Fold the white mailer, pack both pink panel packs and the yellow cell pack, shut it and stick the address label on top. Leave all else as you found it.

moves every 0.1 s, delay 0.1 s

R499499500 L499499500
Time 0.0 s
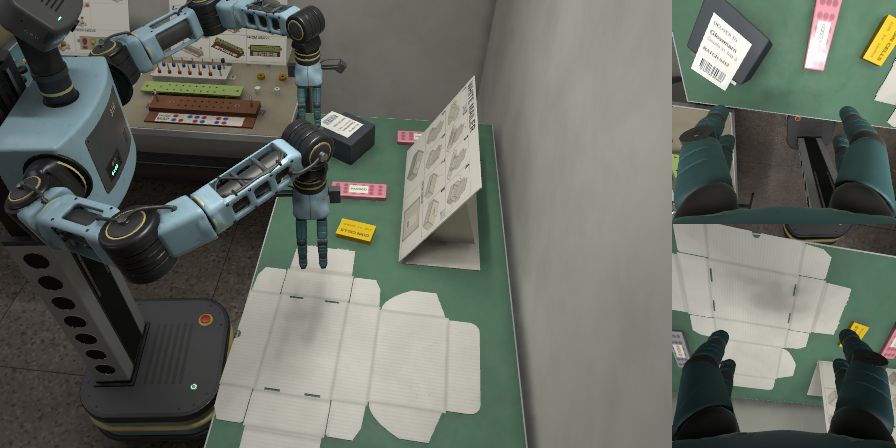C546 R484699431500600500499500600112t519434631i519566631m481566631r481434631e421656388 L478705546500600500501500400112t519566631i519434631m481434631r481566631e414662587

B501496498
B504487494
R499500498 B507474489
B511461483
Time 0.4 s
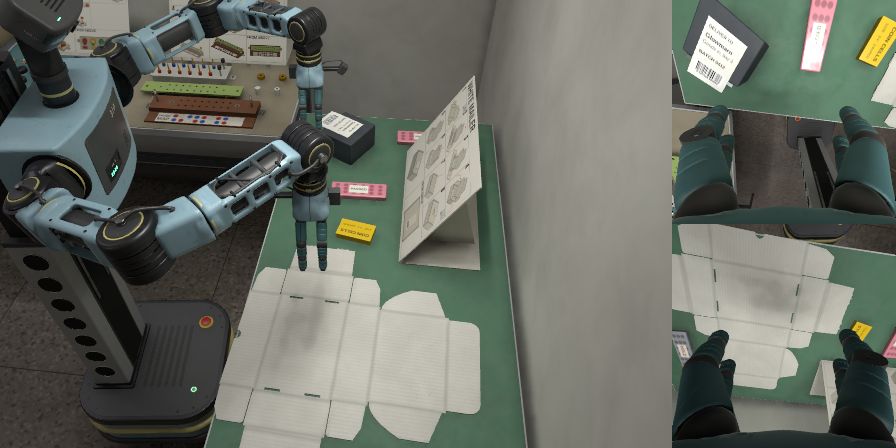C546 R484699428500600499500501600112t519434631i519566631m481566631r481434631e421656386 L480705543500600499500499400112t519566631i519434631m481434631r481566631e416662585

B514450479
B515443476
B516440474
B516440473
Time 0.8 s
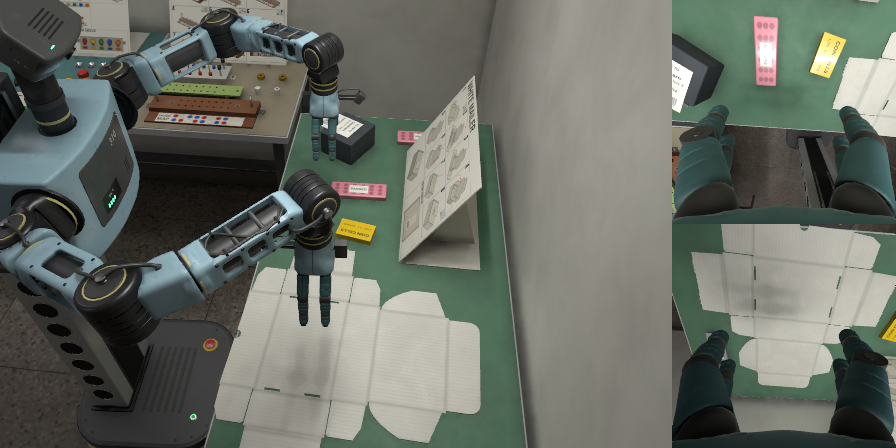C546 R486700395500600500506500600112t519434631i519566631m481566631r481434631e420656361 L490705510500600500494500400112t519566631i519434631m481434631r481566631e427662560

B515442475
L498500501 B514448477
B512457481
B509468486
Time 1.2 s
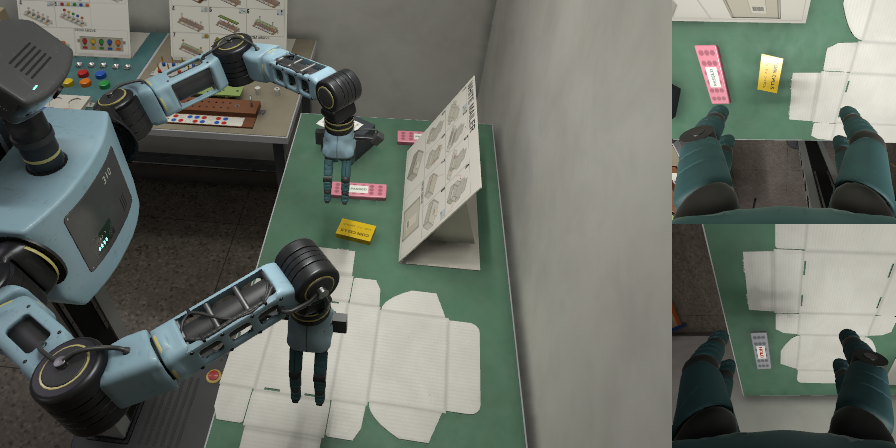C546 R486700361500600500514500599112t519434631i519566631m481566631r481434631e418656332 L497705476500600501486500401112t519566631i519434631m481434631r481566631e439662530

B505480492
hold
hold
hold
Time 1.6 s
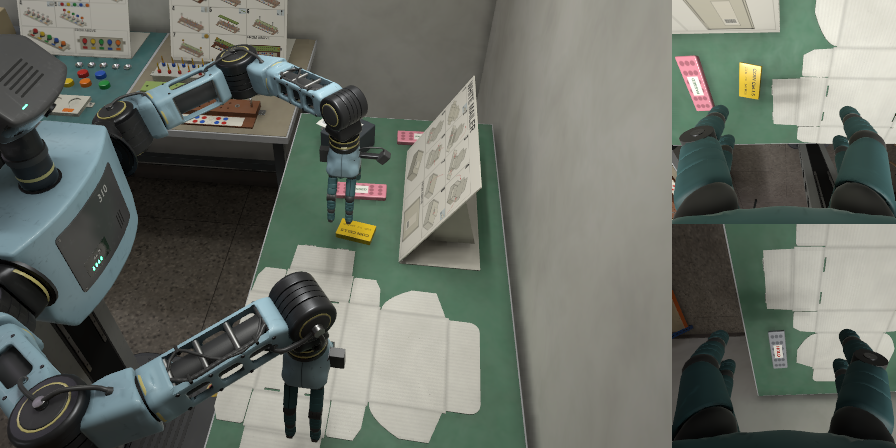C546 R485699352500600500516500599112t519434631i519566631m481566631r481434631e416656320 L499705466500600500484500401112t519566631i519434631m481434631r481566631e443662518

hold
hold
hold
hold
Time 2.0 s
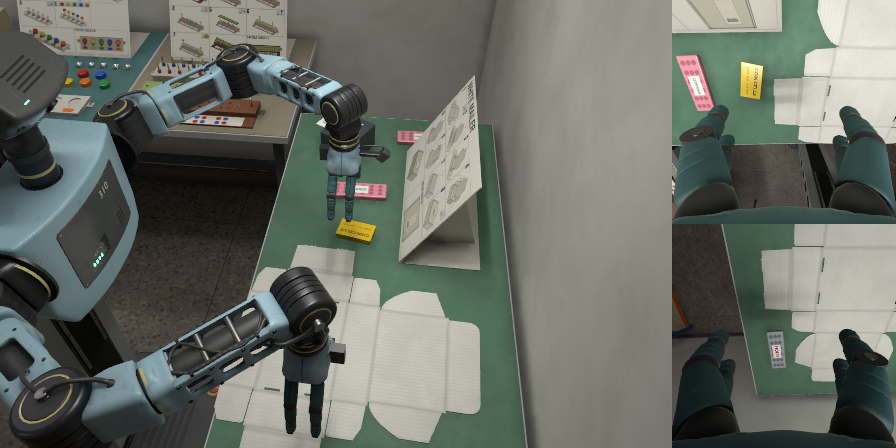C546 R485699352500600500516500599112t519434631i519566631m481566631r481434631e416656321 L499705467500600500484500401112t519566631i519434631m481434631r481566631e443662518

hold
hold
R500501500500499499500
R505504501501497496500
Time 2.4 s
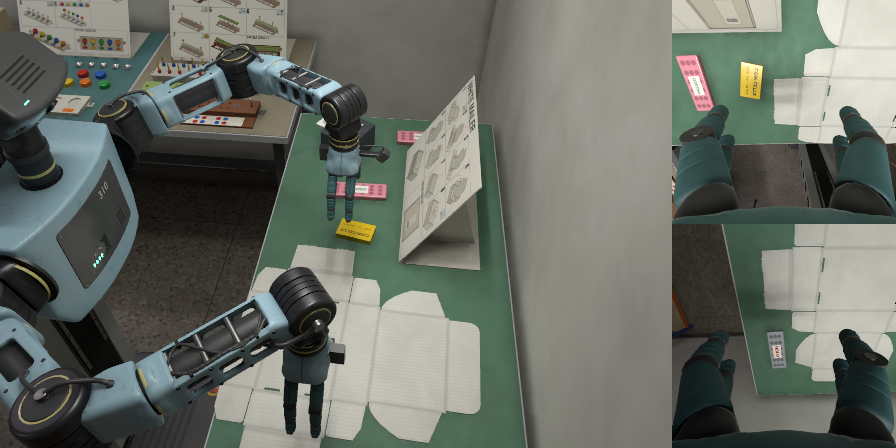C546 R485699352500600500516500599112t519434631i519566631m481566631r481434631e416656321 L499705467500600500484500401112t519566631i519434631m481434631r481566631e443662518

R512510503503492492500
R521516506505486486500
R530522508506479479500
R538524511505473471500e493518488
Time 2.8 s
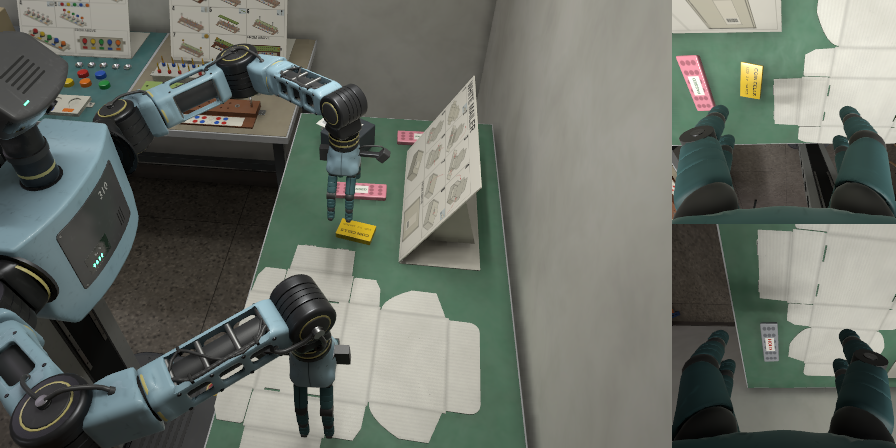C546 R490703354509600504506496600112t519434631i519566631m481566631r481434631e416658320 L499705467500600500484500401112t519566631i519434631m481434631r481566631e443662518

R544523515504467464500e490520486
R546518519503463457500e486523483
R543511523500459451500e484525482
R537501527497457445500
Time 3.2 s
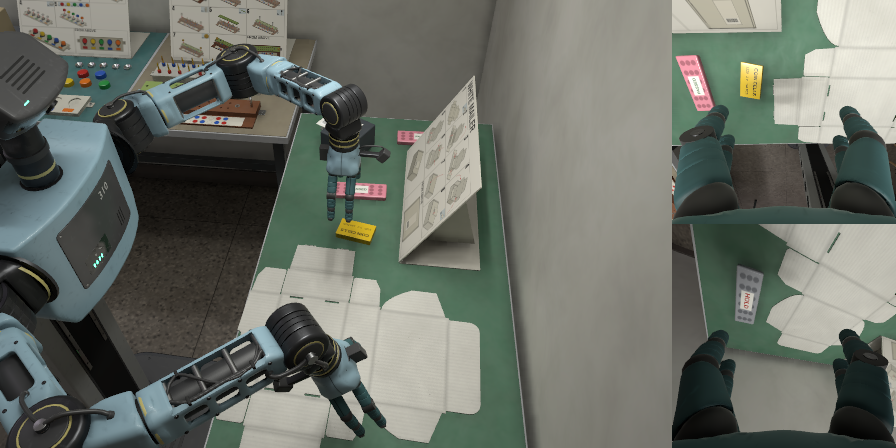C546 R505710359542589517468497595112t519434631i519566631m481566631r481434631e413664316 L499705467500600500484500401112t519566631i519434631m481434631r481566631e443662518

R527490530493457441500
R518490530487459438500
R509499530480462438500
R499513521473465439500
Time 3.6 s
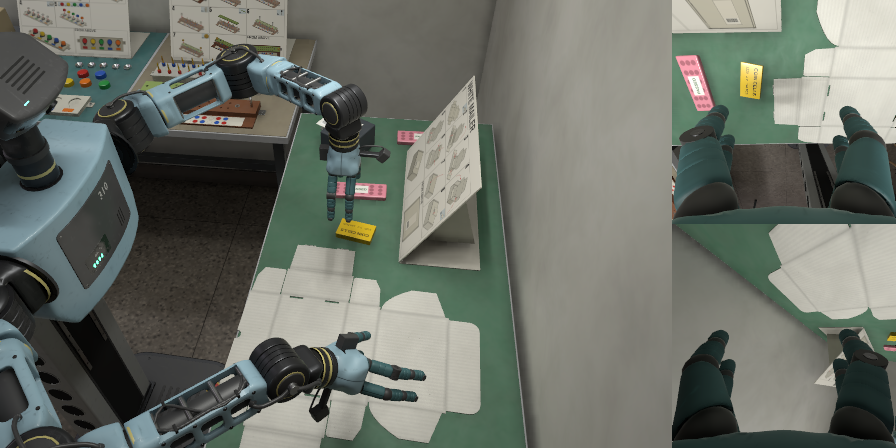C546 R516708368575554538438536570112t519434631i519566631m481566631r481434631e407672310 L499705466500600500484500401112t519566631i519434631m481434631r481566631e443662518

R488525498465469440500
R476535477460472442500
R464541466458475447500
R456543469461477455500
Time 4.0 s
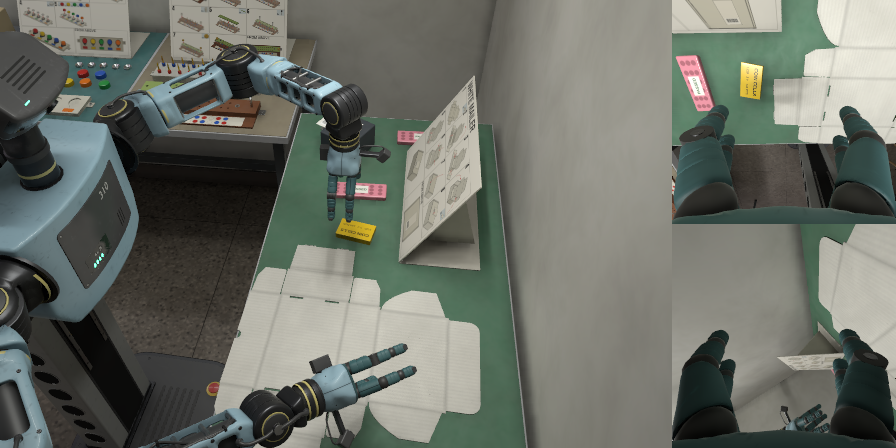C546 R515713368583522551458585533112t519434631i519566631m481566631r481434631e401684307 L499705467500600500484500401112t519566631i519434631m481434631r481566631e443662518

R455541476466480465500
R460534484474484474500
R471525490482488483500
R482514496
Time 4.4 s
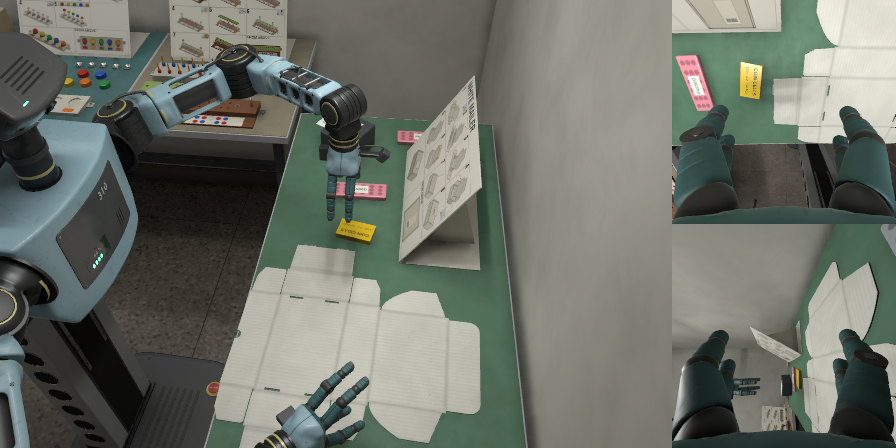C546 R500727360576509564499599487112t519434631i519566631m481566631r481434631e391691304 L499705466500600500484500401112t519566631i519434631m481434631r481566631e443662518

hold
hold
hold
hold
hold
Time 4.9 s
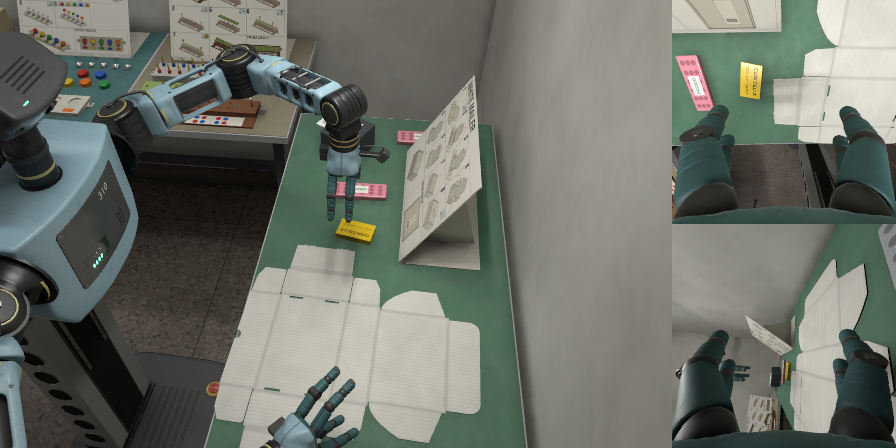C546 R497729359574509567505598481112t519434631i519566631m481566631r481434631e389692304 L499705466500600500484500401112t519566631i519434631m481434631r481566631e443662518

hold
R499499500
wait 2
L499500500
L501501500500502498500
R498499501 L505503499500507496500
L511506498499513492500
L517509497500520488500e499501502
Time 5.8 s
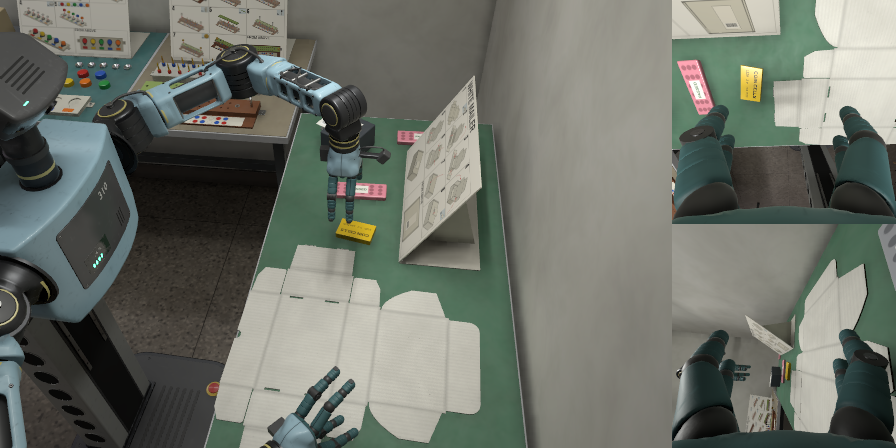C546 R497729359574509567505598481112t519434631i519566631m481566631r481434631e389692304 L500706466502600500481501402112t519566631i519434631m481434631r481566631e443662518

R499499500 L523511496500528484500e498499503
L528512495502535480500e497498504
L532513492504543476500e497501505
L534512489508550472500e497504506
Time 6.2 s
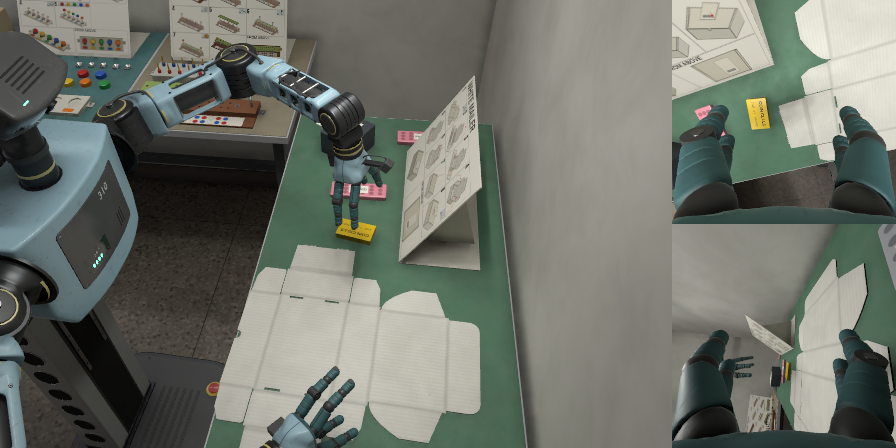C546 R497729359574509567505598481112t519434631i519566631m481566631r481434631e389692304 L508710464519598497452507412112t519566631i519434631m481434631r481566631e443662519

L535510486512558469500e496504507
L534507482516564465500e495503508
L531504477521569461500e494503509
L528499471526573456500e494504509
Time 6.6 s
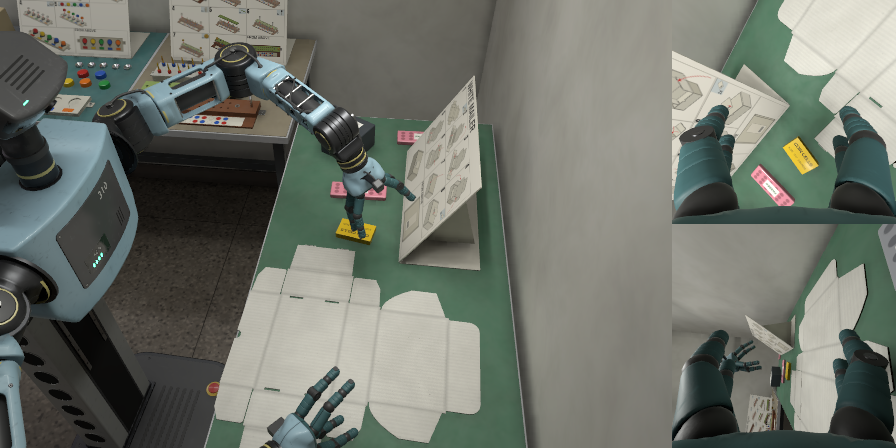C546 R497729359574509567505598481112t519434631i519566631m481566631r481434631e389692304 L520713459546588488417538459112t519566631i519434631m481434631r481566631e441663521

L521494466531576450500e493504510
L514488461536578445500e494502508
L504484458541578439500e494502508
L501479465548574434500e495500506
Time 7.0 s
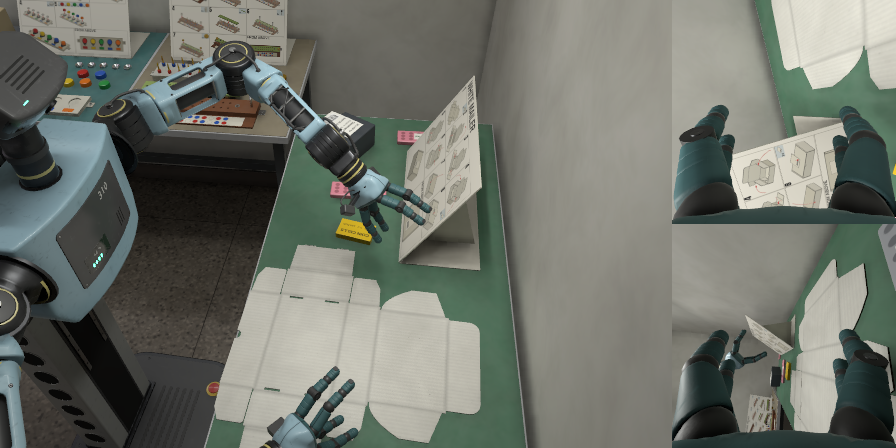C546 R497729359574509567505598481112t519434631i519566631m481566631r481434631e389692304 L528711448569563464451577541112t519566631i519434631m481434631r481566631e439664524

L500478476554567430500e496500505
L498480486558561428500e496498504
L494486492559556427500
L488494494558553429500
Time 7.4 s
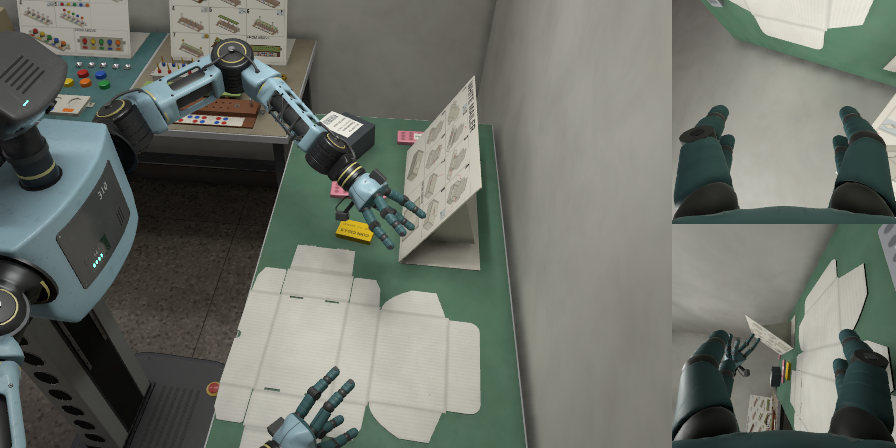C546 R497729359574509567505598481112t519434631i519566631m481566631r481434631e389692304 L528704439570537439551535579112t519566631i519434631m481434631r481566631e438663526

L482501496555550431500
L477509498552548435500e498498502
L475516502548546439500e498498502
L474519505543543445500e499498501
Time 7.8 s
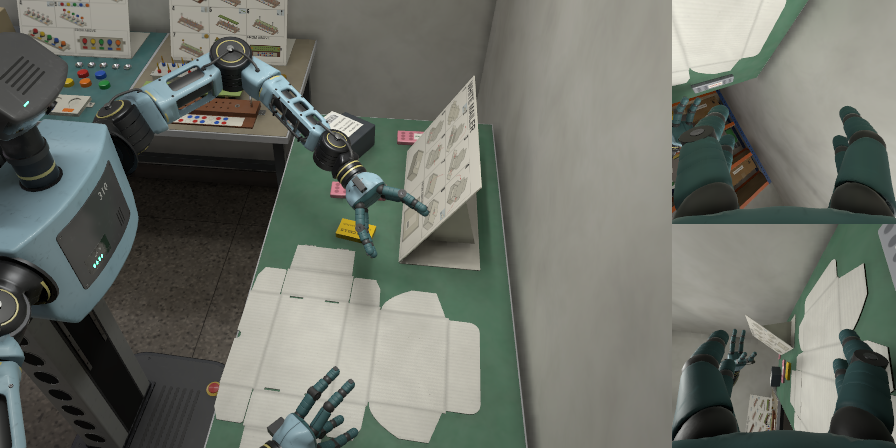C546 R497729359574509567505598481112t519434631i519566631m481566631r481434631e389692304 L523704438555530422576443532112t519566631i519434631m481434631r481566631e437663527

L474521507537540451500e499499501
L475523509532537458500e499500501
L478522511527532465500e500499500
L488524518522522474500e500499500
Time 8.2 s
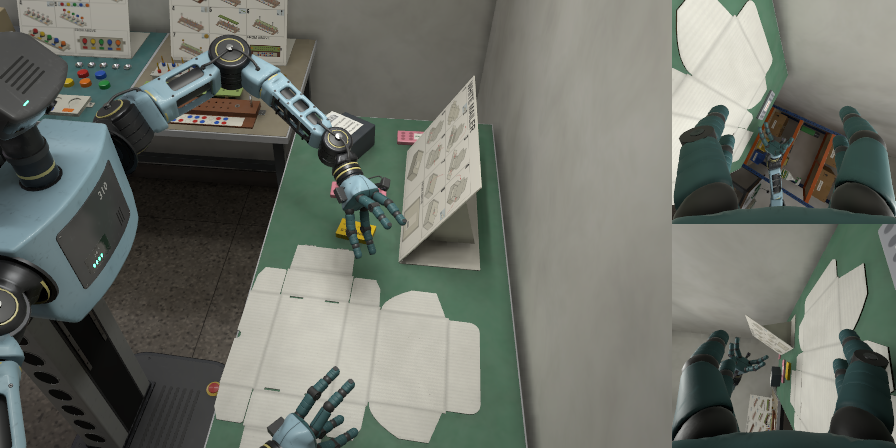C546 R497729359574509567505598481112t519434631i519566631m481566631r481434631e389692304 L515711440537539416535410474112t519566631i519434631m481434631r481566631e436662528

L498524522517511483500e499497500
L503520522511503491500e499497500
L503513515507500496500
L502506508503499498500
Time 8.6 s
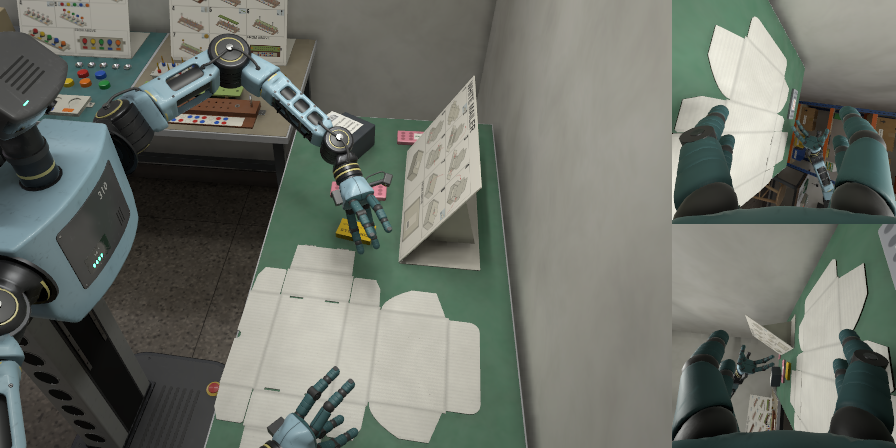C546 R497729359574509567505598481112t519434631i519566631m481566631r481434631e389692304 L514718446534547418512412455112t519566631i519434631m481434631r481566631e435662528

L500502503
hold
hold
hold
hold
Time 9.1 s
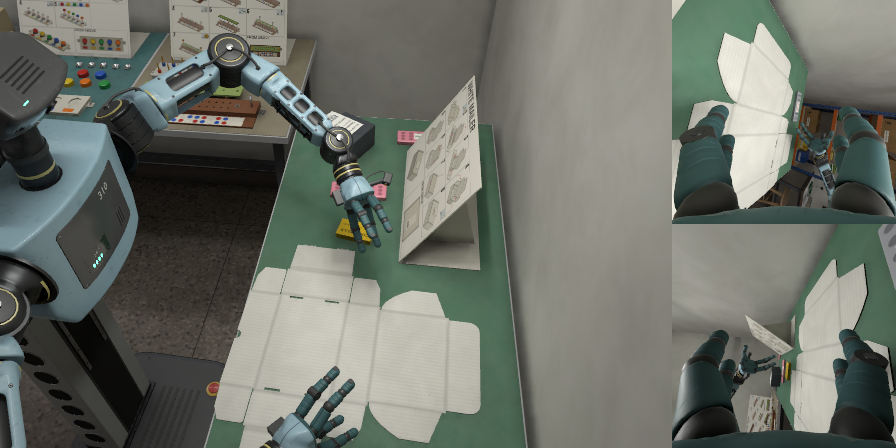C546 R497729359574509567505598481112t519434631i519566631m481566631r481434631e389692304 L514720447535548419512412453112t519566631i519434631m481434631r481566631e435662529

hold
L498498500
hold
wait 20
R499498502492493506500t500506500i500494500m500494500r500506500 L498500500505507501500t500494500i500506500m500506500r500494500e506498493
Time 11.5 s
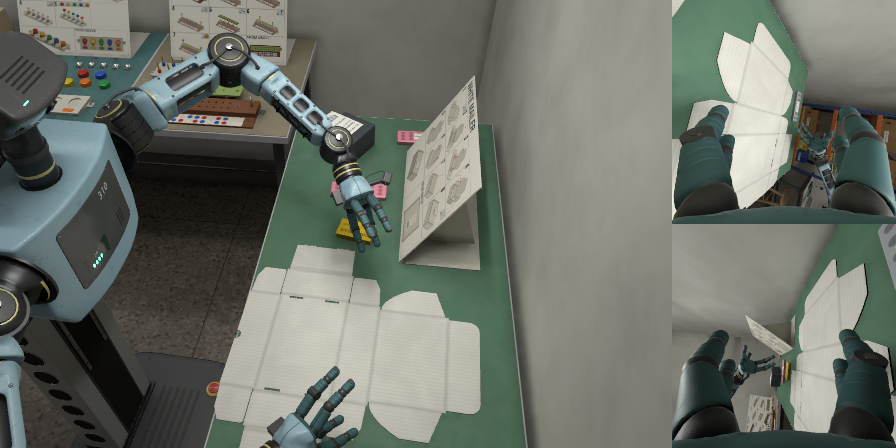C546 R497729359574509567505598481112t519434631i519566631m481566631r481434631e389692304 L514719447535548419512412453112t519566631i519434631m481434631r481566631e435661529

R500497502484486512500t500512500i500488500m500488500r500512500 L497500501511514503500t500488500i500512500m500512500r500488500e511494486
R501496501475479520500t500512500i500489500m500489500r500511500 L497502501517521505500t500488500i500512500m500512500r500488500e518496478
R501498499469475525500t500511500i500489500m500489500r500511500 L496506502521526506500t500489500i500511500m500511500r500489500e523499471
R501498497466474527500t500511500i500489500m500489500r500511500 L496510502521527507500t500489500i500511500m500511500r500489500e526505466
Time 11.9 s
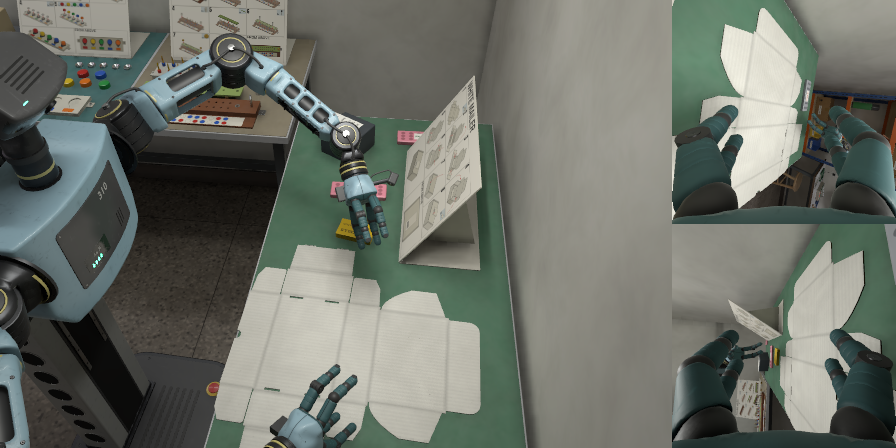C546 R497729361560529575497594466092t519446631i519555632m481555632r481445632e394684303 L513720447521558421506419442092t519554631i519445631m481445631r481555631e437660526

R501499495466475526500t500511495i500489498m500489498r500511498 L495514502520525506500t500489495i500511497m500511497r500489497e525507465
R501499495469478523500t500511488i500489492m500489492r500511492 L496518501517521505500t500489488i500511491m500511491r500489491e522510466
R501499497474482519500t500516483i500487486m500487486r500513486 L496520500514517504500t500484482i500514485m500514485r500486485e519512469
R500501500481486514500t500514485i500485483m500485483r500515483 L496523500510512503500t500486485i500515483m500515483r500485483
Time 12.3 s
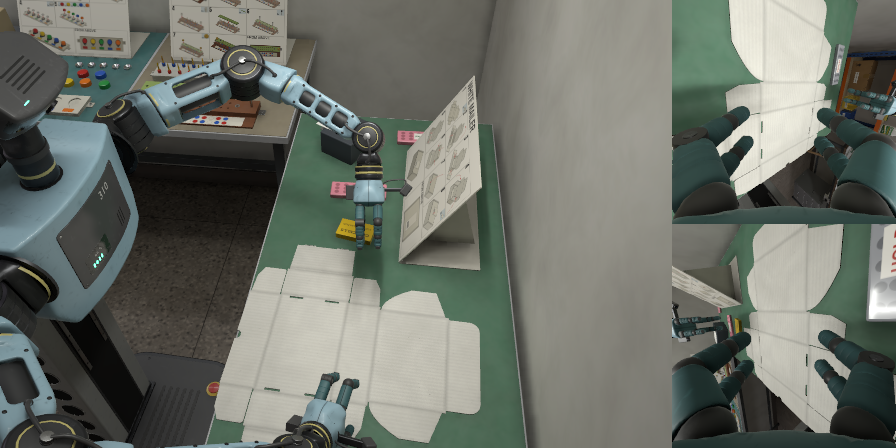C546 R497730360527567570487574434064t519461623i519541627m481541627r481459627e408667311 L511725448497574433493433426064t519539623i519459627m481459627r481541627e444662516

R499504502487490510500t500508492i500488486m500488486r500512486e525500524 L497527500506508502500t500492492i500512487m500512487r500488487
R499516502492493506500t500503496i500495494m500495494r500505494e517511517 L498533500t500497499i500507497m500507497r500493497
R498529501t500501498i500497496m500497496r500503496e513521511 L498539500t500499499i500503497m500503497r500497497
R499540501t500502499i500497499m500497499r500503499e511525510 L499540500t500495497i500507497m500507497r500493497
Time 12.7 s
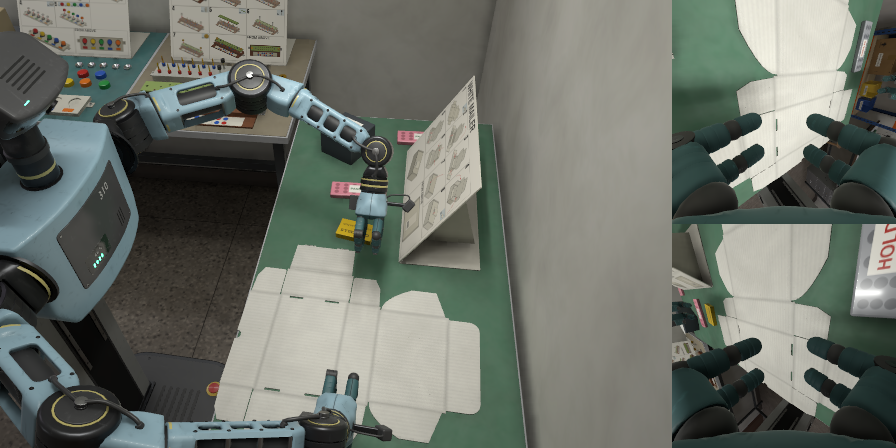C546 R497732359512578562487563423040t519473612i519528613m481528613r481472613e417665319 L511733448489578439487438423039t519528613i519472613m481472613r481528613e448666509

R499544501t500505498i500491496m500491496r500509496 L498537500t500489494i500516492m500516492r500484492
R499533501t500502499i500498499m500498499r500502499 L498525500t500499499i500501499m500501499r500499499
Rt500503498i500495497m500495497r500505497 Lt500503500i500496499m500496499r500504499
Rt500497501i500504500m500504500r500496500 Lt500506502i500491502m500491502r500509502
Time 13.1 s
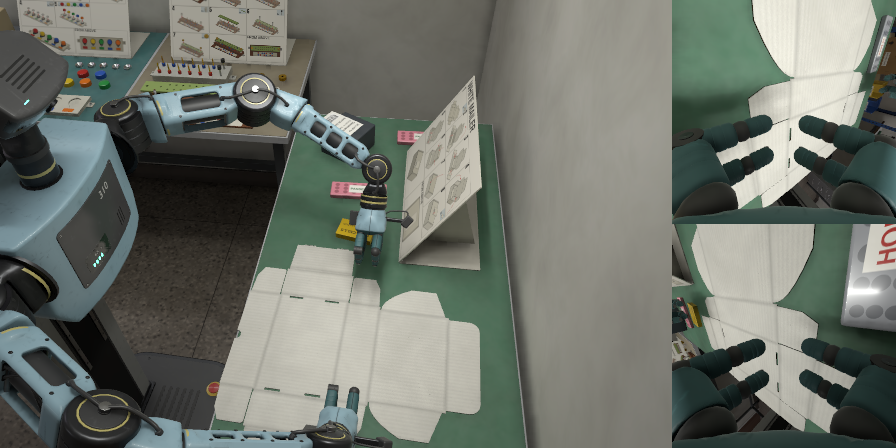C546 R497745359510579561488562422031t519476610i519523611m481523611r481477611e420672322 L511746448489578439487438423025t519522609i519481610m481481610r481519610e450673507

hold
Ri500504501m500504501r500496501 Lt500502501
L499500500
hold
hold
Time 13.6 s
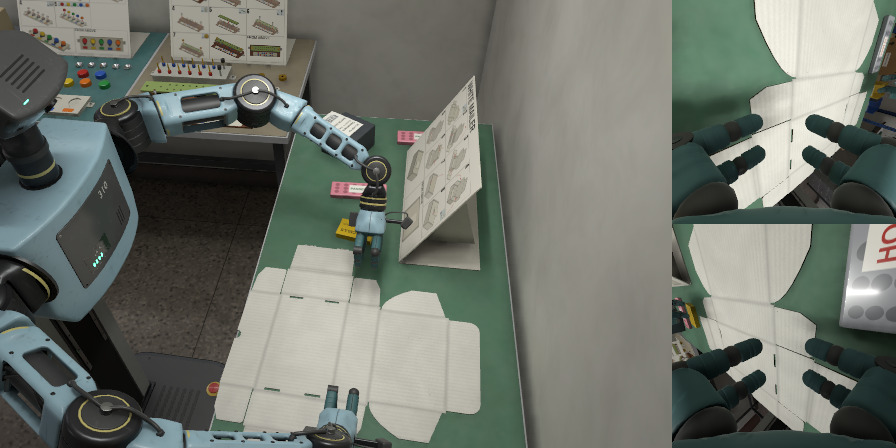C546 R497746359510579561488561422036t519473611i519526611m481526611r481474611e420673322 L511746448489579439487438423037t519526611i519474611m481474611r481526611e450673506

R497516503 L497516499
R496531506 L496531498
R496536507 L495536497
R498529506 L497529496
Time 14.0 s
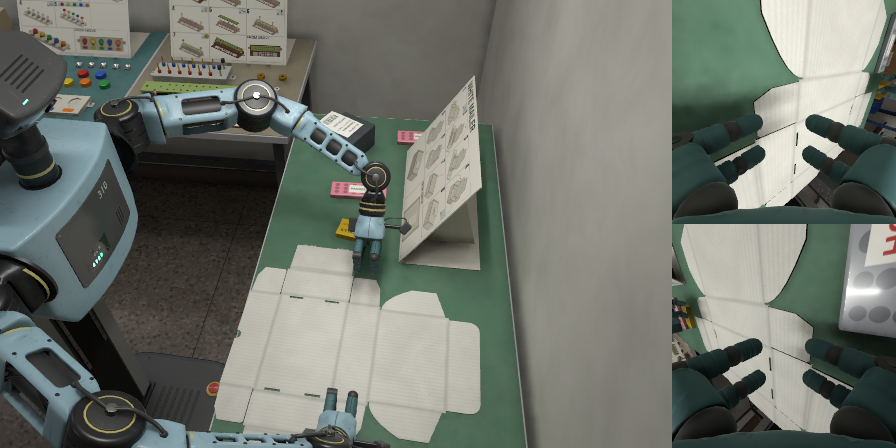C546 R496752361510579561488562422037t519473611i519526611m481526611r481474611e420675323 L510752448489578439487438423037t519526611i519473611m481473611r481527611e450676505

R498517506 L497517495
R499508506 L497507494
R499502507 L497502494
R500500507 L497500493
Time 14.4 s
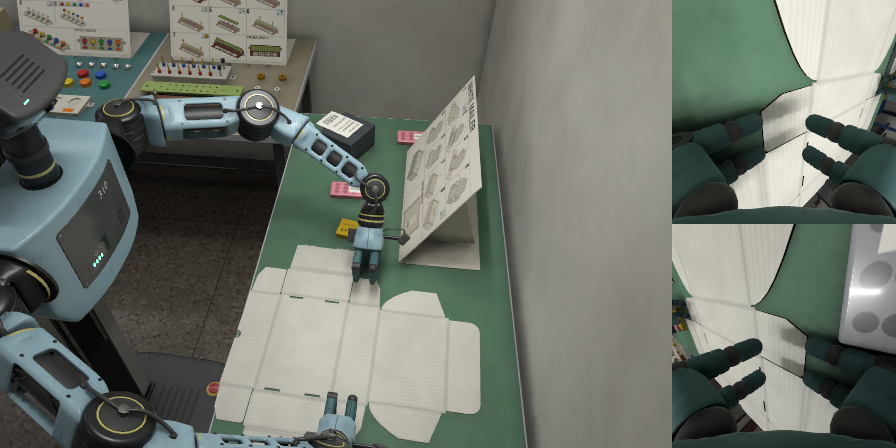C546 R496758362510579561488562422036t519473611i519526611m481526611r481474611e421680325 L510758446489578439487438423037t519526611i519474611m481474611r481527611e450680503

R500497506 L498497495
R500494504 L499494496
R499490504 L499490496
R499487505 L498487496
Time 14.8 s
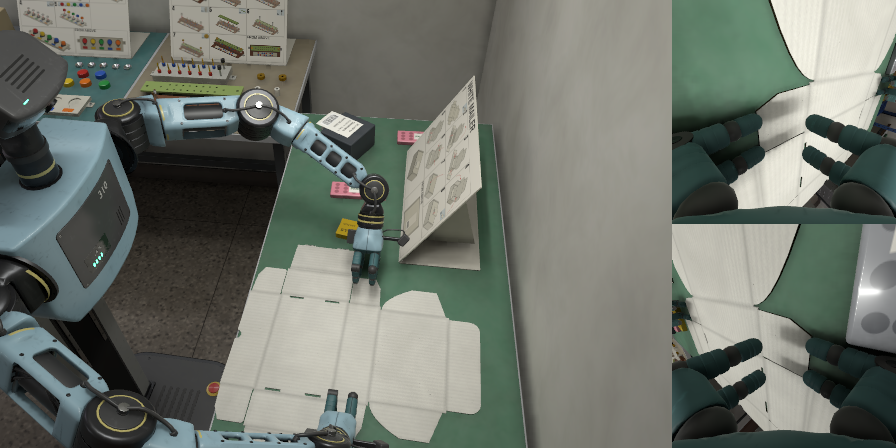C546 R496757363510579560487561422037t519473611i519527611m481527611r481474611e422679325 L510757445490579439487439422037t519526611i519473611m481473611r481527611e450680503

R499484506 L497483494
R499481508 L497481493m500501499
R500479511 L497479489i500501499
R500478514i500499499 L496478486
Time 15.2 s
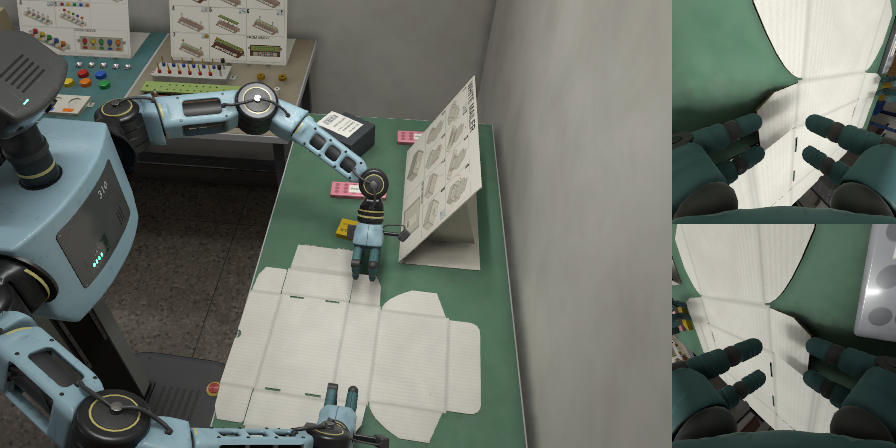C546 R496753364510579560487561422037t519473611i519527611m481527611r481474611e421676324 L509753445490579440487439422038t519526611i519473611m481473611r481527611e450677504

R501478518 L496477482
R502479522 L495478479500500500500
R503481526498500501500e508485511 L495481475502500500500e502493497
R503484529496500501500e510483515 L494484472504500499500i500499501e505483484
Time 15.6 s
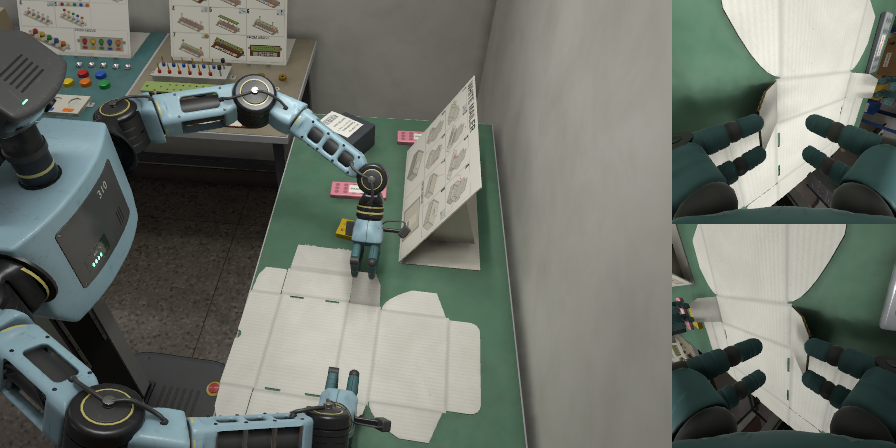C546 R497745369510579560487561422036t519473611i519526610m481525610r481474611e421672323 L509745440490579440487439422036t519526611i519475610m481475610r481527611e450672505

R503490531494500501500i500501501 L494490470506500499500
R504496532493500501500i500502502m500502502 L494495468507500499500i500498502m500498502
R504503533492500501500m500503503 L493502467508500499500
R504510534492500502500i500503503 L493509466508501499500i500496503m500497503
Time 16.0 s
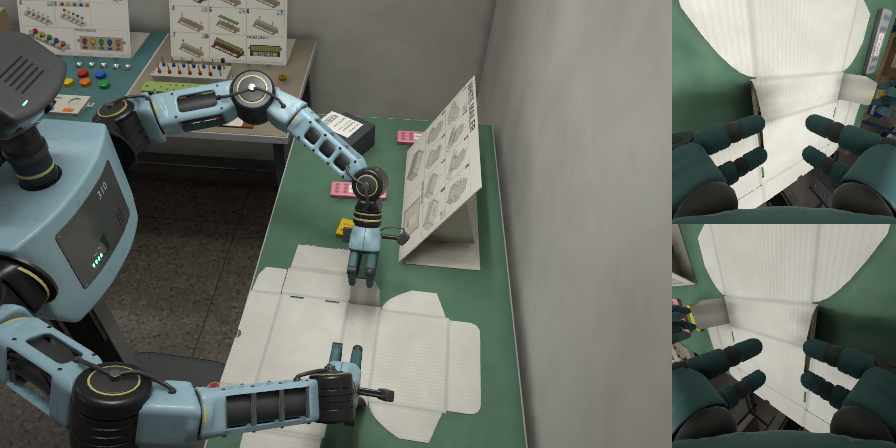C546 R498741376510583555487556418035t519473611i519524609m481524609r481474611e424667328 L507741432491583444486444418035t519526611i519476609m481476609r481527611e451667500

R504518533492500502500i500505503m500505504e515507528 L493517468509500499500m500495504e506506470
R503524530491500502500i500507504m500507505e514512528 L494524470509500499500i500493504
R503529526491500502500i500509505m500510506e512515528 L495529474509500499500i500491505m500491505
R503531522492501501500m500512506e512515528 L495531478508500499500i500490506m500489506e504517472
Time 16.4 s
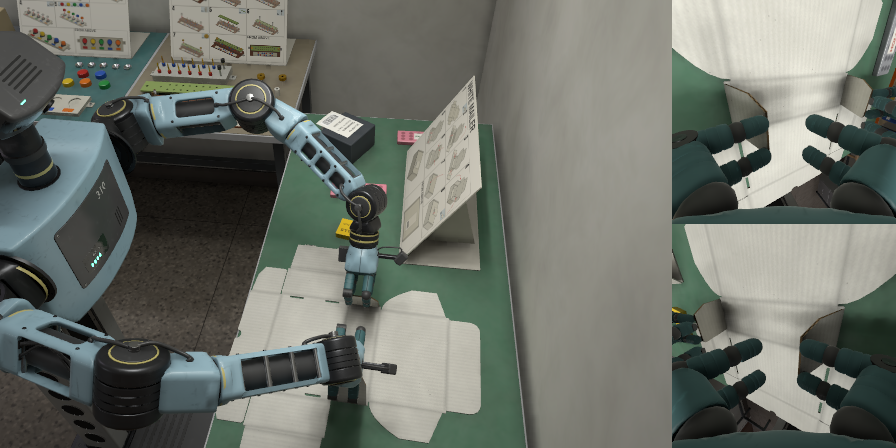C546 R500745387507589545486546412034t519473611i519524610m481524610r481474611e429666337 L505745421492589455485454412034t519526611i519476610m481477610r481527611e453666490

R502524518494501500500i500501500 L496524481i500499501m500493503e502518479
R499521514i500499499e505508516 L495521486503500499500i500501499m500499500e501520484
R499519510m500502500 L495519491m500502498
R499517507 L497517494
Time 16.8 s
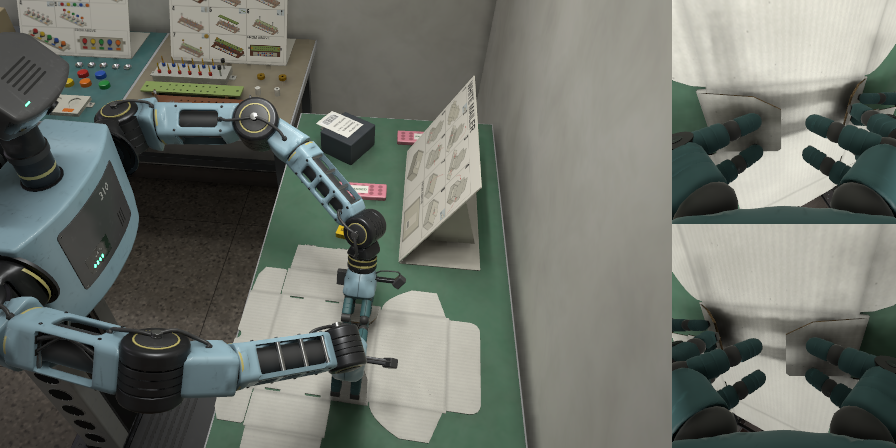C546 R501754393507591540485540410037t519473611i519527611m481530614r481474611e432670345 L504754415493591460485459410038t519526611i519472612m481471613r481527611e454672483

R500514505m500501499 L498514495i500501499m500502498
Rm500501499 L498508496
R499496502498499500500m500502500e501502503 L498495500503500499500
R498484499496500501500m500503501e499494497 L499483504505500499500
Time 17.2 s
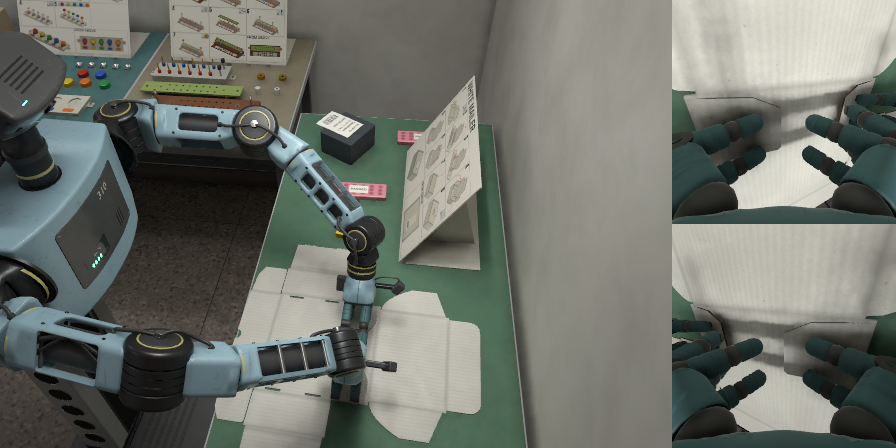C546 R501757393507591540485541410036t519474611i519526611m481526611r481474611e433673346 L504757415493591459485458410036t519526611i519474610m481474610r481526611e454675481

R497472491 L501471511i500499501
R495464483 L501464518
R494464473498500500500 L502464527i500499501
R493467468m500501500 L503467532
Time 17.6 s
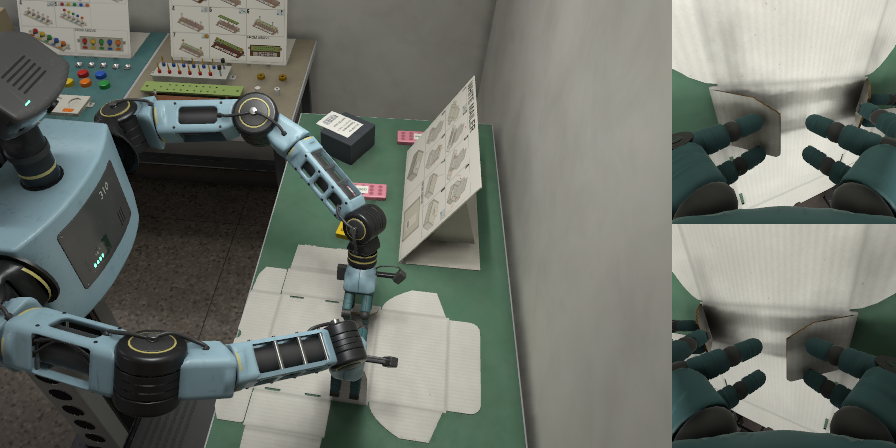C546 R501749390506592537484538409037t519473611i519527611m481527612r481474611e432669343 L505749418494592462485462409037t519526611i519474611m481474610r481527611e454669484

R494470468497500501500m500500499 L504470533503500500500
R495473472496500501500m500499499 L504473528504500500500
R496480482 L502480519
hold
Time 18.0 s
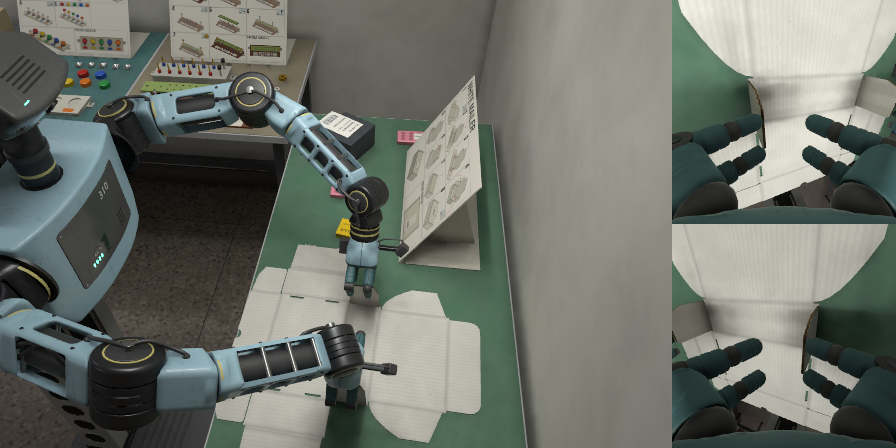C546 R499740380506594535484535408037t519473611i519527611m481527611r481474611e428663336 L507740428494593465485464408037t519526611i519473611m481474610r481527611e453663492

R498495496
hold
hold
hold
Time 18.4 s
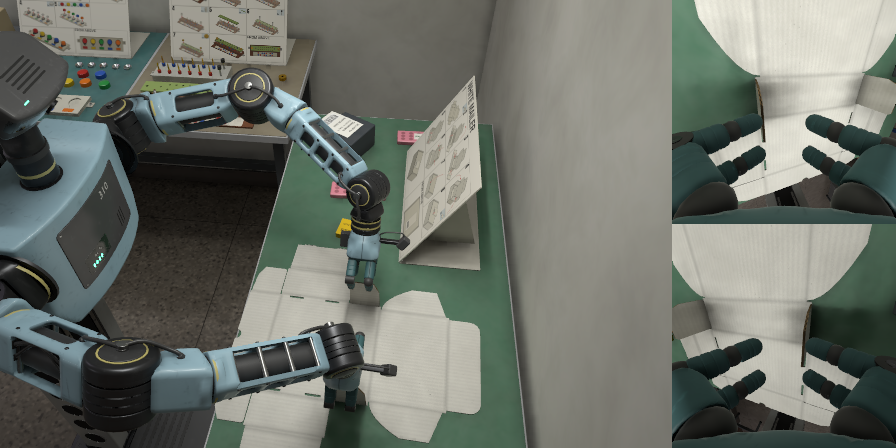C546 R499738379506594534484534407037t519473611i519527611m481526611r481474611e427661335 L507738430494594466485465407037t519526611i519473611m481474610r481527611e452661493

R490489506494500501500t500488510i500513512m500513512r500487512 L483498509501493500500
R482480512489500502500t500482519i500519520m500519520r500481520e499481506 L467497517501484501500e487487539
R474477522484499502500t500486517 L448496524500473501500e478484560
R471482530482500503500e503477521 L434495525499466500500e470490568
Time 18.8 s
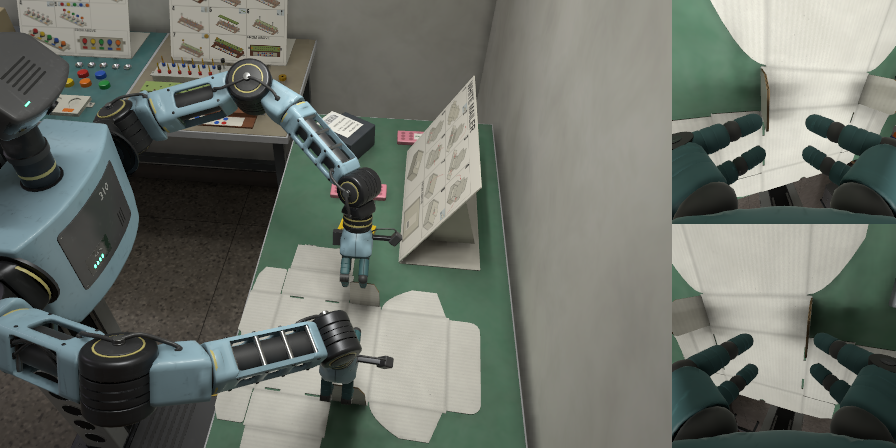C546 R496735380505596528484528405065t519459626i519540626m481540625r481460625e427658335 L502738433497594467494467406037t519526611i519473611m481474610r481527611e451658497

R471499540481500503500t500497503e510487533 L428495520498462500500e467495564
R475517546482500503500 L427496514497461499500e468503555
R480532546485500502500 L431497505496460498500e474509542
R484540540489500502500 L435499497496458496500e484507525
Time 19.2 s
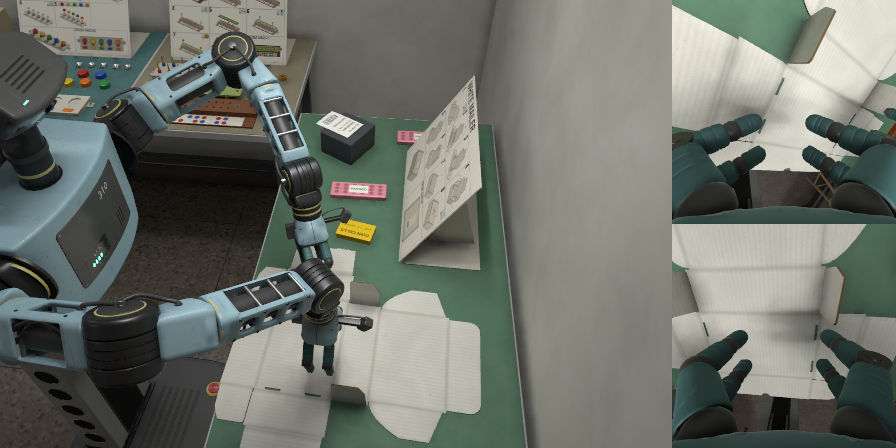C546 R487735393501600508484508402075t519454631i519546631m481546631r481454631e429652344 L480737440512594467532465412037t519526611i519473611m481474610r481527611e441656518

R488543528493500501500 L439501487495455493500e500503501
R492543517e510530517 L442504476493452490500e518504476
R495540508e507531507 L445506465491450487500e537512445
R497535503 L448509455489449484500e549525412
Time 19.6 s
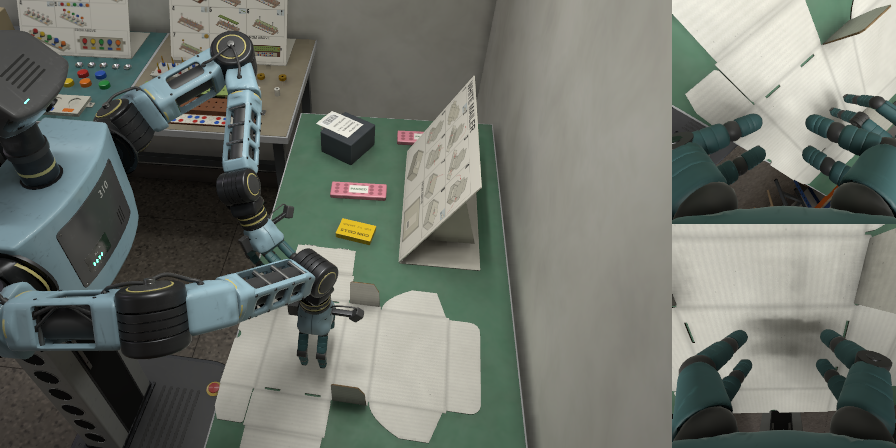C546 R484749402499600499483499401075t519454631i519546631m481545631r481454631e433658356 L461738437534590475566458438037t519526611i519473611m481474610r481527611e439657522

R498528501 L452511450488455484500e544536392
R498521500 L455514448489463486500
R499513500 L462518454492476490500
R499510499 L471523463495487495500
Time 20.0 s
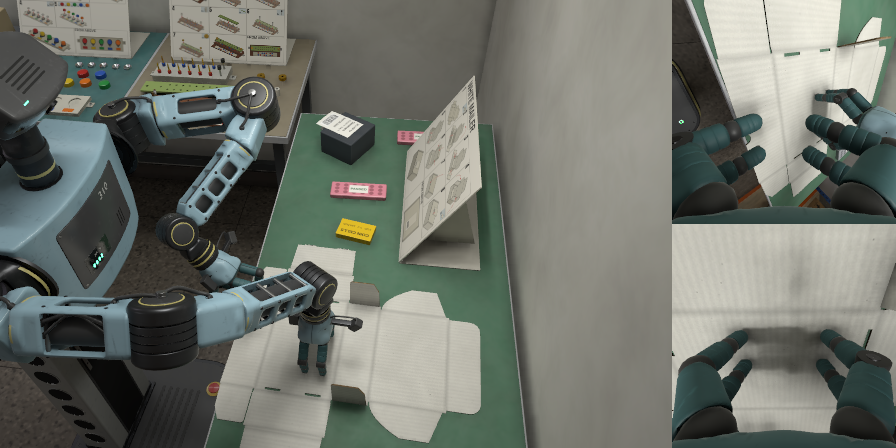C546 R484756403500600500483500401075t518455631i519546631m481545631r481454631e435665357 L449741424556582487578443475037t519526611i519473611m481474610r481527611e453667492

R499510500 L483521477
Rr500500501
Rm500500501 L497506496
Rm500500501 L500502499
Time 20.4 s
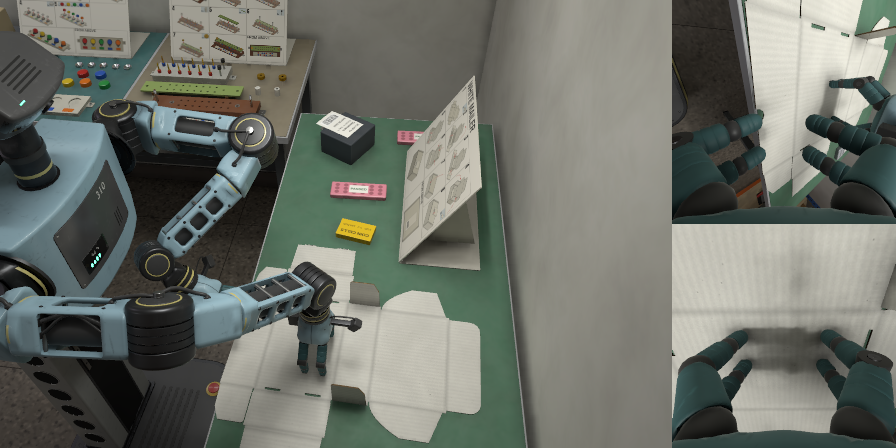C546 R484757403501600500483500401075t518455631i519546631m481546630r481455631e435666357 L441748415561579490578438487037t519526611i519473611m481474610r481527611e453676475

hold
Rm500500501
Rt501499501
hold
Rt501498501i500499501m500500501r500499501 L502500500
hold
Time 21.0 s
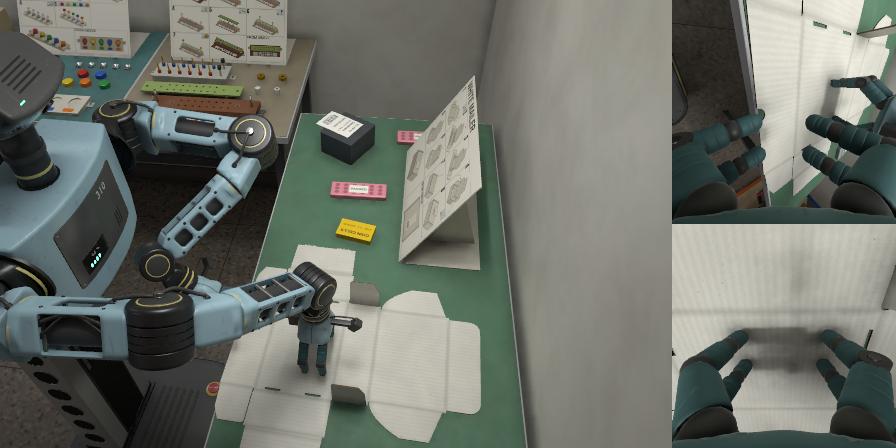C546 R484757403500600500484500401075t518455631i519546631m481546631r481455631e435666357 L441748415561579490578439487037t519526611i519473611m481474610r481527611e453677475

hold
L502500501
hold
Rt501498500
hold
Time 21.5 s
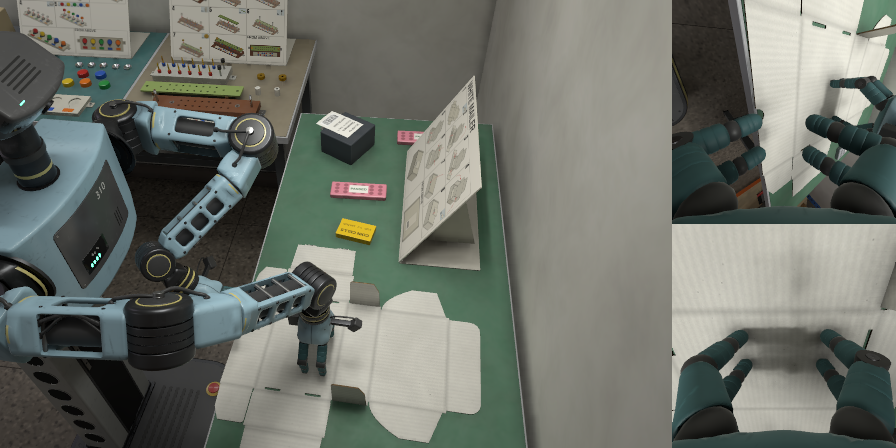C546 R484756403500600500484500401075t518455632i519546631m481546631r481455631e435666357 L441748415561579490578439487037t519526611i519473611m481474610r481527611e453677475

L501504500
R499513500 L503515500
R499514500 L505523500
Rt500498499 L505525500
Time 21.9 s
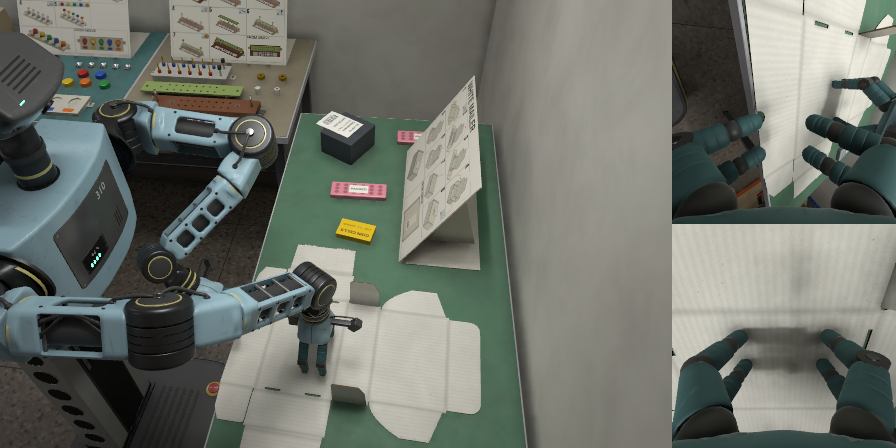C546 R484756403500600500483500401075t519454631i519546631m481546631r481455631e435666357 L442749415561579490578438487037t519526611i519473611m481474610r481527611e453677475

L505521500
Ri500499500r500498500 L505514500
R498514499 L506508499
Rt500501500m500500501 L508504498e500498500
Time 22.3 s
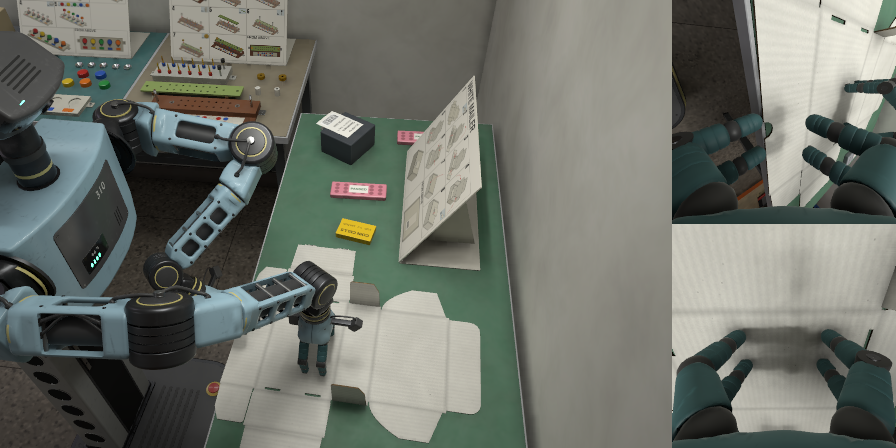C546 R484757403500600500483500401077t519453631i519547631m481546631r481455631e435666357 L443757415561579490578438487037t519526611i519473611m481474610r481527611e453681474

L511502498e500495500
Rt500502501r500498501 L512501498
L511499498
Rt500503501 L511496499i500501499
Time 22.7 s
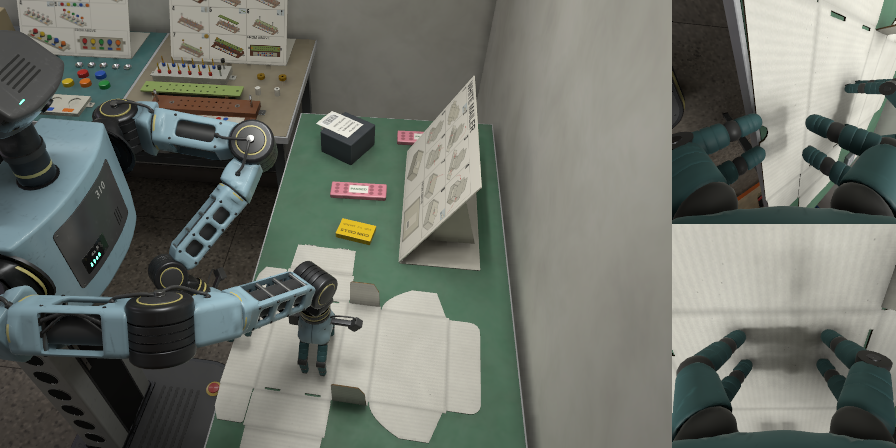C546 R484757403500600500483500401077t519453631i519546631m481546631r481455631e435666357 L445757414560579489578439487038t519526611i519473612m481474611r481527611e453680475

R499514499500500500500i500498501r500497502 L511493499
L512488499
L514484498
Rt499502500i500498500m500500501r500497501 L516481498i500503497
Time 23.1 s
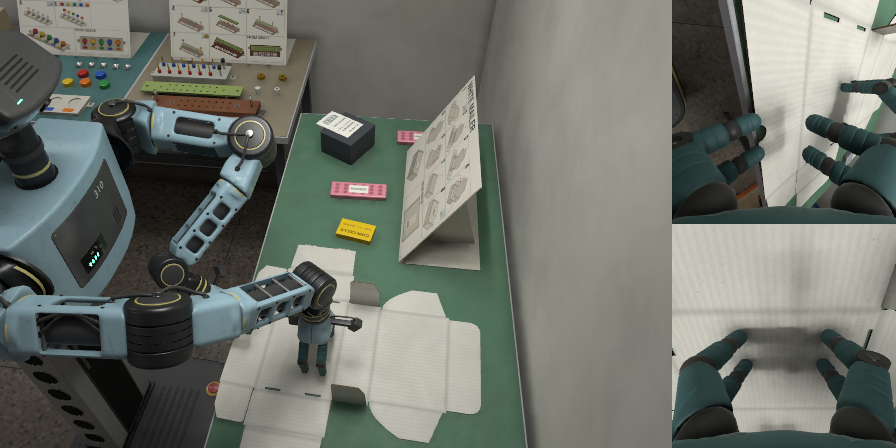C546 R484756403500600500483500401075t519454631i519546631m481546631r481455631e435666357 L446754414559580489579440486039t519526611i519472612m481473612r481527611e453678476

L519479497
L523479496
L520483496i500503497m500501499
L507491498
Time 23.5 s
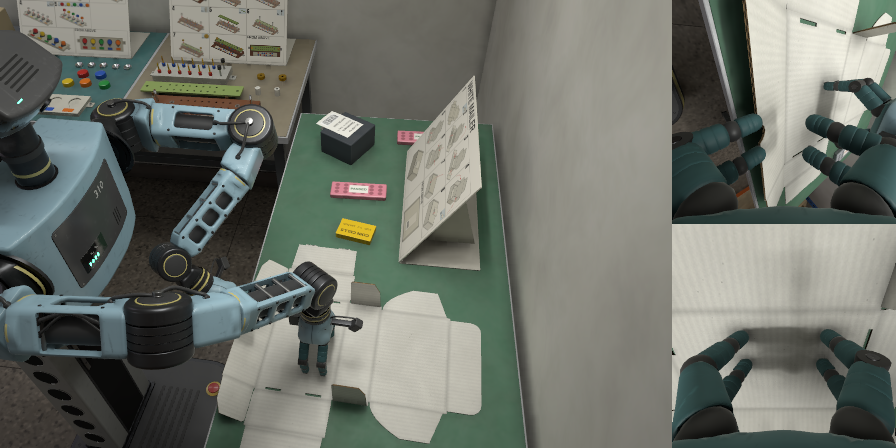C546 R484756403500600500483500401074t518455631i519546631m481546631r481454631e435666357 L449747414559580490579440487037t519526611i519474610m481474610r481527611e454674478

Rt501500500 L492501501
Rr500497500 L479513503i500500501m500499501
L475521504i500499501e498516484
Rt500499500 L482527503i500498502e497516483
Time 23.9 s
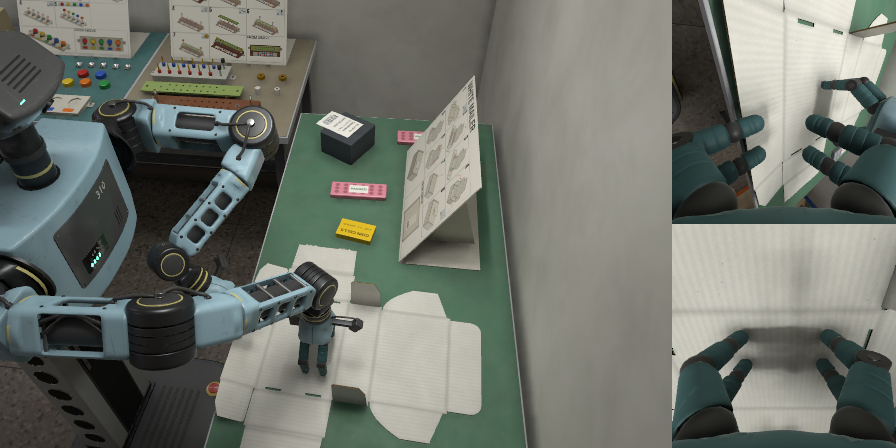C546 R484756403500600500483500401074t518455631i519546631m481546631r481454631e435666357 L448747414560579490578439487035t519526611i519475609m481474610r481527611e454674478

L491528502
L499522500
Rt501499500 L503515500
hold
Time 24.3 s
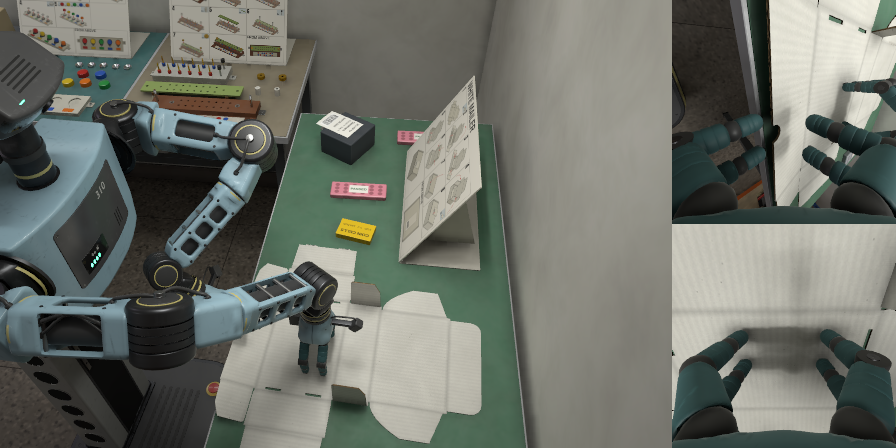C546 R484756402500600500483500401074t518455631i519546631m481546631r481454631e435666357 L443756414561579490578438487037t519526611i519473611m481474611r481527611e453679474

hold
hold
hold
R497513500t500498500m500500501 L509500499
Rt500498501m500501500 L516499498
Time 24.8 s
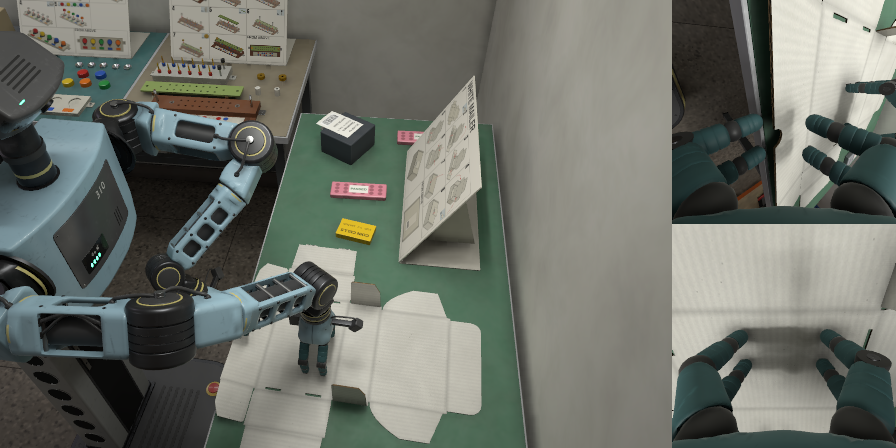C546 R484756402500600500483500401074t519455631i519546631m481546631r481454631e435666357 L444757414561579490578438487037t519526611i519473611m481474611r481527611e453680474

R497512500 L520495498
L518489498
L516483498
L517478497
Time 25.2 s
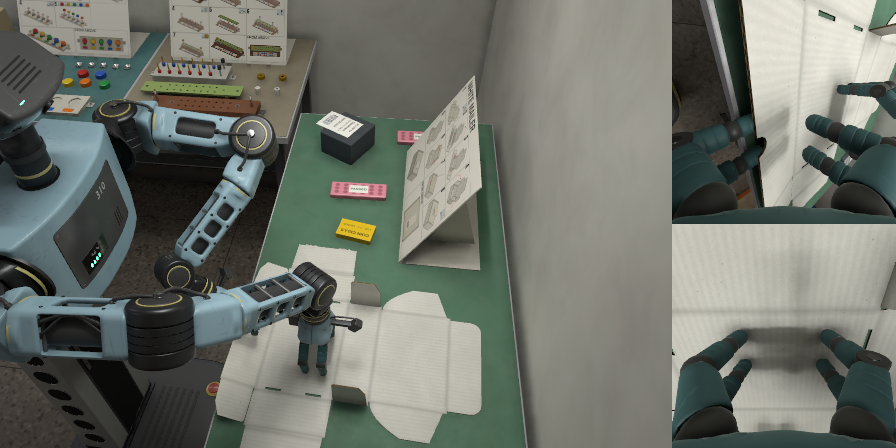C546 R484756402501600500483500401074t519455631i519545631m481545631r481454631e435666357 L449755414560579490578439487037t519526611i519473611m481473611r481527611e453678476

Rt500498500i500499500 L520477497
Rm500501501 L524477496i500501499
L528481498
L531485500e500486514
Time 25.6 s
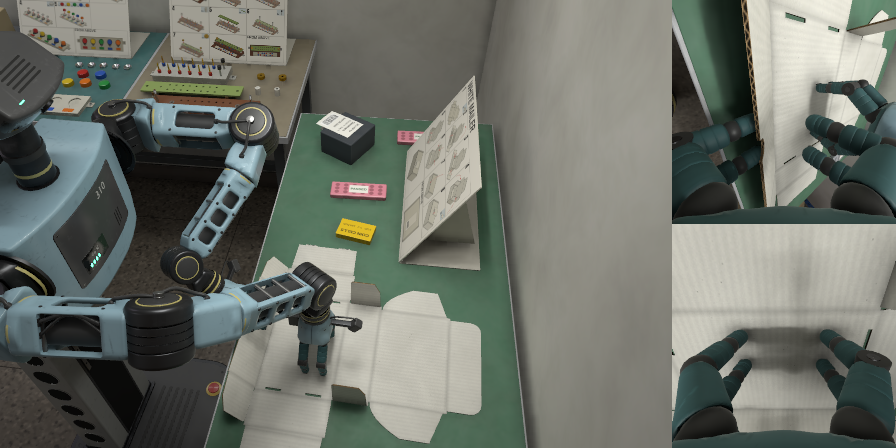C546 R484756402501600500483500401074t519455631i519545631m481545631r481454631e435666357 L455748413560579490578439487038t519526611i519473611m481473611r481527611e454673479

L531491508e499488517
Ri500500501 L530496517i500501499e499488525
L529500527
Rt500498500m500502501r500499501 L529503534i500501499
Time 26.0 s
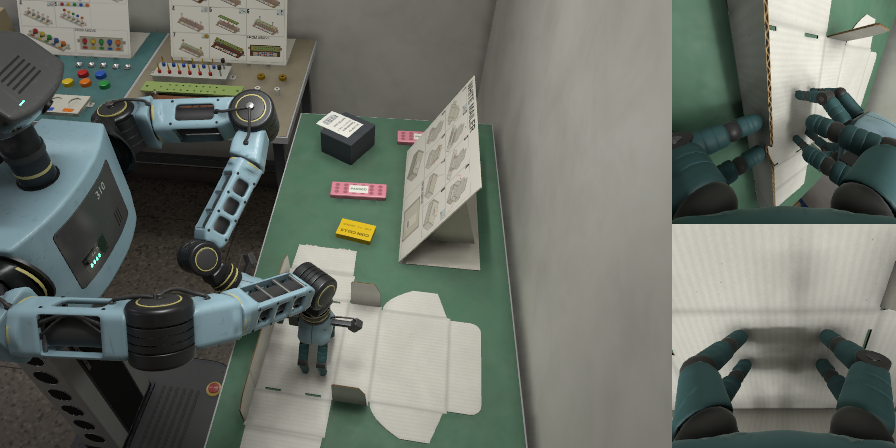C546 R484756402500600500483500401074t519454631i519545631m481545631r481454631e435666357 L463745414560579490578439487037t519526611i519473611m481473611r481527611e454669484

L529507538m500501499
Rr500499500 L528511538
L526514533
Rt500502500i500496500m500496500r500503500 L523516525
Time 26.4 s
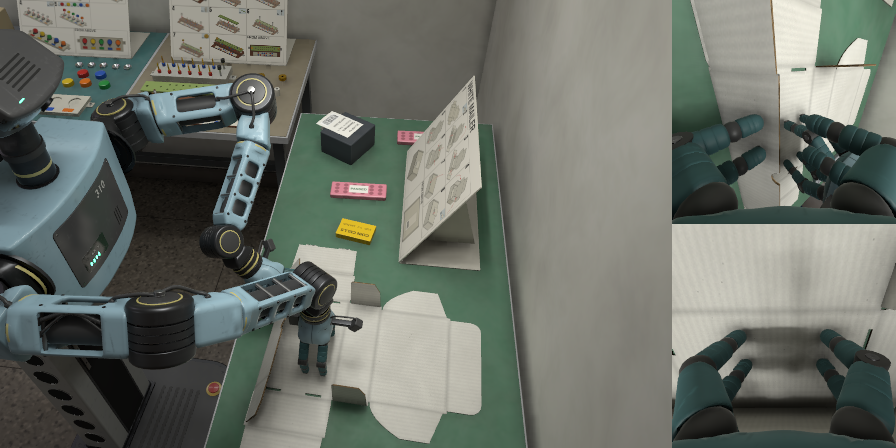C546 R484756403500600500483500401076t519453631i519546631m481546631r481454631e435666357 L472746425560579489578439487036t519526611i519474610m481474610r481527611e452668497

Rt500506500i500490500m500490500r500509500 L518515515i500499501m500499501
Rt500509500i500487500m500486500r500513500 L512513508e499503503
Rt500508500i500489500m500489500r500511500 L509510504
Rt500505500i500493500m500493500r500507500 L508508503i500497503m500497503
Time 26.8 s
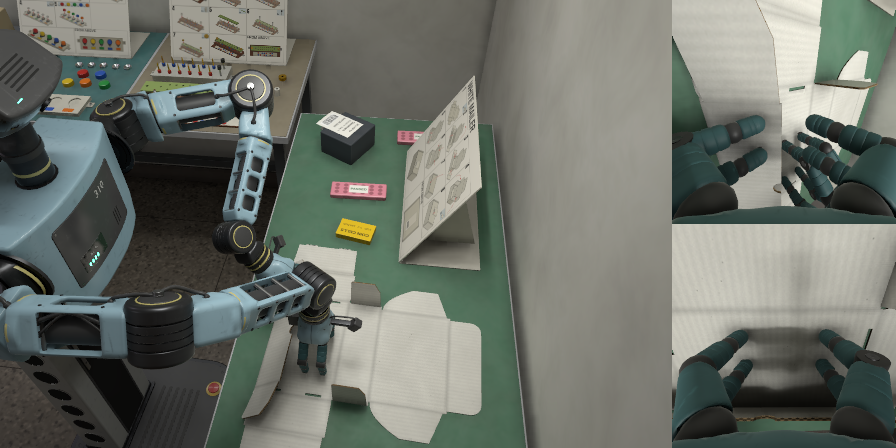C546 R484757403501600500483500401073t519455631i519544631m481545631r481455631e435666357 L477750430560579489578439487034t519526611i519476608m481476608r481527611e451669502

Rt500501501i500497501m500496501r500504501 L503501504i500496505m500496505
Ri500499501m500498501r500502501 L498495505i500495505m500495505
Rt500499500m500499501r500501501 L488488507i500495505m500495505
Ri500500501 L477484508i500495504m500495504
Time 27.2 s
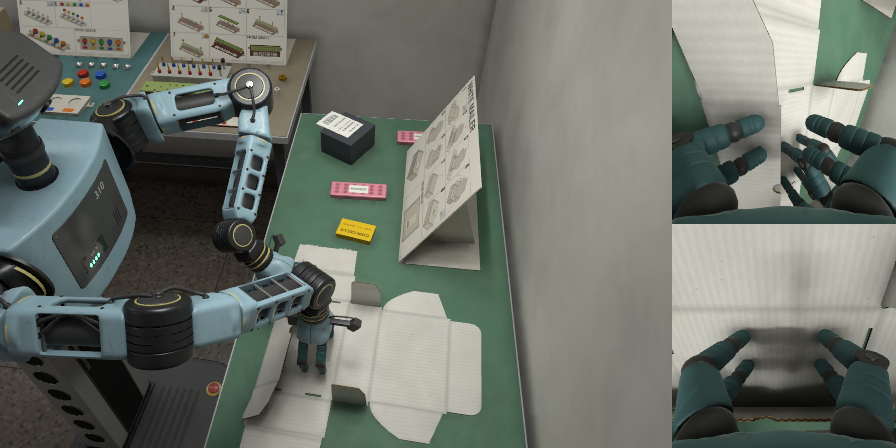C546 R484756403501600500483500401069t519457631i519543631m481544631r481457631e435666357 L476749431560579490578439487035t519526611i519475610m481475610r481527611e451668502

R499509499m500499500r500499500 L467485509501501501500e496491509
R499506499t500498500i500501500 L461490511501501504500e496491509
Rm500500501 L461499511502500507500i500501499
Rr500498501 L465504510502500509500i500502498m500501499
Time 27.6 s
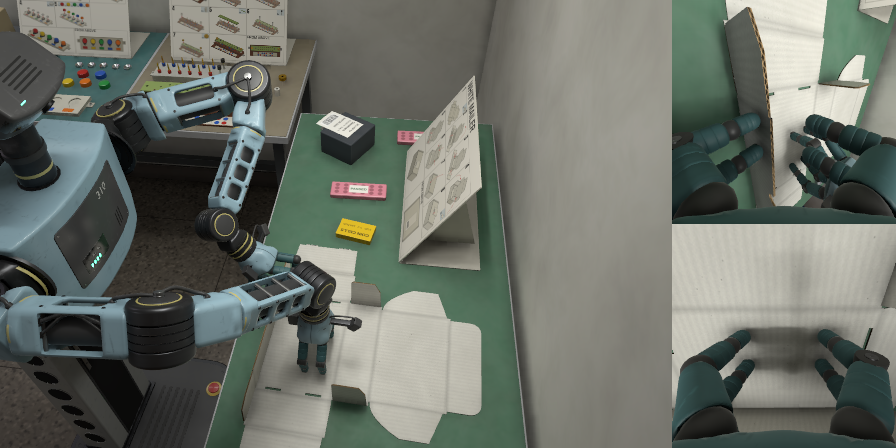C546 R484756403500600500483500401069t519458631i519543631m481544631r481457630e435666357 L466744434559580489579440486040t519526611i519471613m481471613r481527611e450665506

L474506507502500508500m500502498
Rt500498500 L485504503501500505500m500502498
Rm500501500 L494502501i500501499m500502498
Lm500501499
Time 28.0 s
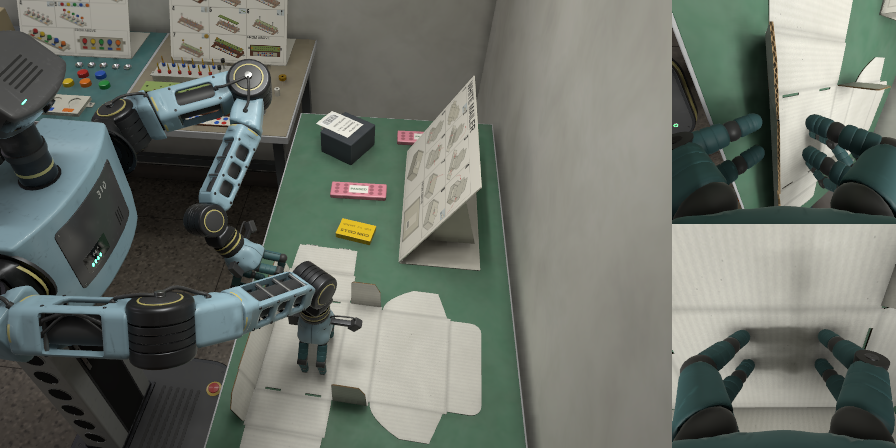C546 R484756403500600500483500401070t519457631i519543631m481544631r481457631e435665357 L458746437552585491583447485038t519526611i519473612m481473612r481527611e449665507

hold
Ri500501500
hold
Rt500498500i500502500m500502500r500496500
Ri500503500 L499501499
Rr500495500
Rm500503500r500494500
Ri500504500 L500500499
Rr500493500
Ri500504500
Ri500504500m500504500r500492500
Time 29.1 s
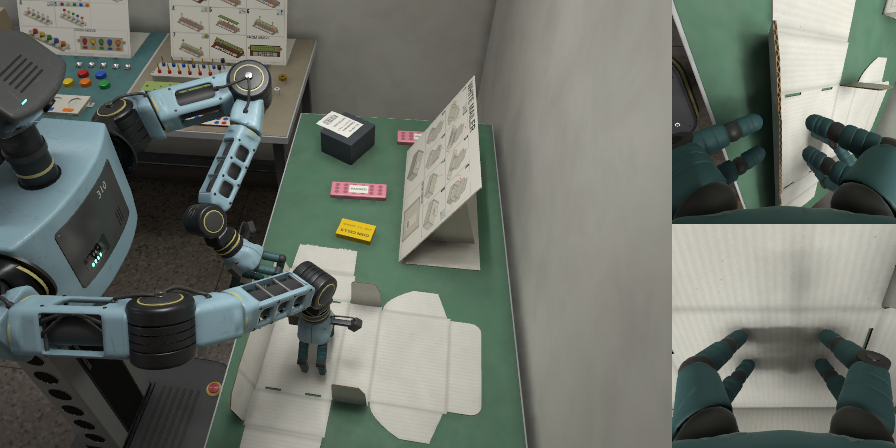C546 R484756403500600500483500401074t519454631i519544631m481544631r481457631e435665357 L458746436552585491584447485037t519526611i519473611m481473611r481527611e449665507

R499502499t500488500i500515499m500516499r500480499 L496498502501499503500t500512510i500487512m500487512r500513512
R499496499t500480499i500522498m500525498r500471497 L490494505501497509500t500521519i500474520m500475520r500526520
R498491500t500480499i500516499m500525497r500471496 L483489511502494516500t500521517m500477517
R496487500t500486498i500506500m500517496 L476485517502490523500t500512509
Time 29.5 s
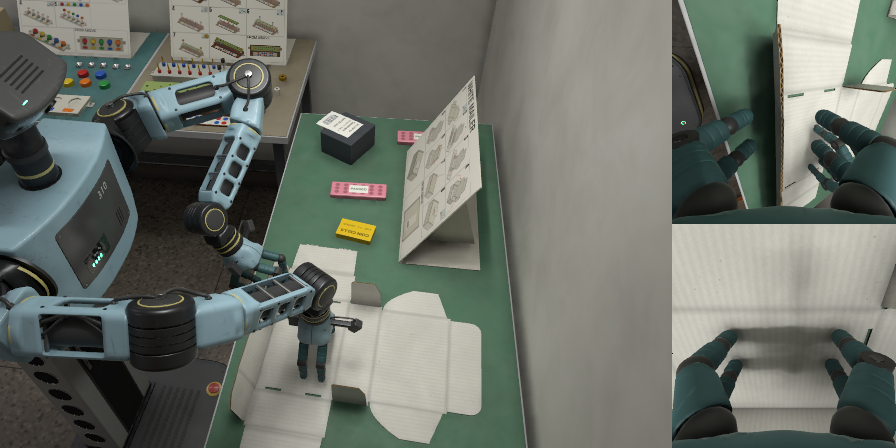C546 R484757402500600500483500401098t519444631i519557631m481556631r481443631e434665356 L457745437549587492585450486060t519538622i519462622m481462622r481538622e449665507

R485488500t500499500i500499501m500501500r500501501 L471481522502487527500t500507503m500494503
R470493500t500505501i500497501m500493502r500510503 L469479525501484530500i500498501r500502501e481490531
R456499499t500506501 L470481526500481530500e479494534
R449502499500501500500t500504501m500494502 L472484527498478528500e476499536
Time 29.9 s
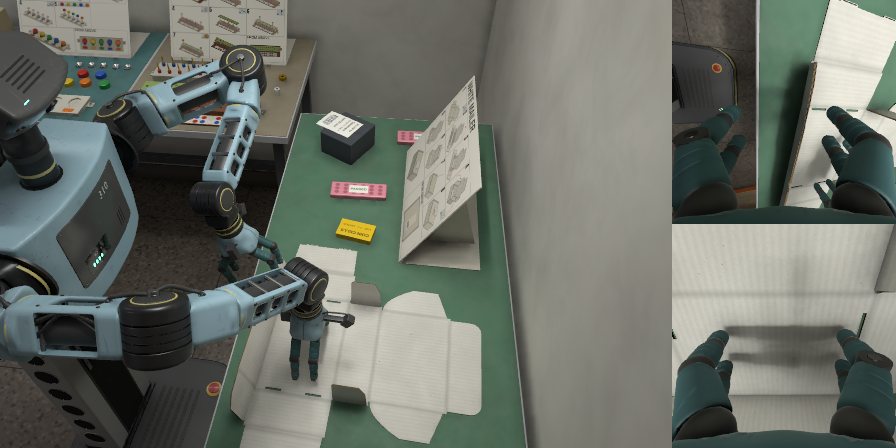C546 R480753403500600500483500401112t519434630i519563631m481567629r481432629e434661354 L449740444526597499597474497089t519552631i519447631m481447631r481553631e445662515

R454504499m500497501r500503501e495488486 L475493526497475524500e476506534
R467506499e497498489 L479506524497474519500e479512530
R482509499e500507493 L485516518497476514500e484514521
R492512499 L493521511499481507500
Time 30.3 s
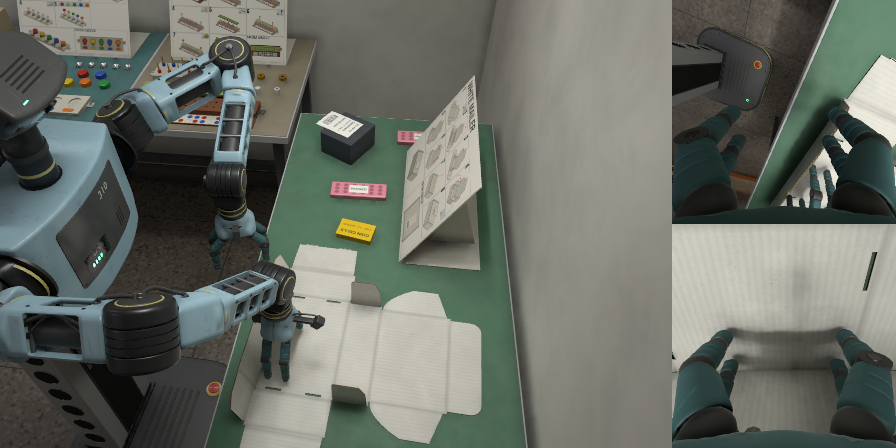C546 R466755403501600500483500402108t519438631i519562631m481562631r481438631e432656349 L440738453497600498597504525090t519553631i519447631m481447631r481553631e437663526

R497514499 L498521506500487502500
R498514499 L501518502501492499500
R498513499 L502513500501496497500
Ri500499500 L502508500
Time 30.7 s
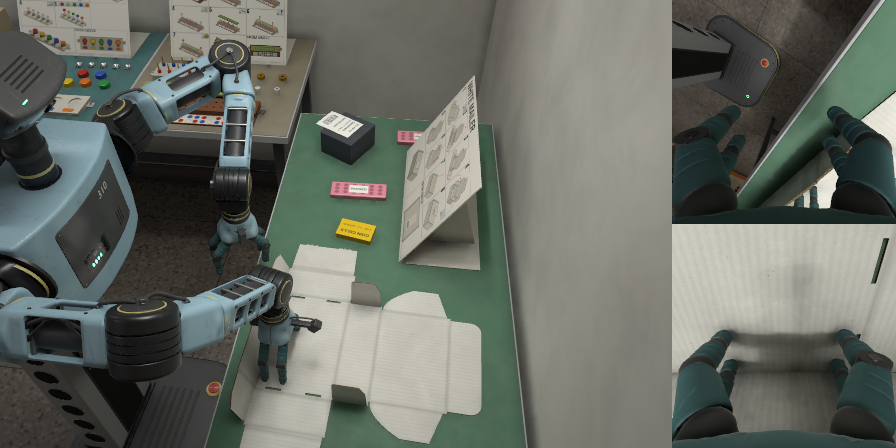C546 R465757403501600500482500402108t519438631i519563631m481562631r481438631e432658349 L439744455493600497592508539090t519553631i519447631m481447631r481553631e435666529

Rr500501500
hold
Ri500498501m500498501
hold
L505500499t500494500i500506500m500506500r500494500
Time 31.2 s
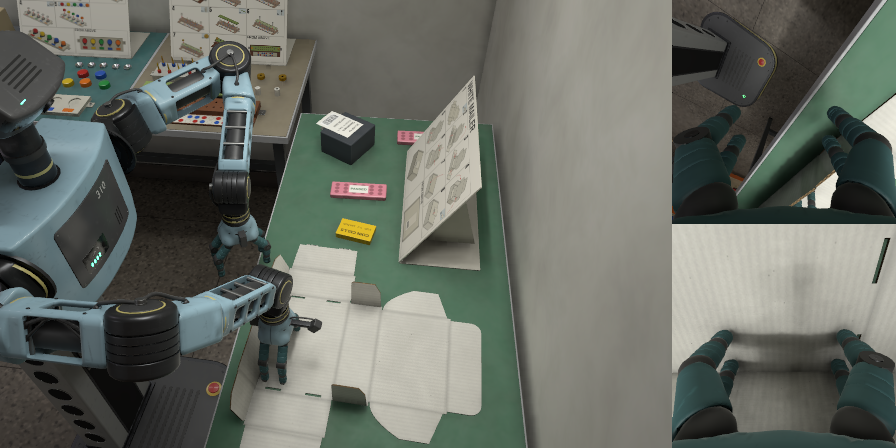C546 R465757403501600500482500402108t519438631i519563631m481563630r481438631e432659349 L439746456495600497591505540090t519553631i519447631m481447631r481553631e436667529

R498513499i500497501m500497501 L525501496502498498500t500488494i500512495m500512495r500488495
R498514499 L547503494503496496500t500488492i500512493m500512493r500488493
Rr500501501 L554504491503494496500t500482483i500516485m500516485r500484485
Rm500496502 L551505489501495497500t500485485i500516484m500515484r500485484
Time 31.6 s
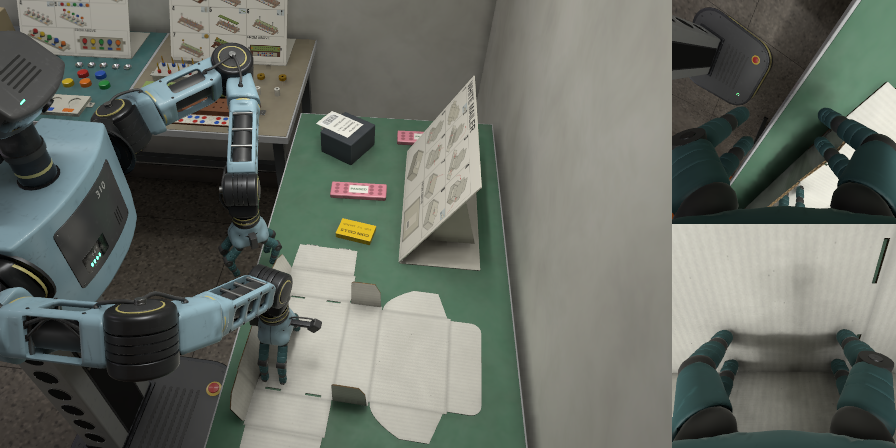C546 R465757403501600500482500402108t519438631i519563631m481563630r481438631e432659349 L445746455497600499591503542069t519542626i519457628m481457628r481543628e437667527

Rt499500500i500496501 L541506486500499498500t500489489i500513487m500512487r500488487e515499480
L534506482500504499500t500492494i500509491m500509491r500491491
L525506478500511499500t500492497i500508495m500508495r500492495
Ri500496502m500495502r500502501 L516505474500516499500t500491498i500508497m500508497r500491497
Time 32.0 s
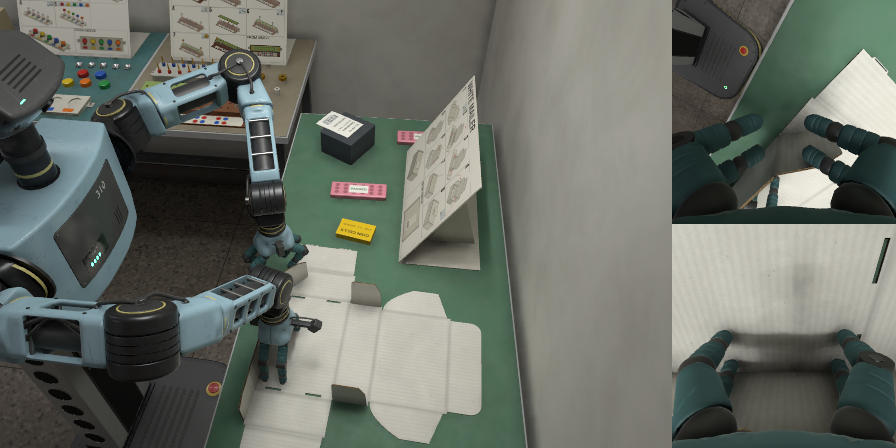C546 R465757403501600500482500402108t519438631i519563630m481563631r481438631e432659349 L461749450499600500590501543034t519524610i519474611m481474611r481526611e443667520

L506505473500520499500t500488499i500509499m500509499r500491499
Ri500495502 L499504474500521499500t500494499i500511499m500512499r500489499
L495504475500521499500t500495500i500505500m500500499r500494500
Rm500494502 L494504477500520500500i500505500m500497499r500501499
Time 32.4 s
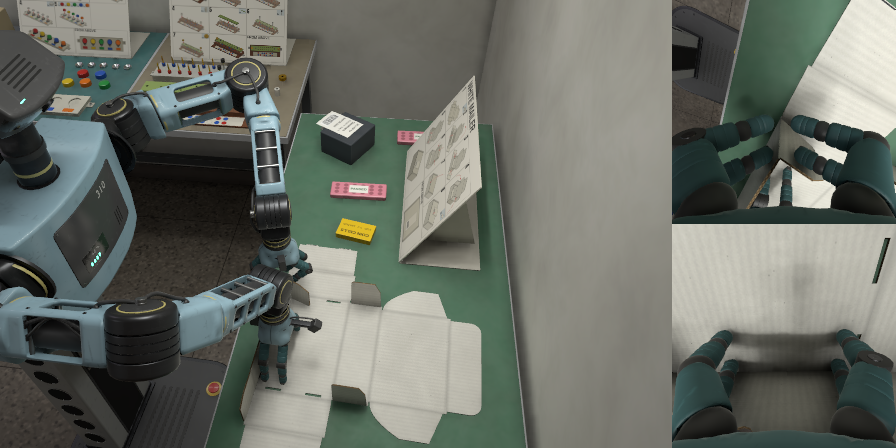C546 R465757403501600500482500402108t518438631i519563631m481563631r481438631e432659349 L463750442500600500597500523012t519513609i519485609m481483610r481517610e447668512

L494504480500518500500t500499499i500501499m500503498r500499498
L495504484500517500500t500498498i500503497m500508497r500495497
Ri500494502m500494503 L497504489499516500500t500497497i500505495m500511495r500491495
Rm500493503 L498503493499516500500t500497497i500506495m500509494r500492495
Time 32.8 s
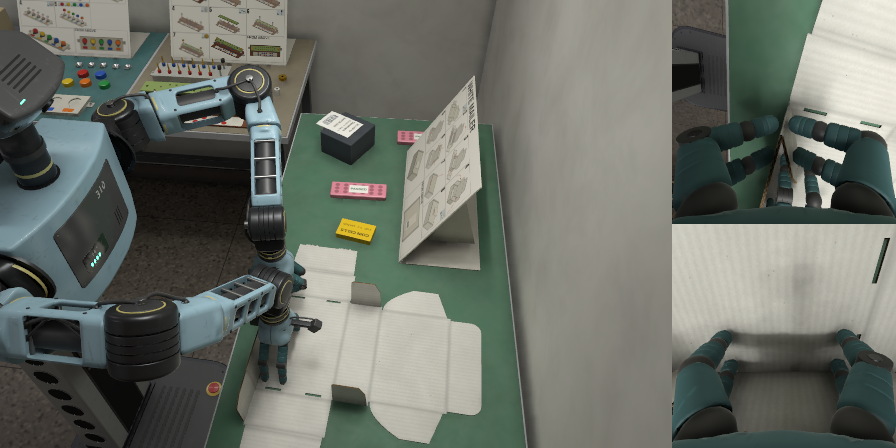C546 R465757403501600500482500402108t518438631i519563631m481563631r481438631e432659349 L461751436500600500600500503007t519511608i519488608m481484609r481515608e450669506

L499502497500514500500t500496498i500505497m500508495r500493496
L500501498500512500500i500503499m500506497r500496499
L500501499500509500500m500505499
Ri500494502 L500501499500507500500t500499500m500503499
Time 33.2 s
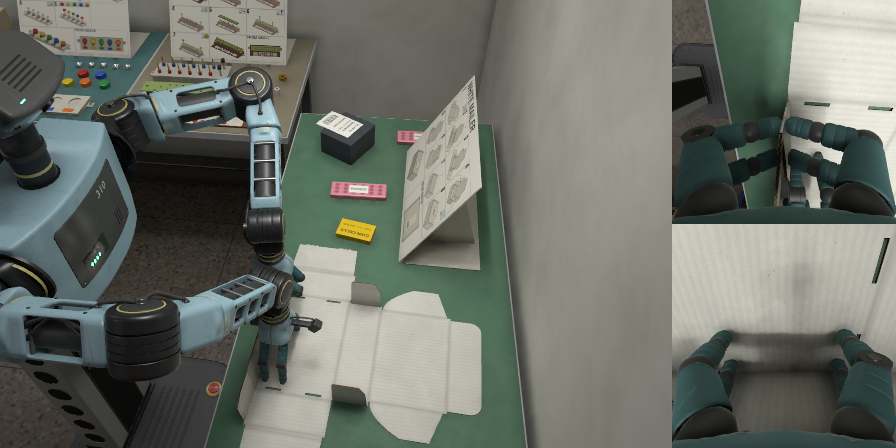C546 R465757403500600500482500402108t518438631i519562631m481563631r481438631e432659349 L461752435500600500599500488000t519508606i519492605m481489606r481510606e450669505

Rm500492502r500503502 Lm500502499r500498499
L500502498t500500501i500502500m500501500r500499500
Rt500501500 Lt500501501i500501500m500500501
Lt500501501r500499501
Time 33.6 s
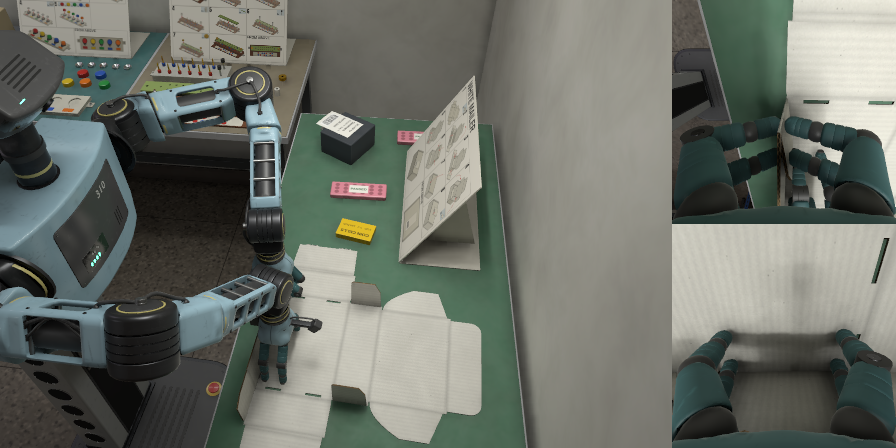C546 R465757403500600500482500402108t518438631i519562631m481562631r481437631e432659349 L461752435500600499599499483001t519508607i519491606m481490607r481512607e450669505

Rm500492502 L501502497t500501501i500501500m500499500r500500501
Ri500493501r500504501 L502501498i500500501m500500499
L502501498
Rt500500501 Li500500501
Ri500494502 Lt500502502i500499503m500500502r500498502
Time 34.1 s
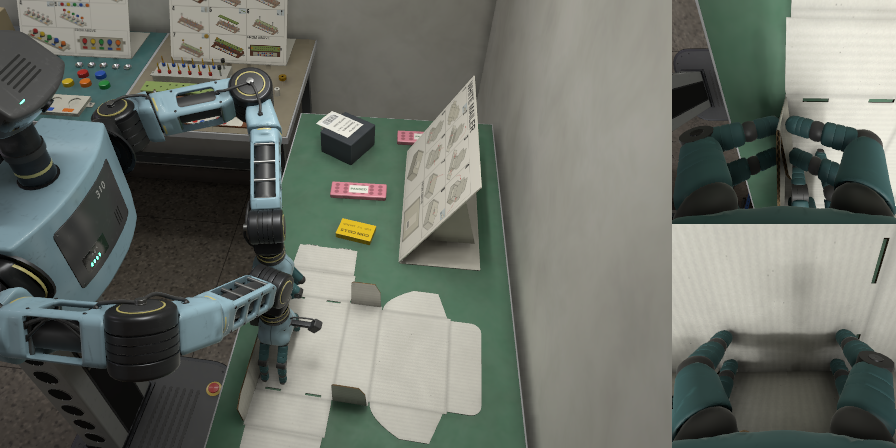C546 R465757403500600500482500402107t519438631i519562631m481562631r481437631e432659349 L461752435500600500599500483003t519509608i519490607m481489608r481512608e450669505

Rt500501501m500491503r500505502
Lt500502501
Lm500501501
R501500500500500500500 L501500500
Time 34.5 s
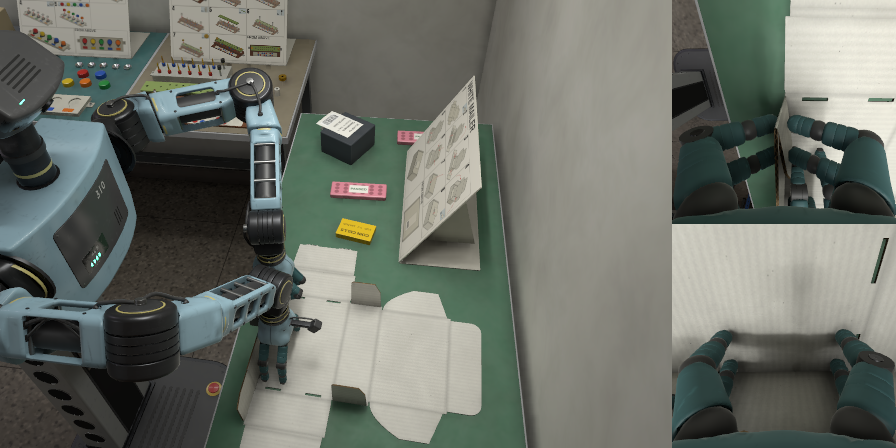C546 R465757403501600500482500402108t519438631i519562631m481562631r481437631e432659349 L461752434500600500599500483006t519511609i519488610m481488609r481511609e450669505

Ri500494503r500506502 Li500501500
Lm500502500r500499500
R500501500i500495502 Li500502500
hold
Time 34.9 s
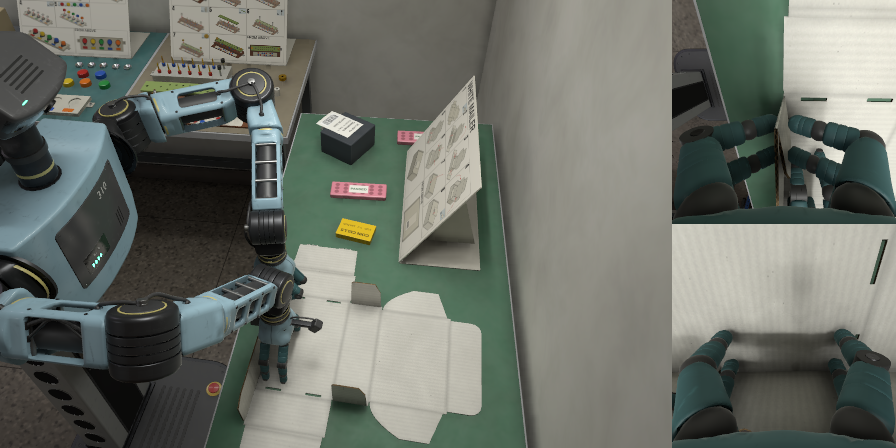C546 R465757403500600500482500402106t518438631i519560632m481560632r481439631e432659349 L462752434500600500599500483007t519511609i519488610m481488610r481511610e450669505

Rm500495501r500504501 L499501500i500502499m500502499
R499508500i500496501m500496501 L498502500r500498499
R497515499i500497500 Li500502498
R497517499m500497501r500503500 L498502500m500502498
Ri500497500m500497501r500502500 L500502500
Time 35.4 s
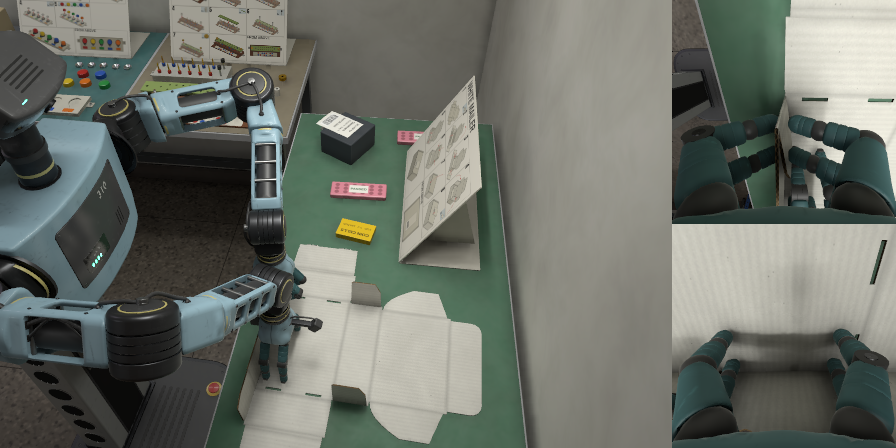C546 R465757403501600500482500402105t518438631i519560632m481559632r481440632e432658349 L461752434500600500599500483006t519511609i519489610m481489610r481511610e450669505

R497517498i500498500 Lr500498499
Rm500498501 Lr500498499
Rt501501499r500501501 Li500501498
Rm500499501 Lm500502498
Ri500499501 Li500502498
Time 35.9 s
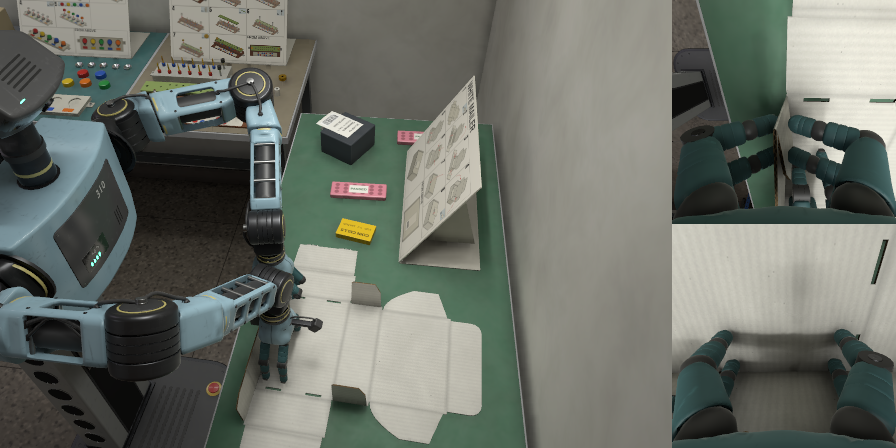C546 R465757403500600500482500402106t519438631i519560631m481560631r481440631e432659349 L461752434500600500599500483006t519511609i519489609m481489609r481511609e450669505

Lr500499499
Rt500501501m500500501r500500501 Lt500508500i500493499m500494499r500508499
Lt500515502i500483501m500484501r500518501
Rm500501501 Li500482501m500482501r500519501
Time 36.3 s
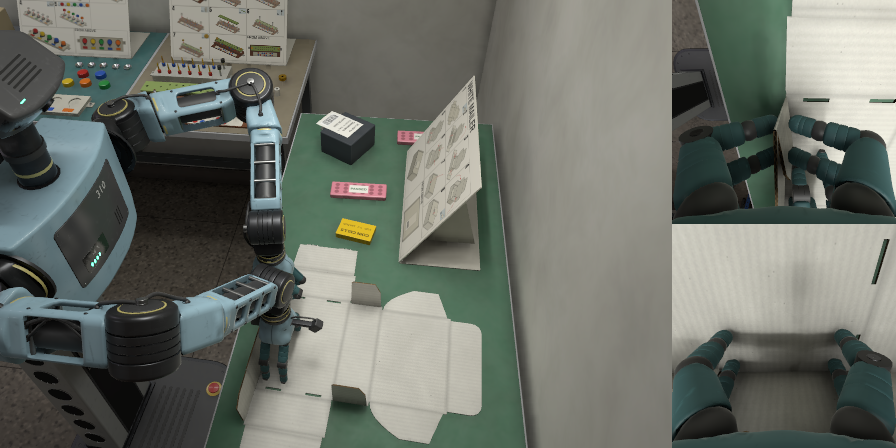C546 R465757403500600500482500402106t519439630i519561631m481560631r481440631e432659349 L461752434500600500599500483009t519513609i519488609m481488609r481512608e450669505

Rt500500501 Lt500508501i500490502m500486501r500516501
Ri500499500r500499501 L501500499i500497501m500496501r500505501
Rm500501500 Li500499501r500502501
Rt499500500r500498501 L503499503m500499501r500501501
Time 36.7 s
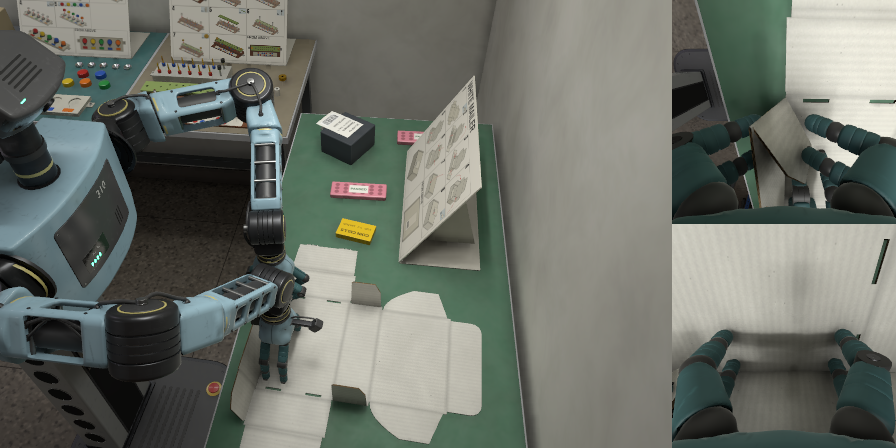C546 R465757403500600500482500402106t519439631i519561631m481560632r481440631e432659349 L461752435500600500599500483036t519526611i519474610m481474610r481526610e450669505

R497517498m500502500 L509497517
Rr500498500 L514493530
Ri500500501m500503500r500498500 L515487533500501500500
L511479529
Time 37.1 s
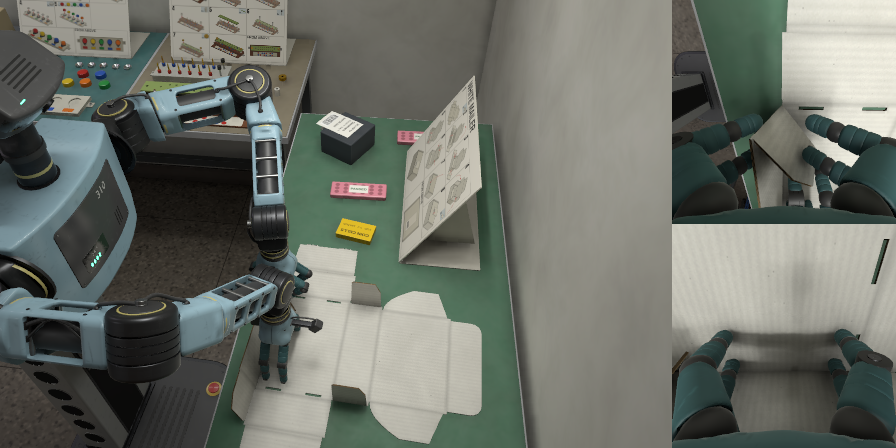C546 R465757403500600500482500402106t518438631i519561631m481560632r481439632e432659349 L463751439500600500599500483037t519526611i519473611m481473611r481527611e449669508

Rm500503500 L508468522
Ri500499500m500503500r500497499 L506463518499504499500m500501499
Ri500500499 L506471519494516496500
L507483522490528493500
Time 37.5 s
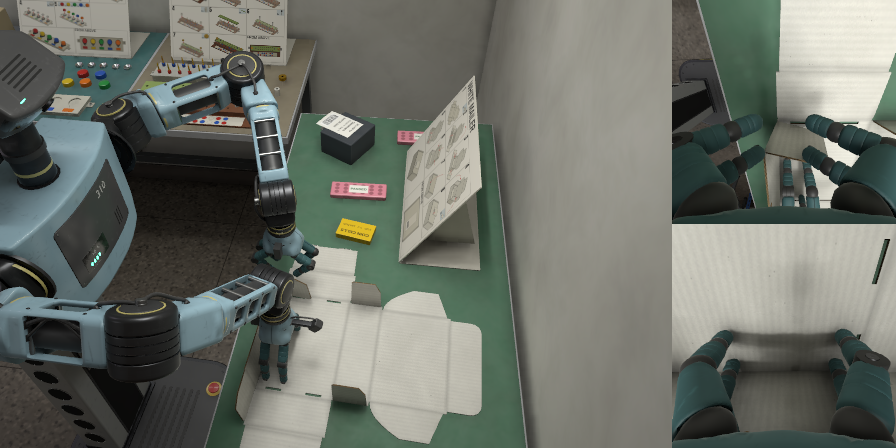C546 R465757403500600500482500402107t518439631i519562632m481561632r481440632e432659349 L466744447501600499598499482037t519526611i519473611m481473611r481527611e444665517

Rt500500499m500504499r500496499 L509493524486537490500
L510497526485540489500e461508543
Rr500496499 L510499526485540488500
Ri500500501 L510500526484539488500
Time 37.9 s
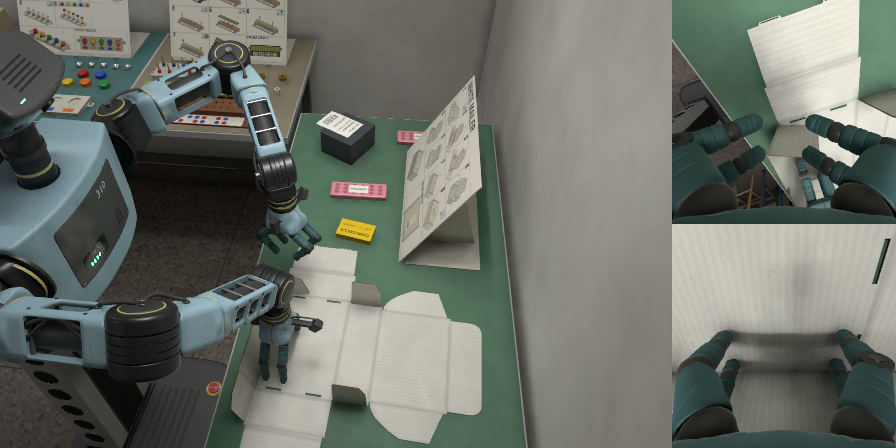C546 R465757403500600500482500402107t518439631i519562631m481561631r481440632e432659349 L469738454507599484586486450037t519526611i519473611m481474611r481527611e434667530

Rr500495498 L510503526484539488500
L511506526483539488500
Rm500504499 L512510527484540488500
Rt501499501r500494499 L512515527484540487500
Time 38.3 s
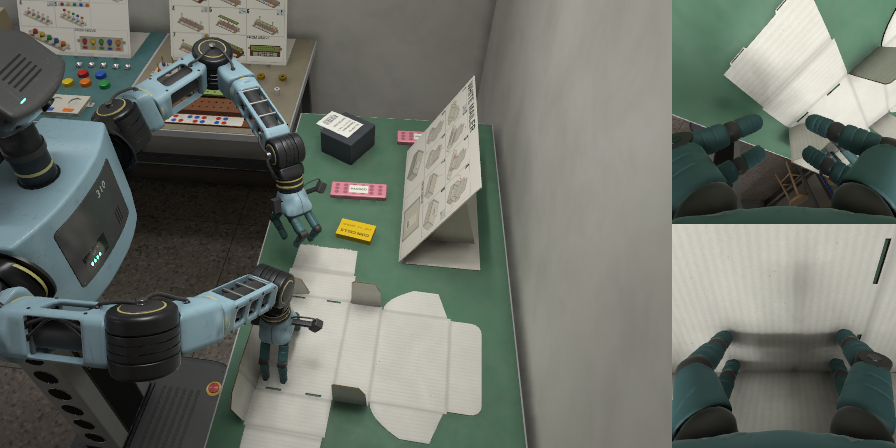C546 R465757403500600500482500402107t518439630i519562631m481561631r481440631e432659349 L472739462507593463555466424037t519526611i519473611m481474611r481527611e422670540

L512519526484541487500
Ri500499500 L512521525484540487500
L511521522486536489500
L510518517489529490500
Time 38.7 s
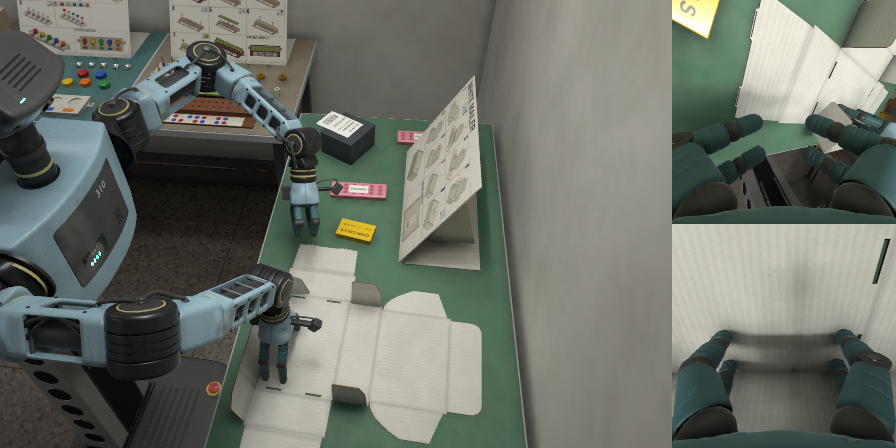C546 R465757403501600500483500402108t519438631i519562631m481562631r481436631e432659349 L476744471498584446513446417037t519526611i519473611m481474611r481527611e418674543

Rr500499499 L506512510493519494500
Rm500502500r500499500
Rr500499500 L501502500
Ri500499501r500500501
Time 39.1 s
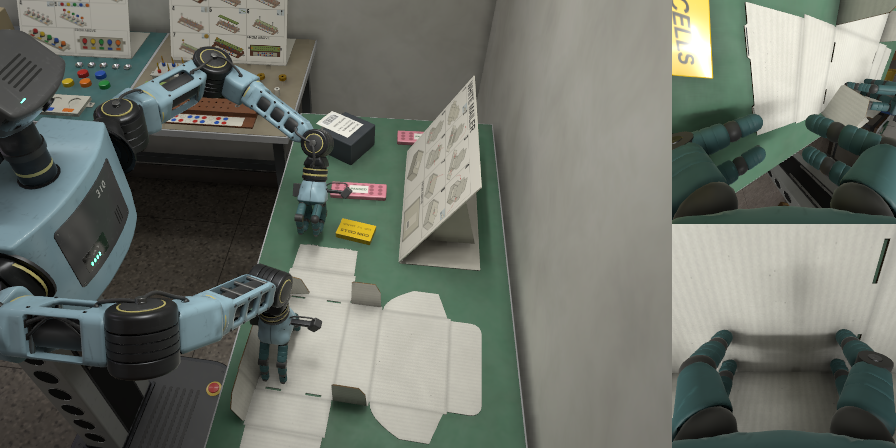C546 R465757403501600500482500402108t519438631i519562631m481563631r481436630e432659349 L478748475489578439487438423037t519526611i519473611m481474611r481527611e421677541

hold
Rr500501500
Rt500499500i500498500 L500508498
Rm500501500r500502500 L500519497
L500526496e509504494
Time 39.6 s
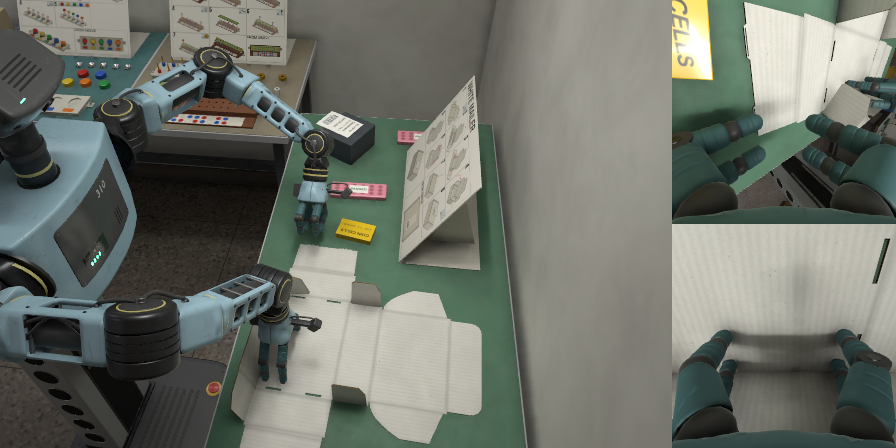C546 R465757403501600500482500402108t519438631i519562631m481563631r481436631e432659349 L478749475489578439486438423037t519526611i519473611m481474611r481527611e421677541

Rt499500500r500503501 L500526495
L500519495
R497516497500499501500i500498501 L500513495
Rm500500501r500504501 L500507494
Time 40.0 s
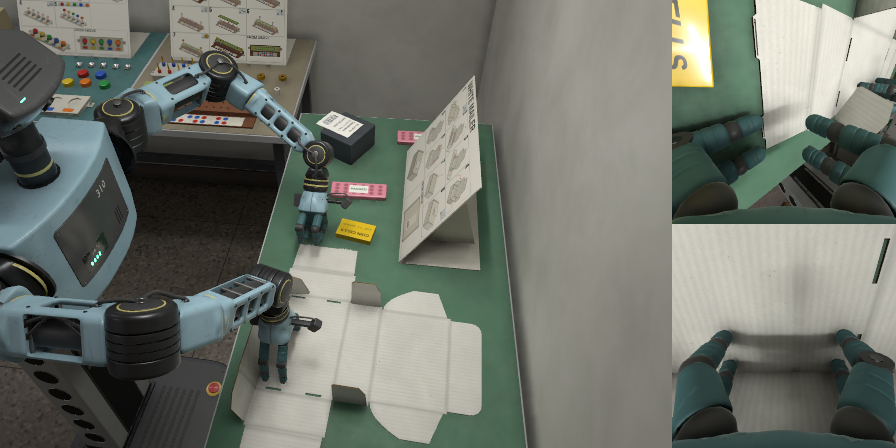C546 R465757403501600500482500402107t518438631i519562631m481563631r481436630e432659349 L478756474489578439486438423037t519526611i519473611m481474611r481527611e424678539

L500504492
Rt501500500 L499502491m500499501
Rt501500500r500504501 L499502491i500499501
Rt500499500i500498501m500499501 L499499492
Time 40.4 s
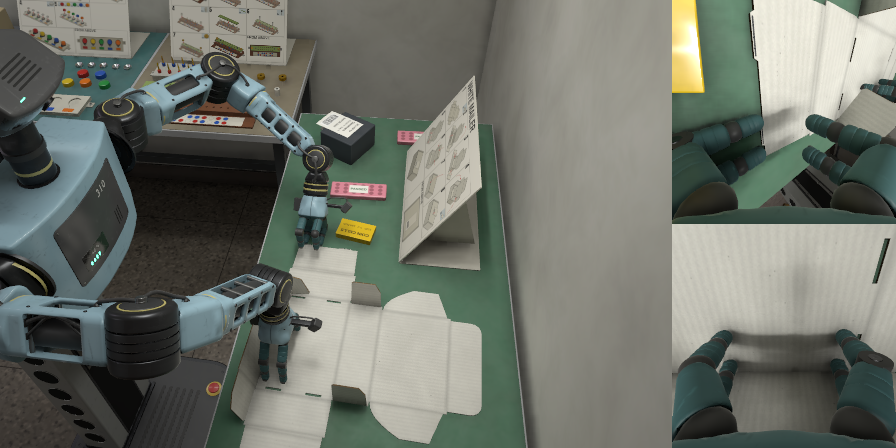C546 R465757403501600500482500402107t518438631i519562631m481563631r481437630e432659349 L478758473489578439486438423036t519526611i519474610m481474610r481527611e425679538

Rt499500500r500505502 L498495493
L498491492i500499501
L498487492m500499501
Rt500499500i500497501m500498501r500505502 L498483490
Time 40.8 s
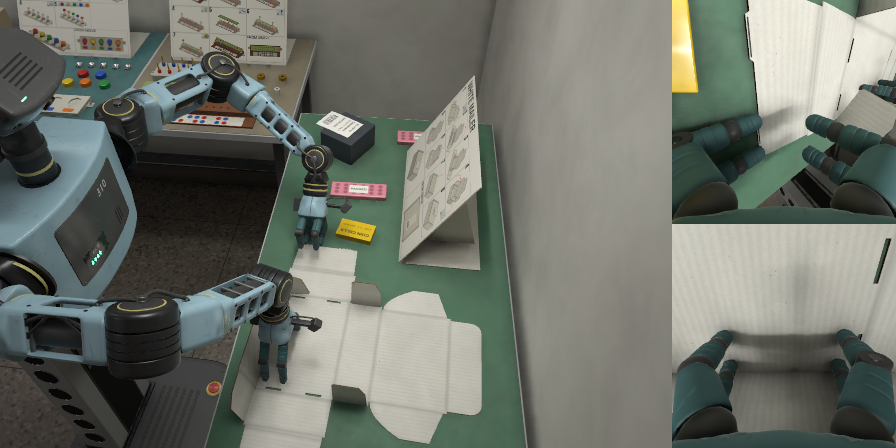C546 R465757403501600500482500402107t519439631i519563631m481563631r481437631e432659349 L478757472490579439486439422038t519526611i519473612m481473612r481527611e425678538

Rm500497501 L498480488m500501499
L497478484
Ri500496501r500506502 L496477481i500502498
Rm500497501 L496478477
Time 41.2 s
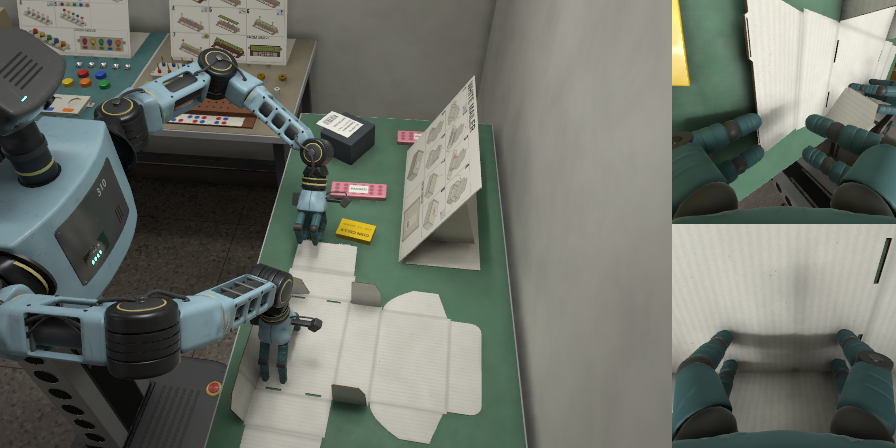C546 R465757403501600500482500402108t519439631i519563631m481563631r481437631e432659348 L477751471490579440486439422038t519526611i519472612m481472612r481527611e423677539

L495481475m500501499
Ri500496502m500496502 L495484473
Rt500499501r500507502 L495488473m500499501
Rm500496502 L495490473496500501500i500498502
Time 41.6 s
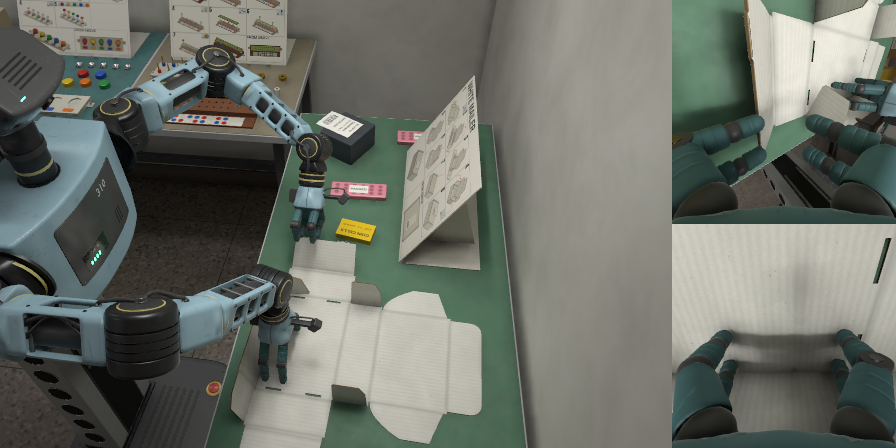C546 R465757403501600500483500402108t519438631i519562631m481563631r481437631e432659348 L476743465490579440486439422035t519526611i519476609m481475609r481527611e424675539

Rr500508502 L495492472493500501500i500497503m500498503
Rm500496501 L499494475491500501500
Rt500501500m500496501r500507502 L501498480491500501500m500499501
Rt500505501i500492502m500491502r500510503 L506505487495500501500
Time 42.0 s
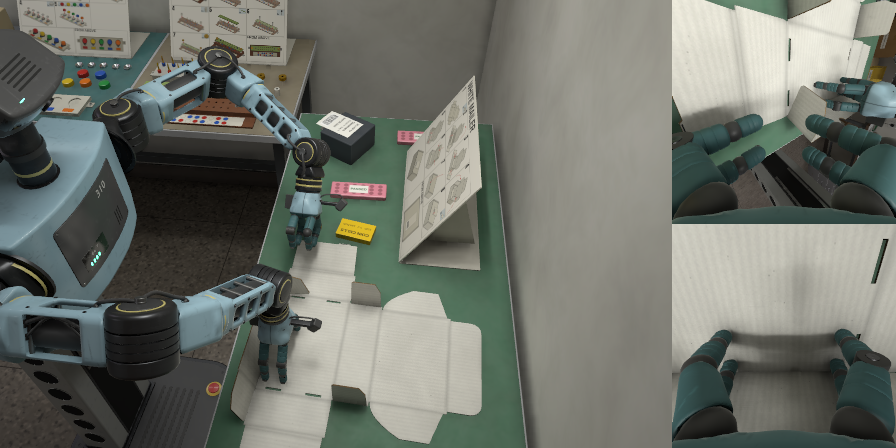C546 R465757403501600500483500402107t519437632i519561632m481562631r481437631e432659349 L475741457489577437486436425037t519526611i519474611m481474611r481527611e425675538

Rt500508502i500488503m500487504r500514504 L512513494500500500500
Rt500507502i500489502m500488503r500512503 L517520499504500500500e515502488
Rt500505502i500491502m500490503r500510503 L520526502507500499500e518502485
Rt500505501i500492502m500492502r500509502 L520528503507500499500m500500499
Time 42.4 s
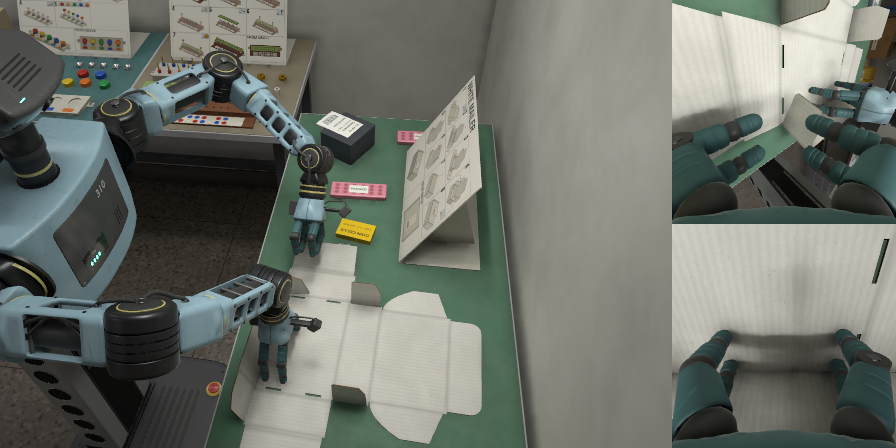C546 R465757403501600500483500402107t519438631i519561631m481562631r481438631e432659349 L477743454488574434487433427037t519526611i519473611m481473611r481527611e429677535

Rt500504501i500494502m500493502r500508502 L518527501506500499500
Rt500503501m500494502r500507502 L513516498504500499500
Ri500496502m500495502r500505502 L508502494
Rt500502501i500496501m500496502r500504502 L504485488503499499500
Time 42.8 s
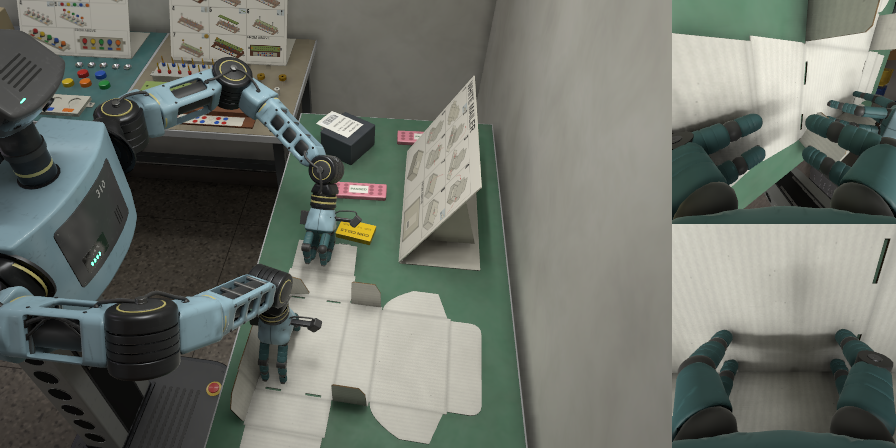C546 R465757403501600500483500402107t519438631i519562631m481562631r481438631e432659349 L483751455488578438486437423037t519526611i519473611m481474611r481527611e434678531

Ri500497501 L500473481504499499500
Rt500501500m500497501r500503501 L497469471512500498500
Ri500498501 L494470461522501497500
L493477453532501495500e535458451
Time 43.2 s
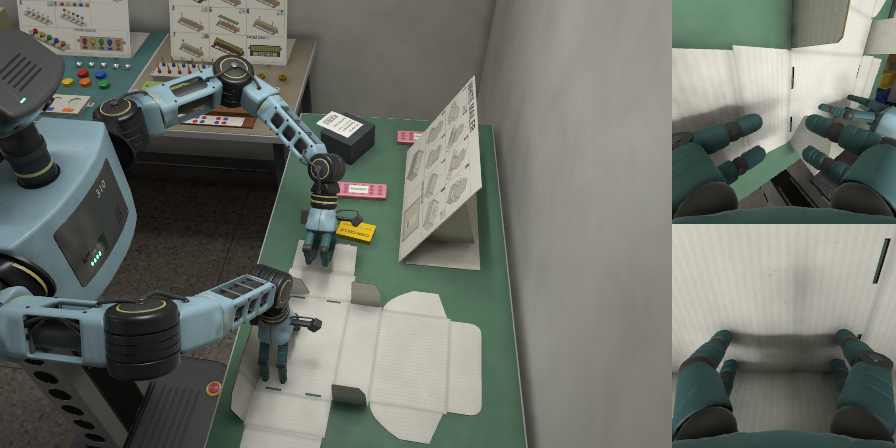C546 R465757403501600500483500402107t519438631i519562631m481563631r481437631e432659349 L483745450490581442486441420037t519526611i519473611m481474611r481527611e436675529

L492485449539500493500e540456431
L493494450541499492500e538459414
Rm500498501r500502501 L494502453541499492500
L497499473522499495500
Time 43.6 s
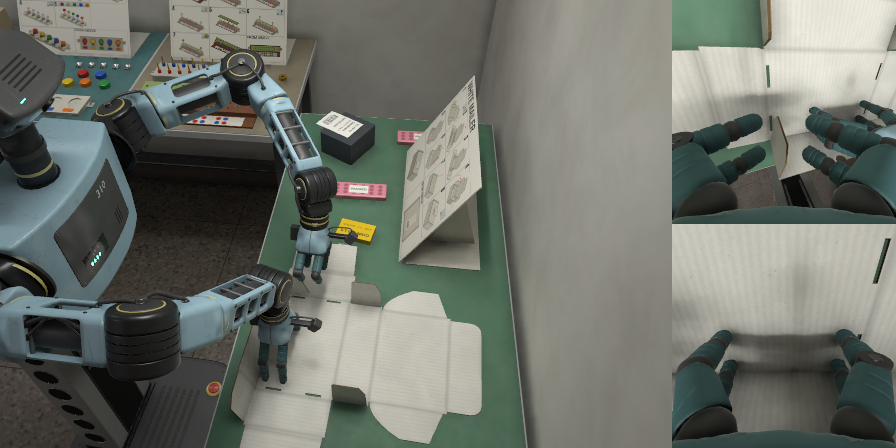C546 R465757403501600500483500402107t519438631i519562631m481562631r481437630e432659349 L481740435495597477482476405037t519526611i519473611m481474611r481527611e447662510

L501489499496499500500
R498512498 L505479527474500503500
R498508499i500499500 L508473545464500505500
R498506499 L509471552468500505500
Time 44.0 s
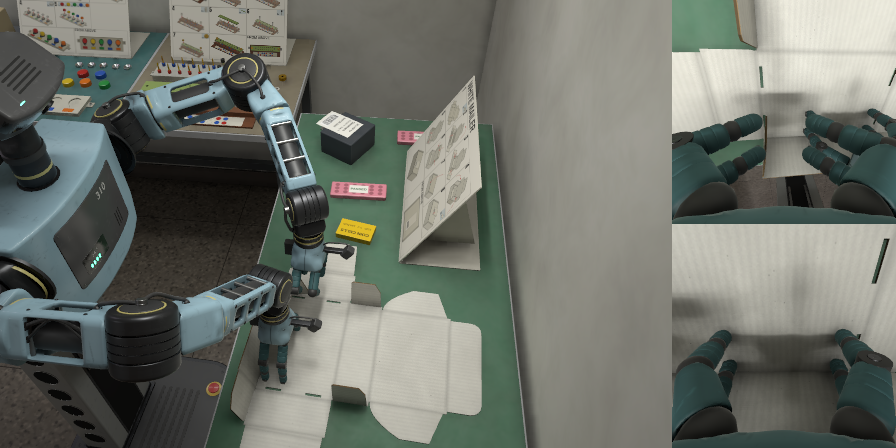C546 R465757403501600499483500402108t519437630i519561631m481562631r481436630e432659349 L480738430498599490483490402037t519526611i519473611m481474611r481527611e449659504

L509470553478500504500
L506475542488500502500
L503484525
hold
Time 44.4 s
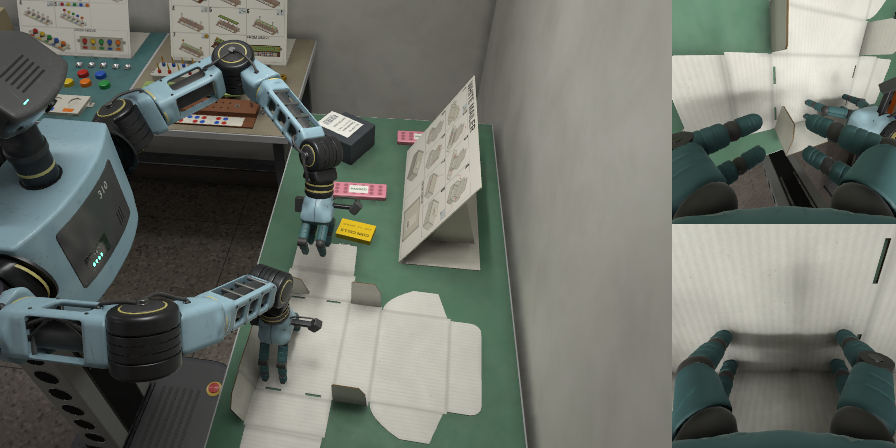C546 R465757403501600500483500401107t519438631i519562631m481562631r481437631e432659348 L483728447493591458484458411037t519526611i519473611m481474611r481527611e438664526

L500498503
hold
hold
R498510498 L495505514495500501500
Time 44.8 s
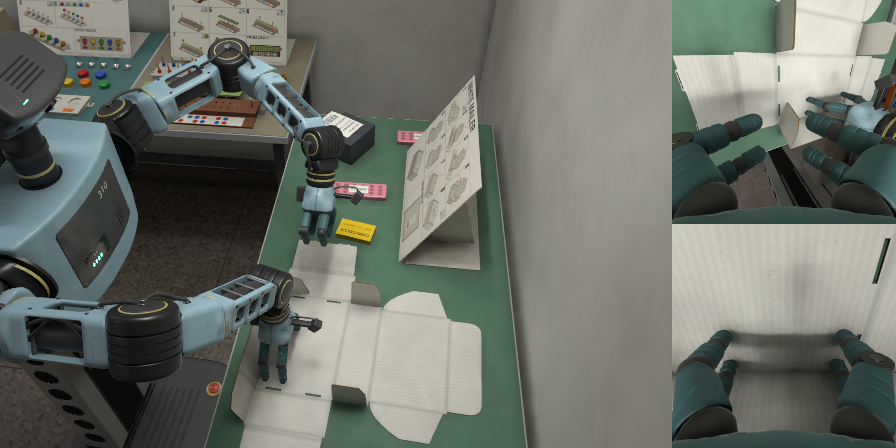C546 R465757403501600500483500401107t519438631i519562631m481562631r481437631e432659349 L484726450492590457484456412037t519526611i519473611m481474611r481527611e436664528

R498514497 L491510528489500502500
L486519544484500502500
L485528551483499503500e462521531
L488538549487499502500e468517524
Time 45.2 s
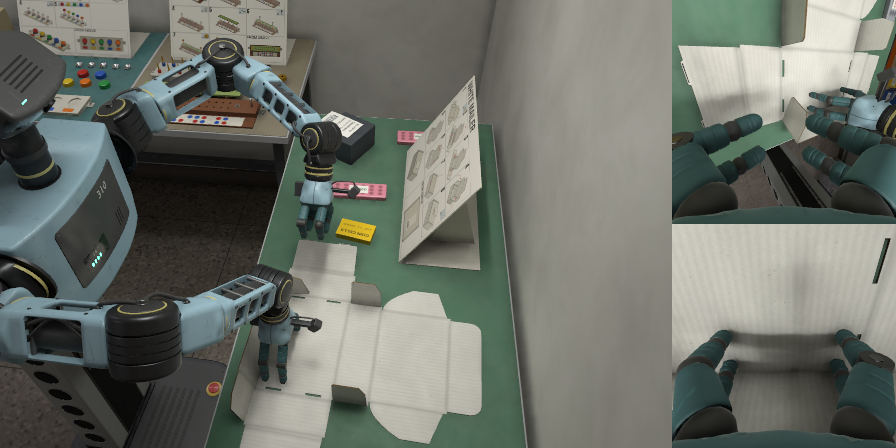C546 R465757403501600500483500401107t519438631i519562631m481562631r481437631e432659349 L482728455491587451485450415037t519526611i519473611m481474611r481527611e430668534

L491545542
L494551531
L496553522
L497548512
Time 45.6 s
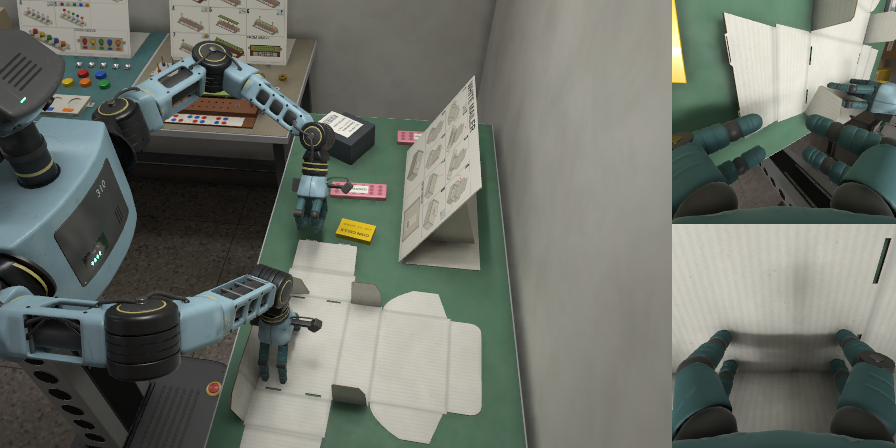C546 R465757403501600500483500401108t519438631i519562631m481562631r481437630e432659349 L478742471490579439486438423037t519526611i519473611m481474611r481527611e422673541

L498539502
L497525487
L496512474
L497497470
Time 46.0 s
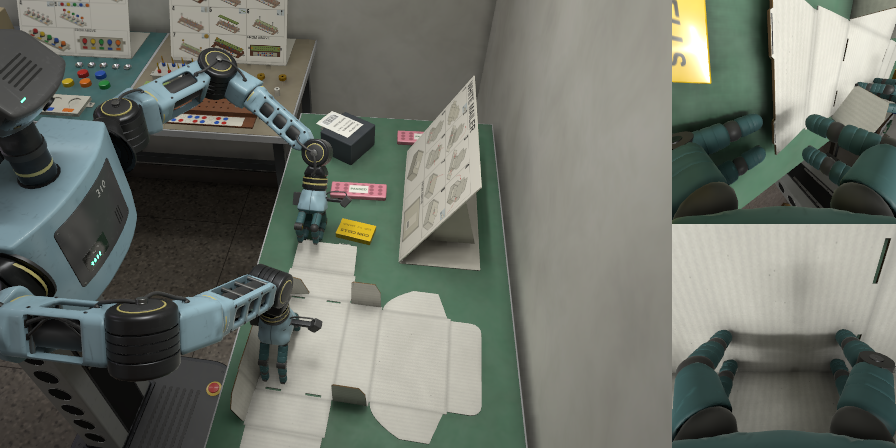C546 R465757403501600500483500401108t519438631i519562631m481562631r481437630e432659349 L477755474490579439487438423037t519526611i519473611m481474611r481527611e424677539

L499487474500500500500
L501479477499500500500
L504476477498500500500
L506476474496500501500
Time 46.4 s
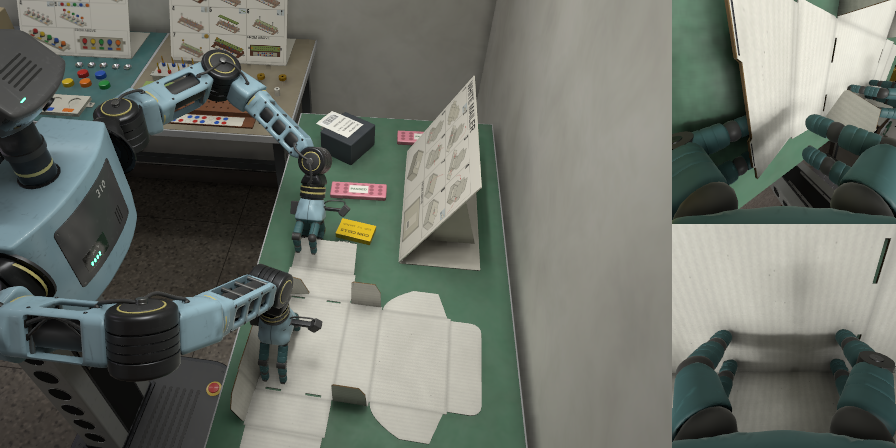C546 R465757403501600500483500401108t519438631i519562631m481562631r481437630e432659349 L476754466490579439487438422037t519526611i519473611m481474611r481527611e426677538

L507478472495500501500e510494493
L507483471494500501500m500500501
L508488473495500501500
L508497481i500501499
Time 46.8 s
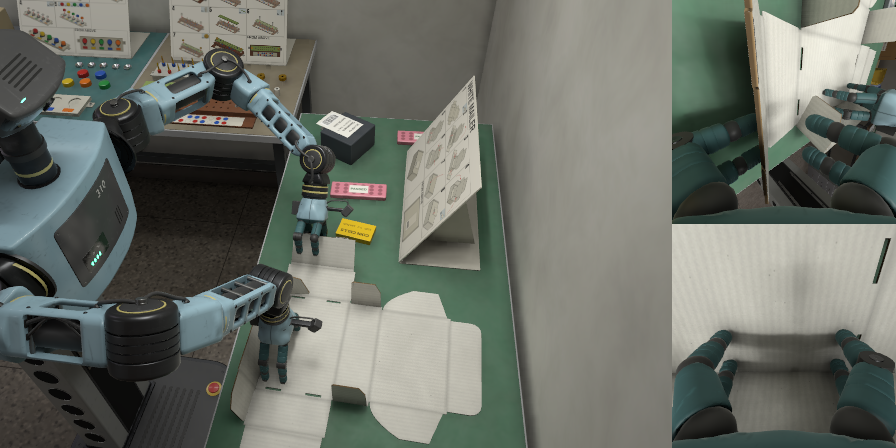C546 R465757403501600500483500401108t519438631i519562631m481562631r481437630e432659348 L478746457489576435487435426037t519526611i519473611m481473611r481527611e429675535

L509505491500500500500
L510513499503500499500
L510518503506500499500
L509521503506500499500m500501499
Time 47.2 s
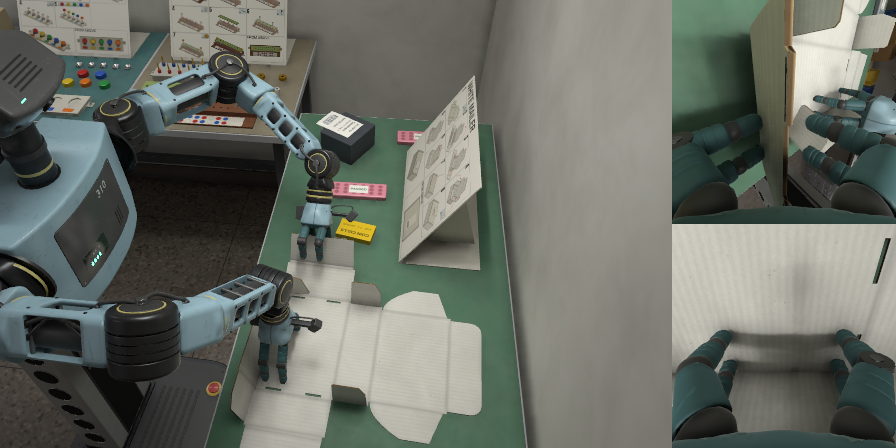C546 R465757403501600500483500401108t519438631i519562631m481562631r481437630e432659348 L480745453489574434487433427037t519526611i519474611m481473611r481527611e432676533

L508519501505500499500
L505509498
L503495493503500500500
L500481486503500500500
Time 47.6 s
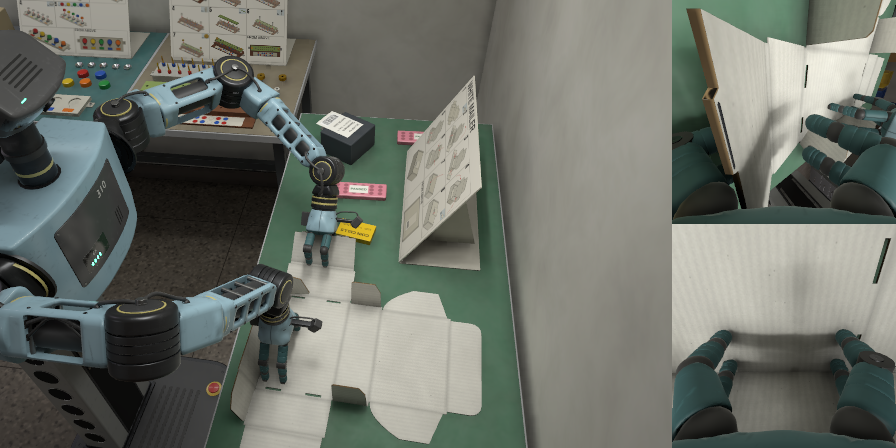C546 R465757403501600500483500401108t519438631i519562631m481562631r481437630e432659348 L484752454490578438486437423037t519526611i519474611m481474611r481527611e435677530

L498471478506500499500
L496468467515500498500e515470483
L494470458525501496500e527459464
L493479451535500494500i500499501
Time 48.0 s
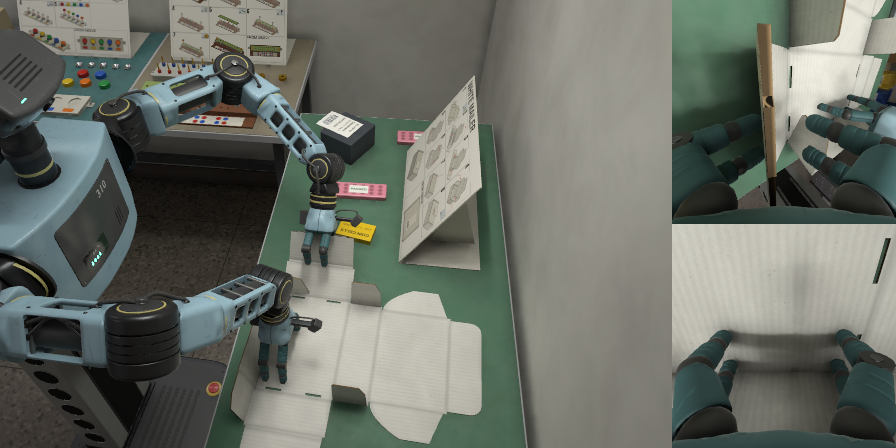C546 R465757403501600500483500401108t519438631i519562631m481562631r481437630e432659348 L483746450490581442486441421037t519526611i519474611m481474611r481527611e437672528

L492488448540500493500
R498514497 L493498449542500492500
L494503456538500493500m500499500
L498497480515500496500
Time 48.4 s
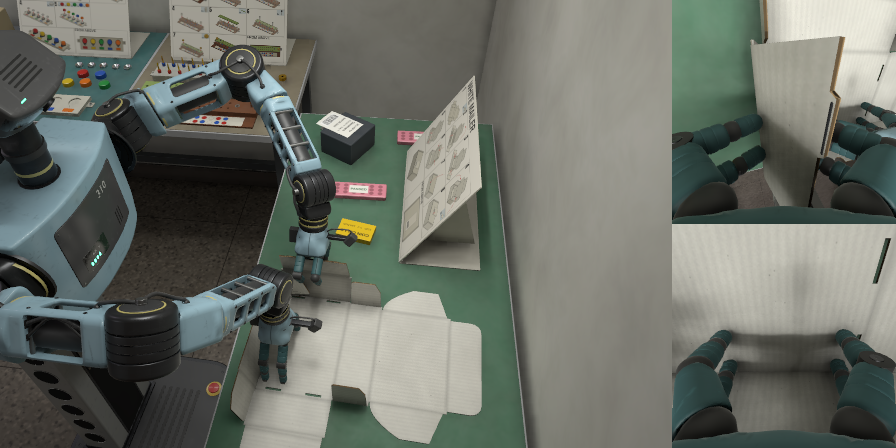C546 R465757403501600500483500401108t519438631i519562631m481562631r481437630e432659349 L480740434495598479483479404037t519526611i519473611m481474611r481527611e448658507

L502486507489499501500
R498510498 L505477532470499504500m500499500
R498506498 L508472547465500505500i500501499
R498505498 L509470553472500504500
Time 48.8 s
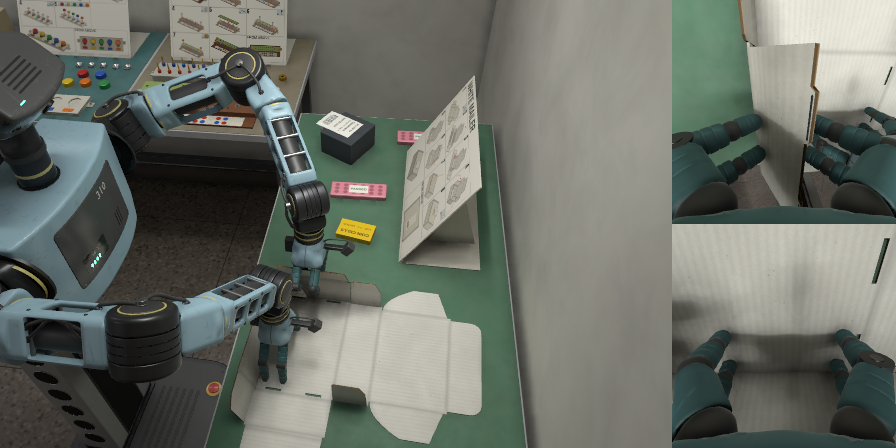C546 R465757403501600500483500401108t519437630i519561631m481562631r481436630e432659349 L480737433497598482483482403038t519526611i519473612m481474611r481527611e448656505

L508470551482500503500e465512555
L505478537490500501500m500500501e476504532
L502487520496500501500m500500501
Lm500500501
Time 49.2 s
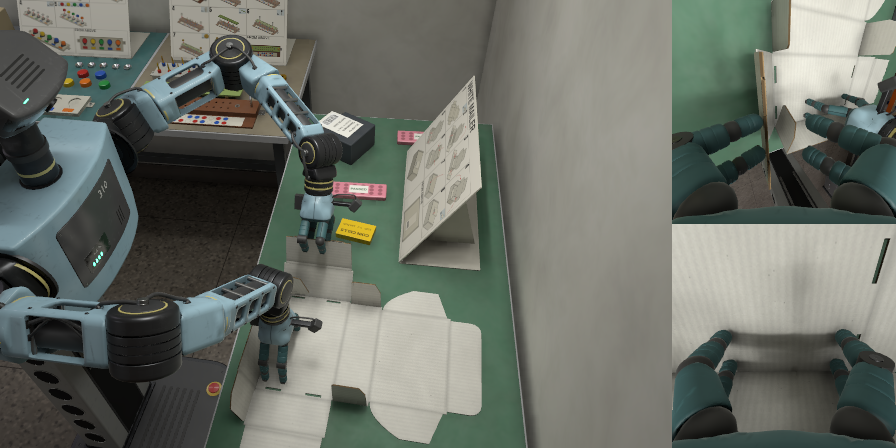C546 R465757403500600500483500401107t519438631i519561631m481562631r481437630e432659348 L483728448493590458485457411037t519526611i519473611m481473611r481527611e437661526

Lm500500499
Lm500500499
hold
hold
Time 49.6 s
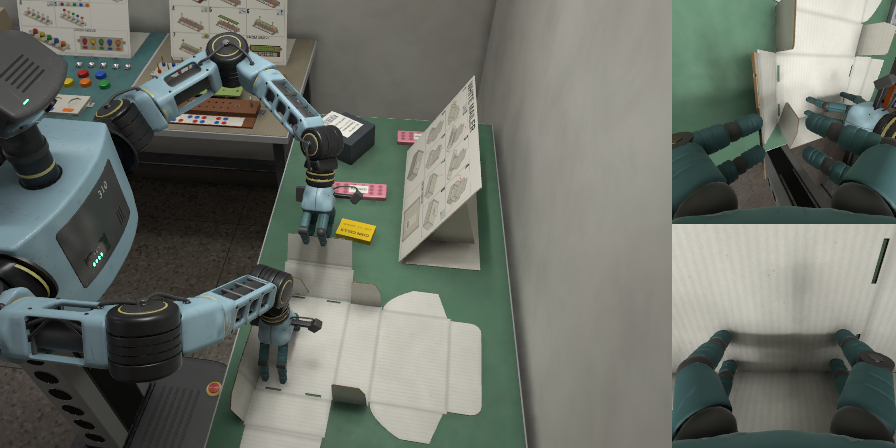C546 R465757403500600500483500401107t519438631i519561631m481561631r481436630e432659348 L484726450493590456485456412037t519526611i519474611m481473611r481527611e436661528

hold
L499500498
hold
hold
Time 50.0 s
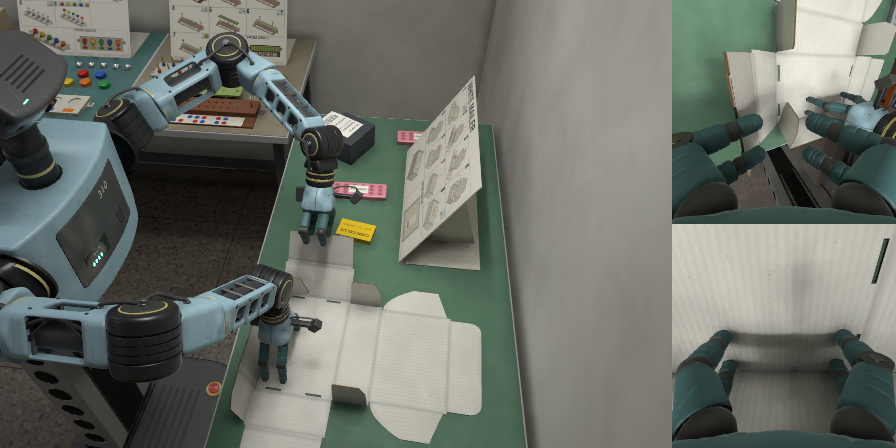C546 R465757403500600500483500401107t519438631i519561631m481562631r481436630e432659348 L484726450493590457485456411037t519526611i519474611m481474611r481527611e436661528

R499493498 L499492500t500512510i500487512m500487512r500513512
R500480497501501500500 L499483502t500521519i500474520m500474520r500526520
R500464495501504500500 L499474503t500532518i500467518m500467518r500532518
R498451491501510500500t500499500i500501500m500501500r500501500 L498470502t500523509i500476509r500524509
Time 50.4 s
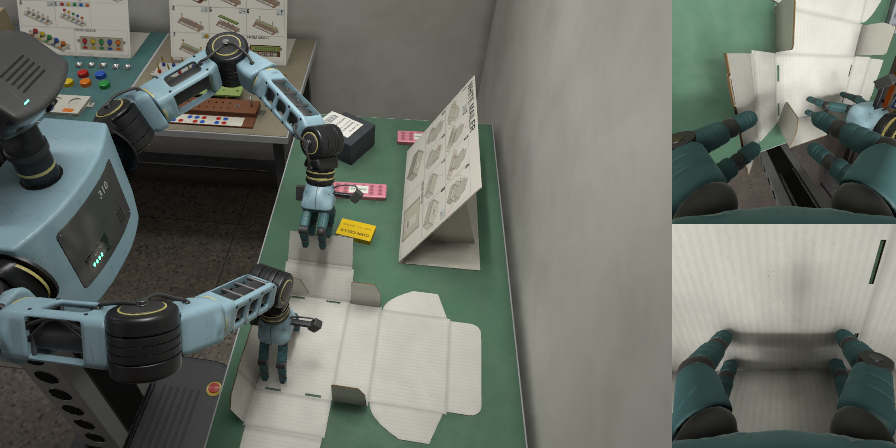C546 R465755402500600500483500402106t519439631i519561631m481561631r481438631e431658348 L484725450492590457485456411060t519538622i519462622m481462622r481538622e435660528

R493444481502523499500t500499500e479463475 L497473500
R487445471503536499500r500499500 L496479496502500499500t500504500
R481457467503545499500r500499500 L490485486507500499500m500499500
R476472468502548500500 L483490474513500498500
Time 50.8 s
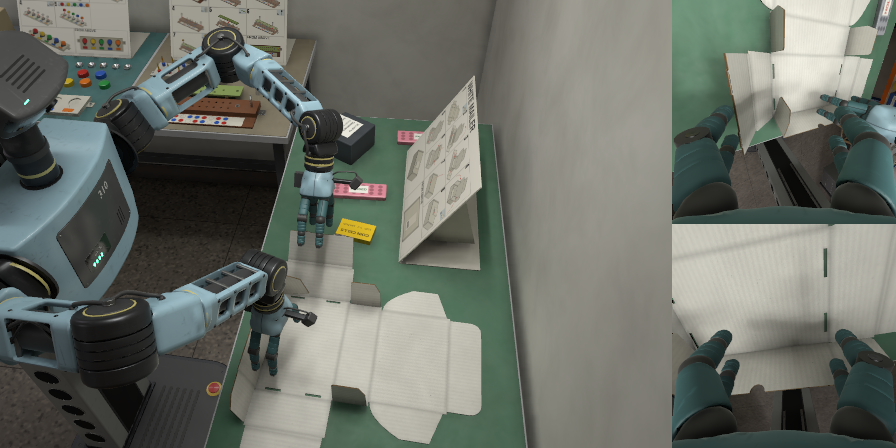C546 R464739398502600502463502407107t519438631i519562631m481562631r481439631e425647340 L483716451493590457485456411106t519561631i519439631m481438631r481561631e434658529

R473485473501548501500e477488472 L477493464518500497500
R471494476501548501500e481500471 L475495459519500497500
R469499480501548501500e483505472 L477499459518500497500
R467501482501548501500e483507473 L480504462515500497500
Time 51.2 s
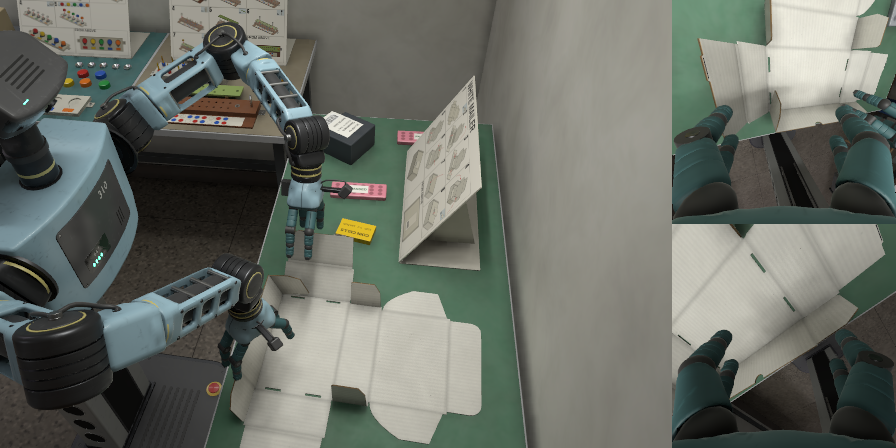C546 R456732389503600503421504438108t519438631i519562631m481562631r481438631e417641330 L478713442495596472484472405108t519562631i519438631m481438631r481562631e438651520

R464503484500548502500e484508476 L483511465512500498500
R461504486500549502500e484510476 L485517468510500498500
R458506489500551503500e486512478 L487525469509500499500
R456507491500551503500e487514479 L489530470508500498500
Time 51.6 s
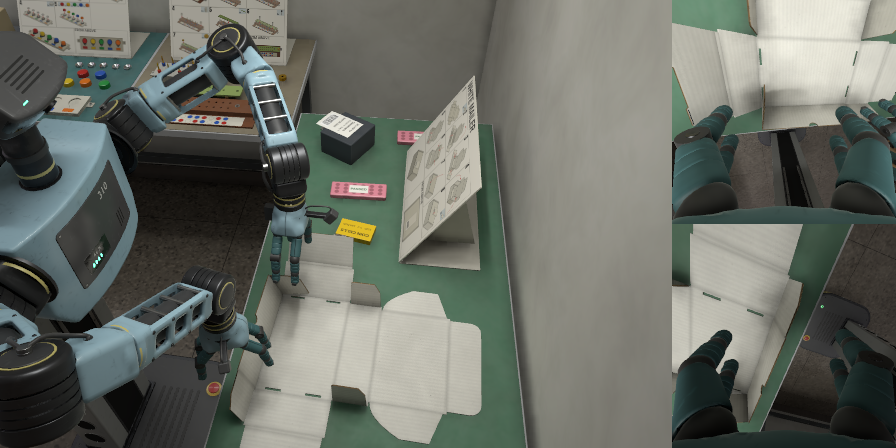C546 R445733383504600502401504487108t519438631i519562631m481562631r481438631e411643322 L472716430498599487483487402108t519562631i519438631m481438631r481562631e444646506

R459507494500547503500e490516483 L491531474506500499500
R465507496499539503500 L493527479504500499500
R477505498499526502500 L495518487
R487503500 L497510494
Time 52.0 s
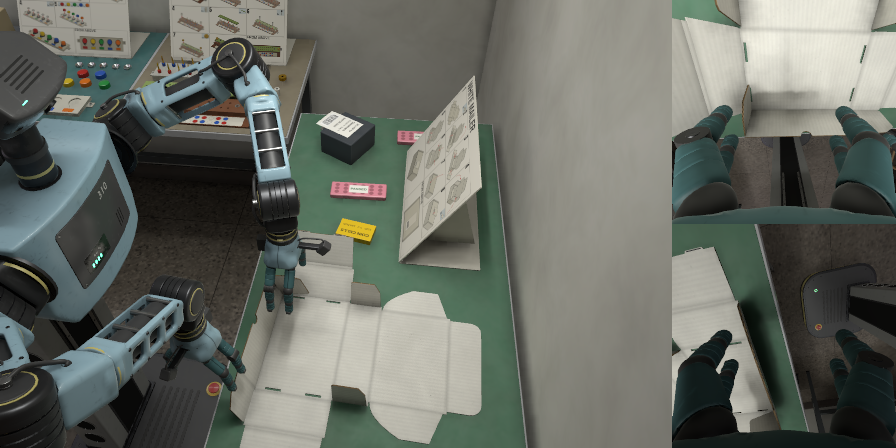C546 R432735381502600501408501538108t519438631i519562631m481562631r481438631e407647316 L469725421499600496483496401108t519562631i519438631m481438631r481562631e448647494

R495501501500506501500
hold
hold
hold
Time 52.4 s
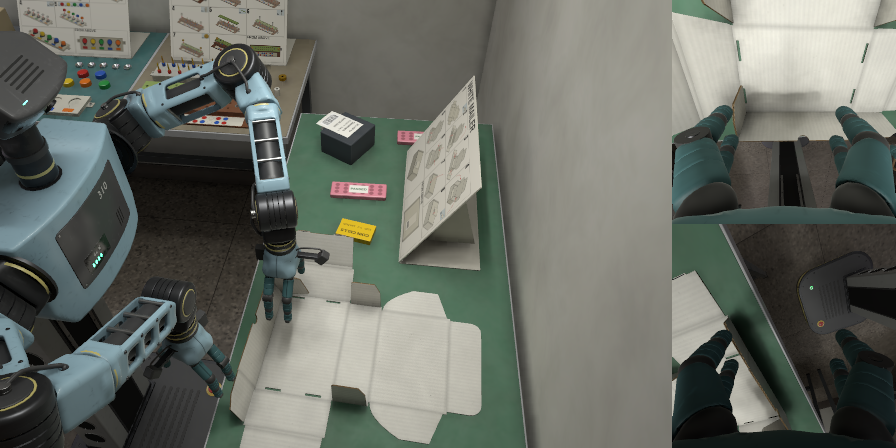C546 R429736380500600500413500550108t519438631i519562631m481562631r481438631e406648315 L468728420499600496483496401108t519562631i519438631m481438631r481562631e449648491

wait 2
L499499502
hold
L499499502
hold
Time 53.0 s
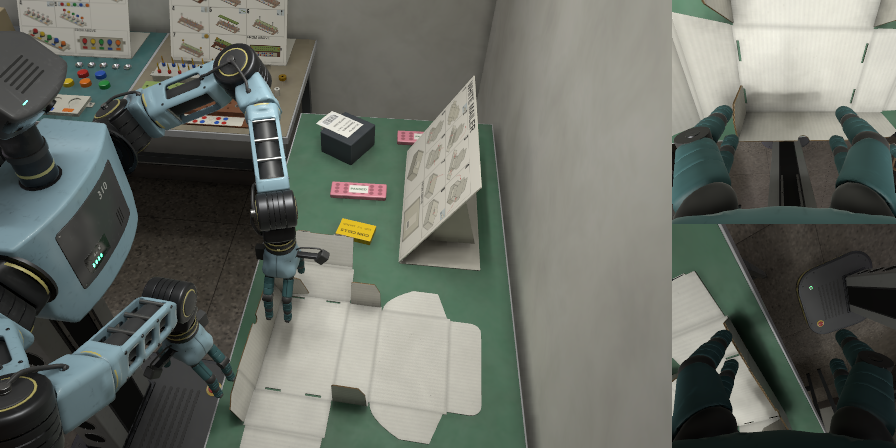C546 R429736380500600500413500550108t519438631i519562631m481562631r481438631e406648315 L468728420499600496483496401108t519562631i519438631m481438631r481562631e449648492

hold
hold
R496502499501503501500t500505500i500494500m500495500r500505500 L497514499502501499500
R492504497502506503500 L496530498503501499500e505509485
R489509495503510505500t500505500i500495500r500505500e493515488 L495549497e508518480
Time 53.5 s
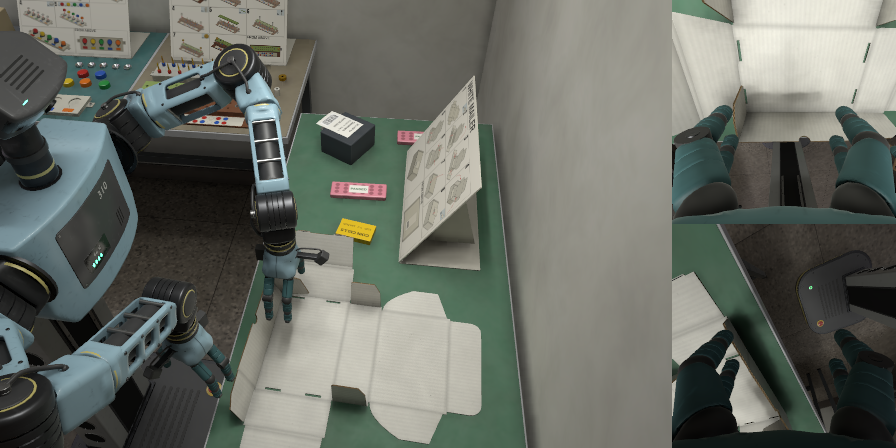C546 R429736380500600501414499551102t519441631i519559631m481559631r481440631e406648315 L468730420500600497483497402108t519562631i519438631m481438631r481562631e449648492

R489512494504512506500t500505500i500495500m500496500r500504500e492522486 L495560497502500500500
R491514495503513505500m500496500r500504500e493524485 L496562498
R494515496502512503500t500503501i500494501m500495501r500505501e495522489 L497558500501500499500
R496516497500510501500t500501500i500499500m500498500r500502500e499519494 L498547501
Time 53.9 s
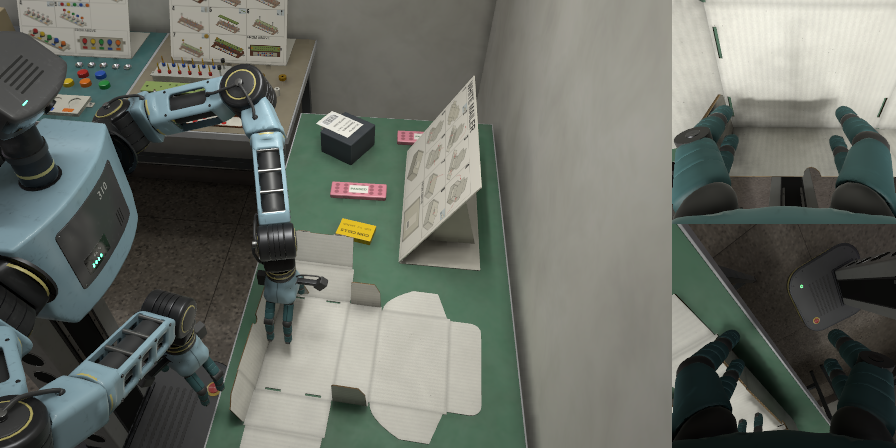C546 R425740379494600505421492561091t519446631i519553631m481554631r481446631e404654311 L467748419499600500483500402108t519562631i519438631m481438631r481562631e452655485

R499517498499508499500t500504501i500494501m500495501r500505501e502516497 L498534502
R501516499498506498500t500508500i500488501m500489501r500511501 L498521501
R502514499498504497500t500501500i500498500m500499500r500502500 L499512501
R503510500t500496499i500505499m500504499r500496499
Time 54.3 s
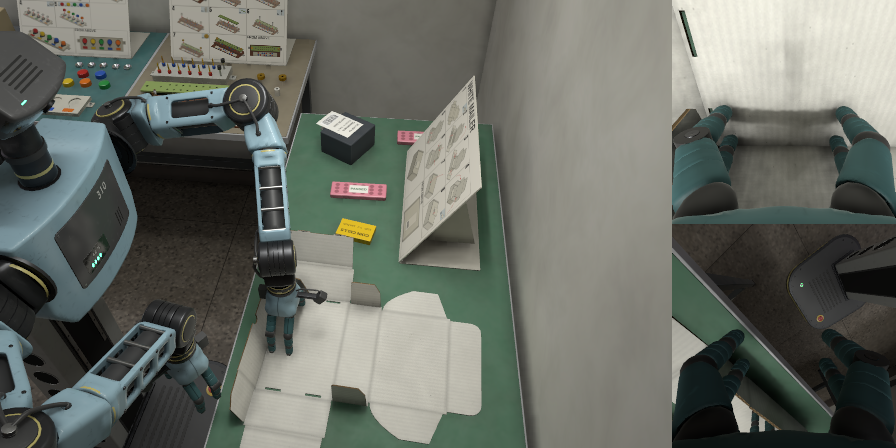C546 R425745378495600505427493568077t519452632i519545632m481547633r481453632e404659309 L467757419501600500483500402108t518562631i519438631m481438631r481562631e453660482

Ri500508499
Li500501501
L499512502m500502501
Li500502501
hold
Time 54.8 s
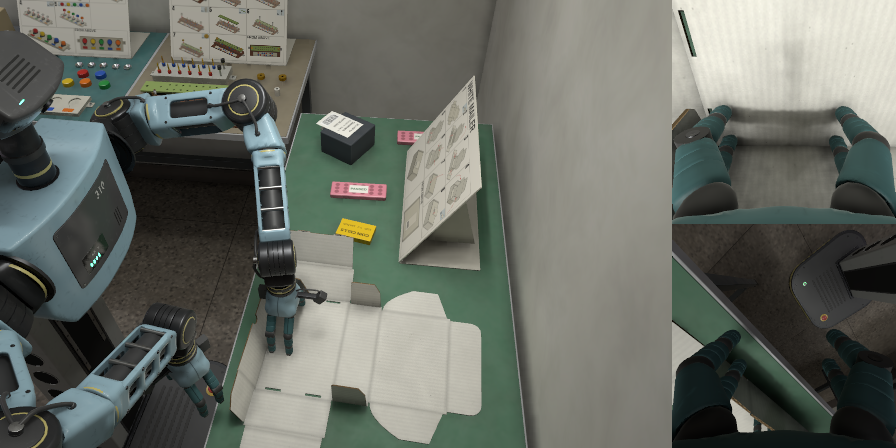C546 R426747378497600504428495569089t519447631i519552631m481553631r481447631e405660310 L467757419501600500483500402108t518562631i519437631m481437631r481562631e453661482

Lr500500501
Lm500503501
R502500500
Li500503501
R502500500
hold
Lm500503501
Lt500499500m500503501
Lm500503502
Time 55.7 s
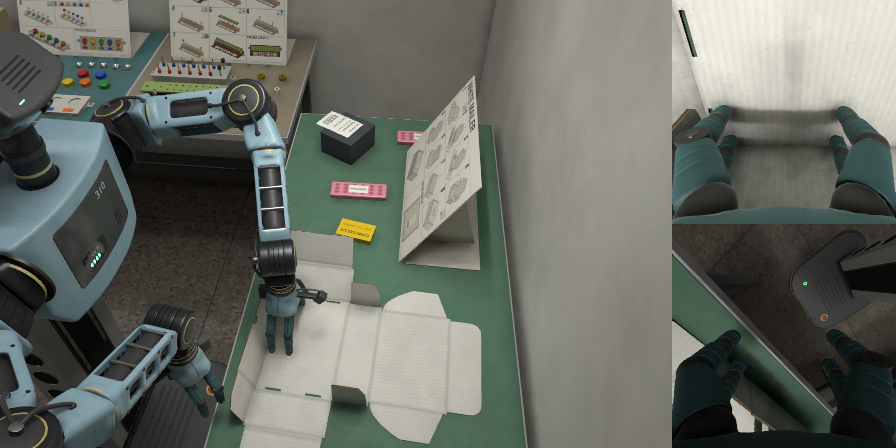C546 R426747378497600504428495569089t519447631i519553631m481553631r481447631e405660310 L467757419500600500483500402108t518562631i519438631m481438631r481562631e453661482

R514501497499501499500t500510498i500490496m500490497r500510497 L499513501
R537502492497503497500t500512494i500488494m500489495r500511494
R553503489496505497500t500513489i500487489m500488491r500512490 L499514501i500503502m500504502r500499501
R554504491497506497500t500517483i500483483m500483483r500517483 L499514501500500500500i500504502
R548506496t500514486i500486486m500485485r500514485
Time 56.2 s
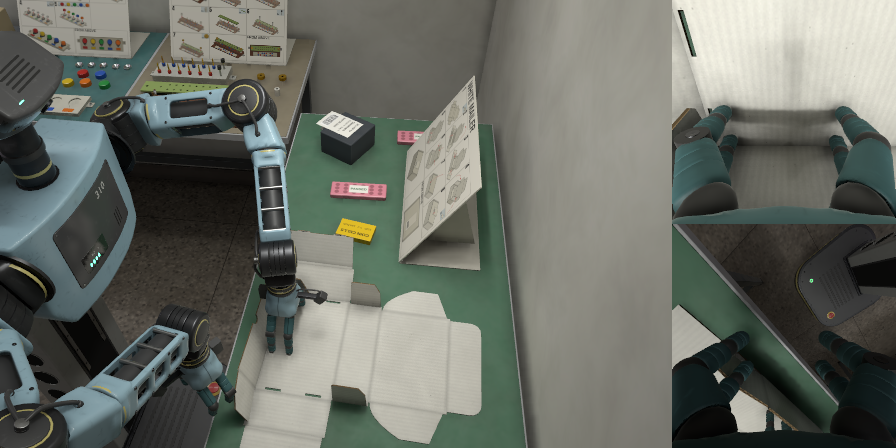C546 R432747376499600502429497570069t519457627i519543627m481544628r481457628e407660311 L467757419500600500483500402108t518562631i519437631m481437631r481562631e453661482

R541506503500499499500t500510490i500489489m500489488r500511489e519501517 Lr500499500
R535506510500493499500t500508495i500491493m500492492r500508493 L499514502
R527506517500486499500t500509497i500492496m500492495r500508496 Lm500506502
R519505521500482499500t500510499i500491498m500491498r500509498 Lt501500501i500505502
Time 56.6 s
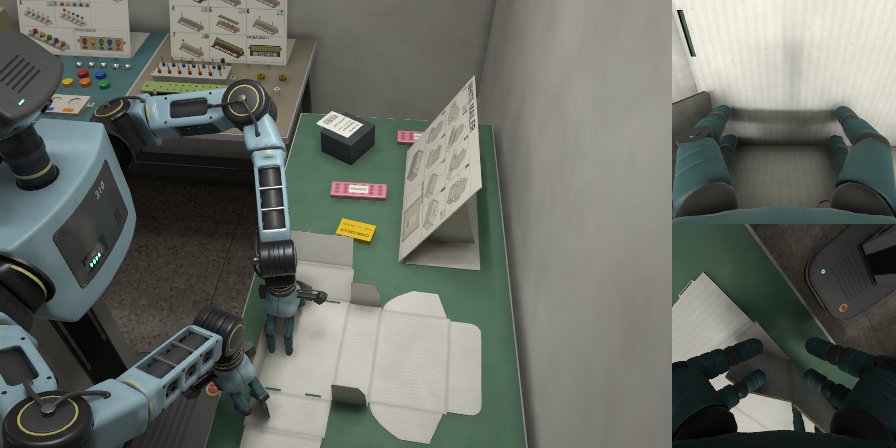C546 R448749375500600500430500571034t519475610i519526611m481526611r481474611e413661316 L467757419500600500483500402108t518561631i519437631m481437631r481561631e453661482

R511505524500479500500t500511499i500488499m500488499r500513499 Lr500500501
R506505525500479500500t500500499i500498499m500498499r500502499 Li500506502
R503505525500479500500t500499498i500499498m500498497r500502497 Li500506501
R502504523500481500500t500499498i500498497m500496496r500503496 Lm500506501
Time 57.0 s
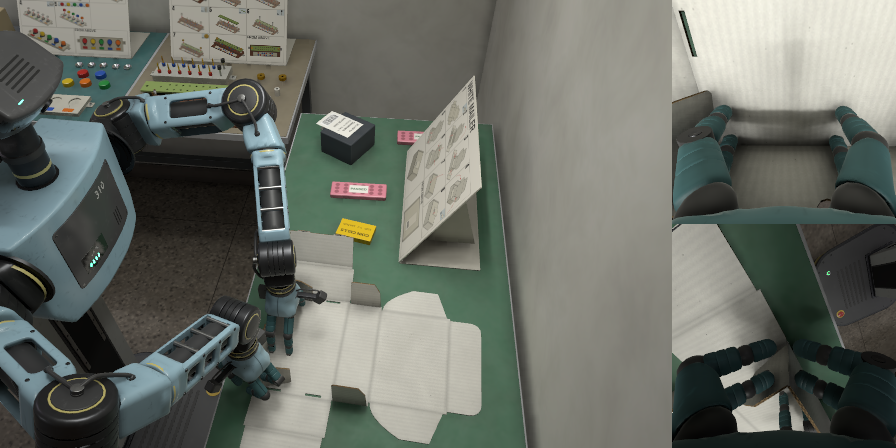C546 R453751382500600500417500555013t519486609i519515609m481518610r481483610e419662322 L467757419501600500483500402108t519562631i519437631m481437631r481562631e453661482

R501504519500482500500t500502498i500496497m500494496r500506496 Li500504501m500505501r500498500
R501504514500483500500t500504499i500494497m500493497r500507497 Lt500496501i500508502m500508502r500492502
R500504509500484500500t500504499 Lt500493502i500511503m500512503r500488503
R500503505500485500500t500504499i500496499m500495498r500505498 Li500510503m500510503r500490503
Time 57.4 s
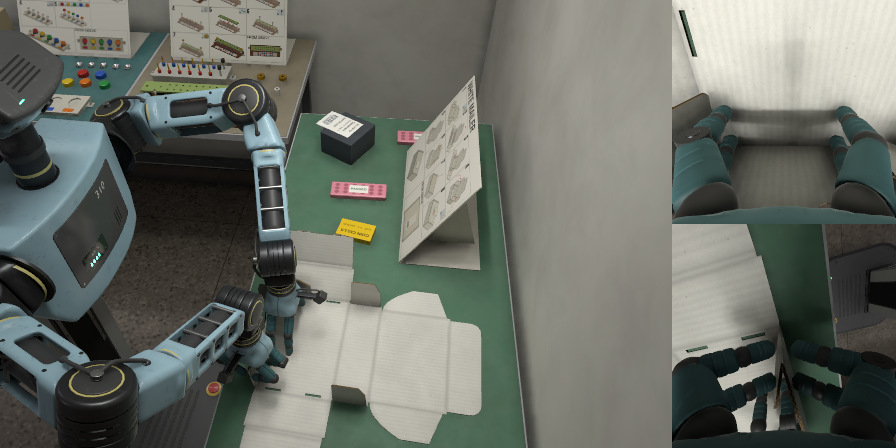C546 R453752388500600500407500537011t519486606i519513606m481514606r481486606e423663327 L467757419501600500483500402108t519562631i519438631m481438631r481562631e453661482

R501502502500487500500t500503500i500497500m500496499r500504499 Lt500495501i500508502m500509502r500492502
R501502500500490500500t500503500i500497500m500496499r500504499 Lt500496501i500507502m500507502r500494502
R501501500500492500500t500503500i500497500m500496499 Lt500497501i500506502m500506502
R501502500500494500500m500496499r500504499 Li500505502m500505502r500496501
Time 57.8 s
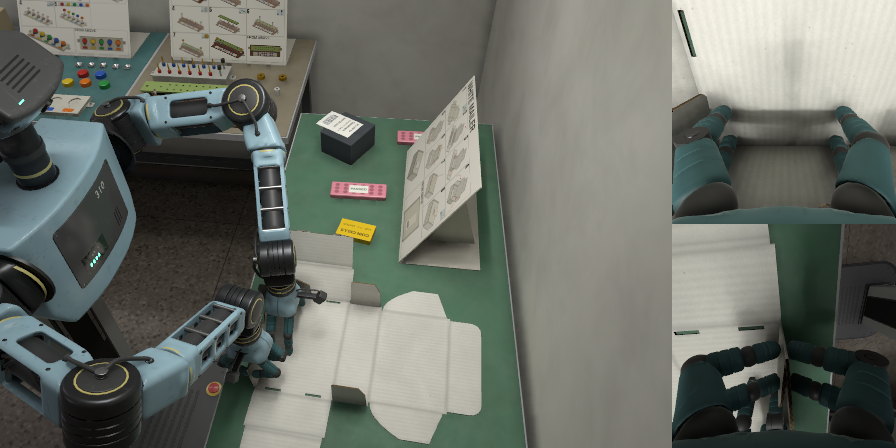C546 R453753389500600500403500522003t519490606i519509605m481511605r481489605e423664328 L467757419501600499483499402108t519561631i519437631m481437630r481561631e453661482

R501502501i500497499 Lt500498501r500497501
Li500504502m500504502
R501502502r500504499 Lt500499500i500503501r500498501
R502502502i500498499m500498499r500503499 Lm500503501
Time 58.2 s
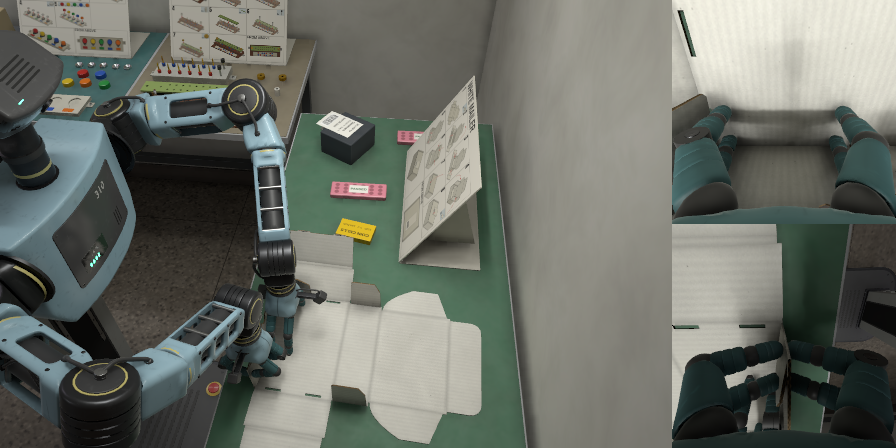C546 R453752389501600501402501518001t519492606i519509606m481510606r481489606e423664327 L467757419501600499483499402108t519561631i519437631m481437630r481561631e453661482

R503502502t500499501i500498500m500499500 Lr500499501
Ri500499500
R503502501
Rr500502500 Li500503501
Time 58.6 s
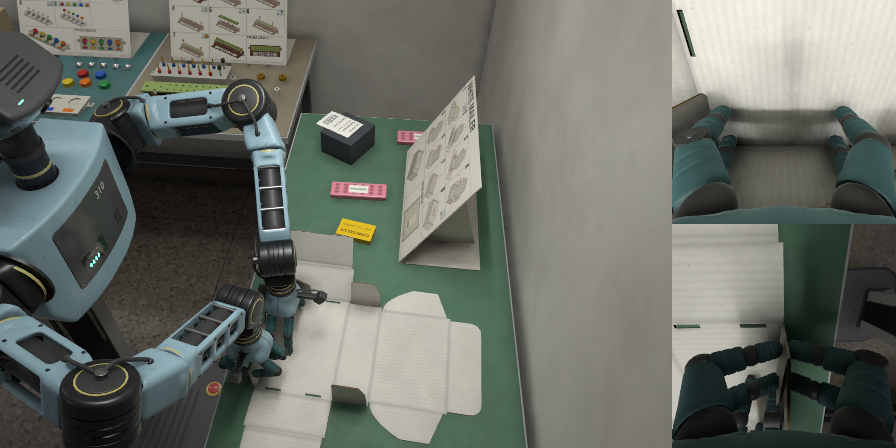C546 R453752389501600501402501518002t519491607i519510606m481510606r481489606e423664328 L467757419500600499483499402108t519561631i519437630m481437630r481561631e453661482

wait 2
Rm500499500
hold
R501501501 L501501501500500500500
hold
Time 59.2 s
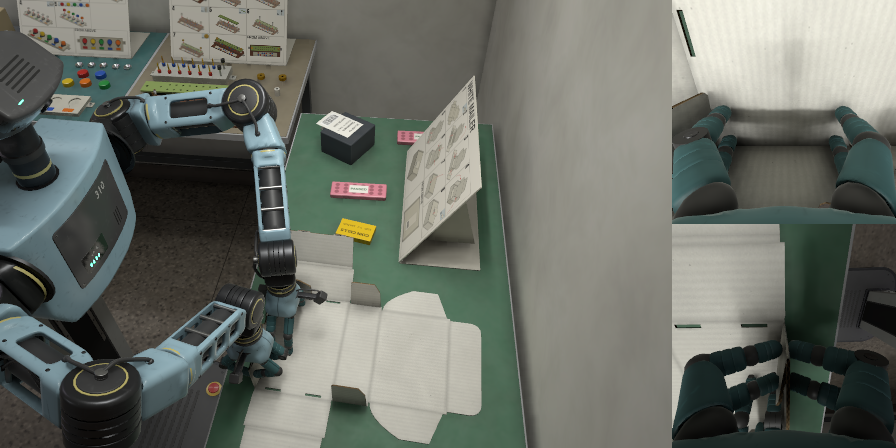C546 R454752389501600501402501517002t519491607i519510606m481510606r481489607e423664328 L467757419500600499483499402108t519561631i519437630m481437630r481561631e453661482

R501501501500500500500
hold
hold
R498500502499500501500 L501508501
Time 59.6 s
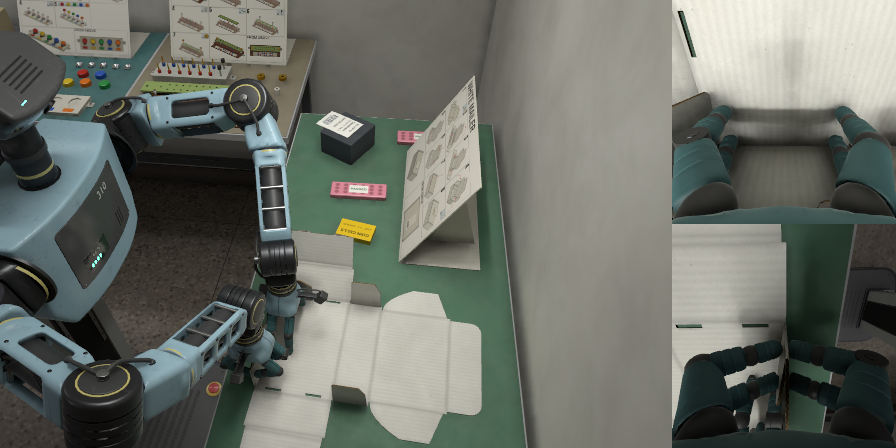C546 R454752389501600501402501517002t519491607i519510606m481510606r481488607e423664327 L467757419500600499483499402108t518561631i519437630m481438630r481561631e453661482

R496500503 L501514501i500502501
R497500503 L501515501r500499500
R500501502 L501515501501500500500
Rt500498502i500501502m500500502r500501502
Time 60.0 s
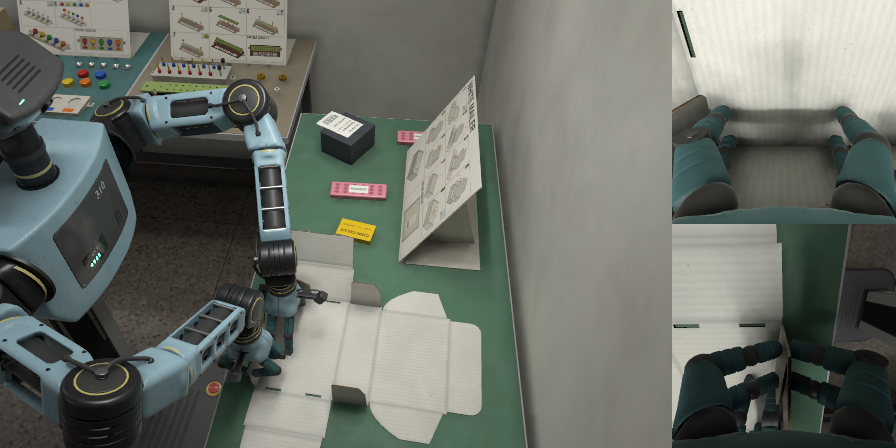C546 R453752389500600500402500517003t519491607i519510607m481511607r481488607e423663328 L467757419500600499483499402108t518561631i519437630m481437630r481561631e453661482

Ri500501503m500500503 L501515502
Rm500500503r500501503
Ri500500502
hold
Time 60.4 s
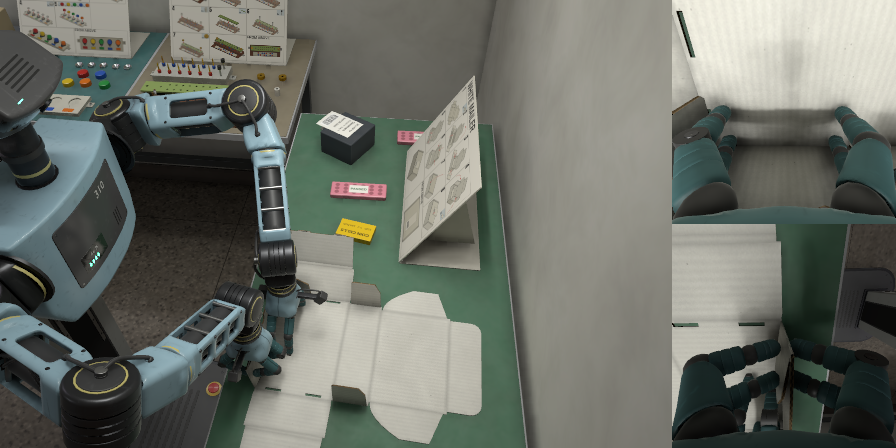C546 R453752390500600500402500517006t519489609i519512610m481512610r481488609e424664328 L467757419500600499483499402108t518561631i519437630m481437630r481561631e453661482

Rm500499500
Rt500488500i500512499m500512499r500488499
Rt500484502i500519500m500519500r500481501
Ri500516500m500520500r500480500
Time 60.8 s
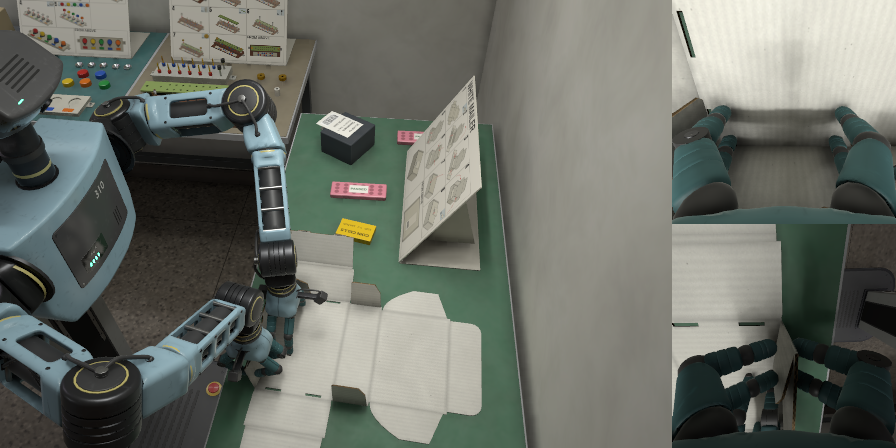C546 R453752390500600500402500517018t519483609i519517610m481517611r481483610e424664328 L467757419500600499483499402108t518561631i519437630m481437630r481561631e453661482

Ri500507500m500508500r500487500
Ri500501500m500501500r500498500
Ri500501500m500501500r500499500
R503499492i500500501m500501500r500500499
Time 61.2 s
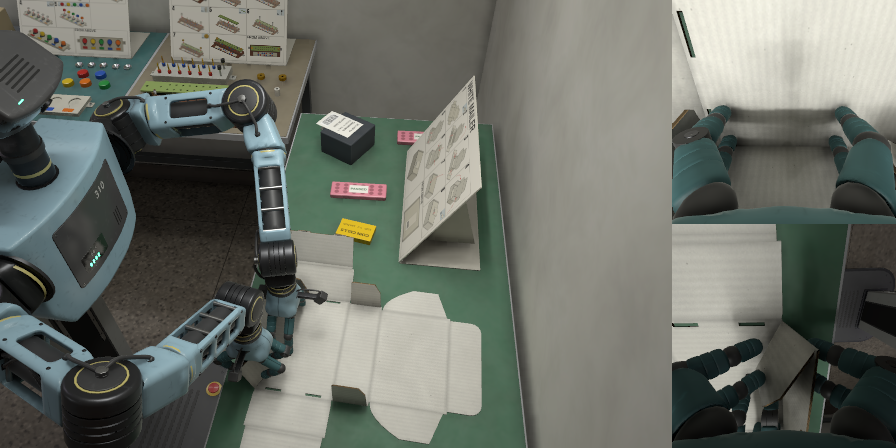C546 R453752390500600500402500517036t519474611i519526611m481527611r481473611e424664328 L467757419500600499483499402108t518561631i519437630m481437630r481561631e453661482

R505497476i500500501m500500501r500501500
R505492466i500500501m500500501r500500501
R504485464i500500499m500500499r500500501
R502476471i500500499m500499499
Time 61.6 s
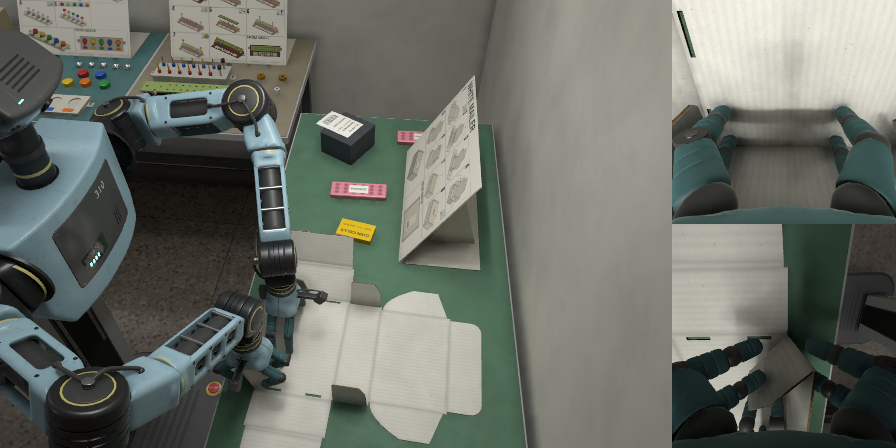C546 R454750383500600500402500517037t519474611i519527612m481528612r481474611e421663324 L467757419500600499483499402108t518561631i519437630m481437630r481561631e453661482

R501466478r500500499
R502465481501492498500m500499499
R505474479505480493500
R508487475508468489500e463501469
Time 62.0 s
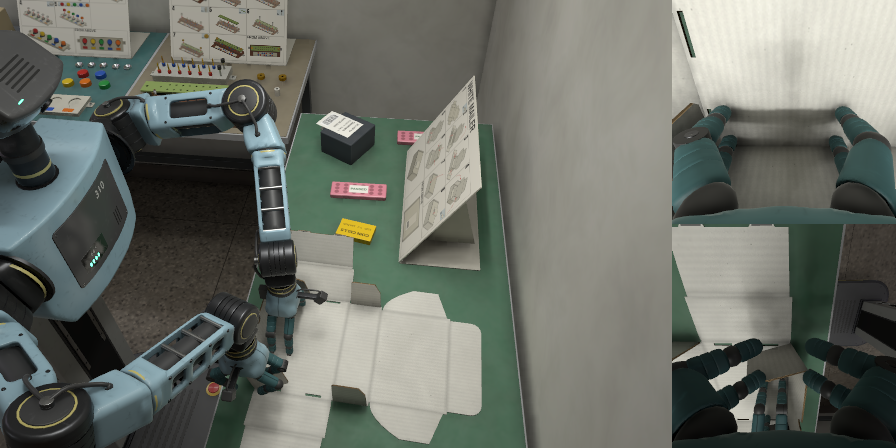C546 R454742376501600501401501516036t519474611i519526611m481527611r481474611e414659317 L467757419500600499483499402108t518561631i519437630m481437630r481561631e453661482

R510495471510462486500
R511499470511460484500
R511500470511460484500
R512502469511460484500
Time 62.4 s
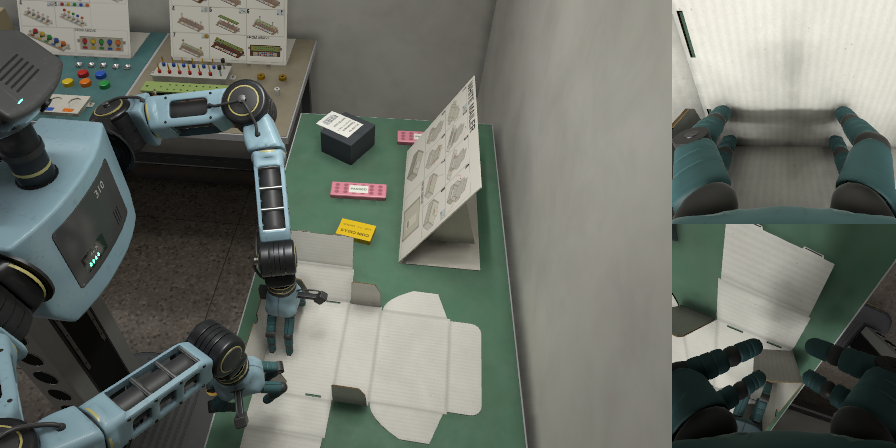C546 R457738367514598516405517475036t519474611i519526611m481526611r481474610e401661307 L467757419500600499483499402108t518561631i519437630m481437630r481561631e453661482

R512504469511461484500
R513508469511461484500
R513513469511460484500
R514517469512459483500
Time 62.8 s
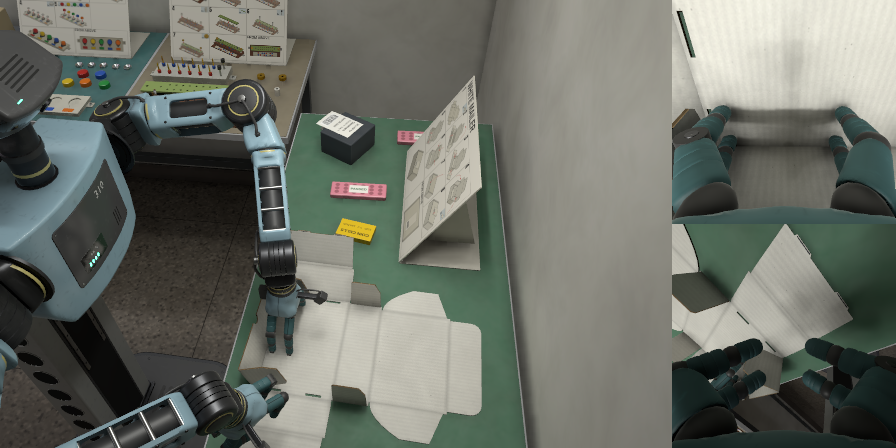C546 R460739357519592535428537441036t519474611i519526611m481526611r481474610e388667301 L467757419500600499483499402108t518561631i519437630m481437630r481561631e453661482

R514521469512459483500
R513522471511461483500
R511521475510465485500
R509516483507474488500
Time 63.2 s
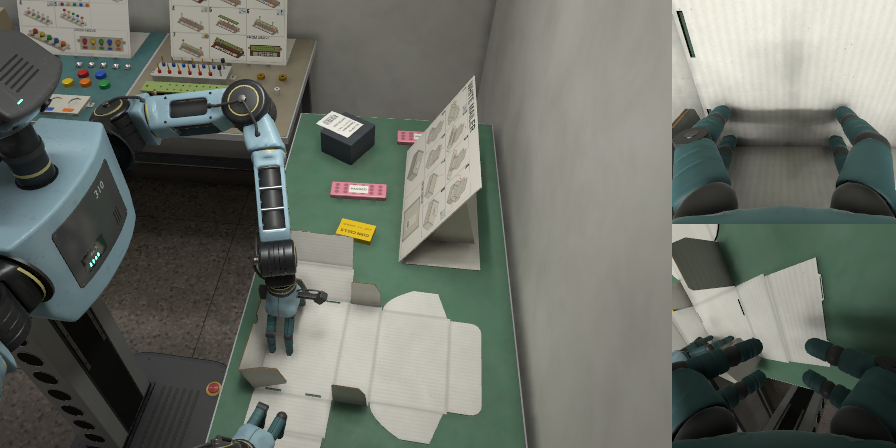C546 R463745348514583554467556424036t519474611i519526611m481526611r481474610e386673300 L467757419500600499483499402108t518561631i519437630m481437630r481561631e453661482

R506510490504484493500
hold
hold
hold
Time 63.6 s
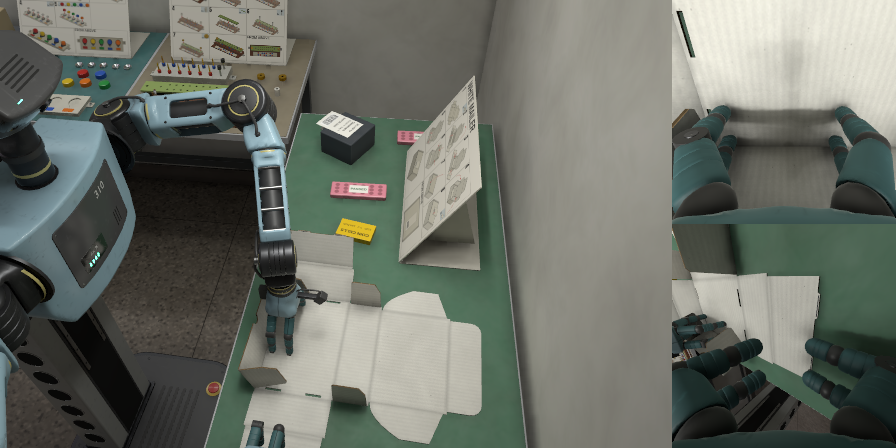C546 R465748344510579561486562422036t519474611i519526611m481526611r481474610e390676301 L467757419500600499483499402108t518561631i519437630m481437630r481561631e453661482

hold
R502513502
R503523502e510504504
R503528503
R503525503
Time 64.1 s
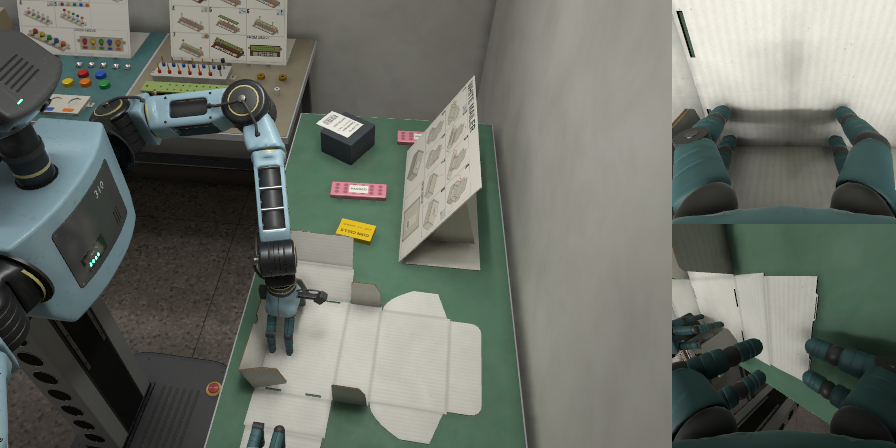C546 R465751345510579561487562422036t519474611i519526611m481526611r481474610e391677301 L467757419500600499483499402108t518561631i519437630m481437630r481561631e453661482

R502518504
R502512505
R503507506
R503504508
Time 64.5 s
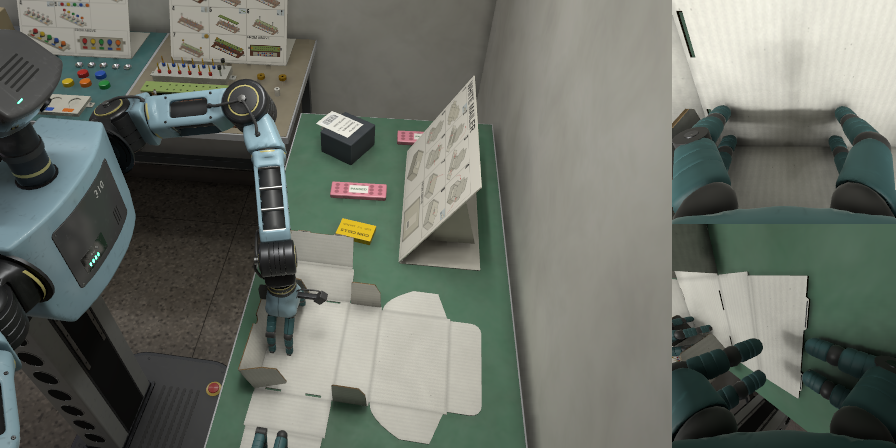C546 R465757346510579561487562422036t519474611i519526611m481526611r481474610e393678303 L467757419500600499483499402108t518561631i519437630m481437630r481561631e453661482

R502502508
R502501508i500501501m500501501
R502498506
R502494506
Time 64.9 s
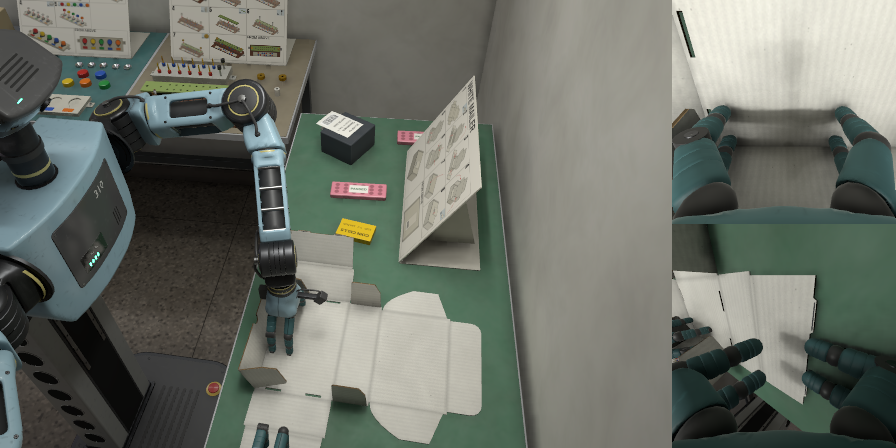C546 R466758347510579560487561422036t519474611i519526610m481526610r481474610e394679303 L467757419500600499483499402108t518561631i519437630m481437630r481561631e453661482

R502490506
R503486507
R503482509
R503480512
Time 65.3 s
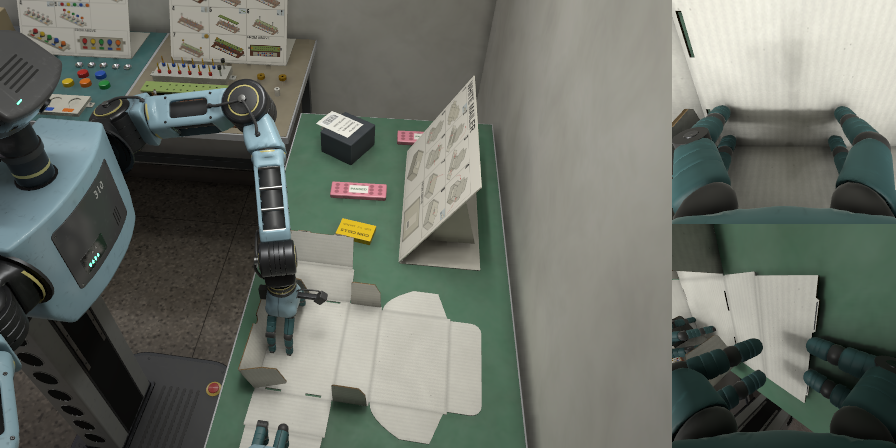C546 R466755348511579560487561422038t519474611i519528612m481528612r481474610e393677303 L467757419500600499483499402108t518561631i519436630m481436630r481561631e453661482

R504479515i500499499m500499499
R504479518
R505481522i500499499m500499499
R505483525
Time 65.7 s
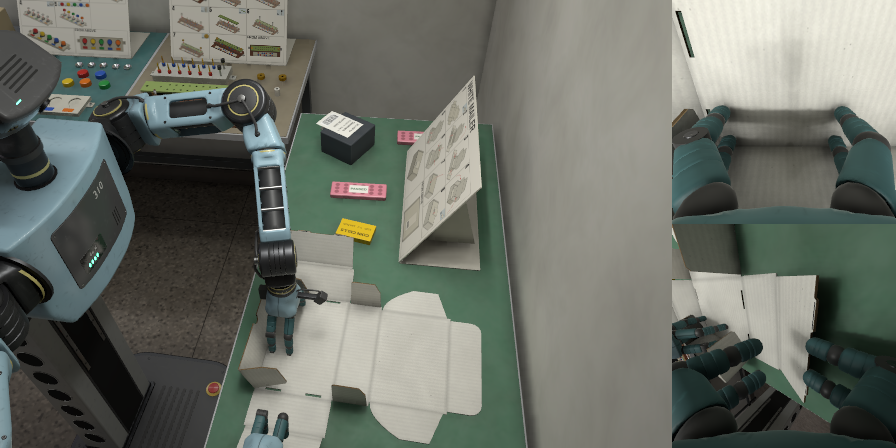C546 R466748350511580560486561422037t519474611i519527611m481527611r481474610e392675302 L467757419500600499483499402108t518561631i519436630m481436630r481561631e453661482

R506487526
R506490527
R506493527504500500500m500502502
R506495527507500499500i500502503m500503503
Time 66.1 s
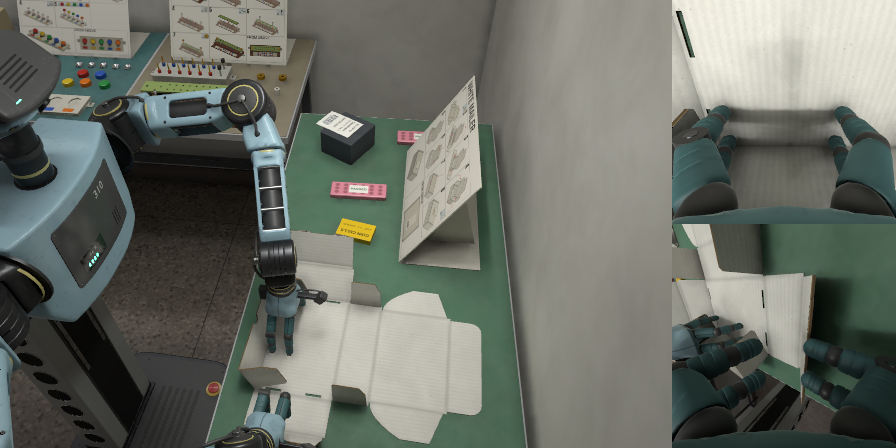C546 R467742357510580560487561422034t519474611i519524609m481524609r481474610e394673303 L467757419500600499483499402108t518561631i519436630m481436630r481561631e453661482

R505499524508500499500i500503503
R504504519508500499500i500504504m500504504
R503510511505500500500i500505504m500505504
R502516503502500500500i500506504m500506504
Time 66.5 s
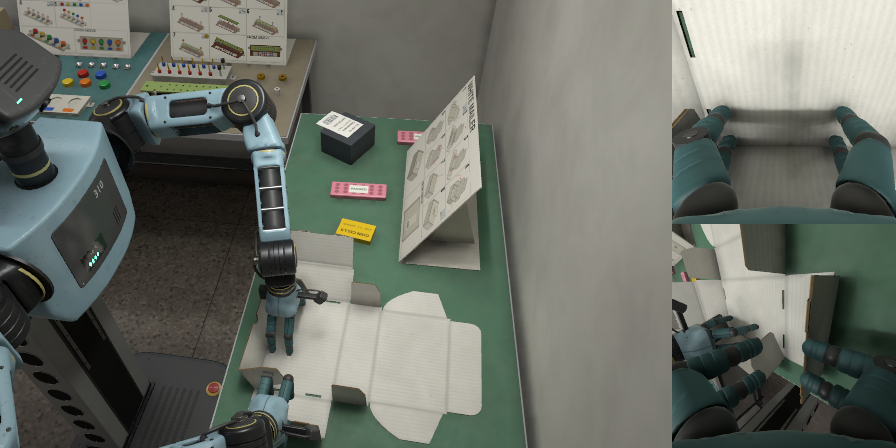C546 R469740364511576565487566426033t519474611i519523609m481523609r481474610e395674303 L467757419500600499483499402108t518561631i519437630m481437630r481561631e453661482

R501524496497500501500i500508504m500508504e506504503
R500532493495500501500i500510505m500511505e506503503
R500536494494500502500i500514507m500515508
R501536497i500520510m500520511
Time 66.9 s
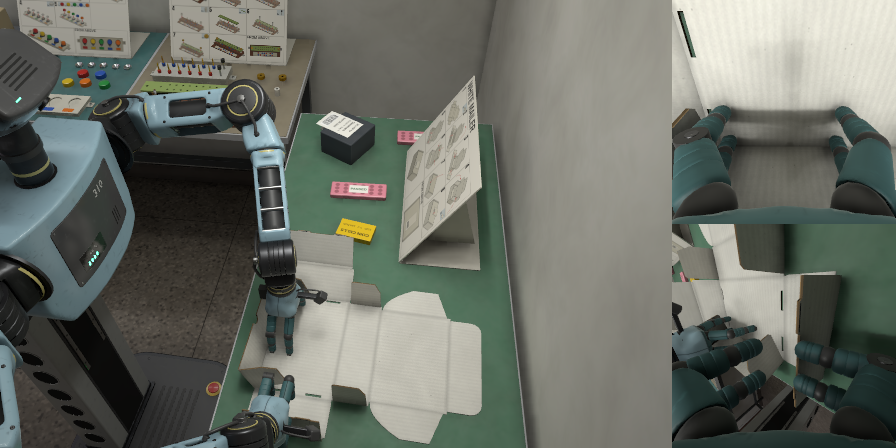C546 R469743364512576563487565425025t519474611i519515604m481515604r481474610e397674304 L467757419501600499483499402108t518561631i519437630m481437630r481561631e453661481

R503516502498500501500i500512505m500510504
R502497506m500504501
R503482513497500500500i500505500m500502499
R505472522494500501500i500503499
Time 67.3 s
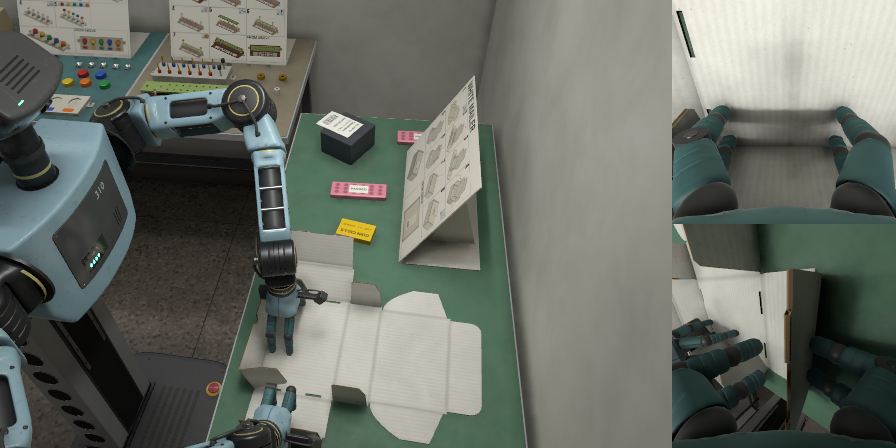C546 R468751364510579561486562422040t519474611i519530614m481530614r481474610e399676305 L467757419500600499483499402109t518561631i519436630m481437630r481561631e453661482

R507469533485499503500i500502498m500501498
R508471542475499505500i500502498m500500498
R509479549466500506500i500501497m500500497
R510488553460500506500m500499498e562453567
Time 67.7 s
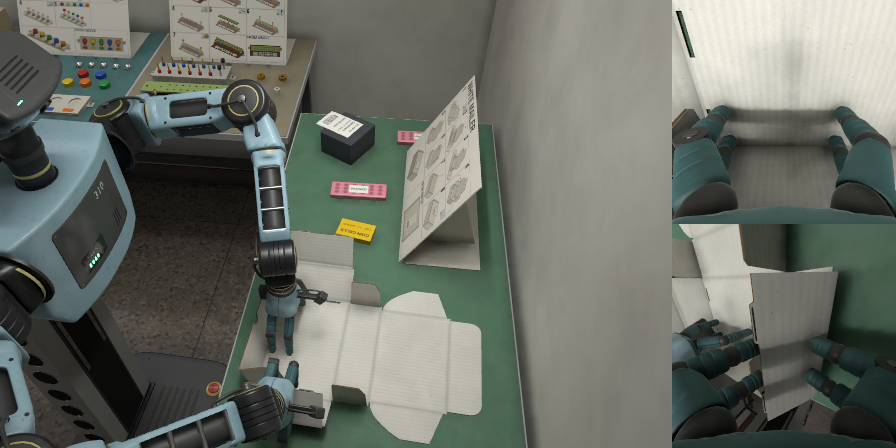C546 R470742372508586550485551415040t519474611i519530614m481529613r481474610e404669308 L467757419500600499483499402109t518561631i519436630m481436630r481561631e453661482

R510499553459500506500t500501500i500501500m500499500r500501500e563460584
R509506546463500505500t500503499i500498500m500497500r500505498
R505501521486500502500t500505497i500495499m500494498r500508496
R500492493512499498500t500506497i500494499m500493498r500509496
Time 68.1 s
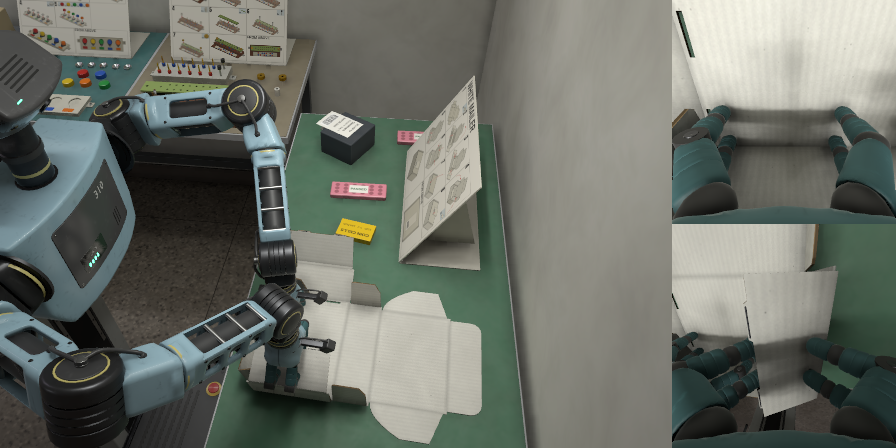C546 R472739386501600508483508402039t519473611i519528612m481527611r481473612e424655331 L467757419500600499483499402109t518561631i519436630m481436630r481561631e453661482

R496481467531500495500t500504498m500495499r500506497
R494474452537500494500t500504498i500495497m500496497r500504498
R493470447529500495500t500495502i500503500m500505501r500494503
R494470448519500497500r500493503
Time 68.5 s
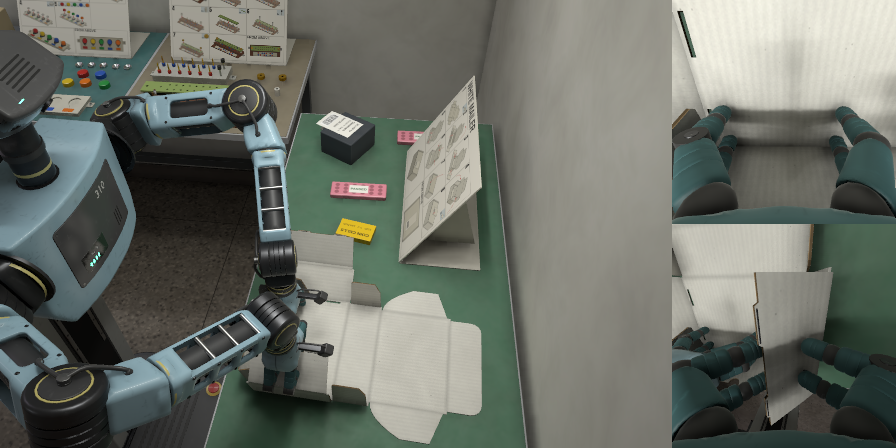C546 R472736383503598522483522404028t519478609i519523611m481522610r481480608e415658319 L467757419500600500483500402109t518562631i519437630m481437630r481562631e453661482

R496478462510500498500
R498488479
hold
hold
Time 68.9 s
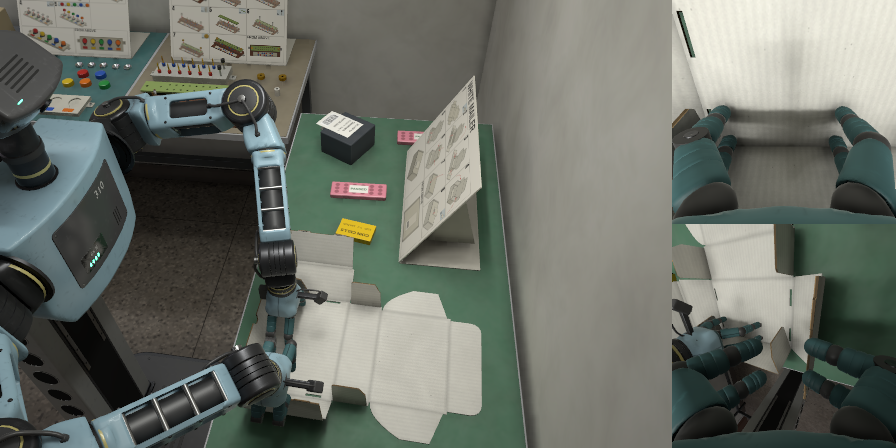C546 R469727369508590542485543411036t519474611i519526611m481526611r481474611e401662307 L467757419500600499483499402109t518561631i519437630m481437630r481561631e453661482

hold
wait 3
R503502500
hold
hold
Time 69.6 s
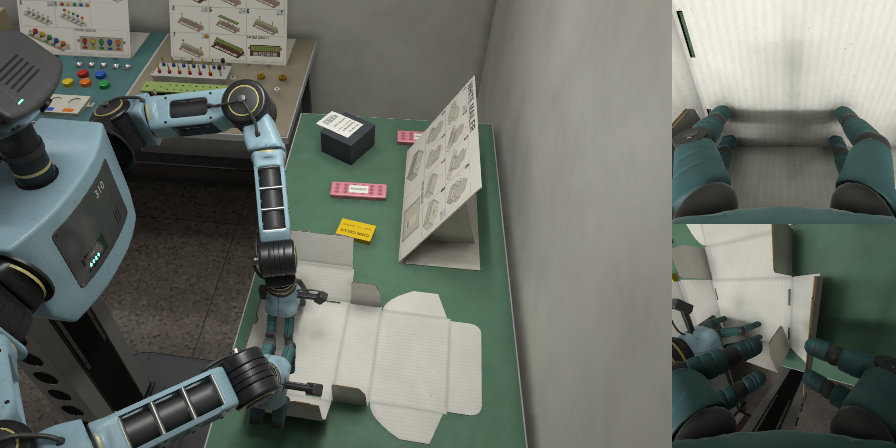C546 R469726368508590543485544411036t519474611i519526611m481527611r481474611e401662307 L467757419500600499483499402109t518561631i519437630m481437630r481561631e453661482

hold
hold
R509490503496500500500t500503498i500497498m500497498r500503498
R519481505492501498500
R536483510484501496500t500504499m500497499r500503499e531476528
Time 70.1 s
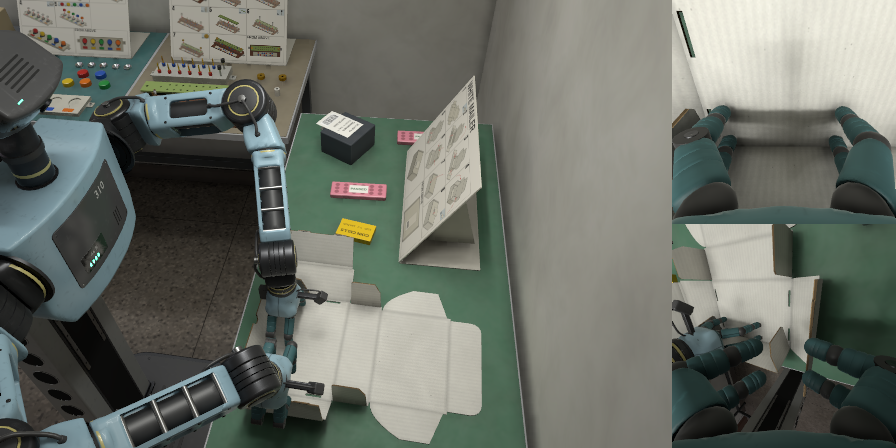C546 R470725368508591541485542411034t519475610i519525610m481525610r481475610e401661307 L467757419500600499483499402109t518561631i519436630m481437630r481561631e453661482

R550495514477502494500t500503500i500497500m500496500r500503500
R560515517472503493500t500503499i500496498m500496498r500504498
R563533517471503492500t500501500i500499500m500499500r500501500
R555546515474503492500i500499500m500499500r500501500
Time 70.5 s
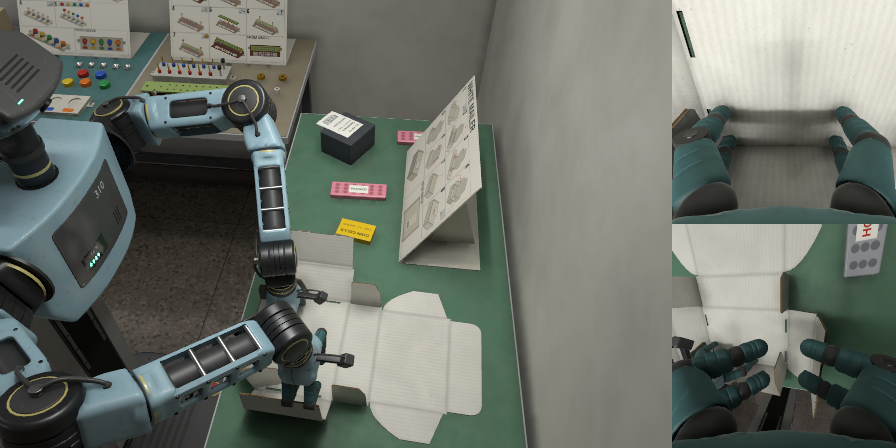C546 R483723371512597523485524404027t519478609i519522609m481522609r481478609e413655318 L467757419500600499483499402109t518561631i519436630m481437630r481561631e453661482

R542552512480502493500
R526550507487501495500
R513544504
R506534501
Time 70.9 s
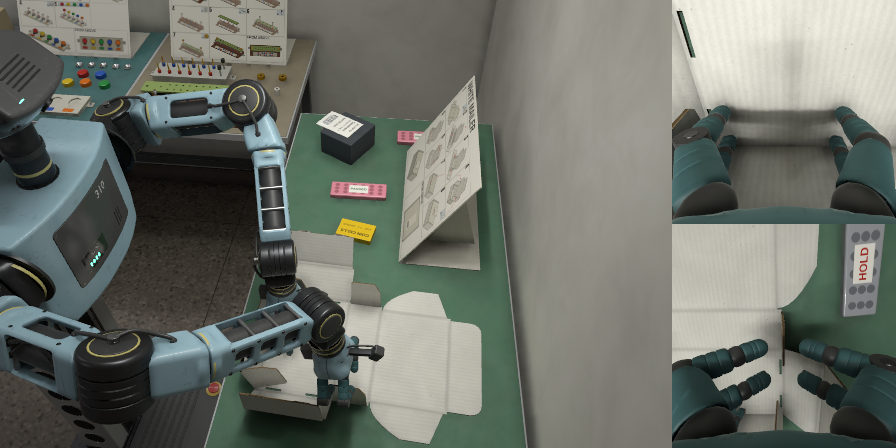C546 R498740374519598497483501401026t519479609i519521609m481521609r481479609e427659336 L467757419500600499483499402109t518561631i519437630m481437630r481561631e453661482

R502525500
R501515499500500499500
R501508500
hold
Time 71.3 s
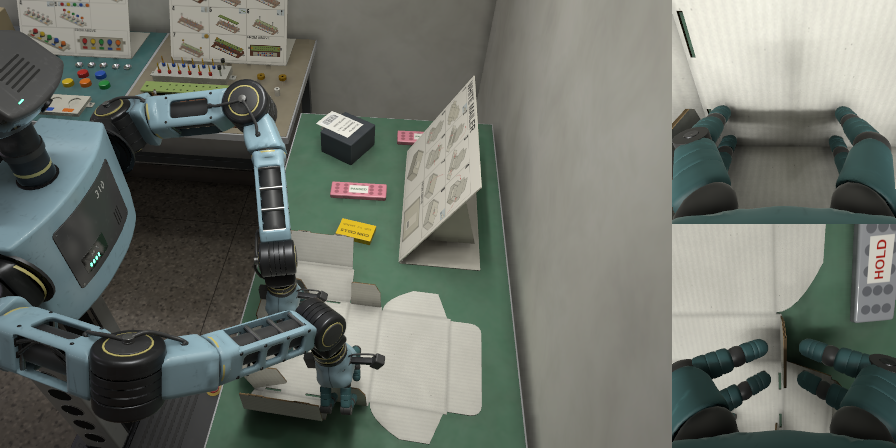C546 R499747374520598496483499401026t519479609i519521609m481521609r481479609e429663338 L467757419500600499483499402109t518561631i519437630m481437630r481561631e453661482

hold
hold
Rt500506505i500495503m500495503r500505503
Rt500508507
Rt500508506i500495503m500495503r500505503
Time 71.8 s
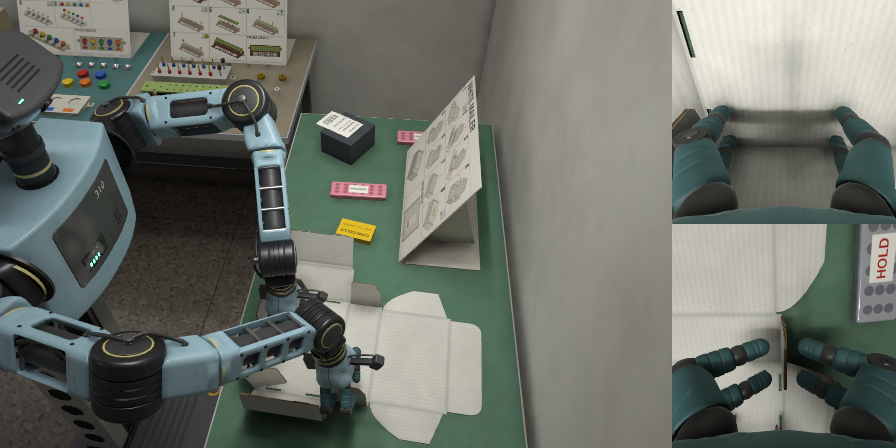C546 R499747374521598496483500401021t519481612i519519610m481519611r481481610e429663338 L467757419500600499483499402109t518561631i519437630m481437630r481561631e453661482

Rt500508506i500494503m500494503r500506503
Rt500509505i500494503m500494503r500506503
Rt500509505i500494503m500494503r500506503
Rt500509504i500494502m500494503r500506503
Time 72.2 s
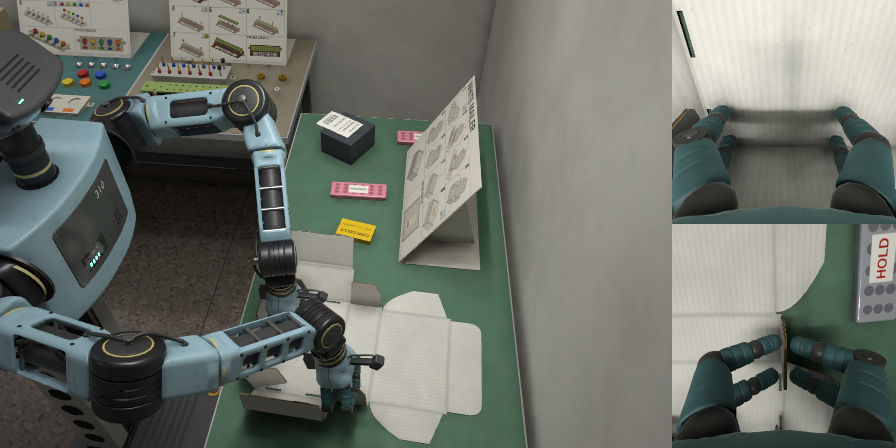C546 R499747374521598496483500401004t519492620i519512614m481512614r481487614e429663338 L467757419500600499483499402109t518561631i519437630m481437630r481561631e453661482

Rt500510503i500493500m500494502r500506502
Rt500510503i500492500m500494502r500506502
Rt500510502i500491498m500494502r500504502
Rt500510502m500494502r500502503
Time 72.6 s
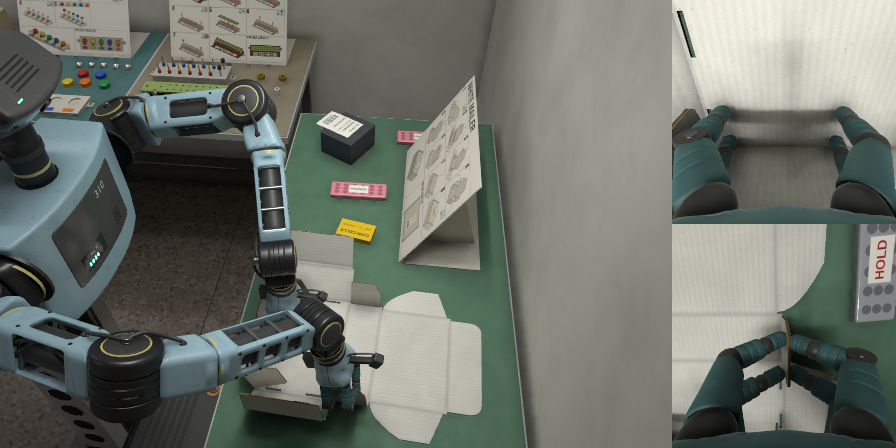C546 R499746374521598496484500401000t519497627i519512619m481511619r481494617e429663338 L467757419500600499483499402109t518561631i519437630m481437630r481561631e453661482

Rt499513498m500494502r500499504
Rt499517493m500494502r500498504
Rm500494501r500497504
hold
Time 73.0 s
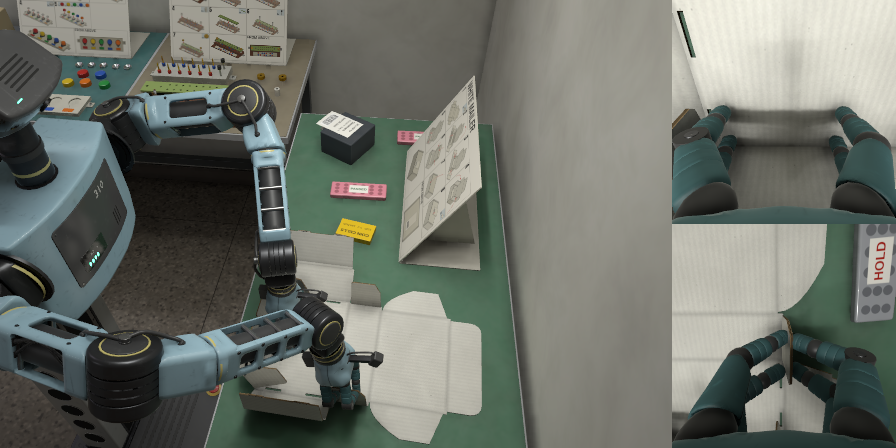C546 R499746375521598497484500401000t518499631i519513621m481512624r481494621e429663338 L467757419500600499483499402109t518561631i519437630m481437630r481561631e453661482

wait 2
R501507499
R500506499499501501500
R497503500498501502500
R492500502496502502500
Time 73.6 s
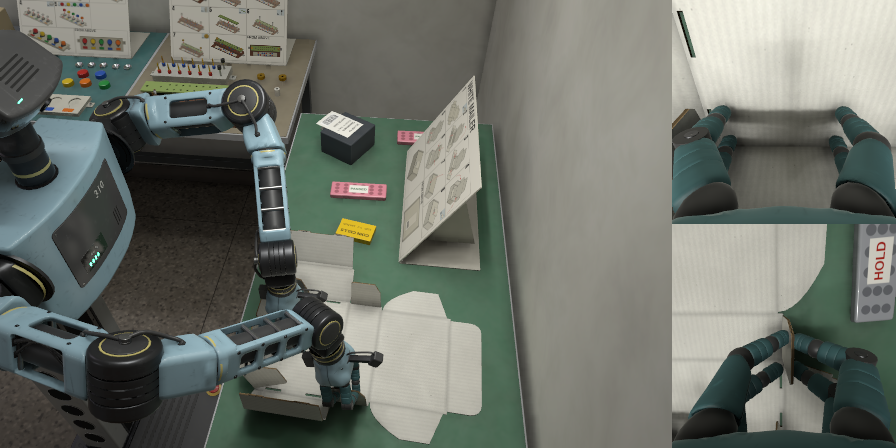C546 R498746375522598496484500401000t518499631i519514621m481513626r481492623e429663338 L467757419500600499483499402109t518561631i519437630m481437630r481561631e453661482

R486497505494502502500
R479495507492503502500e500483508
R473495509491503503500
R468497509491503503500
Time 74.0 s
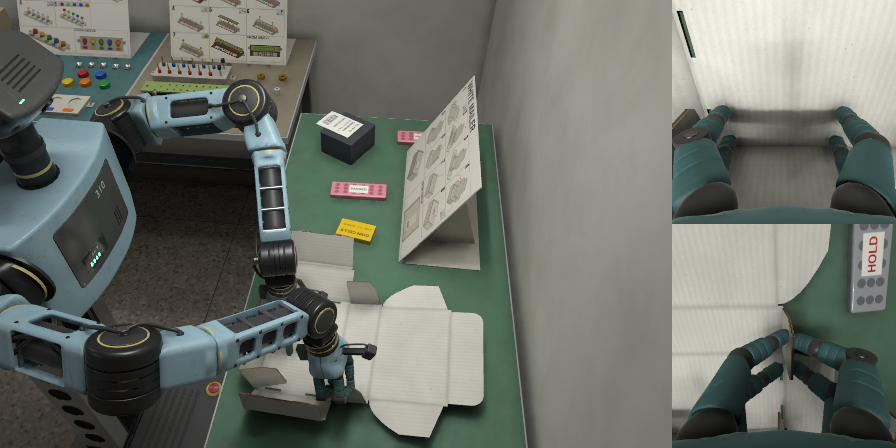C546 R495744376521597490483494402000t519500631i519514621m481514627r481492623e429660339 L467757419500600499482499402109t518561631i519437630m481437630r481561631e453661482

R465500508493502503500
R464504506e496494494
R464508505e496502489
R467513504m500504503r500496504
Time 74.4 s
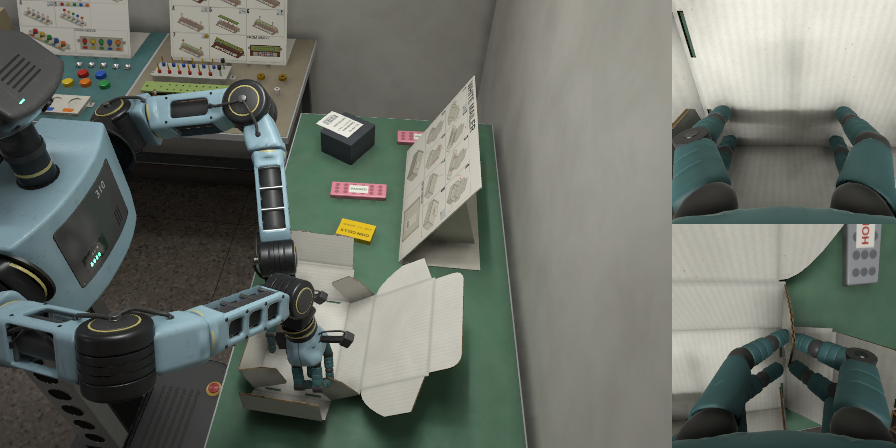C546 R484743379520597483482487403000t520500631i519515621m481511626r481492623e428654340 L467757419500600499482500402109t518562631i519437630m481437630r481562631e453661482

R470516503m500506504
R474518503t498513493i500486493m500507504r500496504
R478518502m500506503r500495503
R482517502r500495503
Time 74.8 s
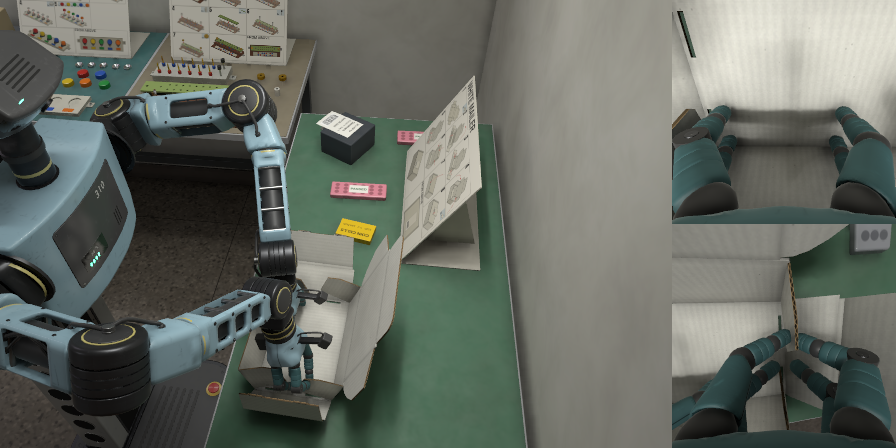C546 R475747380519597483481487403000t519501630i519516622m481515629r481487628e427655336 L467757419500600499482499402109t518562631i519437630m481437630r481561631e453661482

R487515501i500485492r500495503
R491512501
hold
R497505500
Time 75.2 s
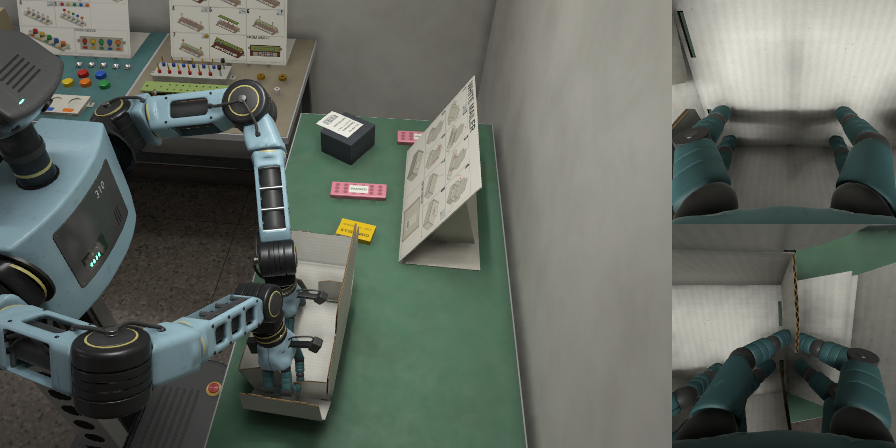C546 R471750381519597483481487403000t519502630i519516622m481518631r481482631e427656336 L467757419500600499482499402109t518562631i519437630m481437630r481561631e453661482

hold
hold
Rm500494500r500506500
Rm500484494r500516494
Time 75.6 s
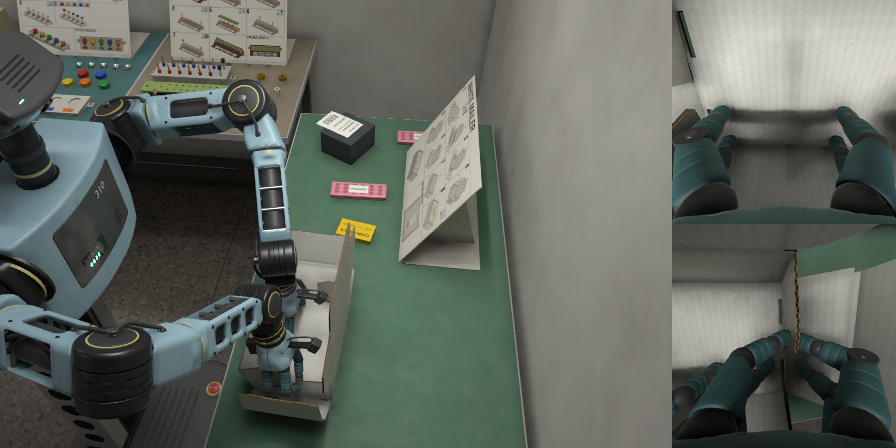C546 R471751381519597483481487403000t519502630i519516622m481518631r481482631e427656336 L467757419500600499482499402109t518562631i519437630m481437630r481561631e453661482

Rm500484494r500516494
Rm500485493r500515493
Rm500485492r500515492
hold
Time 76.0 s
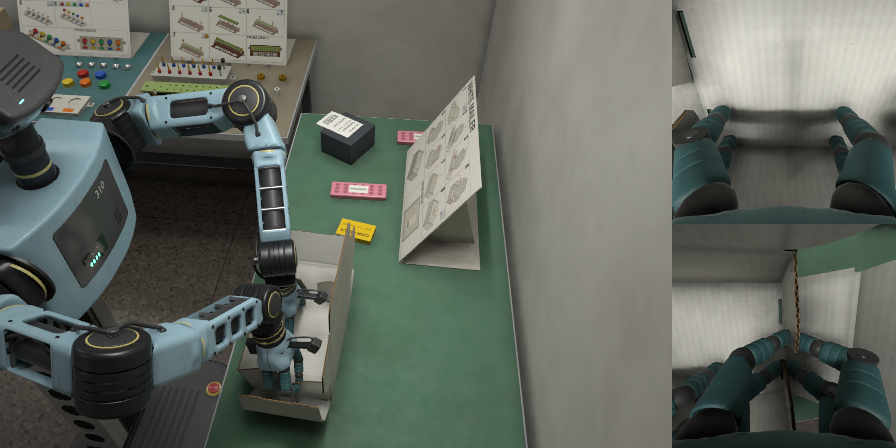C546 R471751381519597483481487403000t519502630i519516622m481508628r481493628e427657336 L467757419500600499482500402109t518562631i519437630m481437630r481562631e453661482

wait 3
R499503500499501497500e500503498 L501511501
R499504500498501492500e499506495 L501507501
R499506499497501485500e499509494 L501502501
R498507499496500479500e499514492 L502497501
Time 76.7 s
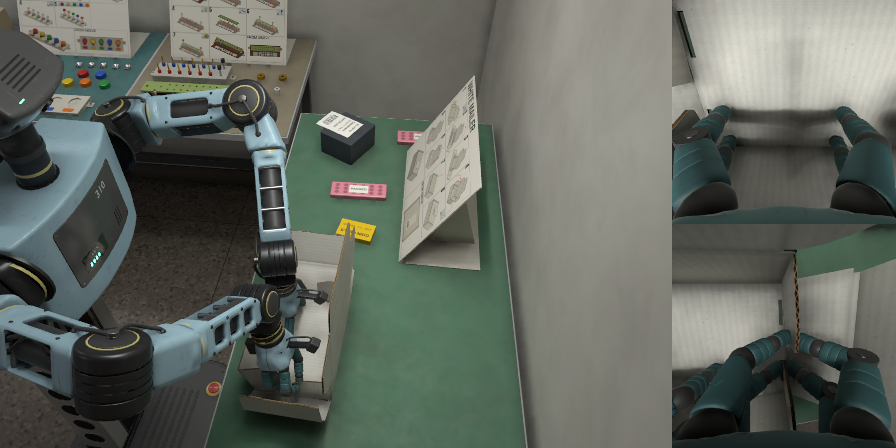C546 R471751381522596482480486403000t519502630i519516622m481507628r481493627e427657335 L467757419500600499482500402109t518562631i519437630m481437630r481562631e453661482

R498508499495500474500e501515495 L504489501
R498508499495500472500e504516502 L505482500
R499508500496500473500e507515509 L505474499
R499507500497500476500 L504472499t500501500i500499500m500499500r500501500
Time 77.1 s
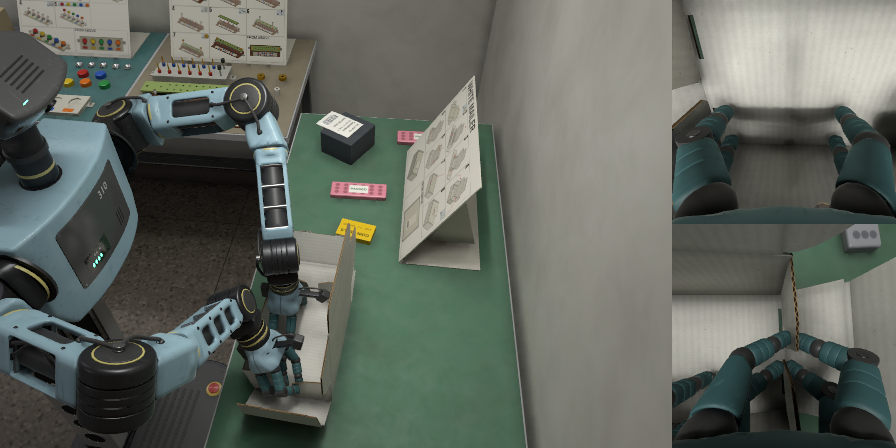C546 R472752381545586477477487404000t518502630i519516622m481507628r481493627e427661334 L468755419500600500483500402106t518561631i519439631m481439631r481561631e453660482

R499506501498500484500 L502479499
hold
L500496500
hold
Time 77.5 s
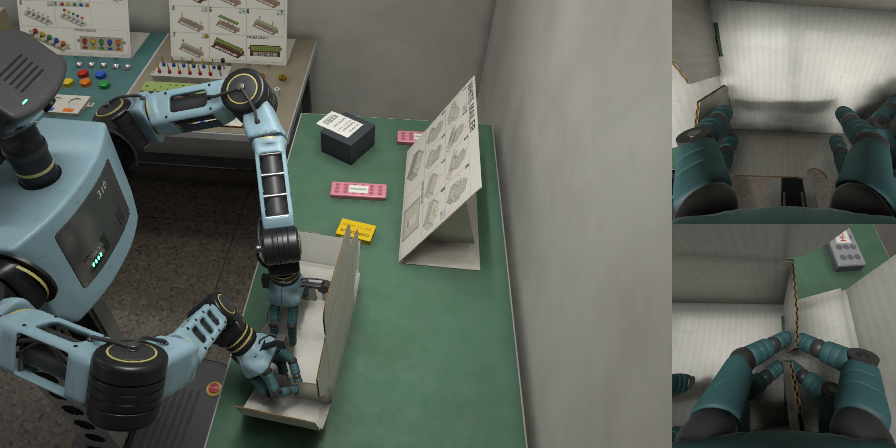C546 R472753381562575475475489404000t517502630i519516622m481507628r481494627e428664336 L470748419500600500482500402107t518562631i519438631m481438631r481562631e452656484

hold
hold
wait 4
L502489501499502500500t500488500i500511500m500512500r500488500
L505474502497504500500i500512500
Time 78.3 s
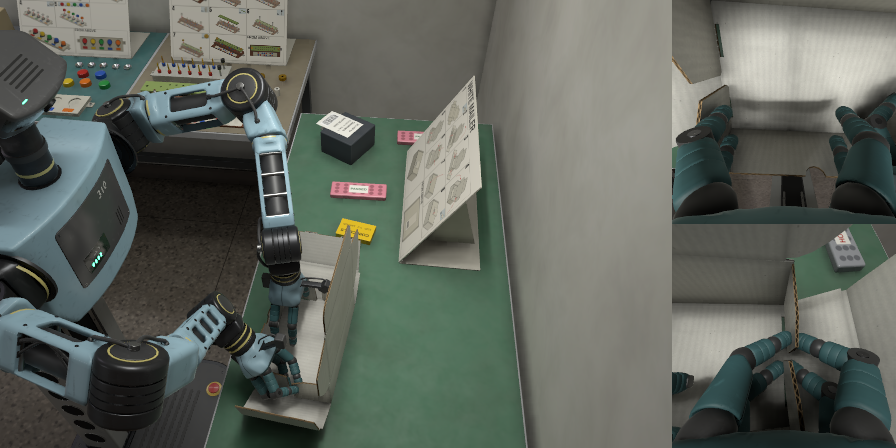C546 R472753381562574475475489404000t517502630i519517622m481507628r481494627e428664336 L470747419500600500482500402107t518561631i519438631m481439631r481561631e452656484

L508453506494505501500t500489500i500511500m500511500r500489500
L509439513490504502500t500490496i500510499m500511497r500490498
L510435523485502503500t500489490i500511493m500511491r500489492
L510440535482501504500t500491491i500511488m500512488r500488488
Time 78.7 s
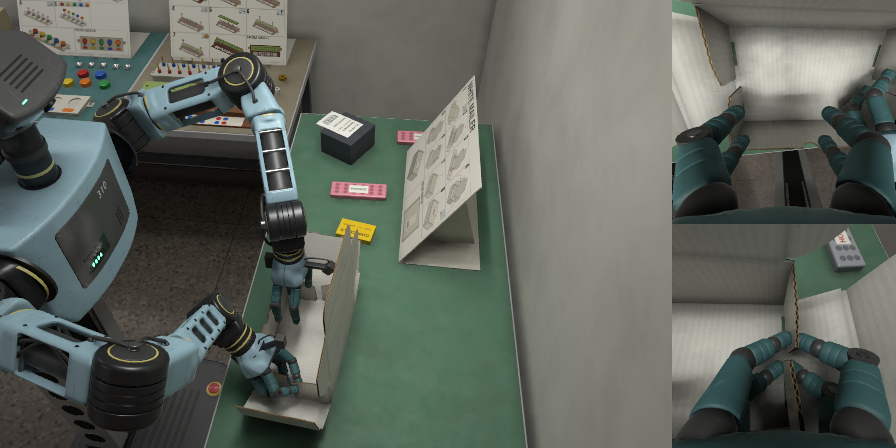C546 R472753381562574475475489404000t517502630i519517622m481507628r481494627e428664336 L472733421499600493478493403076t519545629i519453631m481454630r481547631e450652491

L514456550479500505500t500494492i500506491m500506491r500494491
L517472563479500505500t500498498i500503496m500502498r500497497e468517576
L521486575479500505500t500496498i500506500m500506500r500494500e464525571
L523494581481500505500t500500498i500502497m500501498r500499497
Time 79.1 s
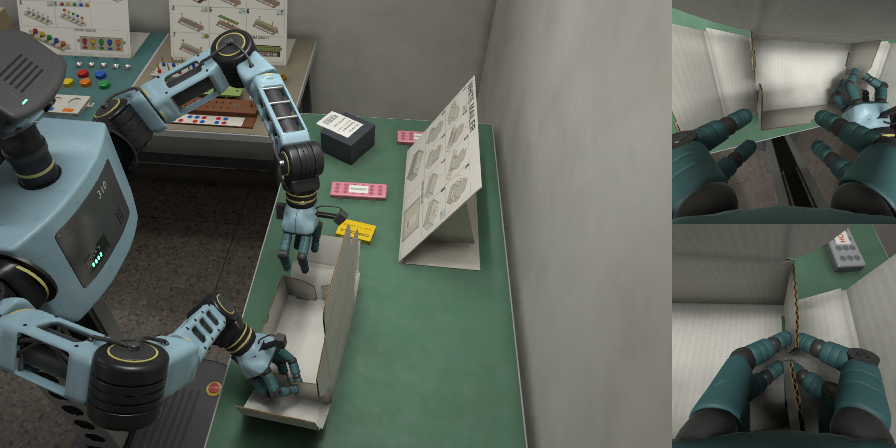C546 R472753381562574475475489404000t517502630i519517622m481507628r481494627e428664336 L477719436494595471479470407059t519537621i519462622m481462621r481538622e443652514

L521501582483500504500t500498499i500505499m500504498r500496499
L519510579486500503500t500495499i500509497m500508497r500492497
L517527575489500503500t500501500i500499499m500498499r500502499
L515544570491500502500i500496499
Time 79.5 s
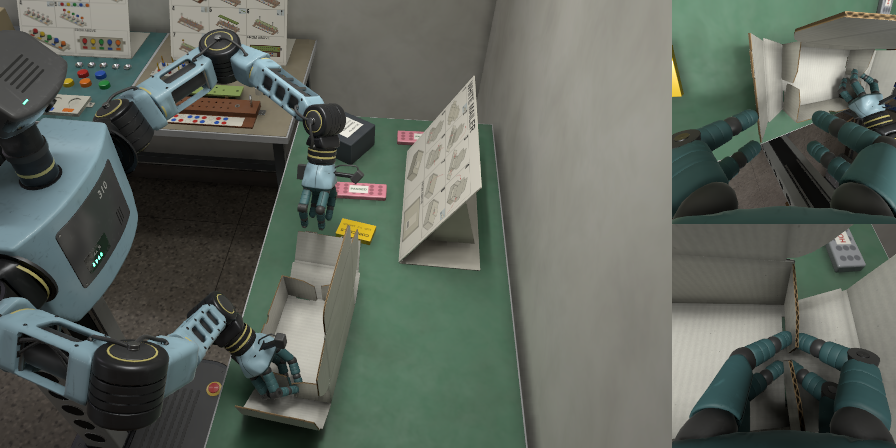C546 R472753381562574475475489404000t517502630i519517622m481507628r481494627e428664336 L484719461490588453480452415048t519533619i519469620m481469619r481531620e431661532

L511557556492500502500
L507561539492500502500e500521501
L502556519493500502500r500501500e506517496
L500546505493500501500
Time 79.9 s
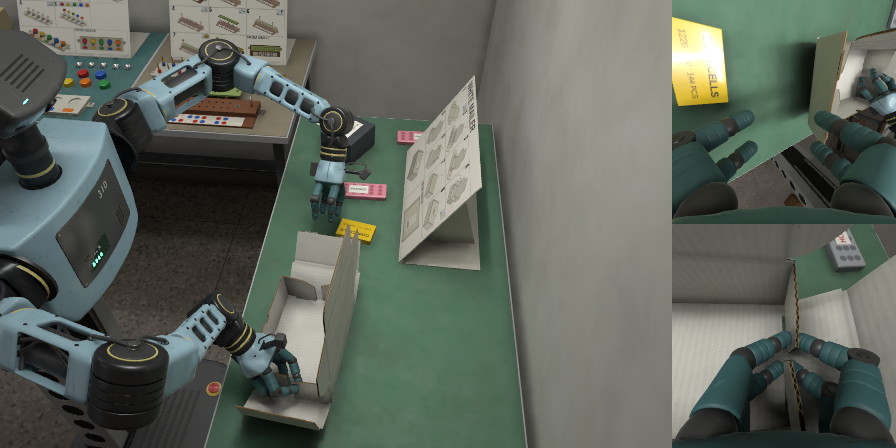C546 R472753381562574475475489404000t517502630i519517622m481507628r481494627e428664336 L488736478487582444482443420057t519537619i519464619m481464619r481537619e427669537

L499530499
L498516498
hold
L499501499
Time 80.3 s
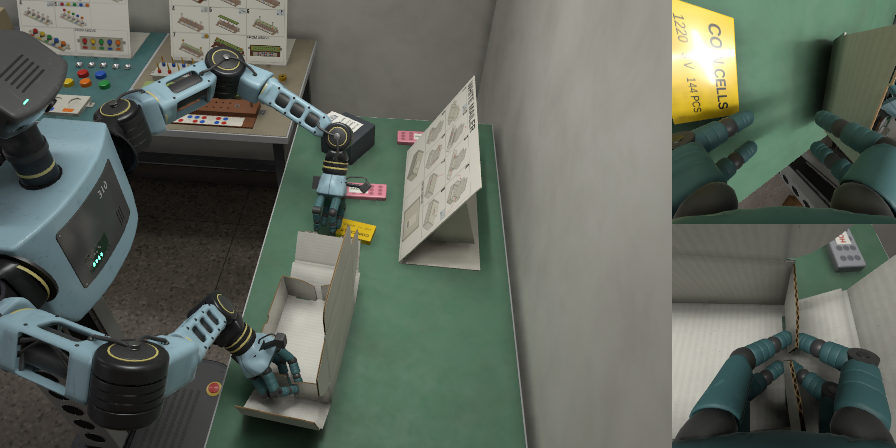C546 R472753381562574475475489404000t517502630i519517622m481507628r481494627e428664336 L488746478486579440482438423057t519537619i519464619m481463619r481537619e429673535

hold
hold
L497504492
R499501499 L495509485499500500500
L492510475498500501500
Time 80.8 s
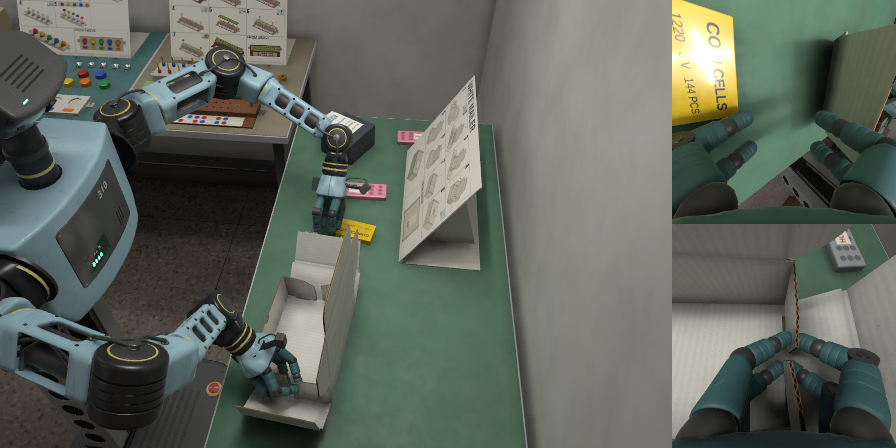C546 R472753381562574475475489404000t517502630i519517622m481507628r481494627e428664336 L488746478486579440482439423057t519537619i519464619m481463619r481537619e429674535

L491508469496499501500
L490504465494499501500
L490501462491500502500
L491497461487500503500
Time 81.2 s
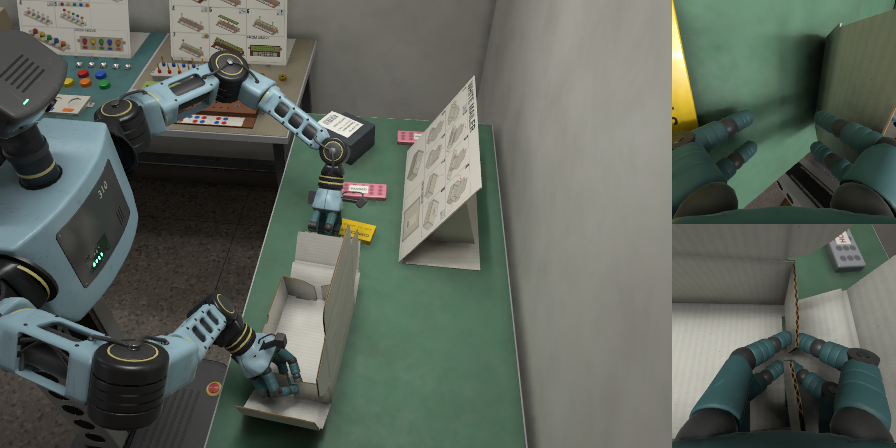C546 R472753381562574475475489404000t517502630i519517622m481507628r481494627e428664336 L485749468486576437483435426057t519537619i519464619m481463619r481537619e431675534

L491495461484500503500
L491495461487500502500
L491496460e510503490
L491494459
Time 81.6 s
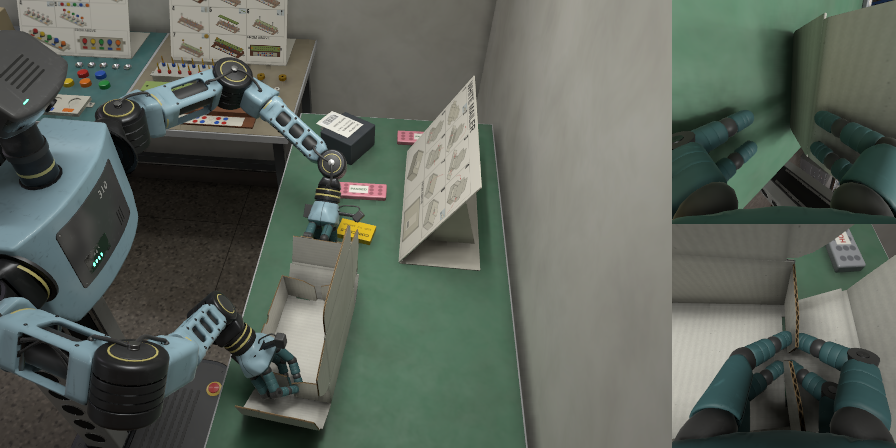C546 R472753381562574475475489404000t517502630i519517622m481507628r481494627e428664336 L483748455483565426485424436057t519537619i519464619m481463619r481537619e432678532

L491491460
L491488464
L492487469
L493487472
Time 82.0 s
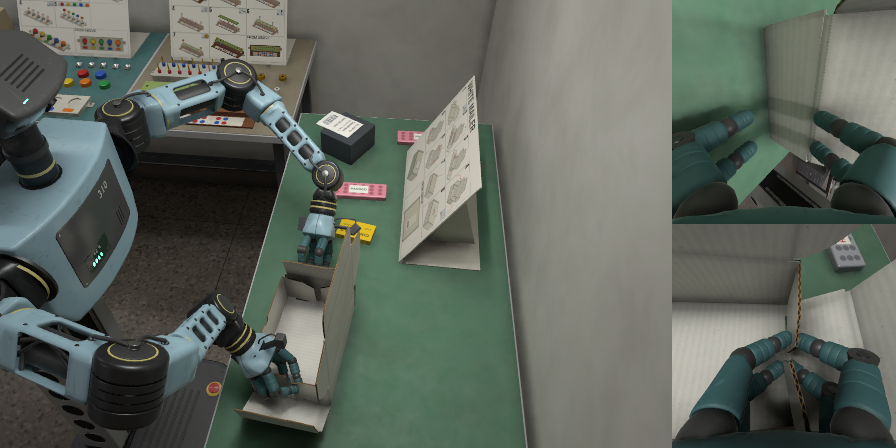C546 R472753381562575475475489404000t518502630i519517622m481508628r481494627e428664336 L480745443483564425486423437055t519535619i519464619m481463619r481535619e436677529

Rt500512493 L493490475t500502500
Rt499513493 L494494481r500503501
Rt499514493 Lt500502500
Rt499515493 Lt500501500r500504501
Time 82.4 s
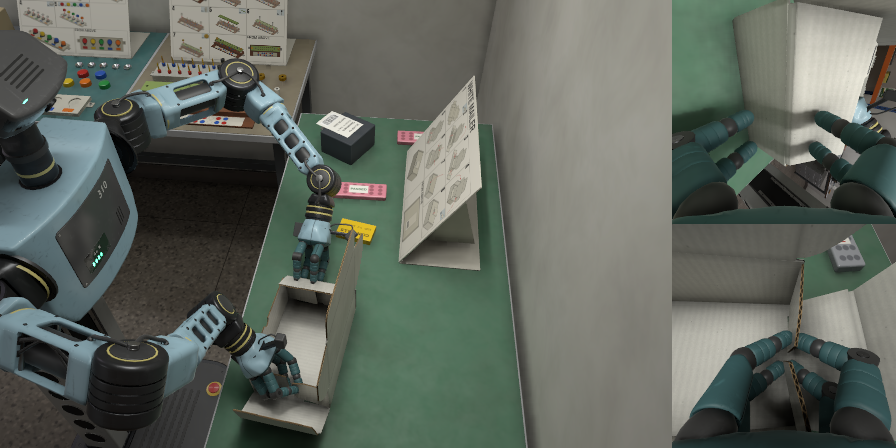C546 R472753381562575475475489404000t518503630i519517622m481508628r481494627e428664336 L478742436483564425486423438057t519537619i519464619m481463619r481535618e437676527

Lt500499500
hold
Lr500503501
L499505495506500499500t500492494i500507494m500508494r500493495
L499512487515501497500r500492494
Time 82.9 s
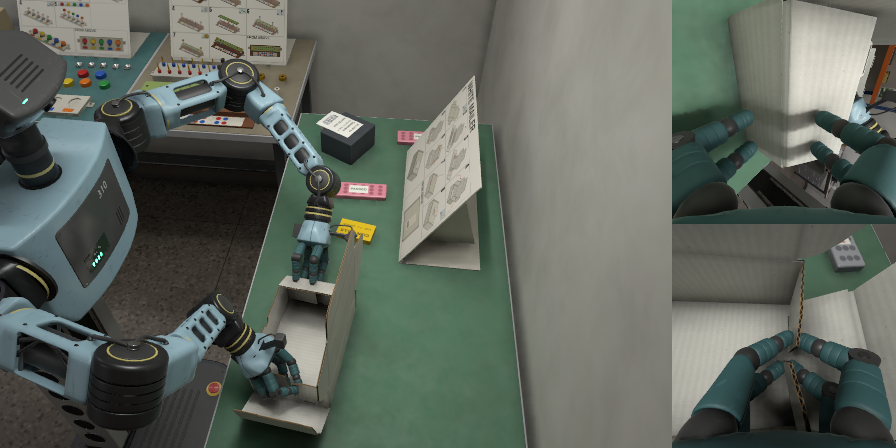C546 R472753381562574475475489404000t518504631i519518622m481508628r481494627e428664336 L478742436483564425485423438057t519537619i519464619m481463619r481537619e438676527

Re501503502 L499518484524501495500t500494494i500507494e523475469
L499520488530501493500t500496497i500505496m500504496r500495496e525466462
R500501500500501499500 L500520494533500492500t500501501i500503497m500503497r500501501e523462458
L501518500535500492500i500503497e521470456
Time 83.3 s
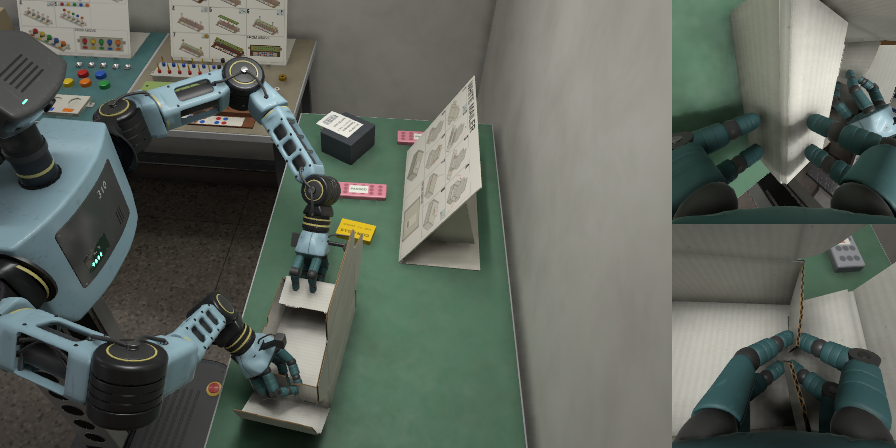C546 R472753381562574475475489404000t518504631i519518622m481508628r481494627e428664336 L478746432484575436483434427041t519528612i519471613m481471613r481529613e443670519

L501517503535500492500m500503498r500502502e518479457
L501516504534500492500i500503498m500503498e516490458
L502515504531500492500i500504499m500503498e514496459
L502514504527499492500i500504499m500503499e512500461
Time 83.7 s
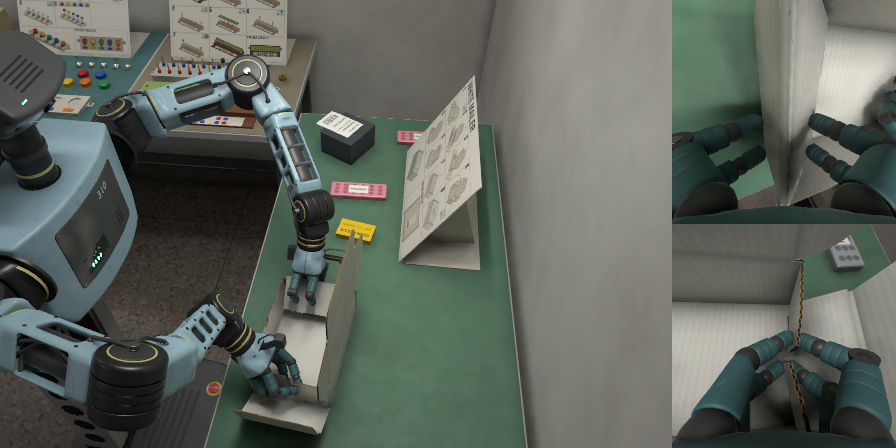C546 R472753381562574475474489404000t518504631i519518622m481508628r481494627e428664336 L478753433492596472478471407038t519529613i519475610m481475610r481531614e449663506

L502513504521499494500i500504500m500505500e509504469
L501513503514500496500i500505500m500505500e506507479
L500512503508500498500i500505500m500505500e504509487
L500512503i500505500m500505500e502508494
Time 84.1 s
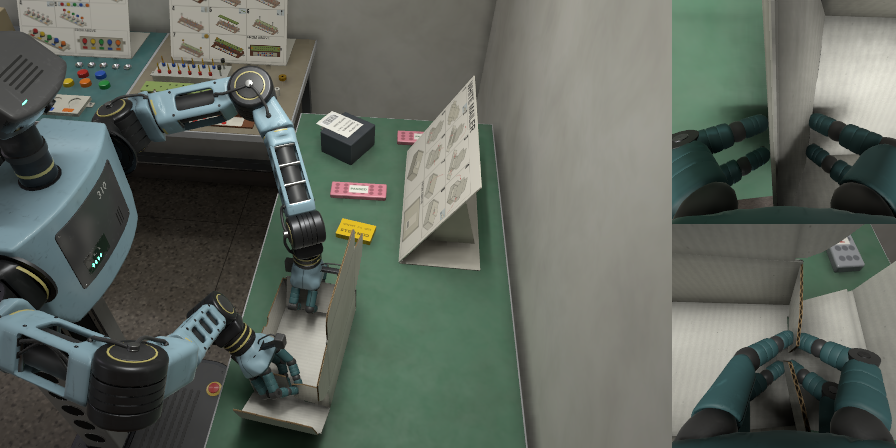C546 R472753381562574475474489404000t518504631i519518622m481508628r481494627e428664336 L479757434499600497477497403034t519529613i519479609m481479609r481531615e452663496

L499510503i500505500m500505500e501507498
L499508502i500505500m500505500
L499506501t500497499i500503498m500503498r500495499
L499505501t500490495i500509493m500509493r500485494
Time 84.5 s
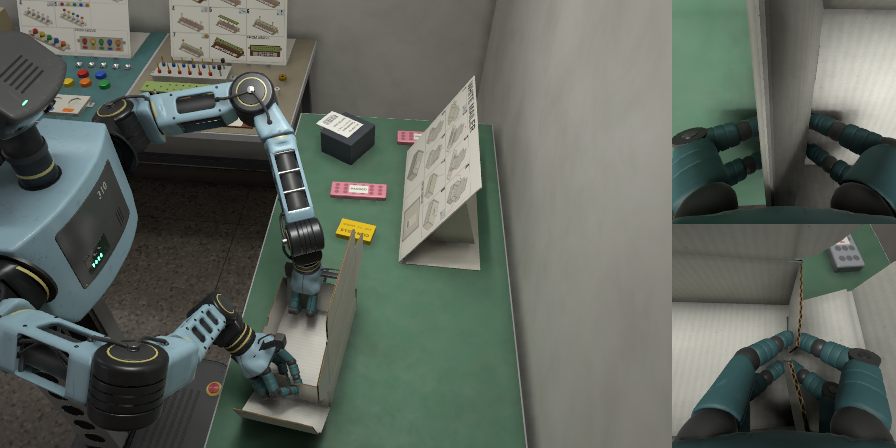C546 R472753381562574475474489404000t518504631i519518622m481508628r481494627e428664336 L479760435500600500477500403029t519529613i519485609m481484609r481531615e452665495

L499505501t500484492i500515488m500515488r500476488
L499505500t500484492i500516487m500516487r500477487
Lt500489494i500514489m500514489r500482490
Lt500494498r500488493
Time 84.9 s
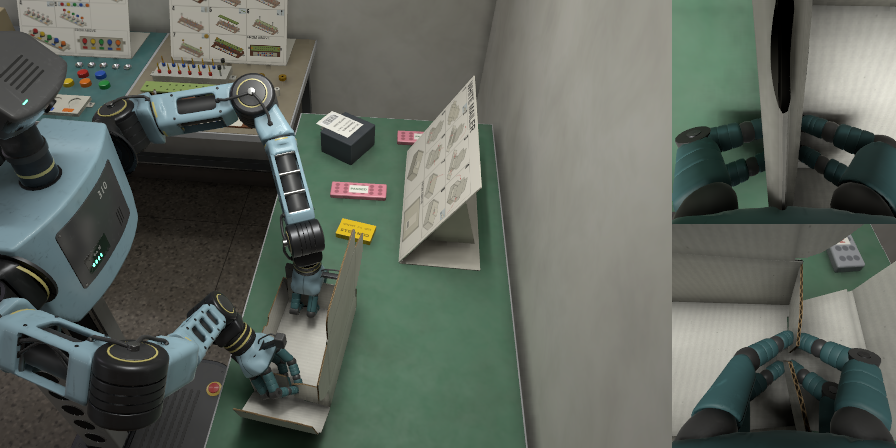C546 R472753381562574475474489404000t518504631i519518622m481508628r481494627e428664336 L479761435500600501477501403017t519521610i519488606m481488606r481521611e453665494

Li500513490m500513490
hold
Lt500497498
Lr500490494
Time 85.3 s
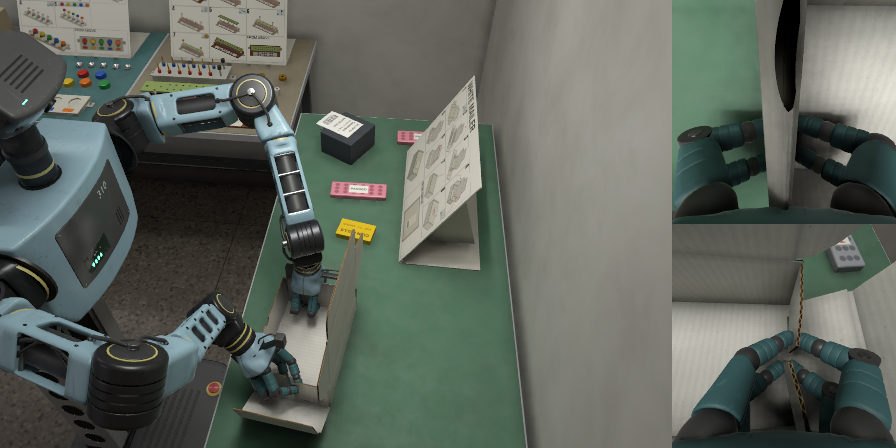C546 R472753381562574475474489404000t518504631i519518622m481508628r481494627e428664336 L479761436501600502477502403012t519517609i519490606m481489606r481517610e453665494

hold
L498501498
L498499498499500500500
L498498498503500499500
L498498498506501499500
L498500497505501499500
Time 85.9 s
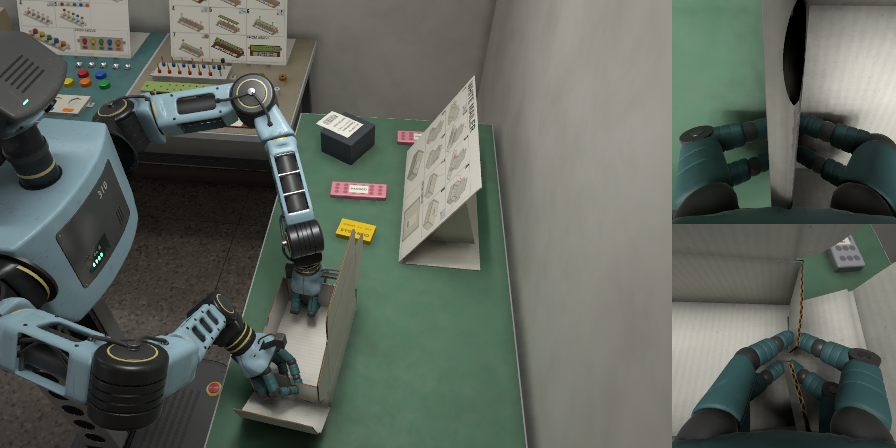C546 R472753381562574475474489404000t518504631i519518622m481508628r481494627e428664336 L479761436501600503477503403011t519518609i519491606m481491606r481517611e453665493

L498501497
Lm500509491
L498501498500500500500
Li500509491
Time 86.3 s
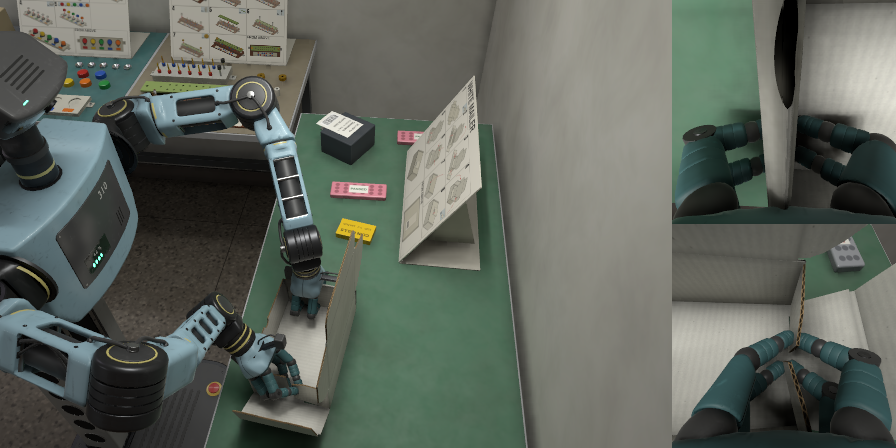C546 R472753380562574475475489404000t518504631i519518622m481508628r481494627e428664336 L479761436502600508477508403009t519517609i519492605m481492605r481517611e453665491

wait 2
L498502498t500500501i500506495m500506495r500495497
L498505498t500503502i500503497m500503497r500499499
L498508499501501500500t500504502i500501498m500501498r500501500
L498511499503501500500t500504502i500500499m500500499r500503501
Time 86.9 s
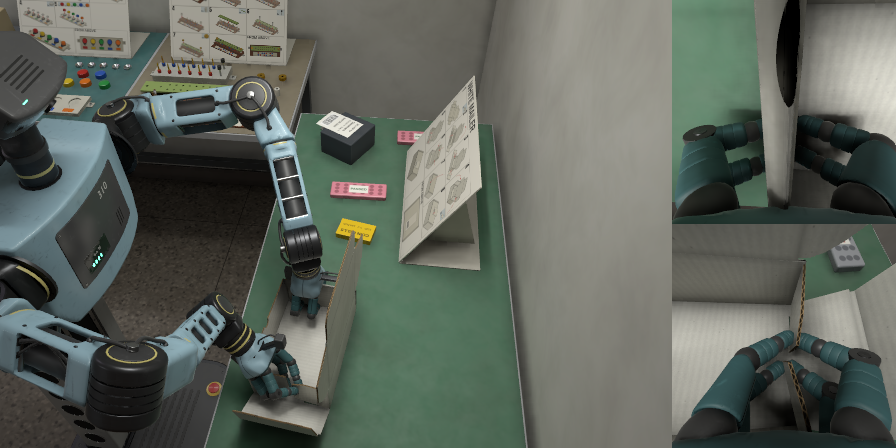C546 R472753380562574475475489404000t518504631i519518622m481508628r481494627e428664336 L479761436502600508478509403010t519518610i519492606m481492606r481517611e453665491

L498512500505501499500t500503500i500500499m500500499r500503501
L499513500507500499500t500503501r500504502
L499514501507500499500t500504502i500499500m500499500r500505502
L499514501504500500500
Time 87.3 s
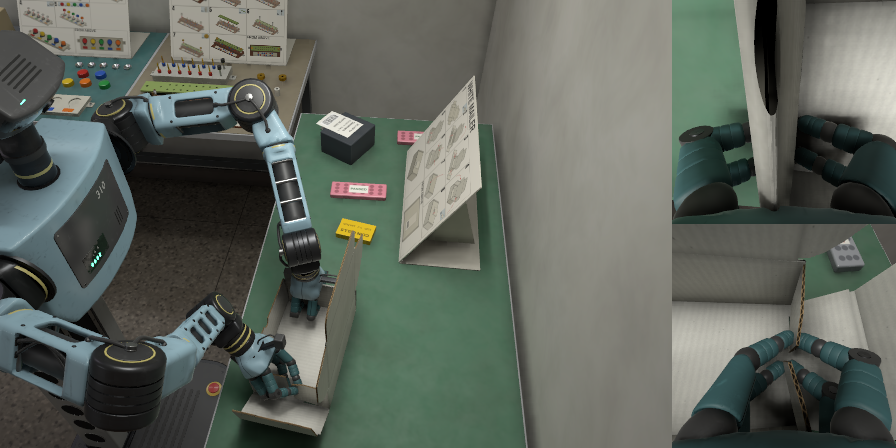C546 R472753380562574475475489404000t518504631i519518622m481508628r481494627e428664336 L479761436504599512477512403013t519519609i519490606m481490606r481517609e453665488

L499514501499500501500t500505503r500506504
L499514502495500502500t500506504r500507505
L499513502493500502500
L499513502t500507505r500508506
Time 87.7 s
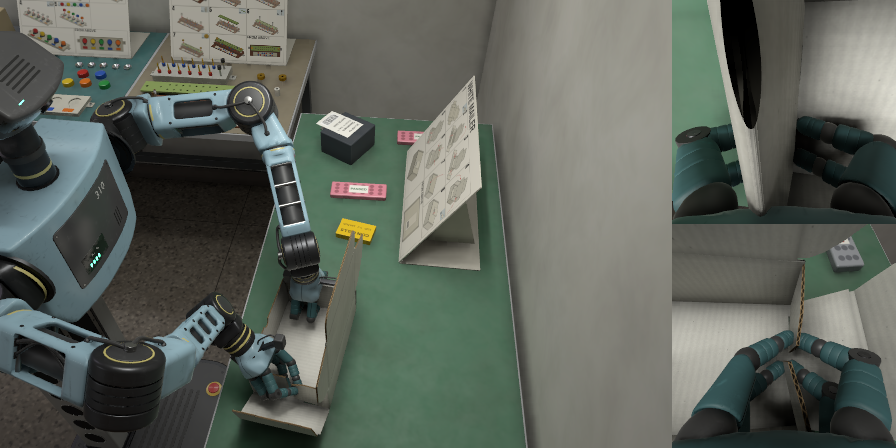C546 R472753380562574475474489404000t518504631i519518622m481508628r481494627e428664336 L479762435504599513477513403014t519518607i519488606m481488606r481516607e453665488

Li500501500m500501500
Li500501500
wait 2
L499514503496501502500t500507505i500500501m500500501r500509506
L499514503492501503500t500508505r500510506
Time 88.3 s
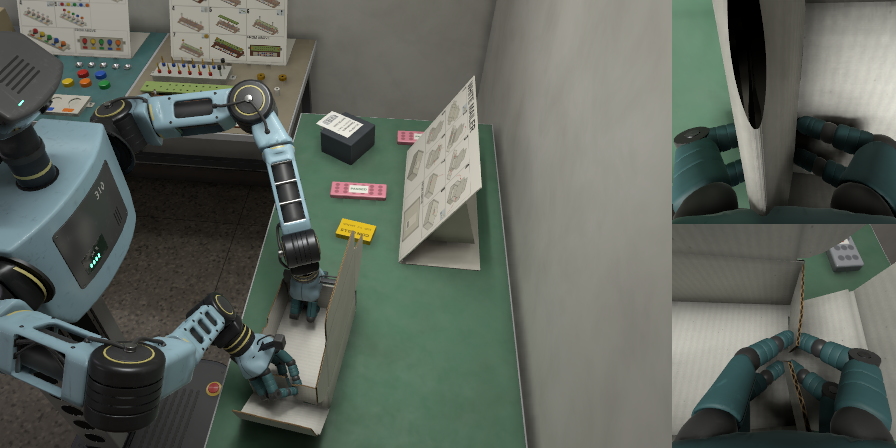C546 R472753380562574475474489404000t518504631i519518622m481508628r481494627e428664336 L479762435504599510477511403015t519518607i519487607m481487606r481516607e453666489

L499515503490500504500i500499501m500499501
Lr500510506
L499515505496500502500r500510506
L500515505501500501500t500508504
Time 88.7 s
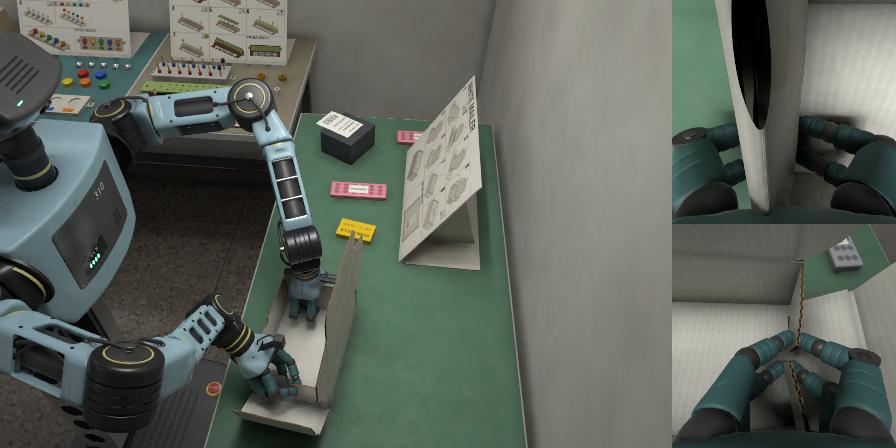C546 R472753380562574475474489404000t518504631i519518622m481508628r481494627e428664336 L479762434502600505477505403018t519520608i519485608m481485607r481519608e453666491

L500515506505501500500
L500515506508500499500
L500515505508500499500m500500501
L499515505507500500500t500506505
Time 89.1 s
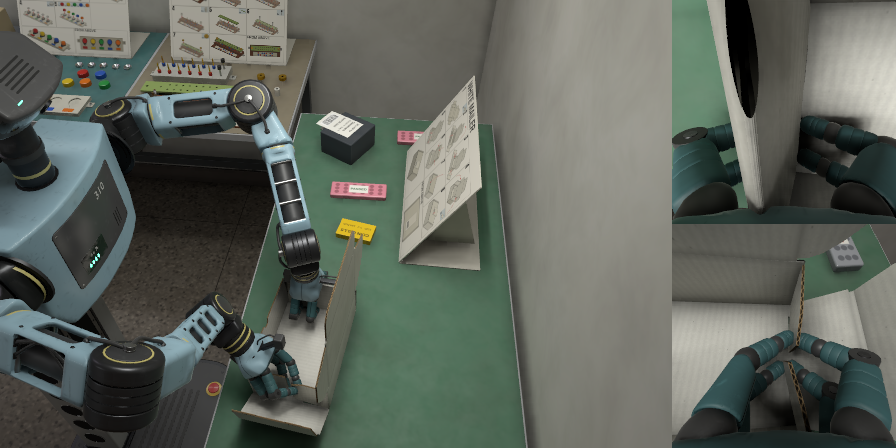C546 R472753380562574475474489404000t518504631i519518622m481508628r481494627e428664336 L479762435504599510477510403020t519521608i519486608m481485608r481520607e453666489

L499516505504500501500i500499500
L499516505500500502500
L499516505497500503500
L499516505496500503500t499503502i500508500m500507500r500503502
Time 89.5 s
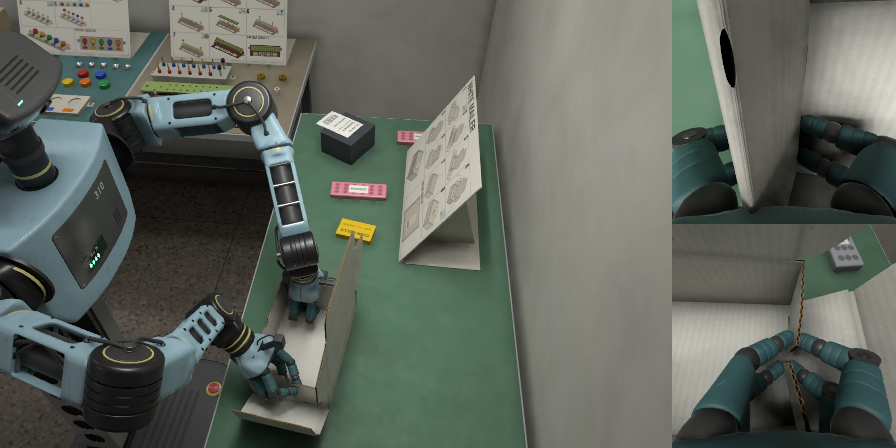C546 R472753380562574475474489404000t518504631i519518622m481508628r481494627e428664336 L479762435505599512477513403020t520521607i519485608m481485609r481520607e453666487

L499515505497500503500
Lm500506499
hold
hold
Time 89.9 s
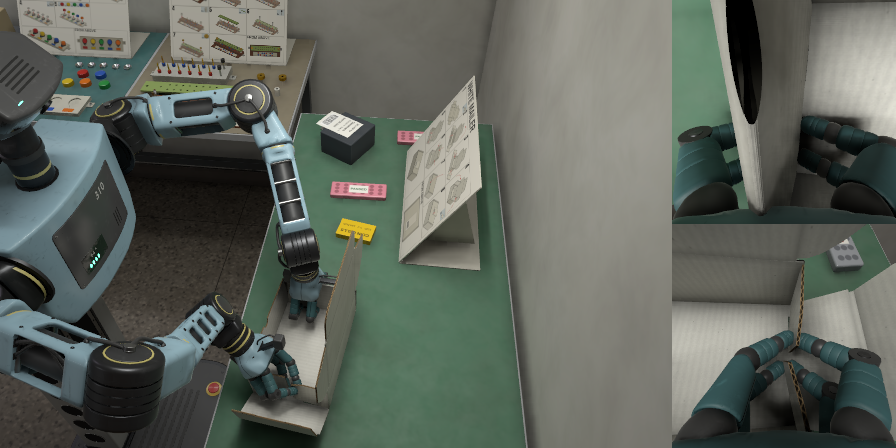C546 R472753380562574475474489404000t518504631i519518622m481508628r481494627e428664336 L479762435504599509477510403018t519521607i519488610m481487610r481521607e453666490

hold
L499515504496500503500
L499515503492500504500
L499515503491501504500
L499515503492501504500
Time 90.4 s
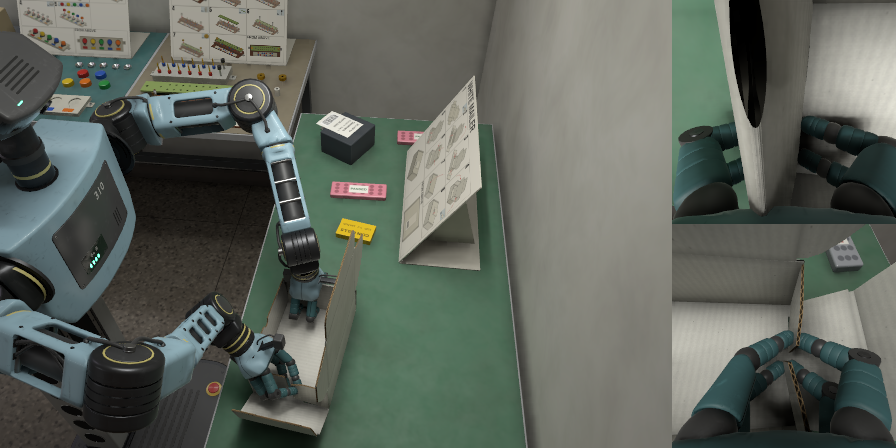C546 R472753380562574475474489404000t518504631i519518622m481508628r481494627e428664336 L479762435504600507478508403018t519521607i519488610m481487610r481521607e453666490

L499515504496501503500
L500516505500500502500
R501503501 L500515505504500501500
L500515505506500501500
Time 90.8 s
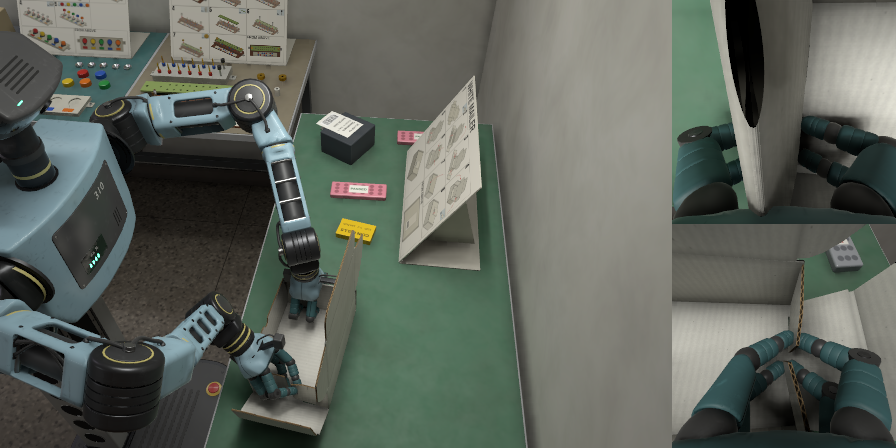C546 R471753380562574475474489404000t518504631i519518622m481508628r481494627e428664336 L479762435504600508477509403019t519522607i519487610m481487610r481521607e453666490

L500516505507500501500
L499516505506500501500
L499516504504500501500
L499516504500500502500
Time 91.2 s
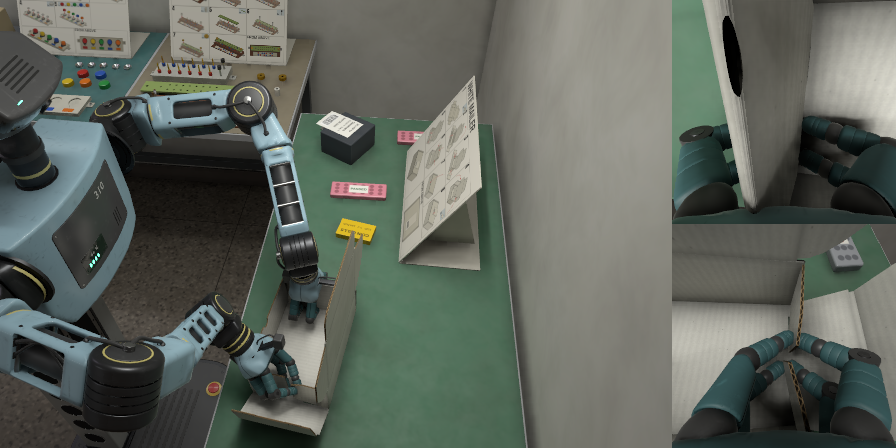C546 R471753380562574475474489404000t518504631i519518622m481508628r481494627e428664336 L479762435506599513477514404019t519523607i519488611m481487610r481522606e453666488

L499516504497500503500
L499516504496500504500
L499515504497500504500
hold
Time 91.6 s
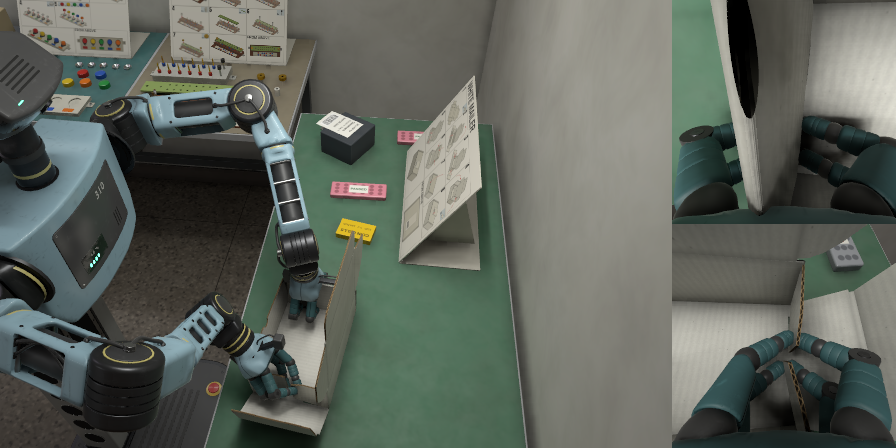C546 R471753380562574475474489404000t518504631i519518622m481508628r481494627e428664336 L479762435505599510477510403018t519522607i519488610m481487610r481522606e453666489

hold
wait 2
L499515504497500503500
L499515503493500504500
L499515503491500505500
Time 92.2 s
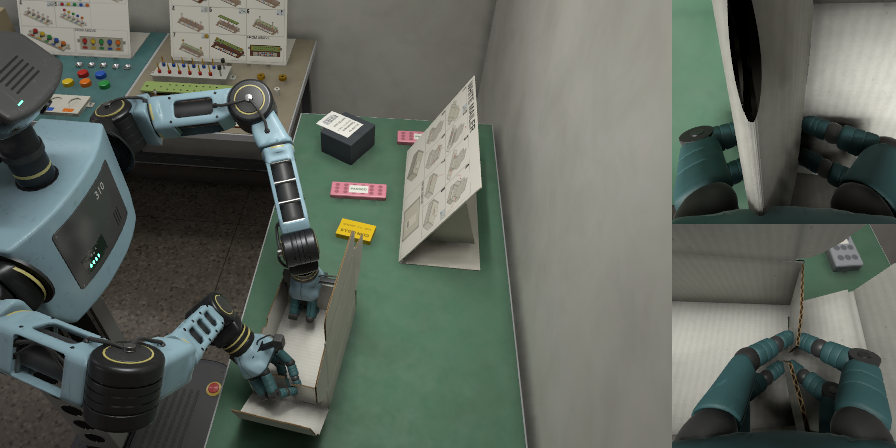C546 R471753380562574475474489404000t518504631i519518622m481508628r481494627e428664336 L479762435505600509477509403018t519522607i519488610m481487610r481521607e453666490

hold
L500516504496501503500
L500516505500501502500
L500515505504501501500
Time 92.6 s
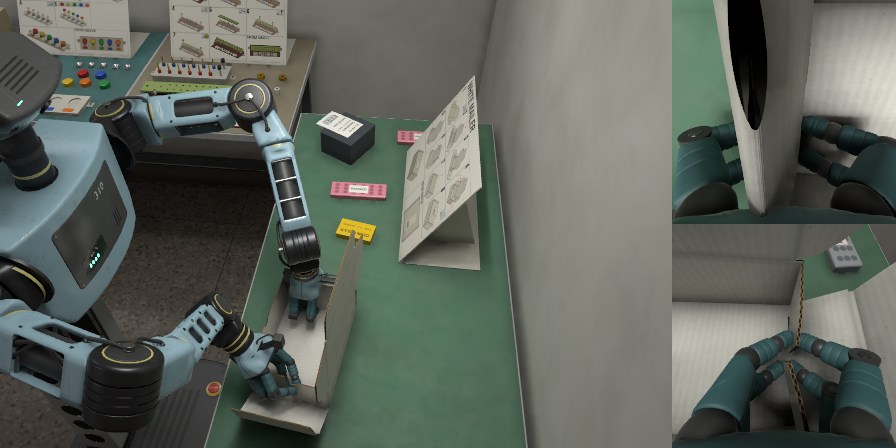C546 R471753380562574475474489404000t518504631i519518622m481508628r481494627e428664336 L479762435503600506478507403019t519522607i519487610m481486610r481521607e453666491

L500515505507500501500
L500516505507500501500
L500516505506500501500
hold
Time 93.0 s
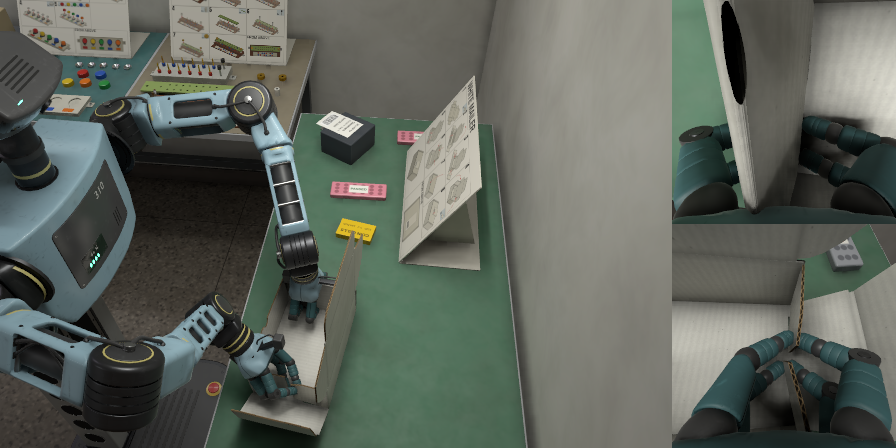C546 R471753380562574475474489404000t518504631i519518622m481508628r481494627e428664336 L479762435505599512477513404019t519523607i519487611m481487610r481522606e453666488

L499516504500500503500
L499516504497500503500
L499516504496500504500
L499515504497500503500
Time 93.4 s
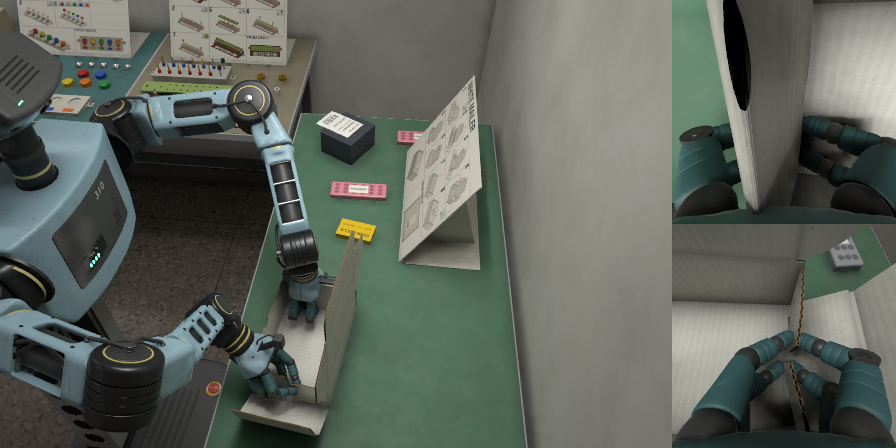C546 R471753380562574475474489404000t518504631i519518622m481508628r481494627e428664336 L479762435505599510477511403019t519523607i519487611m481487610r481522606e453666489

hold
L499515504499500503500
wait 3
L500503503499500501500t500498500i500509494m500510495r500497500
L500504504499500502500t500493497i500515488m500516489r500490496
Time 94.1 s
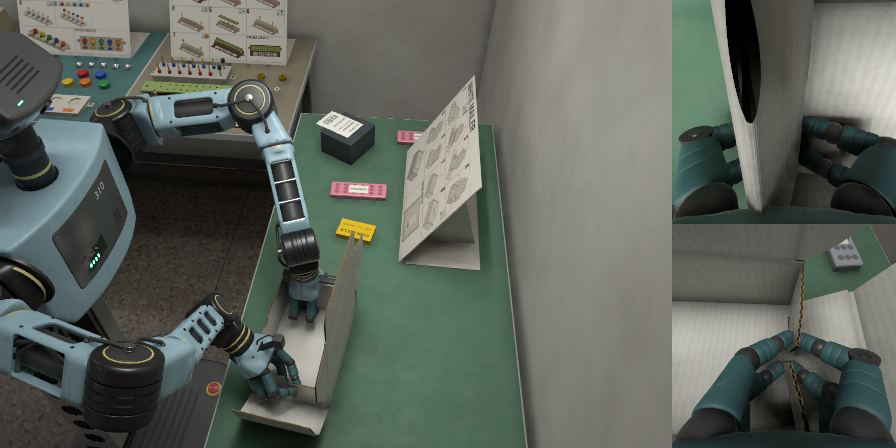C546 R471753380562574475474489404000t518504631i519518622m481508628r481494627e428664336 L479762435504600509477510403019t519522607i519487611m481487610r481522607e453666490

Lt500489494i500521482m500521483r500484491
L499504503t500490493m500520482
Lt500493494m500519483r500489493
Lt500496496r500493496
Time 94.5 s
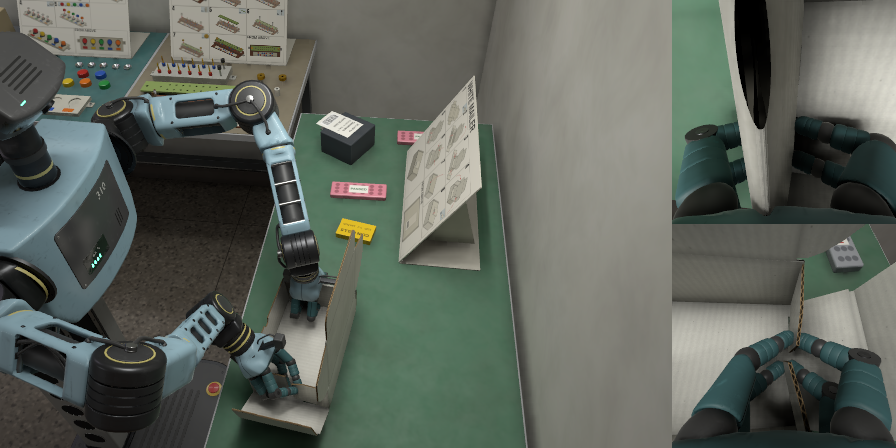C546 R472753380562574475474489404000t518504631i519518622m481508628r481494627e428664336 L479762436505599513478513403008t519515606i519492609m481491609r481514604e453666489

hold
hold
Lt500497496i500515486m500515485r500494496
L498507499490501504500t500500498i500511490m500512489r500499499
L498510499487501505500t500503500i500508493m500508493r500503501
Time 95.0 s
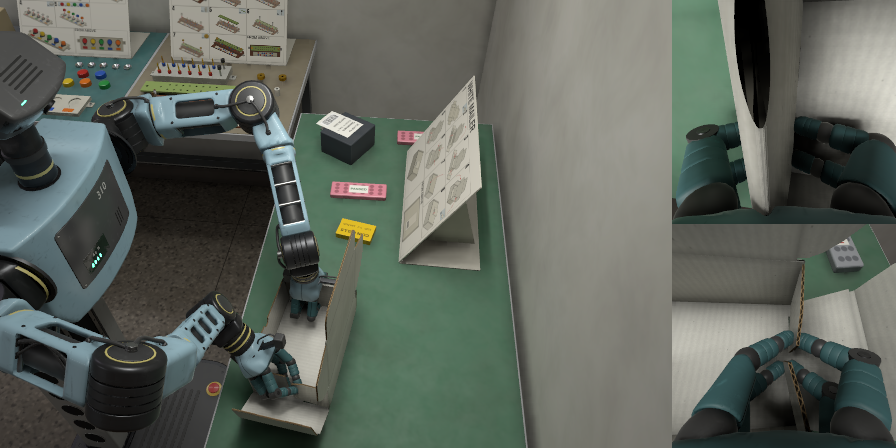C546 R472753380562574475474489404000t518504631i519518622m481508628r481494627e428664336 L479762436505599513478514404007t519515606i519492609m481492609r481514605e453666488

L498512500487500505500t500504501i500506495m500507495r500505503
L499514501t500504501i500506495m500506495r500504502
L499515502495500503500t500503501i500506496m500506496r500504502
L499515503500500502500t500503501i500506496m500506496
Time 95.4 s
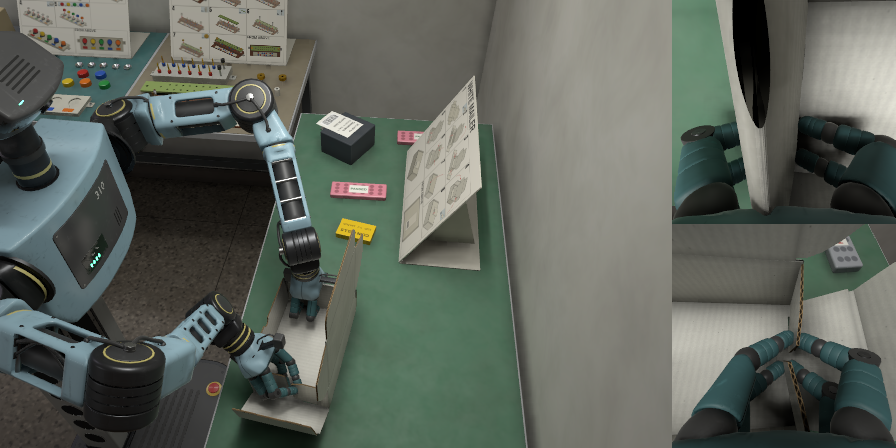C546 R472753380562574475474489404000t518504631i519518622m481508628r481494627e428664336 L479762435503600508477508403015t519520607i519489610m481488610r481518607e453666491

L499515503503500501500i500505497m500506497r500503501
L499515503506500500500m500505497r500503502
L499516503506500500500t500502501r500503502
L499516503t500502502i500504498m500504498
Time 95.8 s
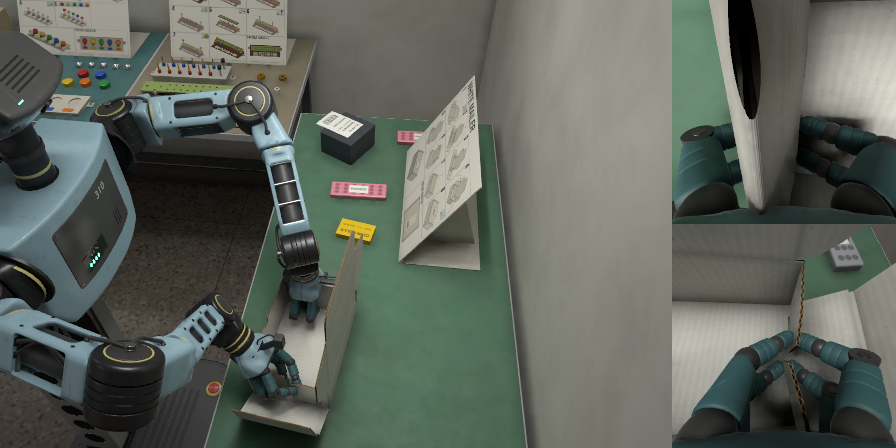C546 R471753380562574475474489404000t518504631i519518622m481508628r481494627e428664336 L479762435505599513477513404016t519521607i519489610m481488610r481520606e453666489

L499516503501500502500t500503502r500503503
L499515503498500503500
L499515503496500504500r500504503
L499515503496500504500
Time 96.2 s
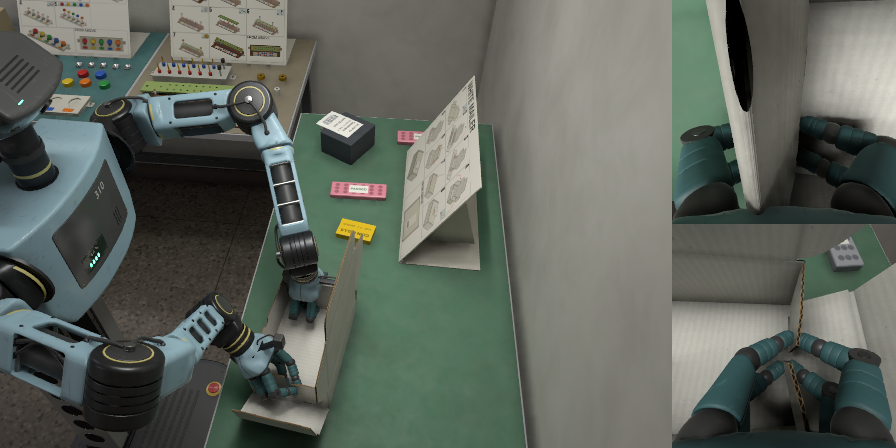C546 R471753380562574475474489404000t518504631i519518622m481508628r481494627e428664336 L479762435506599512477513404016t519521607i519488610m481488610r481520606e453666489

L499515503496500504500
L499515503497500503500
hold
hold
hold
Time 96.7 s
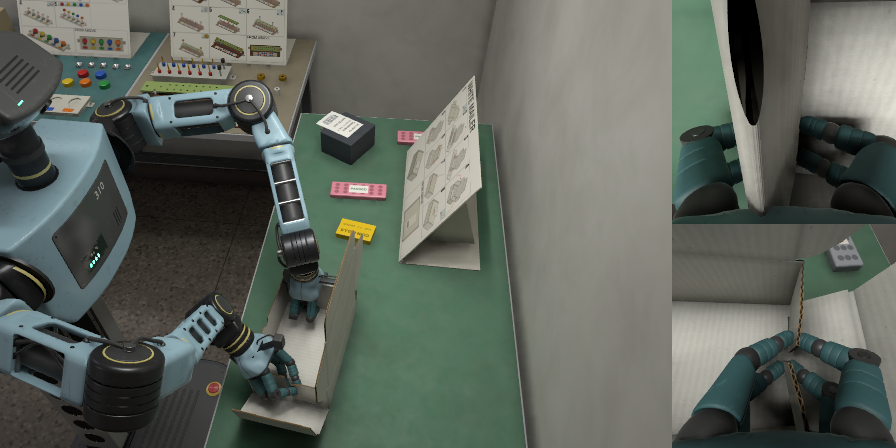C546 R471753380562574475474489404000t518504631i519518622m481508628r481494627e428664336 L479762435505599510477511403016t519520607i519488610m481488610r481520606e453667490

L499515503496500503500
L499515503492500504500
L499515502491500505500
L499515503491501504500
L499515504495501503500
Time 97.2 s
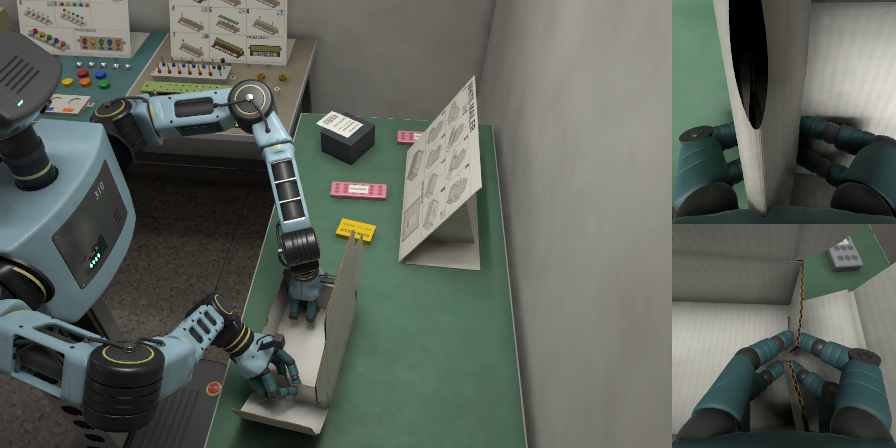C546 R471753380562574475474489404000t518504631i519518622m481508628r481494627e428664336 L479762435504600508478509403016t519520607i519488610m481487610r481520606e453667491

L500515504499501502500
L500515504503500502500
L500516505506500501500
L500516505507500501500
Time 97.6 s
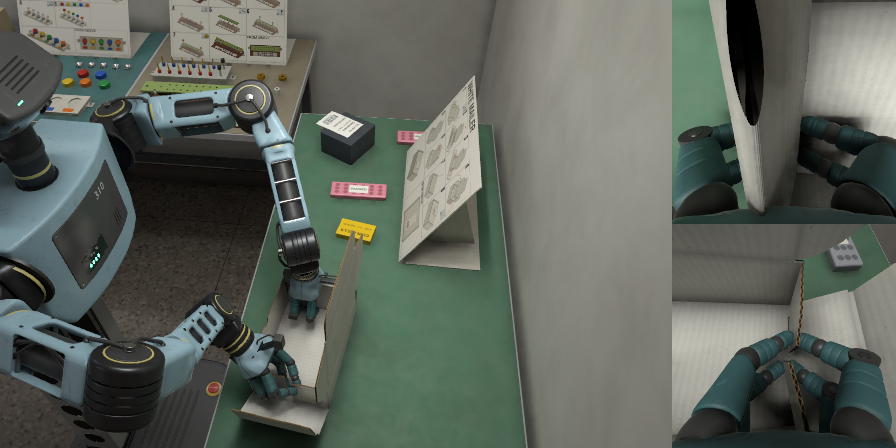C546 R471753380562574475474489404000t518504631i519518622m481508628r481494627e428664336 L479762435504600509477509403018t519521607i519487610m481487610r481521606e453667490

L499516504506500501500
L499516504
L499516504500500502500
L499516504498500503500
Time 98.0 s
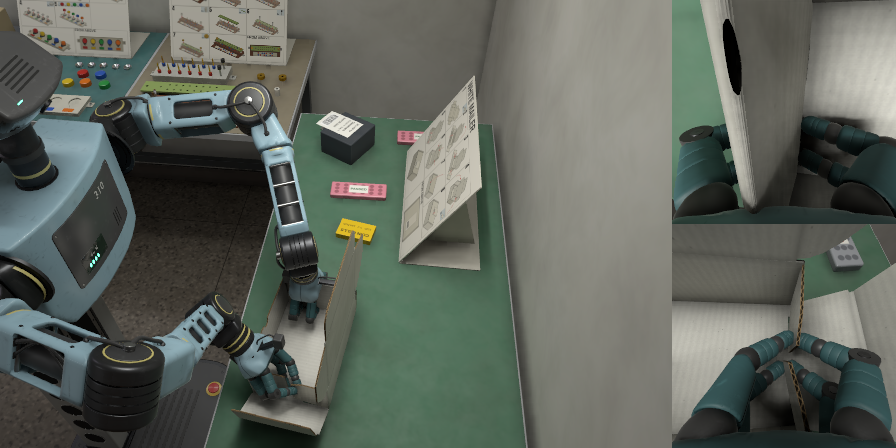C546 R471753380562574475474489404000t518504631i519518622m481508628r481494627e428664336 L479762435506599513477514404018t519522607i519487611m481487611r481522606e453666488

L499515504496500504500
L499515503497500504500
L499515503498500503500
hold
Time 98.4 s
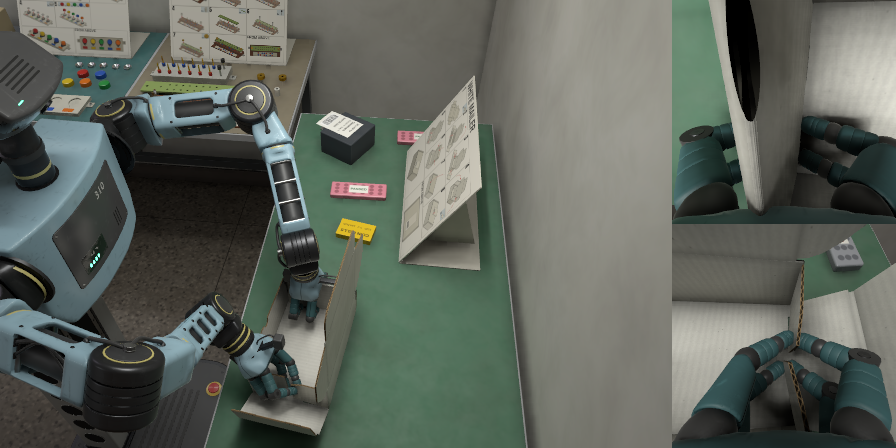C546 R471753380562574475474489404000t518504631i519518622m481508628r481494627e428664336 L479762435504599509477510403018t519522607i519488611m481487610r481521606e453667490

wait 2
L499515504497500503500
L499515503493500504500
L499515503492500504500
L499515503492500504500
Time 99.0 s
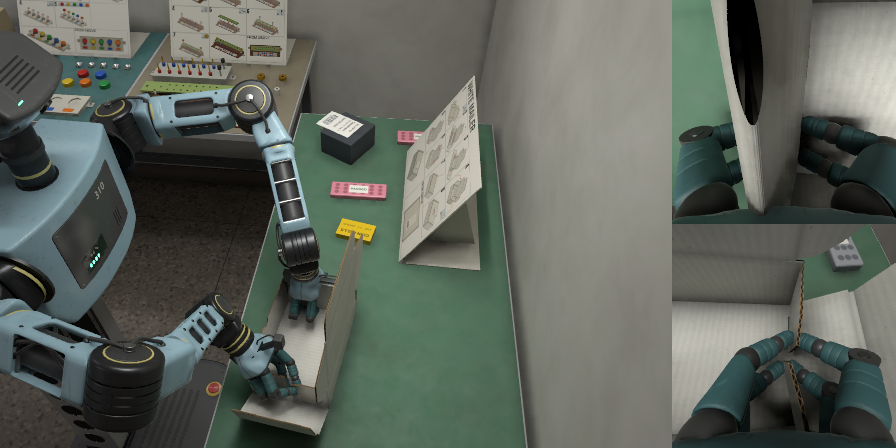C546 R471753380562574475474489404000t518504631i519518622m481508628r481494627e428664336 L479762435504600508477509403018t519521607i519487611m481487610r481521606e453667491

L499516504495500503500
L500516504500500502500
L500516505504501501500
L500516505506501501500
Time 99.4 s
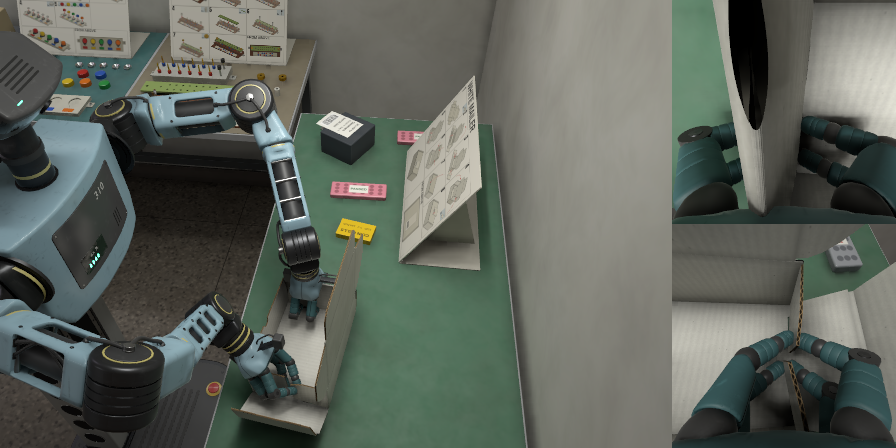C546 R471753380562574475474489404000t518504631i519518622m481508628r481494627e428664336 L479762435504600507478508403018t519521607i519487611m481486610r481521607e453667491

L500516505507500501500
L499516504507500501500
L499516504504500501500
L499516504500500502500
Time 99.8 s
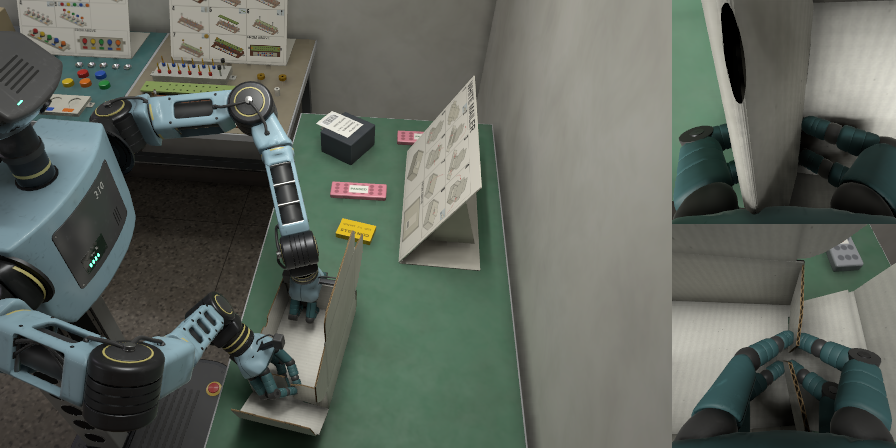C546 R471753380562574475474489404000t518504631i519518622m481508628r481494627e428664336 L479762435505599513477513404019t519522607i519487611m481487611r481522606e453667488

L499516504497500503500
L499516504497499504500
L499515504497499504500
hold
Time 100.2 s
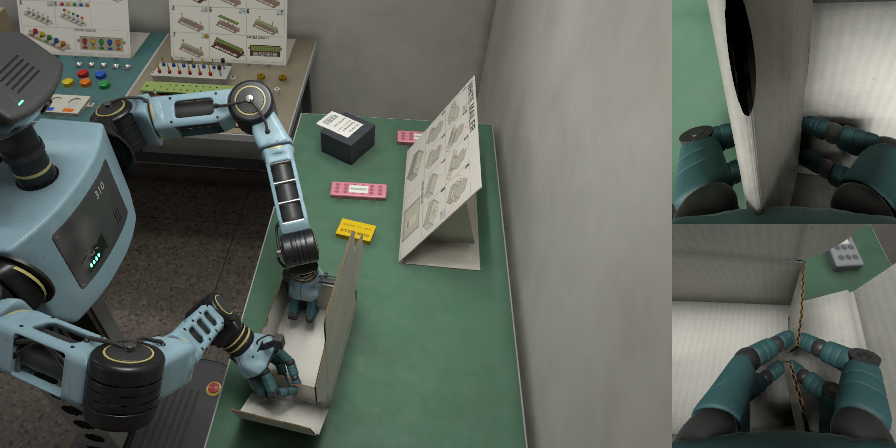C546 R471753380562574475474489404000t518504631i519518622m481508628r481494627e428664336 L479762435505599509477510403018t519522607i519487611m481487611r481522606e453667490

hold
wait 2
L500502502499500502500
L500502503
L499500503498501503500
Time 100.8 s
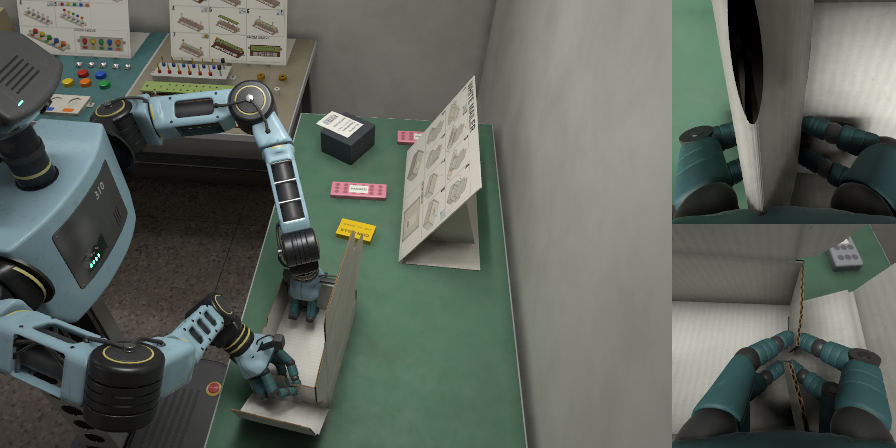C546 R471753380562574475474489404000t518504631i519518622m481508628r481494627e428664336 L479762435504599509478510403019t519522607i519487611m481487611r481522607e453667491

L499498503496501503500
L499498502493500503500i500504497
L499498501491500503500m500504497
Li500504497m500504497
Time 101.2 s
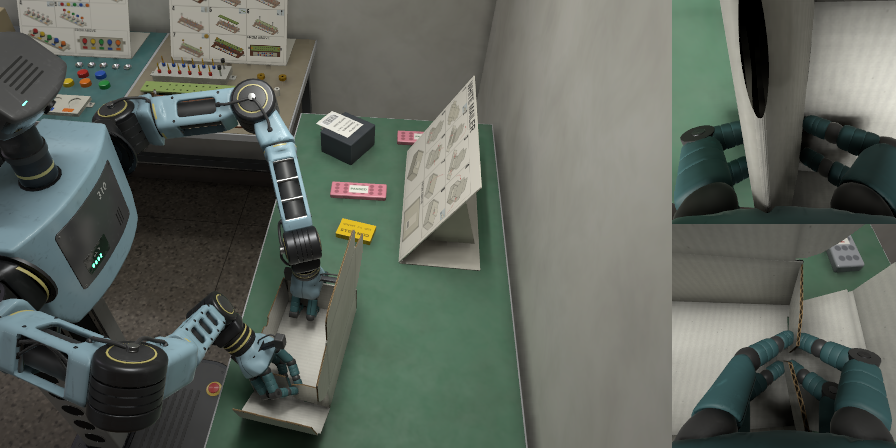C546 R472753381562574475474489404000t518504631i519518622m481508628r481494627e428664336 L479761436502600508477508403019t519523609i519488611m481488611r481523609e453667492

hold
Lm500504497r500499499
hold
hold
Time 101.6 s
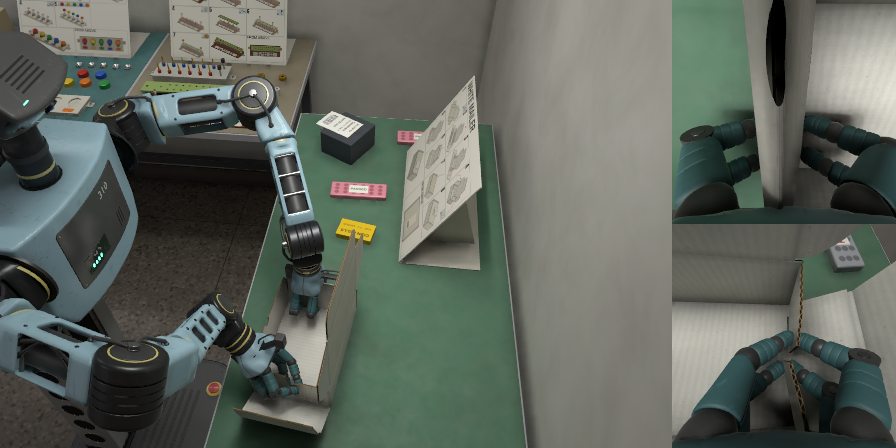C546 R472753381562574475474489404000t518504631i519518622m481508628r481494627e428664336 L479761435501600503477503403020t519524609i519488611m481487611r481524609e453667495

Lt500495497i500509494m500509494r500493496
Lt500490494i500516488m500516488r500485491
Lt500486490i500521480m500521480r500480485
Lt500489492i500521480m500521479r500484488
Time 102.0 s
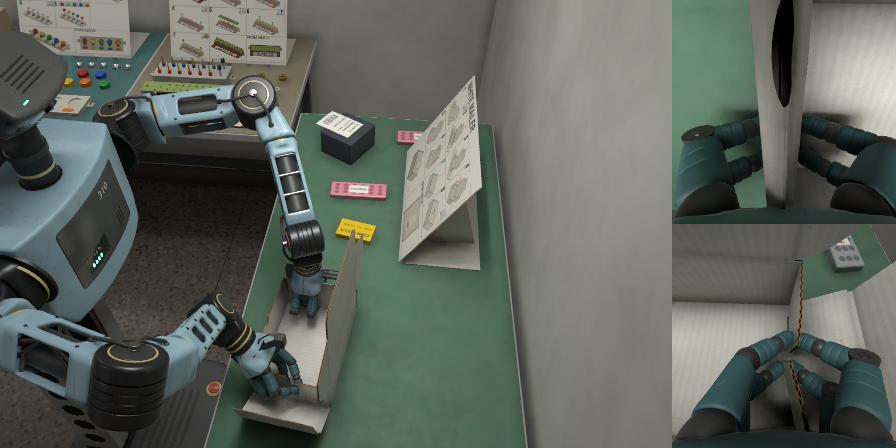C546 R472753381562574475474489404000t518504631i519518622m481508628r481494627e428664336 L479761436501600502477502403014t519520607i519490611m481489611r481519606e453667495

Lt500493494i500515484m500516484r500489493
Li500513486m500514486
hold
Li500513487
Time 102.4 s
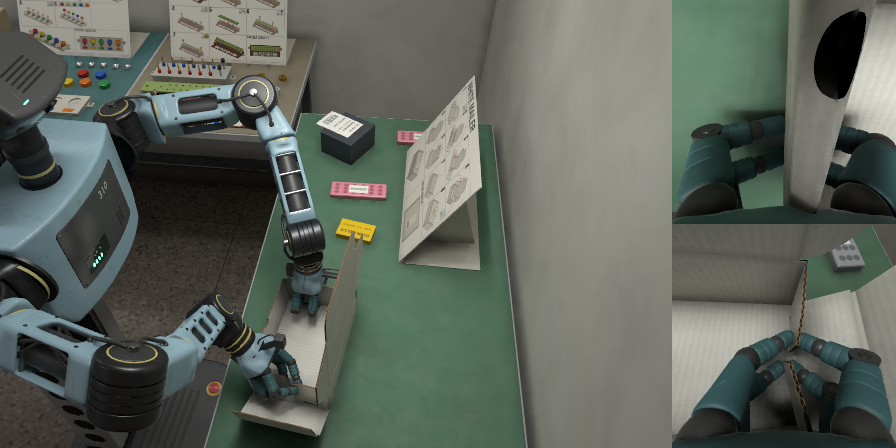C546 R472753381562574475475489404000t518504631i519518622m481508628r481494626e428664335 L479761436500600501477501403004t519516606i519496607m481495607r481515604e452667496

hold
Lr500489492
L498500498t500497496i500510491m500510490r500493496
L498503498502501499500t500499497i500507494m500507493r500496498
L498506498t500500499i500504496m500505496r500498500
L498508498t500501499i500503497m500503497r500499500
L498511498t500501499i500502498m500502498r500501501
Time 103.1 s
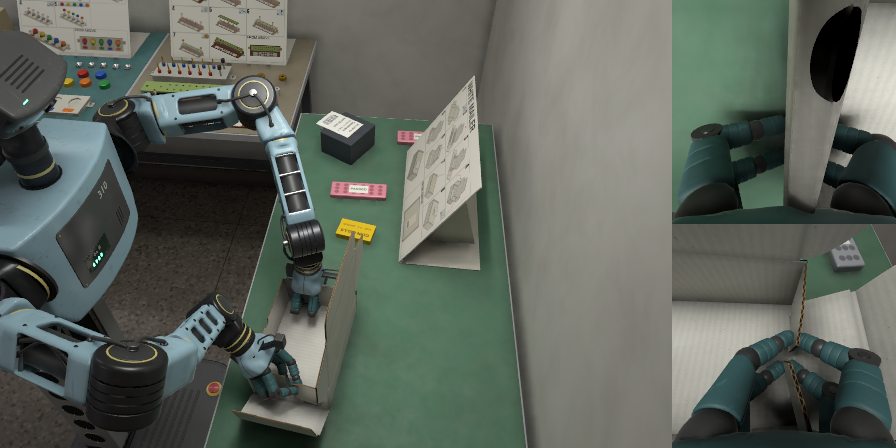C546 R472753381562574475475489404000t518504631i519518622m481508628r481494626e428664335 L479762436501600502477502403006t519517607i519495608m481495608r481515605e453667496

L498512498t500501499i500501499m500501499
L498513498503500500500t500502500i500502497m500502497r500502502
L498513498505500499500i500502498m500502498r500502502
L498514499506500499500i500501499
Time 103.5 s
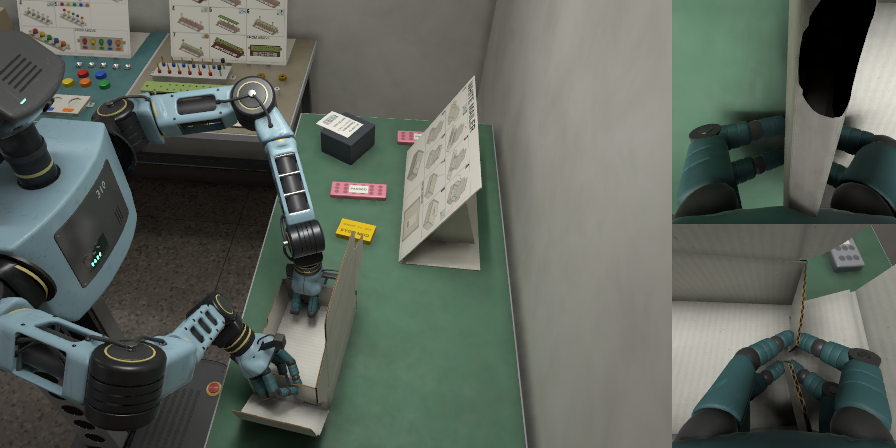C546 R472753381562574475475489404000t518504631i519518622m481508628r481494626e428664336 L479762436501600501477502403009t519520607i519495607m481494607r481517606e453668495

R501501499500500500500 L501500499500500500500t500501500m500501499
hold
Lt500498500i500504499m500505499r500498499
L500501499
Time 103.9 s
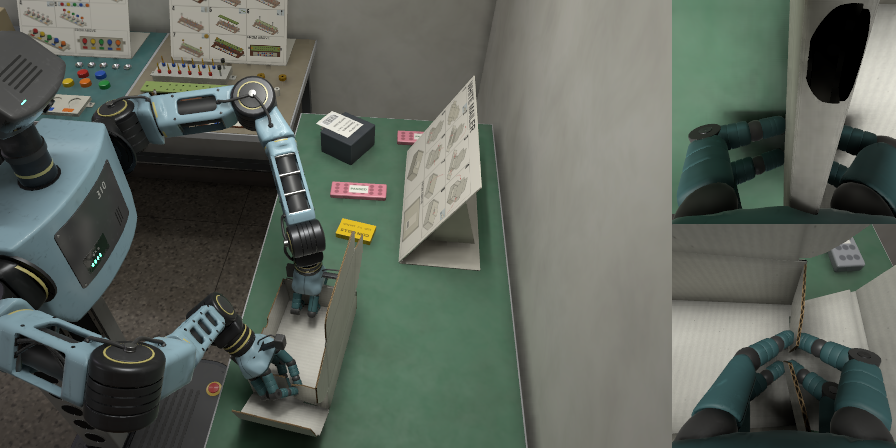C546 R472753380562575476475489404000t518504631i519518622m481508628r481494626e428664335 L479762436500600501477501403010t519521607i519495607m481494607r481519607e453668496

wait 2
Lm500503498
Lt500498499i500504497m500504497r500497499
L499499498502500500500m500505497
L499498499503500500500
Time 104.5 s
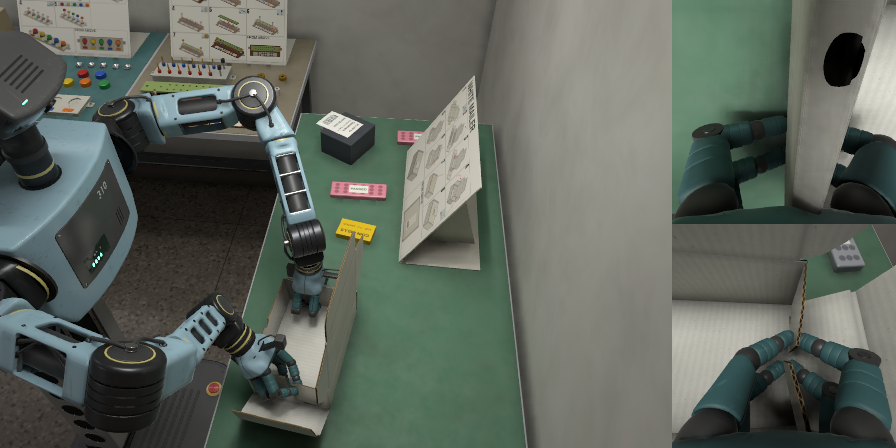C546 R472753380562575476475489404000t518504631i519518622m481508628r481494626e428664335 L480762436501600501477502403006t519519607i519496607m481496607r481518607e452668496

L499498499504500499500i500504497r500497498
L499498499504500499500
L499500499m500504496
hold
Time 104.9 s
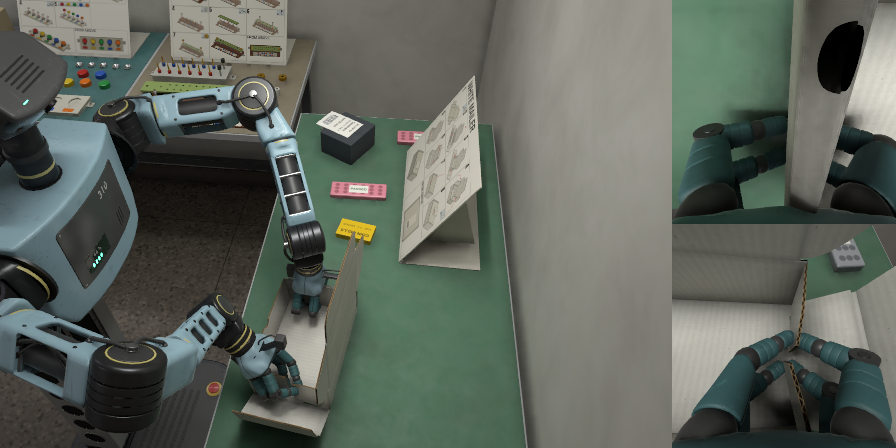C546 R472753380562575476475489404000t518504631i519518622m481508628r481494626e428664335 L480761437501600505477505403006t519518607i519497607m481496608r481518607e453667495

hold
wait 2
L498503498
L498505499
L498508499502500499500
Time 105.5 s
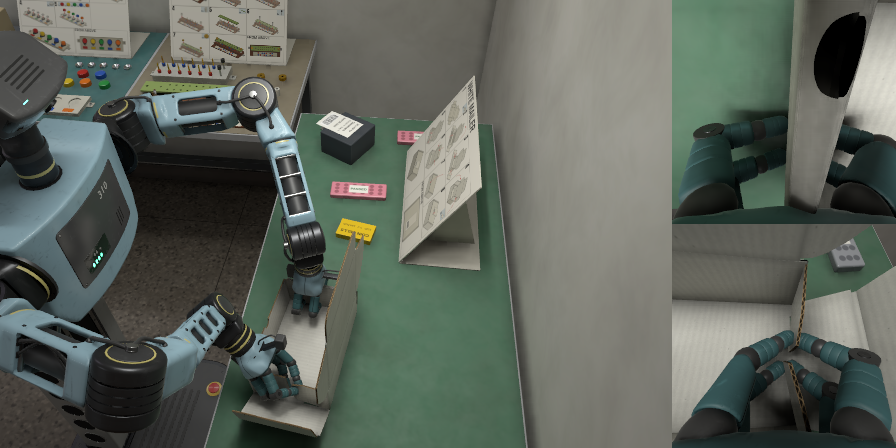C546 R472753380562575476475489404000t518504631i519518622m481508628r481494626e428664335 L480762437501600505477505403006t519519607i519497607m481496607r481518607e453668494

L499511499503500499500
L499512500504500499500m500504497
L499513500506500499500
L499514500507500499500
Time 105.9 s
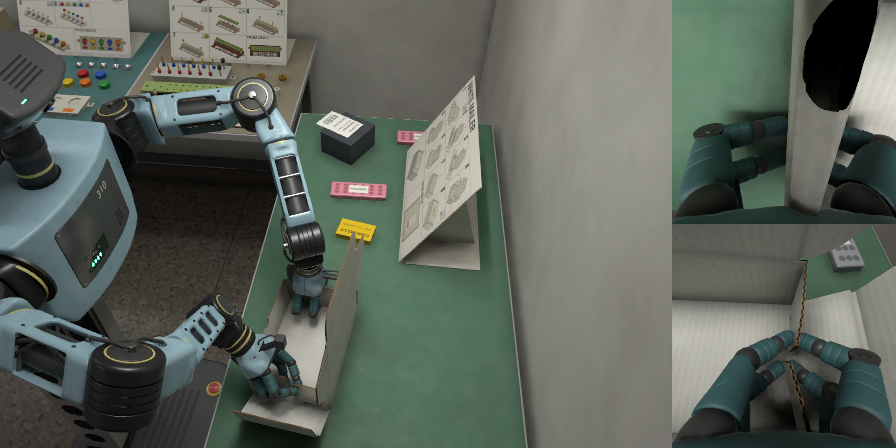C546 R472753380562575476475489404000t518504631i519518622m481508628r481494626e428664335 L480762437502600505478505403005t519519607i519497607m481497607r481518607e453668494

L498514500508500499500
L498515500508500498500
L498515500509500498500
L498515500510500498500
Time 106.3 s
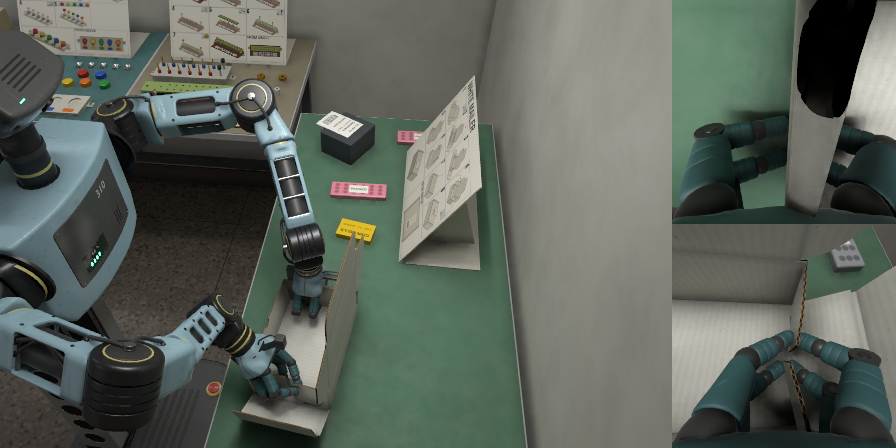C546 R472753380562575476475489404000t518504631i519518622m481508628r481494626e428664335 L480762437502600507477507403005t519519607i519498606m481497606r481518607e453668493

hold
L498515499
L498515499507500499500
L498515498506500499500
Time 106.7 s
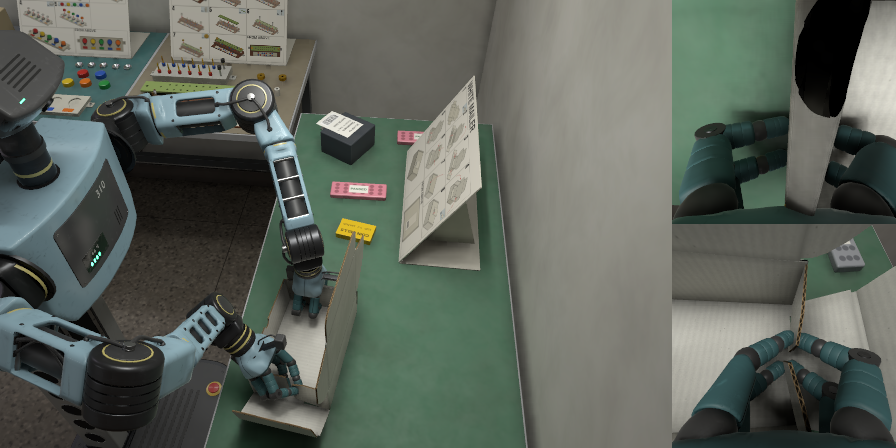C546 R472753380562575476475489404000t518504631i519518622m481508628r481494626e428664335 L480762437503600509477509403005t519520607i519498606m481498606r481519607e453668492

L498515498504500500500
hold
hold
hold
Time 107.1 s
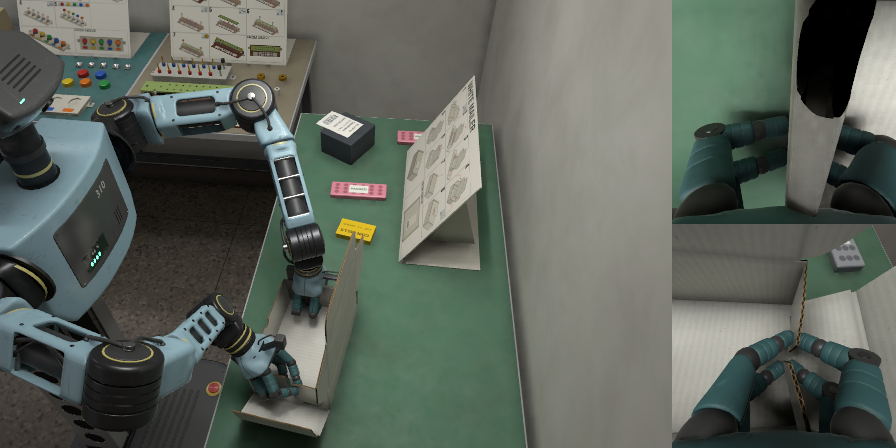C546 R472753380562575476475489404000t518504631i519518622m481508628r481494626e428664335 L480762437502600507477507403005t519519607i519498606m481497606r481518607e453668493

hold
L498511499t500499499i500502499m500502499r500498499
L498507499t500499500i500501500m500501500r500499500
L498503499t500502500i500498500m500498500r500502500
L498499498505500499500t500503501i500496500m500496500r500503501
L497496497502500500500t500503501i500495500m500495500r500503501
L497494495498500501500
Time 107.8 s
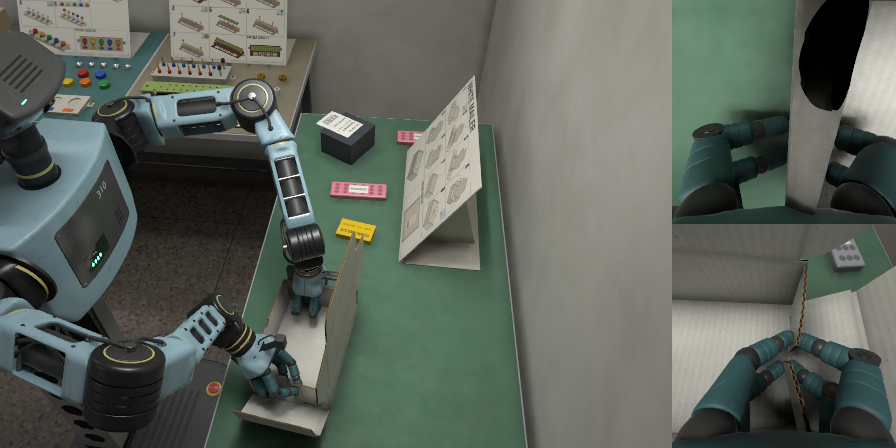C546 R472753380562575476475489404000t518504631i519518622m481508628r481494626e428664335 L480762437502600508477508403008t519521607i519497607m481496607r481520607e453668493

L496494495496500501500t500502500i500498500m500498500r500502500
L497496497496500501500
hold
L498499499498500500500i500501499m500501499
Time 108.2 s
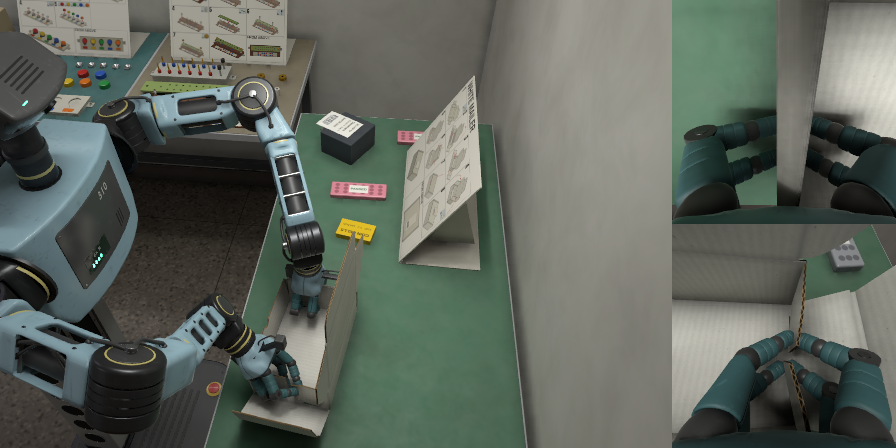C546 R472753380562575476475489404000t518504631i519518622m481508628r481494626e428664335 L479760435501600504477504403016t519524608i519492607m481491608r481523608e453667494

hold
Lm500502498r500499500
Li500502498
hold
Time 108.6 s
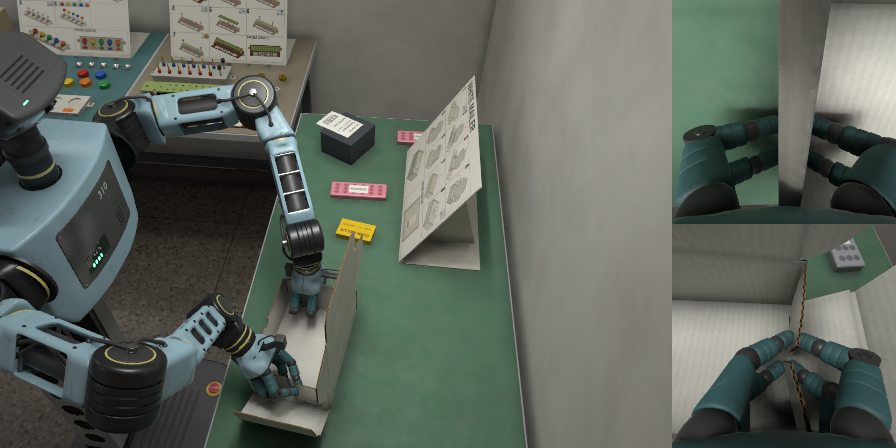C546 R472753380562575476475489404000t518504631i519518622m481508628r481494626e428664335 L479760435501600502477502403017t519524608i519491607m481491607r481523608e453667495

Lt500498500i500501500m500501500r500498500
L499499499t500496499i500503499m500503499r500495499
Li500504498m500504498r500494498
Lm500505497
L499500499t500498499
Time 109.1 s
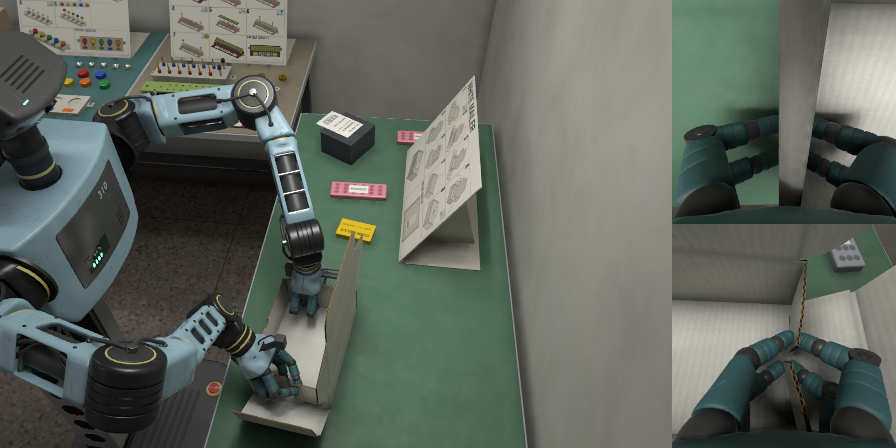C546 R472753380562575476475489404000t518504631i519518622m481508628r481494626e428664335 L479760435501600502477502403013t519521608i519492608m481492608r481520607e453667495

L499500498i500504498
L499501498m500504498
L499502498
hold
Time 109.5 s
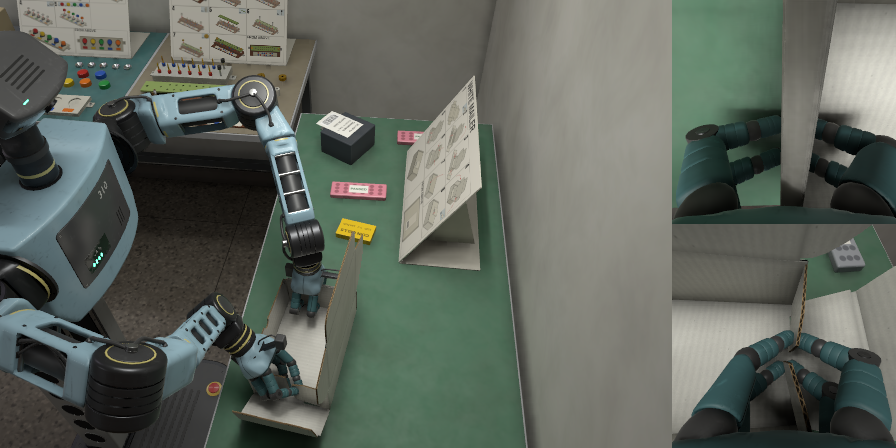C546 R472753380562575476475489404000t518504631i519518622m481508628r481494626e428664335 L479760435501600502477502403011t519520607i519493608m481492608r481519607e453667495

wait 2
L499502498
L499505498
L499507498
L499509498
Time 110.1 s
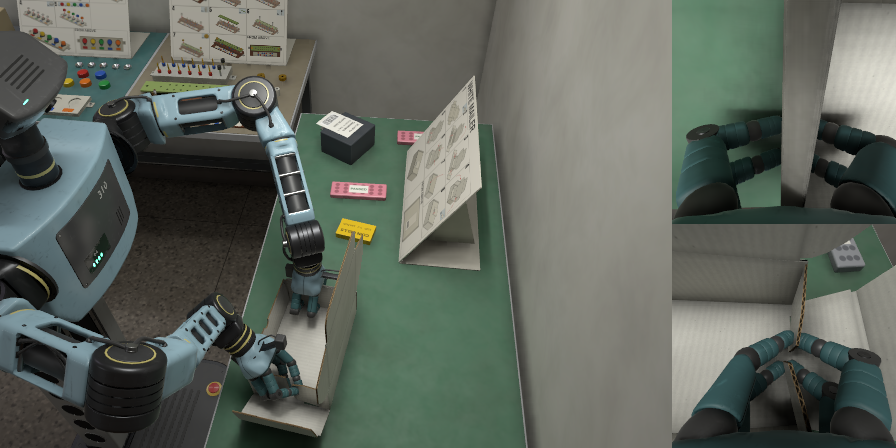C546 R472753380562575476475489404000t518504631i519518622m481508628r481494626e428664335 L479761435501600502477502403010t519520607i519493607m481493607r481518606e453668495

L498511498501501500500
L498512498502501500500r500499500
L498512498503500500500
R500500499500500500500 L500500499500500500500
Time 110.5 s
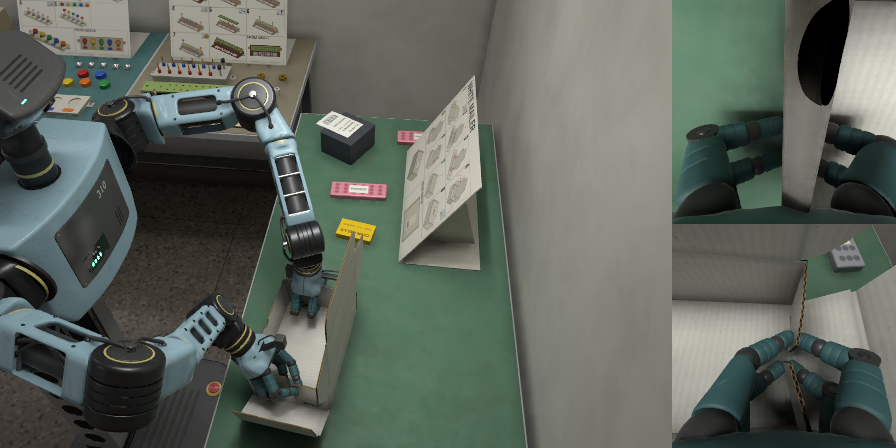C546 R472753380562575476475489404000t518504631i519518622m481508628r481494626e428664335 L479762436501600502477502403010t519520607i519494606m481494606r481518606e453668495

hold
hold
hold
Lm500502499
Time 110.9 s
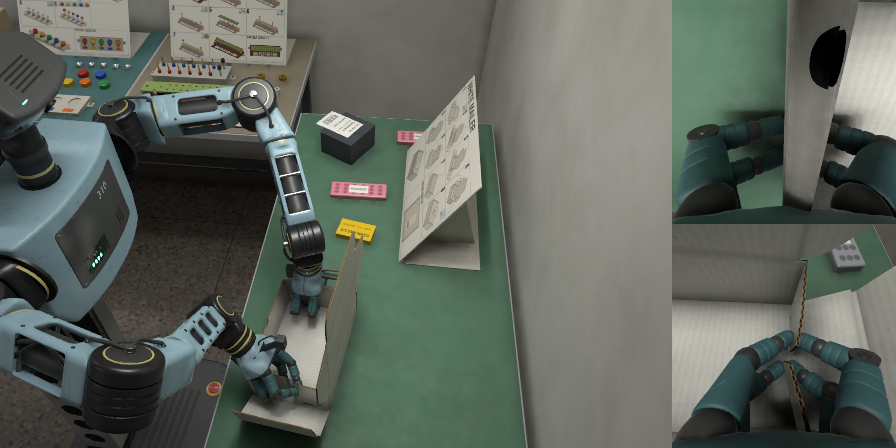C546 R472753380562575476476489404000t518504631i519518622m481508628r481494626e428664335 L479761436500600502477502403010t519520607i519494606m481494606r481518606e453668495

hold
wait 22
L499499499501500500500t500497498i500504497m500504497r500496498
L499498499503500499500t500496498i500506496m500506496r500495497
L499498499505500499500t500495498i500508496m500508496r500493497
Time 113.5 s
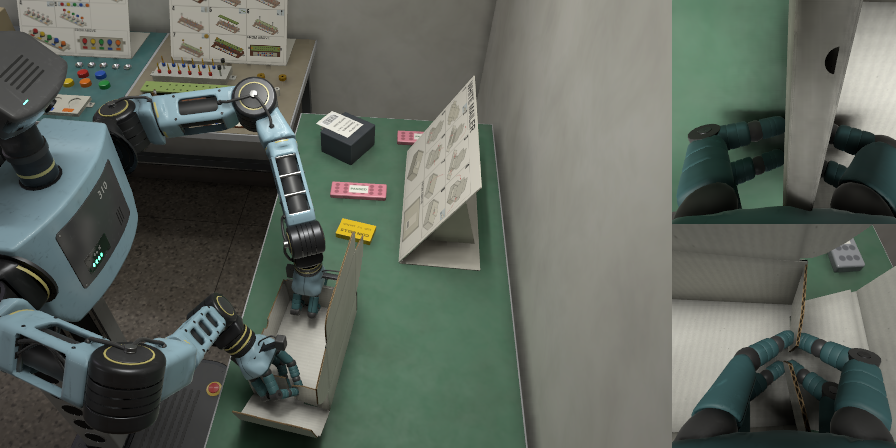C546 R472753380562575476476489404000t518504631i519518622m481508628r481494626e428664335 L479761436500600502477502403008t519519607i519495606m481494606r481517606e453668495

L499498499506500498500t500495498m500508496r500493497
L499499499
hold
Li500507495
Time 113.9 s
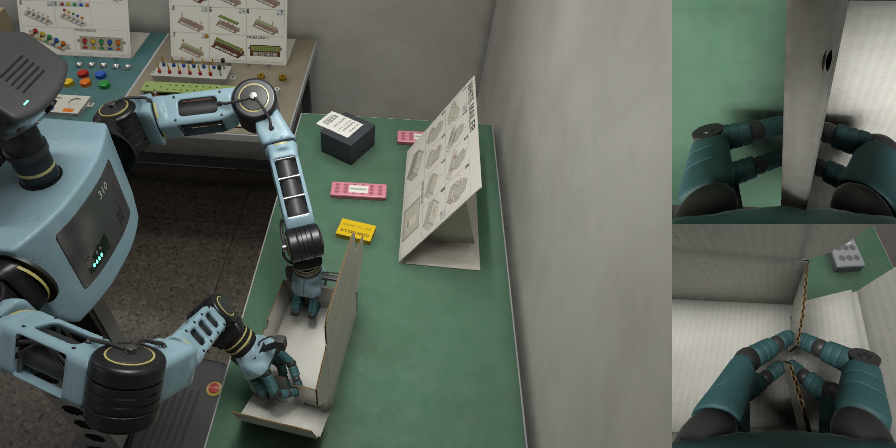C546 R472753380562575476476489404000t518504631i519518622m481508628r481494626e427664335 L480761436502600507477507403005t519517607i519496607m481496607r481516607e453668493

Lm500507494
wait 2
L499502500
L499504500502500500500t500498499i500505496m500506496r500495497
L499507500m500505496
L499510500503500499500
L499512501503501499500r500496498
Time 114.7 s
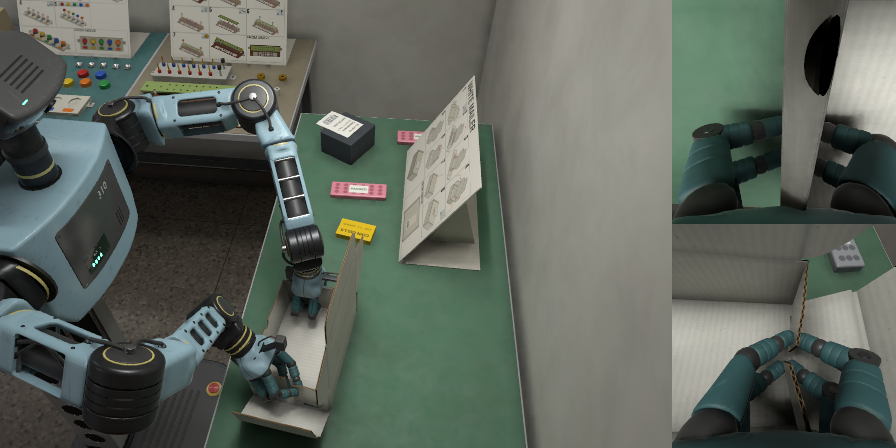C546 R472753380562575476476489404000t518504631i519518622m481508628r481494626e427664335 L480761436502600507478508403005t519517607i519497607m481496607r481516606e453668493

L499513501505501499500i500504497m500504497
L499514501506500499500i500504498m500504498
L499514501507500499500
L499514501507500499500r500496499
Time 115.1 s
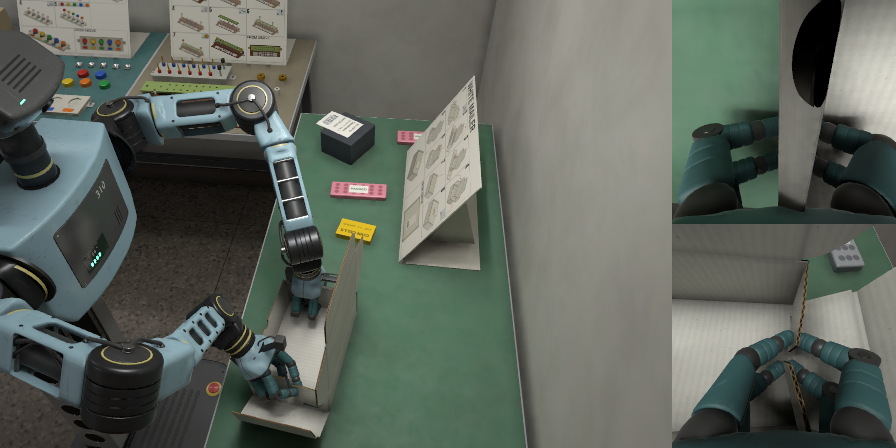C546 R472753380562575476476489404000t518504631i519518622m481508628r481494626e428664335 L480761436503600509477510403005t519517607i519497606m481496606r481517606e453668492

L499515501508500499500i500503498
L499515501507500499500
L499515501506500499500
L499515501504500500500
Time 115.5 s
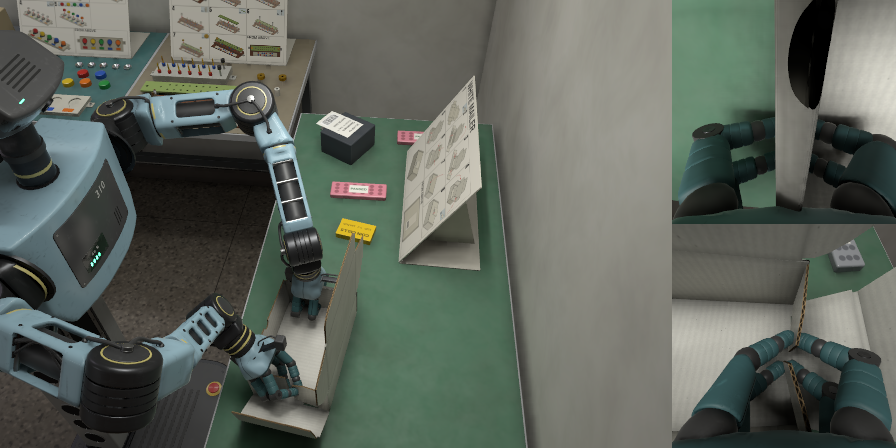C546 R472753380562575476476489404000t518504631i519518622m481508628r481494626e428664335 L480761436503599511477511403005t519518607i519497606m481496606r481517606e453668491

L499515501502500500500
L499515501501500500500
L499515501500500500500
L499514501500500501500
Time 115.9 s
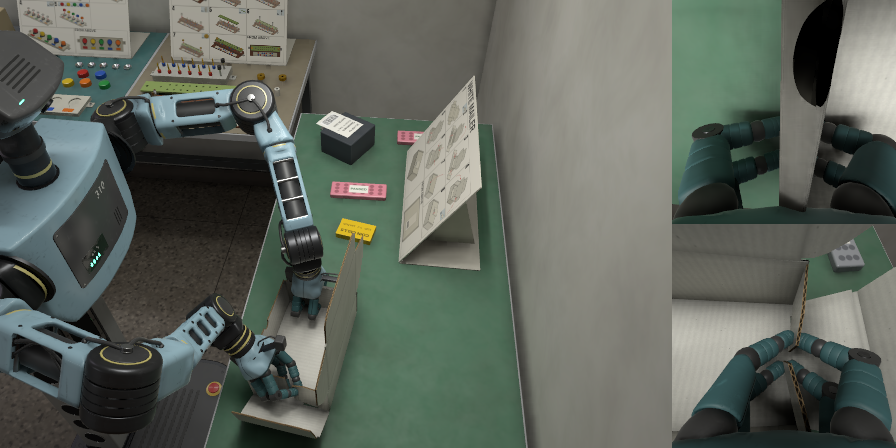C546 R472753380562575476476489404000t518504631i519518622m481508628r481494626e428664335 L480762436503600508477508403005t519518607i519497606m481496606r481517606e453668492

L499514501
hold
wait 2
Lt500499500i500502499m500502499r500498500
L499515501t500500501i500501500m500501500r500499501
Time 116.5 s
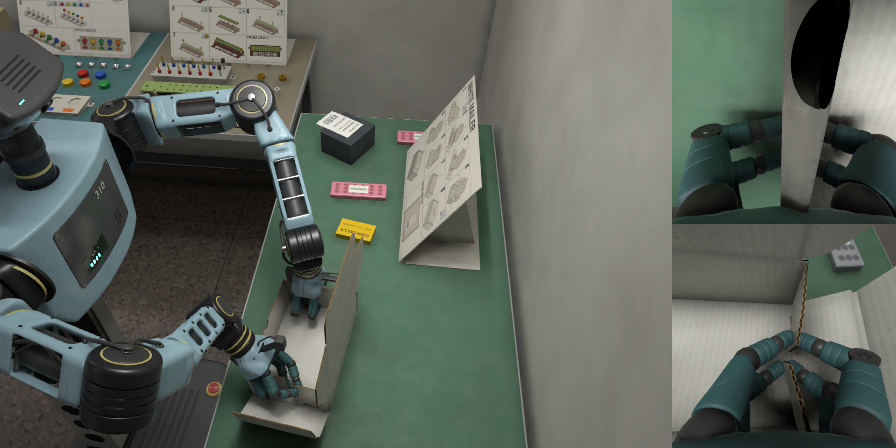C546 R472753380562575476476489404000t518504631i519518622m481508628r481494626e428664335 L480762436502600507477507403005t519517607i519496606m481496606r481516606e453669493

Lt500501501i500501501m500501501r500500501
Li500500501m500501501r500501501
L499514502503500500500m500500501r500501501
L499515502505500499500t500501500i500500501r500501501
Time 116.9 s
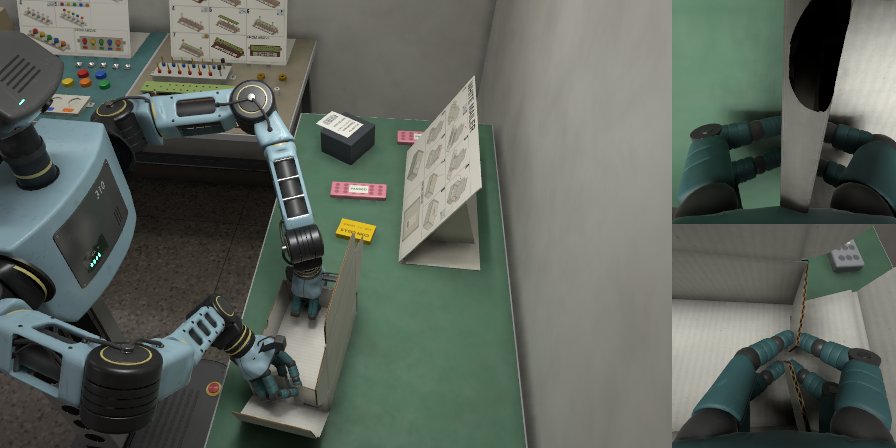C546 R472753380562575476476489404000t518504631i519518622m481508628r481494626e428664335 L480762436502600506477507403007t519518608i519496607m481495607r481517607e453669493

L499515502507500499500
L499515502509500499500
L499515502510500498500t500500501m500500501r500500501
L499515501510500498500
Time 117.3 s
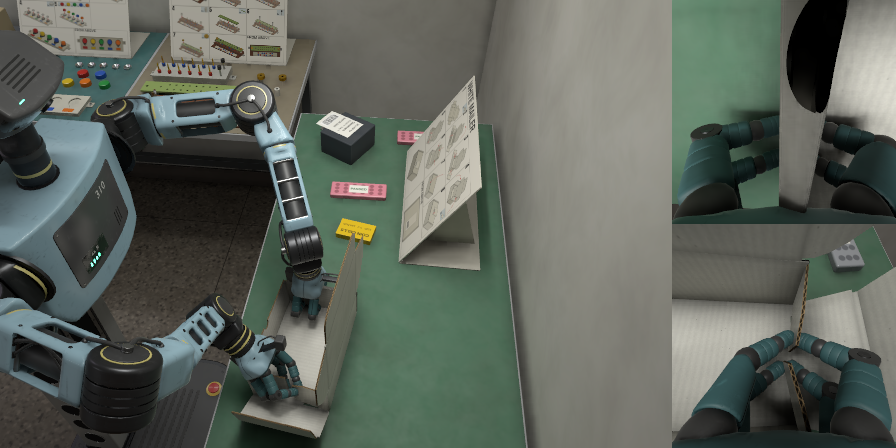C546 R472753380562575476476489404000t518504631i519518622m481508628r481494626e428664335 L480762436503600509477509403008t519519608i519495608m481495607r481519607e453668492

L499515501510500498500
hold
L498516501507500499500
L498516500504500500500i500499500
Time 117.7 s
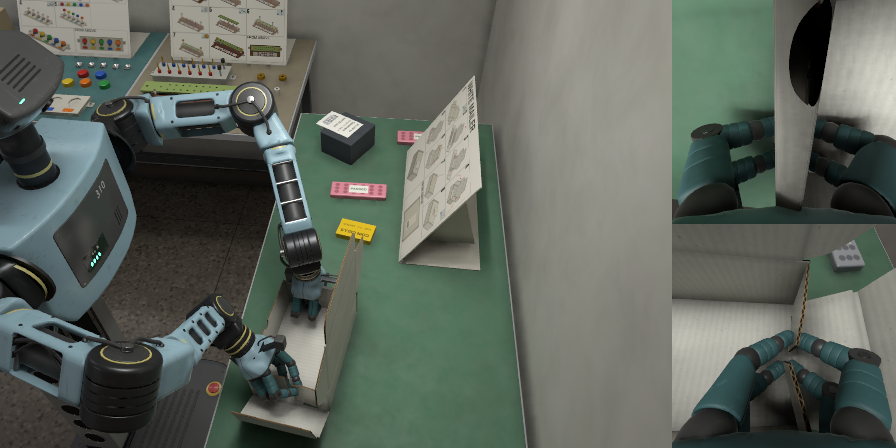C546 R472753380562575476476489404000t518504631i519518622m481508628r481494626e428664335 L480761436504599512477513404008t519520608i519495608m481495608r481519608e453668490

L498516500502499501500
L498515500500499501500
hold
L499515501502500500500
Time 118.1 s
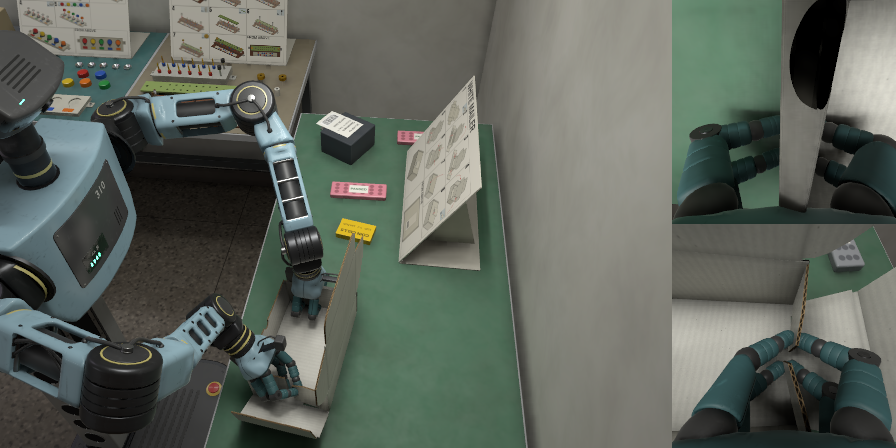C546 R472753380562575476476489404000t518504631i519518622m481508628r481494626e427664335 L480762436503600508477509403008t519519608i519495608m481495608r481519608e453669492

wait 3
L499511501
L499508501
R501500501 L499506501
R502500501499500498500 L499504501i500501500m500501500
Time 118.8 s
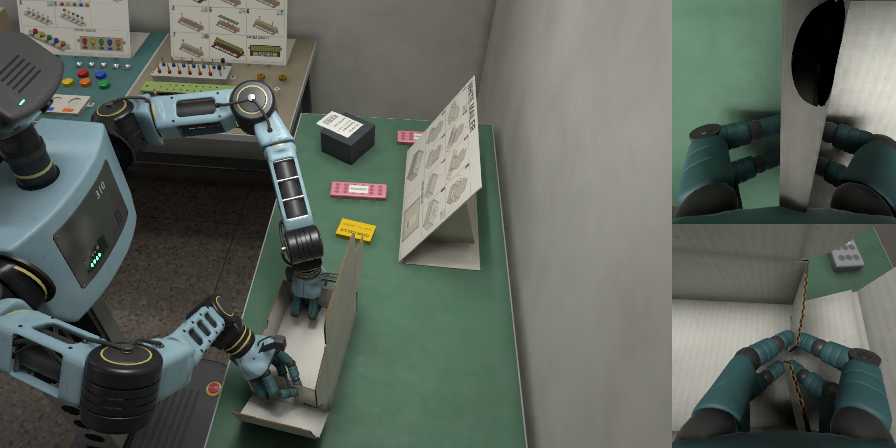C546 R472753380562575476476489404000t518504631i519518622m481508628r481494626e428664335 L480762436503600508477508403008t519519608i519494608m481495608r481518608e453669492

R502499501499500497500
R503498500499500496500
Lt500499500r500499500
hold
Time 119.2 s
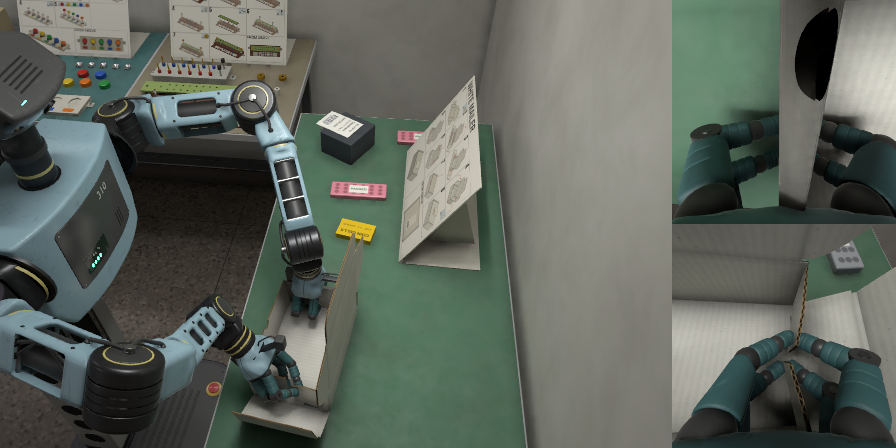C546 R472753380562574476476489404000t518504631i519518622m481508628r481494626e428664335 L480761436503600509477509403008t519519609i519495608m481495609r481519608e453668492

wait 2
L498506501t500498499i500503499m500502498r500497498
L498509501501500500500m500503498r500496498
L498512501499500501500t500497499
L498513501498500501500
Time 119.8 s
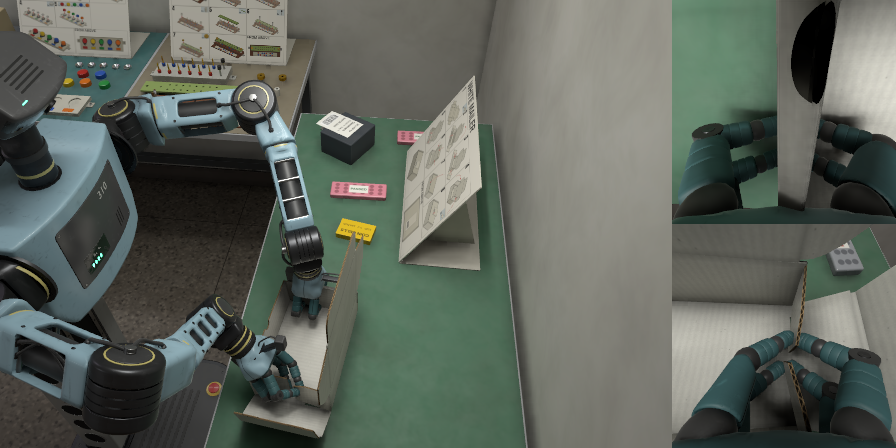C546 R473753379563574476476489404000t518504631i519518622m481508628r481494626e428664335 L480761436503600509477509403006t519519609i519496608m481496608r481518608e453668492

L498514502498500501500t500498499
L499514502
L499515502502500500500
L499515503505500499500
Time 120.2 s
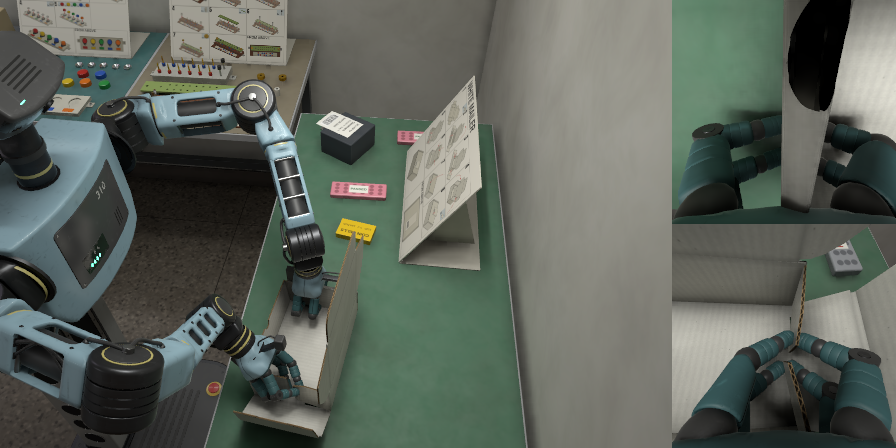C546 R472753379563574476476489404000t518504631i519518622m481508628r481494626e428664335 L480762436502600505477505403006t519518608i519496608m481496608r481517608e453669494

L499515503508500499500
L498516503510500498500
L498516503510500498500
L498516502510500498500
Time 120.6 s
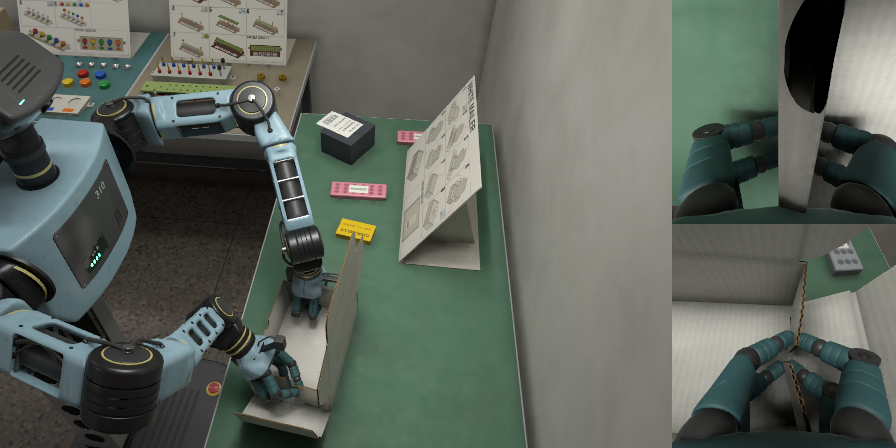C546 R472753379563574476476489404000t518504631i519518622m481508628r481494626e428664335 L480762436503600509477509403006t519518608i519496608m481496608r481518608e453669492

L498516502
L498515502505500499500
R501499501499501498500 L498515501502500500500
L498515501500500501500
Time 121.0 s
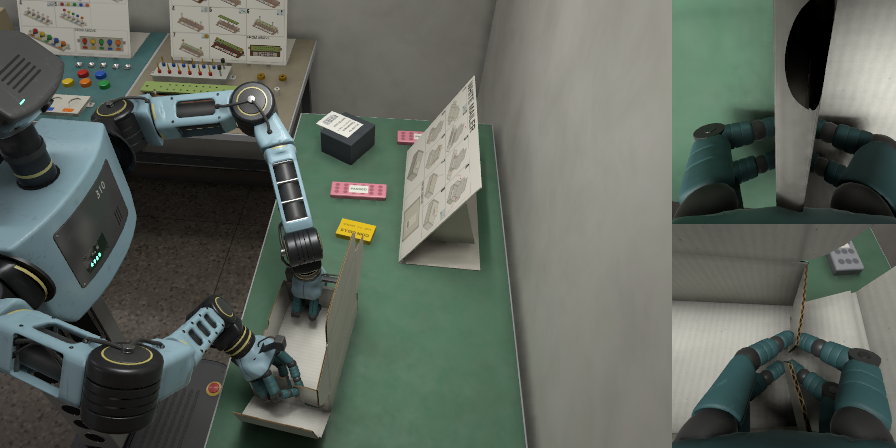C546 R472753380563574476476490404000t518504631i519518622m481508628r481494626e428664335 L480762436503599511477511403006t519519608i519497608m481496608r481519608e453669491

L498515501500500501500
hold
hold
L498515502503500500500
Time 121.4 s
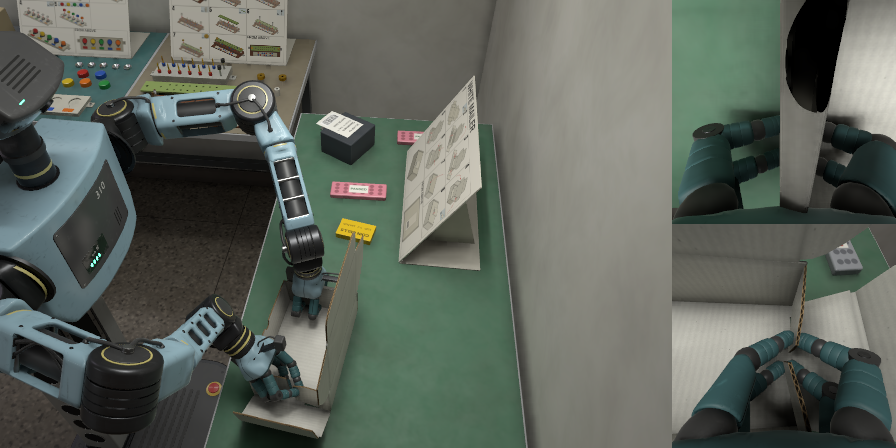C546 R472753379563573476475490404000t518504631i519518622m481508628r481494626e428664335 L480762436502600507477507403006t519518608i519496608m481496608r481518608e453669493

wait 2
L498515502502500500500
L498516502501500501500
L498517502499500501500t500499500r500498500
L498517502498500501500m500501499
hold
Li500501500
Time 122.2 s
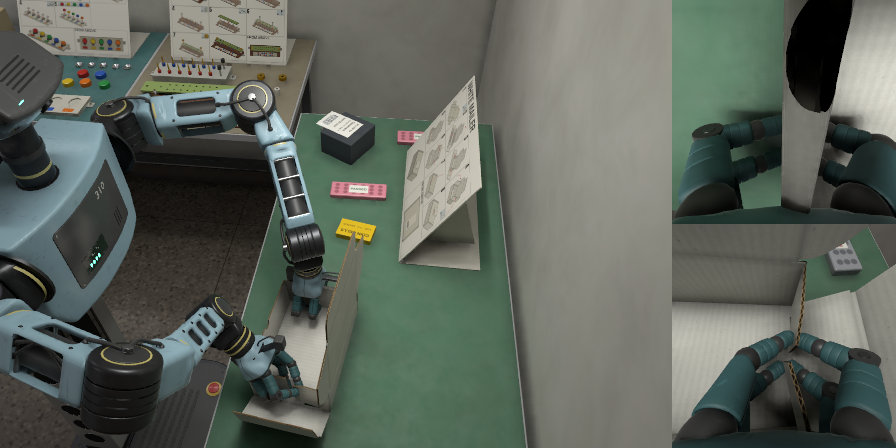C546 R472753379563573476475490404000t518504631i519518622m481508628r481494626e428664335 L480762435502600504477505403006t519518608i519496608m481495608r481517608e453669494

L499517503503500500500r500499500
L499517503506500499500
L499517503508500499500
L498517503508500499500
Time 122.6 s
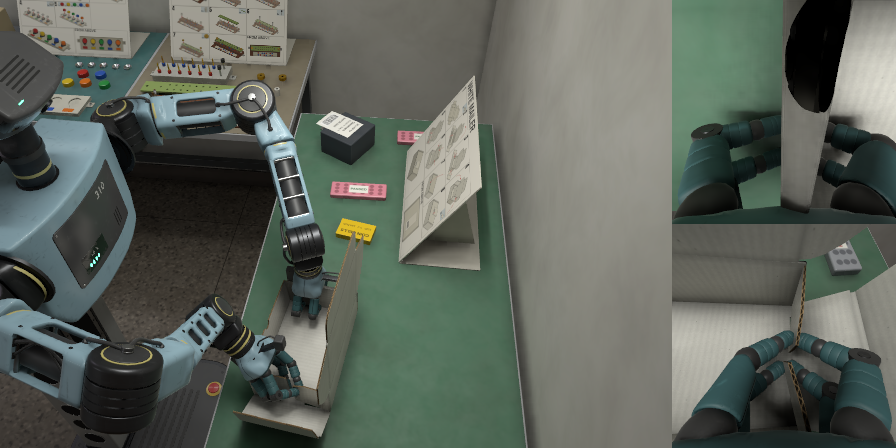C546 R472753379563573476475489404000t518504631i519518622m481508628r481494626e428664335 L480762435502600505477505403006t519518608i519495608m481495608r481517608e453669494

hold
hold
L498517502503500500500
L498518502502500500500
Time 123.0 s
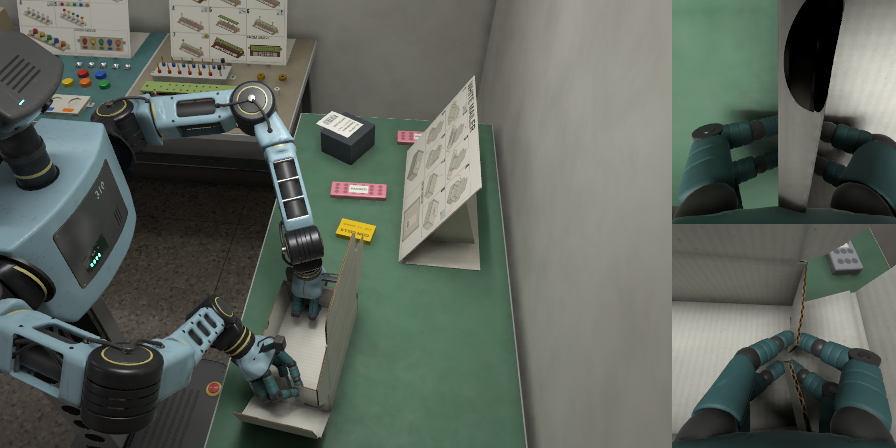C546 R472753379563574476475490404000t518504631i519518622m481508628r481494626e428664335 L480762436503600508477508403006t519518608i519496608m481495608r481518608e453669492

L498517502502500500500
hold
hold
hold
Rt500485502i500509499
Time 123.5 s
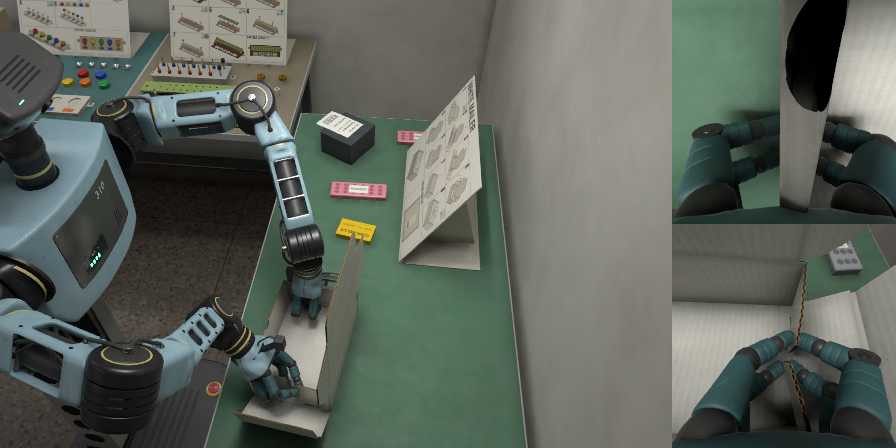C546 R472753379563573476475490404000t518504631i519518622m481508628r481494626e428664335 L480762436502600506477506403006t519518608i519496608m481495608r481517608e453669493

Rt500487501i500511501
Rt501490498i500515503
Rt501485501i500512503
Rt500480502i500505502 Lr500499500
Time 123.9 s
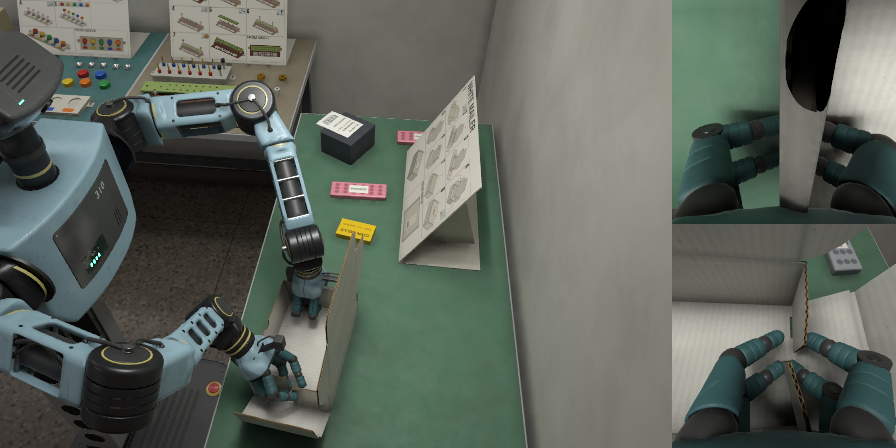C546 R472753379564573476475490404021t518492631i519529624m481508628r481494627e428664335 L480762436502600506477507403006t519518608i519496608m481495608r481517608e453669493

Rt500480503i500500501
hold
hold
hold
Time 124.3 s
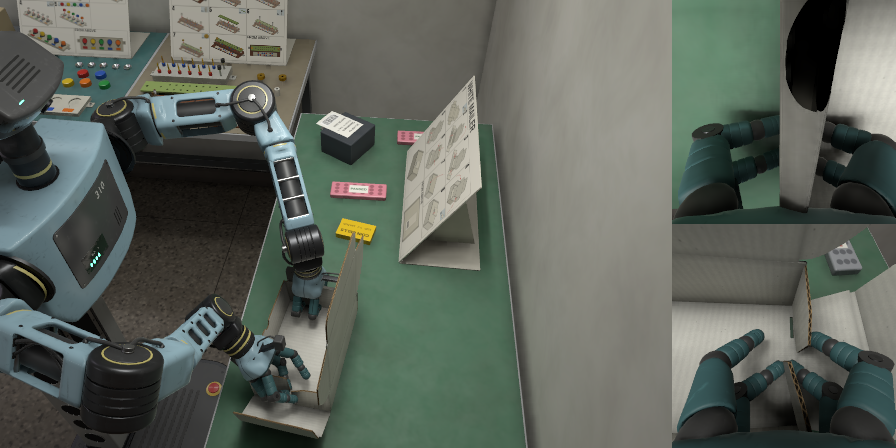C546 R472753379564573476475490404044t518472634i519532625m481508628r481494627e428664335 L480762436502600506477507403006t519518608i519496608m481495608r481517608e453669493

L498513503
L498509503
L498505502502500500500
L498503502501500500500
L498502502
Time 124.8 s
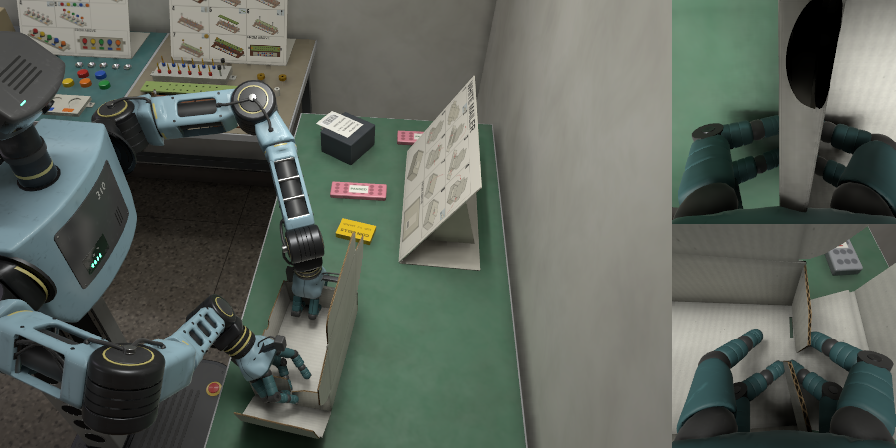C546 R473753379563573476475490404045t518470634i519531625m481508628r481494627e428664335 L480762436502600506477507403006t519518609i519496608m481495608r481518608e453669493

L498503502501500500500
L498506502
L498509501
L498513501
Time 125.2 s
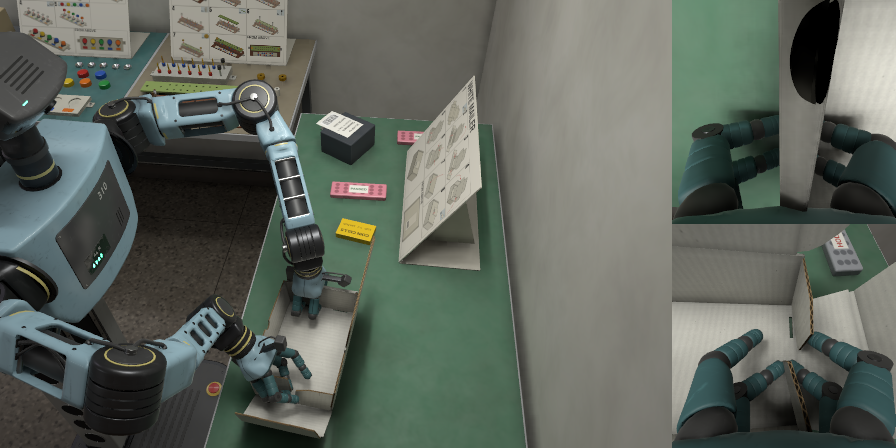C546 R473753379563573476475490404045t518470634i519531625m481508628r481494627e428664335 L480762436502600506477507403006t519518609i519496609m481495608r481518609e453669494

L498516502
L499518502
L499519502500500501500
L499519502502500500500
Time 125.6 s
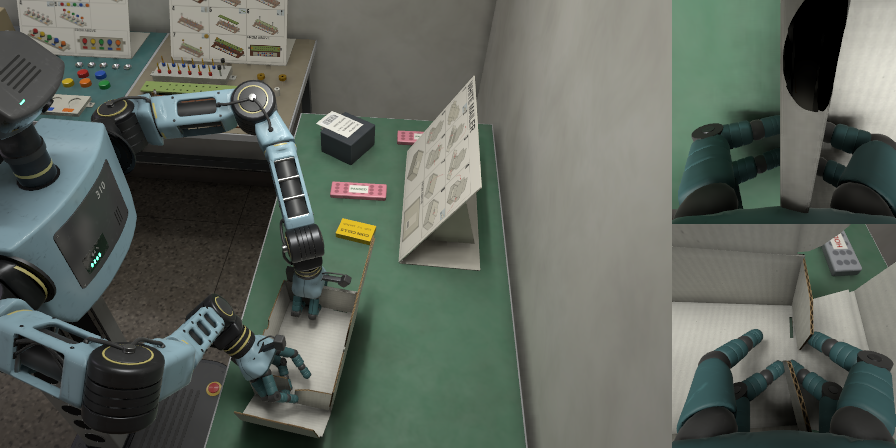C546 R472753379564573476475490404045t518470634i519531625m481508628r481494627e428664335 L480762436502600505477506403006t519518608i519496608m481495608r481517608e453669494

L499519503504500500500
L499519503507500499500
L499519503507500499500
L499519503505500499500
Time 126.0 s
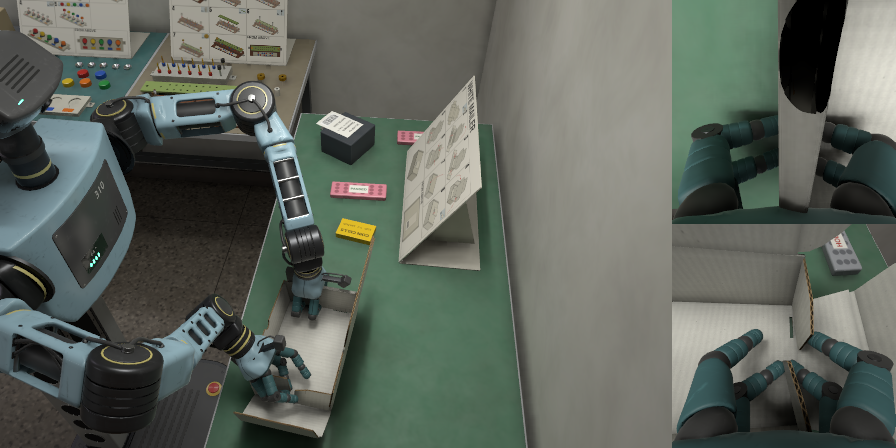C546 R472753379563573476475490404045t518470634i519531625m481508628r481494627e428664335 L480762436502600507477507403006t519518608i519495608m481495608r481517608e453670493

L498519503502500500500
hold
hold
hold
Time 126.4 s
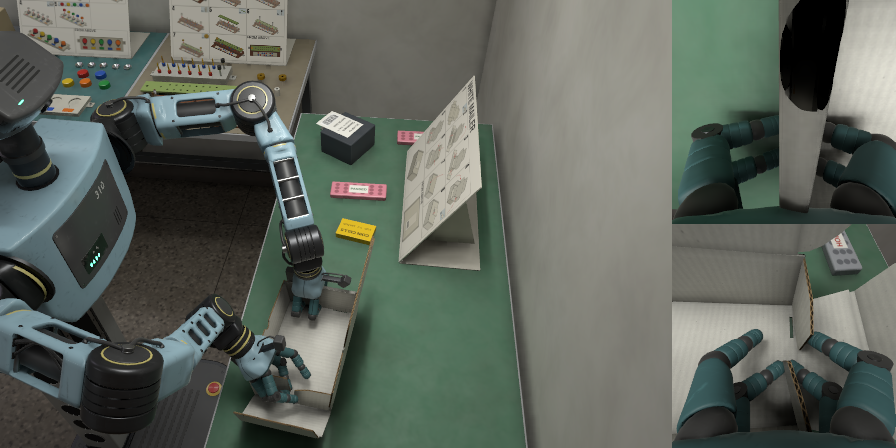C546 R472753379563573476475490404045t518470634i519531625m481508628r481494627e428664335 L480762436502600506477506403006t519518608i519495608m481495608r481517607e453670493

hold
L498519502502500500500
L498519501500500501500t500500501m500501500
L498519500499500501500r500500501
L498518500498500501500
L498519499497500501500
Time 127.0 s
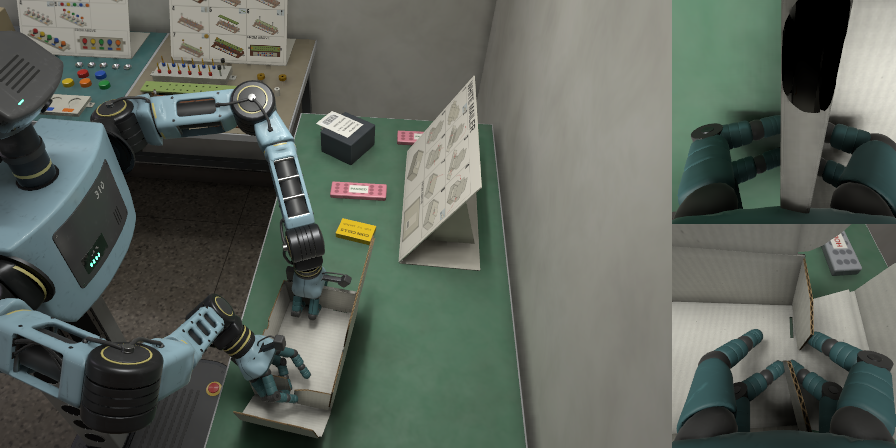C546 R472753380563573476475490404045t518470634i519531625m481508628r481494627e428664335 L480762435502600504477504403006t519517608i519495608m481495608r481517608e453670494

R501500501 L497519499497500502500
L497519499
hold
hold
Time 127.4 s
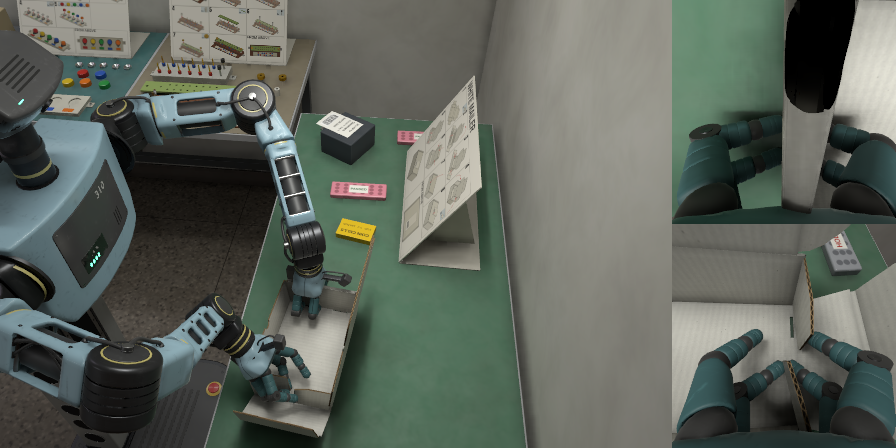C546 R472752380563573476475490404045t518470634i519531625m481508628r481494627e428664335 L480762435501600500477501403007t519517608i519494609m481494608r481517608e453671496

L498519500
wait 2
L498519501501500500500t500498499i500507497m500507497r500496498
L498518501502500500500t500493496i500513491m500513491r500489493
Lt500489492i500518484m500518484r500483487
L498517501502500500500t500490492i500517484
hold
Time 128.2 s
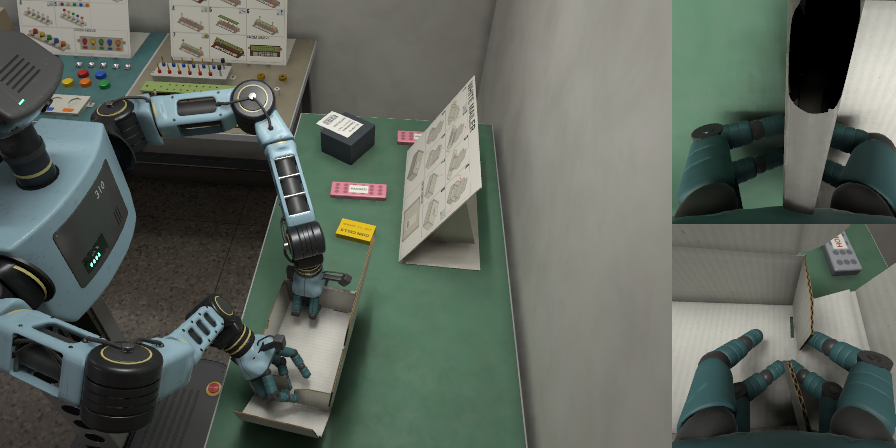C546 R472753380563573476475490404045t518470634i519531625m481508628r481494627e428664335 L480762435501600501477501403003t519515607i519496608m481495608r481515607e453670495

hold
hold
L498518501
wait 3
Lt500493495i500513488m500513489r500488491
Lt500496497i500510493m500510493r500493495
Lt500498498i500507495m500507495r500495497
Lt500499499i500505496m500506496r500497498
L498518500499500501500t500499500i500504498m500504498r500498499
L498518500497500501500t500500501i500503498r500499499
Lm500503499
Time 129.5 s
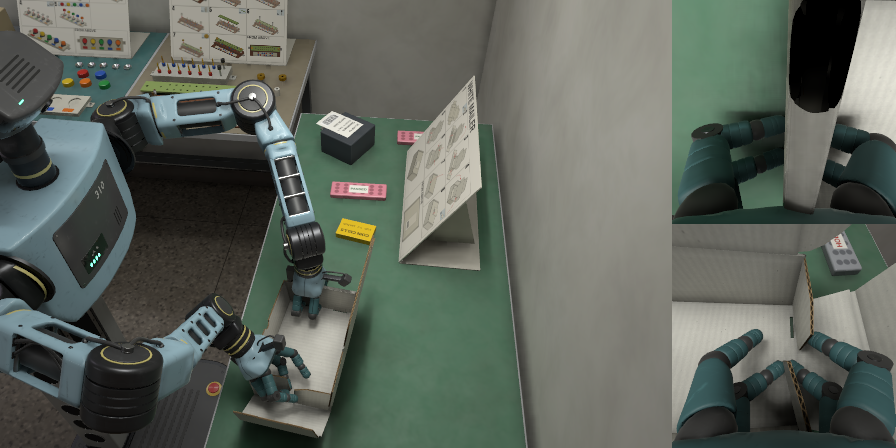C546 R472753380563573476475490404045t518470634i519531625m481508628r481494627e428664335 L480762435501600501477502403005t519516607i519495608m481495608r481516607e453670495

Lt500501500i500503499m500503499r500500501
L498518501502500501500i500502499
L498518501504500500500m500502499r500501500
L498517501507500499500
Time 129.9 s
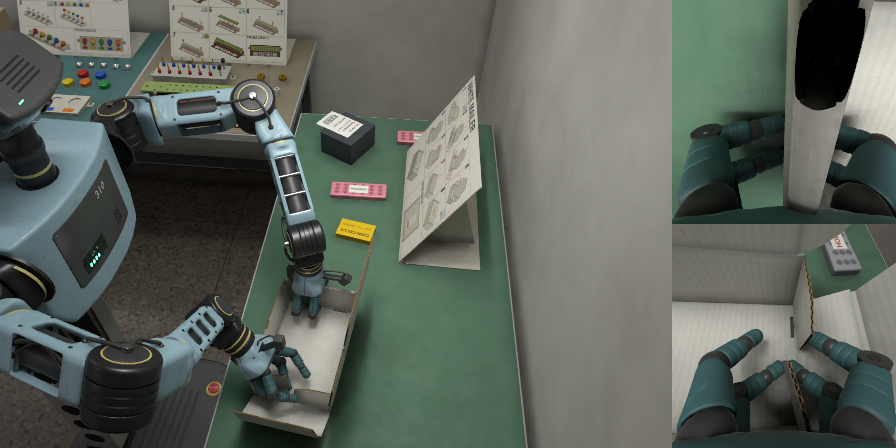C546 R472752380563573476475490404045t518470634i519531625m481508628r481494627e428664335 L480762435500600499477499403006t519517608i519495608m481494608r481516608e453671496

L498517501508500499500
L498517501507500499500t500500501m500502500r500500501
Li500502500
L498518501502500500500t500500501r500500501
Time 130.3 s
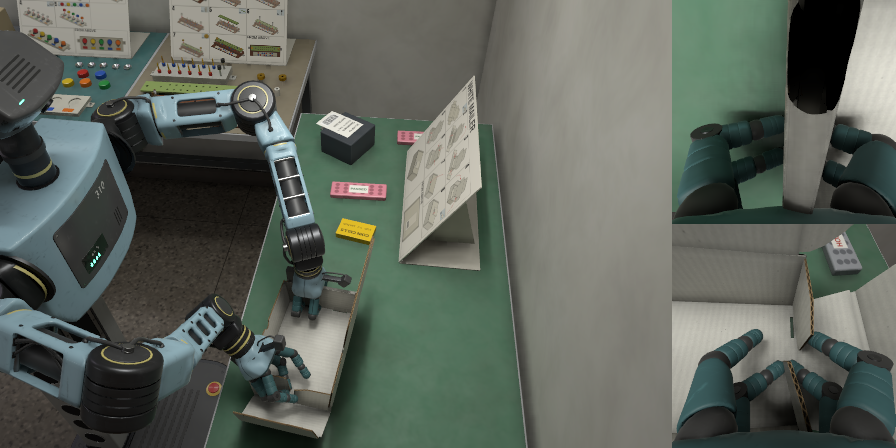C546 R472753380563573476475490404045t518470634i519531625m481508628r481494627e428664335 L480762435501600504477504403007t519518608i519495608m481494608r481517607e453670494

L498518500500500501500
L498518500500500501500
hold
L498518501501500500500
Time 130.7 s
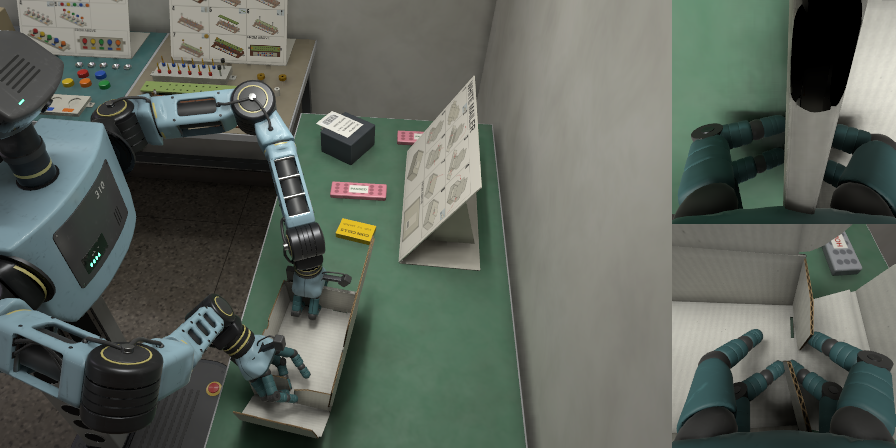C546 R472753380563573476475490404045t518470634i519531625m481508628r481494627e428664335 L480762435501600502477502403006t519517608i519495609m481495608r481517607e453670495

hold
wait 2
L498514501
L498510501
L498506501
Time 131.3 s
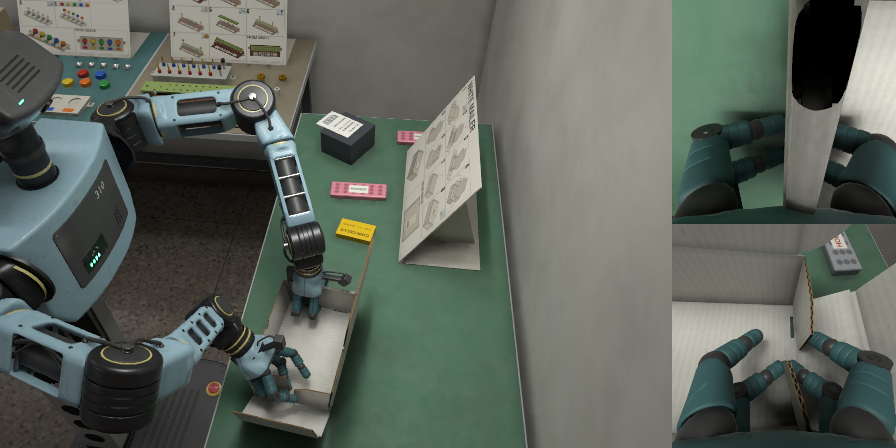C546 R472753380563573476475490404045t518470634i519531625m481508628r481494627e428664335 L480762435501600501477502403006t519517608i519495609m481495609r481517607e453670495

L498504501
L498503501
hold
hold
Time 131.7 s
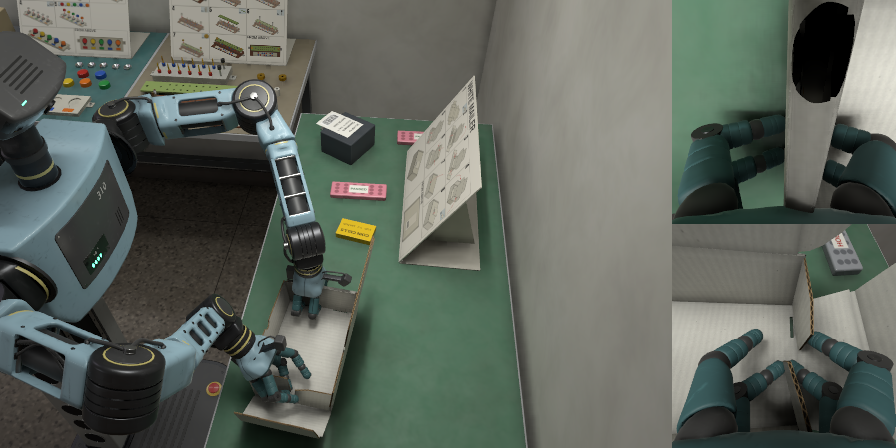C546 R473753379563574476475490404045t518470634i519531625m481508628r481494627e428664335 L480762435501600502477502403007t519518608i519495609m481494609r481517608e453670496

hold
Rt500522497i500494503
Rt500526493i500493503
Rt500526492i500485496
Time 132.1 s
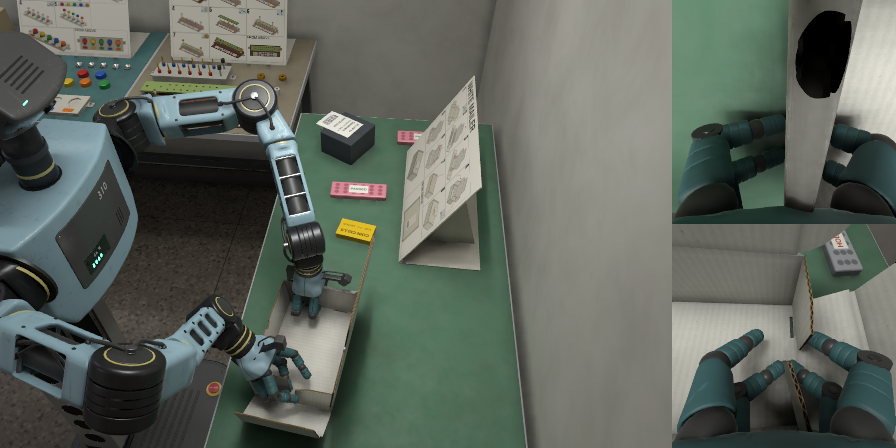C546 R473753379563573476475490404044t518471634i519531625m481508628r481494627e428664335 L480762435501600502477503403007t519518609i519495609m481495609r481518608e453670496

Rt500518493i500485496
Ri500485495
Ri500486494
Rt500506496i500486493
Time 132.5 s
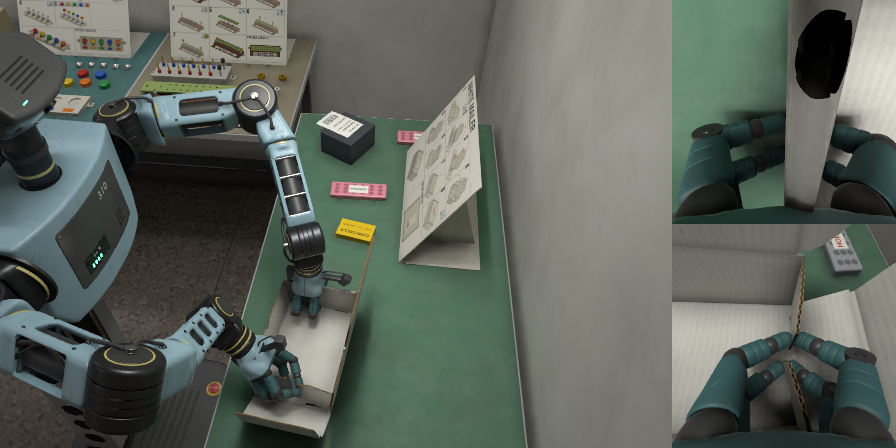C546 R473753379563573476475490404000t518502626i519517625m481508628r481494627e428664335 L480762435501600502477503403007t519518609i519495609m481495609r481518608e453670496

Rt500510494i500487494
Rt501512491
Li500501499
hold
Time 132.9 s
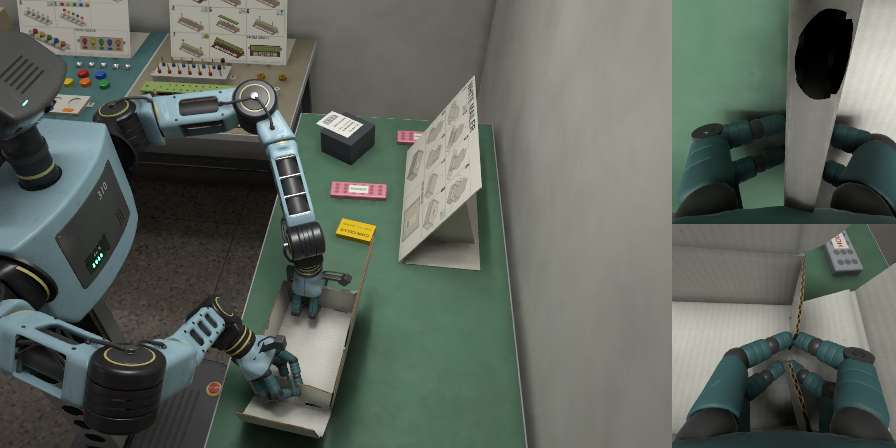C546 R473753379563574476475490404000t519502626i519516624m481508628r481494627e428664335 L480762435501600502477503403007t519518609i519495609m481495609r481518608e453670496

Rt499503498
Rt499505497
Rt498508496
Rt499512494
R500500501499500499500t499515492
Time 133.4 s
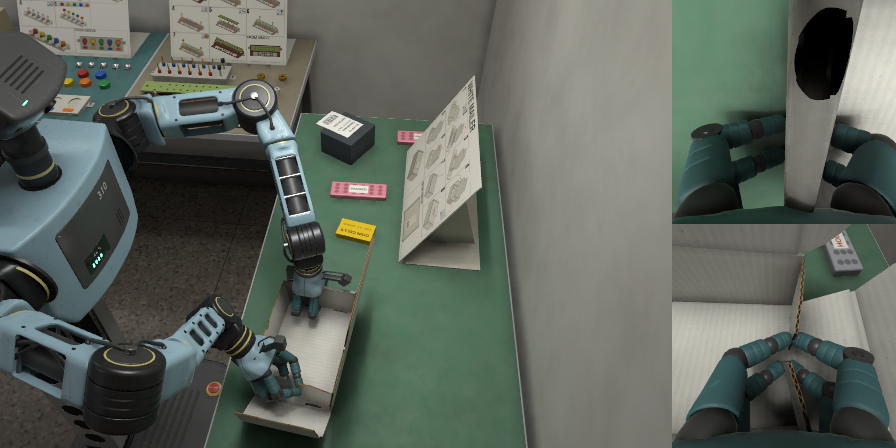C546 R473753379563574476475490404000t518501626i519516624m481508628r481494627e428664335 L480762435501600502477503403007t519518609i519495609m481495609r481518608e453670496

R501500501500500500500t500516490 L499505501501500500500
R501501501500501502500 L499506501
R501502501500501504500 L499507502502500500500
R501502501501501504500 L499509502
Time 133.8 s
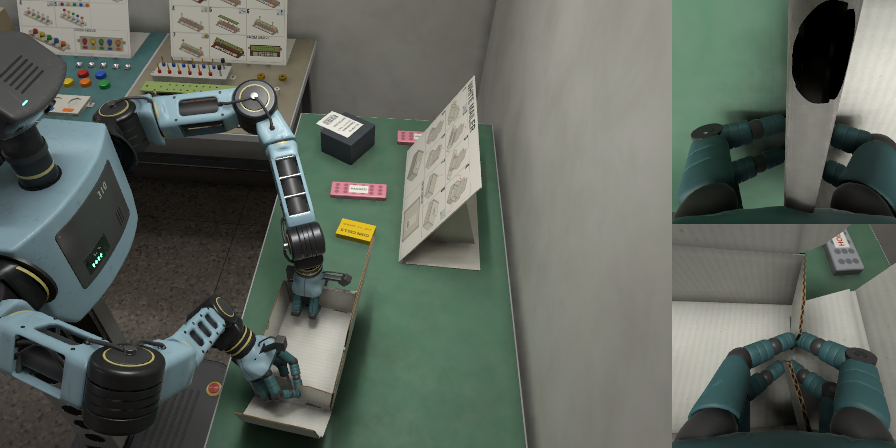C546 R473753379563574476476490404000t518505625i519519625m481508628r481494627e427664334 L480762435501600503477503403007t519518609i519495609m481495609r481518608e453670495

R502503501501500505500 L499510502m500501499
L499513502502500500500
L499515502
L499517503e501504492
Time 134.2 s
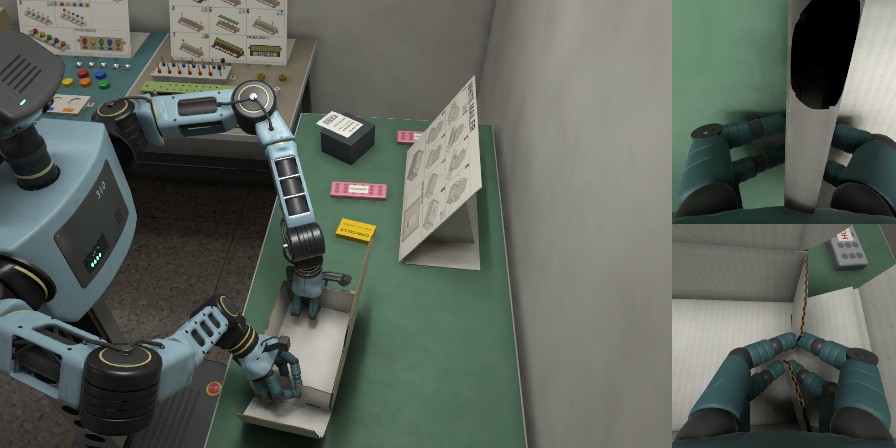C546 R473753380559577477476490403000t518506625i519519624m481508628r481494627e427663334 L480762435501600503477504403007t519518608i519495609m481495609r481518608e453670495

L499518503e502505491
L499519502e502507492
L498518501
hold
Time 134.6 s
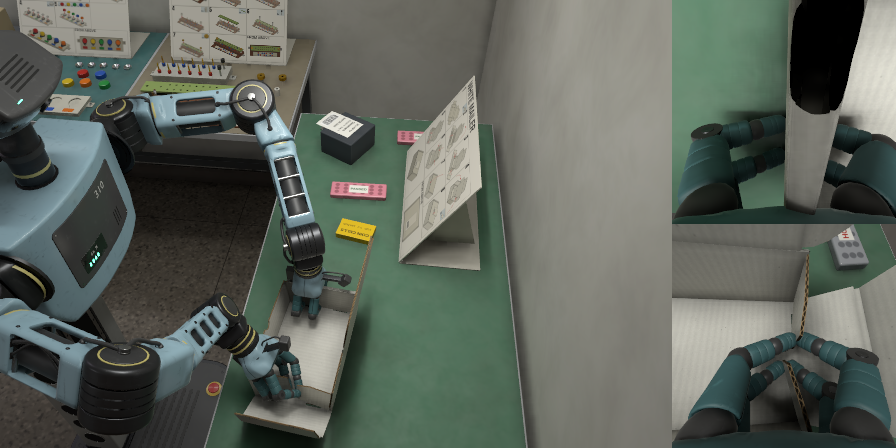C546 R473753380559577477476490403000t518506625i519519624m481508628r481494627e427664334 L480762435501600503477503403007t519518608i519495609m481495608r481517607e453670494

L499519502
L499519503
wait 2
L499513503
L499508503
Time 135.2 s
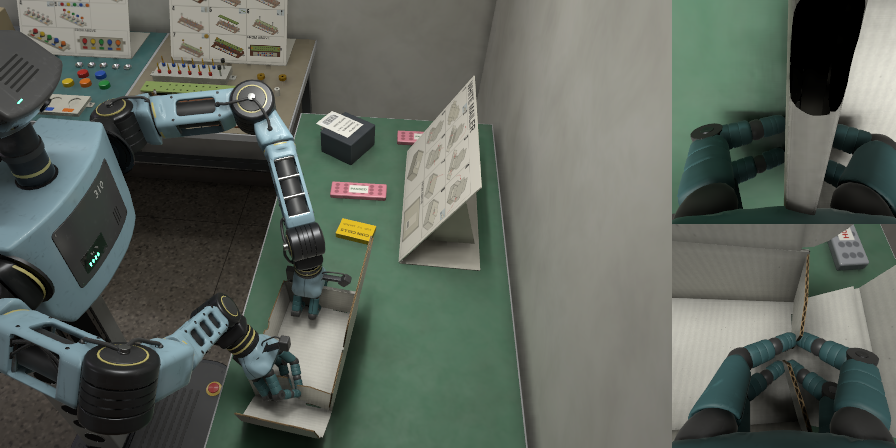C546 R473753380559577477476490403000t518506625i519519624m481508628r481494627e427664334 L480762435501600503477503403007t519517608i519495609m481495608r481517607e453670494

L499503503503500500500
L499499502504501499500
L499498502506501499500
L499498502508500498500
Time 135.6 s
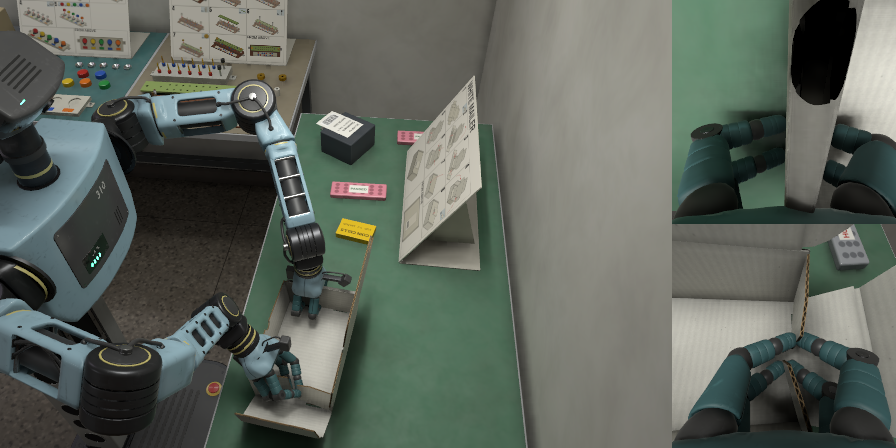C546 R473753380559578477476490404000t518506625i519519624m481508628r481494627e427663334 L480762436501600504477504403007t519518608i519495609m481495609r481518608e453669494

L499499502508500498500
L499500501508500498500
L499504501r500498499
L499509501504500499500
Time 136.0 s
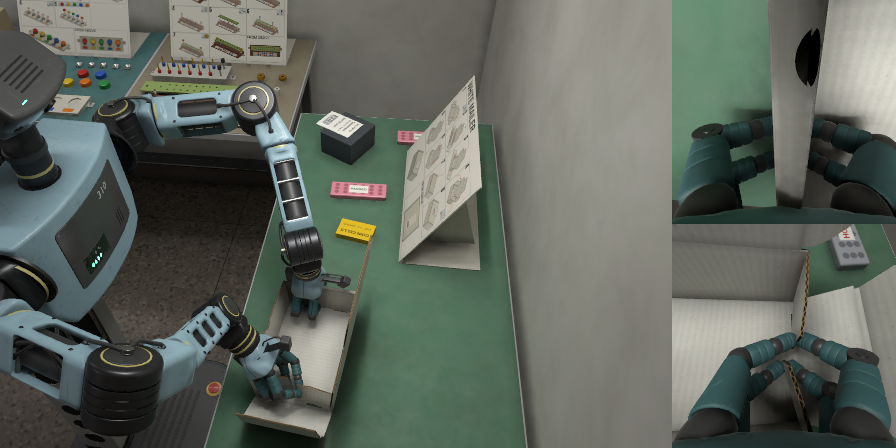C546 R473753380559578477476490403000t518506625i519519624m481508628r481494627e427663334 L480761436503599512477512403007t519519609i519495609m481495608r481519609e453668491

L499513501
L499516501
L499518502
L499519502
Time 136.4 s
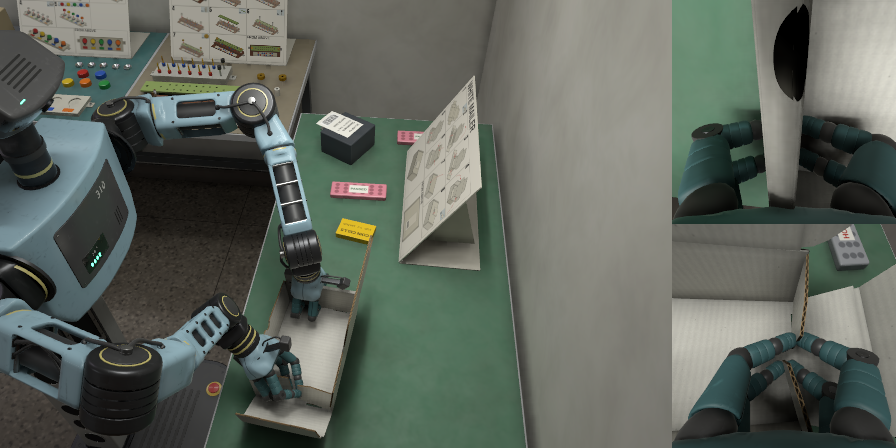C546 R473753380559577477476490403000t518506625i519519624m481508628r481494627e427663334 L480762436504599513477514404007t519518608i519495609m481495608r481518608e453669490

L499519502504500499500
L499519503506500499500
L499519503505500499500
L499519503503500500500
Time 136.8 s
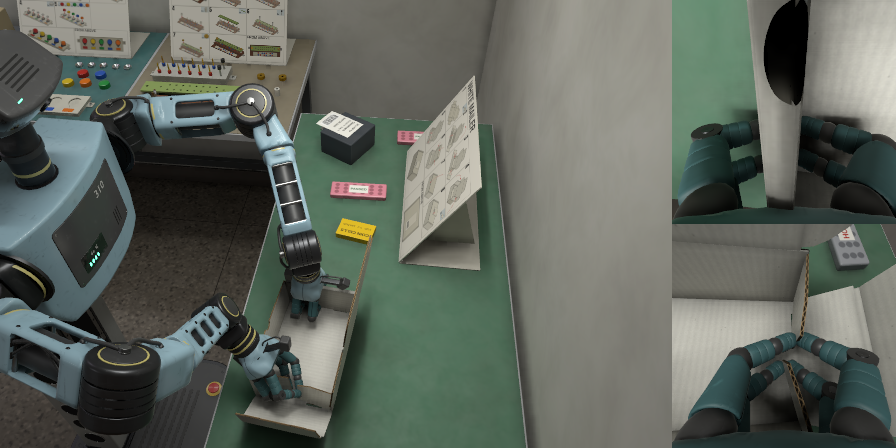C546 R473753380559577477476490403000t518506625i519519624m481508628r481494627e427664334 L480762436504599513477514404006t519518607i519495609m481495608r481518607e454669490

hold
hold
hold
R500491500t501488503i500497499m500498498r500500499 L499518503
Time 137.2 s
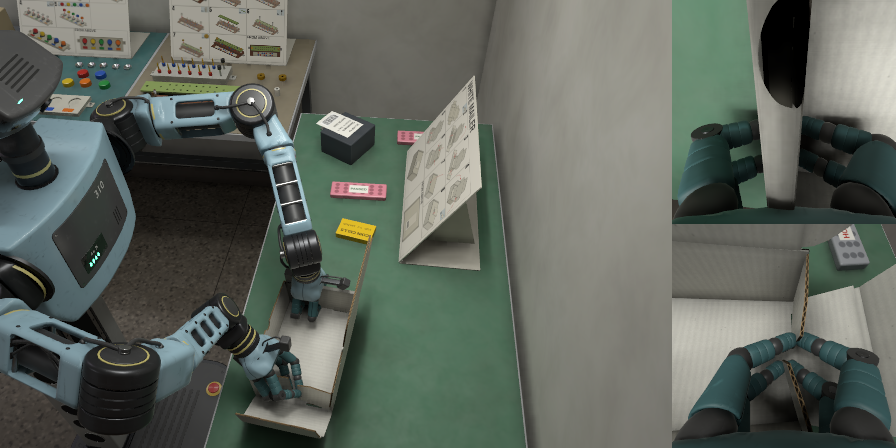C546 R473753380559577477476490403000t518506625i519519624m481508628r481494627e427664334 L480762436503599512477513403006t519517607i519495609m481495608r481517607e453669490

R500478500t501465506i500500498m500511501r500486502 L499516503
R501462500t500478503i500487492m500495495r500503496 L499515503
R501451499501500503500t500494497i500483489m500487491r500511492 L499513503
R499445496505501512500t500508494i500486491m500486491 L499512503
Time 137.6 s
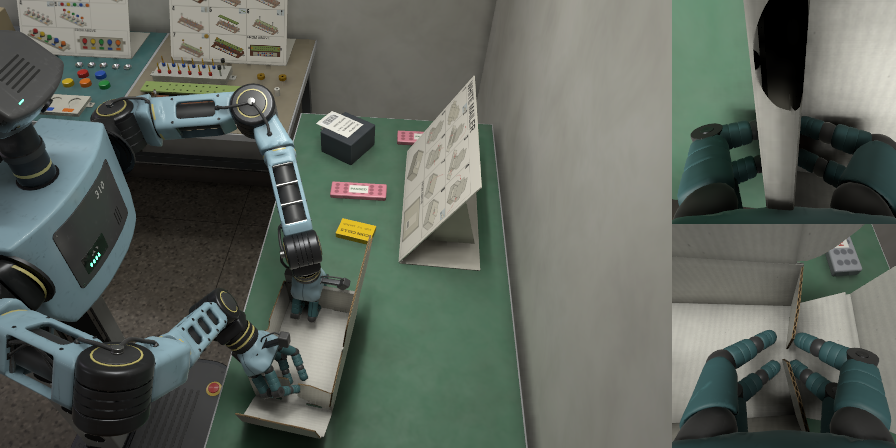C546 R473748380559578477476490403019t519481630i519516622m481512628r481488627e426660333 L480762436503599513477513404006t519517607i519495609m481495608r481517607e453669490

R497441493512500523500t500480493i500528501m500527493r500474493 L499511502
R493441488521499534500t500481493i500532504m500532490r500469491 L499511502
R489445483530497540500t500483495m500530495r500470495
R485454473536495534500t500493497m500513498r500486498
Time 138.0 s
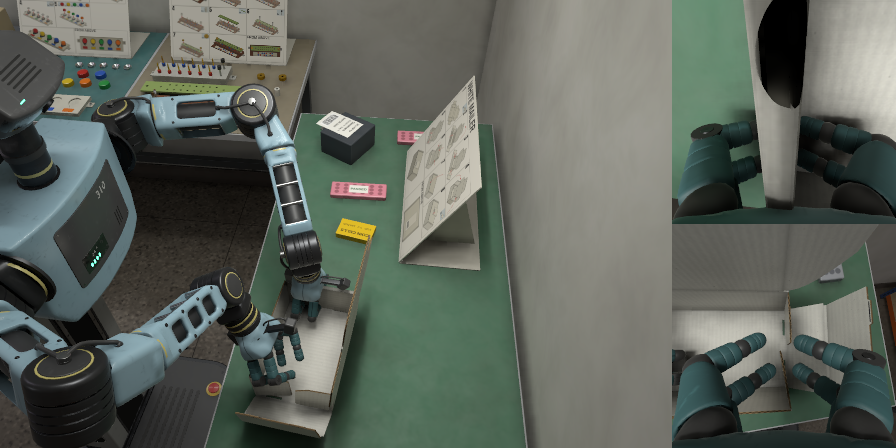C546 R472733378547587482477493403026t519475624i519517618m481517622r481483622e417651324 L480762436503599513477513404006t519517607i519495609m481495608r481517607e453669490

R483464461539495523500r500496501
R481476443539496512500m500501501r500499501
R479487430536497505500
R481505426529499502500i500501500
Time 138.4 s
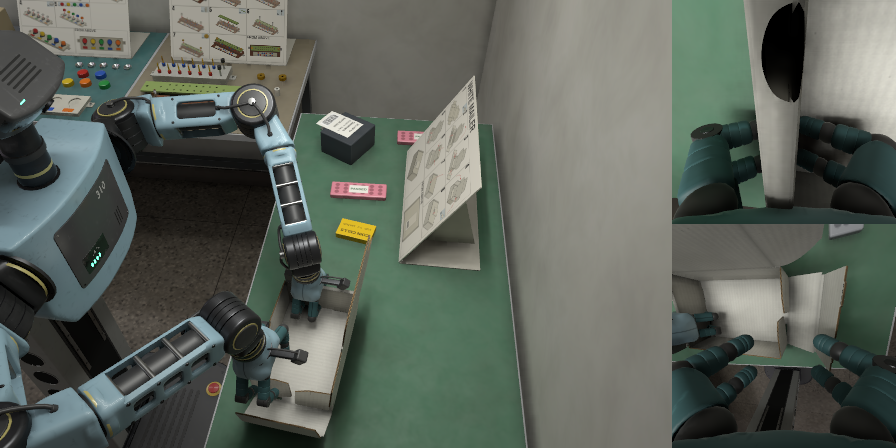C546 R465718367513596524479526406056t519464619i519536619m481537619r481463619e399656307 L480762436504599514477514404006t519517607i519495609m481495609r481517607e453669490

R483524430521499500500
R486546440514500499500
R489561453510500498500
R493566471509500498500
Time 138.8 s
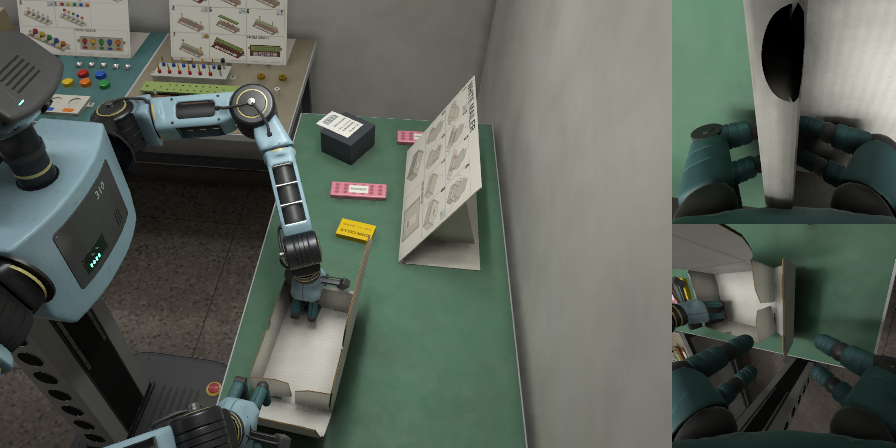C546 R460720348512587549481550416056t519463619i519536619m481537619r481463619e380668298 L480762436504599514477514404006t519517607i519495609m481495609r481517607e453669490

R497564489511500498500e505513500
R502553508512501497500e513510502
R506540524513501497500
R508525534513501497500
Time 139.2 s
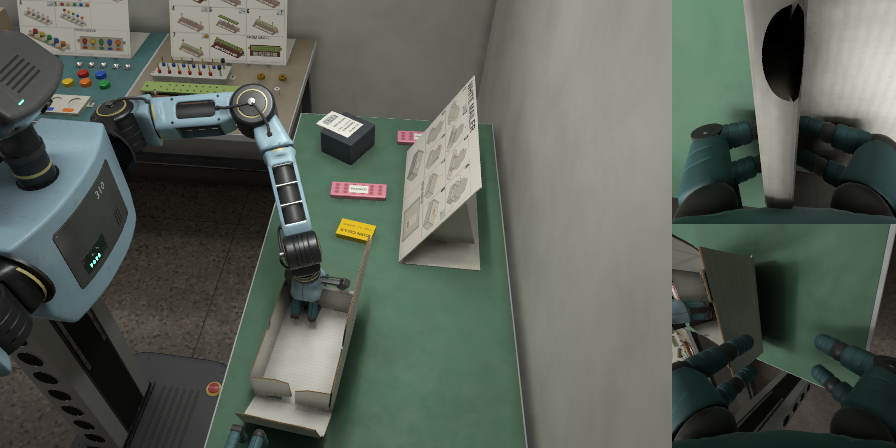C546 R458742340514578561483562424057t519463619i519536619m481537619r481463619e379673298 L480762436504599514477514404006t519517607i519495609m481495609r481517607e453669490

R509512539512500497500
R510503542511500497500
R510498544509500497500
R510497544506501498500
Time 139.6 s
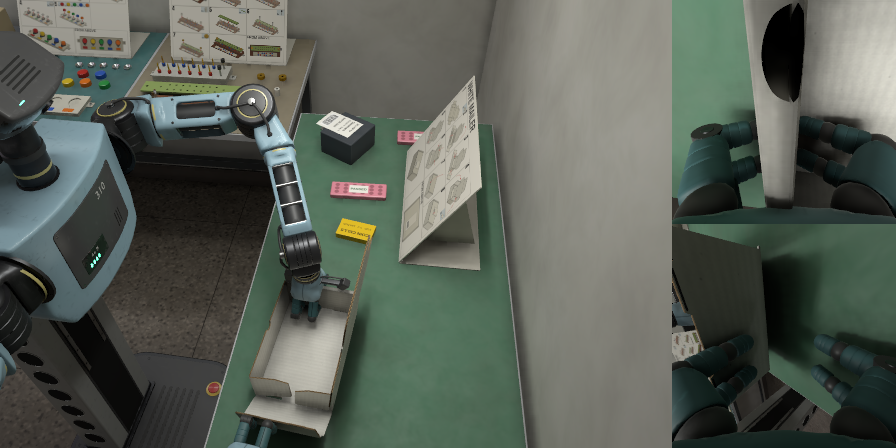C546 R461748351517569571485573433057t519464619i519536619m481537619r481463619e385675299 L480762436504599514477514404006t519517607i519495609m481495609r481517607e453669490

R509497543
R509495542
R509492541501500500500e519496507
R508489537e518494507
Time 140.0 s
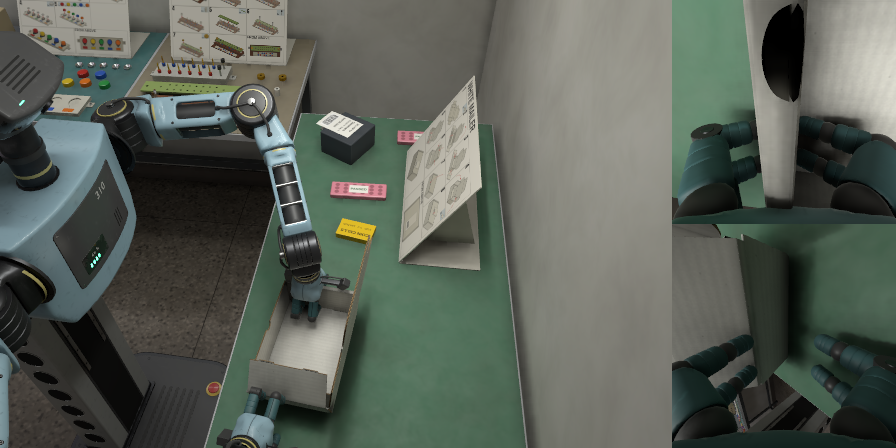C546 R464747364518565574485576437057t519464619i519536619m481537619r481463619e390677301 L480762436504599514477514404006t519517607i519495609m481495609r481517607e453669490

R507487531
R506488528
R506490525t500499500
R504494518
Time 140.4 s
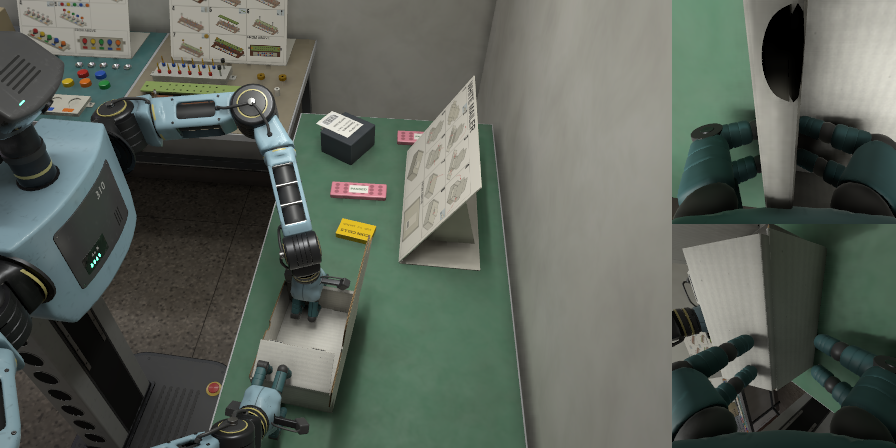C546 R466743375518564575485577438056t519464619i519536619m481537619r481463619e395675303 L480762436504599514477514404006t519517607i519495609m481495609r481517607e453669490

hold
hold
hold
hold
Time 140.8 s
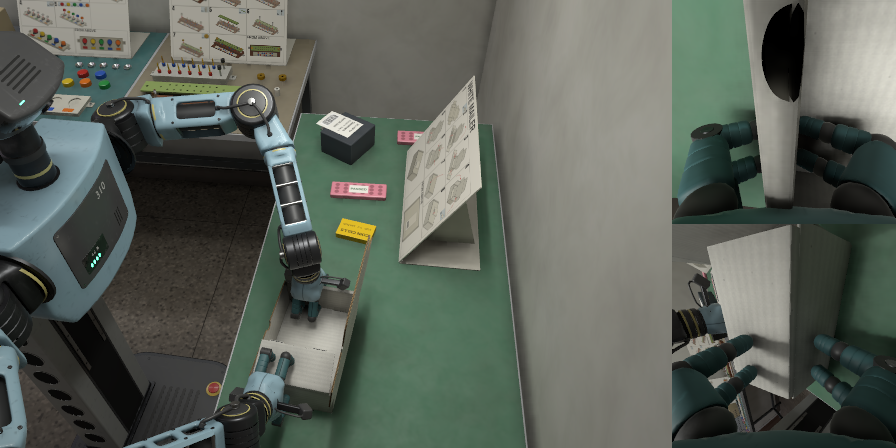C546 R467741379518564575486577438057t519463619i519536619m481537619r481463619e397674304 L480762436504599513477514404006t519517607i519495609m481495609r481517607e453669490

Rr500501500
hold
hold
R500500502
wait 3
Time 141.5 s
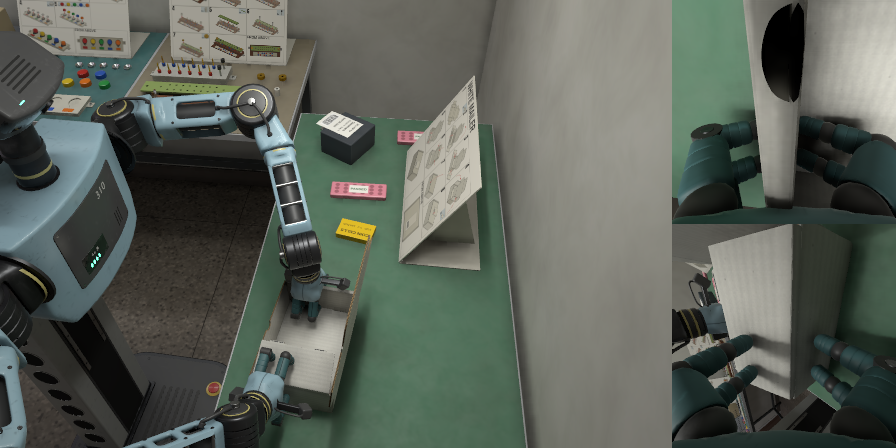C546 R467741379518564575486577438057t519463619i519536619m481537619r481464619e397674304 L480762436504599513477514404006t519517607i519495609m481495609r481517607e453669490

L500500501500500500500
hold
hold
L500501501
L499499501500500500500
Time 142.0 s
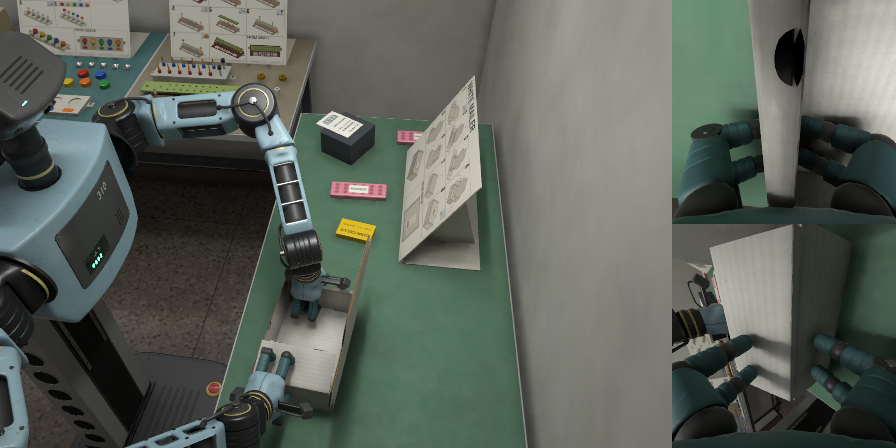C546 R467742379518564575485577438057t519463619i519536619m481537619r481464619e397674304 L480762436503599513477513404007t519518608i519495609m481495609r481518608e453669490

hold
hold
hold
R499501501498500500500t500502499i500498499m500498499r500501499
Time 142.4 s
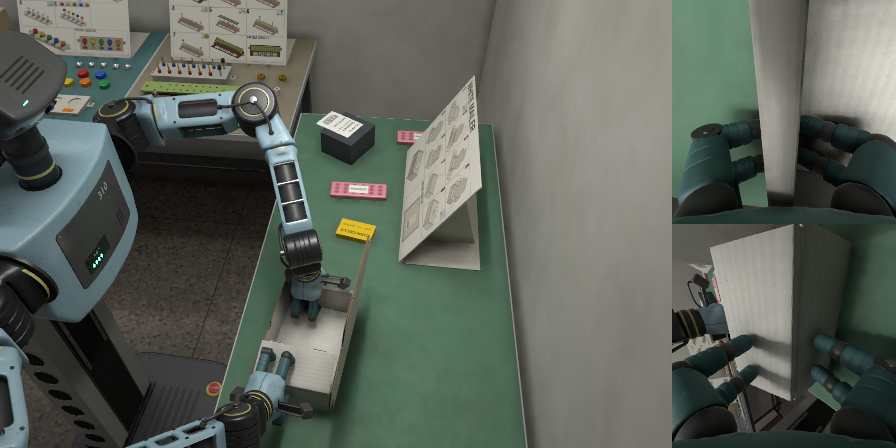C546 R467741379518564575485577438057t519463619i519536619m481537619r481464619e397674304 L480761436503599513477513403007t519518609i519495609m481495609r481518609e453668491

R499508503490500502500t500508494i500492494m500492494r500507494 Li500501500r500499500
R500516505481500504500t500508494m500492494 Li500499500m500499500r500501500
R500519506473500506500t500506495i500494495m500493495r500507495e533476521 Lt500502500i500497500m500497500r500502500
R500519504469500507500t500502500i500497500m500497500r500504500e535474525 Lt500505500i500495500m500495500r500505500
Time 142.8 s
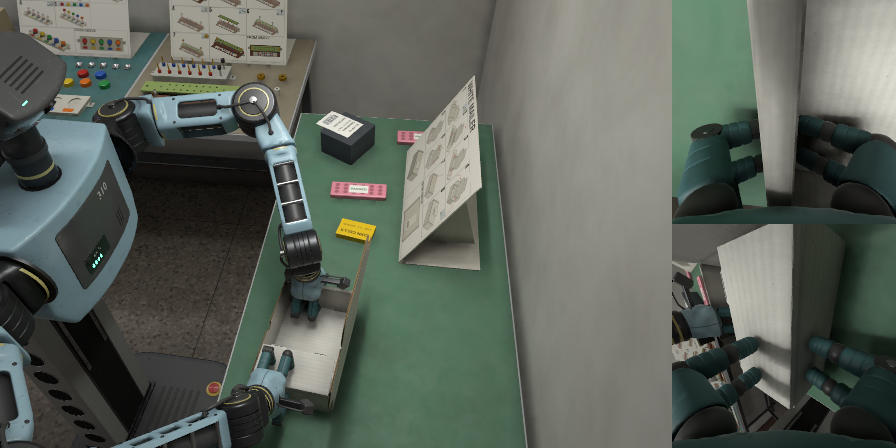C546 R467745380516573567483569429043t519470614i519530614m481530614r481470614e400671305 L480761436503599513477513404008t519518609i519494610m481494609r481519609e453668491

R500518501466500507500t500502501i500497501m500497501r500504501e536477529 Lt500507501i500487500m500487500r500506501
R500517499466500507500t500504498i500495498m500495498r500506498e536484532 Li500487500m500487500
R500516497466501506500e534493532 Lt500504501r500505501
R500515496468501506500r500503498e533497534 Lt500503501
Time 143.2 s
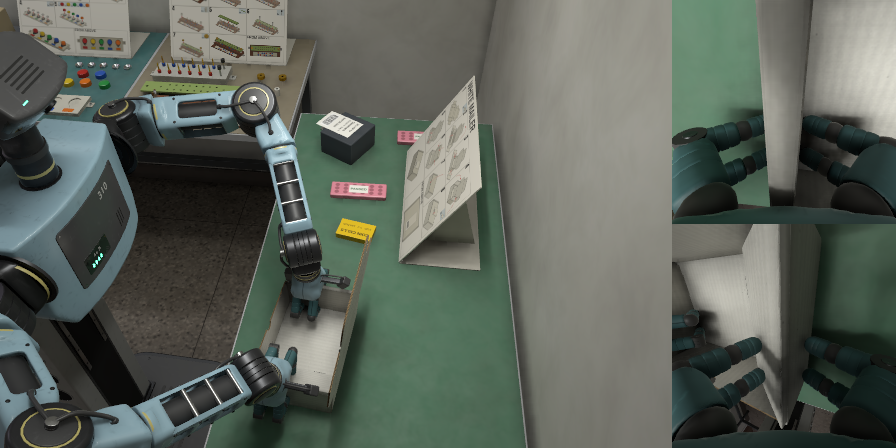C546 R467751380508592537479538410035t519474612i519525613m481526613r481474613e410664313 L480761436503599513477513403026t519524609i519482610m481482609r481523609e453668491

R500514496471501505500i500498498m500497498r500502498 Lt500503501r500504501
R499514496475500505500t500501499i500498498m500498498r500502498 Lt500499500i500501499m500501500r500498500
R499513497482500503500t500502499i500498498m500498498 Lt500496498i500505496m500505497r500494497
R499513498489500502500t500504497i500496496m500497496r500503497 Lt500493496i500509494m500509494r500489494
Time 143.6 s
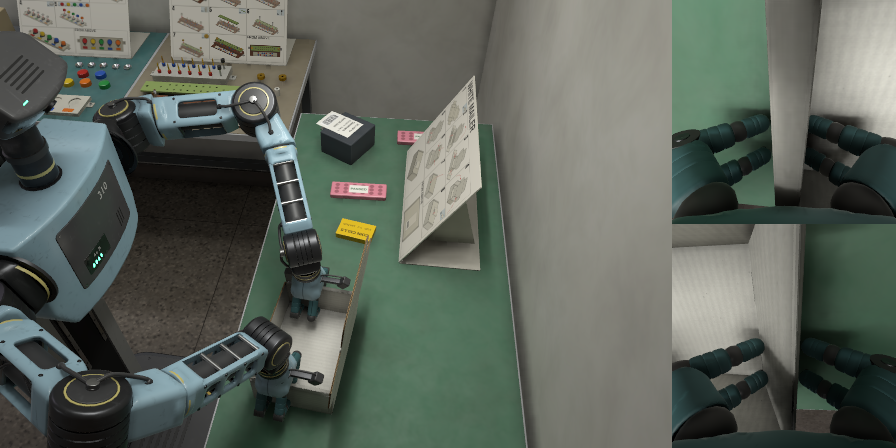C546 R467756378502600507477507403031t519476611i519523610m481523610r481477610e420663323 L480761436503599513477513403029t519525609i519480609m481480609r481524609e453668491

R499512499494500501500i500497497r500504497 Lt500492496i500512493m500512493r500488494
R498511498t500504498i500496498m500496498r500505498 L499501500t500496498i500507497m500507497r500492496
R498509498 L499504502502500500500t500497499i500503501m500503501r500494498
R498507499i500497499m500497499 L500507503503500499500t500499500i500499503m500498503r500497499
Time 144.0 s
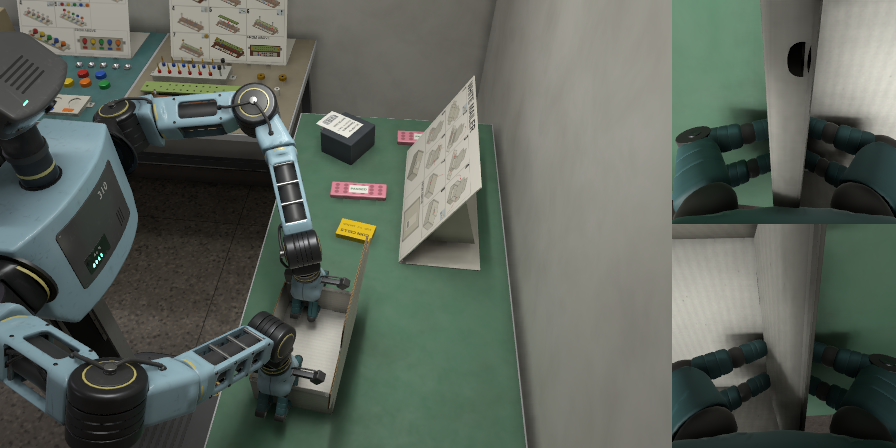C546 R467759377500600500477500403023t519480608i519519607m481519607r481480607e424663328 L480761436503599513477513403013t519519607i519490603m481490603r481519607e453668490

R499506499t500503500i500497499m500497499r500503500 L500505503i500497503m500497503r500498500
R499506500i500496498m500496498r500503500e499508497 L500502503t500501501i500497503m500496503r500499501
R499506500r500504500e498511495 L499499503i500497502r500500501
R499506500t500502500i500496498m500496498e498512495 L499497503i500497502m500497502
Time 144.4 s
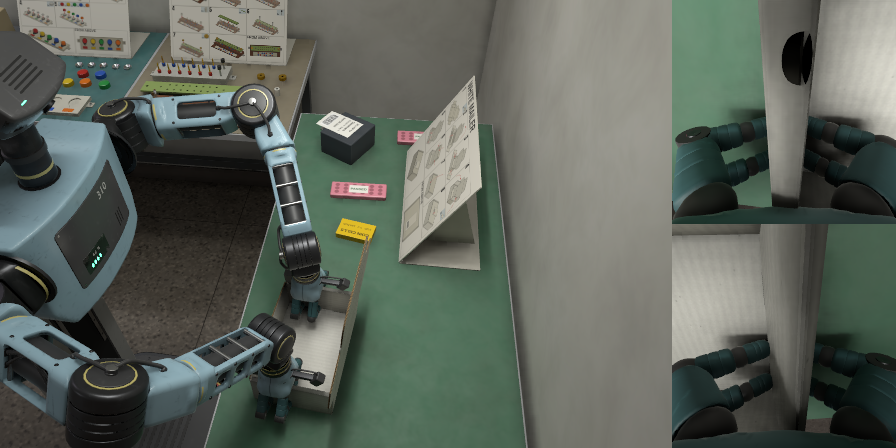C546 R467760377501600499477500403019t519482607i519517606m481517606r481482606e424664329 L480761436504599514477515404015t519520608i519488606m481488606r481519607e453669490

Rr500503500 L499497503
Rt500502500i500496499m500496499r500503500
Rm500496499r500503500 Lt500500501r500499500
Rt500502499i500496498m500496498r500504499 L500499501m500499500
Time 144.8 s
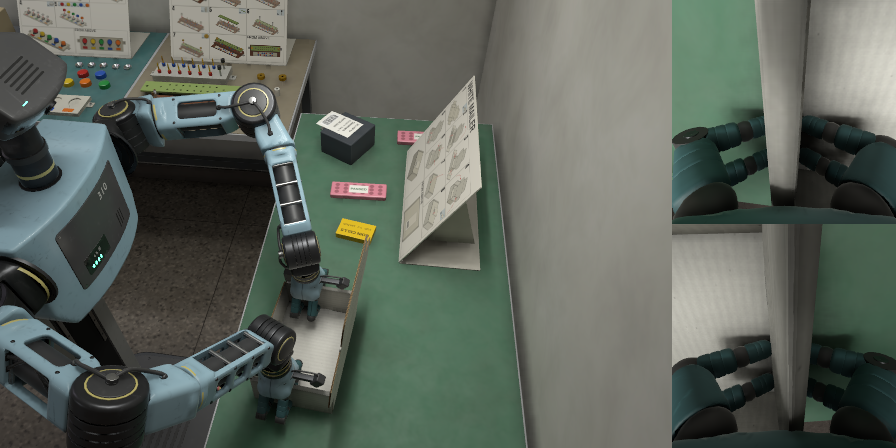C546 R467760377501600499477499403015t519483607i519515605m481515605r481484606e423666327 L480761436504599515477516404019t519521609i519486608m481485608r481521609e453668490

Rm500496498 Li500499500r500499499
Rt500502499i500496498m500495498r500504499
R499503501i500495498m500495498r500504499 Lt500500499
R499502501501500500500t500503498i500495497m500494497r500505498 Lr500499500
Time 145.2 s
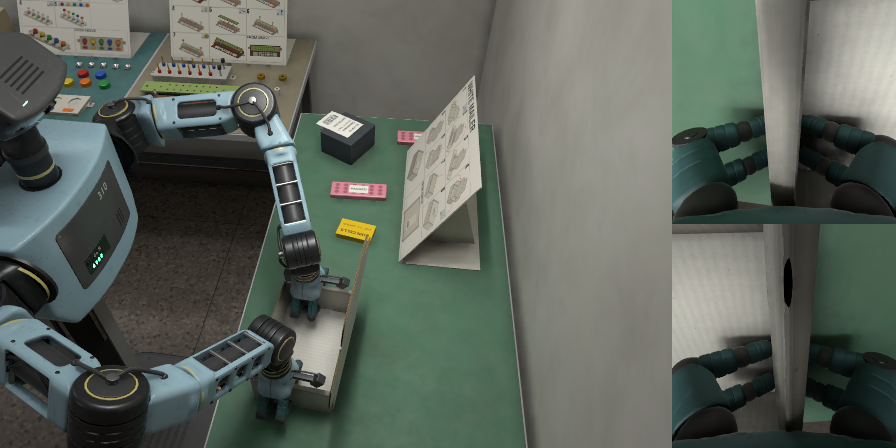C546 R467761377500600499477499403014t519484607i519514605m481514605r481485606e424667327 L480761436504599515477516404020t519521609i519485608m481484608r481521609e453668490

R499499501i500495497
R499498501504500499500i500494497r500506498
R499498502508500498500t500503498i500494496m500493496
R499498502510500498500t500504498i500494496m500493495r500507497
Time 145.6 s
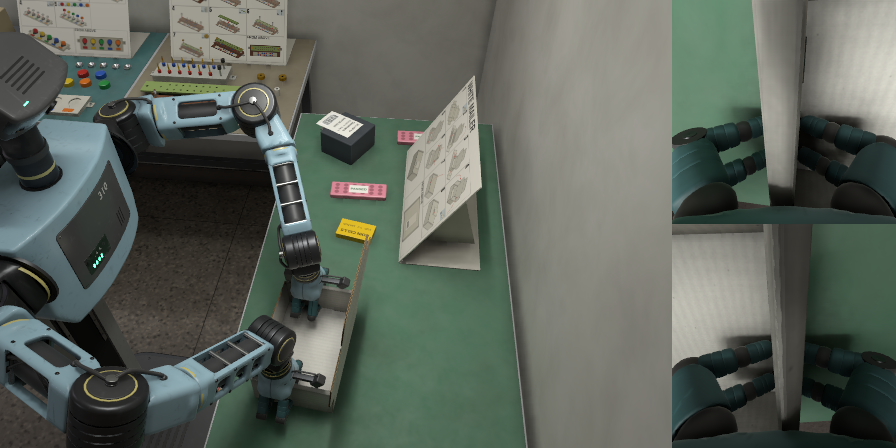C546 R467760377501600500477500403012t519484607i519513604m481513605r481485606e423667327 L480761436504599515477516404020t519521609i519485608m481484608r481521609e453668490

R498500501508500498500i500493496m500493495r500508496 Lt500500501i500494501m500495501r500501500
R499501500t500505497i500494496m500493495r500509495
R499501500i500494496r500509494
Ri500494496
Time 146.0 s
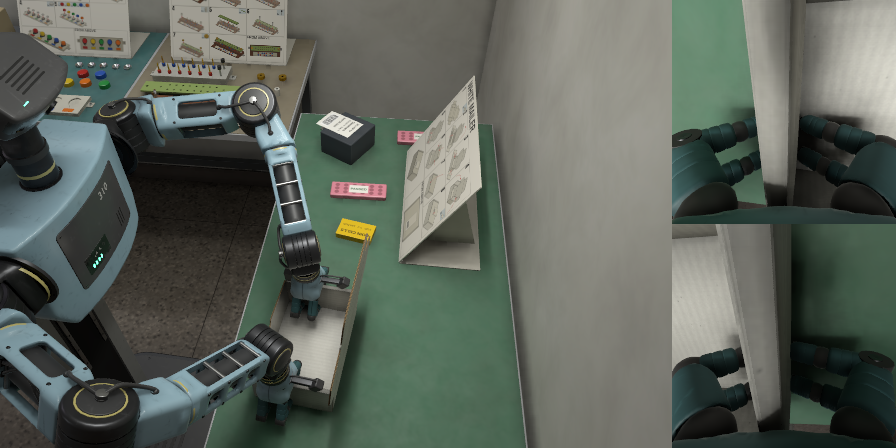C546 R467761377503600509477509403009t519485607i519511603m481511603r481486607e421668323 L480761436504599515477516404025t519521609i519480609m481481609r481521609e453668490

R499500501t500505497i500494496m500493496r500509494
Rt500505496m500493495 Lm500499500r500499500
Ri500494496m500493495r500510493
Rt500505496i500494496m500493495
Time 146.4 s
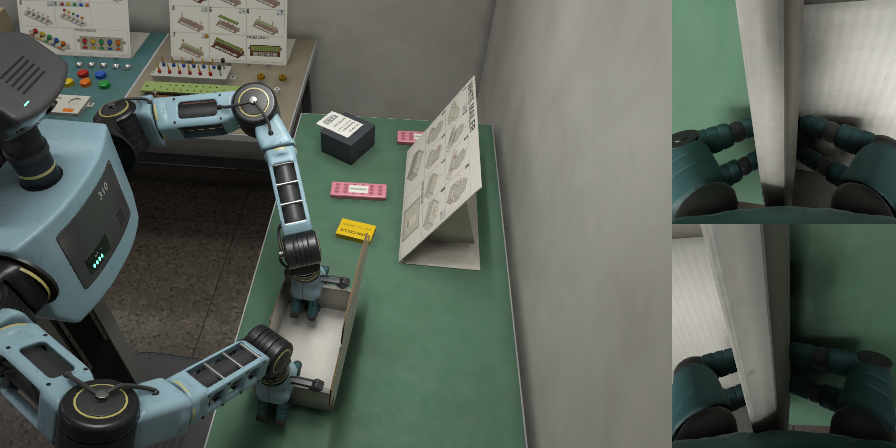C546 R467761377503600509477510403007t519486606i519510603m481510602r481487606e420668323 L480761436504599515477516404026t519521609i519479609m481479609r481521609e453668490

hold
R499499500
R498498500m500494496
hold
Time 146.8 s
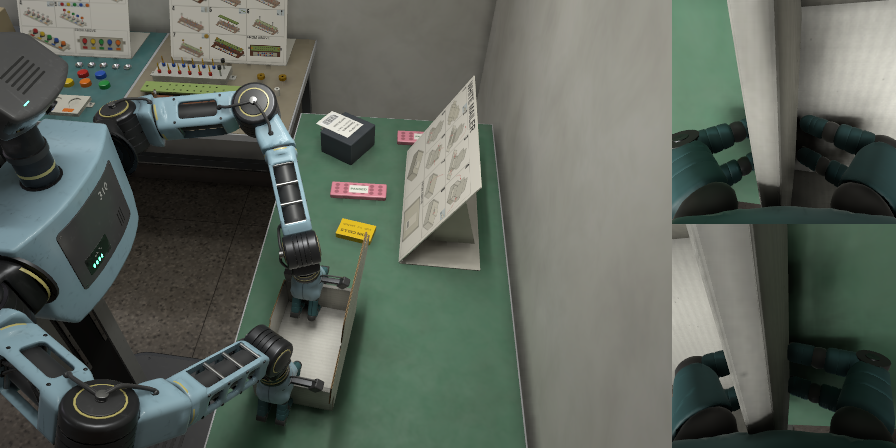C546 R467761377503600509477510403006t519487606i519509602m481509602r481488606e420668323 L480761436504599515477516404026t519521609i519479609m481479609r481521609e453668490

hold
Ri500495497m500494497r500509493
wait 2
R499501500t500502498i500498500m500497499r500506496
R499503501t500501499i500500501m500499500r500504497
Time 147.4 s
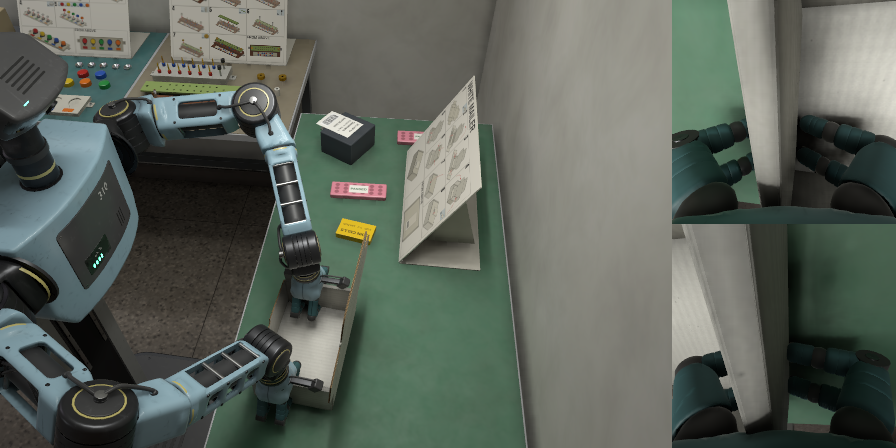C546 R467761377503600509477510403005t519487606i519508602m481509602r481488606e420668323 L480761436504599515477516404026t519521609i519479609m481479609r481521609e453668490

R499506501t500500499i500501502m500501501r500502498
R499508501499500500500t500499500i500502501m500501501r500502498
R499510501498500501500i500502502m500501502r500501499
R499511501496500501500m500501502r500501500
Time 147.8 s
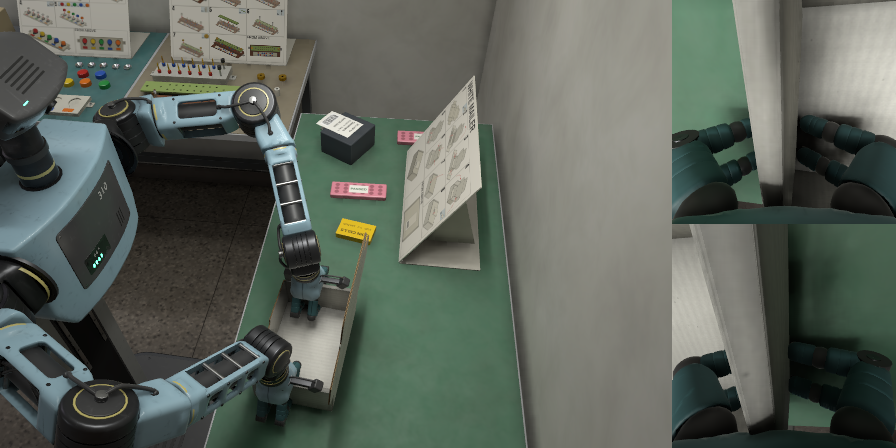C546 R467761377503600509477510403008t519486606i519510603m481511603r481487606e421668323 L480761436504599515477516404026t519521609i519479609m481479609r481521609e453668490

R499511501495500501500t500501500i500499501m500499501
R499512501t500504499i500497500m500497501r500505499
R499513501498500501500m500497500
R499513502500500500500t500504499i500497500m500497500
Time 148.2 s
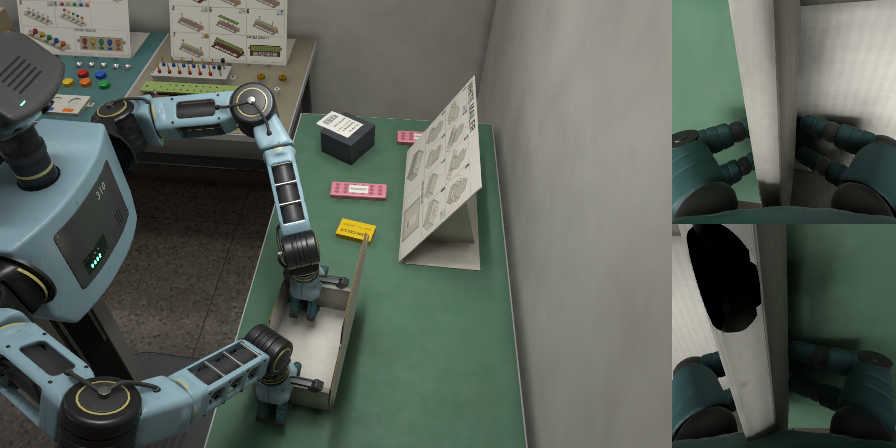C546 R467762377502600507477507403008t519486606i519510604m481511604r481488606e422668324 L479760436504599515477516404026t519521609i519479609m481479609r481521609e453668490

R499513502501500500500m500497500r500504499
hold
hold
hold
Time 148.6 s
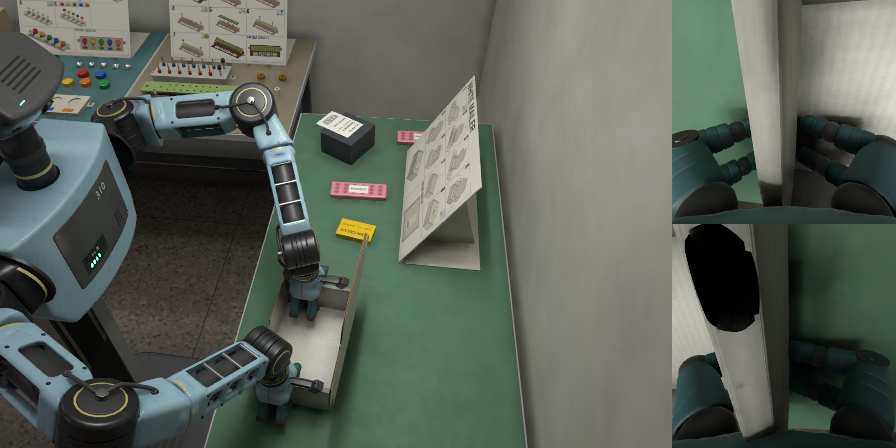C546 R467762377503600509477509403005t519489606i519510605m481510605r481489606e421669324 L479761436504599515477516404026t519521609i519479609m481479609r481521609e453668490

R500502501
R499503501t500501501i500499501m500499501r500502500
R499501502t500500501i500500501m500500501r500501500
R499498502498500500500i500501501m500501501r500500501
R499497501494500501500t500499500i500501501m500501501r500499500
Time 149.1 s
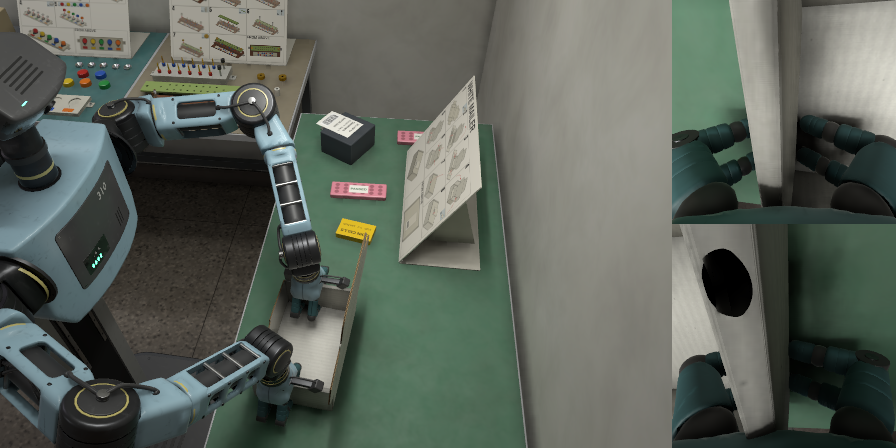C546 R467762377503600509477509403006t519488607i519510606m481511606r481489607e421669323 L480761436504599515477516404026t519521609i519479609m481479609r481521609e453668490

R499497501491500502500i500501501m500501501r500499500
R498497500489500503500i500501501m500501501
R498499500489500502500t500501500i500500501m500500501r500501500
R499504500492500502500
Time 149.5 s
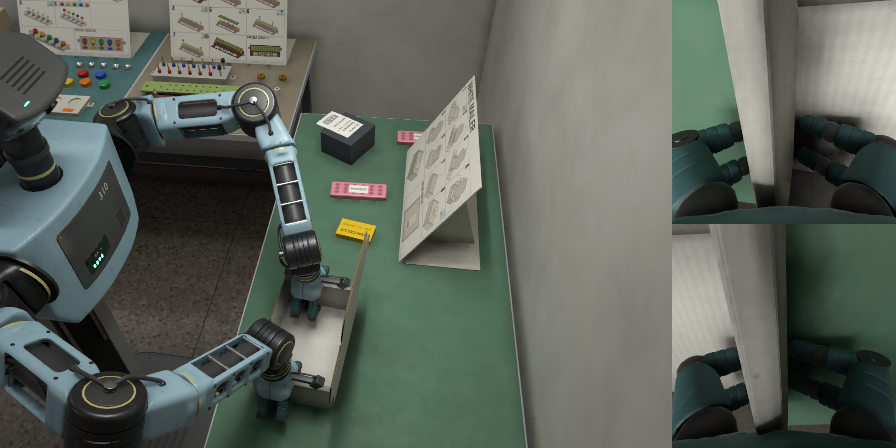C546 R467761377501600502477502403009t519486608i519511607m481512607r481487608e423667326 L480761436504599515477516404026t519521609i519479609m481479609r481521609e453668490

R499509500i500500501
R499514500
R499518500
R499519499r500501500
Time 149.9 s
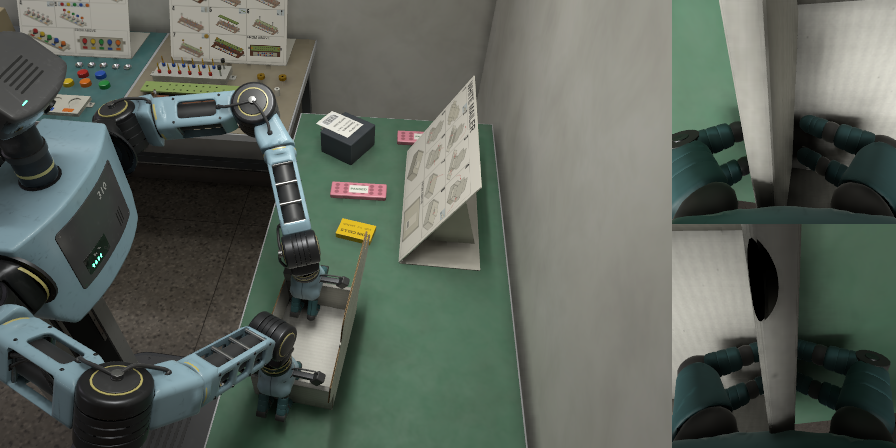C546 R467761377500600496477496403009t519487608i519512608m481512607r481487608e425667329 L479760436504599515477516404026t519521609i519479609m481479609r481521609e453668490

R499518498497500501500
R499518498496500501500
R498517498495500501500
R498517498497500501500t500500501
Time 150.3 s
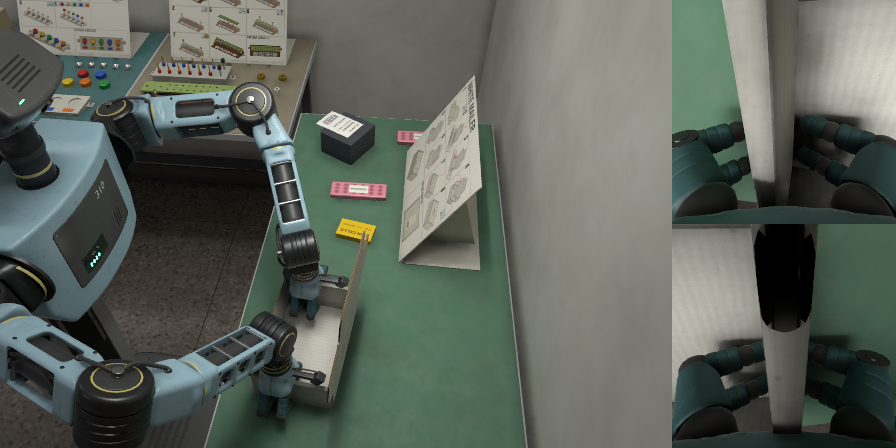C546 R467762378500600496477496403008t519488607i519512608m481512608r481488607e425668330 L479760437504599515478516404026t519521609i519479609m481479609r481521609e453668490

R498517498498500501500
hold
R498517498498500501500
hold
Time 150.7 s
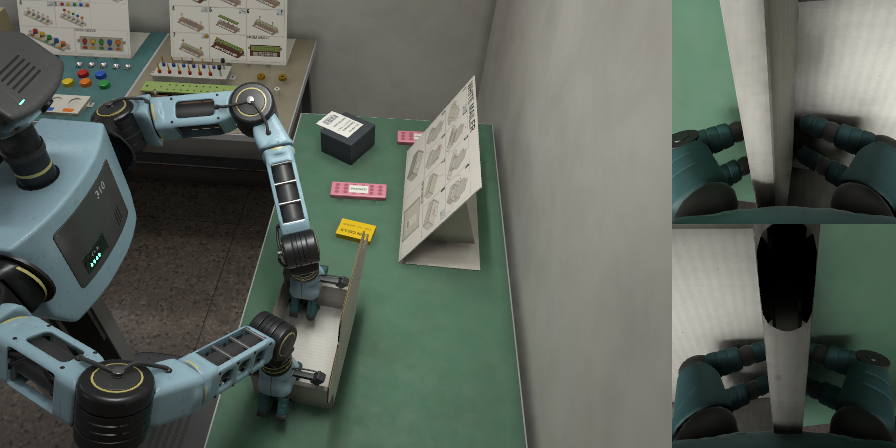C546 R467762378500600496477496403008t519488607i519512608m481512608r481488607e425668330 L479761437504599515477516404026t519521609i519479609m481479609r481521609e453668490

hold
R498515498499500501500 L501496499496500501500
R498512499t500500501r500500501 L501491499492500503500
R498506499501500500500t500499500i500501500m500501500r500499500 L501482500488500503500
R498499500502500500500t500496500i500504500m500503500r500496500 L500473501488500503500
R497491500t500494500i500506500m500506500r500494500 L497459501491500502500
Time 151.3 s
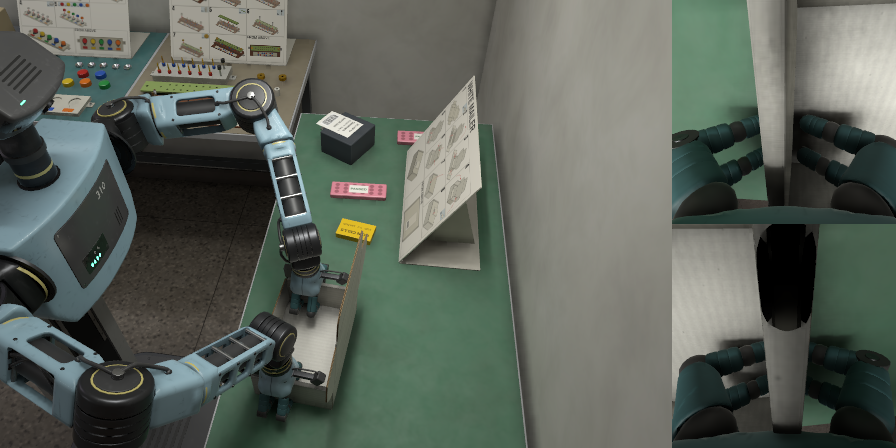C546 R467762378500600497477497403008t519488608i519512608m481512608r481488607e425668329 L479758436502600509477509403026t519521609i519479609m481479609r481521609e453667494

R497482501502500500500t500493501i500508501m500507501r500493501 L494448501
R497473501502500499500m500506501 L493447502498500501500
R497467501t500497501r500496501 L493452505
R496463500i500502500e492480493 L495463510
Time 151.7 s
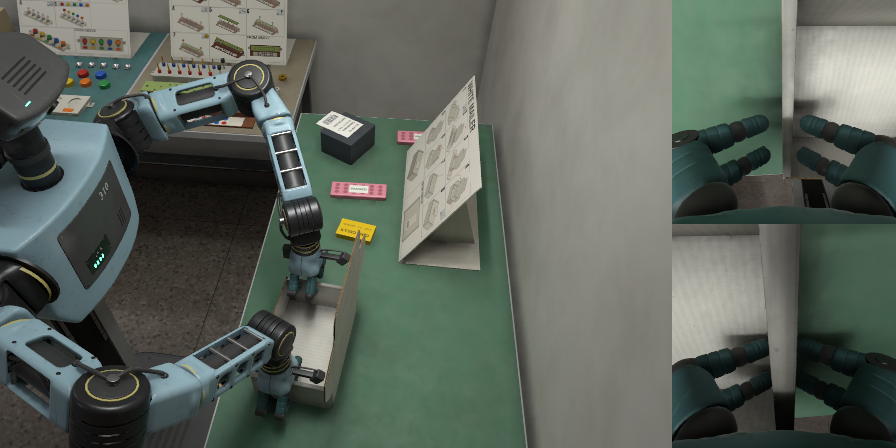C546 R466758378500600499477499403022t519481608i519519609m481519608r481481608e423666327 L479744436501600500477501403026t519521609i519479609m481479609r481521609e450661502

R496459500 L498472515500499501500
R494454500 L500479522500498501500
R492451500 L501482528
R489451500 L502484535500497500500e485493527
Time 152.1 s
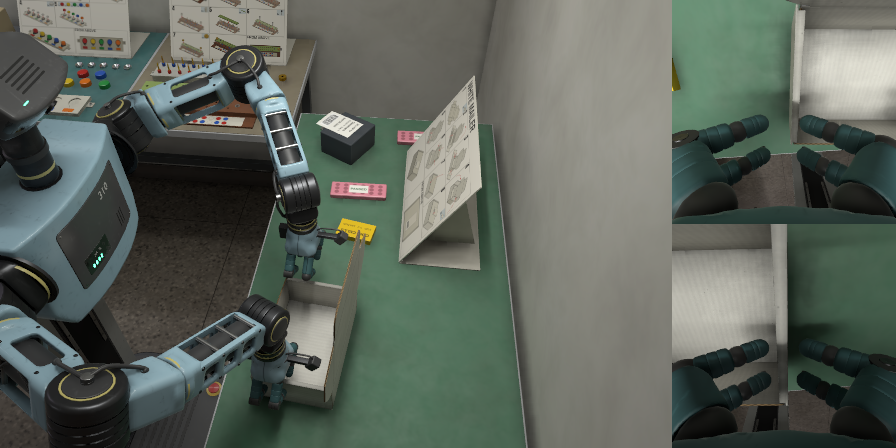C546 R466747378501600500477500403025t519479609i519521609m481520609r481479608e420659324 L478734439500600500478500403026t519521609i519479609m481479609r481521609e447657507

R488453501 L502485542501496500500
R485454501 L503486549501495500500
R482455502 L505488555501495500500
R479456502500500501500 L506490562500494500500
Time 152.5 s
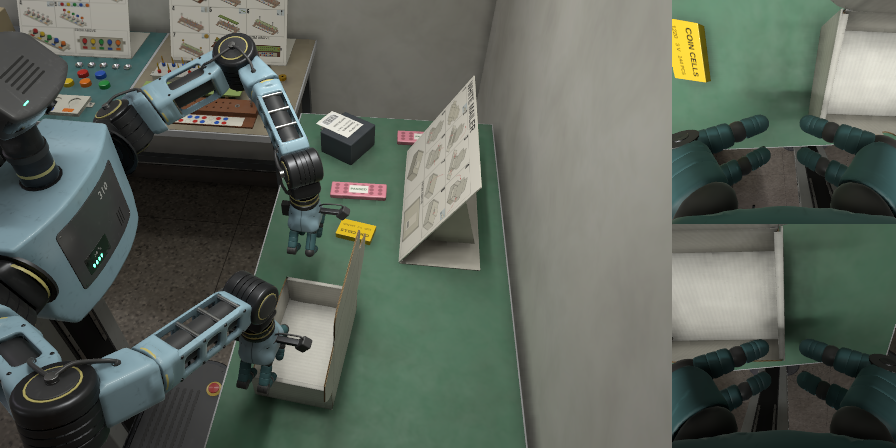C546 R462730378501600500477500403025t519479609i519521609m481520609r481479608e415653321 L479728453500600500482500402026t519521609i519479609m481479609r481521609e442655517

R476457502e484481494 L507491568500494500500
R473458503500501501500 L508492574501493500500
R470459504 L509493579501493500500
R467460504 L511494585501492500500e464511531
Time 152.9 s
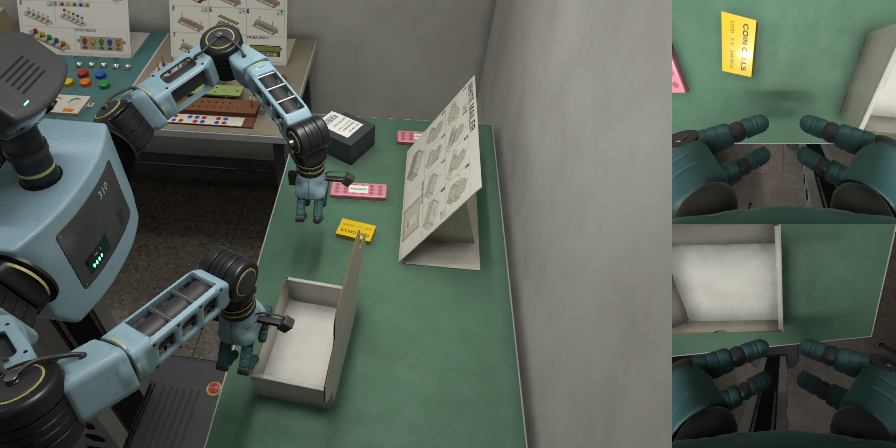C546 R455716379501600500477500403025t519479609i519521609m481520609r481479608e409647318 L482725474500600500488500401026t519521609i519479609m481479609r481521609e432658531

R466461504 L512496589501492500500
R467466504 L512497583501492500500
R472472503 L510498572501493500500
R480482502 L507499548
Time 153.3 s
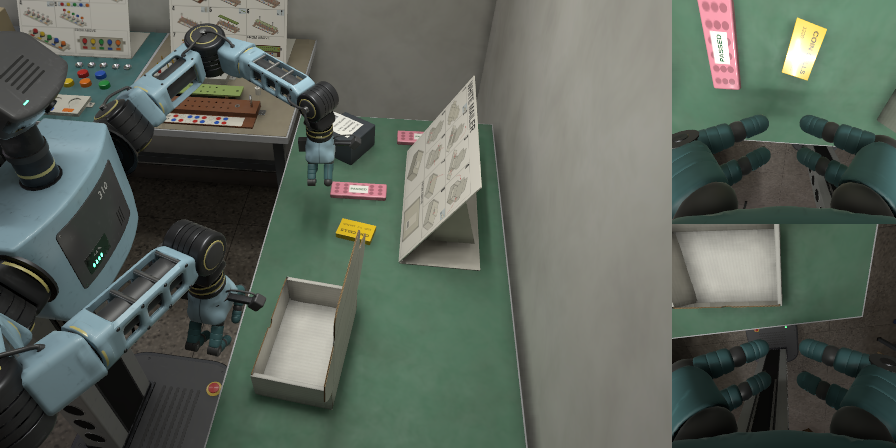C546 R445703380501600500477500403025t519479609i519521609m481520609r481479608e403642316 L486724501500600499497499400026t519521609i519479609m481479609r481521609e420662540

L504499526
hold
hold
R499500499 L499499500
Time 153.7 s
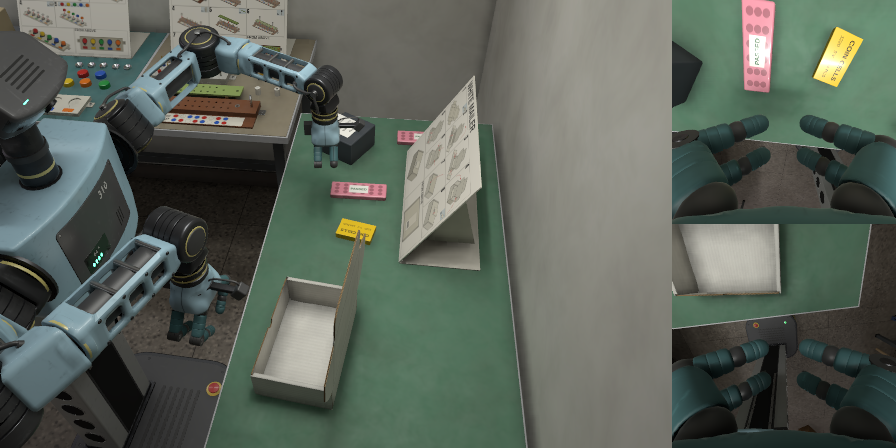C546 R440699381501600500477500403025t519479609i519521609m481520609r481479608e401641315 L488723513500600500501500400026t519521609i519479609m481479609r481521609e417664542

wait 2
R499500499
R499500498 L499498499
L499498498
hold
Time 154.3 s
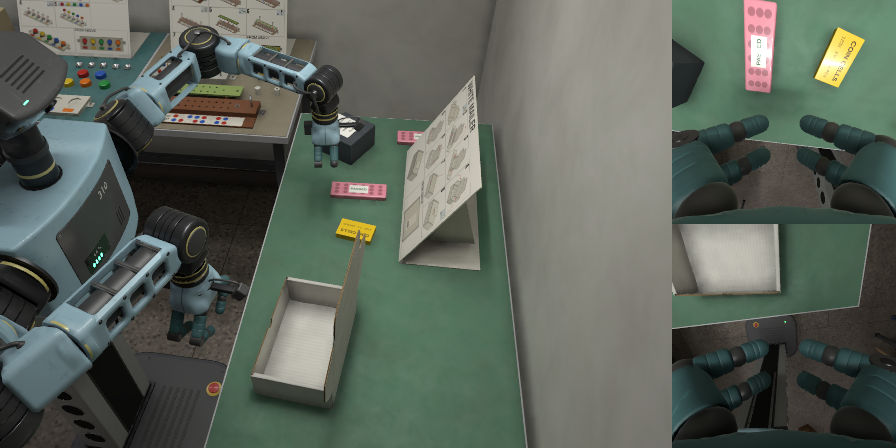C546 R440699381500600500476500403025t519479609i519521609m481520609r481479608e401641315 L488723513500600500501500400026t519521609i519479609m481479609r481521609e417664542

hold
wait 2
Lt500502502i500498502m500498502r500502502
Lt500511513i500489513m500489513r500511513
Lt500525520i500473521m500472521r500528521
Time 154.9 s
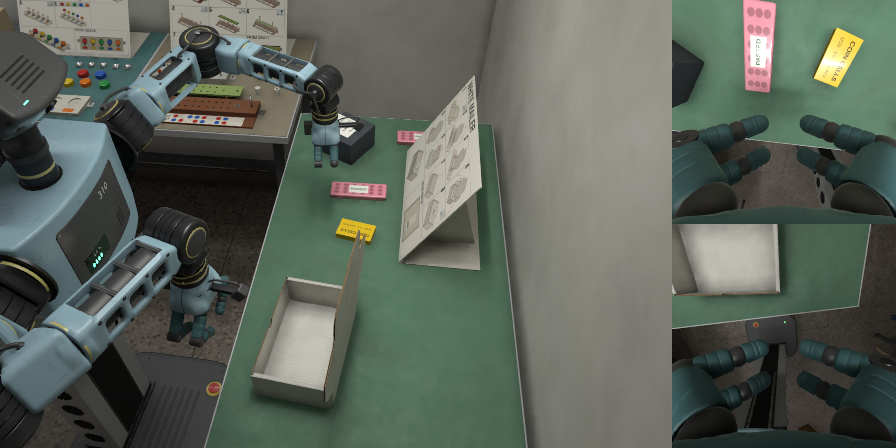C546 R440699381500600500476500403025t519479609i519521609m481520609r481479608e401641315 L488723513500600500501500400026t519521610i519479609m481479609r481521609e418664542

Lt500538518i500462519m500462519r500538519
Lt500532509i500467510m500467510r500533510
Li500482503m500482503r500518503
Lt500507499i500490499m500491499r500510499
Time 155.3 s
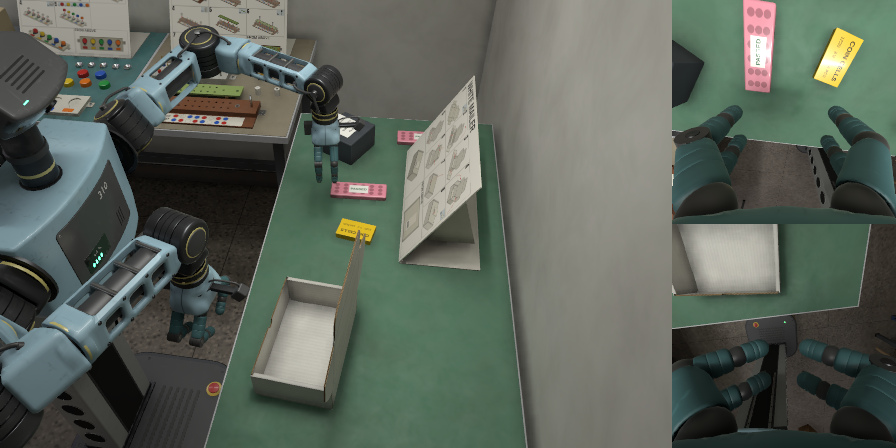C546 R440699381500600500476500403025t519479609i519521609m481520609r481479608e401641315 L488723513500600500501500400100t519559632i519444632m481443632r481556632e418664542

hold
hold
Rt500498503i500502503m500502503r500498503 Li500499500
Rt500488513i500511513m500512513r500489513 Lm500499500
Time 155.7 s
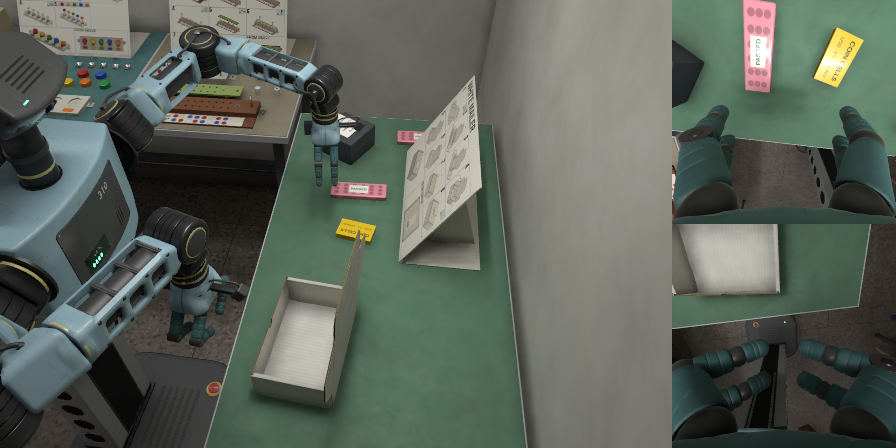C546 R440699381500600500476500403025t519479609i519521609m481520609r481479608e401641315 L488723513500600500501500400112t519566631i519434631m481435631r481566631e418664542

Rt500474520i500527521m500528521r500472521
Rt500462518i500537519m500538519r500462519
Rt500468509i500533510m500533511r500467511
Ri500518503m500518503r500482503
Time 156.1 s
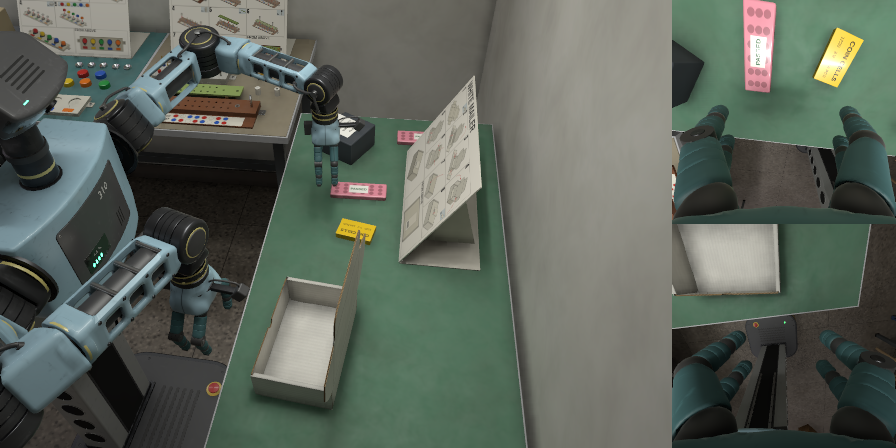C546 R440699381500600500476500403089t519446631i519551631m481551631r481449631e401641315 L488723513500600500501500400112t519566631i519434631m481434631r481566631e418664542

Rt500493499i500510499m500510499r500490499
Rr500496499
hold
B501502499
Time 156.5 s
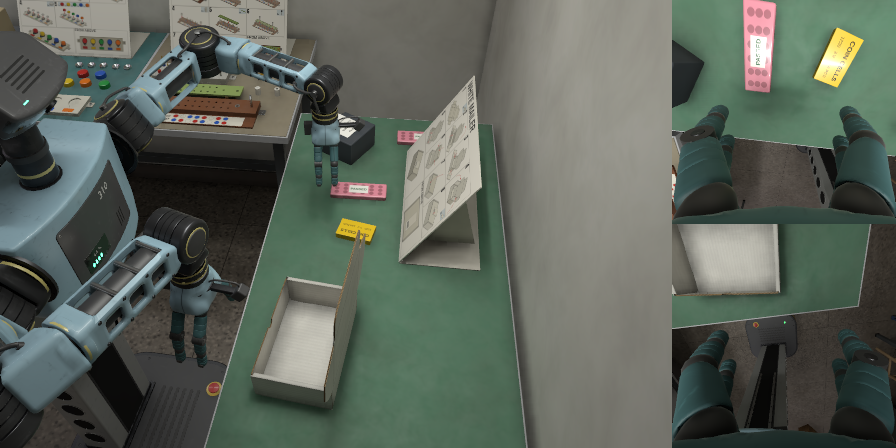C546 R440699381500600500476500403112t519434631i519565631m481565631r481435631e401641315 L488723513500600500501500400112t519566631i519434631m481434631r481566631e418664542

B504510498
R499500500 B509521497
B514531495
L501503505 B519540493
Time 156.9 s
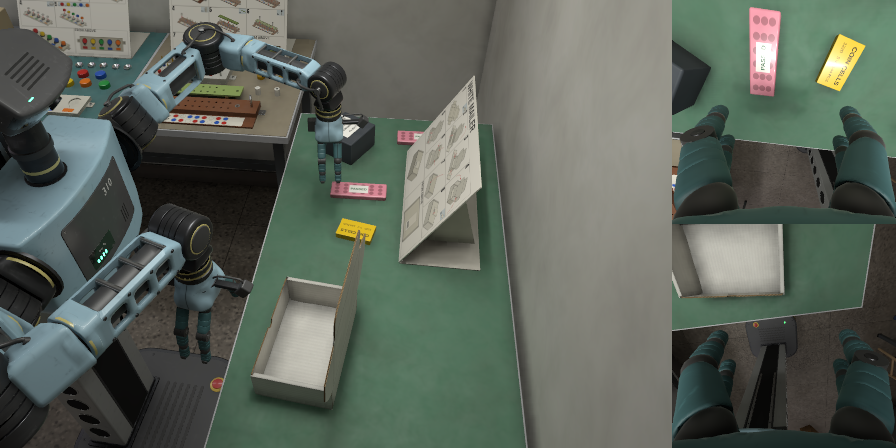C546 R442699384501600500476500403112t519434631i519566631m481566631r481435631e403641319 L492722516501600501500501400112t519566631i519434631m481434631r481566631e421664546

B522549491
B525555490
B527558489
B528560489
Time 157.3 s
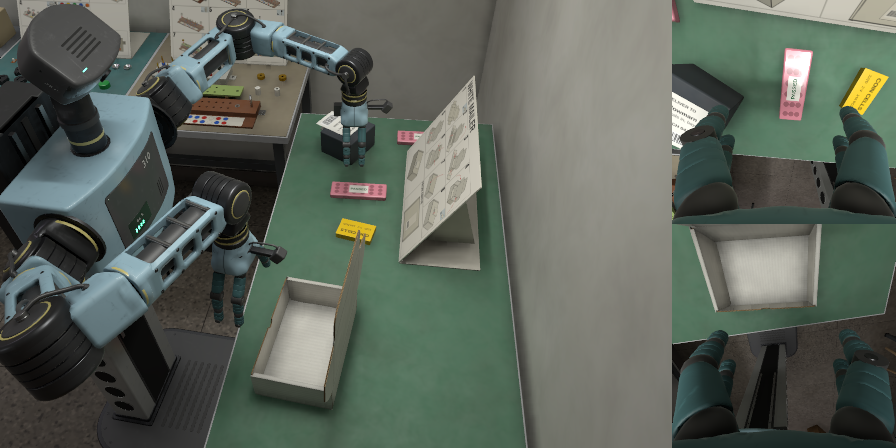C546 R455699402500600500473500404112t519434631i519566631m481566631r481435631e412641336 L508723533500600500497500400112t519566631i519434631m481434631r481566631e436664562

B527560489
B526558489
B525554490
B522549492
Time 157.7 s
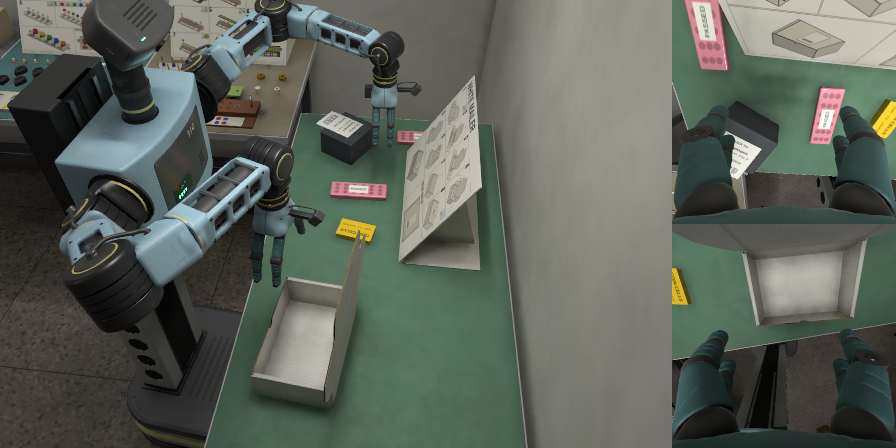C546 R470699423500600500470500405112t519434631i519566631m481566631r481435631e425641357 L527723551500600500494500400112t519566631i519434631m481434631r481566631e455664583

B518541493
B514531494
B510521496
B505510498
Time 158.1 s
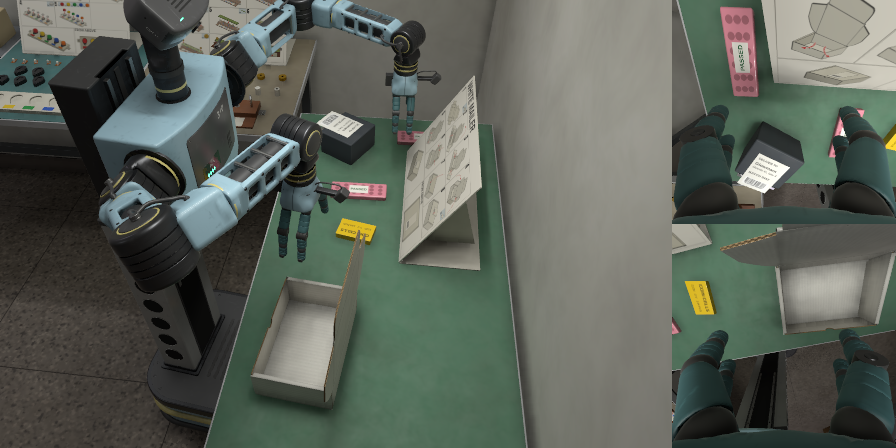C546 R480699436500600499468500405112t519434631i519566631m481566631r481435631e434641372 L539724563500600500492500400112t519566631i519434631m481434631r481566631e470664597

hold
hold
hold
hold
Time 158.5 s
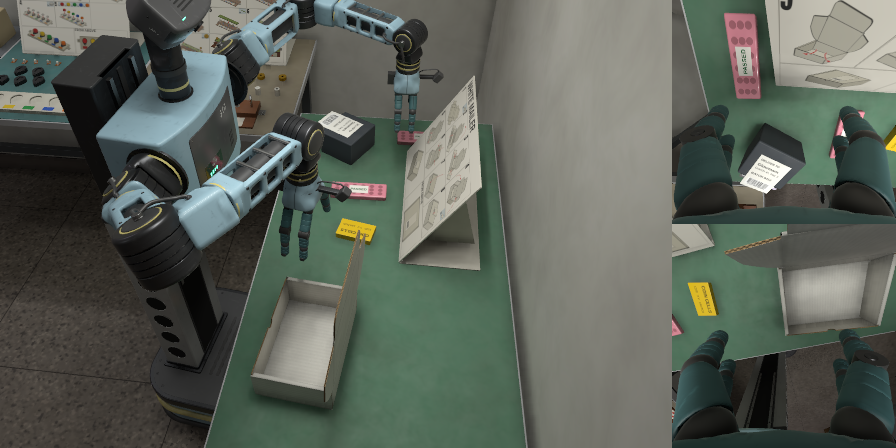C546 R480699436500600500468500405112t519434631i519566631m481566631r481435631e435641374 L540723563500600500492500400112t519566631i519434631m481434631r481566631e472664599

hold
hold
hold
hold
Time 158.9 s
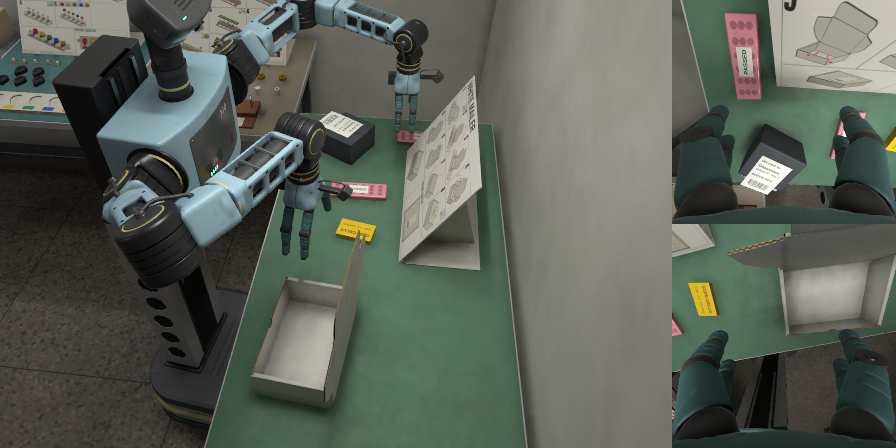C546 R480699436500600500468500405112t519434631i519566631m481566631r481435631e435641374 L540723564500600500492500400112t519566631i519434631m481434631r481566631e472664599

R504509511t500509500i500492500m500491500r500509500 L501507518t500491500i500508500m500509500r500491500
R511520524t500513500i500488500m500487500r500512500 L505516537t500488500i500512500m500512500r500488500
R518533541t500508501i500493501m500493501r500507501 L512526551t500489500i500511500m500512500r500488500
R523542552t500504501i500493501m500493501r500507501 L519532554t500489500i500511500m500511500r500489500
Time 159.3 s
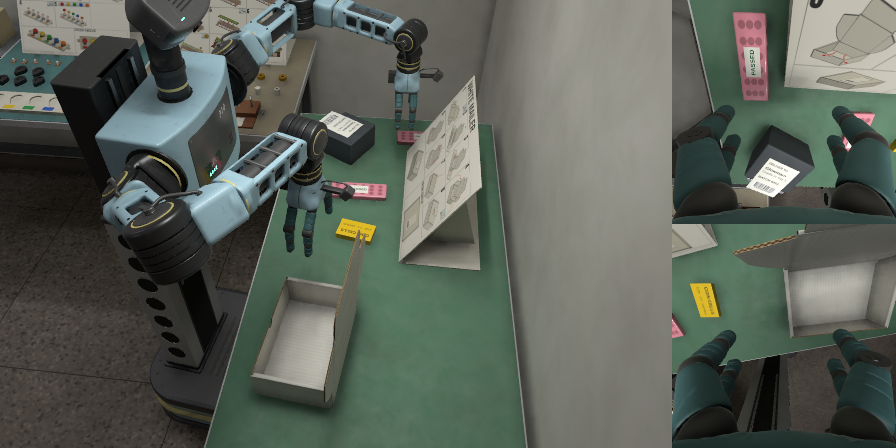C546 R482702440500600500468500405097t519444631i519557631m481557631r481443631e439641376 L541726570500600500492500400098t519556631i519443632m481443631r481557631e471665600

R526548559t500502500i500497500m500497500r500503500e554507550 L526534544t500489500i500511500m500511500r500489500
R527551561t500502500i500498500m500497500e553512556 L531533530t500490500i500511500m500510500r500490500
R527552562t500505500i500493501m500492501r500507501 L533527510t500499500i500503500m500503500r500496500
R528551562t500501499i500499499m500500499r500500499 L531521495501501499500t500495500i500508500m500509500r500490500
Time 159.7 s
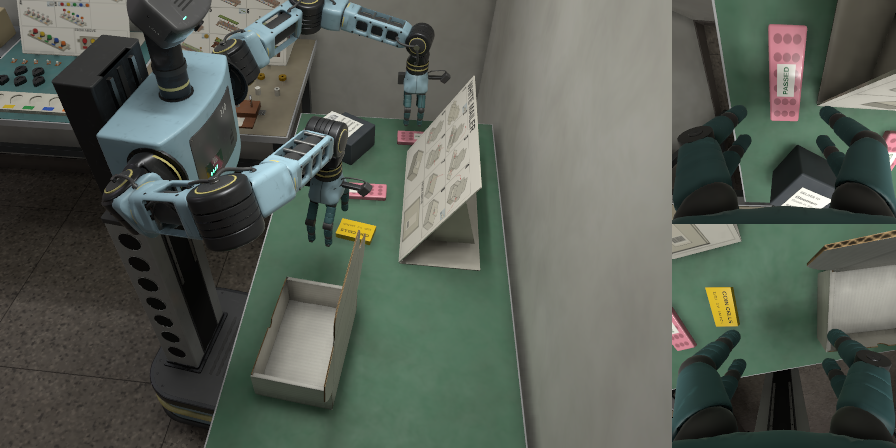C546 R491717458499600499468499405091t519447632i519554632m481553632r481447632e455642391 L550737583499600500492499400073t519544631i519455632m481455631r481545631e475667598

R527551562t500502500i500497500m500497500r500503500 L522513490t500500499i500500499m500501500r500499500
R527550561t500498500i500502499m500503499r500497499 Lt500496500i500505500m500506500r500494500
R523545555 Lt500499500i500500499m500499500r500501500
R519537546 L500499498
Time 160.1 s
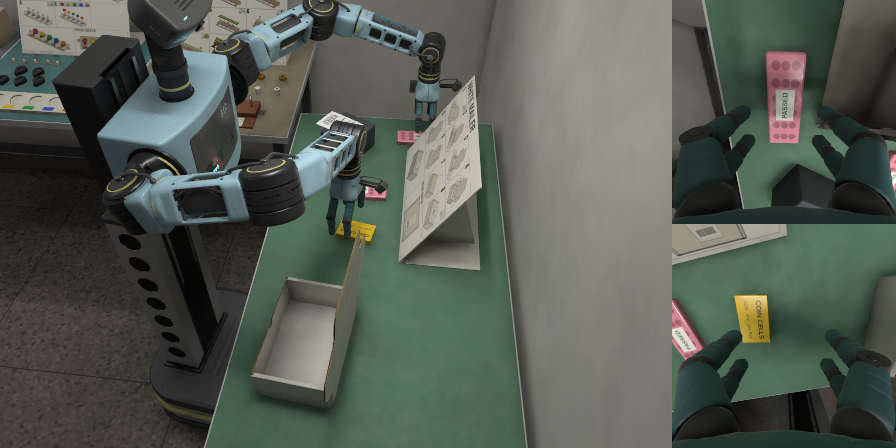C546 R500732475499600499468499405086t519448632i519551632m481551632r481449632e469651411 L557741581500600500491500400069t519543631i519457631m481458631r481541631e483667591

R511524530 Lt500501500
R506513516
hold
R500501501
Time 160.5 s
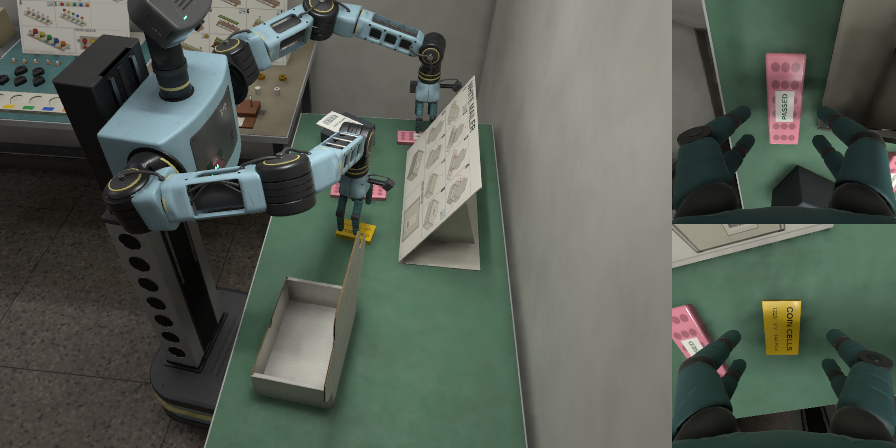C546 R505741488500600499468499405089t519447632i519553631m481553631r481447631e473659423 L557742581500600500491500400069t519542631i519458631m481458631r481542631e483667591

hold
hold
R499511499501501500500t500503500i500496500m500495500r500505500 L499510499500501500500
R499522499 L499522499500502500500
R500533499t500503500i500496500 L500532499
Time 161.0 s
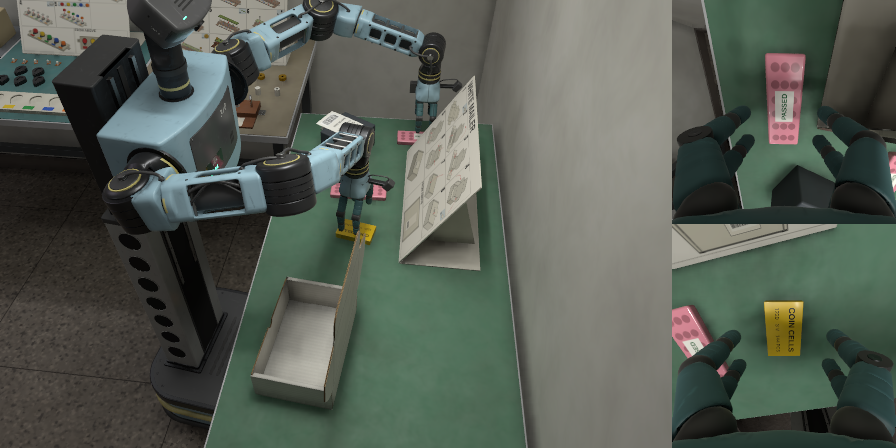C546 R505742488500600500468500405088t519448632i519552631m481552631r481448631e473660423 L557742581500600500491500400069t519542631i519458631m481458631r481542631e483668591

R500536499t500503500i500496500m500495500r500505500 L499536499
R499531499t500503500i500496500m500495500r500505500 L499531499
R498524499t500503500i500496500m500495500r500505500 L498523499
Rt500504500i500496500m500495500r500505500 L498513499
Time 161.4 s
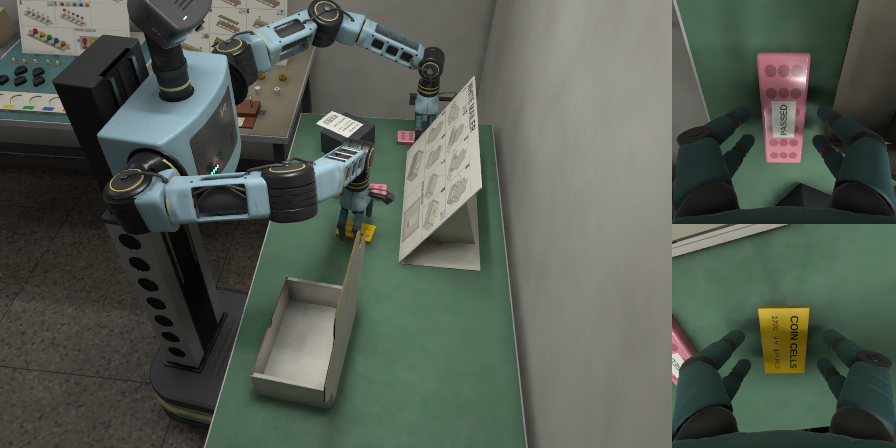C546 R506753488500600500467500406079t519452632i519547631m481546631r481454631e474666425 L557753581500600500490500401069t519542631i519458631m481458631r481542631e485671589

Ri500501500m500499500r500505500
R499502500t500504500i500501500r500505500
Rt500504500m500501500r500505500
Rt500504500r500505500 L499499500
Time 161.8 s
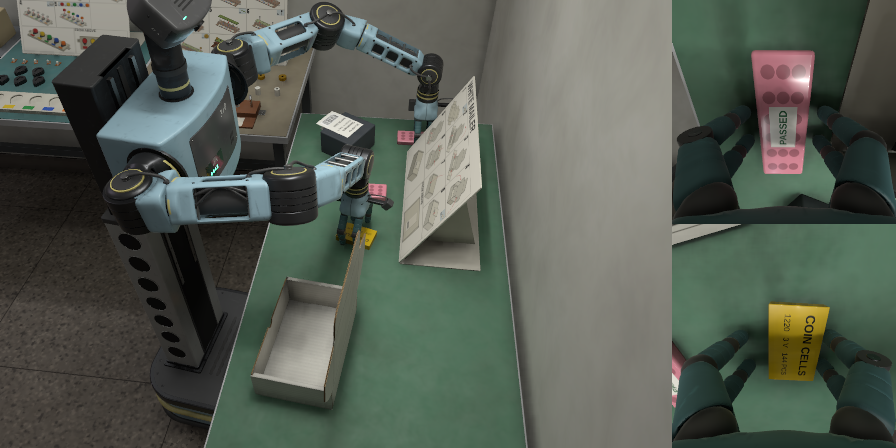C546 R505756488500600500467500406075t519455632i519547631m481544631r481459631e475668426 L557756581500600500489500401069t519542631i519458631m481458631r481542631e486673588

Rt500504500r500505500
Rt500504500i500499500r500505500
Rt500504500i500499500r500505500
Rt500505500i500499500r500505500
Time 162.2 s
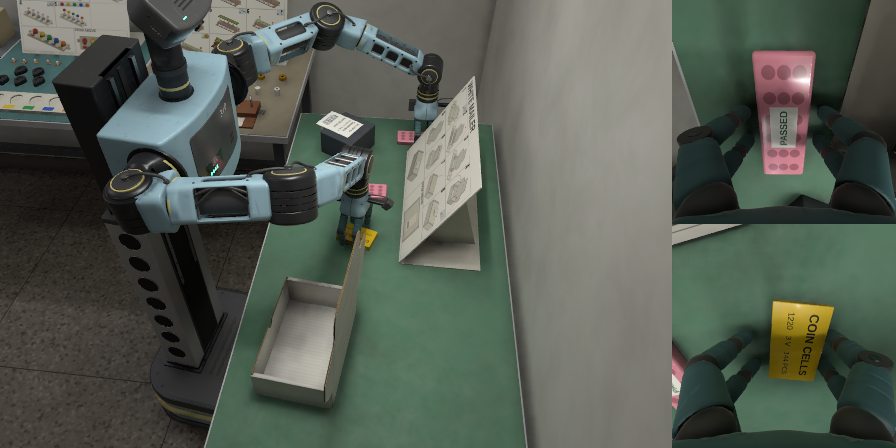C546 R505756488500600500467500406072t519461632i519549631m481546631r481465631e475668426 L557756581500600500489500401069t519542631i519458631m481458631r481542631e486673588

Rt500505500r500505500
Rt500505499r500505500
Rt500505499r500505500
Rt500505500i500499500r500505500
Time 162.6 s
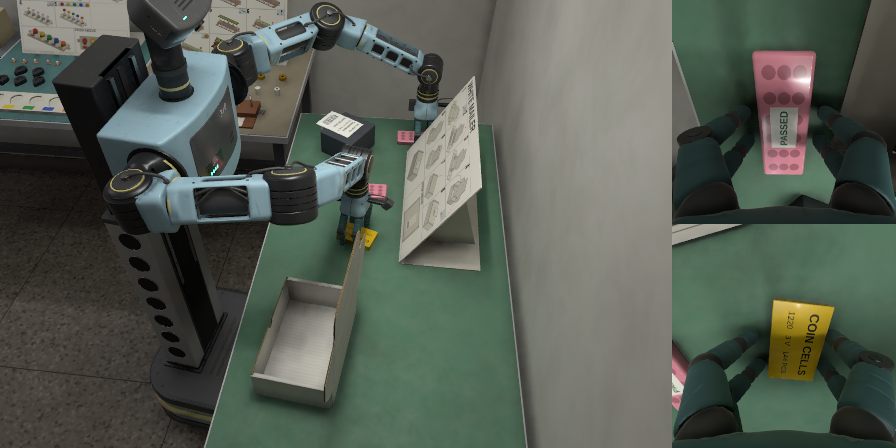C546 R505756488500600500467500406066t519466631i519549631m481546631r481470631e475668426 L557756581500600500489500401069t519542631i519458631m481458631r481542631e486673588

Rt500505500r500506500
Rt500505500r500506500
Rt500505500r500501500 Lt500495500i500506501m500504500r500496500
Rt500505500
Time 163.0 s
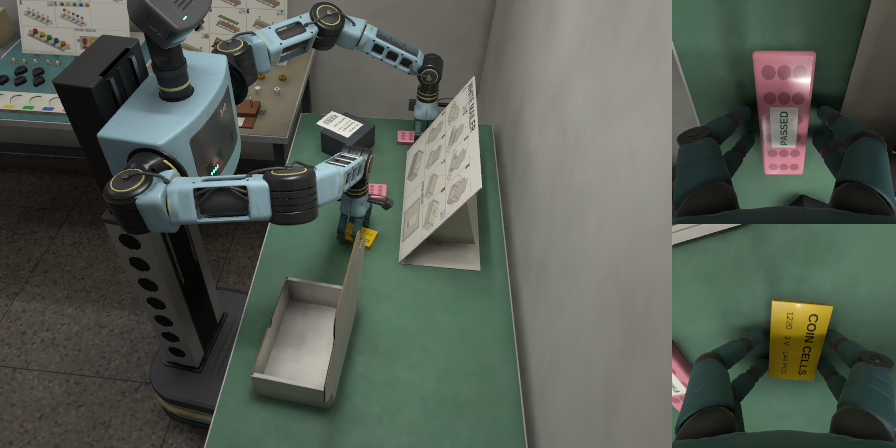C546 R505756488500600500467500406061t519472631i519549631m481546631r481475631e475668426 L557756581500600500489500401069t519542631i519458631m481458631r481542631e486673588

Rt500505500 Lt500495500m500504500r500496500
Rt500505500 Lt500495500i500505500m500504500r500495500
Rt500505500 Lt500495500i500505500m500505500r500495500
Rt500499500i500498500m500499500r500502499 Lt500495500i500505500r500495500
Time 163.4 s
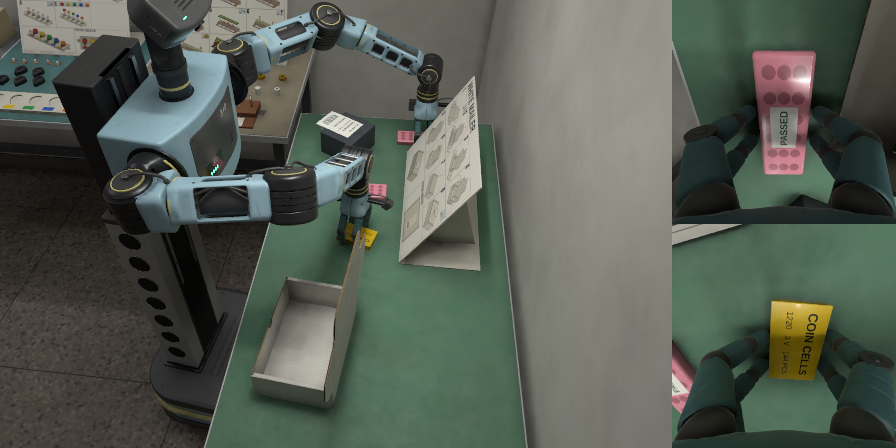C546 R505756488500600500467500406054t519479631i519549631m481546631r481475632e475668426 L557756581500600500489500401057t519536631i519464631m481462631r481537631e486673588

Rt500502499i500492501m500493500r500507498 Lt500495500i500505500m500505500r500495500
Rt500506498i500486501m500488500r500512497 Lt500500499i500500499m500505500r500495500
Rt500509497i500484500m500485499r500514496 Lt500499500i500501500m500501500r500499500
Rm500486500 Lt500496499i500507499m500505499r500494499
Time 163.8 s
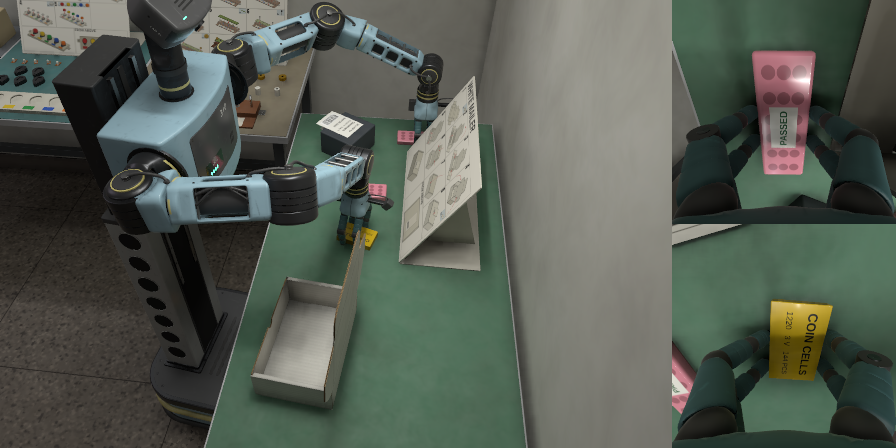C546 R505756488500600500467500406051t519479631i519547631m481544631r481476631e475668426 L557756581500600500489500401052t519533631i519466631m481466632r481533632e486673588

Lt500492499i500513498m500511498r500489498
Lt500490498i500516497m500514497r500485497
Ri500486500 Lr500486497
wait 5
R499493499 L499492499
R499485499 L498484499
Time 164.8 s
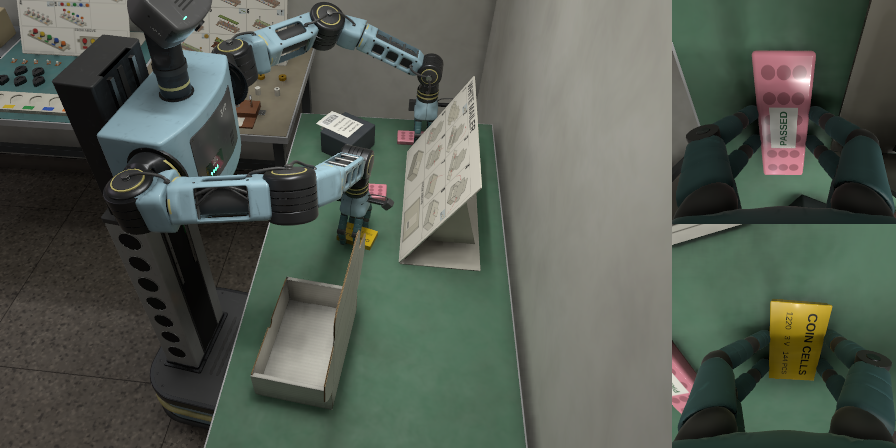C546 R505756488500600500467500406050t519480631i519546631m481543631r481477631e475668426 L557756581500600500489500401049t519532631i519467631m481467631r481532631e486673588

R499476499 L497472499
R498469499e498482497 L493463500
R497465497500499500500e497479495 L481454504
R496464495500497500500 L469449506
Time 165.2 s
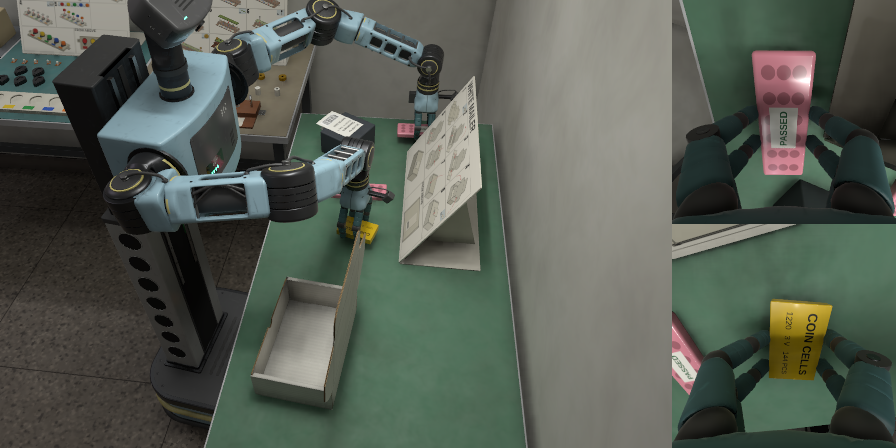C546 R505749488500600501467501406050t519480630i519546631m481543631r481477631e474664424 L557748581500600500489500401049t519532631i519467631m481467631r481532631e484670590

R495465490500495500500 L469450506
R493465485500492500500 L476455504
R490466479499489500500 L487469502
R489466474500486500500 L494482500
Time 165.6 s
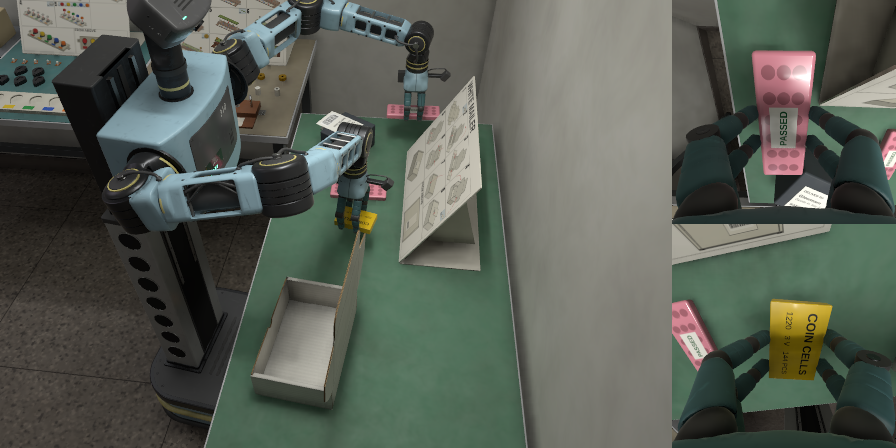C546 R504738485500600500473501404050t519480630i519546631m481543631r481477631e473657420 L548733583501600500489500401049t519532631i519467631m481467631r481532631e474667599

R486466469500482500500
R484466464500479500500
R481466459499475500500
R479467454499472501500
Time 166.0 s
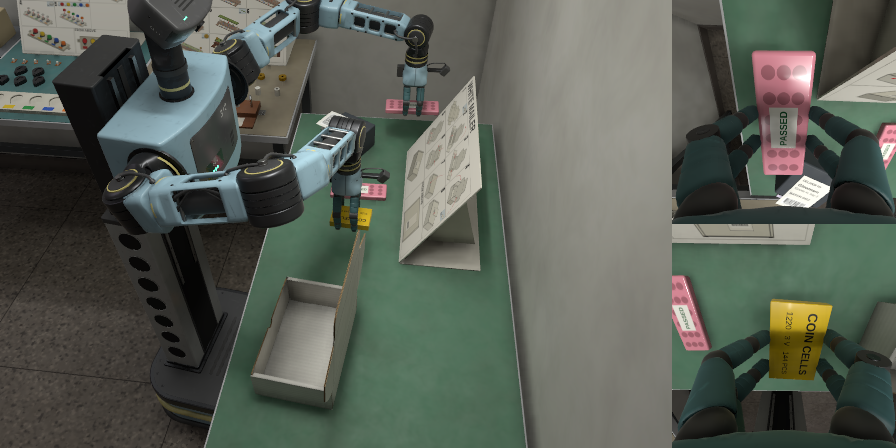C546 R500727475501600501492501400050t519480630i519546631m481543631r481477631e469651410 L548730583500600500490500401049t519532631i519467631m481467631r481532631e473667599

R476467448499467501500
R474468443499464501500
R472468438499460501500e459495444
R470469434499457501500e452499444
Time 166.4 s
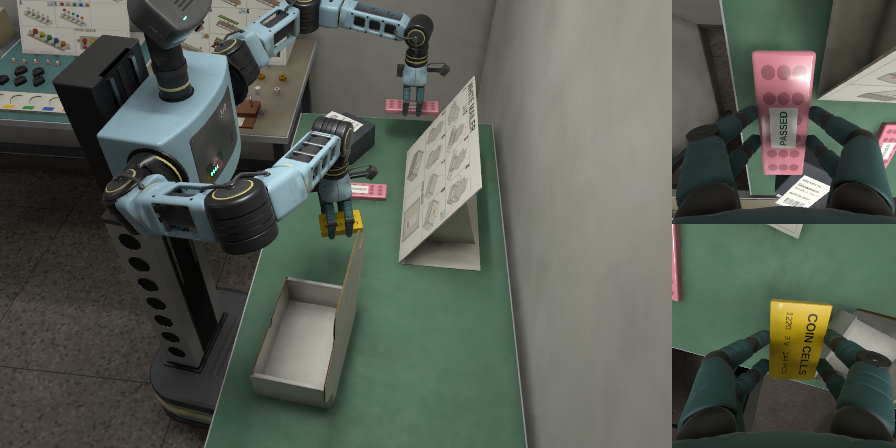C546 R493717459501600500528500404050t519480630i519546631m481543631r481477631e460647393 L548730583500600500490500401049t519532631i519467631m481467631r481532631e473667599

R468469430499454501500e444504443
R467469426499452500500e437511445
R465470422499450501500e429517448
R464471420499449501500
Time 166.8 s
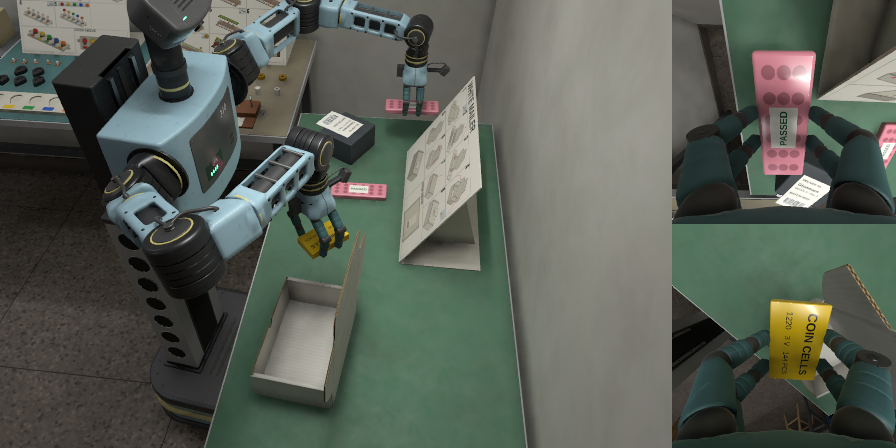C546 R483707437501600501571500429050t519480630i519546631m481543631r481477631e442648375 L547730583500600500490500401049t519532631i519467631m481467631r481532631e473667599

R465475425499454501500
R470479436499462501500
R479487457499475501500
R489493476499486501500
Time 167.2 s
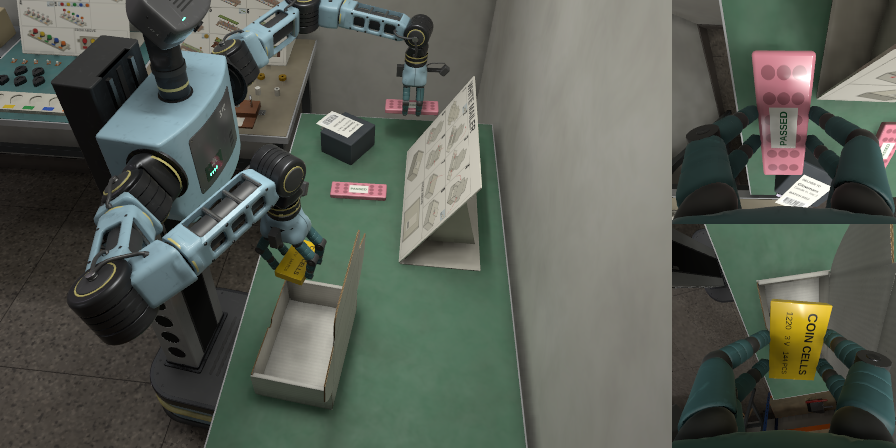C546 R473699414501600501595499470050t519480630i519546631m481543631r481477631e419656362 L547730583500600500490500401049t519532631i519467631m481467631r481532631e473667599

hold
R498499497
hold
hold
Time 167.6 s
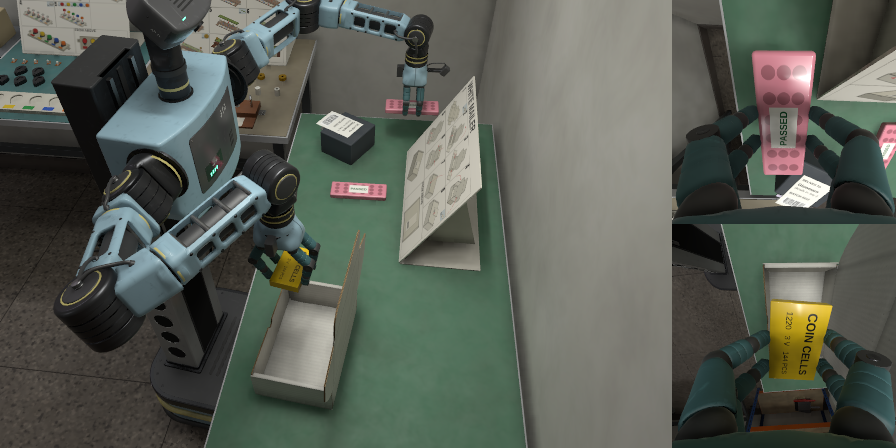C546 R471698410500600501598500478050t519480630i519546631m481543631r481477631e414659361 L548730583500600500489500401049t519532631i519467631m481467631r481532631e473667599

L493493497500508500500
L487488493500517500500
L480482487500527500500
Rt500507498i500487500m500487499 L476480482500534500500
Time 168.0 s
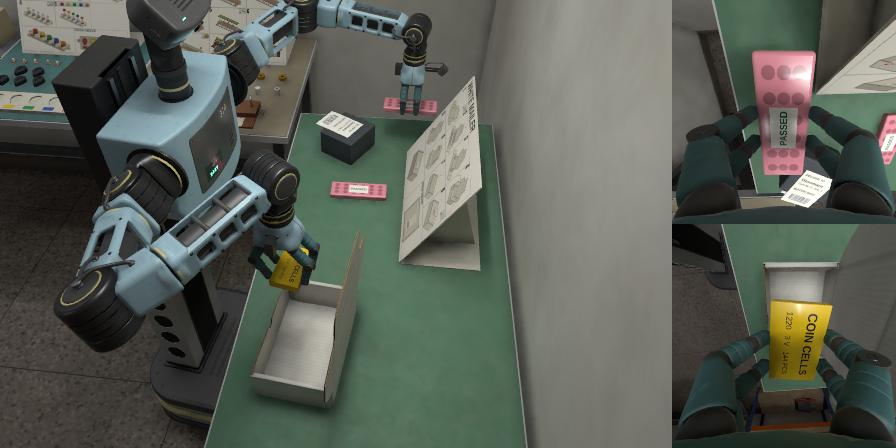C546 R471698410500600500598500478050t519480630i519546631m481543631r481477631e414658361 L545728582500600500479500402049t519532631i519467631m481467631r481532631e472667600

L476484476500537500500
L478490470500538500500
L480495464500538501500
L481498457500537501500
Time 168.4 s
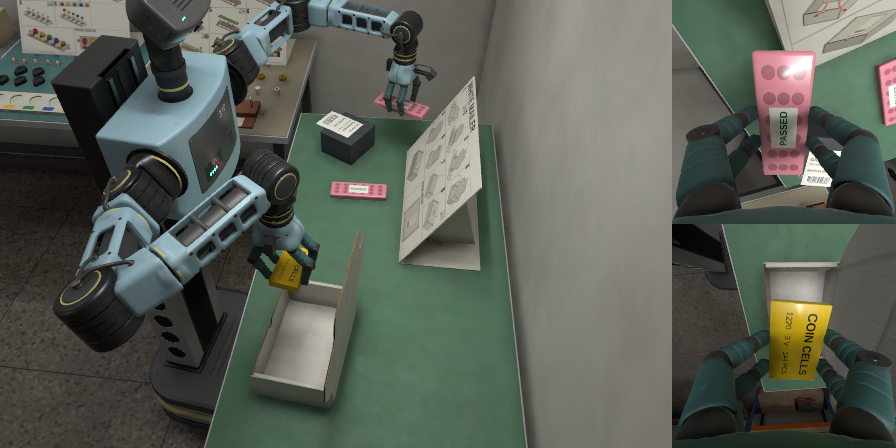C546 R471698410500600500598500478050t519480631i519546631m481543631r481477631e414658361 L538724575501600500443501418049t519532631i519467631m481467631r481532631e467668603

L482500451500536501500
L483501444499536500500e514491491
L484502437499536500500
L485503431499536500500
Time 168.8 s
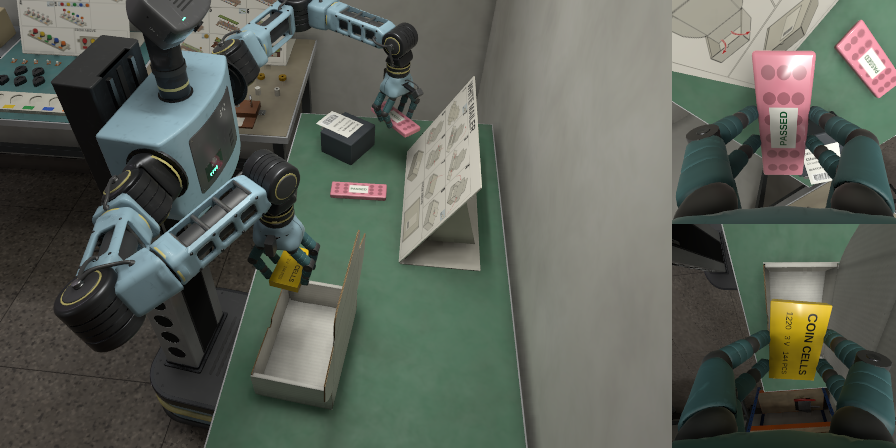C546 R471698410500600500598500478050t519480631i519546631m481543631r481477631e414658361 L534724561500600501418501443049t519532631i519467631m481467631r481532631e469667602

L487504425500535501500
L489505419500535501500
L491507412499535500500e545483456
L492509408499534500500e548486445
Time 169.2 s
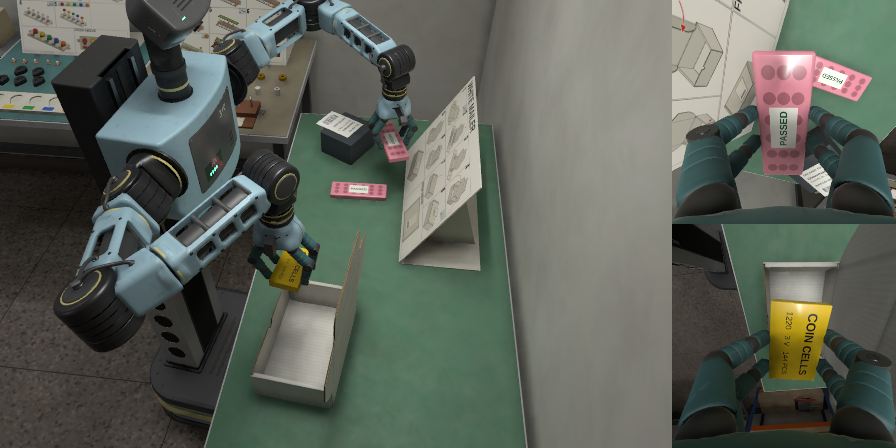C546 R471698410500600500598500478050t519480631i519546631m481543631r481477631e414658361 L529725535500600501401500484049t519532631i519467631m481467631r481532631e478663594

L494509413499531500500e544489442
L495509425499526501500e536494446
L497506449498517500500
Rr500512497
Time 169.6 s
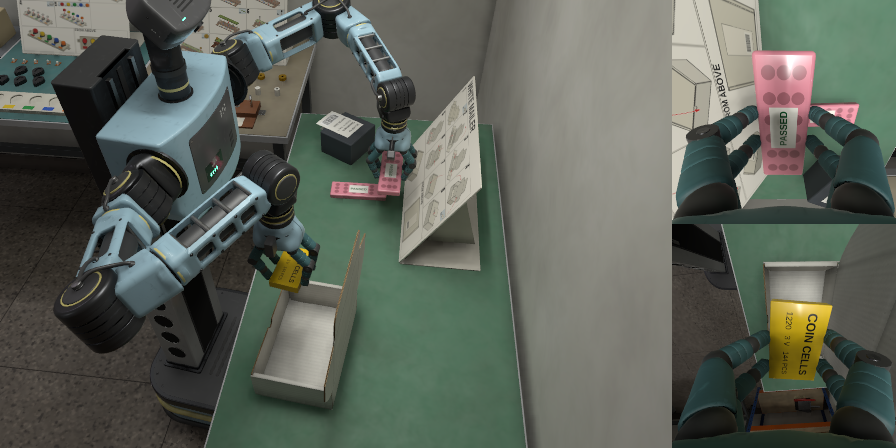C546 R471698410500600500598500478050t519480631i519546631m481543631r481477631e414658361 L527728509500600502401500517049t519532631i519467631m481467631r481532631e492659577

hold
hold
hold
hold
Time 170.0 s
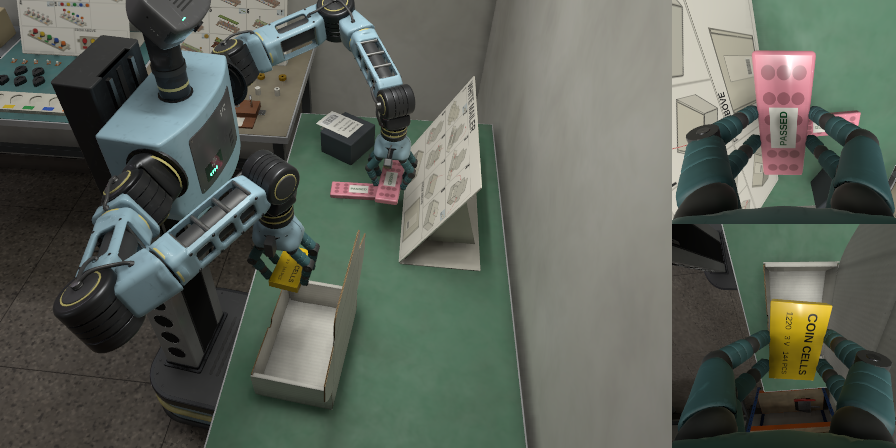C546 R471698410500600500598500478050t519480631i519546631m481543631r481477631e414658361 L527729504500600500402500522049t519532631i519467631m481467631r481532631e495659572

hold
hold
L500499501
hold
hold
L499500501
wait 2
L499499501 B498497500
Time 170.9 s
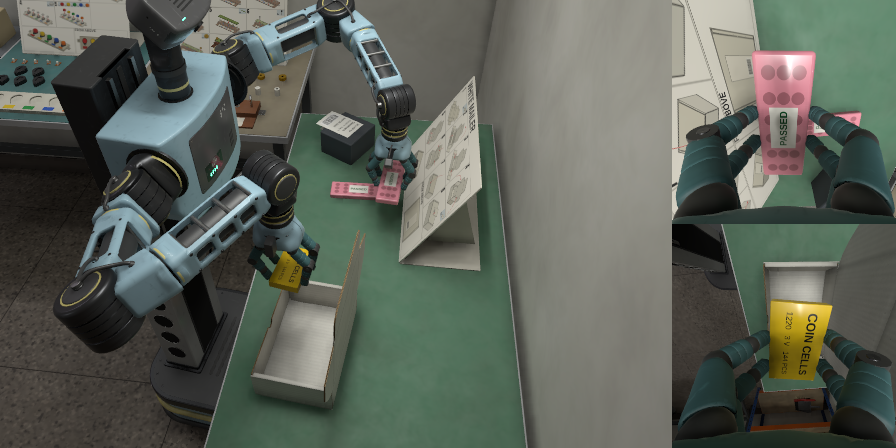C546 R471698410500600500598500478050t519480631i519546631m481543631r481477631e414658361 L527729504500600500402500522049t519532631i519467631m481467631r481532631e495659572

B494490500
B487479500
B480468500
B475458500
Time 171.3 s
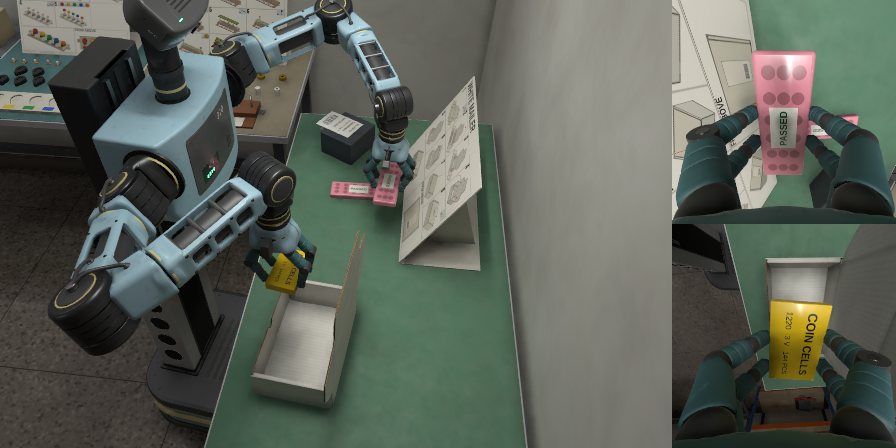C546 R468698408500600500598500478050t519480631i519546631m481543631r481477631e410658357 L525730502500600499402500522049t519532631i519467631m481467631r481532631e491659569

B471451500
B468447501
B466445501
B467446501
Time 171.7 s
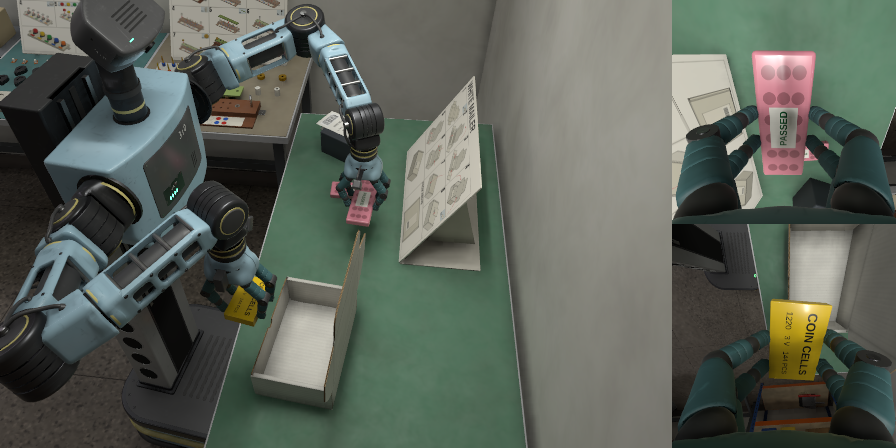C546 R451698390500600500598500478050t519480631i519546631m481543631r481477631e394658341 L507729485500600500402500522049t519532631i519467631m481467631r481532631e475659553

B469448500
B472454500
B476461500
B482471500
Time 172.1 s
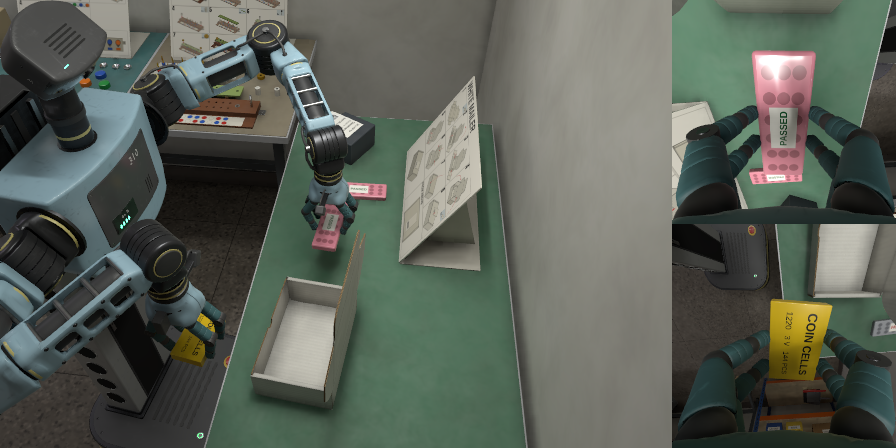C546 R432698372500600501598500478050t519480631i519546631m481543631r481477631e376658323 L489729466500600500402500521049t519532631i519467631m481467631r481532631e456659535

B488481500
hold
hold
hold
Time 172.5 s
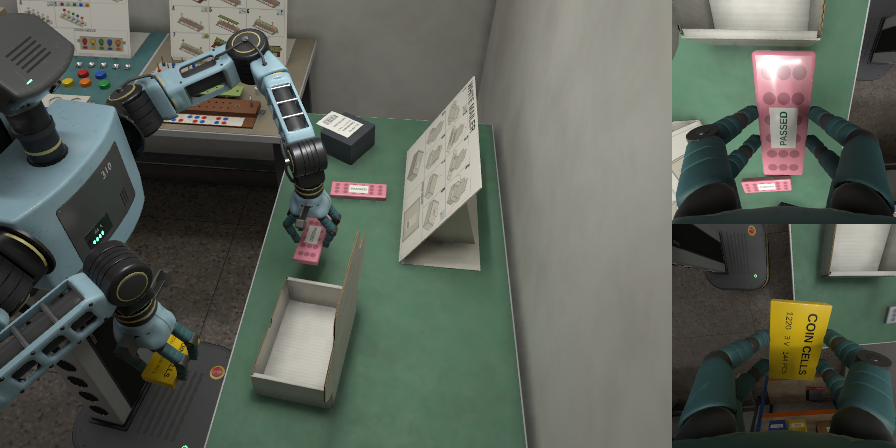C546 R424698364500600501598500478050t519480631i519546631m481543631r481477631e369658316 L481729459500600500402500521049t519532631i519467631m481467631r481532631e449659527

hold
hold
hold
hold
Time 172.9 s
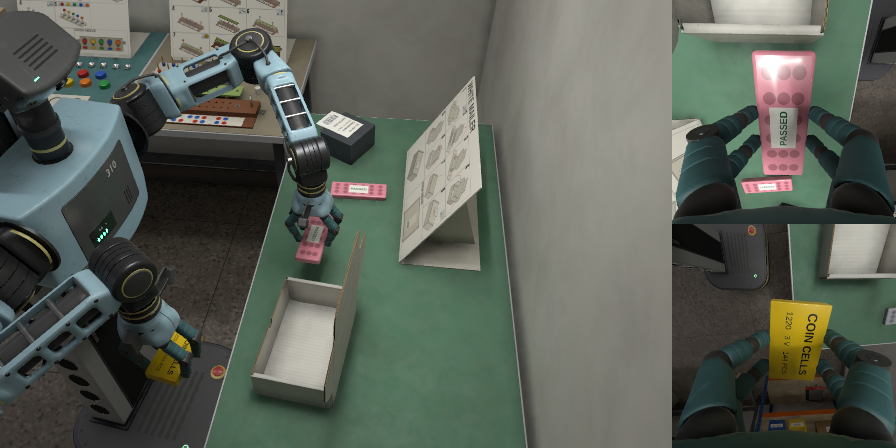C546 R425698365500600500598500478050t519480631i519546631m481543631r481477631e369658316 L482729460500600500402500521049t519532631i519467631m481467631r481532631e449659528

hold
hold
L498499481
L497499459
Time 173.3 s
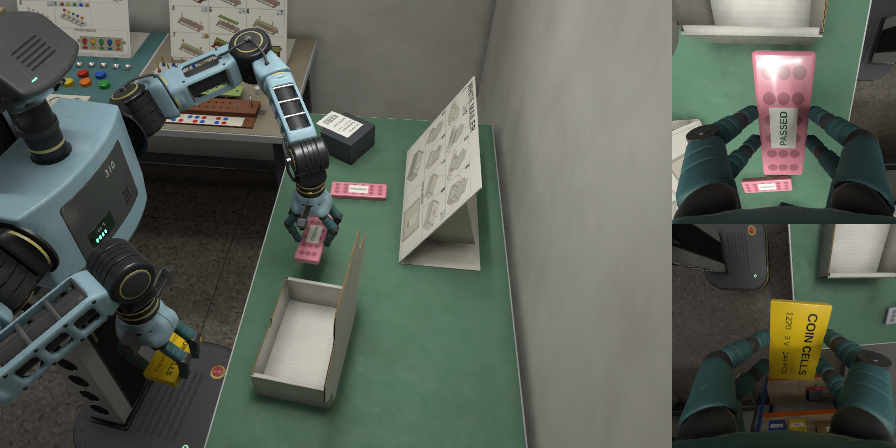C546 R425698365500600500598500478050t519480631i519546631m481543631r481477631e369658316 L482729460500600500402500521049t519532631i519467631m481467631r481532631e449659528

L496500434
L496501419
L495502414e516503421
L495503416499501500500e509505421
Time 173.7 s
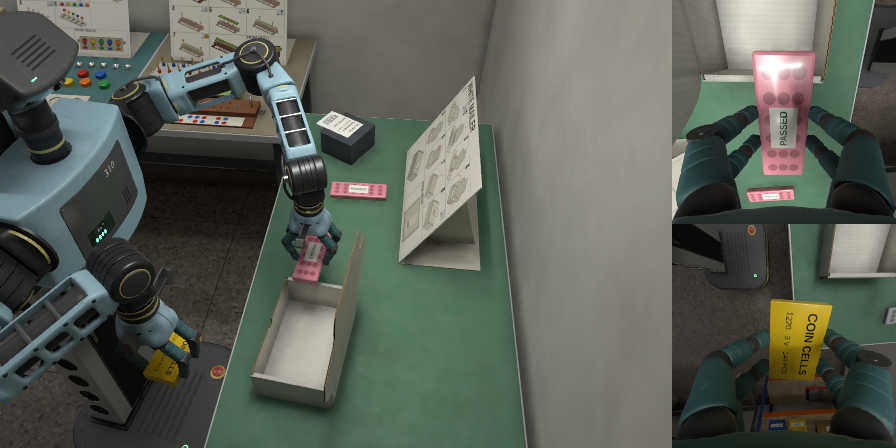C546 R425698365500600500598500478050t519480631i519546631m481543631r481477631e369658316 L481729447500600500402500521049t519532631i519467631m481467631r481532631e454659513

L495503424
L495504433
L496506445
L496507456
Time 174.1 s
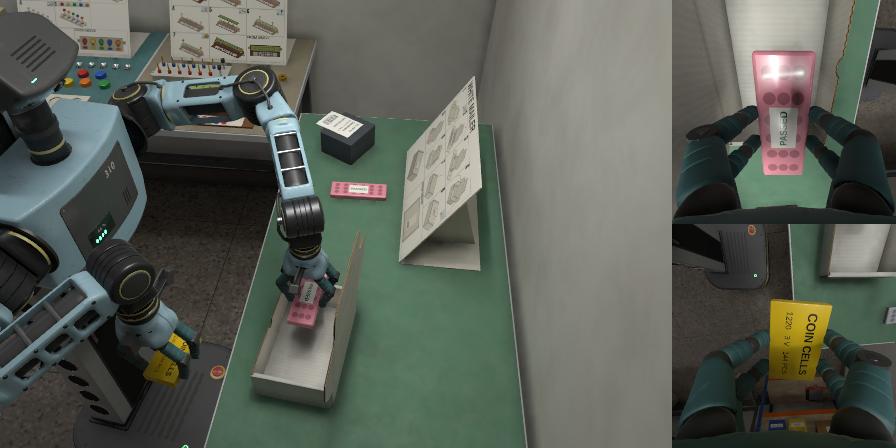C546 R425698365500600500598500478050t519480631i519546631m481543631r481477631e369658316 L480730420499600501402499522049t519532631i519467631m481467631r481532631e456661489

L497509471
L498513483
L499524492
L500536497
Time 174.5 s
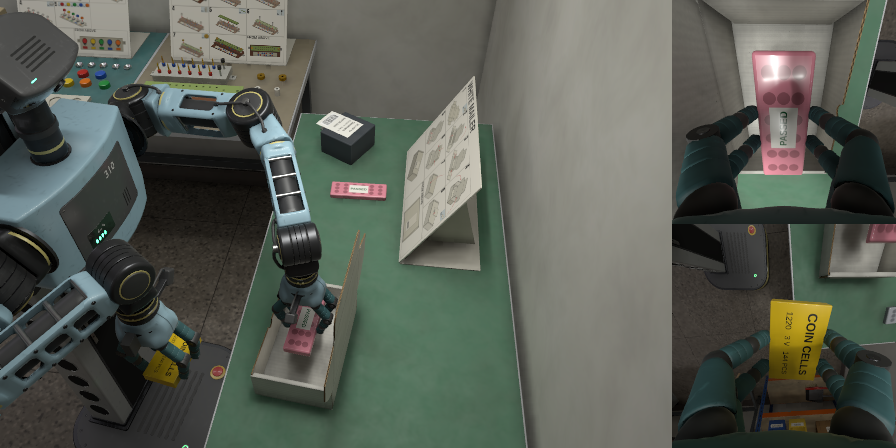C546 R425698365500600500598500478050t519480631i519546631m481543631r481477631e369658316 L479734406499600500403499522049t519532631i519467631m481467631r481532631e454664477

L500546500
L500548501
L499541502
L499531501
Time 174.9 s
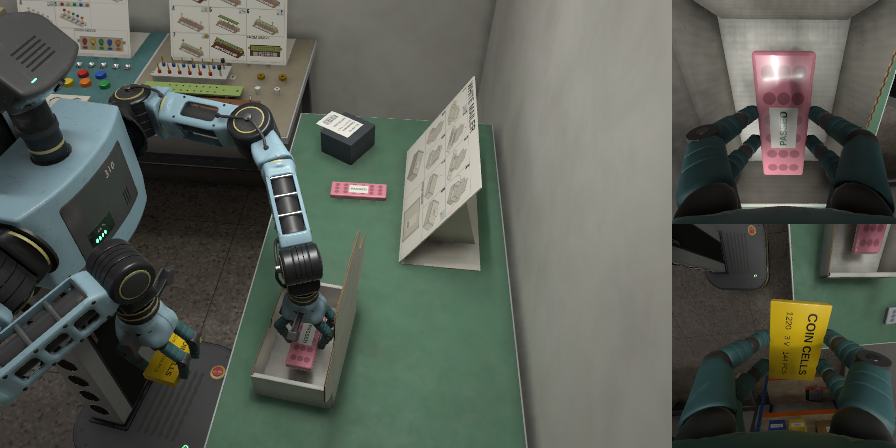C546 R425698365500600500598500478050t519480631i519546631m481543631r481477631e369658316 L479745405500600500403500522049t519532631i519467631m481467631r481532631e454671475

L498520501
L499512501
hold
hold
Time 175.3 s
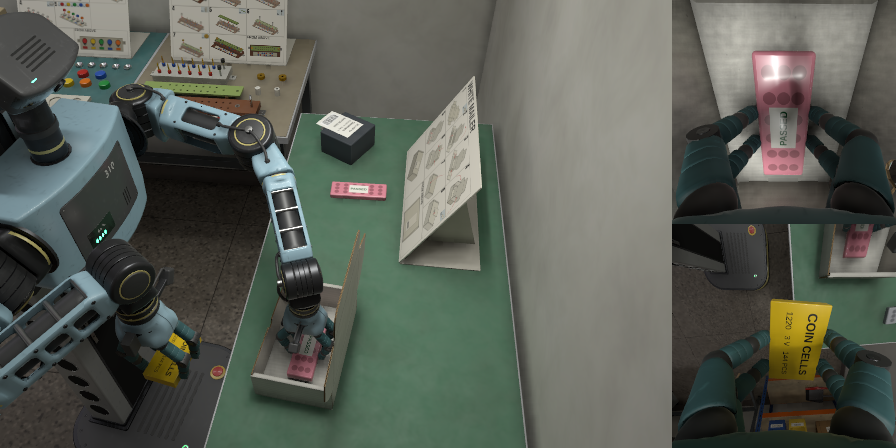C546 R425698365500600500598500478050t519480631i519546631m481543631r481477631e369658316 L479755405500600500403500522049t519532631i519467631m481467631r481532631e453676473

L499500502
hold
hold
hold
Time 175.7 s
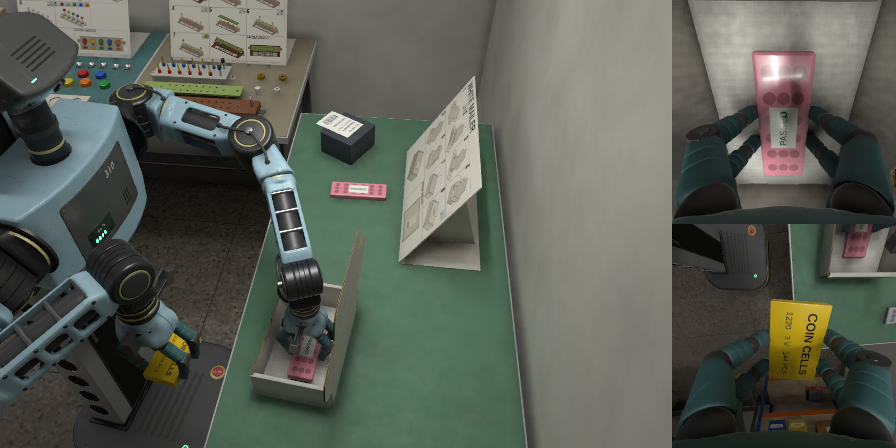C546 R425698365500600500598500478050t519480631i519546631m481543631r481477631e369658316 L479756405500600500403500522049t519532631i519467631m481467631r481532631e453676473

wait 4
L499499502t500496500i500508499m500507499r500493499
L499496502t500501500i500501500m500501500r500501500
L499482502t500502500i500498500m500498500r500502500
L499466501t500504500i500496500m500496500r500504500
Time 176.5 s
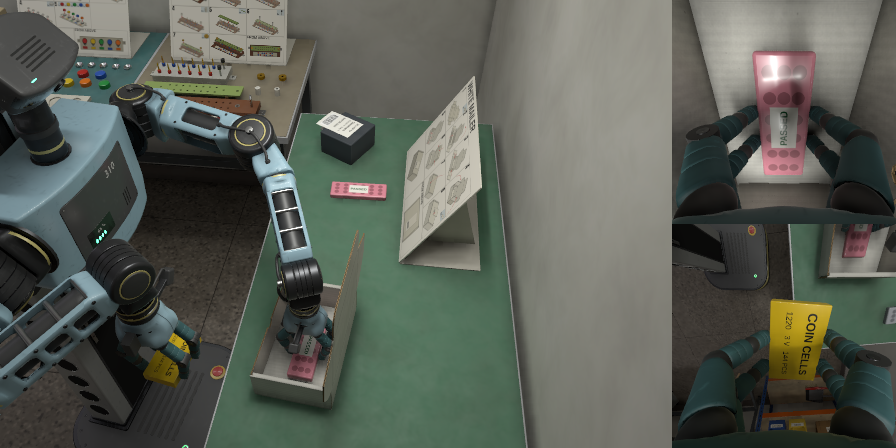C546 R425698365500600500598500478050t519480631i519546631m481543631r481477631e369658316 L479755405500600500403500522051t519533631i519466631m481466631r481534631e453676474

L499451501t500510500i500489500m500489500r500510500
L499444502t500519500i500481500m500481500r500519500
L499452507500499500500i500485500m500485500
L500464515500497500500t500509500r500510500
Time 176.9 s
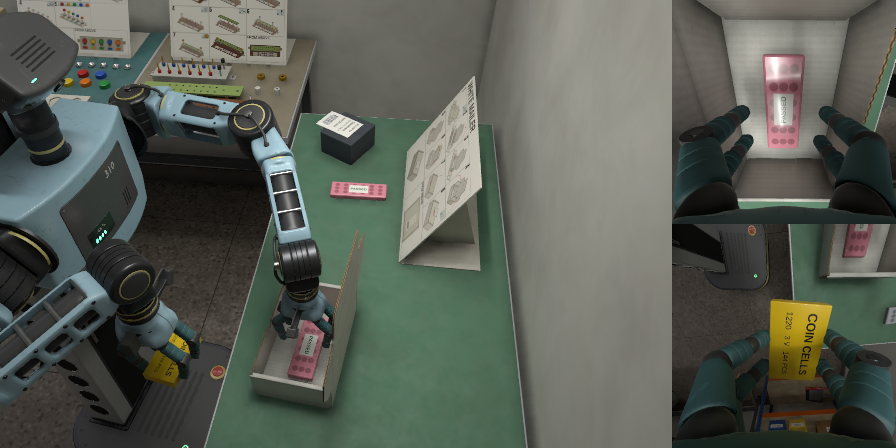C546 R425698365500600500598500478050t519480631i519546631m481543631r481477631e369658316 L479741405500600499402500522079t519548631i519453632m481453632r481546632e454669476

L502477534500491500500e505479532
L503484554500486500500e507482549
L505488574501480501500e504482567
L506491588501477501500e499486578
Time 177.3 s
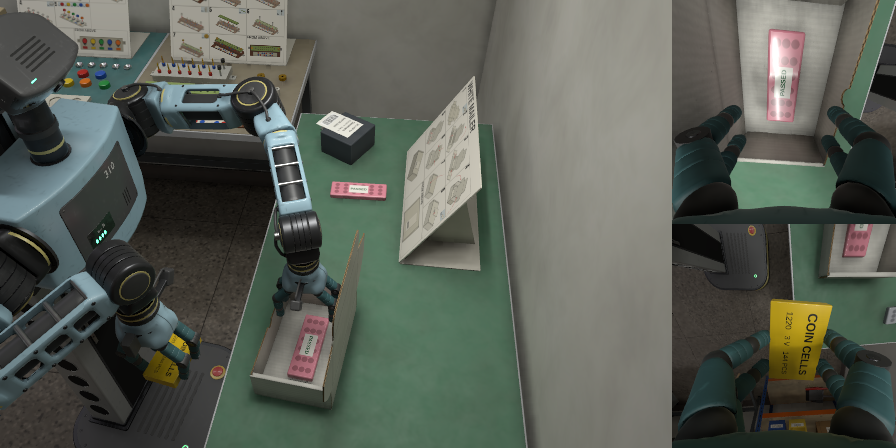C546 R425698365500600501598500478050t519480631i519546631m481543631r481477631e369658316 L480733416501600499401501513089t519553631i519448631m481448631r481553631e456662486

L507494593500474501500e492488580
L507496592500473501500e486493577
L508499586501473501500
L510501581501474501500
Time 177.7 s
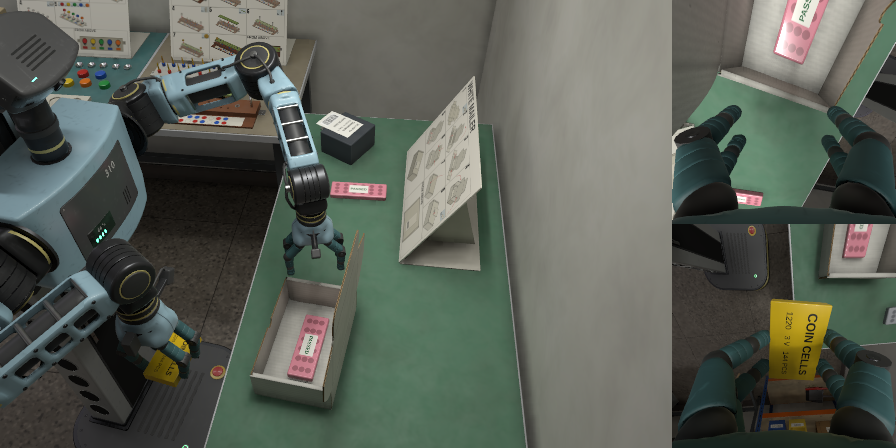C546 R425698365500600501598500478050t519480631i519546631m481543631r481477631e368658316 L483731445501600499401501485089t519553631i519448631m481448631r481553631e455658511

L512502577501473501500
L514504576501472501500
L516505575501470500500
L518507575501469500500
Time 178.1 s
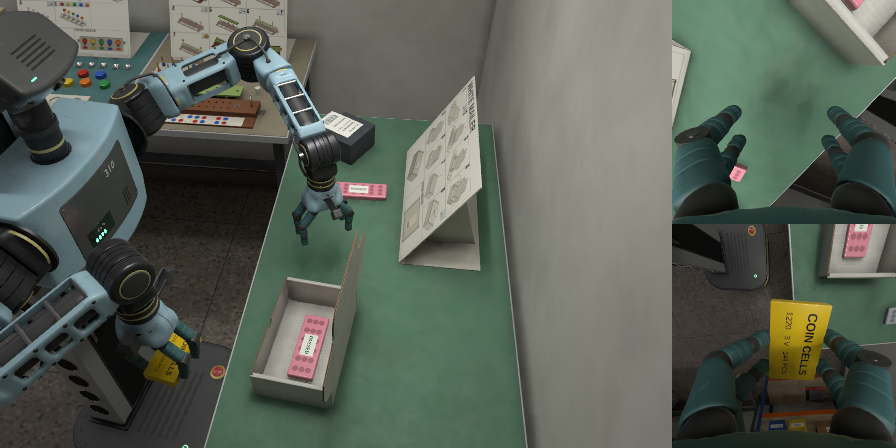C546 R425698365500600501598500478050t519480631i519546631m481543631r481477631e368658316 L487731469500600499410500456089t519553631i519448631m481448631r481553631e448659530

L520508574501467500500e477509532
L522510574501466500500e479507526
L523512573501464500500
L525513572501462500500
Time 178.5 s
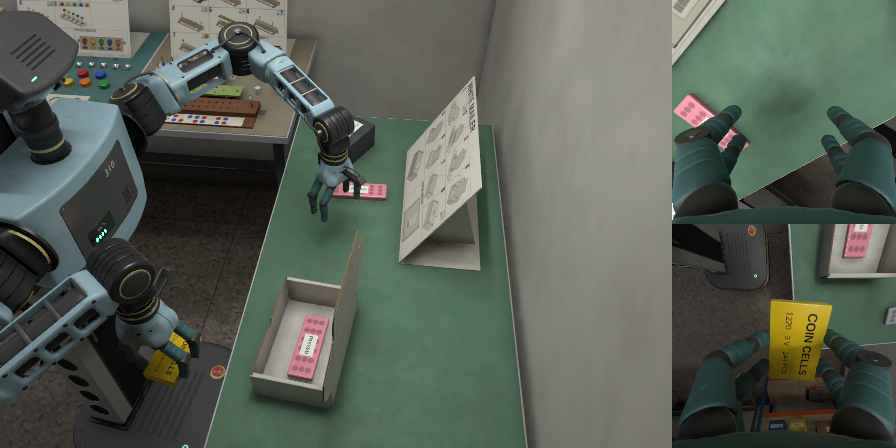C546 R425698365500600500598500478050t519480631i519546631m481543631r481477631e368658316 L493734489500600499428499431089t519553631i519447631m481448631r481553631e440662542

L527515572501461500500
L527516571501461500500
L525516563501464500500
L521514552501469499500
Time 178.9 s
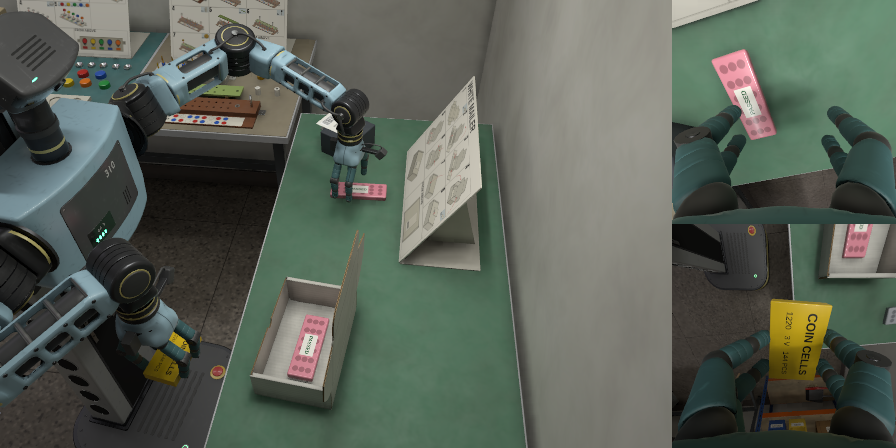C546 R425698365500600500598500478050t519480631i519546631m481543631r481477631e368659316 L503739515499600499467499405089t519553631i519447631m481448631r481553631e436665547

L514509534501479499500
L508504518
L503501507
hold
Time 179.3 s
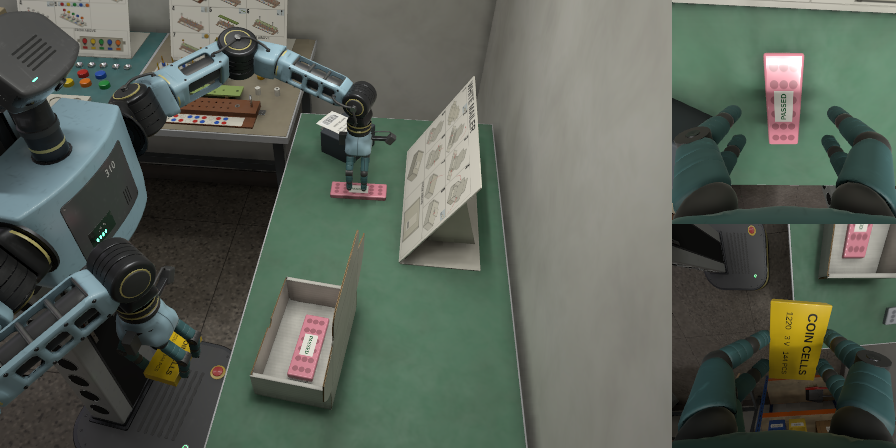C546 R425698365500600500598500478050t519480631i519546631m481543631r481477631e369658316 L508742525500600499490499401089t519553631i519447631m481447631r481553631e437667546

hold
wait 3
L499499498
hold
hold
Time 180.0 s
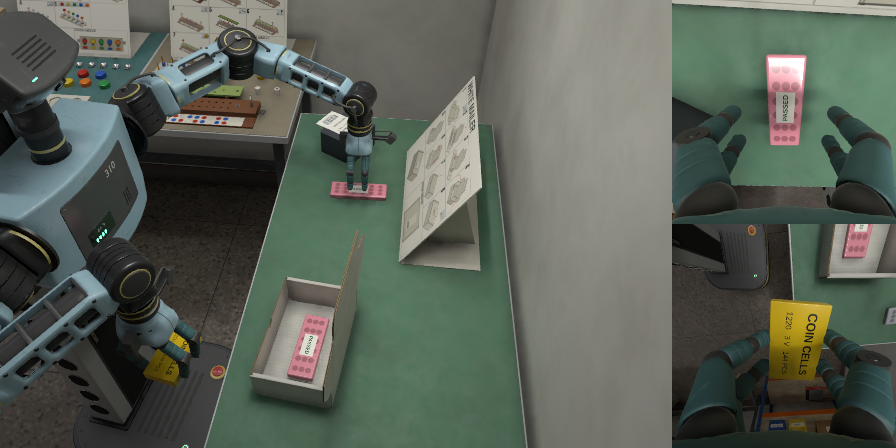C546 R425698365500600500598500478050t519480631i519546631m481543631r481477631e369658316 L508742526500600500490500400089t519553631i519447631m481447631r481553631e437667546

hold
hold
L498511500t500495500i500504500m500505500r500496500
L498522501e506504495
L498533501t500495500i500504500
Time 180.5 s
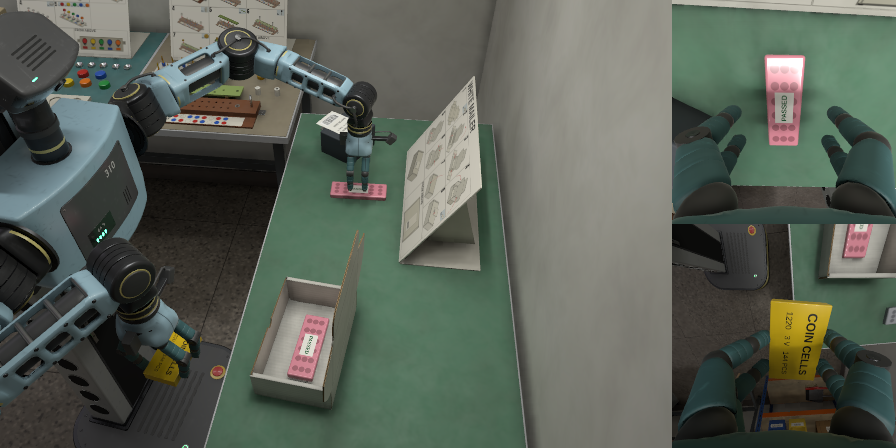C546 R425698365500600500598500478050t519480631i519546631m481543631r481477631e369658316 L508742525500600500490500400088t519552631i519448631m481448631r481552631e437668546

L499536501t500495500i500505500m500505500r500496500
L499531500t500495500m500505500r500496500
L499523500t500495500i500505500m500505500r500496500
L499514499t500495500i500505500m500505500r500496500
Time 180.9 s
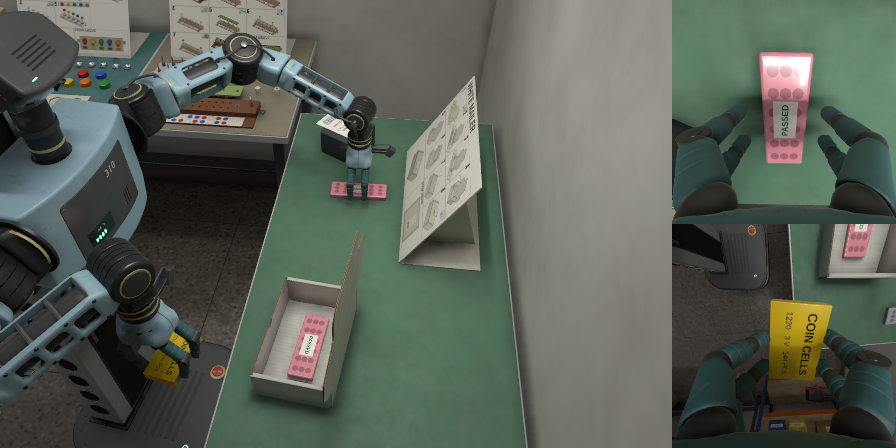C546 R425698365500600500598500478050t519480631i519546631m481543631r481477631e369658316 L508752525500600500490500400077t519546631i519453631m481453631r481548631e439670544

Lt500495500i500505500m500505500r500496500
Lt500495500i500505500m500505500r500496500
L499499500t500495500i500505500m500505500r500496500
Lt500495500i500505500m500505500r500496500
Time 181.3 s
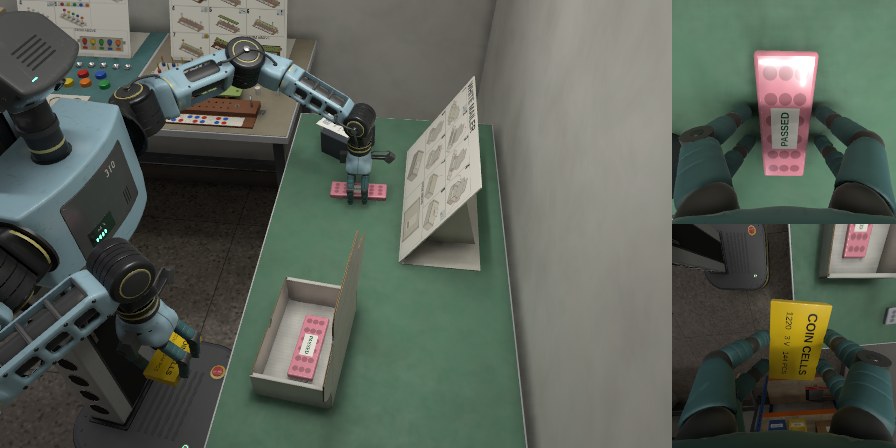C546 R425698365500600500598500478050t519480631i519546631m481543631r481477631e368658316 L508757525500600500490500400064t519539631i519459631m481460631r481543631e440672543

Lt500495500i500505500m500505500r500496500
Lt500495500i500505500m500505500r500496500
Lt500495500i500505500m500505500r500496500
Lt500499500i500505500m500501500r500495500
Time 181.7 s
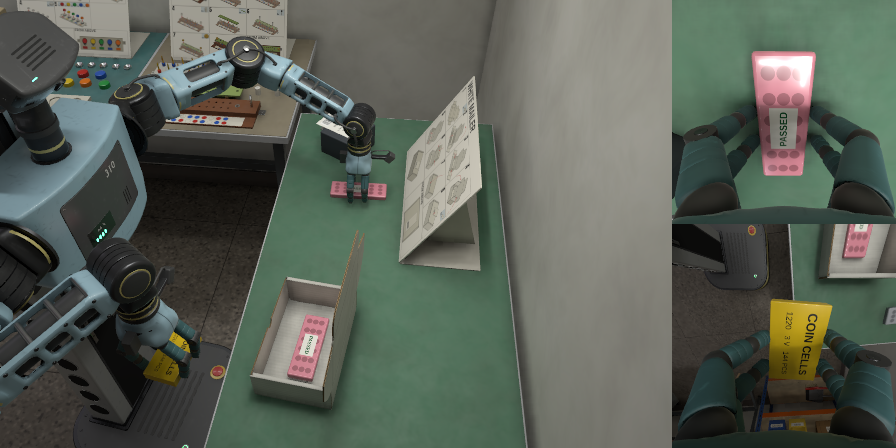C546 R425698365500600500598500478050t519480631i519546631m481543631r481477631e369658316 L508757525500600500490500401053t519533631i519464631m481465631r481539631e440672543

Li500500499r500495500
Lr500495500
Li500499500r500495500
Li500501501m500501500r500499500
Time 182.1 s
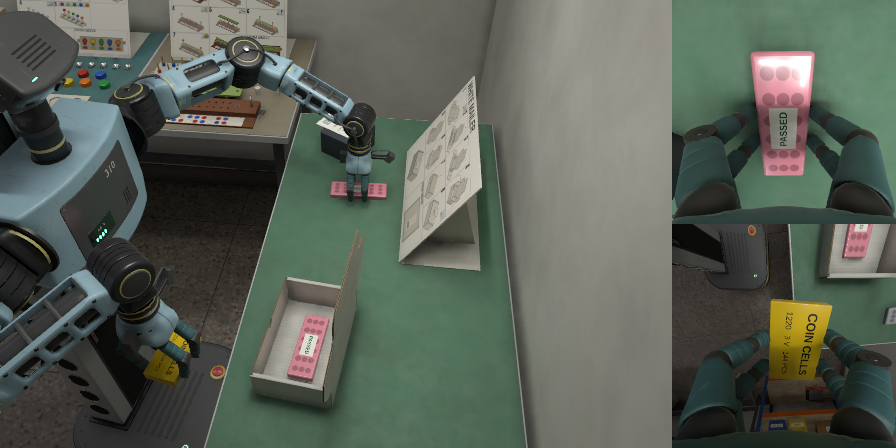C546 R425698365500600500598500478050t519480631i519546631m481543631r481477631e369658316 L508757525500600500490500400053t519533631i519464631m481465631r481533632e440671543

Lt500496499i500507500m500507499r500494499
L499494500t500492499i500513499m500513498r500489498
L499486500t500491498i500515497m500515497r500486497
L499476499r500486497
L498469498500501500500
L495467490500504500500i500513498
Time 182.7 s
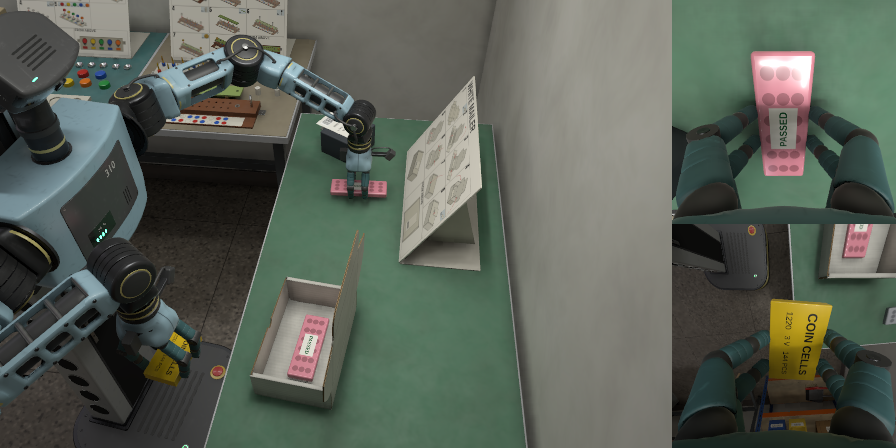C546 R425698365500600500598500478050t519480631i519546631m481543631r481477631e369658316 L508754525500600500490500400049t519532631i519466631m481467631r481532631e439670544

L489469479500509500500
L483472461500516500500
L477475445500524500500e501487498
L472477430500530500500
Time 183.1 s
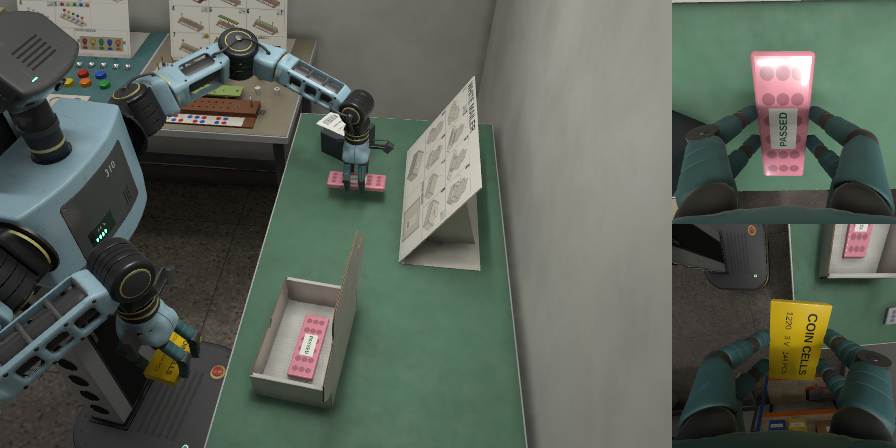C546 R425698365500600500598500478050t519480631i519546631m481543631r481477631e369658316 L506744520501600500482500402049t519532631i519466631m481467631r481532631e437667546

L468480418500535501500
L467482411500537501500
L467485407500539501500
L469488408500538501500e527487462
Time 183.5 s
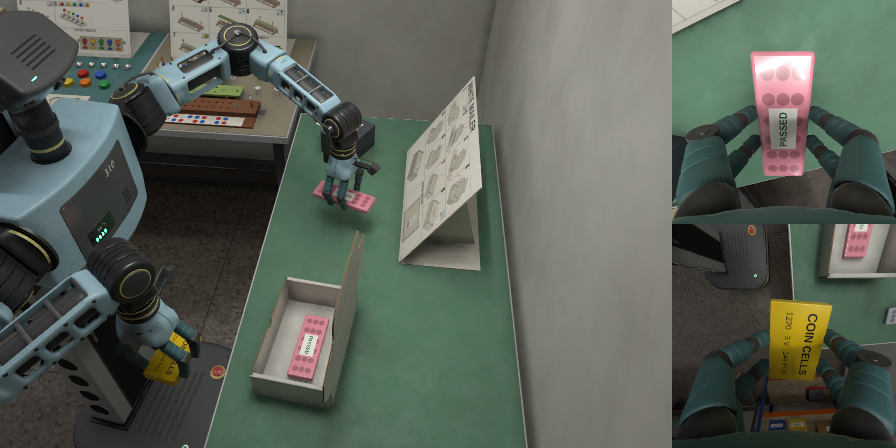C546 R425698365500600500598500478050t519480631i519546631m481543631r481477631e369658316 L497737496501600500449501414049t519532631i519466631m481467631r481532631e439663543

L472491412499536501500e528488456
L476493416499533501500e528490450
L480494419499531500500e526493446
L483496421499530500500
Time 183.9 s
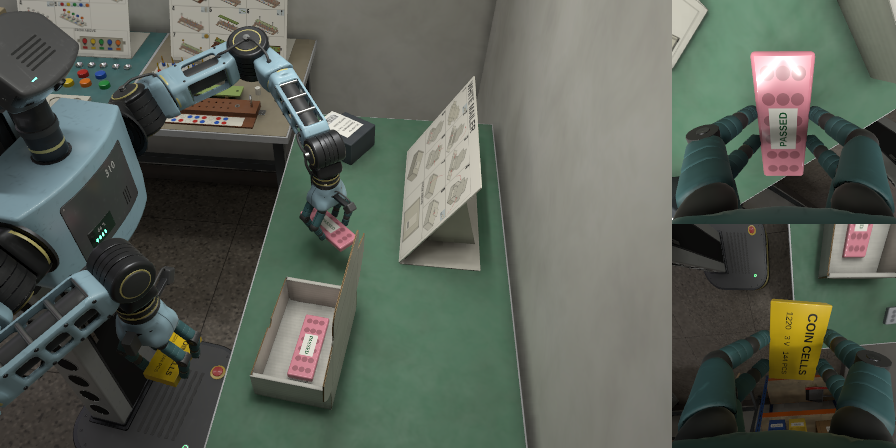C546 R425698365500600500598500478050t519480631i519546631m481543631r481477631e369658316 L488734468500600501419501441049t519532631i519466631m481467631r481532631e448659530

L485496421499530500500
L486497421499531501500
L486497421499531501500
L488497421499532500500
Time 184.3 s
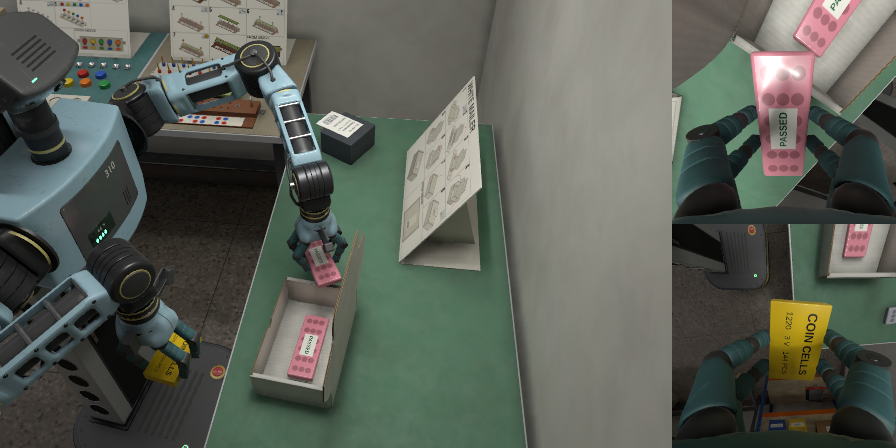C546 R425698365500600500598500478050t519480631i519546631m481543631r481477631e369658316 L483732443500600501405500470049t519532631i519466631m481467631r481532631e455659511

L489498420499532500500
L491499425498531500500
L492499434498527500500
L494500451498520500500
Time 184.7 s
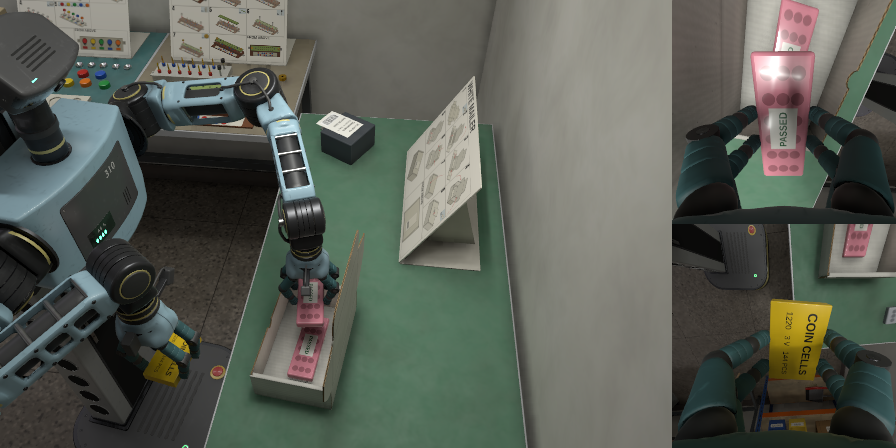C546 R425698365500600500598500478050t519480631i519546631m481543631r481477631e369658316 L481732421500600501400500500049t519532631i519466631m481467631r481532631e456662489

L496500471
L498500487499506499500
hold
hold
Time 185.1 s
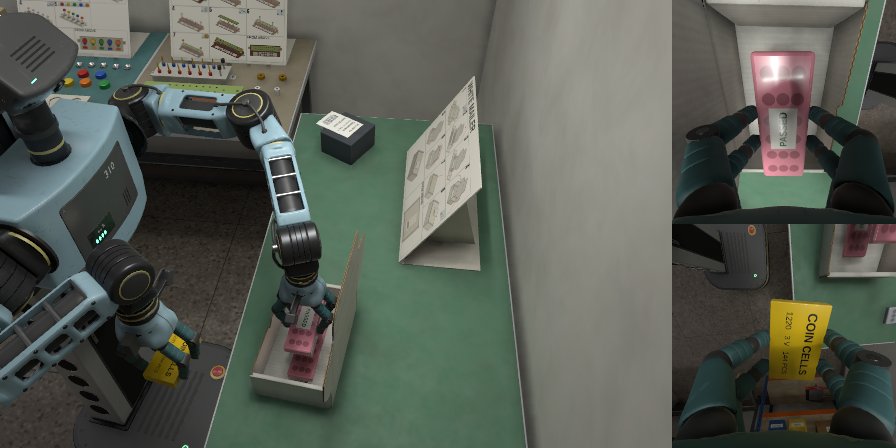C546 R425698365500600500598500478050t519480631i519546631m481543631r481477631e369658316 L479732406500600500402500522049t519532631i519466631m481467631r481532631e454664477

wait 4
L499499502
hold
L499499502
hold
hold
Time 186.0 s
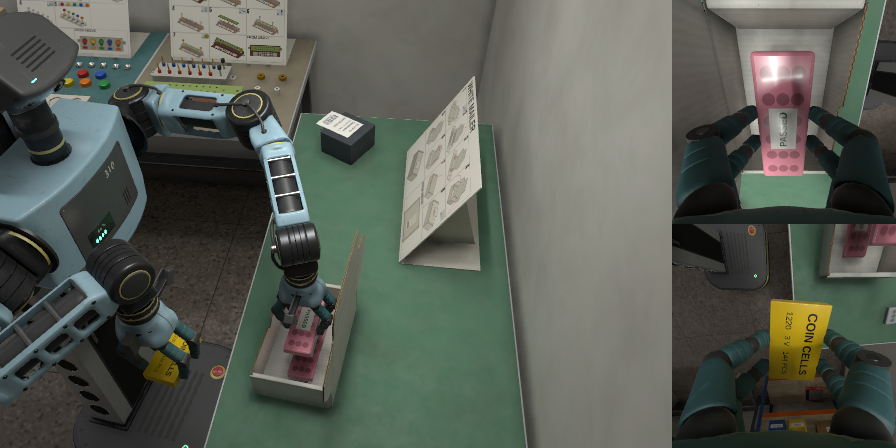C546 R425698365500600500598500478050t519480631i519546631m481543631r481477631e369658316 L479732405500600500403500523049t519532631i519466631m481467631r481532631e454664477

L499512501e499503497
L498525500
L498539499
L498544498
L498541499
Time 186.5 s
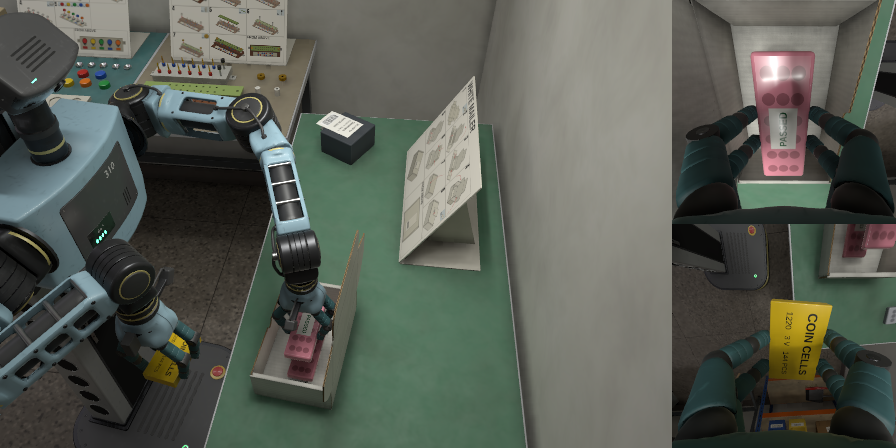C546 R425698365500600500598500478050t519480631i519546631m481543631r481477631e369659316 L479738405500600500403500523049t519532631i519466631m481467631r481532631e454667476

L498534500
L498523501
L499515501
hold
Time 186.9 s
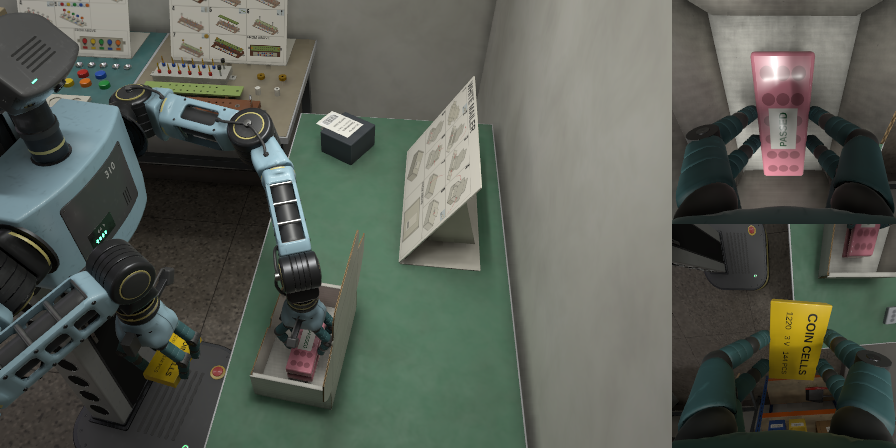C546 R425698365500600500598500478050t519480631i519546631m481543631r481477631e369659316 L479750404500600500403500523049t519532631i519466631m481467631r481532631e453673474

hold
hold
L499499502500499500500
hold
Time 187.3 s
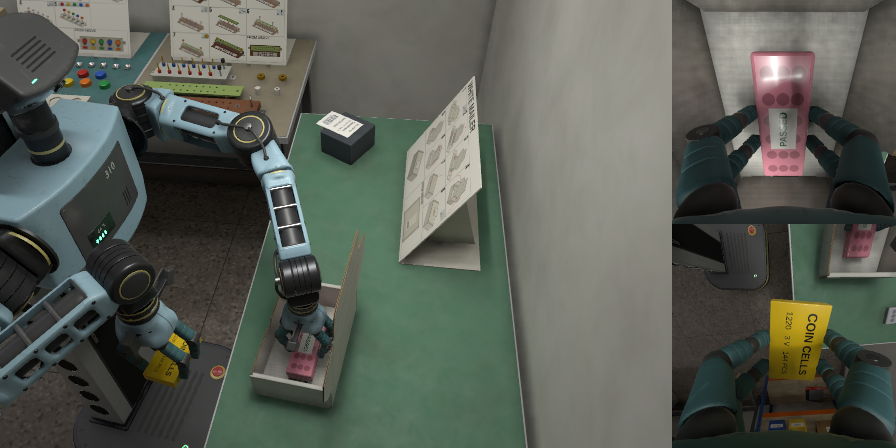C546 R425698365500600500598500478050t519480631i519546631m481543631r481477631e369659316 L479752404500600500403500523049t519532631i519466631m481467631r481532631e453674473

hold
L499499501
Lt500496500i500507499m500507499r500493499
Lt500501500i500501500m500501500r500501500
L499489501t500502500i500498500m500498500r500502500
L499473501t500504500i500496500m500496500r500504500
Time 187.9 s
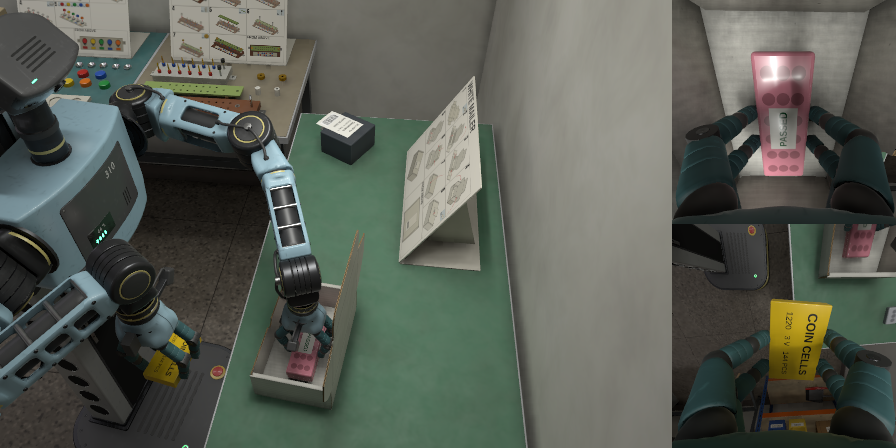C546 R425698365500600500598500478050t519480631i519546631m481543631r481477631e369659316 L478752404500600500402500522051t519532631i519466631m481466631r481533631e453674473

R507501508 L499458502t500510500i500489500m500489500r500510500
R522505519 L499451502t500520500i500481500m500481500r500519500
R541511533 L497457516t500516500i500485500m500485500
R558518546 L496469539
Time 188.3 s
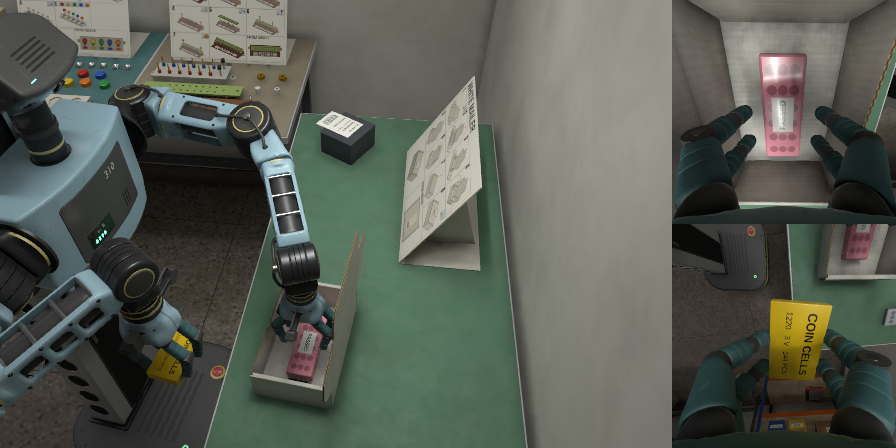C546 R427699367500600500598500478050t519480631i519546631m481543631r481477631e372657317 L478742404500600500402500522072t519544631i519456632m481456631r481543632e454669475

R567524554e576484537 L495480560
R569527556 L496487573r500501500
R564530553 L497491577
R558532548 L498493578e494489570
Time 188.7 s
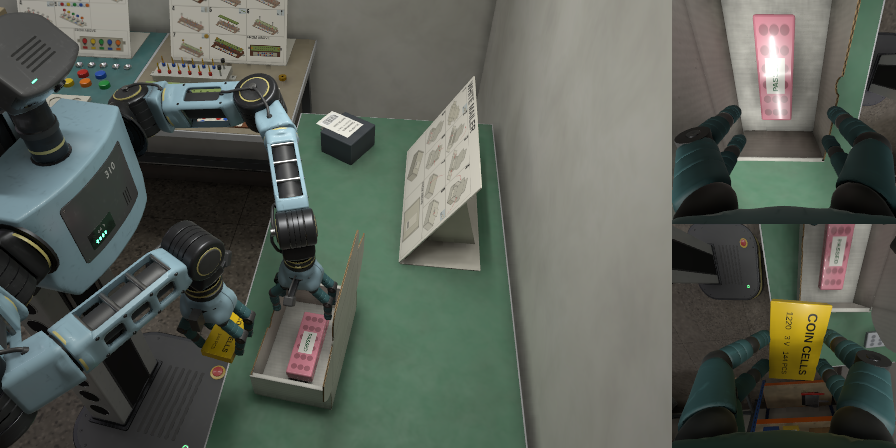C546 R447705381499600500598501478050t519480631i519546631m481543631r481477631e395652326 L478733419501600500402501522090t519553631i519447631m481448631r481553631e457662492

R551534542 L501494578
R546536537500501498500 L504495578
R538537531 L508496579
R531539525 L511498580
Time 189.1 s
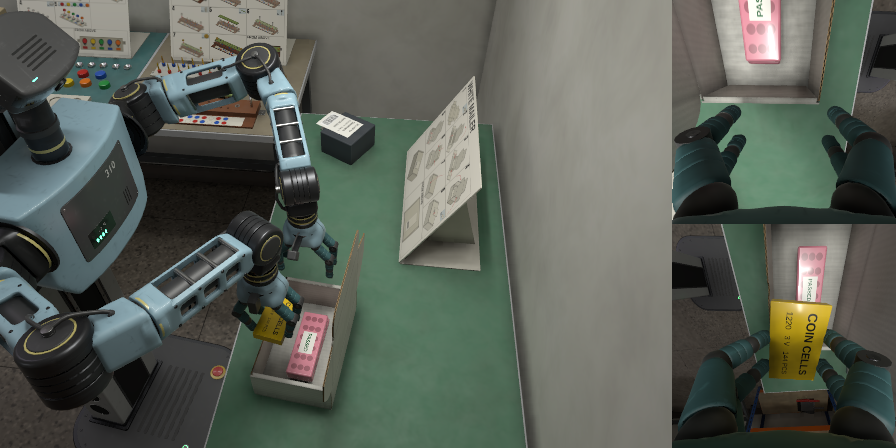C546 R465716395499600500598501478050t519480631i519546631m481543631r481477631e412655341 L479731444501600499402501522090t519553631i519447631m481447631r481553631e454659515

R523540519 L514498575
R515541512 L514499566e477505541
R509543507 L512500549
R504547502 L507500529
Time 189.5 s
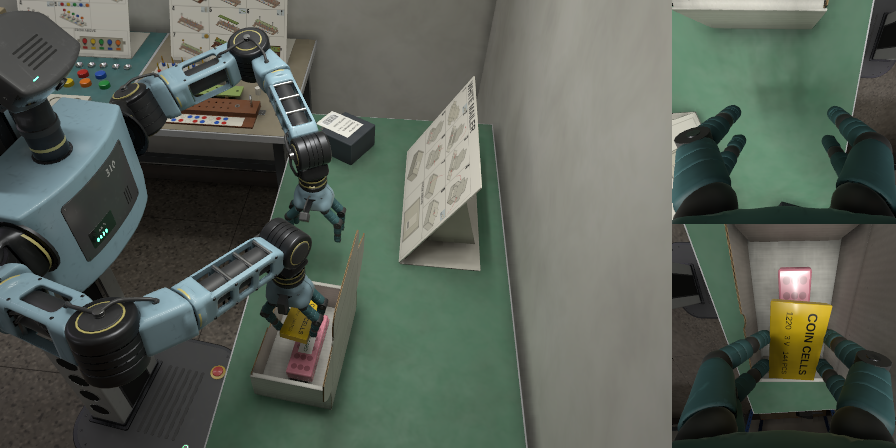C546 R474727402499600500597501478050t519480631i519546631m481543631r481477631e420661350 L483730465501600499402501522090t519553631i519447631m481447631r481553631e446660533

R501545500e506520507
R499539499e504517505
R499528499e502512503
R498518500e502509503
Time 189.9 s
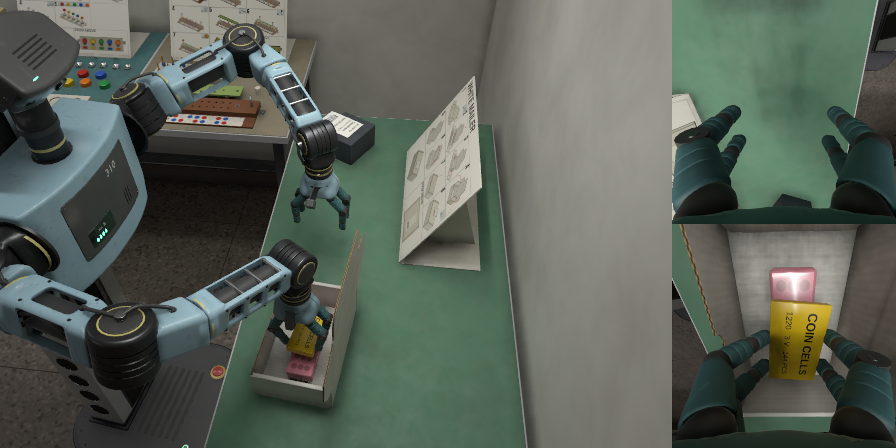C546 R476743403500600500597500478050t519480631i519546631m481543631r481477631e422668352 L485731475500600500402500522090t519553631i519447631m481447631r481553631e443661537

R498509500e501504502
hold
R499501499
R499500499
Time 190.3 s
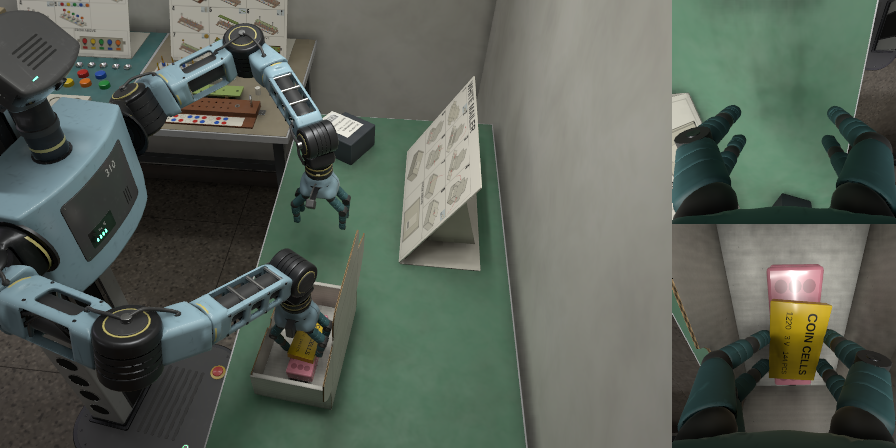C546 R475748403500600500597500478050t519480631i519546631m481543631r481477631e422670353 L485731475500600500402500522090t519553631i519447631m481447631r481553631e443661537

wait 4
L499499498
hold
hold
hold
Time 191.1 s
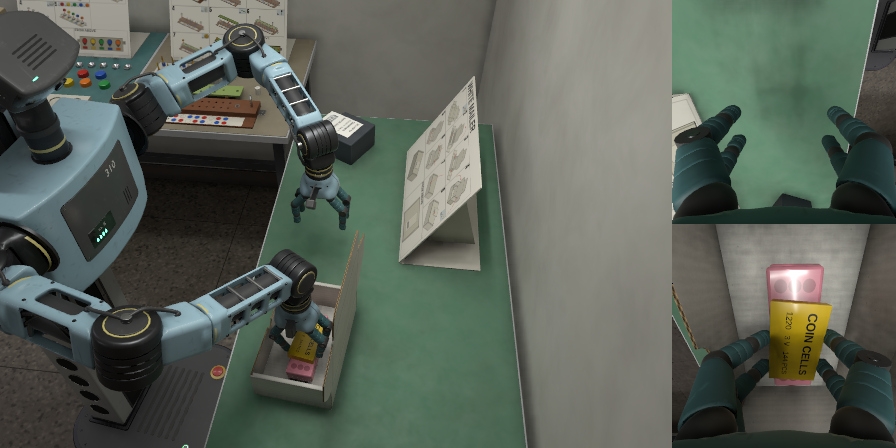C546 R475748403500600500597500478050t519480631i519546631m481543631r481477631e422670353 L485731475500600500402500522090t519553631i519447631m481447631r481553631e444661537

hold
Rt500503499i500493500m500494500r500506499 L513490496491500499500
R499496499t500499500i500499500m500499500r500499500 L530480491481499497500
R499486500t500498500i500502500m500502500r500498500 L551468486469498495500
R499472500t500496500i500504500m500504500r500496500 L563460483461497493500
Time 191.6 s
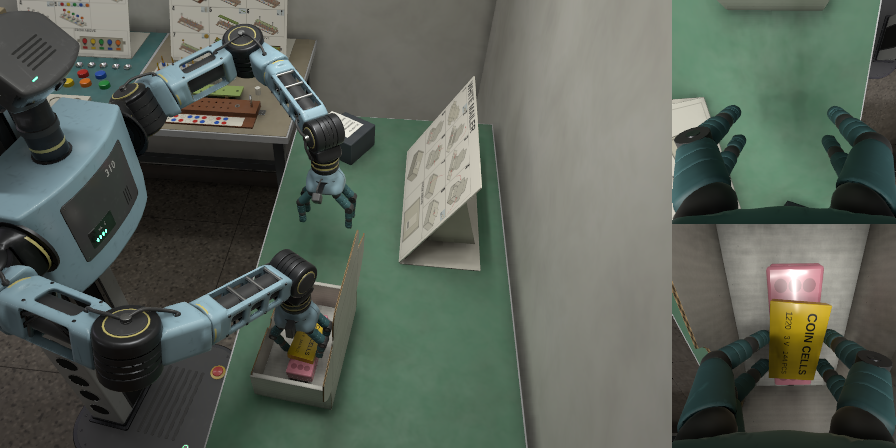C546 R475748403500600500597500478052t519478631i519547631m481544631r481475631e422670352 L491727473501599489402503521090t519553631i519447631m481447631r481553631e443661538

R498457499t500484500i500511500m500511500r500484500 L564459483460496493500
R497447495501500500500t500470500i500518500m500521500r500473500 L556464486465496493500
R493441483503500498500t500474500m500516500 L538475491476497495500
R488437469505500497500i500507499m500506499 L520486495
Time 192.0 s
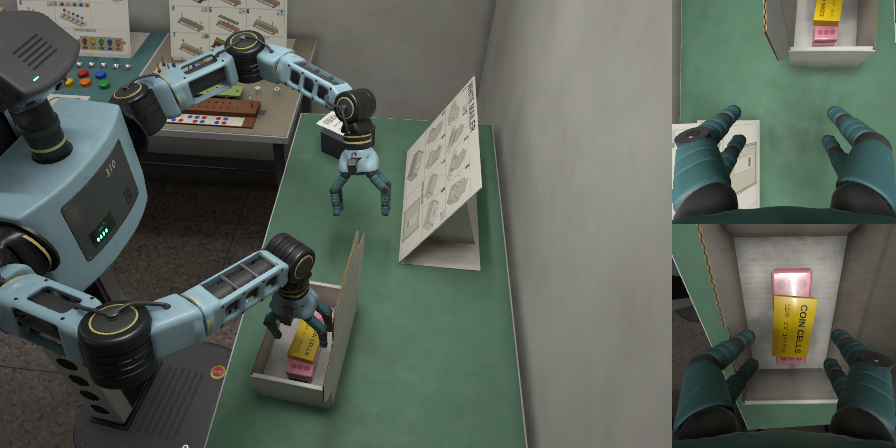C546 R475735402501600500597500478088t519456632i519561632m481559632r481457632e421665351 L510715466507587451402516514090t519553631i519447631m481447631r481553631e443665538

R482437453508501495500i500498500m500496500
R478439441511502493500i500493500m500492500
R477446433513502492500i500491500m500492500e437492442
R480455430515502491500i500491500 L499499499500500499500e501497498
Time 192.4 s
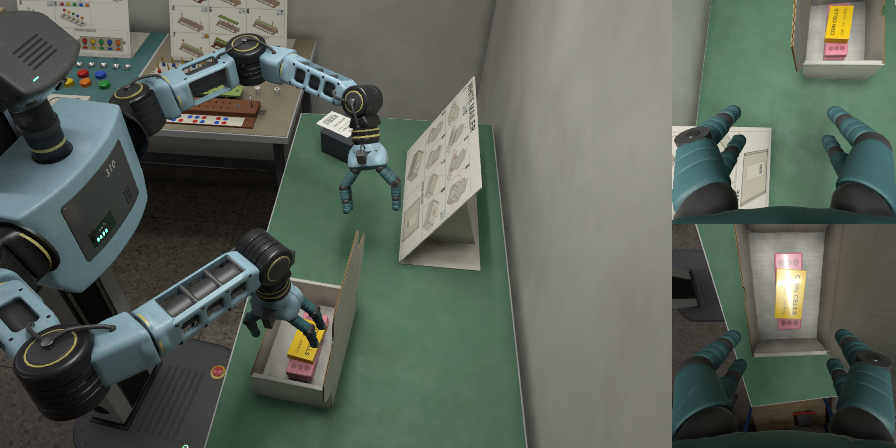C546 R470715388507599509597495476097t519447631i519560631m481557632r481448631e409658337 L514713466509583444402518511090t519553631i519447631m481447631r481553631e444666538

R488468433515503490500
R499479439516503490500i500497500
R520488444517503489500
R539494449518503488500
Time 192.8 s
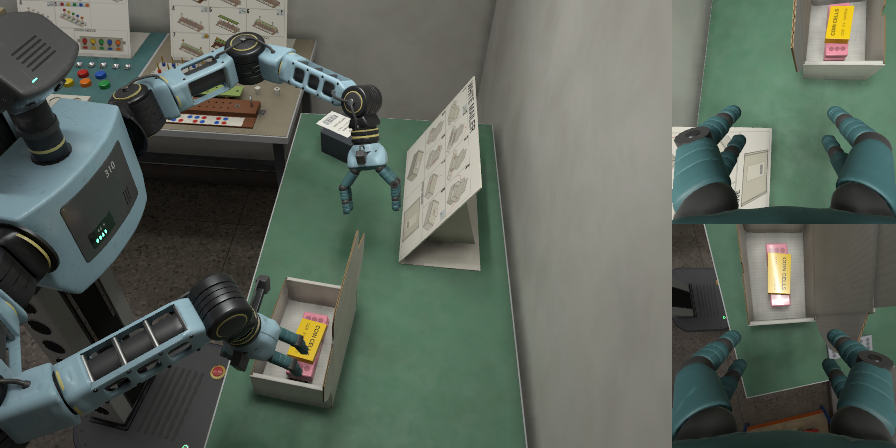C546 R467705368519595526595489472090t519447631i519553631m481553631r481447631e389659322 L514713465510582444403519511090t519553631i519447631m481447631r481553631e444666538

R550498457518503487500
R550500465515503488500
R536500477510503491500
hold
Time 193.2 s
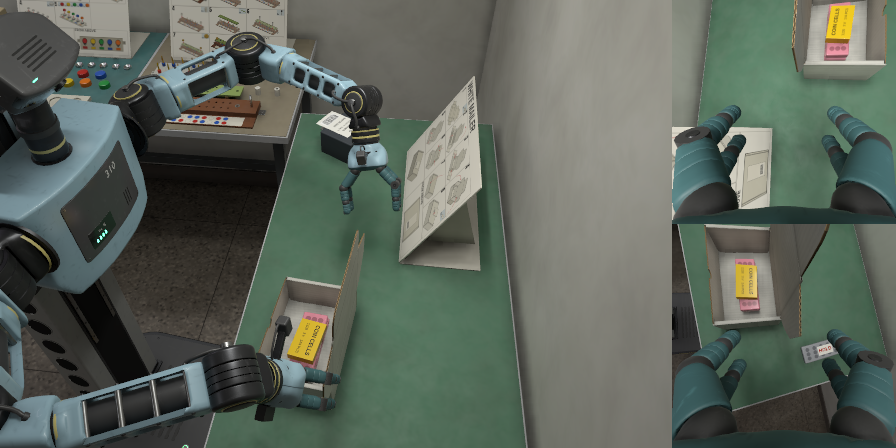C546 R482703355531585543593483467090t519447631i519553631m481553631r481447631e389664321 L514713465510583444403519511090t519553631i519447631m481447631r481553631e444666538

R507499496
hold
hold
R500500501500500500500
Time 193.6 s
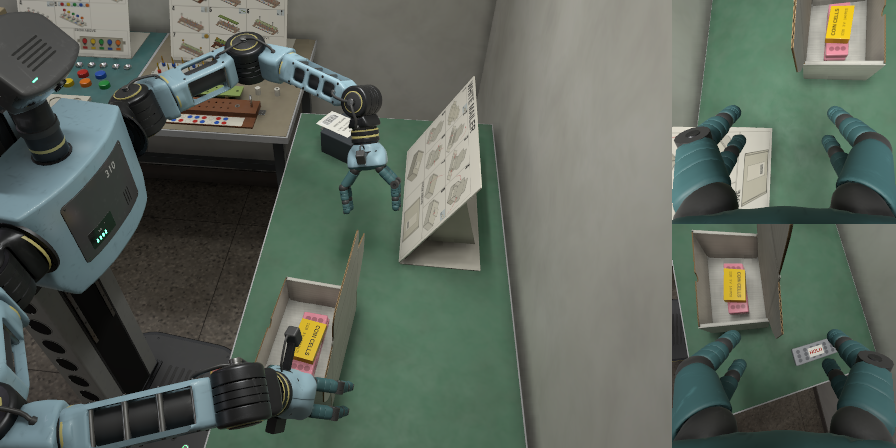C546 R486703353534583544592481465090t519447631i519553631m481553631r481447631e390666321 L514713465510583444403519511090t519553631i519447631m481447631r481553631e444666538

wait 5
R499499501
hold
hold
B497497501
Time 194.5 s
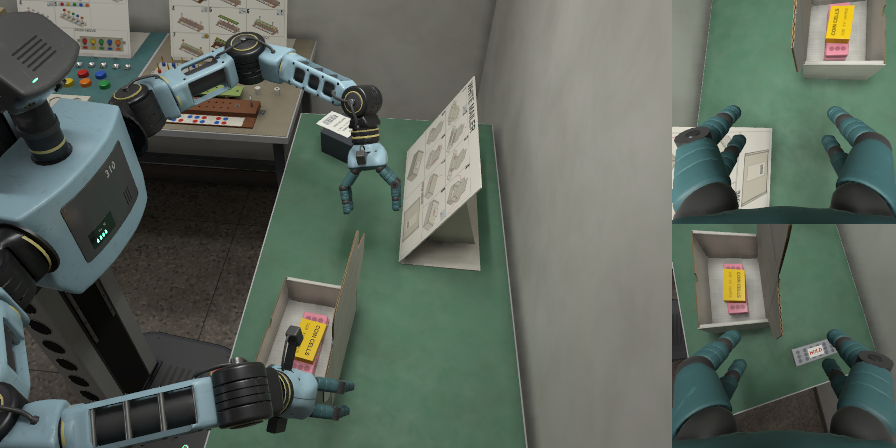C546 R486703353534583544592481465090t519447631i519553631m481553631r481447631e391666321 L514713465510583444403519512090t519553631i519447631m481447631r481553631e444666538

B487489503
B476480505
B469474506
R493497497 B471474506
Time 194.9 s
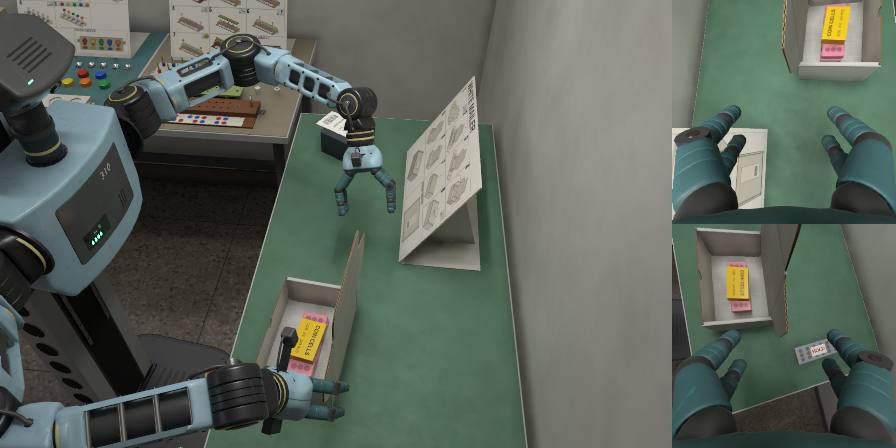C546 R482704352533583544592481466090t519447631i519553631m481553631r481447631e386666319 L509714464510582444402519511090t519553631i519447631m481447631r481553631e437665536

B479481505
hold
hold
hold
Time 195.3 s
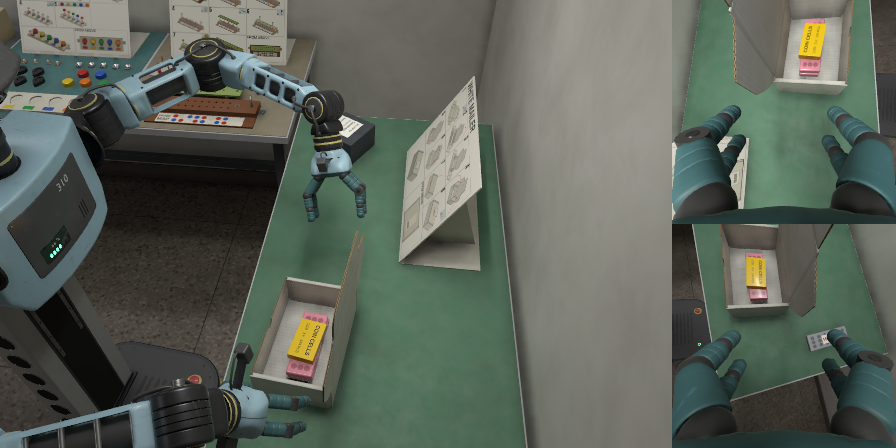C546 R469703346534582546592480467090t519447631i519553631m481553631r481447631e377666314 L495712459511583445402520509090t519553631i519447631m481447631r481553631e425666531

hold
hold
hold
hold
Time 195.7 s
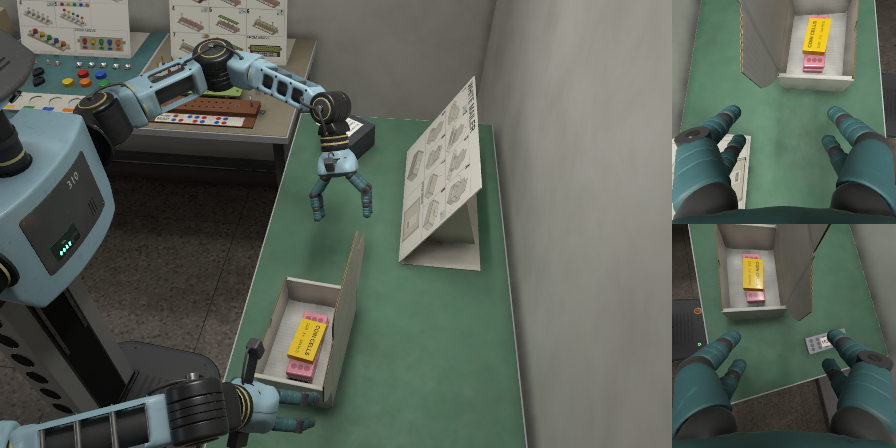C546 R473703348533583545593481467090t519447631i519553631m481553631r481447631e377665314 L498713461511582444402519509090t519553631i519447631m481447631r481553631e426666532

hold
hold
hold
hold
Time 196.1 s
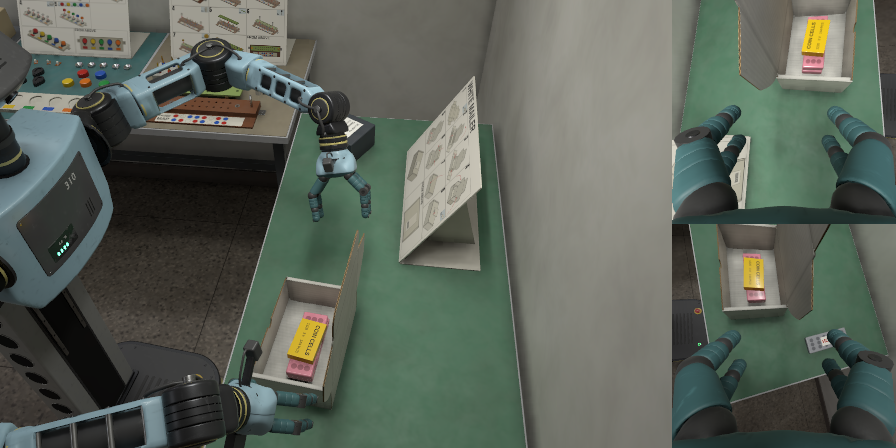C546 R472703347533583545592481467090t519447631i519553631m481553631r481447631e377666314 L497713460511583445402519509090t519553631i519447631m481447631r481553631e426666531

L498499500
hold
Rt500503500i500498500m500498500r500502500 L499499500t500497500i500502500m500502500r500498500
R508500508t500513500i500489500m500489500r500511500 L502487494t500488500i500511500m500512500r500489500
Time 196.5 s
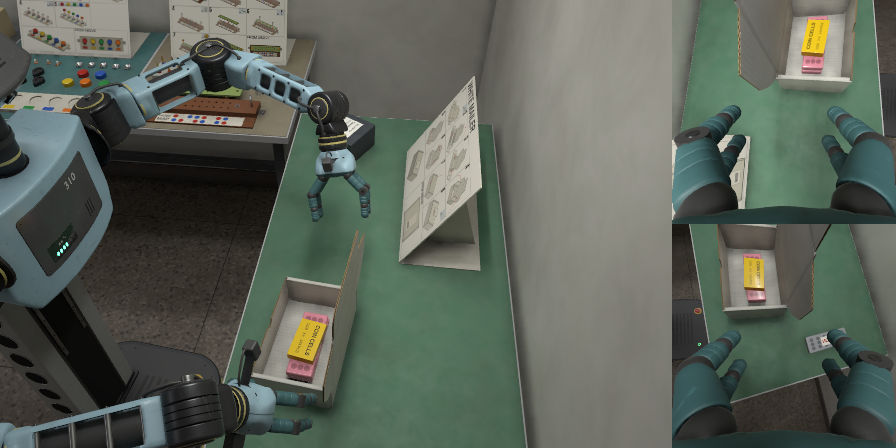C546 R472703347533583545592481467090t519447631i519553631m481553631r481447631e377666314 L497713460511583445402519509090t519553631i519447631m481447631r481553631e426666531

R519500517i500489500m500489500r500511500 L506470486t500488500i500511500r500489500
R529500526t500512500i500489500m500489500r500511500 L514466471t500488500i500511500m500511500r500489500
R535500530t500512500i500489500m500489500r500511500 L522475458t500488500i500511500m500511500r500489500
R529500525t500512500i500489500m500489500r500511500 L520487460t500488500i500511500m500512500r500489500
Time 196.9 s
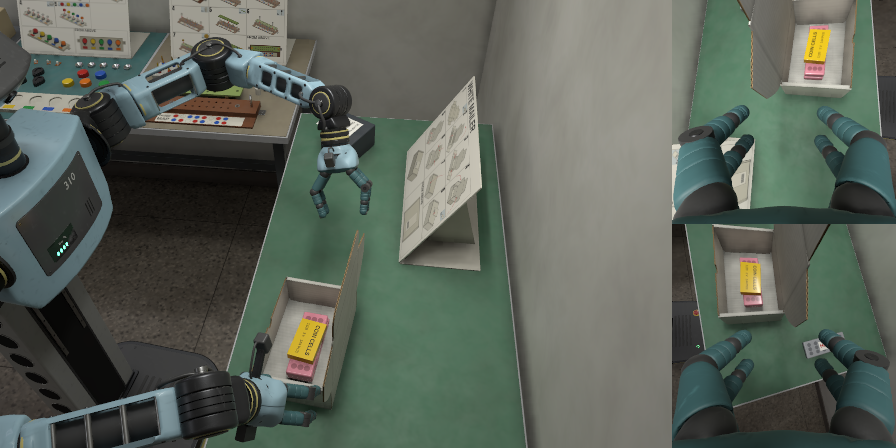C546 R477703351533583545593481467067t519460631i519543631m481543631r481458631e383665317 L499707457511583445402519509067t519541631i519457631m481458631r481543631e428663528

R518500516t500505500i500489500m500489500r500511500 L512494473t500495500i500511500m500511500r500489500
Rt500504500i500495500m500495500r500505500 L504497487t500496500i500505500m500505500r500495500
Ri500495500m500495500r500505500 L499497496500500499500i500505500m500504500r500495500
Rt500505499i500495499m500495499r500505499 Lt500495499i500505499m500505499r500495499
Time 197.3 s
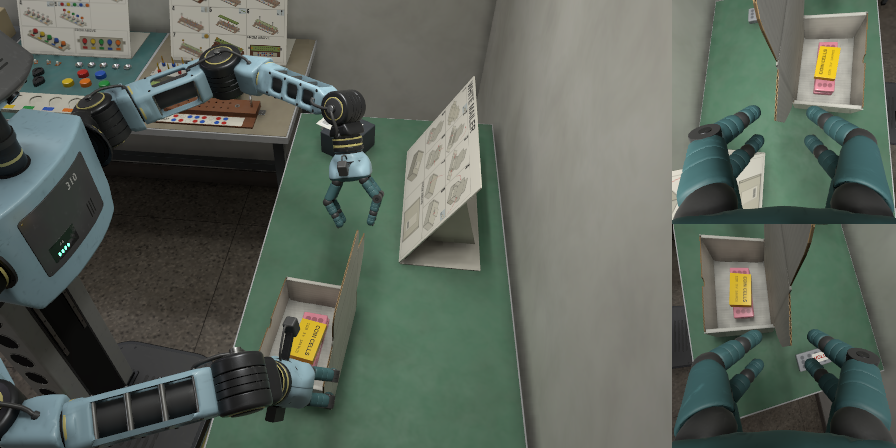C546 R485704357533583545593481467045t519470631i519532631m481531631r481469632e390665322 L504704446510583445402519510046t519531631i519468631m481470631r481531632e433662518

Rt500501500i500498500m500498500r500502500 Lt500499500i500502500m500502500r500498500
Ri500499500m500499500 Li500501500r500499500
Lm500499500
L499500501
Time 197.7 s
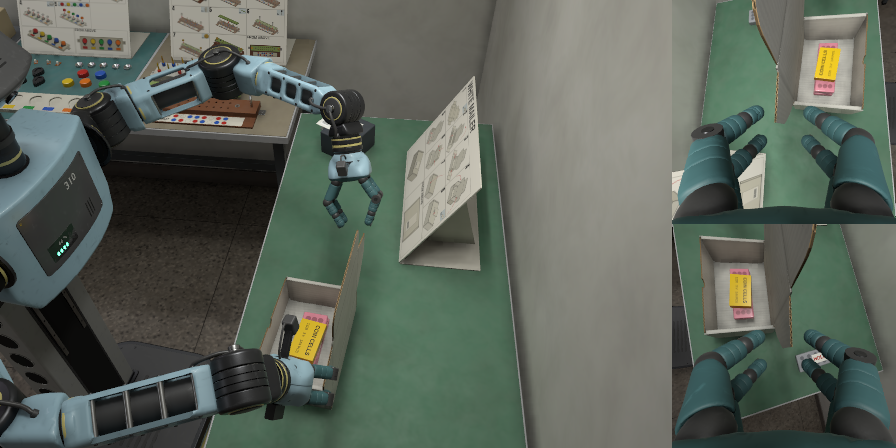C546 R484703358533583545592481467040t519473631i519529631m481528631r481472631e390665323 L504703446511583445402519510041t519528631i519471631m481472631r481528631e433662518

R499499499 L499500502
hold
hold
hold
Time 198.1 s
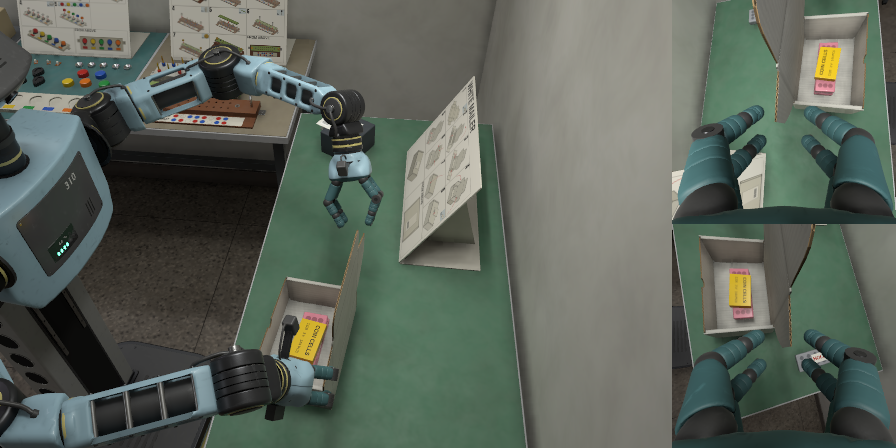C546 R485703357533583545592481467040t519472631i519529631m481528631r481471631e390665323 L504703446511583445402519510041t519528631i519471631m481472631r481528631e433662518

hold
R500506504t500502500i500497500m500497500r500503500 L499506496t500498500i500503500m500502500r500497500
R503512508t500505500i500495500m500495500r500506500 L500512491t500495500i500505500m500505500r500495500
R506521513i500495500m500495500 L502521485t500495500i500505500r500495500
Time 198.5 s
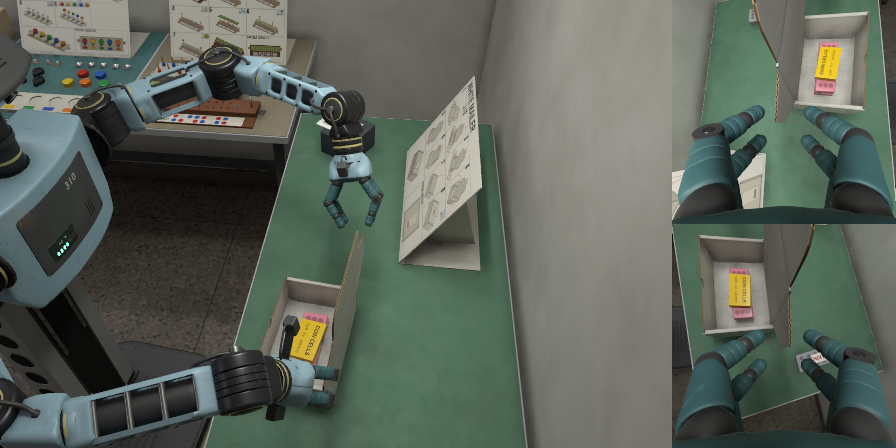C546 R485704358533583545592481467038t519473631i519527631m481527631r481473631e390665323 L504704446511583445402519510039t519527631i519473631m481472631r481527631e433662518

R509527516t500505500i500495500m500495500r500506500 L503527481t500495500i500505500m500505500r500494500
R509527516t500505500i500495500m500495500r500506500 L502527481t500495500i500505500m500505500r500494500
R507523514t500505500i500495500m500495500r500506500 L501523483t500495500i500505500m500505500r500495500
R504514510t500505500i500495500m500495500r500506500 L500514489t500495500i500505500m500505500r500494500
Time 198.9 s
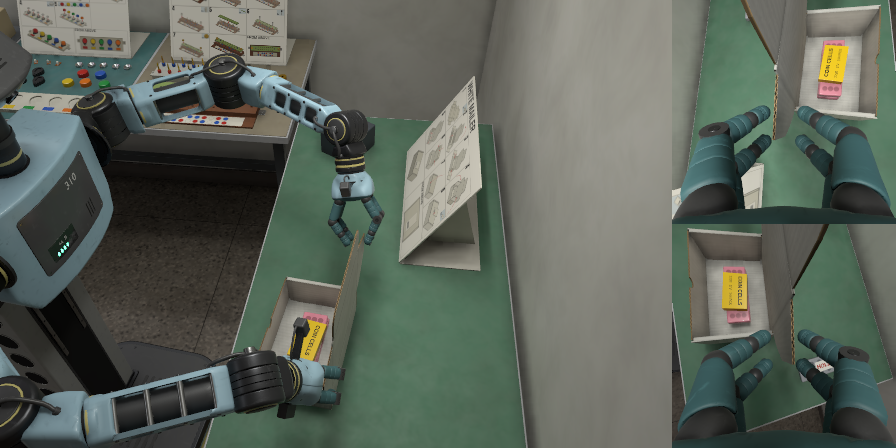C546 R488712362533583545593481467025t519480631i519521631m481521631r481480631e393668325 L506712440510583445402519510026t519521631i519479631m481479631r481520631e435665514

Rt500505500i500495500m500495500r500506500 Lt500495500i500505500m500505500r500495500
Rt500505500i500495500m500495500r500506500 Lt500495500i500505500m500505500r500494500
R499500501t500505500i500495500m500495500r500506500 Lt500495500i500505500m500505500r500494500
Rt500505500i500495500m500495500r500506500 L499500500t500495500i500505500m500505500r500494500
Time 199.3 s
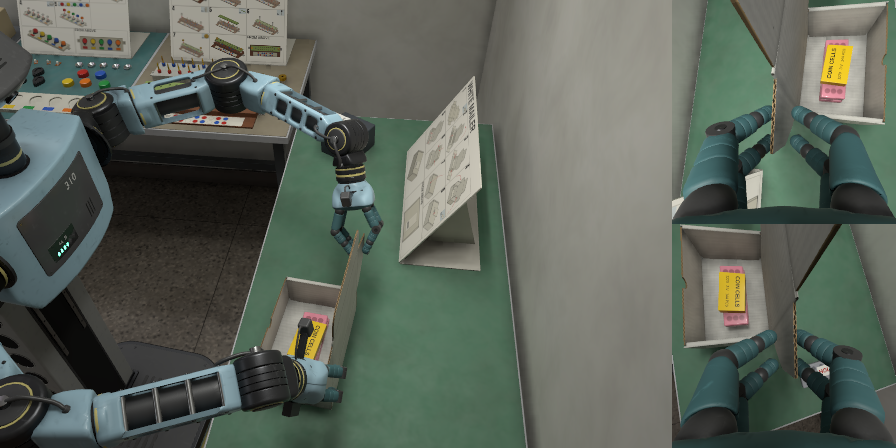C546 R489715364533583545592481467013t519486631i519516631m481515631r481487631e395670326 L506715438511583445402519510014t519515631i519484631m481484631r481514631e436667512

Rt500505500i500495500m500495500r500506500 Lt500495500i500505500m500505500r500494500
Rt500505500i500495500m500495500r500506500 Lt500495500i500505500m500505500r500494500
Rt500505500i500494500m500495500r500505500 Lt500495500i500505500m500505500r500494500
Rt500505500i500494500m500497500r500501500 Lt500495500i500505500m500505500
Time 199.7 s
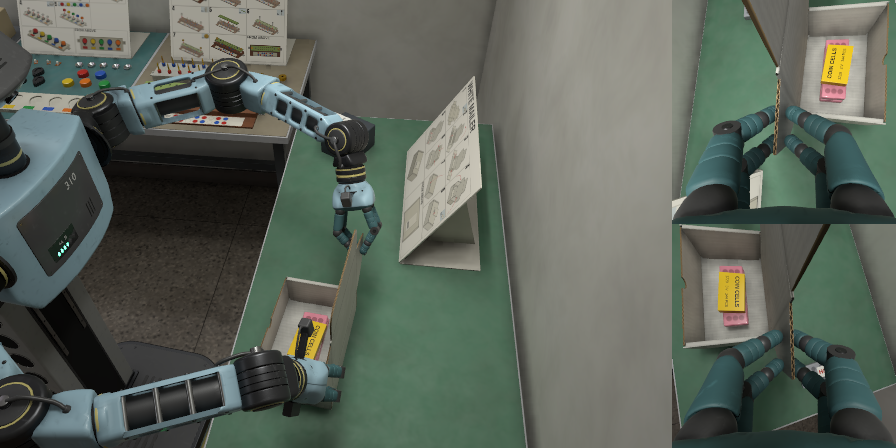C546 R489715364533583545592481467002t519492631i519511631m481510631r481493632e395670326 L506715438511583445402519510002t519508631i519490631m481490631r481508632e436667512

Rt500506497i500489495m500489495r500512494 Lt500496498i500507497m500506497r500493496
Rt500514491i500476485m500475485r500525484 Lt500487492i500521488m500521488r500479487
Rt500522485i500465474m500465475r500536473 Lt500479486i500533477m500532477r500467476
Rt500522485i500465474m500465474r500535473 Lt500477485i500535474m500535474r500465473
Rt500521486 Lm500534475
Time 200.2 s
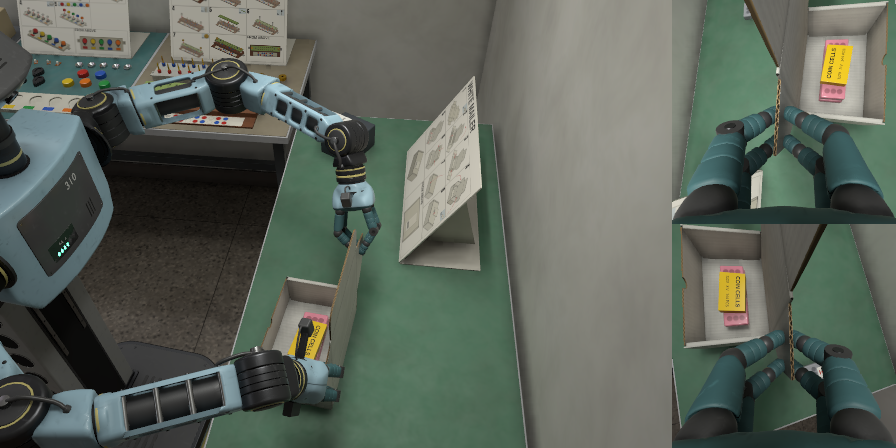C546 R489715364533583545593481467000t519495630i519508631m481508631r481495631e395670326 L506716438511583445402519510000t519506630i519492631m481492630r481505631e436667512

R498499500500501499500t500521487 Lr500466474
R496499501500506500500 L496499501500495500500t500479487
R494499502500512500500 L494499501500488500500e496491509
R490499503500521500500 L490499501500480500500
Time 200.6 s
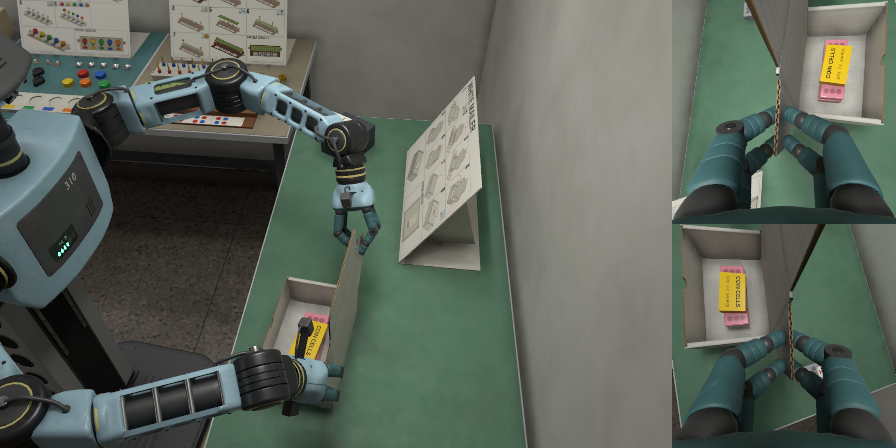C546 R489715364534583545592481466000t519495629i519508631m481508631r481495630e394670326 L506716438511583445402519509000t519505630i519493631m481492630r481505630e436667512

R487498505501527499500e482486485 L486498500500473500500
R485499507501532499500 L484499499499469500500
R485499508501533499500 L483499499498467499500
R486500510502534499500 L483499498498466499500
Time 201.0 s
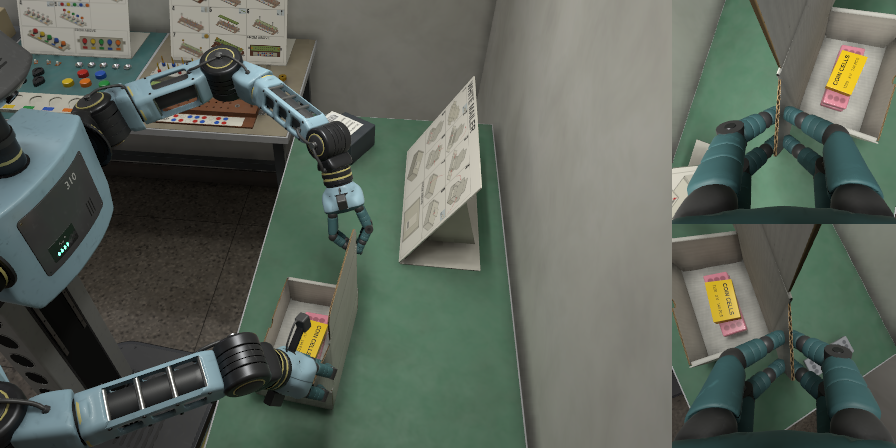C546 R486715365544583534580481443000t519495629i519508631m481508631r481495630e389666321 L503715438525583450403519484000t519505630i519493631m481492630r481505630e433662518

R487500510502534498500 L483499497498466499500
R488500511503535498500 L484499495497465500500
R488500512503535498500 L484500493497465499500
R489500514503535497500 L484501492496465499500e502480482
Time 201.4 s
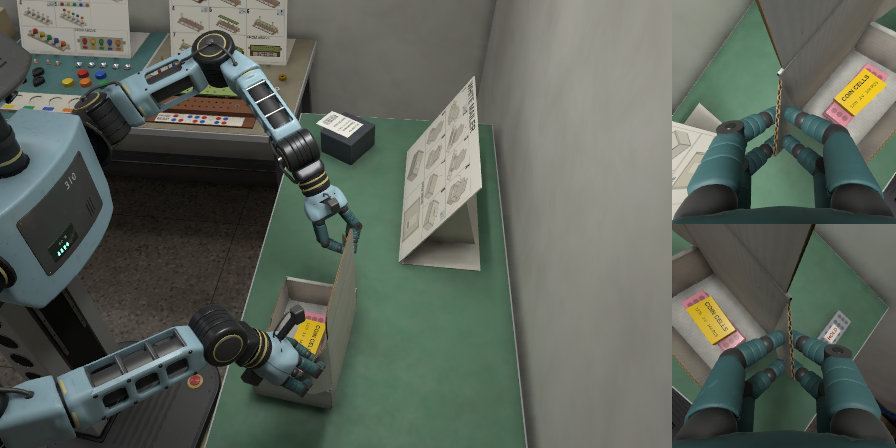C546 R483716368555582516553480418000t519495629i519507631m481508631r481495630e386661320 L499716437542582461416520450000t519506630i519493630m481492630r481505630e431655520

R490500514503535496500 L485501491495465498500
R491501515504535495500 L486501490495465498500
R492501516504535494500 L487501489494465497500
R493502516505535493500e522496524 L487502489493465496500
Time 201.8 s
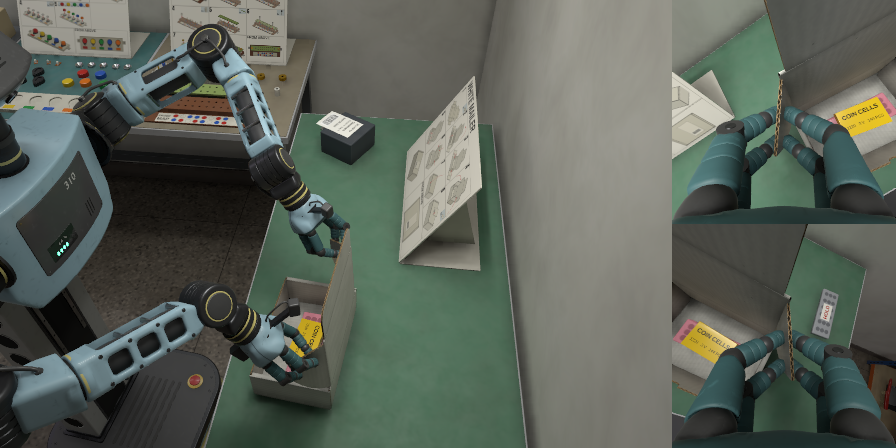C546 R480716372560580496518482403000t518495629i519507631m481508631r481496630e390658324 L494716435555580476441518421000t518506630i519493631m481492630r481504630e432649514

R493502516505534492500t500521487r500533475 L487503489492465495500
R491504516506533489500 L485504489490467492500
R489507516506531485500 L483507491488469488500
R485511515504524479500 L480511494488475482500
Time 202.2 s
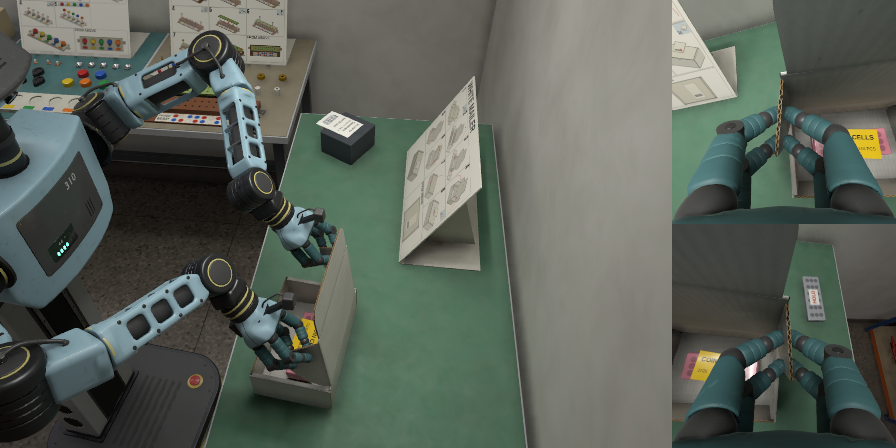C546 R478717376561576477480487403000t518495630i519507631m481508631r481496630e397657331 L490717432565576493475513404000t518506630i519493630m481492630r481504630e434648504

R481516512501516474500 L477516497488483477500e507509476
R478521509498508470500 L477521501489492472500m500535474r500467475
R476525506496502468500 L477525504490499469500
R479525505495497470500e511522512 L479525505493503471500
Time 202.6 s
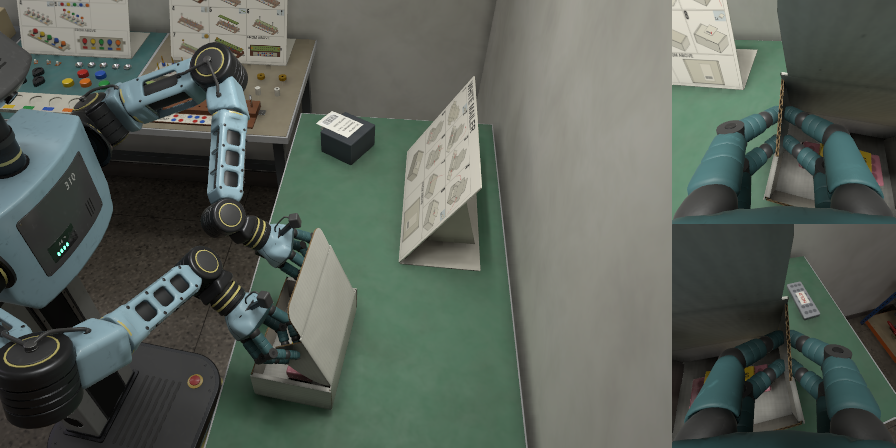C546 R473721380572559464458496409000t518495630i519507630m481508631r481496630e401661336 L484721431581559501499503400000t518506630i519493630m481492630r481504630e436650497

R482523504494495475500e514505522 L483522505495505475500
R488516502495495483500e513493525 L488516503497504482500
R493508501497497490500e509491519
Re505495512 L496503501
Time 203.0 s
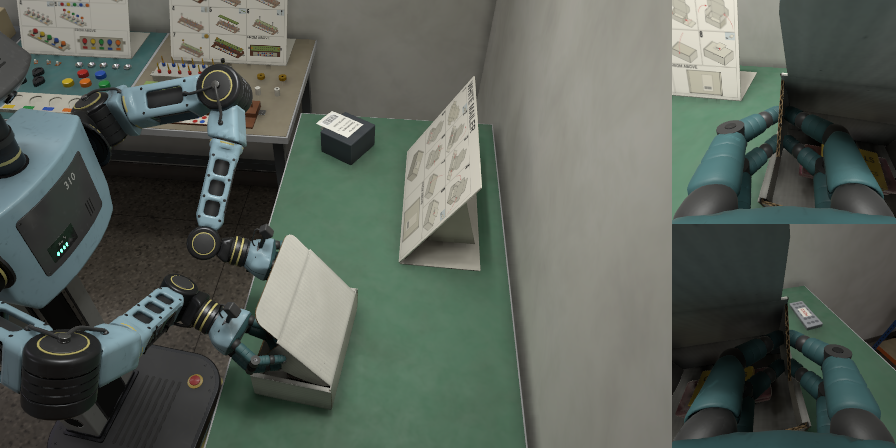C546 R468728381587533464461503408000t518495630i519507631m481508631r481495630e405664341 L479728432594533494495498400000t518506630i519493630m481492630r481505630e439658491

hold
hold
R499500500
hold
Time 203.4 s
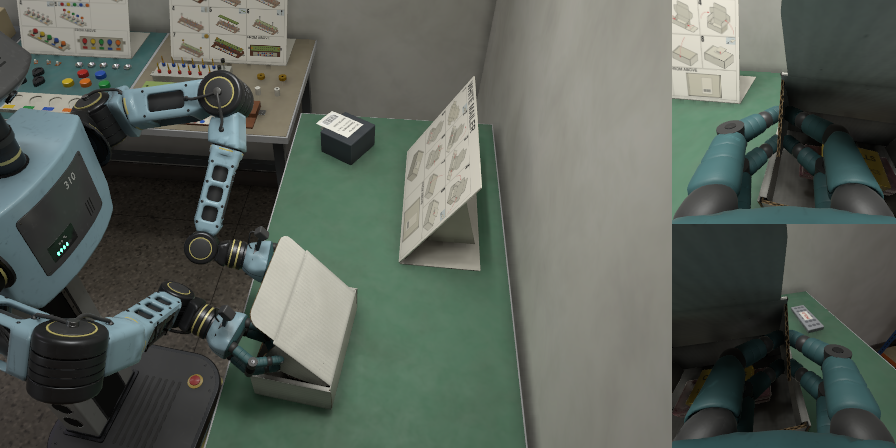C546 R467729381589530465462503408000t518495630i519507631m481508631r481495630e407662344 L479729432595530493494497400000t518506630i519493630m481492630r481505630e439659490

Lt500487493i500522487m500523487r500478487
Lt500498499i500504498m500504498r500496498
Lt500502500i500498500m500498500r500502500
Lt500503500i500496500m500496500r500504500
Lt500508500i500493500m500493500r500510500
Lt500515500i500485499m500486499r500516500
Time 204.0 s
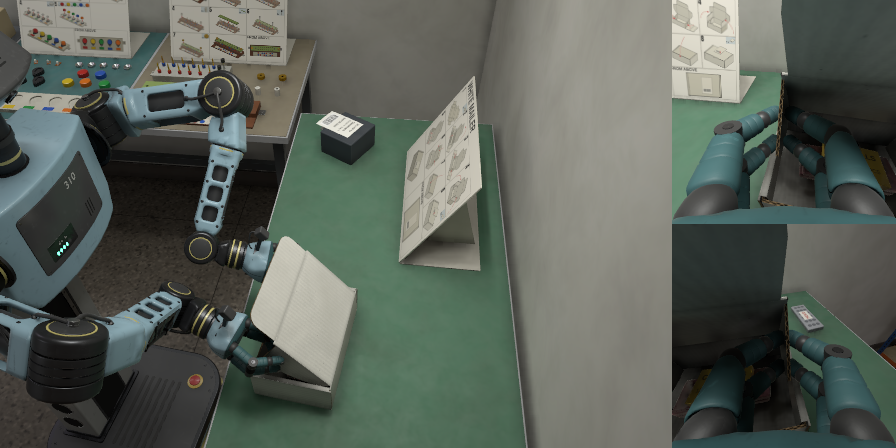C546 R467729381589530464462503408000t518495630i519507630m481508631r481495630e406662344 L479729432595530493494497400001t518508630i519491631m481489631r481507631e439659490

Lt500512501i500488500m500486499r500513500
Li500493500m500492500
Lm500499500
hold
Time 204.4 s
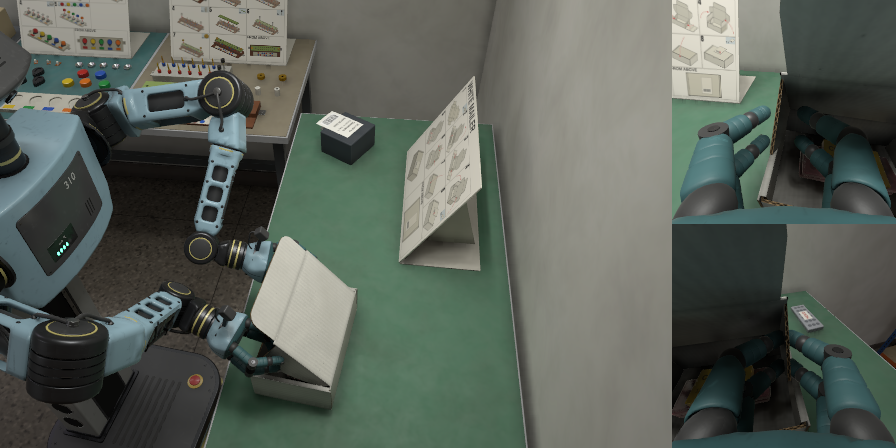C546 R467729381589530464462503408000t518495630i519507630m481508631r481495630e406662344 L479729432595530493494497400027t518521631i519478631m481476630r481520631e439659489

Lm500503500
Rm500465473
L498499501
L495497503
L486496506
L471496509
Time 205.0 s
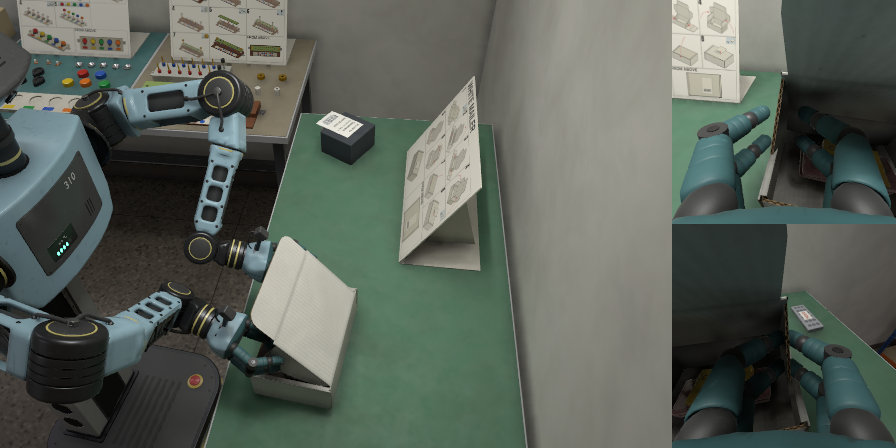C546 R467729381589530464462503408000t518495630i519507630m481508631r481495630e406662344 L478729433595530493494497400028t518522631i519478631m481478631r481522631e439659490

L459495509499499500500
Rt500520488r500533476 L455492504495497502500
L458486497488493505500e499495490
L463478488476487509500e496482484
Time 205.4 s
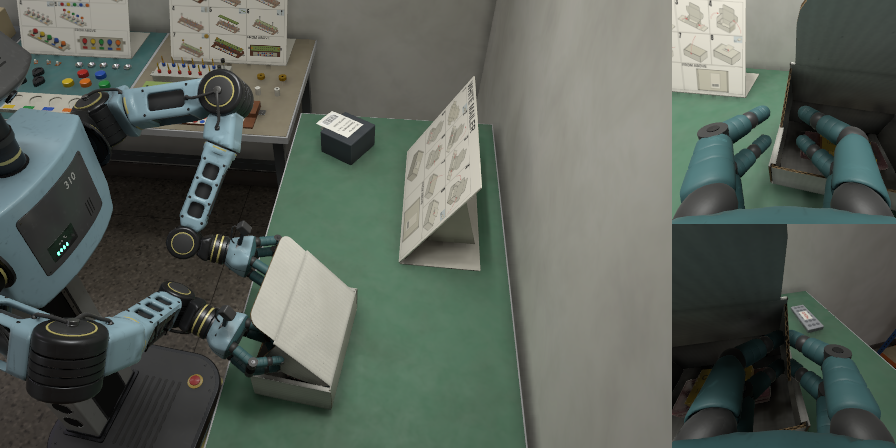C546 R467729381589530464462503408000t518495630i519507630m481508630r481495630e406662344 L468727435595530493495496400028t518522631i519478631m481478631r481522631e439659490

L468471480466482514500e493475485
L474465474457477518500e494479496
L480461471453475520500e495482507
L488459472453475521500e497489516
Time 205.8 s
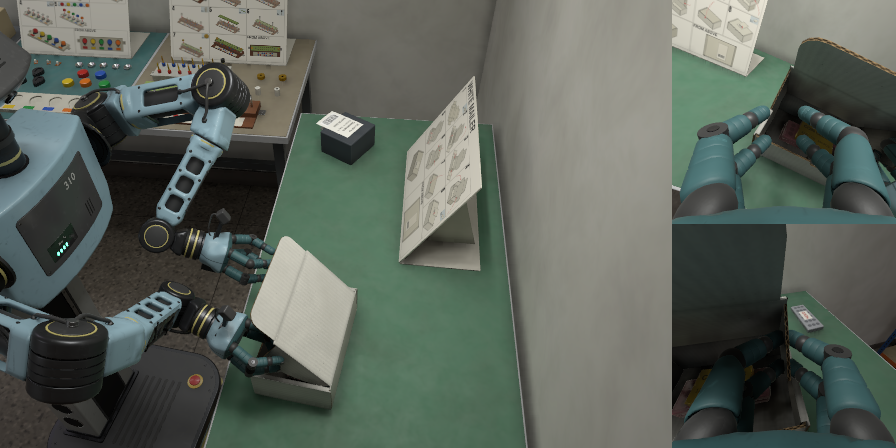C546 R467729381589530464462503408000t518494630i519507630m481508630r481495631e406662344 L458721431592539497510471405028t518522631i519478631m481478631r481522631e438654486

L496457473454476521500e498496521
L503454473453476520500e500502524
L508455474454477519500e500506522
L512460476460479516500
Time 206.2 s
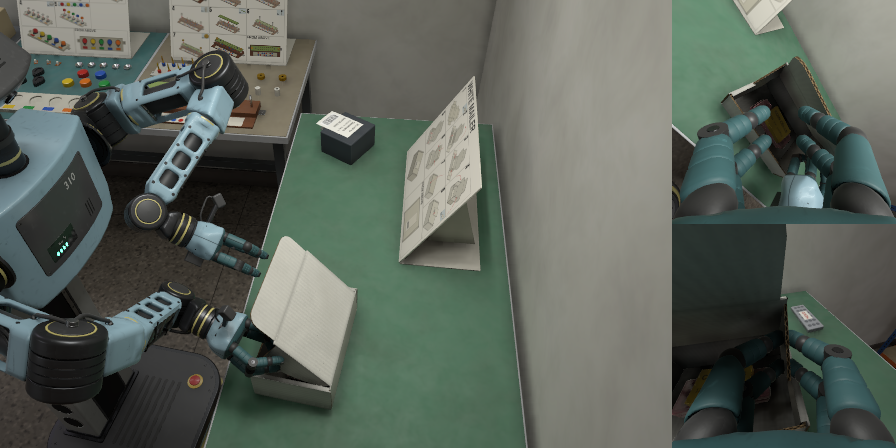C546 R467729381589530464462503408000t518494630i519507630m481508630r481495631e406662344 L455707421579561495548433443028t518522631i519478631m481478631r481522631e437651492

L515471477469484513500
L516487479481491509500
L516503482490496506500
L515514486497499503500
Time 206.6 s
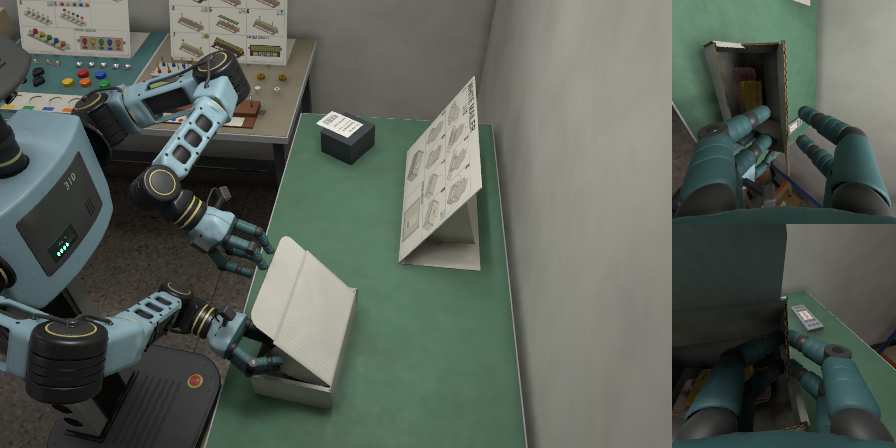C546 R467729381589530464462503408000t518494630i519507630m481508630r481495631e406663344 L459697413570570485567428482028t518522631i519478631m481478631r481522631e437653495

L512517490500500502500
L507513495
hold
L500502500
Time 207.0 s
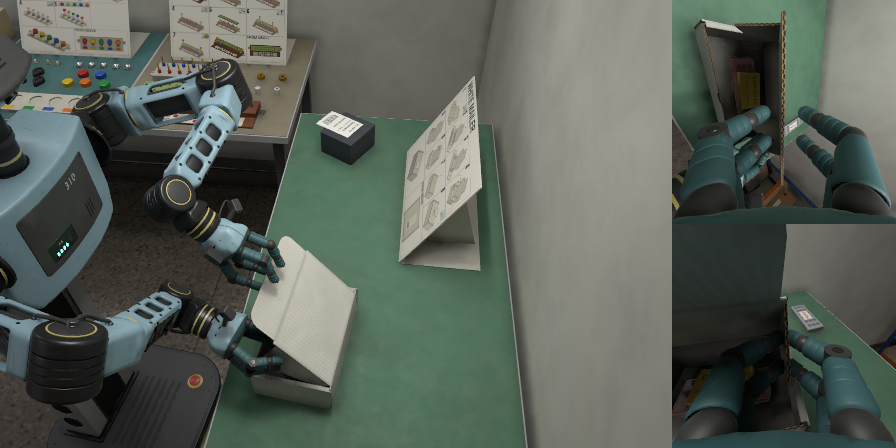C546 R467729381589530464462503408000t518494630i519507630m481508630r481495631e406663344 L463701409568572484570430484028t518522631i519478631m481478631r481522631e438656493

hold
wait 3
L498499501
hold
hold
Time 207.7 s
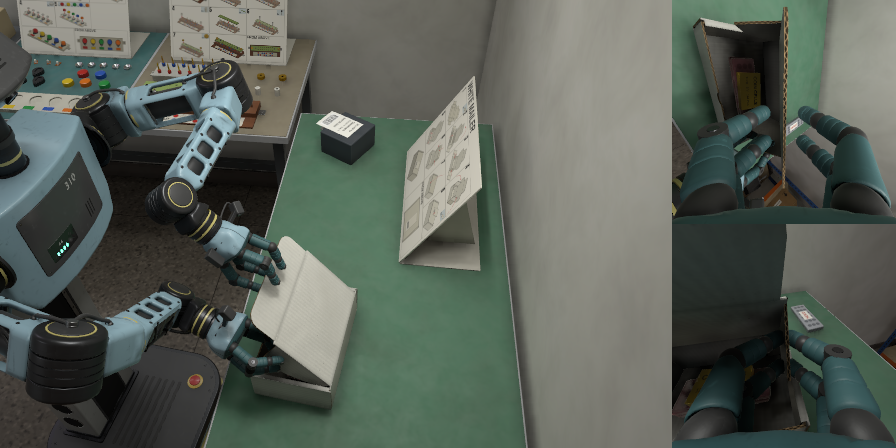C546 R467729381589530464462503408000t518494630i519507630m481508630r481495631e406663344 L463702409568572484570430484028t518522631i519478631m481478631r481522631e438657492

L499499500
L499499500
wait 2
Rt500513493i500478486m500477486r500522487 Lt500495500i500504500m500504500r500496500
Rt500502499i500496498m500496498r500504498
Rt500498500i500502500m500502500r500498500 Lt500495500i500504500m500504500r500496500
Rt500496500i500503500m500503500r500496500 Lt500495500i500504500m500504500r500496500
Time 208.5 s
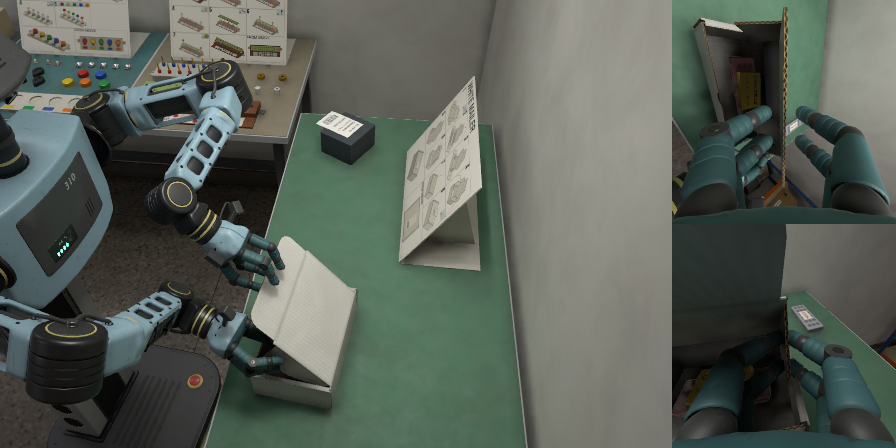C546 R467729381589530464462503408000t518494630i519508631m481509631r481495631e406663344 L463702409568572484570430484022t518519631i519480631m481480631r481520631e438657492

R496498500t500492500i500507500m500507500r500490500 Lt500495500i500504500m500504500r500496500
R492497500500501500500t500485501i500515500m500514500r500484500 L500499501t500495500i500504500m500504500r500496500
R485496501t500488501i500512500m500514499r500487500 Lt500501500i500504500m500504500r500496500
R478496503i500507500m500508499 Li500504501m500504501r500496501
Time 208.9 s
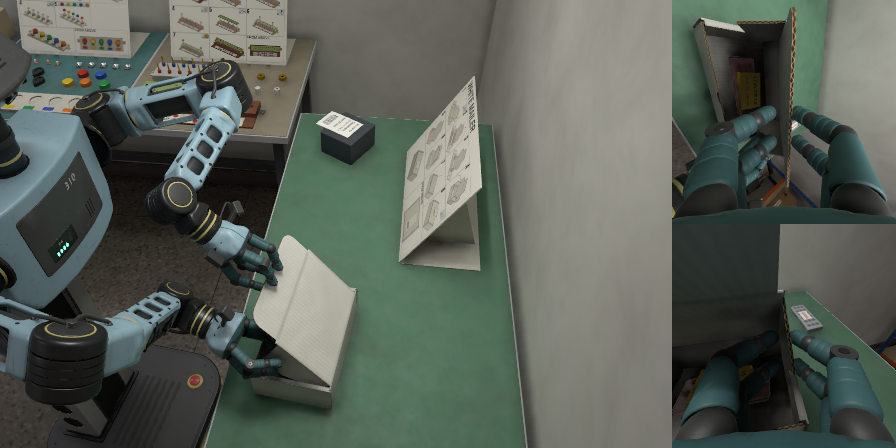C546 R467729381589530464462503408009t518487630i519513631m481515631r481488631e406662344 L463702409568572484570430484014t518514631i519484631m481484631r481516631e438657492

R470497506m500501500 L499500500i500504501m500504501r500496501
R466498506499501500500 Li500505500m500504500r500501500
R468500493499506502500 L499500500i500506500m500505500
R477500473500510505500 Li500506500m500506500r500501499
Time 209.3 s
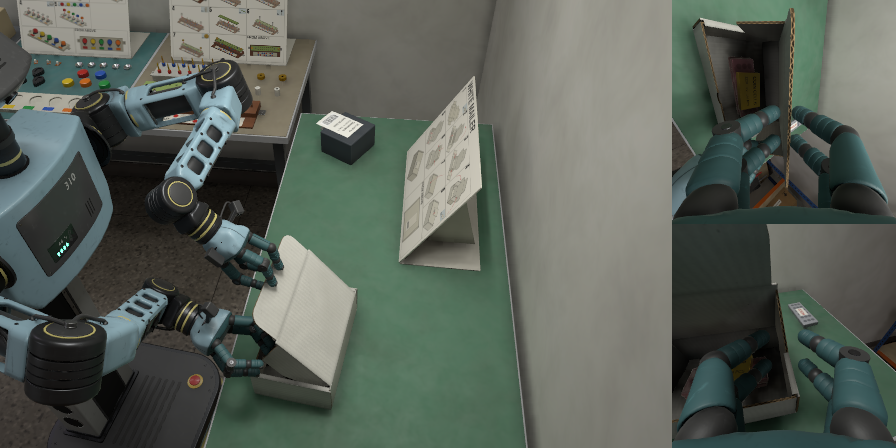C546 R458728382588530464461503408028t518478631i519522631m481524631r481478631e406663344 L464702409568572484570430484010t518516631i519489631m481489631r481513632e438657492

R492498450503509514500m500499500 Li500505500m500505500
R508495436508504523500 Lt500496499i500505498m500504498r500494498
R528491440512494532500e432472431 Lt500490496i500512493m500511493r500484494
R546488454516483536500e435486442 Lt500485493i500519488m500518488r500477489
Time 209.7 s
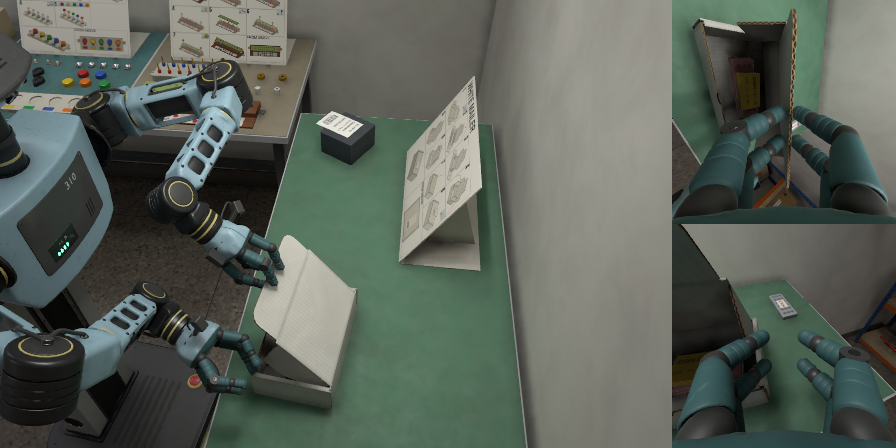C546 R454728370580542457454499411028t518477631i519522631m481523631r481478631e399659333 L464702409568572484570430484003t518515631i519495631m481495631r481514631e438657492

R565487472519475533500e459499465 Lt500487494i500519488m500518489r500477489
R578487486521471527500e489507489
R587491504524473517500e520514512
R589496520526477510500e539523528
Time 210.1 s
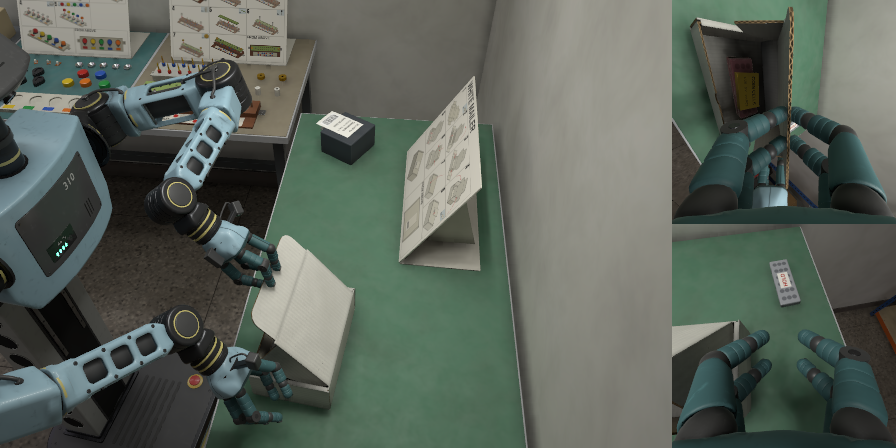C546 R471727358563576483473500404028t518477631i519522631m481523631r481478631e384656320 L463702409568572484570430484000t518511629i519497629m481497629r481511630e438657492

R581503536524483504500 Lr500479489
R569509548521487501500
R553518562517490499500
R539525573514492498500
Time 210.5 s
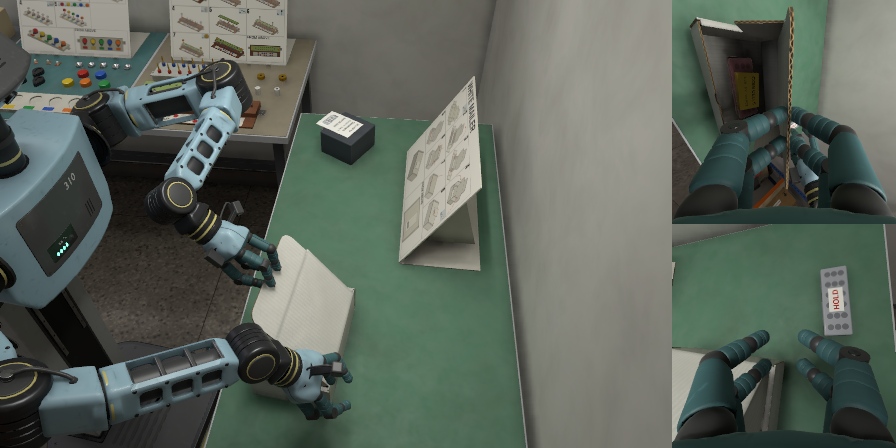C546 R497727366555582516493524403028t518477631i519522631m481523631r481478631e397664330 L463702409568572484570430484000t518511629i519497629m481497629r481511630e438656492

R525529574510494497500
R514529567
R503526553503498498500
R495523539
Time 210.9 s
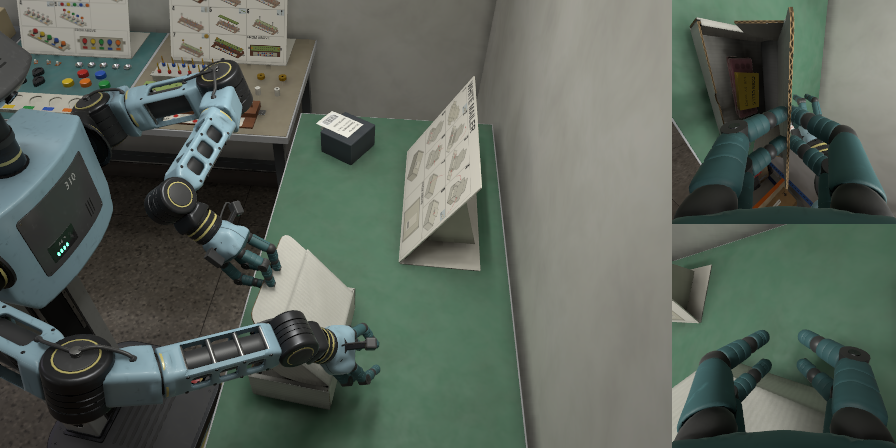C546 R508735387555578530500536407028t518477631i519522631m481523631r481478631e408674345 L463702409568572484570430484000t518511629i519497629m481497629r481511630e438656492

R489518526
R487513515
R488508508
R493503504
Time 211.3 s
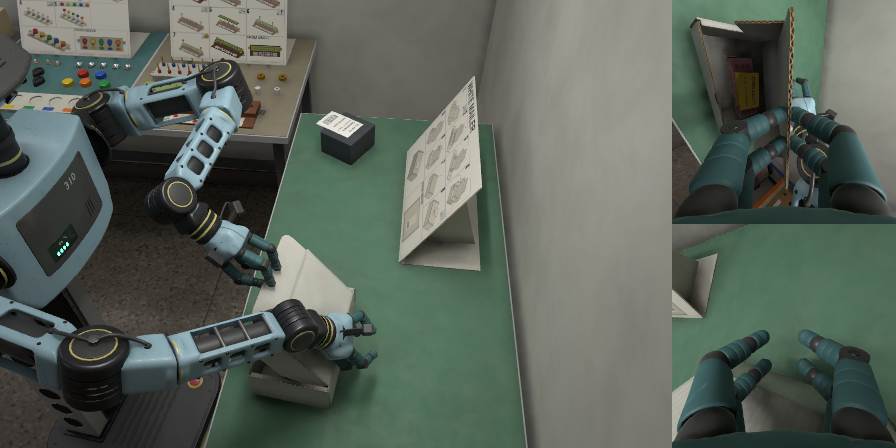C546 R507741397555577532501537407028t518477631i519522631m481523631r481478631e409676349 L463702409568572484570430484000t518511629i519497629m481497629r481511630e438656492

hold
hold
Lt500489495m500516490r500478488
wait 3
R498499501
hold
R498499501
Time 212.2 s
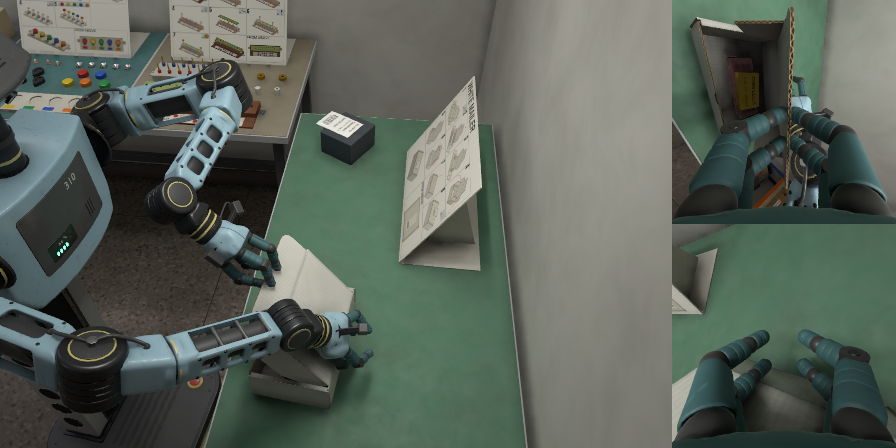C546 R505742398555577532502537407028t518477631i519522631m481523631r481478631e409676348 L463702409568572484570430484000t518511629i519497629m481497629r481511630e438656492

R498499501
hold
hold
L499500501499501495500
L498501501498501490500
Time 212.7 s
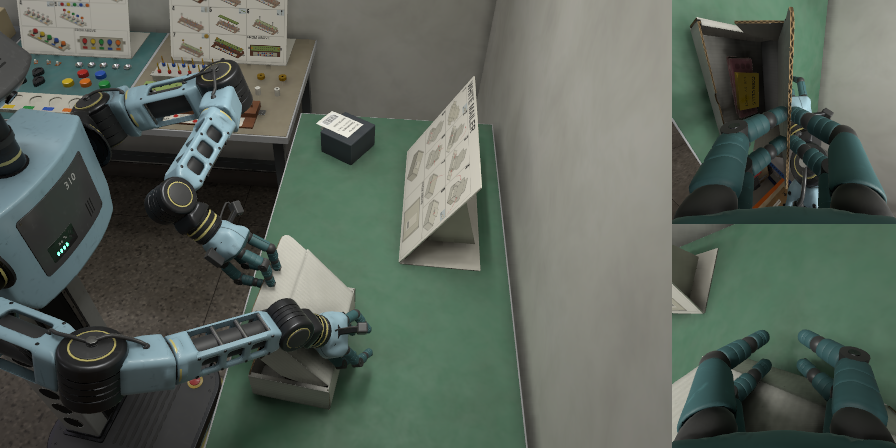C546 R505742398555577532502537407028t518477631i519522631m481523631r481478631e409676348 L463702409568572484570430484000t518511629i519497629m481497629r481511630e438656492

L497502501497500484500
L496504502496500480500
L495505501495500477500
L493507502494500475500m500515491r500477487e501502488
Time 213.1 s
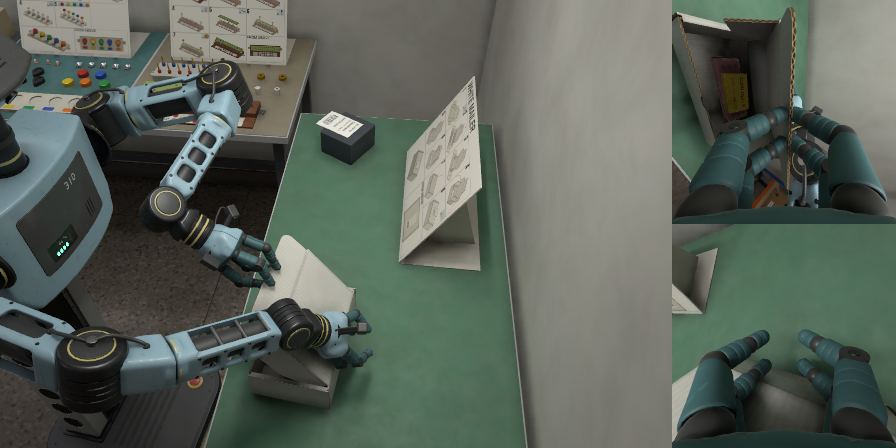C546 R505742398555577532502537407028t518477631i519522631m481523631r481478631e409676348 L463702409579559482557419487000t518511629i519498629m481498628r481511630e438657492

L491511502494500474500e499497478
L489516502495500474500e497491469
L489519502495500476500e495491462
L491522502496501478500i500517490m500514493e494496459
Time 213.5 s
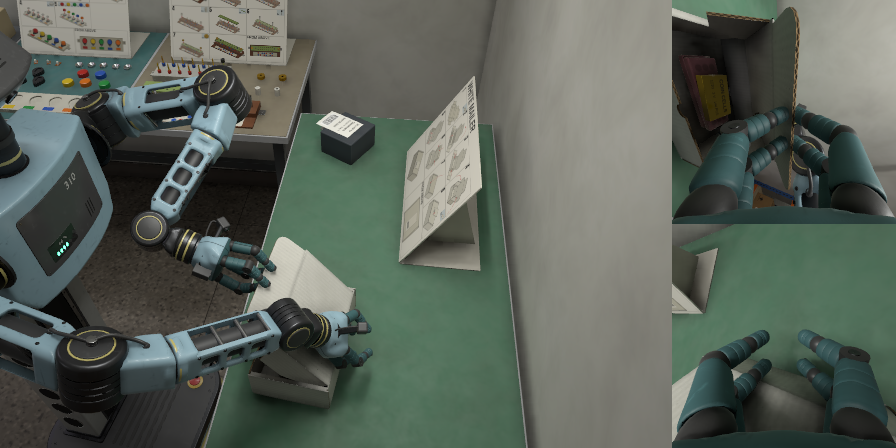C546 R505742398555577532502537407028t518477631i519522631m481523631r481478631e409676348 L461704409591536479536407492000t518512630i519498629m481498628r481511630e438656486

L494523501496501481500e493499459
L496524501497500483500e492503458
L500524500498500487500e490505460
L504525499498500491500i500515491m500512494e490505465
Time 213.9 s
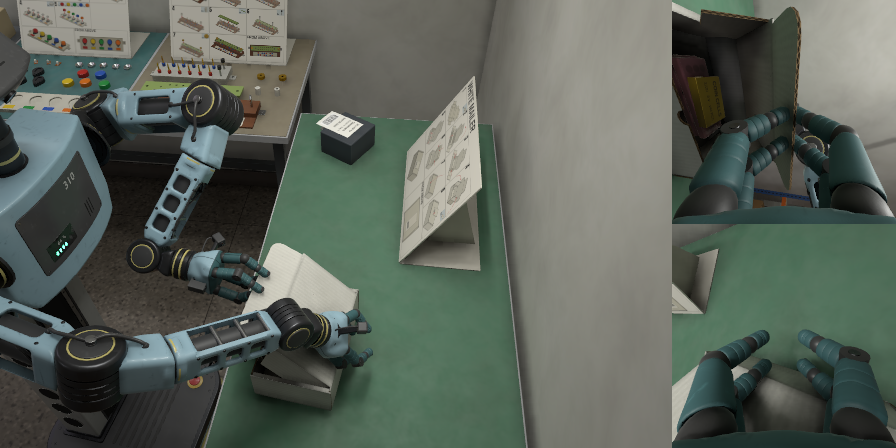C546 R505741398555577532502537407028t518477631i519522631m481523631r481478631e409676348 L458711410597512477511401498000t518513630i519499628m481499628r481512630e436655473

L508525498499500493500t500486494i500516490m500515491r500477488e491507470
L511525497499499495500e494511477
L510521498500499496500
Rr500499500 L507517498500499497500t500489496i500519488m500518489r500479490
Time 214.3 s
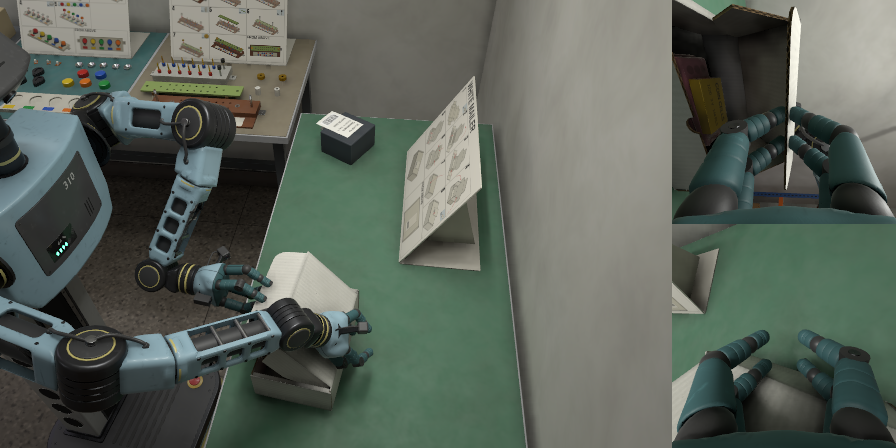C546 R505741398555577532502537407028t518477631i519522631m481523631r481478631e409676348 L460718410597502477502400500000t518511629i519497629m481497629r481511630e433657463

Rr500499501 L505511499500500498500i500520487m500519488
Li500521486m500520487
hold
hold
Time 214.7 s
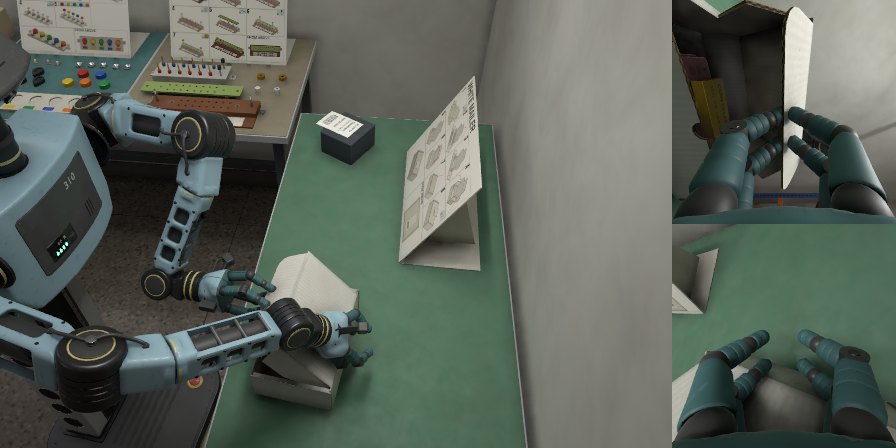C546 R505741398555577532502537407028t518477631i519522631m481523631r481478631e409676348 L461721409597499476499400501000t519511629i519497630m481496630r481511629e433661460

Rr500499500
Li500522485m500521486r500480491
Lt500509500i500495500m500495500r500498500
Lt500515504i500493502m500493502r500498501
Lt500516504i500491503m500491503
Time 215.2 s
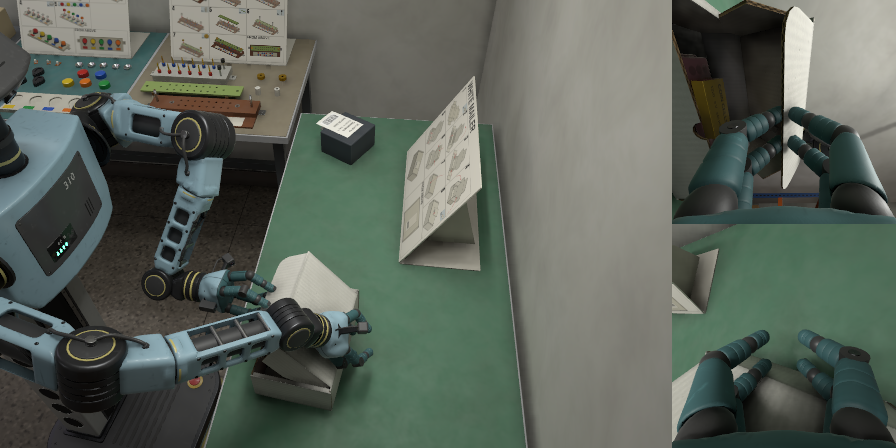C546 R505741398555577532502537407028t518477631i519522631m481523631r481478631e409676348 L461722409597499476499400501004t519514629i519494630m481494630r481511630e433661460

Lt500517503i500491503m500491503
Lt500517501i500491502m500491502
Rr500499500 Lt500517501i500493501m500493501
Lt500517500i500494501m500494501
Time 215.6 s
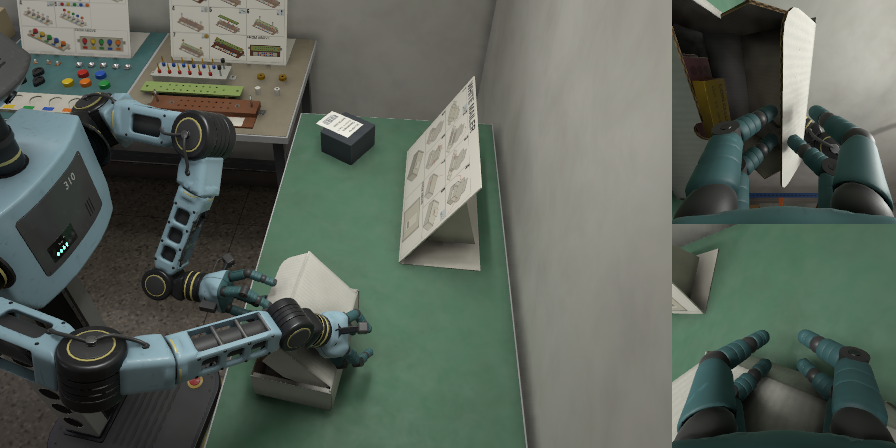C546 R505741398555577532502537407028t518477631i519522631m481523631r481477631e409676348 L461722409597499476499400501036t518537633i519484633m481484633r481512631e433661460

Lt500513499i500494500m500494500
Lt500511499i500494500m500494500r500498500
Lt500509499i500494500m500494500
Lt500507500i500493500m500493500
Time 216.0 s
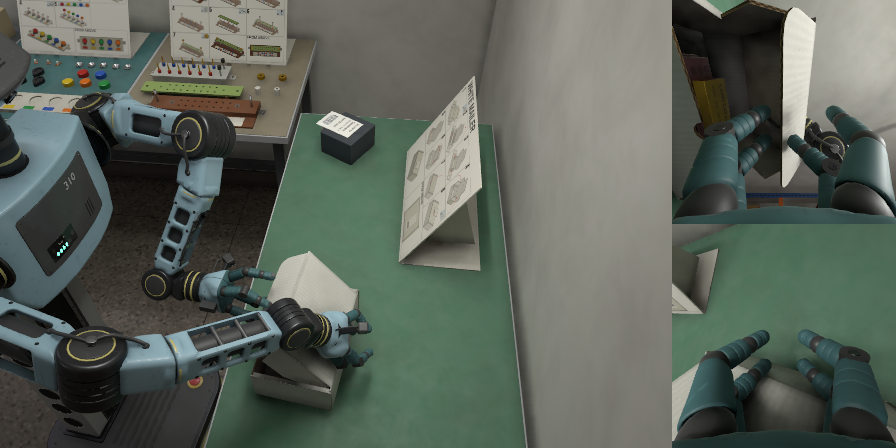C546 R505741398555577532502537407028t518477631i519522631m481523631r481477631e409676348 L461722409597499476500400501060t518554633i519477634m481477633r481512631e433661460

Lt500506499i500493500m500493500
Lt500505499i500493500m500493500r500497500
Li500493500m500493500
L500500500501499501500t500502500i500488499m500488499r500498500
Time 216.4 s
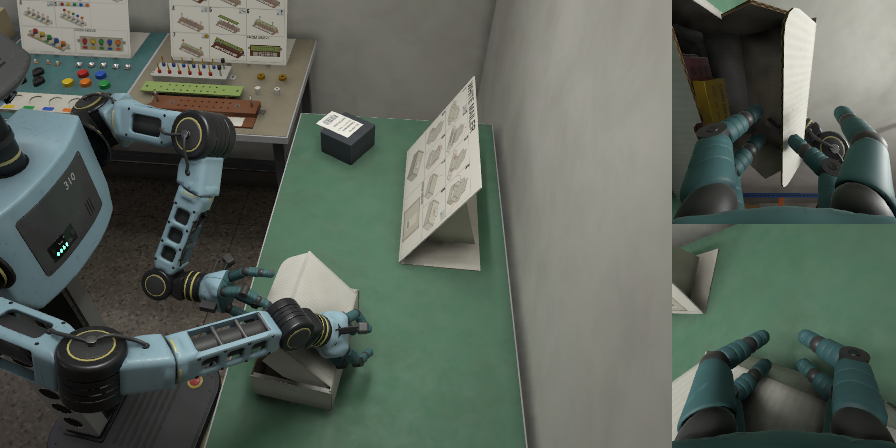C546 R505741398555577532502537407028t518477631i519522631m481523631r481477631e409676348 L461722409597499476500400501074t518560632i519471634m481470633r481512631e433661460

L500498500502499506500i500489498r500498500
L499495500503499512500i500492499m500492499
L499492501505499519500
L498490501506499524500r500498500
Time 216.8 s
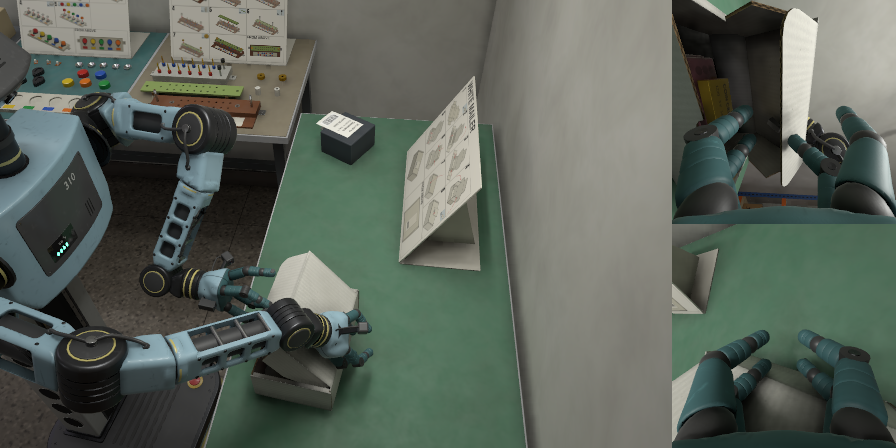C546 R505741398555577532502537407028t518477631i519522631m481523631r481477631e409676348 L461721409597507477507400499088t518563632i519459632m481459632r481512632e433659462

L499491500506500527500
L500494500506500529500e502475537
L502497500506500530500e501479536
L503500499506500530500
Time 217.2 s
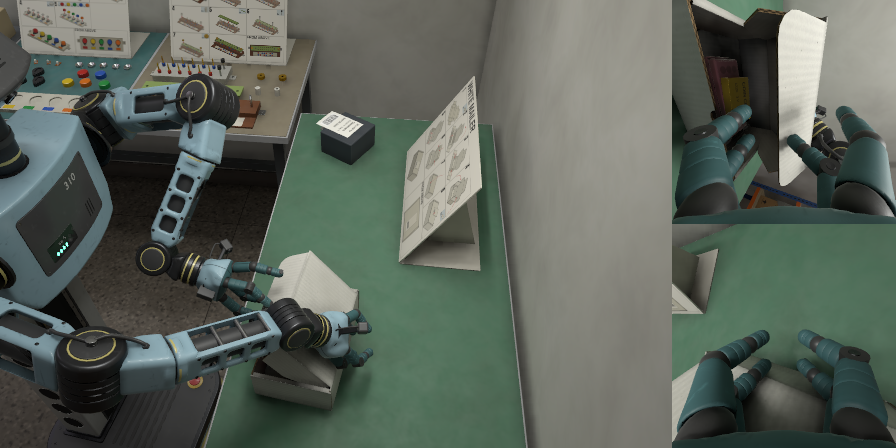C546 R505741398555577532502537407028t518477631i519522631m481522631r481477631e409676348 L460720410591535479534406492088t518562632i519458633m481458632r481511632e434651472

L505501499507500531500r500498500
L506503499507500532500
L507504498506500532500
L507507498505500530500
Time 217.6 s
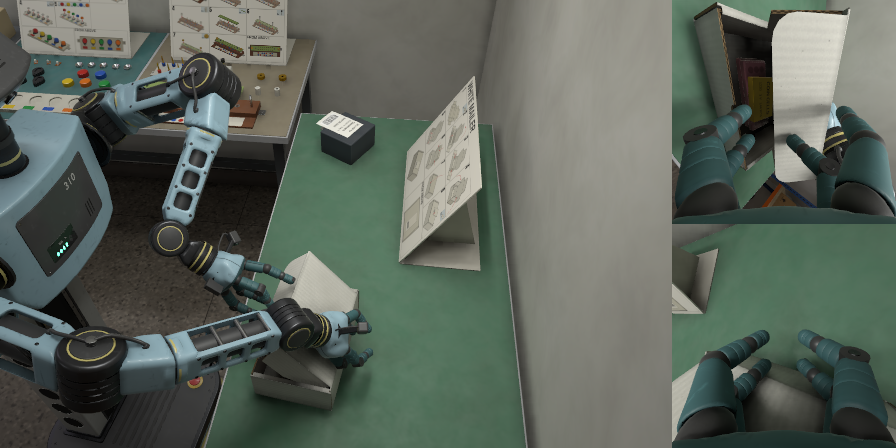C546 R505741398555577532502537407028t518477631i519522631m481522631r481477631e409676348 L461721409577561483559421486088t518562632i519458633m481458632r481511632e435647482

L505511498503501521500r500499501
L502515498501501511500e503507500
L500519499500500502500
L499523499499500496500
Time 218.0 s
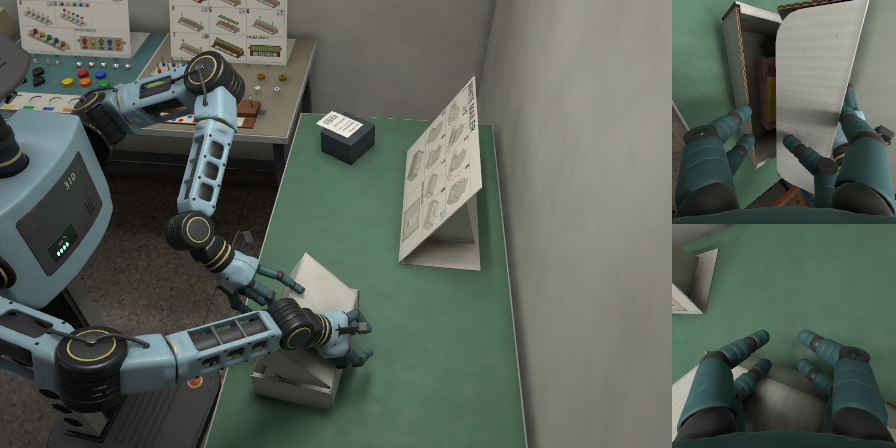C546 R505742398555577532502537407028t518477631i519522631m481522631r481477631e409676348 L463725409559579486577439482089t518563632i519458633m481458632r481506631e436648486

L498525500
L497525500499500497500t500498501
L494524502500500500500
L492521502500500502500t500497501
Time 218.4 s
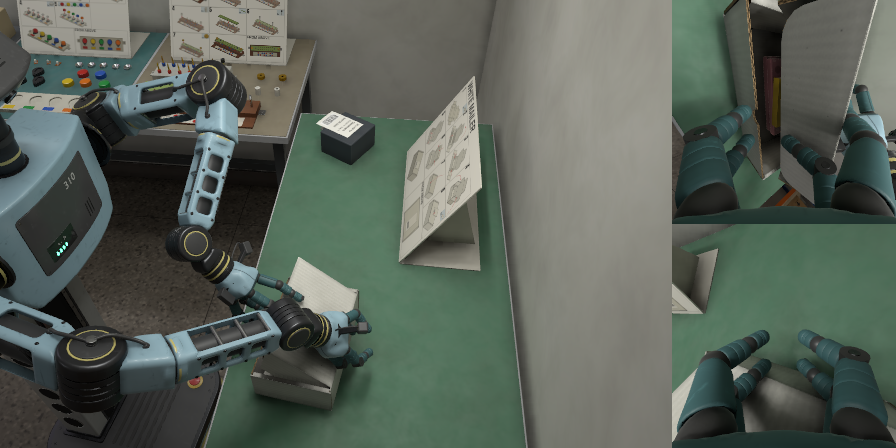C546 R505742398555577532502537407028t518477631i519522631m481522631r481477631e409676348 L462731409562577485575436482089t518563632i519458633m481458632r481504631e437651483

Rr500499499 L491518502501500507500t500496501
Rm500501500 L491513502502500510500
Rm500501501r500499500 L493508501502500510500
hold
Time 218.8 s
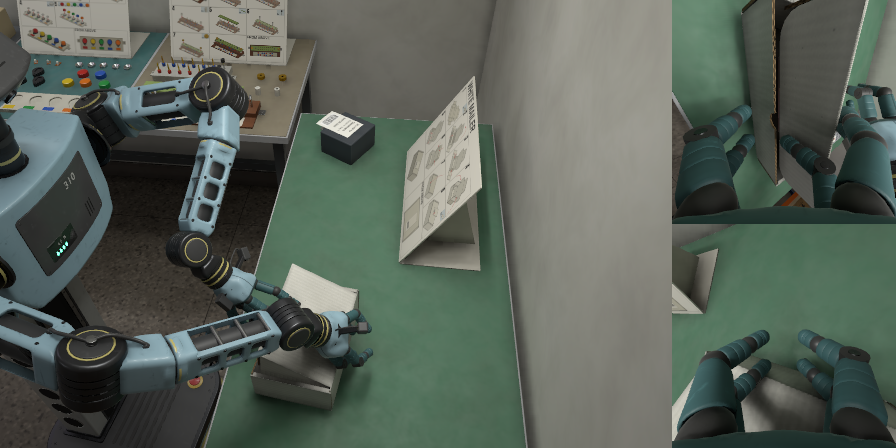C546 R505742398555577532502537407028t518477631i519522631m481523631r481477630e409676348 L459737410558580486578440481090t518564631i519458633m481458632r481503630e438654482

hold
hold
L500501500
Rm500499499
L499499500500499503500
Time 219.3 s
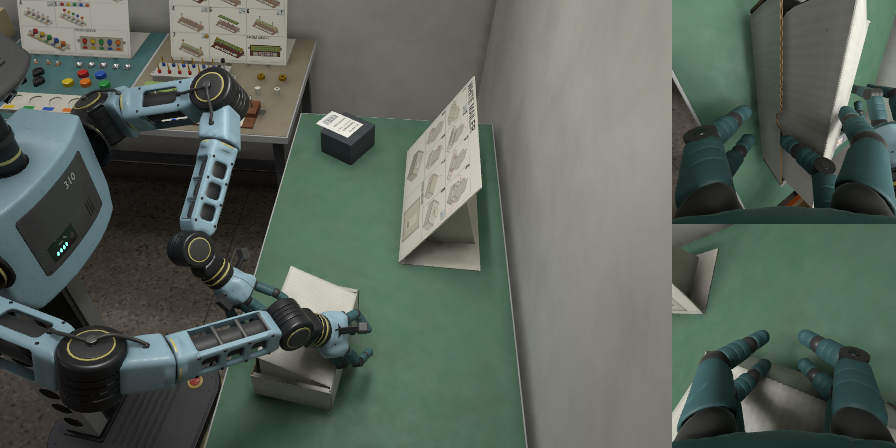C546 R505742398555577532502537407028t518477631i519522631m481524632r481477631e409676348 L459738410555582487580443481090t519564631i519458633m481458632r481503630e438655483

Rm500498499 L497495501501499507500
L493493502502499510500e499495505
Rr500500501 L487493503502500513500e499495506
L482496504502500513500t500498501
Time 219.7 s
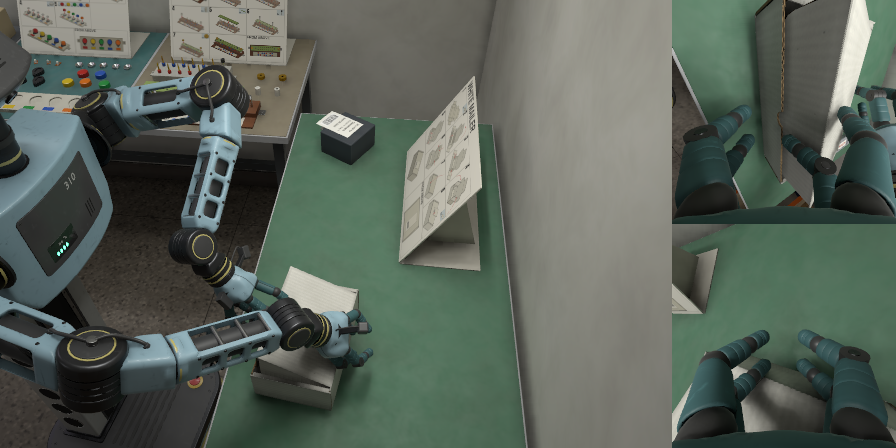C546 R505742398555577532502537407028t518477631i519522631m481522631r481477631e409676348 L458737410551585489583447481090t518564631i519458633m481458632r481505631e438654484

L481500504502500510500t500497502
Rm500501500r500501500 L483507503501500507500t500495502
L487514502t500491503
L492514501t500488502
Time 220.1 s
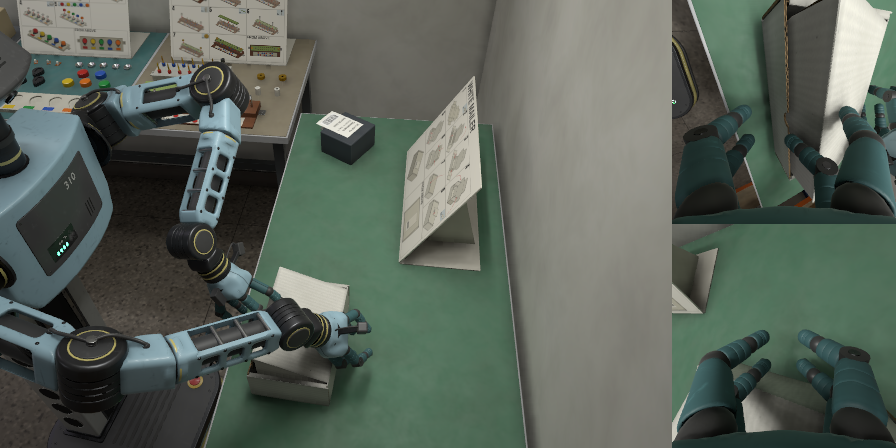C546 R505742398555577532502537407028t518477631i519522631m481522631r481477632e409676348 L452737411541591491588458479091t518565632i519458633m481458632r481508632e437653485

Lt500488502
Lt500490501
Lt500495501
L499499500500500500500t500501500
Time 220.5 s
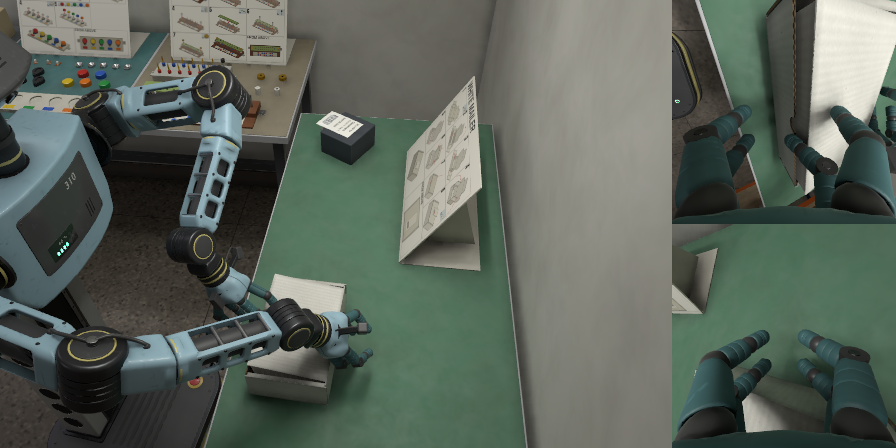C546 R505742398555577532502537407028t518477631i519522631m481523631r481477631e409676348 L451740412540591491589459479083t518557633i519458633m481458632r481508632e438655484

L499498500t500506499
R499499500 L501493500t501510498
L502491501t500509498
L500499501t500504499i500499499m500500499
R499499500 L498509502t500499500
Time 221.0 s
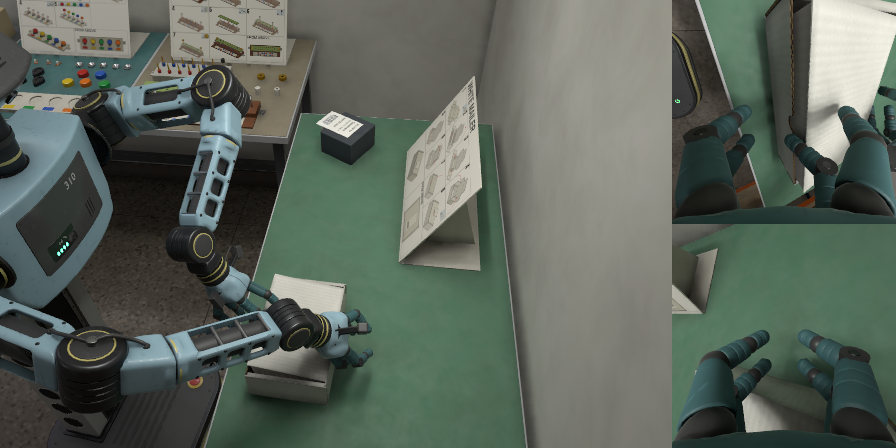C546 R505742398555577532501537407028t518477631i519522631m481523631r481477631e409676348 L451739412540591491589459479092t519566631i519458633m481458632r481508633e438655485

L496518502t500499500
L496520501i500500499
L497519501
L497516501t500499501
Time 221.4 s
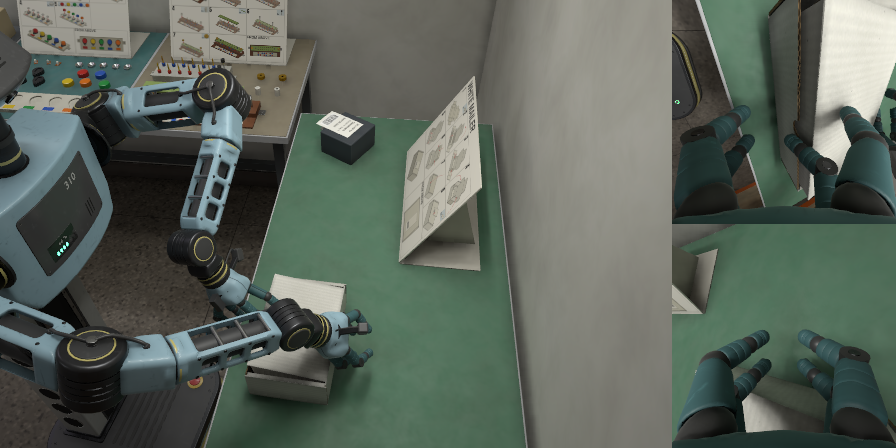C546 R505742398555577532501537407028t518477631i519522631m481523631r481477631e409676348 L451742412540591491589459479094t519567630i519457632m481458631r481508632e438657484

L499511501500500501500t500497502
L499506500t499495503
Lt499491504
L500502500t499489504
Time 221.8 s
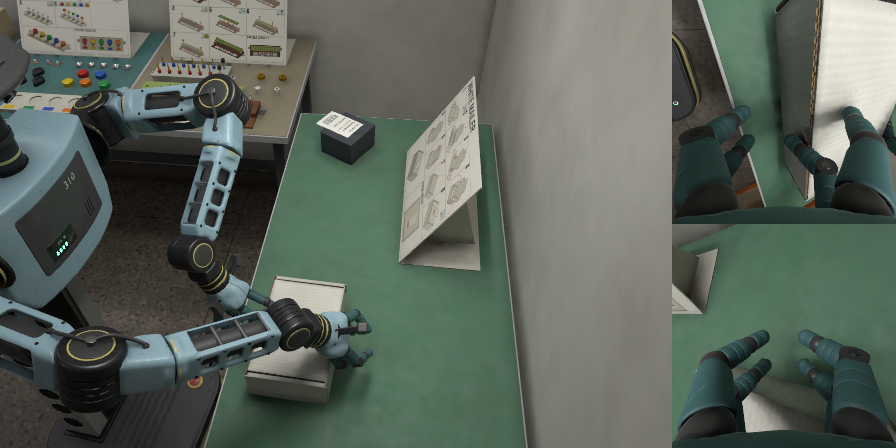C546 R505742398555577532502537407028t518477631i519522631m481523631r481477631e409676348 L450746412541591491589458479095t519568631i519458631m481458631r481507632e439659483

hold
R499500500 Lr500503501
R499497500t500508500i500492500m500492500r500506500 L498500501t500493500i500508500m500508500r500521500
R500490500t500510500i500490500m500490500 L495495503t500489499i500512500m500512500r500522499
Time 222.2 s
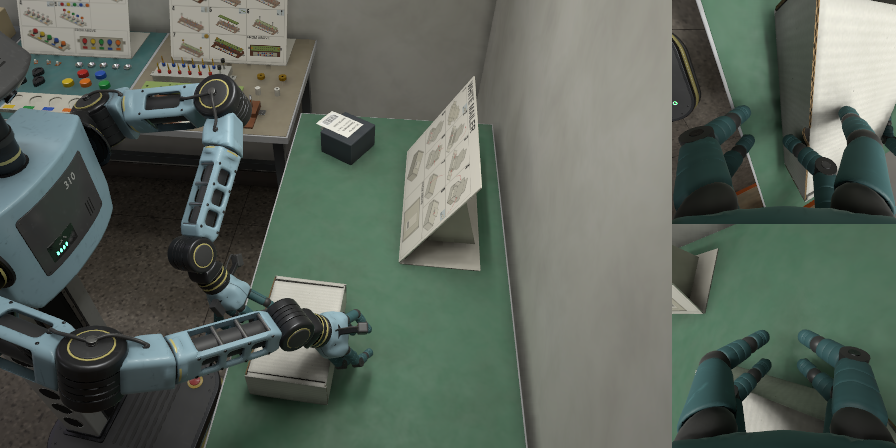C546 R505742398555577532502537407028t518478631i519522631m481523631r481478631e409676348 L450746412541591491589458479092t518565632i519458631m481458631r481506632e439659483

R501480500t500505500i500495500m500495500r500506500 L492488506i500512500m500512500
R502471500t500504500i500495500m500495500r500506500 L491480511t500487500i500505500m500505500
R501467500t500502499i500496499m500496499r500505498 L493475517500500500500t500487501i500505500m500504500e496481518
R499471500501501501500t500501500i500499500m500499500r500502500 L497473523499502499500t500487501i500503500e495481528
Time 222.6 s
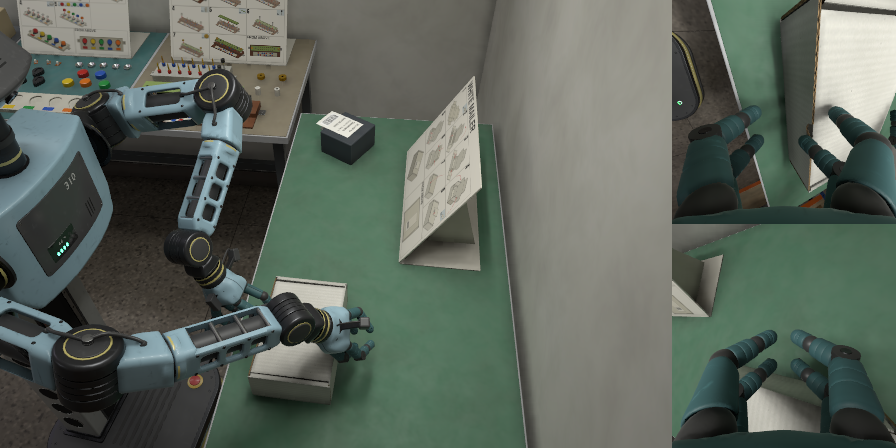C546 R506736398555577532501537407011t518486631i519514631m481515631r481485631e409674348 L448742414540591491589459479067t518552631i519469631m481469631r481526631e438657485

R497476498501503501500t500503499i500495498m500495498r500506498 L505474529498505497500t500488500e493482539
R495483494502507503500t500500501i500500501m500500501r500500501 L516475537495511493500t500489500e489486555
R493485490504512504500t500503499i500495498m500495498r500505498 L527476544493517489500t500489500
R490488486506518506500t500499501i500502501m500501501r500499501 L535478549490522486500t500499500i500504499m500504499r500498500
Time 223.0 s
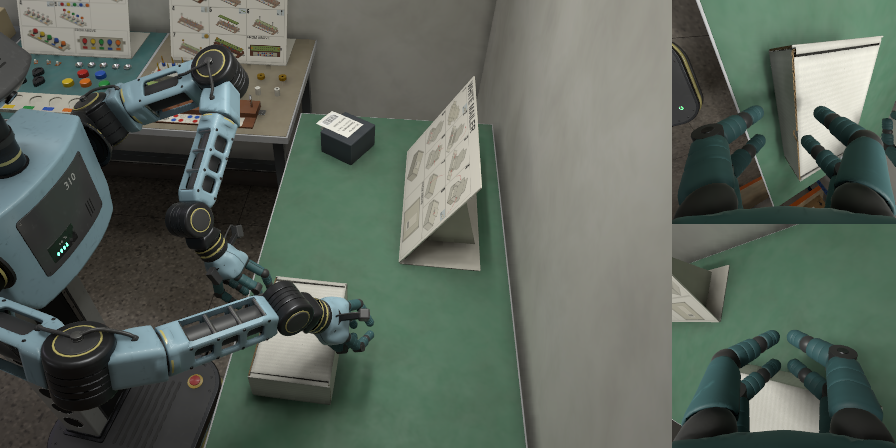C546 R505729396555578530497539408007t518488631i519511631m481512630r481488631e408669346 L451734423543589485585454475050t518537631i519471631m481471631r481528631e436651497

R487488482507523508500 L538482552489524484500t500488498i500521494m500522494r500480495e465525597
R483490477509529511500r500498501 L538488552489524483500t500495500i500499500m500500499r500501501e456543596
R481491474511534513500 L538494552489523483500t500496500i500495501m500495501r500505501e448552586
R478492469512540515500 L538499553490522484500e444547570
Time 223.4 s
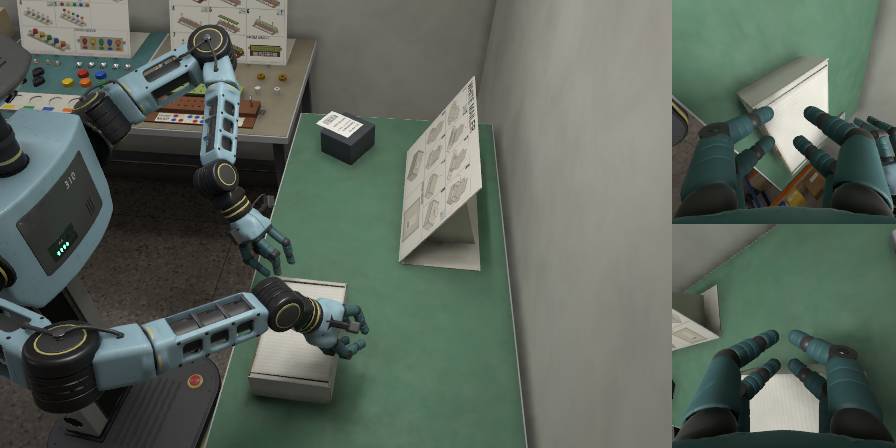C546 R501725391555580523470545416009t518487631i519512631m481512631r481488631e406664342 L464728438549578462568438461033t518528631i519479630m481479629r481521630e427656526

R476493467513543516500 L536501551490521484500e446538553
R476494465513544516500 L533503548491520486500e455527536
R476496466513543516500 L530504543492518487500e467518523
R477497467513541515500 L528504539492517487500e478513514
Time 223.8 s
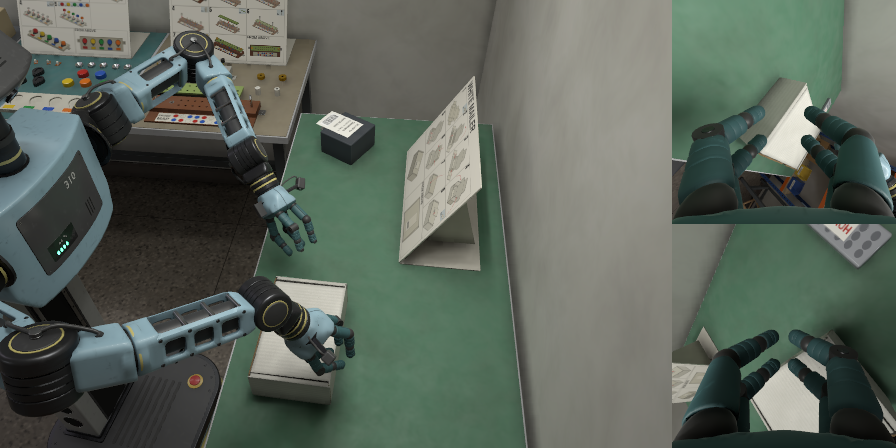C546 R494723380549587511429546446009t518487631i519513631m481512631r481488631e402658338 L475729454548565442547424455040t518529631i519472631m481472631r481528631e411669546

R478498469512538514500 L527504536493515488500e485511508
R481498475509530511500 L523503529494511489500
R487499484506519508500 L515500518
hold
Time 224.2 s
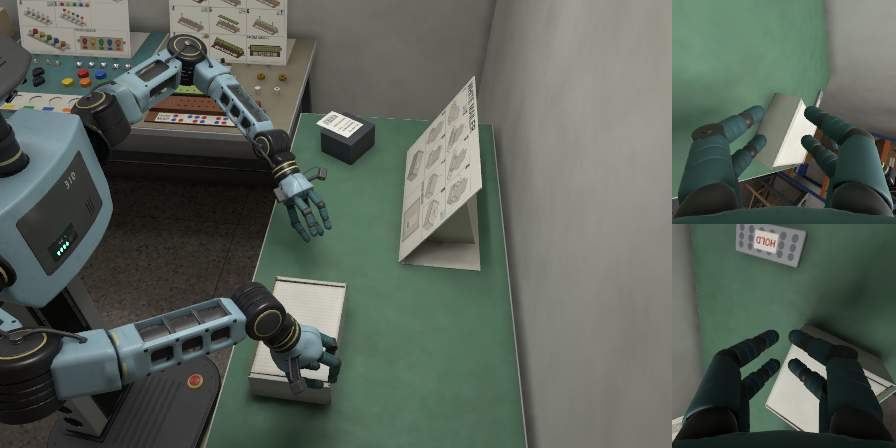C546 R488723372540591505411541481009t518487631i519513631m481512631r481488631e399655335 L483731463545556431533417454040t518529631i519472631m481472631r481528631e404673550

hold
hold
hold
hold
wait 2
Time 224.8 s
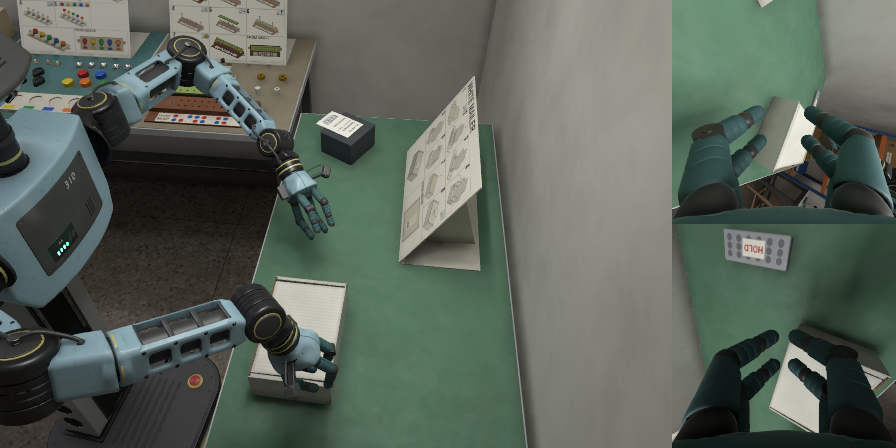C546 R487723370537593504408537490009t518487631i519513631m481512631r481488631e399655334 L485730465545553429529415455040t518529631i519472631m481472631r481528631e404674550

R499500499
L499499498
R499500498
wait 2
L498499499
hold
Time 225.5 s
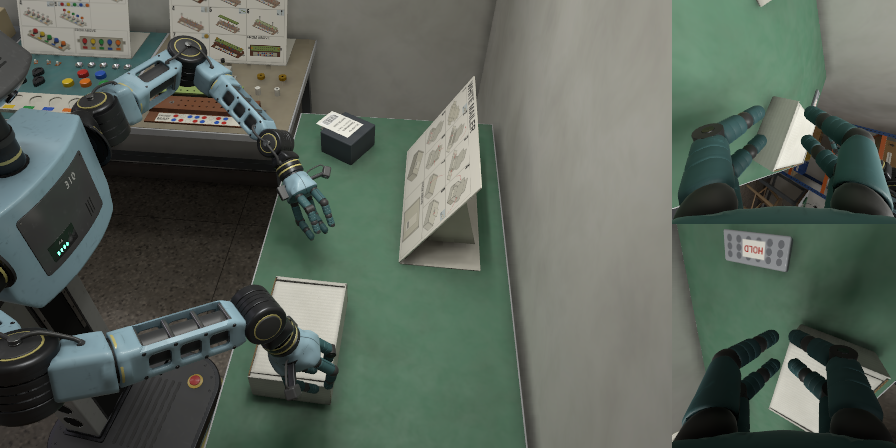C546 R487723369537593504408537489009t518487631i519513631m481512631r481488631e399655334 L485730465545553429529415455040t518529631i519472631m481472631r481528631e404674550

B500500501
B503504509
B508510524
B514518541
R502500504499500500500 B518524555
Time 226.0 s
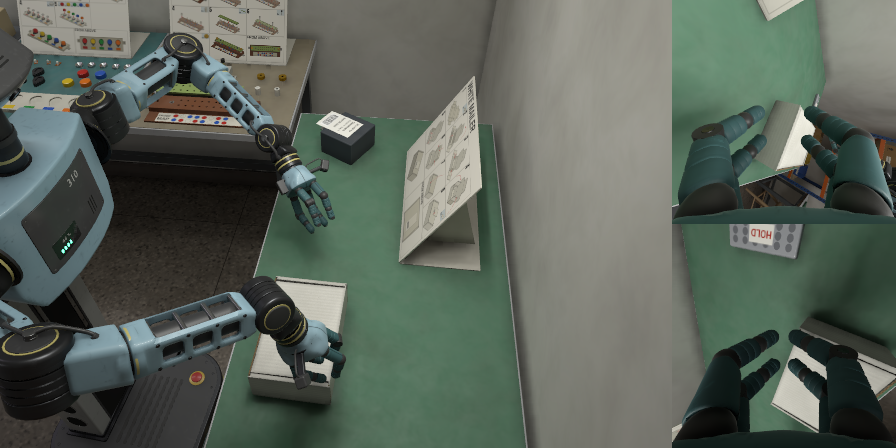C546 R492723377537593507409538485009t518487631i519513631m481512631r481488631e403655337 L485730473549553431530415456040t518529631i519472631m481472631r481528631e402674553

B521528564
B522530568
R497498500 B521529566
B518526559
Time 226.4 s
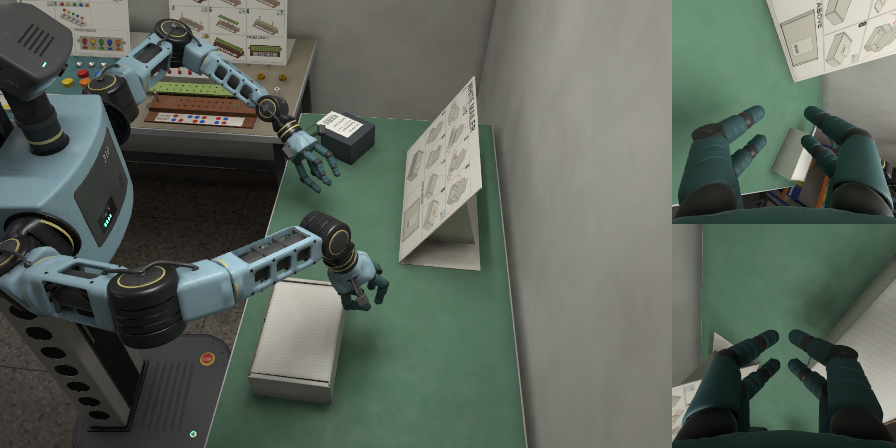C546 R512723418535593513413537468009t518487631i519513631m481512631r481488631e431655360 L487731511561553441539415463040t518529631i519472631m481472631r481528631e391674572

B515521548
B511514533
B505506516
hold
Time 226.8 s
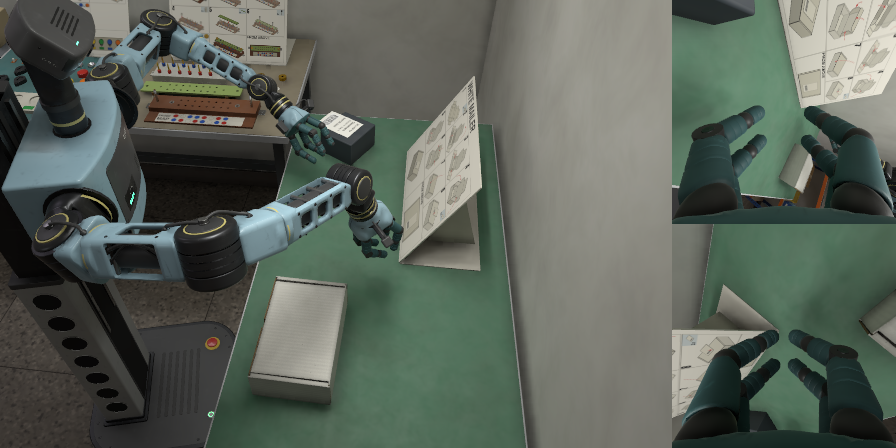C546 R520723447533593517418537457009t518487631i519513631m481512631r481488631e449655381 L483731536568553449543415469040t518529631i519472631m481472631r481528631e378674585

hold
hold
hold
hold
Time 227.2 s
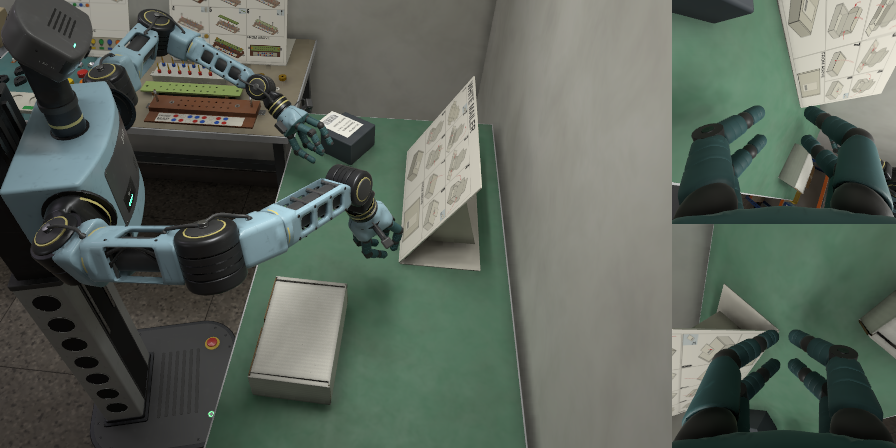C546 R519723446533593517418538457009t518487631i519513631m481512631r481488631e450655382 L483730534568553449543415468040t518529631i519472631m481472631r481528631e378674586

hold
hold
hold
L489501515
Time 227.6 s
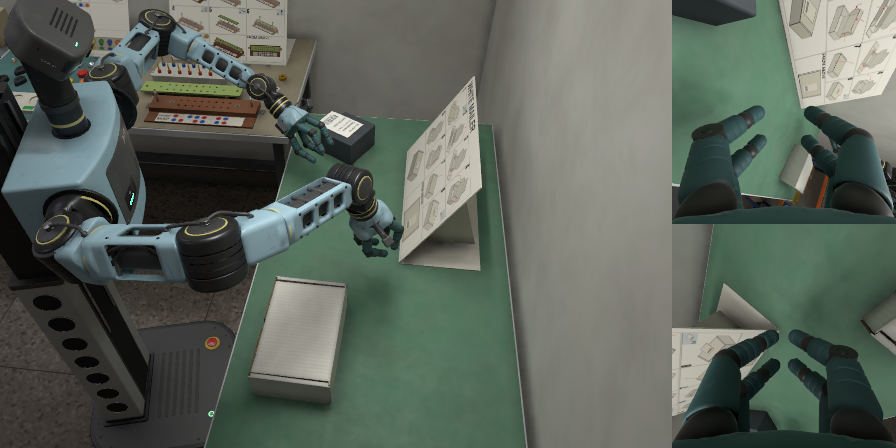C546 R519723446533593517418537457009t518487631i519513631m481512631r481488631e450655382 L483730535568553449543415468040t518529631i519472631m481472631r481528631e378674586

L480505533
L471508555
L469510570
L473510579
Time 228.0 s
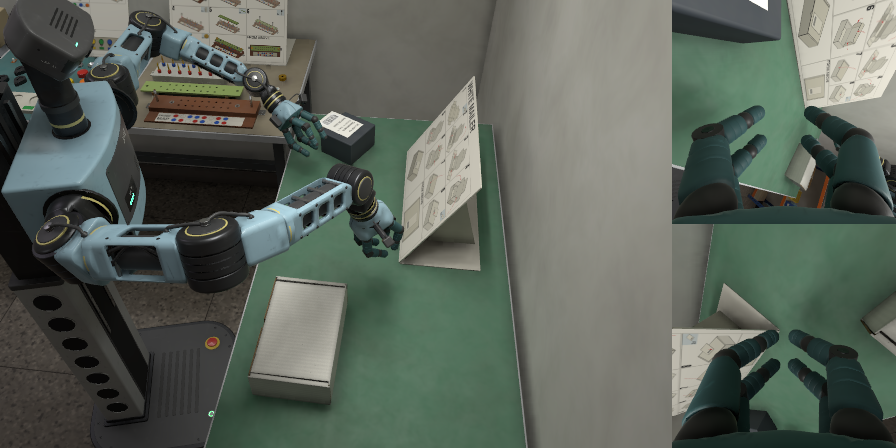C546 R519723446533593517418537457009t518487631i519513631m481512631r481488631e450655382 L479732543568554450543416468040t518529631i519472631m481472631r481528631e371675586

L480510583
L489511585500501499500
L497510584
L506509575
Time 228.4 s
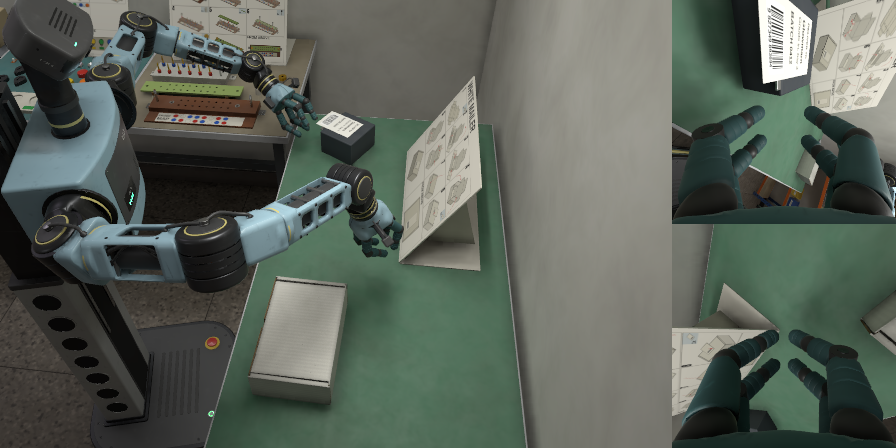C546 R519723446533593517418538457009t518487631i519513631m481512631r481488631e450655382 L472736573567553449543415468040t518529631i519472631m481472631r481528631e365675586

L511507562
L510504539
L507502520
hold
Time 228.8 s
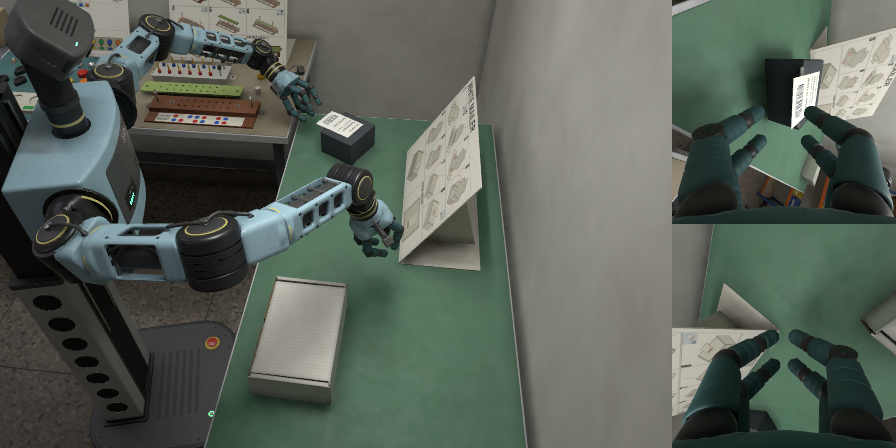C546 R519723447533593517418537457009t518487631i519513631m481512631r481488631e450655382 L475739592568552448542415469040t518529631i519472631m481472631r481528631e376677586

hold
hold
hold
L505501495t500495500i500505500m500505500r500495500e507497499
L510502490
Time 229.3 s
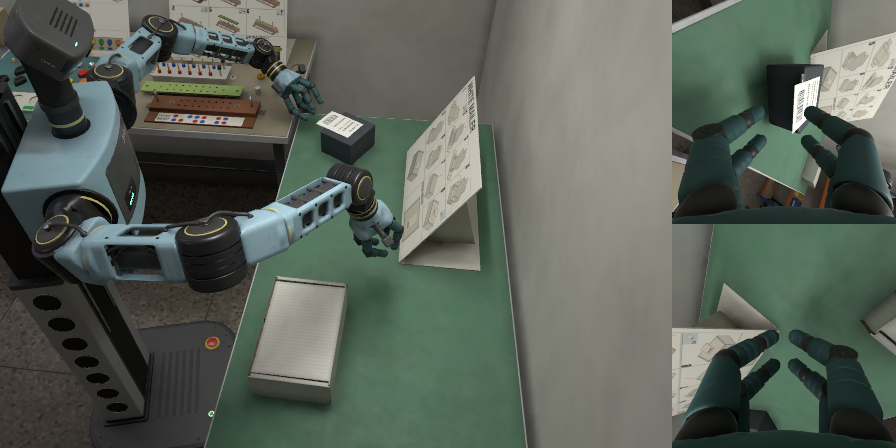C546 R519723446533593517418537457009t518487631i519513631m481512631r481488631e450655382 L475739593568553449542415468040t518528631i519472631m481472631r481528631e378678586

L518504485t500495500i500505500m500505500r500495500
L522504482t500495500i500505500m500505500r500495500
L523503482t500495500i500505500m500505500r500495500
L519502484t500495500i500505500m500505500r500495500
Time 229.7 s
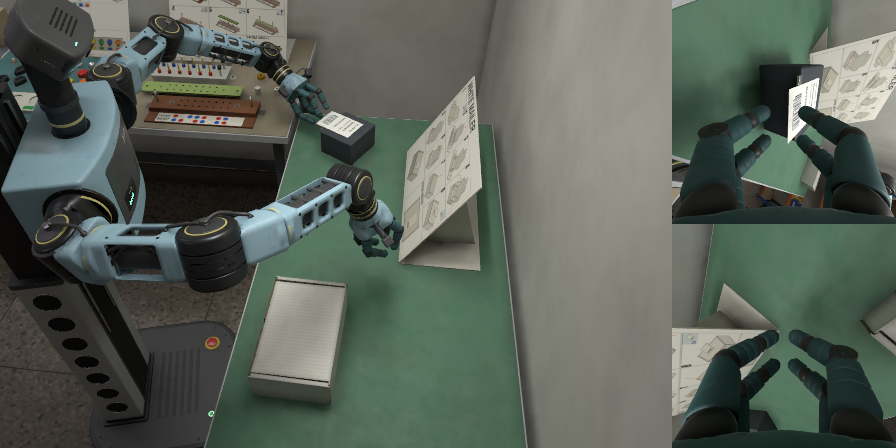C546 R519723446533593517418537457009t518487631i519513631m481512631r481488631e450655382 L481740589568553449542415468027t518522631i519479631m481478631r481522631e382678585

L512501489t500495500i500505500m500505500r500495500
L506500494t500495500i500505500m500505500r500495500
Lt500495500i500505500m500505500r500495500
Lt500495500i500505500m500505500r500495500
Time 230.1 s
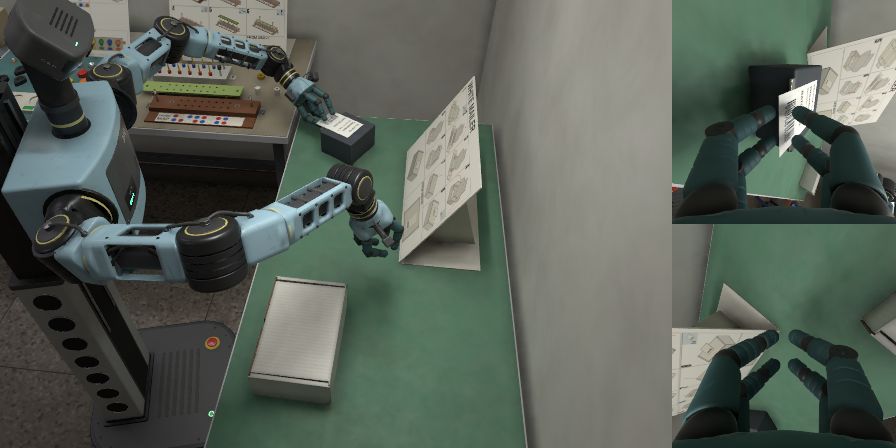C546 R519723446533593517418537457009t518487631i519513631m481512631r481488631e450655382 L485741586568553449542415468016t518516631i519484631m481483631r481517631e385678584

Lt500495500i500505500m500505500r500495500
Lt500495500i500505500m500505500r500495500
Lt500495500i500505500m500505500r500495500
Lt500495500i500505500m500505500r500495500
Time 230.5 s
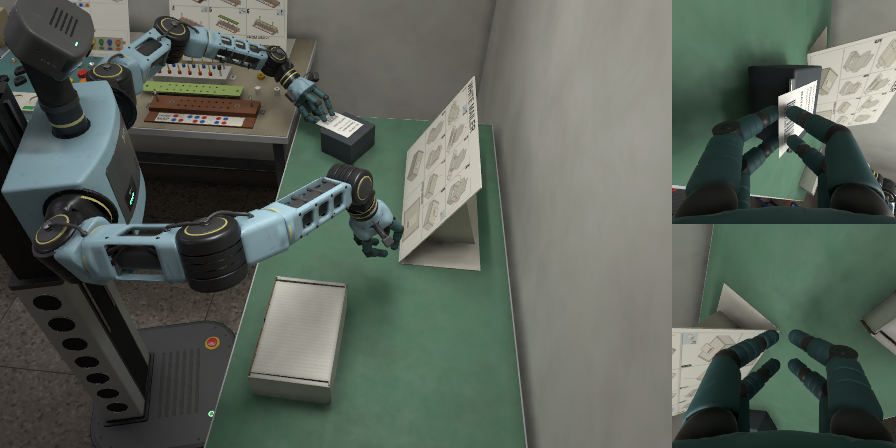C546 R519723446533593517418537457009t518487631i519513631m481512631r481488631e450655382 L485741586568553449542415468003t518509631i519490631m481490631r481510631e385678584

Lt500499500i500502500m500505500r500495500
Lt500497499i500503499m500503499r500497499
Lt500494497i500508496m500508496r500493496
Lt500491495i500512493m500513493r500488493
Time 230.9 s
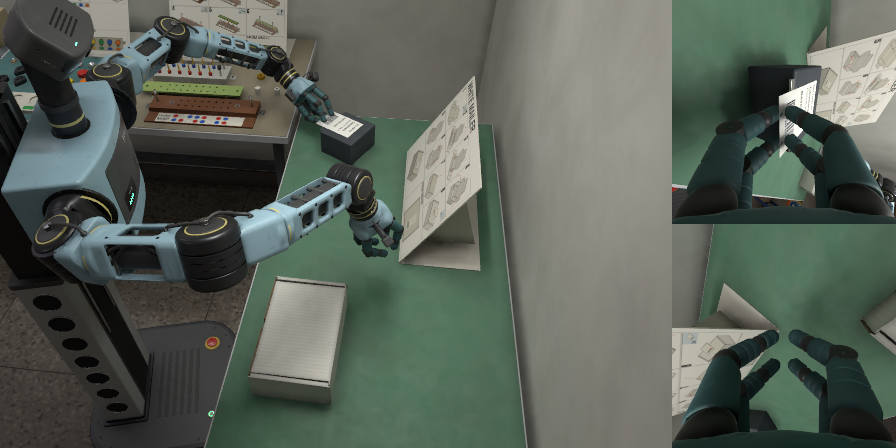C546 R519723446533593517418537457009t518487631i519513631m481512631r481488631e450655382 L485741586568553449542415468000t518508632i519492631m481492632r481508632e385678584

Lt500491496i500512494r500488494
Lt500491496
L498499500
L496497501
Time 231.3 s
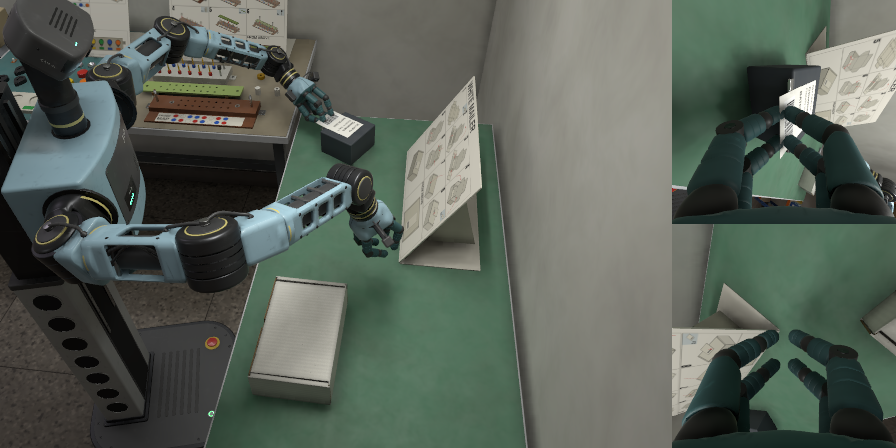C546 R519723446533593517418537457009t518487631i519513631m481512631r481488631e450655382 L486741585568553449542415468000t518507631i519493630m481494631r481507630e386678584

L493493503
L490488505
L487482507
L486477509
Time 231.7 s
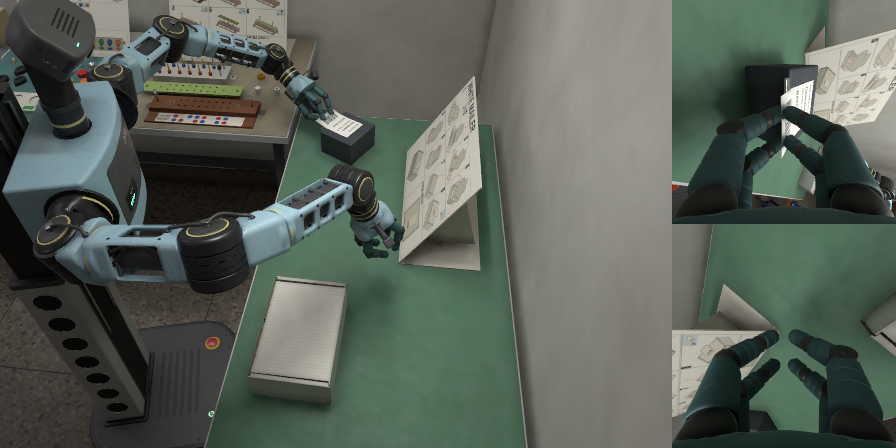C546 R520723446533593517418537457009t518487631i519513631m481512631r481488631e450655382 L485739586568553449542415468000t518506631i519494630m481494630r481507630e384678584

L489471507
L492466505
L493460504
L493454502
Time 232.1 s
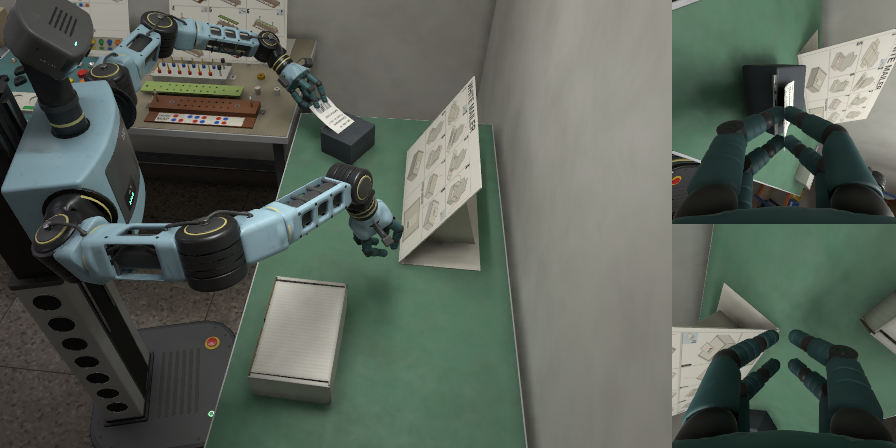C546 R519723447533593517418537457009t518487631i519513631m481512631r481488631e450655382 L481730589568553449542415468000t518506631i519494630m481495630r481507630e379675586

L493448494500497500500
L494442481500492499500
L495437467500487499500
L496432456500482498500
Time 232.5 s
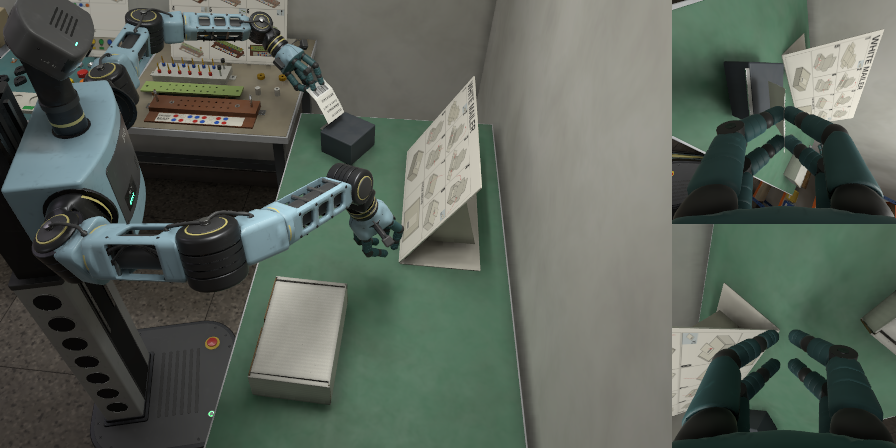C546 R519723447533593517418537457009t518487631i519513631m481512631r481488631e450655382 L479714587570553452544415470000t518506631i519494630m481495630r481507630e371673586

L496431449499479498500
L496433448499478497500
L496436447499478497500e488501497
L497439446499478497500e499498500
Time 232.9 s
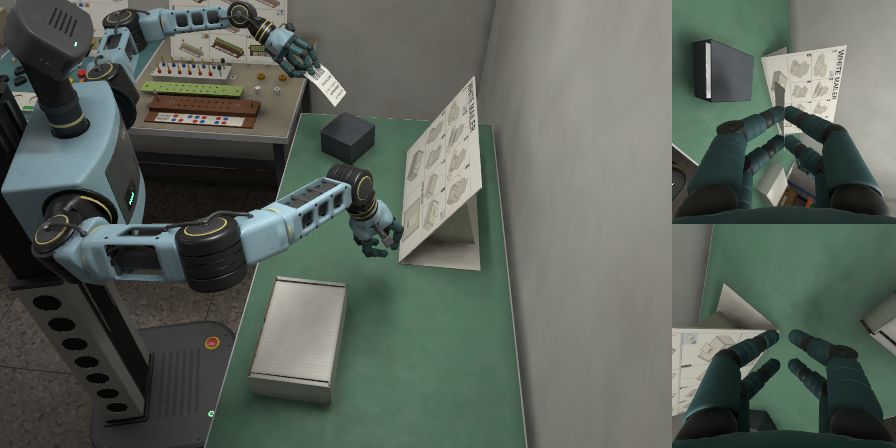C546 R519723446533593517418537457009t518487631i519513631m481512631r481488631e450655382 L478693572580552470548415480000t518506631i519494630m481495630r481507630e359673585

L497440445499477497500e513493502
L497441443499476497500
L497443442499475496500
L497444440499473496500i500509496m500509496r500489494e557469499
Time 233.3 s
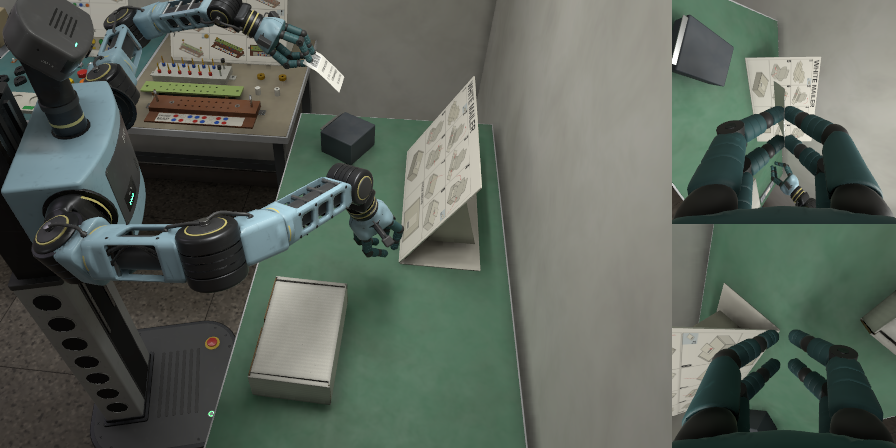C546 R519723446533593517418537457009t518487631i519513631m481512631r481488631e450655382 L477676557585551487550414491000t518506631i519494630m481495630r481507630e361672586

L497449443499474496500
L497456449499476496500
L497468461499482497500
L497481476
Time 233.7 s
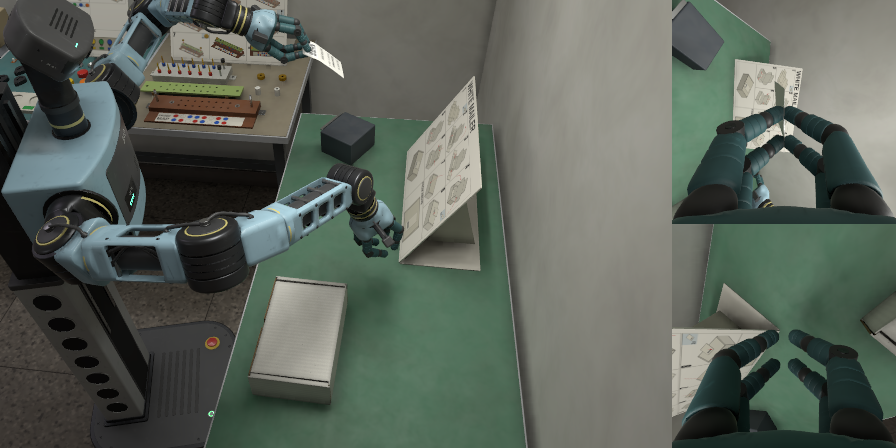C546 R519723446533593517418537457009t518487631i519513631m481512631r481488631e450655382 L477659538587547514547412507000t518506630i519494630m481494630r481506630e379661585

hold
hold
hold
hold
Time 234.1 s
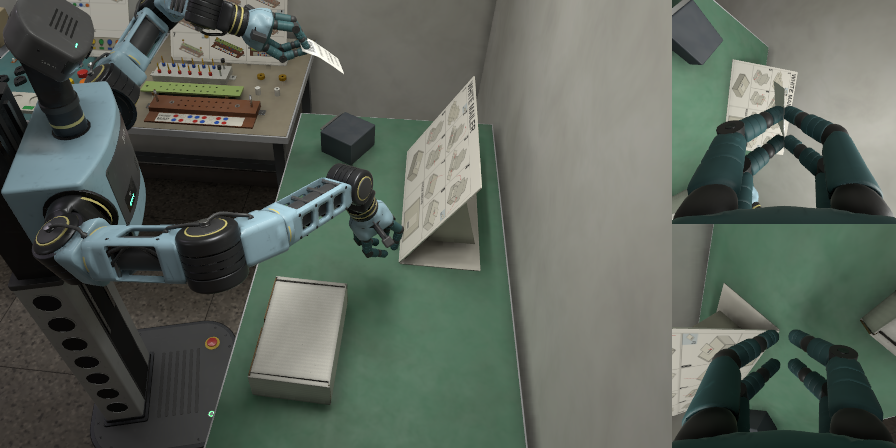C546 R519723446533593517418537457009t518487631i519513631m481512631r481488631e450655382 L476655534586546519545411510000t518506630i519494630m481494630r481506630e387656582

hold
L499499499
B499498496
B495494484
B489487467
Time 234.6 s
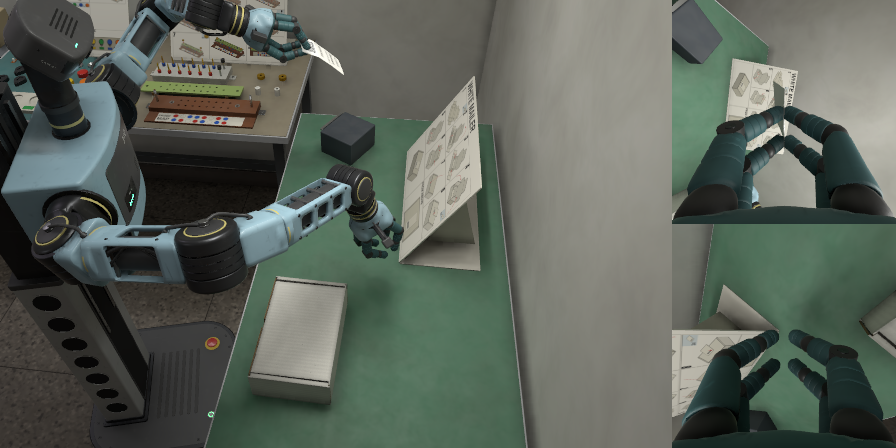C546 R519723445533593517417537458009t518487631i519513631m481512631r481488631e449655381 L477655533587547518546412510000t518506630i519494630m481494630r481506630e387656581

B483481452
B479477440
B477474433
B476474432
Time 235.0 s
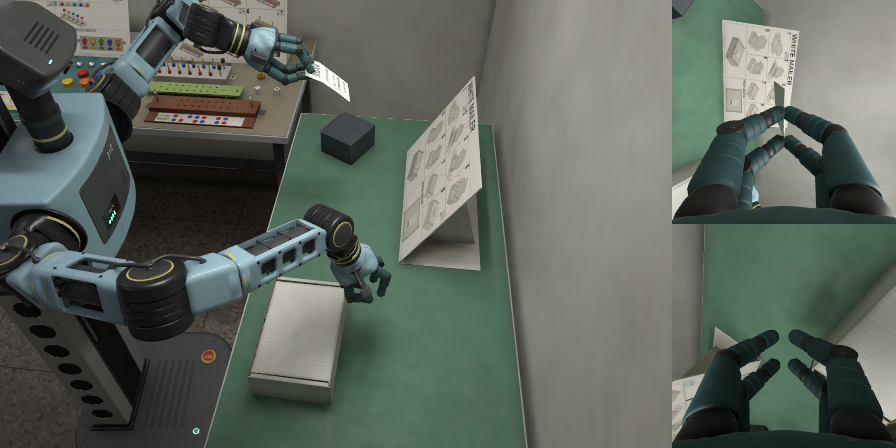C546 R509723411536593512412537471009t518487631i519513631m481512631r481488631e433655362 L480655505588547505546412503000t518506630i519494630m481494630r481506630e398656569

B477475436
B481479443
B486483456
B491489472
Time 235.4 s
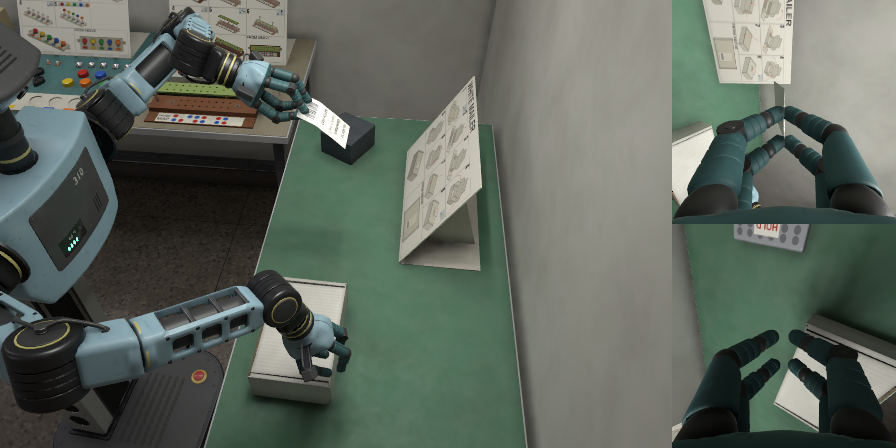C546 R490723374537593505408538487009t518487631i519513631m481512631r481488631e406655339 L479655471588546489546411494000t518506630i519494630m481494630r481506630e410656548

hold
hold
hold
hold
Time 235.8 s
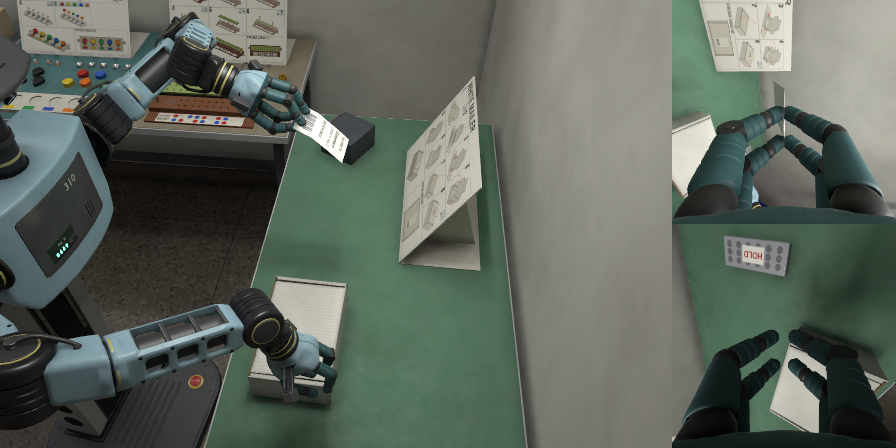C546 R487723368537593504408537490009t518487631i519513631m481512631r481488631e398655334 L479655466587547486546412493000t518506630i519494630m481494630r481506630e412656543

hold
hold
hold
hold
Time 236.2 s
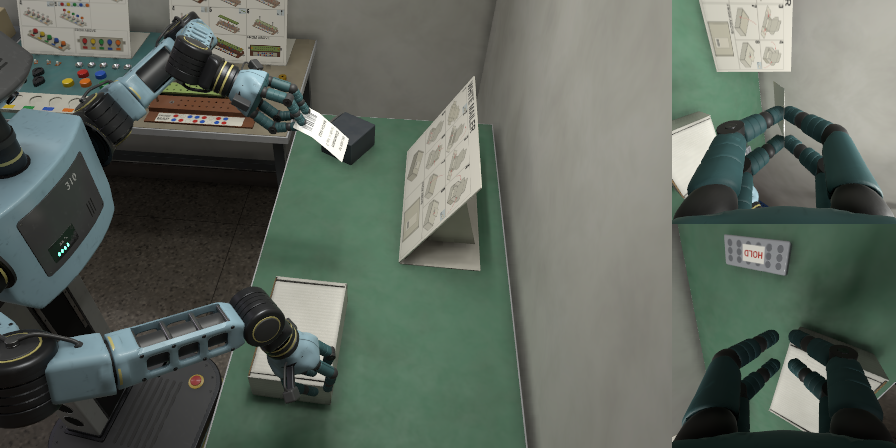C546 R486723368537593504408538490009t518487631i519513631m481512631r481488631e398655334 L478655466587547486546411493000t518506630i519494630m481494630r481506630e412656543

hold
hold
hold
R500499504 L496510489
R502498510 L495522478
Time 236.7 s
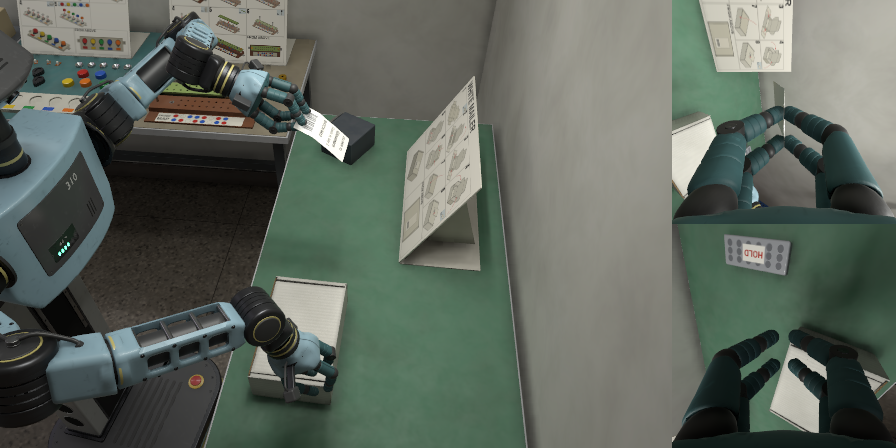C546 R487723368537593504408537490009t518487631i519513631m481512631r481488631e398655334 L479655466587547486546412493000t518506630i519494630m481494630r481506630e412656543

R504497517 L492538464
R506497522 L490548455
R506496525 L489554449
R506496526 L488556447e537499457
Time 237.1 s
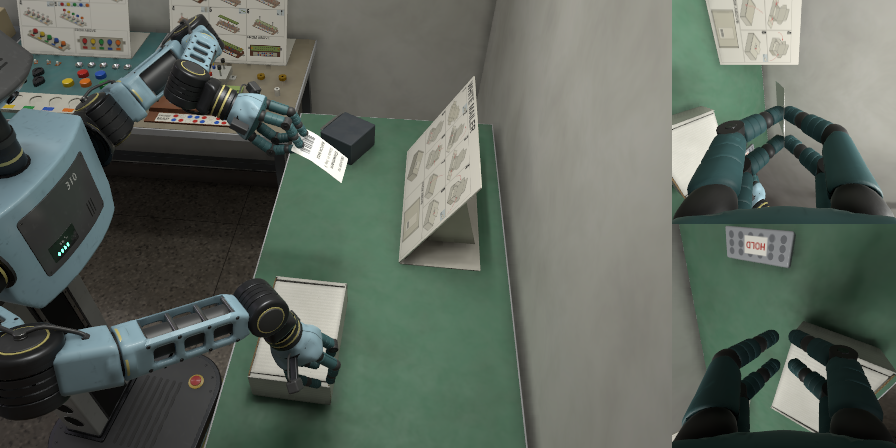C546 R488722373537593504408537490009t518487631i519513631m481512631r481488631e400655337 L477665457587547486546411493000t518506630i519494630m481494630r481506630e418655538

R506496527 L487557446
R506496527 L487558445
R506496527 L487558445
R507496527 L487558445
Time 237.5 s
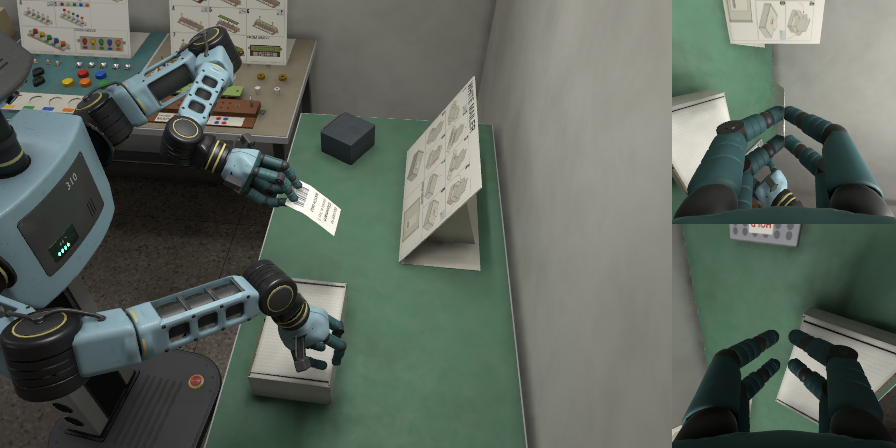C546 R490721381537593504408537490009t518487631i519513631m481512631r481488631e404655343 L473683440588546487546411493000t518506630i519494630m481494630r481506630e430656523

R507496526 L487558446e526521435
R506495527 L487558446500500500500e520522432
R506495527 L487557446e514518432
R506495527 L487556447e506510429
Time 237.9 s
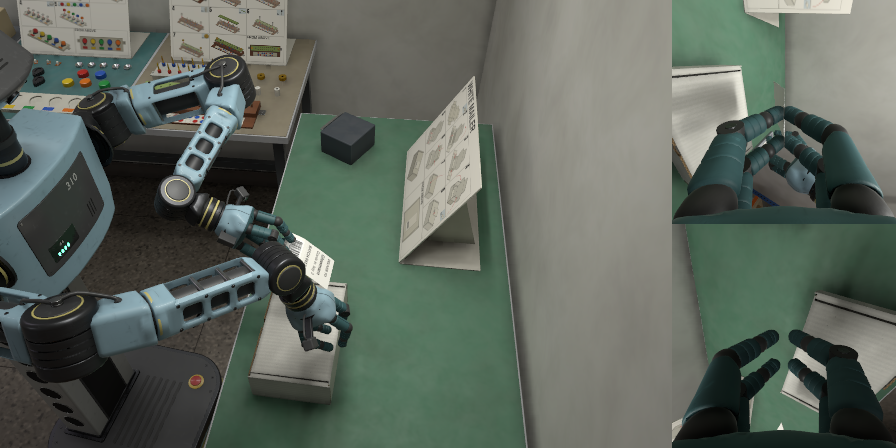C546 R493720390537593504408537490009t518487631i519513631m481512631r481488631e407656349 L470702422588547487546411493000t518506630i519494630m481494630r481506630e439662502

R505496524 L488550453e500505435
R504497520 L491541461
L494526475
hold
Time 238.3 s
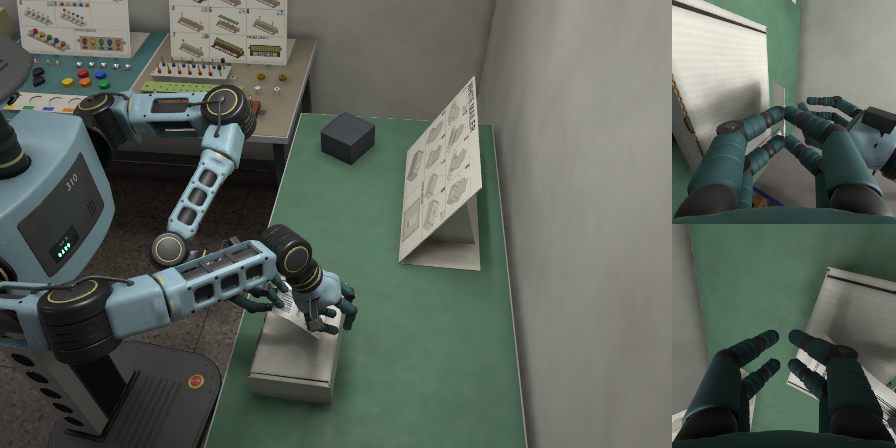C546 R495719397537593504408537490009t518487631i519513631m481512631r481488631e410656356 L466719406588546487546411493000t518506630i519494630m481494630r481506630e440665481

R499499503 L498505496
hold
hold
hold
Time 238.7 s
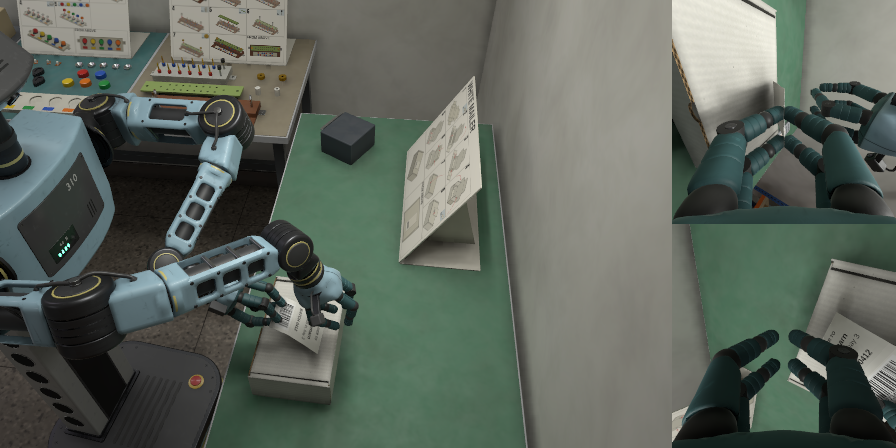C546 R496719399537593504408537490009t518487631i519513631m481512631r481488631e410657357 L465723403588546487546411493000t518506630i519494630m481494630r481506630e440667477

hold
L500499501
L500499502
hold
hold
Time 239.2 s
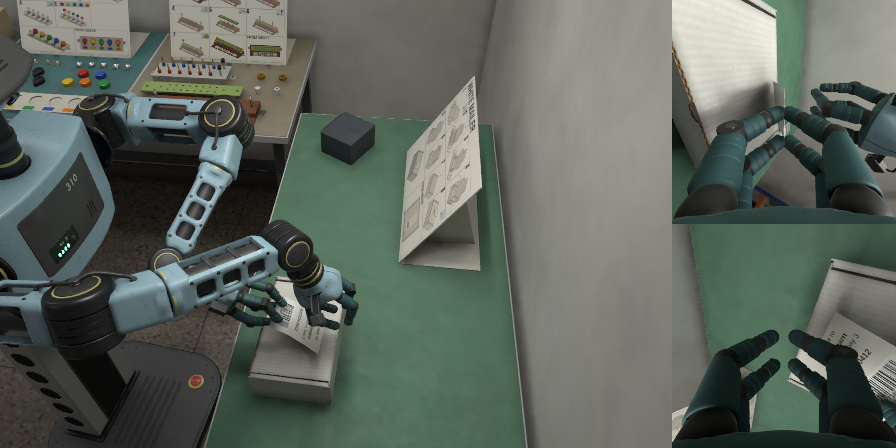C546 R496719399537593504408537490009t518487631i519513631m481512631r481488631e410657357 L465723403587547487546412493000t518506630i519494630m481494630r481506630e440667477

hold
hold
R495504501500499500500 L499504501500500499500e500501498
R490509502 L499510501499500497500e498499491
R485516504 L498516502499499495500e497499486
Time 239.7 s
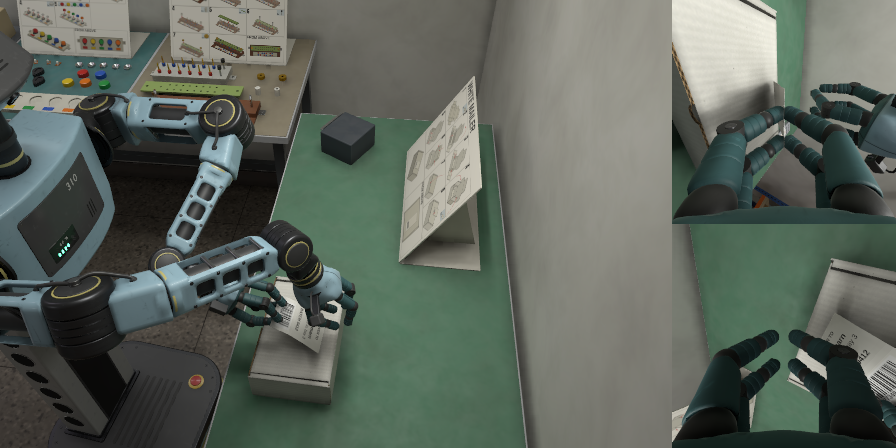C546 R496719399537593504408537490009t518487631i519513631m481512631r481488631e410657357 L466723403588546487546411493000t518506630i519494630m481494630r481506630e440667477

R482520504 L497520502499499494500e497504484
R482523504 L495522502500499495500
R482524504 L493523502500500496500
R484525503 L492521502e498511490
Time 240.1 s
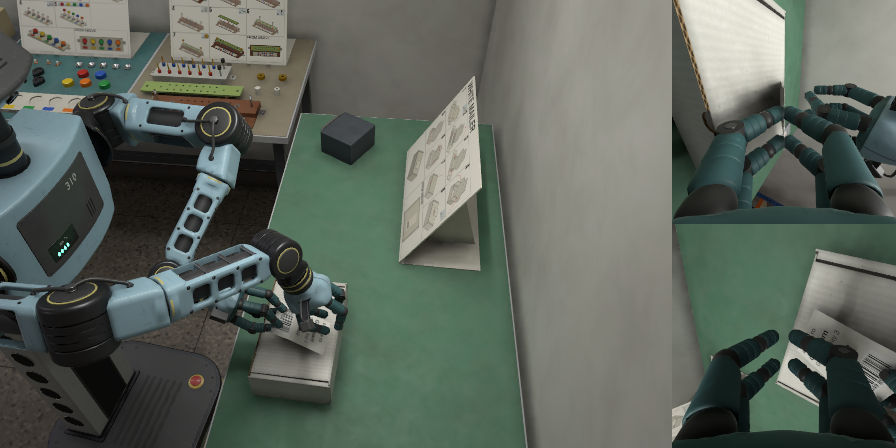C546 R490726400537593504408538489009t518487631i519513631m481512631r481488631e409656354 L465730404590541487541409494000t518506630i519494630m481494630r481506630e439667473

R486524502 L492516501e497507489
R488523501 L494510500500500499500e498501492
R491521501
R493518501 L499502500
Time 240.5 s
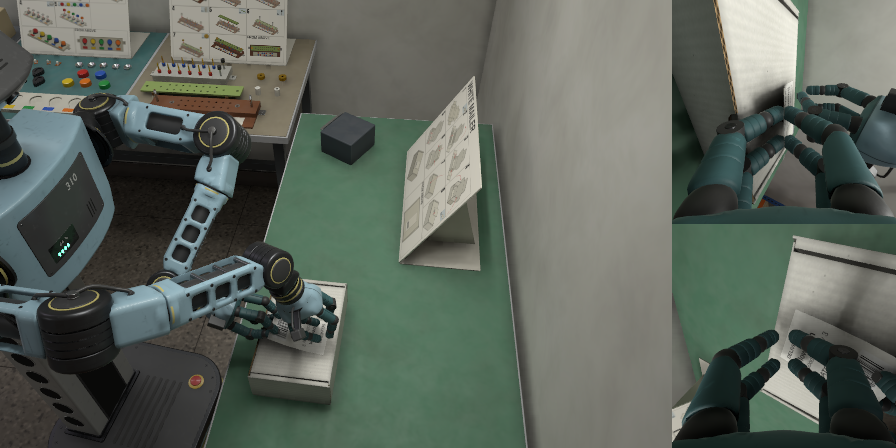C546 R486734401537593504408538490009t518487631i519513631m481512631r481488631e409658353 L463735404591539487539408494000t518506630i519494630m481494630r481506630e438670469

R495516502 L500501501e499496497
R496512501 L501501501e499495498
R497510501 L502500501e499496498
hold
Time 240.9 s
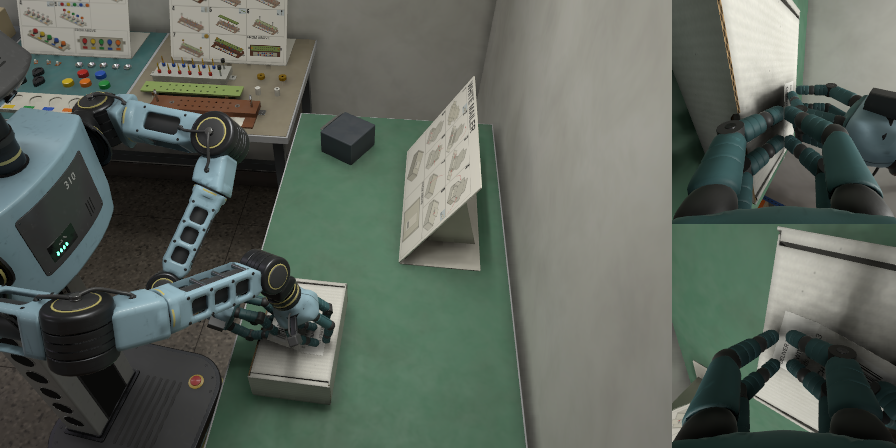C546 R485738401537593504408538490005t518487631i519509629m481509630r481488631e409659353 L463735404591539487538408494000t518506630i519494630m481494630r481506630e438669468

Ri500505503m500505502
Ri500507503m500507503 L502500500
Ri500509504
R501505501i500510504m500509504
Ri500511504m500510504
Ri500512505m500511505
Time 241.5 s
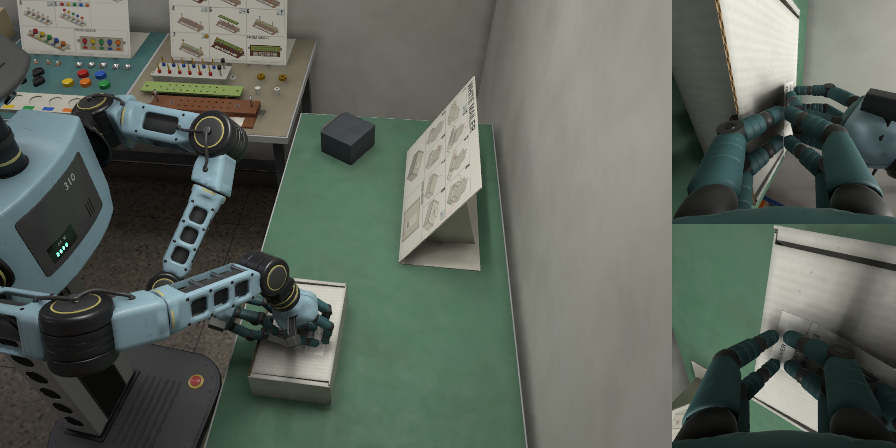C546 R484738401538593504408538490003t518487631i519507629m481507629r481488631e409660353 L463735404591539487538408494000t518506630i519494630m481494630r481506630e438669468

Ri500513505m500512505
Ri500514505m500513505
Ri500514505m500513505 L501500501
Ri500515505m500514505 Lt500496498i500504498m500504498r500495498
Ri500516505m500515505 Lt501500500i500501500m500501500r500501500
Ri500516505 L501499501t500502500i500498500m500498500r500502500
Ri500517505m500516505 Lt500504500i500496500m500496500r500504500
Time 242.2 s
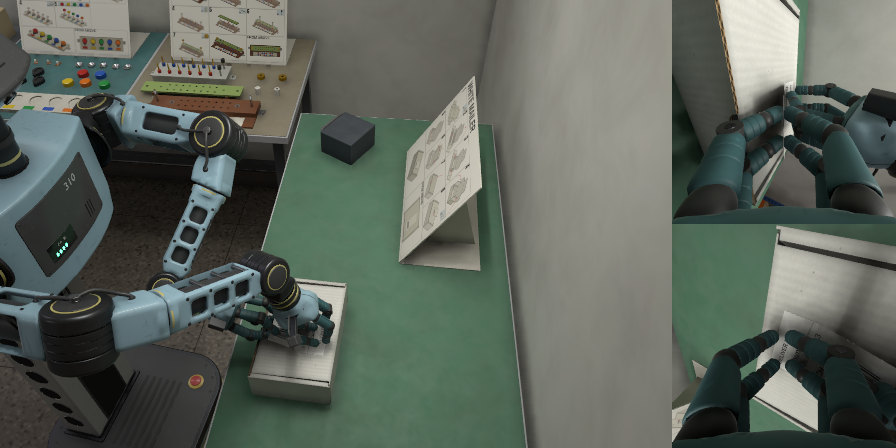C546 R485738401538593504408538490005t518487631i519509630m481509630r481488631e410660353 L463735404591539487538408494000t519506631i519493630m481494630r481507630e438669468

Ri500518505 Lt500511500i500489500m500488500r500511500
Rm500517505 Lt500512500i500488500m500485500
Ri500519505 Li500492500m500486500
Rm500518504 Lm500486501
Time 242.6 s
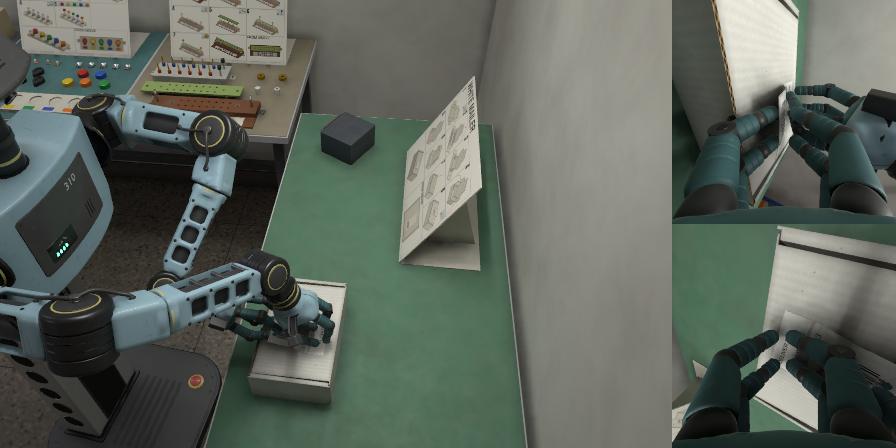C546 R485738401538593504408538489006t518487631i519510630m481510630r481488631e410660353 L464735404591539487538408494015t519516631i519485630m481487630r481515630e438669468

Ri500519505 Li500499501m500487502r500502501
Ri500520505m500518504 Li500499501m500487503
Rm500518504 Lm500487503
L500502500m500486502
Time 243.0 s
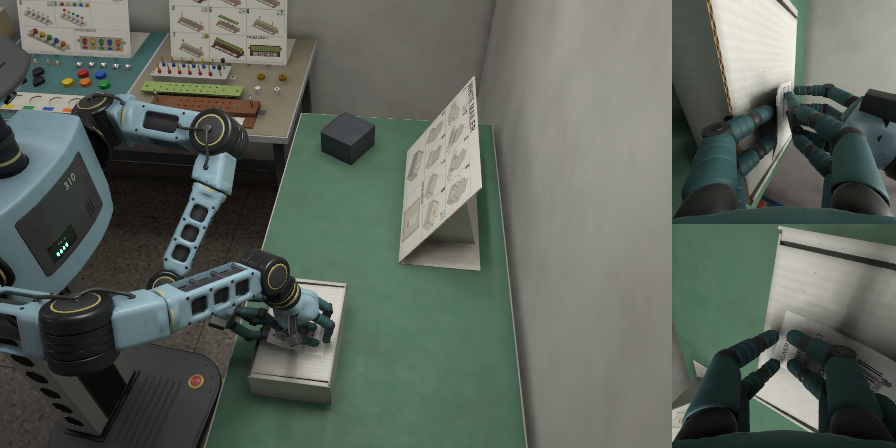C546 R485737401538592504408538490007t518487631i519511630m481511630r481488631e410660353 L464734404591539487539408495023t519520631i519481631m481483629r481519631e438668468

Ri500520505m500519505 L500501500m500486502
L499499500
Ri500521505 L499499500
L499499500m500489502
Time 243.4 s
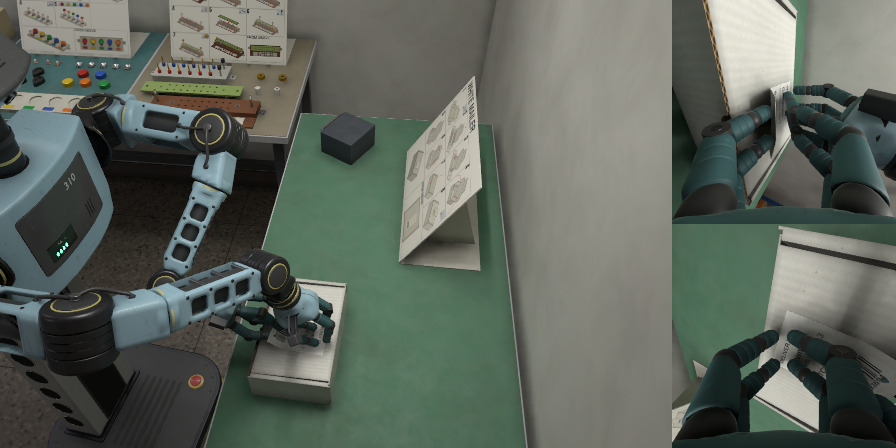C546 R485737401538592504408538490007t518487631i519511631m481511631r481488631e410660353 L464734404591539487539408495024t519520631i519480631m481479631r481519631e438668469

Rm500519504 L497499501
L494499501500500501500m500493502
Ri500521504 L490499502500500502500m500495501
L485498502501500503500i500502499m500497501
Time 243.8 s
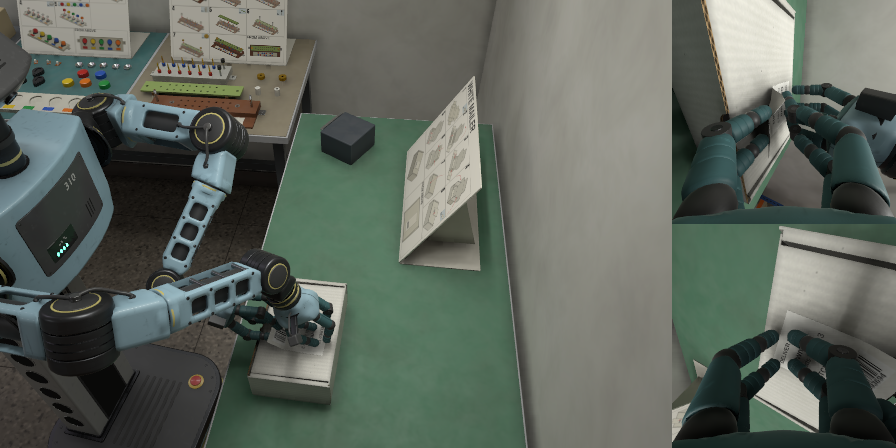C546 R485737401538592504408538490008t518487631i519511631m481512631r481488631e409660353 L463733404591539487539408494025t519520631i519479632m481474632r481519631e438668469

Ri500521505m500519505 L481498503501500504500m500499500
L479497503501500505500i500506497m500501500
Rm500517504 L481497502501500505500i500507496m500504499
R501512498500500500500m500514503 Li500509496m500506499
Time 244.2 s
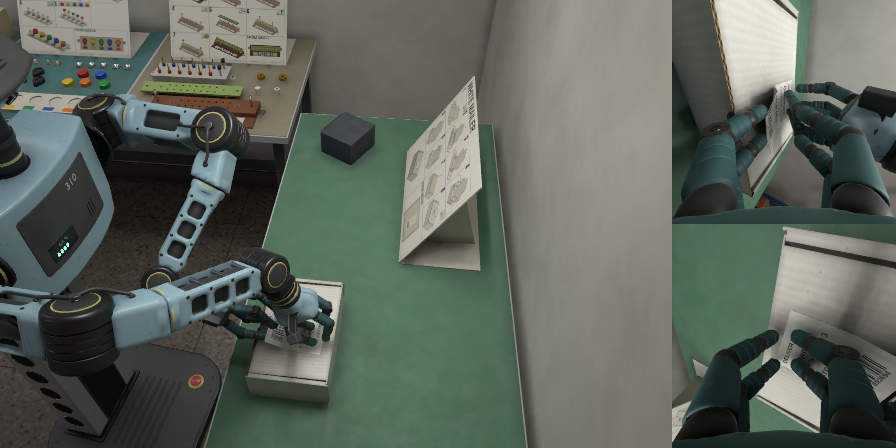C546 R484737402537593504408537489012t518487631i519516632m481517632r481488631e409659352 L460733405590542487542409494029t519520631i519475633m481473633r481519631e438667469

Ri500514503m500511503 Li500510496m500506499
Ri500512503m500508503 Li500510495
Ri500511503m500507503 Li500503499
Ri500510503m500507503 Li500498501
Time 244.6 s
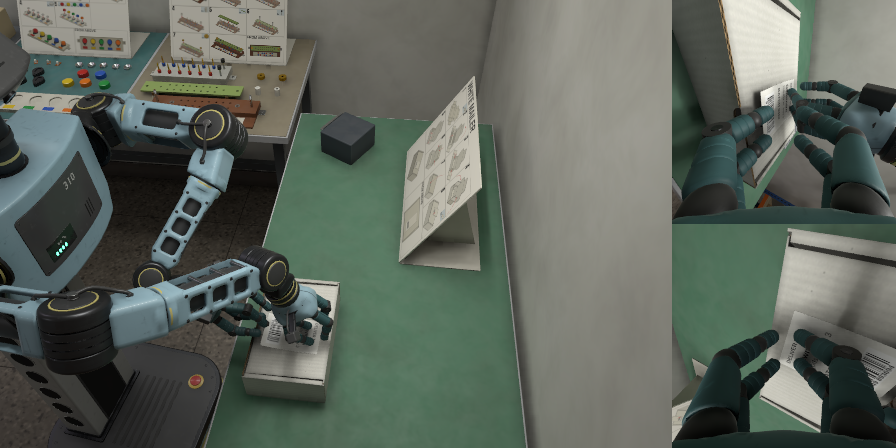C546 R484736402537593504408537489014t518487631i519517632m481518632r481488631e409660353 L456732405589545487544410494021t519520631i519483630m481479632r481519631e438667469

Ri500510503m500506503
Ri500510503m500506502 L502501500i500498501
Ri500509503m500505502 L503500506500500503500
Rm500505502 L504499517501500507500
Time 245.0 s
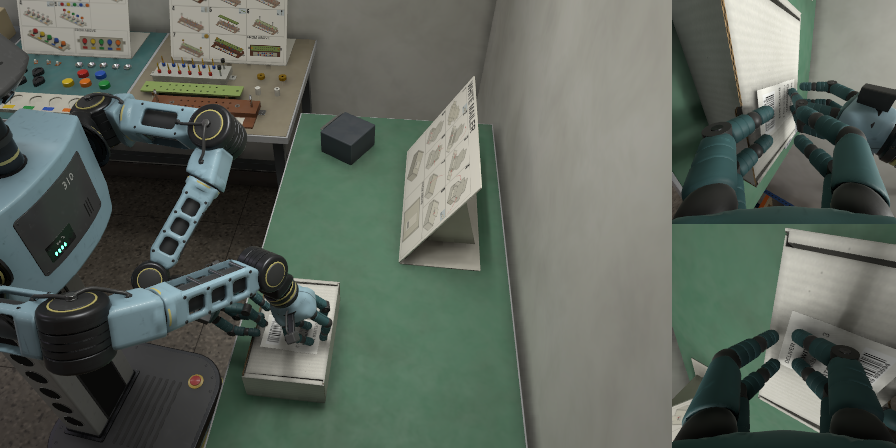C546 R483737402537593505408537489012t518487631i519516632m481517632r481488631e409660352 L456732405588545487545411493023t519520631i519481631m481480631r481519631e438667469

R502512498i500508503m500504502 L506497532502500512500e507483541
R499512499i500508502m500503502 L507494547502500517500e505478558
R494512499i500507502 L508493556503500520500e501475571
R489511500m500503502 L508491561503500522500
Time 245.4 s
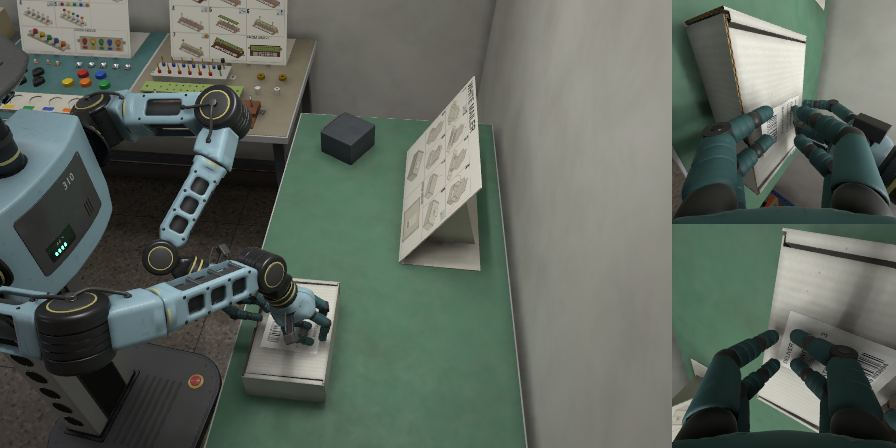C546 R483737402537593505408537490010t518487631i519514632m481515632r481488631e409660352 L457731414583554488553416492023t519520631i519481631m481480631r481519631e440663480

R484510501m500505502 L507491562503500523500
R480508502e496491495 L506490563503499524500
R477506504i500515505 L504490559503499522500
R475505503i500517505m500513504 L503491551502499519500
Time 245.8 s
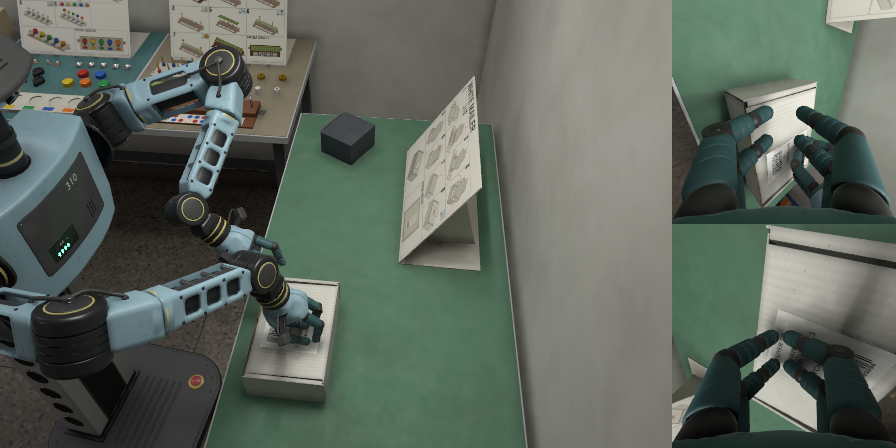C546 R479738402538592504408538489003t518487631i519507629m481507630r481488631e408658350 L460729436565575491575434489023t519520631i519481631m481480631r481519631e437657506

R475505503i500518505m500514504 L502494537502500514500
R476505502i500519505m500515504 L501496521501500509500
R478505502i500519505m500516504
R481505501i500519505 L500499502
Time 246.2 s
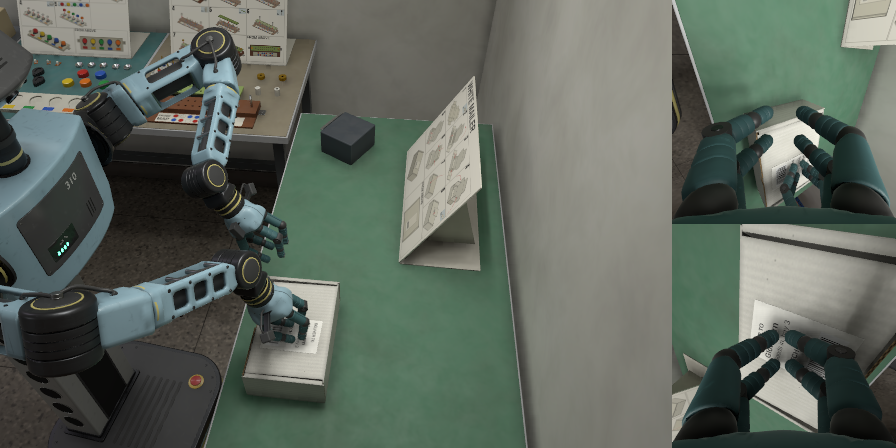C546 R472738404538592504408538489005t518487631i519509630m481509630r481488631e406654348 L461727447553584492584446488023t519520631i519481631m481480631r481519631e430656523

R485506501i500519505m500515504
R490506500i500519505m500515504
Ri500520505m500515504
Rm500516504
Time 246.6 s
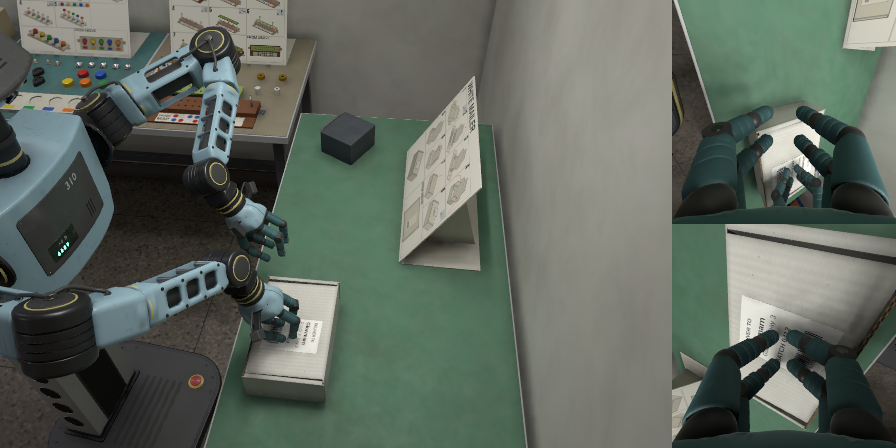C546 R468738404538592504408538489007t518487631i519510630m481510630r481488631e406653347 L461727448552585492584447488023t519520631i519481631m481480631r481519631e429656524

Ri500521505
hold
Ri500522505m500517505
hold
Ri500522505 L499500499
Ri500522505m500517504
Ri500522505m500518504
Ri500523505 L499500499
hold
Rm500518504
Ri500523505
R497505499t500495500i500529503m500524503r500494500 Lt500506501i500493501m500494500r500507500
R497498499t500483500i500544499m500538500r500482500 L499496501t500511501i500488501m500489500r500512500
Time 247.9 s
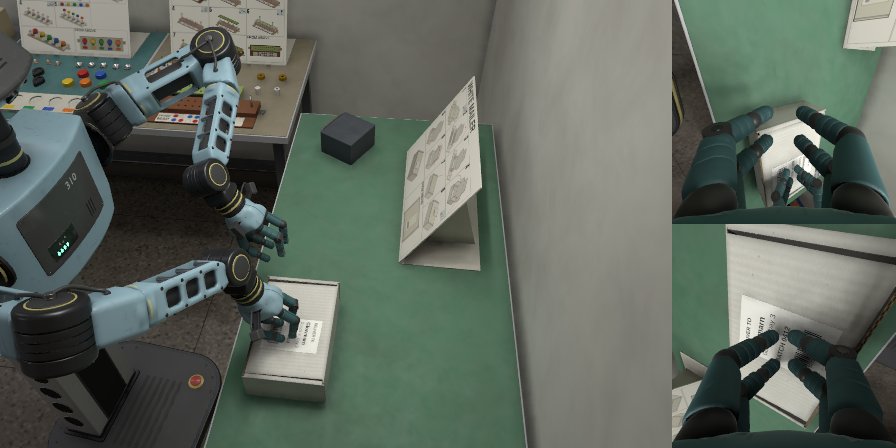C546 R468738404538592504408538489008t518487631i519511631m481512631r481488631e405652347 L461727448552585492584447488023t519520631i519481631m481480631r481519631e430656524

R497489499t500483500i500548497m500542498r500482500 L499493503500500501500t500510500i500489500e496494503
R497479498i500545495m500539496 L499488505500500502500
R496471496i500534494m500528495 L499485507501500503500
R493464487501502498500i500510498m500503499 L498483508501500504500
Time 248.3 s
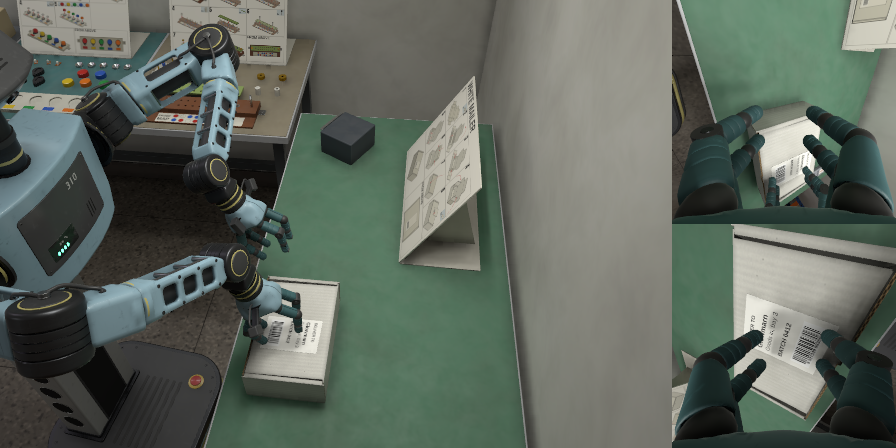C546 R468734404537593504408537489067t518470632i519553630m481550630r481470631e405651347 L461725449551586492585448488045t519531631i519470631m481469632r481531631e429654525

R486462474500504497500i500481503m500483502 L498483509501500504500
R477465454500508495500i500473504m500478503 L498485508
R471469438500511494500i500477502m500482502e453481452 L498487507500500503500
R468475431500512493500i500487500e446487449
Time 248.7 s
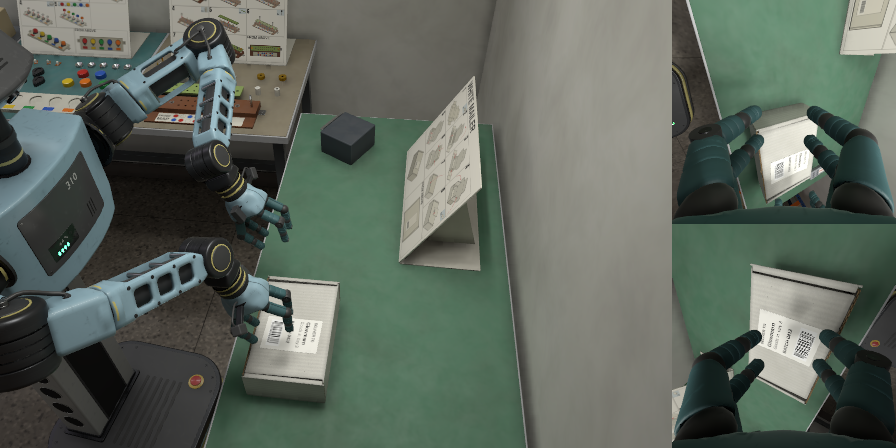C546 R463722395541591502409541494055t518469632i519541631m481538631r481469631e398645339 L460720452548588493587452487046t519531631i519469631m481469631r481531631e426653528

R469481436501511494500m500495500e448498453
R477489456500508496500i500497500e463505466 L499498500
R487495476
hold
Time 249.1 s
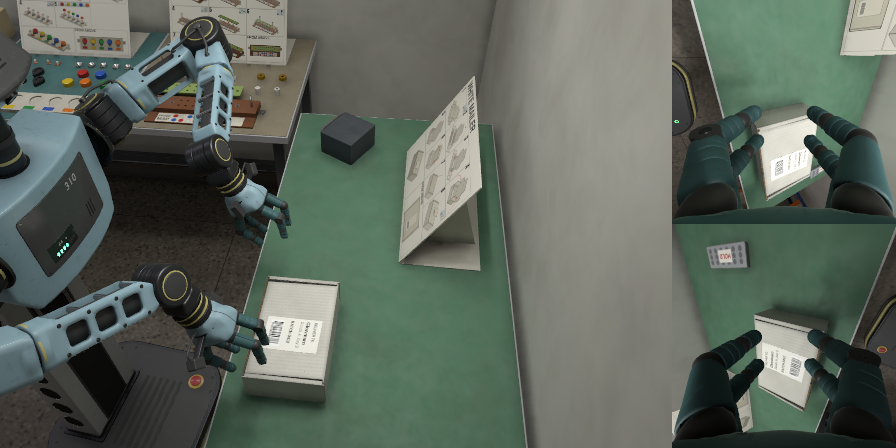C546 R454716376547588499412547504046t518469632i519532631m481532631r481469631e381643324 L460718452546588493587453487046t519531631i519469631m481469631r481531631e424653530

L500500501
hold
hold
hold
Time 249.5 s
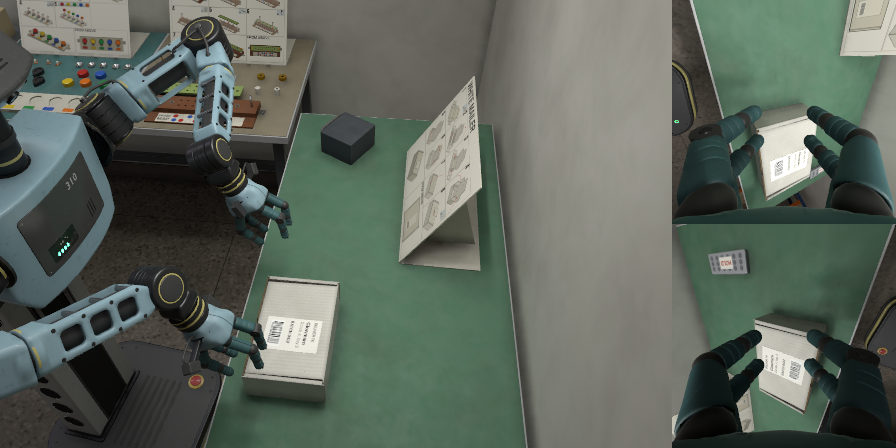C546 R454716375547588497412547505046t518469632i519531631m481531631r481469631e379643322 L460718452546588493587453487046t519531631i519469631m481469631r481531631e424653530

hold
hold
hold
hold
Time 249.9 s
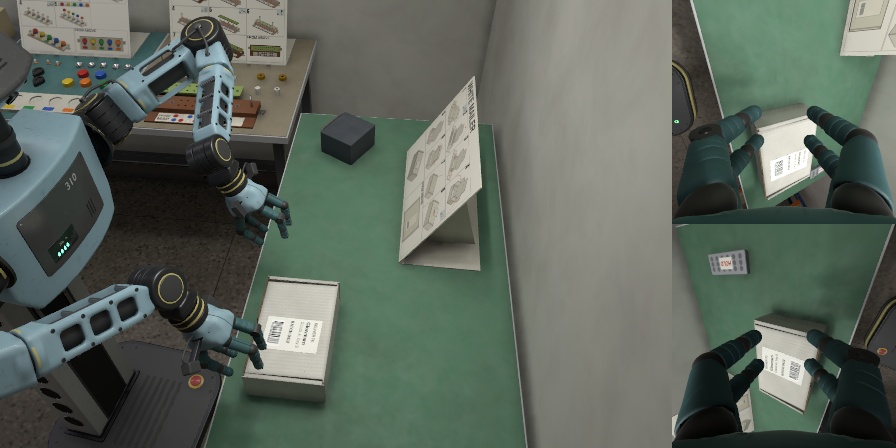C546 R454716375547588497412547505046t518469632i519531631m481531631r481469631e379643322 L460718452546588493587453487046t519531631i519469631m481469631r481531631e424653530

hold
hold
hold
hold
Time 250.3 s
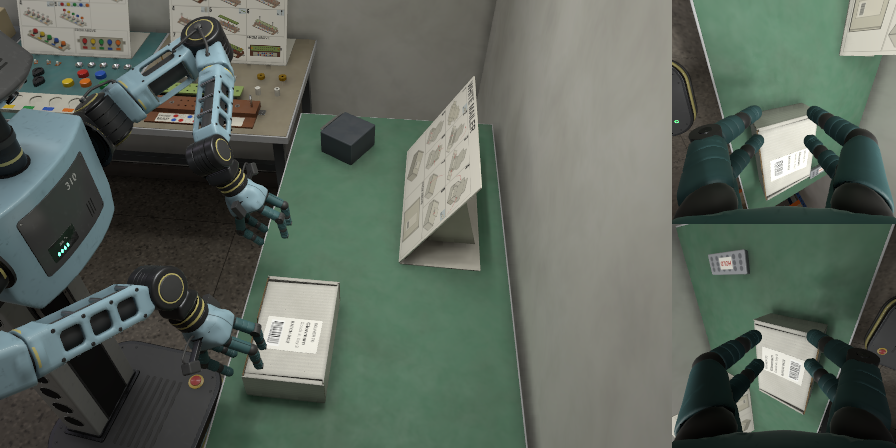C546 R454716375547588497412547505046t518469632i519531631m481531631r481469631e379643322 L460718452546588493587453487046t519531631i519469631m481469631r481531631e424653530

done
